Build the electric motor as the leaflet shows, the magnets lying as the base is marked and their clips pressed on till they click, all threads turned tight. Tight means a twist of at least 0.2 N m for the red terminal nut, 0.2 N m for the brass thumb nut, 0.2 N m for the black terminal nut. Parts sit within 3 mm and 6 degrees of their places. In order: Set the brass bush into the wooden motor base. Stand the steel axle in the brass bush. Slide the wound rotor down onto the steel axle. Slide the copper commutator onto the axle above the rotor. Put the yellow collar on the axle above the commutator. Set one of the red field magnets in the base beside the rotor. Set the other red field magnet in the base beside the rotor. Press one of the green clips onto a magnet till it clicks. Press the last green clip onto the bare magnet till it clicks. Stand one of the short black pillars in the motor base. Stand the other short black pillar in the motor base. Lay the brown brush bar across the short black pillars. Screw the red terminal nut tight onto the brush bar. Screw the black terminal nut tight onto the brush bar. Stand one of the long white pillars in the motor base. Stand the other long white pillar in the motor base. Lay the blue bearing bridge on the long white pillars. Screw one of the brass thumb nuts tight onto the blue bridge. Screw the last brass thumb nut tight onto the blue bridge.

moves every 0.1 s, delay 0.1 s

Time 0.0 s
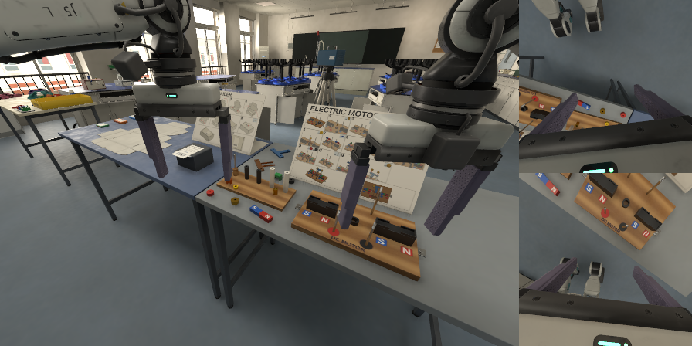C531 R552560305500600500600500491128e611505260 L466553334500600500400500509128e411499285 E505531

hold
R500498500 L500498500
R500494500e500494500 L500494500e500494500
R500487500e500487500 L500487500e500487500
R500482500e500481500 L500481500e500481500
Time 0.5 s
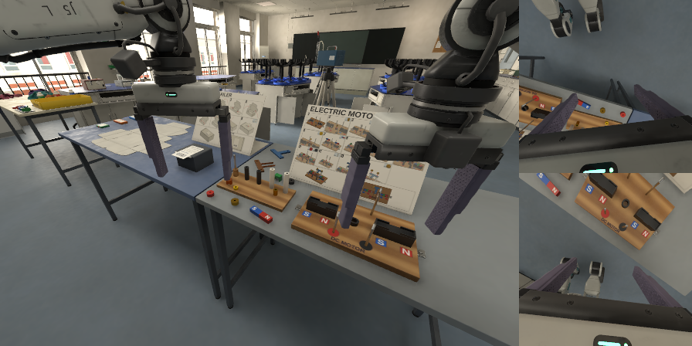C531 R552559305500600500600500491128e611505260 L466553334500600500400500509128e411499285 E505531

R500477500e499479500 L500477500e501479500
R500476500e499479500 L501476500e501479500
R500477500e499479500 L500477500e501479500
R500479500e500479500 L500479500e500479500
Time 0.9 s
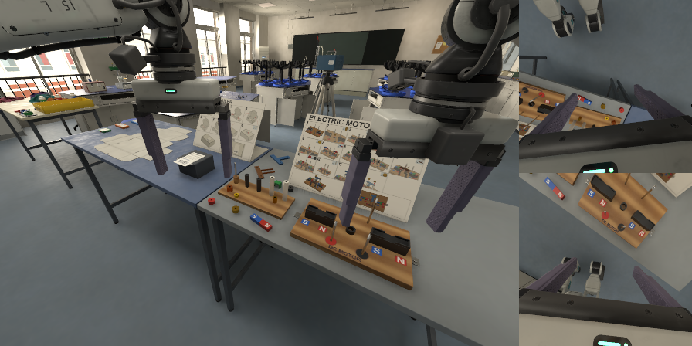C531 R552558305500600500600500491128e610504260 L466552335500600500400500509128e411499285 E505531

R500479500e500479500 L500480500e500479500
R500480500e500479500 L500480500e500479500
R500480500e500479500 L500479500e500479500
R500479500e500479500 L500479500e500479500
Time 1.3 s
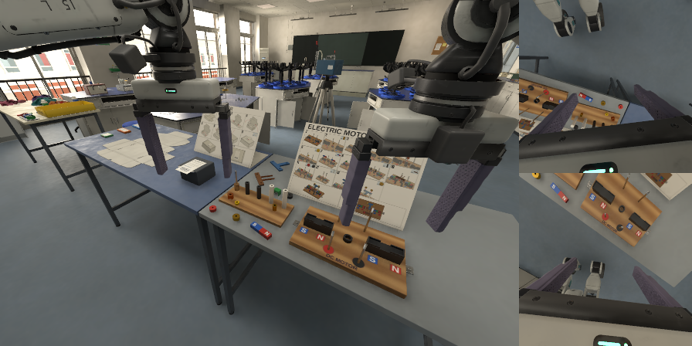C531 R552558305500600500600500491128e610504260 L466552335500600500400500509128e411499285 E505531

R500479500e500480500 L500480500e499480500
R500480500e500480500 L500481500e499480500
R500480500e500480500 L500480500e500480500
R500480500e500480500 L500480500e500480500
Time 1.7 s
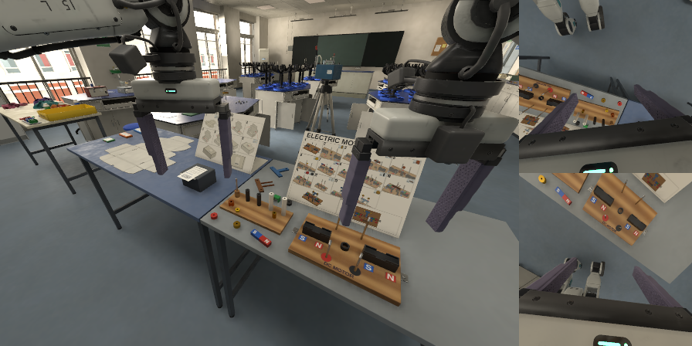C531 R552558305500600500600500491128e610504260 L466552335500600500400500509128e411499285 E505531

R500480500e500480500 L500480500e500480500
R500481500e500480500 L500481500e499480500
R500483500e501481500 L500483500e499480500
R500488500e501483500 L500487500e498483500
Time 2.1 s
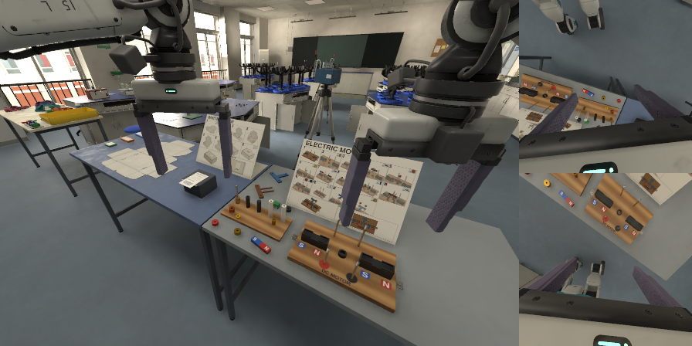C531 R552558305500600500600500491128e610505260 L466552335500600500400500509128e411500285 E505531

R500494500e501490500 L500493500e498490500
hold
hold
hold
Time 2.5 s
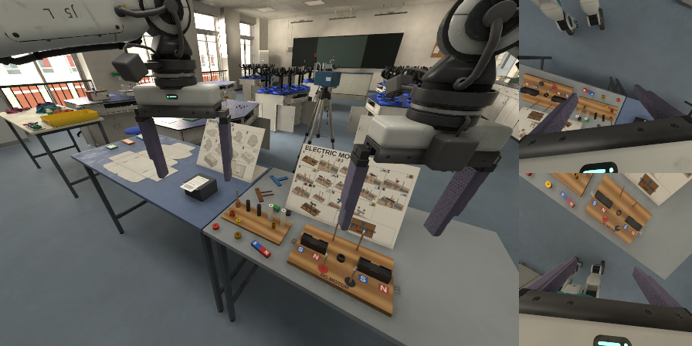C531 R552560305500600500600500491128e611505260 L466554335500600500400500509128e410499285 E505531

hold
hold
B504500499
L500500500 B514500496
B528500492
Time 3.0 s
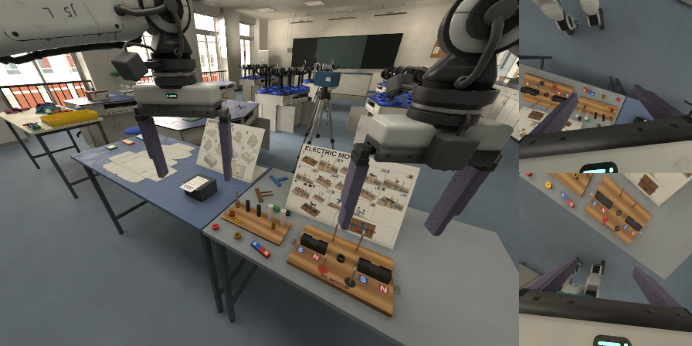C531 R552560305500600500600500491128e611505261 L466553335500600500400500509128e411499286 E505531

B541500489
B551499486
B557499484
B560499483
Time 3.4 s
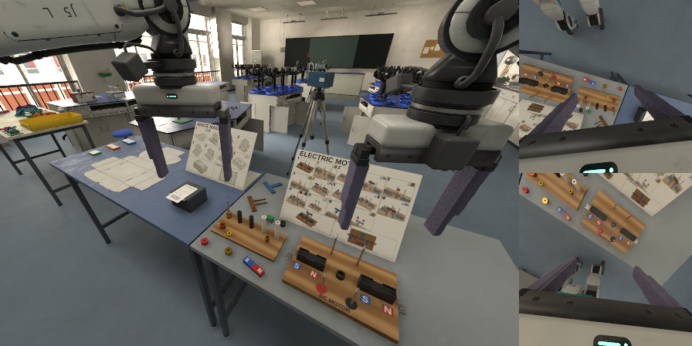C531 R552560305500600500600500491128e610505258 L466554335500600500400500509128e410499282 E505531

B560499483
B556499484
B549499486
B539500489
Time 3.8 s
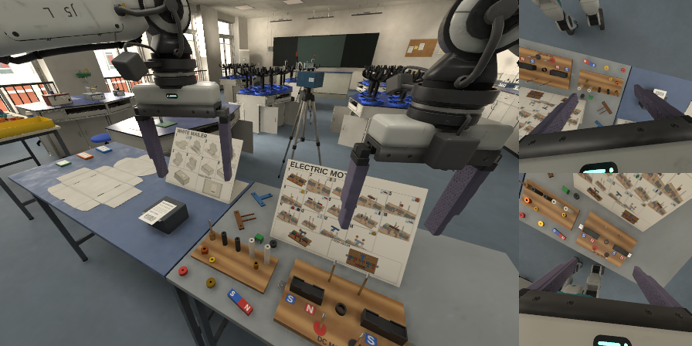C531 R552560305500600500600500491128e611505260 L466554334500600500400500509128e411499285 E505531

B526500493
B512500497
B503500493
B502500481
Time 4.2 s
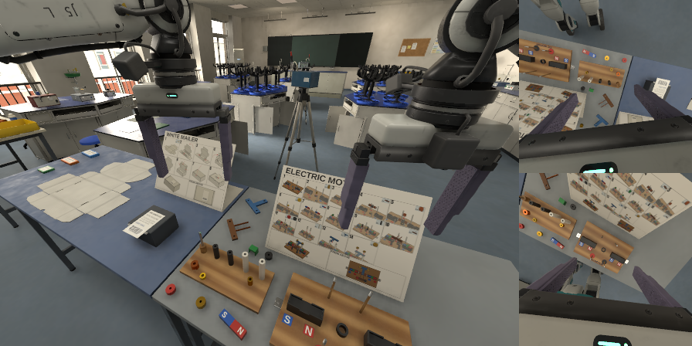C531 R552560305500600500600500491128e611505260 L466554334500600500400500509128e411499285 E505531

B506500464
R502501501 L502501502 B509499449
B511499439
L502499500 B512499434
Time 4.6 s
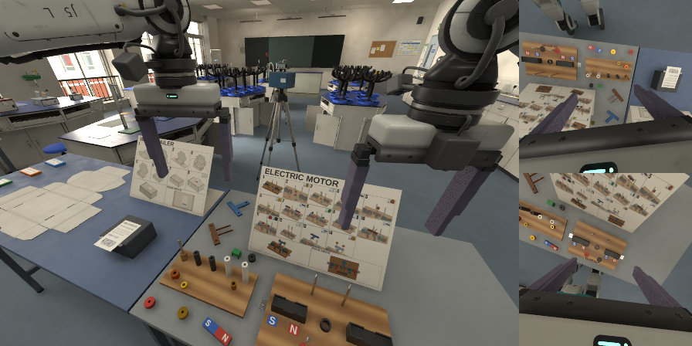C531 R552560305500600500600500491128e610505262 L466554335500600500400500509128e409499282 E505531

R501499499 B512500434
L500500500 B511500440
B509500451
R499500500 B506500465
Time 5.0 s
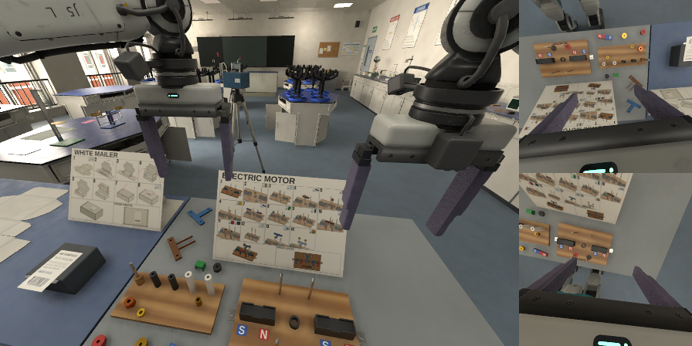C531 R552560305500600500600500491128e610505261 L466554335500600500400500509128e409499283 E505531

B503500482
L498500499
R498500500 L497500499
hold
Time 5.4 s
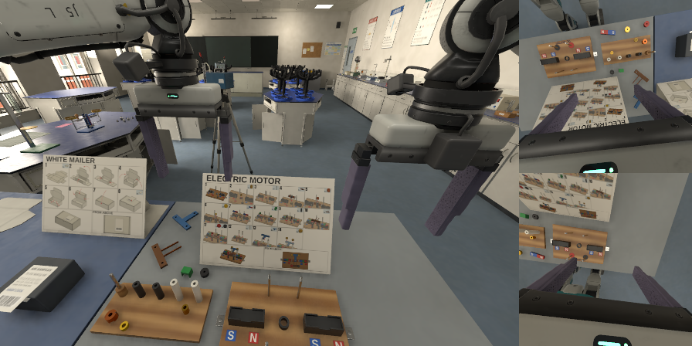C531 R552560305500600500600500491128e611505260 L466554334500600500400500509128e411499285 E505531

hold
hold
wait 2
E499503
E496521
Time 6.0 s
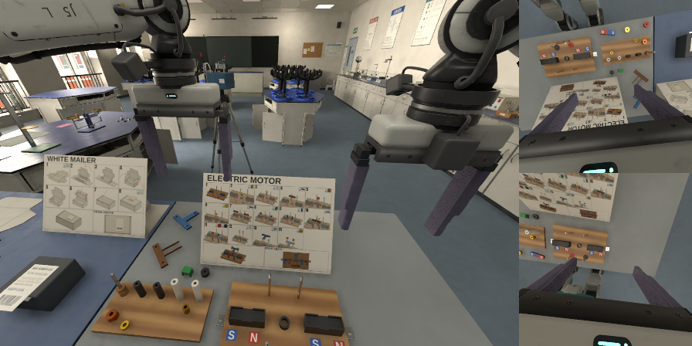C531 R552560305500600500600500491128e611505260 L466554334500600500400500509128e410499285 E505531

E490550
E484576
E482586
E484572
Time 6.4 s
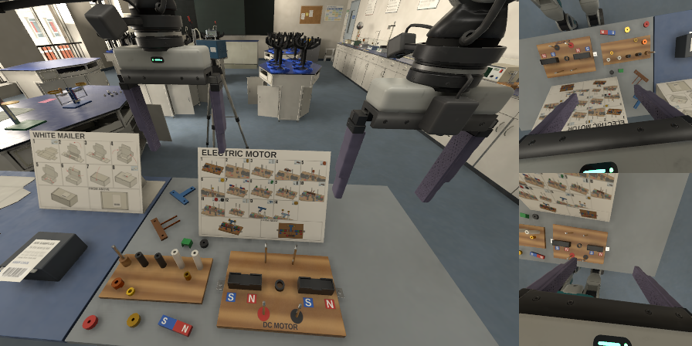C543 R548555309500600500600500496128e609500267 L461549335500600500400500504128e408494283 E502543

hold
hold
hold
hold
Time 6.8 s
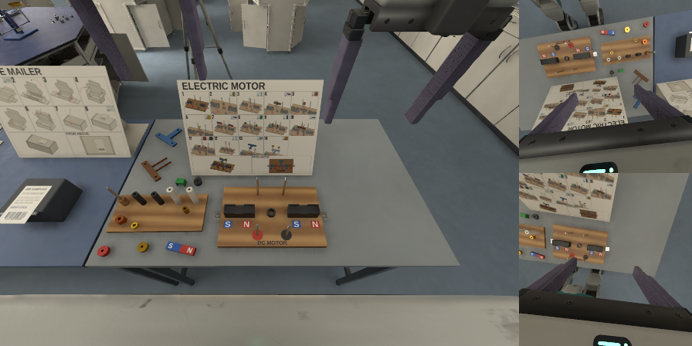C555 R544551314500600500600500500128e607496275 L456545335500600500400500500128e405490281 E500555

hold
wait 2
L498494502499496500500
L495489505498490500500
L492492510496481499500
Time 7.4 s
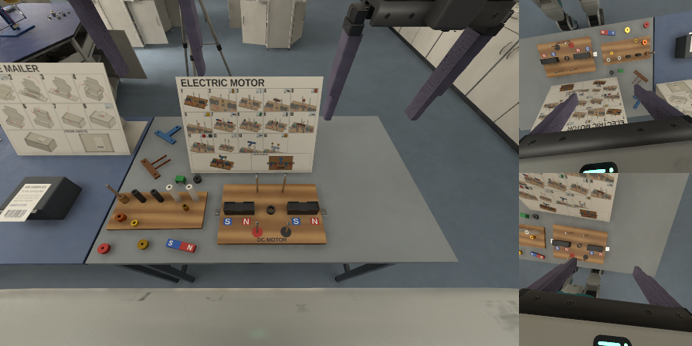C555 R544551314500600500600500500128e607496275 L456543336500600499400500495128e407490282 E500555

L488497514495472499500
L485503517494466498500
L485506519493464497500
L485507520493463496500e507508509
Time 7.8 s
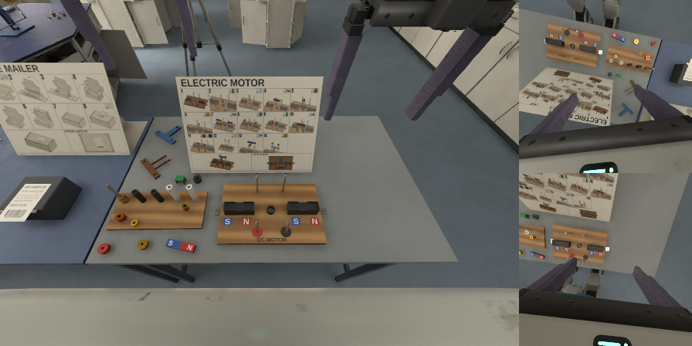C555 R544551314500600500600500500128e607496275 L450542342505600492412501453128e410492285 E500555

L486507521495463496500
L486506522496463495500
L486506522496463494500
L486506523497463493500
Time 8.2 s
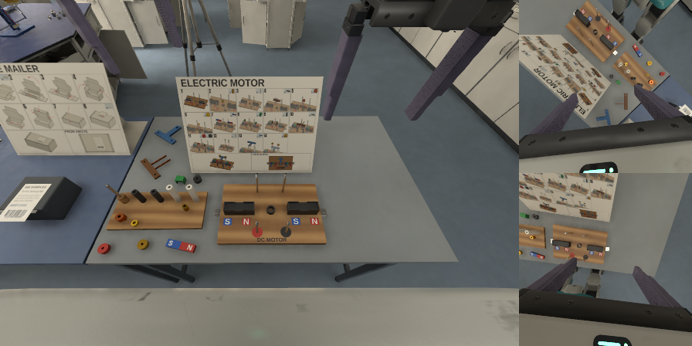C555 R544551314500600500600500500128e607496275 L444545352518598489451500413128e411497289 E500555

L487507523499463493500
L486507524500463493500
L485506524500463493500e484504493
L484506525501463493500e482500488
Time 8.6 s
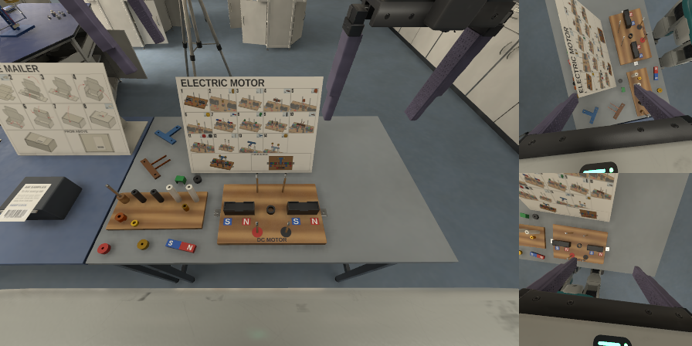C555 R544551314500600500600500500128e607496275 L438548362532595501505500400128e406500288 E500555

L484505526503463493500
L484505526504462493500
L483507526504463493500
L482509525505465494500e480503487
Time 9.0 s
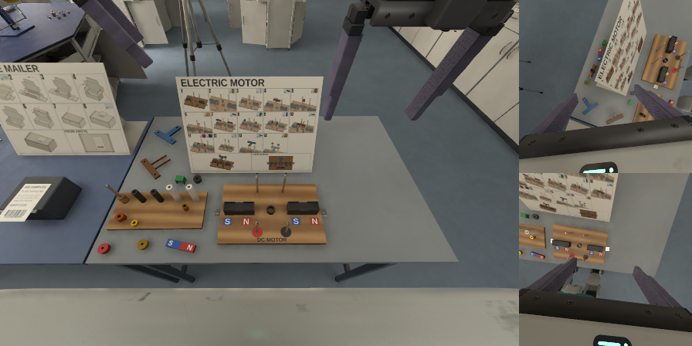C555 R544551314500600500600500500128e607496275 L431551373534591524558500419128e397500282 E500555

L484512522505468496500e483504489
L489513515504477497500e488505493
L493513509503487498500e491508497
L496509504501494500500e495506499
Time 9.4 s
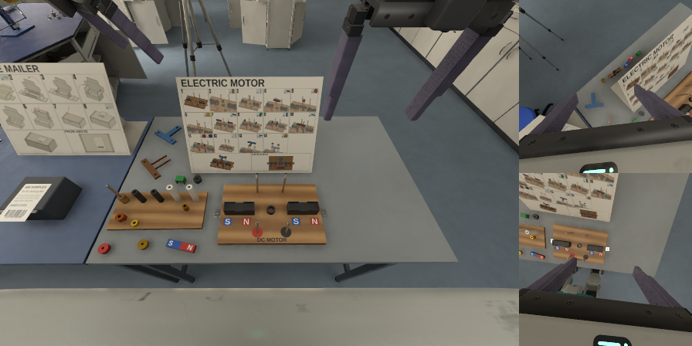C555 R544551314500600500600500500128e607496275 L425556381526587542585500448128e391503279 E500555

hold
hold
hold
R506505498500502500500 L502506493499499500460
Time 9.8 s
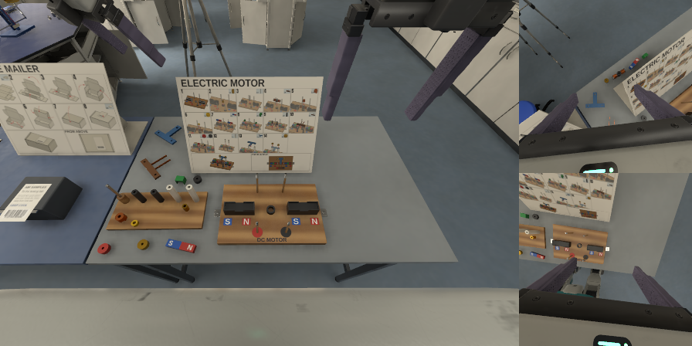C555 R544551314500600500600500500128e607496275 L424558382524587544587500451128e391503279 E500555

R513511496500505500500 L504513486497497501460
R521517493500508500500 L506521476495495503460
R528523491500511500500 L508528468494494503500e488502489
R533528489500512500500 L510533463493493503460e486508490
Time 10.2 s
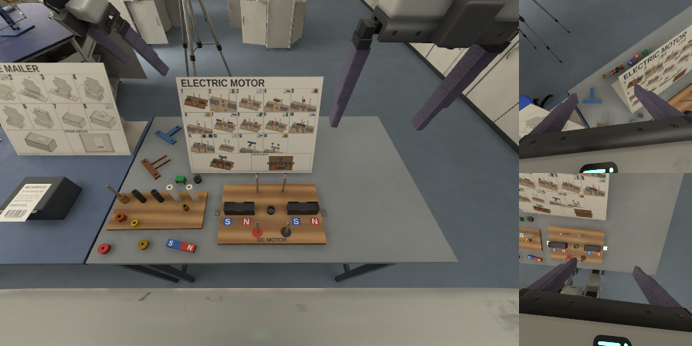C555 R551557312500600500600500491128e615501270 L426565374520589540590500456109e387503275 E500555

R535529489500513500500 L510535461492492503460e489509493
R537530488500514500500 L510535461492491503460e491509495
R537530488500514500500 L510534460491491503500e493509497
R536530489500513500500 L511534460491492503500e496507499
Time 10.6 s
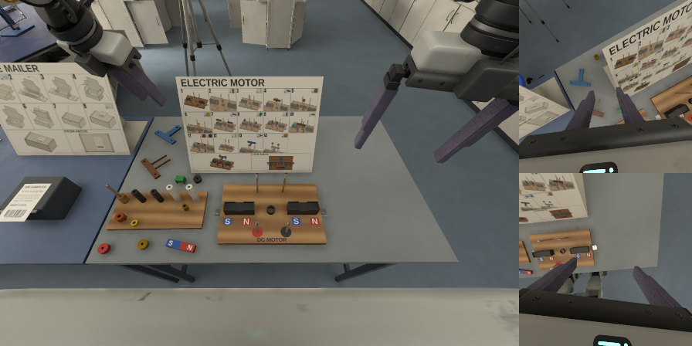C555 R566570307499600500596501471128e627511259 L430579357511594532595500467040e383507272 E500555

R534531489499513499500 L511535460491492502500e496511501
R531531490499512499500 L511535460491491502500e496513502
R525529492500509499500 L511534460491491502500e499509504
R516523495500506500500 L511534460492492501500e502506505
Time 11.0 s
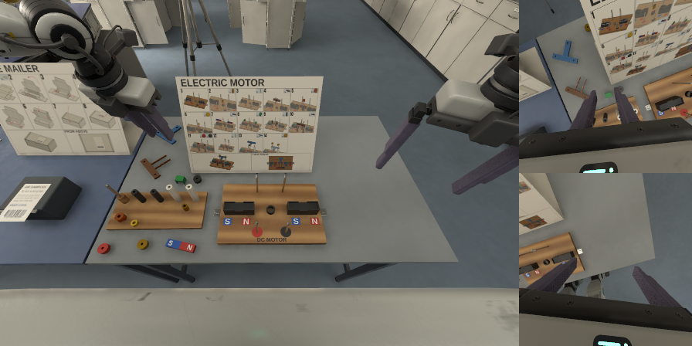C555 R581583303500600500589500454128e633521248 L435594339504598521598500480040e382511273 E500555

R508516497500503500500 L511535460492492501500e501512506
R503508499 L511535460491492501500e501518508
L512534461491492500500
L511534465492492500500
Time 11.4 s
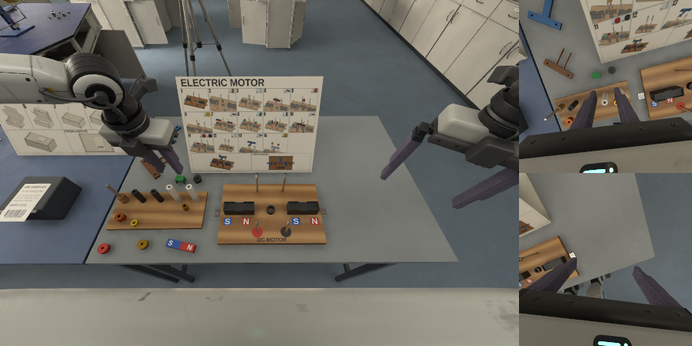C555 R584589302500600500587500451128e634524246 L440609322500600509600500492040e382517276 E500555

R500500500 L509533470493494500500
L506528480495496500500
L503535482
L499502502500500500500
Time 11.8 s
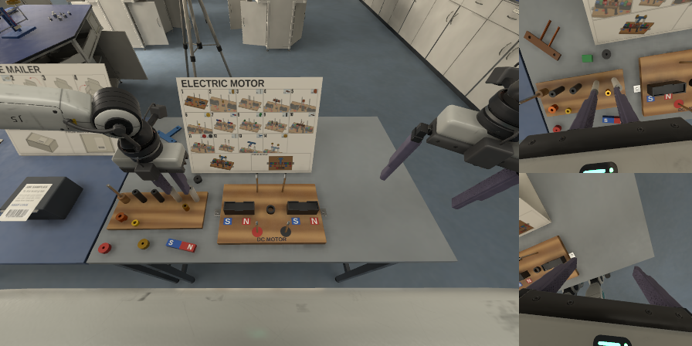C555 R584589302500600500587500451128e634524247 L443616316499600507600500501039e383519279 E500555

L499502503
hold
hold
L499502500
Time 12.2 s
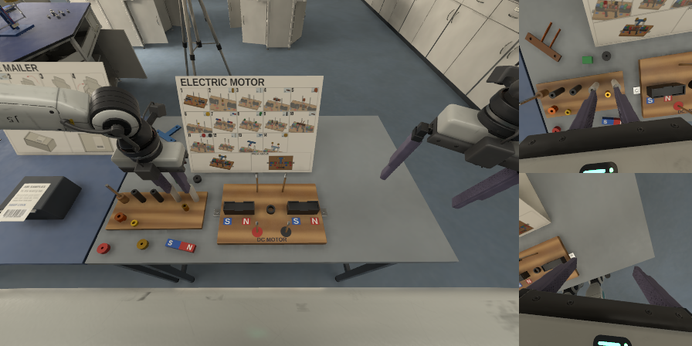C555 R584589302500600500587500451128e634524246 L443615316500600507600500500040e383519278 E500555

hold
L499500500
hold
L499499501
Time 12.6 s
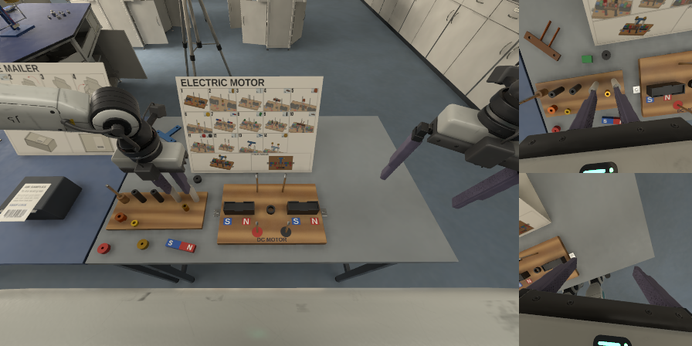C555 R584589302500600500587500451128e634524246 L443615315500600506600500500040e383519278 E500555

hold
L500497500
L500492498499500500500
L500493494497500500500
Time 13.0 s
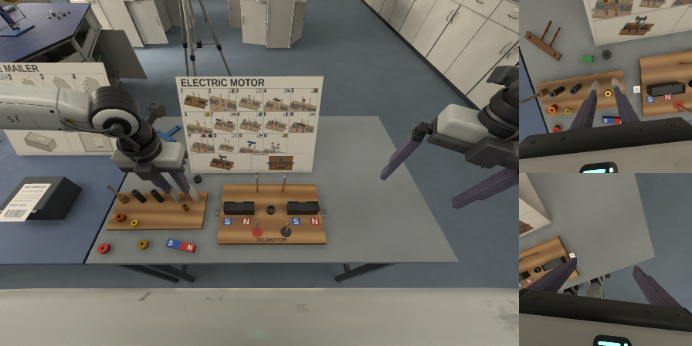C555 R584589302500600500587500451128e634524246 L443614315500600506600500500040e383518277 E500555

L501499488495500500500
L501510487495499500500
L500521493
L500525498e504508507
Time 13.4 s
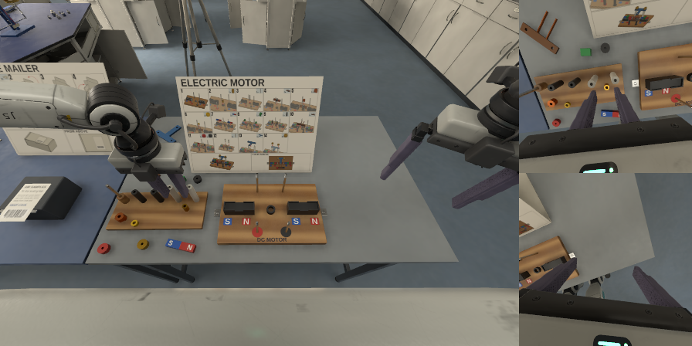C555 R584589302500600500587500451128e634524246 L444614311500600500600500501040e383519277 E500555

L500522500e504506506
L500515500
hold
hold
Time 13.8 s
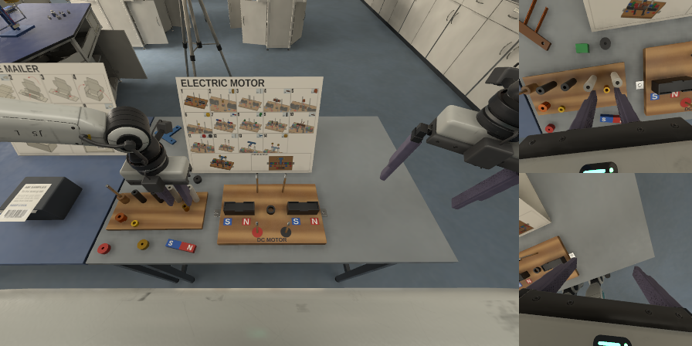C555 R584589302500600500587500451128e634524246 L443624310499600499600501501040e384522280 E500555

hold
L501505500
L502511500500501500500e501511503
L501514500e498516501
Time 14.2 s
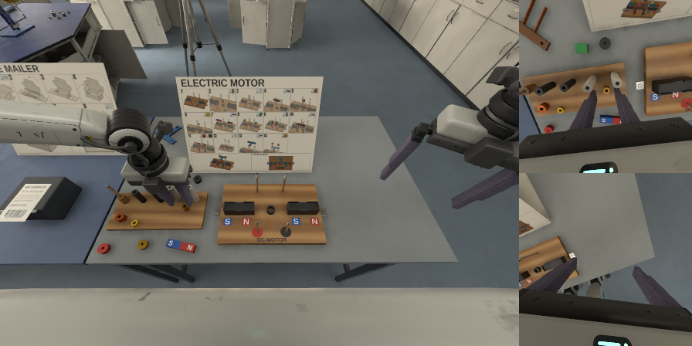C555 R584589302500600500587500451128e634524246 L444625310500600500600500501040e384523280 E500555

L500514501
L500511500
L501507500
L501504500
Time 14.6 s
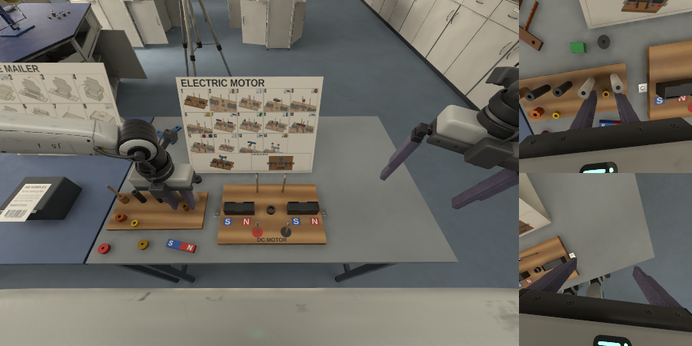C555 R584589302500600500587500451128e634524246 L444630310499600500600501500040e385528281 E500555

hold
hold
L500500500500500499460
hold
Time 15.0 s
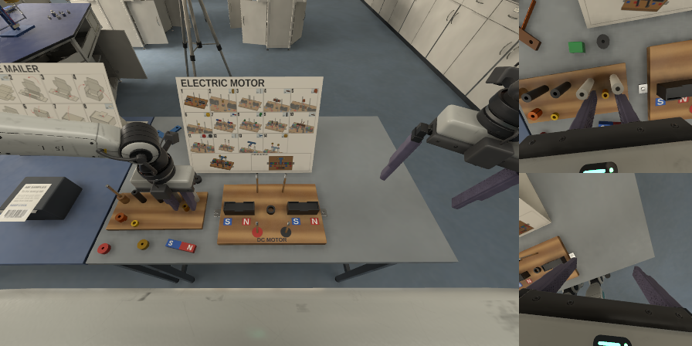C555 R584589302500600500587500451128e634524246 L444631310500600500600500500040e385528281 E500555

hold
hold
hold
hold
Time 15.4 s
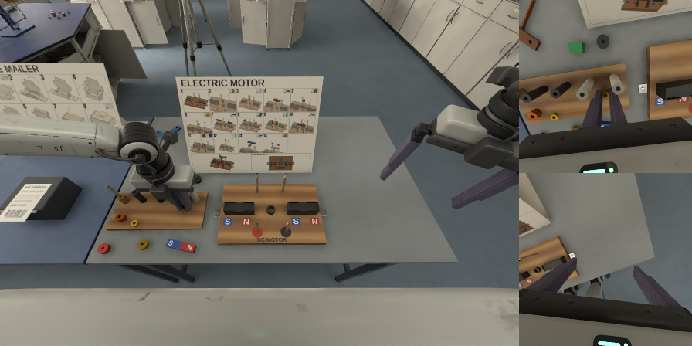C555 R584589302500600500587500451128e634524246 L444631310500600500600500500015e385529281 E500555

L499498500
L500491500
L501482499
L504469496500501501500
L510461492500504500500
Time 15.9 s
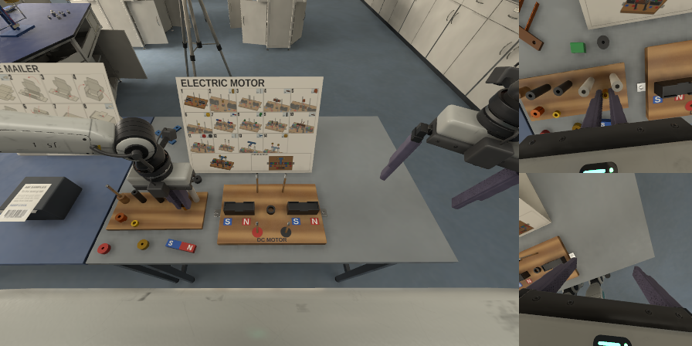C555 R584589302500600500587500451128e634524246 L444626310500600500600500500015e383525279 E500555

L521467483500508500500
L532479475500511500500e515486512
L542490476500515500500e528489523
L547497482499517500500
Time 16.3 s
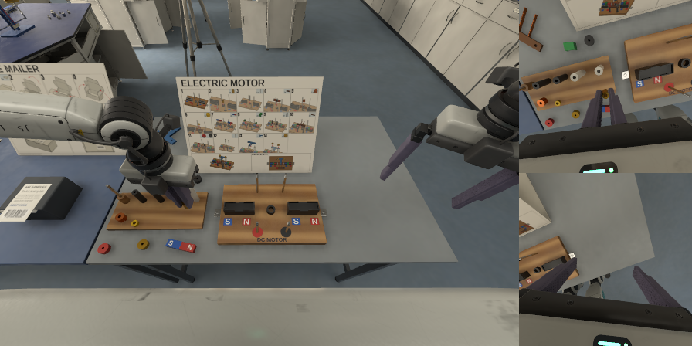C555 R584589302500600500587500451128e634524246 L455614302500600501599500487015e390519284 E500555

L551500492499518500500
L553500502500518499500
L552500508500519499500
L551500512500518499500e548501519
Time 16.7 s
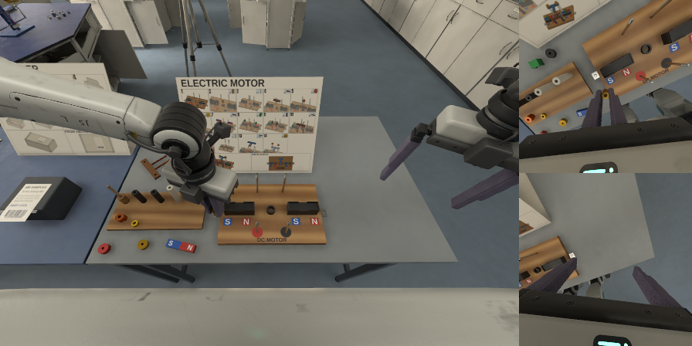C555 R584589302500600500587500451128e634524246 L477613300500600500592500460015e410520297 E500555

L551501515500518499500e549504516
L550504515500518499500
L544512513500515499500
L536520512501512499500
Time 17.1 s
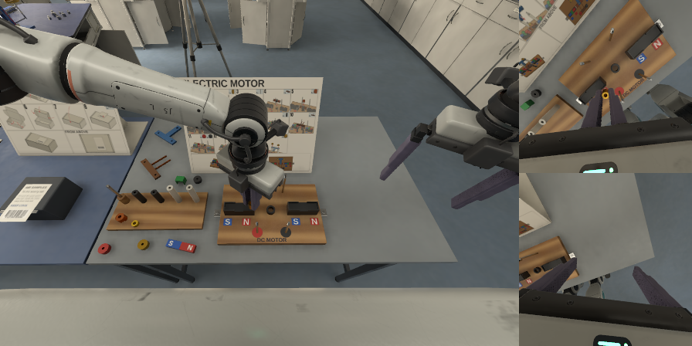C555 R584590302500600500587500451128e634524246 L497614305499600499579500439015e426522302 E500555

L522521508501508499500
L509519504
L501511501501501500500
hold
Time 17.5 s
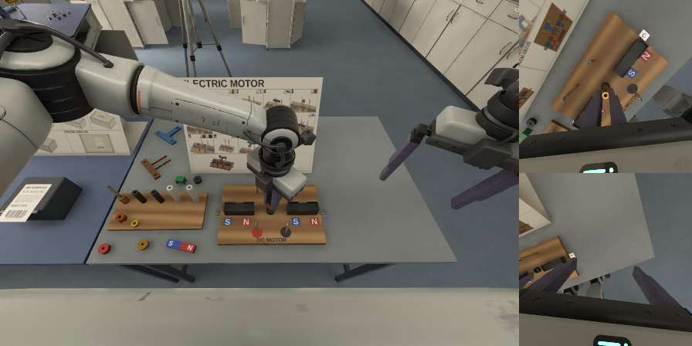C555 R584590302500600500587500451128e634524246 L507623308500600499571500430015e438529304 E500555

L500500500
hold
L500501500
L501504501504500503500
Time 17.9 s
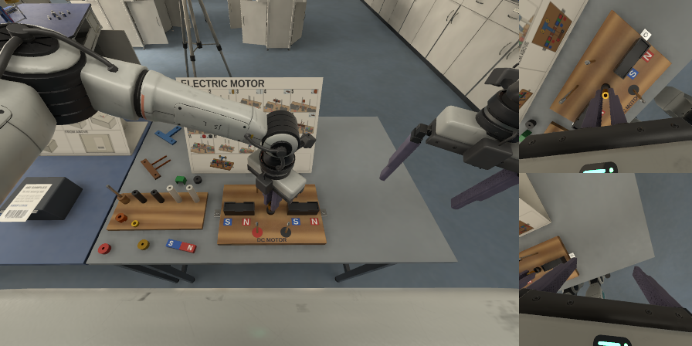C555 R584590302500600500587500451128e634524246 L508624308500600500571500430015e438529304 E500555

L501507501507500507500
L501507501509500509500
L500505501509500509500
L500504500
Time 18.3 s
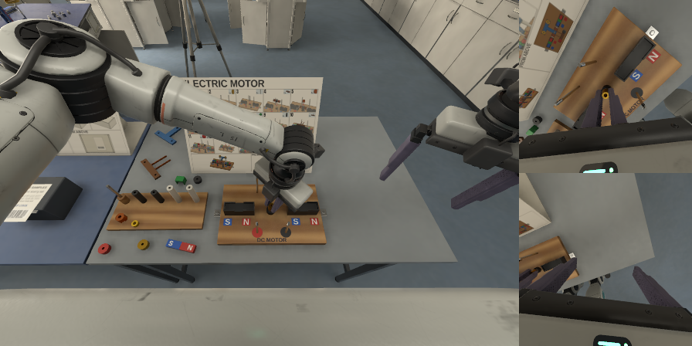C555 R584590302500600500587500451128e634524246 L508626309490599510570515430015e445528303 E500555

L500504500
L501503498
L503501497498500498500
L502501498495500495500
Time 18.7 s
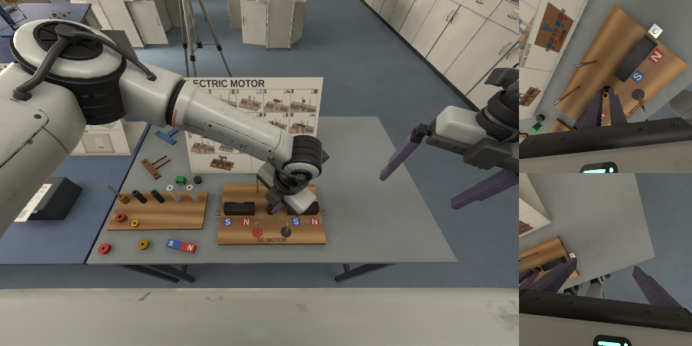C555 R584590302500600500587500451128e634524246 L508628308488598512570517431015e449529303 E500555

L500501500492500492500
L499502501492500491500
L499503501493500493500
L499503501496500496500
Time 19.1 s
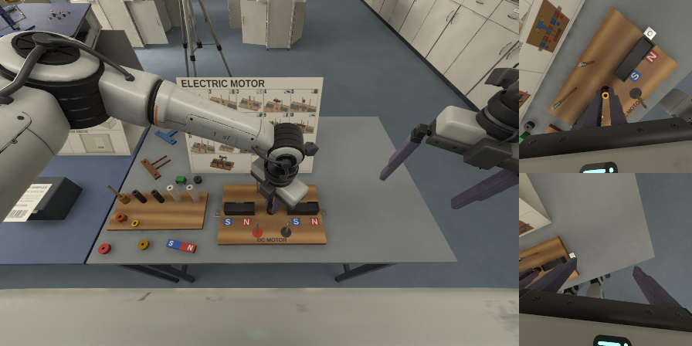C555 R584590302500600500587500451128e634524246 L508628309498600502571503430015e441531304 E500555

hold
hold
hold
L500501500500500501511
hold
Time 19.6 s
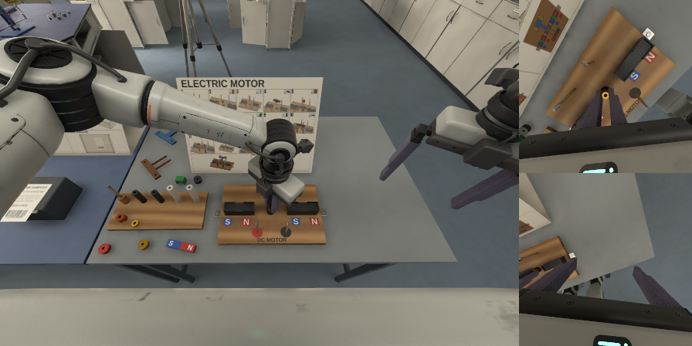C555 R584590302500600500587500451128e634524246 L508628309501600500571499430015e438532304 E500555

hold
hold
L499499500
L499493500
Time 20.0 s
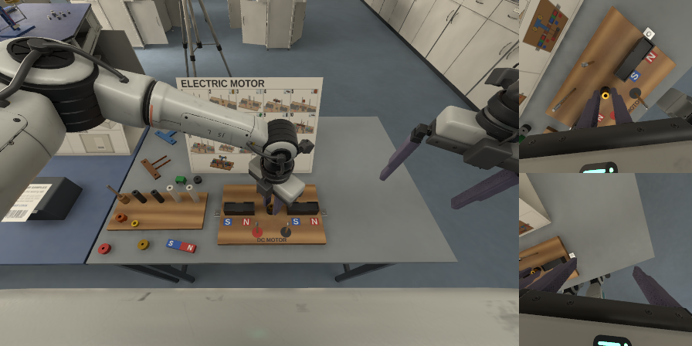C555 R584590302500600500587500451128e634524246 L508628309500600500571500430026e439532304 E500555

L499488500
L500491500
hold
hold
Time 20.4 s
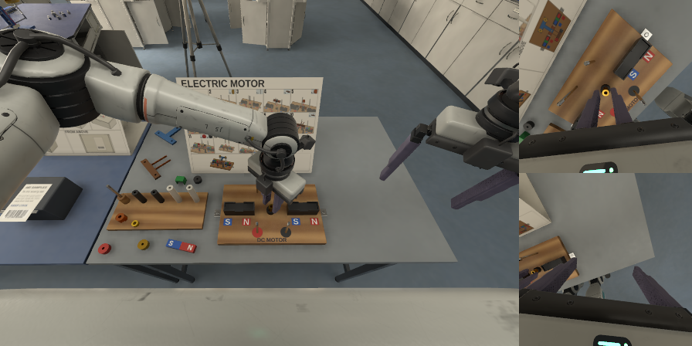C555 R584590302500600500587500451128e634524246 L508625309500600500571500430026e438530304 E500555

L500500500500500500482
hold
hold
hold
hold
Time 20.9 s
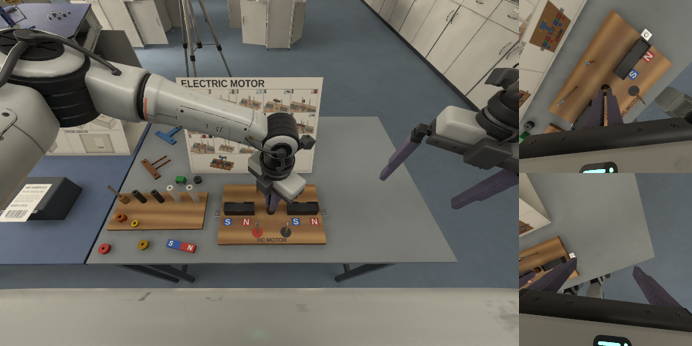C555 R584590302500600500587500451128e634524246 L508625309500600500571500430005e438530304 E500555

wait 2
L500505500
L500510500
L500512500
L500514500
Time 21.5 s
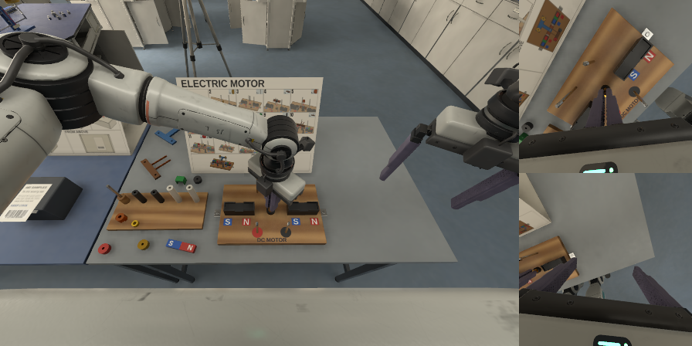C555 R584590302500600500587500451128e634524246 L508627309500600500571500430005e438532304 E500555

L500517500
L500519500
hold
L500514500
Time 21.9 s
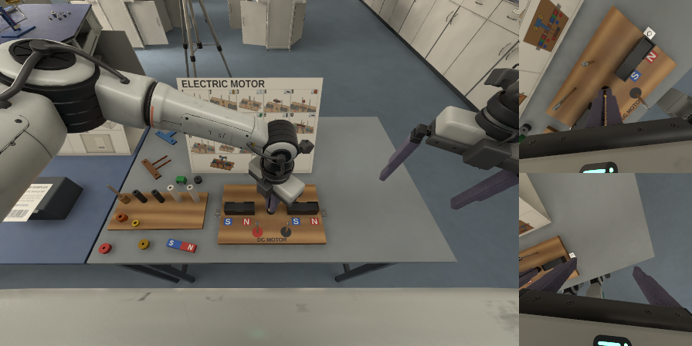C555 R584590302500600500587500451128e635524246 L508629309500600500571500430005e439533304 E500555

L500506500
L500499500500500500521
L500497500
L500497500
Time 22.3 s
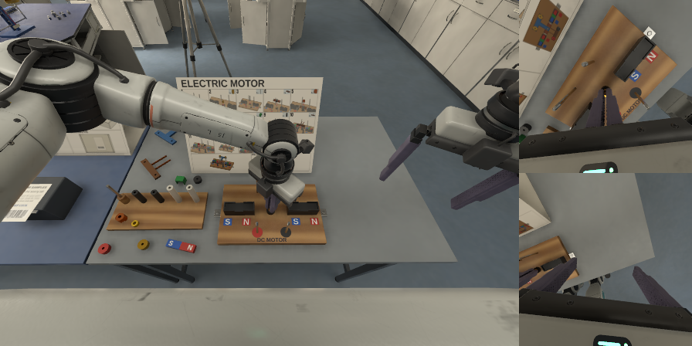C555 R584590301500600500587500451128e634524245 L508628309499600500571500430005e438532303 E500555

hold
hold
hold
hold
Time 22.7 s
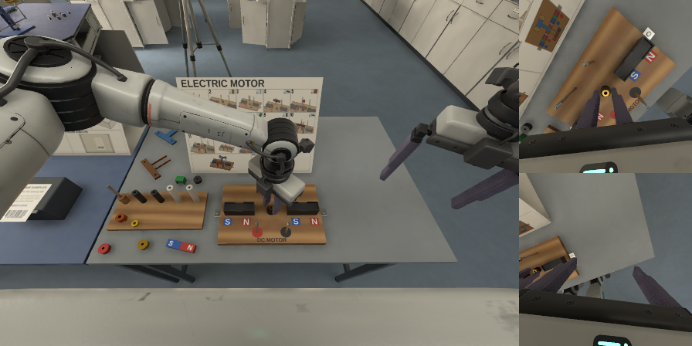C555 R584589302500600500587500451128e634524246 L508627309500600500571500430026e438532304 E500555

L500505500
L500510500
L500508499
L500503500
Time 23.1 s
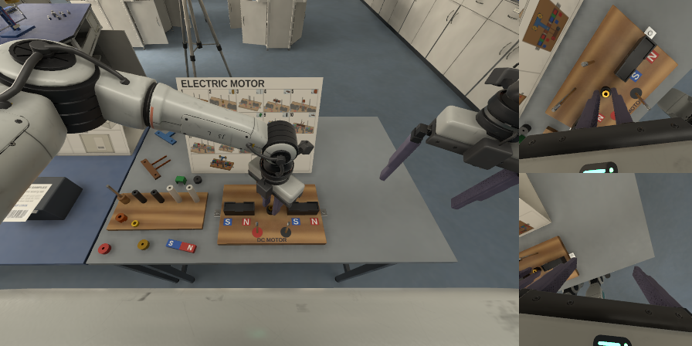C555 R584590302500600500587500451128e634524246 L508630309500600500571500430026e439534304 E500555

hold
L500501500500500500474
hold
L500500500
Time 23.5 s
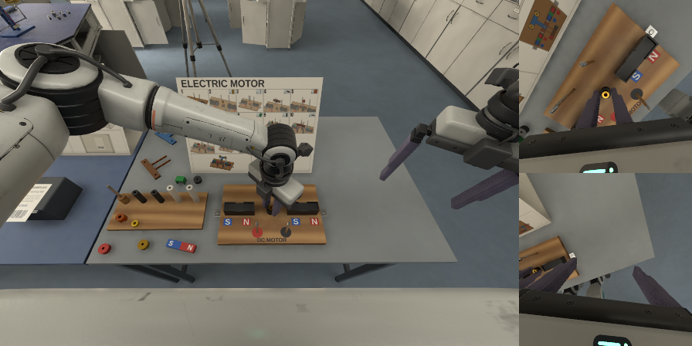C555 R584590302500600500587500451128e634524246 L508631309500600500571500430026e439534304 E500555

hold
hold
hold
hold
L500498500e500497501
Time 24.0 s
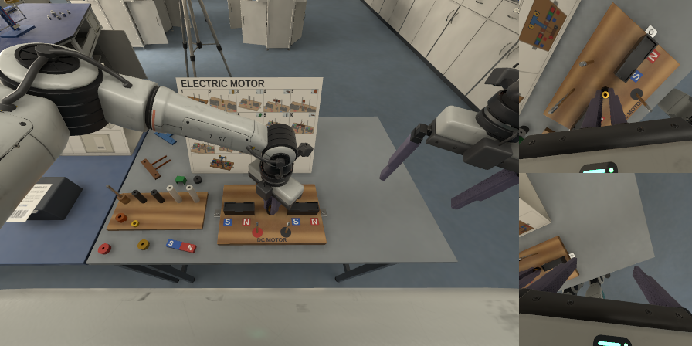C555 R584590302500600500587500451128e634524246 L508630308500600500571500430015e439534304 E500555

L500497500e500496500
Le500497500
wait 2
L500498500
L500499500500500500513
L500500500
hold
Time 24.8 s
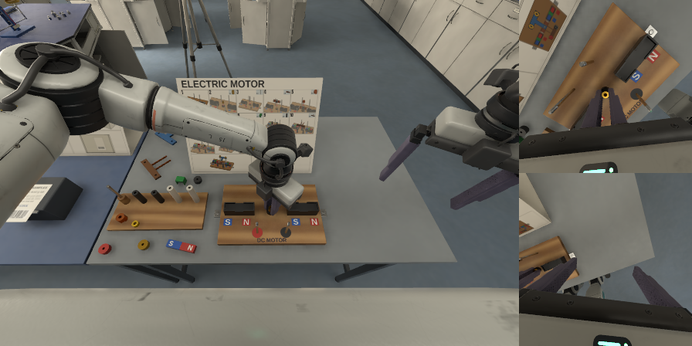C555 R584590302500600500587500451128e634524246 L508631308500600500571500430015e439534304 E500555

hold
hold
L500500500
L500499500
L500492500
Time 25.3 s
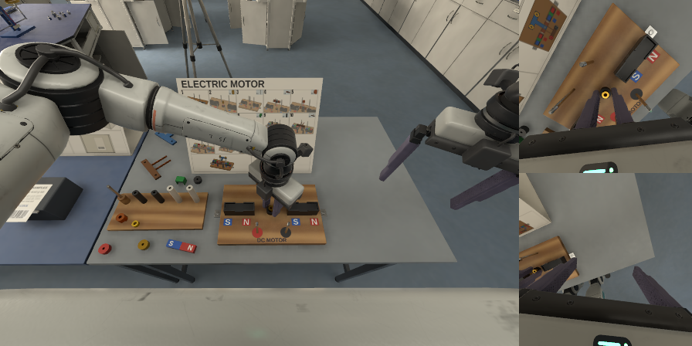C555 R584590302500600500587500451128e634524246 L508631309500600500571500430028e439534304 E500555

L499483500
L496472500500499500500
L490464500500498500504
L478464502500494500500
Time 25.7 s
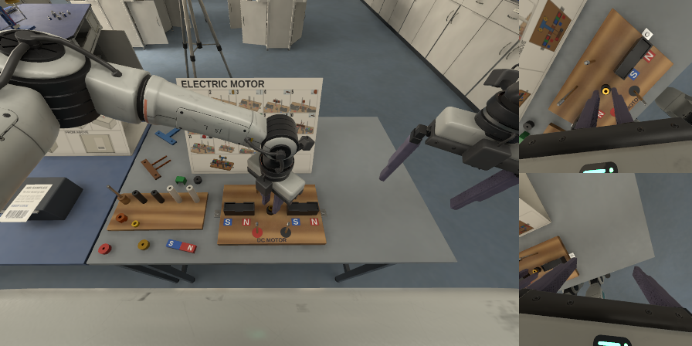C555 R584590302500600500587500451128e634524246 L507624309500600500571500430028e437529304 E500555

L465469503499490500500
L456480503499488500500e457484490
L450489504500487500500e453487486
L448494504500487500500e452492483
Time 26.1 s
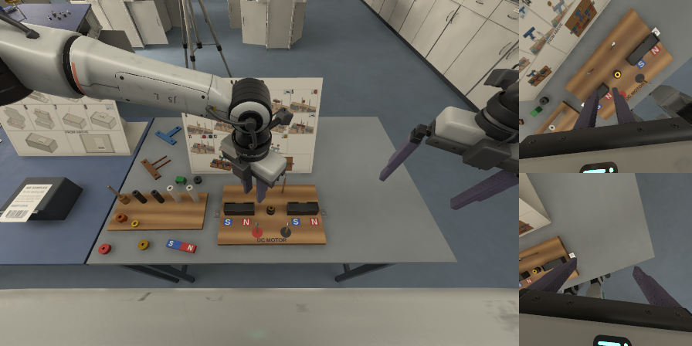C555 R584589302500600500587500451128e634524246 L491609310500600500581500442032e416519299 E500555

L448495504499487501500e455495481
L448497504499486501500e458498479
L449496504500486501500e459499476
L449496504500486501500e460500473
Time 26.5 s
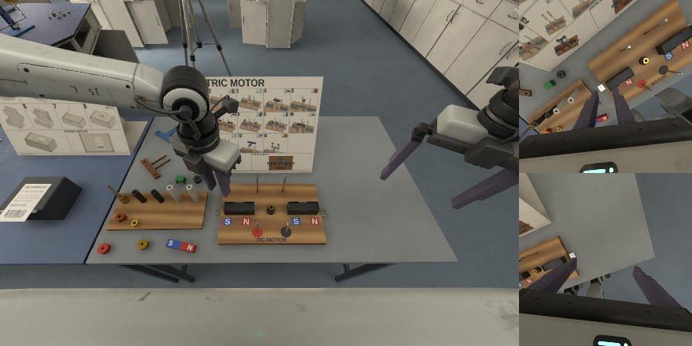C555 R584589302500600500587500451128e634524246 L471607312501600500591499458032e401518292 E500555

L449496504500486501500e463501471
L448496504500487501500e466501469
L448496504499487500500
L449496504499486500500
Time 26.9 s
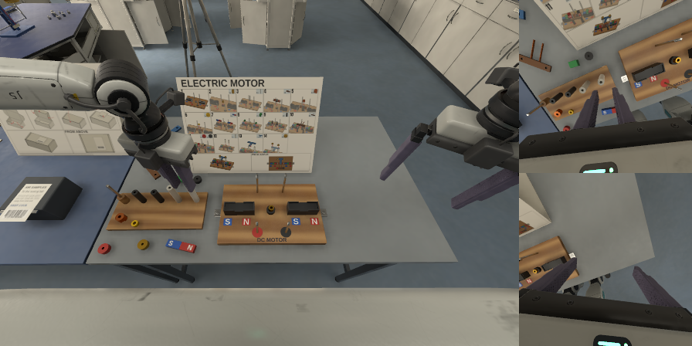C555 R584589302500600500587500451128e634524246 L445605313500600500598500480032e380519275 E500555

L449496504500486501500
L448496505500487501500
L448496504500486501500
L448496504500486501500
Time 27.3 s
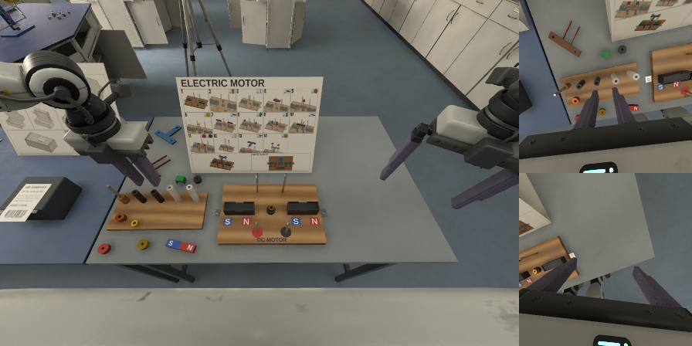C555 R584589302500600500587500451128e634524246 L423604315501600500600499500032e370523260 E500555

L449497504500487501500e489504476
L452500504500487501500
L457504504500489501500
L470509502500492501500
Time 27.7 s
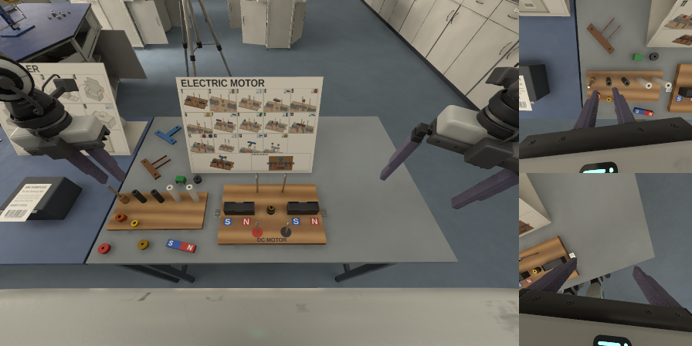C555 R584589302500600500587500451128e634524246 L401603317500600500598500521032e366525250 E500555

L484511501500495501500
L494507501
L498502501500500500500
L500500500
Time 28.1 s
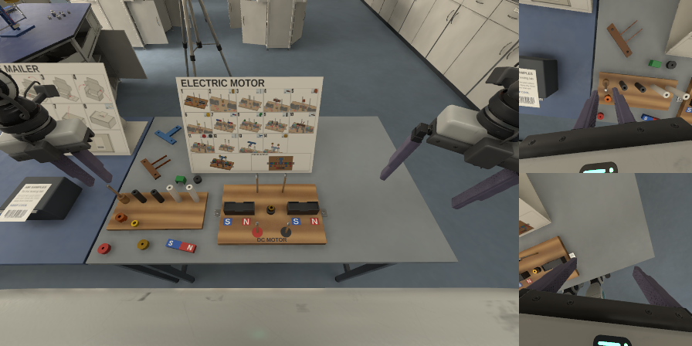C555 R584589302500600500587500451128e634524246 L395606317500600500596500527032e365526249 E500555

hold
L501501500
L501506500
L502512500
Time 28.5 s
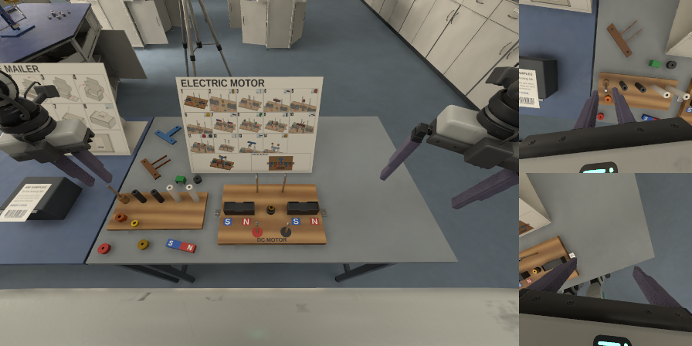C555 R584589302500600500587500451128e634524246 L395607317500600500596500526032e365527250 E500555

L501515500
L500516500
L500516500
L501515500
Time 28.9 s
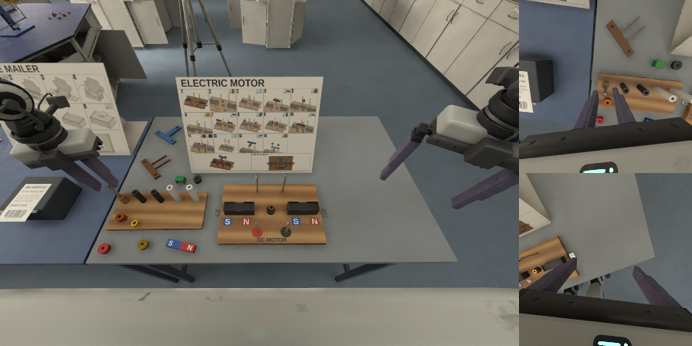C555 R584589302500600500587500451128e634524246 L395613317500600500596500526032e366528251 E500555

L501513500
L500509500
L499504500
hold
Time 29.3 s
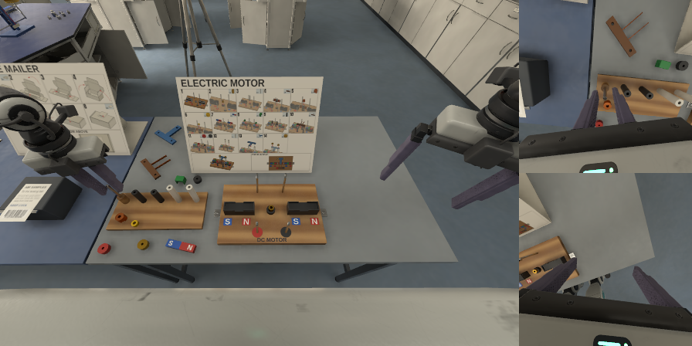C555 R584589302500600500587500451128e634524246 L395618317500600500597500526032e366529252 E500555

L500500500
L500500500501499500468
hold
L501500500500500500500
L501500501
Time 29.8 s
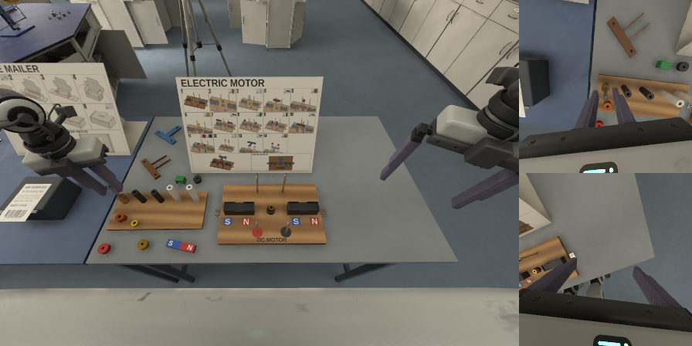C555 R584589302500600500587500451128e634524246 L395618317500600501596500527032e366529251 E500555

hold
L500500500
L500499500
L500492500
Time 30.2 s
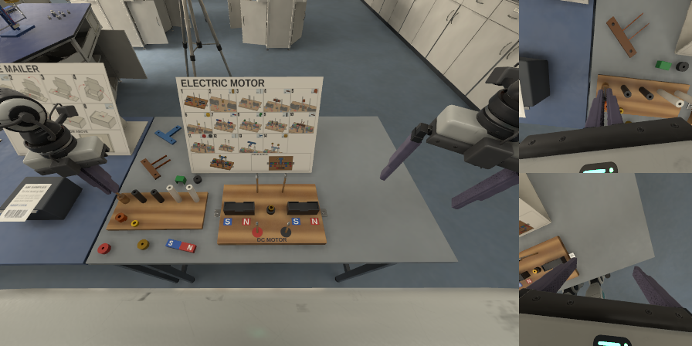C555 R584589302500600500587500451128e634524246 L395618317500600500596500527007e366529252 E500555

L500484500
L500478500
L501475499
L504471498500502500500e499492495
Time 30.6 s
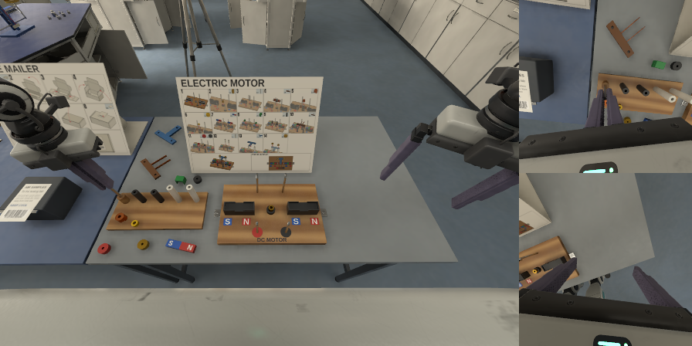C555 R584589302500600500587500451128e634524246 L395611318500600500596500527007e365528250 E500555

L510471494500504500500
L523477487499508500500
L537484481499512500500
L544492478500515500500
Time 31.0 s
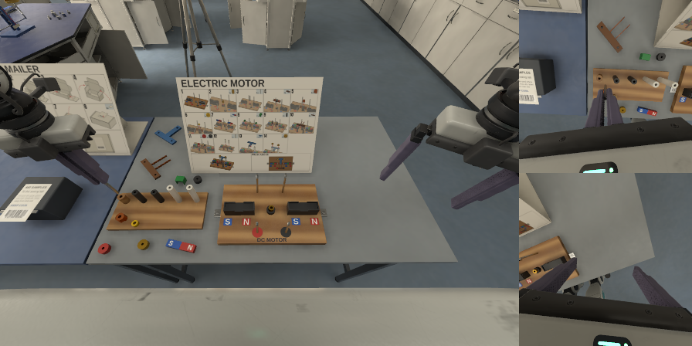C555 R584589302500600500587500451128e634524246 L405599312500600500599500515007e365525249 E500555

L546499477500516500500
L548502480499517499500e508489518
L550502485499517499500
L552502490500517499500
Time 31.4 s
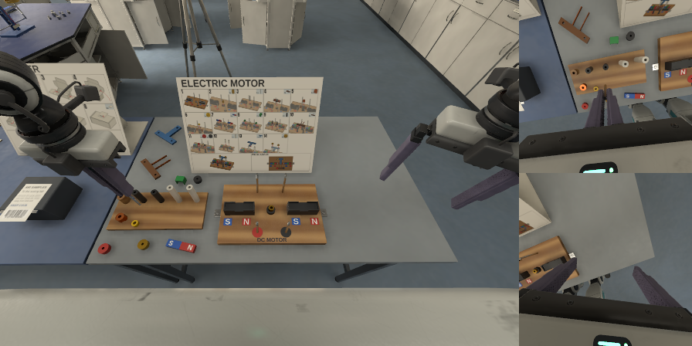C555 R584589302500600500587500451128e634524246 L423599305499600500600501493007e367523253 E500555

L552503494500517499500
L552502498499517500500
L553502501500517499500
L553502503500517499500e538489540
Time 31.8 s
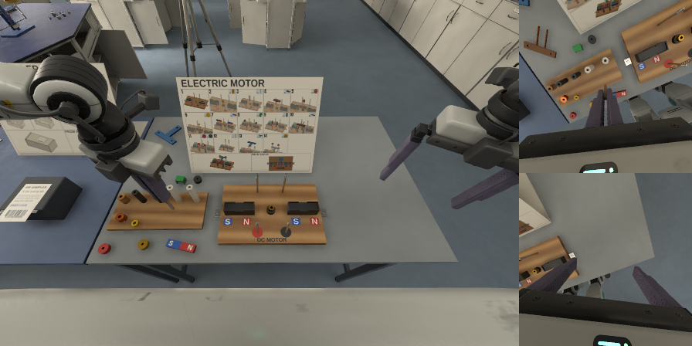C555 R584589302500600500587500451128e634524246 L449600302499600500594501465007e381517275 E500555

L552502505500517499500
L552502506500517499500
L552502506500517499500
L551502506500517499500
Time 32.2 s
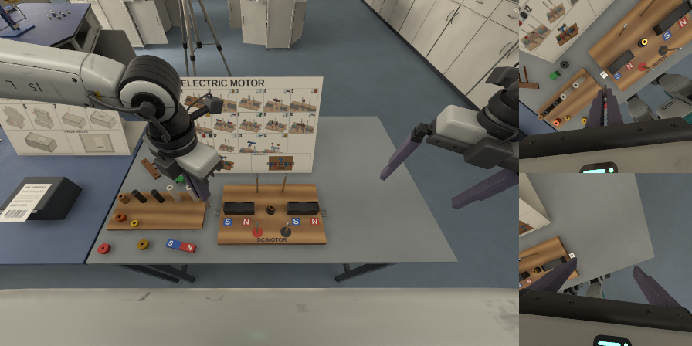C555 R584589302500600500587500451128e634524246 L471601305499600500581500442007e401514291 E500555

L551502506501517499500
L552502506501517499500e548501519
L551503506500517499500e548501515
L548505505500516499500e547507512
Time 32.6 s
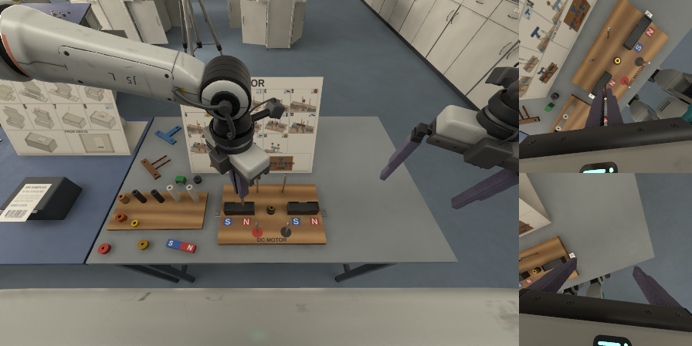C555 R584589302500600500587500451128e634524246 L494603307500600500563500423007e422515300 E500555

L543509505501514500500
L529512504501509499500
L515512502500505499500
L505507501
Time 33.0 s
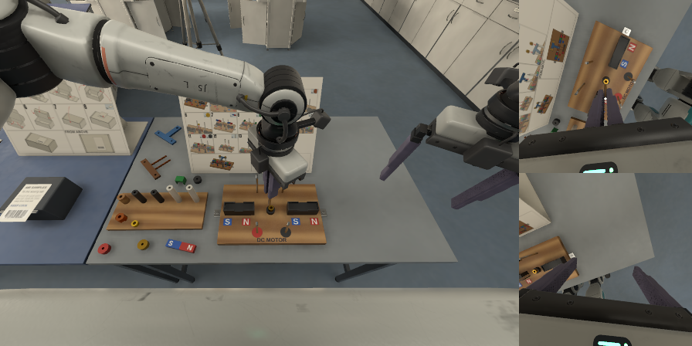C555 R584590302500600500587500451128e634524246 L507607309500600500551500414007e435520302 E500555

hold
hold
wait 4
L499500500
hold
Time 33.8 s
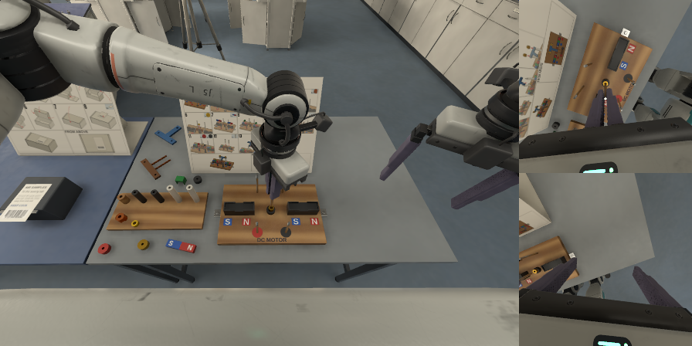C555 R584589302500600500587500451128e634524246 L508608309500600500551500414007e435520302 E500555

hold
hold
L501505500
L501510500
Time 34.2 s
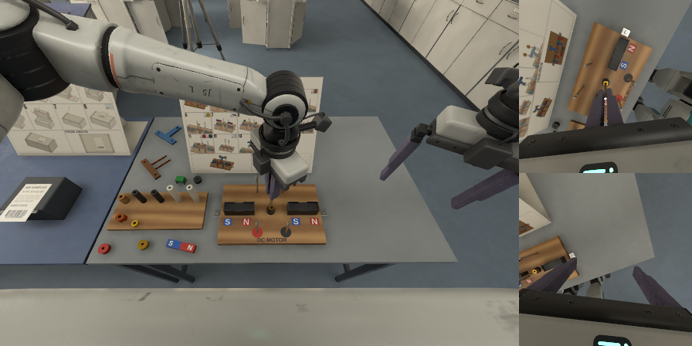C555 R584589302500600500587500451128e634524246 L507608309500600500551500414007e435520302 E500555

L501510500
L500508501
L500506500
L500505500
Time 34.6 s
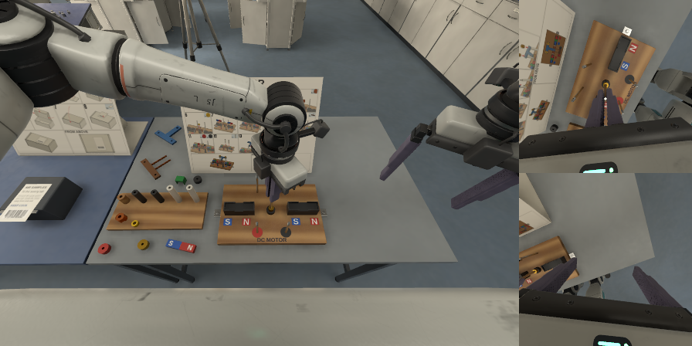C555 R584589302500600500587500451128e634524246 L508612309500600500551500414007e436522303 E500555

L500503500
hold
hold
L500505500
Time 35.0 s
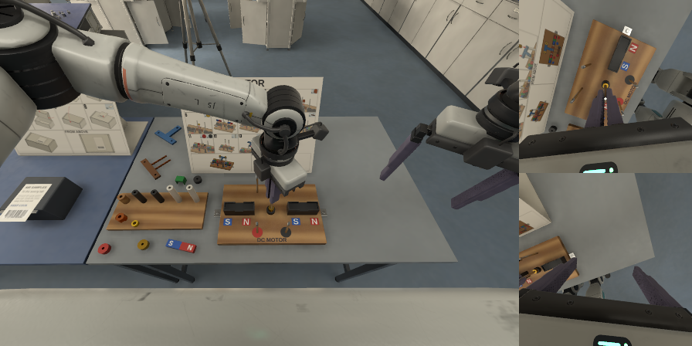C555 R584589302500600500587500451128e634524246 L508613309500600500551500414007e436523303 E500555

L500510500
L500511500
L500508500
L500504500
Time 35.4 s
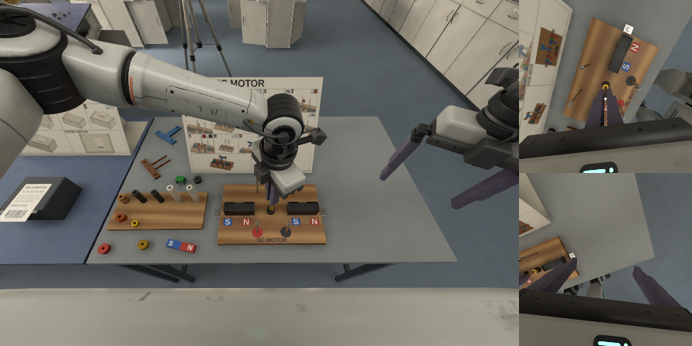C555 R584589302500600500587500451128e634524246 L508617309500600500551500414007e437525303 E500555

hold
hold
L500502500500500500513
hold
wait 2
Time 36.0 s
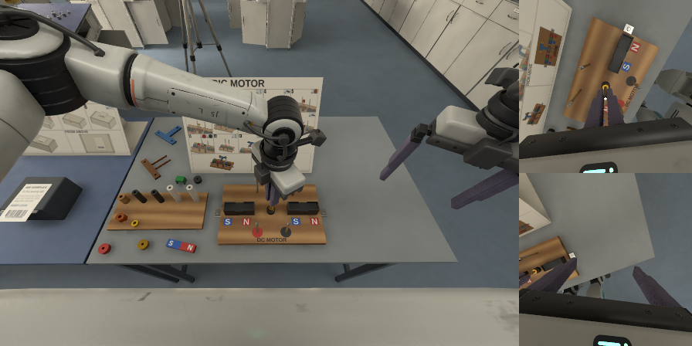C555 R584589302500600500587500451128e634524246 L508618309500600500551500414020e437526303 E500555

L500496500
L500490500
L500485501
L500482500
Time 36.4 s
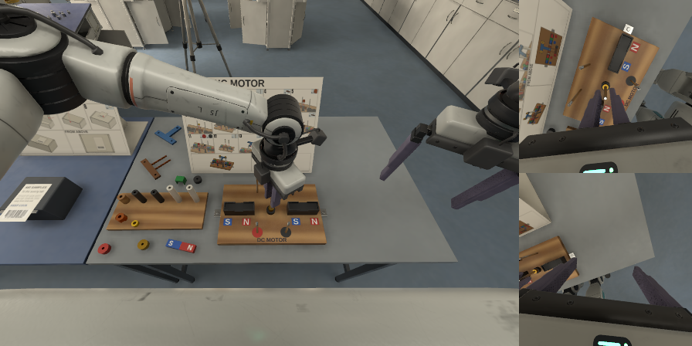C555 R584589302500600500587500451128e634524246 L508615309500600500551500414020e436524303 E500555

L500479500
L500476500
L500479499
L500483500
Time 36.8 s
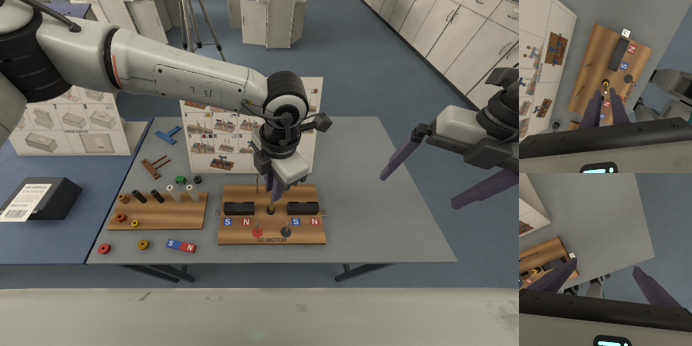C555 R584589302500600500587500451128e634524246 L508605309500600500551500414020e435519302 E500555

L500490500
L500496500
L500499500
hold
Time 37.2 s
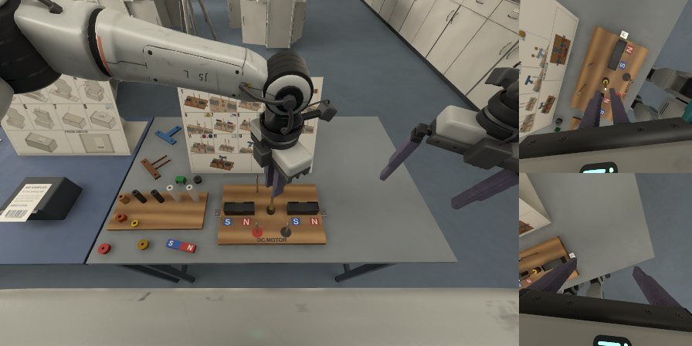C555 R584589302500600500587500451128e634524246 L508602309500600500551500414020e435518302 E500555

hold
hold
B500500497
B500500489
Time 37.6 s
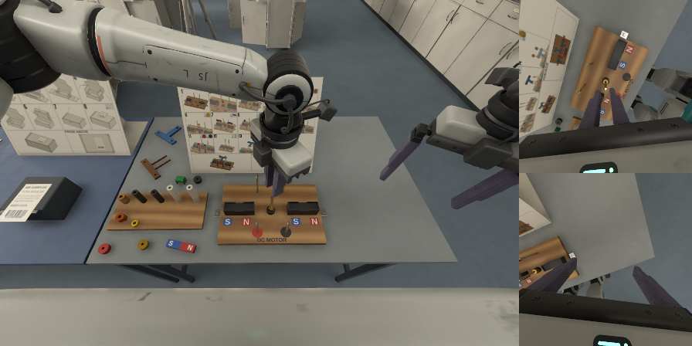C555 R584589302500600500587500451128e634524246 L508602309500600500551500414020e435518302 E500555

B500500479
B500500468
R501500499 L501500499 B500500457
B500500448
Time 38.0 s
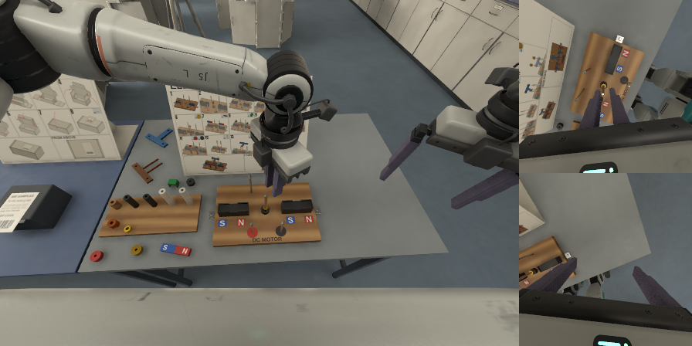C555 R584589302500600500587500451128e635524243 L508602309500600500551500414020e437518303 E500555

L501500500 B500500441
R501500500 B500500434
B500500429
B500500425
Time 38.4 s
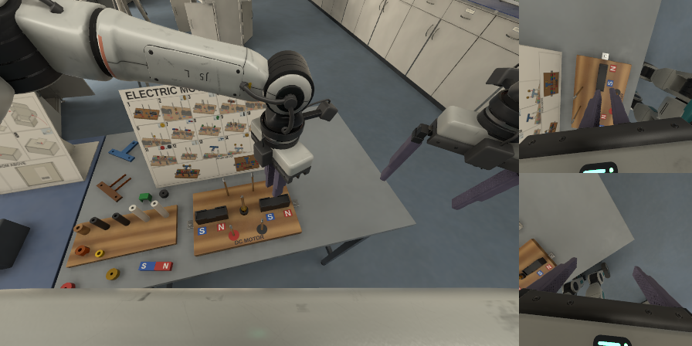C555 R584589301500600500587500451128e635524241 L508602309500600500551500414020e438518304 E500555

R500500499 B500500422
B500500421
L501500500 B500500423
B500500425
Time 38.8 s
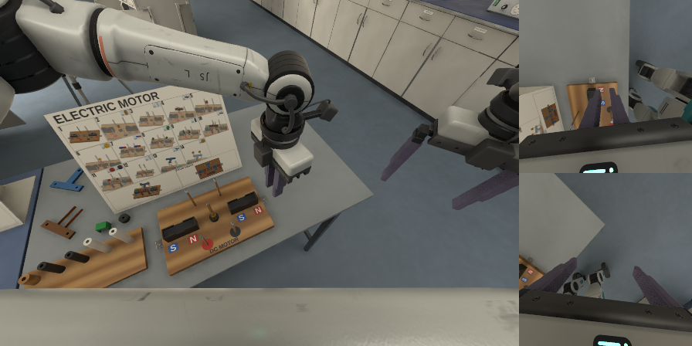C555 R584589301500600500587500451128e635524241 L508602309500600500551500414020e438518304 E500555

B500500428
B500500433
B500500441
L499500500 B500500449
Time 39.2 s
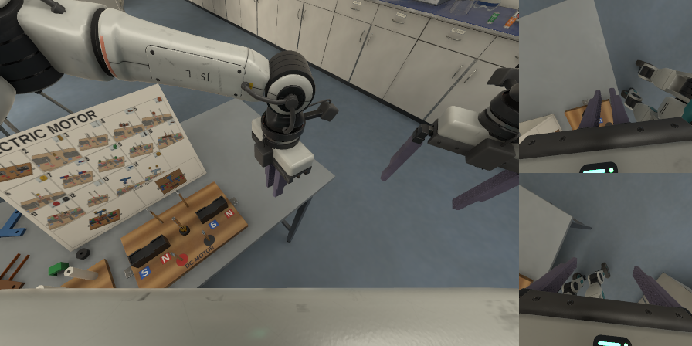C555 R584589301500600500587500451128e634524245 L508602309500600500551500414020e435518302 E500555

R499500501 B500500457
B500500466
B500500477
L499500500 B500500488
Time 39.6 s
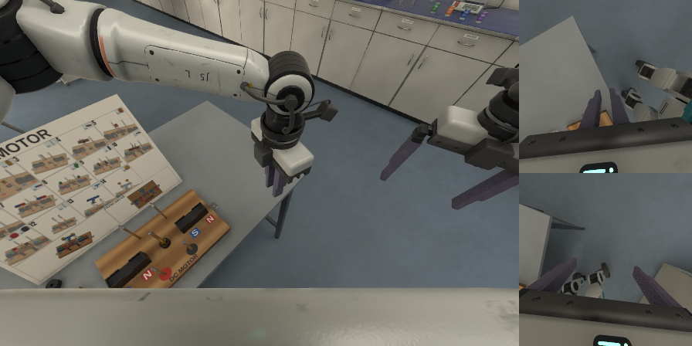C555 R584589301500600500587500451128e634524245 L508602309500600500551500414020e436518302 E500555

R499500501
hold
hold
hold
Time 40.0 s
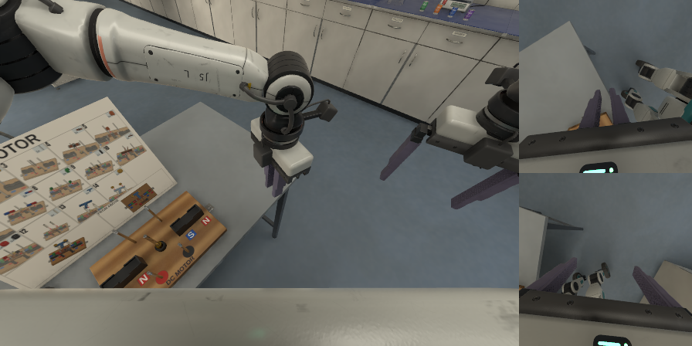C555 R584589302500600500587500451128e634524246 L508602309500600500551500414020e435518302 E500555

hold
L495493500
L487485500500499500529
L473481501
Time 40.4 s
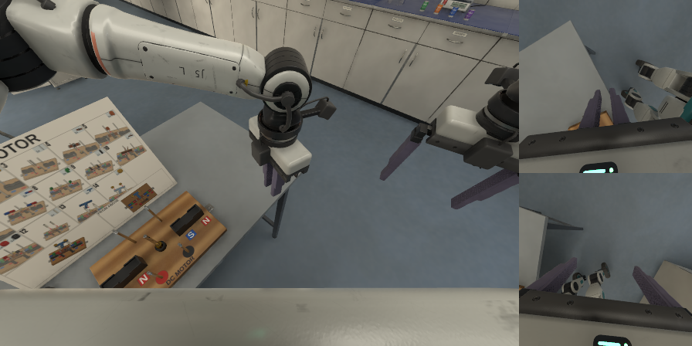C555 R584590302500600500587500451128e634524246 L505599309500600500551500414020e432516301 E500555

L460482501500499500500
L452483501500498500500
L449485501
L448487501499498501500
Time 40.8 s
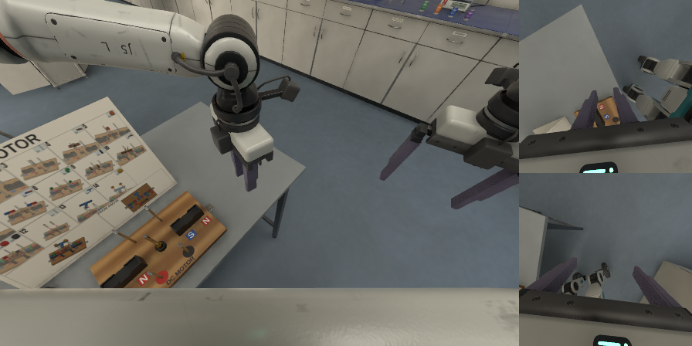C555 R584589302500600500587500451128e634524246 L486591309500600501553500415049e412512296 E500555

L447487501499497501500
L446487501e455498473
L447487501500498500500e457498469
L447487501500498501500
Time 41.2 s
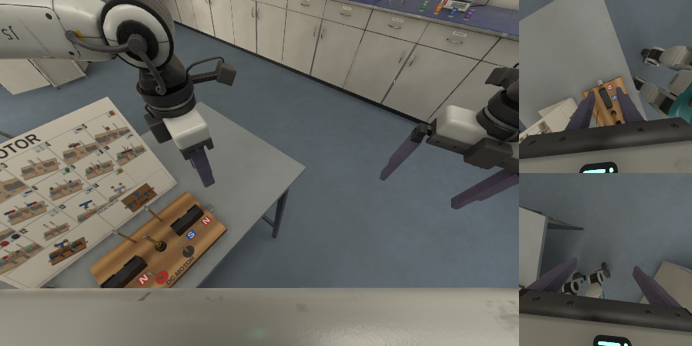C555 R584589302500600500587500451128e634524246 L465586310500600500555500417049e397512287 E500555

L447487501500498501500
L447487501499498501500
L447487501499498501500
L448487502500498501500
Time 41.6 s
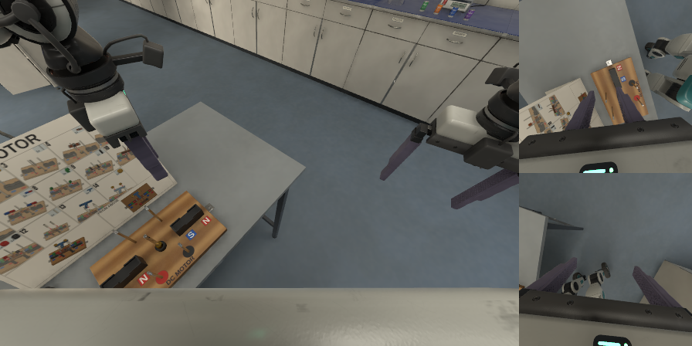C555 R584589302500600500587500451128e634524246 L442580310501600500558500419049e380514272 E500555

L448487502500498501500e479508468
L447487502500497501500e482506468
L447487501
L447487501500498501500
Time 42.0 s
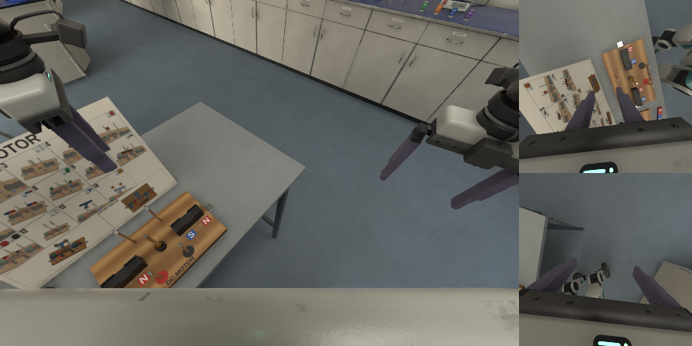C555 R584589302500600500587500451128e634524246 L416574311501600500561500421049e368519254 E500555

L447487501500498501500
L447487501500498501500
L447487502500498501500
L447487502499497501500
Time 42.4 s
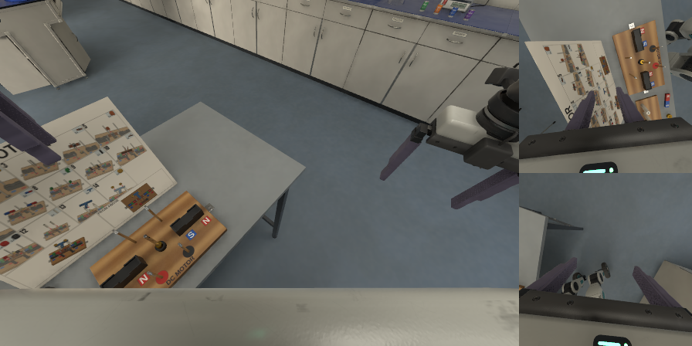C555 R584589302500600500587500451128e634524246 L396569311501600500563500422049e365523246 E500555

L447487501
L448486501500498501500
L448486502501498501500
L447486502500498501500e501495501
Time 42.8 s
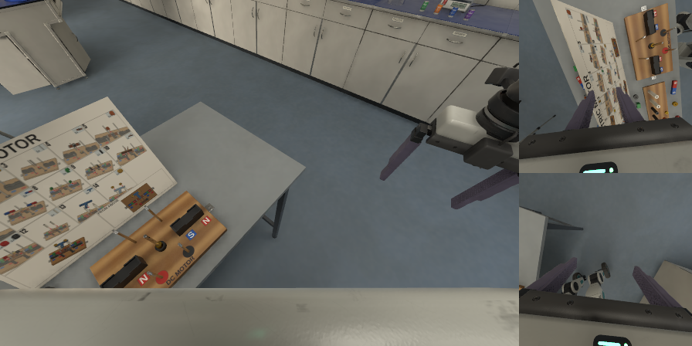C555 R584589302500600500587500451128e634524246 L370562311501600500566499425049e364524242 E500555

L447487502500498501500e502492505
L447487503500498501500e504489509
L447487503500498502500
L447490503500497502500
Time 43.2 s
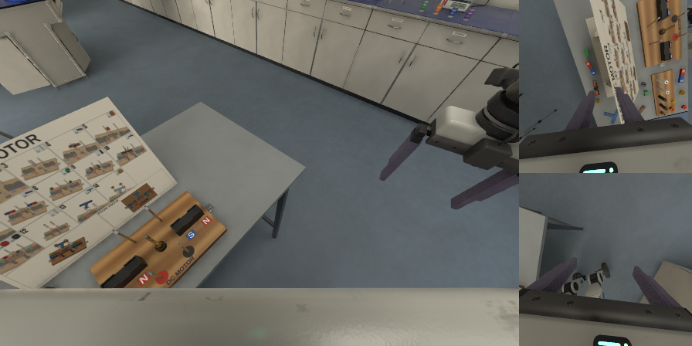C555 R584590302500600500587500451128e634524246 L347557312502600500568499427049e365520246 E500555

L448497503
L455514503501498502500
L466531503
L480544502
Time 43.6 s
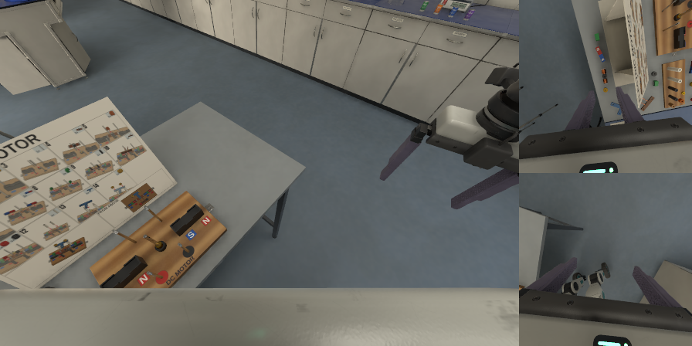C555 R584590302500600500587500451128e634524246 L329560312501600500570499429049e368517252 E500555

L492551502
L498554501
L500554501
L500554501
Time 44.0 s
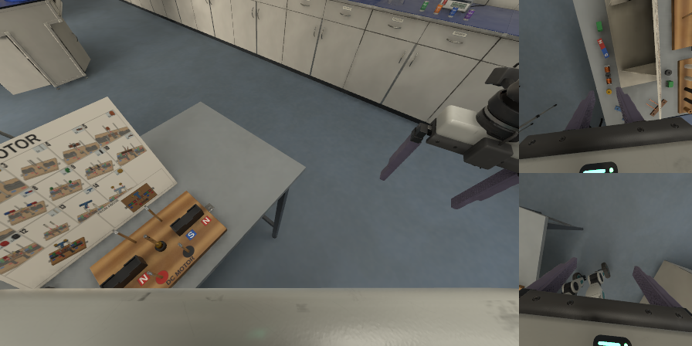C555 R584589302500600500587500451128e634524246 L326586312500600500570500429049e365527249 E500555

L500554501
L500554501
L500553500
L501550499
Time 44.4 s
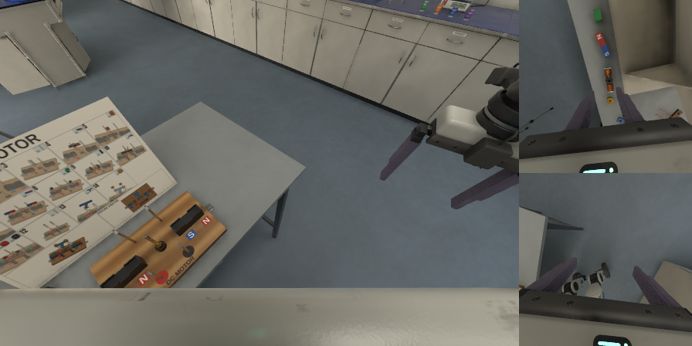C555 R584589302500600500587500451128e634524246 L326609312500600500570500429049e365533249 E500555

L503546497e500508503
L506533495
L507519493500500500500
L505508494
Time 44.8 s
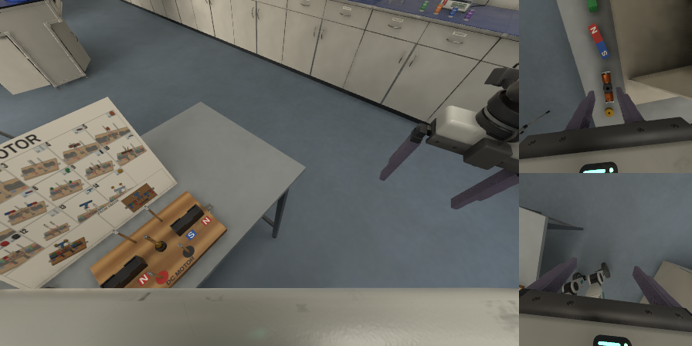C555 R584590302500600500587500451128e634524246 L328625310500600500570500429049e365536248 E500555

hold
hold
hold
L500507502
L500515503
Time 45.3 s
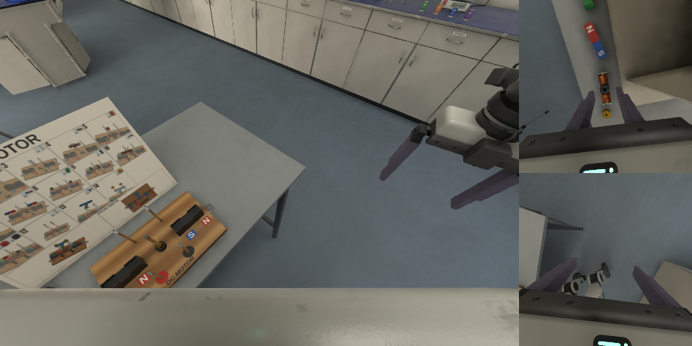C555 R584590302500600500587500451128e634524246 L329625310500600500570500429049e364536247 E500555

L500519502500501500500
L499518501
L500515500
L500511500
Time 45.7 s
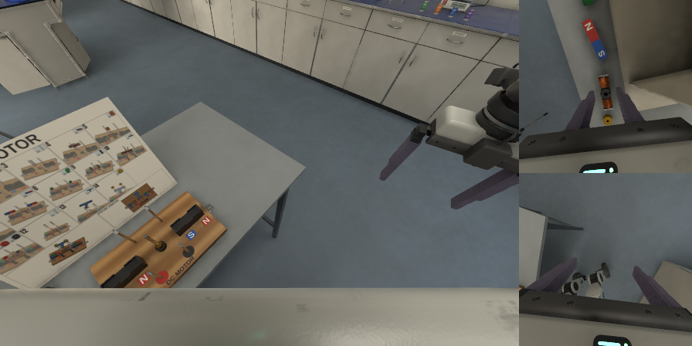C555 R584590302500600500587500451128e634524246 L328633310500600500570500429049e366539251 E500555

hold
L500501500
hold
L499500500500500500460
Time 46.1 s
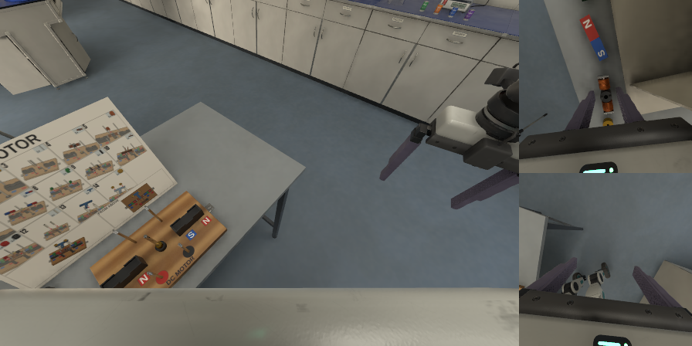C555 R584590302500600500587500451128e634524246 L329635310500600500570500428049e366539252 E500555

L499500500500500500460
L500500500500500500460
hold
L500500500500500500462
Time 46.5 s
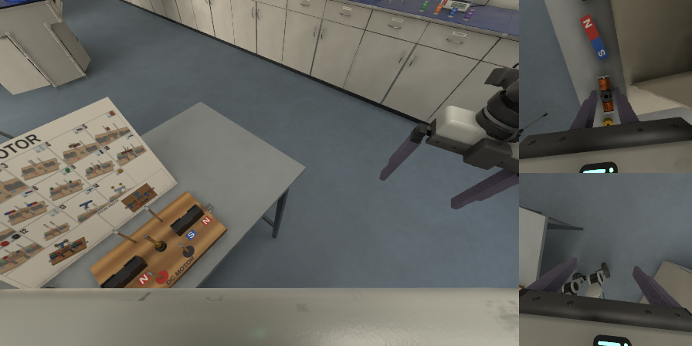C555 R584590302500600500587500451128e634524246 L329635310500600500570500428028e366539252 E500555

hold
L500495500
L500486500
L500472500
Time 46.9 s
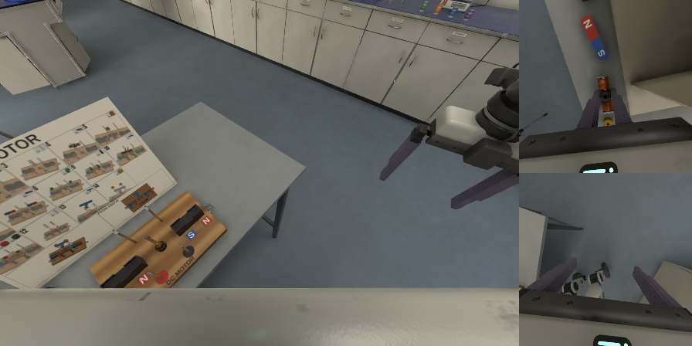C555 R584590302500600500587500451128e634524246 L328633310500600500570500429024e366538251 E500555

L501458500
L500449499
L500445499
L501444500
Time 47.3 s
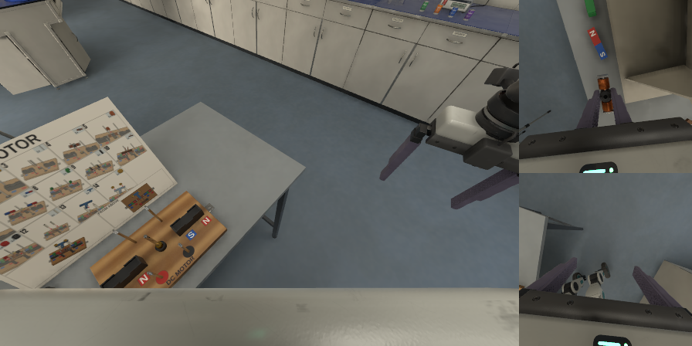C555 R584590302500600500587500451128e634524246 L328612310500600500570500428024e364533244 E500555

L501444500
L500445500
L500445500
L501445500e504484506
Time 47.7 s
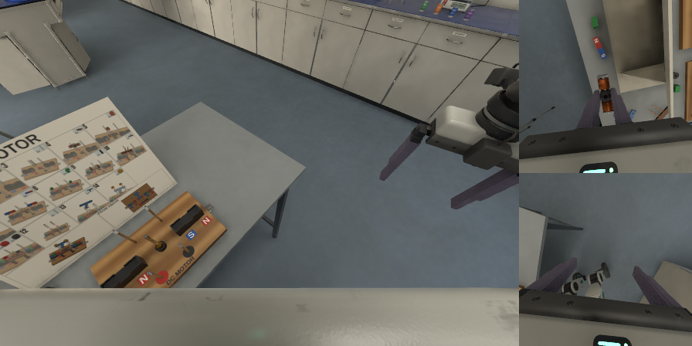C555 R584590302500600500587500451128e634524246 L329587310500600500570500429024e364529244 E500555

L501445500
L506446500
L516450500500502500500
L530462500500504500500
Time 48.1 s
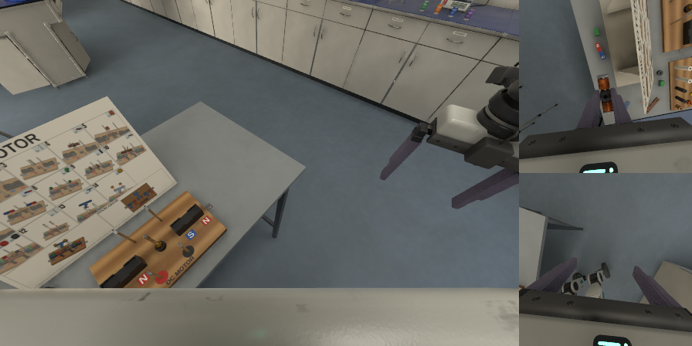C555 R584589302500600500587500451128e634524246 L332564310500600501569500428024e365521247 E500555

L544479500500505500500
L552494500499506500500
L555504500499507499500
L557508500500507499500
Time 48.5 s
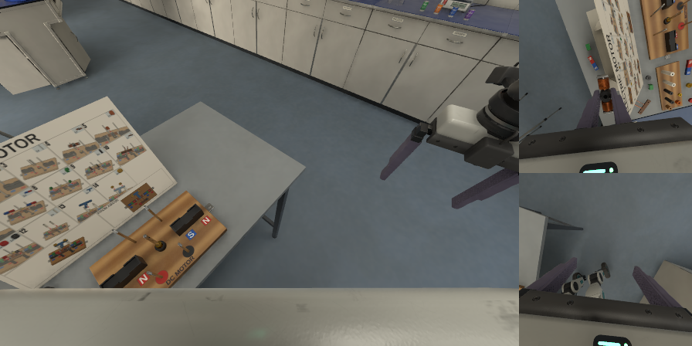C555 R584589302500600500587500451128e634524246 L353559310499600500562501422024e364523243 E500555

L557510499500507499500
L557510499500507498500
L557510500499507498500
L557510500499507498500e502494506
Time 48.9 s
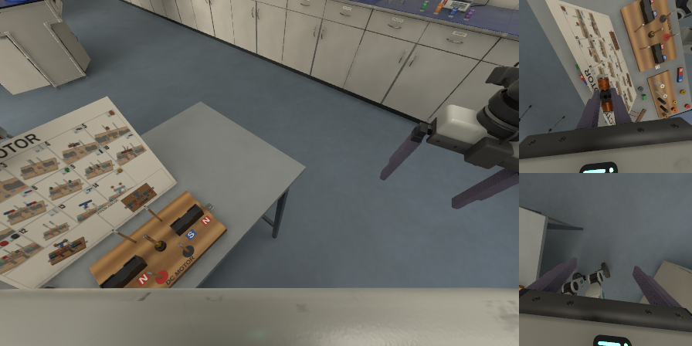C555 R584589302500600500587500451128e634524246 L377563310499600500554501416024e364525242 E500555

L557510500500507499500
L557509499500507499500
L557510499500507498500
L558509500500507498500
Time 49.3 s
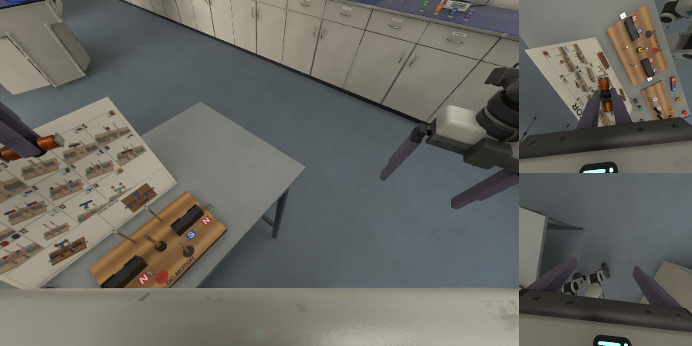C555 R584590302500600500587500451128e634524246 L401567310499600501545501411024e365522247 E500555

L558509500500507499500
L557509500500507499500e513487527
L557510499499507499500
L557510499499507499500
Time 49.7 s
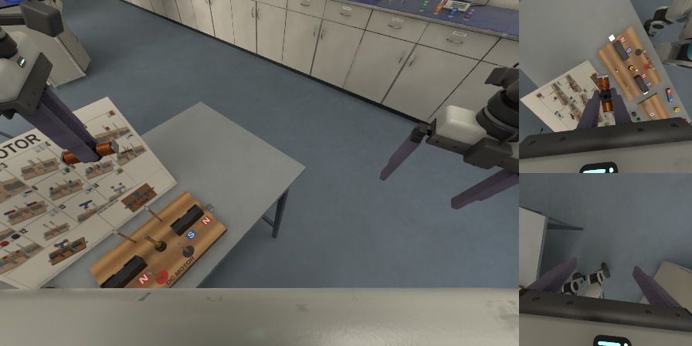C555 R584589302500600500587500451128e634524246 L425570310499600500535501406024e371517260 E500555

L557510499500507498500
L557508500500507498500e527488534
L556508500500506499500e532487535
L556509500500506499500e536490535
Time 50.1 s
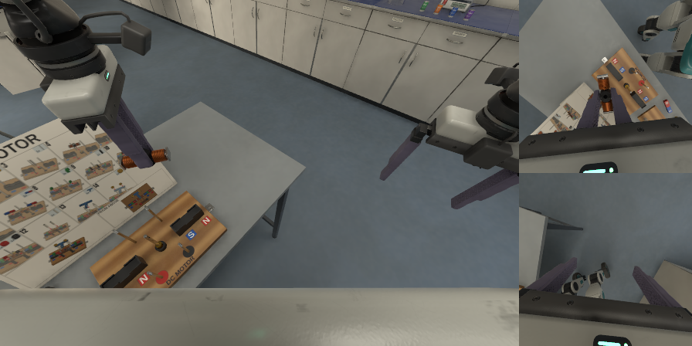C555 R584589302500600500587500451128e634524246 L449574309499600500526500403024e383512275 E500555

L557509499500507499500e538492533
L556509499500507499500
L556508500500507499500
L556508500500507499500
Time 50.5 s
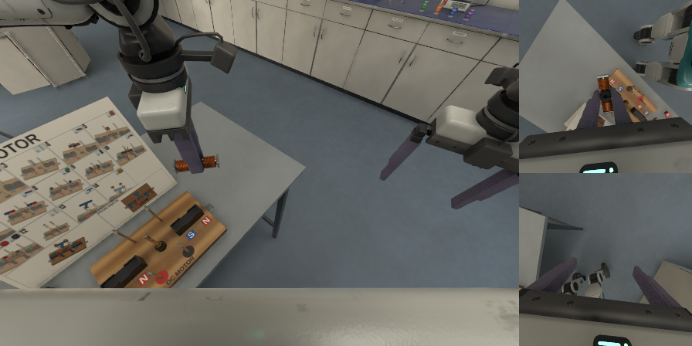C555 R584589302500600500587500451128e634524246 L471578309499600500517500401024e397509286 E500555

L555508499500507499500
L555511499501507499500
L553517500501506499500
L544526501500505499500e543510512
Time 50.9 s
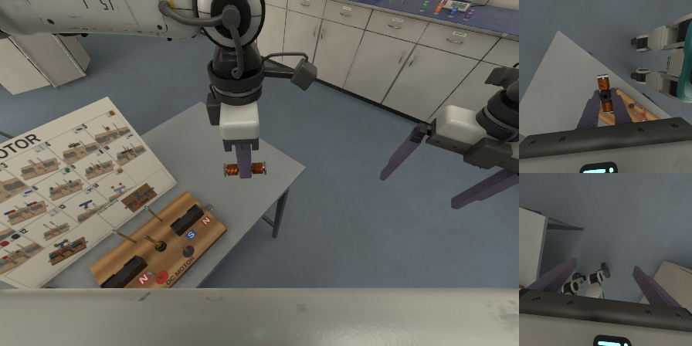C555 R584589302500600500587500451128e634524246 L498584309499600500505500400024e424511299 E500555

L533536500500504499500
L520536500501503499500
L508529500
L501517501
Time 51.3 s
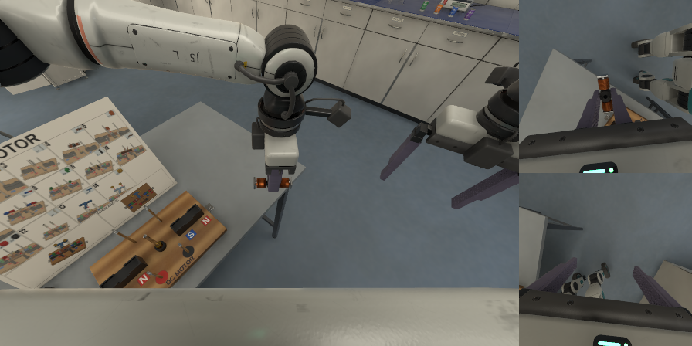C555 R584589302500600500587500451128e634524246 L508598309500600500501500400024e434517302 E500555

L500507500
L500501500
hold
hold
B500500503
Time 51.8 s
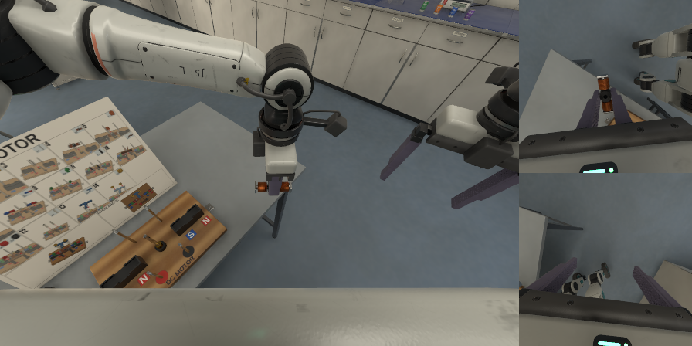C555 R584589302500600500587500451128e634524246 L508600309500600500501500400024e434518302 E500555

B500500510
B500500520
B500500531
R499500501 L499500501 B500500541
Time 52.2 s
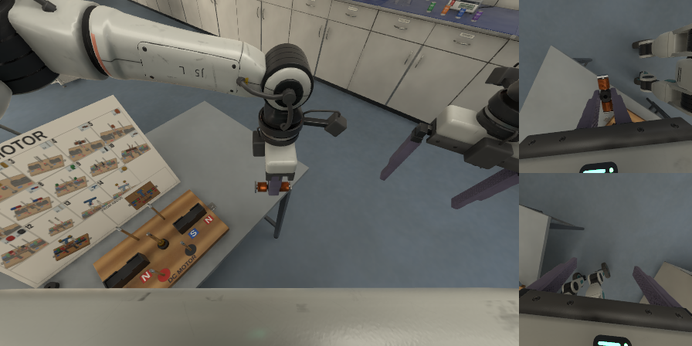C555 R584589302500600500587500451128e634524246 L507600309500600501501501400024e434518302 E500555

B500500550
L499500500 B500500558
B500500565
R499500500 B500500570
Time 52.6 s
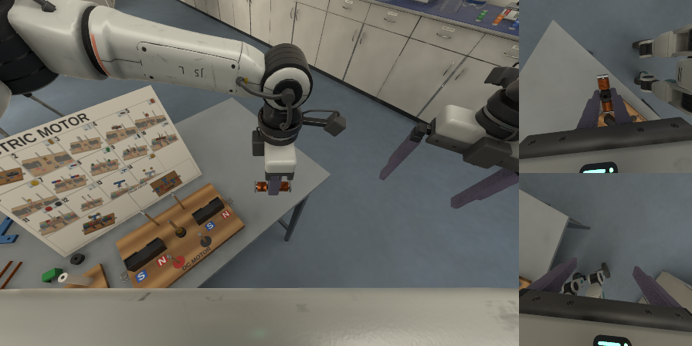C555 R584589302500600500587500451128e633524250 L507600309500600501501501400024e431518300 E500555

B500500574
B500500577
B500500579
L499499500 B500500579
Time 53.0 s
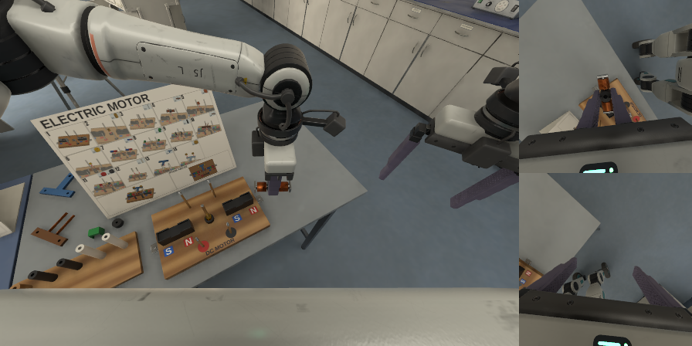C555 R584589302500600500587500451128e633524250 L507600309500600500501500400024e431518300 E500555

B500500577
B500500574
B500500569
B500500563
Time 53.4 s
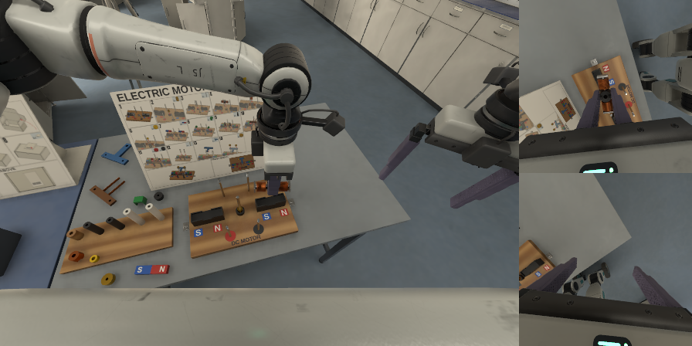C555 R584589302500600500587500451128e633524250 L507600309500600500501500400024e431518300 E500555

B500500556
L501500500 B500500548
B500500539
B500500529
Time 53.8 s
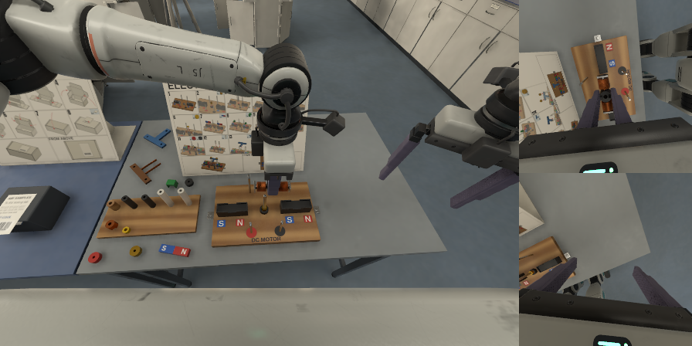C555 R584589302500600500587500451128e634524248 L507600309500600500501500400024e432518301 E500555

R501500499 L501499499 B500500518
B500500507
hold
R501500500
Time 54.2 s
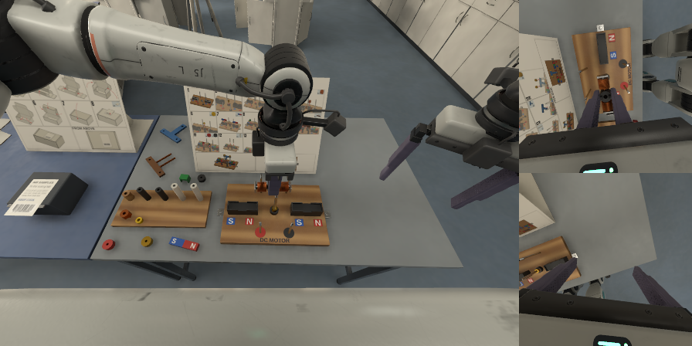C555 R584589302500600500587500451128e634524246 L507600309500600500501500400024e434518302 E500555

hold
hold
L503503499500501500500
L507506498500502500500
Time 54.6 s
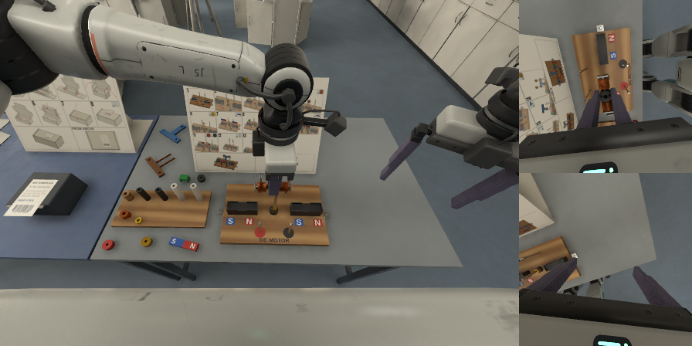C555 R584589302500600500587500451128e634524246 L508600309500600500500500400024e434518302 E500555

L506508498499502500500
L503508499
L501506500
hold
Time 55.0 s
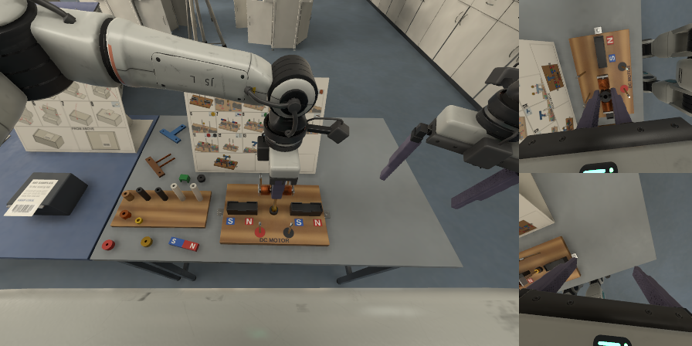C555 R584589302500600500587500451128e634524246 L510603308500600500499500400024e436520302 E500555

hold
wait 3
L501499500
hold
hold
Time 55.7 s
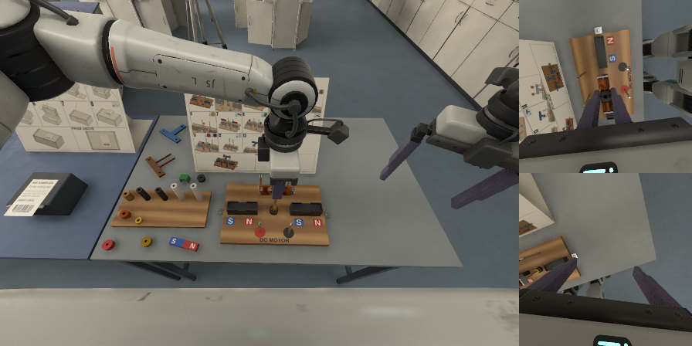C555 R584589302500600500587500451128e634524246 L510603308500600500499500400024e436520303 E500555

hold
L501505499500501500500
L501509499
L501509499
L500507500
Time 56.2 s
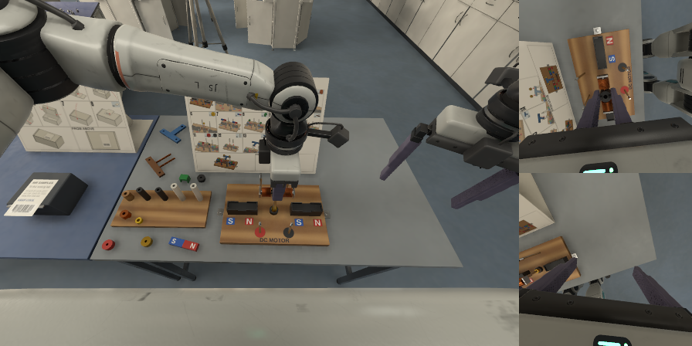C555 R584589302500600500587500451128e634524246 L510605308500600500498500400024e437521303 E500555

L500506500
L500505500
hold
hold
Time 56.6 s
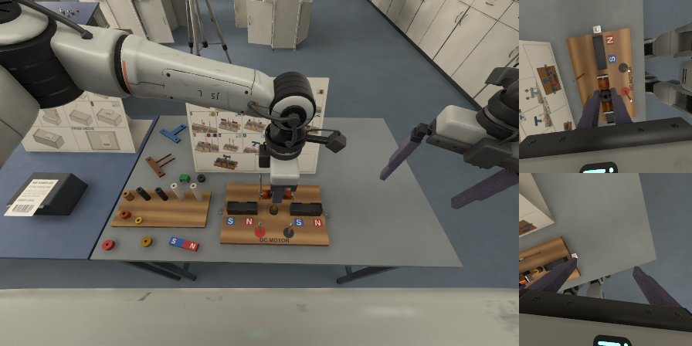C555 R584589302500600500587500451128e634524246 L510608308500600500498500400024e437523303 E500555

hold
L500506500
L500513500
L500518500
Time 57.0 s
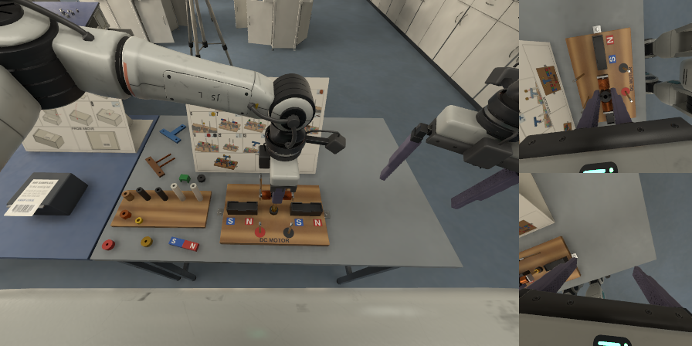C555 R584589302500600500587500451128e634524246 L510609308500600500498500400024e437524303 E500555

L500519500
L500520500
L500520500
L501517500
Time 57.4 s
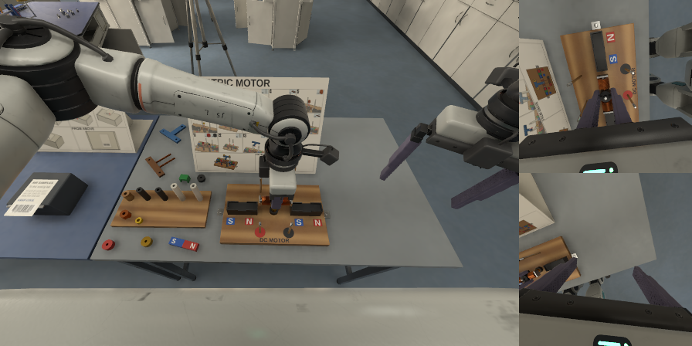C555 R584589302500600500587500451128e634524246 L510619308500600499498499400024e439530304 E500555

L500514500
L500510500
L500507500
L500504500
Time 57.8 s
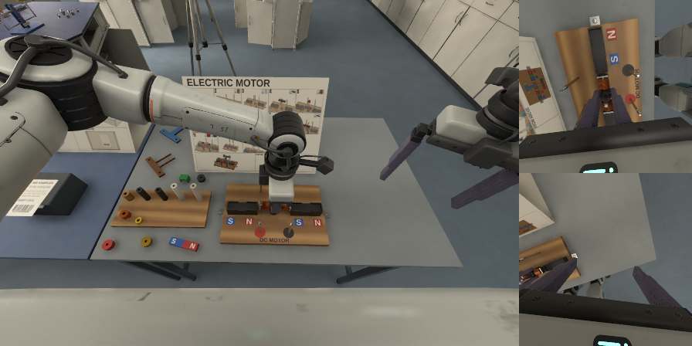C555 R584589302500600500587500451128e634524246 L510625308500600500498500400024e439532304 E500555

hold
hold
L500501500500500500513
hold
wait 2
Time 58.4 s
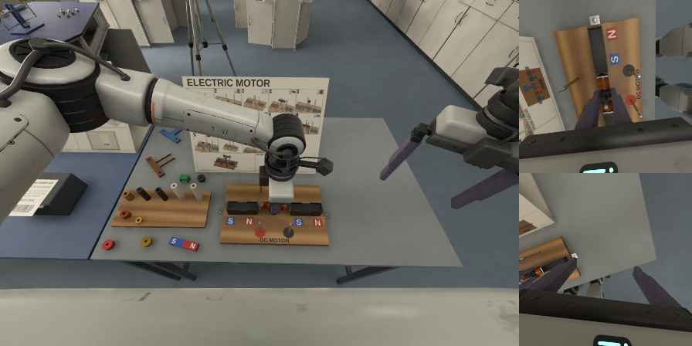C555 R584589302500600500587500451128e634524246 L510625308500600500498500400024e440533304 E500555

hold
hold
L500496500
L500488500
L499479500
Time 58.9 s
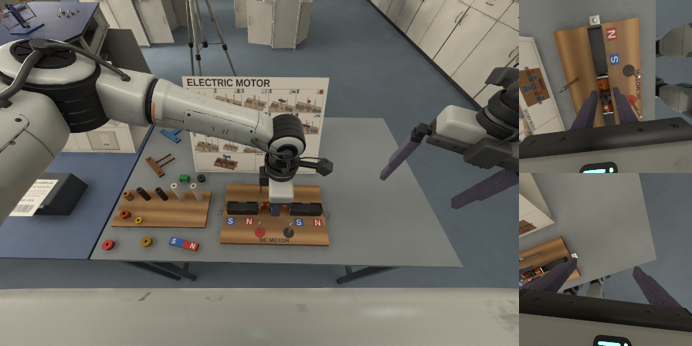C555 R584589302500600500587500451128e634524246 L510624308500600500498500400037e439531304 E500555

L497472499
L487471499500500500511
L471474499
L457482499
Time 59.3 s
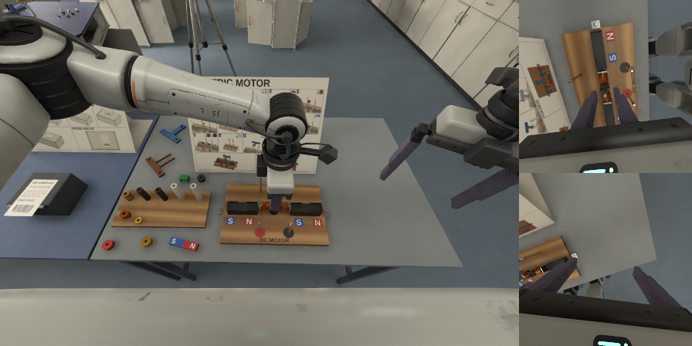C555 R584589302500600500587500451128e634524246 L508614308500600500498500400037e435526303 E500555

L450491499e454489490
L447498499e451492486
L446500499
L445500499
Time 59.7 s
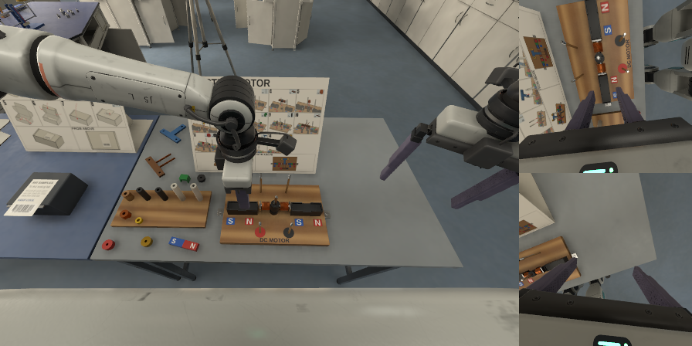C555 R584589302500600500587500451128e634524246 L484609307501600500498500400048e409521297 E500555

L445500498
L446501498
L446501499e458500468
L446500498
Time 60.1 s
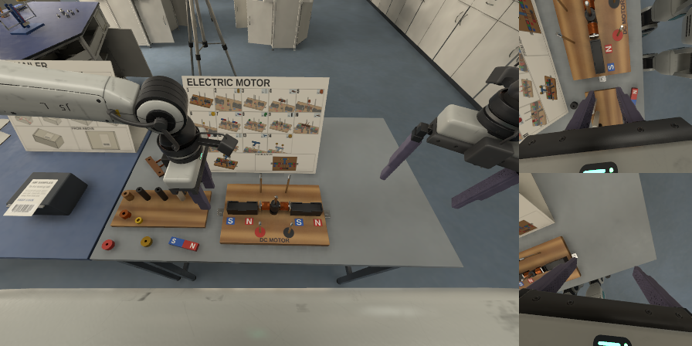C555 R584589302500600500587500451128e634524246 L461609307501600500498500400048e388522283 E500555

L446500498
L446500499
L446500499
L446500498
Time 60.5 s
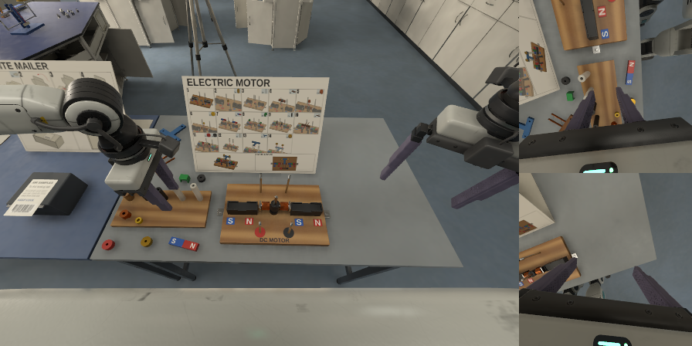C555 R584589302500600500587500451128e634524246 L440609306501600500498500400048e376524270 E500555

L446501498e480506460
L446504499
L448509499
L455520499
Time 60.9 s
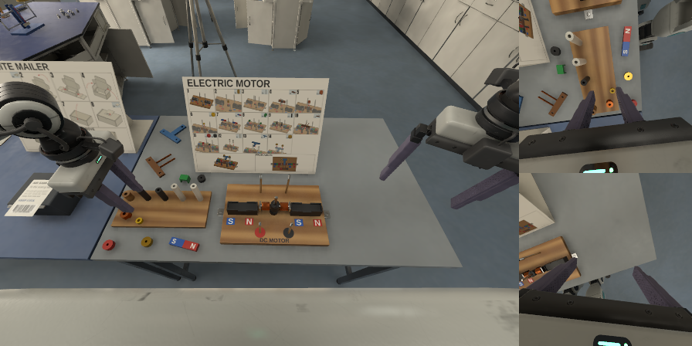C555 R584590302500600500587500451128e634524246 L413611305501600500498500400048e364529247 E500555

L467531499500499501500
L480533500
L491527500500500501500
L497516500
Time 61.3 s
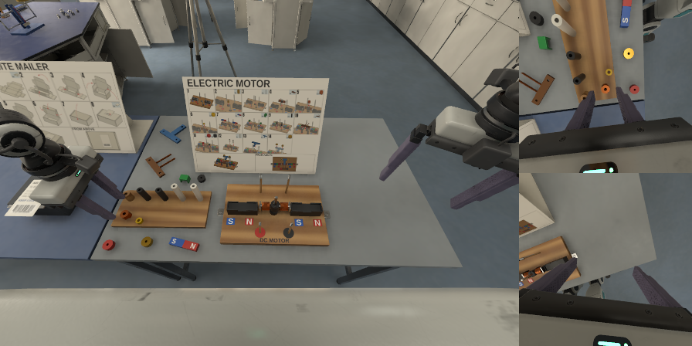C555 R584590302500600500587500451128e634524246 L401621305501600500499500400048e363532244 E500555

L500506500
L501501500
hold
hold
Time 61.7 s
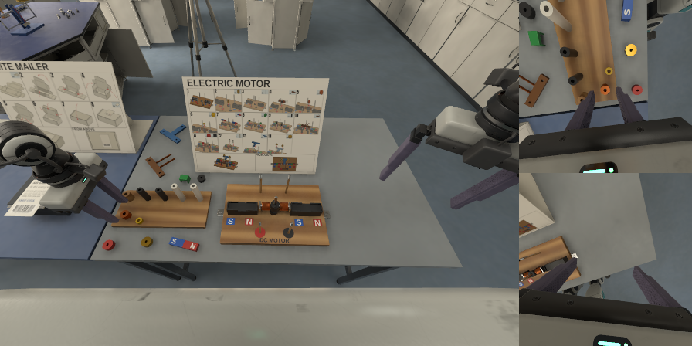C555 R584590302500600500587500451128e634524246 L400626305500600500498500400048e364533245 E500555

L501506500
L501513501
L501516500
L501516500
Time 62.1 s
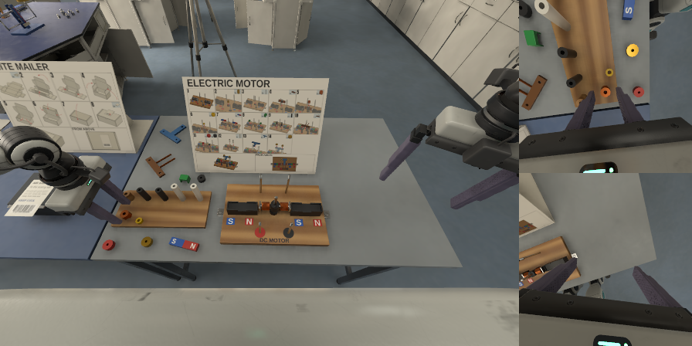C555 R584590302500600500587500451128e634524246 L401630305500600500498500400048e364533247 E500555

L500513500
L500509500
L500504500
hold
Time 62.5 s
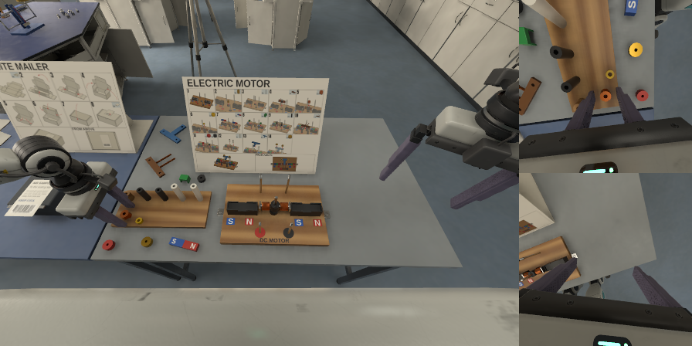C555 R584590302500600500587500451128e634524246 L401634305500600500498500400048e365534248 E500555

hold
L500500500501500500460
L500500500501500500460
L500500500500500500460
hold
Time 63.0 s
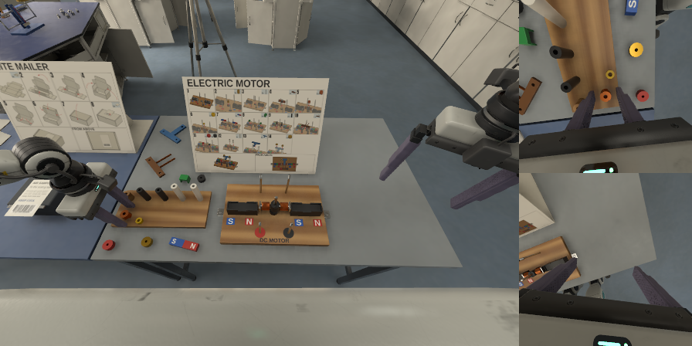C555 R584590302500600500587500451128e634524246 L401634305500600501498501400048e364534248 E500555

L500500500500500500460
L500500500500500500477
hold
hold
L500496500
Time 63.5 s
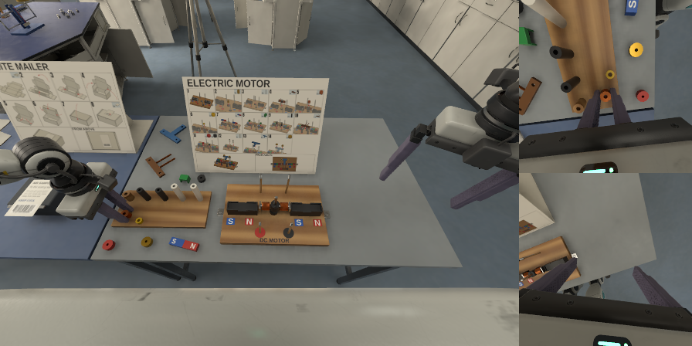C555 R584590302500600500587500451128e634524246 L401634305500600500498500400023e365534248 E500555

L500488500
L507482497500501500500
L520481492500502500500
Re500501500 L533482486500504500500e502494505
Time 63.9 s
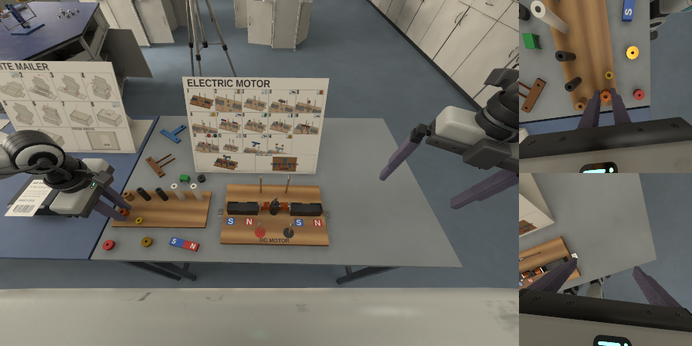C555 R584590302500600500587500451128e634524246 L405628303500600501497501400023e364533246 E500555

L542484482499506500500
L547486482499507500500
L550488485500507500500
L551488489500507500500e516492537
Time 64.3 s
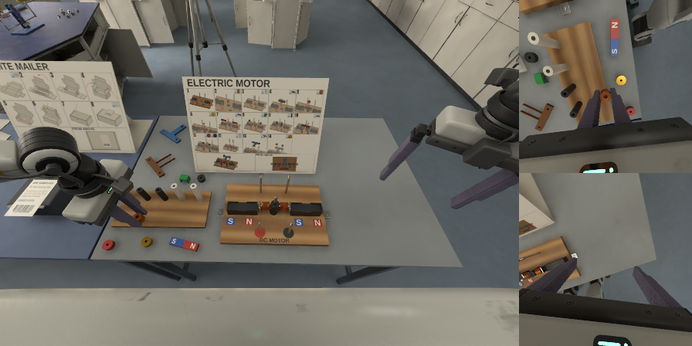C555 R584590302500600500587500451128e634524246 L425621296499600501487500401023e367531255 E500555

L552488494499507499500e523489544
L553488498499507499500e527488546
L553487502500507499500e533488546
L552487506500507499500
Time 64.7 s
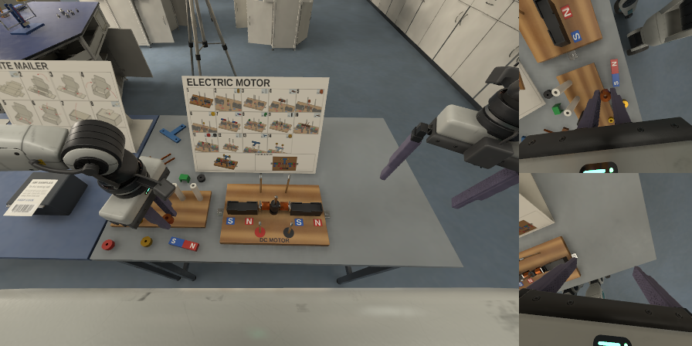C555 R584589302500600500587500451128e634524246 L445616295499600500478500403023e375527270 E500555

L551488509500507499500
L551488511500507499500
L551487512500507499500
L551487512500507499500
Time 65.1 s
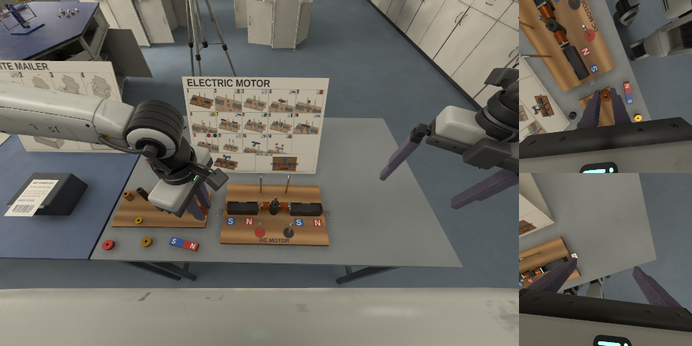C555 R584590302500600500587500451128e634524246 L470610299499600500466500406023e398523291 E500555

L551488511500507499500e546492522
L551488512501507500500
L551487512501507500500
L550489511500507499500
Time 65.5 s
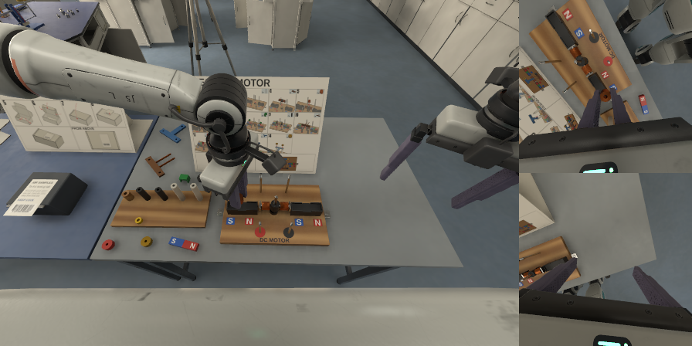C555 R584589302500600500587500451128e634524246 L492605304499600500457499410023e420520300 E500555

L547493511500507499500
L538499509501505499500
L525507506501503499500
L512508504
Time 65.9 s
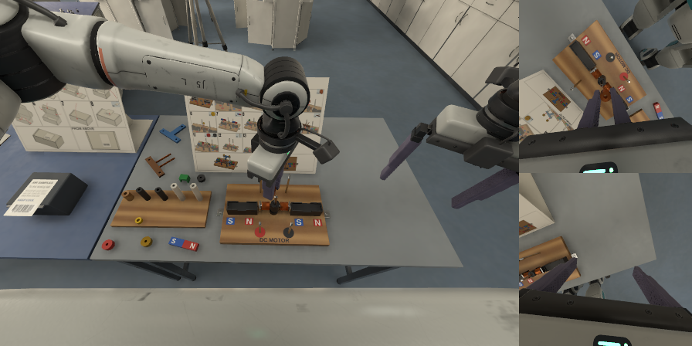C555 R584589302500600500587500451128e634524246 L509604308500600500450500414023e435522303 E500555

hold
L500501500
hold
L500500500
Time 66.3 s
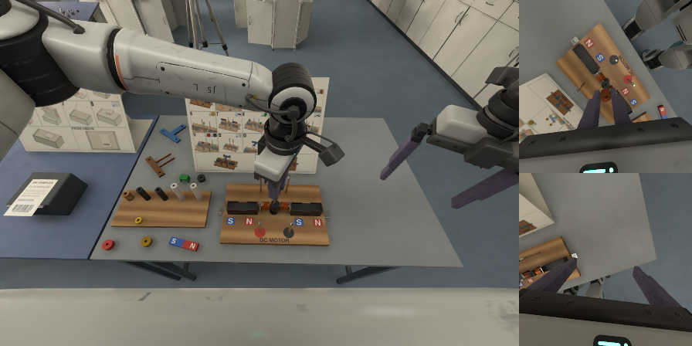C555 R584589302500600500587500451128e634524246 L510605308500600500449500414023e436522303 E500555

L500501500500501500500
L501504499
L501506498
L501506498
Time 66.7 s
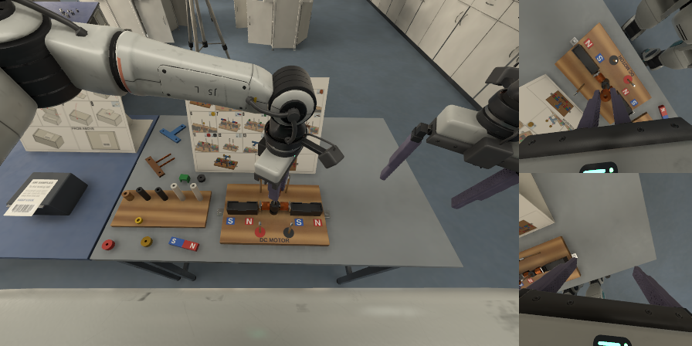C555 R584589302500600500587500451128e634524246 L510607308500600500449500414023e437523303 E500555

L501506498
L501507499
L500506500
L500505500
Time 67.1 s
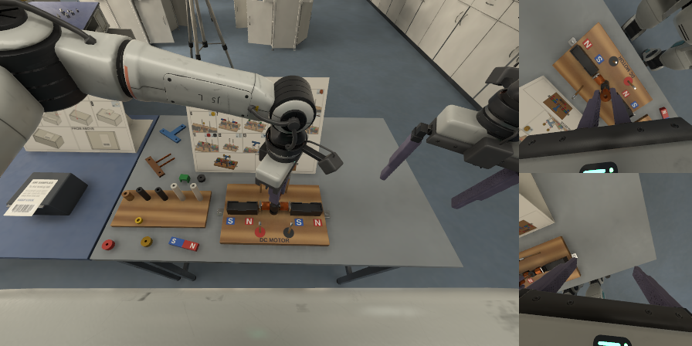C555 R584589302500600500587500451128e634524246 L510609308500600500449500414023e437524303 E500555

L500504500
hold
hold
hold
L500508500
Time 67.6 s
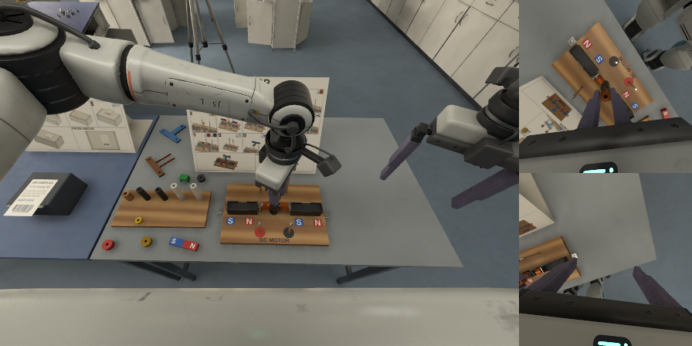C555 R584589302500600500587500451128e634524246 L510611308500600500449500414023e437525303 E500555

L500515500
L500519500
L500518500
L500514500
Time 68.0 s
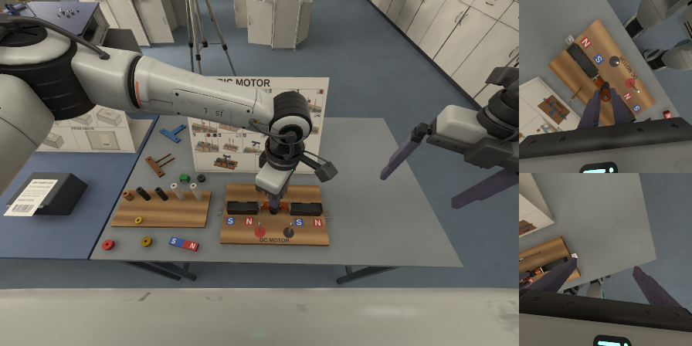C555 R584589302500600500587500451128e634524246 L510617308500600500449500414023e438529304 E500555

L500510500
L500505500
hold
hold
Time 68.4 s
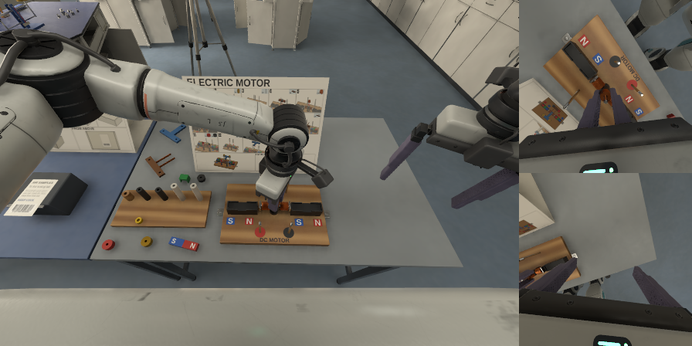C555 R584589302500600500587500451128e634524246 L510620308500600500449500414023e439530304 E500555

L500502500500500500513
hold
hold
hold
L500495500
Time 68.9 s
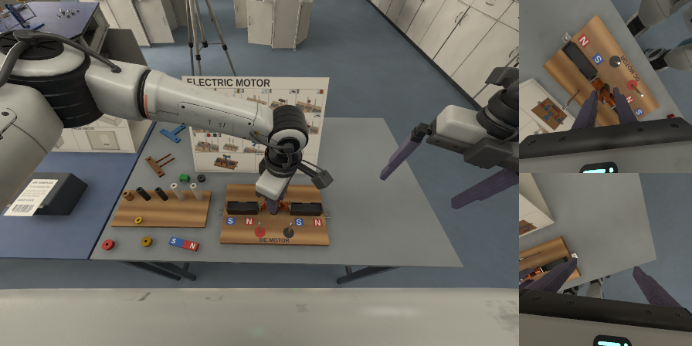C555 R584589302500600500587500451128e634524246 L510621308500600500449500414036e439531304 E500555

L500487500
L499478500
L498470499
L489467499500498500500e486477497
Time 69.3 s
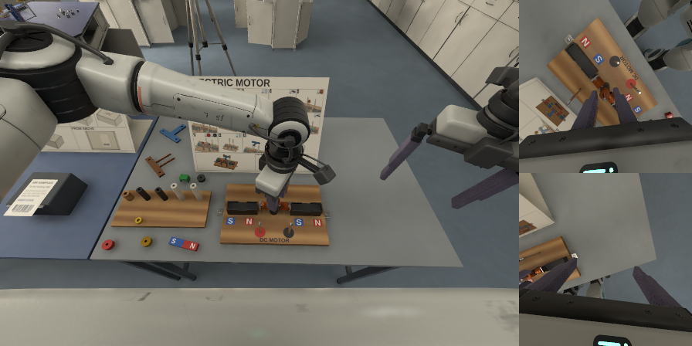C555 R584589302500600500587500451128e634524246 L510614307500600500449501414036e437526303 E500555

L474470498500494501500
L462480498499491500506
L453495497499489500500
L449506496499488500500
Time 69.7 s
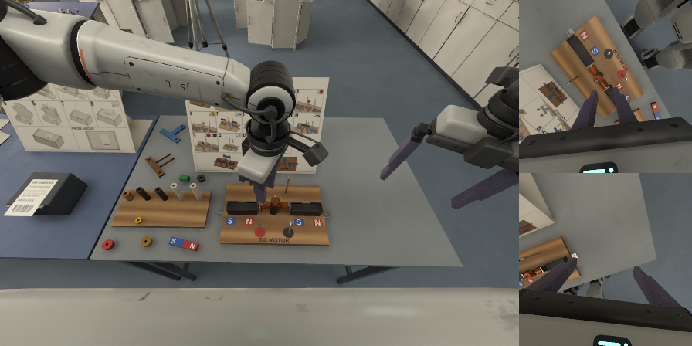C555 R584589302500600500587500451128e634524246 L500603307500600501456501410036e427519302 E500555

L448511496500488501500
L448513497500489501500
L449513497500489501500
L449512496499488500500e457504475
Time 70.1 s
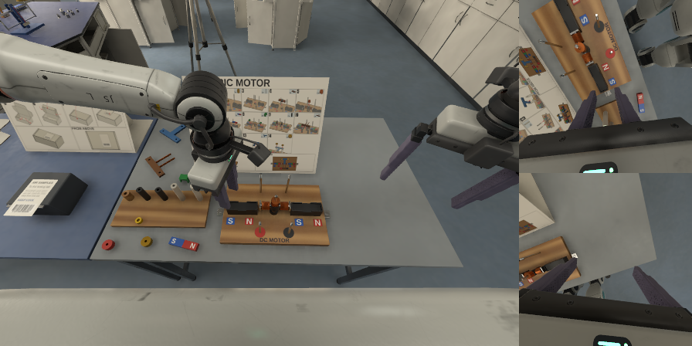C555 R584589302500600500587500451128e634524246 L475608305500600501474501403042e400522292 E500555

L449512496499488500500e457505471
L449512497500488501500e461506469
L448512497500489501500e464507466
L448512497500489501500
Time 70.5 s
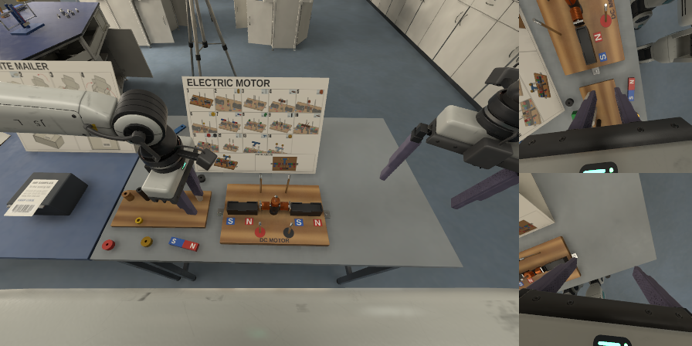C555 R584589302500600500587500451128e634524246 L455612304501600500490500401042e386523282 E500555

L449512496500488501500
L449512496500488501500
L449512497500488500500
L451515497500489500500
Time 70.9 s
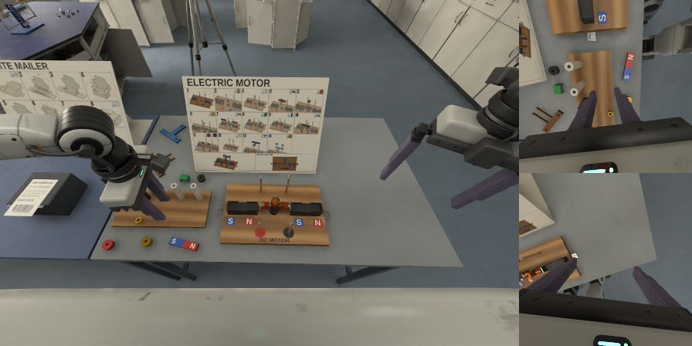C555 R584589302500600500587500451128e634524246 L433617302500600500508500400042e372528264 E500555

L455517497500490501500
L465517498500492501500
L479516499500495501500
L490512500500498501500
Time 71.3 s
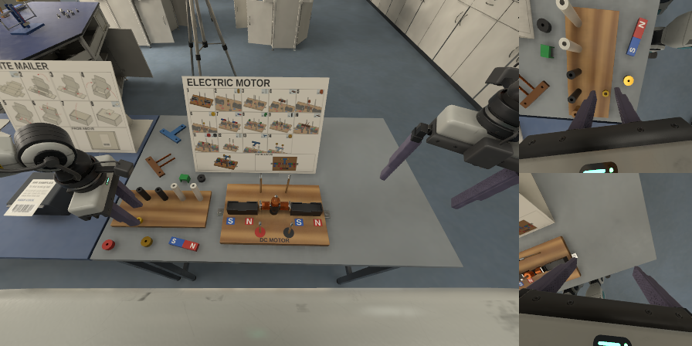C555 R584589302500600500587500451128e634524246 L414624301501600500523500403042e365532249 E500555

hold
hold
hold
L500500500
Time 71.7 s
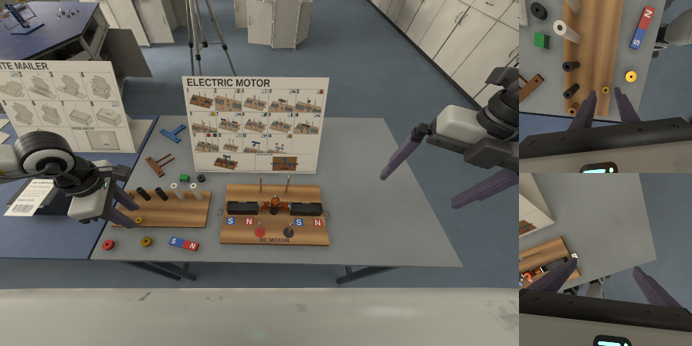C555 R584589302500600500587500451128e634524246 L411628301500600500524500403042e365533249 E500555

L500501500
L501505500e501498503
L501510500e502499505
L501513500e501501506
L500513500e501503505
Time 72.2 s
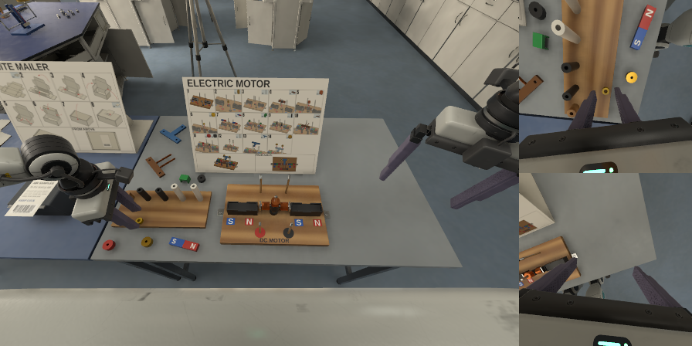C555 R584590302500600500587500451128e634524246 L412630301500600500524500403042e365533250 E500555

L500510500e501501504
L500507500
L500503500
hold
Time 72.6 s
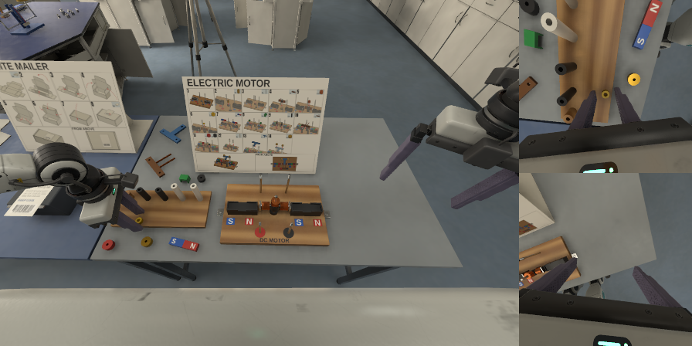C555 R584590302500600500587500451128e634524246 L412635301500600500524500403042e366534252 E500555

hold
L500500500500500500460
L500500500500500500460
L500500500500500500460
hold
L500500500500500500460
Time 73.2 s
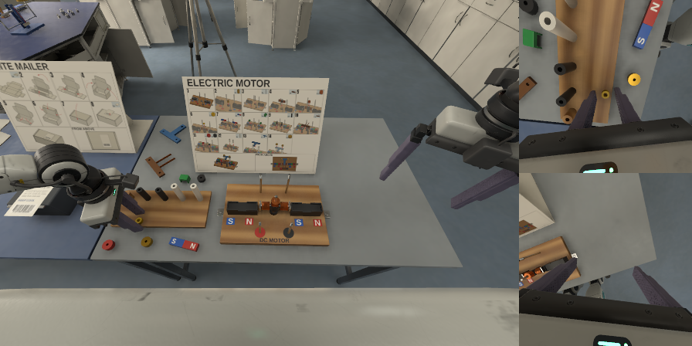C555 R584590302500600500587500451128e634524246 L412635301500600500524500403029e366534252 E500555

hold
L500499500
L501492500
L503485501
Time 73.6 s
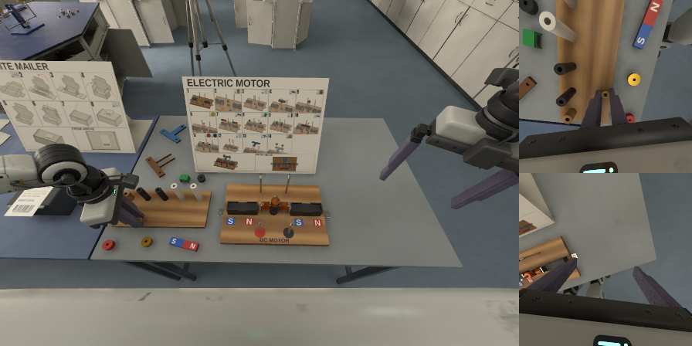C555 R584590302500600500587500451128e634524246 L412634301500600500524500403017e366533251 E500555

L514481501500502500500
L527480502499504500500
L540481503500506500500
L548483504500507500500e518491537
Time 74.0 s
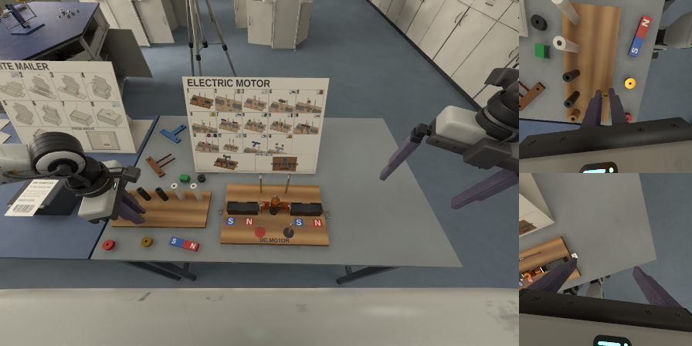C555 R584590302500600500587500451128e634524246 L418627301500600500521500402017e367532254 E500555

L551485504500508500500e522489541
L551486504500508499500e527489541
L551486504500508499500
L551487504500508499500
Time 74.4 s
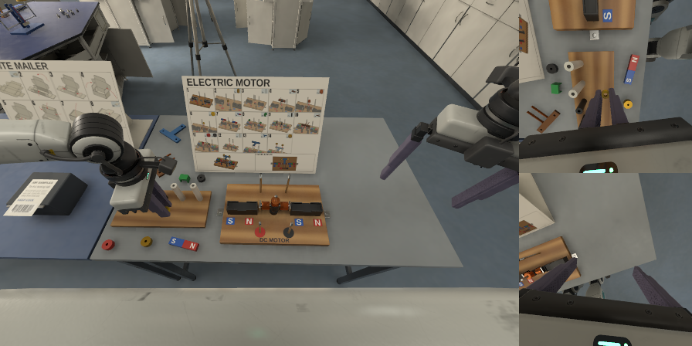C555 R584590302500600500587500451128e634524246 L442619303499600500509500400017e380526276 E500555

L551487504500508499500
L551486504500508499500
L551486504500508500500
L551486504500507500500e544491527
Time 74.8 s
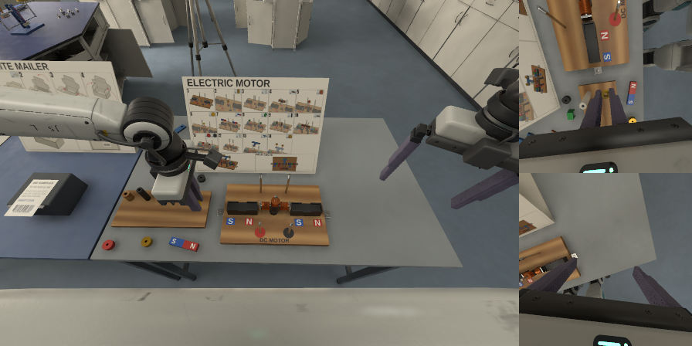C555 R584590302500600500587500451128e634524246 L464613305500600500496500400017e397524291 E500555

L551486504500507499500e546492523
L551486505500508499500e545494519
L551486504500508499500e546496516
L551487504500508499500e545495512
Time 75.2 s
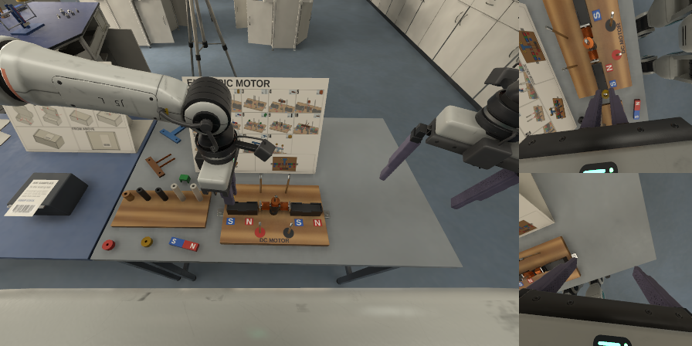C555 R584590302500600500587500451128e634524246 L484608307499600500486500401017e412521298 E500555

L549490504500508499500e545498509
L544495504501507500500
L531502503501505500500
L517508501
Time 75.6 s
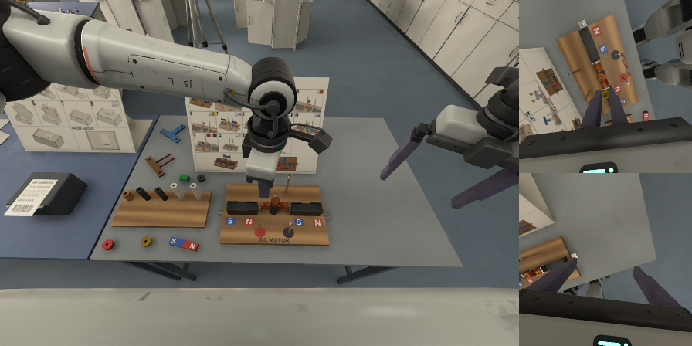C555 R584589302500600500587500451128e634524246 L507604308499600500474500403017e435521303 E500555

L507507501500501499500
hold
hold
hold
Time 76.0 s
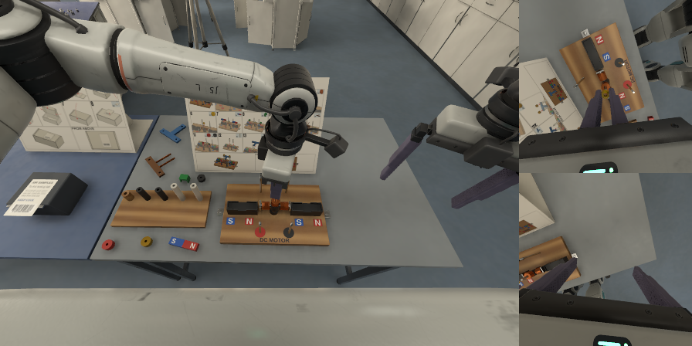C555 R584589302500600500587500451128e634524246 L510606309500600500472500404017e437522303 E500555

L500505499
L501509499
L501510499
L500507500
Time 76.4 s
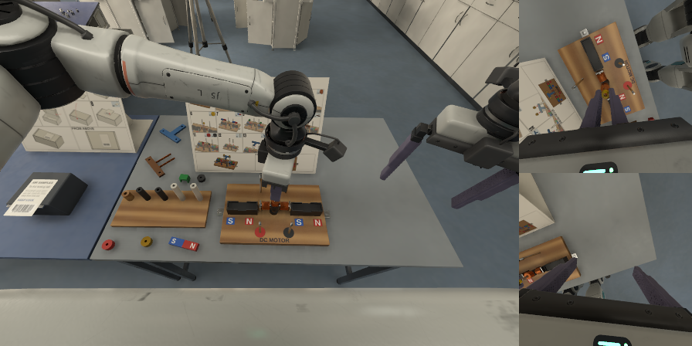C555 R584589302500600500587500451128e634524246 L510609308500600500473500404017e437524303 E500555

L500506500
L500505500
L500503500
hold
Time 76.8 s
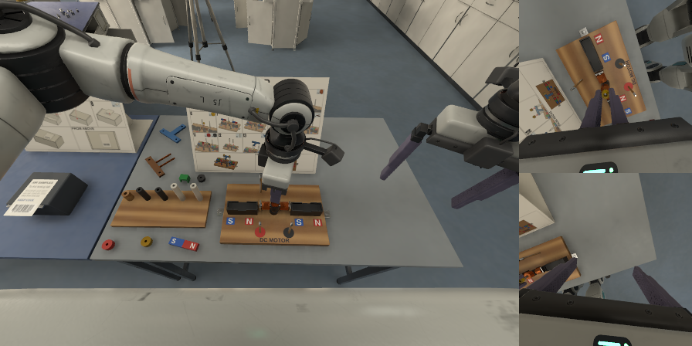C555 R584589302500600500587500451128e634524246 L510611308500600500473500404017e437525303 E500555

hold
L500507500
L500514500
L500514500
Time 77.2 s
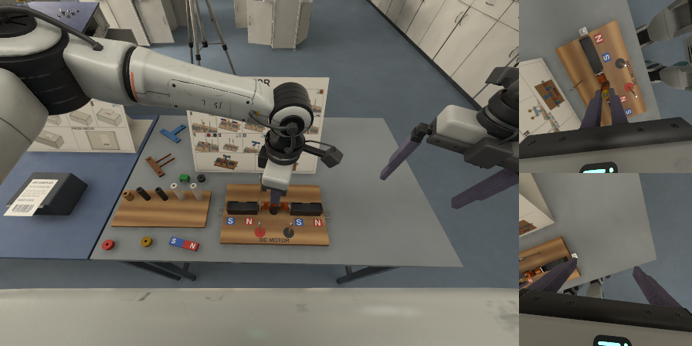C555 R584589302500600500587500451128e634524246 L510613308500600500473500404017e438525303 E500555

L500509500
L500505500
hold
L500501500
hold
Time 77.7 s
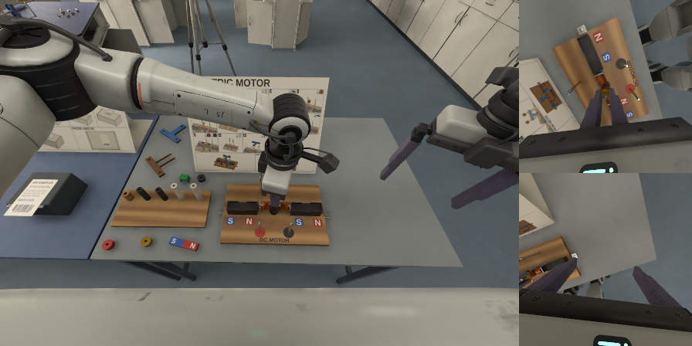C555 R584589302500600500587500451128e634524246 L510616308500600500473500404017e438528303 E500555

L500501500500500500513
hold
hold
hold
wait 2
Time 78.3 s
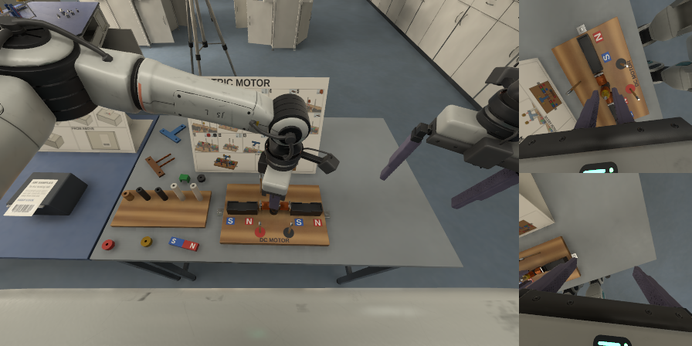C555 R584589302500600500587500451128e634524246 L510616308500600500473500404030e438528303 E500555

L500498500
L500491500
L499482500
L495472498
L488467495500500500514
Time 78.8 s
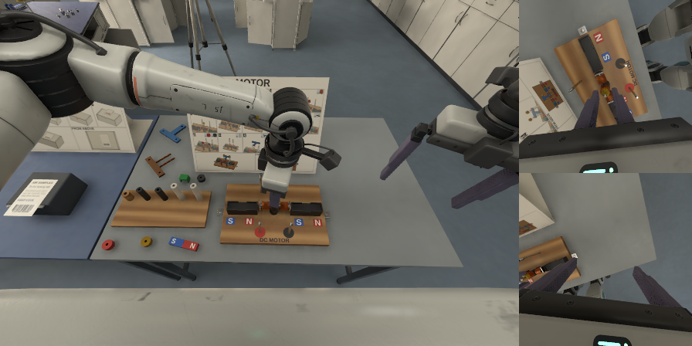C555 R584589302500600500587500451128e634524246 L510611308500600500473500404030e436524303 E500555

L475476491500499500500
L462491487
L455506484500499500500
L453516483
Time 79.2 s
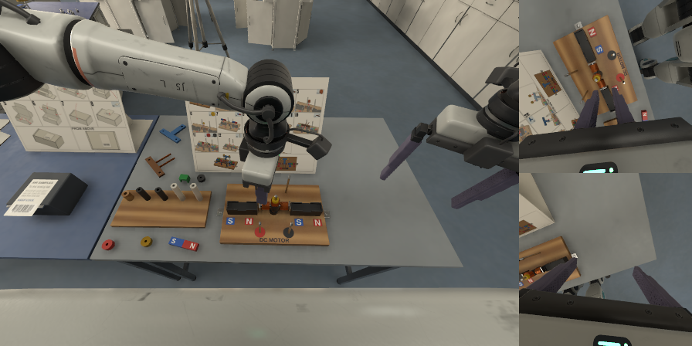C555 R584589302500600500587500451128e634524246 L500603305500600501473501404038e426520301 E500555

L453520482499499500500e457505487
L454520483e460506485
L453520483500499501500e460507482
L453521483500499501500e458509478
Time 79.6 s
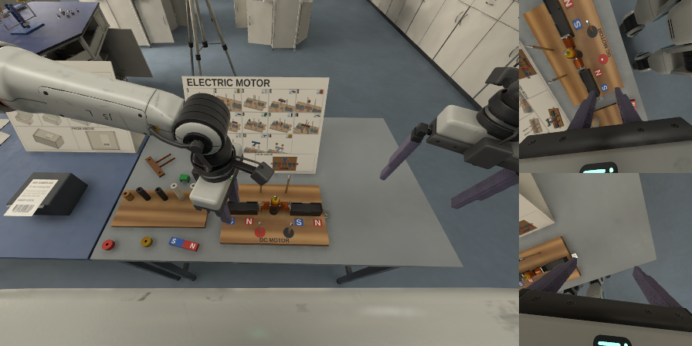C555 R584590302500600500587500451128e634524246 L477612296501600500475501403044e402523293 E500555

L454521483e458512474
L454521483499499501500e459511471
L457523484e463511470
L463524487500499501500e470512472
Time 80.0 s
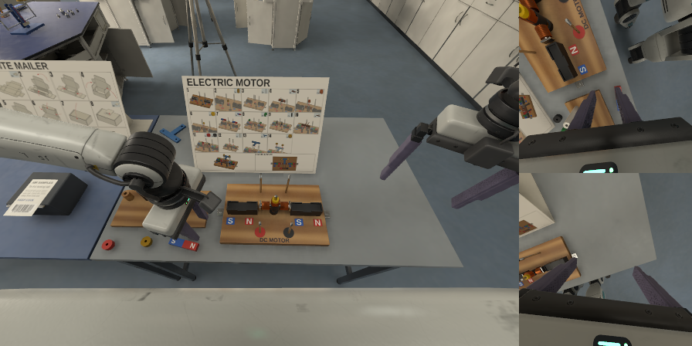C555 R584589302500600500587500451128e634524246 L457621289501600500476500403044e384528281 E500555

L475521491e482509482
L487517495
L495510498
hold
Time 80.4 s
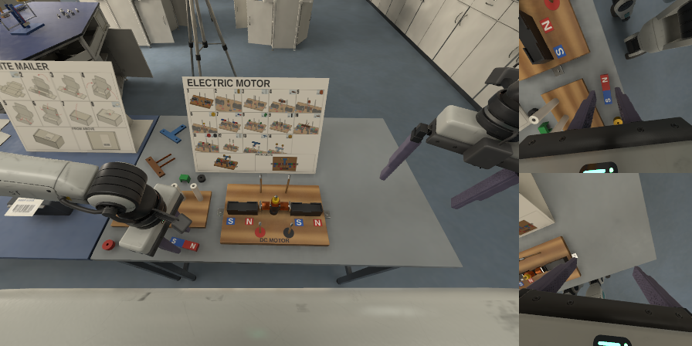C555 R584590302500600500587500451128e634524246 L447630285500600500477500403044e379532275 E500555

hold
hold
L500507501
L500515500
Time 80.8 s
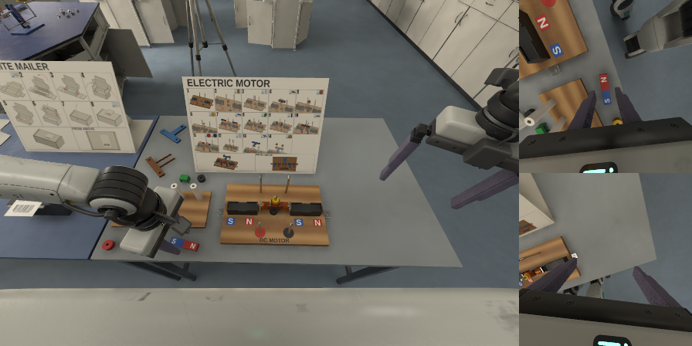C555 R584590302500600500587500451128e634524246 L447630285500600500477500403044e379532276 E500555

L500516499
L500512500500499499500
L500506500
L500502500500500500500
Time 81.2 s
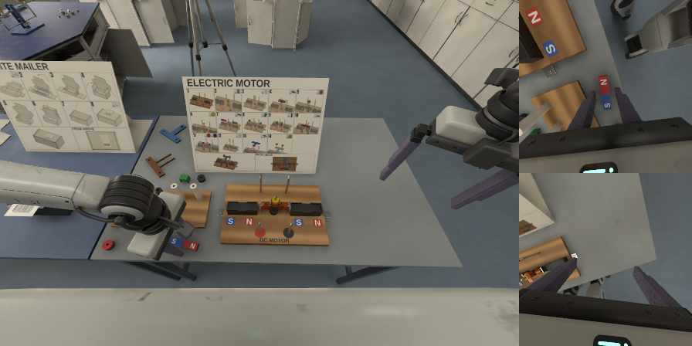C555 R584590302500600500587500451128e634524246 L447636285500600500478500403044e380535276 E500555

hold
L501500500500500500460
L500500500500500500460
L500500500500500500460
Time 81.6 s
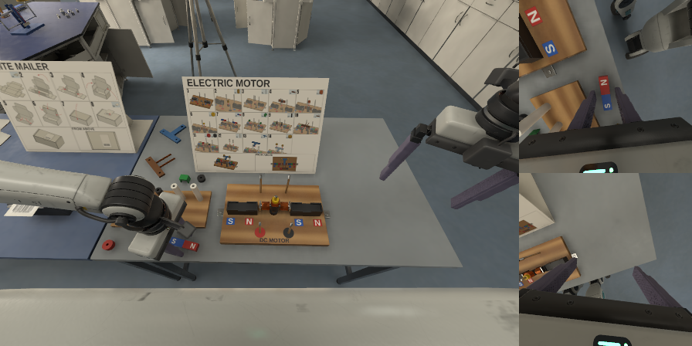C555 R584590302500600500587500451128e634524246 L447636285500600500477500403044e380535277 E500555

hold
L500500500500500500475
hold
L500498500
L500492500
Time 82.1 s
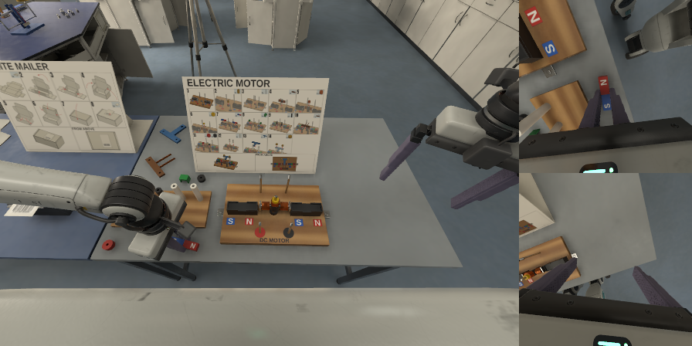C555 R584590302500600500587500451128e634524246 L447636285500600500477500403019e380535277 E500555

L503485501
L511479507500498500500
L521476513500496500500
L531476519500495500500e525486525
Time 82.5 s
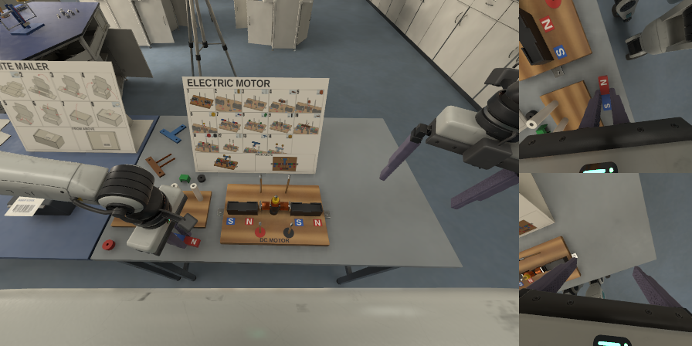C555 R584590302500600500587500451128e634524246 L450629287500600500479500402019e381533277 E500555

L537477522500495500500e533485529
L540478525500494500500
L540479525500494500500
L541480525501494499500
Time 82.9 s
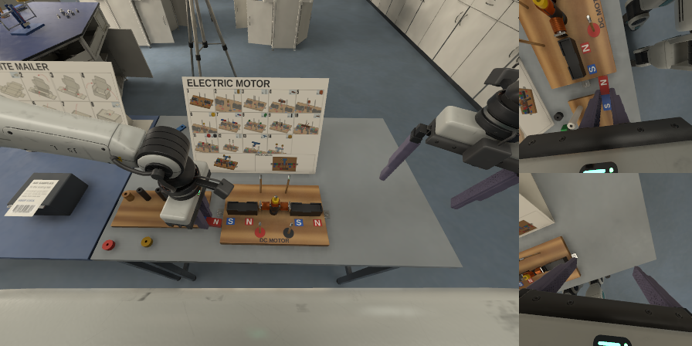C555 R584590302500600500587500451128e634524246 L469619298499600499489499401019e398527292 E500555

L540483524501494499500
L537493522500494499500
L531504519500495500500
L519512512501497500500
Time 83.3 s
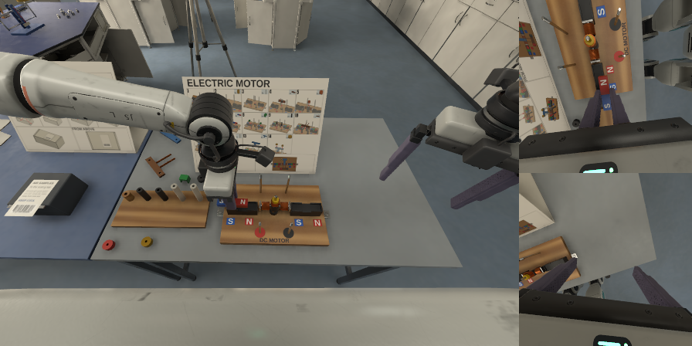C555 R584590302500600500587500451128e634524246 L484615308500600499498499400019e413527299 E500555

L508514505
L501510501
hold
hold
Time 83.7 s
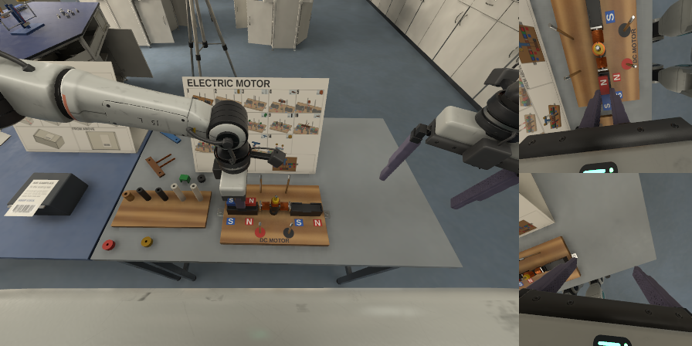C555 R584590302500600500587500451128e634524246 L487619309500600500498500400019e416529300 E500555

hold
L501504499495499498500
L501508498490499497500
L501508499488500497500
L501505499489500497500
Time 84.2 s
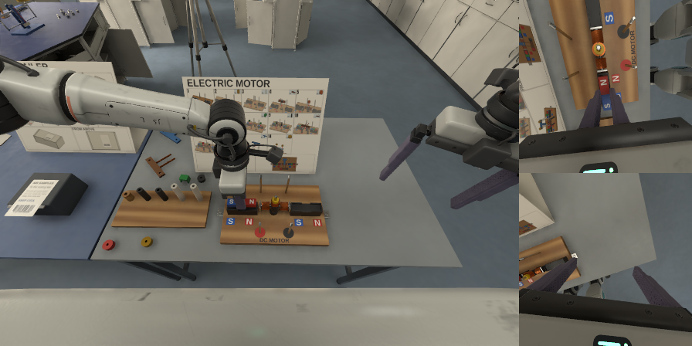C555 R584590302500600500587500451128e634524246 L487622309503600490499490400019e415533300 E500555

L501503499494500498500
L499503500
L498501502
L497501503502500500500
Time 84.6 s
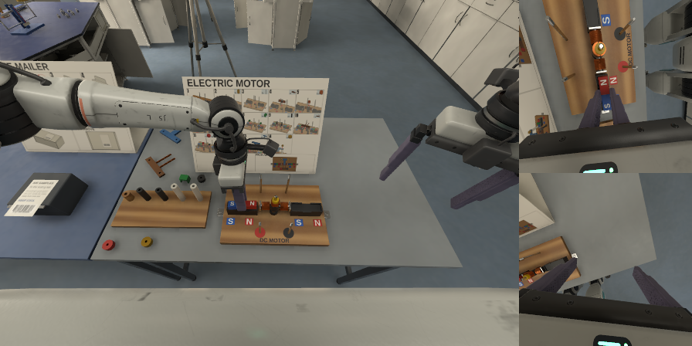C555 R584590302500600500587500451128e634524246 L487623309505598483499483402019e414535300 E500555

L498502502505500501500
L499502500508500503500
L500503500511500504500e506489502
L500504499511500504500
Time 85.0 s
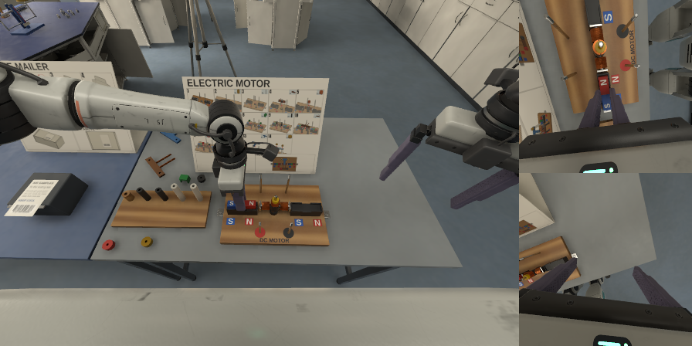C555 R584590302500600500587500451128e634524246 L487624309503600492499492400019e415533300 E500555

L501503500506500502500
hold
L500502500500500500500
hold
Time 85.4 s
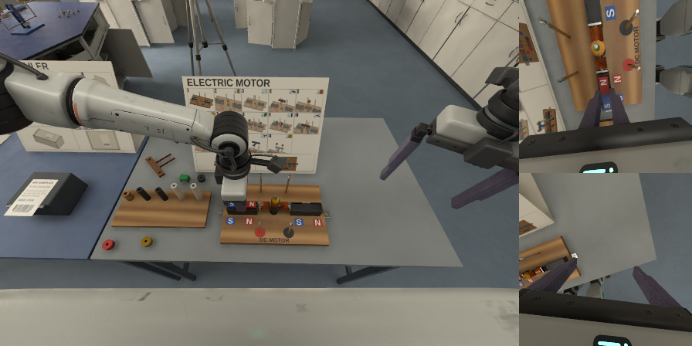C555 R584589302500600500587500451128e634524246 L487624309500600500499500400019e417531300 E500555

hold
L500502500499500500513
hold
hold
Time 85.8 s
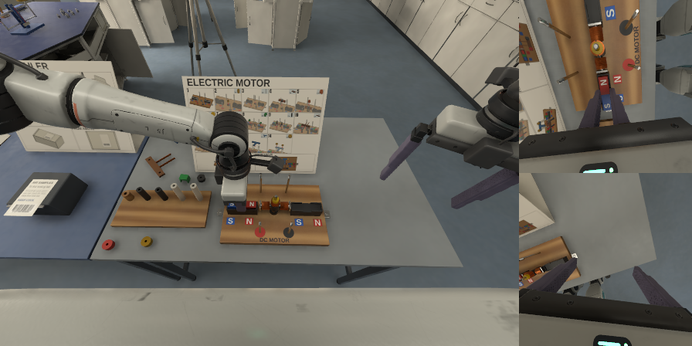C555 R584589302500600500587500451128e634524246 L487624309500600500498500400019e417531300 E500555

hold
hold
hold
L500499499
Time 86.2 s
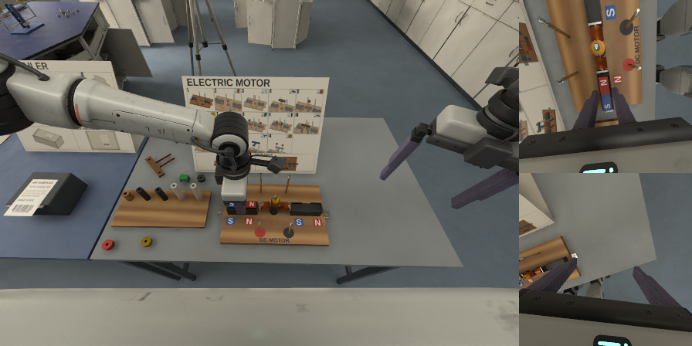C555 R584589302500600500587500451128e634524246 L487625309500600500499500400032e417531300 E500555

L500493500
L500486500
L500477500
L500469500
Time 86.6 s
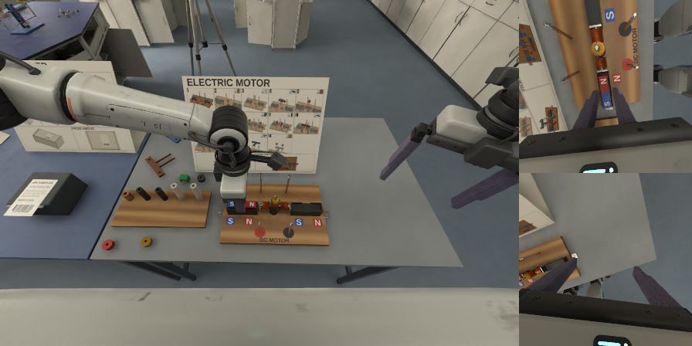C555 R584589302500600500587500451128e634524246 L487619309500600500499500400032e416528300 E500555

L499465500
L500467500
L500474500
L500483500
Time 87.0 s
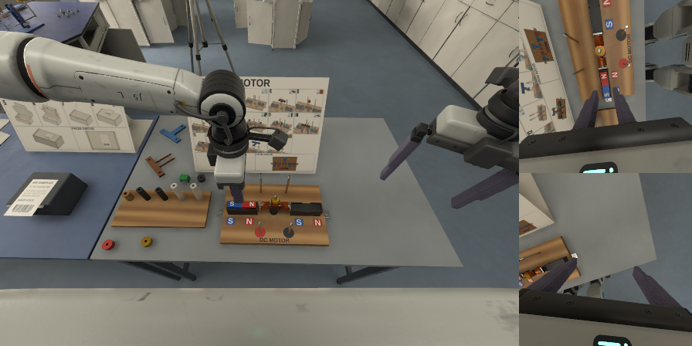C555 R584589302500600500587500451128e634524246 L487606309500600500499500400032e414523299 E500555

L500492500
hold
hold
hold
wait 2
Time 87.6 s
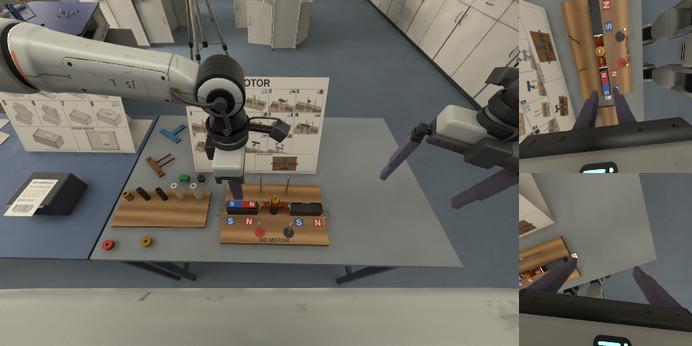C555 R584589302500600500587500451128e634524246 L487603309500600500499500400032e414520298 E500555

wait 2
B500500498
B500500491
B500500481
B500500471
R501500499 L501500500 B500500462
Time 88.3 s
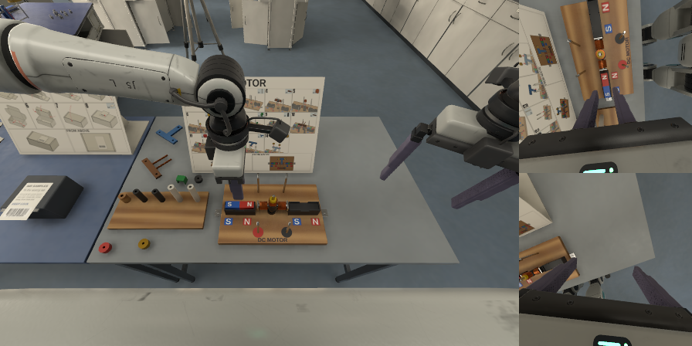C555 R584589302500600500587500451128e635524244 L487603309500600500499500400032e415520299 E500555

B500500454
L501500500 B500500446
B500500439
L501500500 B500500433
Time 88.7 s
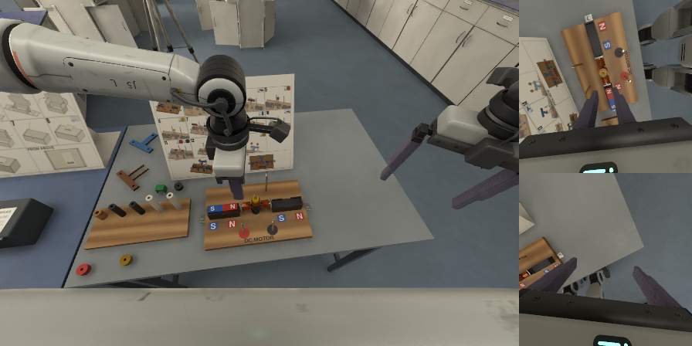C555 R584589301500600500587500451128e635524242 L487603309500600499499499400032e416520300 E500555

B500500428
R501500499 B500500424
B500500421
B500500420
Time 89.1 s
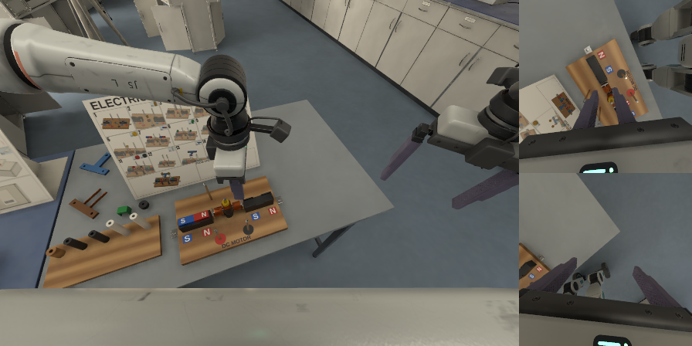C555 R584589301500600500587500451128e634524245 L487603309500600499499499400032e414520298 E500555

B500500420
B500500421
B500500423
B500500427
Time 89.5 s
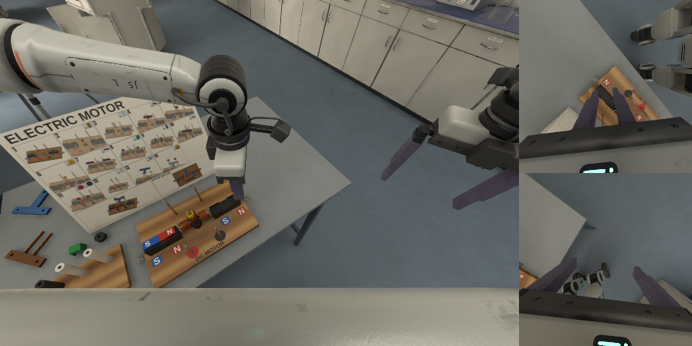C555 R584589301500600500587500451128e635524241 L487603309500600499499499400032e417520301 E500555

B500500432
B500500437
B500500444
B500500451
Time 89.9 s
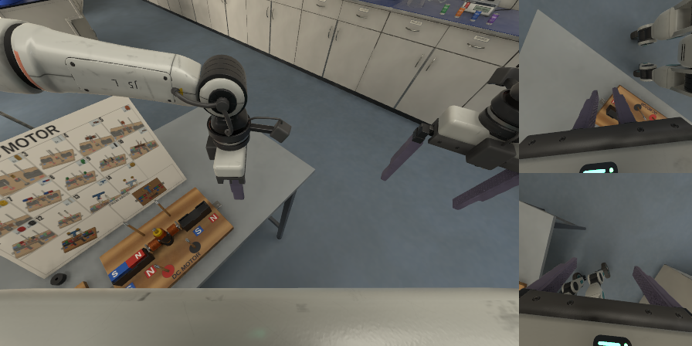C555 R584589301500600500587500451128e635524242 L487603309500600499499499400032e416520300 E500555

R499500501 B500500460
B500500469
L499500500 B500500478
B500500488
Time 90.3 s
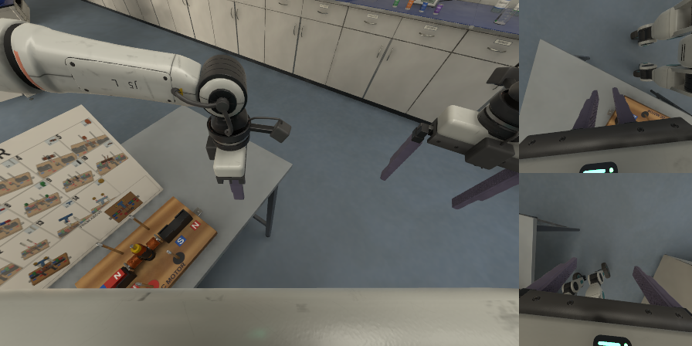C555 R584589302500600500587500451128e634524245 L487603309500600499499499400032e414520298 E500555

R499500501 L499500500
hold
hold
hold
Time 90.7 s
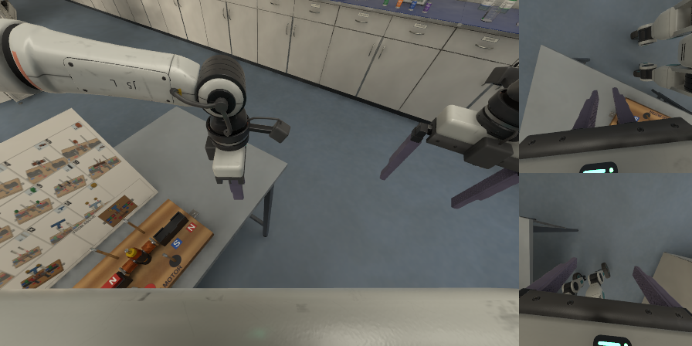C555 R584589302500600500587500451128e634524246 L487603309500600500499500400032e414520298 E500555

hold
L499491500
L497480500500499500500
L489468500500497500500
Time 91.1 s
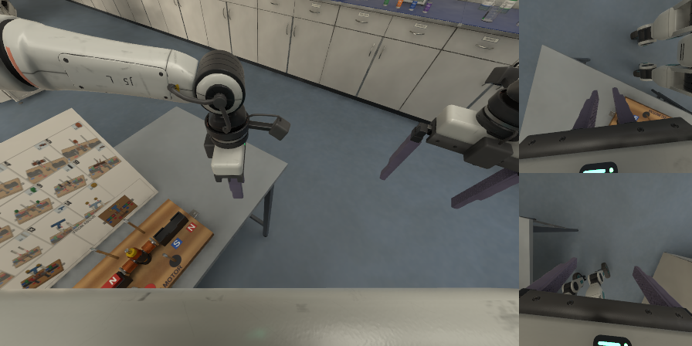C555 R584589302500600500587500451128e634524246 L486599309500600500499500400032e413518298 E500555

L479462501500495500512
L466466501500493500500
L456473502500490500500
L450481502499489500500
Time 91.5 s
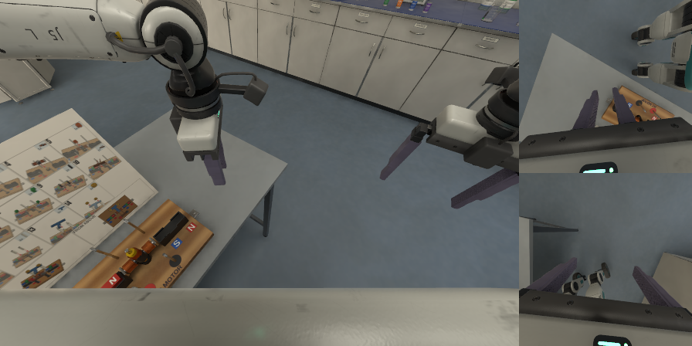C555 R584589302500600500587500451128e634524246 L473585310501600500510500401032e400513290 E500555

L448487502499488501500e460498470
L447490503500488501500e463500468
L447489502500488501500e465504467
L446489502500488501500e468506466
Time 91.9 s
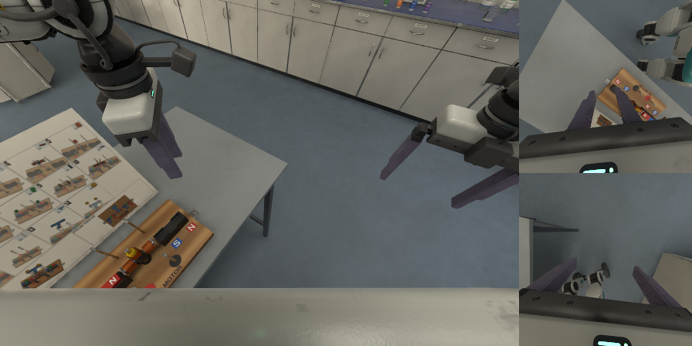C555 R584589302500600500587500451128e634524246 L450579311501600500528500404044e382514275 E500555

L446489502500488501500e472507466
L446489503499488501500e476507467
L447489503499487501500
L447489503500487501500
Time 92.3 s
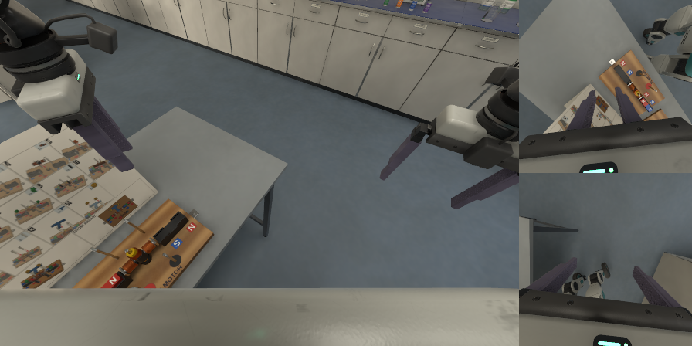C555 R584589302500600500587500451128e634524246 L426574312501600500545499411044e371517261 E500555

L446489502500488501500
L446489502500488501500
L447489503500488501500
L447489503500488501500
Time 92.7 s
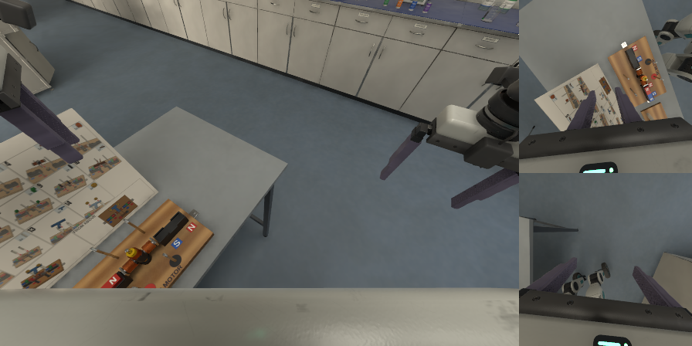C555 R584589302500600500587500451128e634524246 L403569312501600500561499421044e366522250 E500555

L447489503500488501500
L446489503500488501500
L447489503500488501500
L447489503500487501500e499498494
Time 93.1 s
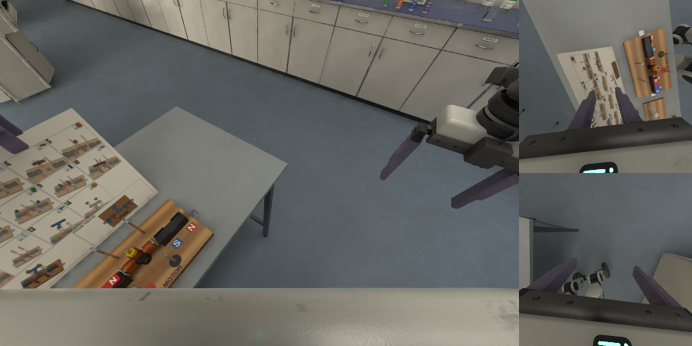C555 R584589302500600500587500451128e634524246 L379565313501600500574499433044e364524245 E500555

L447489503500487501500e501494499
L446489503500488501500
L446490504500488502500
L446493504501488502500
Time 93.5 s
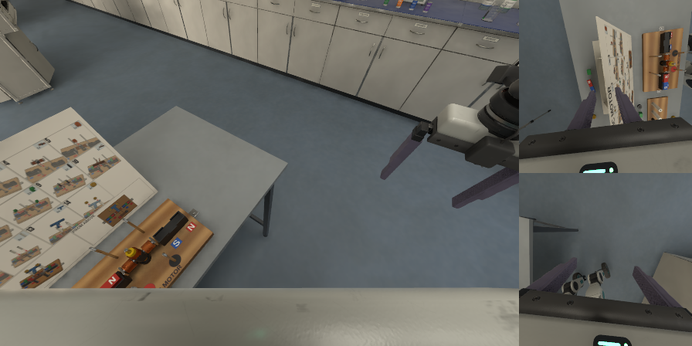C555 R584589302500600500587500451128e634524246 L356559314501600500586499449044e365521246 E500555

L448499504501488502500
L456515504500490502500
L466532504500492502500
L479545503
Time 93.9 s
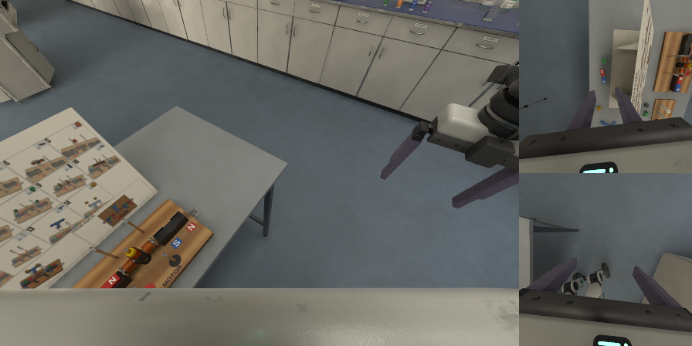C555 R584589302500600500587500451128e634524246 L338563315501600500592499461044e366520250 E500555

L491552502
L498555501
L500554501
L501554501
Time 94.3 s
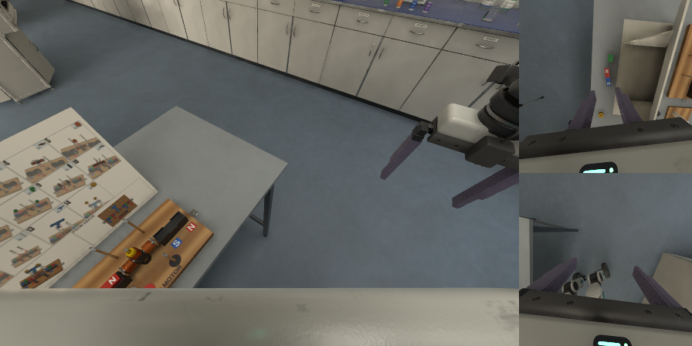C555 R584589302500600500587500451128e634524246 L334589316500600500593500463044e364528247 E500555

L500554500e499508499
L500554501
L500553501
L501552498
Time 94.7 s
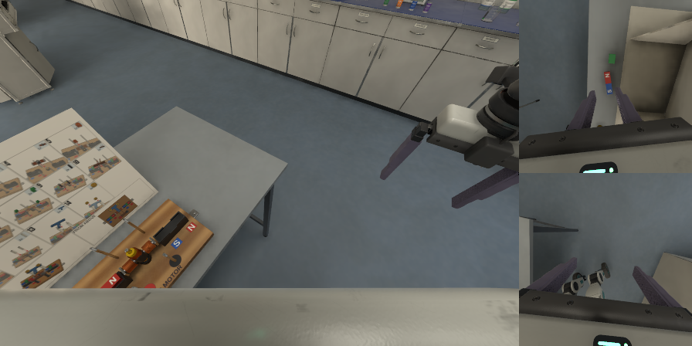C555 R584589302500600500587500451128e634524246 L334610316500600500593500463044e364531247 E500555

L501546496
L502533493
L504519491
L503508494
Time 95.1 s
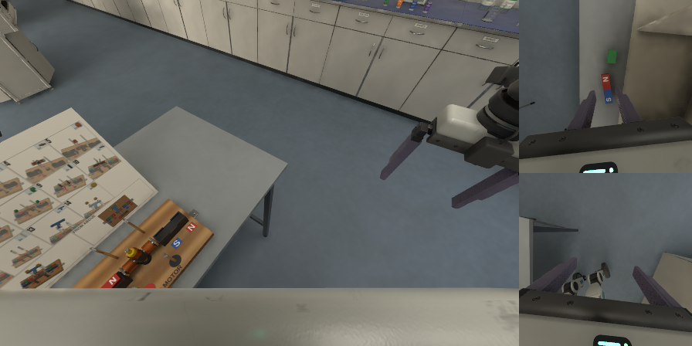C555 R584589302500600500587500451128e634524246 L336628313500600500593500463044e365536248 E500555

L501502497500499500500
L500500500
hold
L500500501
L500505501
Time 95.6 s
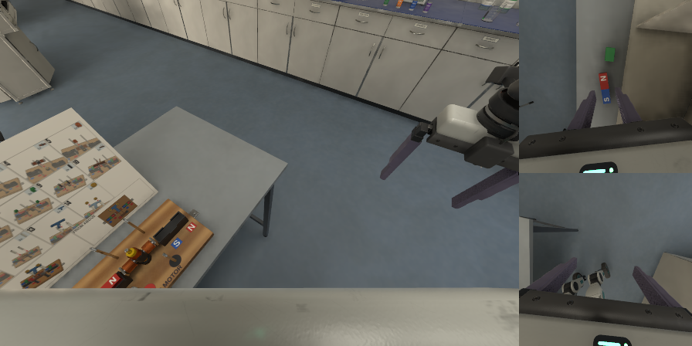C555 R584589302500600500587500451128e634524246 L336629312500600500593500464044e364536247 E500555

L500510502
L500512503
L501512502
L501510501
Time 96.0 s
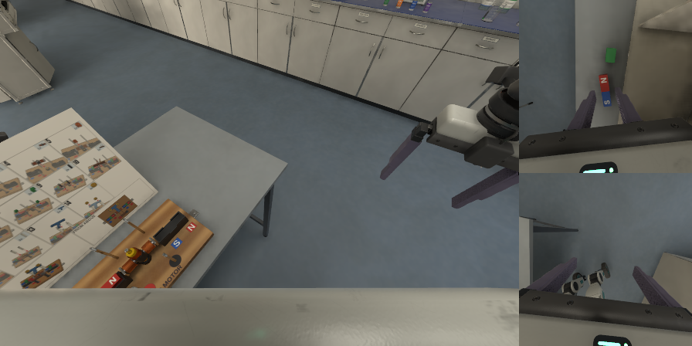C555 R584589302500600500587500451128e634524246 L336632313500600500593500464044e365537250 E500555

L500507500
hold
L500501500
L500500500500501500460
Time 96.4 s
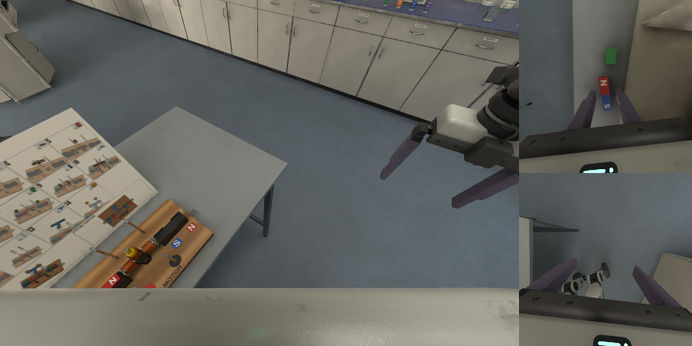C555 R584589302500600500587500451128e634524246 L336636313500600500593500464044e366538251 E500555

L500500500500501500460
L500500500500500500460
hold
L500500500500500500464
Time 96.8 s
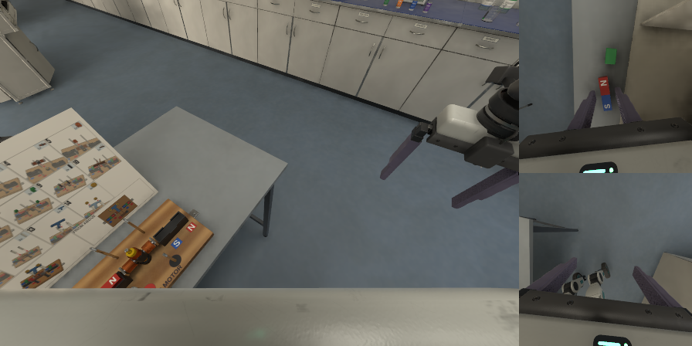C555 R584589302500600500587500451128e634524246 L336636313500600500593500464025e366538251 E500555

hold
L500499500
L498492501
L496481502
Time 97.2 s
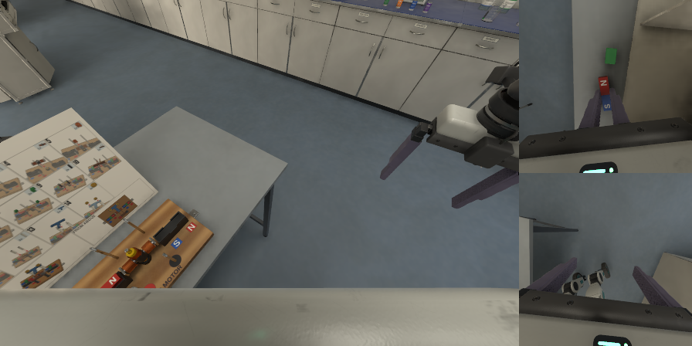C555 R584589302500600500587500451128e634524246 L336635313500600500593500463019e366538251 E500555

L494467505
L492457506
L494450504
L498447501
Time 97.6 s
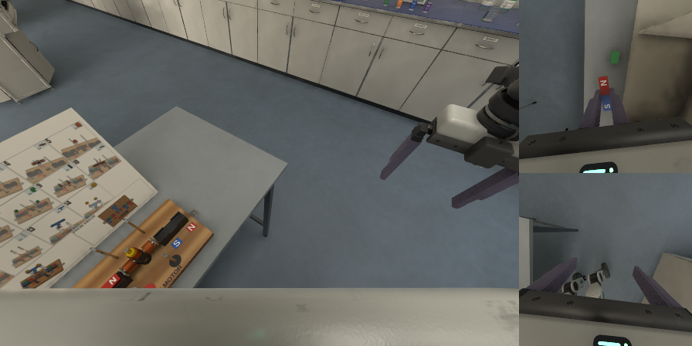C555 R584589302500600500587500451128e634524246 L333617315500600500593500463019e365534249 E500555

L500446500e499486494
L500447500e500486497
L500447500e501486500
L500447500
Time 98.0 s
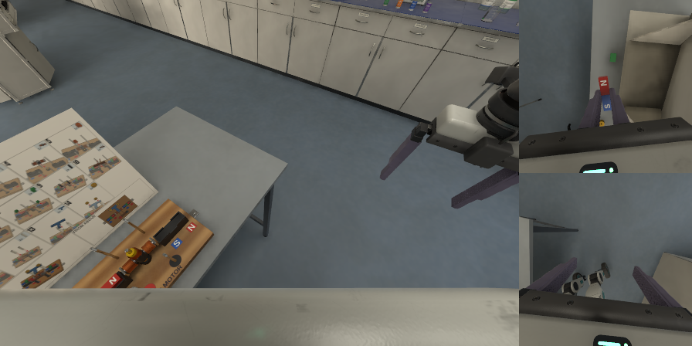C555 R584589302500600500587500451128e634524246 L333594315500600500593500463019e364528247 E500555

L500446500
L501447500
L505448499
L512450498
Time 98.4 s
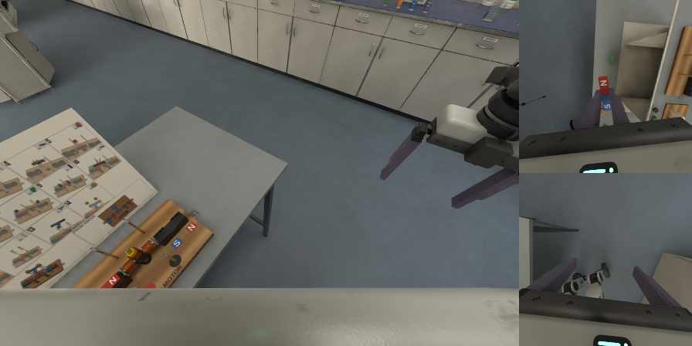C555 R584589302500600500587500451128e634524246 L334570315500600500593500463019e366522249 E500555

L526460495500502500500
L539472492500503500500
L547487489499503499500
L551498489499503499500
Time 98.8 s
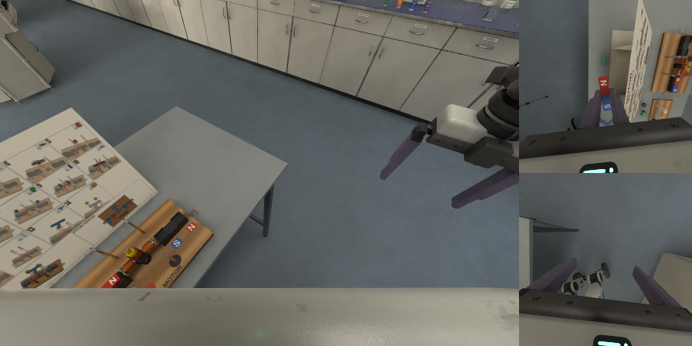C555 R584589302500600500587500451128e634524246 L346558313499600501592501461019e365520247 E500555

L553505489500503499500
L554506489500503499500
L554506489499503498500
L554506489499503498500
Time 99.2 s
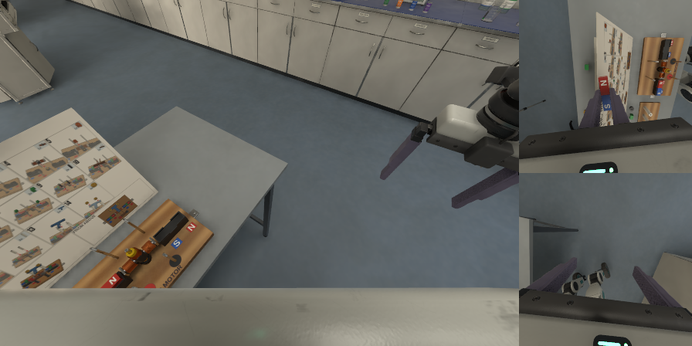C555 R584589302500600500587500451128e634524246 L371559307499600501590501456019e363525240 E500555

L554506489500503499500
L554506489500503499500e501495501
L554506489499504498500
L554505489499504498500
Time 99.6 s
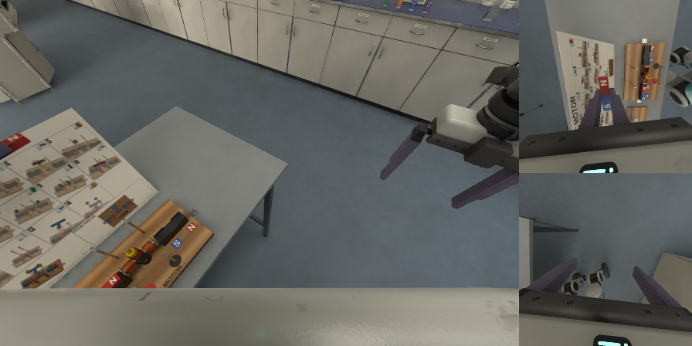C555 R584589302500600500587500451128e634524246 L391561303499600501588502453019e363524240 E500555

L554506489499503499500
L555506489500503499500
L555506489500503498500
L554508489499503498500
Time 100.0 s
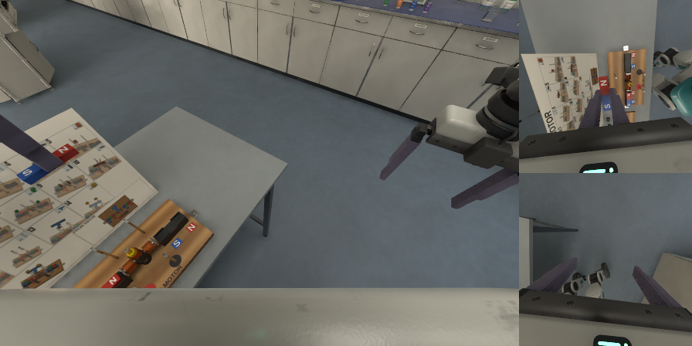C555 R584589302500600500587500451128e634524246 L417564298499600501585502448019e366519248 E500555

L552515490499503499500e511485524
L548523490499503499500e511487523
L536535492e508497519
L524546495500501498500
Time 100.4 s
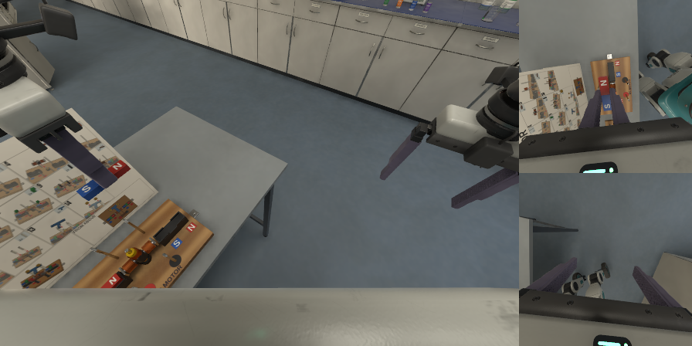C555 R584589302500600500587500451128e634524246 L435573294498600500583502444019e371514258 E500555

L513552497500501498500
L505554498
L502554499
L501553500e500517506
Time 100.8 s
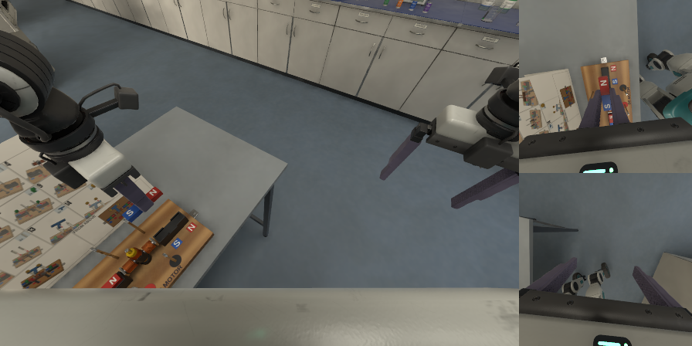C555 R584589302500600500587500451128e634524246 L439597294500600500583500444019e371522262 E500555

L500551500e502513507
L500546499e504515508
L500534499e504512507
L501522500e501508504
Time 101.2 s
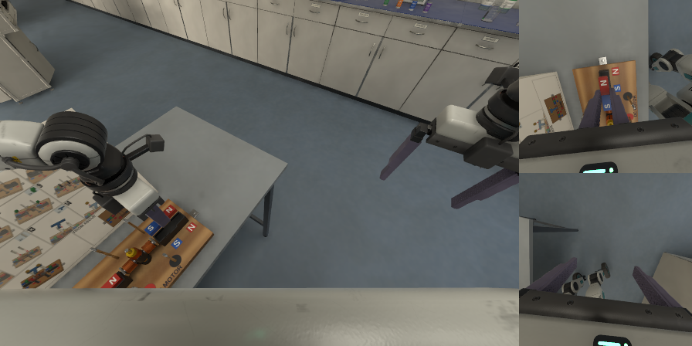C555 R584589302500600500587500451128e634524246 L439616293500600500583500444019e372528265 E500555

L500510500
L500503500
hold
hold
hold
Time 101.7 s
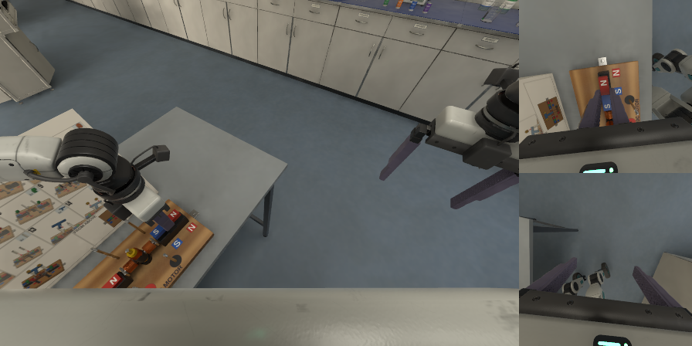C555 R584590302500600500587500451128e634524246 L439620294500600500583500444019e373530266 E500555

hold
L500498500
hold
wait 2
L501504500498500495500
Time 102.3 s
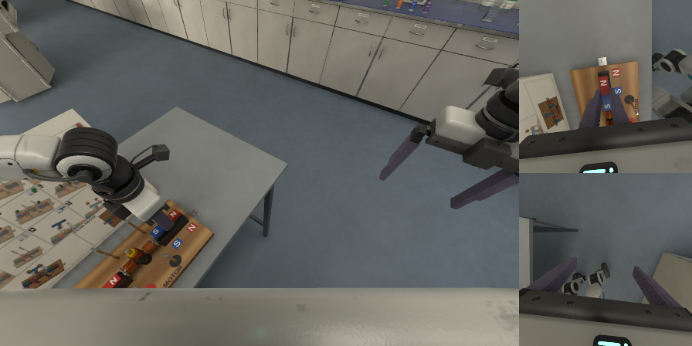C555 R584590302500600500587500451128e634524246 L439619294500600500583500444019e372530266 E500555

L502509500496500491500
L501508501496500489500
L501505501497501489500
L501503500
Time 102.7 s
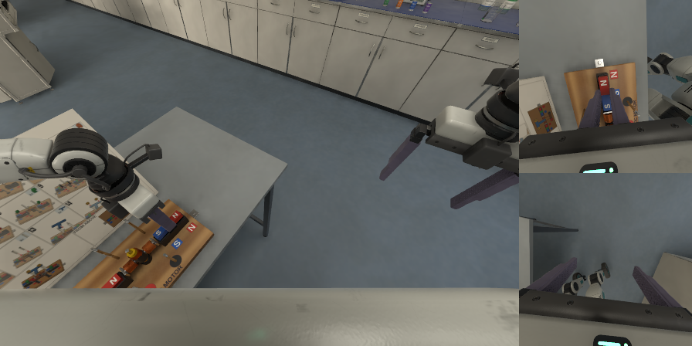C555 R584590302500600500587500451128e634524246 L440622294513599495582486444019e370532261 E500555

L500502499
L498501499
L496501499500500501500
L497502500501499505500
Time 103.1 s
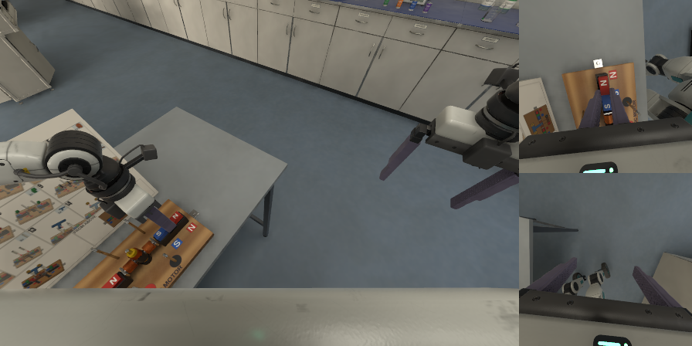C555 R584590302500600500587500451128e634524246 L439623294516599495581483444019e368533258 E500555

L499502500502500509500
L500504500503500511500
L501505500503500511500
L501503500502500507500
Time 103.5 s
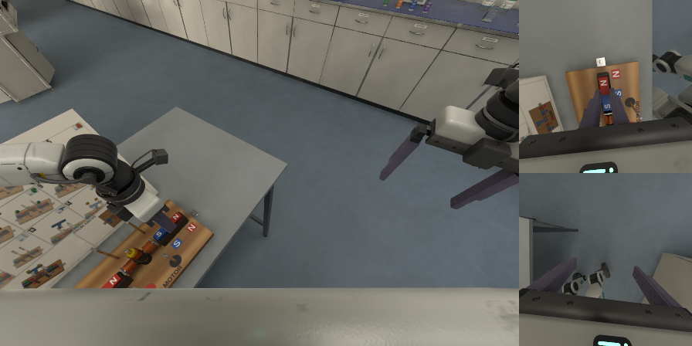C555 R584590302500600500587500451128e634524246 L439624294503600498583496444019e371532264 E500555

hold
hold
L500502500500500500513
hold
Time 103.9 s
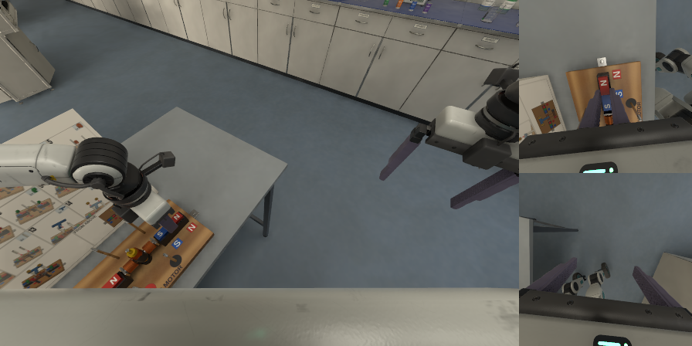C555 R584590302500600500587500451128e634524246 L439625294500600500582500443019e374532268 E500555

hold
L500502500499500500500
hold
hold
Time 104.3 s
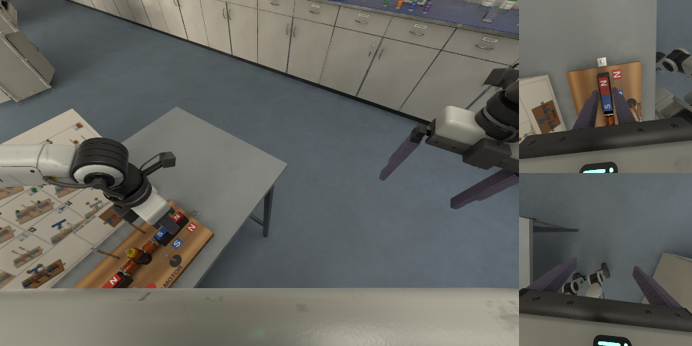C555 R584590302500600500587500451128e634524246 L439625294500600499582500443032e374532268 E500555

L500498499
L499491499
L499482500
L500469500e496485493
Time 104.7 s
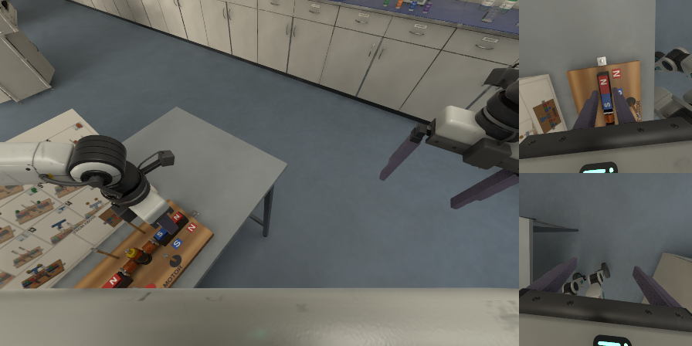C555 R584590302500600500587500451128e634524246 L439621294500600499583500443032e373531267 E500555

L500458500
L497451501500498500500
L493450502499496500520
L483452506499492500500
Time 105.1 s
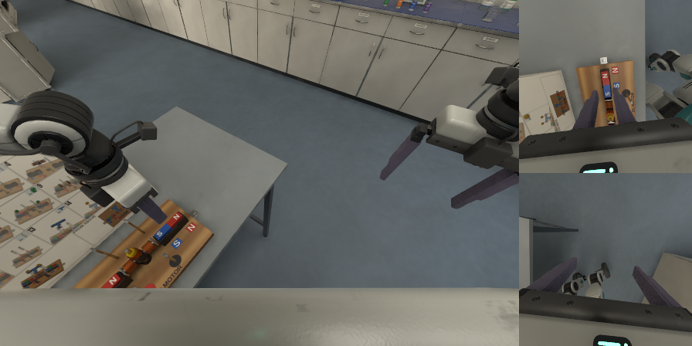C555 R584589302500600500587500451128e634524246 L438603294500600500584500445032e371525263 E500555

L474456510500487500500
L465464513500483500500
L458472516499480501500
L455477518499478501500
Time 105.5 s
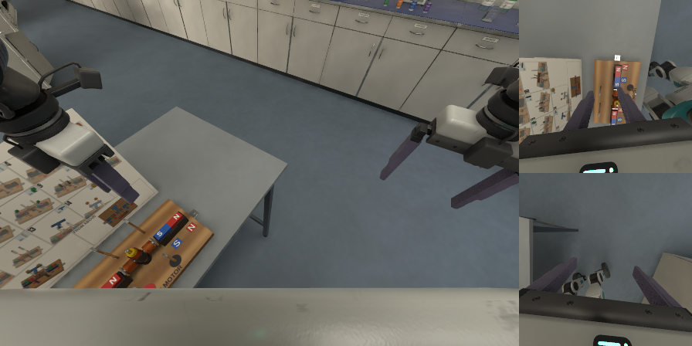C555 R584589302500600500587500451128e634524246 L423584300500600499594499467052e366523251 E500555

L454478518500477500500
L453479517500477500500e497499487
L453479518500478501500
L454479518500478501500
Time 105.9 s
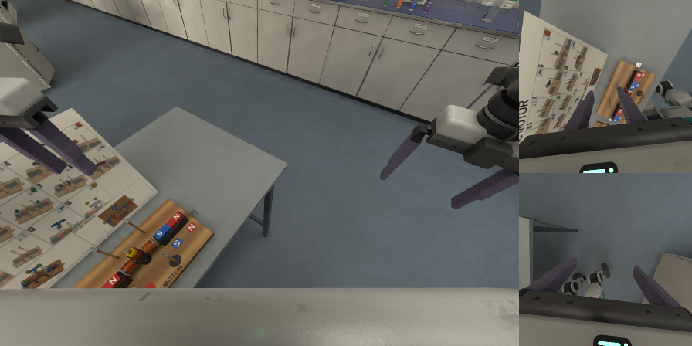C555 R584589302500600500587500451128e634524246 L403574307501600499600499501052e364523245 E500555

L454479518500477501500
L454479518501477501500
L454479519501477502500
L453479519500478502500
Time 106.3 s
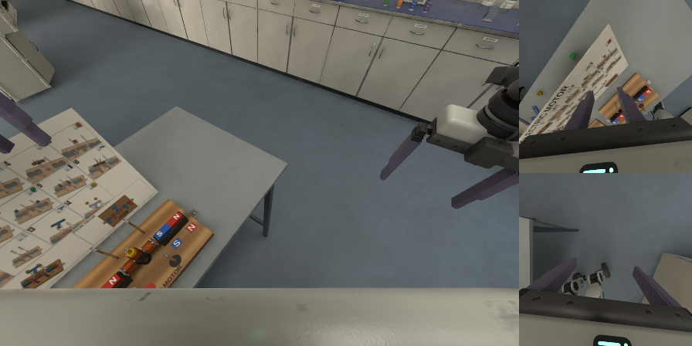C555 R584589302500600500587500451128e634524246 L383565315502600500594499535052e365522246 E500555

L453479518500478501500
L454479518500477501500e508485515
L454480519500477502500e511482519
L454487519500478502500
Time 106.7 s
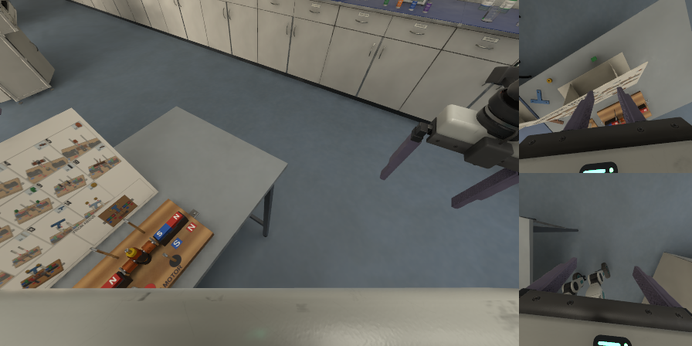C555 R584589302500600500587500451128e634524246 L366557321502600499579499561052e367518251 E500555

L456499518500479502500
L466519514501484502500
L477537510501490502500
L488549505500495502500
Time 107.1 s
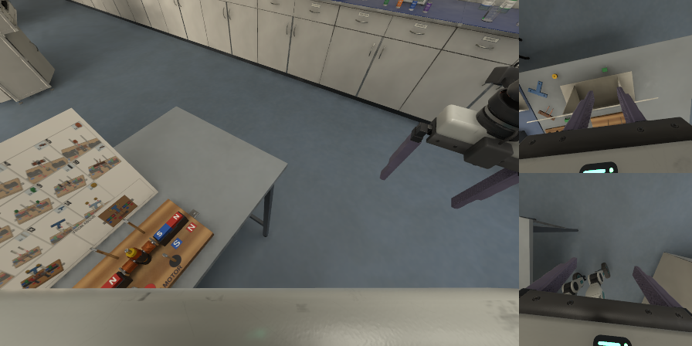C555 R584589302500600500587500451128e634524246 L349563328501600500559499581052e371516260 E500555

L496553502
L500554501
L500553500
L500553500501500500500
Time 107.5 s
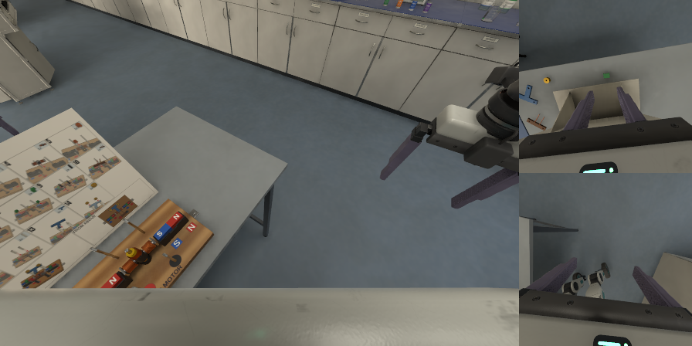C555 R584589302500600500587500451128e634524246 L348586328500600499558500582052e368524257 E500555

L500554501
L500554500e500510500
L500552500e500512504
L500549501e502514506
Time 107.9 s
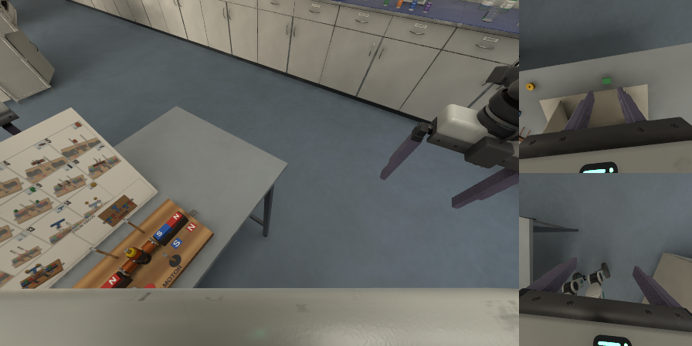C555 R584589302500600500587500451128e634524246 L348607328500600500558500582052e368528257 E500555

L499546500
L499535500
L500522500
L500511500
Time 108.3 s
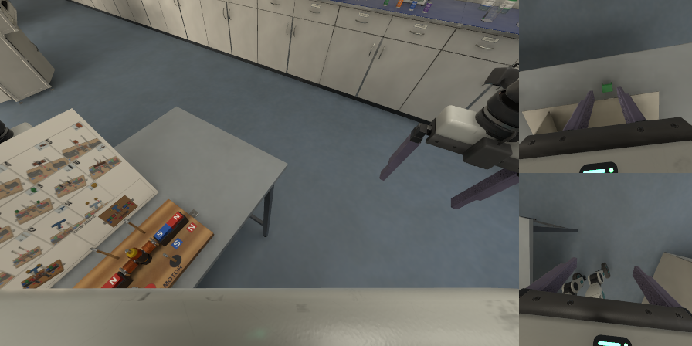C555 R584590302500600500587500451128e634524246 L348626328500600500558500582052e369536260 E500555

hold
hold
hold
L501506502500499500500
L502513504500498500500
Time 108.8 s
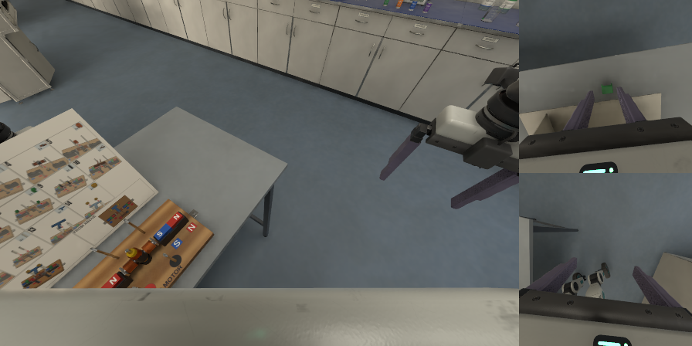C555 R584590302500600500587500451128e634524246 L348627329500600500558500582052e370536261 E500555

L502517504
L500516502
L500513501
L500510500500500501460
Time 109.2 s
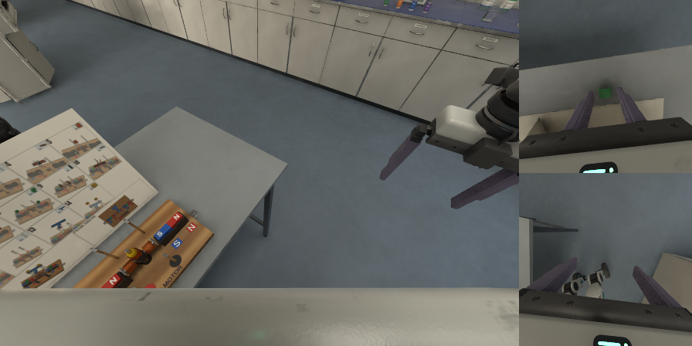C555 R584590302500600500587500451128e634524246 L348633330500600500556500583052e371539263 E500555

L500505500500500501460
L500502500500500500460
L500500500
L500500500500500500469
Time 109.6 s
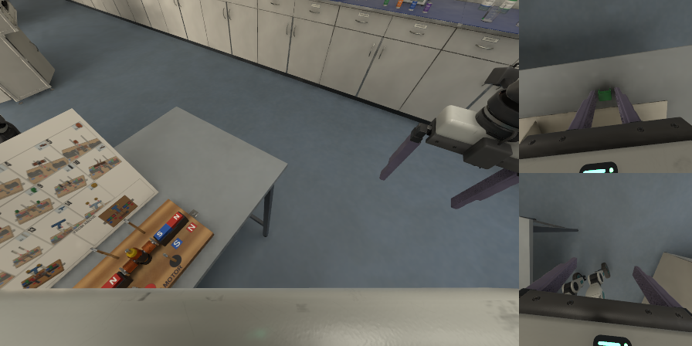C555 R584590302500600500587500451128e634524246 L348636330500600500556500583027e372540264 E500555

hold
L500498500
L500490500
L500481500
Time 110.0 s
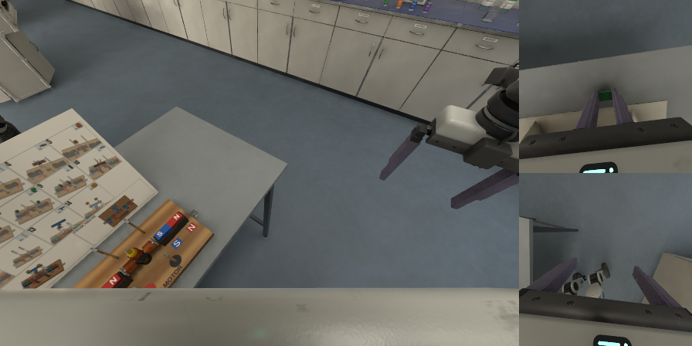C555 R584590302500600500587500451128e634524246 L348634330500600500556500583027e371539263 E500555

L500468499
L500456499
L500449500
L501447500
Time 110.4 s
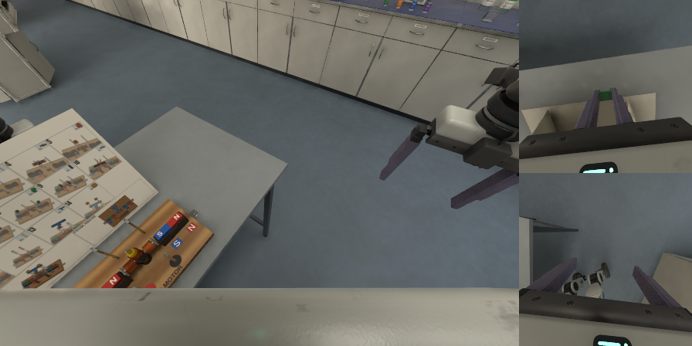C555 R584590302500600500587500451128e634524246 L348619330500600501556500583027e369535260 E500555

L500447500
L500447500e500483499
L500447499e502480499
L500447499e503481501
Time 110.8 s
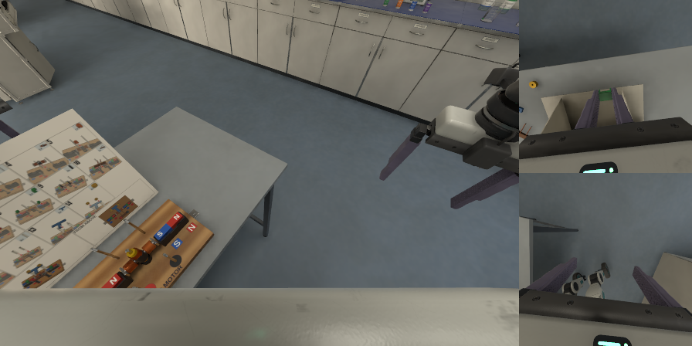C555 R584590302500600500587500451128e634524246 L348596330500600501556500583027e368528257 E500555

L500446500e504485505
L502447500e506483508
L507450498499503500500
L514452495500507500500
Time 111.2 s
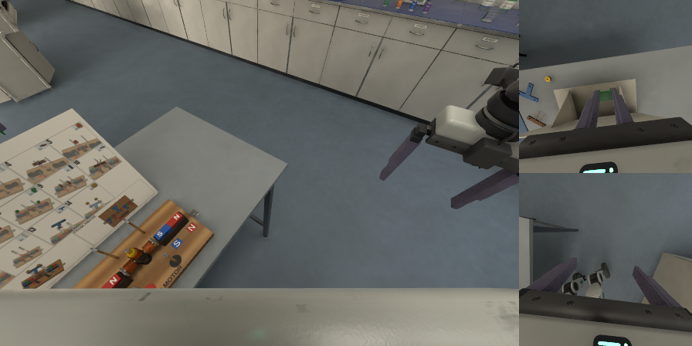C555 R584589302500600500587500451128e634524246 L349569329500600500558500582027e370518259 E500555

L527465489500514500500
L539482484499520500500
L546497481499522500500
L549507481499524499500
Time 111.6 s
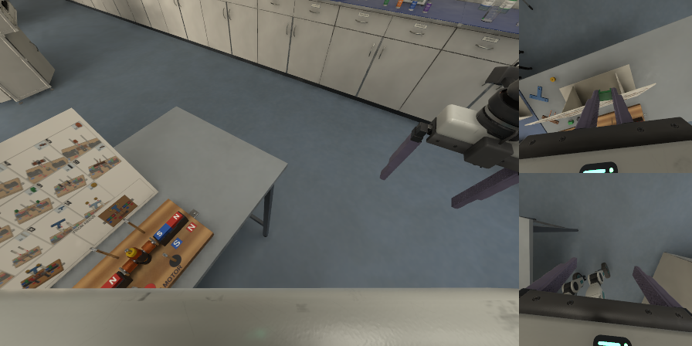C555 R584589302500600500587500451128e634524246 L362559324499600500574501567027e369516254 E500555

L550512481499525498500
L551513480499524498500
L550513480500524499500
L550513481500525499500e498502494
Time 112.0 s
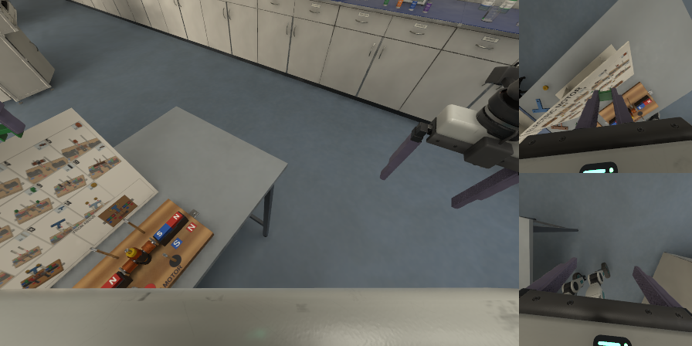C555 R584589302500600500587500451128e634524246 L386564315498600501595501532027e365521247 E500555

L551513481499525498500e500499499
L551512481499524499500e501497502
L551512480499524499500e502498506
L551512480499525499500e504497511
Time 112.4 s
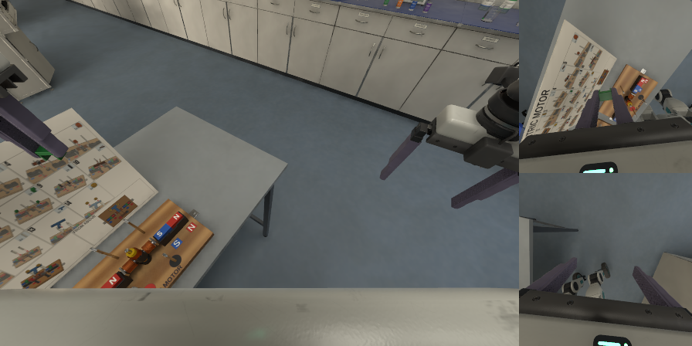C555 R584589302500600500587500451128e634524246 L405569308498600501600502500027e365521246 E500555

L551513480499525498500e505495513
L550514481499524498500e507492516
L548520482499523498500
L544527483499521499500
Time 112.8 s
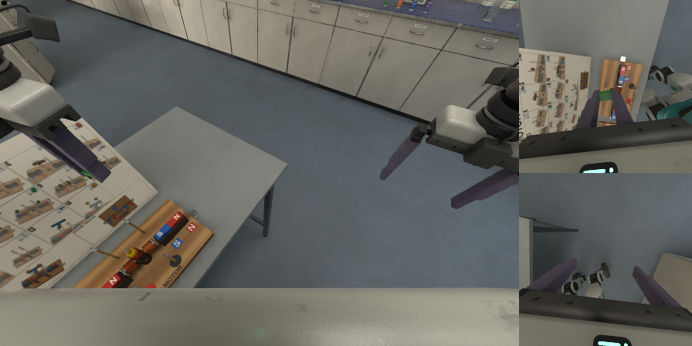C555 R584589302500600500587500451128e634524246 L426574299499600501593501464027e367518252 E500555

L535537487499516499500
L524546491500511499500
L513552495500506498500
L505553498e502515507
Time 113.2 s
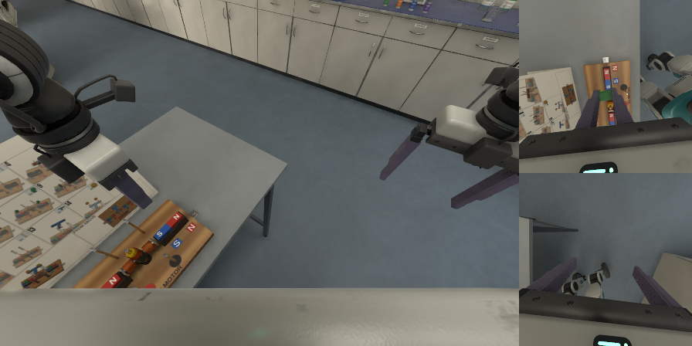C555 R584589302500600500587500451128e634524246 L439594294499600500583501445027e372521263 E500555

L501551499
L500546500501500500500
L500535500
L500523500
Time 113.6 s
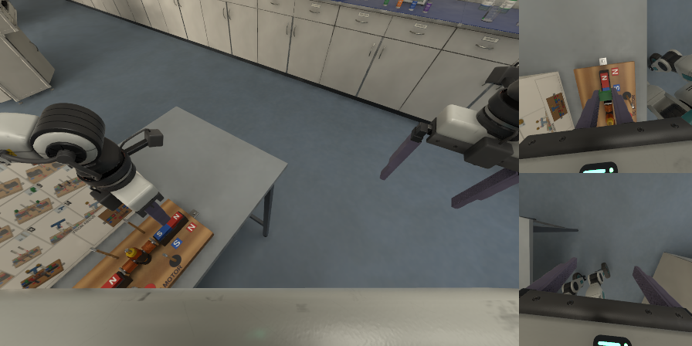C555 R584589302500600500587500451128e634524246 L439614294500600500583500444027e373527266 E500555

L500511500
L500503500
hold
L500500500
L500501500
L500505499499502500500
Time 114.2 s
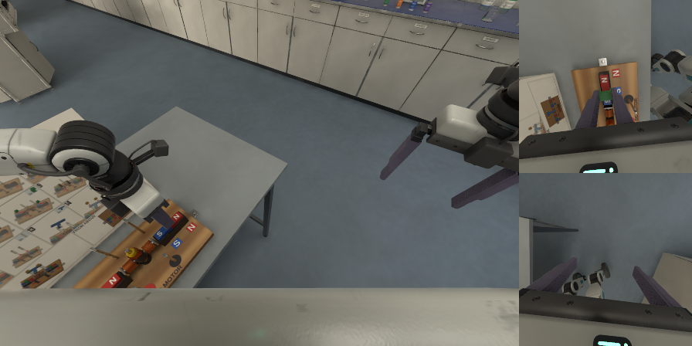C555 R584589302500600500587500451128e634524246 L439617294500600500583500444027e373529266 E500555

L500509498499503500500
L500510499
L500508500
L500506500
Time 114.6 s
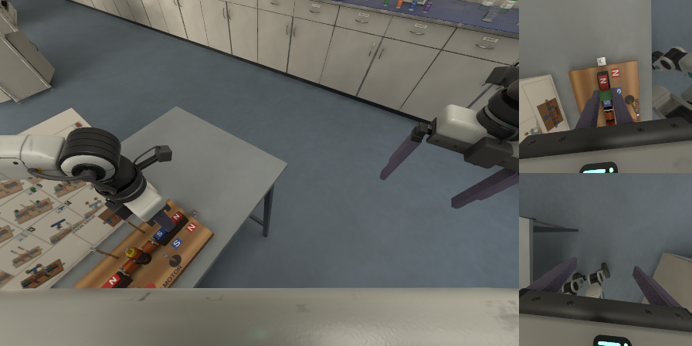C555 R584589302500600500587500451128e634524246 L439621294500600499582500442027e373530267 E500555

L500505500
hold
hold
hold
L500503500
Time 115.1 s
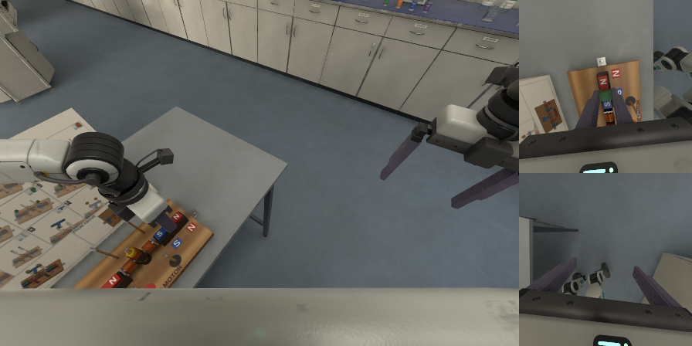C555 R584589302500600500587500451128e634524246 L439622294500600499582500442027e373531267 E500555

L500506500
L500508500
L500509499
L500510499
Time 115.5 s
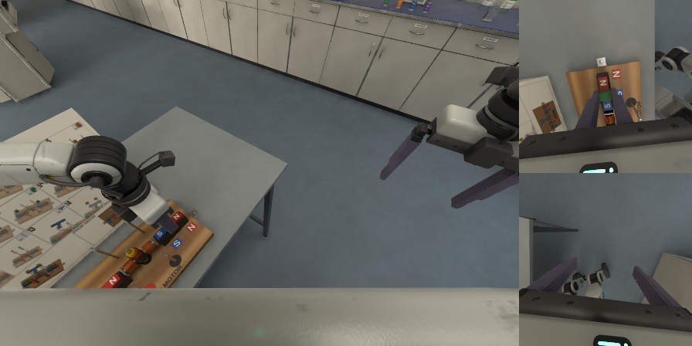C555 R584589302500600500587500451128e634524246 L439624294500600500582500442027e373532268 E500555

L500512499
L500513499
L500512499
L500508499
L500504499
L500500499
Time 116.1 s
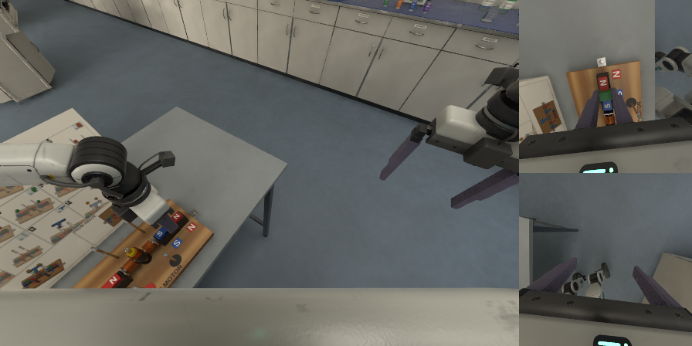C555 R584589302500600500587500451128e634524246 L439624294500600500582500442027e373532268 E500555

L500498499e501496501
hold
hold
hold
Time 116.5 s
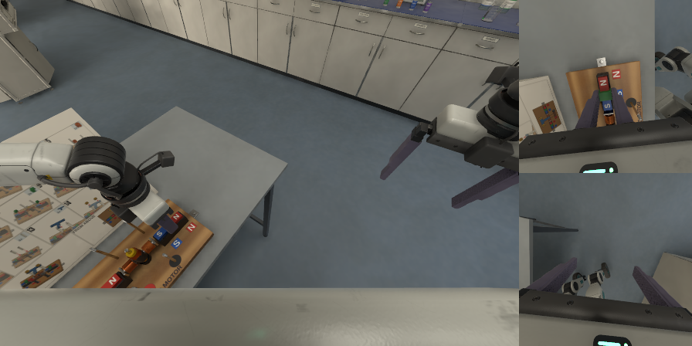C555 R584589302500600500587500451128e634524246 L439624294500600500582500442027e374531267 E500555

L500499499
L500501499499500500513
hold
hold
hold
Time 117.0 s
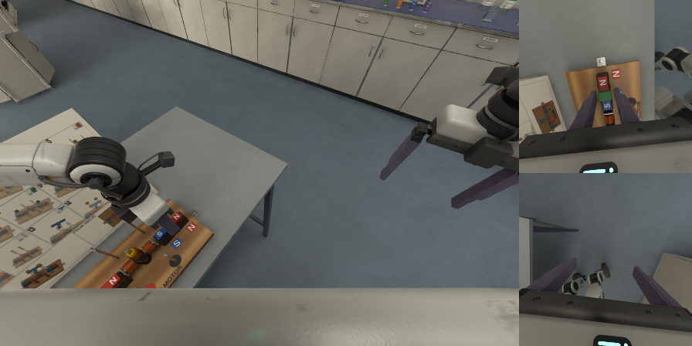C555 R584589302500600500587500451128e634524246 L439624293500600500582500442040e373531268 E500555

L500499500
L500492500
L500484501
L500476500
L500470500
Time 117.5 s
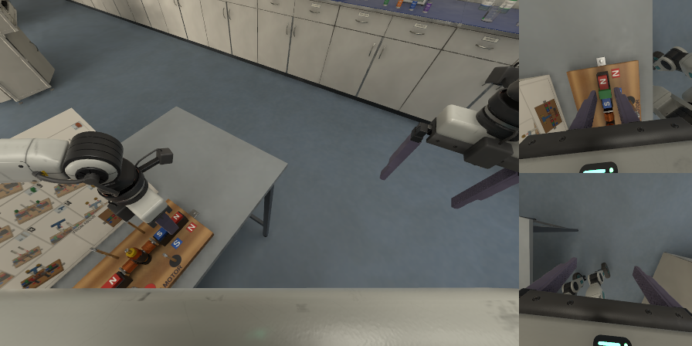C555 R584589302500600500587500451128e634524246 L439619294500600499582500442040e373529266 E500555

L500465500
L500463500
L500469500e500485496
L500479500e501488498
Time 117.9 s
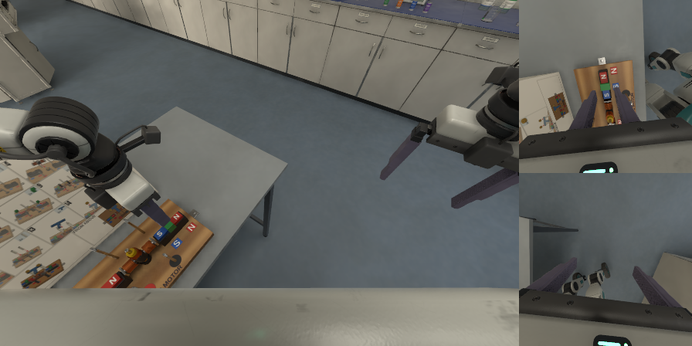C555 R584589302500600500587500451128e634524246 L439606293500600500582500442040e372525264 E500555

L500490500e501496500
hold
hold
hold
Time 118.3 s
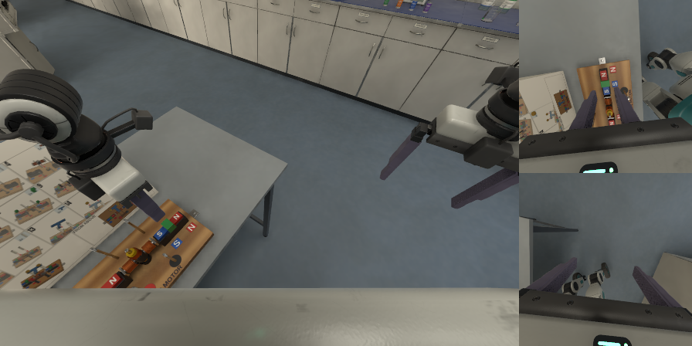C555 R584589302500600500587500451128e634524246 L439600294500600499582500442040e372522263 E500555

hold
L500501500
hold
L500501500
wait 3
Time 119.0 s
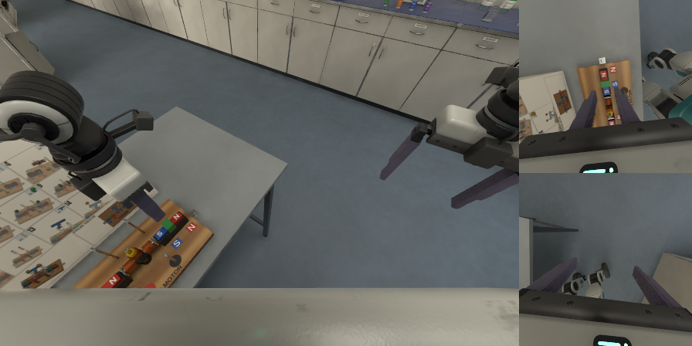C555 R584589302500600500587500451128e634524246 L439600294500600499582500442040e372523263 E500555

B500500502
B500500509
B500500519
B500500529
R499500501 L499500499 B500500538
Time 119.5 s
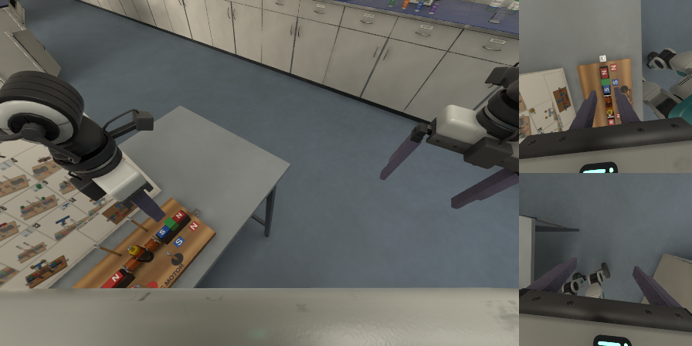C555 R584589302500600500587500451128e634524246 L439600294500600499582500442040e372523263 E500555

B500500547
B500500555
B500500562
B500500568
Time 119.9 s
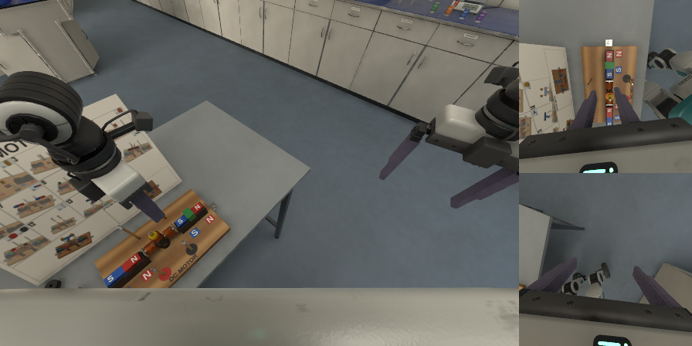C555 R584589302500600500587500451128e633524250 L439600293500600499582500442040e370523259 E500555

R499500500 L499500500 B500500572
B500500576
B500500579
B500500580
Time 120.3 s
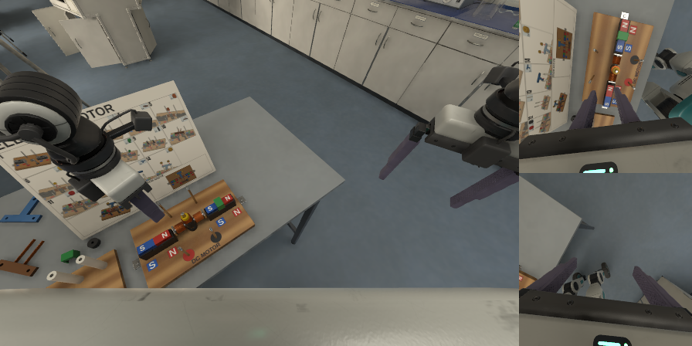C555 R584589302500600500587500451128e634524246 L439600293500600499582500442040e371523262 E500555

B500500580
B500500578
B500500576
B500500572
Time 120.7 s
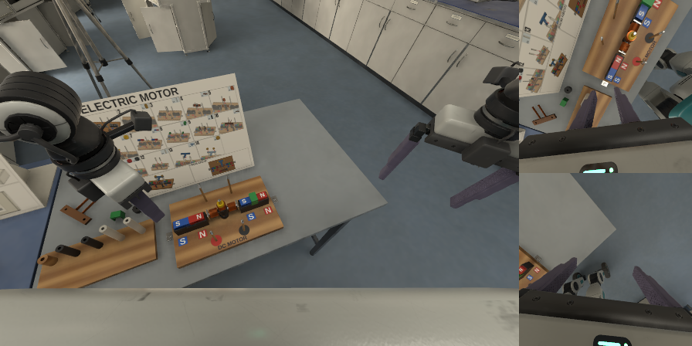C555 R584589302500600500587500451128e634524246 L439600293500600499582500442040e371523262 E500555

B500500568
B500500562
B500500554
B500500546
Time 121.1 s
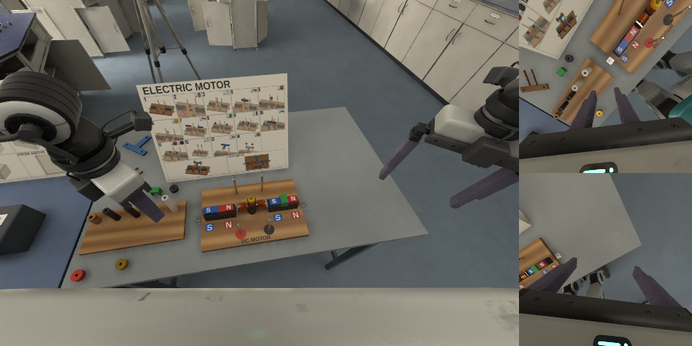C555 R584589302500600500587500451128e633524249 L439600293500600499582500442040e370523260 E500555

R501500500 L501500500 B500500538
B500500529
B500500519
R501500499 B500500509
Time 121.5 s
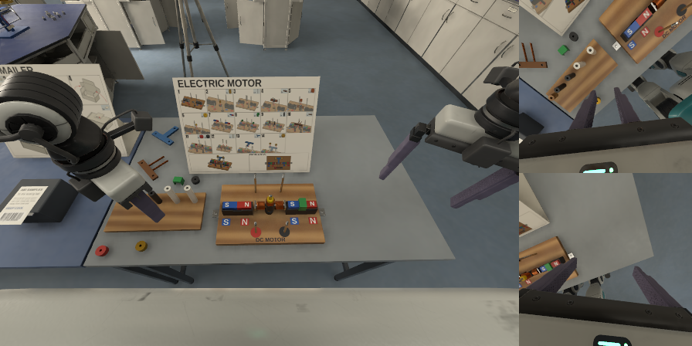C555 R584589302500600500587500451128e634524247 L439600293500600499582500442040e371523262 E500555

L501500500
hold
hold
hold
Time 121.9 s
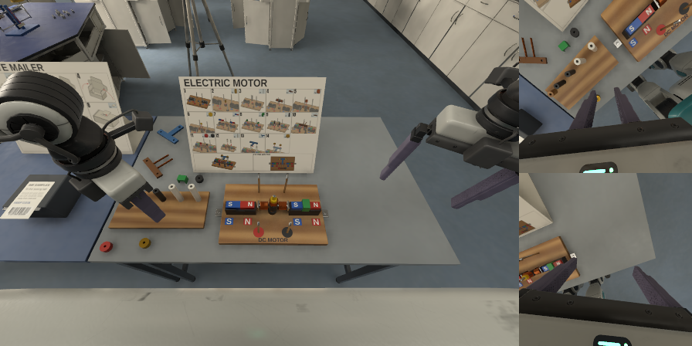C555 R584589302500600500587500451128e634524246 L439600293500600499582500442040e372523263 E500555

L499502507500498500500
L498504516500495500500
L497506528500491500500
L496508537500488500500
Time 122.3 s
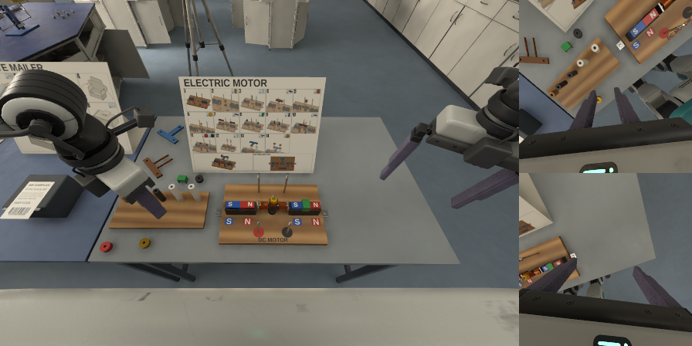C555 R584589302500600500587500451128e634524246 L439602298500600499585500447040e373523266 E500555

L495510543501487500500
L495511546501486500500
L495511547501485500500e515500520
L495513546501485500500
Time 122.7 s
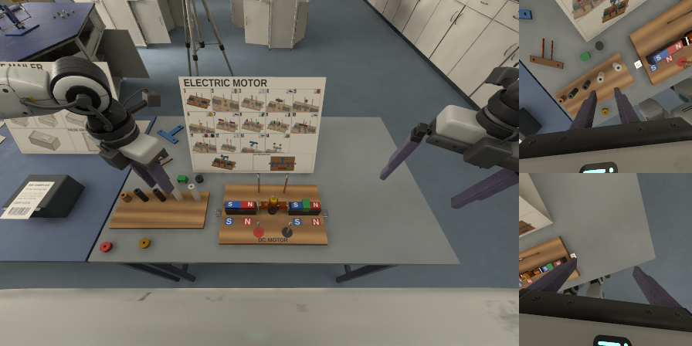C555 R584589302500600500587500451128e634524246 L437606317500600499594499465040e379524274 E500555

L495520542501487500500
L496527537501488500500
L497533528501491501500
L498535518501495501500
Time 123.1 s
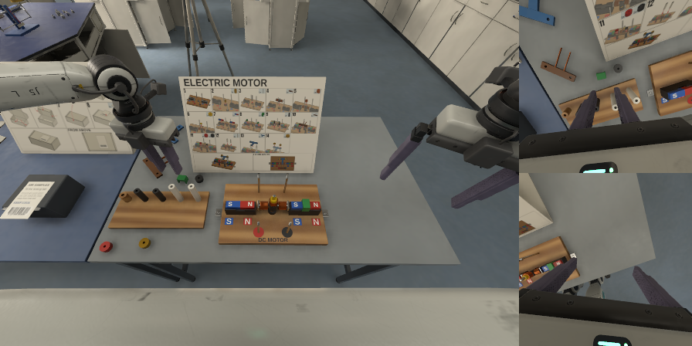C555 R584589302500600500587500451128e634524246 L435616334500600499599499484040e386529283 E500555

L499528508501498500500
L499519503
L499509501
L500503500501500500500
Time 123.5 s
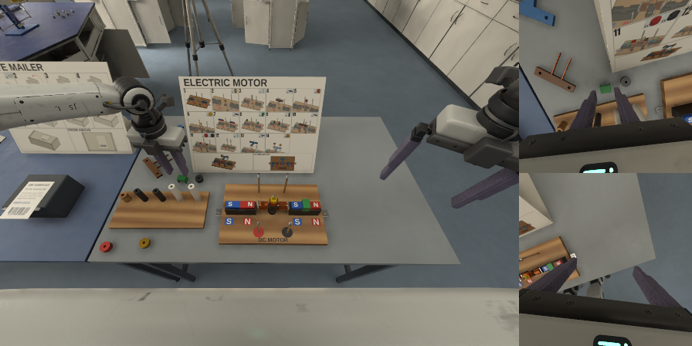C555 R584589302500600500587500451128e634524246 L434627338500600499599500487040e388533285 E500555

hold
hold
hold
hold
L500506500500499500500
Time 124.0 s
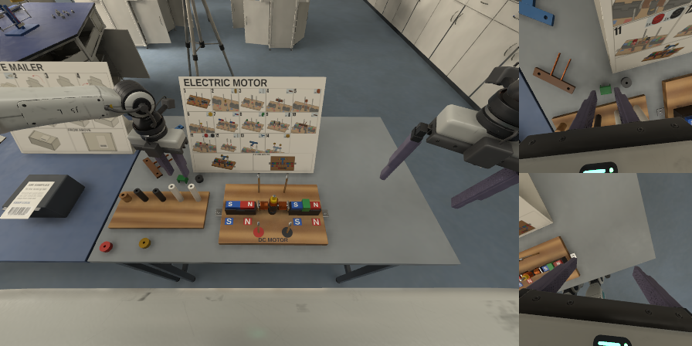C555 R584589302500600500587500451128e634524246 L434627338500600500599500487040e388533285 E500555

L501513500500498500500
L501517500
L500516500
L500513499
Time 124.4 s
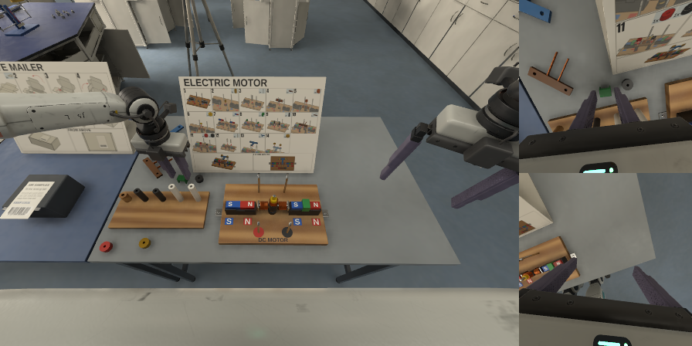C555 R584589302500600500587500451128e634524246 L434632338500600500599500489040e389536285 E500555

L500509500500500500460e502501501
Le503499503
hold
hold
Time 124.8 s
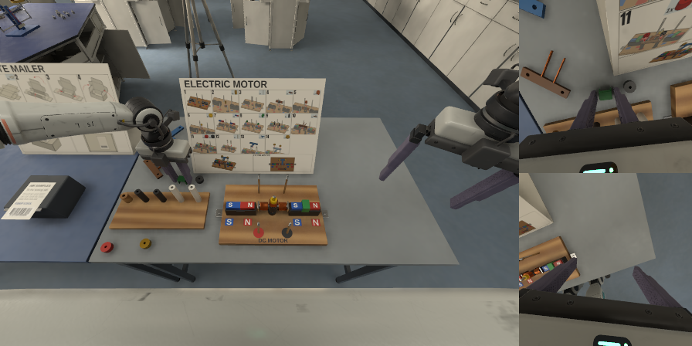C555 R584589302500600500587500451128e634524246 L434635338500600500599500489027e390536286 E500555

L500499500
L500492500
L503482500500502500500
L513473498500509500500
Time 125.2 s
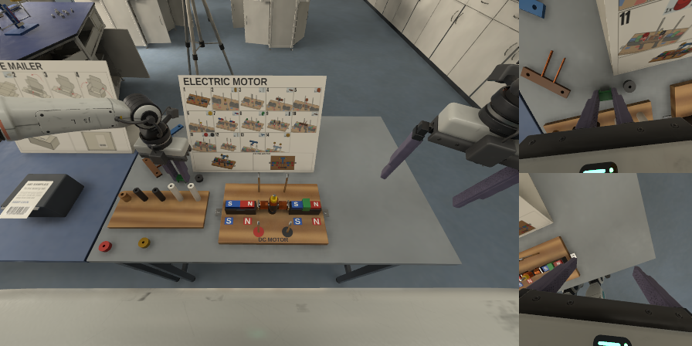C555 R584588302500600500587500451128e634524246 L435633337500600500599500489027e390535286 E500555

L525469495500517500500
L538474493500525500500
L547481493500531500500
L550487491499534500500
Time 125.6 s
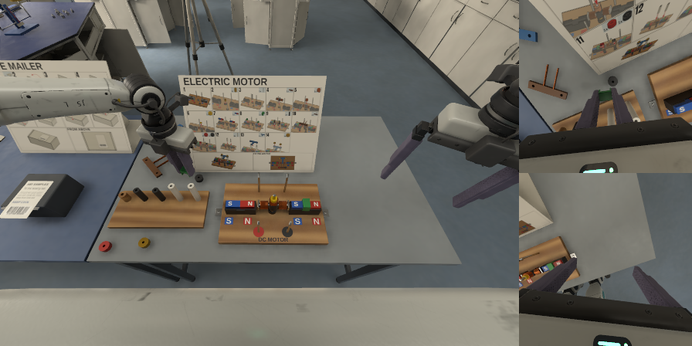C555 R584588302500600500587500451128e634524246 L447621335500600500592500460027e395529290 E500555

L551489489499535500500
L550490486500536499500e529494516
L548490481500536499500e527491513
L543490474500536499500e523493510
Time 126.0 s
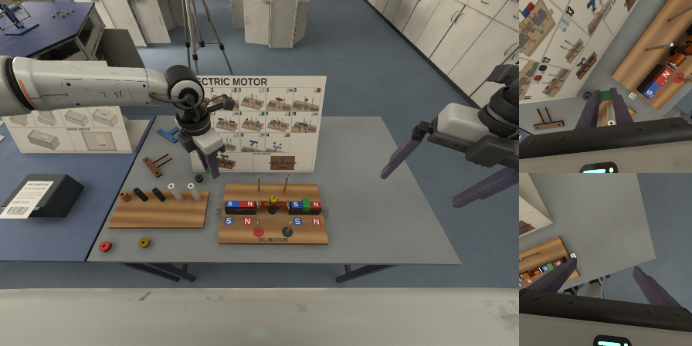C555 R584589302500600500587500451128e634524246 L469617330500600500558500418027e407527297 E500555

L537491466500535500500
L527494461500530500500
L518499461500525500500
L511506472499517499500
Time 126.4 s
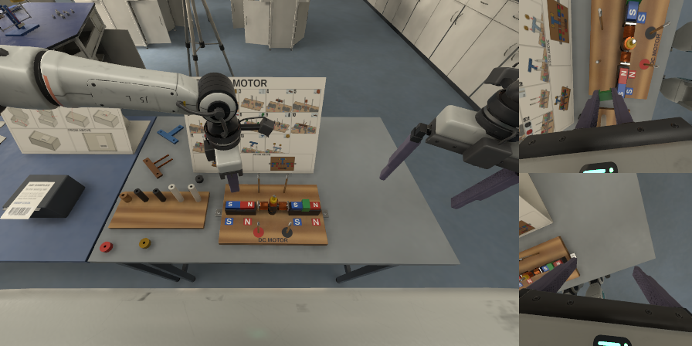C555 R584590302500600500587500451128e634524246 L483614315500600501512501401027e413526299 E500555

L506510485499509499500
L502508494499503500500
L500503498
hold
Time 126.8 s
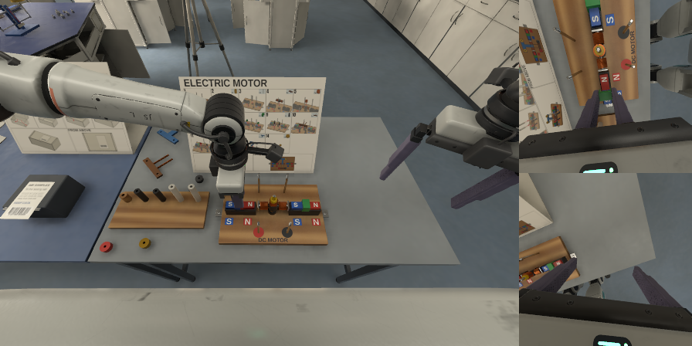C555 R584590302500600500587500451128e634524246 L486617309500600500500500400027e414528299 E500555

hold
L500503500
L500506499
L500507499
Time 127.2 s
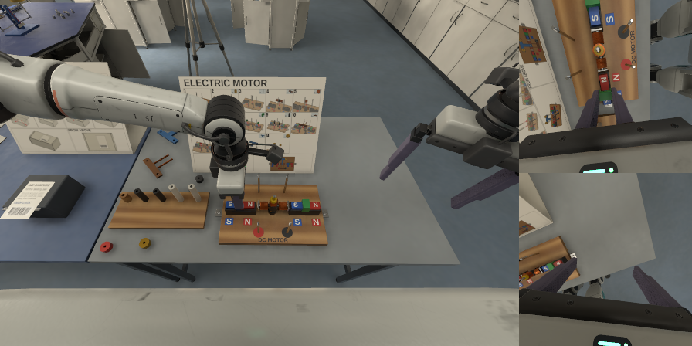C555 R584589302500600500587500451128e634524246 L486618309500600500500500400027e414528299 E500555

L500507500
L500507500
L500506500
L500506500
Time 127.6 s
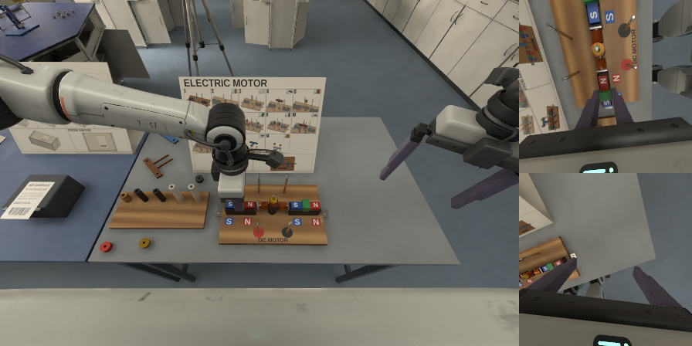C555 R584589302500600500587500451128e634524246 L486621308500600500500500400027e415530300 E500555

L500505500
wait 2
L500500500
hold
L500501500
L500503500
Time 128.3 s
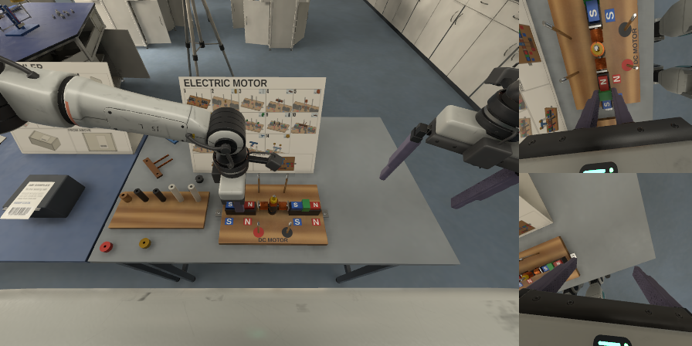C555 R584589302500600500587500451128e634524246 L486622308500600500500500400027e415531300 E500555

L500506500
L500508500
L500509500
L499510500
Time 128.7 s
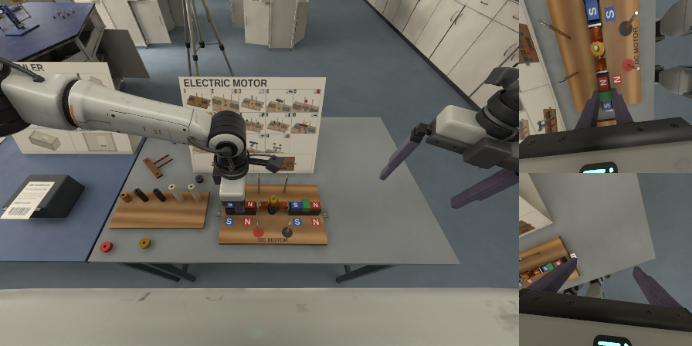C555 R584589302500600500587500451128e634524246 L486624309500600500500500400027e415532300 E500555

L499513500
hold
hold
L499509499
L499504499
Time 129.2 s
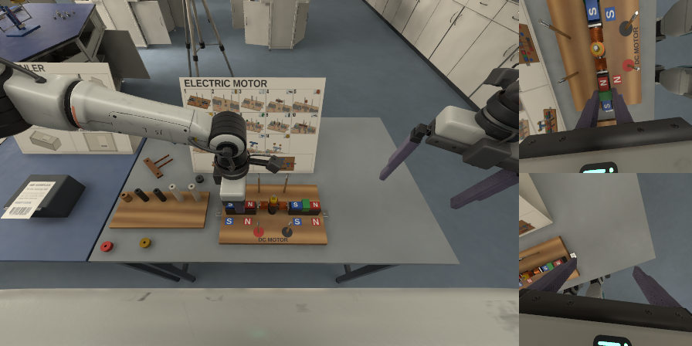C555 R584590302500600500587500451128e634524246 L486624309500600500500500400027e415532300 E500555

L499501499
L499499500
L499498500
hold
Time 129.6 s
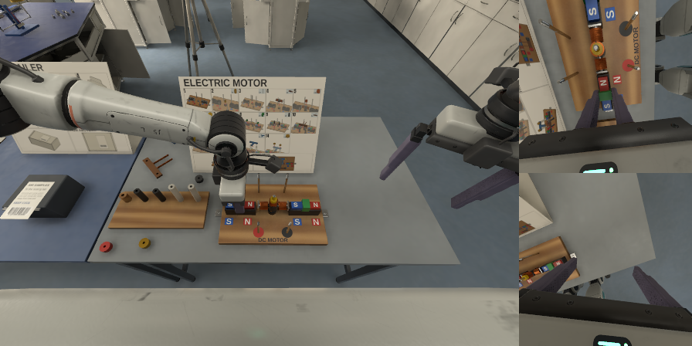C555 R584589302500600500587500451128e634524246 L486624308500600500500500400027e415532300 E500555

hold
L499500500
L499501500500500500513
hold
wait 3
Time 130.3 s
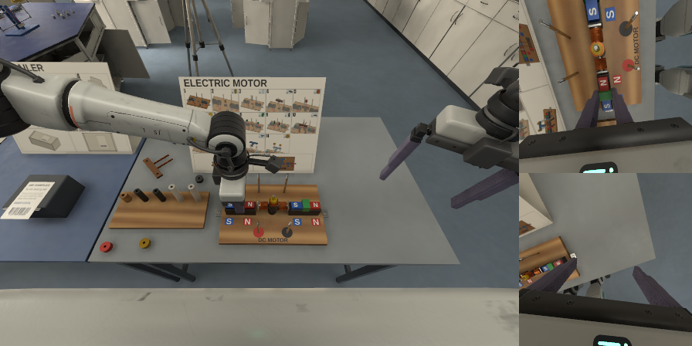C555 R584589302500600500587500451128e634524246 L486624308500600500500500400040e415532300 E500555

L501501500
L501499500
L500492500
L499484500
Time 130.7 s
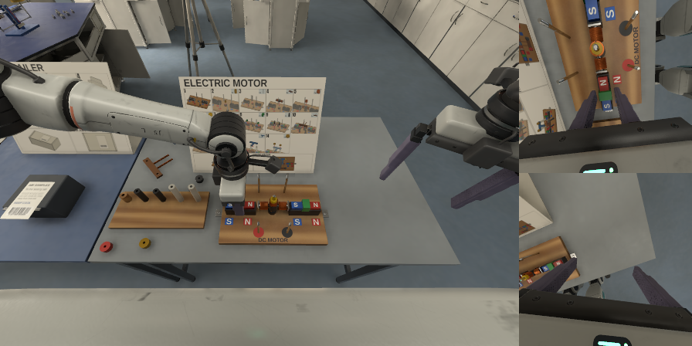C555 R584589302500600500587500451128e634524246 L486623308500600500500500400040e415531300 E500555

L497476500500499500500
L492471501500498500503
L477474503500493500500e477481489
L462480505500489500500
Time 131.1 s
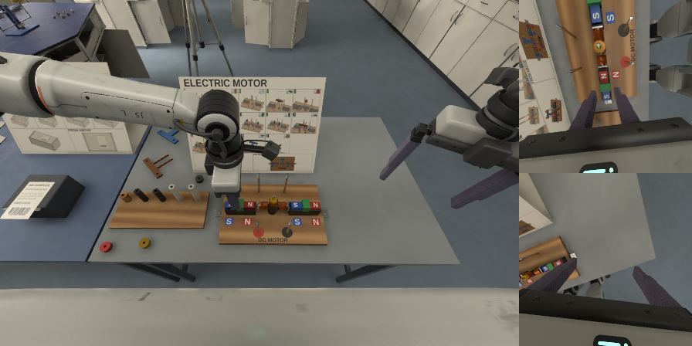C555 R584590302500600500587500451128e634524246 L483613309500600500503500400040e412527298 E500555

L453487506499486500500
L450494506499485500503
L449497507500485501500
L449498507500485501500
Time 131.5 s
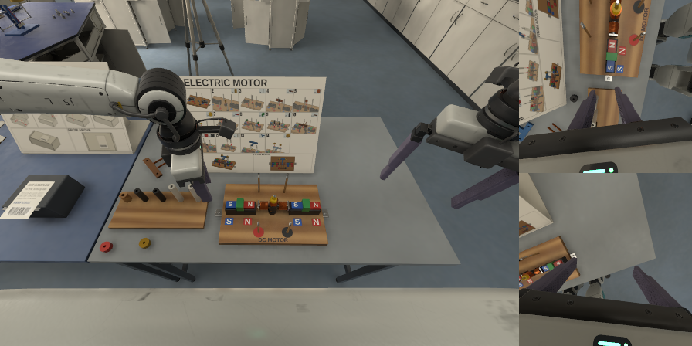C555 R584589302500600500587500451128e634524246 L462608311501600500524500403043e395523289 E500555

L449499507500485501500
L448499507500485501500e472501470
L449498507500485501500e474500469
L449498507500485500500e477503469
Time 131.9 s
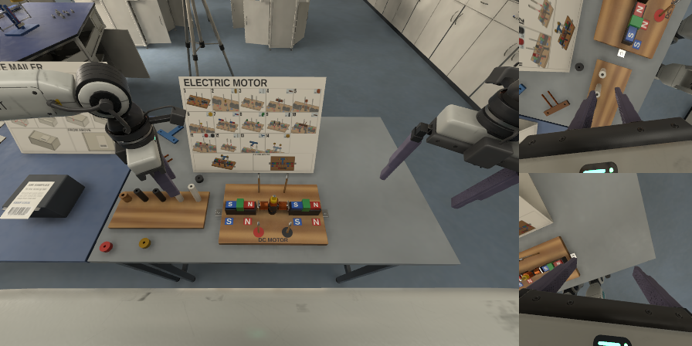C555 R584589302500600500587500451128e634524246 L437607315500600500548500412043e377524272 E500555

L449500507500485500500e480504470
L450503507500485501500
L456510506500487501500
L464518505500489501500
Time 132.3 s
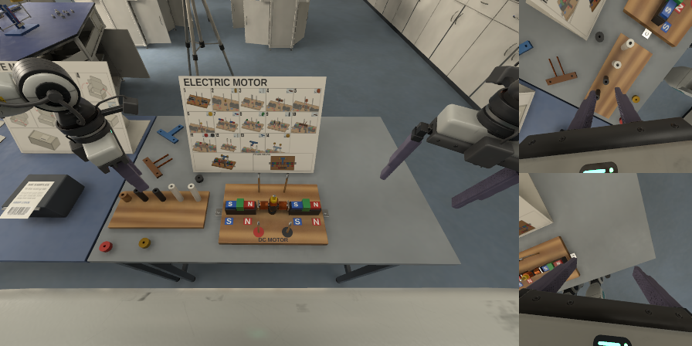C555 R584589302500600500587500451128e634524246 L416608318501600500566500425043e370526260 E500555

L478521503500493501500
L490518501
L497510500500499500500
hold
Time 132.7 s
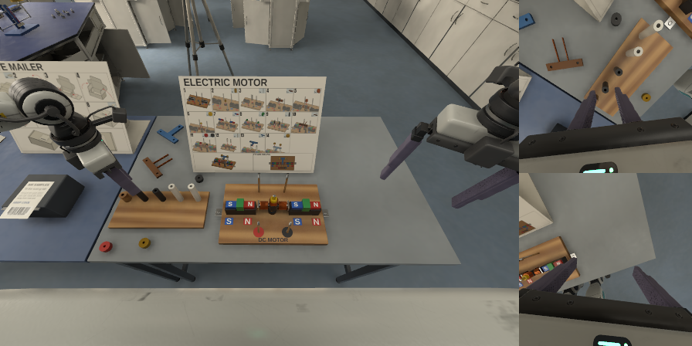C555 R584589302500600500587500451128e634524246 L410616318500600500571500429043e369529258 E500555

hold
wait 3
L501499501
hold
hold
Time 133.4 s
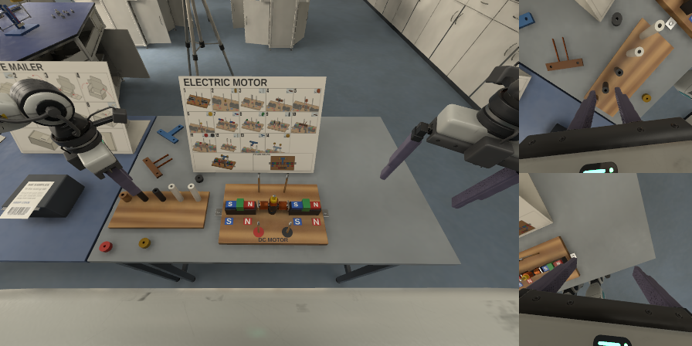C555 R584589302500600500587500451128e634524246 L410615319500600500571500429043e369529259 E500555

hold
L500506500
L501513500500501500500
L501516500
L500516500
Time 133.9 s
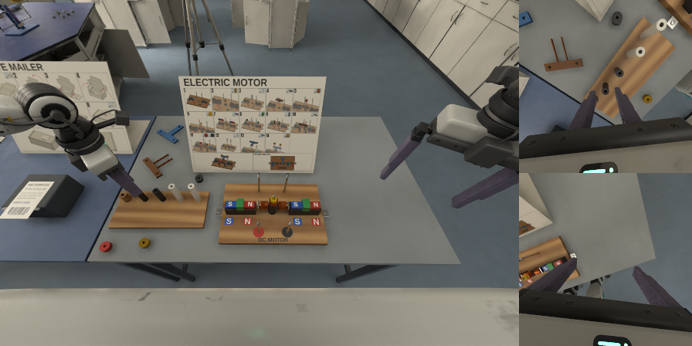C555 R584589302500600500587500451128e634524246 L410618319500600500570500429043e369530259 E500555

L500516500
L500516500
L500513500
L500509500
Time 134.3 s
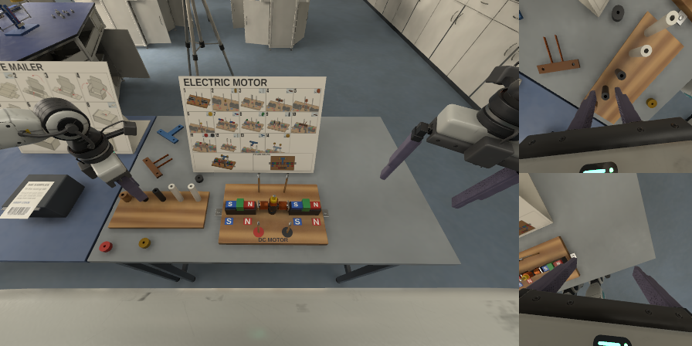C555 R584589302500600500587500451128e634524246 L410626319500600500570500429043e370532261 E500555

hold
hold
L500500500500500500460
L500500500500500500460
L500500500500500500460
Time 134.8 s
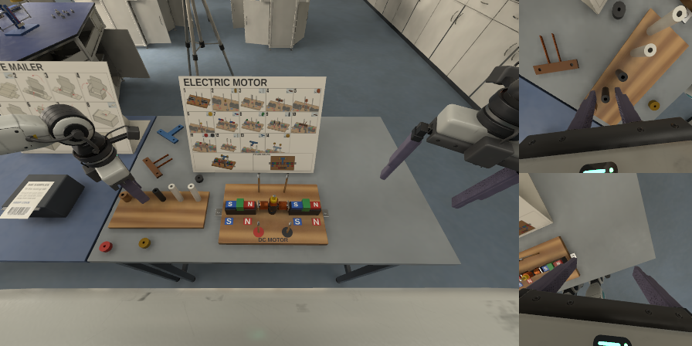C555 R584589302500600500587500451128e634524246 L410628319500600500570500429043e370532262 E500555

hold
L500500500500500500465
hold
L500498500
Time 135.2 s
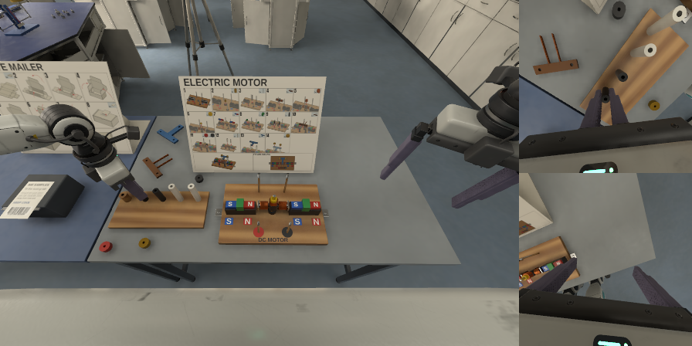C555 R584589302500600500587500451128e634524246 L410628319500600500570500429017e370532262 E500555

L500491500
L500483500
L502478498e498490495
L506477494500502500500
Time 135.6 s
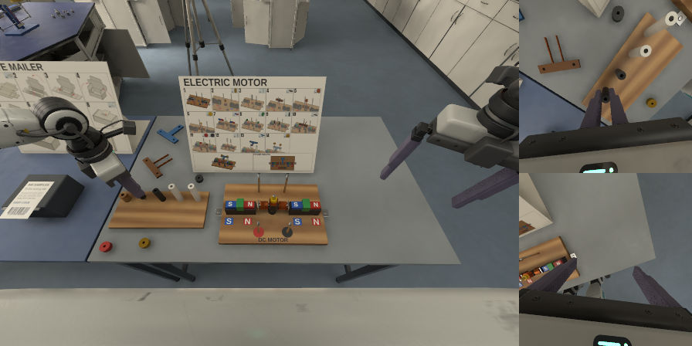C555 R584589302500600500587500451128e634524246 L411621318500600500570500429017e369530260 E500555

L516479484500507501500
L527483473500511500500
L535487467499514500500
L539490466499516500500
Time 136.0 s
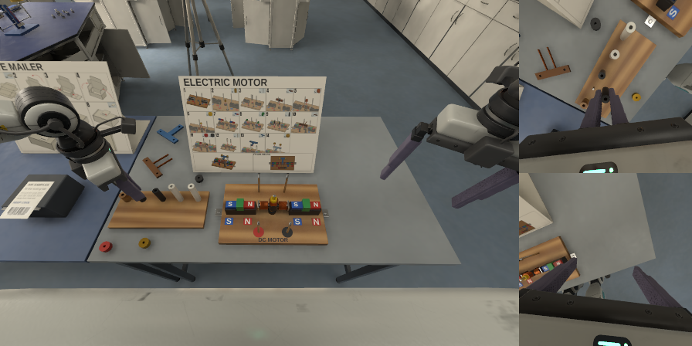C555 R584589302500600500587500451128e634524246 L419614310500600501561501421017e368528258 E500555

L544491470499517500500
L548490476499517499500
L551490482499517499500e523488536
L553490487500517499500
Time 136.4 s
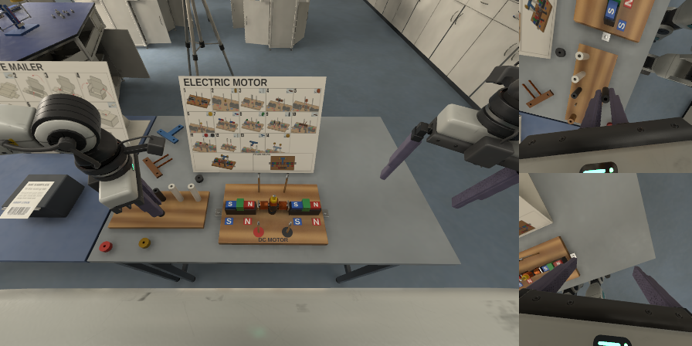C555 R584589302500600500587500451128e634524246 L442609297500600500536500407017e375525268 E500555

L554490492500517500500
L554491494499517500500
L555490496499517499500
L555490497500517499500e549490534
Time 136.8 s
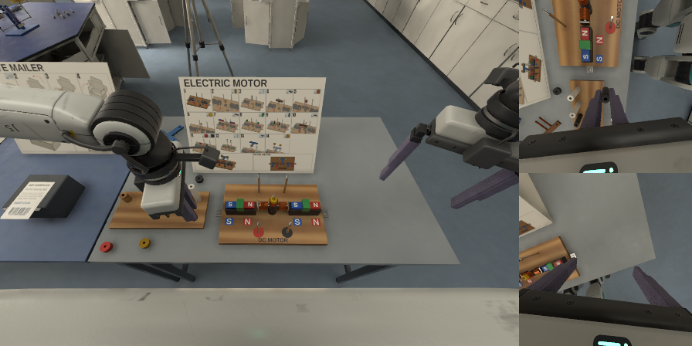C555 R584590302500600500587500451128e634524246 L465605294499600500511500401017e393522287 E500555

L554490497500518499500e551491529
L554491497500518499500e550493524
L552494496500516499500
L547498497500515499500
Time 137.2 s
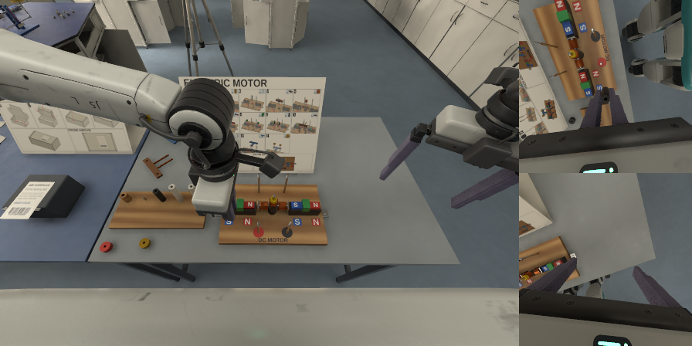C555 R584589302500600500587500451128e634524246 L488602293499600500485500401017e416518299 E500555

L534504498500511499500
L520509499500506499500
L508507500
hold
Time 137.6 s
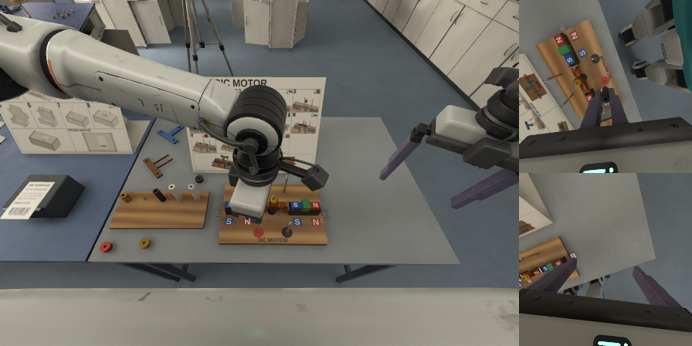C555 R584590302500600500587500451128e634524246 L499604292499600500474499404017e426521301 E500555

hold
L499500500
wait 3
L499500500
hold
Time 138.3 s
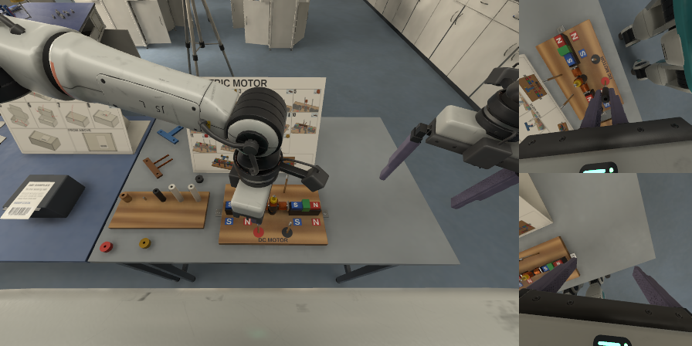C555 R584590302500600500587500451128e634524246 L499604292500600500474500403017e426521301 E500555

hold
hold
L501505500
L501509500
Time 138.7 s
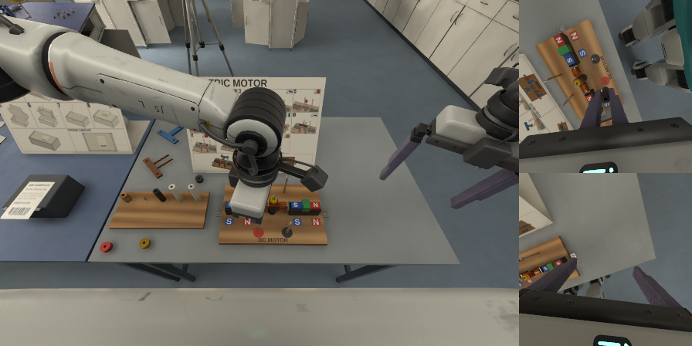C555 R584590302500600500587500451128e634524246 L498605292500600500474500403017e426521302 E500555

L501509500
L501508500
L500507499
L500505500
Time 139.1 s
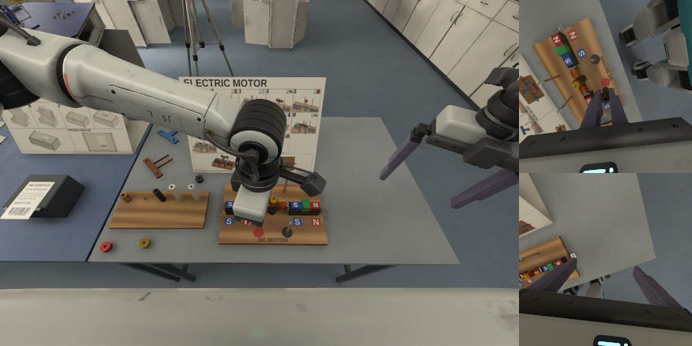C555 R584590302500600500587500451128e634524246 L499609292500600500474500403017e427523302 E500555

hold
hold
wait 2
L501503502497500501500
L501506503494500501500
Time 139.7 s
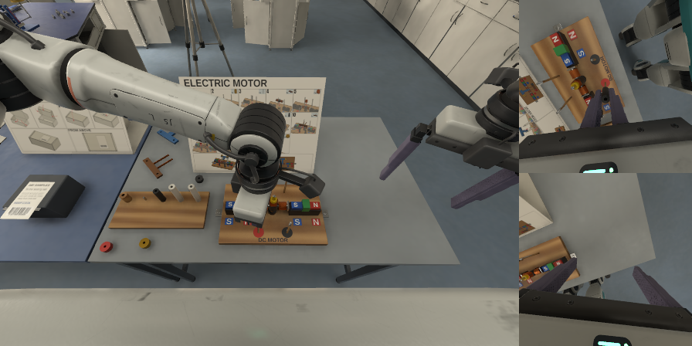C555 R584590302500600500587500451128e634524246 L499609292500600499474499404017e427524302 E500555

L501508503
L500509502500500500500
L500511500504500499500
L499515499506500499500
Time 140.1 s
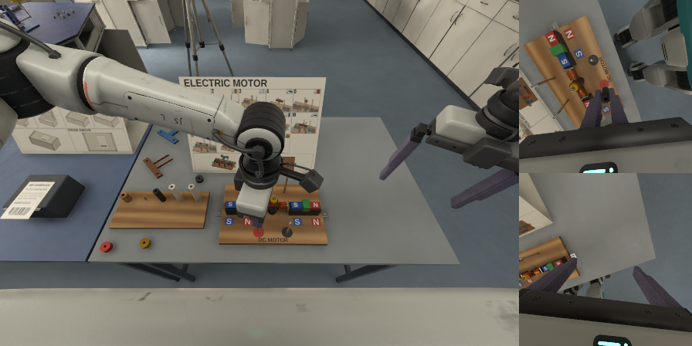C555 R584589302500600500587500451128e634524246 L499612293499600494474494404017e427526303 E500555

L499518499504500499500
L500520499502500499500
L500521499
L500521499
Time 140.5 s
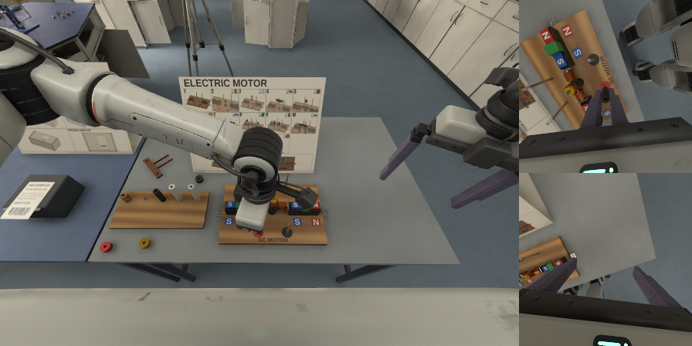C555 R584590302500600500587500451128e634524246 L499621292500600500474500403017e428531303 E500555

L500516500
L500510500e505503500
hold
hold
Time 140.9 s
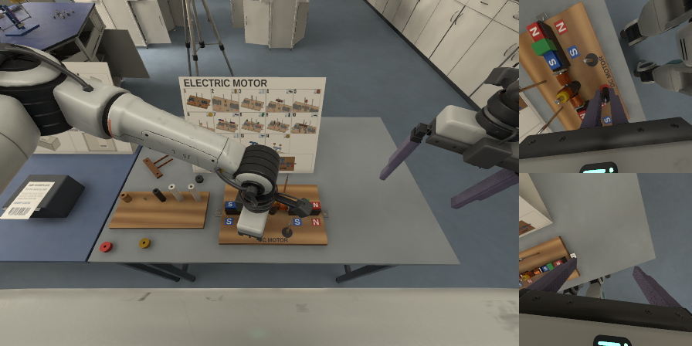C555 R584589302500600500587500451128e634524246 L499627292500600500474500404017e429533303 E500555

L500501500500500500500
hold
L499501500500500500513
hold
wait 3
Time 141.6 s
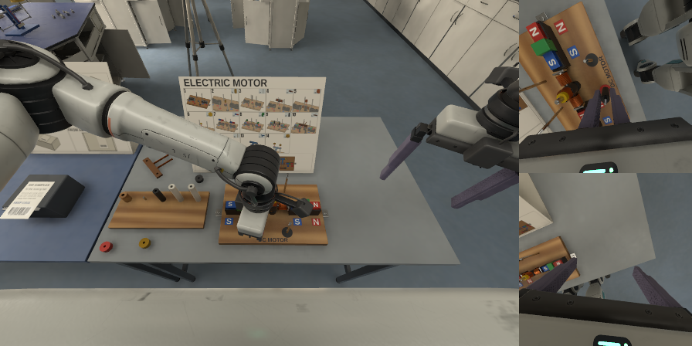C555 R584589302500600500587500451128e634524246 L499627292500600500474500404030e429533303 E500555

hold
L500498500
L500492500
L500484500
L500478500
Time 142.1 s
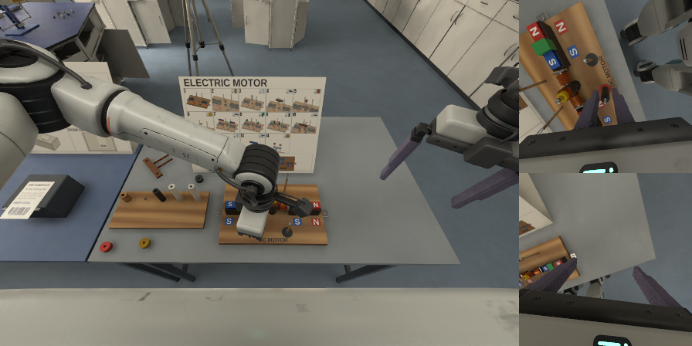C555 R584589302500600500587500451128e634524246 L499624292500600500474500404030e428531303 E500555

L499473500
L494466502500498500500
L486462506500494500512
L472468510500489500500
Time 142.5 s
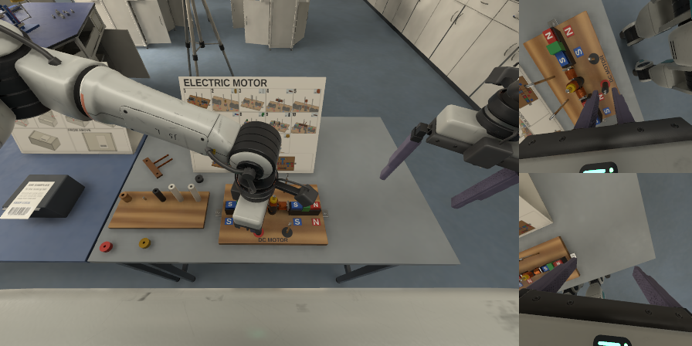C555 R584589302500600500587500451128e634524246 L497611293500600500476501403030e423523301 E500555

L460479514500484501500
L453491516499481501500
L451499517499481500500e454497479
L450502517500481500500
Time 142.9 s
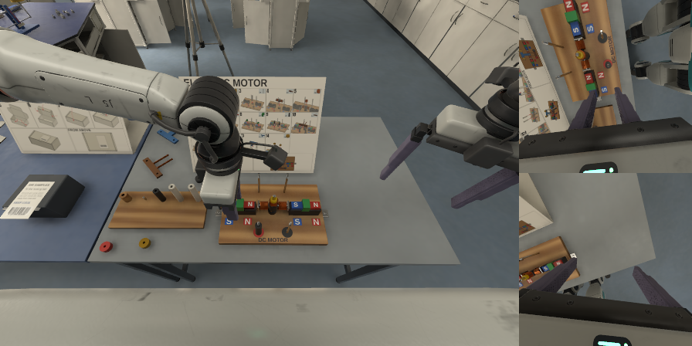C555 R584589302500600500587500451128e634524246 L482603298500600500497500400042e408520296 E500555

L450502517500480501500
L451503517500480501500
L451503518500480501500
L450503518500480501500
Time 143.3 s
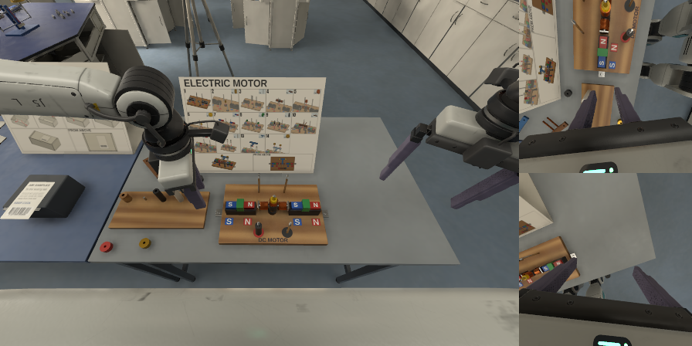C555 R584590302500600500587500451128e634524246 L458605307500600500530500405042e386522282 E500555

L450503517500481501500
L451504517500481500500e476504472
L452507517500481500500e482503476
L458514515501483501500
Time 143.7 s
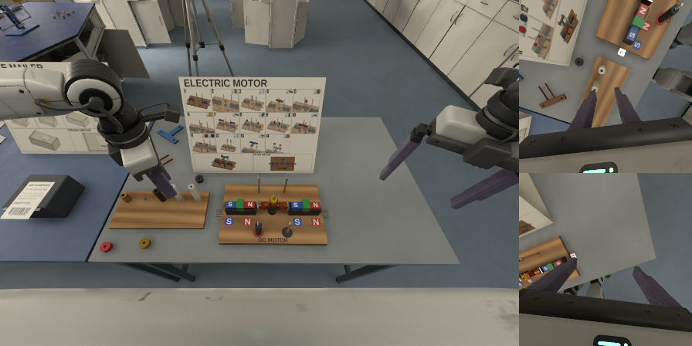C555 R584590302500600500587500451128e634524246 L439606313501600500554499416042e377524272 E500555

L466521512501486501500
L479522508500492501500
L491519504500497501500
L498510501
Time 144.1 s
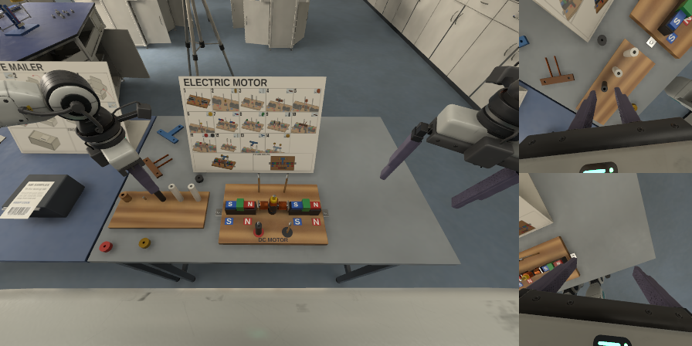C555 R584589302500600500587500451128e634524246 L423614319500600500570500429042e373527267 E500555

hold
hold
L500500500
L500501500
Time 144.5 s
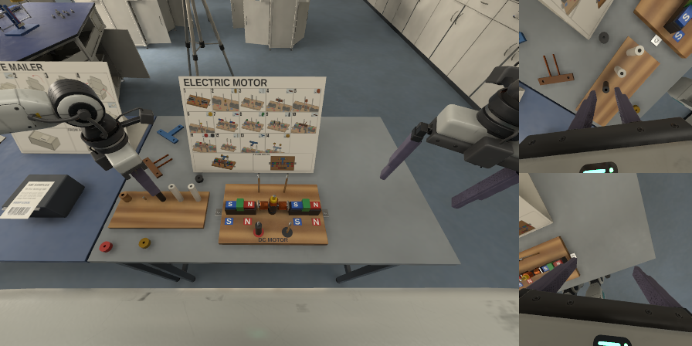C555 R584589302500600500587500451128e634524246 L423616319500600500570500429042e373528267 E500555

L501506500
L502512500500499499500
L502515500
L502515500
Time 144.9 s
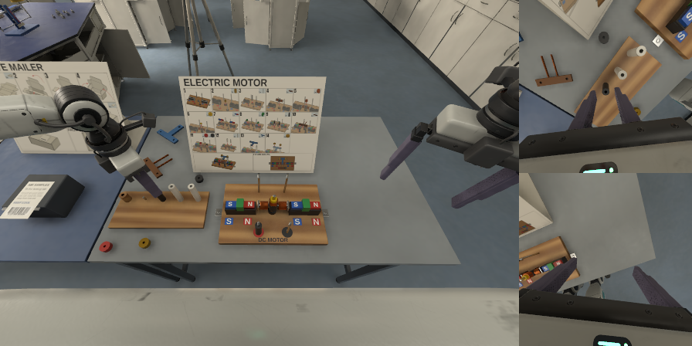C555 R584589302500600500587500451128e634524246 L424620319500600500571500429042e374529268 E500555

L501515500
L500515500
L499512500
L500509500
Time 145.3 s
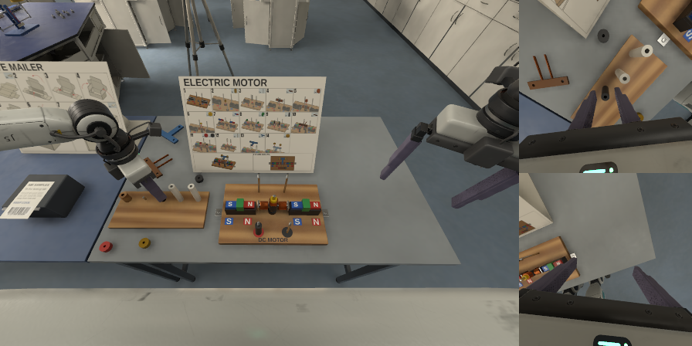C555 R584589302500600500587500451128e634524246 L424626319500600500571500429042e374531269 E500555

hold
L500501500
L500500500500500500460
L500500500500500500460
L500500500500500500460
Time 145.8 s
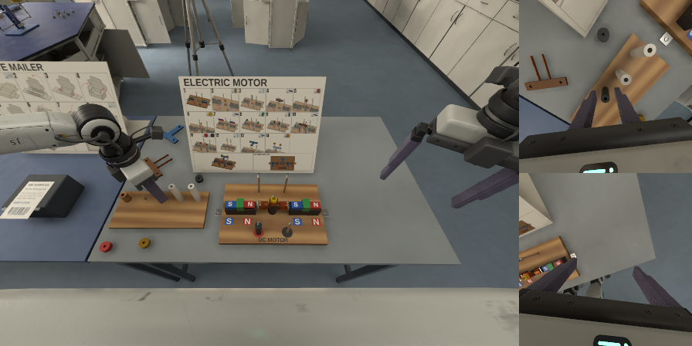C555 R584589302500600500587500451128e634524246 L424628319500600500571500429042e374532269 E500555

L500500500500500500464
hold
hold
L500499500
L500491500
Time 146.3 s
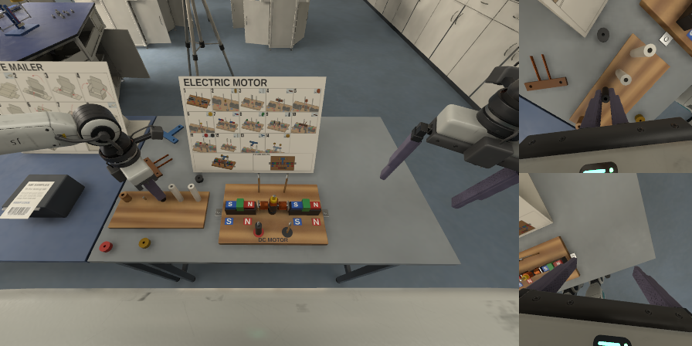C555 R584589302500600500587500451128e634524246 L424628319500600500571500429017e375532269 E500555

L500482500
L500474500
L501468499e497487494
L505459499500502500500e499482496
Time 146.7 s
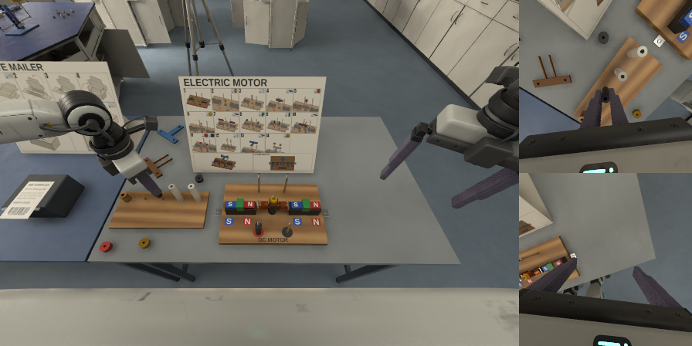C555 R584589302500600500587500451128e634524246 L424617319501600500571500429017e373528267 E500555

L513454496500505501500e502482500
L527460493500508501500
L539472489499512500500
L548484487499515500500
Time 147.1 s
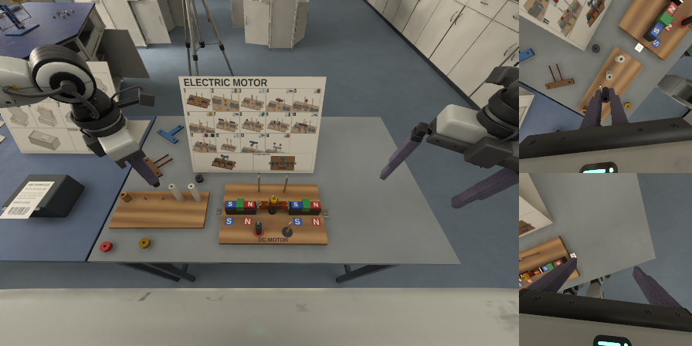C555 R584589302500600500587500451128e634524246 L435600316500600501562501421017e376521270 E500555

L552494486500517500500
L553499486500517499500
L553500486499517499500e532493530
L553500485500517499500e538492530
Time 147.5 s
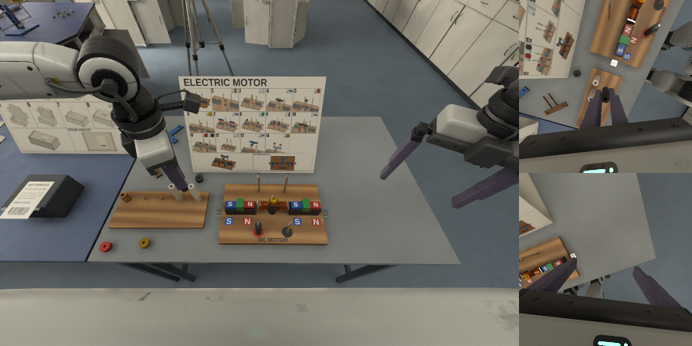C555 R584589302500600500587500451128e634524246 L458598310500600500539500408017e389518283 E500555

L553500485500516499500e540494528
L553501485500516499500
L553500486500517499500
L553500486500517500500
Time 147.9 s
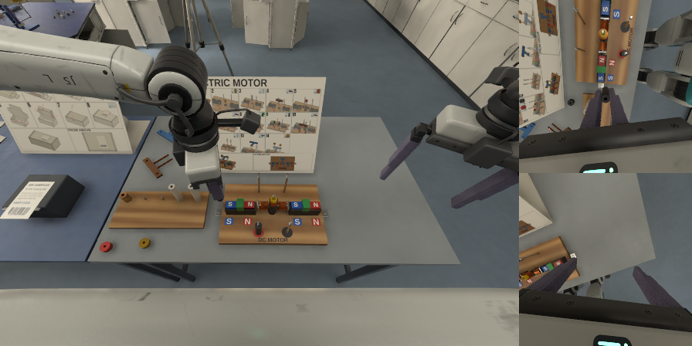C555 R584589302500600500587500451128e634524246 L481599303500600500515500401017e408517295 E500555

L553500486500516500500
L553500486500517499500
L552501486500517499500
L549504486500516499500e548503506
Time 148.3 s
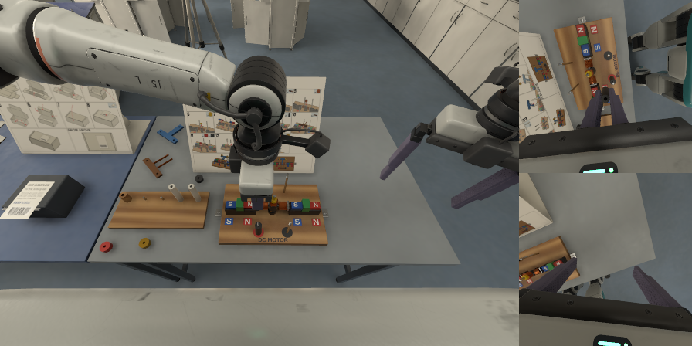C555 R584589302500600500587500451128e634524246 L504599297499600500490500401017e431518302 E500555

L545507488500514499500e544502502
L532510492500510499500e530507501
L517512495500505499500e518507500
L507508498500502499500e507504500
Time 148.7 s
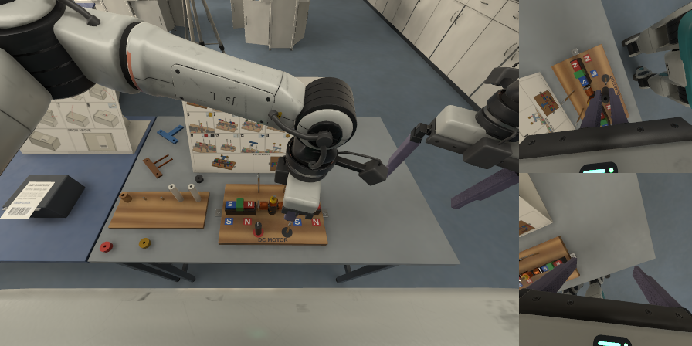C555 R584590302500600500587500451128e634524246 L518603293500600500475500403017e444519302 E500555

Le501501500
hold
hold
L499504500
L499508499
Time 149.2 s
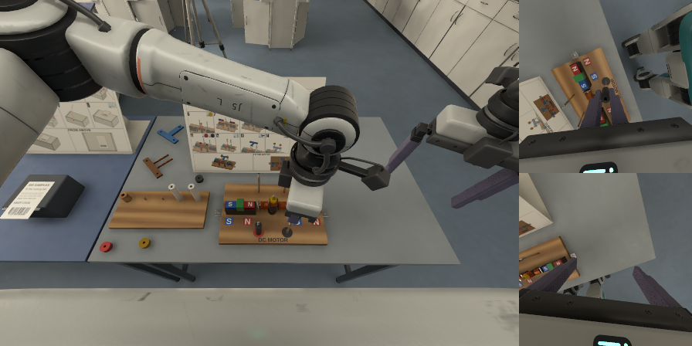C555 R584589302500600500587500451128e634524246 L519604293500600500474500403017e446520302 E500555

L500509499
L501508499
L500506500
L500505500
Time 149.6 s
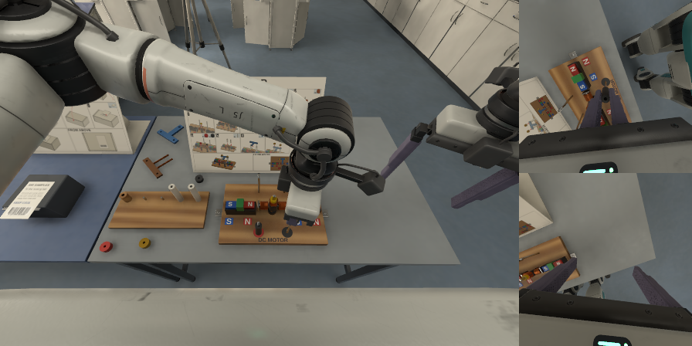C555 R584589302500600500587500451128e634524246 L519608292500600500474500403017e446522303 E500555

L500503500
hold
hold
L500503502497500501500
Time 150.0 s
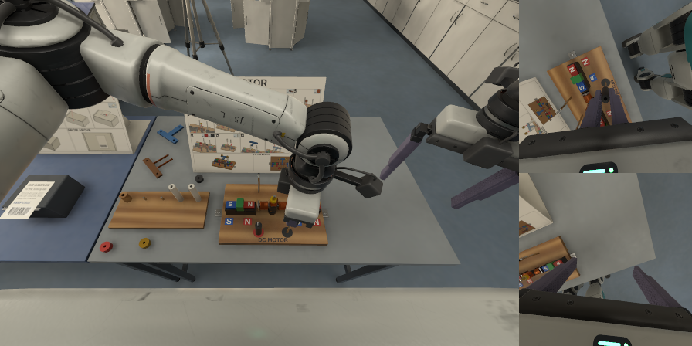C555 R584589302500600500587500451128e634524246 L519609292500600500474500403017e446523303 E500555

L501505504494500501500
L501507503
L500509502
L500512501504500500500
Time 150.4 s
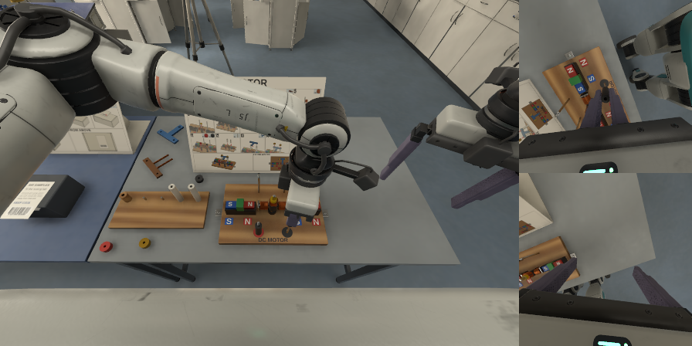C555 R584589302500600500587500451128e634524246 L519610293499600493474493404017e447526303 E500555

L499515500505500499500
L499518500505500499500
L499521500
L500522500
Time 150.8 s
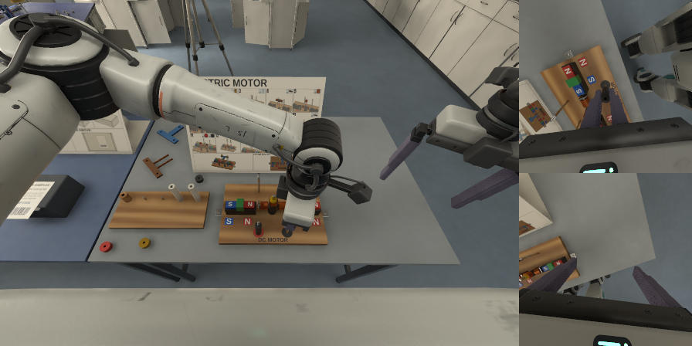C555 R584589302500600500587500451128e634524246 L519618293500600499474499403017e448529303 E500555

L500521500
L500516500
L500509500
L500504500
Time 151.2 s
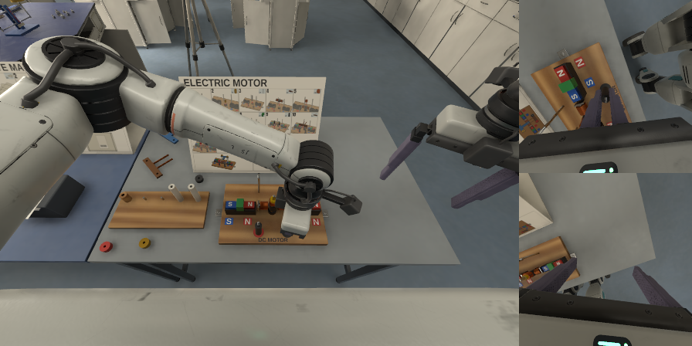C555 R584589302500600500587500451128e634524246 L519626292500600499474499403017e449533303 E500555

hold
hold
L500500500500500500513
hold
hold
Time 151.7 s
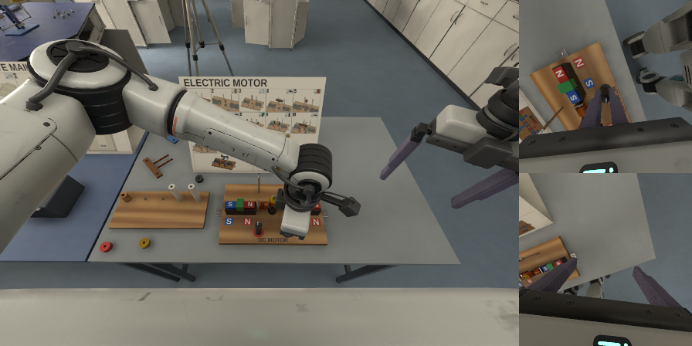C555 R584589302500600500587500451128e634524246 L519626292500600500474500403023e449533303 E500555

hold
L500499500
L500492500
L500483500
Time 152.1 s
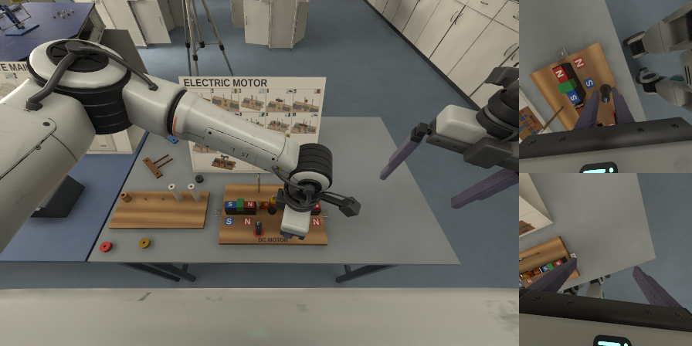C555 R584589302500600500587500451128e634524246 L519625292500600500474500403030e449532303 E500555

L500477500
L499473500
L493466503500498500500
L485461508500496500540
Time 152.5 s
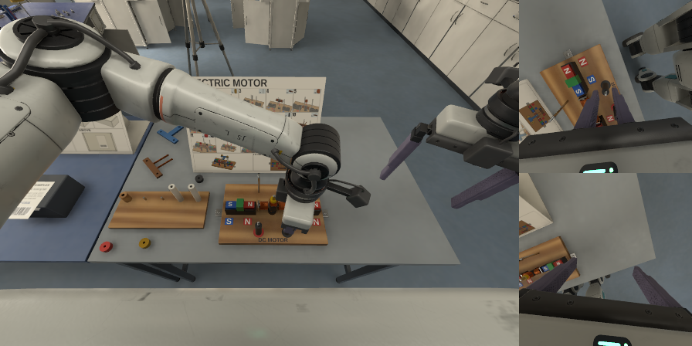C555 R584589302500600500587500451128e634524246 L518615293500600500474500403030e447528303 E500555

L472468514500493500540
L461480520500490500540
L455492523500488500540
L453499524500487500540
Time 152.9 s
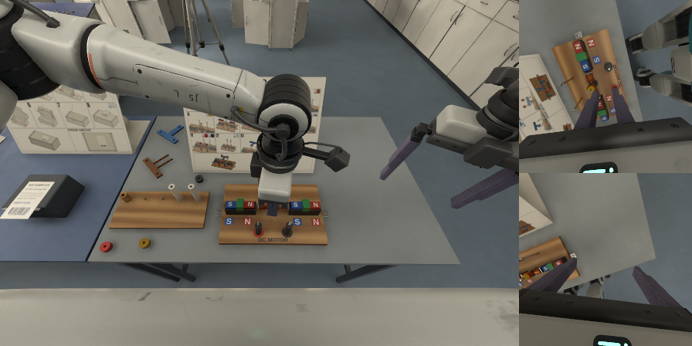C555 R584589302500600500587500451128e634524246 L502603301501600500489501401049e428519302 E500555

L453503524499487501540
L453503525499488501540
L452503525500488501540e461499486
L452503524501488501540e463498484
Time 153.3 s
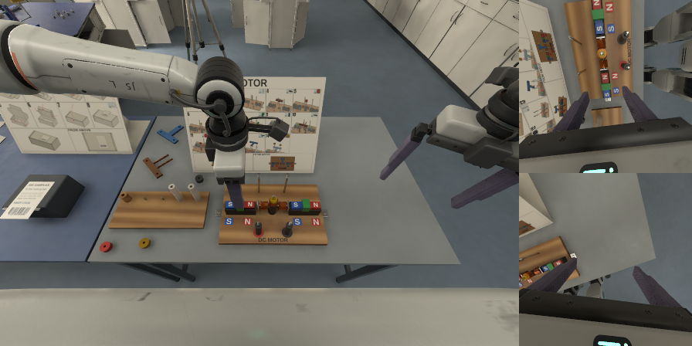C555 R584589302500600500587500451128e634524246 L481604312501600500508500400097e409520296 E500555

L453503524500488501531
L453502525500487500500
L453502525500487500500
L453503524500488501500
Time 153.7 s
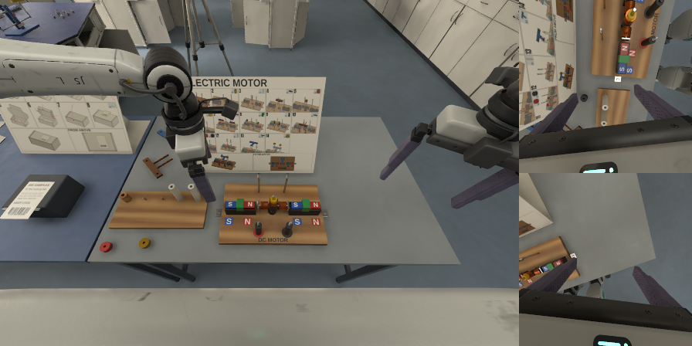C555 R584589302500600500587500451128e634524246 L463605321501600500524499403128e398521291 E500555

L452503524500488501500
L452503524501488501500
L453503524501487501500e485501487
L453502524500487500500e488501489
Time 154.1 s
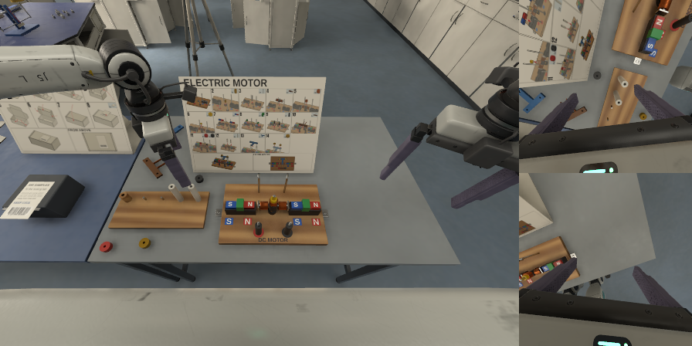C555 R584589302500600500587500451128e634524246 L440607333500600500544500410128e386524282 E500555

L453502525500488500500e490504491
L453503524500488501500e493503493
L453505524501488501500
L455508524501488501500
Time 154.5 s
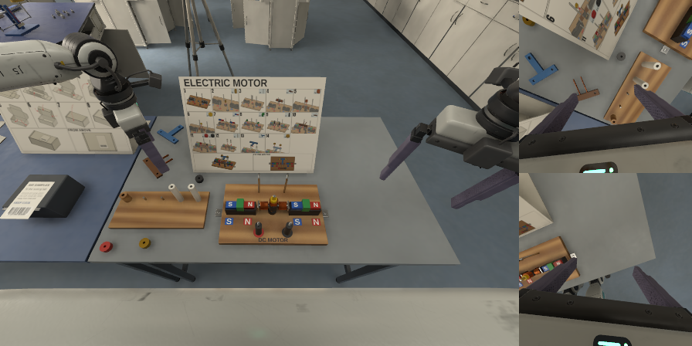C555 R584589302500600500587500451128e634524246 L419608343500600500560500420128e383525279 E500555

L459519521500489500500
L466530518500491500500
L478540512501494501500
L490542507
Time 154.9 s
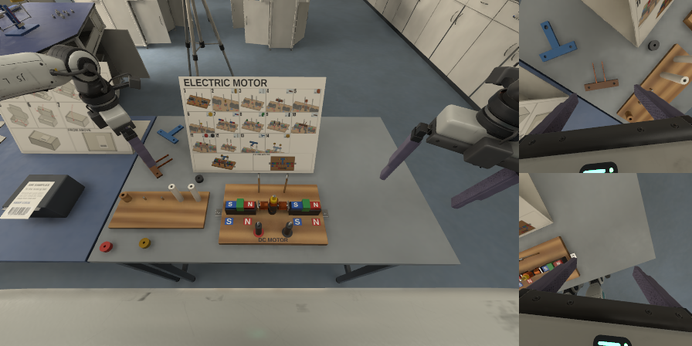C555 R584589302500600500587500451128e634524246 L405617351501600499570499429128e384530281 E500555

L497534503
L500523501
L500511500
hold
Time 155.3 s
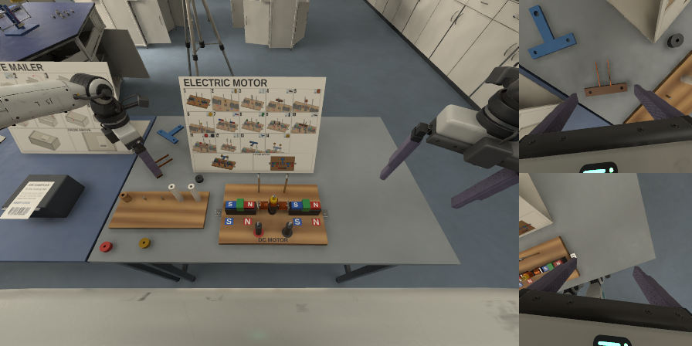C555 R584589302500600500587500451128e634524246 L403631351500600500571500429128e386537283 E500555

hold
L501500500500499500500
hold
L500504500
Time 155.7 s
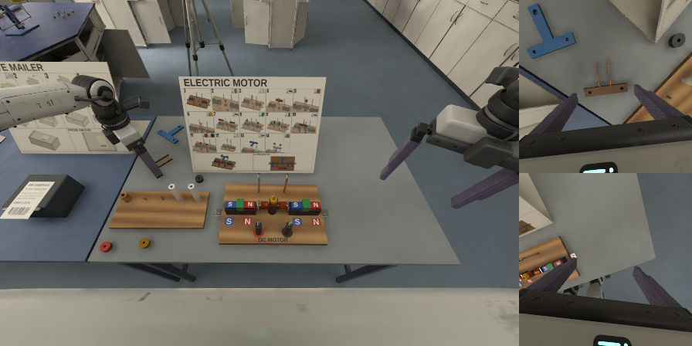C555 R584589302500600500587500451128e634524246 L404631351500600500571500430128e386537283 E500555

L501512500500501500500
L501516500
L501515500
L500509501
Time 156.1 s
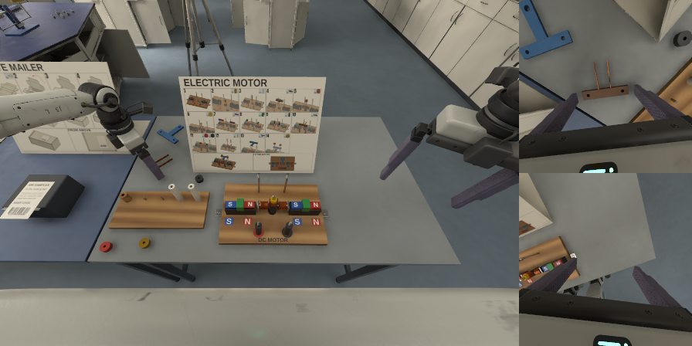C555 R584589302500600500587500451128e634524246 L404636351500600500571500429128e388540284 E500555

L500504500
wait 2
L500500500500500500460
L500500500500500500460
L500500500500500500460
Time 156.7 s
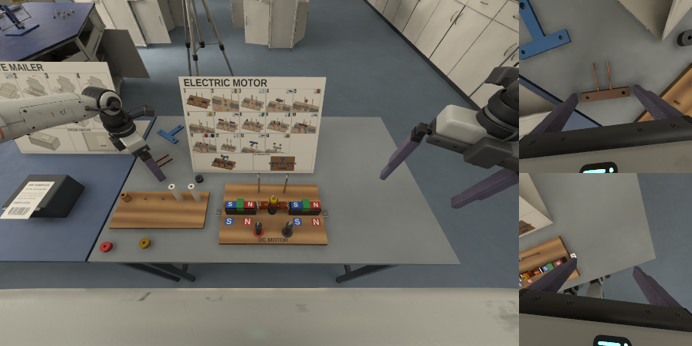C555 R584589302500600500587500451128e634524246 L404637352500600500571500429128e388541284 E500555

hold
L500500500500500500460
L500500500500500500490
L500495500500500500490
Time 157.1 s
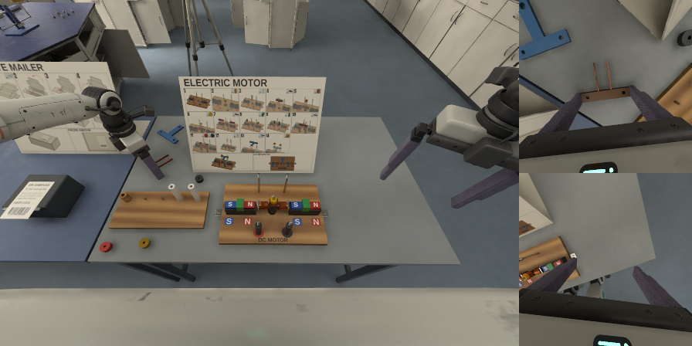C555 R584589302500600500587500451128e634524246 L404637352500600500571500429107e388541284 E500555

L500487500500500500490
L501474500
L503462499500499500500e493479495
L509456495499498500500e494475494
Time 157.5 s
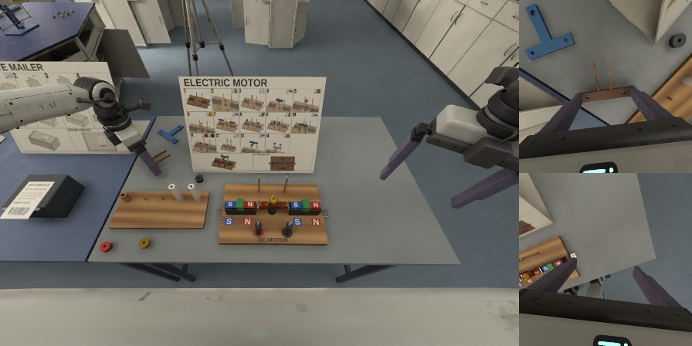C555 R584589302500600500587500451128e634524246 L404629351500600501571500429107e387538283 E500555

L519457489499496500500
L530466483499494500500
L538477478500492500500
L544487476500490500500
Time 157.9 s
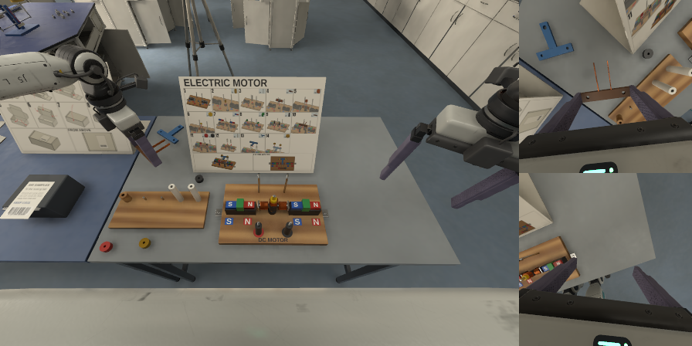C555 R584589302500600500587500451128e634524246 L416612345500600501577501436107e383527279 E500555

L546492475499490499500
L546494475499490499500
L546495475499490499500
L546495474500490500500e512491510
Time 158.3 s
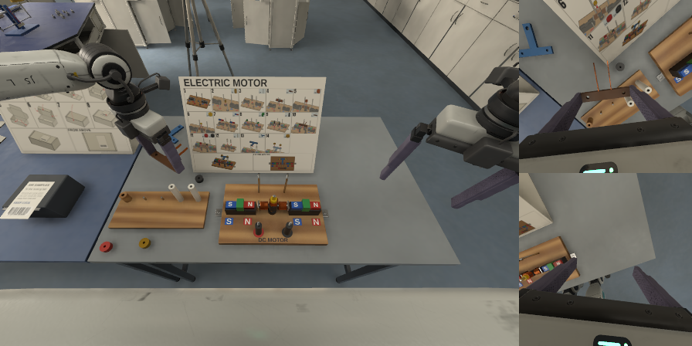C555 R584589302500600500587500451128e634524246 L436609334500600500586500448107e385524281 E500555

L546494474500490500500
L546494475499490499500
L546495475499490499500
L546495475500490499500
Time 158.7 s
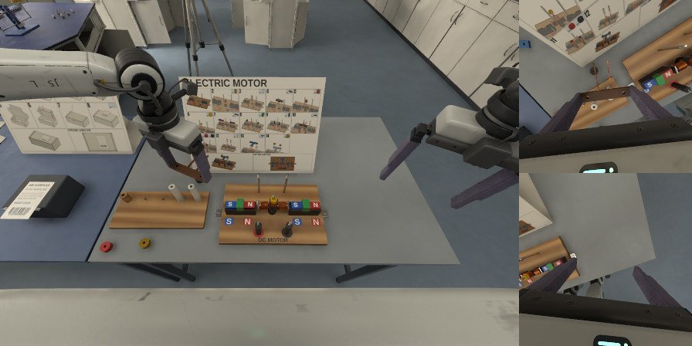C555 R584589302500600500587500451128e634524246 L454607324500600500592500460107e390522285 E500555

L546494474500490500500
L546494474499490500500e531491517
L546495475500490499500e534491516
L546495475500490499500e535493515
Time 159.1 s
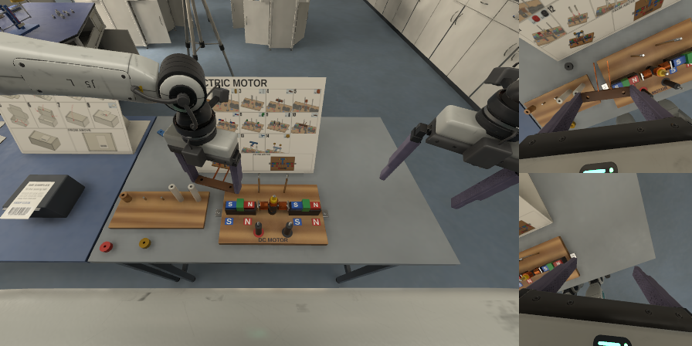C555 R584589302500600500587500451128e634524246 L477604311499600500597501476107e406518295 E500555

L546494475500490499500e539495514
L546495475500490499500e541494512
L546496475500490499500
L543502476500491500500
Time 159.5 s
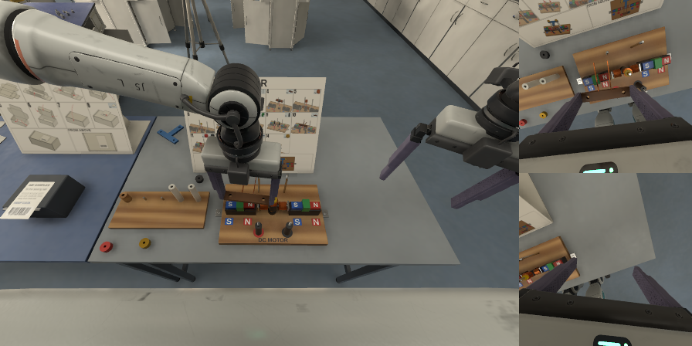C555 R584590302500600500587500451128e634524246 L494603302500600500599500489107e419516299 E500555

L538512478499492500500
L528518485499494499500
L514519493500497499500
L505514497
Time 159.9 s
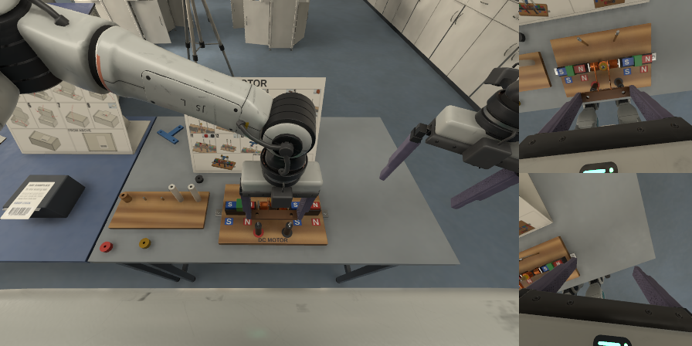C555 R584590302500600500587500451128e634524246 L509609293500600500600500500107e438519302 E500555

L501506499
hold
hold
L499503500
L498506499
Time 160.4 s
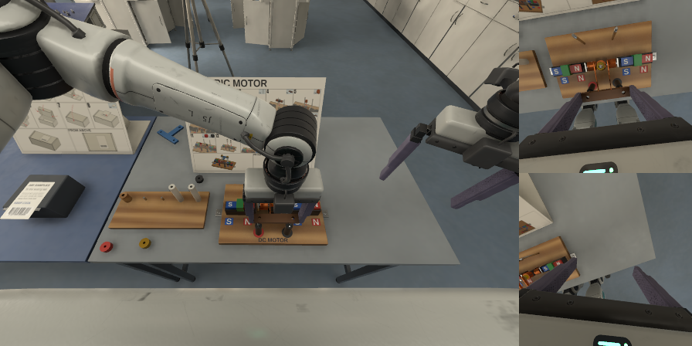C555 R584590302500600500587500451128e634524246 L509611293500600500600500500107e438520303 E500555

L498507498
L499506499
L500506500
L500507500
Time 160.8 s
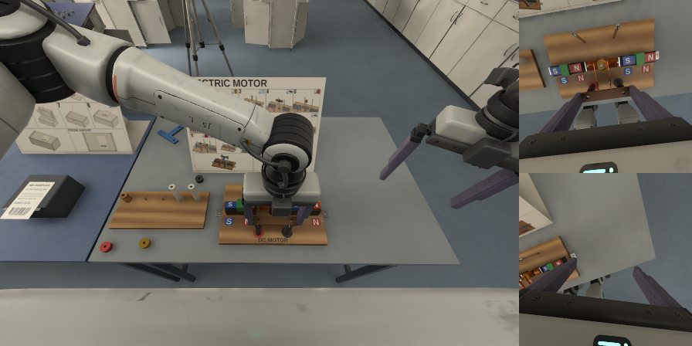C555 R584590302500600500587500451128e634524246 L509614293500600500600500500107e438522303 E500555

L500508500
L500509500
hold
hold
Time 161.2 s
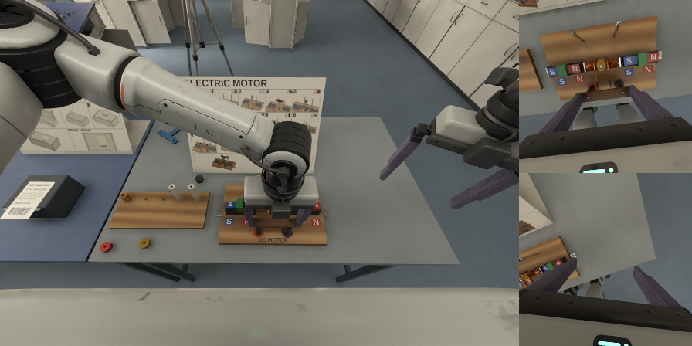C555 R584590302500600500587500451128e634524246 L509617293500600500600500500107e439523303 E500555

L499502499
hold
hold
L499505500499497500500
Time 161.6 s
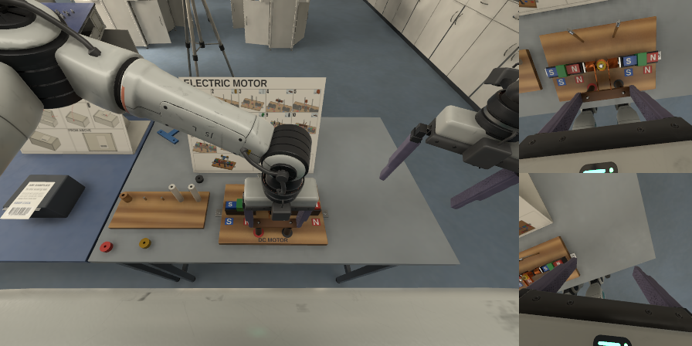C555 R584590302500600500587500451128e634524246 L509617293500600501600500500107e439523303 E500555

L499508500499495500500
L499508500499498501500
L499508500498502501500
L499506500498505501500
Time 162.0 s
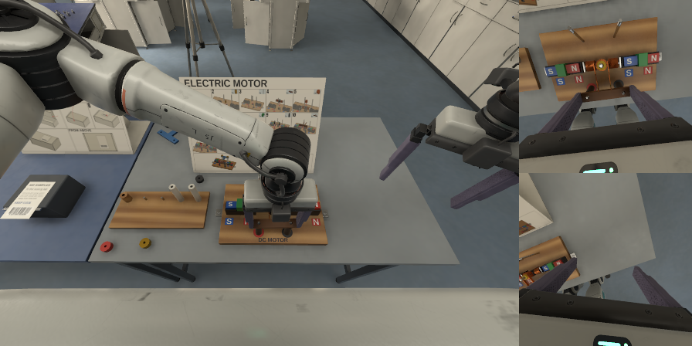C555 R584590302500600500587500451128e634524246 L509618293500600502600500501107e439524303 E500555

L499504500498506500500
L499505501499502500500
L499506500499499500500
hold
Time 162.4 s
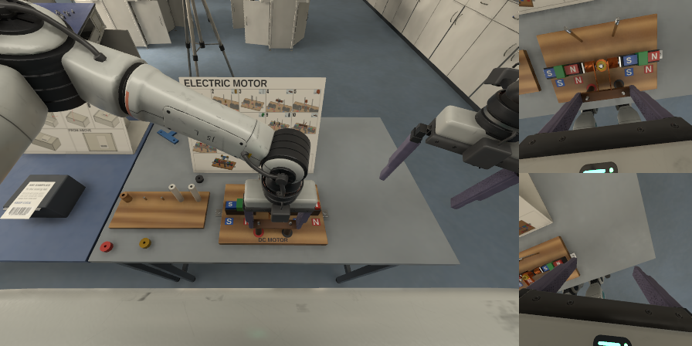C555 R584590302500600500587500451128e634524246 L509619293500600501600500498107e440524303 E500555

L499506500
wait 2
L499502500
L499499500
L499500502
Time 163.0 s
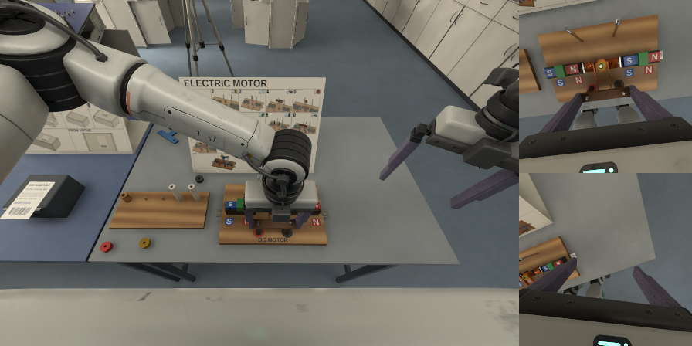C555 R584590302500600500587500451128e634524246 L509618293500600501600500499107e439524303 E500555

L499501503
L500502502
L500503500
L500503498501500500500
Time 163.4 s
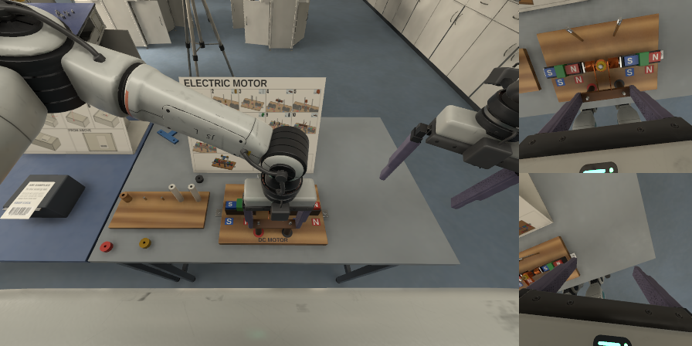C555 R584589302500600500587500451128e634524246 L509619293500600500600500500107e439525303 E500555

L499503497
L499504499
L500503501
hold
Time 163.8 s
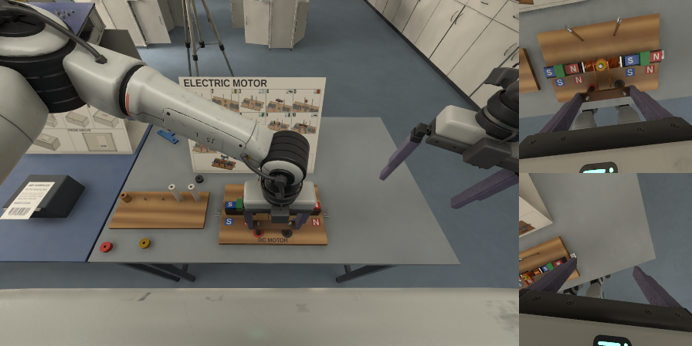C555 R584590302500600500587500451128e634524246 L508619292500600500600500500107e439525303 E500555

hold
hold
L500502501498500500500
L500502502496500500500
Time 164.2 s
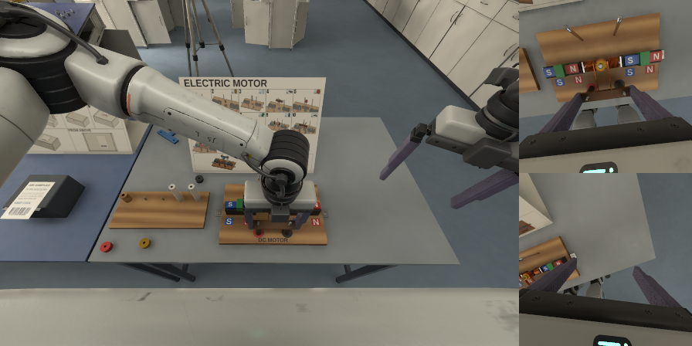C555 R584590302500600500587500451128e634524246 L509619293500600500600500500107e439525303 E500555

L501502502494499500500
L502501502494499500500
L501501503495500500500
L501500503497500500500
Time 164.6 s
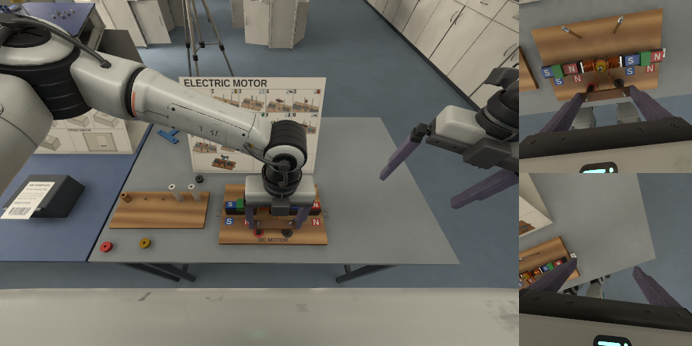C555 R584590302500600500587500451128e634524246 L509620293500600491600500500107e438528304 E500555

hold
L502500503500499500500
hold
hold
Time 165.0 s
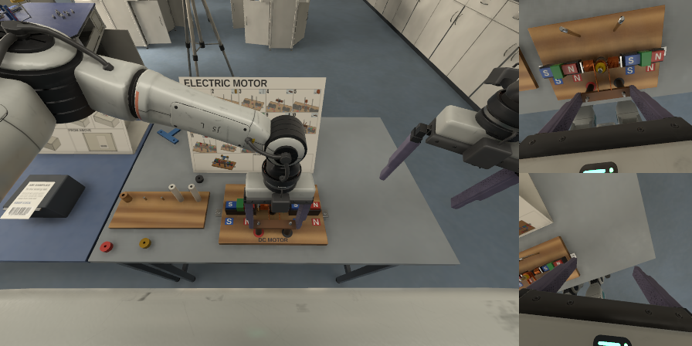C555 R584589302500600500587500451128e634524246 L509620293500599487600500500107e438529304 E500555

L502500503501500500513
hold
hold
hold
L500499500
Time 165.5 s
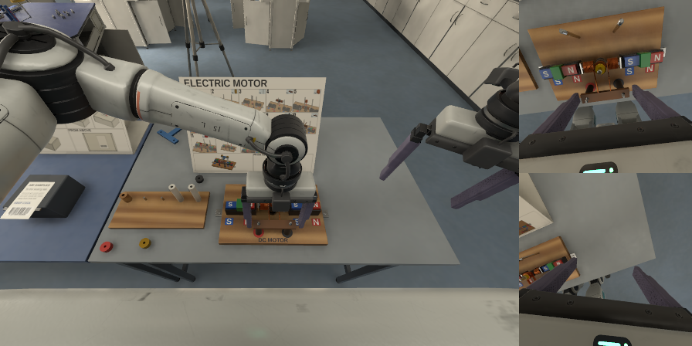C555 R584590302500600500587500451128e634524246 L509620293500599487600500500120e438529303 E500555

L499492500
L499482500500499500500
L494471500500498500500
L487465499500496500460e482476496
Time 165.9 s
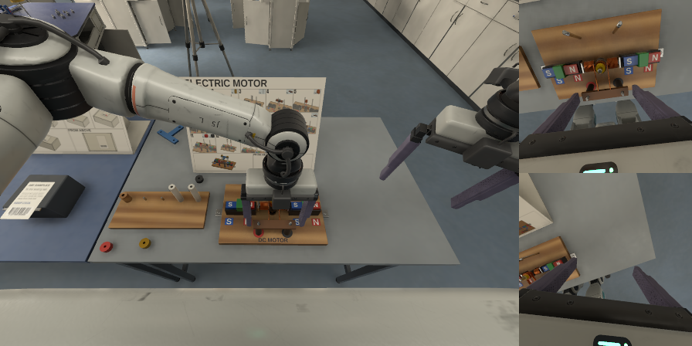C555 R584590302500600500587500451128e634524246 L509614293500599488600500501120e436525303 E500555

L473471497501491500460
L460483496501486500460
L452497496501484500500
L449506496501484501460
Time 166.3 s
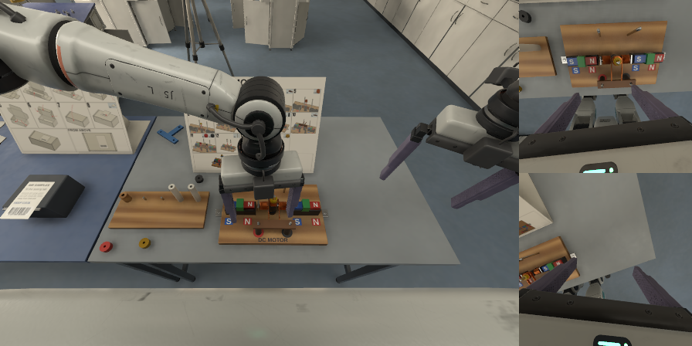C555 R584589302500600500587500451128e634524246 L495604292503599490599499516094e418517299 E500555

L449510495501483501467
L450510495501483501500
L449511495501483502500
L449511496501483502500e456503470
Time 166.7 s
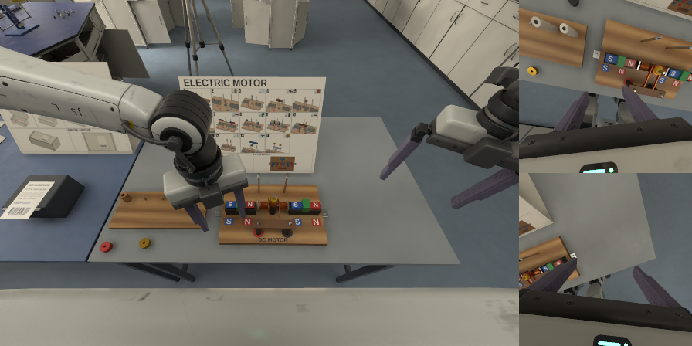C555 R584589302500600500587500451128e634524246 L473608290505600493591499541054e396518289 E500555

L449511496501484502500e456504465
L449510495501484502500e457508460
L449510495501483502500e460511456
L449511496501483502500e462513451
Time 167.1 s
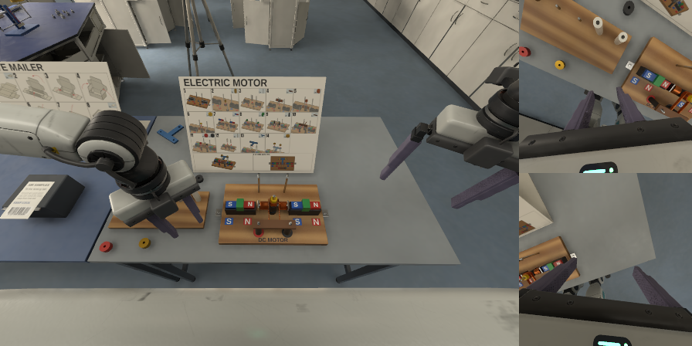C555 R584589302500600500587500451128e634524246 L451612288504600496578499563051e377522271 E500555

L449511496501483502500e467519447
L448511495501483502500e471522442
L448510495500483502500e478521443
L448510495500484502500e485517443
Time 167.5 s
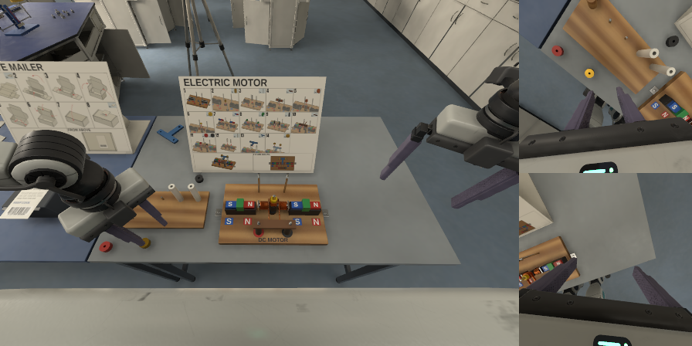C555 R584589302500600500587500451128e634524246 L429617286504600498559499581051e364531246 E500555

L448511495501484502500
L449512496501483503500
L453514496500484502500
L459516496500487502500
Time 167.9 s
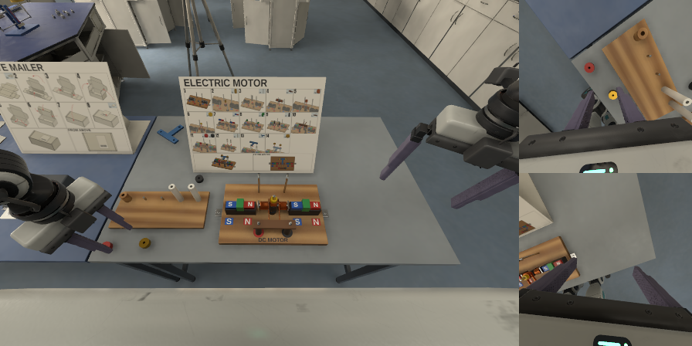C555 R584589302500600500587500451128e634524246 L406622284502600499537500593051e361536225 E500555

L472516497501491502500
L485514499500495501500
L494508500500498501500
hold
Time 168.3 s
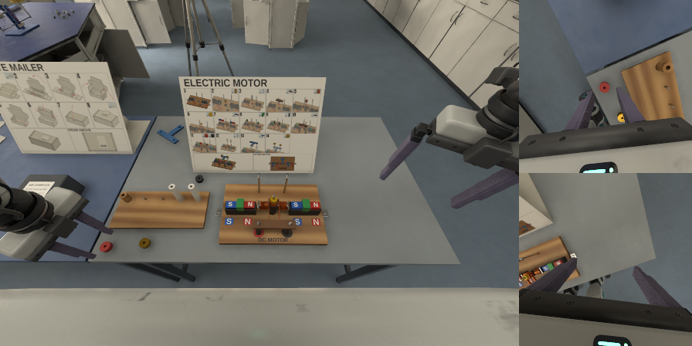C555 R584589302500600500587500451128e634524246 L396629283501600500526500597051e362537221 E500555

hold
hold
hold
hold
hold
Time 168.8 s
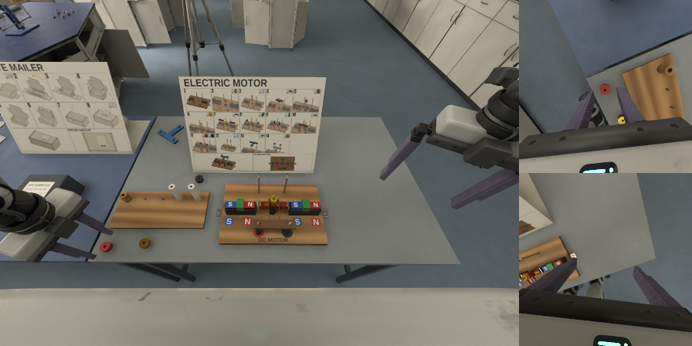C555 R584589302500600500587500451128e634524246 L396629283500600500526500597051e362537221 E500555

L501500501
hold
hold
hold
L499506499
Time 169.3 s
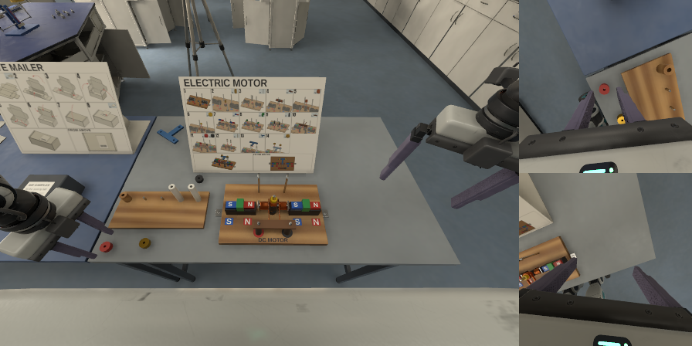C555 R584589302500600500587500451128e634524246 L396629283500600500526500597051e362537221 E500555

L498512498
L498515499
L498515500500501500500
L499512500
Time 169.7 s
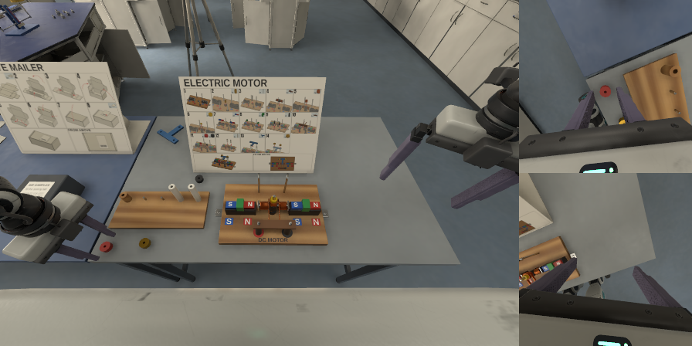C555 R584589302500600500587500451128e634524246 L395634283500600500526500597051e362536223 E500555

L500508500
L500505500
hold
L500500500
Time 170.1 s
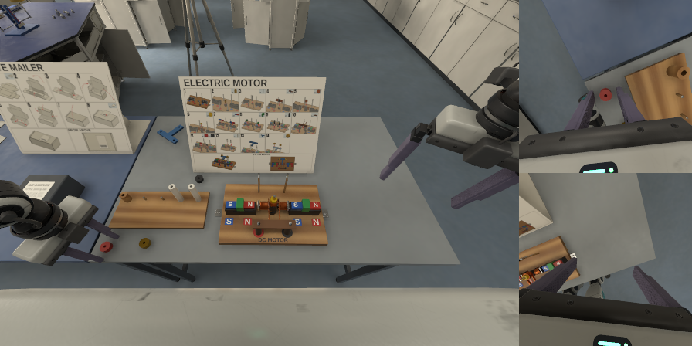C555 R584589302500600500587500451128e634524246 L395637283500600500526500596051e361536225 E500555

L500499500500500500460
L500499500500500500460
L500500500500500500460
L500500500500500500460
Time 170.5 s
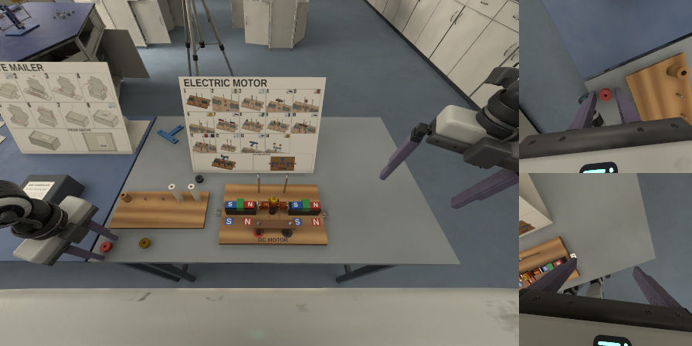C555 R584589302500600500587500451128e634524246 L395637283500600500526500596032e361536224 E500555

L500500500500500500476
hold
L500499500
L500492500
L503484501
L516481502500503500500
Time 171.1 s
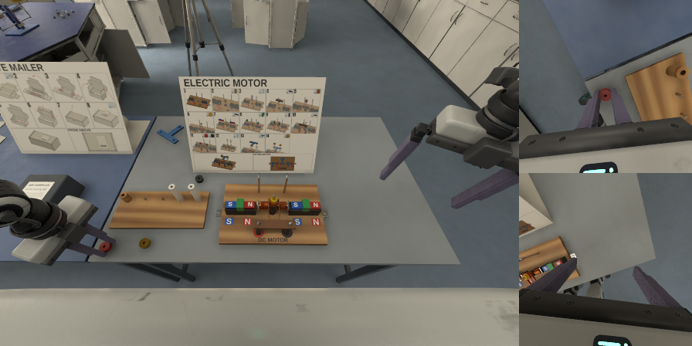C555 R584589302500600500587500451128e634524246 L395635283500600500526500596024e362536223 E500555

L531481502500507500500
L543482504500510500500
L550484505500511499500
L553486505499511499500
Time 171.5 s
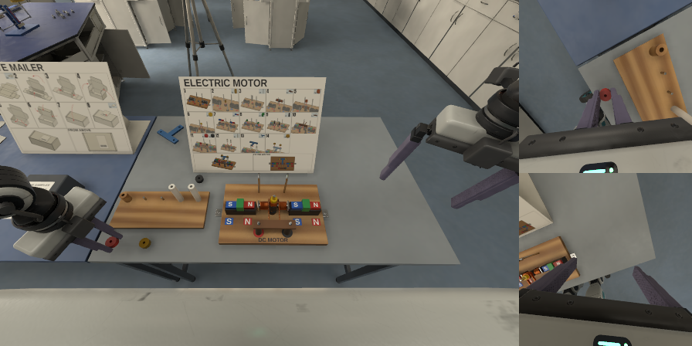C555 R584589302500600500587500451128e634524246 L410626284500600500537500593024e362535234 E500555

L554487505500512499500
L554488504500512500500
L554487505500511500500
L553487505500511499500e530491558
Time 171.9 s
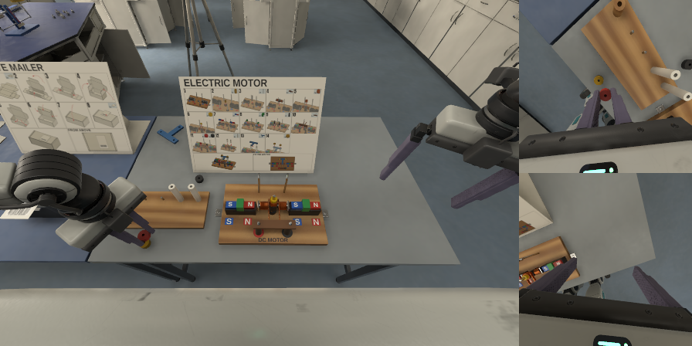C555 R584589302500600500587500451128e634524246 L430621286500600500551500586024e366533253 E500555

L553487505500512499500e534488555
L554487505500512499500
L554487505500512499500
L554487505500512499500
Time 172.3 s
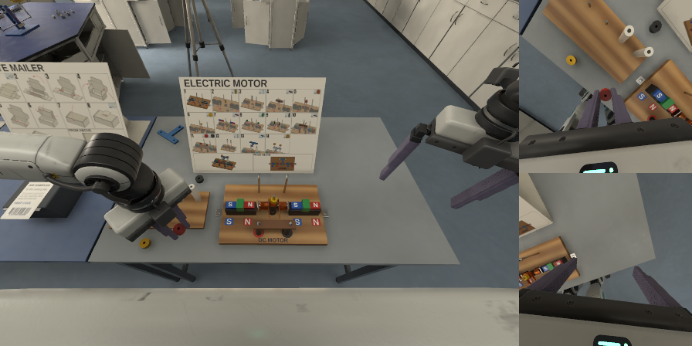C555 R584590302500600500587500451128e634524246 L456615288499600500567500574024e387529283 E500555

L554487505500511499500e550492536
L553488505500511499500e551491530
L553488505500512499500
L551490505500512499500
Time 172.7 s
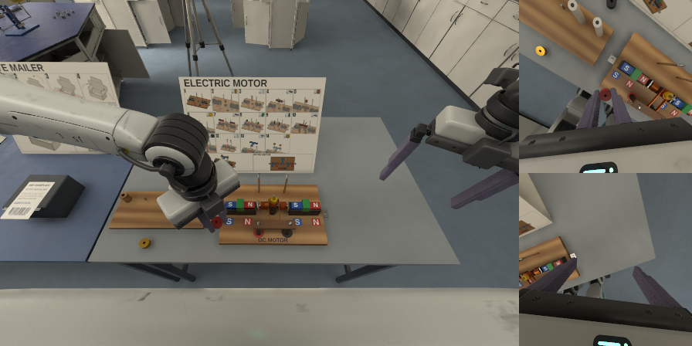C555 R584590302500600500587500451128e634524246 L477610290500600500577500563024e404526295 E500555

L547495504500510499500
L534503503500507499500
L520508502501504499500
L507507501
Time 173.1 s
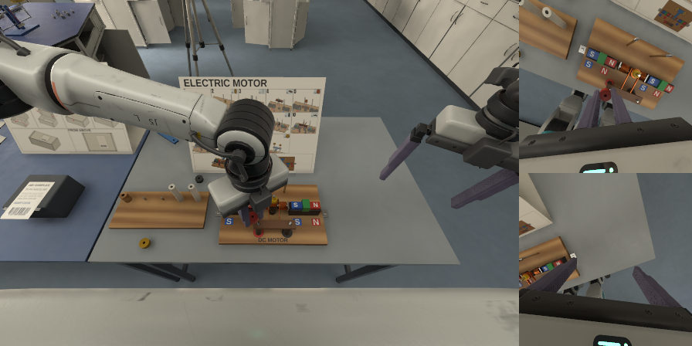C555 R584590302500600500587500451128e634524246 L496608292500600499586501551024e423526302 E500555

hold
L500500500500500500500
hold
hold
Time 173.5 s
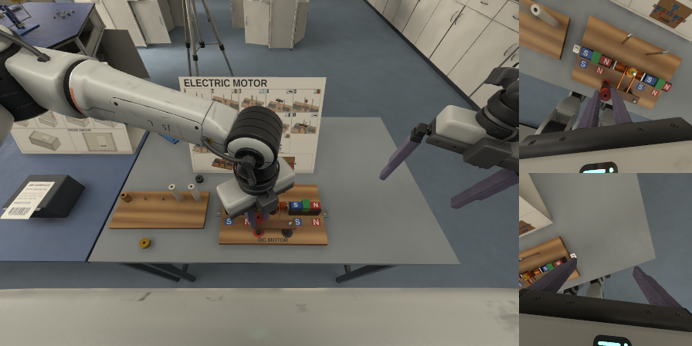C555 R584589302500600500587500451128e634524246 L499610292500600500587500550024e425527302 E500555

L500505500
L501510500
L501510500
L500508501
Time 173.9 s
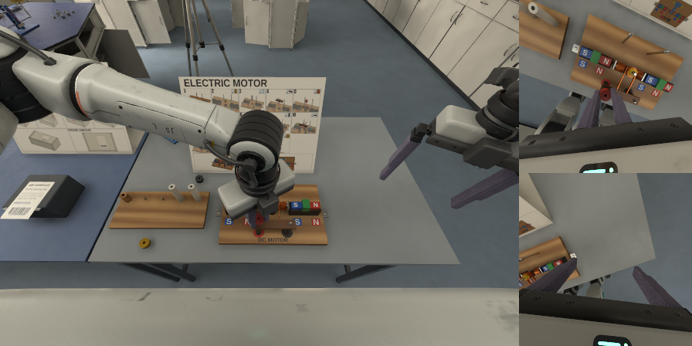C555 R584589302500600500587500451128e634524246 L499612292500600500587500550024e426528302 E500555

L500507500
L500506500
L500505500
L500505500500504500500
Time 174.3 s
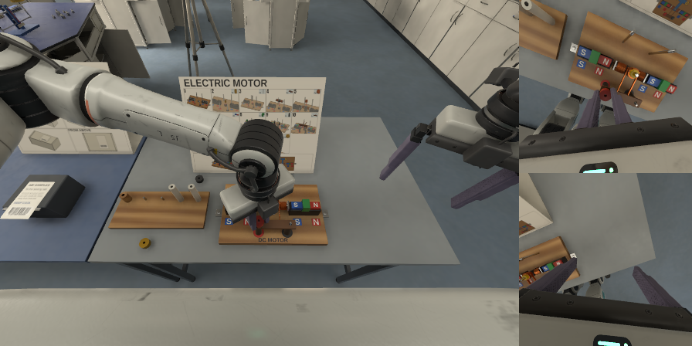C555 R584589302500600500587500451128e634524246 L499615292500600500587500550024e426530303 E500555

L500503500500522500500
L500501500500542500500
L500501500500552500500e500496500
L500501500500553500500
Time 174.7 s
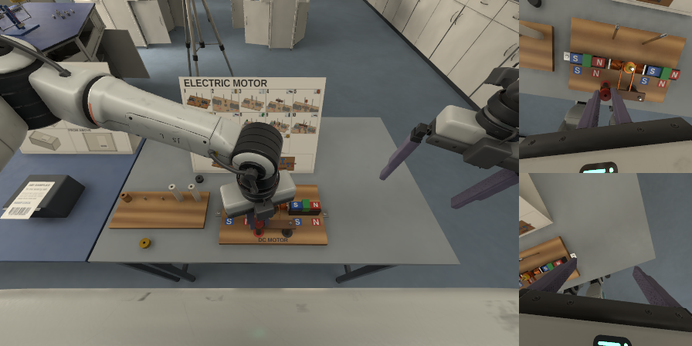C555 R584589302500600500587500451128e634524246 L499616292500600500598500520024e426531303 E500555

L500501500500553500500
L500501500500554500500
L501501500500554500500
L501501500500553500500
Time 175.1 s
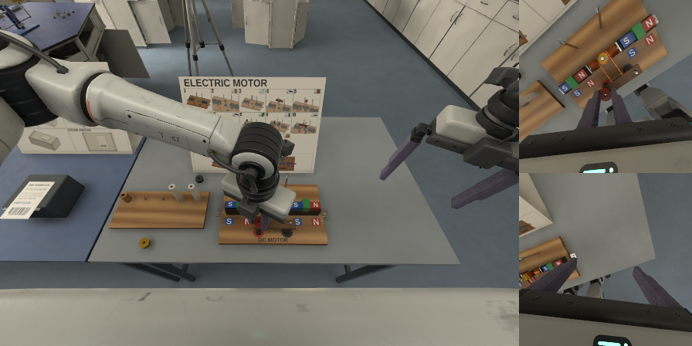C555 R584589302500600500587500451128e634524246 L499616292500600500577500436024e427529303 E500555

L501501500500553500500e502496500
L501501500500554500500
L501501500500554500500
L501501500500554500500
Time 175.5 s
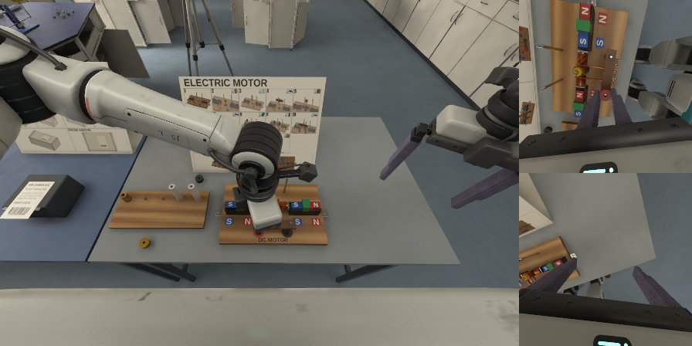C555 R584589302500600500587500451128e634524246 L499616292500600500508500400024e427528303 E500555

L501501500500554500500
L501501500500553500500
L501501500501553500500e502497500
L501501500500554500500
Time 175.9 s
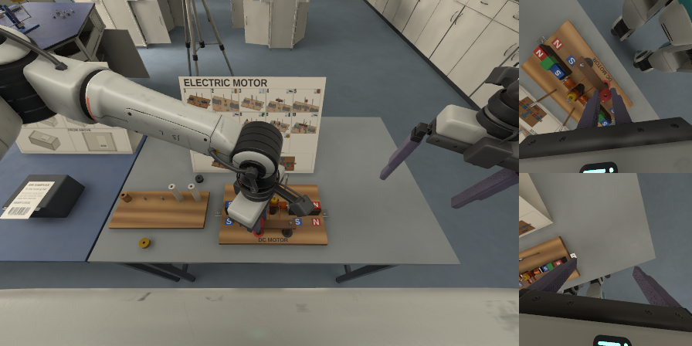C555 R584589302500600500587500451128e634524246 L499616292500600500442500418024e427528303 E500555

L501501500500554500500
L501501500500553499500
L501501500500553499500
L501501500500554500500e502497500
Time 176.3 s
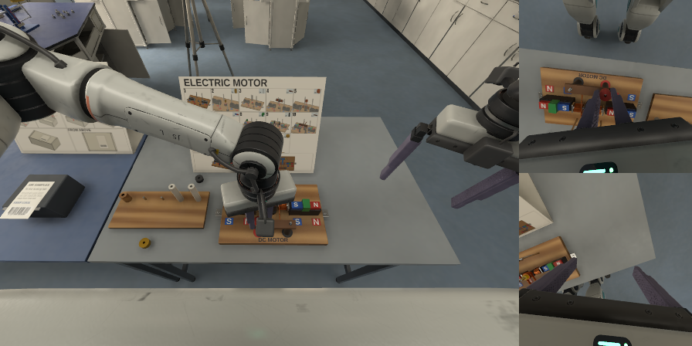C555 R584589302500600500587500451128e634524246 L499616293500600500400500494024e427527303 E500555

L501501500500554500500
L500501500500553499500
L500501500500553500500
L500501500500554500500
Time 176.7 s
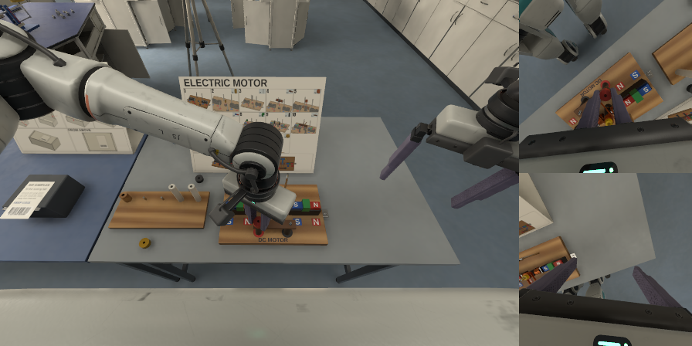C555 R584589302500600500587500451128e634524246 L499616293500600500420500559024e427527303 E500555

L500500500500554500500
L500500500500550500500e500498500
L500500500500531500500
hold
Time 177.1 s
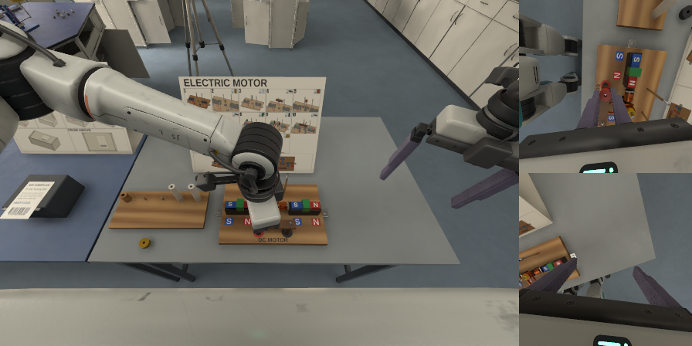C555 R584589302500600500587500451128e634524246 L499616292500600500485500599024e427527302 E500555

hold
L500500500500500500500
L500500500500500500512
L500500500500498500500
L500500500500496500500
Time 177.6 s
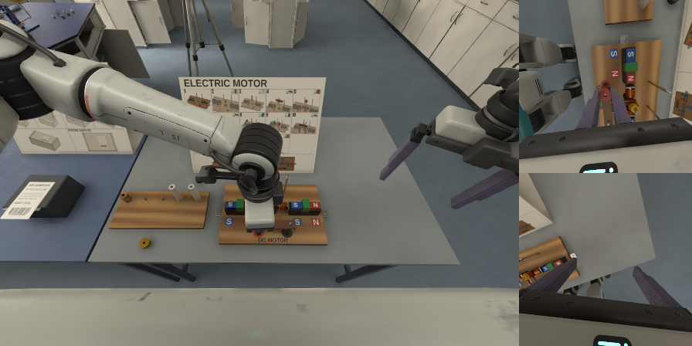C555 R584590302500600500587500451128e634524246 L499616292500600500493500600032e427527303 E500555

L500500500500494500500
L500500500500489500500
L500500500500473500500
L500500500500458500500
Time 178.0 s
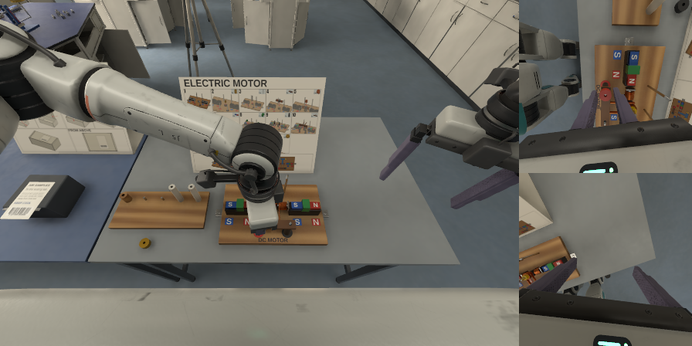C555 R584590302500600500587500451128e634524246 L499616292500600500479500598036e427527303 E500555

L500500500500451500500e500498500
L500500500500449500500
L500500500500449500500
L500501500500450500500
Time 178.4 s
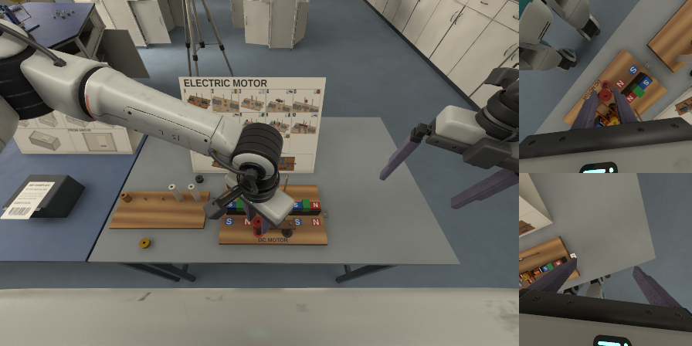C555 R584590302500600500587500451128e634524246 L499616292500600500414500550036e428527303 E500555

L500500500500450500500
L500500500500449499500e498500500
L500500500500449499500
L500500500500449500500
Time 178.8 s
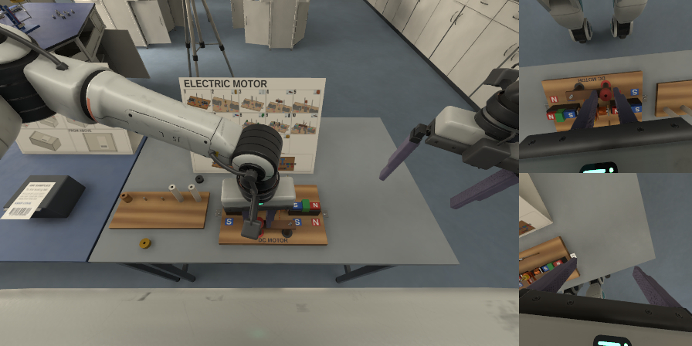C555 R584590302500600500587500451128e634524246 L499617292500600500403501477036e427528303 E500555

L500500501500449500500
L500500500500450500500e499499500
L500500500500450500500
L500500500500449500500
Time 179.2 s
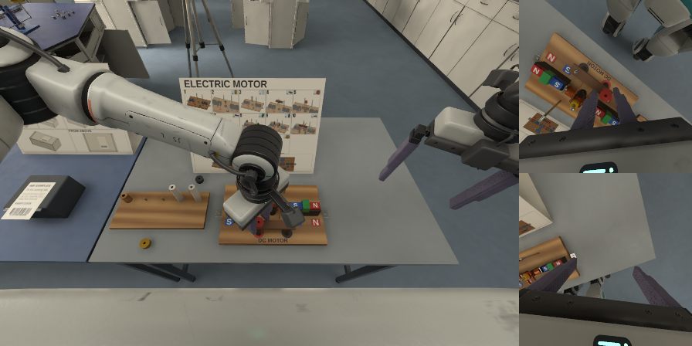C555 R584590302500600500587500451128e634524246 L499617292500600500445500416036e427528303 E500555

L500500500500449500500
L500500500500449500500e499500500
L500500500500450499500
L500500500500450499500
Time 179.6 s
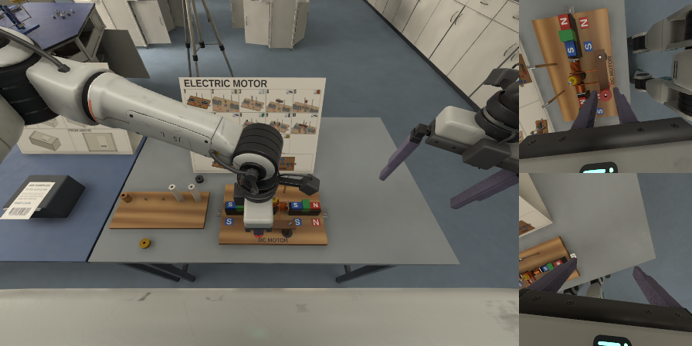C555 R584590302500600500587500451128e634524246 L499616292500600500519500402036e427529303 E500555

L500500500500449500500
L500500500500449500500e502500500
L501500500500450500500
L500500500500450500500
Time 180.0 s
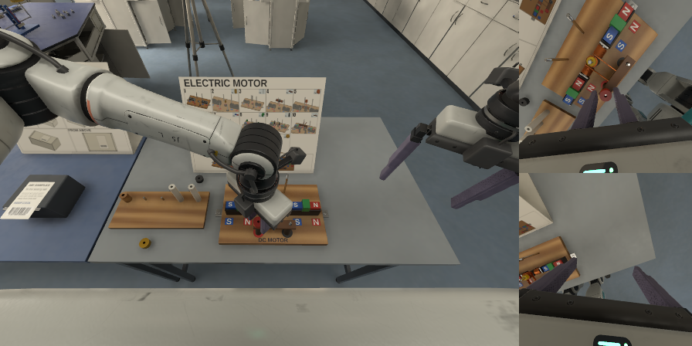C555 R584590302500600500587500451128e634524246 L499616293500600500581500442036e427529303 E500555

L500500500500449500500
L500500500500452500480
L500500500500469500500
L500500500500487500500
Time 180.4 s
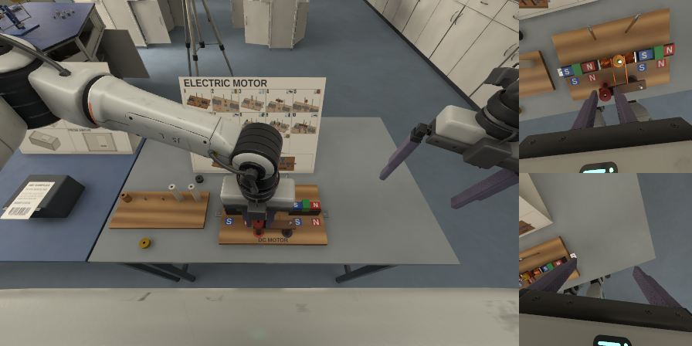C555 R584590302500600500587500451128e634524246 L499616293500600500600500502036e426531303 E500555

L500500500500500500500
L500500500500509500500
L501500500500526500500e502495500
L500500500500543500500
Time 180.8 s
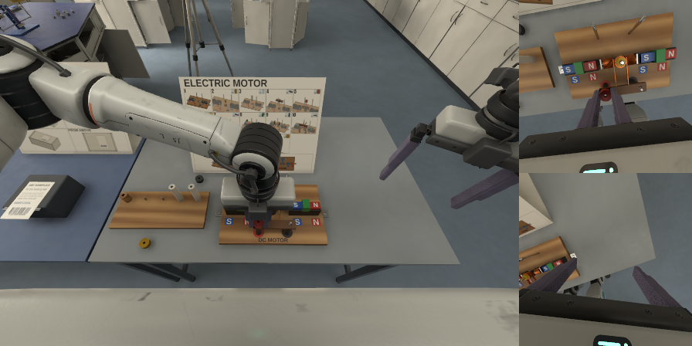C555 R584590302500600500587500451128e634524246 L499616293500600500599500486024e427530303 E500555

L500500500500551500500
L500500500500552500500
L500500500500551500500
L500500500500551500500
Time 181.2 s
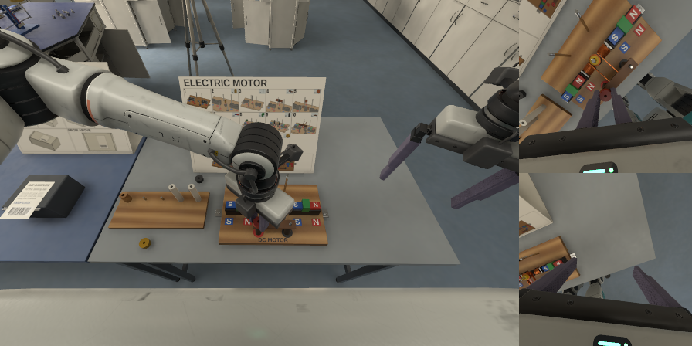C555 R584589302500600500587500451128e634524246 L499616293500600500569500428024e427529303 E500555

L500500500500552500500
L500500500500552500500e501497500
L500500500500551500500
L500500500500551500500
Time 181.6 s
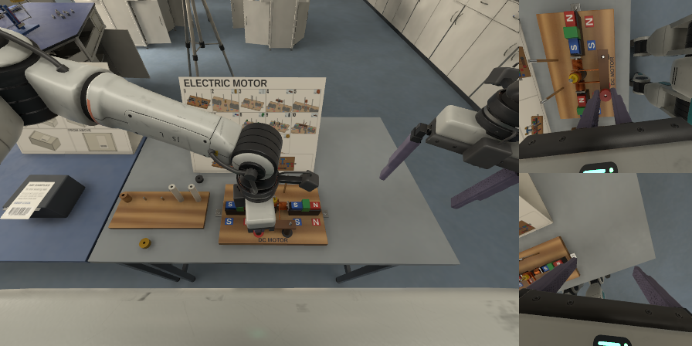C555 R584590302500600500587500451128e634524246 L499617292500600500489500401024e427529303 E500555

L500500500500552500500
L500500500500552500500
L500500501500551500500e500496500
L500500501500551500500
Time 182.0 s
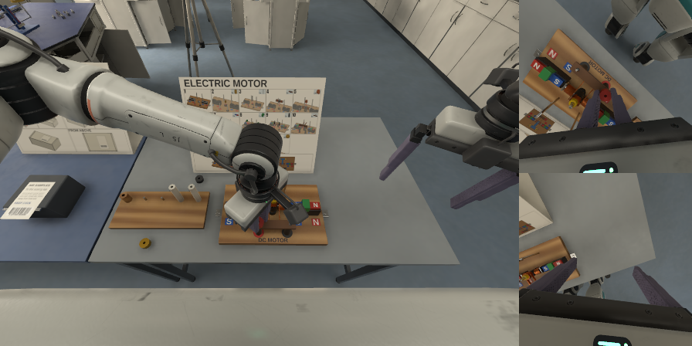C555 R584590302500600500587500451128e634524246 L499617292500600500429500429024e427529303 E500555

L500500501500552500500
L500500501500552500500
L500500501501551500500
L500500501501551500500
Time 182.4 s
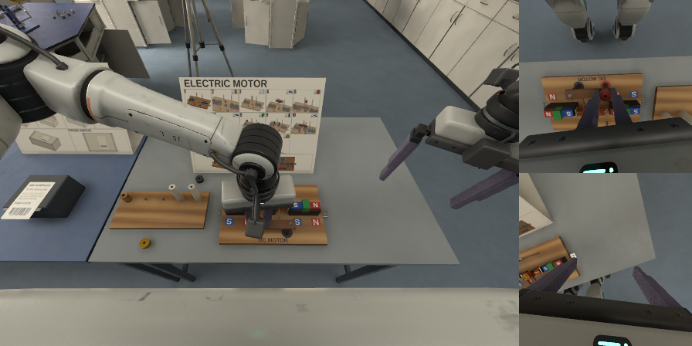C555 R584590302500600500587500451128e634524246 L499617292500600500400500509024e427528303 E500555

L501500501500552500500
L501500501500552500500
L501500501500551500500e501496500
L501500501500551500500
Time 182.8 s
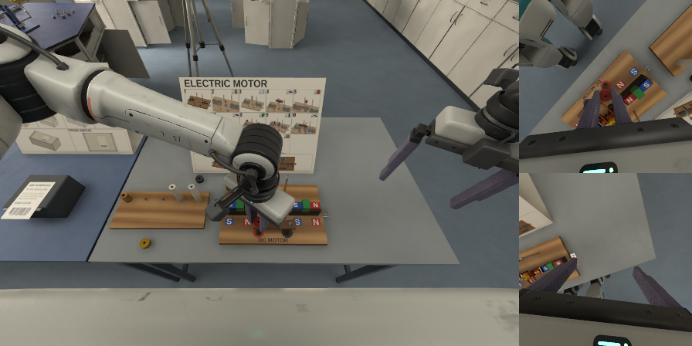C555 R584590302500600500587500451128e634524246 L499617292500600500435500576024e428527303 E500555

L501500501500552500500
L501500501500549500500
L501500500501530500500
L501500500501511500500
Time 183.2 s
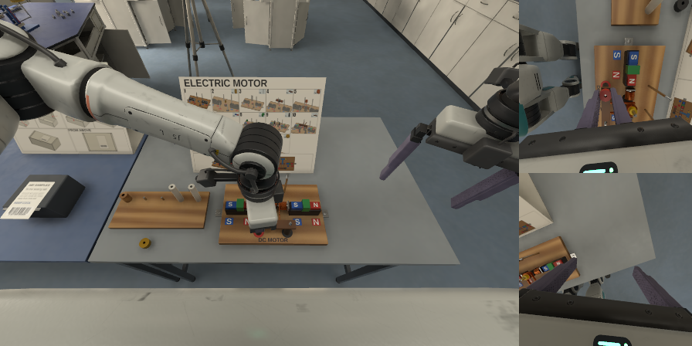C555 R584590302500600500587500451128e634524246 L499617292500600500494500600024e428527303 E500555

hold
hold
L501500500500497500512
L501500500500495500500
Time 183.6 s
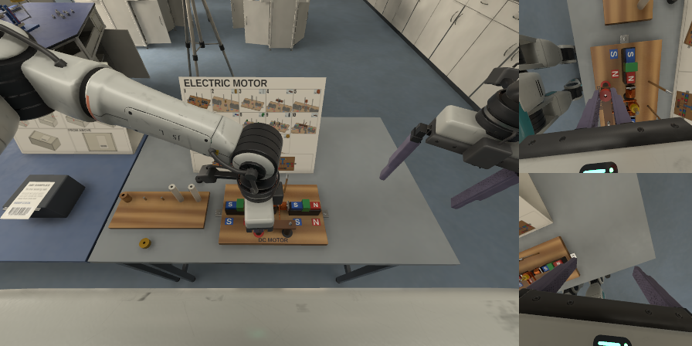C555 R584590302500600500587500451128e634524246 L499617292500600499494501600024e428527303 E500555

L501500500501493499500
L501500500501489499500
L501500500500473500500
L500500500500457500500e501498500
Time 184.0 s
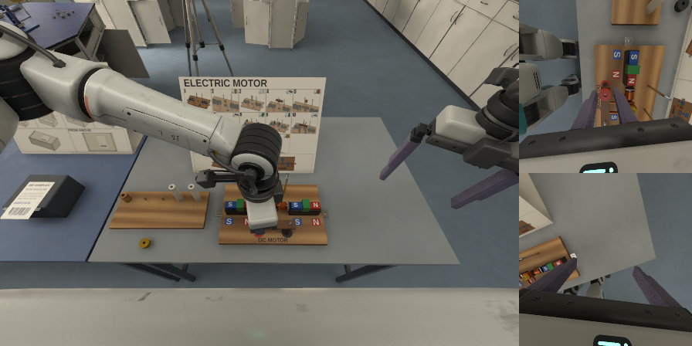C555 R584590302500600500587500451128e634524246 L499617292500600500472500596036e427527303 E500555

L500500500500451500500
L500500500500450500500
L500500500500449500500
L500500500500449500500
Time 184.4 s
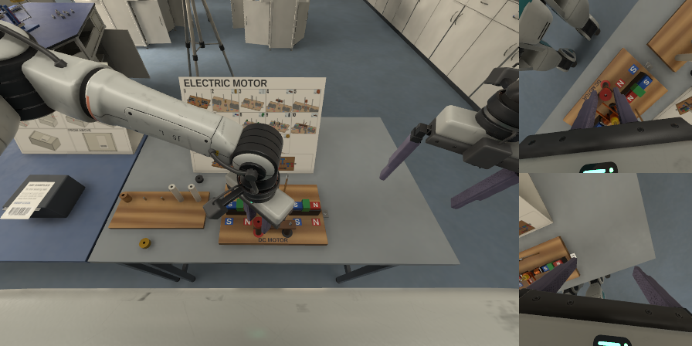C555 R584590302500600500587500451128e634524246 L499617293500600500414500551036e428527303 E500555

L500500500500449500500e500498500
L499500500500449500500
L500500500500449500500
L500500500500449499500
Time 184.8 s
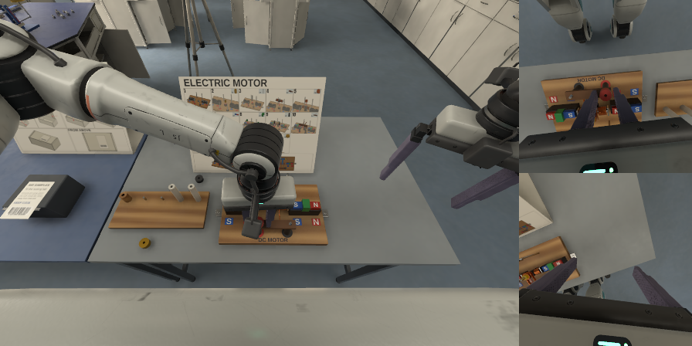C555 R584589302500600500587500451128e634524246 L499616293500600500403500477036e428527303 E500555

L500500500500449499500
L500500500500449500500
L500500500500449500500e501499500
L500500500500450500500
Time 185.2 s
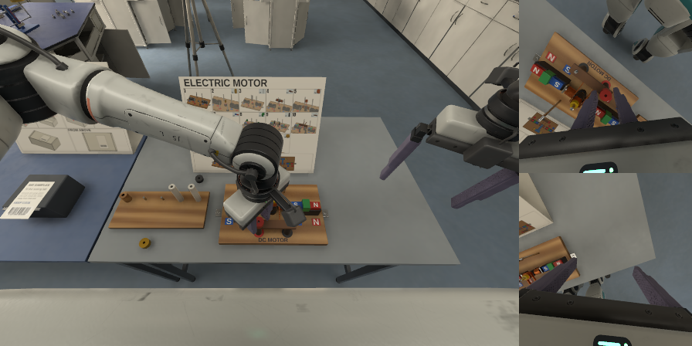C555 R584589302500600500587500451128e634524246 L499616292500600500446500416036e427528303 E500555

L500500500500450500500
L500500500500449500500
L500500500500449499500
L500500500500449499500
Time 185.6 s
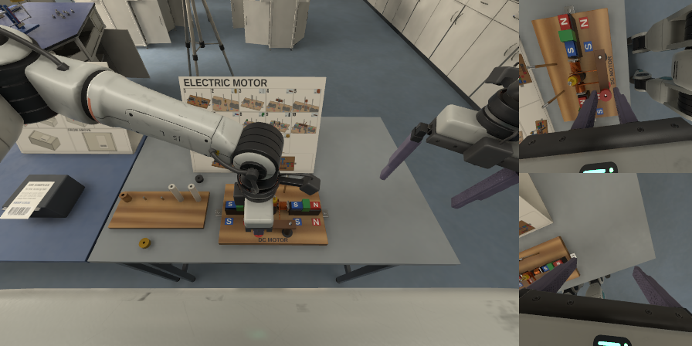C555 R584589302500600500587500451128e634524246 L499616293500600500519500402036e427529303 E500555

L500500500500449500500e501498500
L500500500500449500500
L500500500500449500500
L500500500500449500500
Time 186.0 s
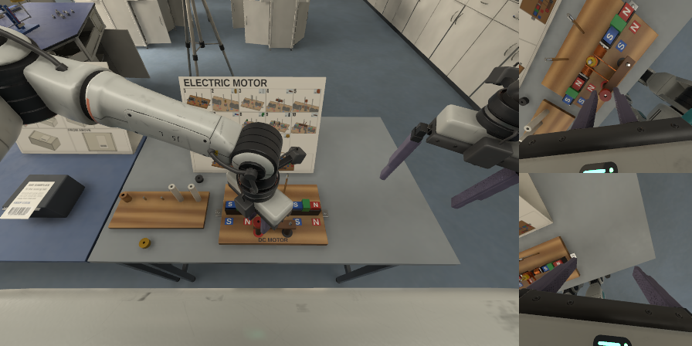C555 R584589302500600500587500451128e634524246 L499616292500600500576500435036e427528303 E500555

L500500500500450500500
L500500500500453500480
L500500500500468500500
L500500500500486500500
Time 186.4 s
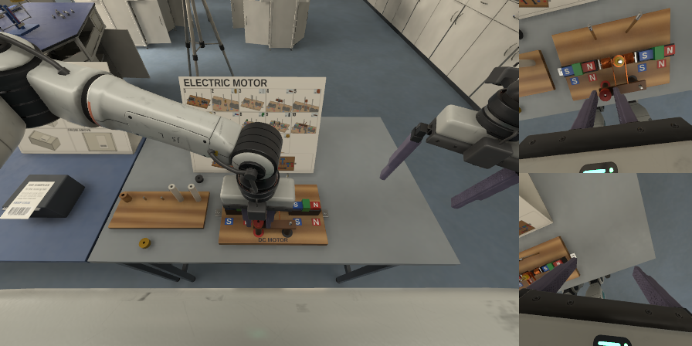C555 R584589302500600500587500451128e634524246 L499616292500600500600500500036e426530303 E500555

L500500500500500500500
L500500500500510500500
L500500500500527500500
L500500500500543500500e501494500
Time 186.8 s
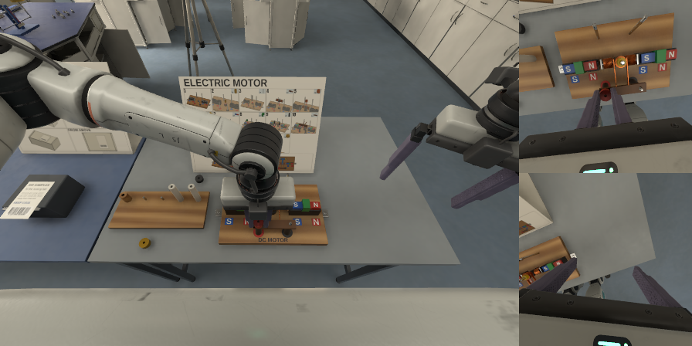C555 R584589302500600500587500451128e634524246 L499616293500600500599500487024e426530303 E500555

L500500500500550500500
L500500500500551500500
L500500500500552500500
L500500500500552500500
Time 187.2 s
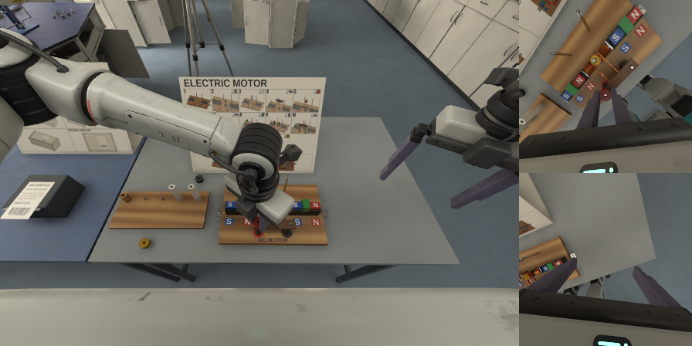C555 R584590302500600500587500451128e634524246 L499617292500600500563500422024e427529303 E500555

L500500500500552500500
L500500500500551500500
L500500500500551500500
L500500500500552500500e500496500
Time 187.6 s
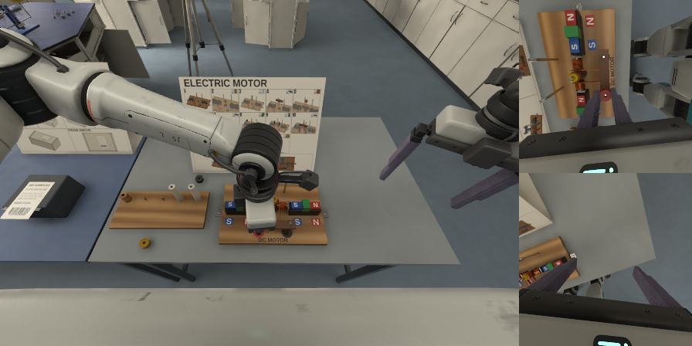C555 R584590302500600500587500451128e634524246 L499617292500600500491500400024e427529303 E500555

L500500500500552500500
L500500500500551500500
L500500500500551500500
L500500500500552500500
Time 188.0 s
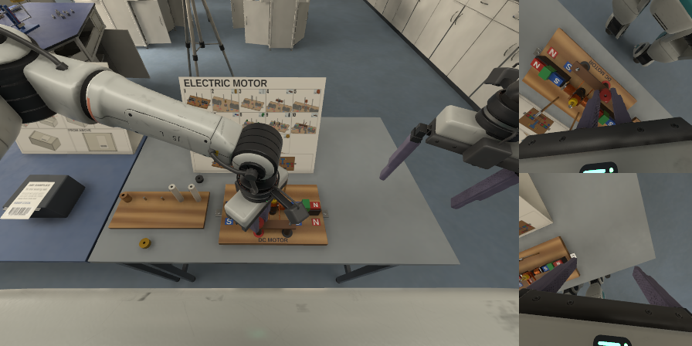C555 R584590302500600500587500451128e634524246 L499617292500600500430500428024e427528303 E500555

L500500501500552500500
L500500501500552500500
L500499501500551500500e500495500
L500499501500551500500
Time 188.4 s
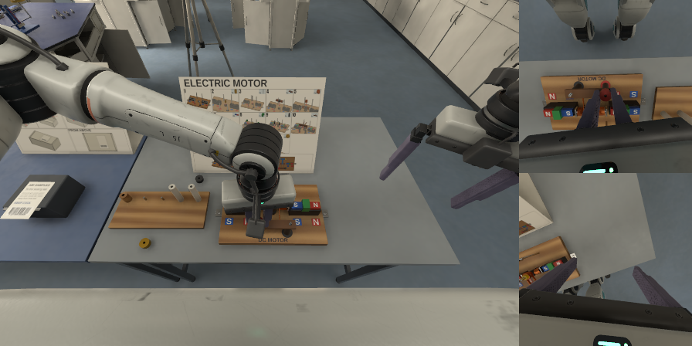C555 R584590302500600500587500451128e634524246 L499617292500600500400500508024e427528303 E500555

L501499501500552500500
L501499501500552500500
L501499501500551499500
L501499501500551499500
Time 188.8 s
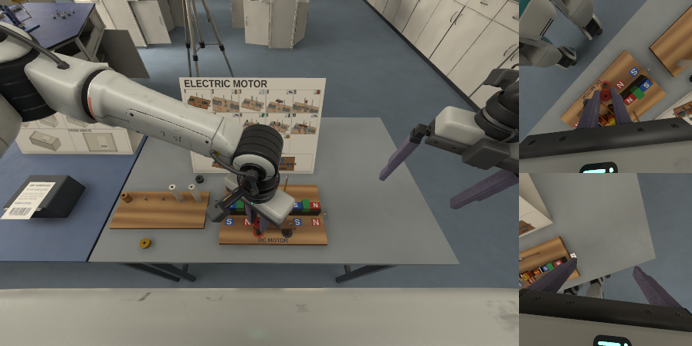C555 R584590302500600500587500451128e634524246 L499617292500600500434500575024e428527303 E500555

L501499500500552500500
L501499500500548500500
L501499500500530500500
L501499500500511500500
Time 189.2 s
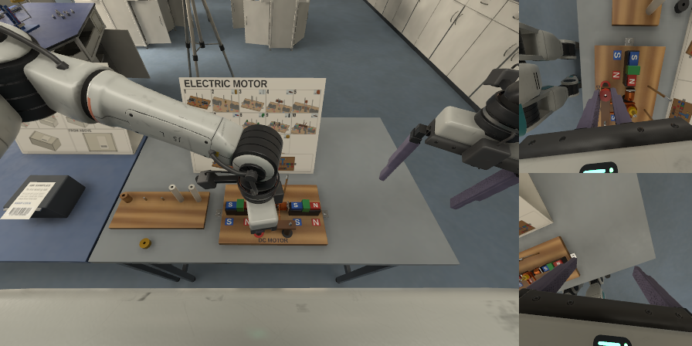C555 R584590302500600500587500451128e634524246 L499617292500600500492500600024e428527303 E500555

hold
hold
L501499500500498500512
L501499500500495500500
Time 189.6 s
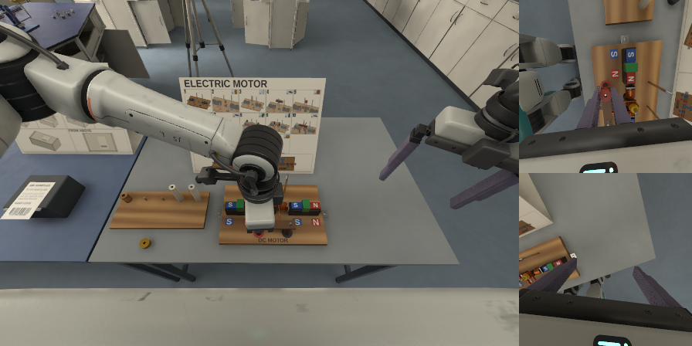C555 R584590302500600500587500451128e634524246 L499617292500600500493500600024e428527303 E500555

L501499500500493499500e501497499
L501499500500488499500
L499500500499472500500
L499500500499456500500
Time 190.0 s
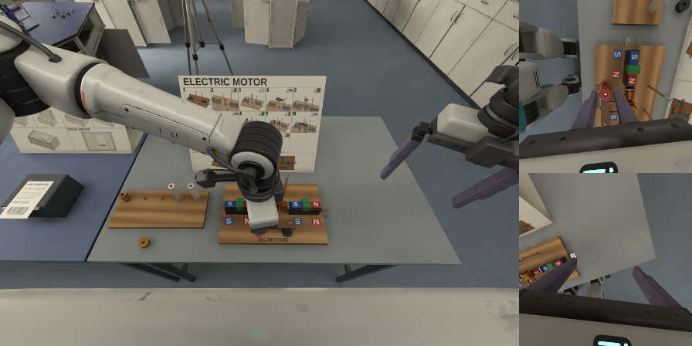C555 R584589302500600500587500451128e634524246 L499615292501600500478500598036e427525302 E500555

L500501500500448500500
L500500500500447500500
L500500500500447500500
L500500500500447500500e502497500
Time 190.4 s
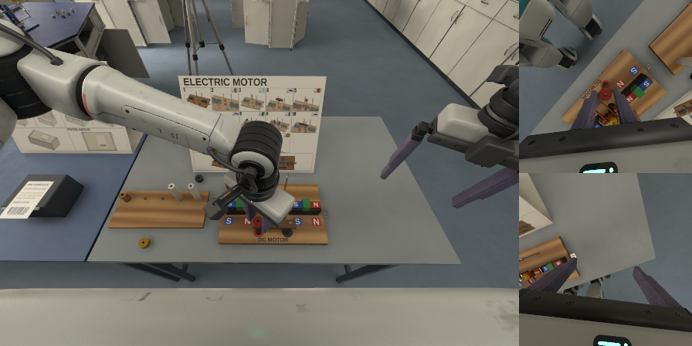C555 R584589302500600500587500451128e634524246 L499616293500600500416500555036e427526302 E500555

L500500499500447500500
L500500500500447500500
L500500500499447500500
L500500500500446499500
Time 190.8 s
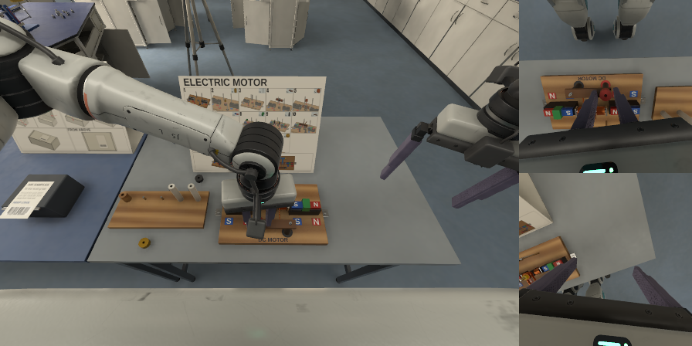C555 R584589302500600500587500451128e634524246 L499616293500600500405500469036e428527302 E500555

L500500500500446500500
L500500500500447500500
L500500500500447500500
L500500500500447500500e500498500
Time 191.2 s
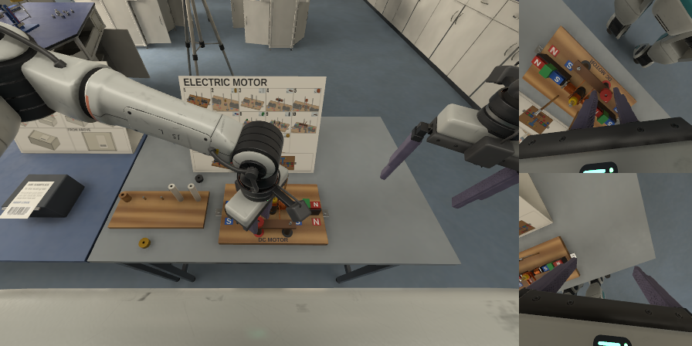C555 R584589302500600500587500451128e634524246 L499616293500600500457500410036e427528303 E500555

L500500500500447499500
L500500500500447500500
L500500500500447500500
L500500500500447500500
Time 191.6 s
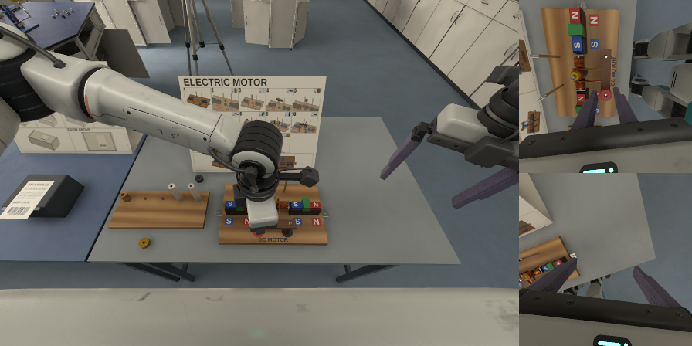C555 R584589302500600500587500451128e634524246 L499616293500600500534500406036e427528303 E500555

L500500500500447500500
L500500500500446500500
L500500500500446500500
L500500500500447500500e501499500
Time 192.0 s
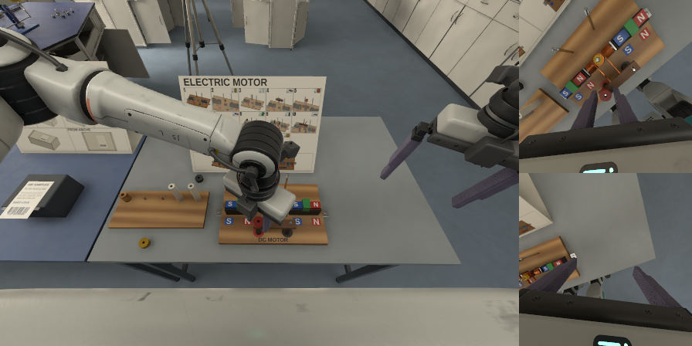C555 R584589302500600500587500451128e634524246 L499616293500600500587500451036e427529303 E500555

L500500500500447500500
L500500500500447500500
L500500500500447500500
L500500500500447500500
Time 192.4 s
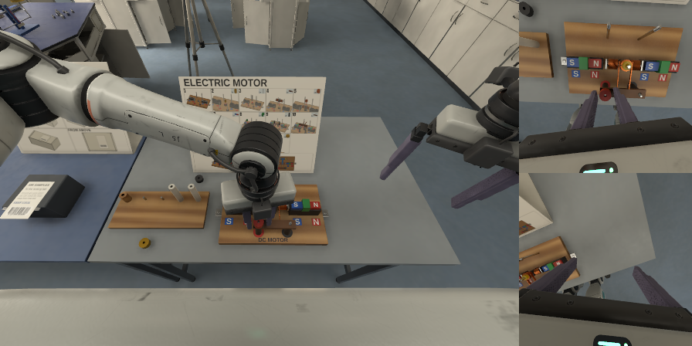C555 R584589302500600500587500451128e634524246 L499616293500600500596500528036e426530303 E500555

L500500500500447500500
L500500500500450500480
L500500500500467500500
L500500499500486500500
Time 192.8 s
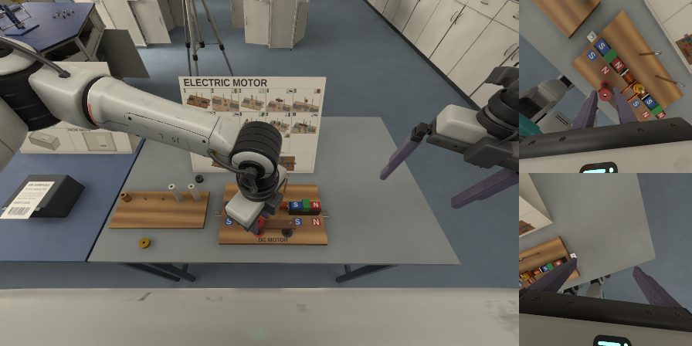C555 R584589302500600500587500451128e634524246 L499616293501600500549500587036e426531302 E500555

L500500499500500500500
L500500500500510500500
L500500500500527500500e502495500
L500500500500543500500
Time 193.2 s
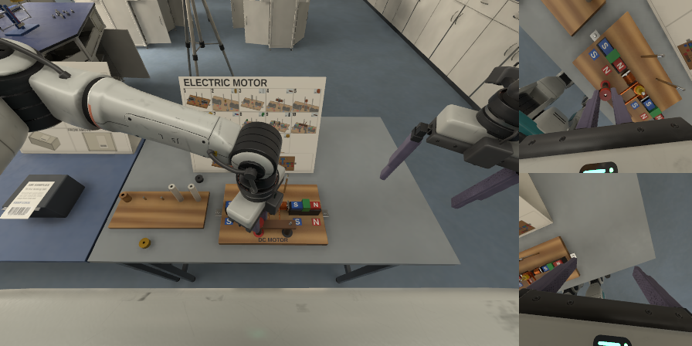C555 R584589302500600500587500451128e634524246 L499616292500600500563500578025e426531303 E500555

L500500500500550500500
L500500500500551500500
L500500500500551500500
L500500500500551500500
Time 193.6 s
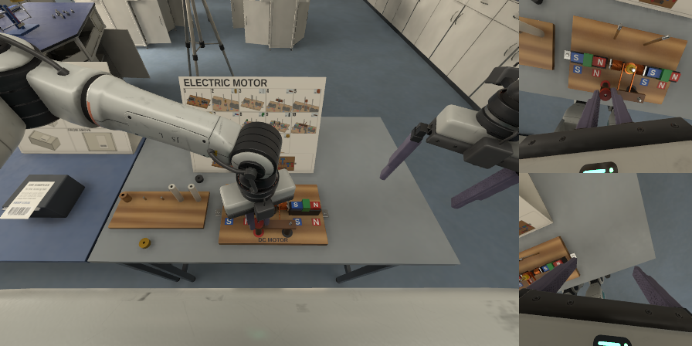C555 R584589302500600500587500451128e634524246 L499616292500600500597500523025e426530303 E500555

L500500500501551500500e502495500
L500500500501552500500
L501500500500552500500
L501500500500551500500
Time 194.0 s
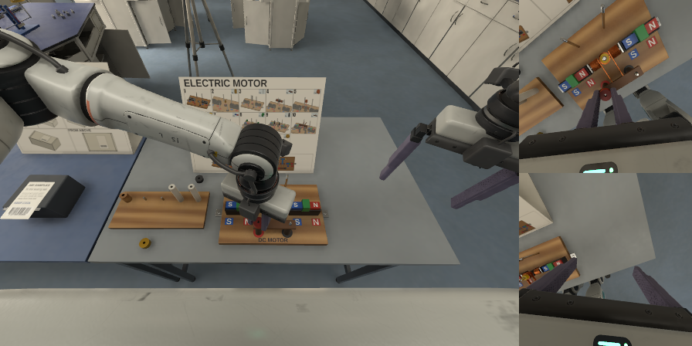C555 R584590302500600500587500451128e634524246 L499616292500600500580500440025e427529303 E500555

L501500500500551500500
L501500500500552500500
L501500500500552500500
L501500500500551500500e502496500
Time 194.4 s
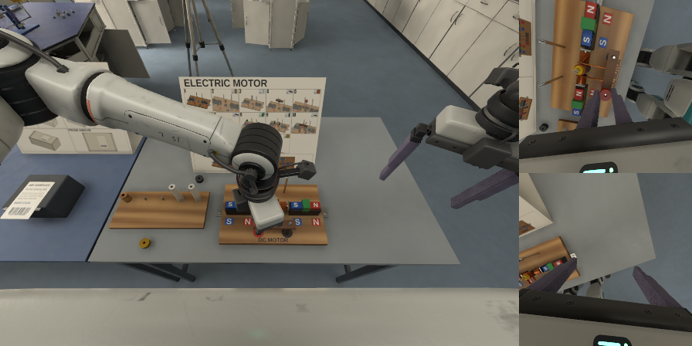C555 R584590302500600500587500451128e634524246 L499616292500600500525500403025e427529303 E500555

L501500500500551500500
L501500500500552500500
L501500500500552500500
L501500500500551500500
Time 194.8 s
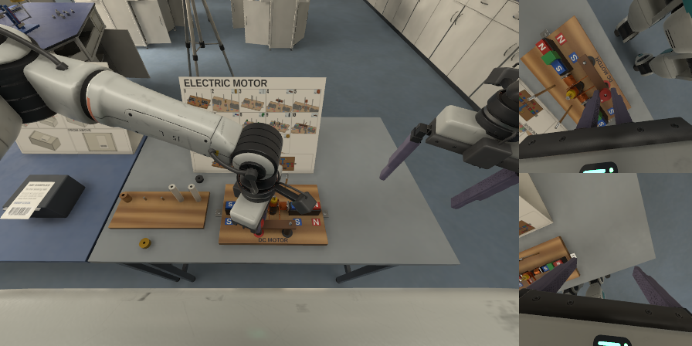C555 R584590302500600500587500451128e634524246 L499617292500600500442500419025e427528303 E500555

L501500500500551500500
L501500500500552500500
L501500500500552500500e500496500
L500500501500551500500
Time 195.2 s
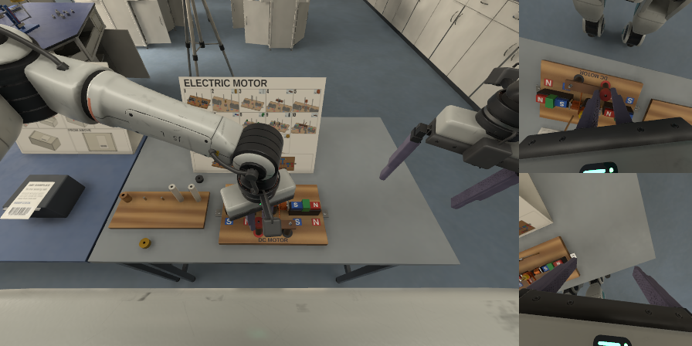C555 R584589302500600500587500451128e634524246 L499616292500600500402500482024e428527303 E500555

L500500501500551500500
L501500501500549500500
L501500501500532500500
hold
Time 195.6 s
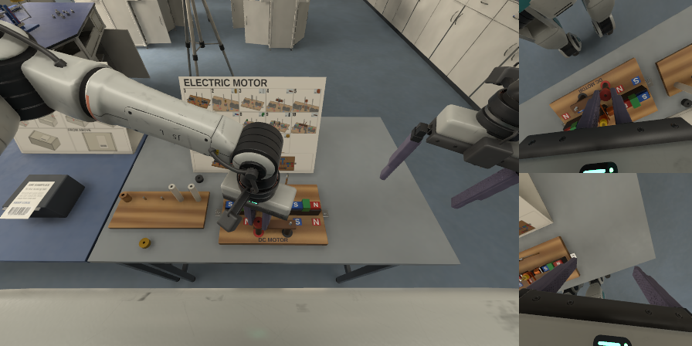C555 R584589302500600500587500451128e634524246 L499616292500600500409500541024e428527303 E500555

hold
hold
L500500500500502499514
hold
hold
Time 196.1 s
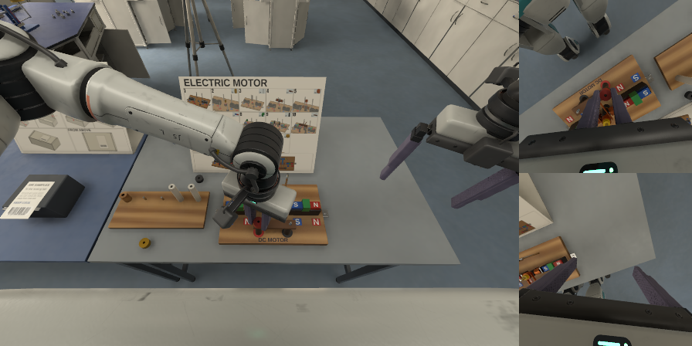C555 R584589302500600500587500451128e634524246 L499616292500600500411500545025e427527303 E500555

hold
hold
L500500500
L500495500
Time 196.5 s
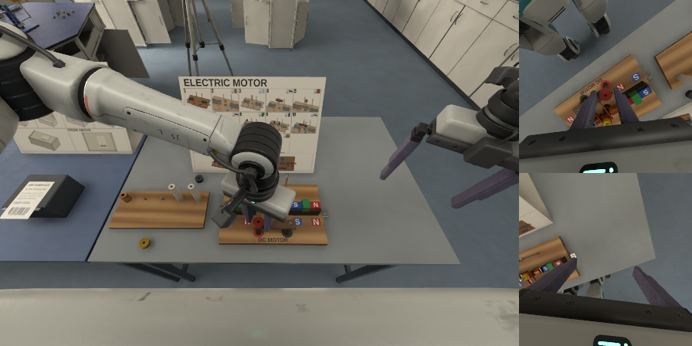C555 R584589302500600500587500451128e634524246 L499616293501600500411501546039e427527302 E500555

L500487500
L498479501500497500500
L496473503500492501500
L491477508500483500512e490482495
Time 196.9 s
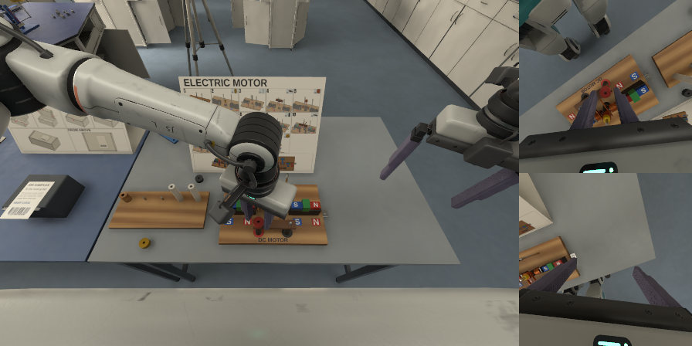C555 R584589302500600500587500451128e634524246 L498611293501600500410501544039e426524302 E500555

L485487514500472500500e483489495
L481497518500464500500e480497495
L479505520500460500500e481502495
L478509520500458500500e479502494
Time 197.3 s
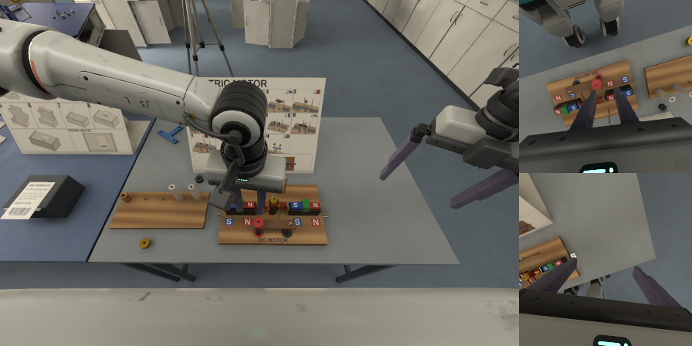C555 R584590302500600500587500451128e634524246 L493605298501600500400501507039e419520300 E500555

L477510520500457500500
L477509521500457500500
L477510521500457500500
L478510520500457500500
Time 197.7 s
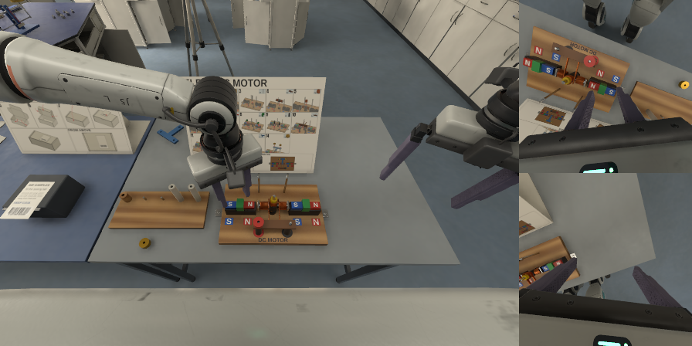C555 R584589302500600500587500451128e634524246 L483609307501600500416501446051e411521297 E500555

L477510520500457501500
L477510520500457501500e489502495
L478509521500458500500e488501494
L478509521500458500500
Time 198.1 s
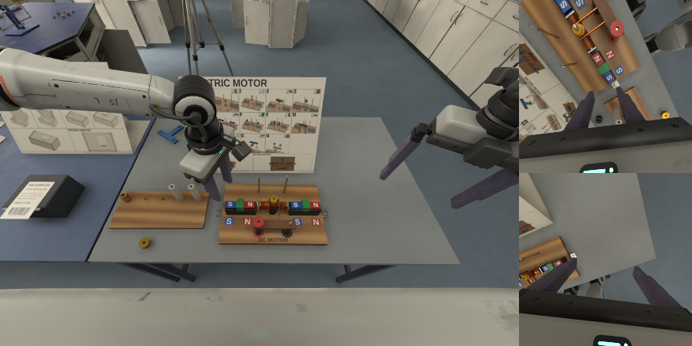C555 R584589302500600500587500451128e634524246 L472614317500600500474500403051e403524294 E500555

L478509520500457500500
L477510520501457500500
L477510520501457500500
L478510521500457500500
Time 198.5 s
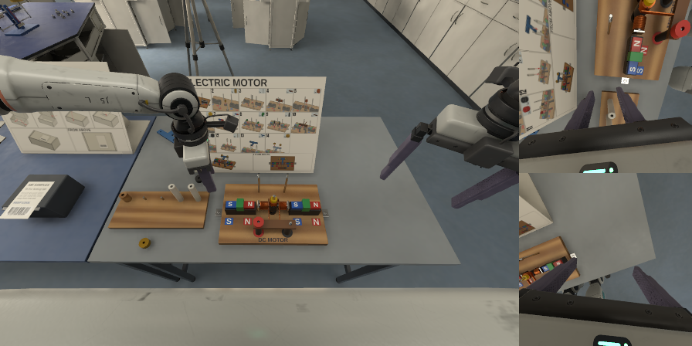C555 R584589302500600500587500451128e634524246 L462618326500600500538500407051e398526292 E500555

L478510521500458500500e496504498
L478511520500459500500e498501499
L479513519500460501500e498505499
L484515515501468501500e499510500
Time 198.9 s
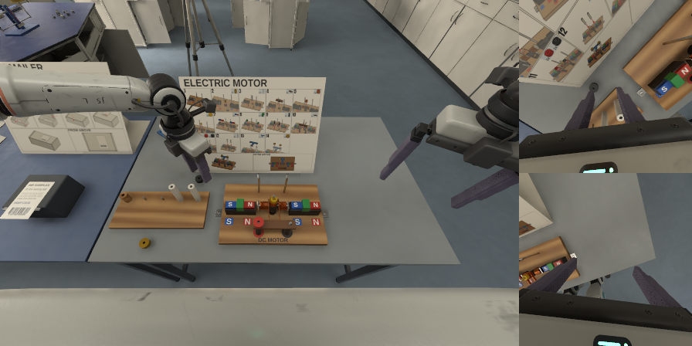C555 R584589302500600500587500451128e634524246 L453622334501600499581499442051e397528291 E500555

L490517509501480500500e501508501
L495513505500490500500e501507501
L498506502500496500500e500503500
hold
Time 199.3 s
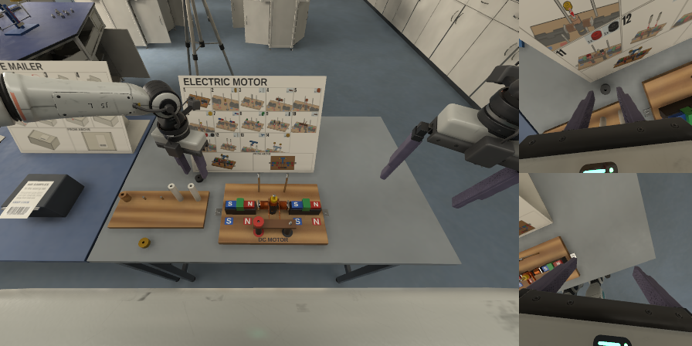C555 R584589302500600500587500451128e634524246 L448629338500600499596499474051e397532291 E500555

L500500500
hold
L501503500
L501508500
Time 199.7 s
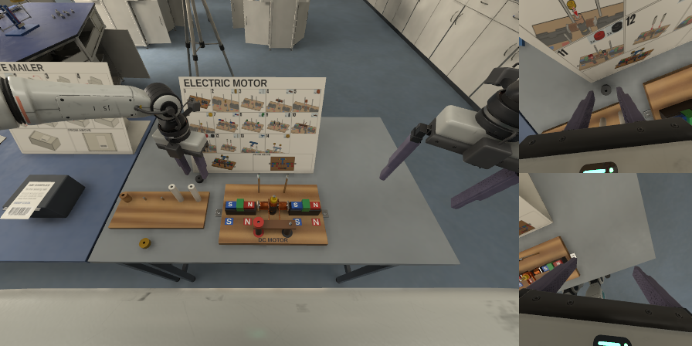C555 R584590302500600500587500451128e634524246 L448629339500600500597499474051e397532291 E500555

L501513500
L501515500501500501500
L500514500
L500510500
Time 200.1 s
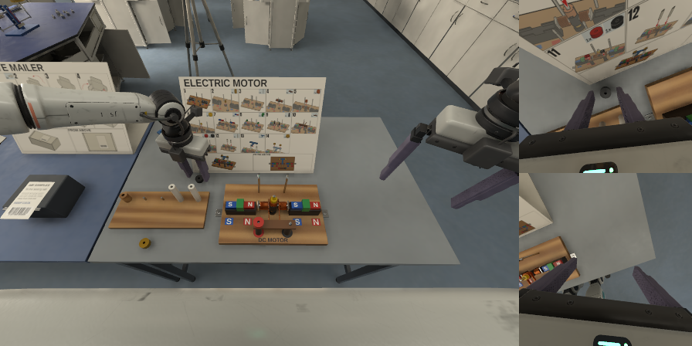C555 R584589302500600500587500451128e634524246 L448635338500600500596501474051e399535292 E500555

L500506500
L500503500
hold
hold
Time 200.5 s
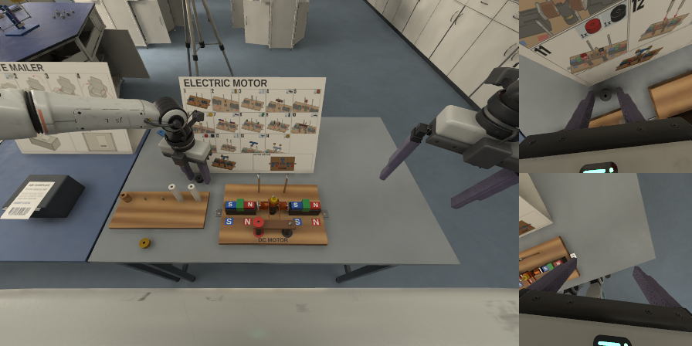C555 R584589302500600500587500451128e634524246 L448637338500600500596501474051e399536293 E500555

L500500500500500500460
L500500500500500500460
L500500500500500500460
hold
L500500500500500500460
hold
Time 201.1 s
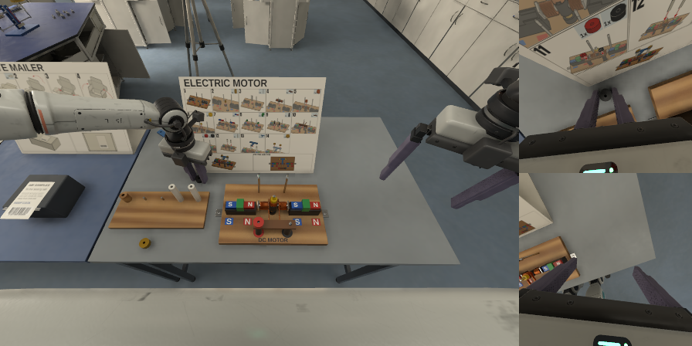C555 R584589302500600500587500451128e634524246 L448637338500600500596501474025e399536293 E500555

L500495500
L501488500
L506482496500499500500
L516478489500495500500
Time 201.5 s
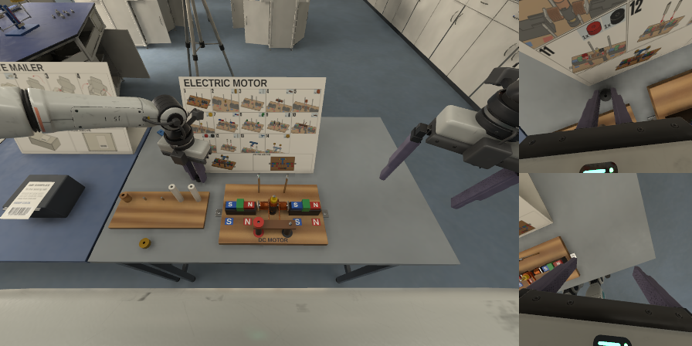C555 R584589302500600500587500451128e634524246 L449634338500600501597501474025e398534292 E500555

L526476483500492500500
L534477478499489500500
L538478475499488500500
L539479474500487500500e518484508
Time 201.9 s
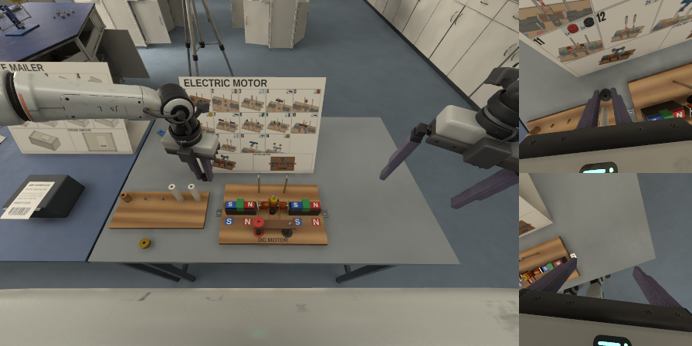C555 R584590302500600500587500451128e634524246 L461624330499600501599501487025e402528294 E500555

L540480473500487499500
L540480473499487499500
L540480474499487500500
L540480474499487500500
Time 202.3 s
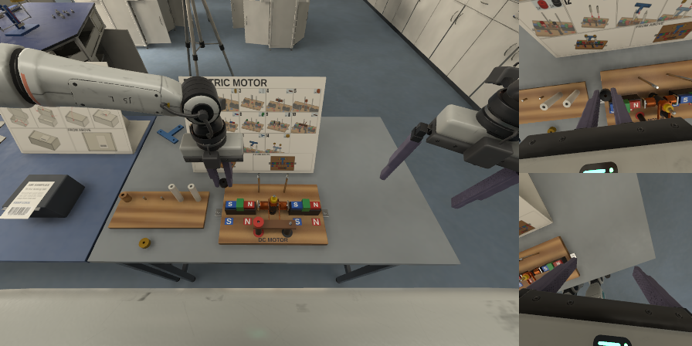C555 R584589302500600500587500451128e634524246 L476615320500600501600500504025e409523297 E500555

L540480474500487500500
L539480474500487500500
L539480474500487499500
L540480474500487499500
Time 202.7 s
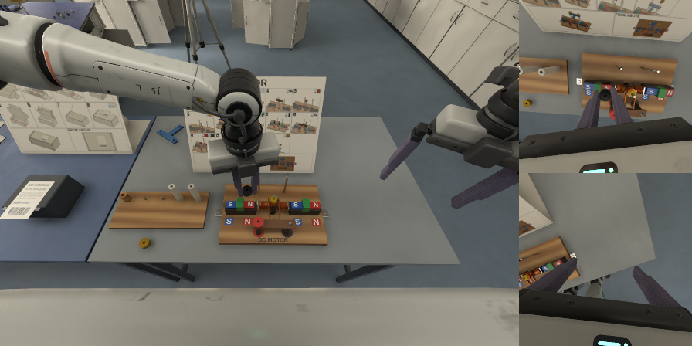C555 R584589302500600500587500451128e634524246 L496605307499600501597501526025e426517301 E500555

L540483474500488500500
L540489474499488500500
L535502477499489499500
L525518484500491499500e528504500
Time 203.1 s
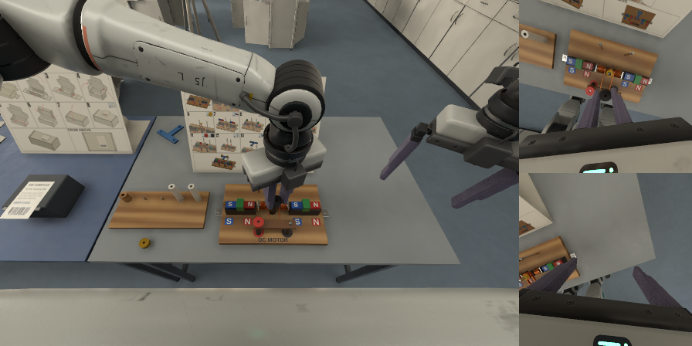C555 R584589302500600500587500451128e634524246 L511599297499600500591501541025e439514301 E500555

L514526490500495499500
L507523496500498499500
L502515499
L500507500
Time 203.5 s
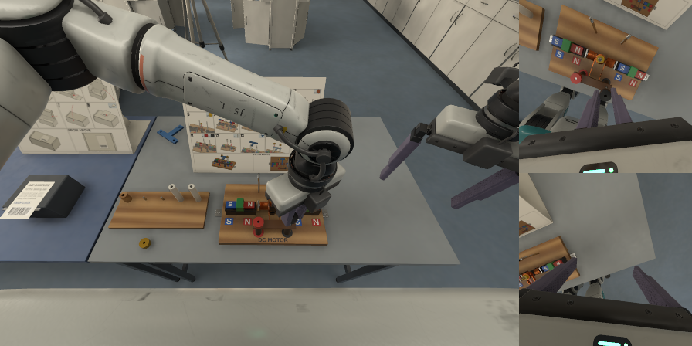C555 R584589302500600500587500451128e634524246 L518608292500600500587500549025e448517301 E500555

hold
hold
hold
L500504501
L500509501
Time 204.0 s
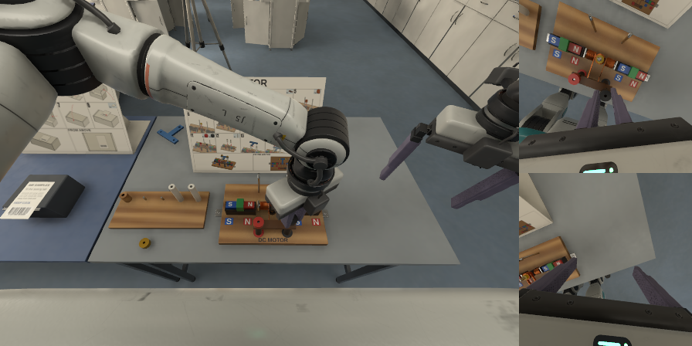C555 R584589302500600500587500451128e634524246 L519610292500600500587500549025e448518302 E500555

L500510500
L500508500
L500506500
L500506500
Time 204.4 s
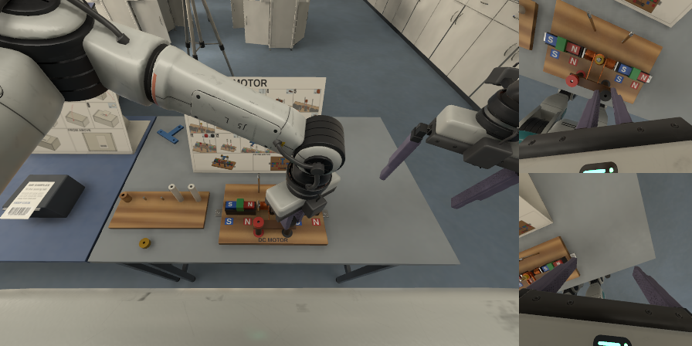C555 R584589302500600500587500451128e634524246 L519614292500600500587500549025e449520302 E500555

L500506500
L500505500500503500500
L500502500500522500500
L500502500500542500500
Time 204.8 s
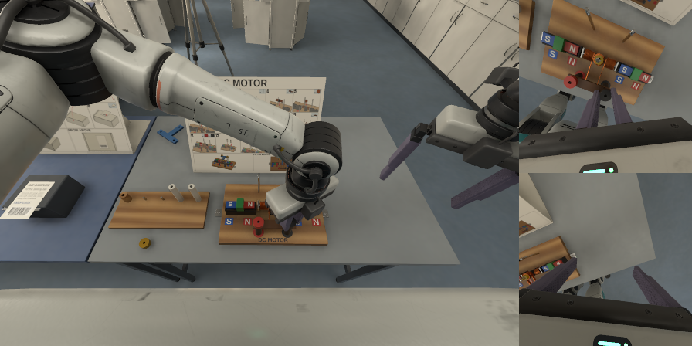C555 R584589302500600500587500451128e634524246 L519616292500600500588500548025e449521302 E500555

L500502500500551500500
L500502500500553500500
L500502500500554500500
L500502500500554500500
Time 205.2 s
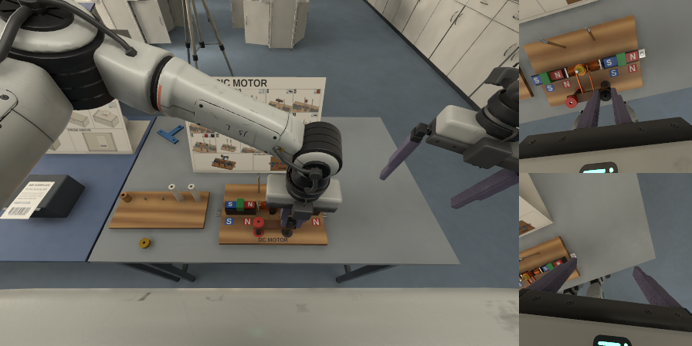C555 R584589302500600500587500451128e634524246 L519616293500600500598500481025e449523302 E500555

L499502500500554500500
L499502500500554501500
L499502500500553501500
L499502500500553500500
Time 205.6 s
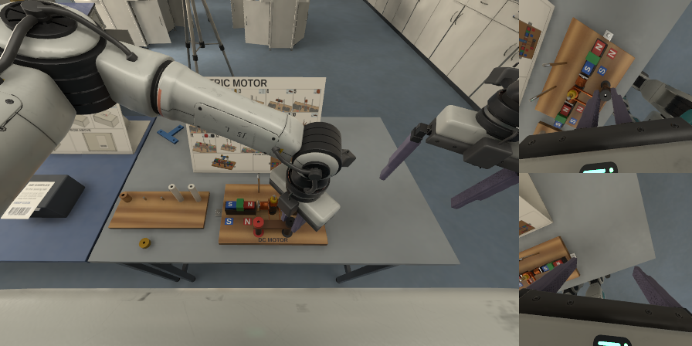C555 R584589302500600500587500451128e634524246 L519616292500600500546500411024e448525303 E500555

L499502500500554500500
L499502500500554501500
L499502500500553501500e500500500
L499502500500553501500
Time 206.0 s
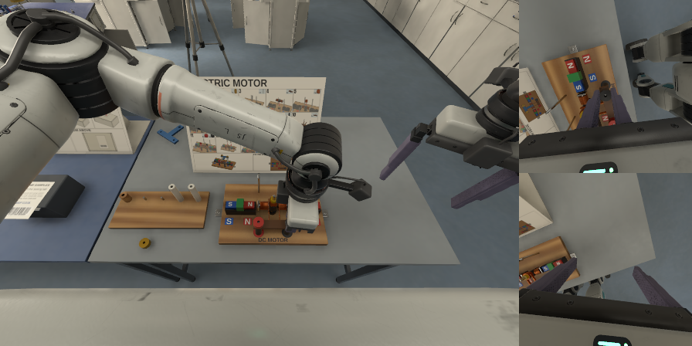C555 R584589302500600500587500451128e634524246 L519616292500600500469500405024e448526303 E500555

L499502501500554501500
L499502501500554501500
L499502501500554501500
L499501501500553501500
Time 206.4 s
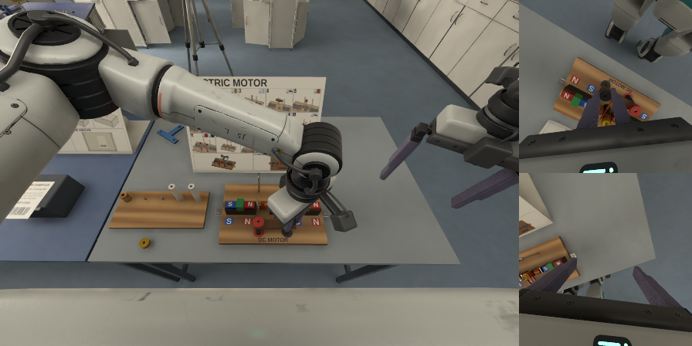C555 R584589302500600500587500451128e634524246 L519616292500600500410500456024e447527303 E500555

L500501501500553501500
L500501501500554501500
L500501501500554501500
L500501501500553501500e500498500
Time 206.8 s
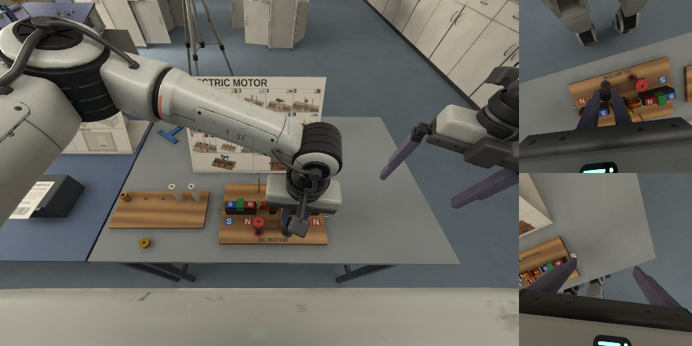C555 R584589302500600500587500451128e634524246 L519616292500600500406500533024e447528303 E500555

L500501501500553501500
L500501501500553501500
L500501501500553501500
L500501501501549501500
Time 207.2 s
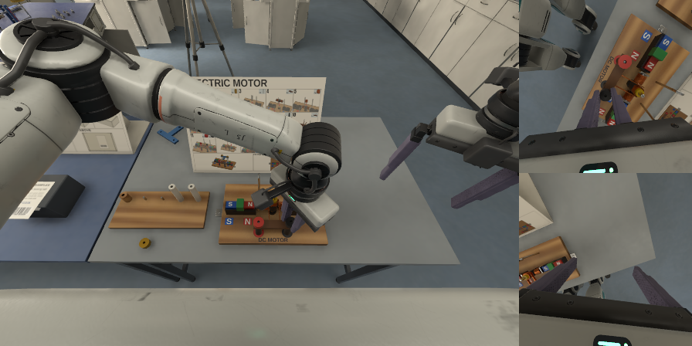C555 R584589302500600500587500451128e634524246 L519616292500600500449500586024e447528303 E500555

L500501501501531500500
hold
hold
hold
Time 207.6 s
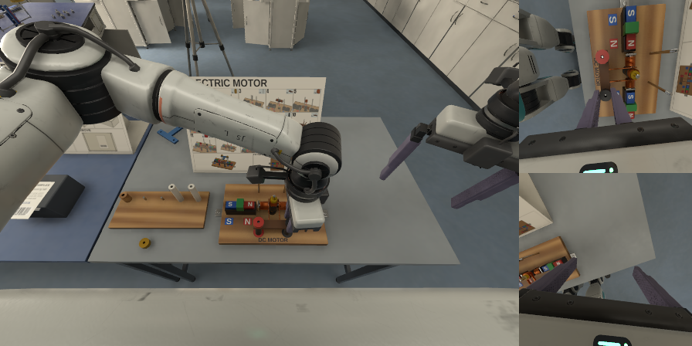C555 R584589302500600500587500451128e634524246 L519616292500600500494500600024e447529303 E500555

L500501500500498500512
L500501500500496500500
L500501500500493500500
L500501500500488500500
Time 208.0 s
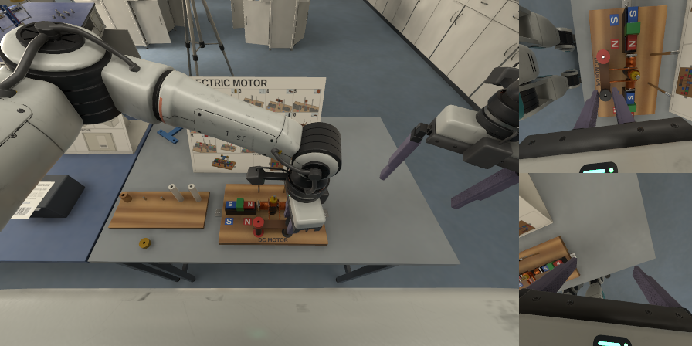C555 R584589302500600500587500451128e634524246 L519616292500600500489500599036e447529303 E500555

L500500500500473500500
L500500500501458500500
L500500500501451500500
L500500500500450500500e500497500
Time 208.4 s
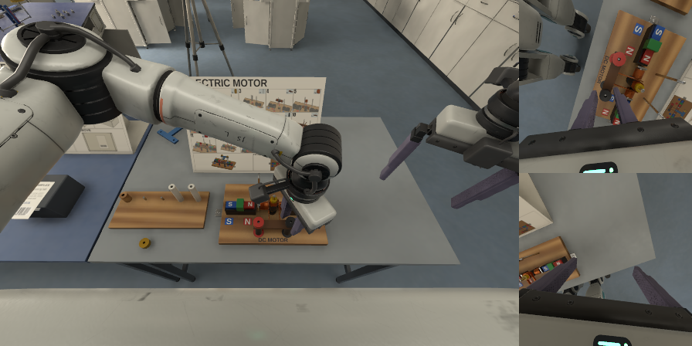C555 R584589302500600500587500451128e634524246 L519616292500600501446499584036e447529303 E500555

L500500500500450500500
L500500500500449500500
L500500500500449499500
L500500501500449499500e499497500
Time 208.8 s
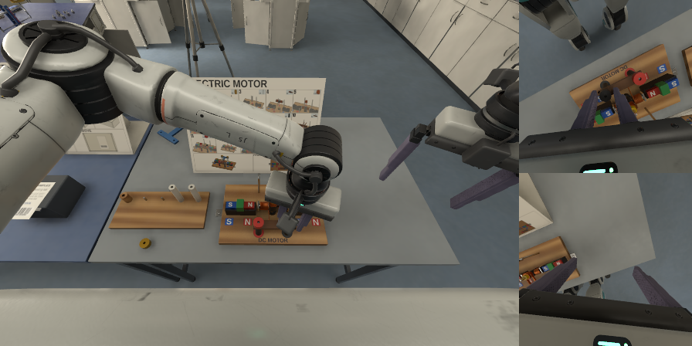C555 R584590302500600500587500451128e634524246 L518617292500600500401500514036e447528303 E500555

L500500500500450500500
L500500500500450500500
L500500500500449500500
L500500500500449500500
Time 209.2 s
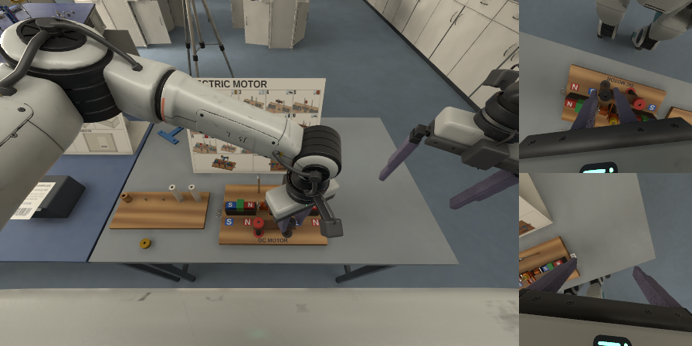C555 R584590302500600500587500451128e634524246 L518617292500600500418500442036e448528303 E500555

L500500500500449499500
L500500500501450499500e502495499
L500500500500450500500
L500500500500449500500
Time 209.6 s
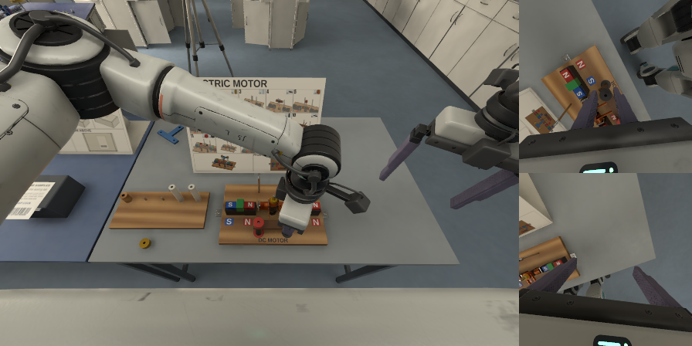C555 R584589302500600500587500451128e634524246 L519617292500600500481500402036e448526303 E500555

L500499500500449500500
L500500500500450500500
L500500500500450500500
L500500500501449500500
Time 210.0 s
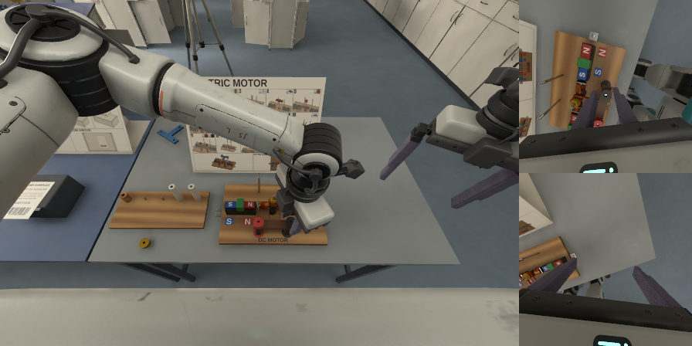C555 R584589302500600500587500451128e634524246 L519616293500600500546500411036e448525303 E500555

L500500500501449500500
L500500500500450499500e501494499
L500500500500450499500
L500500500500452500480
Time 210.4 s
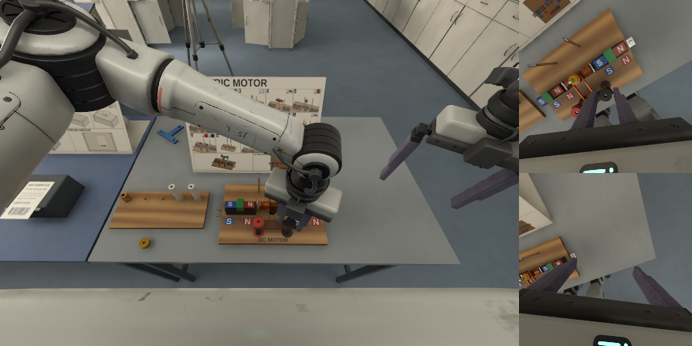C555 R584589302500600500587500451128e634524246 L518616293500600500597500476036e448523302 E500555

L500500499500468500500
L500500500500487500500
L500500500500500500500
L500500500500510500500
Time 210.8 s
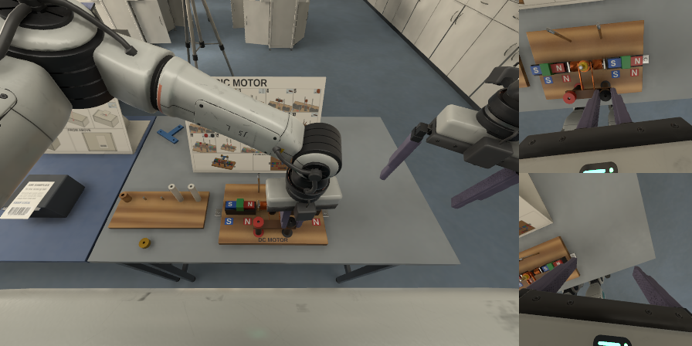C555 R584589302500600500587500451128e634524246 L519616292500600500600500504024e449522302 E500555

L500500500500527500500
L500500500500543501500
L500500500500550501500
L500500500500551501500
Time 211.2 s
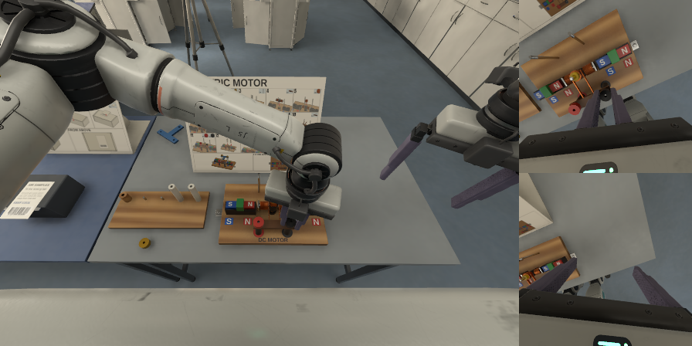C555 R584589302500600500587500451128e634524246 L519616292500600500587500451024e448524302 E500555

L500500500500552501500
L500500500500552501500
L500500500500552501500
L500500500500551501500
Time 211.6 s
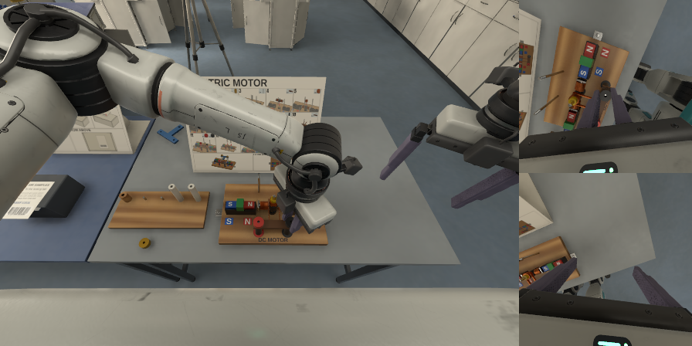C555 R584589302500600500587500451128e634524246 L519616292500600500527500404024e448526303 E500555

L500500500500551501500
L500500500500552501500
L500500500500552501500e500498500
L500500500500552500500
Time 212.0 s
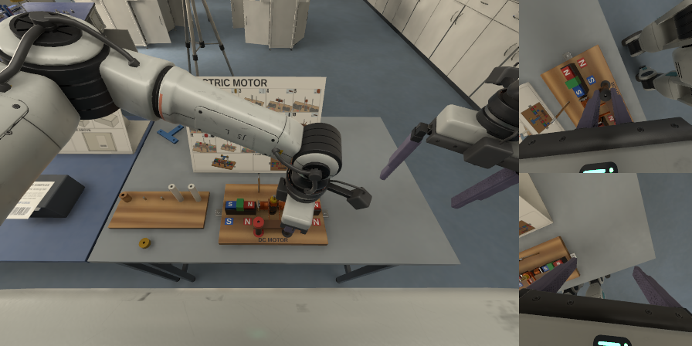C555 R584589302500600500587500451128e634524246 L519616292500600500452500412024e448526303 E500555

L500500500500552501500
L500500500500551501500
L500500500500551500500
L500500500500552501500
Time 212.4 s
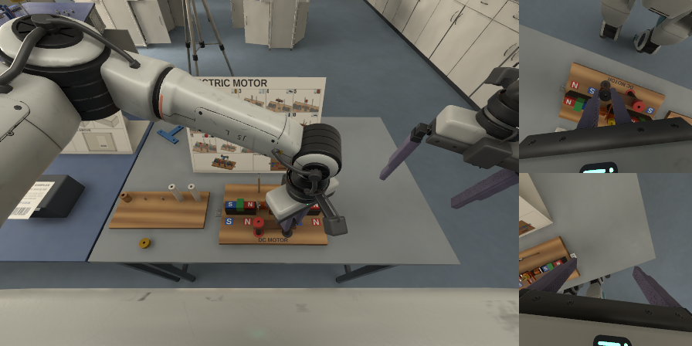C555 R584589302500600500587500451128e634524246 L519617292500600500408500462024e447527303 E500555

L500500500500552501500
L500500500500551500500
L500500500500551501500
L500500500500552501500
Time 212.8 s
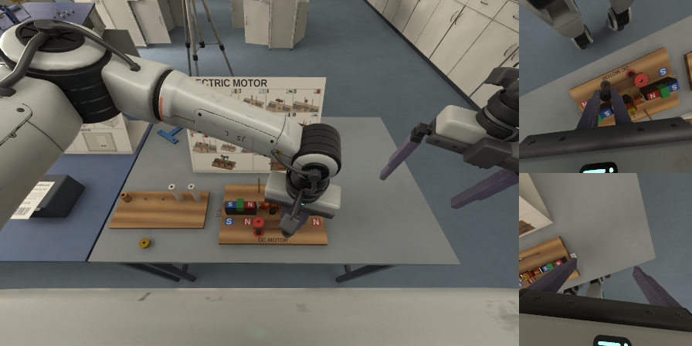C555 R584589302500600500587500451128e634524246 L519617292500600500411500546024e447529303 E500555

L500500500500552500500
L500499500500552500500
L500499500500552501500e500498500
L500499500500548501500
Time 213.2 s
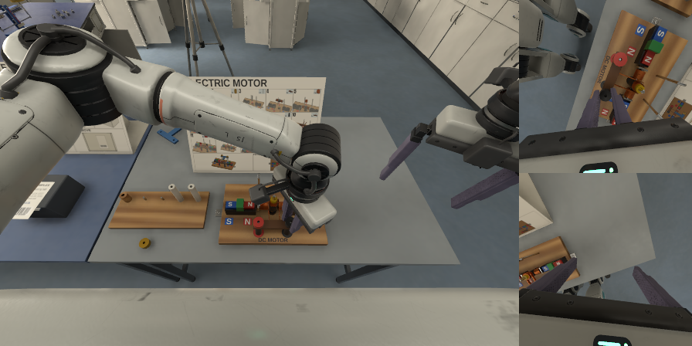C555 R584589302500600500587500451128e634524246 L519617292500600500470500595024e447529303 E500555

L500499500500530500500
hold
hold
hold
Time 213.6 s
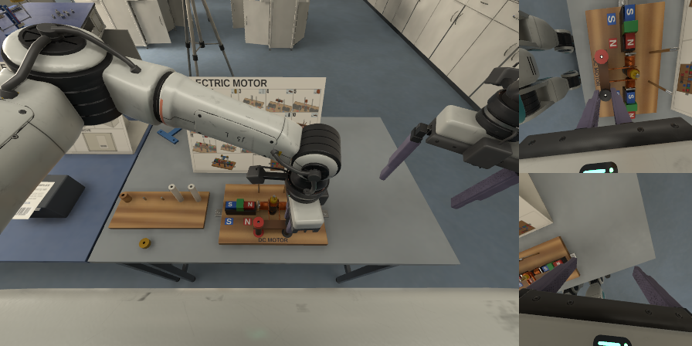C555 R584590302500600500587500451128e634524246 L519617292500600500495500600024e447529303 E500555

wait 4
L500498500500498500512
L500498500500496500500
L500498500500494500500
L500498500500489500500
L499500500500473500500
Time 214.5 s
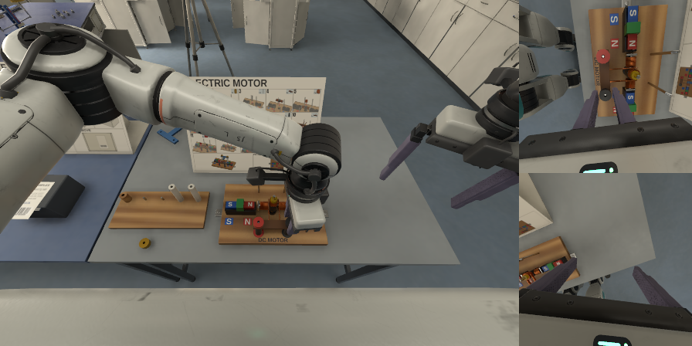C555 R584589302500600500587500451128e634524246 L519616292500600500488500599036e447529303 E500555

L499501500500458500500
L500501500500451500500e503495499
L500500499500450500500
L500499500500449500500
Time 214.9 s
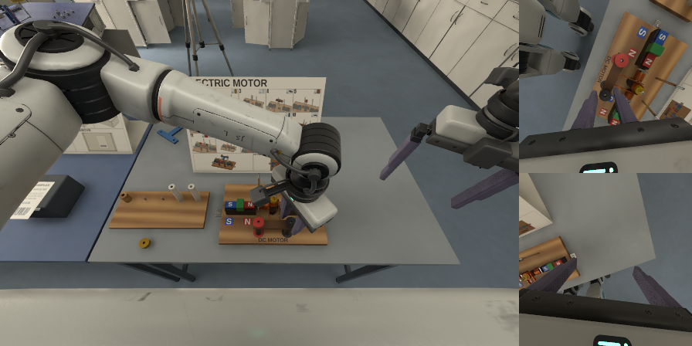C555 R584589302500600500587500451128e634524246 L519616292500600500432500574036e447526303 E500555

L500500500500449500500
L500501500500449500500
L500500500500449500500
L500500500500449500500
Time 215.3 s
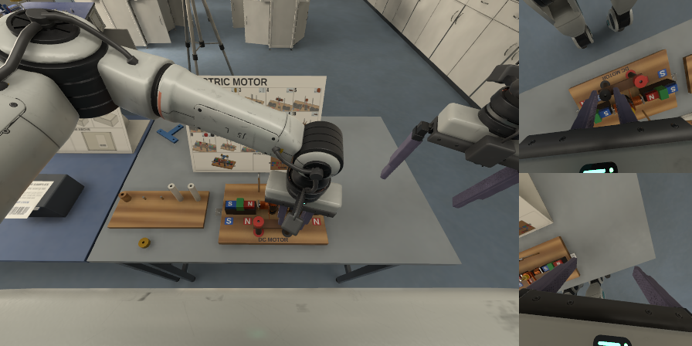C555 R584589302500600500587500451128e634524246 L519615292500600500400500506036e448526303 E500555

L500500500500450500500
L500500500500450499500
L500500500500449499500
L500500500500449500500
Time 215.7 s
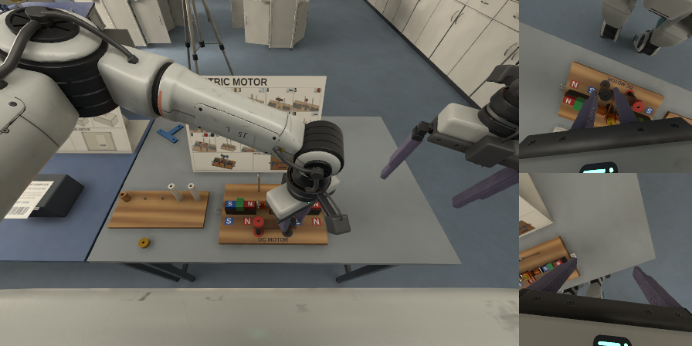C555 R584589302500600500587500451128e634524246 L519615292500600500424500436036e447526303 E500555

L500500500500449500500
L500500500500449500500
L500500500500450500500
L500500500501450500500
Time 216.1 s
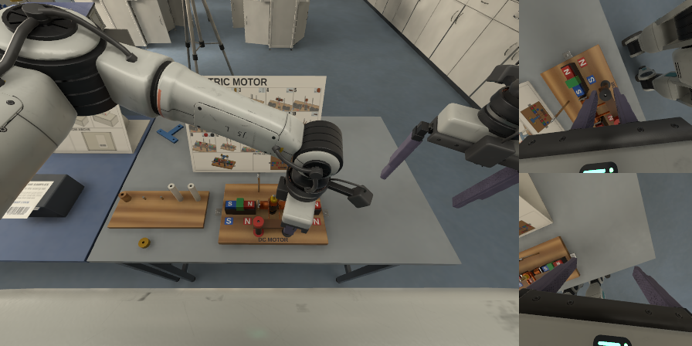C555 R584589302500600500587500451128e634524246 L519615292500600500480500402036e448525303 E500555

L500500500501449500500
L500500499500449500500
L500500499500449499500
L500500500500449499500e502493499
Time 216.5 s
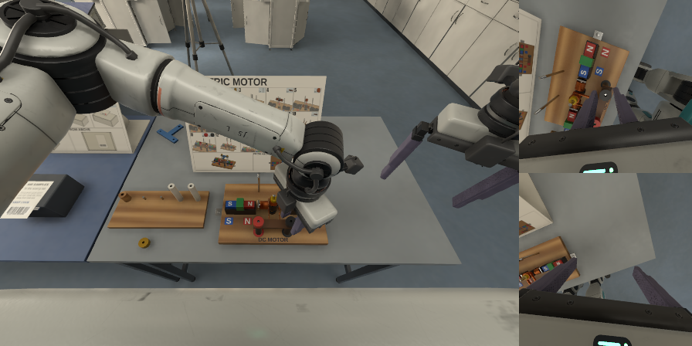C555 R584589302500600500587500451128e634524246 L519615292500600500561500421036e448524303 E500555

L500500501500450500500
L500500501500450500500
L500500500500452500480
L500499500500468500500
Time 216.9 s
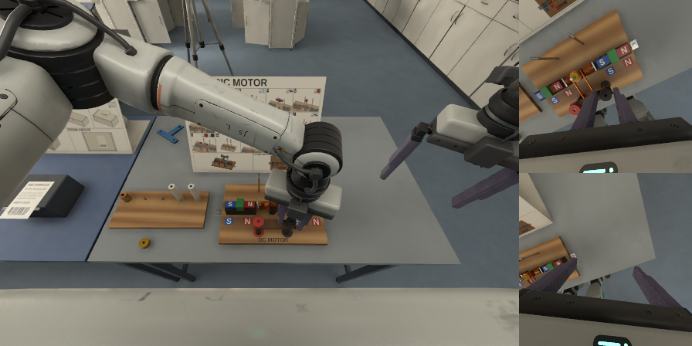C555 R584589302500600500587500451128e634524246 L518616292500600500599500485036e449522302 E500555

L500500499500487500500
L500500500500500500500
L500500500500510500500
L500500500500527500500
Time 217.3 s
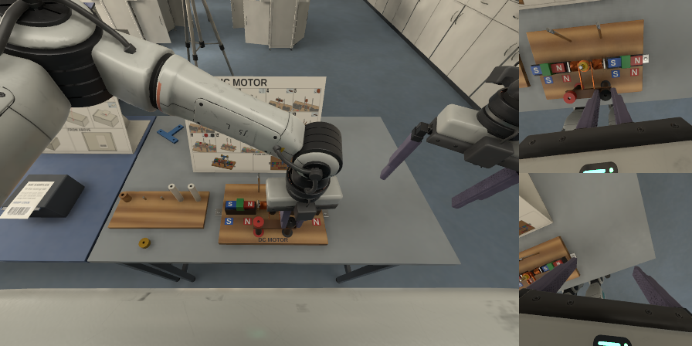C555 R584589302500600500587500451128e634524246 L519616292500600500600500501024e449522302 E500555

L500500500500543500500
L500500500500550500500
L500500500500551500500
L500500500500552500500
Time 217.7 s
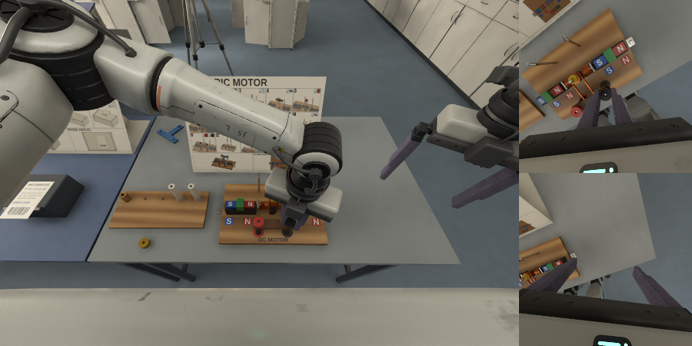C555 R584589302500600500587500451128e634524246 L519616292500600500582500442024e448524303 E500555

L500500500500552501500
L500500500500551501500
L500500500500551500500
L500500500500552500500
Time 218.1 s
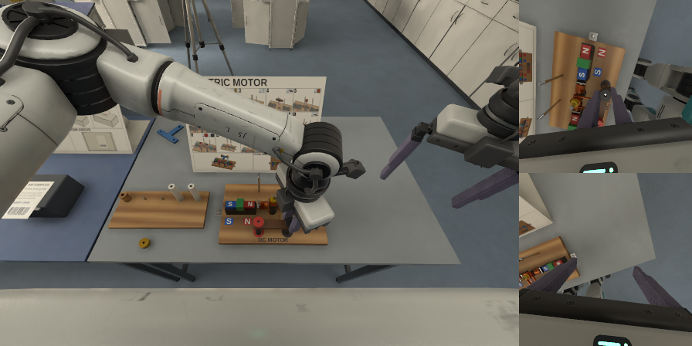C555 R584589302500600500587500451128e634524246 L519616292500600500518500402024e448526303 E500555

L500500500500552500500
L500500500500552500500e500499500
L500500500500552500500
L500500500500551501500
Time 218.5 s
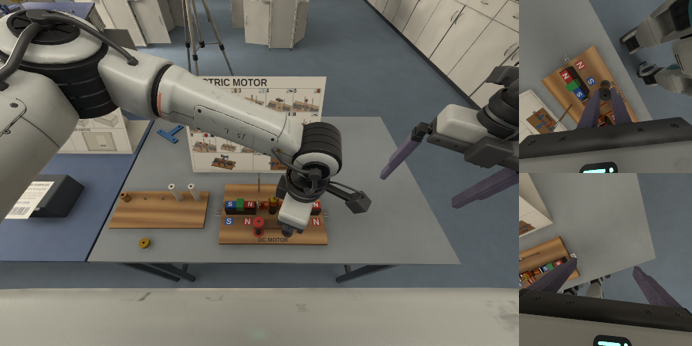C555 R584589302500600500587500451128e634524246 L519616292500600500443500418024e447526303 E500555

L500500499500551501500
L500499499500552501500
L500499499500552501500
L500499499500552501500
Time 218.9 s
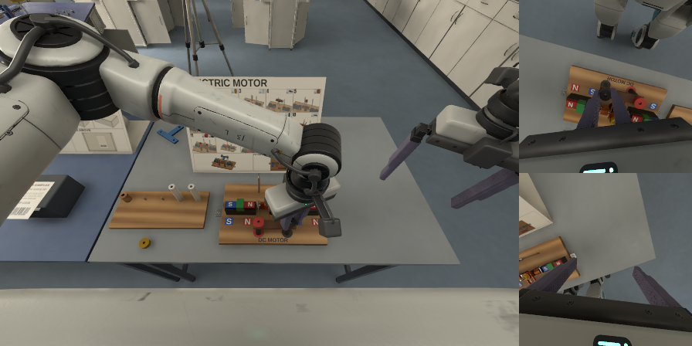C555 R584589302500600500587500451128e634524246 L519616292500600500402500481024e447527303 E500555

L500499499500552501500
L499499499500551501500
L499499499500551501500
L499499499500552501500
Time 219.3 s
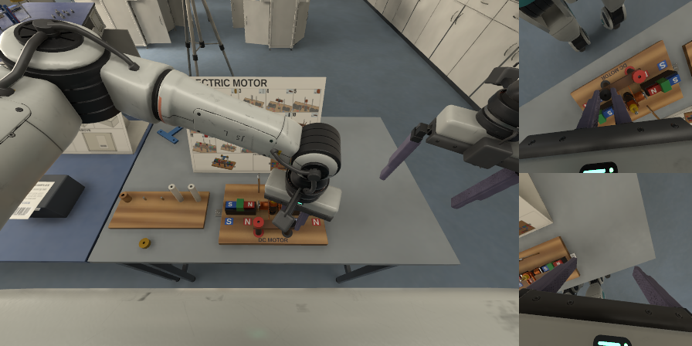C555 R584589302500600500587500451128e634524246 L519616292501600500411501546024e447528303 E500555

L499499499500552501500
L499499499501552501500e501498500
L499499500501548501500
L499499500500530501500
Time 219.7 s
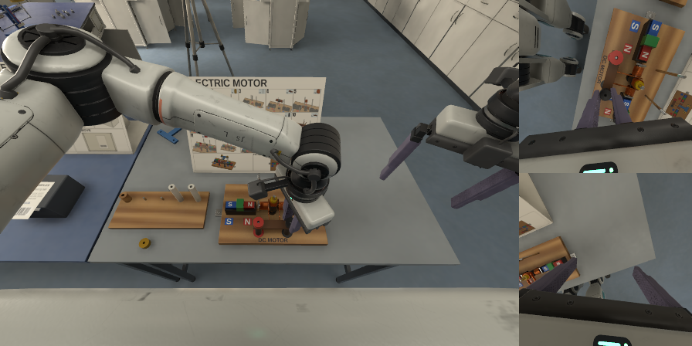C555 R584590302500600500587500451128e634524246 L519617292500600500479500598024e447530303 E500555

hold
hold
hold
L499499500500498501512
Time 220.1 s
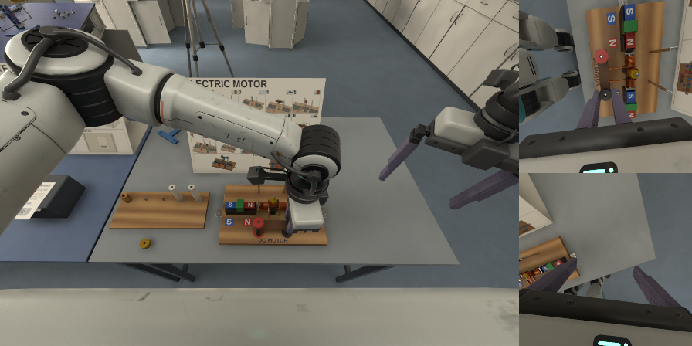C555 R584590302500600500587500451128e634524246 L519617292500600500496500600024e447530303 E500555

L499499500500496500500
L499499500500494500500
L499499500500489501500
L500500500500472500500
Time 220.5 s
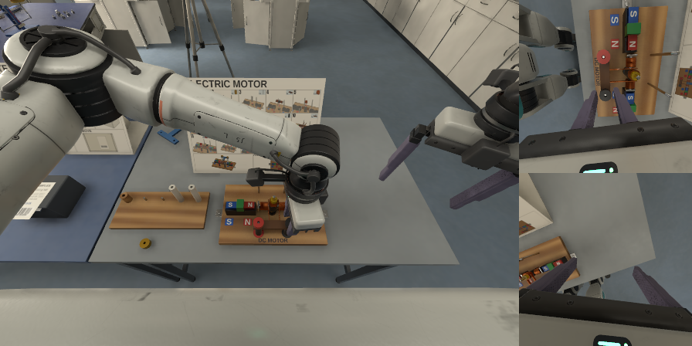C555 R584590302500600500587500451128e634524246 L518617292500600500486500599036e447529303 E500555

L501500500500455500500
L500500500500448500500e503495499
L500500499500447500500
L500500500500447500500
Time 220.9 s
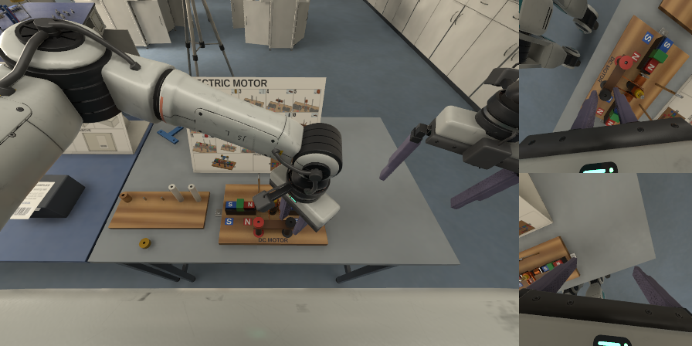C555 R584589302500600500587500451128e634524246 L519616292500600500430500572036e447527303 E500555

L500500500500447500500
L500500500500447500500
L500500500500447499500
L500500500501447499500
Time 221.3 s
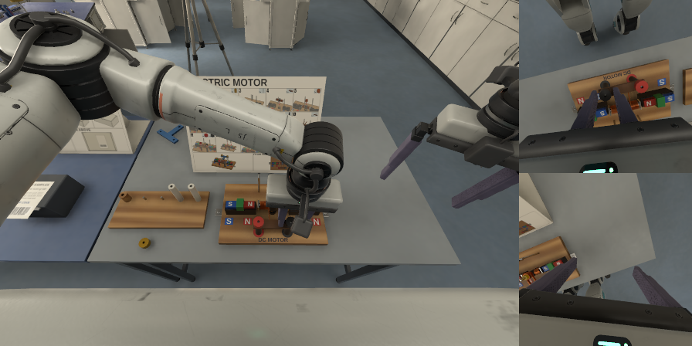C555 R584589302500600500587500451128e634524246 L519616292500600500400500500036e448527303 E500555

L500500500500446500500
L500500500500446500500
L500500500500447500500
L500500500500447500500
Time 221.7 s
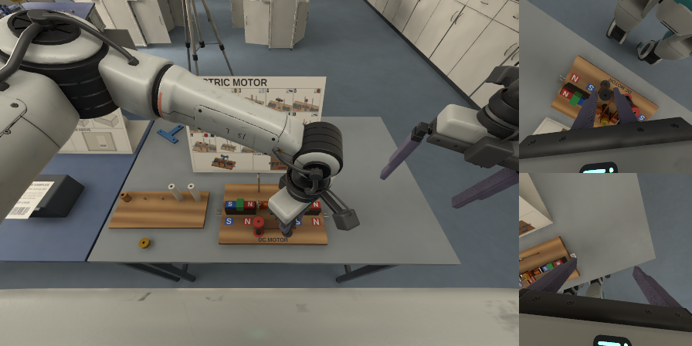C555 R584589302500600500587500451128e634524246 L518616292500600500438500421036e448526303 E500555

L500500500500447499500
L500500500501447499500
L500500500500447500500e503493499
L500500500500447500500
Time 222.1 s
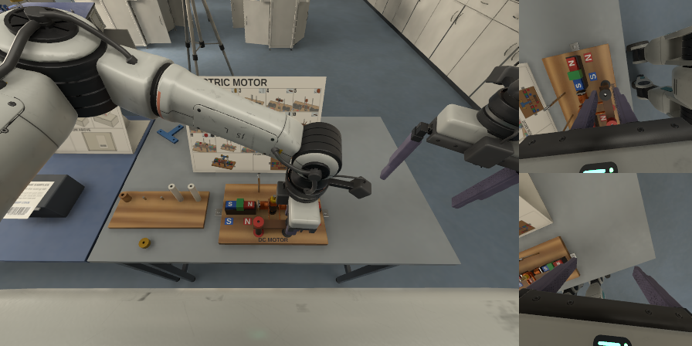C555 R584589302500600500587500451128e634524246 L519616292500600500503500400036e447526303 E500555

L500500500500446500500
L500500499500446500500
L500500500500447500500
L500500500501447500500
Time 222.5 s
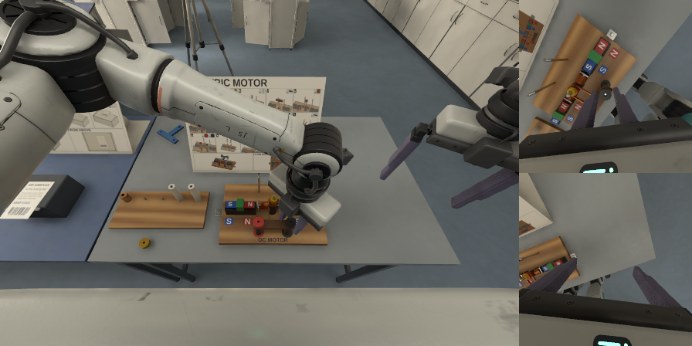C555 R584589302500600500587500451128e634524246 L518616292500600500581500441036e449524302 E500555

L500500500501447500500
L500500500500447500500
L500500500500447499500
L500500500500446499500
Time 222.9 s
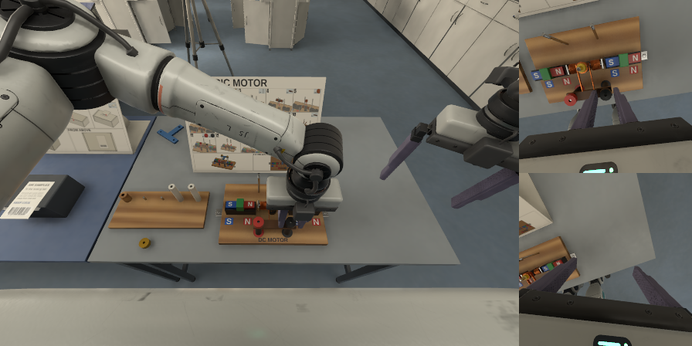C555 R584589302500600500587500451128e634524246 L519616292500600500599500517036e449522302 E500555

L500500500500446500500
L500500500500447500500
L500500500500450500480
L500500500500467500500
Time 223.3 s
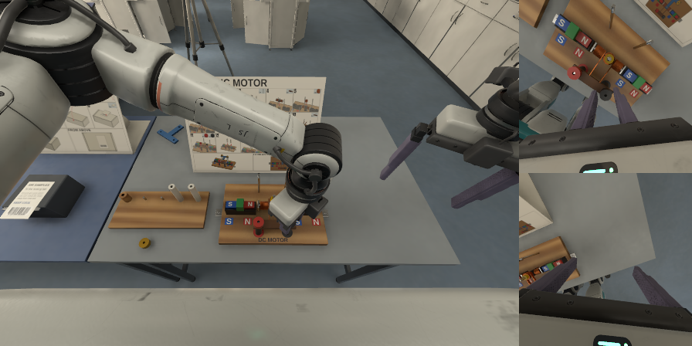C555 R584589302500600500587500451128e634524246 L519616292500600500565500576036e449521302 E500555

L500500501500486500500
L500500500500500500500
L500500500500510500500
L500500500500527500500
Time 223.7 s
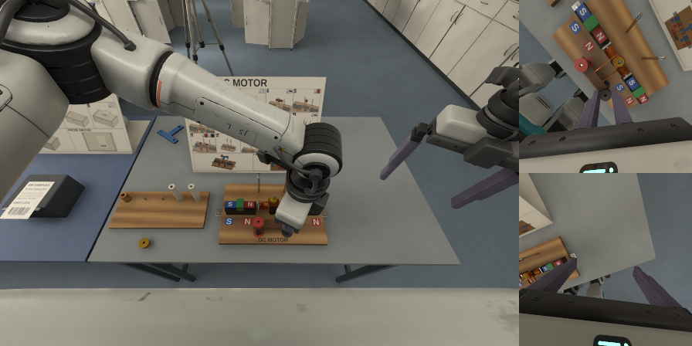C555 R584589302500600500587500451128e634524246 L519616292500600500553500585025e449521302 E500555

L500500500500543500500
L500500500500550500500
L500500500500551501500e501500500
L500500500500551501500
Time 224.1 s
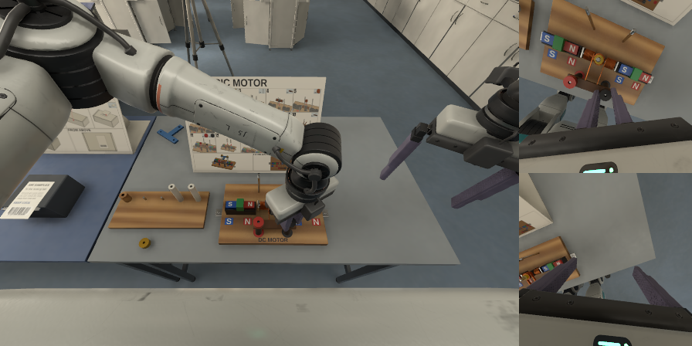C555 R584589302500600500587500451128e634524246 L519616292500600500595500531025e449522302 E500555

L500500500500551501500
L500500500500552500500
L500500500500552501500
L499500500500551501500
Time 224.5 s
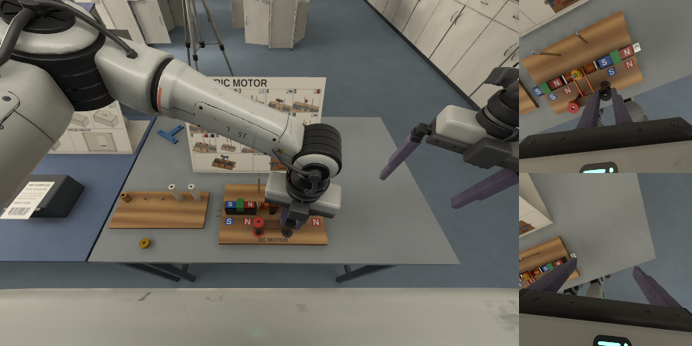C555 R584589302500600500587500451128e634524246 L519616292500600501590500456025e448524302 E500555

L499500500500551501500
L499500500500552501500
L499499500500552501500
L499499500500551501500
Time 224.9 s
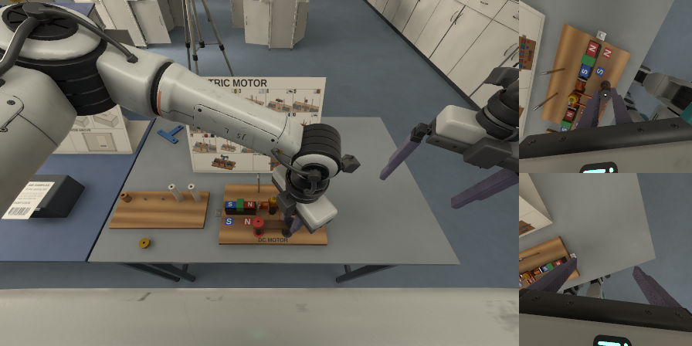C555 R584589302500600500587500451128e634524246 L519616292500600500533500406025e448525303 E500555

L499499500500551501500
L499499500500551501500
L499499500500552501500
L499499500500552501500
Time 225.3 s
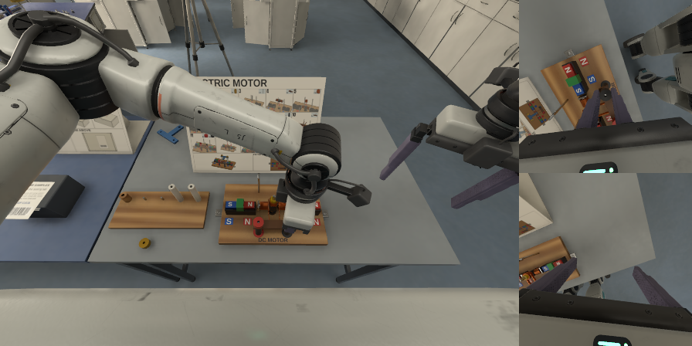C555 R584589302500600500587500451128e634524246 L519616292500600500458500409025e447527303 E500555

L499499500500551501500
L499499500500551501500e500499500
L499499500500551501500
L499499500500551501500
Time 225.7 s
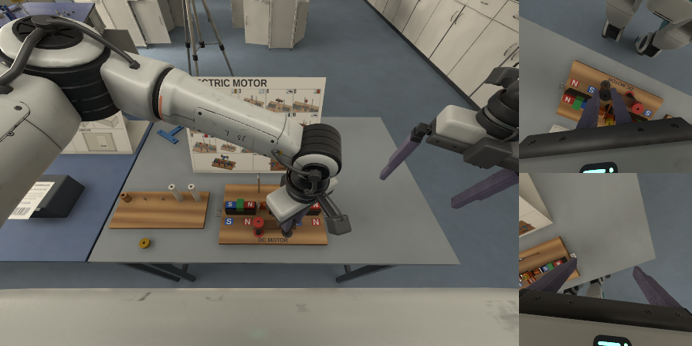C555 R584589302500600500587500451128e634524246 L519616292500600500407500464025e447527303 E500555

L500499500500552501500
L500499499500552500500
L500499499500549500500
L499499499500531501500
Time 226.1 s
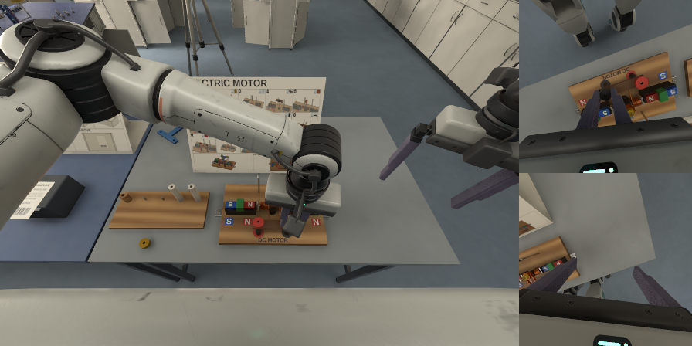C555 R584590302500600500587500451128e634524246 L519616292500600501407500537024e447528303 E500555

L499499499500512501500
hold
hold
L499499500500502500514
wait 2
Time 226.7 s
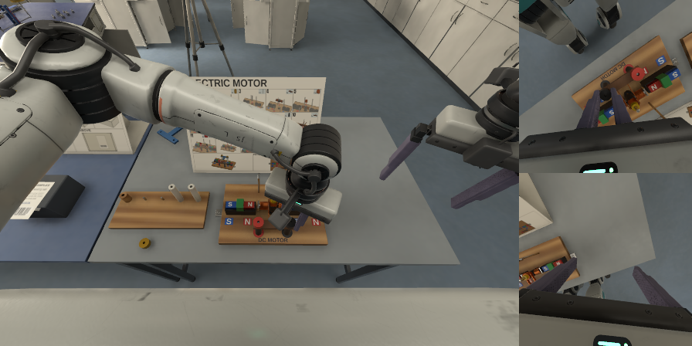C555 R584590302500600500587500451128e634524246 L519616292500600501411500545024e447528303 E500555

hold
hold
hold
L501496500
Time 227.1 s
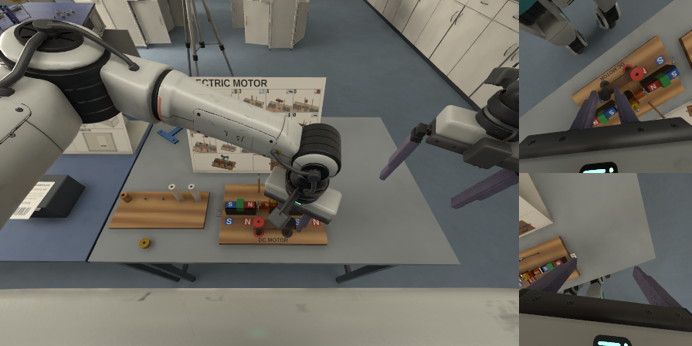C555 R584590302500600500587500451128e634524246 L518616292500600501411500546038e447528303 E500555

L501488500
L497482501500498500500
L490481502500494500500
L479485507500487500504e479485499
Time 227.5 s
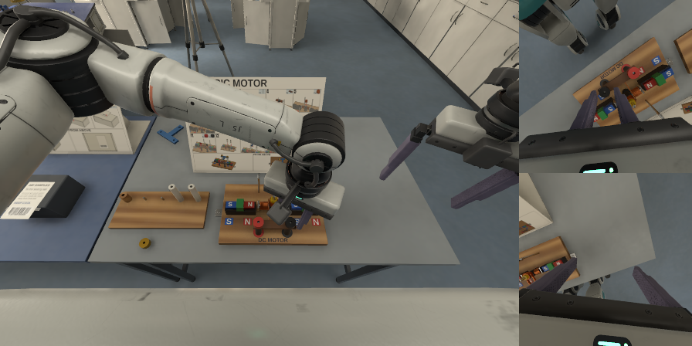C555 R584590302500600500587500451128e634524246 L517610293500600501410500543038e444525303 E500555

L465490512499478500500e464488499
L454494515499472500500
L449497516500469500500
L449499516500468501500
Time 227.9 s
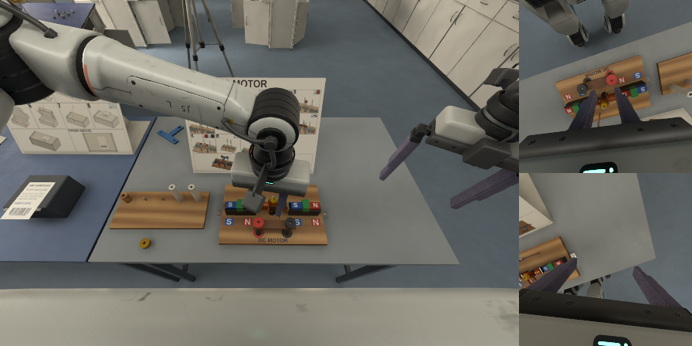C555 R584590302500600500587500451128e634524246 L501607298501600500401500511042e431521302 E500555

L450498517500468501500
L449499517500468501500
L449499517500468500500e456498480
L449499516500468500500e457497477
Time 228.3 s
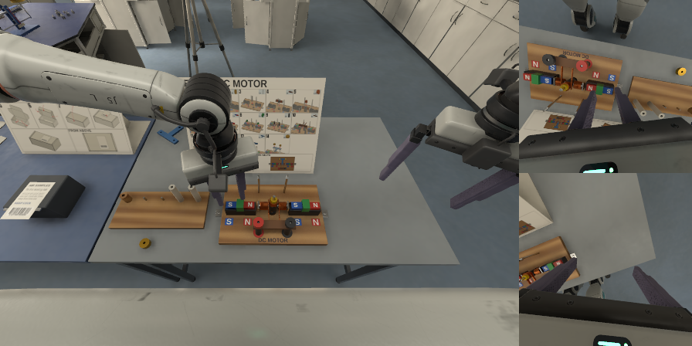C555 R584590302500600500587500451128e634524246 L476606306500600500410500457042e404520294 E500555

L449498517500468500500e460499475
L449499517500468501500e464501475
L449499517500468501500e468501474
L451501516500469501500
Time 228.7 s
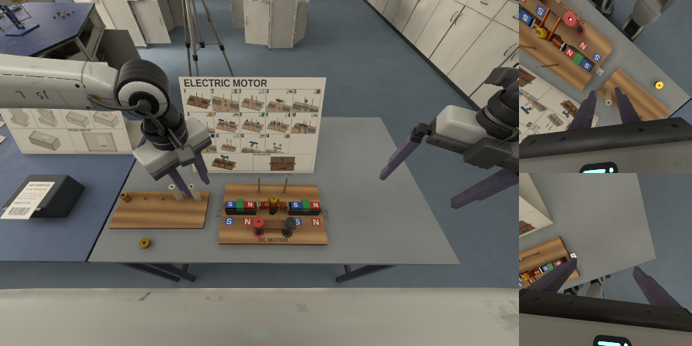C555 R584589302500600500587500451128e634524246 L454605313500600500440500420042e388520282 E500555

L454504515500471500500
L463508513500477500500
L477512508500486501500
L490510504500493501500
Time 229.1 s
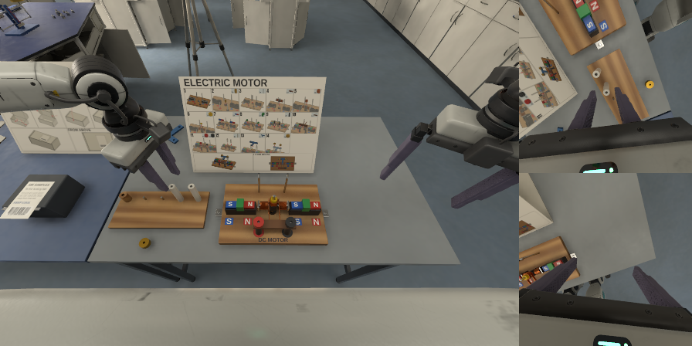C555 R584589302500600500587500451128e634524246 L439608319501600500470500405042e380522275 E500555

L497505501
L499501500
hold
hold
L501506499
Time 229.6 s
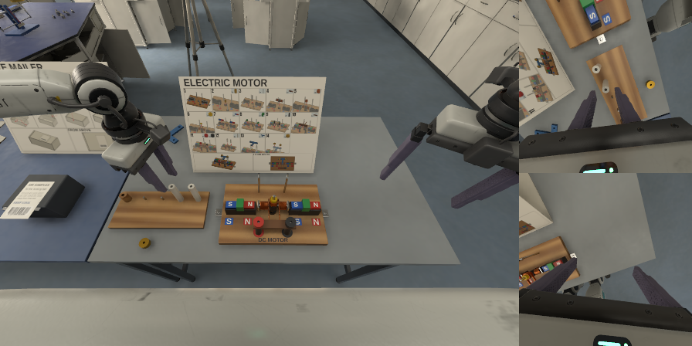C555 R584589302500600500587500451128e634524246 L437610319500600500473500404042e379523275 E500555

L502513499
L501517499
L500517499
L500517500
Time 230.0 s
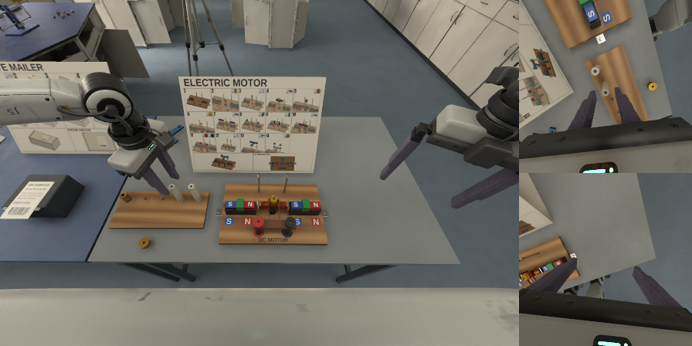C555 R584589302500600500587500451128e634524246 L437615319500600500473500404042e380526276 E500555

L501517500
L500513500
L500509500
L500505500
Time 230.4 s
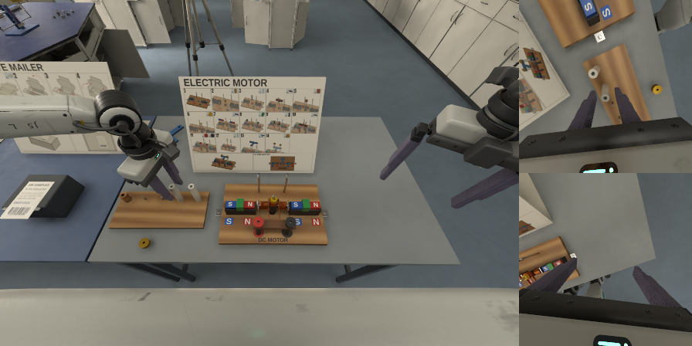C555 R584589302500600500587500451128e634524246 L438621318500600500473500404042e381528277 E500555

L500502500
hold
L500500500500500500460
L500500500500500500460e500496500
L500500500500500500460
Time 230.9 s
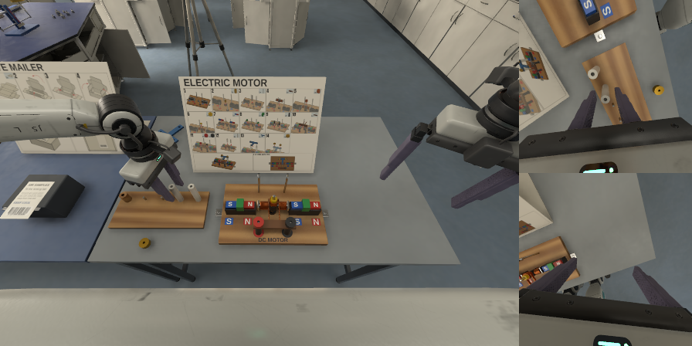C555 R584589302500600500587500451128e634524246 L438623318500600500473500404042e381528277 E500555

hold
L500500500500500500475
hold
L500498500
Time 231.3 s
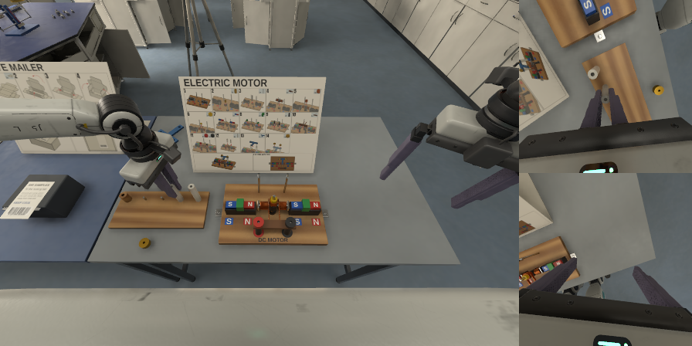C555 R584589302500600500587500451128e634524246 L438623318500600500473500404016e381528277 E500555

L500491500
L500482500
L500474500
L501468500
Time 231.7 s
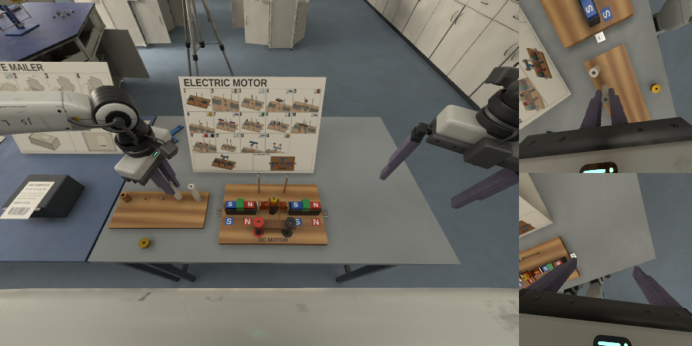C555 R584589302500600500587500451128e634524246 L438615319500600501473501404016e380525276 E500555

L506460500
L513454501500502500500
L526457502500504500500e515478511
L538467503499505500500
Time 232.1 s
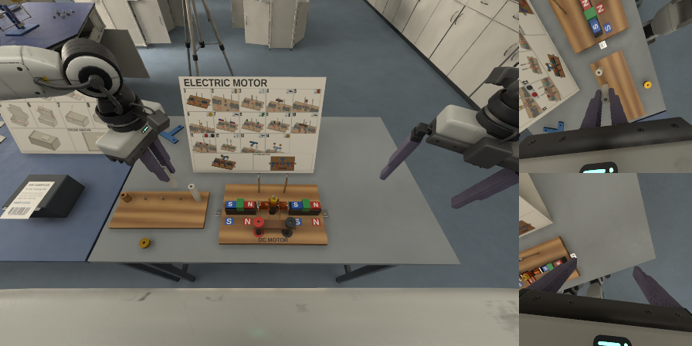C555 R584589302500600500587500451128e634524246 L442599319500600501471501404016e380520275 E500555

L547479505499505501500
L552489505500506500500
L555494505501507499500
L555495505501507499500e544493525
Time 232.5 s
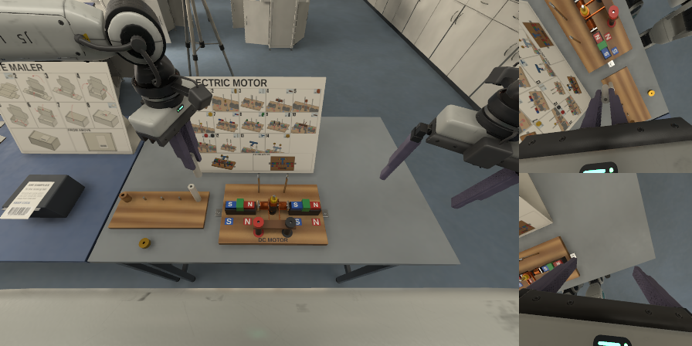C555 R584589302500600500587500451128e634524246 L463591321499600500463500407016e394514286 E500555

L555495505500507500500e546493522
L554495506500506499500e547496519
L551499505500506499500
L546503504501506499500
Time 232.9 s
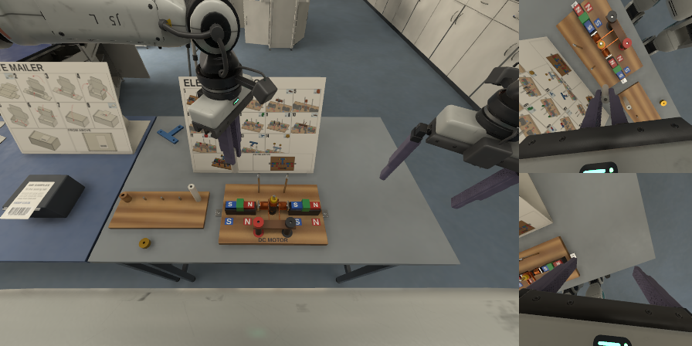C555 R584589302500600500587500451128e634524246 L486589323499600500454499411016e414511296 E500555

L533508503501504499500
L519510503500502499500
L507508502
hold
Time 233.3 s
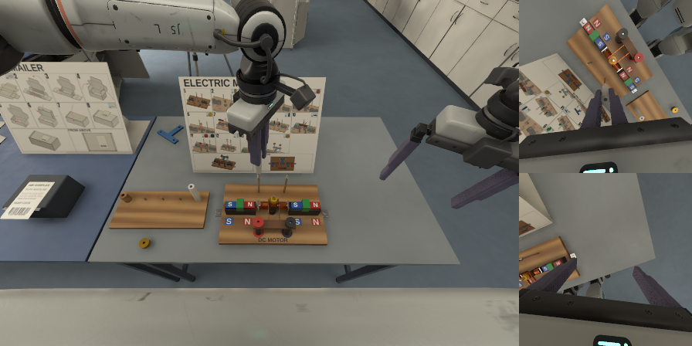C555 R584589302500600500587500451128e634524246 L499592324500600500449500414016e428514300 E500555

L499500500501500500500
hold
hold
L500500500
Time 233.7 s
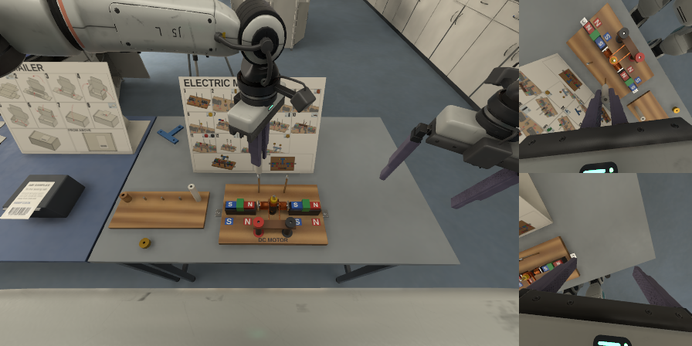C555 R584589302500600500587500451128e634524246 L499593324500600501449500414016e428514300 E500555

hold
hold
L500501500
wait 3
L500504500
L500509500
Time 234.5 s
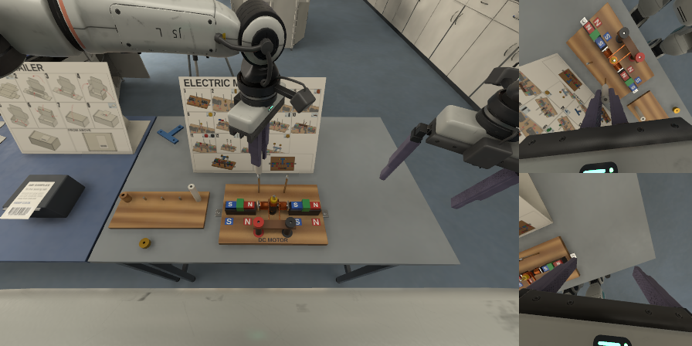C555 R584589302500600500587500451128e634524246 L499593324500600501449500414016e428514300 E500555

L501510500
L501508500
L500506500
L499505500
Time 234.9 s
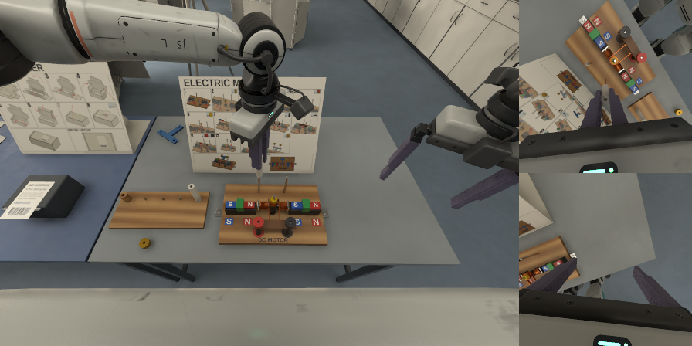C555 R584589302500600500587500451128e634524246 L499597324500600500449500414016e429516301 E500555

hold
hold
hold
L502503502497500502500
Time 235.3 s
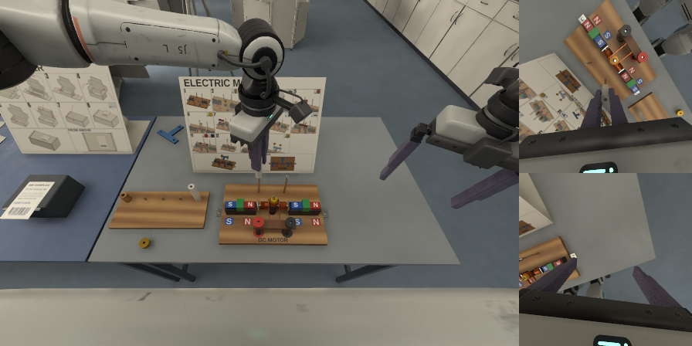C555 R584589302500600500587500451128e634524246 L499598324500600501449500414016e429517301 E500555

L503506504495500503500
L502508503496500502500
L501508502
L500511500503500498500
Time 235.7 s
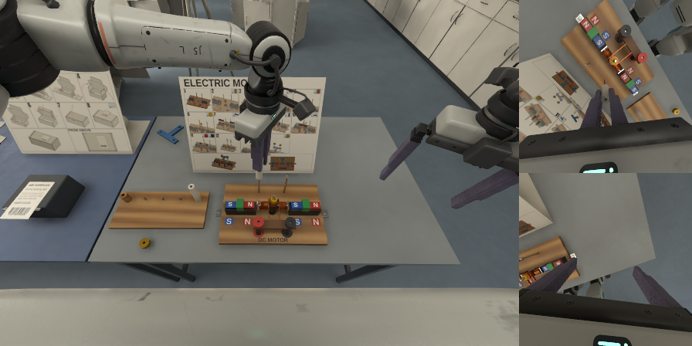C555 R584589302500600500587500451128e634524246 L499600325497600494450493414016e433519302 E500555

L499515498505500497500
L499519498504500498500
L499522499502500499500
L499523499
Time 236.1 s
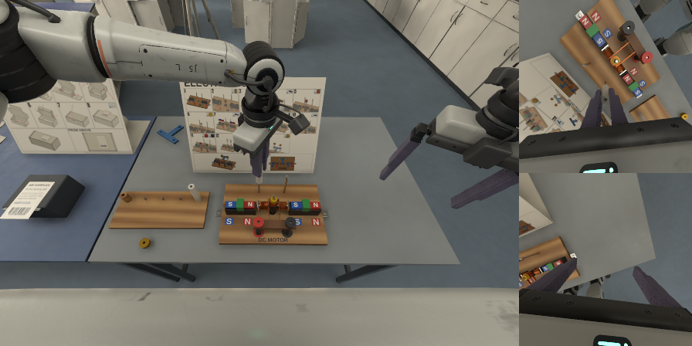C555 R584589302500600500587500451128e634524246 L499606325499600499449499414016e430521302 E500555

L499523500
L500524500
L500523500
L500516500e504506501
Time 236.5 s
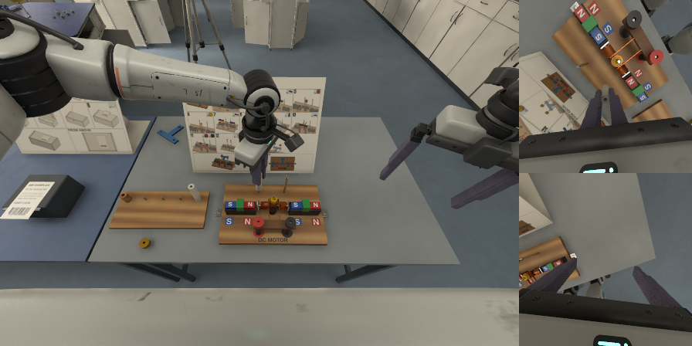C555 R584589302500600500587500451128e634524246 L499618324500600500449500414016e431528303 E500555

L500509500e502500500
L500504500e501500500
hold
hold
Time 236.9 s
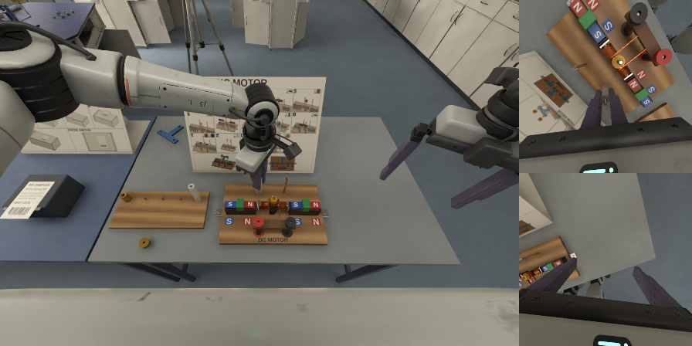C555 R584589302500600500587500451128e634524246 L499621324500600500449500414016e432528303 E500555

L500502500500500500514
hold
hold
hold
L500499500
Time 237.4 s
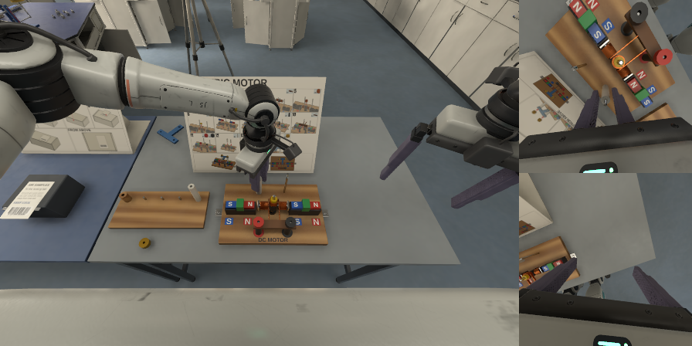C555 R584589302500600500587500451128e634524246 L499622324500600500449500414030e432528303 E500555

L500491500
L500483500
L500477500
L499473500
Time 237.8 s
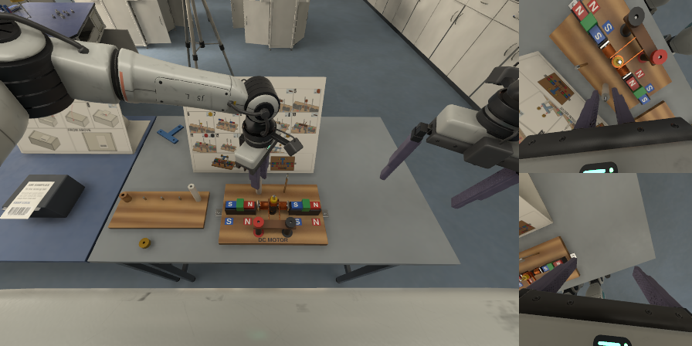C555 R584589302500600500587500451128e634524246 L499615324500600500449500414030e431525303 E500555

L494467499500499500500
L487463498500498500512
L472470497500496500500
L458482495500494500500
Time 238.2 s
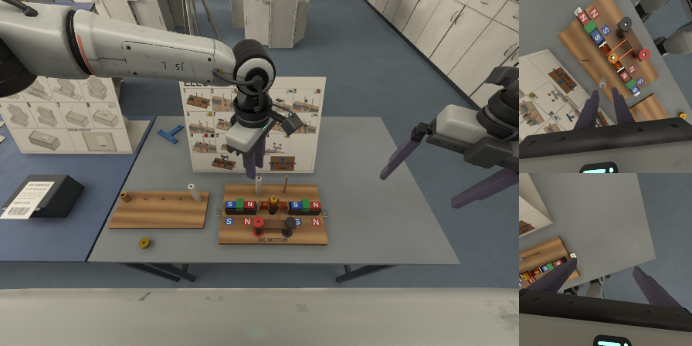C555 R584589302500600500587500451128e634524246 L492601324500600501452501412030e423517300 E500555

L450496494499492500500
L448505494499492500500e456498483
L448510494499492500500
L449511494500492501500
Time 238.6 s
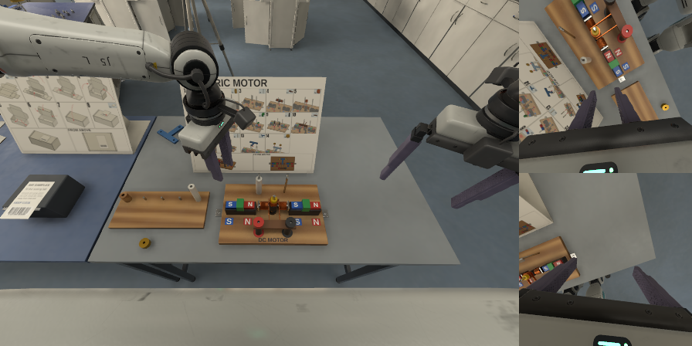C555 R584589302500600500587500451128e634524246 L473601321501600501462501408042e407516295 E500555

L452513495500492501500
L457515496500493501500
L471516497499495500500
L485515498
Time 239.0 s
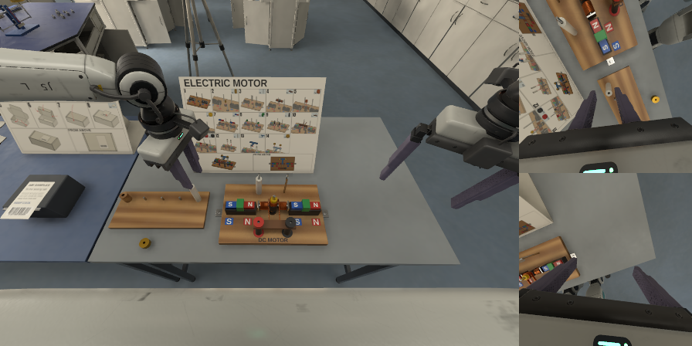C555 R584589302500600500587500451128e634524246 L453608319501600500473501404042e389520284 E500555

L494509499
L498503500500500501500
hold
hold
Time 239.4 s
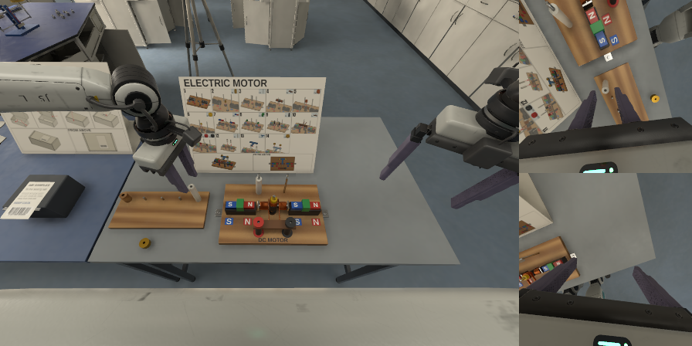C555 R584590302500600500587500451128e634524246 L451610319500600500473500404042e388522283 E500555

L501506500
L501512500500499500500
L500516500
L500516500e503504503
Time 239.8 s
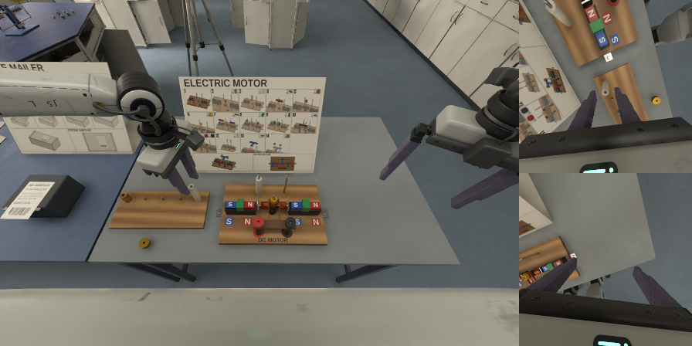C555 R584590302500600500587500451128e634524246 L451614319500600500474500403042e389523284 E500555

L500516500
L501516500
L500513500
L500509500
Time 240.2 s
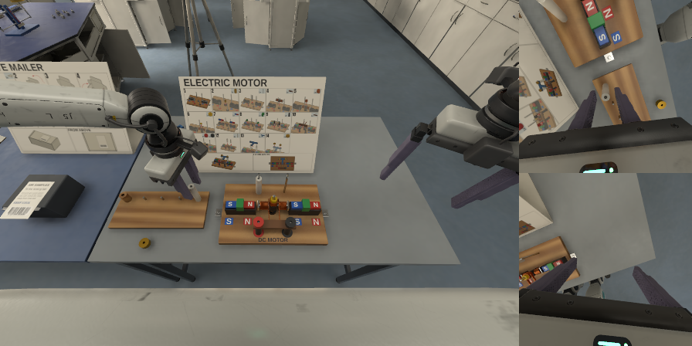C555 R584589302500600500587500451128e634524246 L451621319500600500474500403042e390525285 E500555

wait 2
L500500500
L500500500500500500460
L500500500500500500460
L500500500500500500460
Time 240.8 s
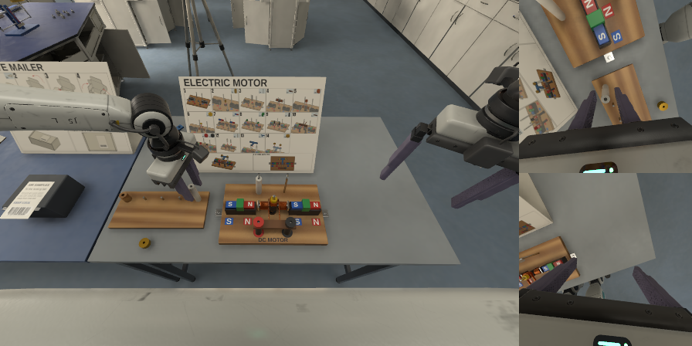C555 R584589302500600500587500451128e634524246 L451622319500600500474500403042e390526286 E500555

hold
L500500500500500500462
hold
hold
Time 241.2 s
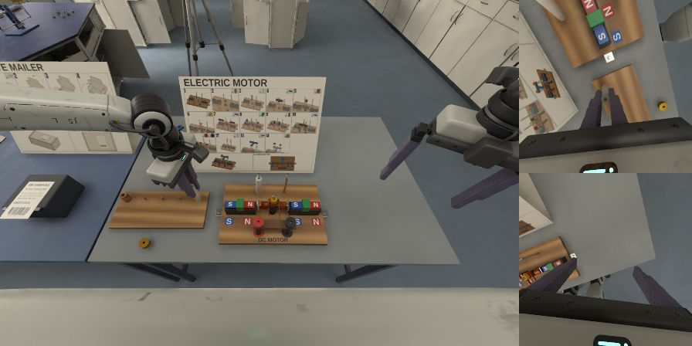C555 R584589302500600500587500451128e634524246 L451622319500600500474500403016e390526286 E500555

hold
L500496500
L500488500
L500481500
L501478500
L509477504
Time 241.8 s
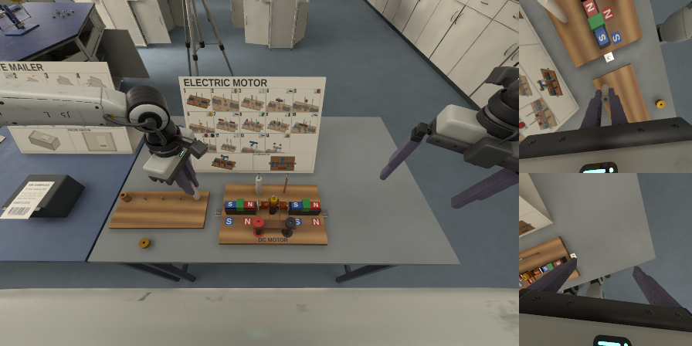C555 R584589302500600500587500451128e634524246 L451617319500600500474500403016e389523285 E500555

L522478509
L533480514
L540482516e535489521
L544483518
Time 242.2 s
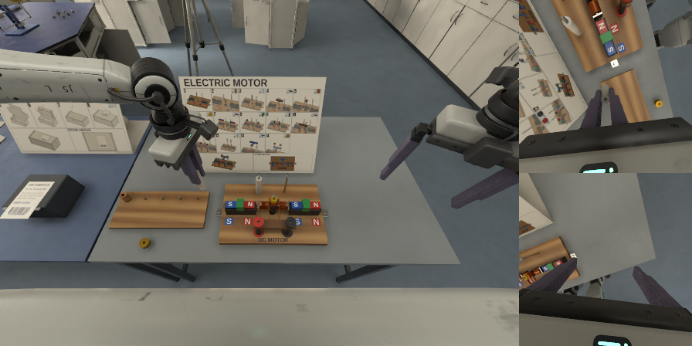C555 R584589302500600500587500451128e634524246 L462607323500600500474500403016e400519291 E500555

L545483519
L545484517
L546484515
L547484512
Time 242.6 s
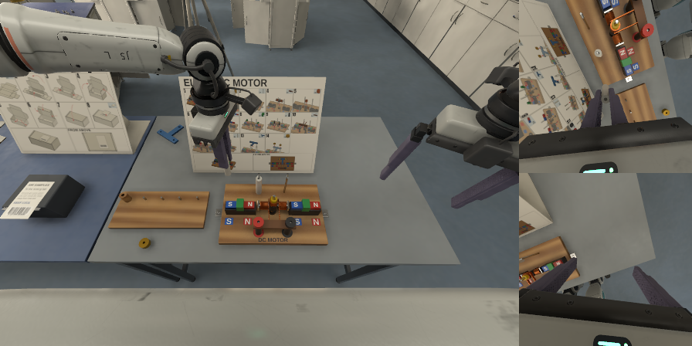C555 R584589302500600500587500451128e634524246 L482600331499600499474499403016e418517299 E500555

L548484508
L547484501
L546484492
L543487485
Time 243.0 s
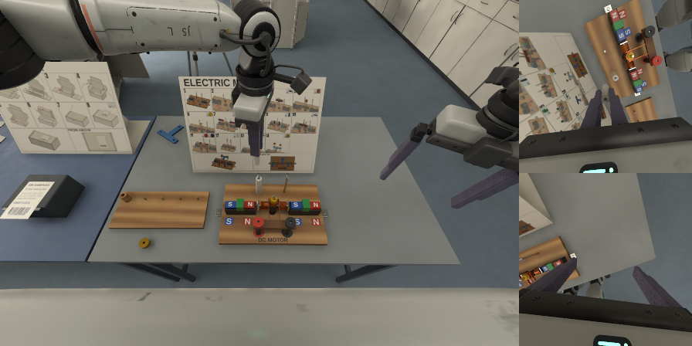C555 R584589302500600500587500451128e634524246 L502593333499600500474499403016e437515301 E500555

L539492480e531491497
L530499482e524494497
L519507489e514502499
L509509495
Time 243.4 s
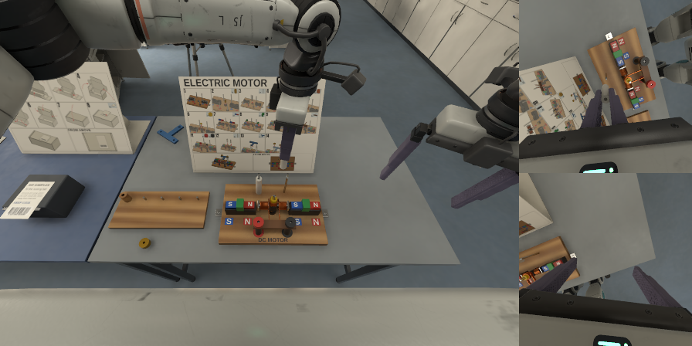C555 R584589302500600500587500451128e634524246 L516590326499600500474500403016e447513301 E500555

hold
hold
hold
L500505499
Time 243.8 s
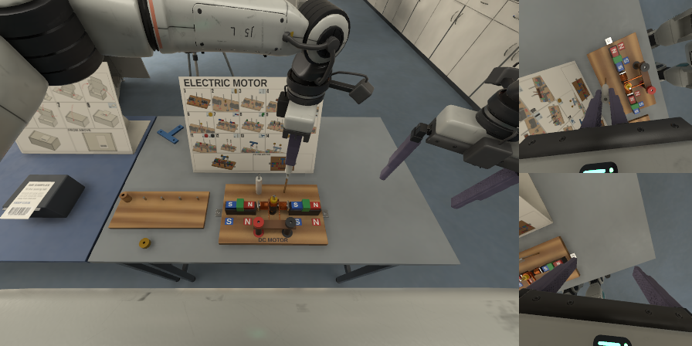C555 R584589302500600500587500451128e634524246 L519593325500600500474500403016e448515301 E500555

L501510498
L501510499
L501507500
L500506501
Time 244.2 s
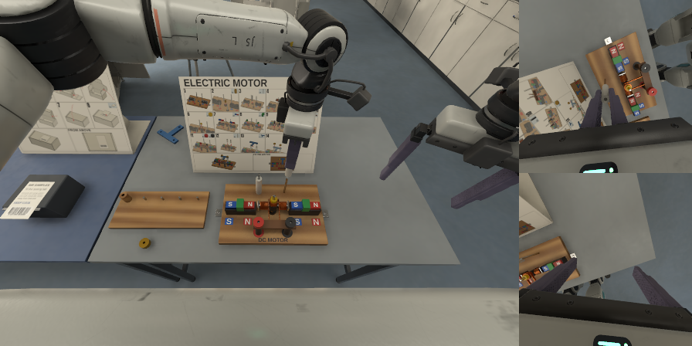C555 R584589302500600500587500451128e634524246 L519596324500600500474500403016e449517301 E500555

L500505500
L500503500
hold
hold
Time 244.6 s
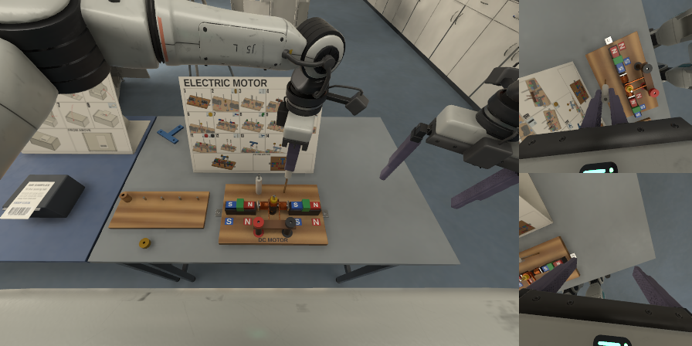C555 R584589302500600500587500451128e634524246 L519598324500600500474500403016e449517301 E500555

L500503503497500501500
L501506505495500502500
L501508504496500501500
L501509502
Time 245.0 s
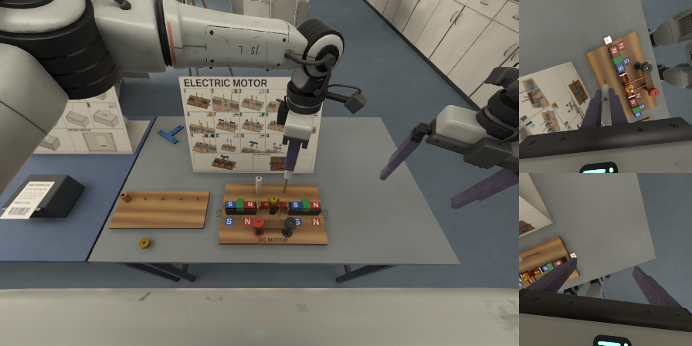C555 R584589302500600500587500451128e634524246 L519600325498600494474494404016e452521302 E500555

L500511500504500499500
L499514498506500498500
L499518498
L500522498502500499500
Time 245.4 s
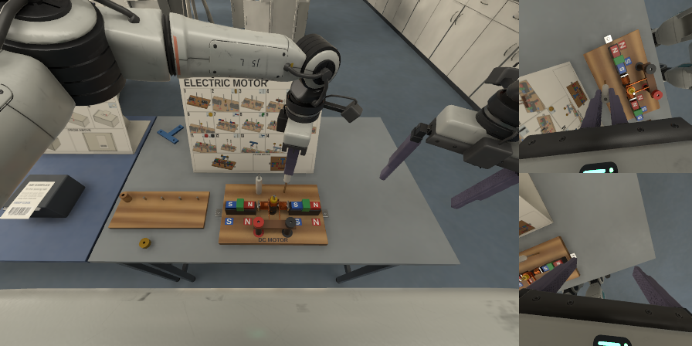C555 R584589302500600500587500451128e634524246 L519605325500600499474499403016e450522302 E500555

L500524499
L500524500
L500523500
L500522500
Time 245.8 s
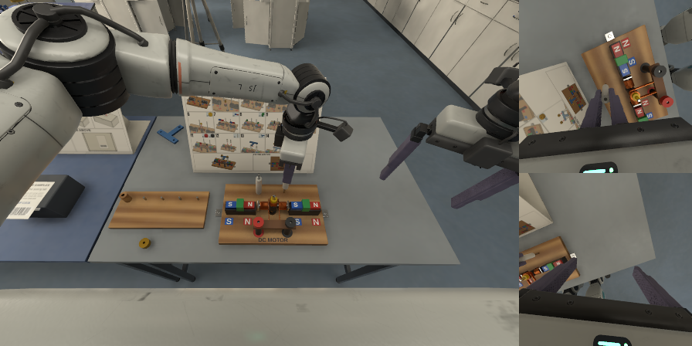C555 R584589302500600500587500451128e634524246 L519614324500600500474500403016e450526303 E500555

L500516500
L500510500
hold
hold
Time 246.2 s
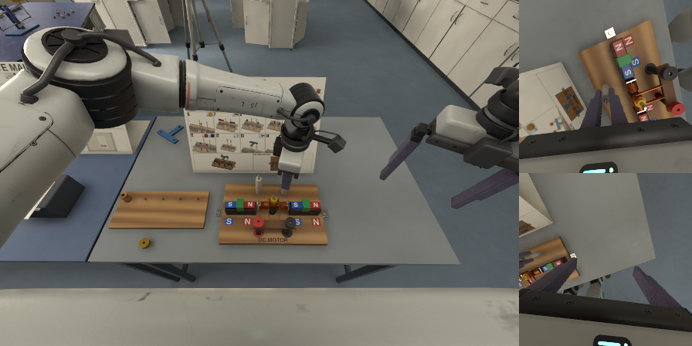C555 R584589302500600500587500451128e634524246 L519621324500600500474500403016e451530303 E500555

hold
L500502500500500500514
hold
hold
hold
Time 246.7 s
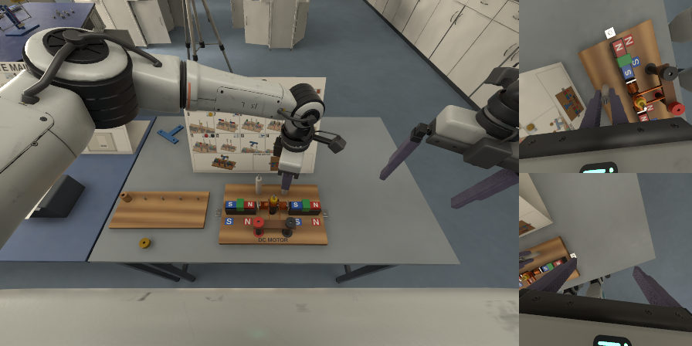C555 R584589302500600500587500451128e634524246 L519622324500600500474500403030e451530303 E500555

L500496500
L500489500
L500482500
L500478500
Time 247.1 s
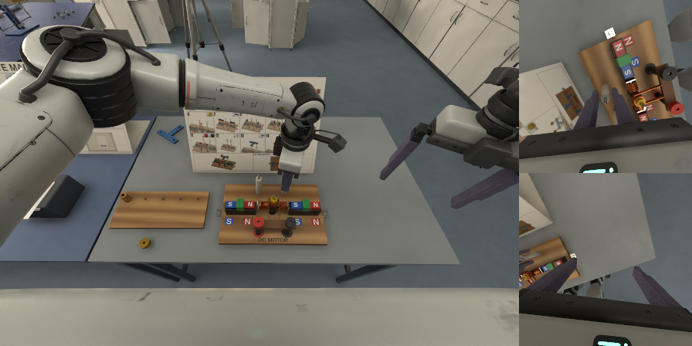C555 R584589302500600500587500451128e634524246 L519619324500600501474501403030e450528303 E500555

L500474500
L500470499
L500471500
L500477500
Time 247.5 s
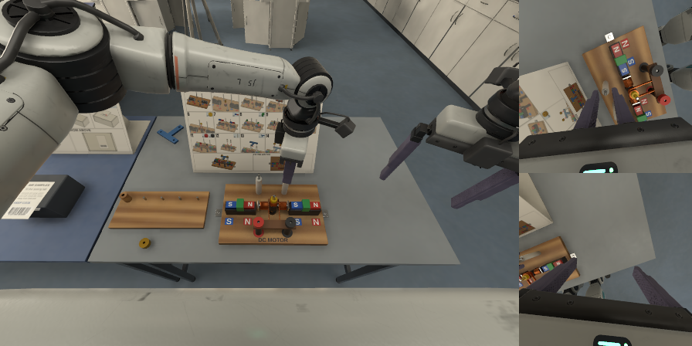C555 R584589302500600500587500451128e634524246 L519608324500600501474501403030e449523302 E500555

L500487500
L500494500
hold
hold
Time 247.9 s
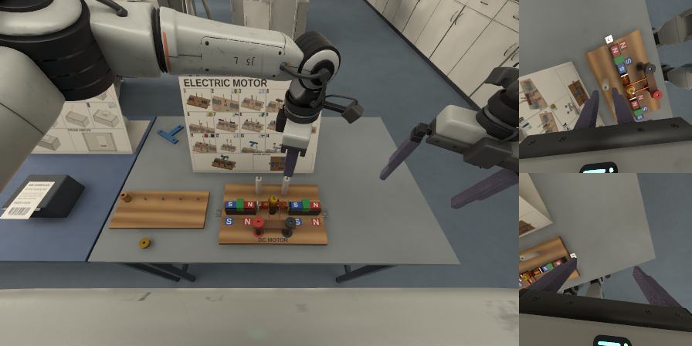C555 R584589302500600500587500451128e634524246 L519601324500600501474501403030e449520302 E500555

hold
B500500497
B500500488
B500500474
R501500499 L501500499 B500500461
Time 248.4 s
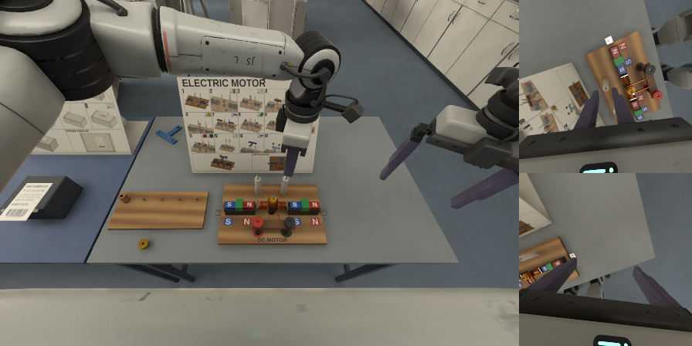C555 R584589302500600500587500451128e635524244 L519602324500600500474500403030e450520302 E500555

B500500450
L501500500 B500500440
R501500500 L501500500 B500500433
B500500428
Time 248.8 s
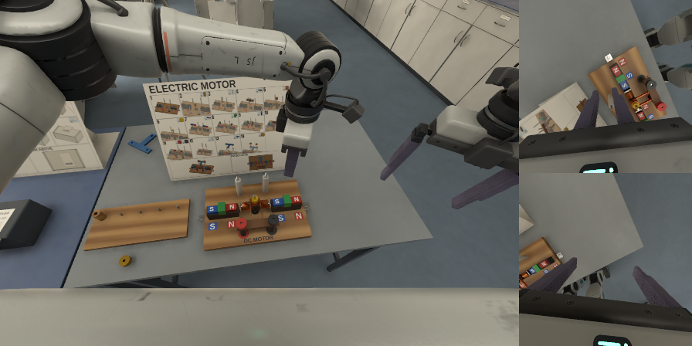C555 R584589302500600500587500451128e635524242 L519602324500600500474500403030e451520303 E500555

B500500426
R500500499 L500500500500501500500 B500500426
B500500428
L500500500500500500500 B500500433
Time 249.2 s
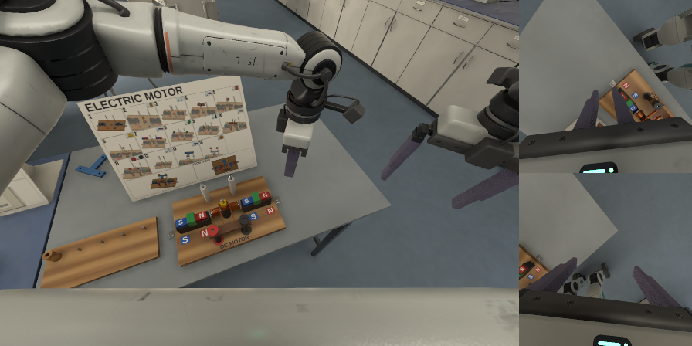C555 R584589302500600500587500451128e634524245 L519602324500600500473500404030e449520302 E500555

B500500442
B500500452
R499500501 B500500463
L499500501 B500500475
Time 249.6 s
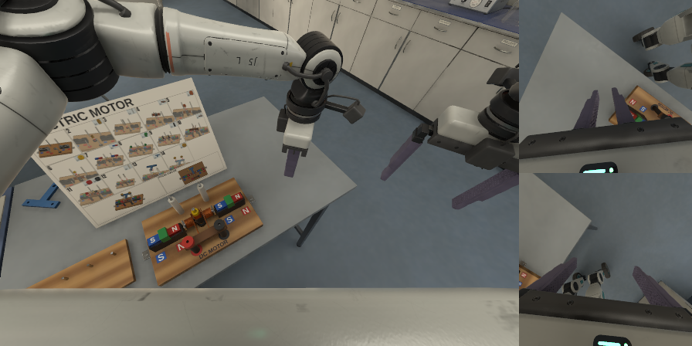C555 R584589301500600500587500451128e635524244 L519602324499600500473500404030e450520302 E500555

B500500489
R499500501 L498500500
hold
hold
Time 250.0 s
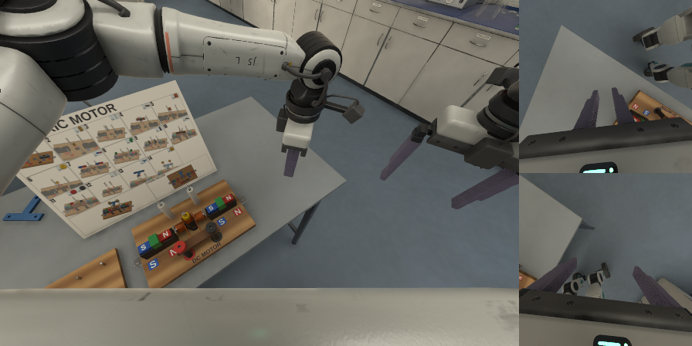C555 R584589302500600500587500451128e634524246 L519602324500600500473500404030e449520302 E500555

L501500500
hold
hold
hold
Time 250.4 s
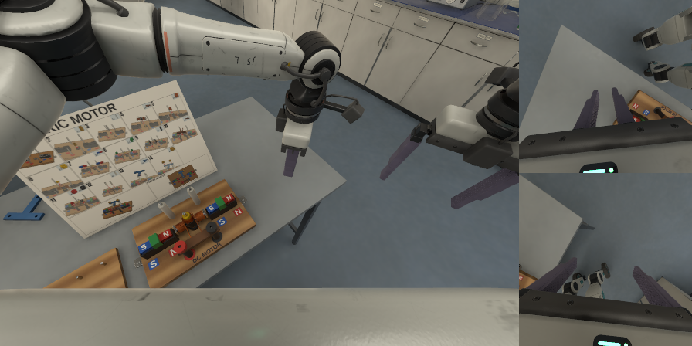C555 R584589302500600500587500451128e634524246 L519602324500600500473500404030e449520302 E500555

L494494498500498500500
L486488496500496500540
L472488492500493500540
L460492487500489500540
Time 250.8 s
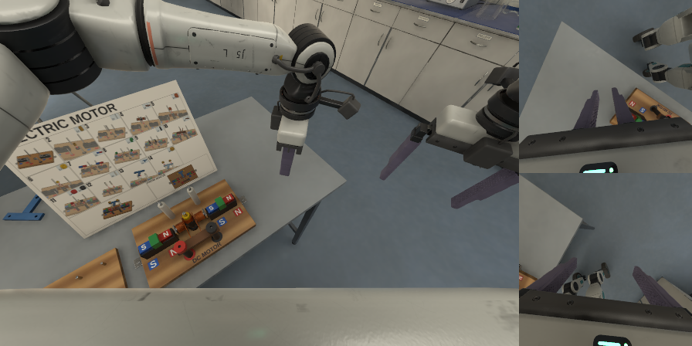C555 R584589302500600500587500451128e634524246 L515598323500600501477500403030e445518302 E500555

L452497485500487500540
L448499484499486500540
L447501483499486500540
L448501484499486501540
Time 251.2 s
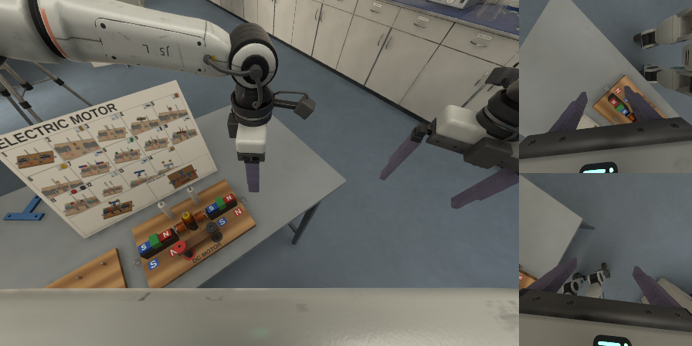C555 R584589302500600500587500451128e634524246 L494597316500600501497501400095e425513300 E500555

L448502484499486501523e453493481
L448501483500486501500
L447501483500486501500
L447501484499486501500
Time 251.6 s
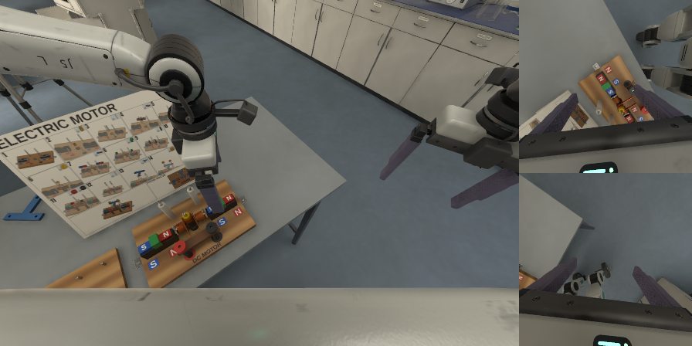C555 R584590302500600500587500451128e634524246 L468598308500600501521501402128e398511288 E500555

L448501484499486500500
L448502484499486500500
L448501483499486501500e460508457
L448501483500486501500e463510452
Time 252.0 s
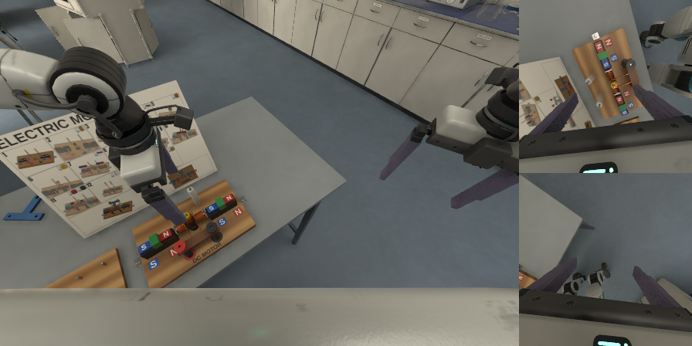C555 R584589302500600500587500451128e634524246 L446598301501600500541500409128e378515270 E500555

L448501484500486501500
L448501484499486501500
L447502484499486501500
L447501484499486501500
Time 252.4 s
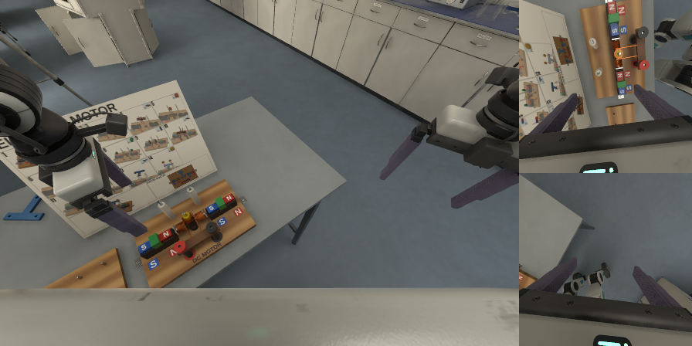C555 R584589302500600500587500451128e634524246 L426599295501600500558500418128e367521253 E500555

L447501484499486501500
L447501485500486501500
L446501487500486501500
L445501490499485502500e503525463
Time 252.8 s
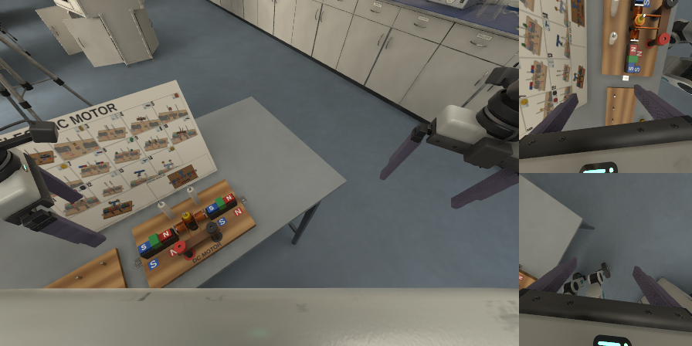C555 R584589302500600500587500451128e634524246 L400599287501600501575499434128e362538222 E500555

L445501494499485502500
L445501499500486501500
L444501504500486501500
L444501509499486501500e500502501
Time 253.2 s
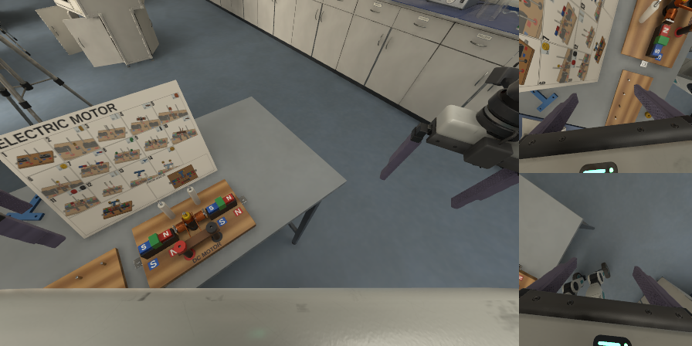C555 R584589302500600500587500451128e634524246 L377600286501600500588499452128e363544213 E500555

L445500514499486501500
L447500518500487501500
L448500519500487502500
L447500521500487502500
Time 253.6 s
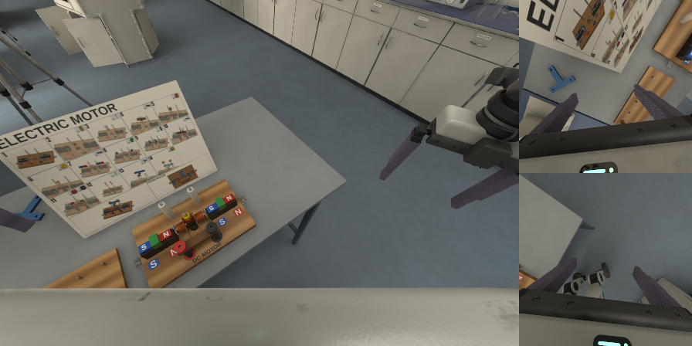C555 R584590302500600500587500451128e634524246 L354600292501600499596499471128e362541218 E500555

L447500522501487501500
L448502522501488501500
L451509521500488502500
L454517520500489502500
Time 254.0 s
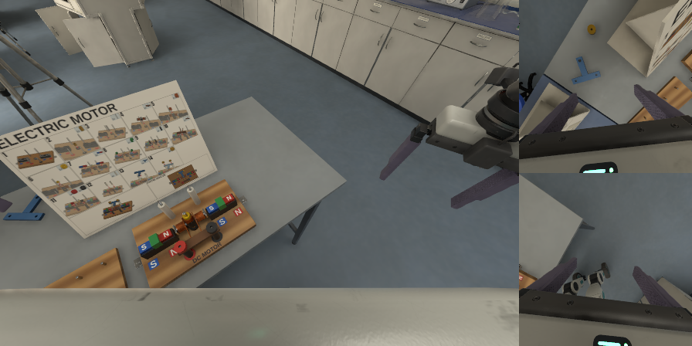C555 R584590302500600500587500451128e634524246 L335602300502600500599498488128e361535228 E500555

L464531516501491502500
L476543512501494502500
L487548507
L495546505
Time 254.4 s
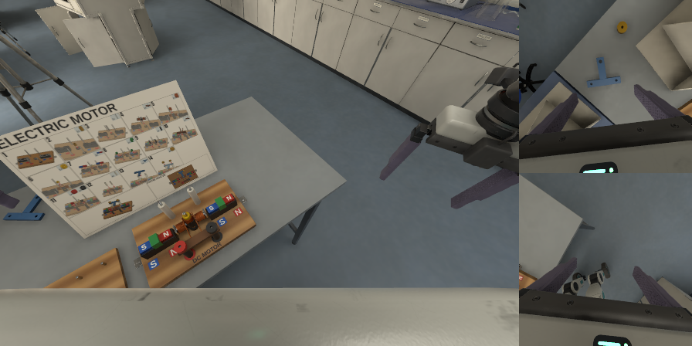C555 R584590302500600500587500451128e634524246 L321619305501600499600499500128e364532247 E500555

L499536503
L500524502
L500512501
hold
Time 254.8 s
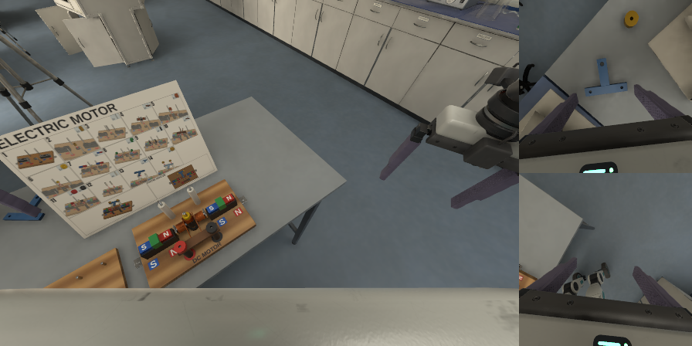C555 R584590302500600500587500451128e634524246 L321631305500600500600500500128e366536251 E500555

hold
hold
hold
L500508501
L501515501
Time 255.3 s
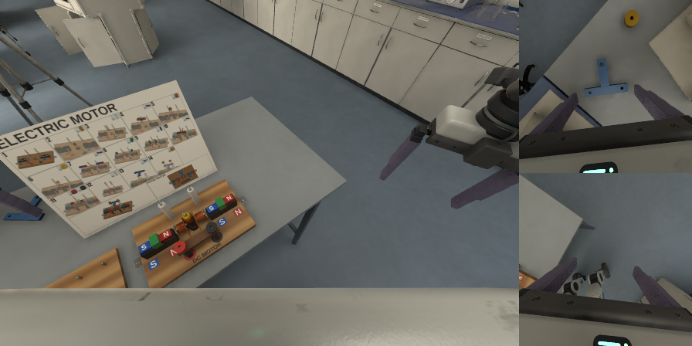C555 R584590302500600500587500451128e634524246 L321632305500600500600500500128e366537252 E500555

L501516501
L500512500500500500460
L500507500500500500460
L500502500500500500460
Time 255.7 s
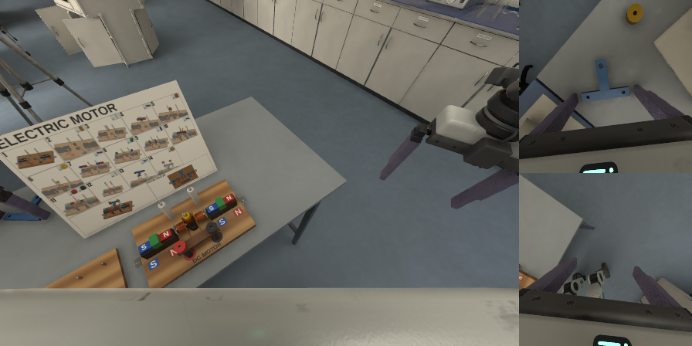C555 R584590302500600500587500451128e634524246 L321637305500600500600500499126e367539254 E500555

L500500500500500500460
L500500500500500500490
L500500500500500500490
L500498500500500500490
L500491499
L502484496500501500500
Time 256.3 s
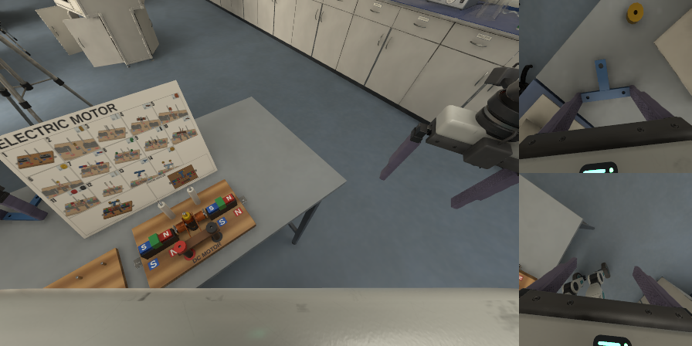C555 R584590302500600500587500451128e634524246 L321637306500600500600500499107e367539253 E500555

L510481487500506500500
L520482476500511500500
L529485466500516499500
L535487460500519499500
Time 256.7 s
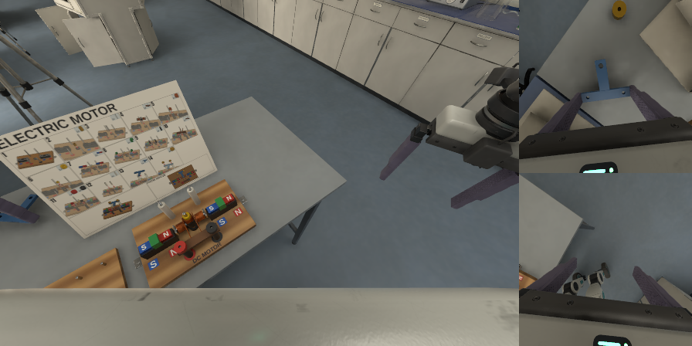C555 R584590302500600500587500451128e634524246 L327629298499600500599501488107e362535233 E500555

L536489458500520499500
L536490458500520499500
L538490459499521499500
L540489460499522499500
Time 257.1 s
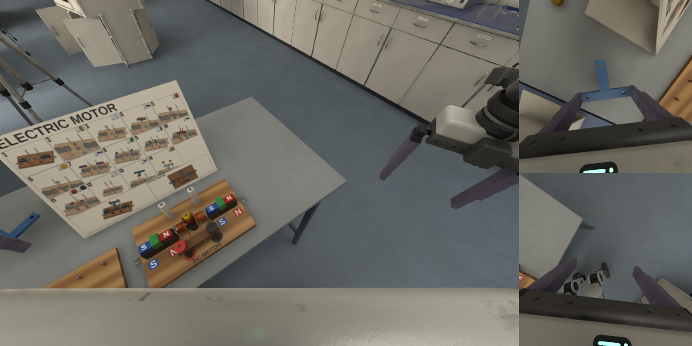C555 R584590302500600500587500451128e634524246 L343624280499600501591502459107e364539207 E500555

L544488467499525499500e513504462
L548487476498528499500e511503472
L551486488498530499500e506499486
L553485500499532498500e500496500
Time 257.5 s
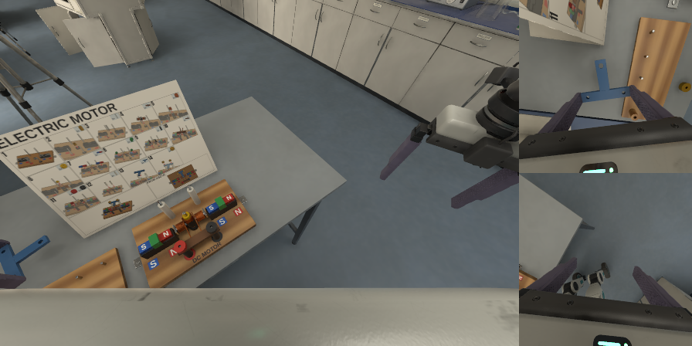C555 R584589302500600500587500451128e634524246 L359619269498600501573502432107e368540194 E500555

L552485512499531498500e493495517
L551486521499530499500e488496530
L549486526499529499500e486496541
L548487527499529499500
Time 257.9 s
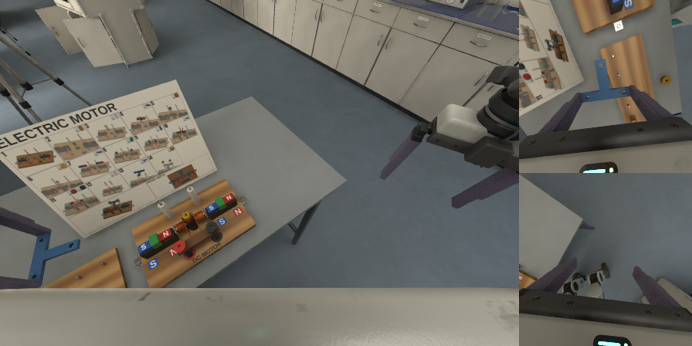C555 R584589302500600500587500451128e634524246 L384612274499600500530501404107e365538204 E500555

L547486528500529499500
L547486528500528499500
L546486528500528499500
L546486528500528499500
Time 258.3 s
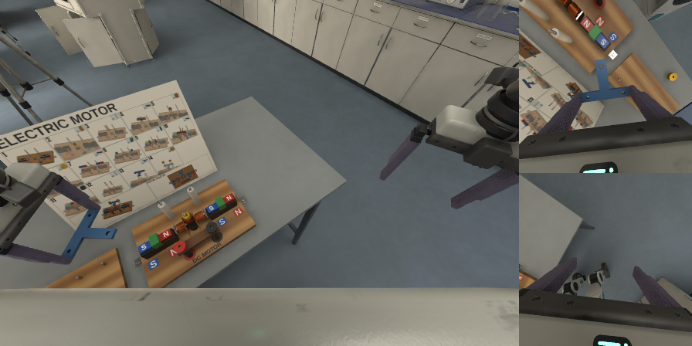C555 R584589302500600500587500451128e634524246 L402607285500600500492500400107e362535222 E500555

L547486528501528499500
L547486528501528500500e514484559
L546487529500528500500e520485560
L545488529500527499500e525486555
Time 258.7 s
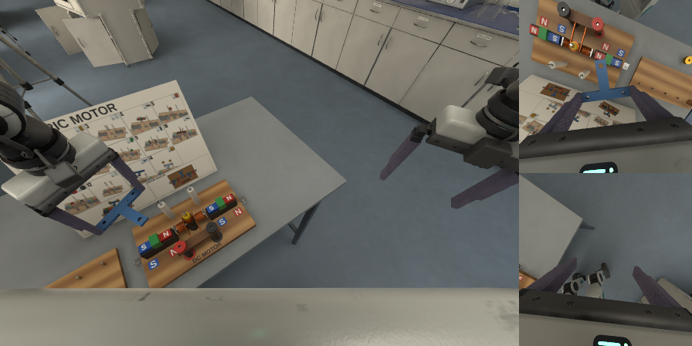C555 R584589302500600500587500451128e634524246 L425600299499600500446500416107e368528256 E500555

L544498526500526499500
L538507523501523499500
L524514514501515499500
L510517506501506499500
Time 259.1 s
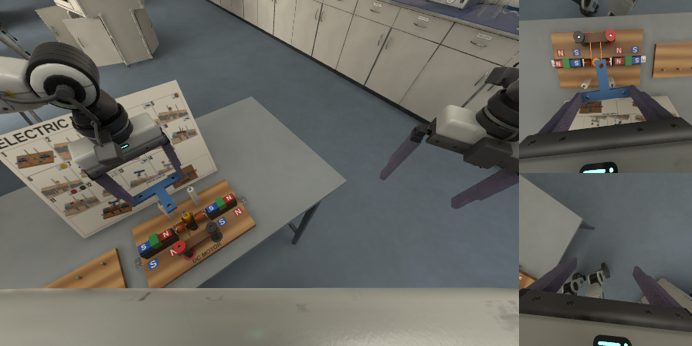C555 R584589302500600500587500451128e634524246 L442600309500600500420500440107e378526273 E500555

L502511502
L500504500500500500500
L500500500
hold
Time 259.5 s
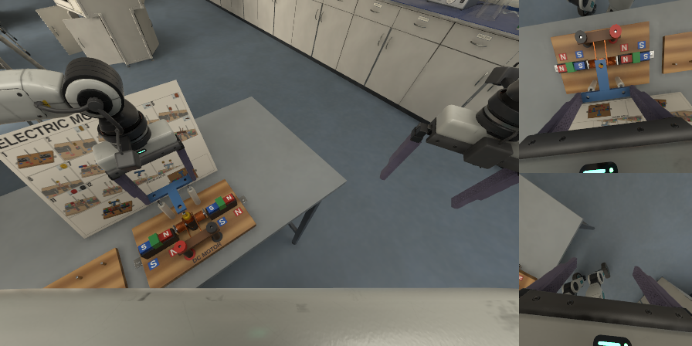C555 R584589302500600500587500451128e634524246 L444604310500600500418500443107e378527274 E500555

hold
L500502499
L500505499
L500507498
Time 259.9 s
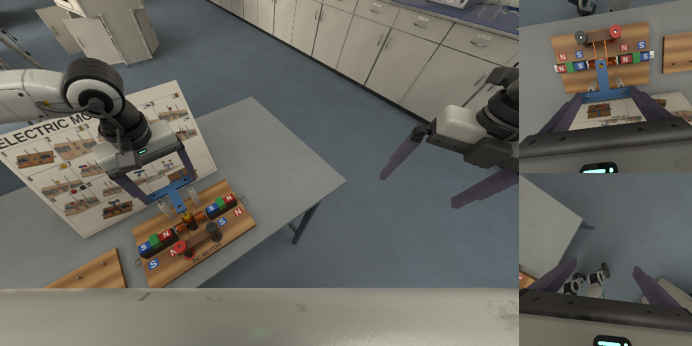C555 R584589302500600500587500451128e634524246 L444605310500600500418500443107e378528274 E500555

L500506498500501500500
L500506499
L500507500
L500508500
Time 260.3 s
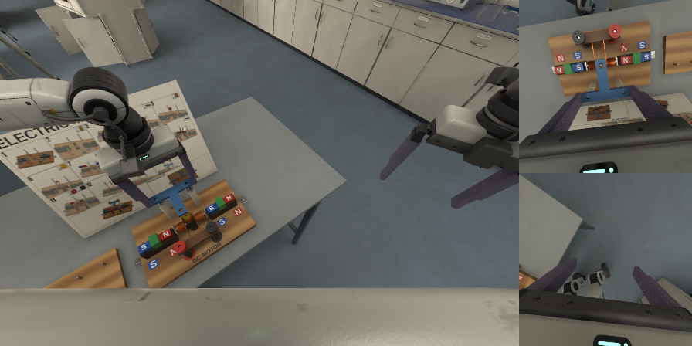C555 R584589302500600500587500451128e634524246 L444608310500600500418500443107e378529274 E500555

L500508500
hold
L500501500
hold
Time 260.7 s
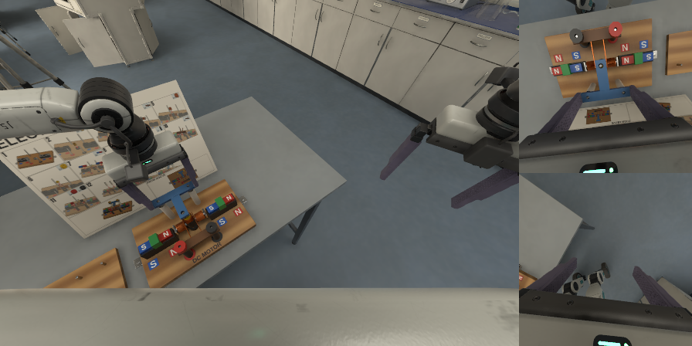C555 R584589302500600500587500451128e634524246 L444611310500600500417500443107e378530274 E500555

hold
L501503500500497500500
L501506500500495500500
L500506500500499500500
L499504500500503500500
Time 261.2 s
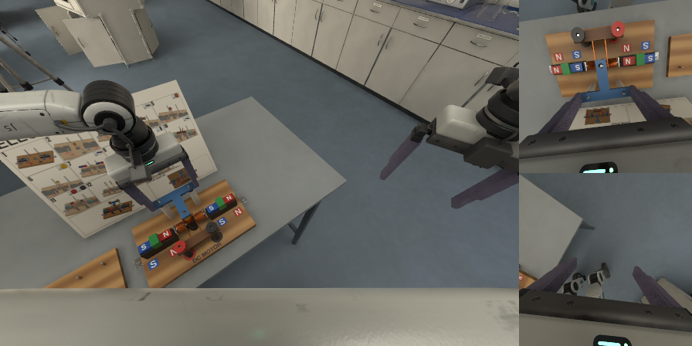C555 R584589302500600500587500451128e634524246 L444612310500600500419500441107e379531275 E500555

L499502500500506500500
L500501500500506500500
L500501500500501500500
L500502500500499500500
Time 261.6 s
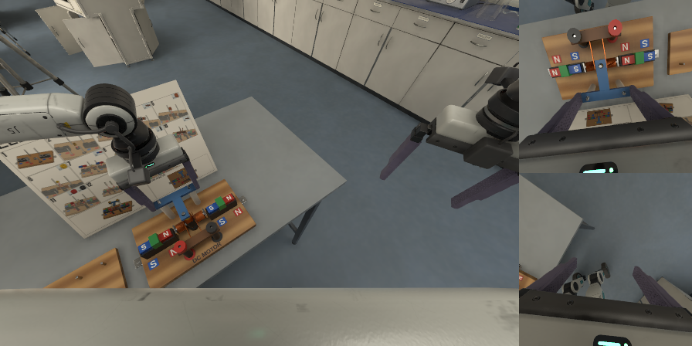C555 R584589302500600500587500451128e634524246 L444613310500600500417500445107e379531275 E500555

L500502500500498500500
hold
hold
L500502500500500500513
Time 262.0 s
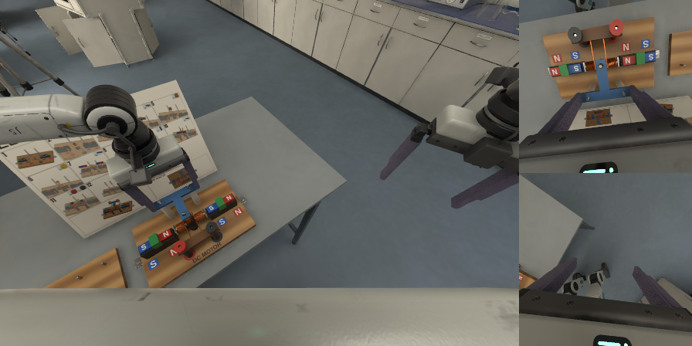C555 R584589302500600500587500451128e634524246 L444613310500600500418500443107e379531275 E500555

hold
hold
hold
hold
hold
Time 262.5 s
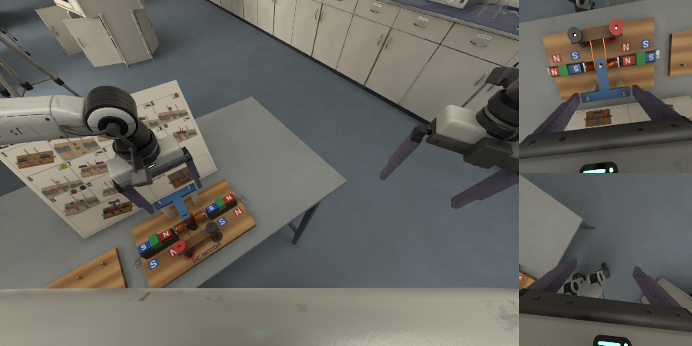C555 R584589302500600500587500451128e634524246 L444614309500600500417500444120e379531275 E500555

L500498500
L500491500
L500481500
L500468500e499483497
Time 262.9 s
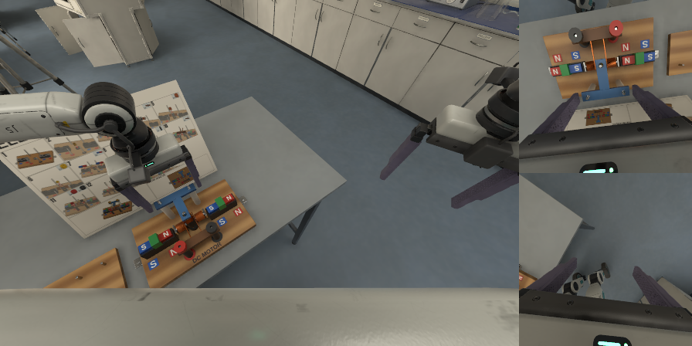C555 R584589302500600500587500451128e634524246 L444610309500600500418500443120e378530274 E500555

L500457500e500480497
L500450500e499482496
L500447500e501481497
L500446500e503479498
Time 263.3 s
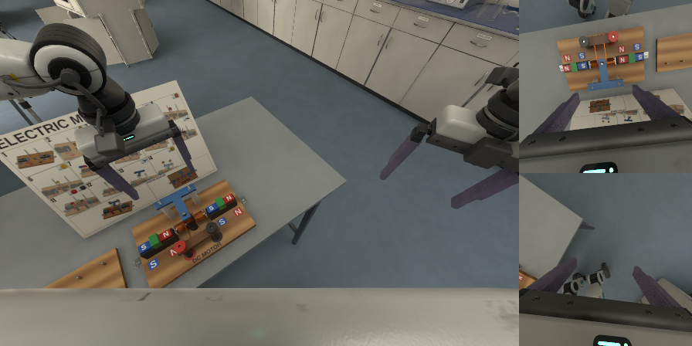C555 R584589302500600500587500451128e634524246 L444589310500600501418500443120e378521272 E500555

L500446500e505478499
L500446500
L499447500499499500500
L493449502499496500500
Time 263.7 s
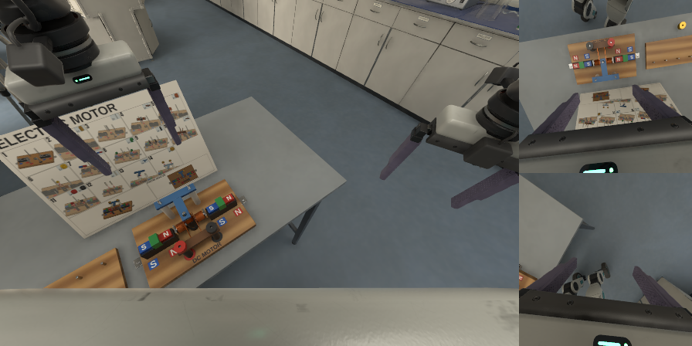C555 R584589302500600500587500451128e634524246 L443565310500600500418500443120e380512272 E500555

L484454504498491499460
L470468507498483498460
L458483511497476497460e487501482
L451497513497473497460e484506479
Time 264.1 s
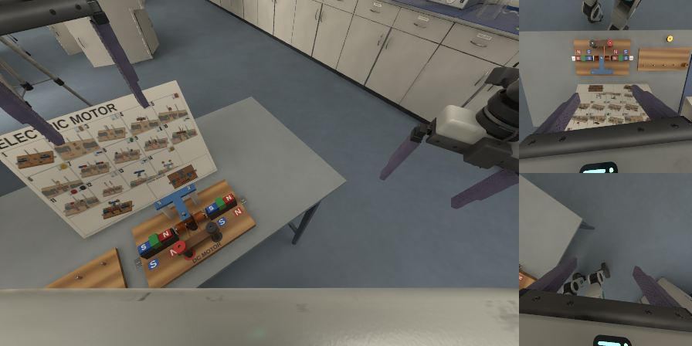C555 R584589302500600500587500451128e634524246 L431550313504600497434500425097e377510267 E500555

L450505513497472497460
L450509513498471497471
L450510514498471496500
L450510515499472496500
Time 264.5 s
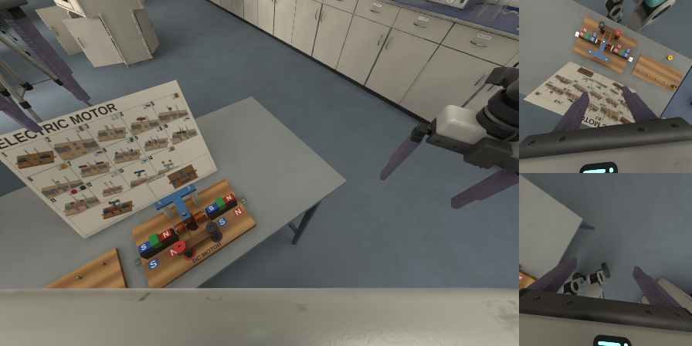C555 R584589302500600500587500451128e634524246 L410553318511599496471500404055e371515259 E500555

L450510515500472496500
L450510515500472496500
L449510515500472496500
L450510516501472497500
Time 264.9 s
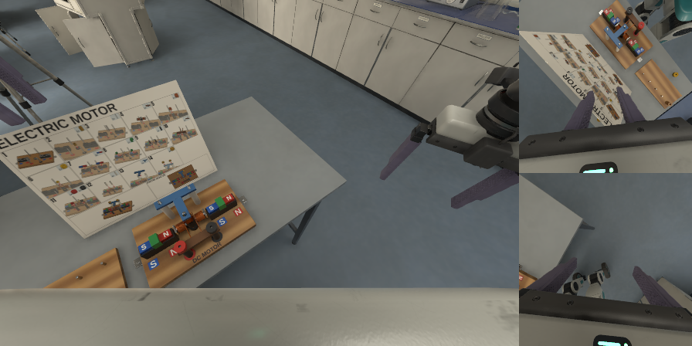C555 R584589302500600500587500451128e634524246 L390557324518598501508499400051e368519255 E500555

L450509516502471497500e497502493
L449509516502471497500e499500497
L449508517503472497500
L449509518504472497500
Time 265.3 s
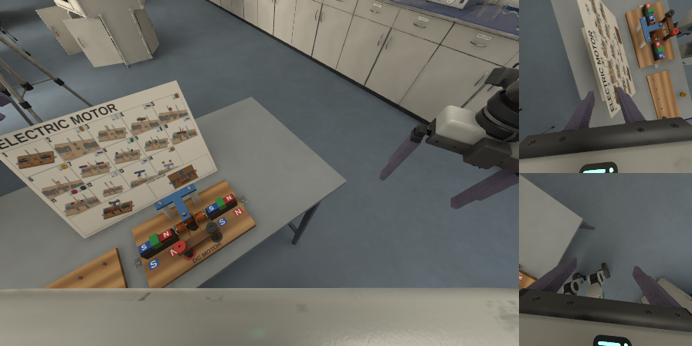C555 R584590302500600500587500451128e634524246 L365561331522597513554499416051e368520254 E500555

L449510518504472497500
L450514518504473498500
L453521517504474499500
L462532514503479499500
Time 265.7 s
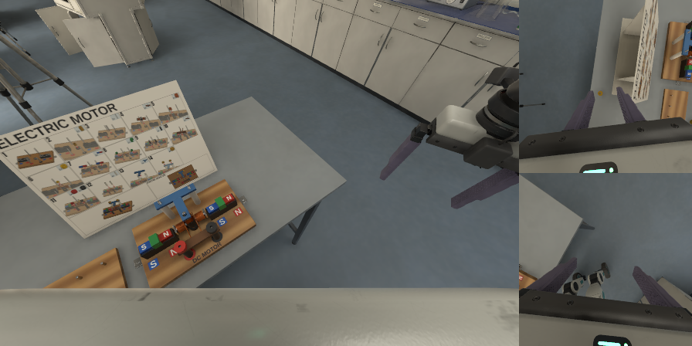C555 R584589302500600500587500451128e634524246 L346567337519595525581499441051e369521257 E500555

L472542510503485500500
L485549508502492501500
L494552504501497501500
L499553502
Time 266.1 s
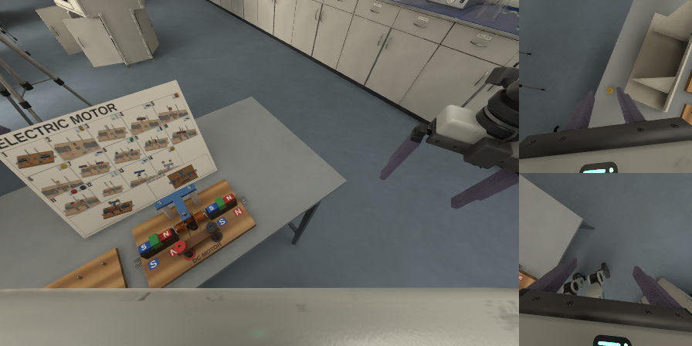C555 R584589302500600500587500451128e634524246 L336589341515594531591500458051e369529259 E500555

L500553501
L500553501
L501553500
L502551500
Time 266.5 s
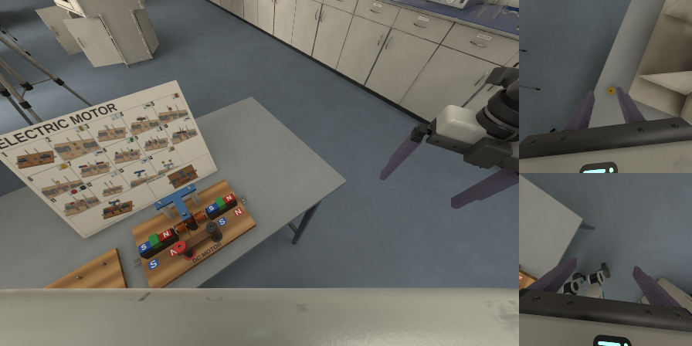C555 R584589302500600500587500451128e634524246 L336612341514594531591500458051e369538260 E500555

L504545500
L508532501e502509504
L510519501
L507508500
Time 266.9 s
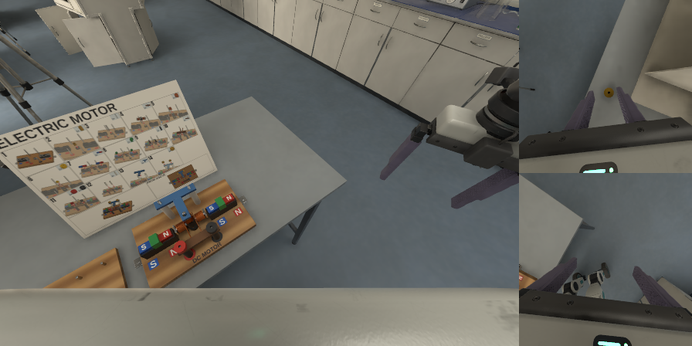C555 R584589302500600500587500451128e634524246 L339627341514594531590500457051e370542261 E500555

hold
hold
L500500500
L500501500
L500506500
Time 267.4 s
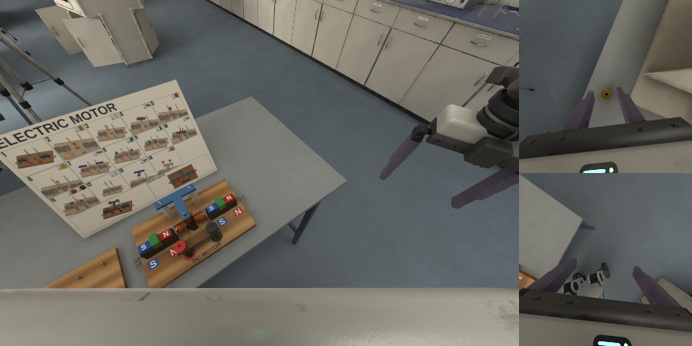C555 R584589302500600500587500451128e634524246 L339628341514594531591500458051e370543261 E500555

L500512500
L501515500
L501515500
L500512500
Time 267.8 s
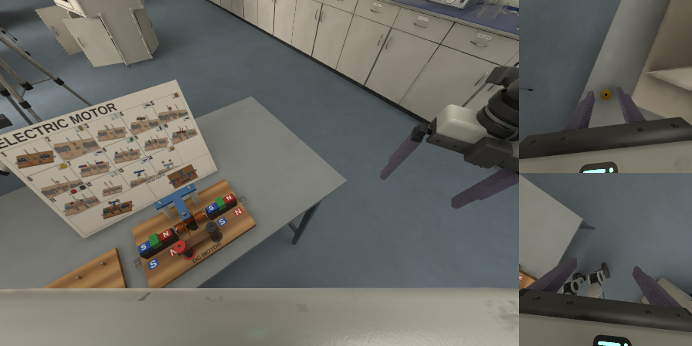C555 R584589302500600500587500451128e634524246 L340633341514594531591500457051e371545262 E500555

L500508500
L501504501
hold
hold
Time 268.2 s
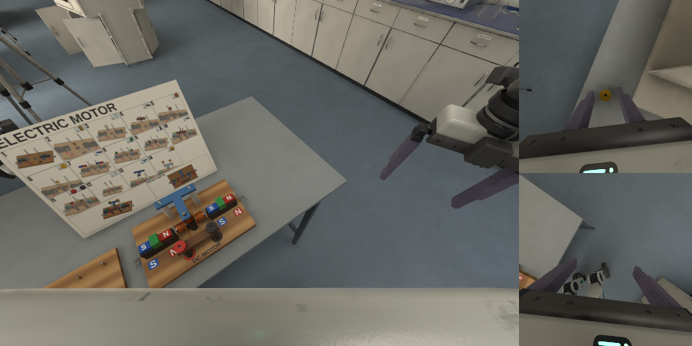C555 R584589302500600500587500451128e634524246 L340636341514594531590500457051e373547264 E500555

L499500499500500500460
L499500499500500500460
L500500500500500500460
L500500500
L500500500500500500464
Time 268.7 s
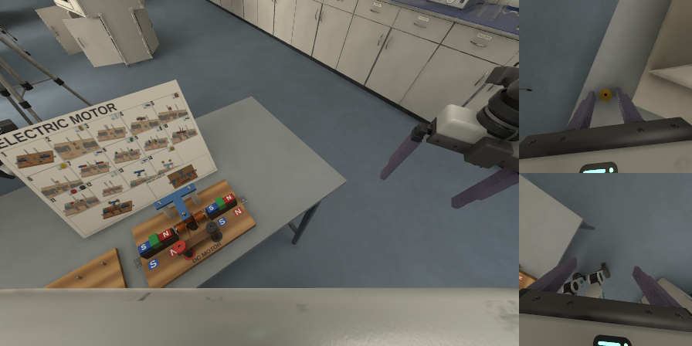C555 R584589302500600500587500451128e634524246 L339636341514594531590500457036e373547264 E500555

hold
L499499500
L496492500
L493482500
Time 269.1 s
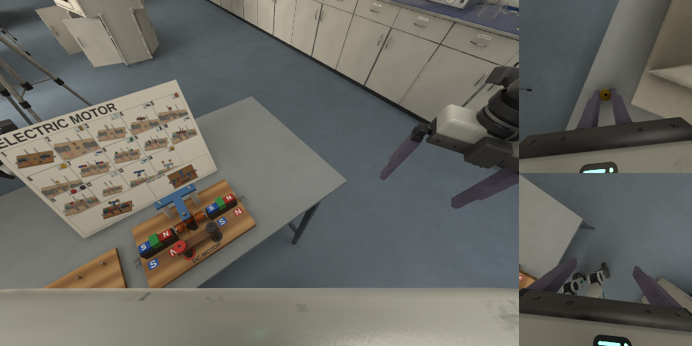C555 R584589302500600500587500451128e634524246 L339635341514594531590500457024e373547264 E500555

L492469500
L492457500
L496450500
L499447499
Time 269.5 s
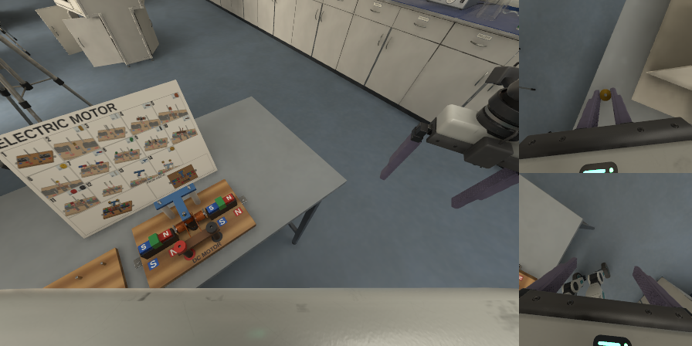C555 R584589302500600500587500451128e634524246 L336623341514594531590500457024e371542262 E500555

L500446500
L500446500
L501446500
L501446500
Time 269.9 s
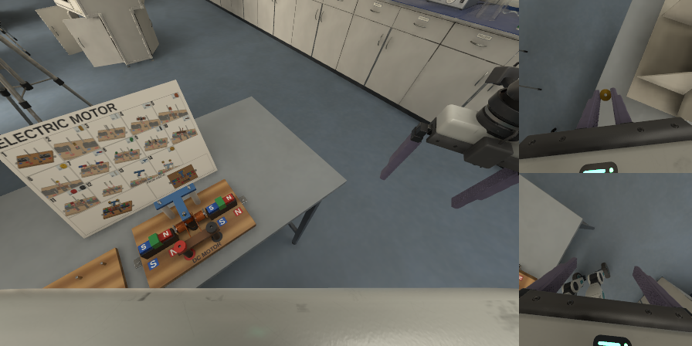C555 R584589302500600500587500451128e634524246 L336596341514594531590500457024e368531258 E500555

L503446501500499499500
L509448502500497499500
L521455505500494500500
L533463507500490501500e495487484
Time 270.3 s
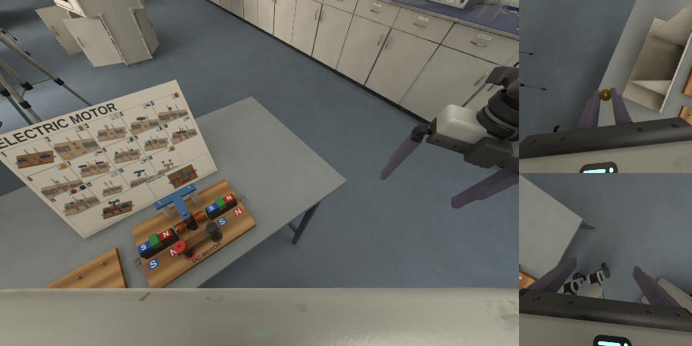C555 R584589302500600500587500451128e634524246 L338573342514594532592500461024e369524257 E500555

L543475508500487500500
L549486509500486499500
L551493507500485499500
L552494504500484499500
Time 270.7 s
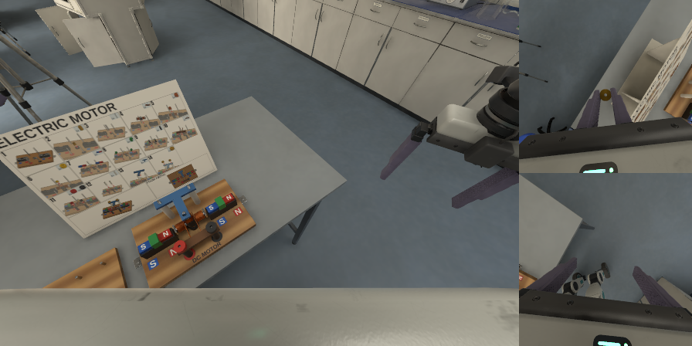C555 R584589302500600500587500451128e634524246 L355564345507594534597501476024e367521252 E500555

L553493499500484499500
L553494495500483499500
L552494491500483499500
L551494487499483499500
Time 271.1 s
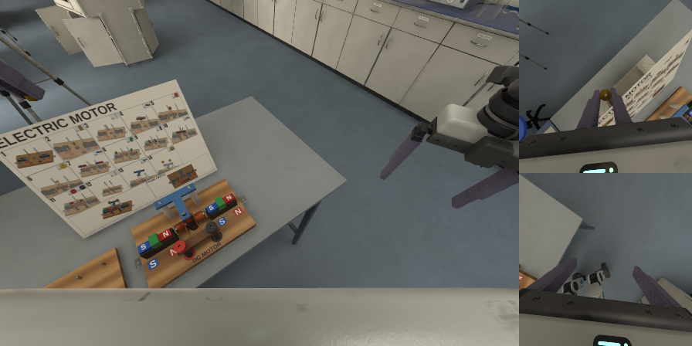C555 R584589302500600500587500451128e634524246 L377561345499594535600501501024e366521251 E500555

L550494484499483499500e505488508
L549494482500484499500
L549494480500484499500
L549495479499483499500
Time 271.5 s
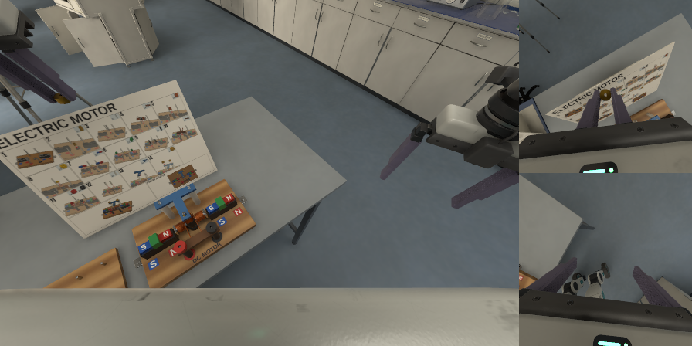C555 R584589302500600500587500451128e634524246 L402559337490594534596500529024e369516255 E500555

L549494480499483499500
L549494480500483499500
L549494480500483499500e524476525
L549495479499483499500
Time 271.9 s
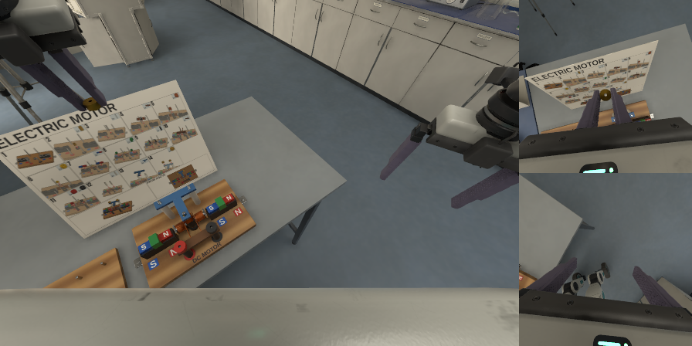C555 R584589302500600500587500451128e634524246 L421556329483594531587500549024e375510263 E500555

L549498479499483499500
L547503480500484500500
L540518483500486500500
L532534487500489499500
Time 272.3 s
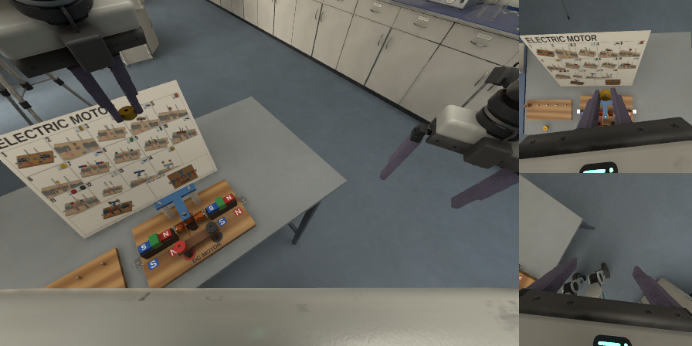C555 R584589302500600500587500451128e634524246 L444556319475594525571500571024e392500278 E500555

L519546492500494499500e514509517
L507552497500498499500e505516513
L501554499e501521511
L500554500
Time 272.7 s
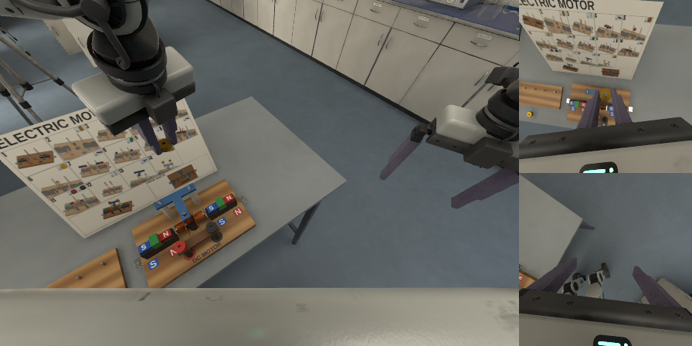C555 R584590302500600500587500451128e634524246 L451577316473594522565500576024e396506285 E500555

L500551500
L500546500
L500535500
L501523501
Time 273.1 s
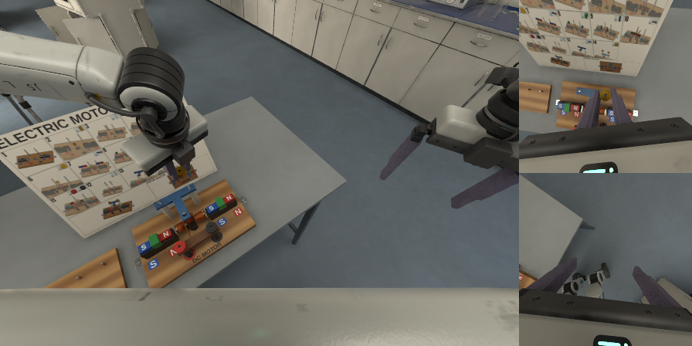C555 R584589302500600500587500451128e634524246 L451599316474594522565500576024e398516289 E500555

L500511501
L500503500
hold
hold
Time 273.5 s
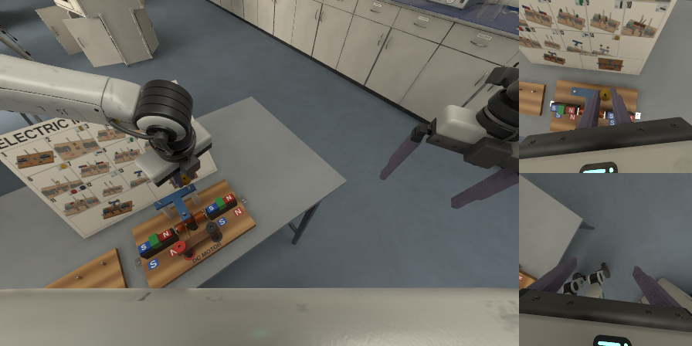C555 R584589302500600500587500451128e634524246 L451603316474594522565500576024e398517290 E500555

L500504498
L500508497
L500509498
L500508500
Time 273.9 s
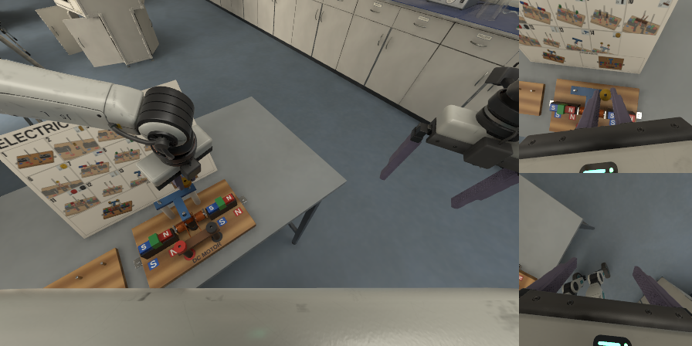C555 R584589302500600500587500451128e634524246 L451606316474594522565500576024e398519290 E500555

L500506500e501500501
L500504500
L500503500
hold
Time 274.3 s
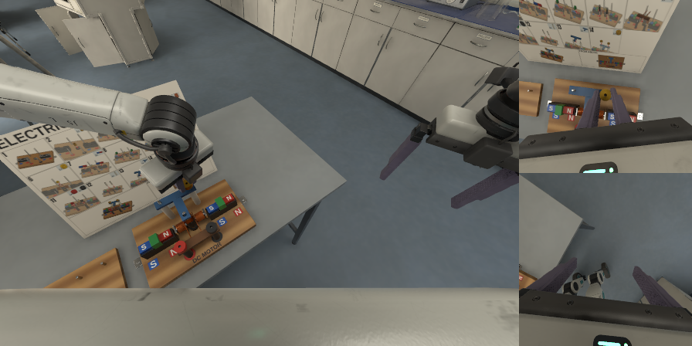C555 R584589302500600500587500451128e634524246 L451608316474594523565500576024e399519291 E500555

hold
hold
L500501500
L500503500500499500516
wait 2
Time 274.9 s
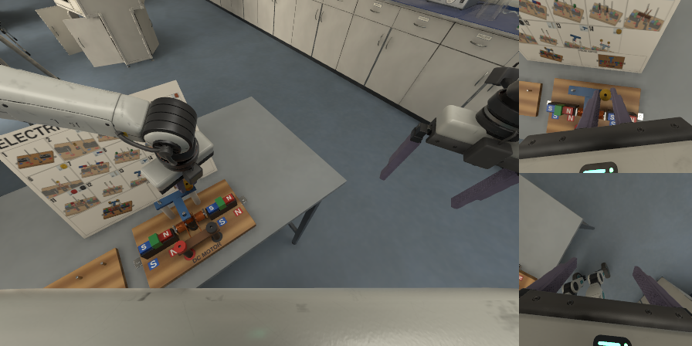C555 R584589302500600500587500451128e634524246 L451609316474594522564500577024e399520291 E500555

hold
hold
L500501500498501498500
L500501500496501495500
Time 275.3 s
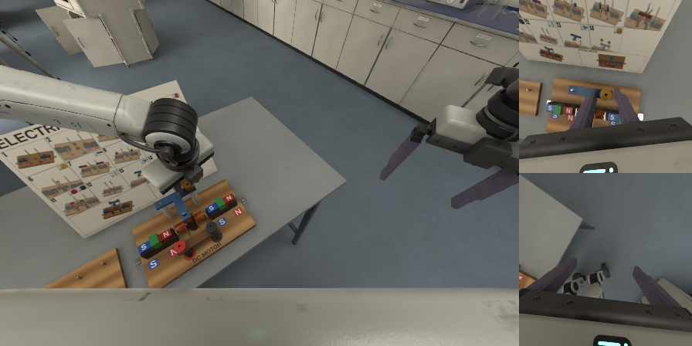C555 R584589302500600500587500451128e634524246 L451609316474594522564500577040e398520291 E500555

L500502500493500491500
L501502500490499489500
L501502500489500488500
L501501500490500488500
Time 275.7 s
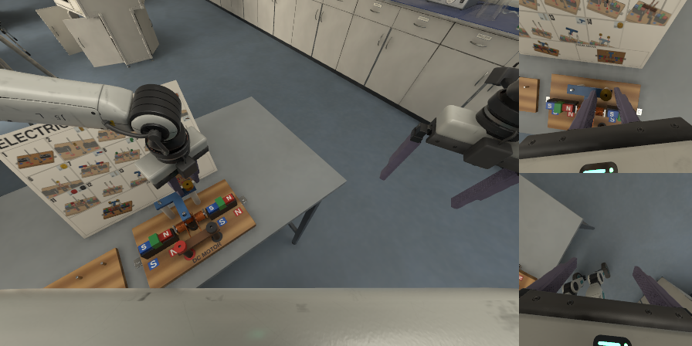C555 R584589302500600500587500451128e634524246 L452609316487599510564500577040e390523286 E500555

L501501500493500490500
L501500501495500494500
L500500501498500497500
hold
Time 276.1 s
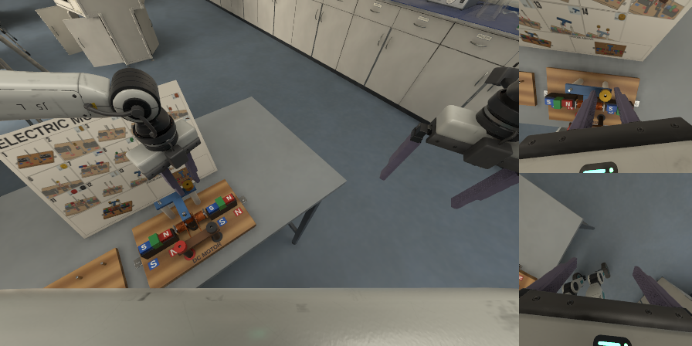C555 R584589302500600500587500451128e634524246 L452610316500600500564500577040e387525283 E500555

L500500499500500500500
L500500500
hold
L500500500500500500476
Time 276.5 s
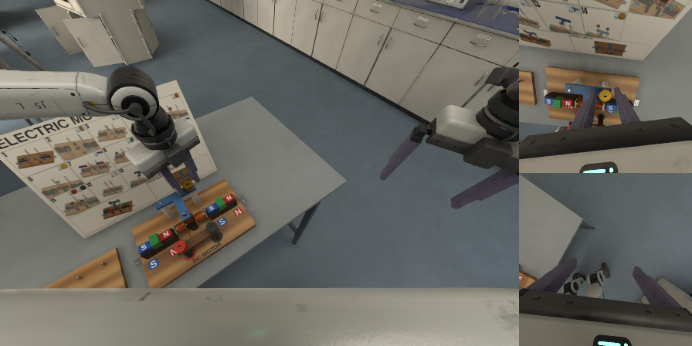C555 R584589302500600500587500451128e634524246 L452610316500600500564500577040e386525283 E500555

hold
hold
hold
hold
hold
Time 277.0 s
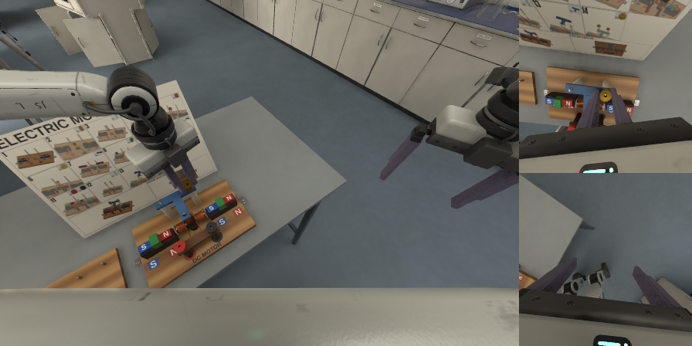C555 R584589302500600500587500451128e634524246 L452610316500600500564500577024e386525282 E500555

hold
L501501501
L501502501500504500500
L501502501500523500500
L501502501500543500500e500498500
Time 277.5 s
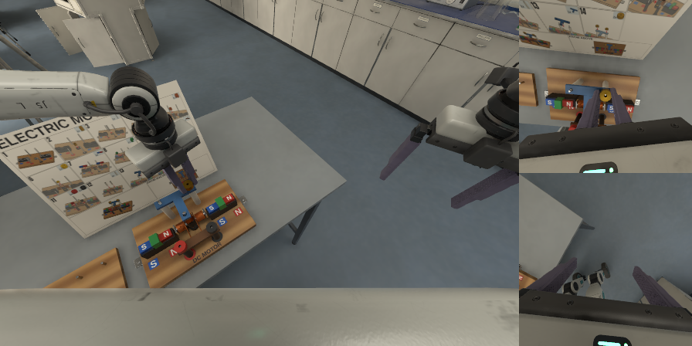C555 R584589302500600500587500451128e634524246 L452610316500600500575500567024e387525283 E500555

L500502501500553500500
L500502501500555500500
L500502501500555500500
L500502501500555500500e501500501
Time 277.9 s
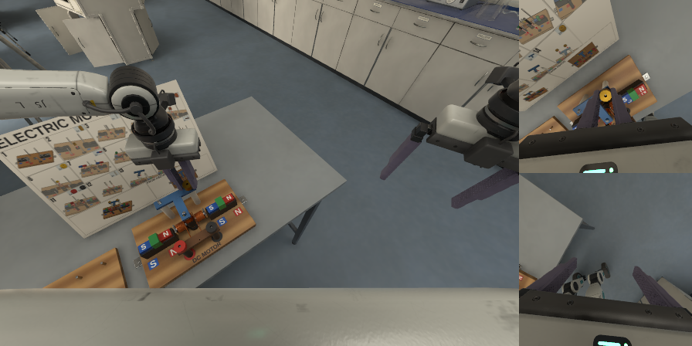C555 R584589302500600500587500451128e634524246 L452610316500600500600500493024e386525283 E500555

L500502501500555500500
L500502501500555500500
L500502501500555500500
L500502501500555500500e500499500
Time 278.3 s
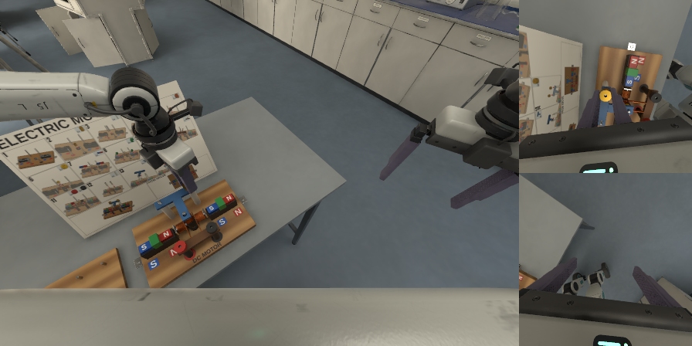C555 R584590302500600500587500451128e634524246 L452610316500600500563500423024e386526283 E500555

L499502501500555500500
L499502501500556500500
L499502501500556500500
L499502501500555500500e500499500
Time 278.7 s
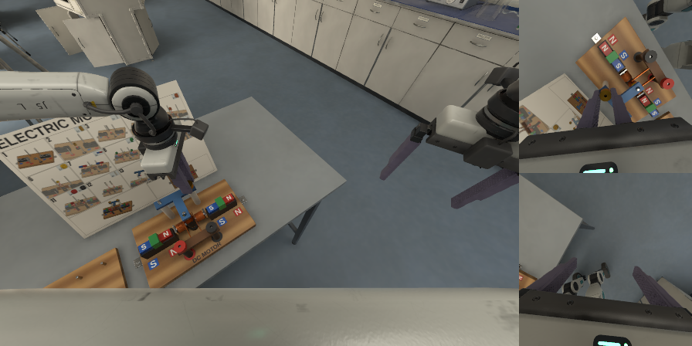C555 R584589302500600500587500451128e634524246 L452610316500600500486500401024e386526283 E500555

L499501501500555500500
L499501502500555500500
L499501502501555500500
L499501502501555500500e499500499
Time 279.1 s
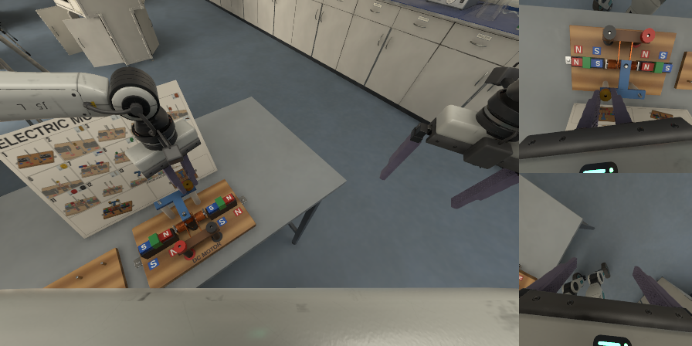C555 R584589302500600500587500451128e634524246 L452610315500600500424500434024e386526283 E500555

L500501502500555500500
L500501502500555500500
L500501502501555500500e500499500
L500501502501555500500
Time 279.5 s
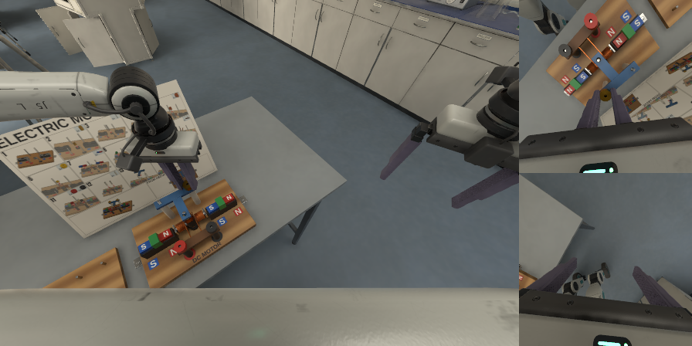C555 R584589302500600500587500451128e634524246 L452610315500600500402500520024e386526283 E500555

L500501502500555500500
L500501502501552500500
L500501502501533500500
hold
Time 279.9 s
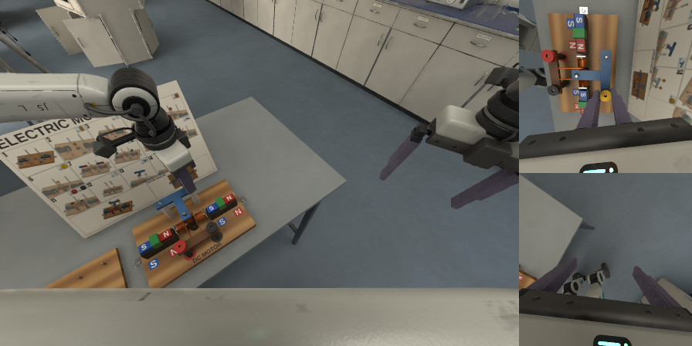C555 R584590302500600500587500451128e634524246 L452610315500600500435500576024e386526283 E500555

hold
L501501502
L501501502500500500512
L501501502500499500500
L501501502501497500500
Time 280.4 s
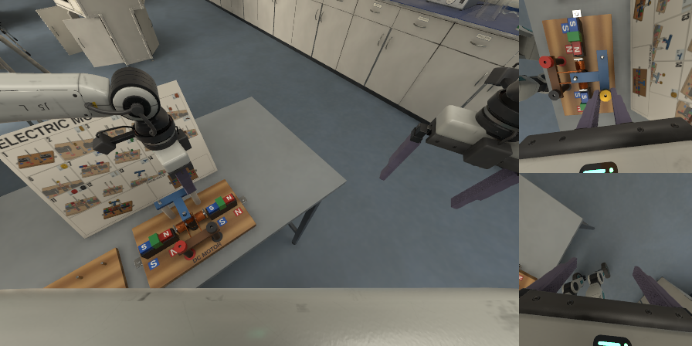C555 R584589302500600500587500451128e634524246 L452610316500600499438500578024e386527283 E500555

L501501502501494500500
L501501502501488500500
L500501500500472500500e500498500
L499500499500457499500
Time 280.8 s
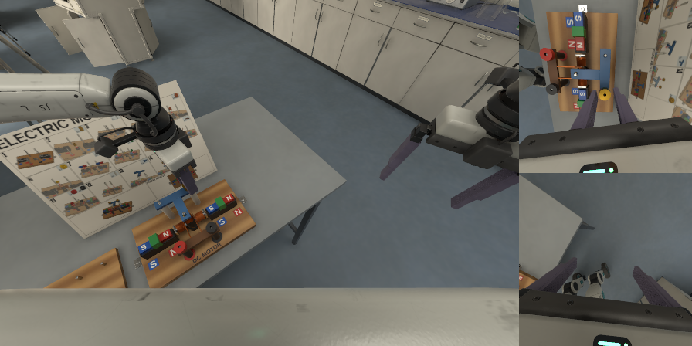C555 R584590302500600500587500451128e634524246 L452610316500600500421500562036e386526283 E500555

L500500500500450500500
L500500500500448500500e502498501
L500500500500448500500
L500500500500448500500
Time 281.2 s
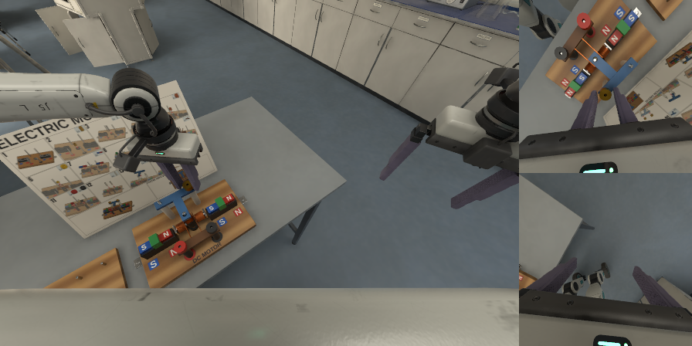C555 R584590302500600500587500451128e634524246 L452610316500600500401500490036e386526283 E500555

L500500500500448500500
L500500500500448500500e500498500
L500500500500448500500
L500500500500448500500
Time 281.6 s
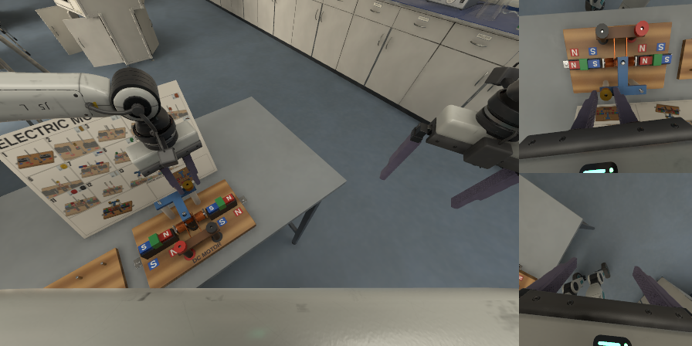C555 R584590302500600500587500451128e634524246 L452610316500600500437500422036e387526283 E500555

L500501500500448500500
L500500500501448500500e499497499
L500500500501448500500
L500500500500448500500
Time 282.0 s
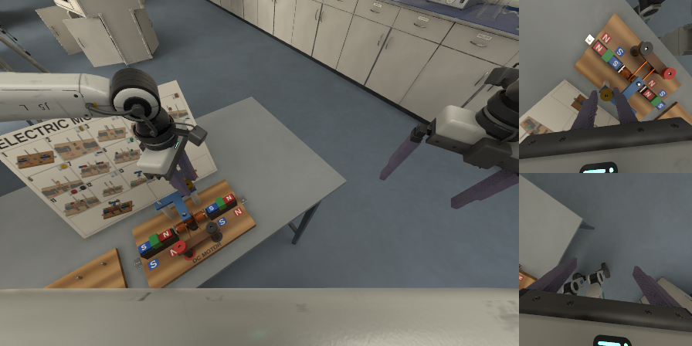C555 R584590302500600500587500451128e634524246 L452610316500600500500500400036e387526283 E500555

L500500500500448499500
L500500500500448499500e499499499
L500500500500448500500
L500500500500448500500
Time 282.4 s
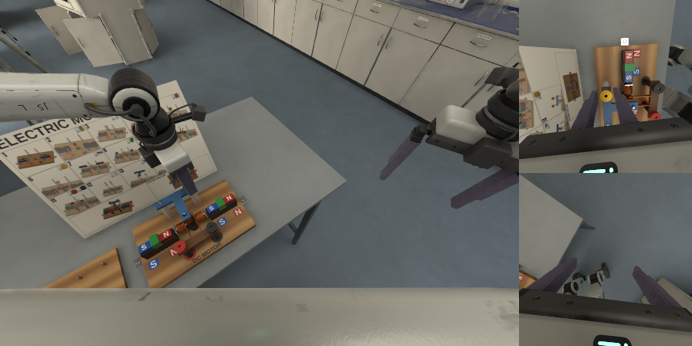C555 R584590302500600500587500451128e634524246 L452611316500600500577500437036e387526283 E500555

L500500500500448500500e499498499
L500500500500448500500
L500500500500448500500
L500500500500448500500
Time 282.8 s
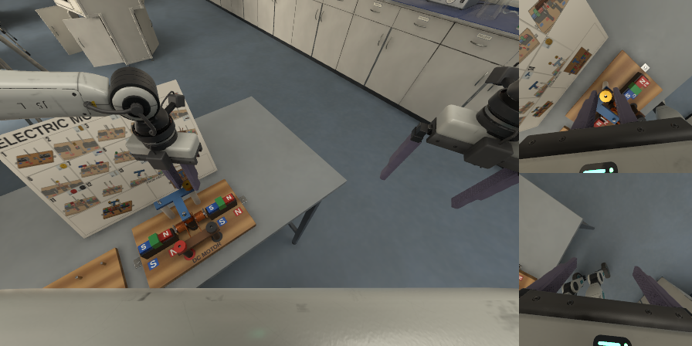C555 R584589302500600500587500451128e634524246 L452610316500600500600500510036e386525283 E500555

L500500500500448500500e500498500
L500500500500451500480
L500500500500468500500
L500500500500486500500
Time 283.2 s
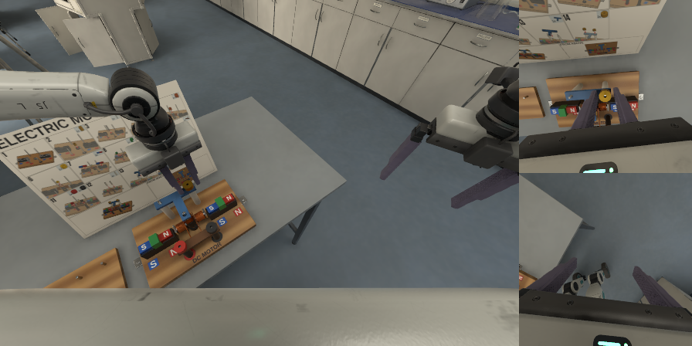C555 R584589302500600500587500451128e634524246 L452610316500600500575500567036e387525283 E500555

L500500500500499500500
L501500501500510500500
L501500501500528500500
L501500501500544500500e500497500
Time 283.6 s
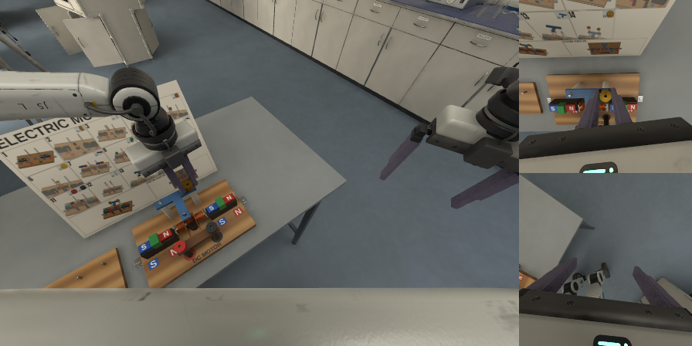C555 R584589302500600500587500451128e634524246 L452610316500600500583500556024e387525283 E500555

L501500500500552500500
L500500500500553500500
L500500500500553500500
L500500500500553500500
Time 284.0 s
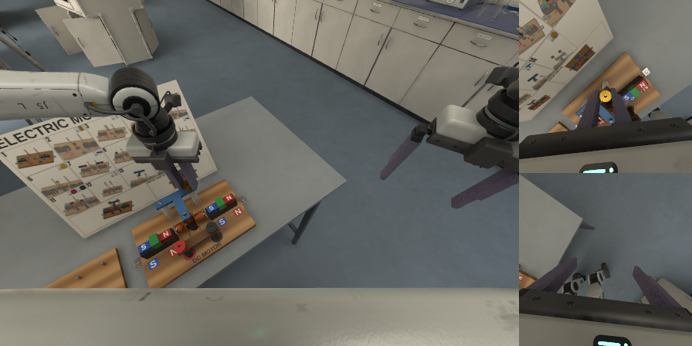C555 R584589302500600500587500451128e634524246 L452610316500600500600500491024e387525283 E500555

L500500500500553500500e500498500
L500500500500553500500
L500500501500553500500
L499500501500553500500
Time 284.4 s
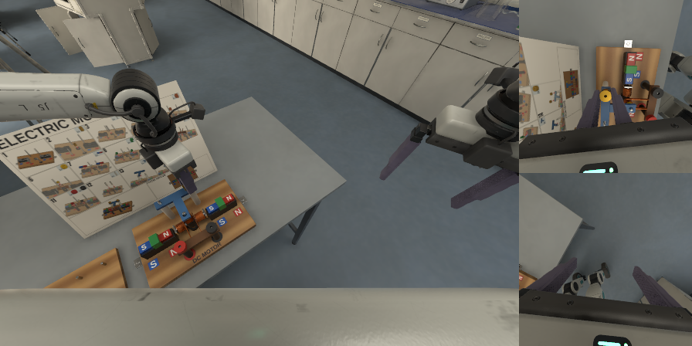C555 R584590302500600500587500451128e634524246 L452611316500600500555500416024e387526283 E500555

L499500501500553500500e499499499
L499499501500553500500
L499499501500553500500
L499499501500553500500
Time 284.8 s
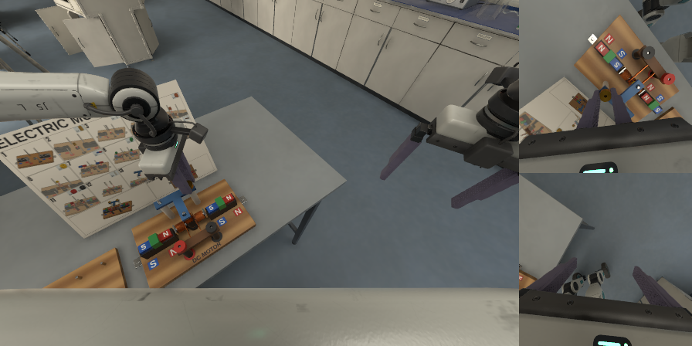C555 R584589302500600500587500451128e634524246 L452610315500600500478500402024e386526283 E500555

L499499502500553500500e500498500
L499499502500553500500
L499499502500553500500
L499499502500553500500
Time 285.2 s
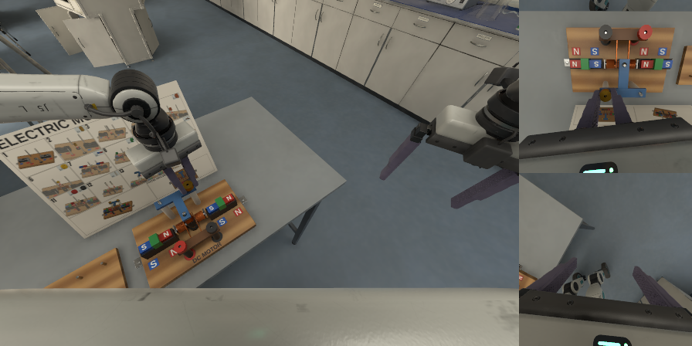C555 R584590302500600500587500451128e634524246 L452611315500600500415500447024e386526283 E500555

L499499502500553500500e502498501
L500499502500552500500
L500499502501552500500
L500499502501553500500
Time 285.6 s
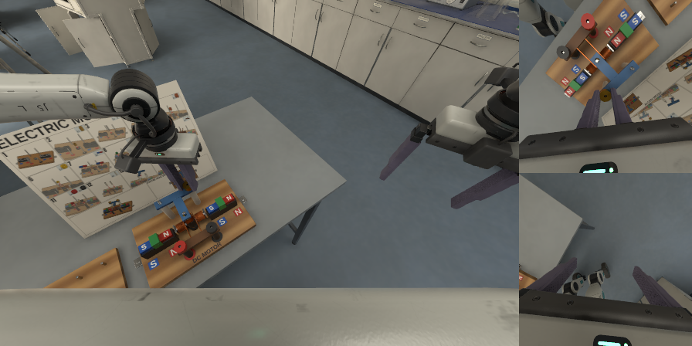C555 R584590302500600500587500451128e634524246 L452611315500600500403500523024e386526282 E500555

L500499502501553500500
L500499502501549500500e502498501
L501499502501531500500
L501499502
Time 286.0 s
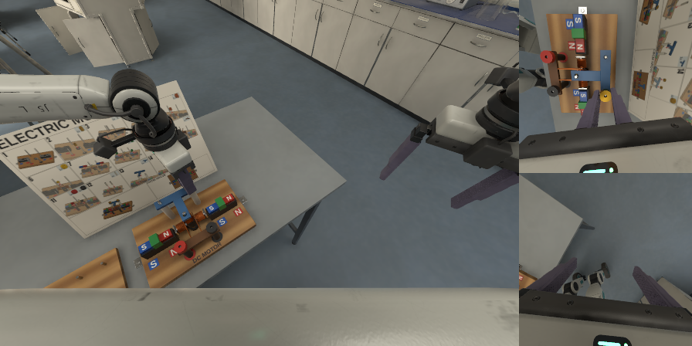C555 R584590302500600500587500451128e634524246 L452611315500600500438500578024e386526283 E500555

L501499502501502500500
hold
hold
L501499502501497500512
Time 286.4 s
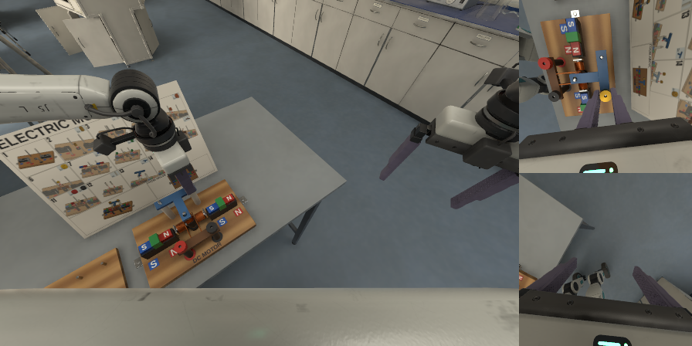C555 R584590302500600500587500451128e634524246 L452611315500600500440500580024e386526283 E500555

L501499502501495500500
L501499502501493500500
L501499502501488500500
L500500501500472500500
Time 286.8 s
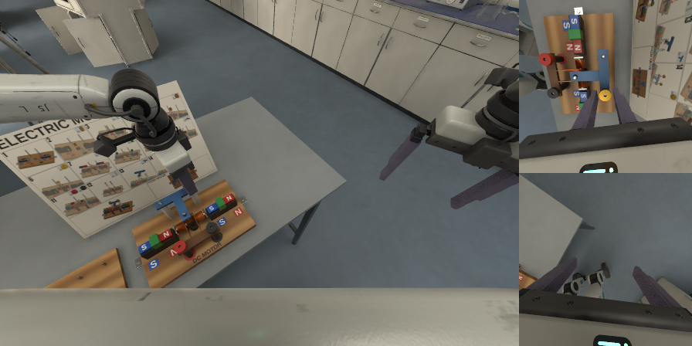C555 R584590302500600500587500451128e634524246 L452611316500600500431500572036e386526283 E500555

L500500500500456500500
L500500500500449500500e500499500
L500500499500448500500
L500500500500448500500
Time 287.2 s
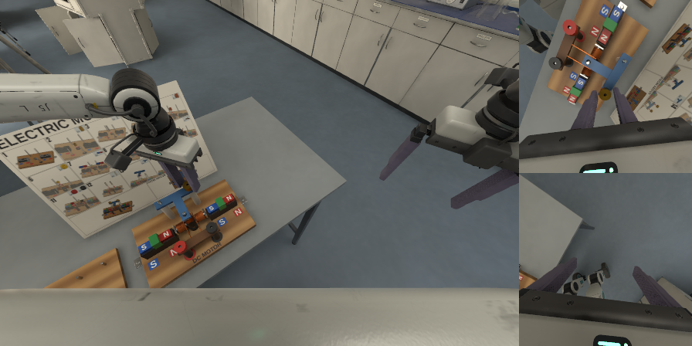C555 R584590302500600500587500451128e634524246 L452610316500600500400500510036e386526283 E500555

L500500500500448500500e500497500
L500500500500448500500
L500500500500448500500
L500500500500447499500
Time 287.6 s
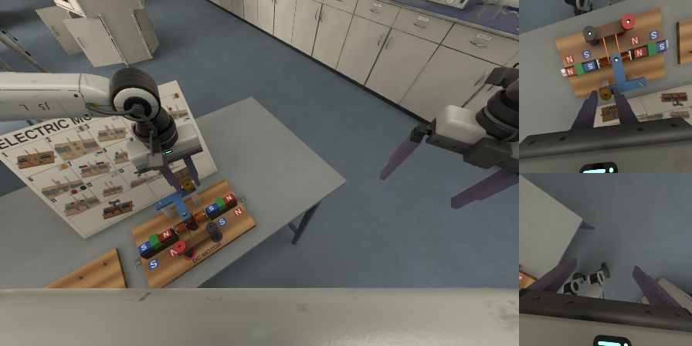C555 R584590302500600500587500451128e634524246 L452610316500600500423500437036e387526283 E500555

L500500500500447499500e498498498
L500500500500448500500
L500500500500448500500
L500500500500448500500
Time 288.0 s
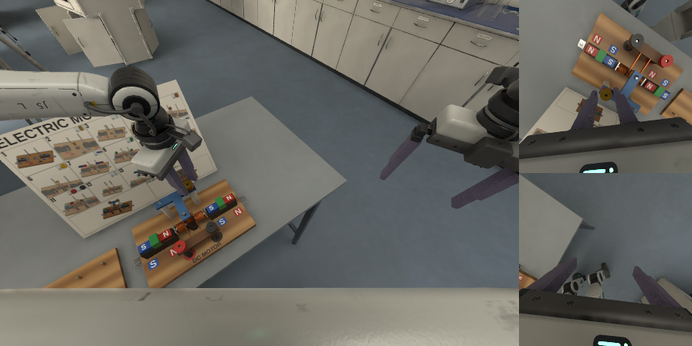C555 R584589302500600500587500451128e634524246 L452610316500600500491500400036e386525283 E500555

L500500500500448500500e500498500
L500500500500448500500
L500500500500448500500
L500500500500447500500
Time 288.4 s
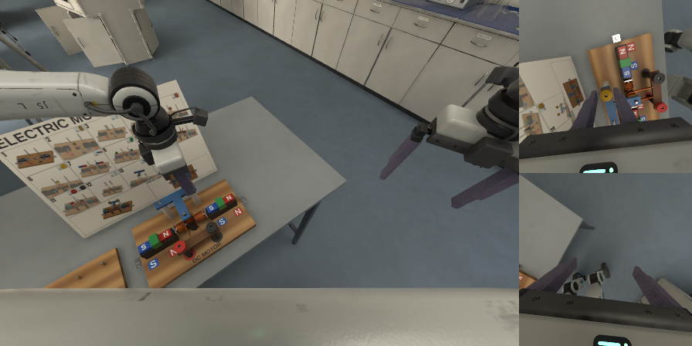C555 R584589302500600500587500451128e634524246 L452610316500600500564500423036e386525283 E500555

L500500500500447500500e500498500
L500500500500448500500
L500500500501448500500
L500500500500448500500e499498499
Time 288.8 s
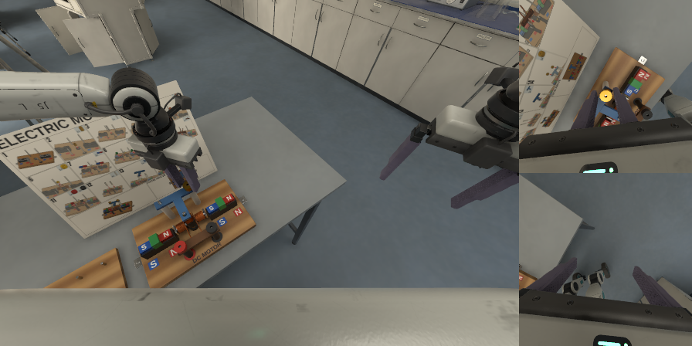C555 R584590302500600500587500451128e634524246 L452610316500600500600500491036e386525283 E500555

L500500500500448500500
L500500500500448500500
L500500500500451500480
L500500500500467500500
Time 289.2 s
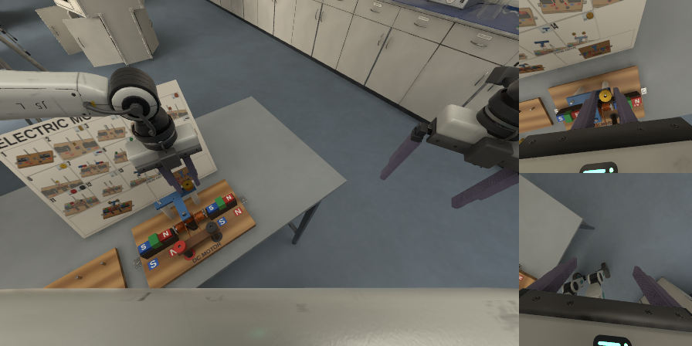C555 R584589302500600500587500451128e634524246 L452610316500600500578500563036e386525283 E500555

L500500500500486500500
L500500500500500500500
L500500500500510500500
L501500501500527500500e501498501
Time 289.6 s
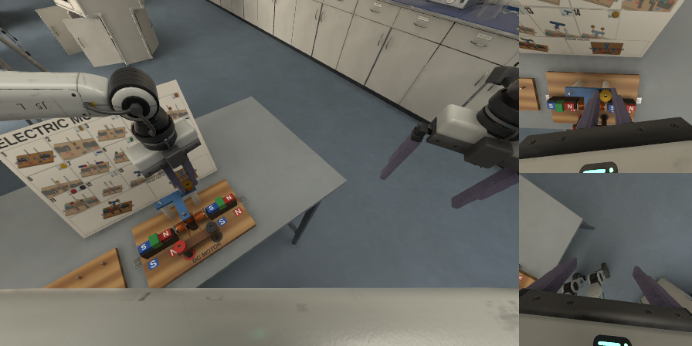C555 R584589302500600500587500451128e634524246 L452610316500600500572500569025e386525283 E500555

L501500501500544500500
L501500501500552500500
L500500500500553500500e499499499
L500500500500553500500
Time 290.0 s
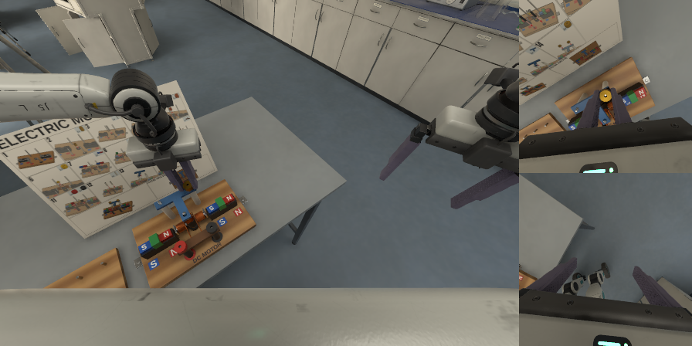C555 R584590302500600500587500451128e634524246 L452610316500600500600500502024e387525283 E500555

L500500500500553500500
L500500501500553500500
L500500501500553500500e500498500
L500500501500553500500
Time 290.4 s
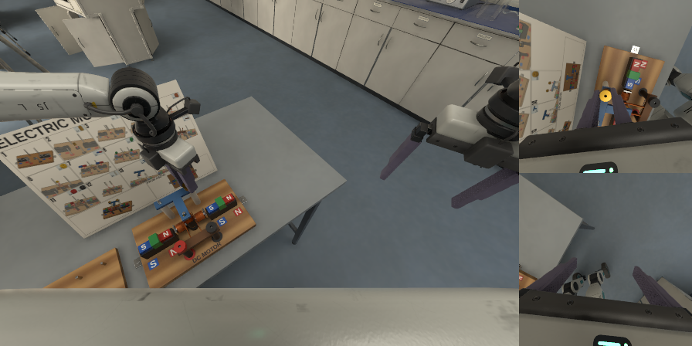C555 R584589302500600500587500451128e634524246 L452610316500600500571500430024e387525283 E500555

L499500501500553500500
L499500501500553500500
L499499501500553500500e500500500
L499499501500553500500
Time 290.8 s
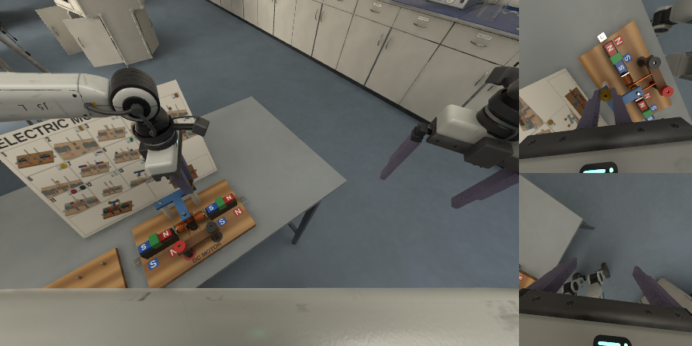C555 R584589302500600500587500451128e634524246 L452610316500600500509500400024e386526283 E500555

L499499501500553500500
L499499502500553500500e500499500
L499499502500553500500
L499499502500552500500
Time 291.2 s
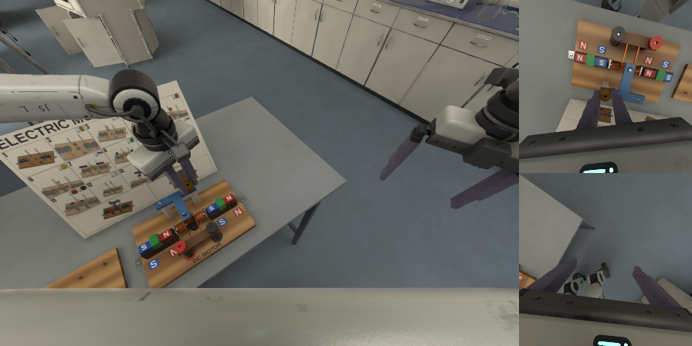C555 R584590302500600500587500451128e634524246 L452611315500600500428500431024e386526283 E500555

L499499502500552500500e499498499
L500499502501553500500
L500499502501553500500
L500499502501553500500
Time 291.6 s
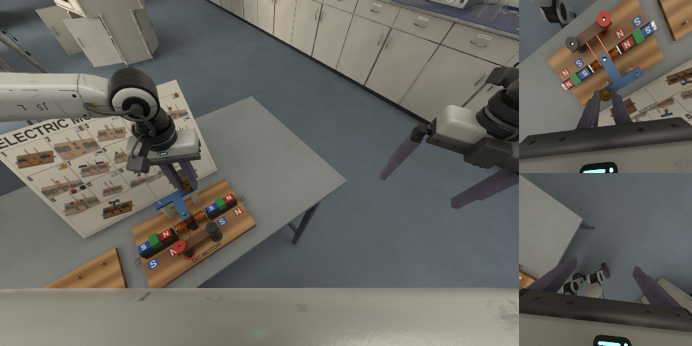C555 R584589302500600500587500451128e634524246 L452610315500600500400500503024e386526283 E500555

L500499502501553500500e500499500
L500499502501553500500
L500499502500549500500
L501499502500531500500
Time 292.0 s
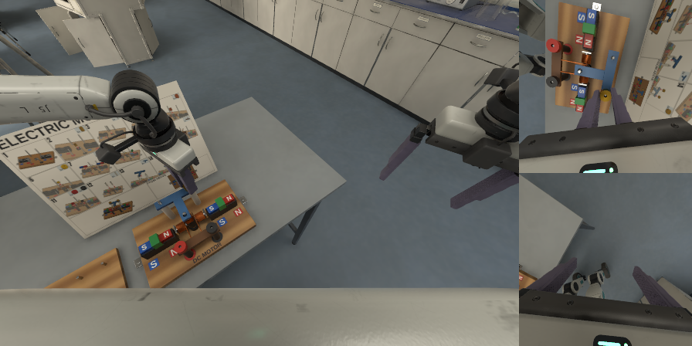C555 R584590302500600500587500451128e634524246 L452611315500600500431500572024e386527283 E500555

hold
L501499502501502500500
hold
hold
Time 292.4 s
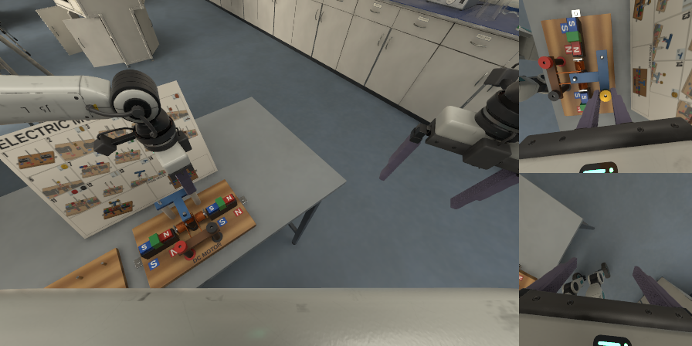C555 R584590302500600500587500451128e634524246 L452611315500600500439500579024e386527283 E500555

L501499502501497500512
L501499502501495500500
L501499502501493500500
L501499502501488500500
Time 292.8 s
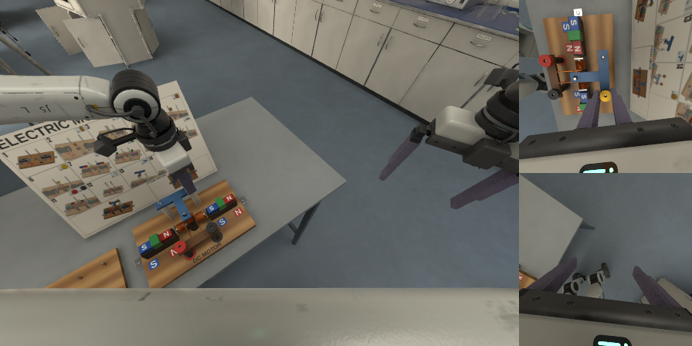C555 R584590302500600500587500451128e634524246 L452611316500600500434500575036e386527283 E500555

L500500500500472500500e502497501
L500500499500456500500
L500500500500448500500
L500500500500447500500
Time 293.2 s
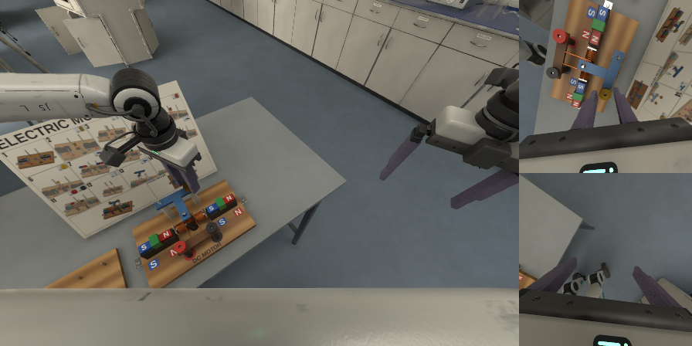C555 R584590302500600500587500451128e634524246 L452610316500600500404500527036e387526283 E500555

L499500500500446499500e500497499
L500500500500446499500
L500500500500447500500
L500500500500447500500
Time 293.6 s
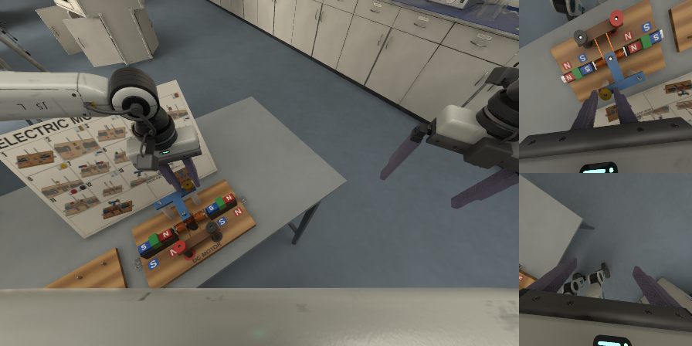C555 R584589302500600500587500451128e634524246 L452610316500600500414500450036e386526283 E500555

L500500500500447500500
L500500500500447500500e500498500
L500500500500447500500
L500500500500446500500
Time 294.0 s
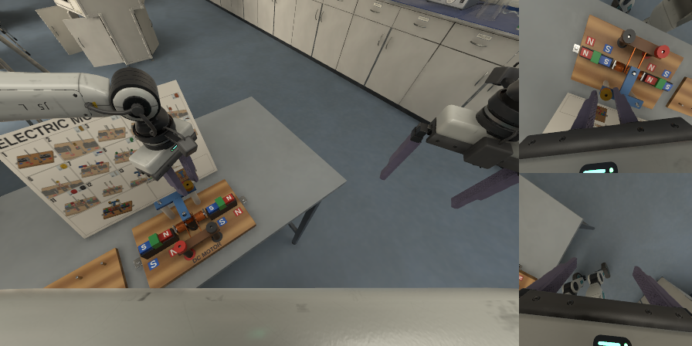C555 R584589302500600500587500451128e634524246 L452610316500600500476500403036e387525283 E500555

L500500500500446500500
L500500500500447500500e500498500
L500500500500447500500
L500500500501447500500
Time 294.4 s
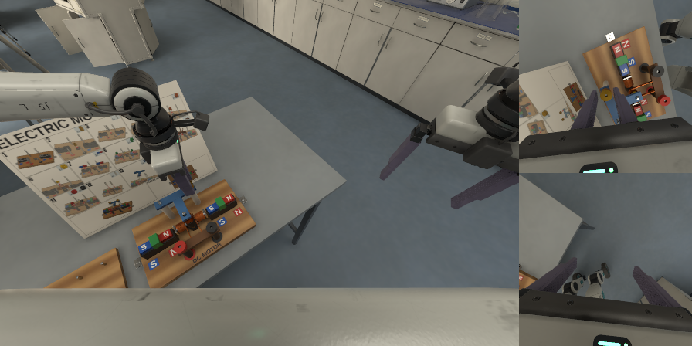C555 R584590302500600500587500451128e634524246 L452610316500600500553500415036e387526283 E500555

L500500500501447500500e499498499
L500500500500447500500
L500500500500446500500
L500500500500446500500
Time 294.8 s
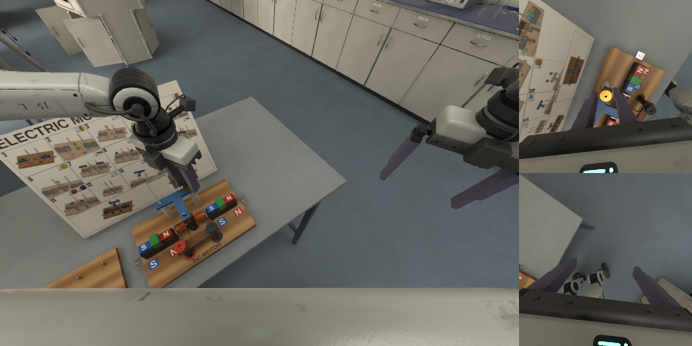C555 R584590302500600500587500451128e634524246 L452610316500600500598500480036e387525283 E500555

L500500500500447499500e501498500
L500500500500447500500
L500500500500447500500
L500500500500447500500
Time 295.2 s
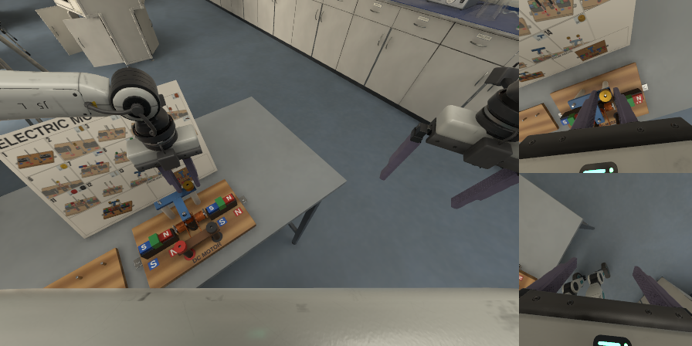C555 R584590302500600500587500451128e634524246 L452610316500600500583500556036e387525283 E500555

L500500500500447500500e500499500
L500500500500447500500
L500500500500446500500
L500500500500450500480e502497501
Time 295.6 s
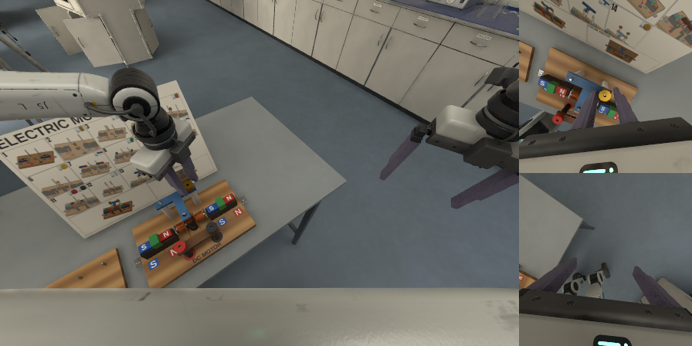C555 R584590302500600500587500451128e634524246 L452610316500600500517500599036e386525283 E500555

L500500500500467500500
L500500500500486500500
L500500499500500500500
L500500501501510500500
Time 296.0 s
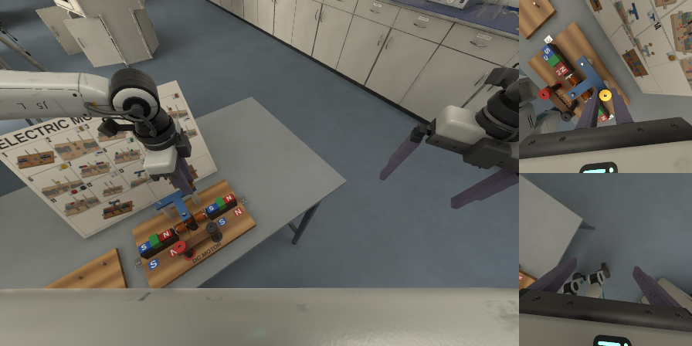C555 R584590302500600500587500451128e634524246 L452611316500600500487500599026e387524283 E500555

L500500501500527500500
L500500501500542500500
L500500501501550500500
L500500501501552500500e499499499
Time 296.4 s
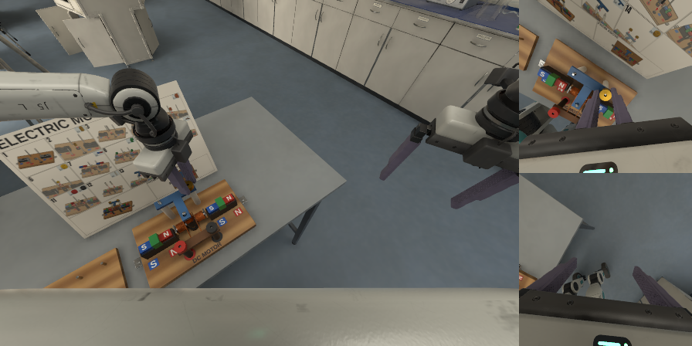C555 R584590302500600500587500451128e634524246 L452611315500600500542500591025e387525283 E500555

L500500502501552500500
L500500502501551500500
L500500502500551500500
L500500502500551500500e500498500
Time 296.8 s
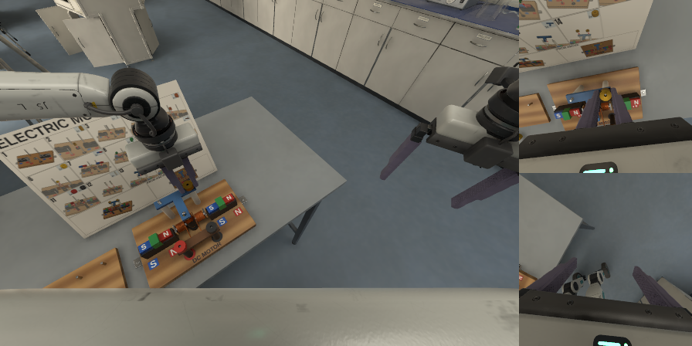C555 R584589302500600500587500451128e634524246 L452610316500600500593500536025e387525283 E500555

L500500501501552500500
L500500500501552500500
L500500500500551500500
L500500500500551500500e500499500
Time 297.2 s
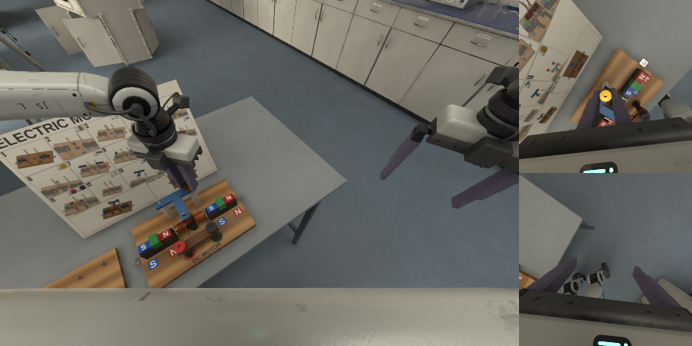C555 R584589302500600500587500451128e634524246 L452610316500600500595500469024e387525283 E500555

L500500500500552500500
L499500500500552500500
L499500501500551500500
L499499501500551500500e499498499
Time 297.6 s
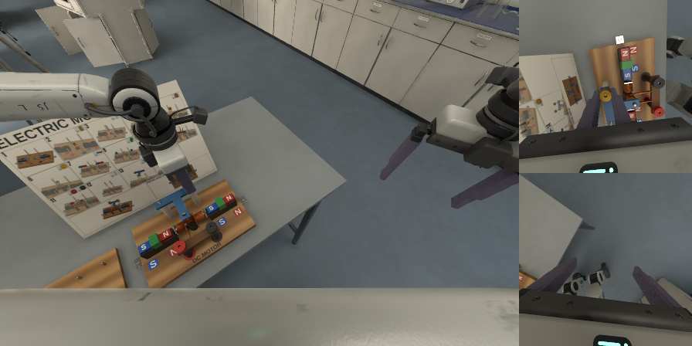C555 R584589302500600500587500451128e634524246 L452610316500600500538500407024e386526283 E500555

L499499501500551500500
L499499501500551500500
L499499501500551500500
L499499502500552500500e500498500
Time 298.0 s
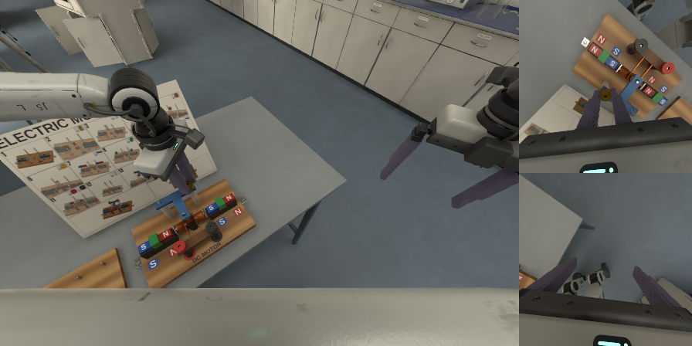C555 R584589302500600500587500451128e634524246 L452610315500600500472500404024e386526283 E500555

L499499502500552500500
L499499502500551501500
L499499502500551501500
L499499502500548500500
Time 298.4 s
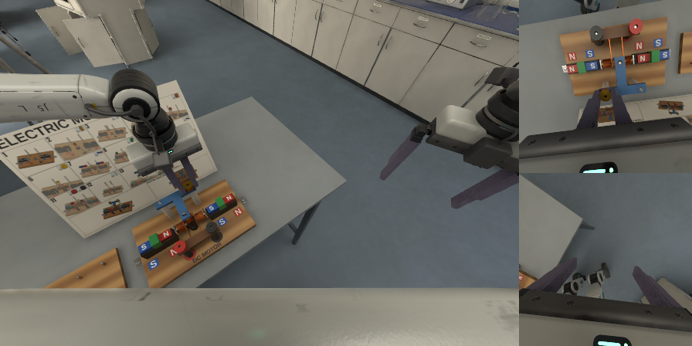C555 R584589302500600500587500451128e634524246 L452611315500600500408500460024e386526283 E500555

L499499502501530500500e501497500
L500499502501511500500
L500499502
hold
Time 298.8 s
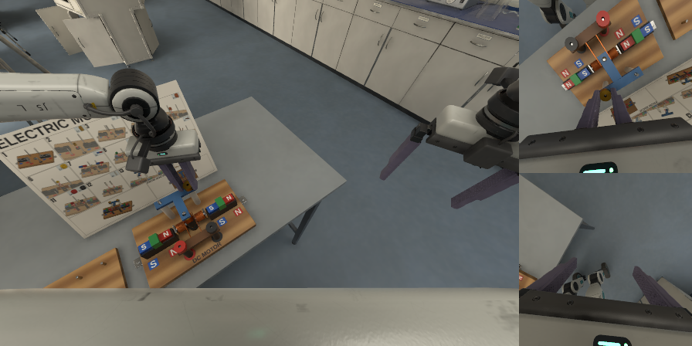C555 R584589302500600500587500451128e634524246 L452610315500600500401500484024e386526283 E500555

L500499502501502500514
hold
hold
hold
hold
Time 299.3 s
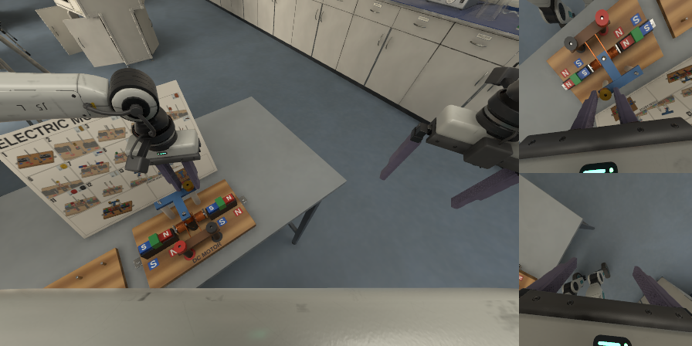C555 R584589302500600500587500451128e634524246 L452610316500600500401500486038e386525282 E500555

hold
L500499500
L500494500
L500487500
L500481500
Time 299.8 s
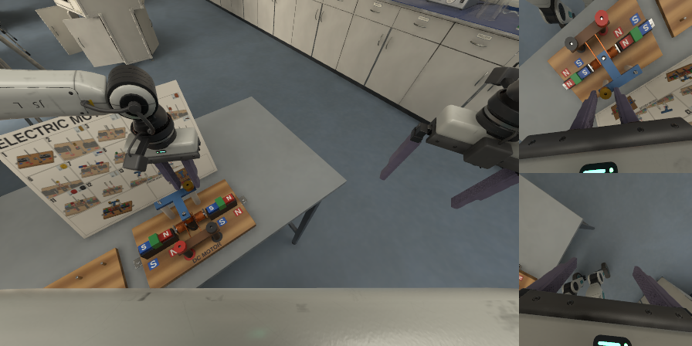C555 R584589302500600500587500451128e634524246 L452608316500600501401501486038e386525282 E500555

L500477499
L500480500
L500485500
L500492500
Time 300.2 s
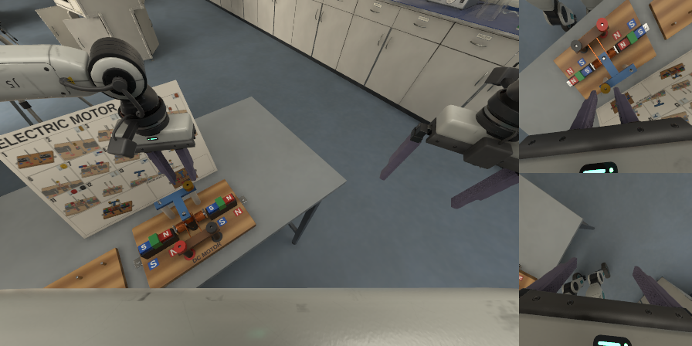C555 R584589302500600500587500451128e634524246 L452600316500600501401501486038e385522281 E500555

hold
hold
B500500501
B500500506
B500500517
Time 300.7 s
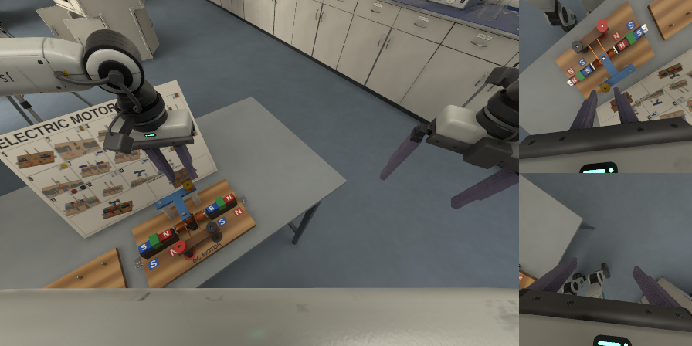C555 R584589302500600500587500451128e634524246 L452598316500600501401500486038e385521281 E500555

B500500529
R499500501 L499500500 B500500541
B500500551
L499500499 B500500560
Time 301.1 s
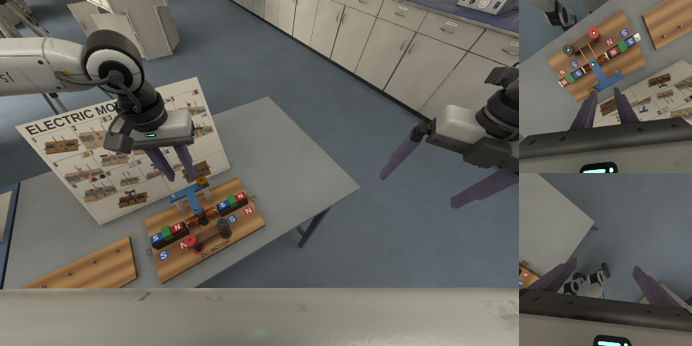C555 R584590302500600500587500451128e634524246 L452598316500600501401500486038e385521281 E500555

R499500500 B500500567
B500500572
B500500575
B500500576
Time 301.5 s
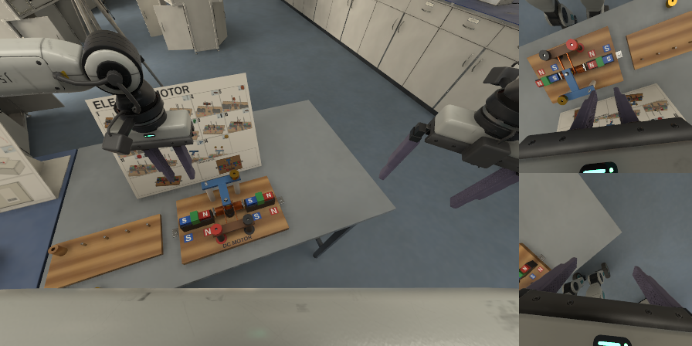C555 R584590302500600500587500451128e634524246 L452598315500600501401501486038e385521281 E500555

B500500576
B500500573
B500500568
L500500500 B500500561
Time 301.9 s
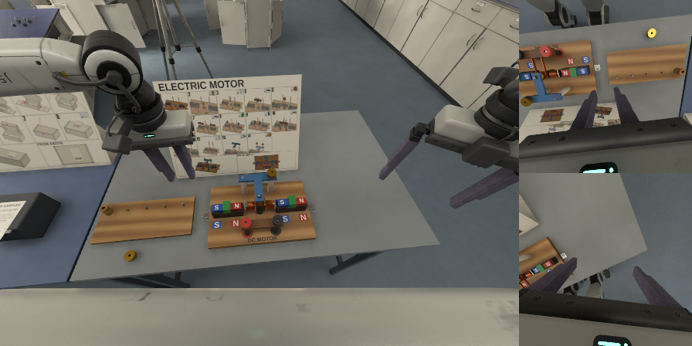C555 R584590302500600500587500451128e634524246 L452598315501600501401501486038e385521280 E500555

B500500553
B500500544
B500500533
R501500500 L501500500 B500500521
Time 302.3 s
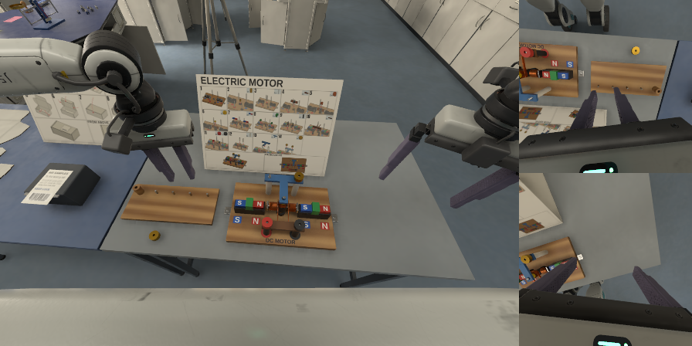C555 R584590302500600500587500451128e635524245 L452598316501600501401501486038e386521282 E500555

R501500499 B500500509
R501500499 L501500501
hold
hold
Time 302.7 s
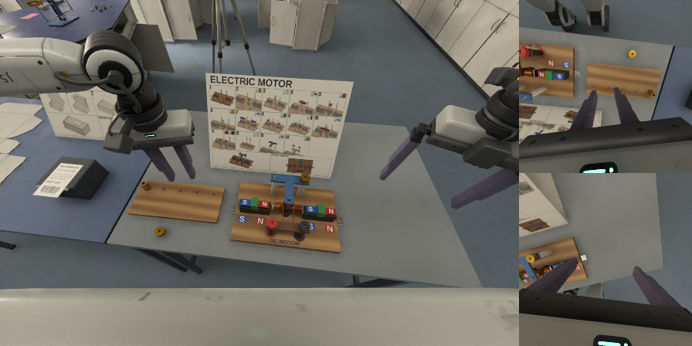C555 R584590302500600500587500451128e634524246 L452598316500600501401500486038e385521281 E500555

hold
L496505496500497500512
L491510491500494500500
L484517485500490500500
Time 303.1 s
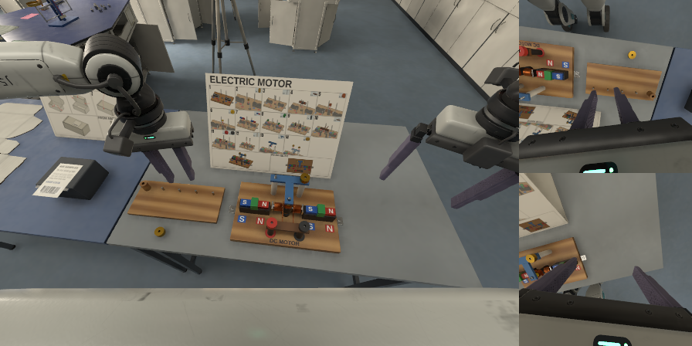C555 R584590302500600500587500451128e634524246 L451600315500600501401500483038e385521280 E500555

L479522480500487500500
L476526476500484500500
L474528475500483500500
L473530474499483500500
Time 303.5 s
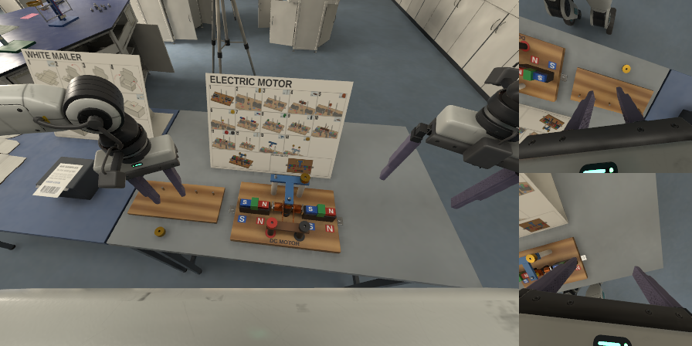C555 R584589302500600500587500451128e634524246 L441610306500600501407500463050e377526272 E500555

L474531475499483500500
L478530479500485500500
L482528482500488500500
L488522489500492500500
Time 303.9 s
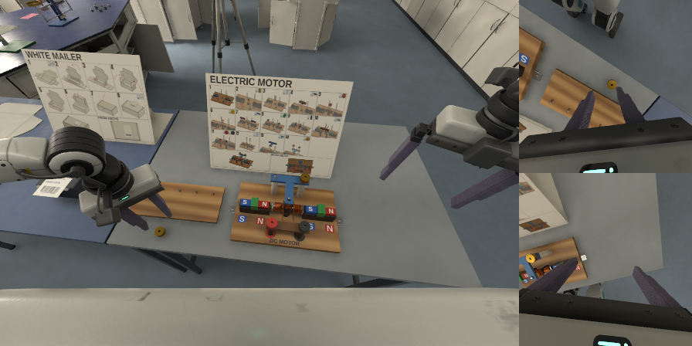C555 R584589302500600500587500451128e634524246 L431623296500600500418501442050e369533260 E500555

L494516495
L497509498500499501500
hold
hold
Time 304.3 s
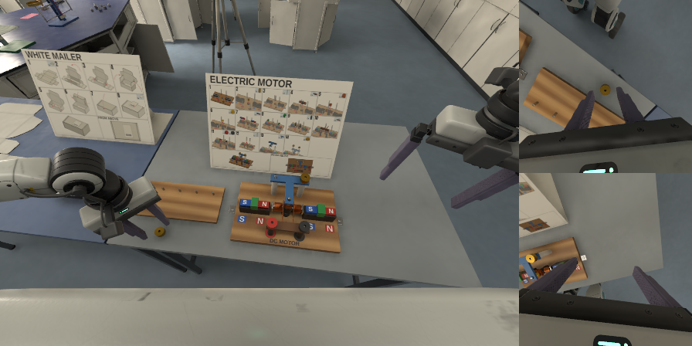C555 R584590302500600500587500451128e634524246 L428629293500600500422500438050e368535257 E500555

hold
L501505500
L501511500e503501506
L501515499e502500506
L500514500
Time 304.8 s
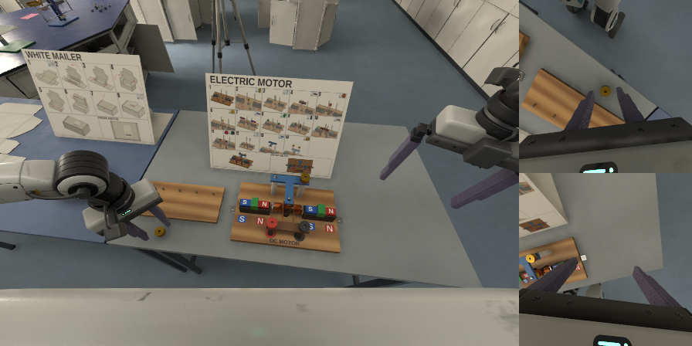C555 R584590302500600500587500451128e634524246 L429632293500600500422500438050e369536259 E500555

L500512500
L500508501500500500460
L500504500500500500460
L500501500500500500460
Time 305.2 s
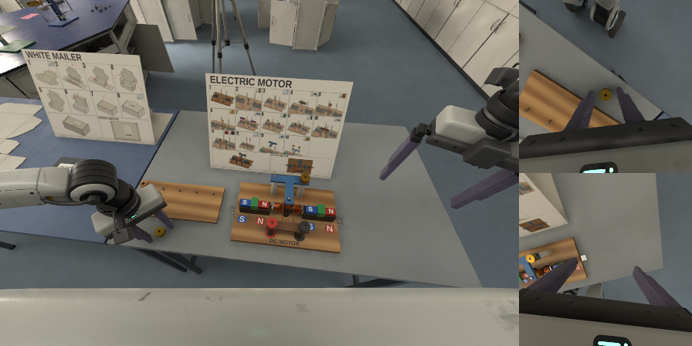C555 R584590302500600500587500451128e634524246 L429637293500600500422500438050e369537260 E500555

hold
L500500500500500500460
L500500500500500499475
L500499500
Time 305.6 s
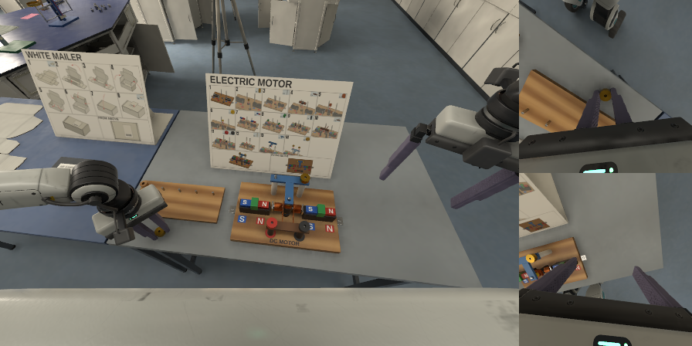C555 R584590302500600500587500451128e634524246 L429637293500600500422500438024e369537260 E500555

L501492500500499500500
L504483502500496500500
L515478506500486500500
L528476510499474500500
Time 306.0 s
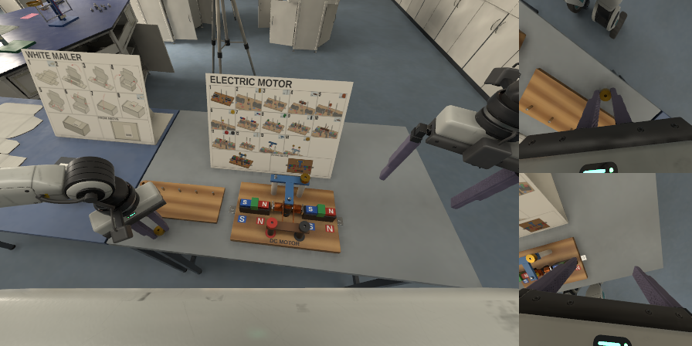C555 R584590302500600500587500451128e634524246 L430632294501600500425501434024e370535261 E500555

L539478515499465501500
L545480517500459500500e529494543
L548481517501456500500
L547481518501456499500
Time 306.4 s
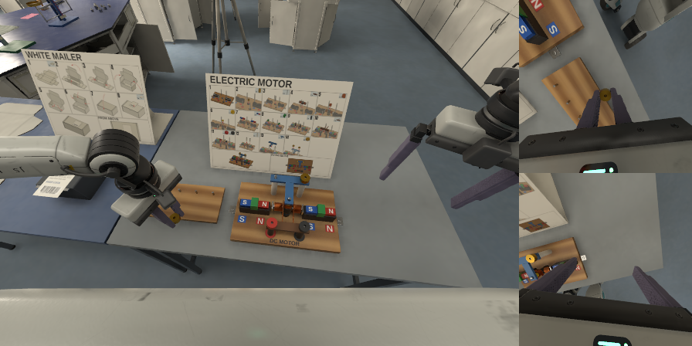C555 R584590302500600500587500451128e634524246 L447623300499600500471500404024e382533278 E500555

L548483518500456499500
L547483518500456499500
L547482518500456500500e541494528
L547481518501456500500e543492525
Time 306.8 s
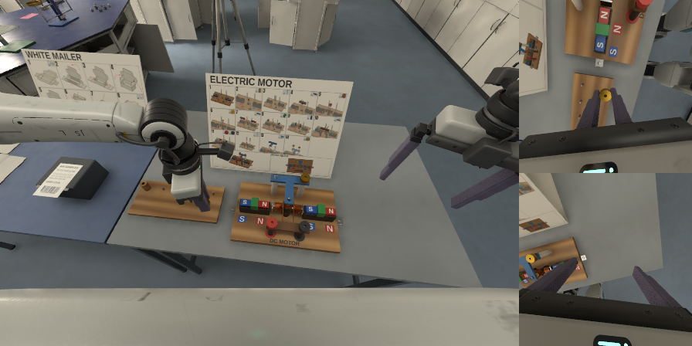C555 R584589302500600500587500451128e634524246 L466616307500600499528499404024e394533289 E500555

L547482518501456500500e542493521
L548482518501456499500e542492517
L547482518501456499500
L547482518501457500500
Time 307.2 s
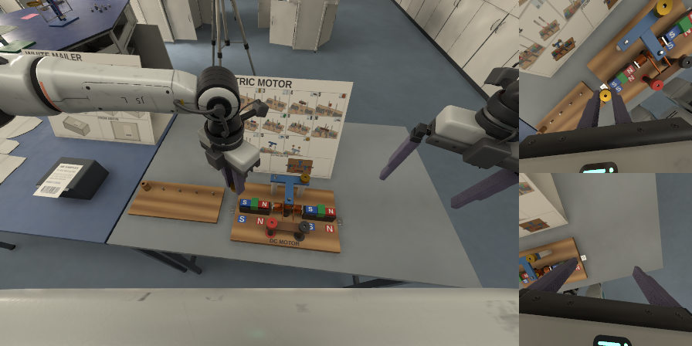C555 R584589302500600500587500451128e634524246 L489606316500600500586500448024e419528301 E500555

L545486517500458500500
L541491515500462499500
L529499511501472499500
L517506507501483500500
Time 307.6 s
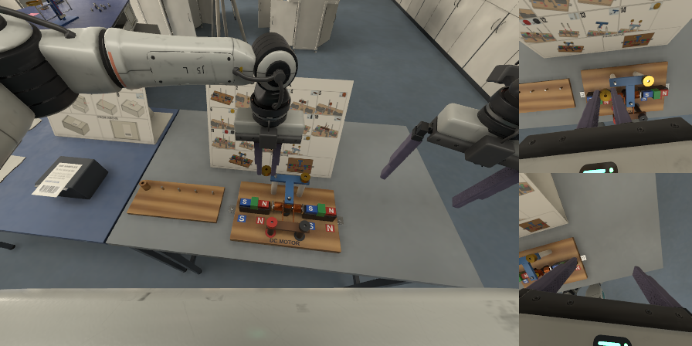C555 R584589302500600500587500451128e634524246 L507601323500600499600500505024e436526303 E500555

L507507503501492500500
L502503501
hold
hold
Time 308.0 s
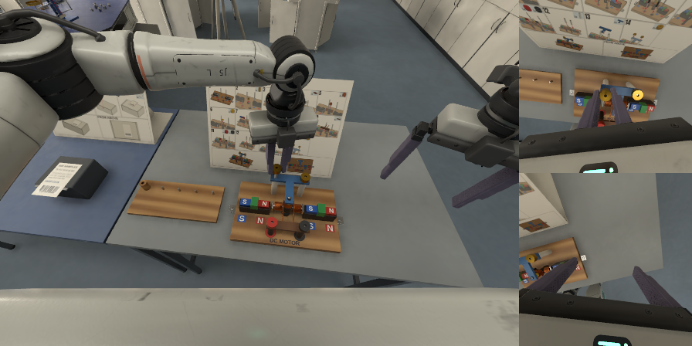C555 R584589302500600500587500451128e634524246 L510603324500600500599500516024e439527303 E500555

L500502500
L501505500
L501507500
L500506500
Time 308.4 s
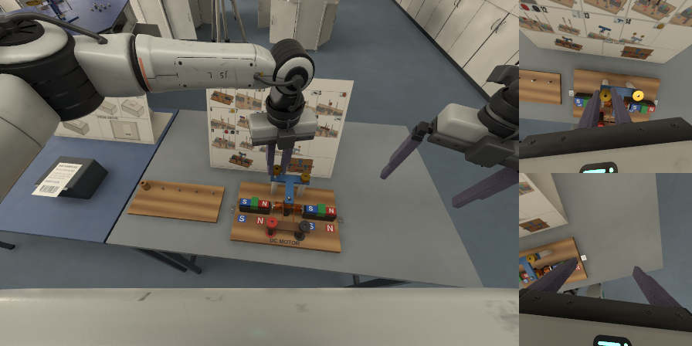C555 R584589302500600500587500451128e634524246 L511604324500600500599500515024e439528303 E500555

L500506500
L500507500
L500507500
L500506500
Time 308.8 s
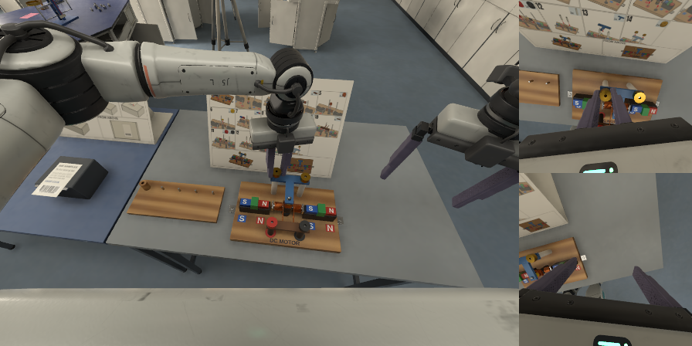C555 R584589302500600500587500451128e634524246 L511608324500600500599500515024e439530304 E500555

L500505500
L500504500500504500500
L501503500500522499500
L501502500500542500500
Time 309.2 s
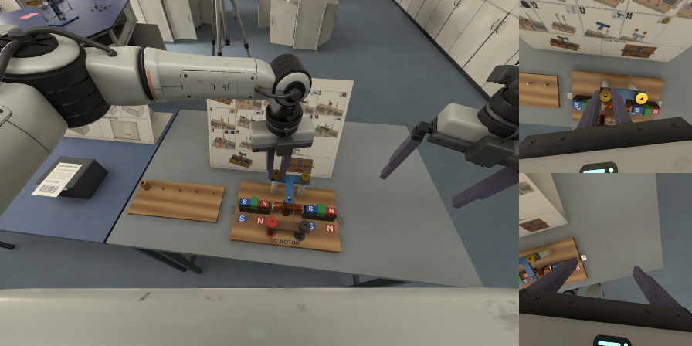C555 R584589302500600500587500451128e634524246 L511609324500600500600500502024e439531304 E500555

L501502500500552499500
L501502500500554499500
L500502500500554500500
L500502500500553500500
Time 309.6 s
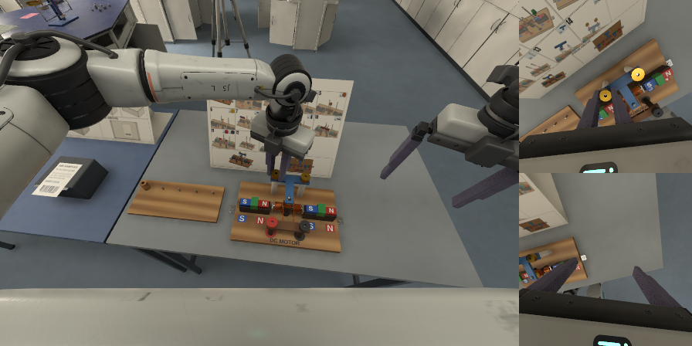C555 R584589302500600500587500451128e634524246 L511609324500600500572500431024e439532304 E500555

L500502500500553500500
L500502500500554500500
L500502500500554500500
L500502500500554500500
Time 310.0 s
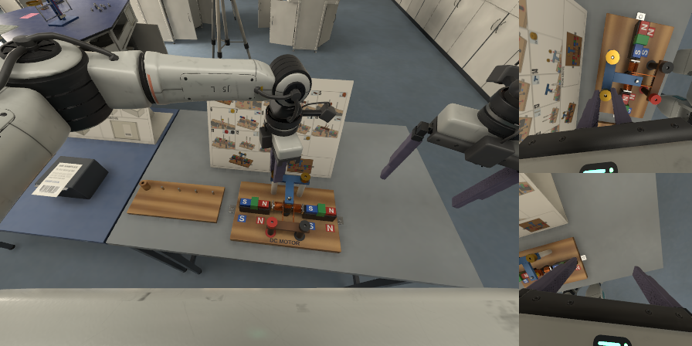C555 R584589302500600500587500451128e634524246 L511609324500600500501500400024e439532304 E500555

L500502500500554500500
L500502500500554500500
L500501500500554500500
L500501501500554500500
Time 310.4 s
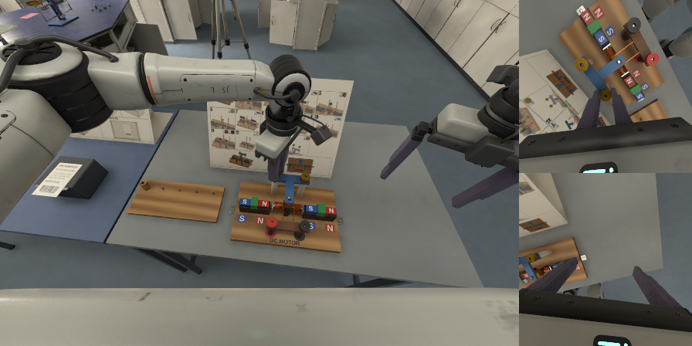C555 R584589302500600500587500451128e634524246 L511609324500600500429500430024e439533304 E500555

L500501501500553500500
L500501501500553500500e502498501
L500501501500553500500
L501501501500553500500
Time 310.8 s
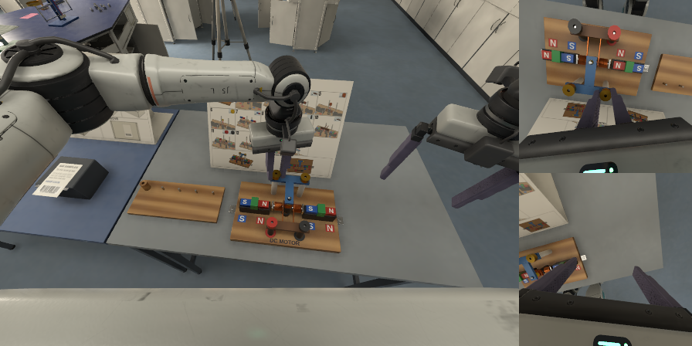C555 R584589302500600500587500451128e634524246 L511610324500600500400500503024e439533304 E500555

L501501501500553500500
L501501501500553500500
L501501501500553500500
L501501501500550500500
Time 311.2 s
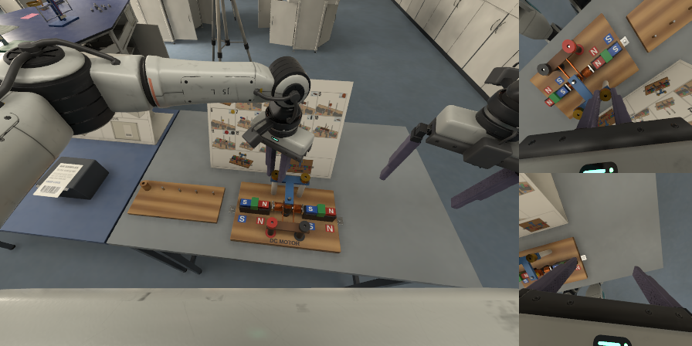C555 R584589302500600500587500451128e634524246 L511610324500600500432500573024e439534304 E500555

L501501501500531500500
L501501501500511500500
hold
hold
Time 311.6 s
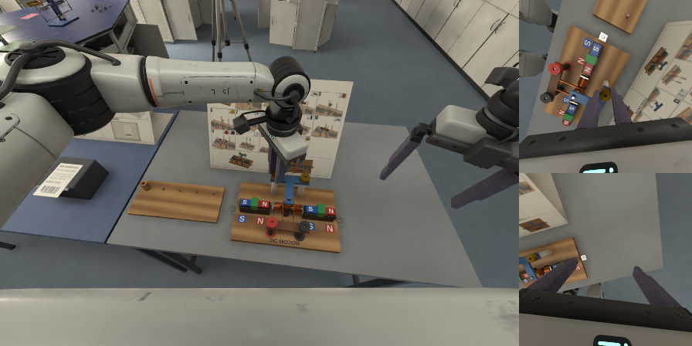C555 R584589302500600500587500451128e634524246 L511610324500600500455500589024e439534304 E500555

L501501501500498500512
L501501501500495500500
L501501501500493500500
L501501501500488500500
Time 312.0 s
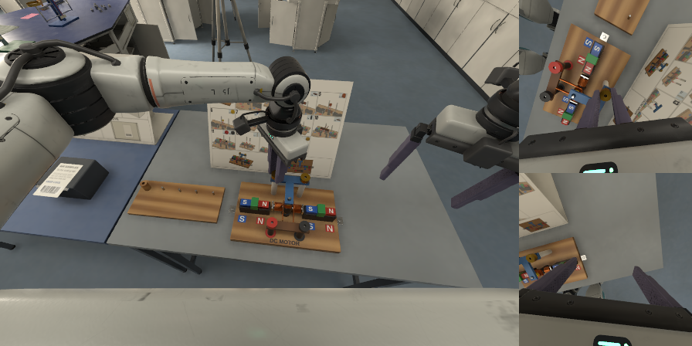C555 R584589302500600500587500451128e634524246 L511610324500600500450500587024e439534304 E500555

L501501501500471500500
L500500499500454500500
L500500499500446500500
L500500500500445500500
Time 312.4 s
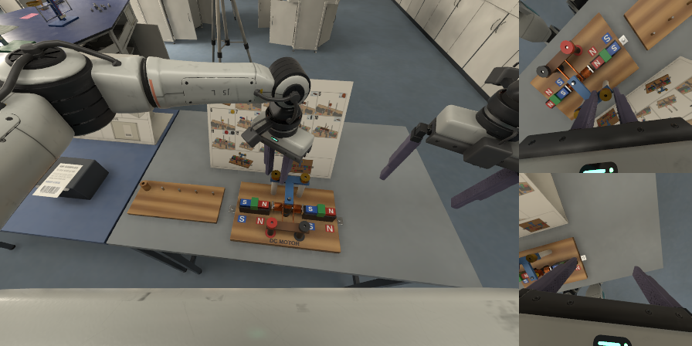C555 R584589302500600500587500451128e634524246 L511610324500600500415500553036e439534304 E500555

L500500500500445500500
L500500500500445500500
L500500500500445500500
L500500500500444500500e501497501
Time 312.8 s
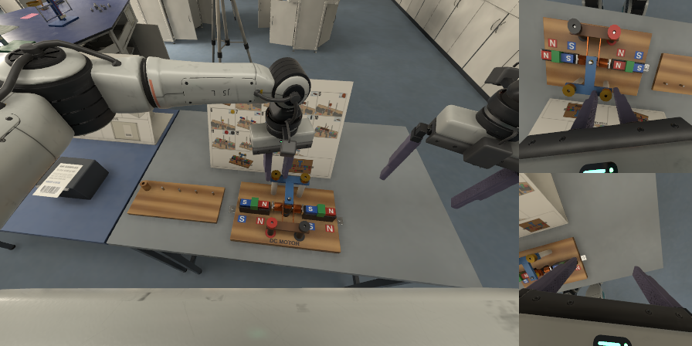C555 R584589302500600500587500451128e634524246 L511610324500600500407500464036e439534304 E500555

L500500500500444500500
L500500500500445500500
L500500500500445500500
L500500500500445500500
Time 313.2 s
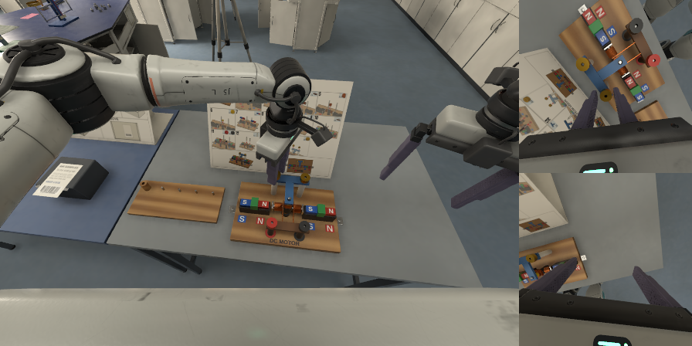C555 R584589302500600500587500451128e634524246 L511610324500600500465500406036e439533304 E500555

L500500500500445500500
L500500500500445500500
L500500500500445500500
L500500500500445500500
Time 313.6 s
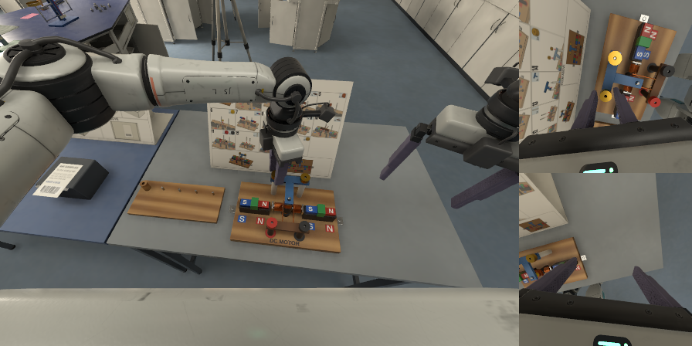C555 R584589302500600500587500451128e634524246 L511610324500600500545500411036e439533304 E500555

L500500500500445500500
L500500500500445500500e500496500
L500500500500445500500
L500500500501445500500
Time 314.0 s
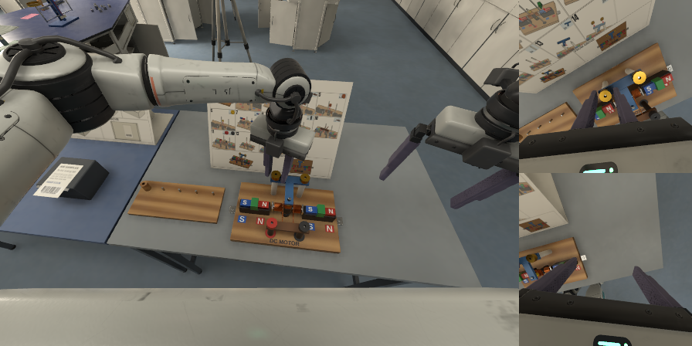C555 R584590302500600500587500451128e634524246 L511611324500600500596500473036e439533304 E500555

L500501500500445500500
L500500500500444500500
L500500500500444500500
L500500500500449500480
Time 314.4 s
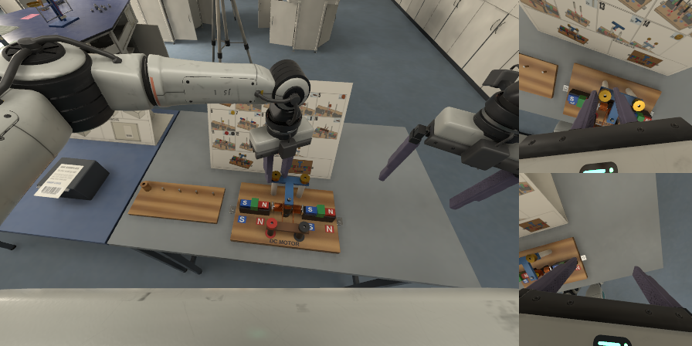C555 R584590302500600500587500451128e634524246 L511611324500600500585500553036e439533304 E500555

L500500500500466500500
L499500500500486500500
L500500500500500500500
L500500501500509500500
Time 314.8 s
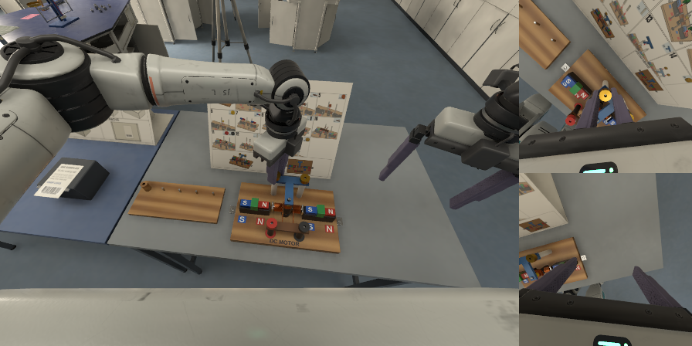C555 R584590302500600500587500451128e634524246 L511611324500600500566500575026e439532304 E500555

L500500501500527500500
L500500501500543500500
L500500501500550500500
L500500501500552500500
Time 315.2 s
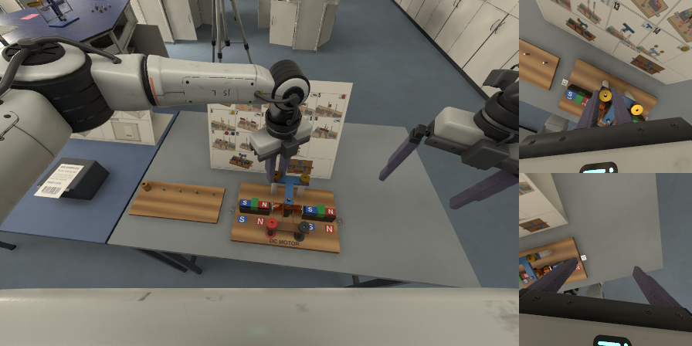C555 R584590302500600500587500451128e634524246 L511611324500600500595500530026e439533304 E500555

L500499501500552500500
L501499501500552500500
L501499501500552500500
L501499501500552500500
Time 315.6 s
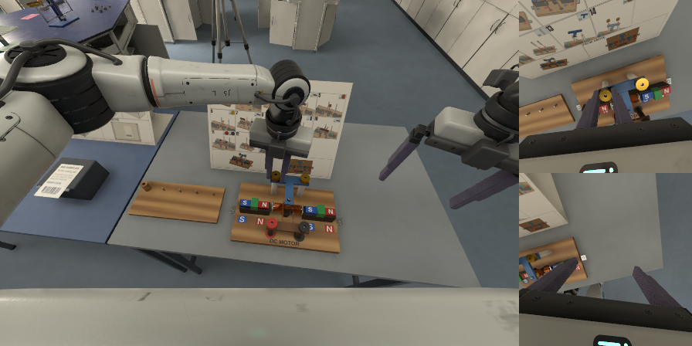C555 R584590302500600500587500451128e634524246 L511611324500600500589500455026e439533304 E500555

L501499501500552499500
L501499501500552499500
L501499501500552499500
L501499501500552499500
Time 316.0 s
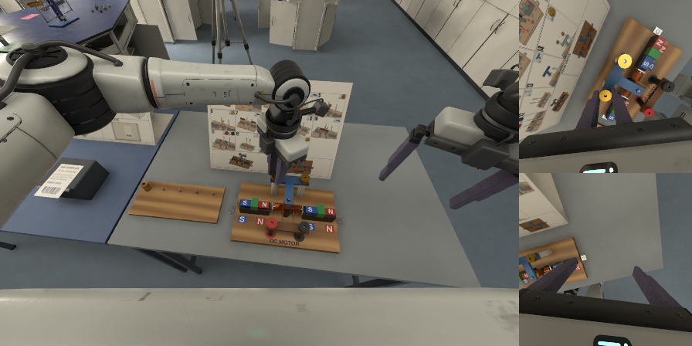C555 R584590302500600500587500451128e634524246 L511611324500600500532500405026e439534304 E500555

L501499501500552499500
L501499500500552499500
L501499500500552500500
L501499500500552500500
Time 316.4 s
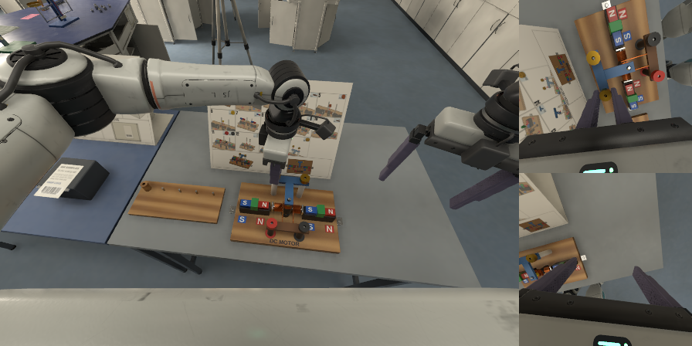C555 R584590302500600500587500451128e634524246 L511611324500600500456500410026e439534304 E500555

L501499500500551500500
L501499500500551500500
L501499500500552500500
L501499500500552500500
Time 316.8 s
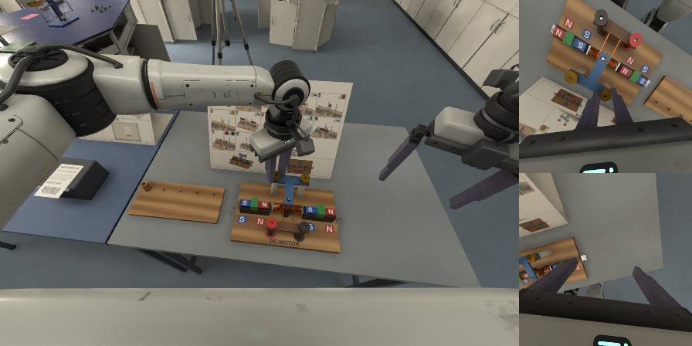C555 R584590302500600500587500451128e634524246 L511611324500600500406500467026e439535304 E500555

L501499500500552500500
L501499500500552500500
L501499500500551500500
L500499500500551500500
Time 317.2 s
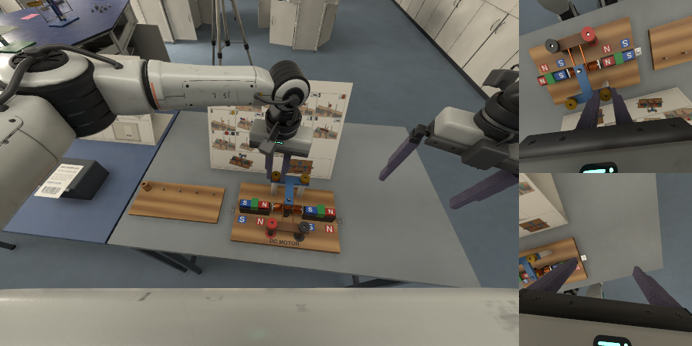C555 R584590302500600500587500451128e634524246 L511611324500600500409500542026e439535304 E500555

L500499500500552500500
L500499500500548500500
L500499500500530500500
hold
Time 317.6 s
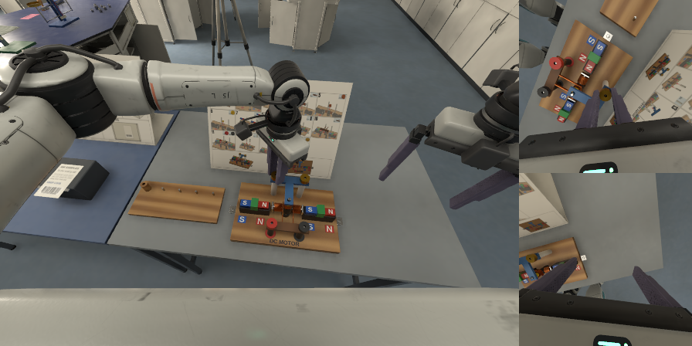C555 R584590302500600500587500451128e634524246 L511611324500600500450500587026e439535304 E500555

hold
L500499500500500500500
L500499500500500500510
L500499500500498500500
L500499500500496500500
L500499500500494500500
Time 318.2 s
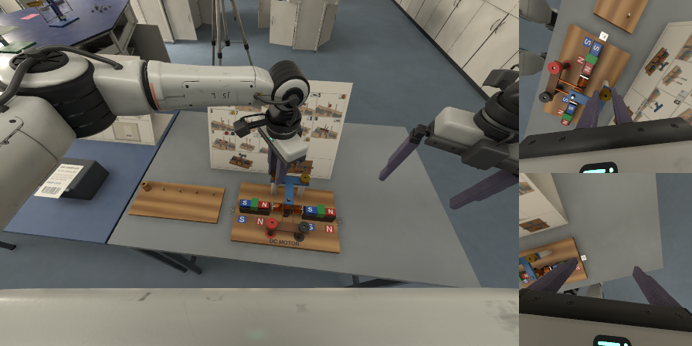C555 R584590302500600500587500451128e634524246 L511611324500600500452500588036e439535304 E500555

L500500500500488500500
L500500500500472500500
L500500500500455500500
L500500500500447500500
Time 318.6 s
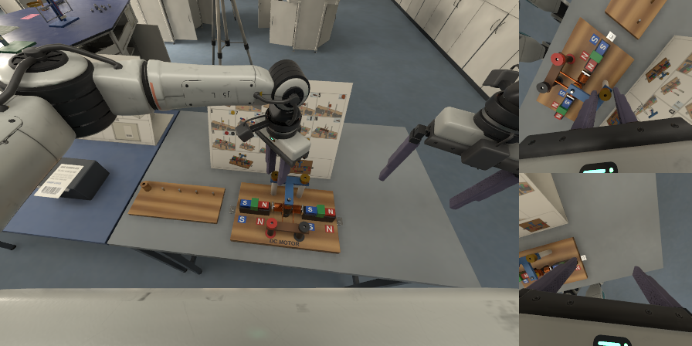C555 R584590302500600500587500451128e634524246 L511611324500600500434500575036e439535304 E500555

L500500500499445500500
L500500500499445500500
L500500499500445500500e501496501
L500500499500445500500
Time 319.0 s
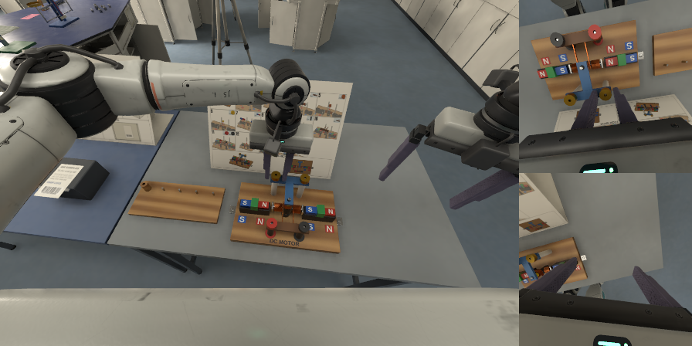C555 R584590302500600500587500451128e634524246 L511611324500600500400500503036e439535304 E500555

L500500500500445500500
L500500500500445500500
L500501500500445500500
L500500500500445500500
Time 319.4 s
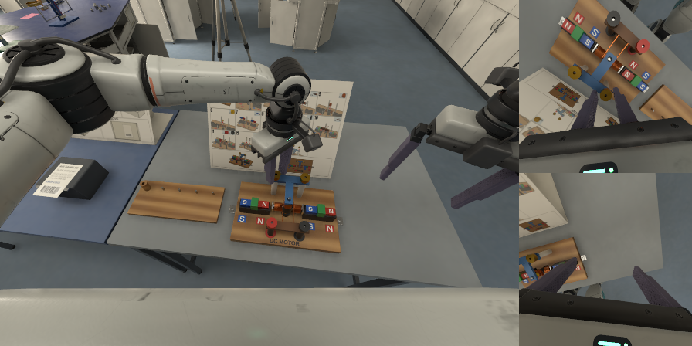C555 R584589302500600500587500451128e634524246 L511610324500600500438500422036e439533304 E500555

L500500500500445500500
L500500500500445500500
L500500500500445500500
L500500500500445500500
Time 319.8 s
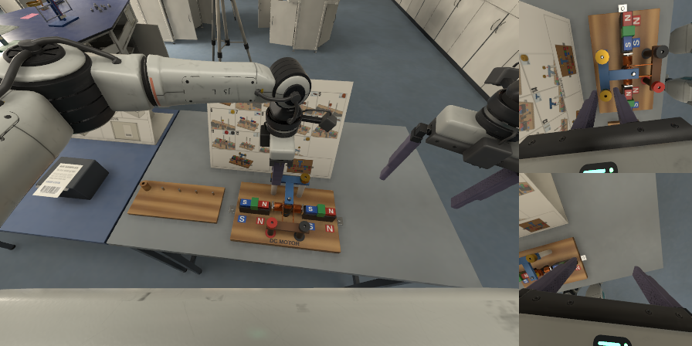C555 R584589302500600500587500451128e634524246 L511610324500600500516500401036e439533304 E500555

L500500500500445500500
L500500500500445500500
L500500500500445500500
L500500500500445500500
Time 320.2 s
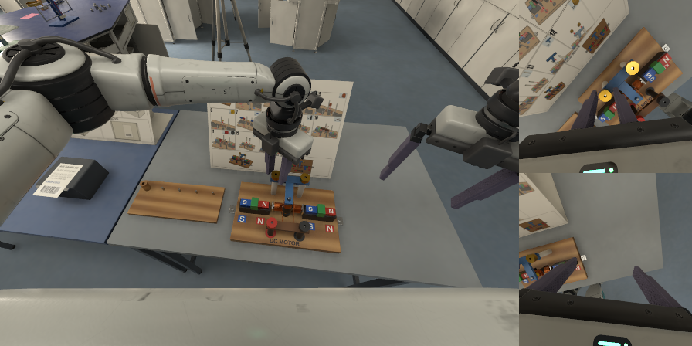C555 R584590302500600500587500451128e634524246 L511610324500600500577500436036e439533304 E500555

L500500500500445500500e501496500
L500500500500445500500
L500500500500446500500
L499500500500446500500
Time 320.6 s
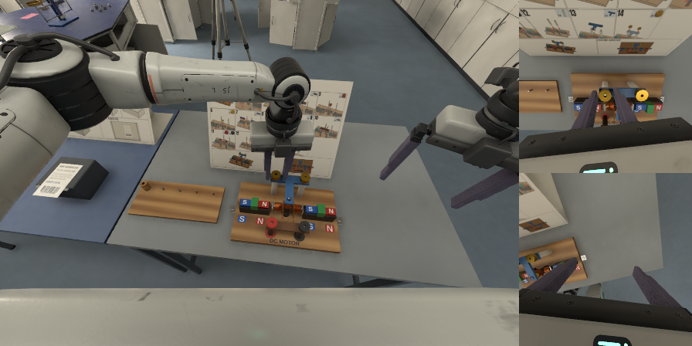C555 R584589302500600500587500451128e634524246 L511610324501600500599500514036e439532304 E500555

L500500500500448501480
L500500500500466501500
L500500500500486500500
L500500500500500500500
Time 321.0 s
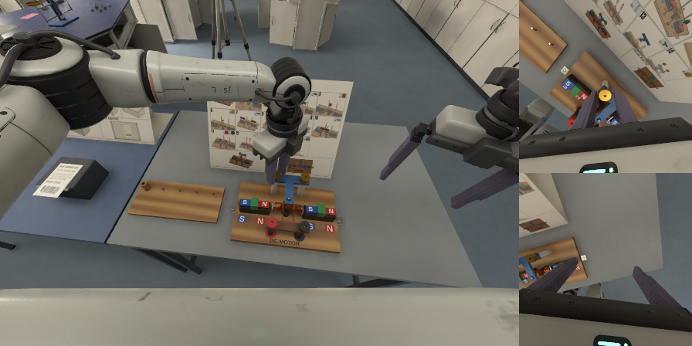C555 R584589302500600500587500451128e634524246 L511610324500600500566500575028e439531304 E500555

L500500501500509500500
L500500501500527500500
L500500501500543500500
L500500501500550500500
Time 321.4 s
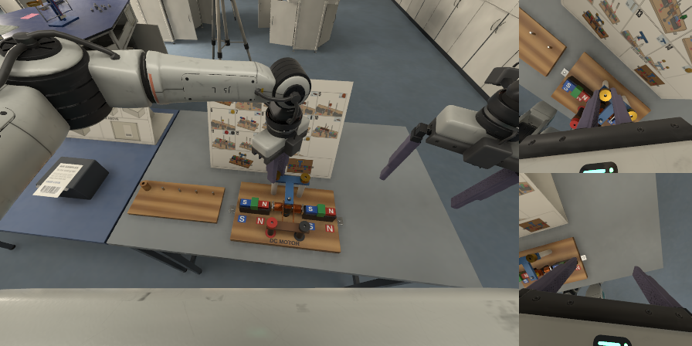C555 R584589302500600500587500451128e634524246 L511610324500600500584500555024e439532304 E500555

L500500501500552500500
L500500501500552500500
L501500501500552500500
L501500501500552500500
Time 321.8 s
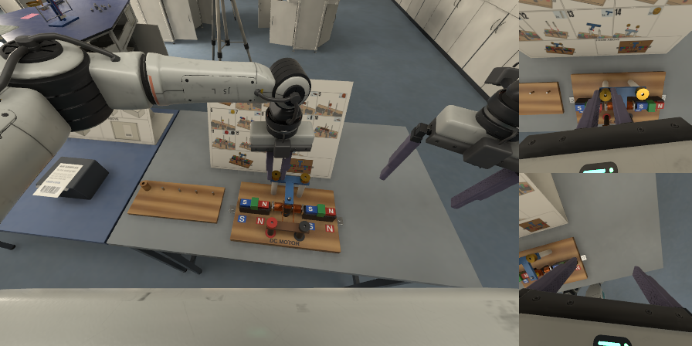C555 R584589302500600500587500451128e634524246 L511610324500600500598500481024e439532304 E500555

L501500501500552500500
L501500501500551500500
L501500501500551500500
L501500501500552500500
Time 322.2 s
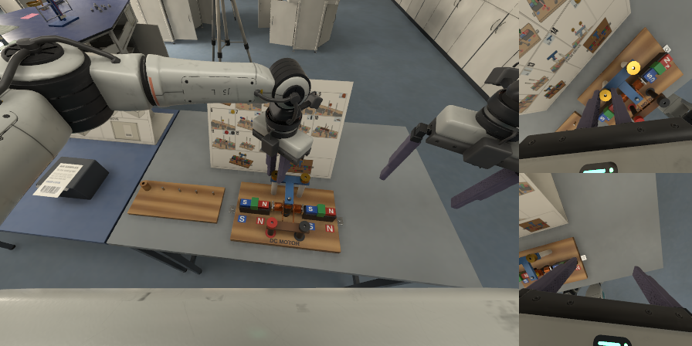C555 R584589302500600500587500451128e634524246 L511611324500600500557500418024e439533304 E500555

L501499501500552500500
L501499500500552500500
L501499500500552500500
L501499500500552500500
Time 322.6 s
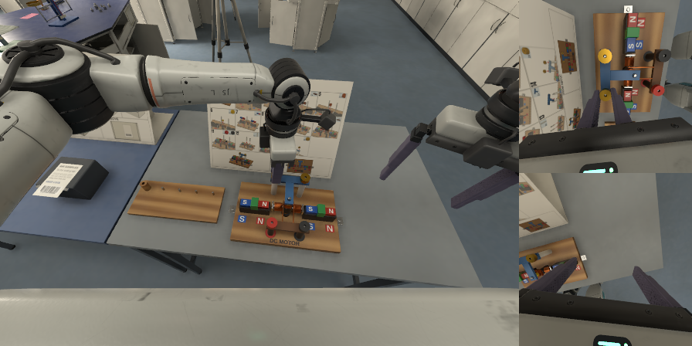C555 R584589302500600500587500451128e634524246 L511610324500600500483500402024e439534304 E500555

L501499500500551500500
L501499500500551500500
L501499500500552500500
L501499500500552500500
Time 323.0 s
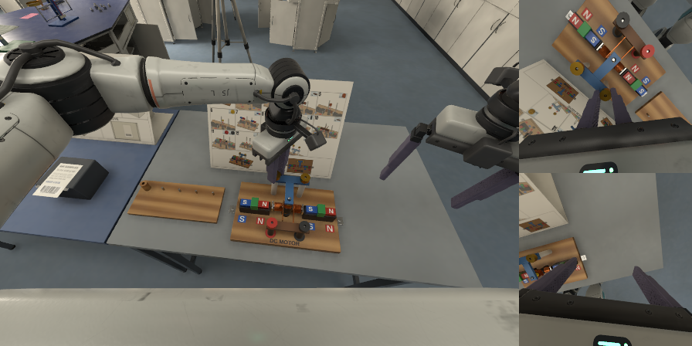C555 R584589302500600500587500451128e634524246 L511611324500600500419500442024e439534304 E500555

L501499500500552500500
L501499500500551500500
L501499500500551500500
L501499500500552500500
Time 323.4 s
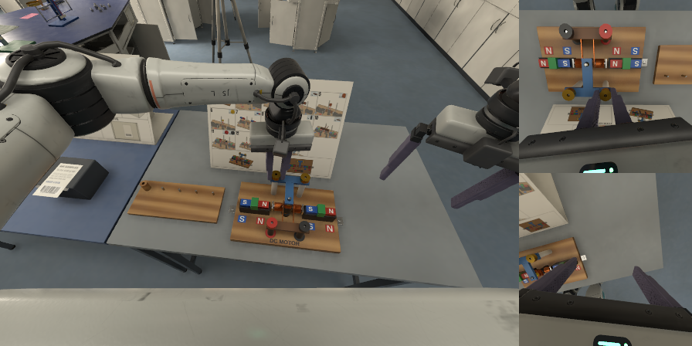C555 R584589302500600500587500451128e634524246 L511611324500600500401500515024e439534304 E500555

L500499500500552500500
L500499500500552500500
L500499500500548500500
L500499500500530500500
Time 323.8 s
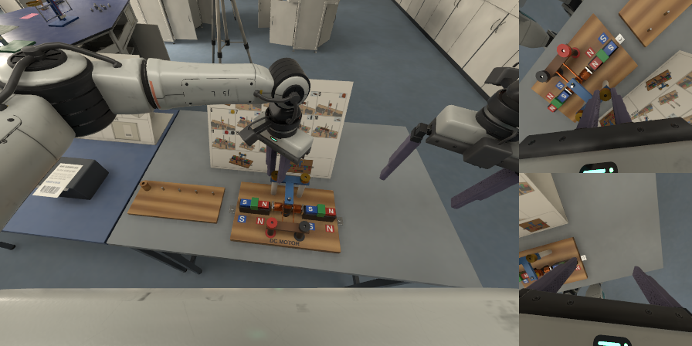C555 R584589302500600500587500451128e634524246 L511611324500600500440500580024e439535304 E500555

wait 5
L500498500
hold
hold
L500498500500498500512
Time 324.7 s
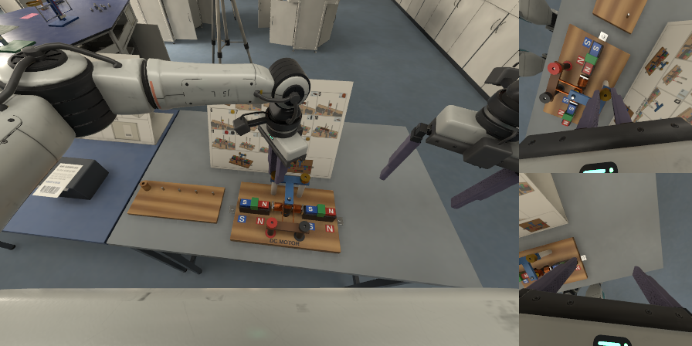C555 R584589302500600500587500451128e634524246 L511611324500600500455500589024e439535304 E500555

L500498500500496500500
L500498500500494500500
L500498500500489500500
L500498500500472500500
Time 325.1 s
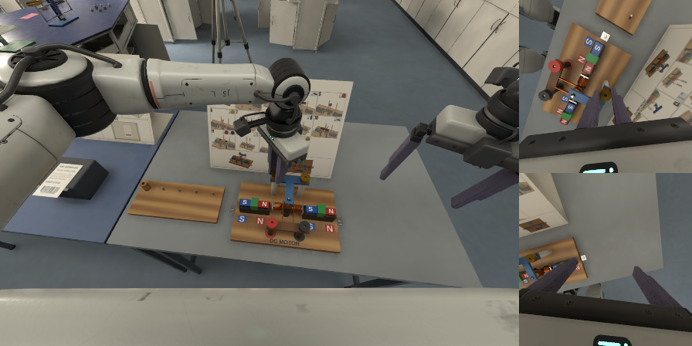C555 R584589302500600500587500451128e634524246 L511610324500600500448500585030e439535304 E500555

L500500500500456500500e501495501
L500501500500448500500
L500500499500447500500
L499501499500447500500
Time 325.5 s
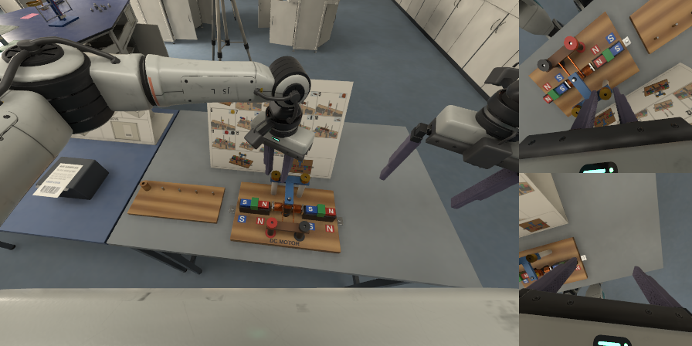C555 R584590302500600500587500451128e634524246 L511610324500600500407500536036e439533304 E500555

L499501500500447500500
L500500500499446500500
L500500500499446500500
L500500500500447500500
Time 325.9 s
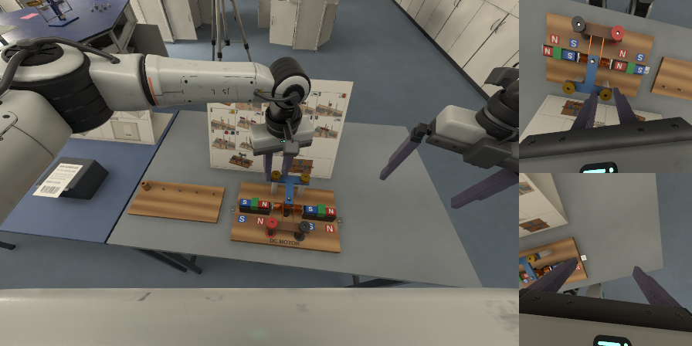C555 R584590302500600500587500451128e634524246 L511610324500600500409500458036e439533304 E500555

L500500500500447500500
L500500500500447500500
L500500500500447500500
L500500500500447500500
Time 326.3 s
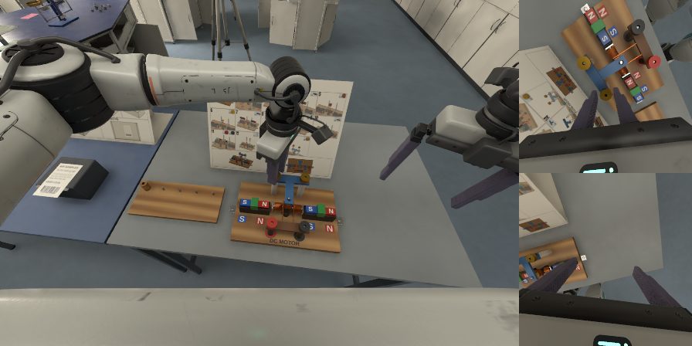C555 R584589302500600500587500451128e634524246 L511610324500600500467500406036e439533304 E500555

L500500500500447500500
L500500500500446500500
L500500500500446500500
L500500500500447500500
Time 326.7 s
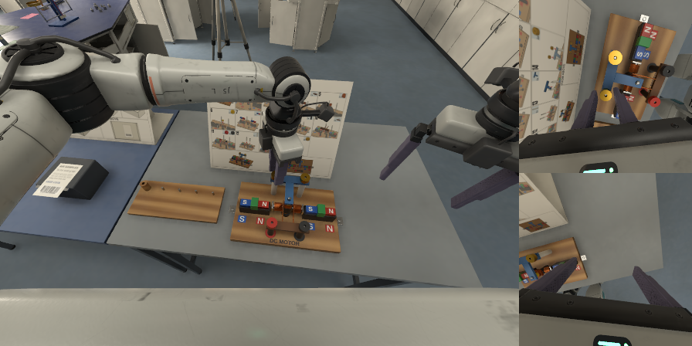C555 R584589302500600500587500451128e634524246 L511610324500600500545500411036e439533304 E500555

L500500500500447500500
L500500500500447500500
L500500500500447500500
L500499500500447500500
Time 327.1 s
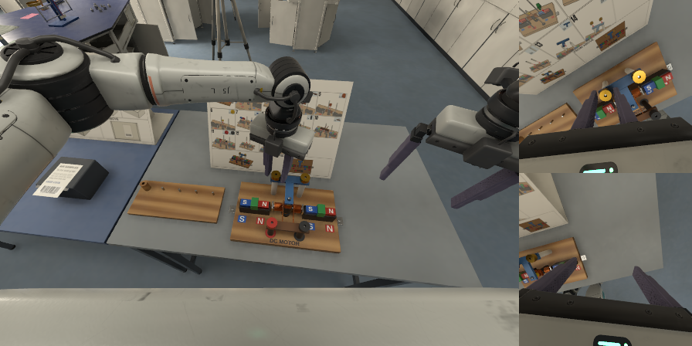C555 R584589302500600500587500451128e634524246 L511610324500600500595499470036e439533304 E500555

L500499500500446500500e501494500
L500500500500446500500
L500500500500447501500
L500501500500447501500
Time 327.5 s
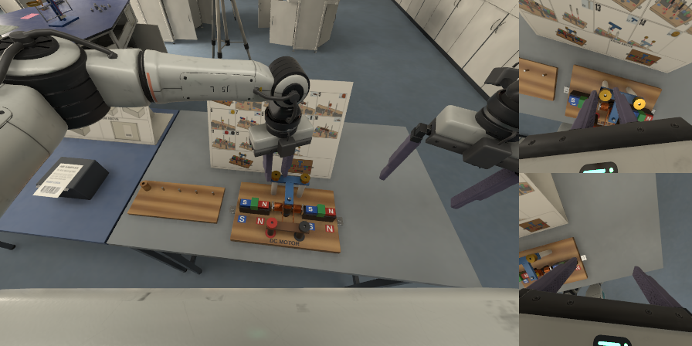C555 R584590302500600500587500451128e634524246 L511610324501600500588500548036e439531304 E500555

L500500500500447500500
L500500500500447500500
L500500500500450500480
L500500500500467500500
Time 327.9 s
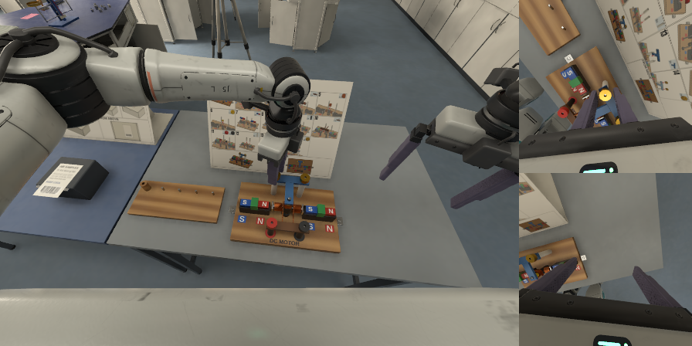C555 R584590302500600500587500451128e634524246 L511610324500600500527500596036e439530304 E500555

L500500500500486500500
L500500500500499500500
L500500500500509500500
L500500500500527500500
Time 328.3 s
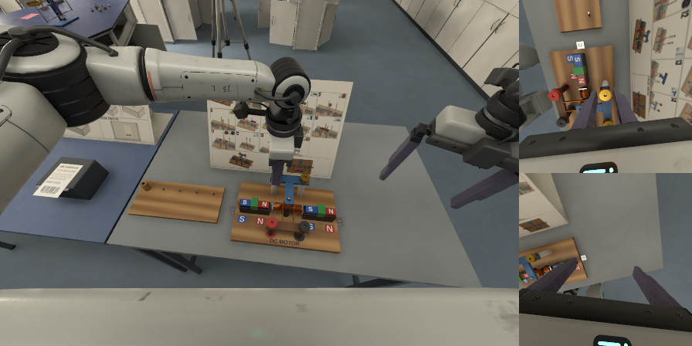C555 R584590302500600500587500451128e634524246 L511610324500600500507500600036e439530304 E500555

L500500500500543500500
L500500500500550500500
L500500500500551500500
L500500501500551500500
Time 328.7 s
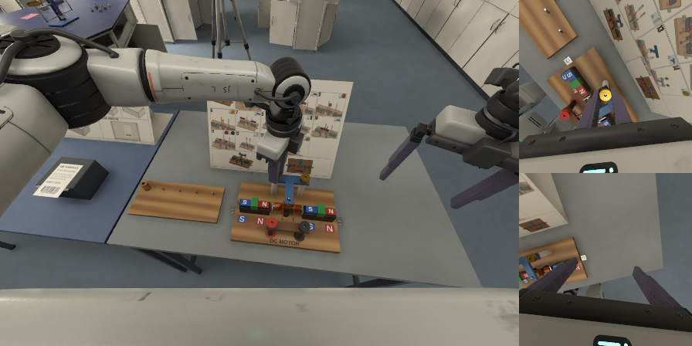C555 R584590302500600500587500451128e634524246 L511610324500600500566500575024e439531304 E500555

L500500501500552500500
L500500501500552500500
L500500501500551500500
L500500501500551500500
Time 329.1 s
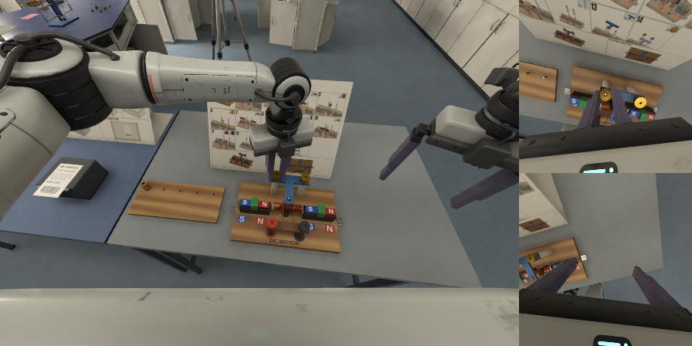C555 R584590302500600500587500451128e634524246 L511610324500600500600500507024e439532304 E500555

L500500501500551500500
L501500501500552500500
L501500501500552500500
L501500501500551500500
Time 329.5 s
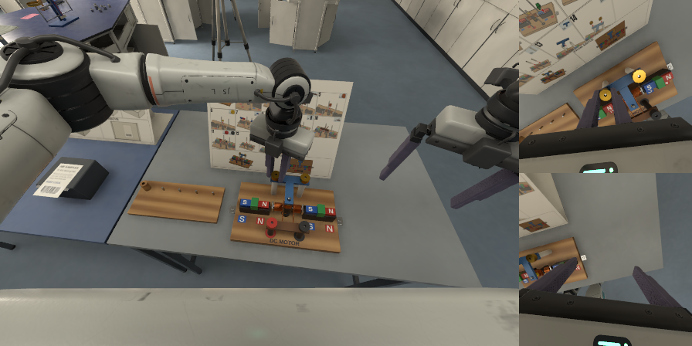C555 R584590302500600500587500451128e634524246 L511610324500600500576500435024e439533304 E500555

L501499501500551500500
L501499501500552500500
L501499500500552500500
L501499500500551500500
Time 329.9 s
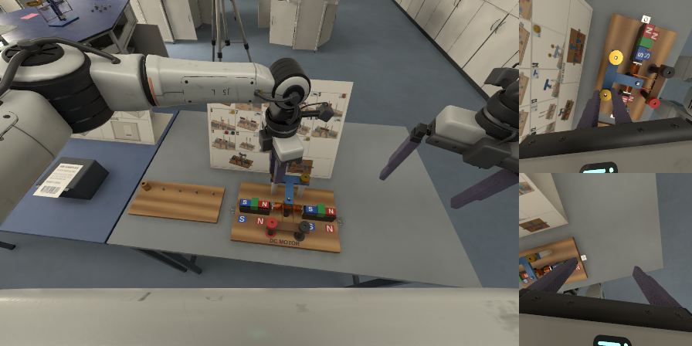C555 R584590302500600500587500451128e634524246 L511610324500600500519500402024e439533304 E500555

L501499500500551500500
L501499500500552500500
L501499500500552500500
L501499500500551500500
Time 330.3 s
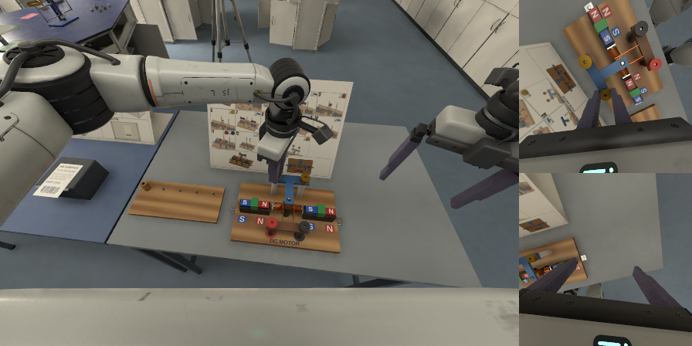C555 R584590302500600500587500451128e634524246 L511610324500600500445500417024e439534304 E500555

L501499500500551500500
L501499500500552500500
L501499500500548500500
L500499500500530500500
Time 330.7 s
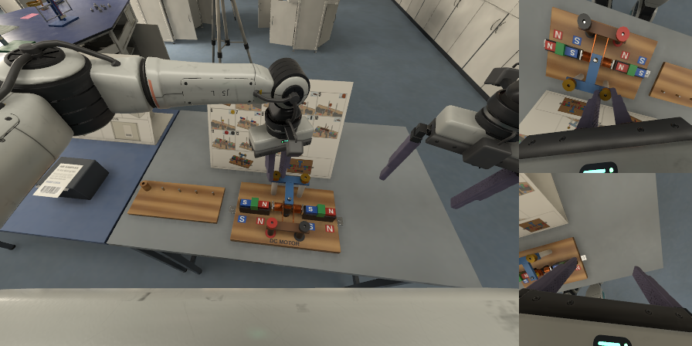C555 R584590302500600500587500451128e634524246 L511610324501600500401501488024e438534304 E500555

hold
hold
hold
L500499500500510500500
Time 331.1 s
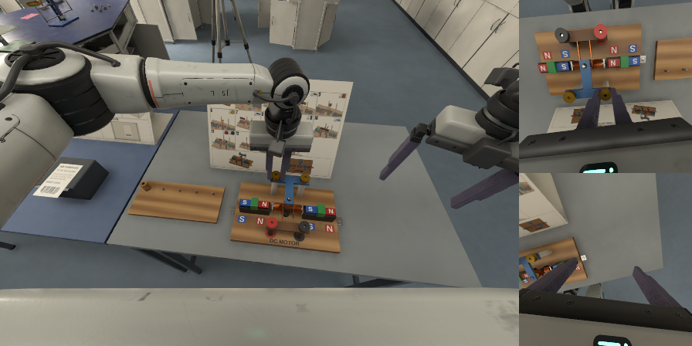C555 R584590302500600500587500451128e634524246 L511610324501600500400501504024e438534304 E500555

L500499500500517500500
L500499500500513500500
hold
hold
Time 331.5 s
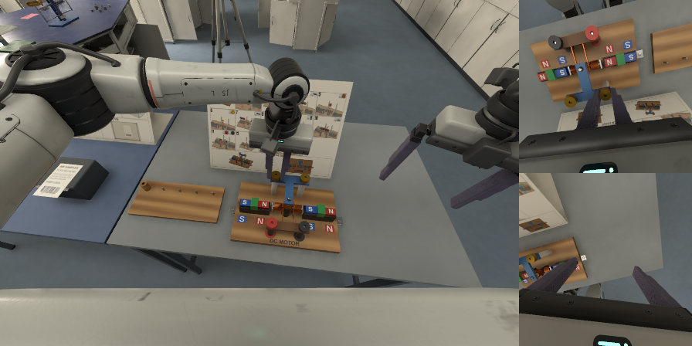C555 R584590302500600500587500451128e634524246 L511610324500600500402500519024e438534304 E500555

L500499500500502500514
hold
hold
hold
L500499500
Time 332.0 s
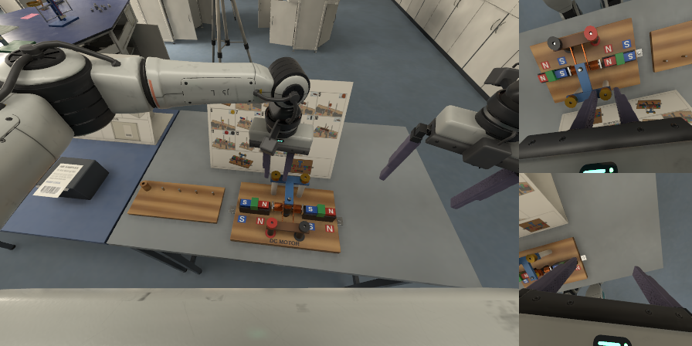C555 R584590302500600500587500451128e634524246 L511610324501600500402500520038e438534304 E500555

L500493500
L499485499
L495481498500498500500
L488481497500496501540
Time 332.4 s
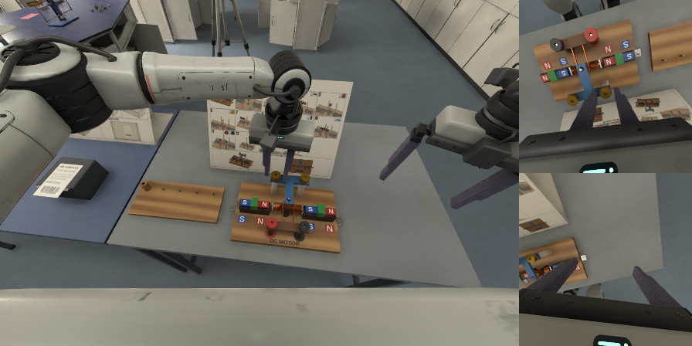C555 R584590302500600500587500451128e634524246 L510606324501600500402501521038e437531304 E500555

L474482494500492500540
L462485491500487500540
L454488490499484500540
L452490488499484500540e453490488
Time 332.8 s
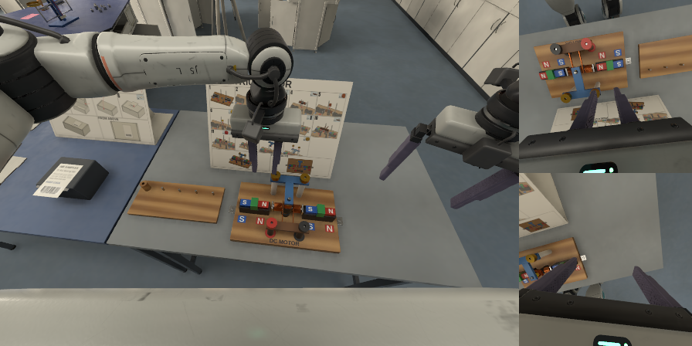C555 R584590302500600500587500451128e634524246 L498599321500600501400500506049e422527302 E500555

L451490488499484500540
L451491488499484501540
L451491488499484501533
L451491488500484501500
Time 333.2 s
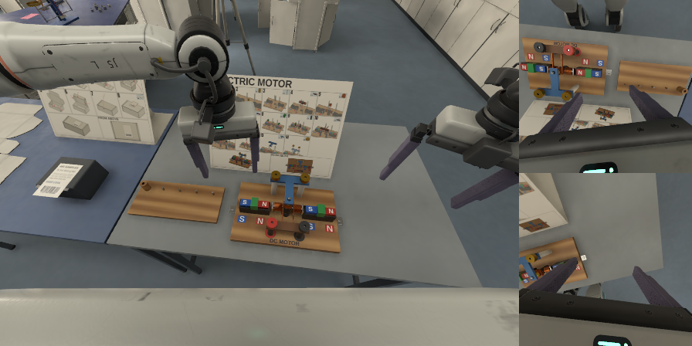C555 R584590302500600500587500451128e634524246 L479595316501600500401501484117e406525296 E500555

L451491488500484501500
L452491489499484500500
L455491490499484500500
L459492490499486501500e470497469
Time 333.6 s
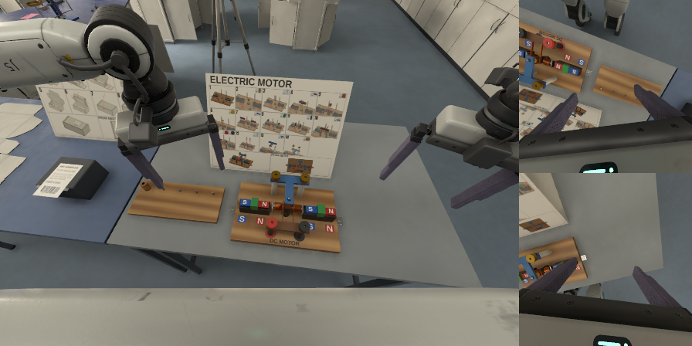C555 R584590302500600500587500451128e634524246 L455590311501600500409501458128e384524280 E500555

L469494492499490501500
L480496495500494501500
L490498498500497501500
hold
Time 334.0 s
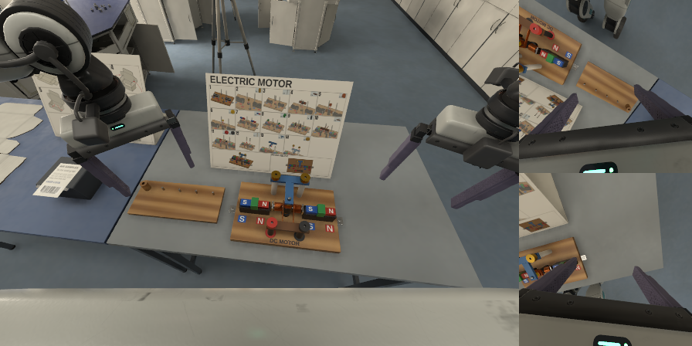C555 R584589302500600500587500451128e634524246 L443588308500600500416501446128e377524272 E500555

hold
hold
hold
L500501500
hold
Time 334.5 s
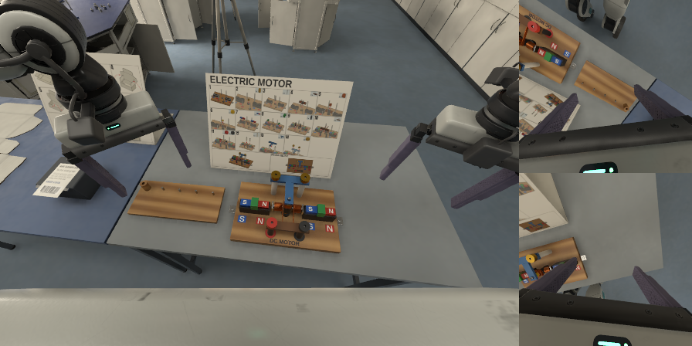C555 R584589302500600500587500451128e634524246 L443588308500600500416500446128e377524272 E500555

L500501500
hold
hold
hold
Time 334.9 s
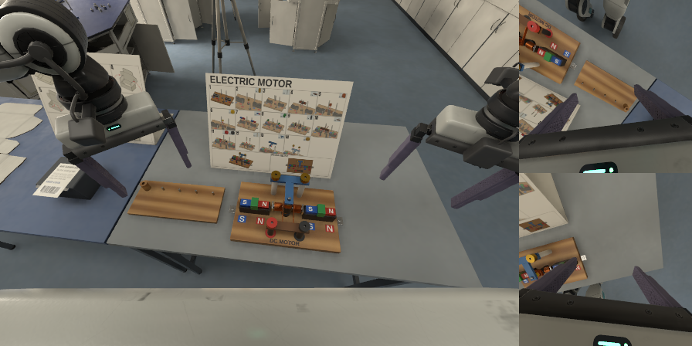C555 R584589302500600500587500451128e634524246 L443588308500600500416500446128e377524272 E500555

hold
hold
hold
hold
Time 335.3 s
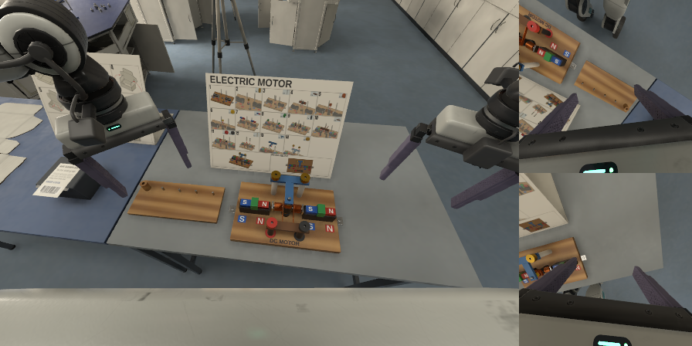C555 R584589302500600500587500451128e634524246 L443588308500600500416500446128e377524272 E500555

done
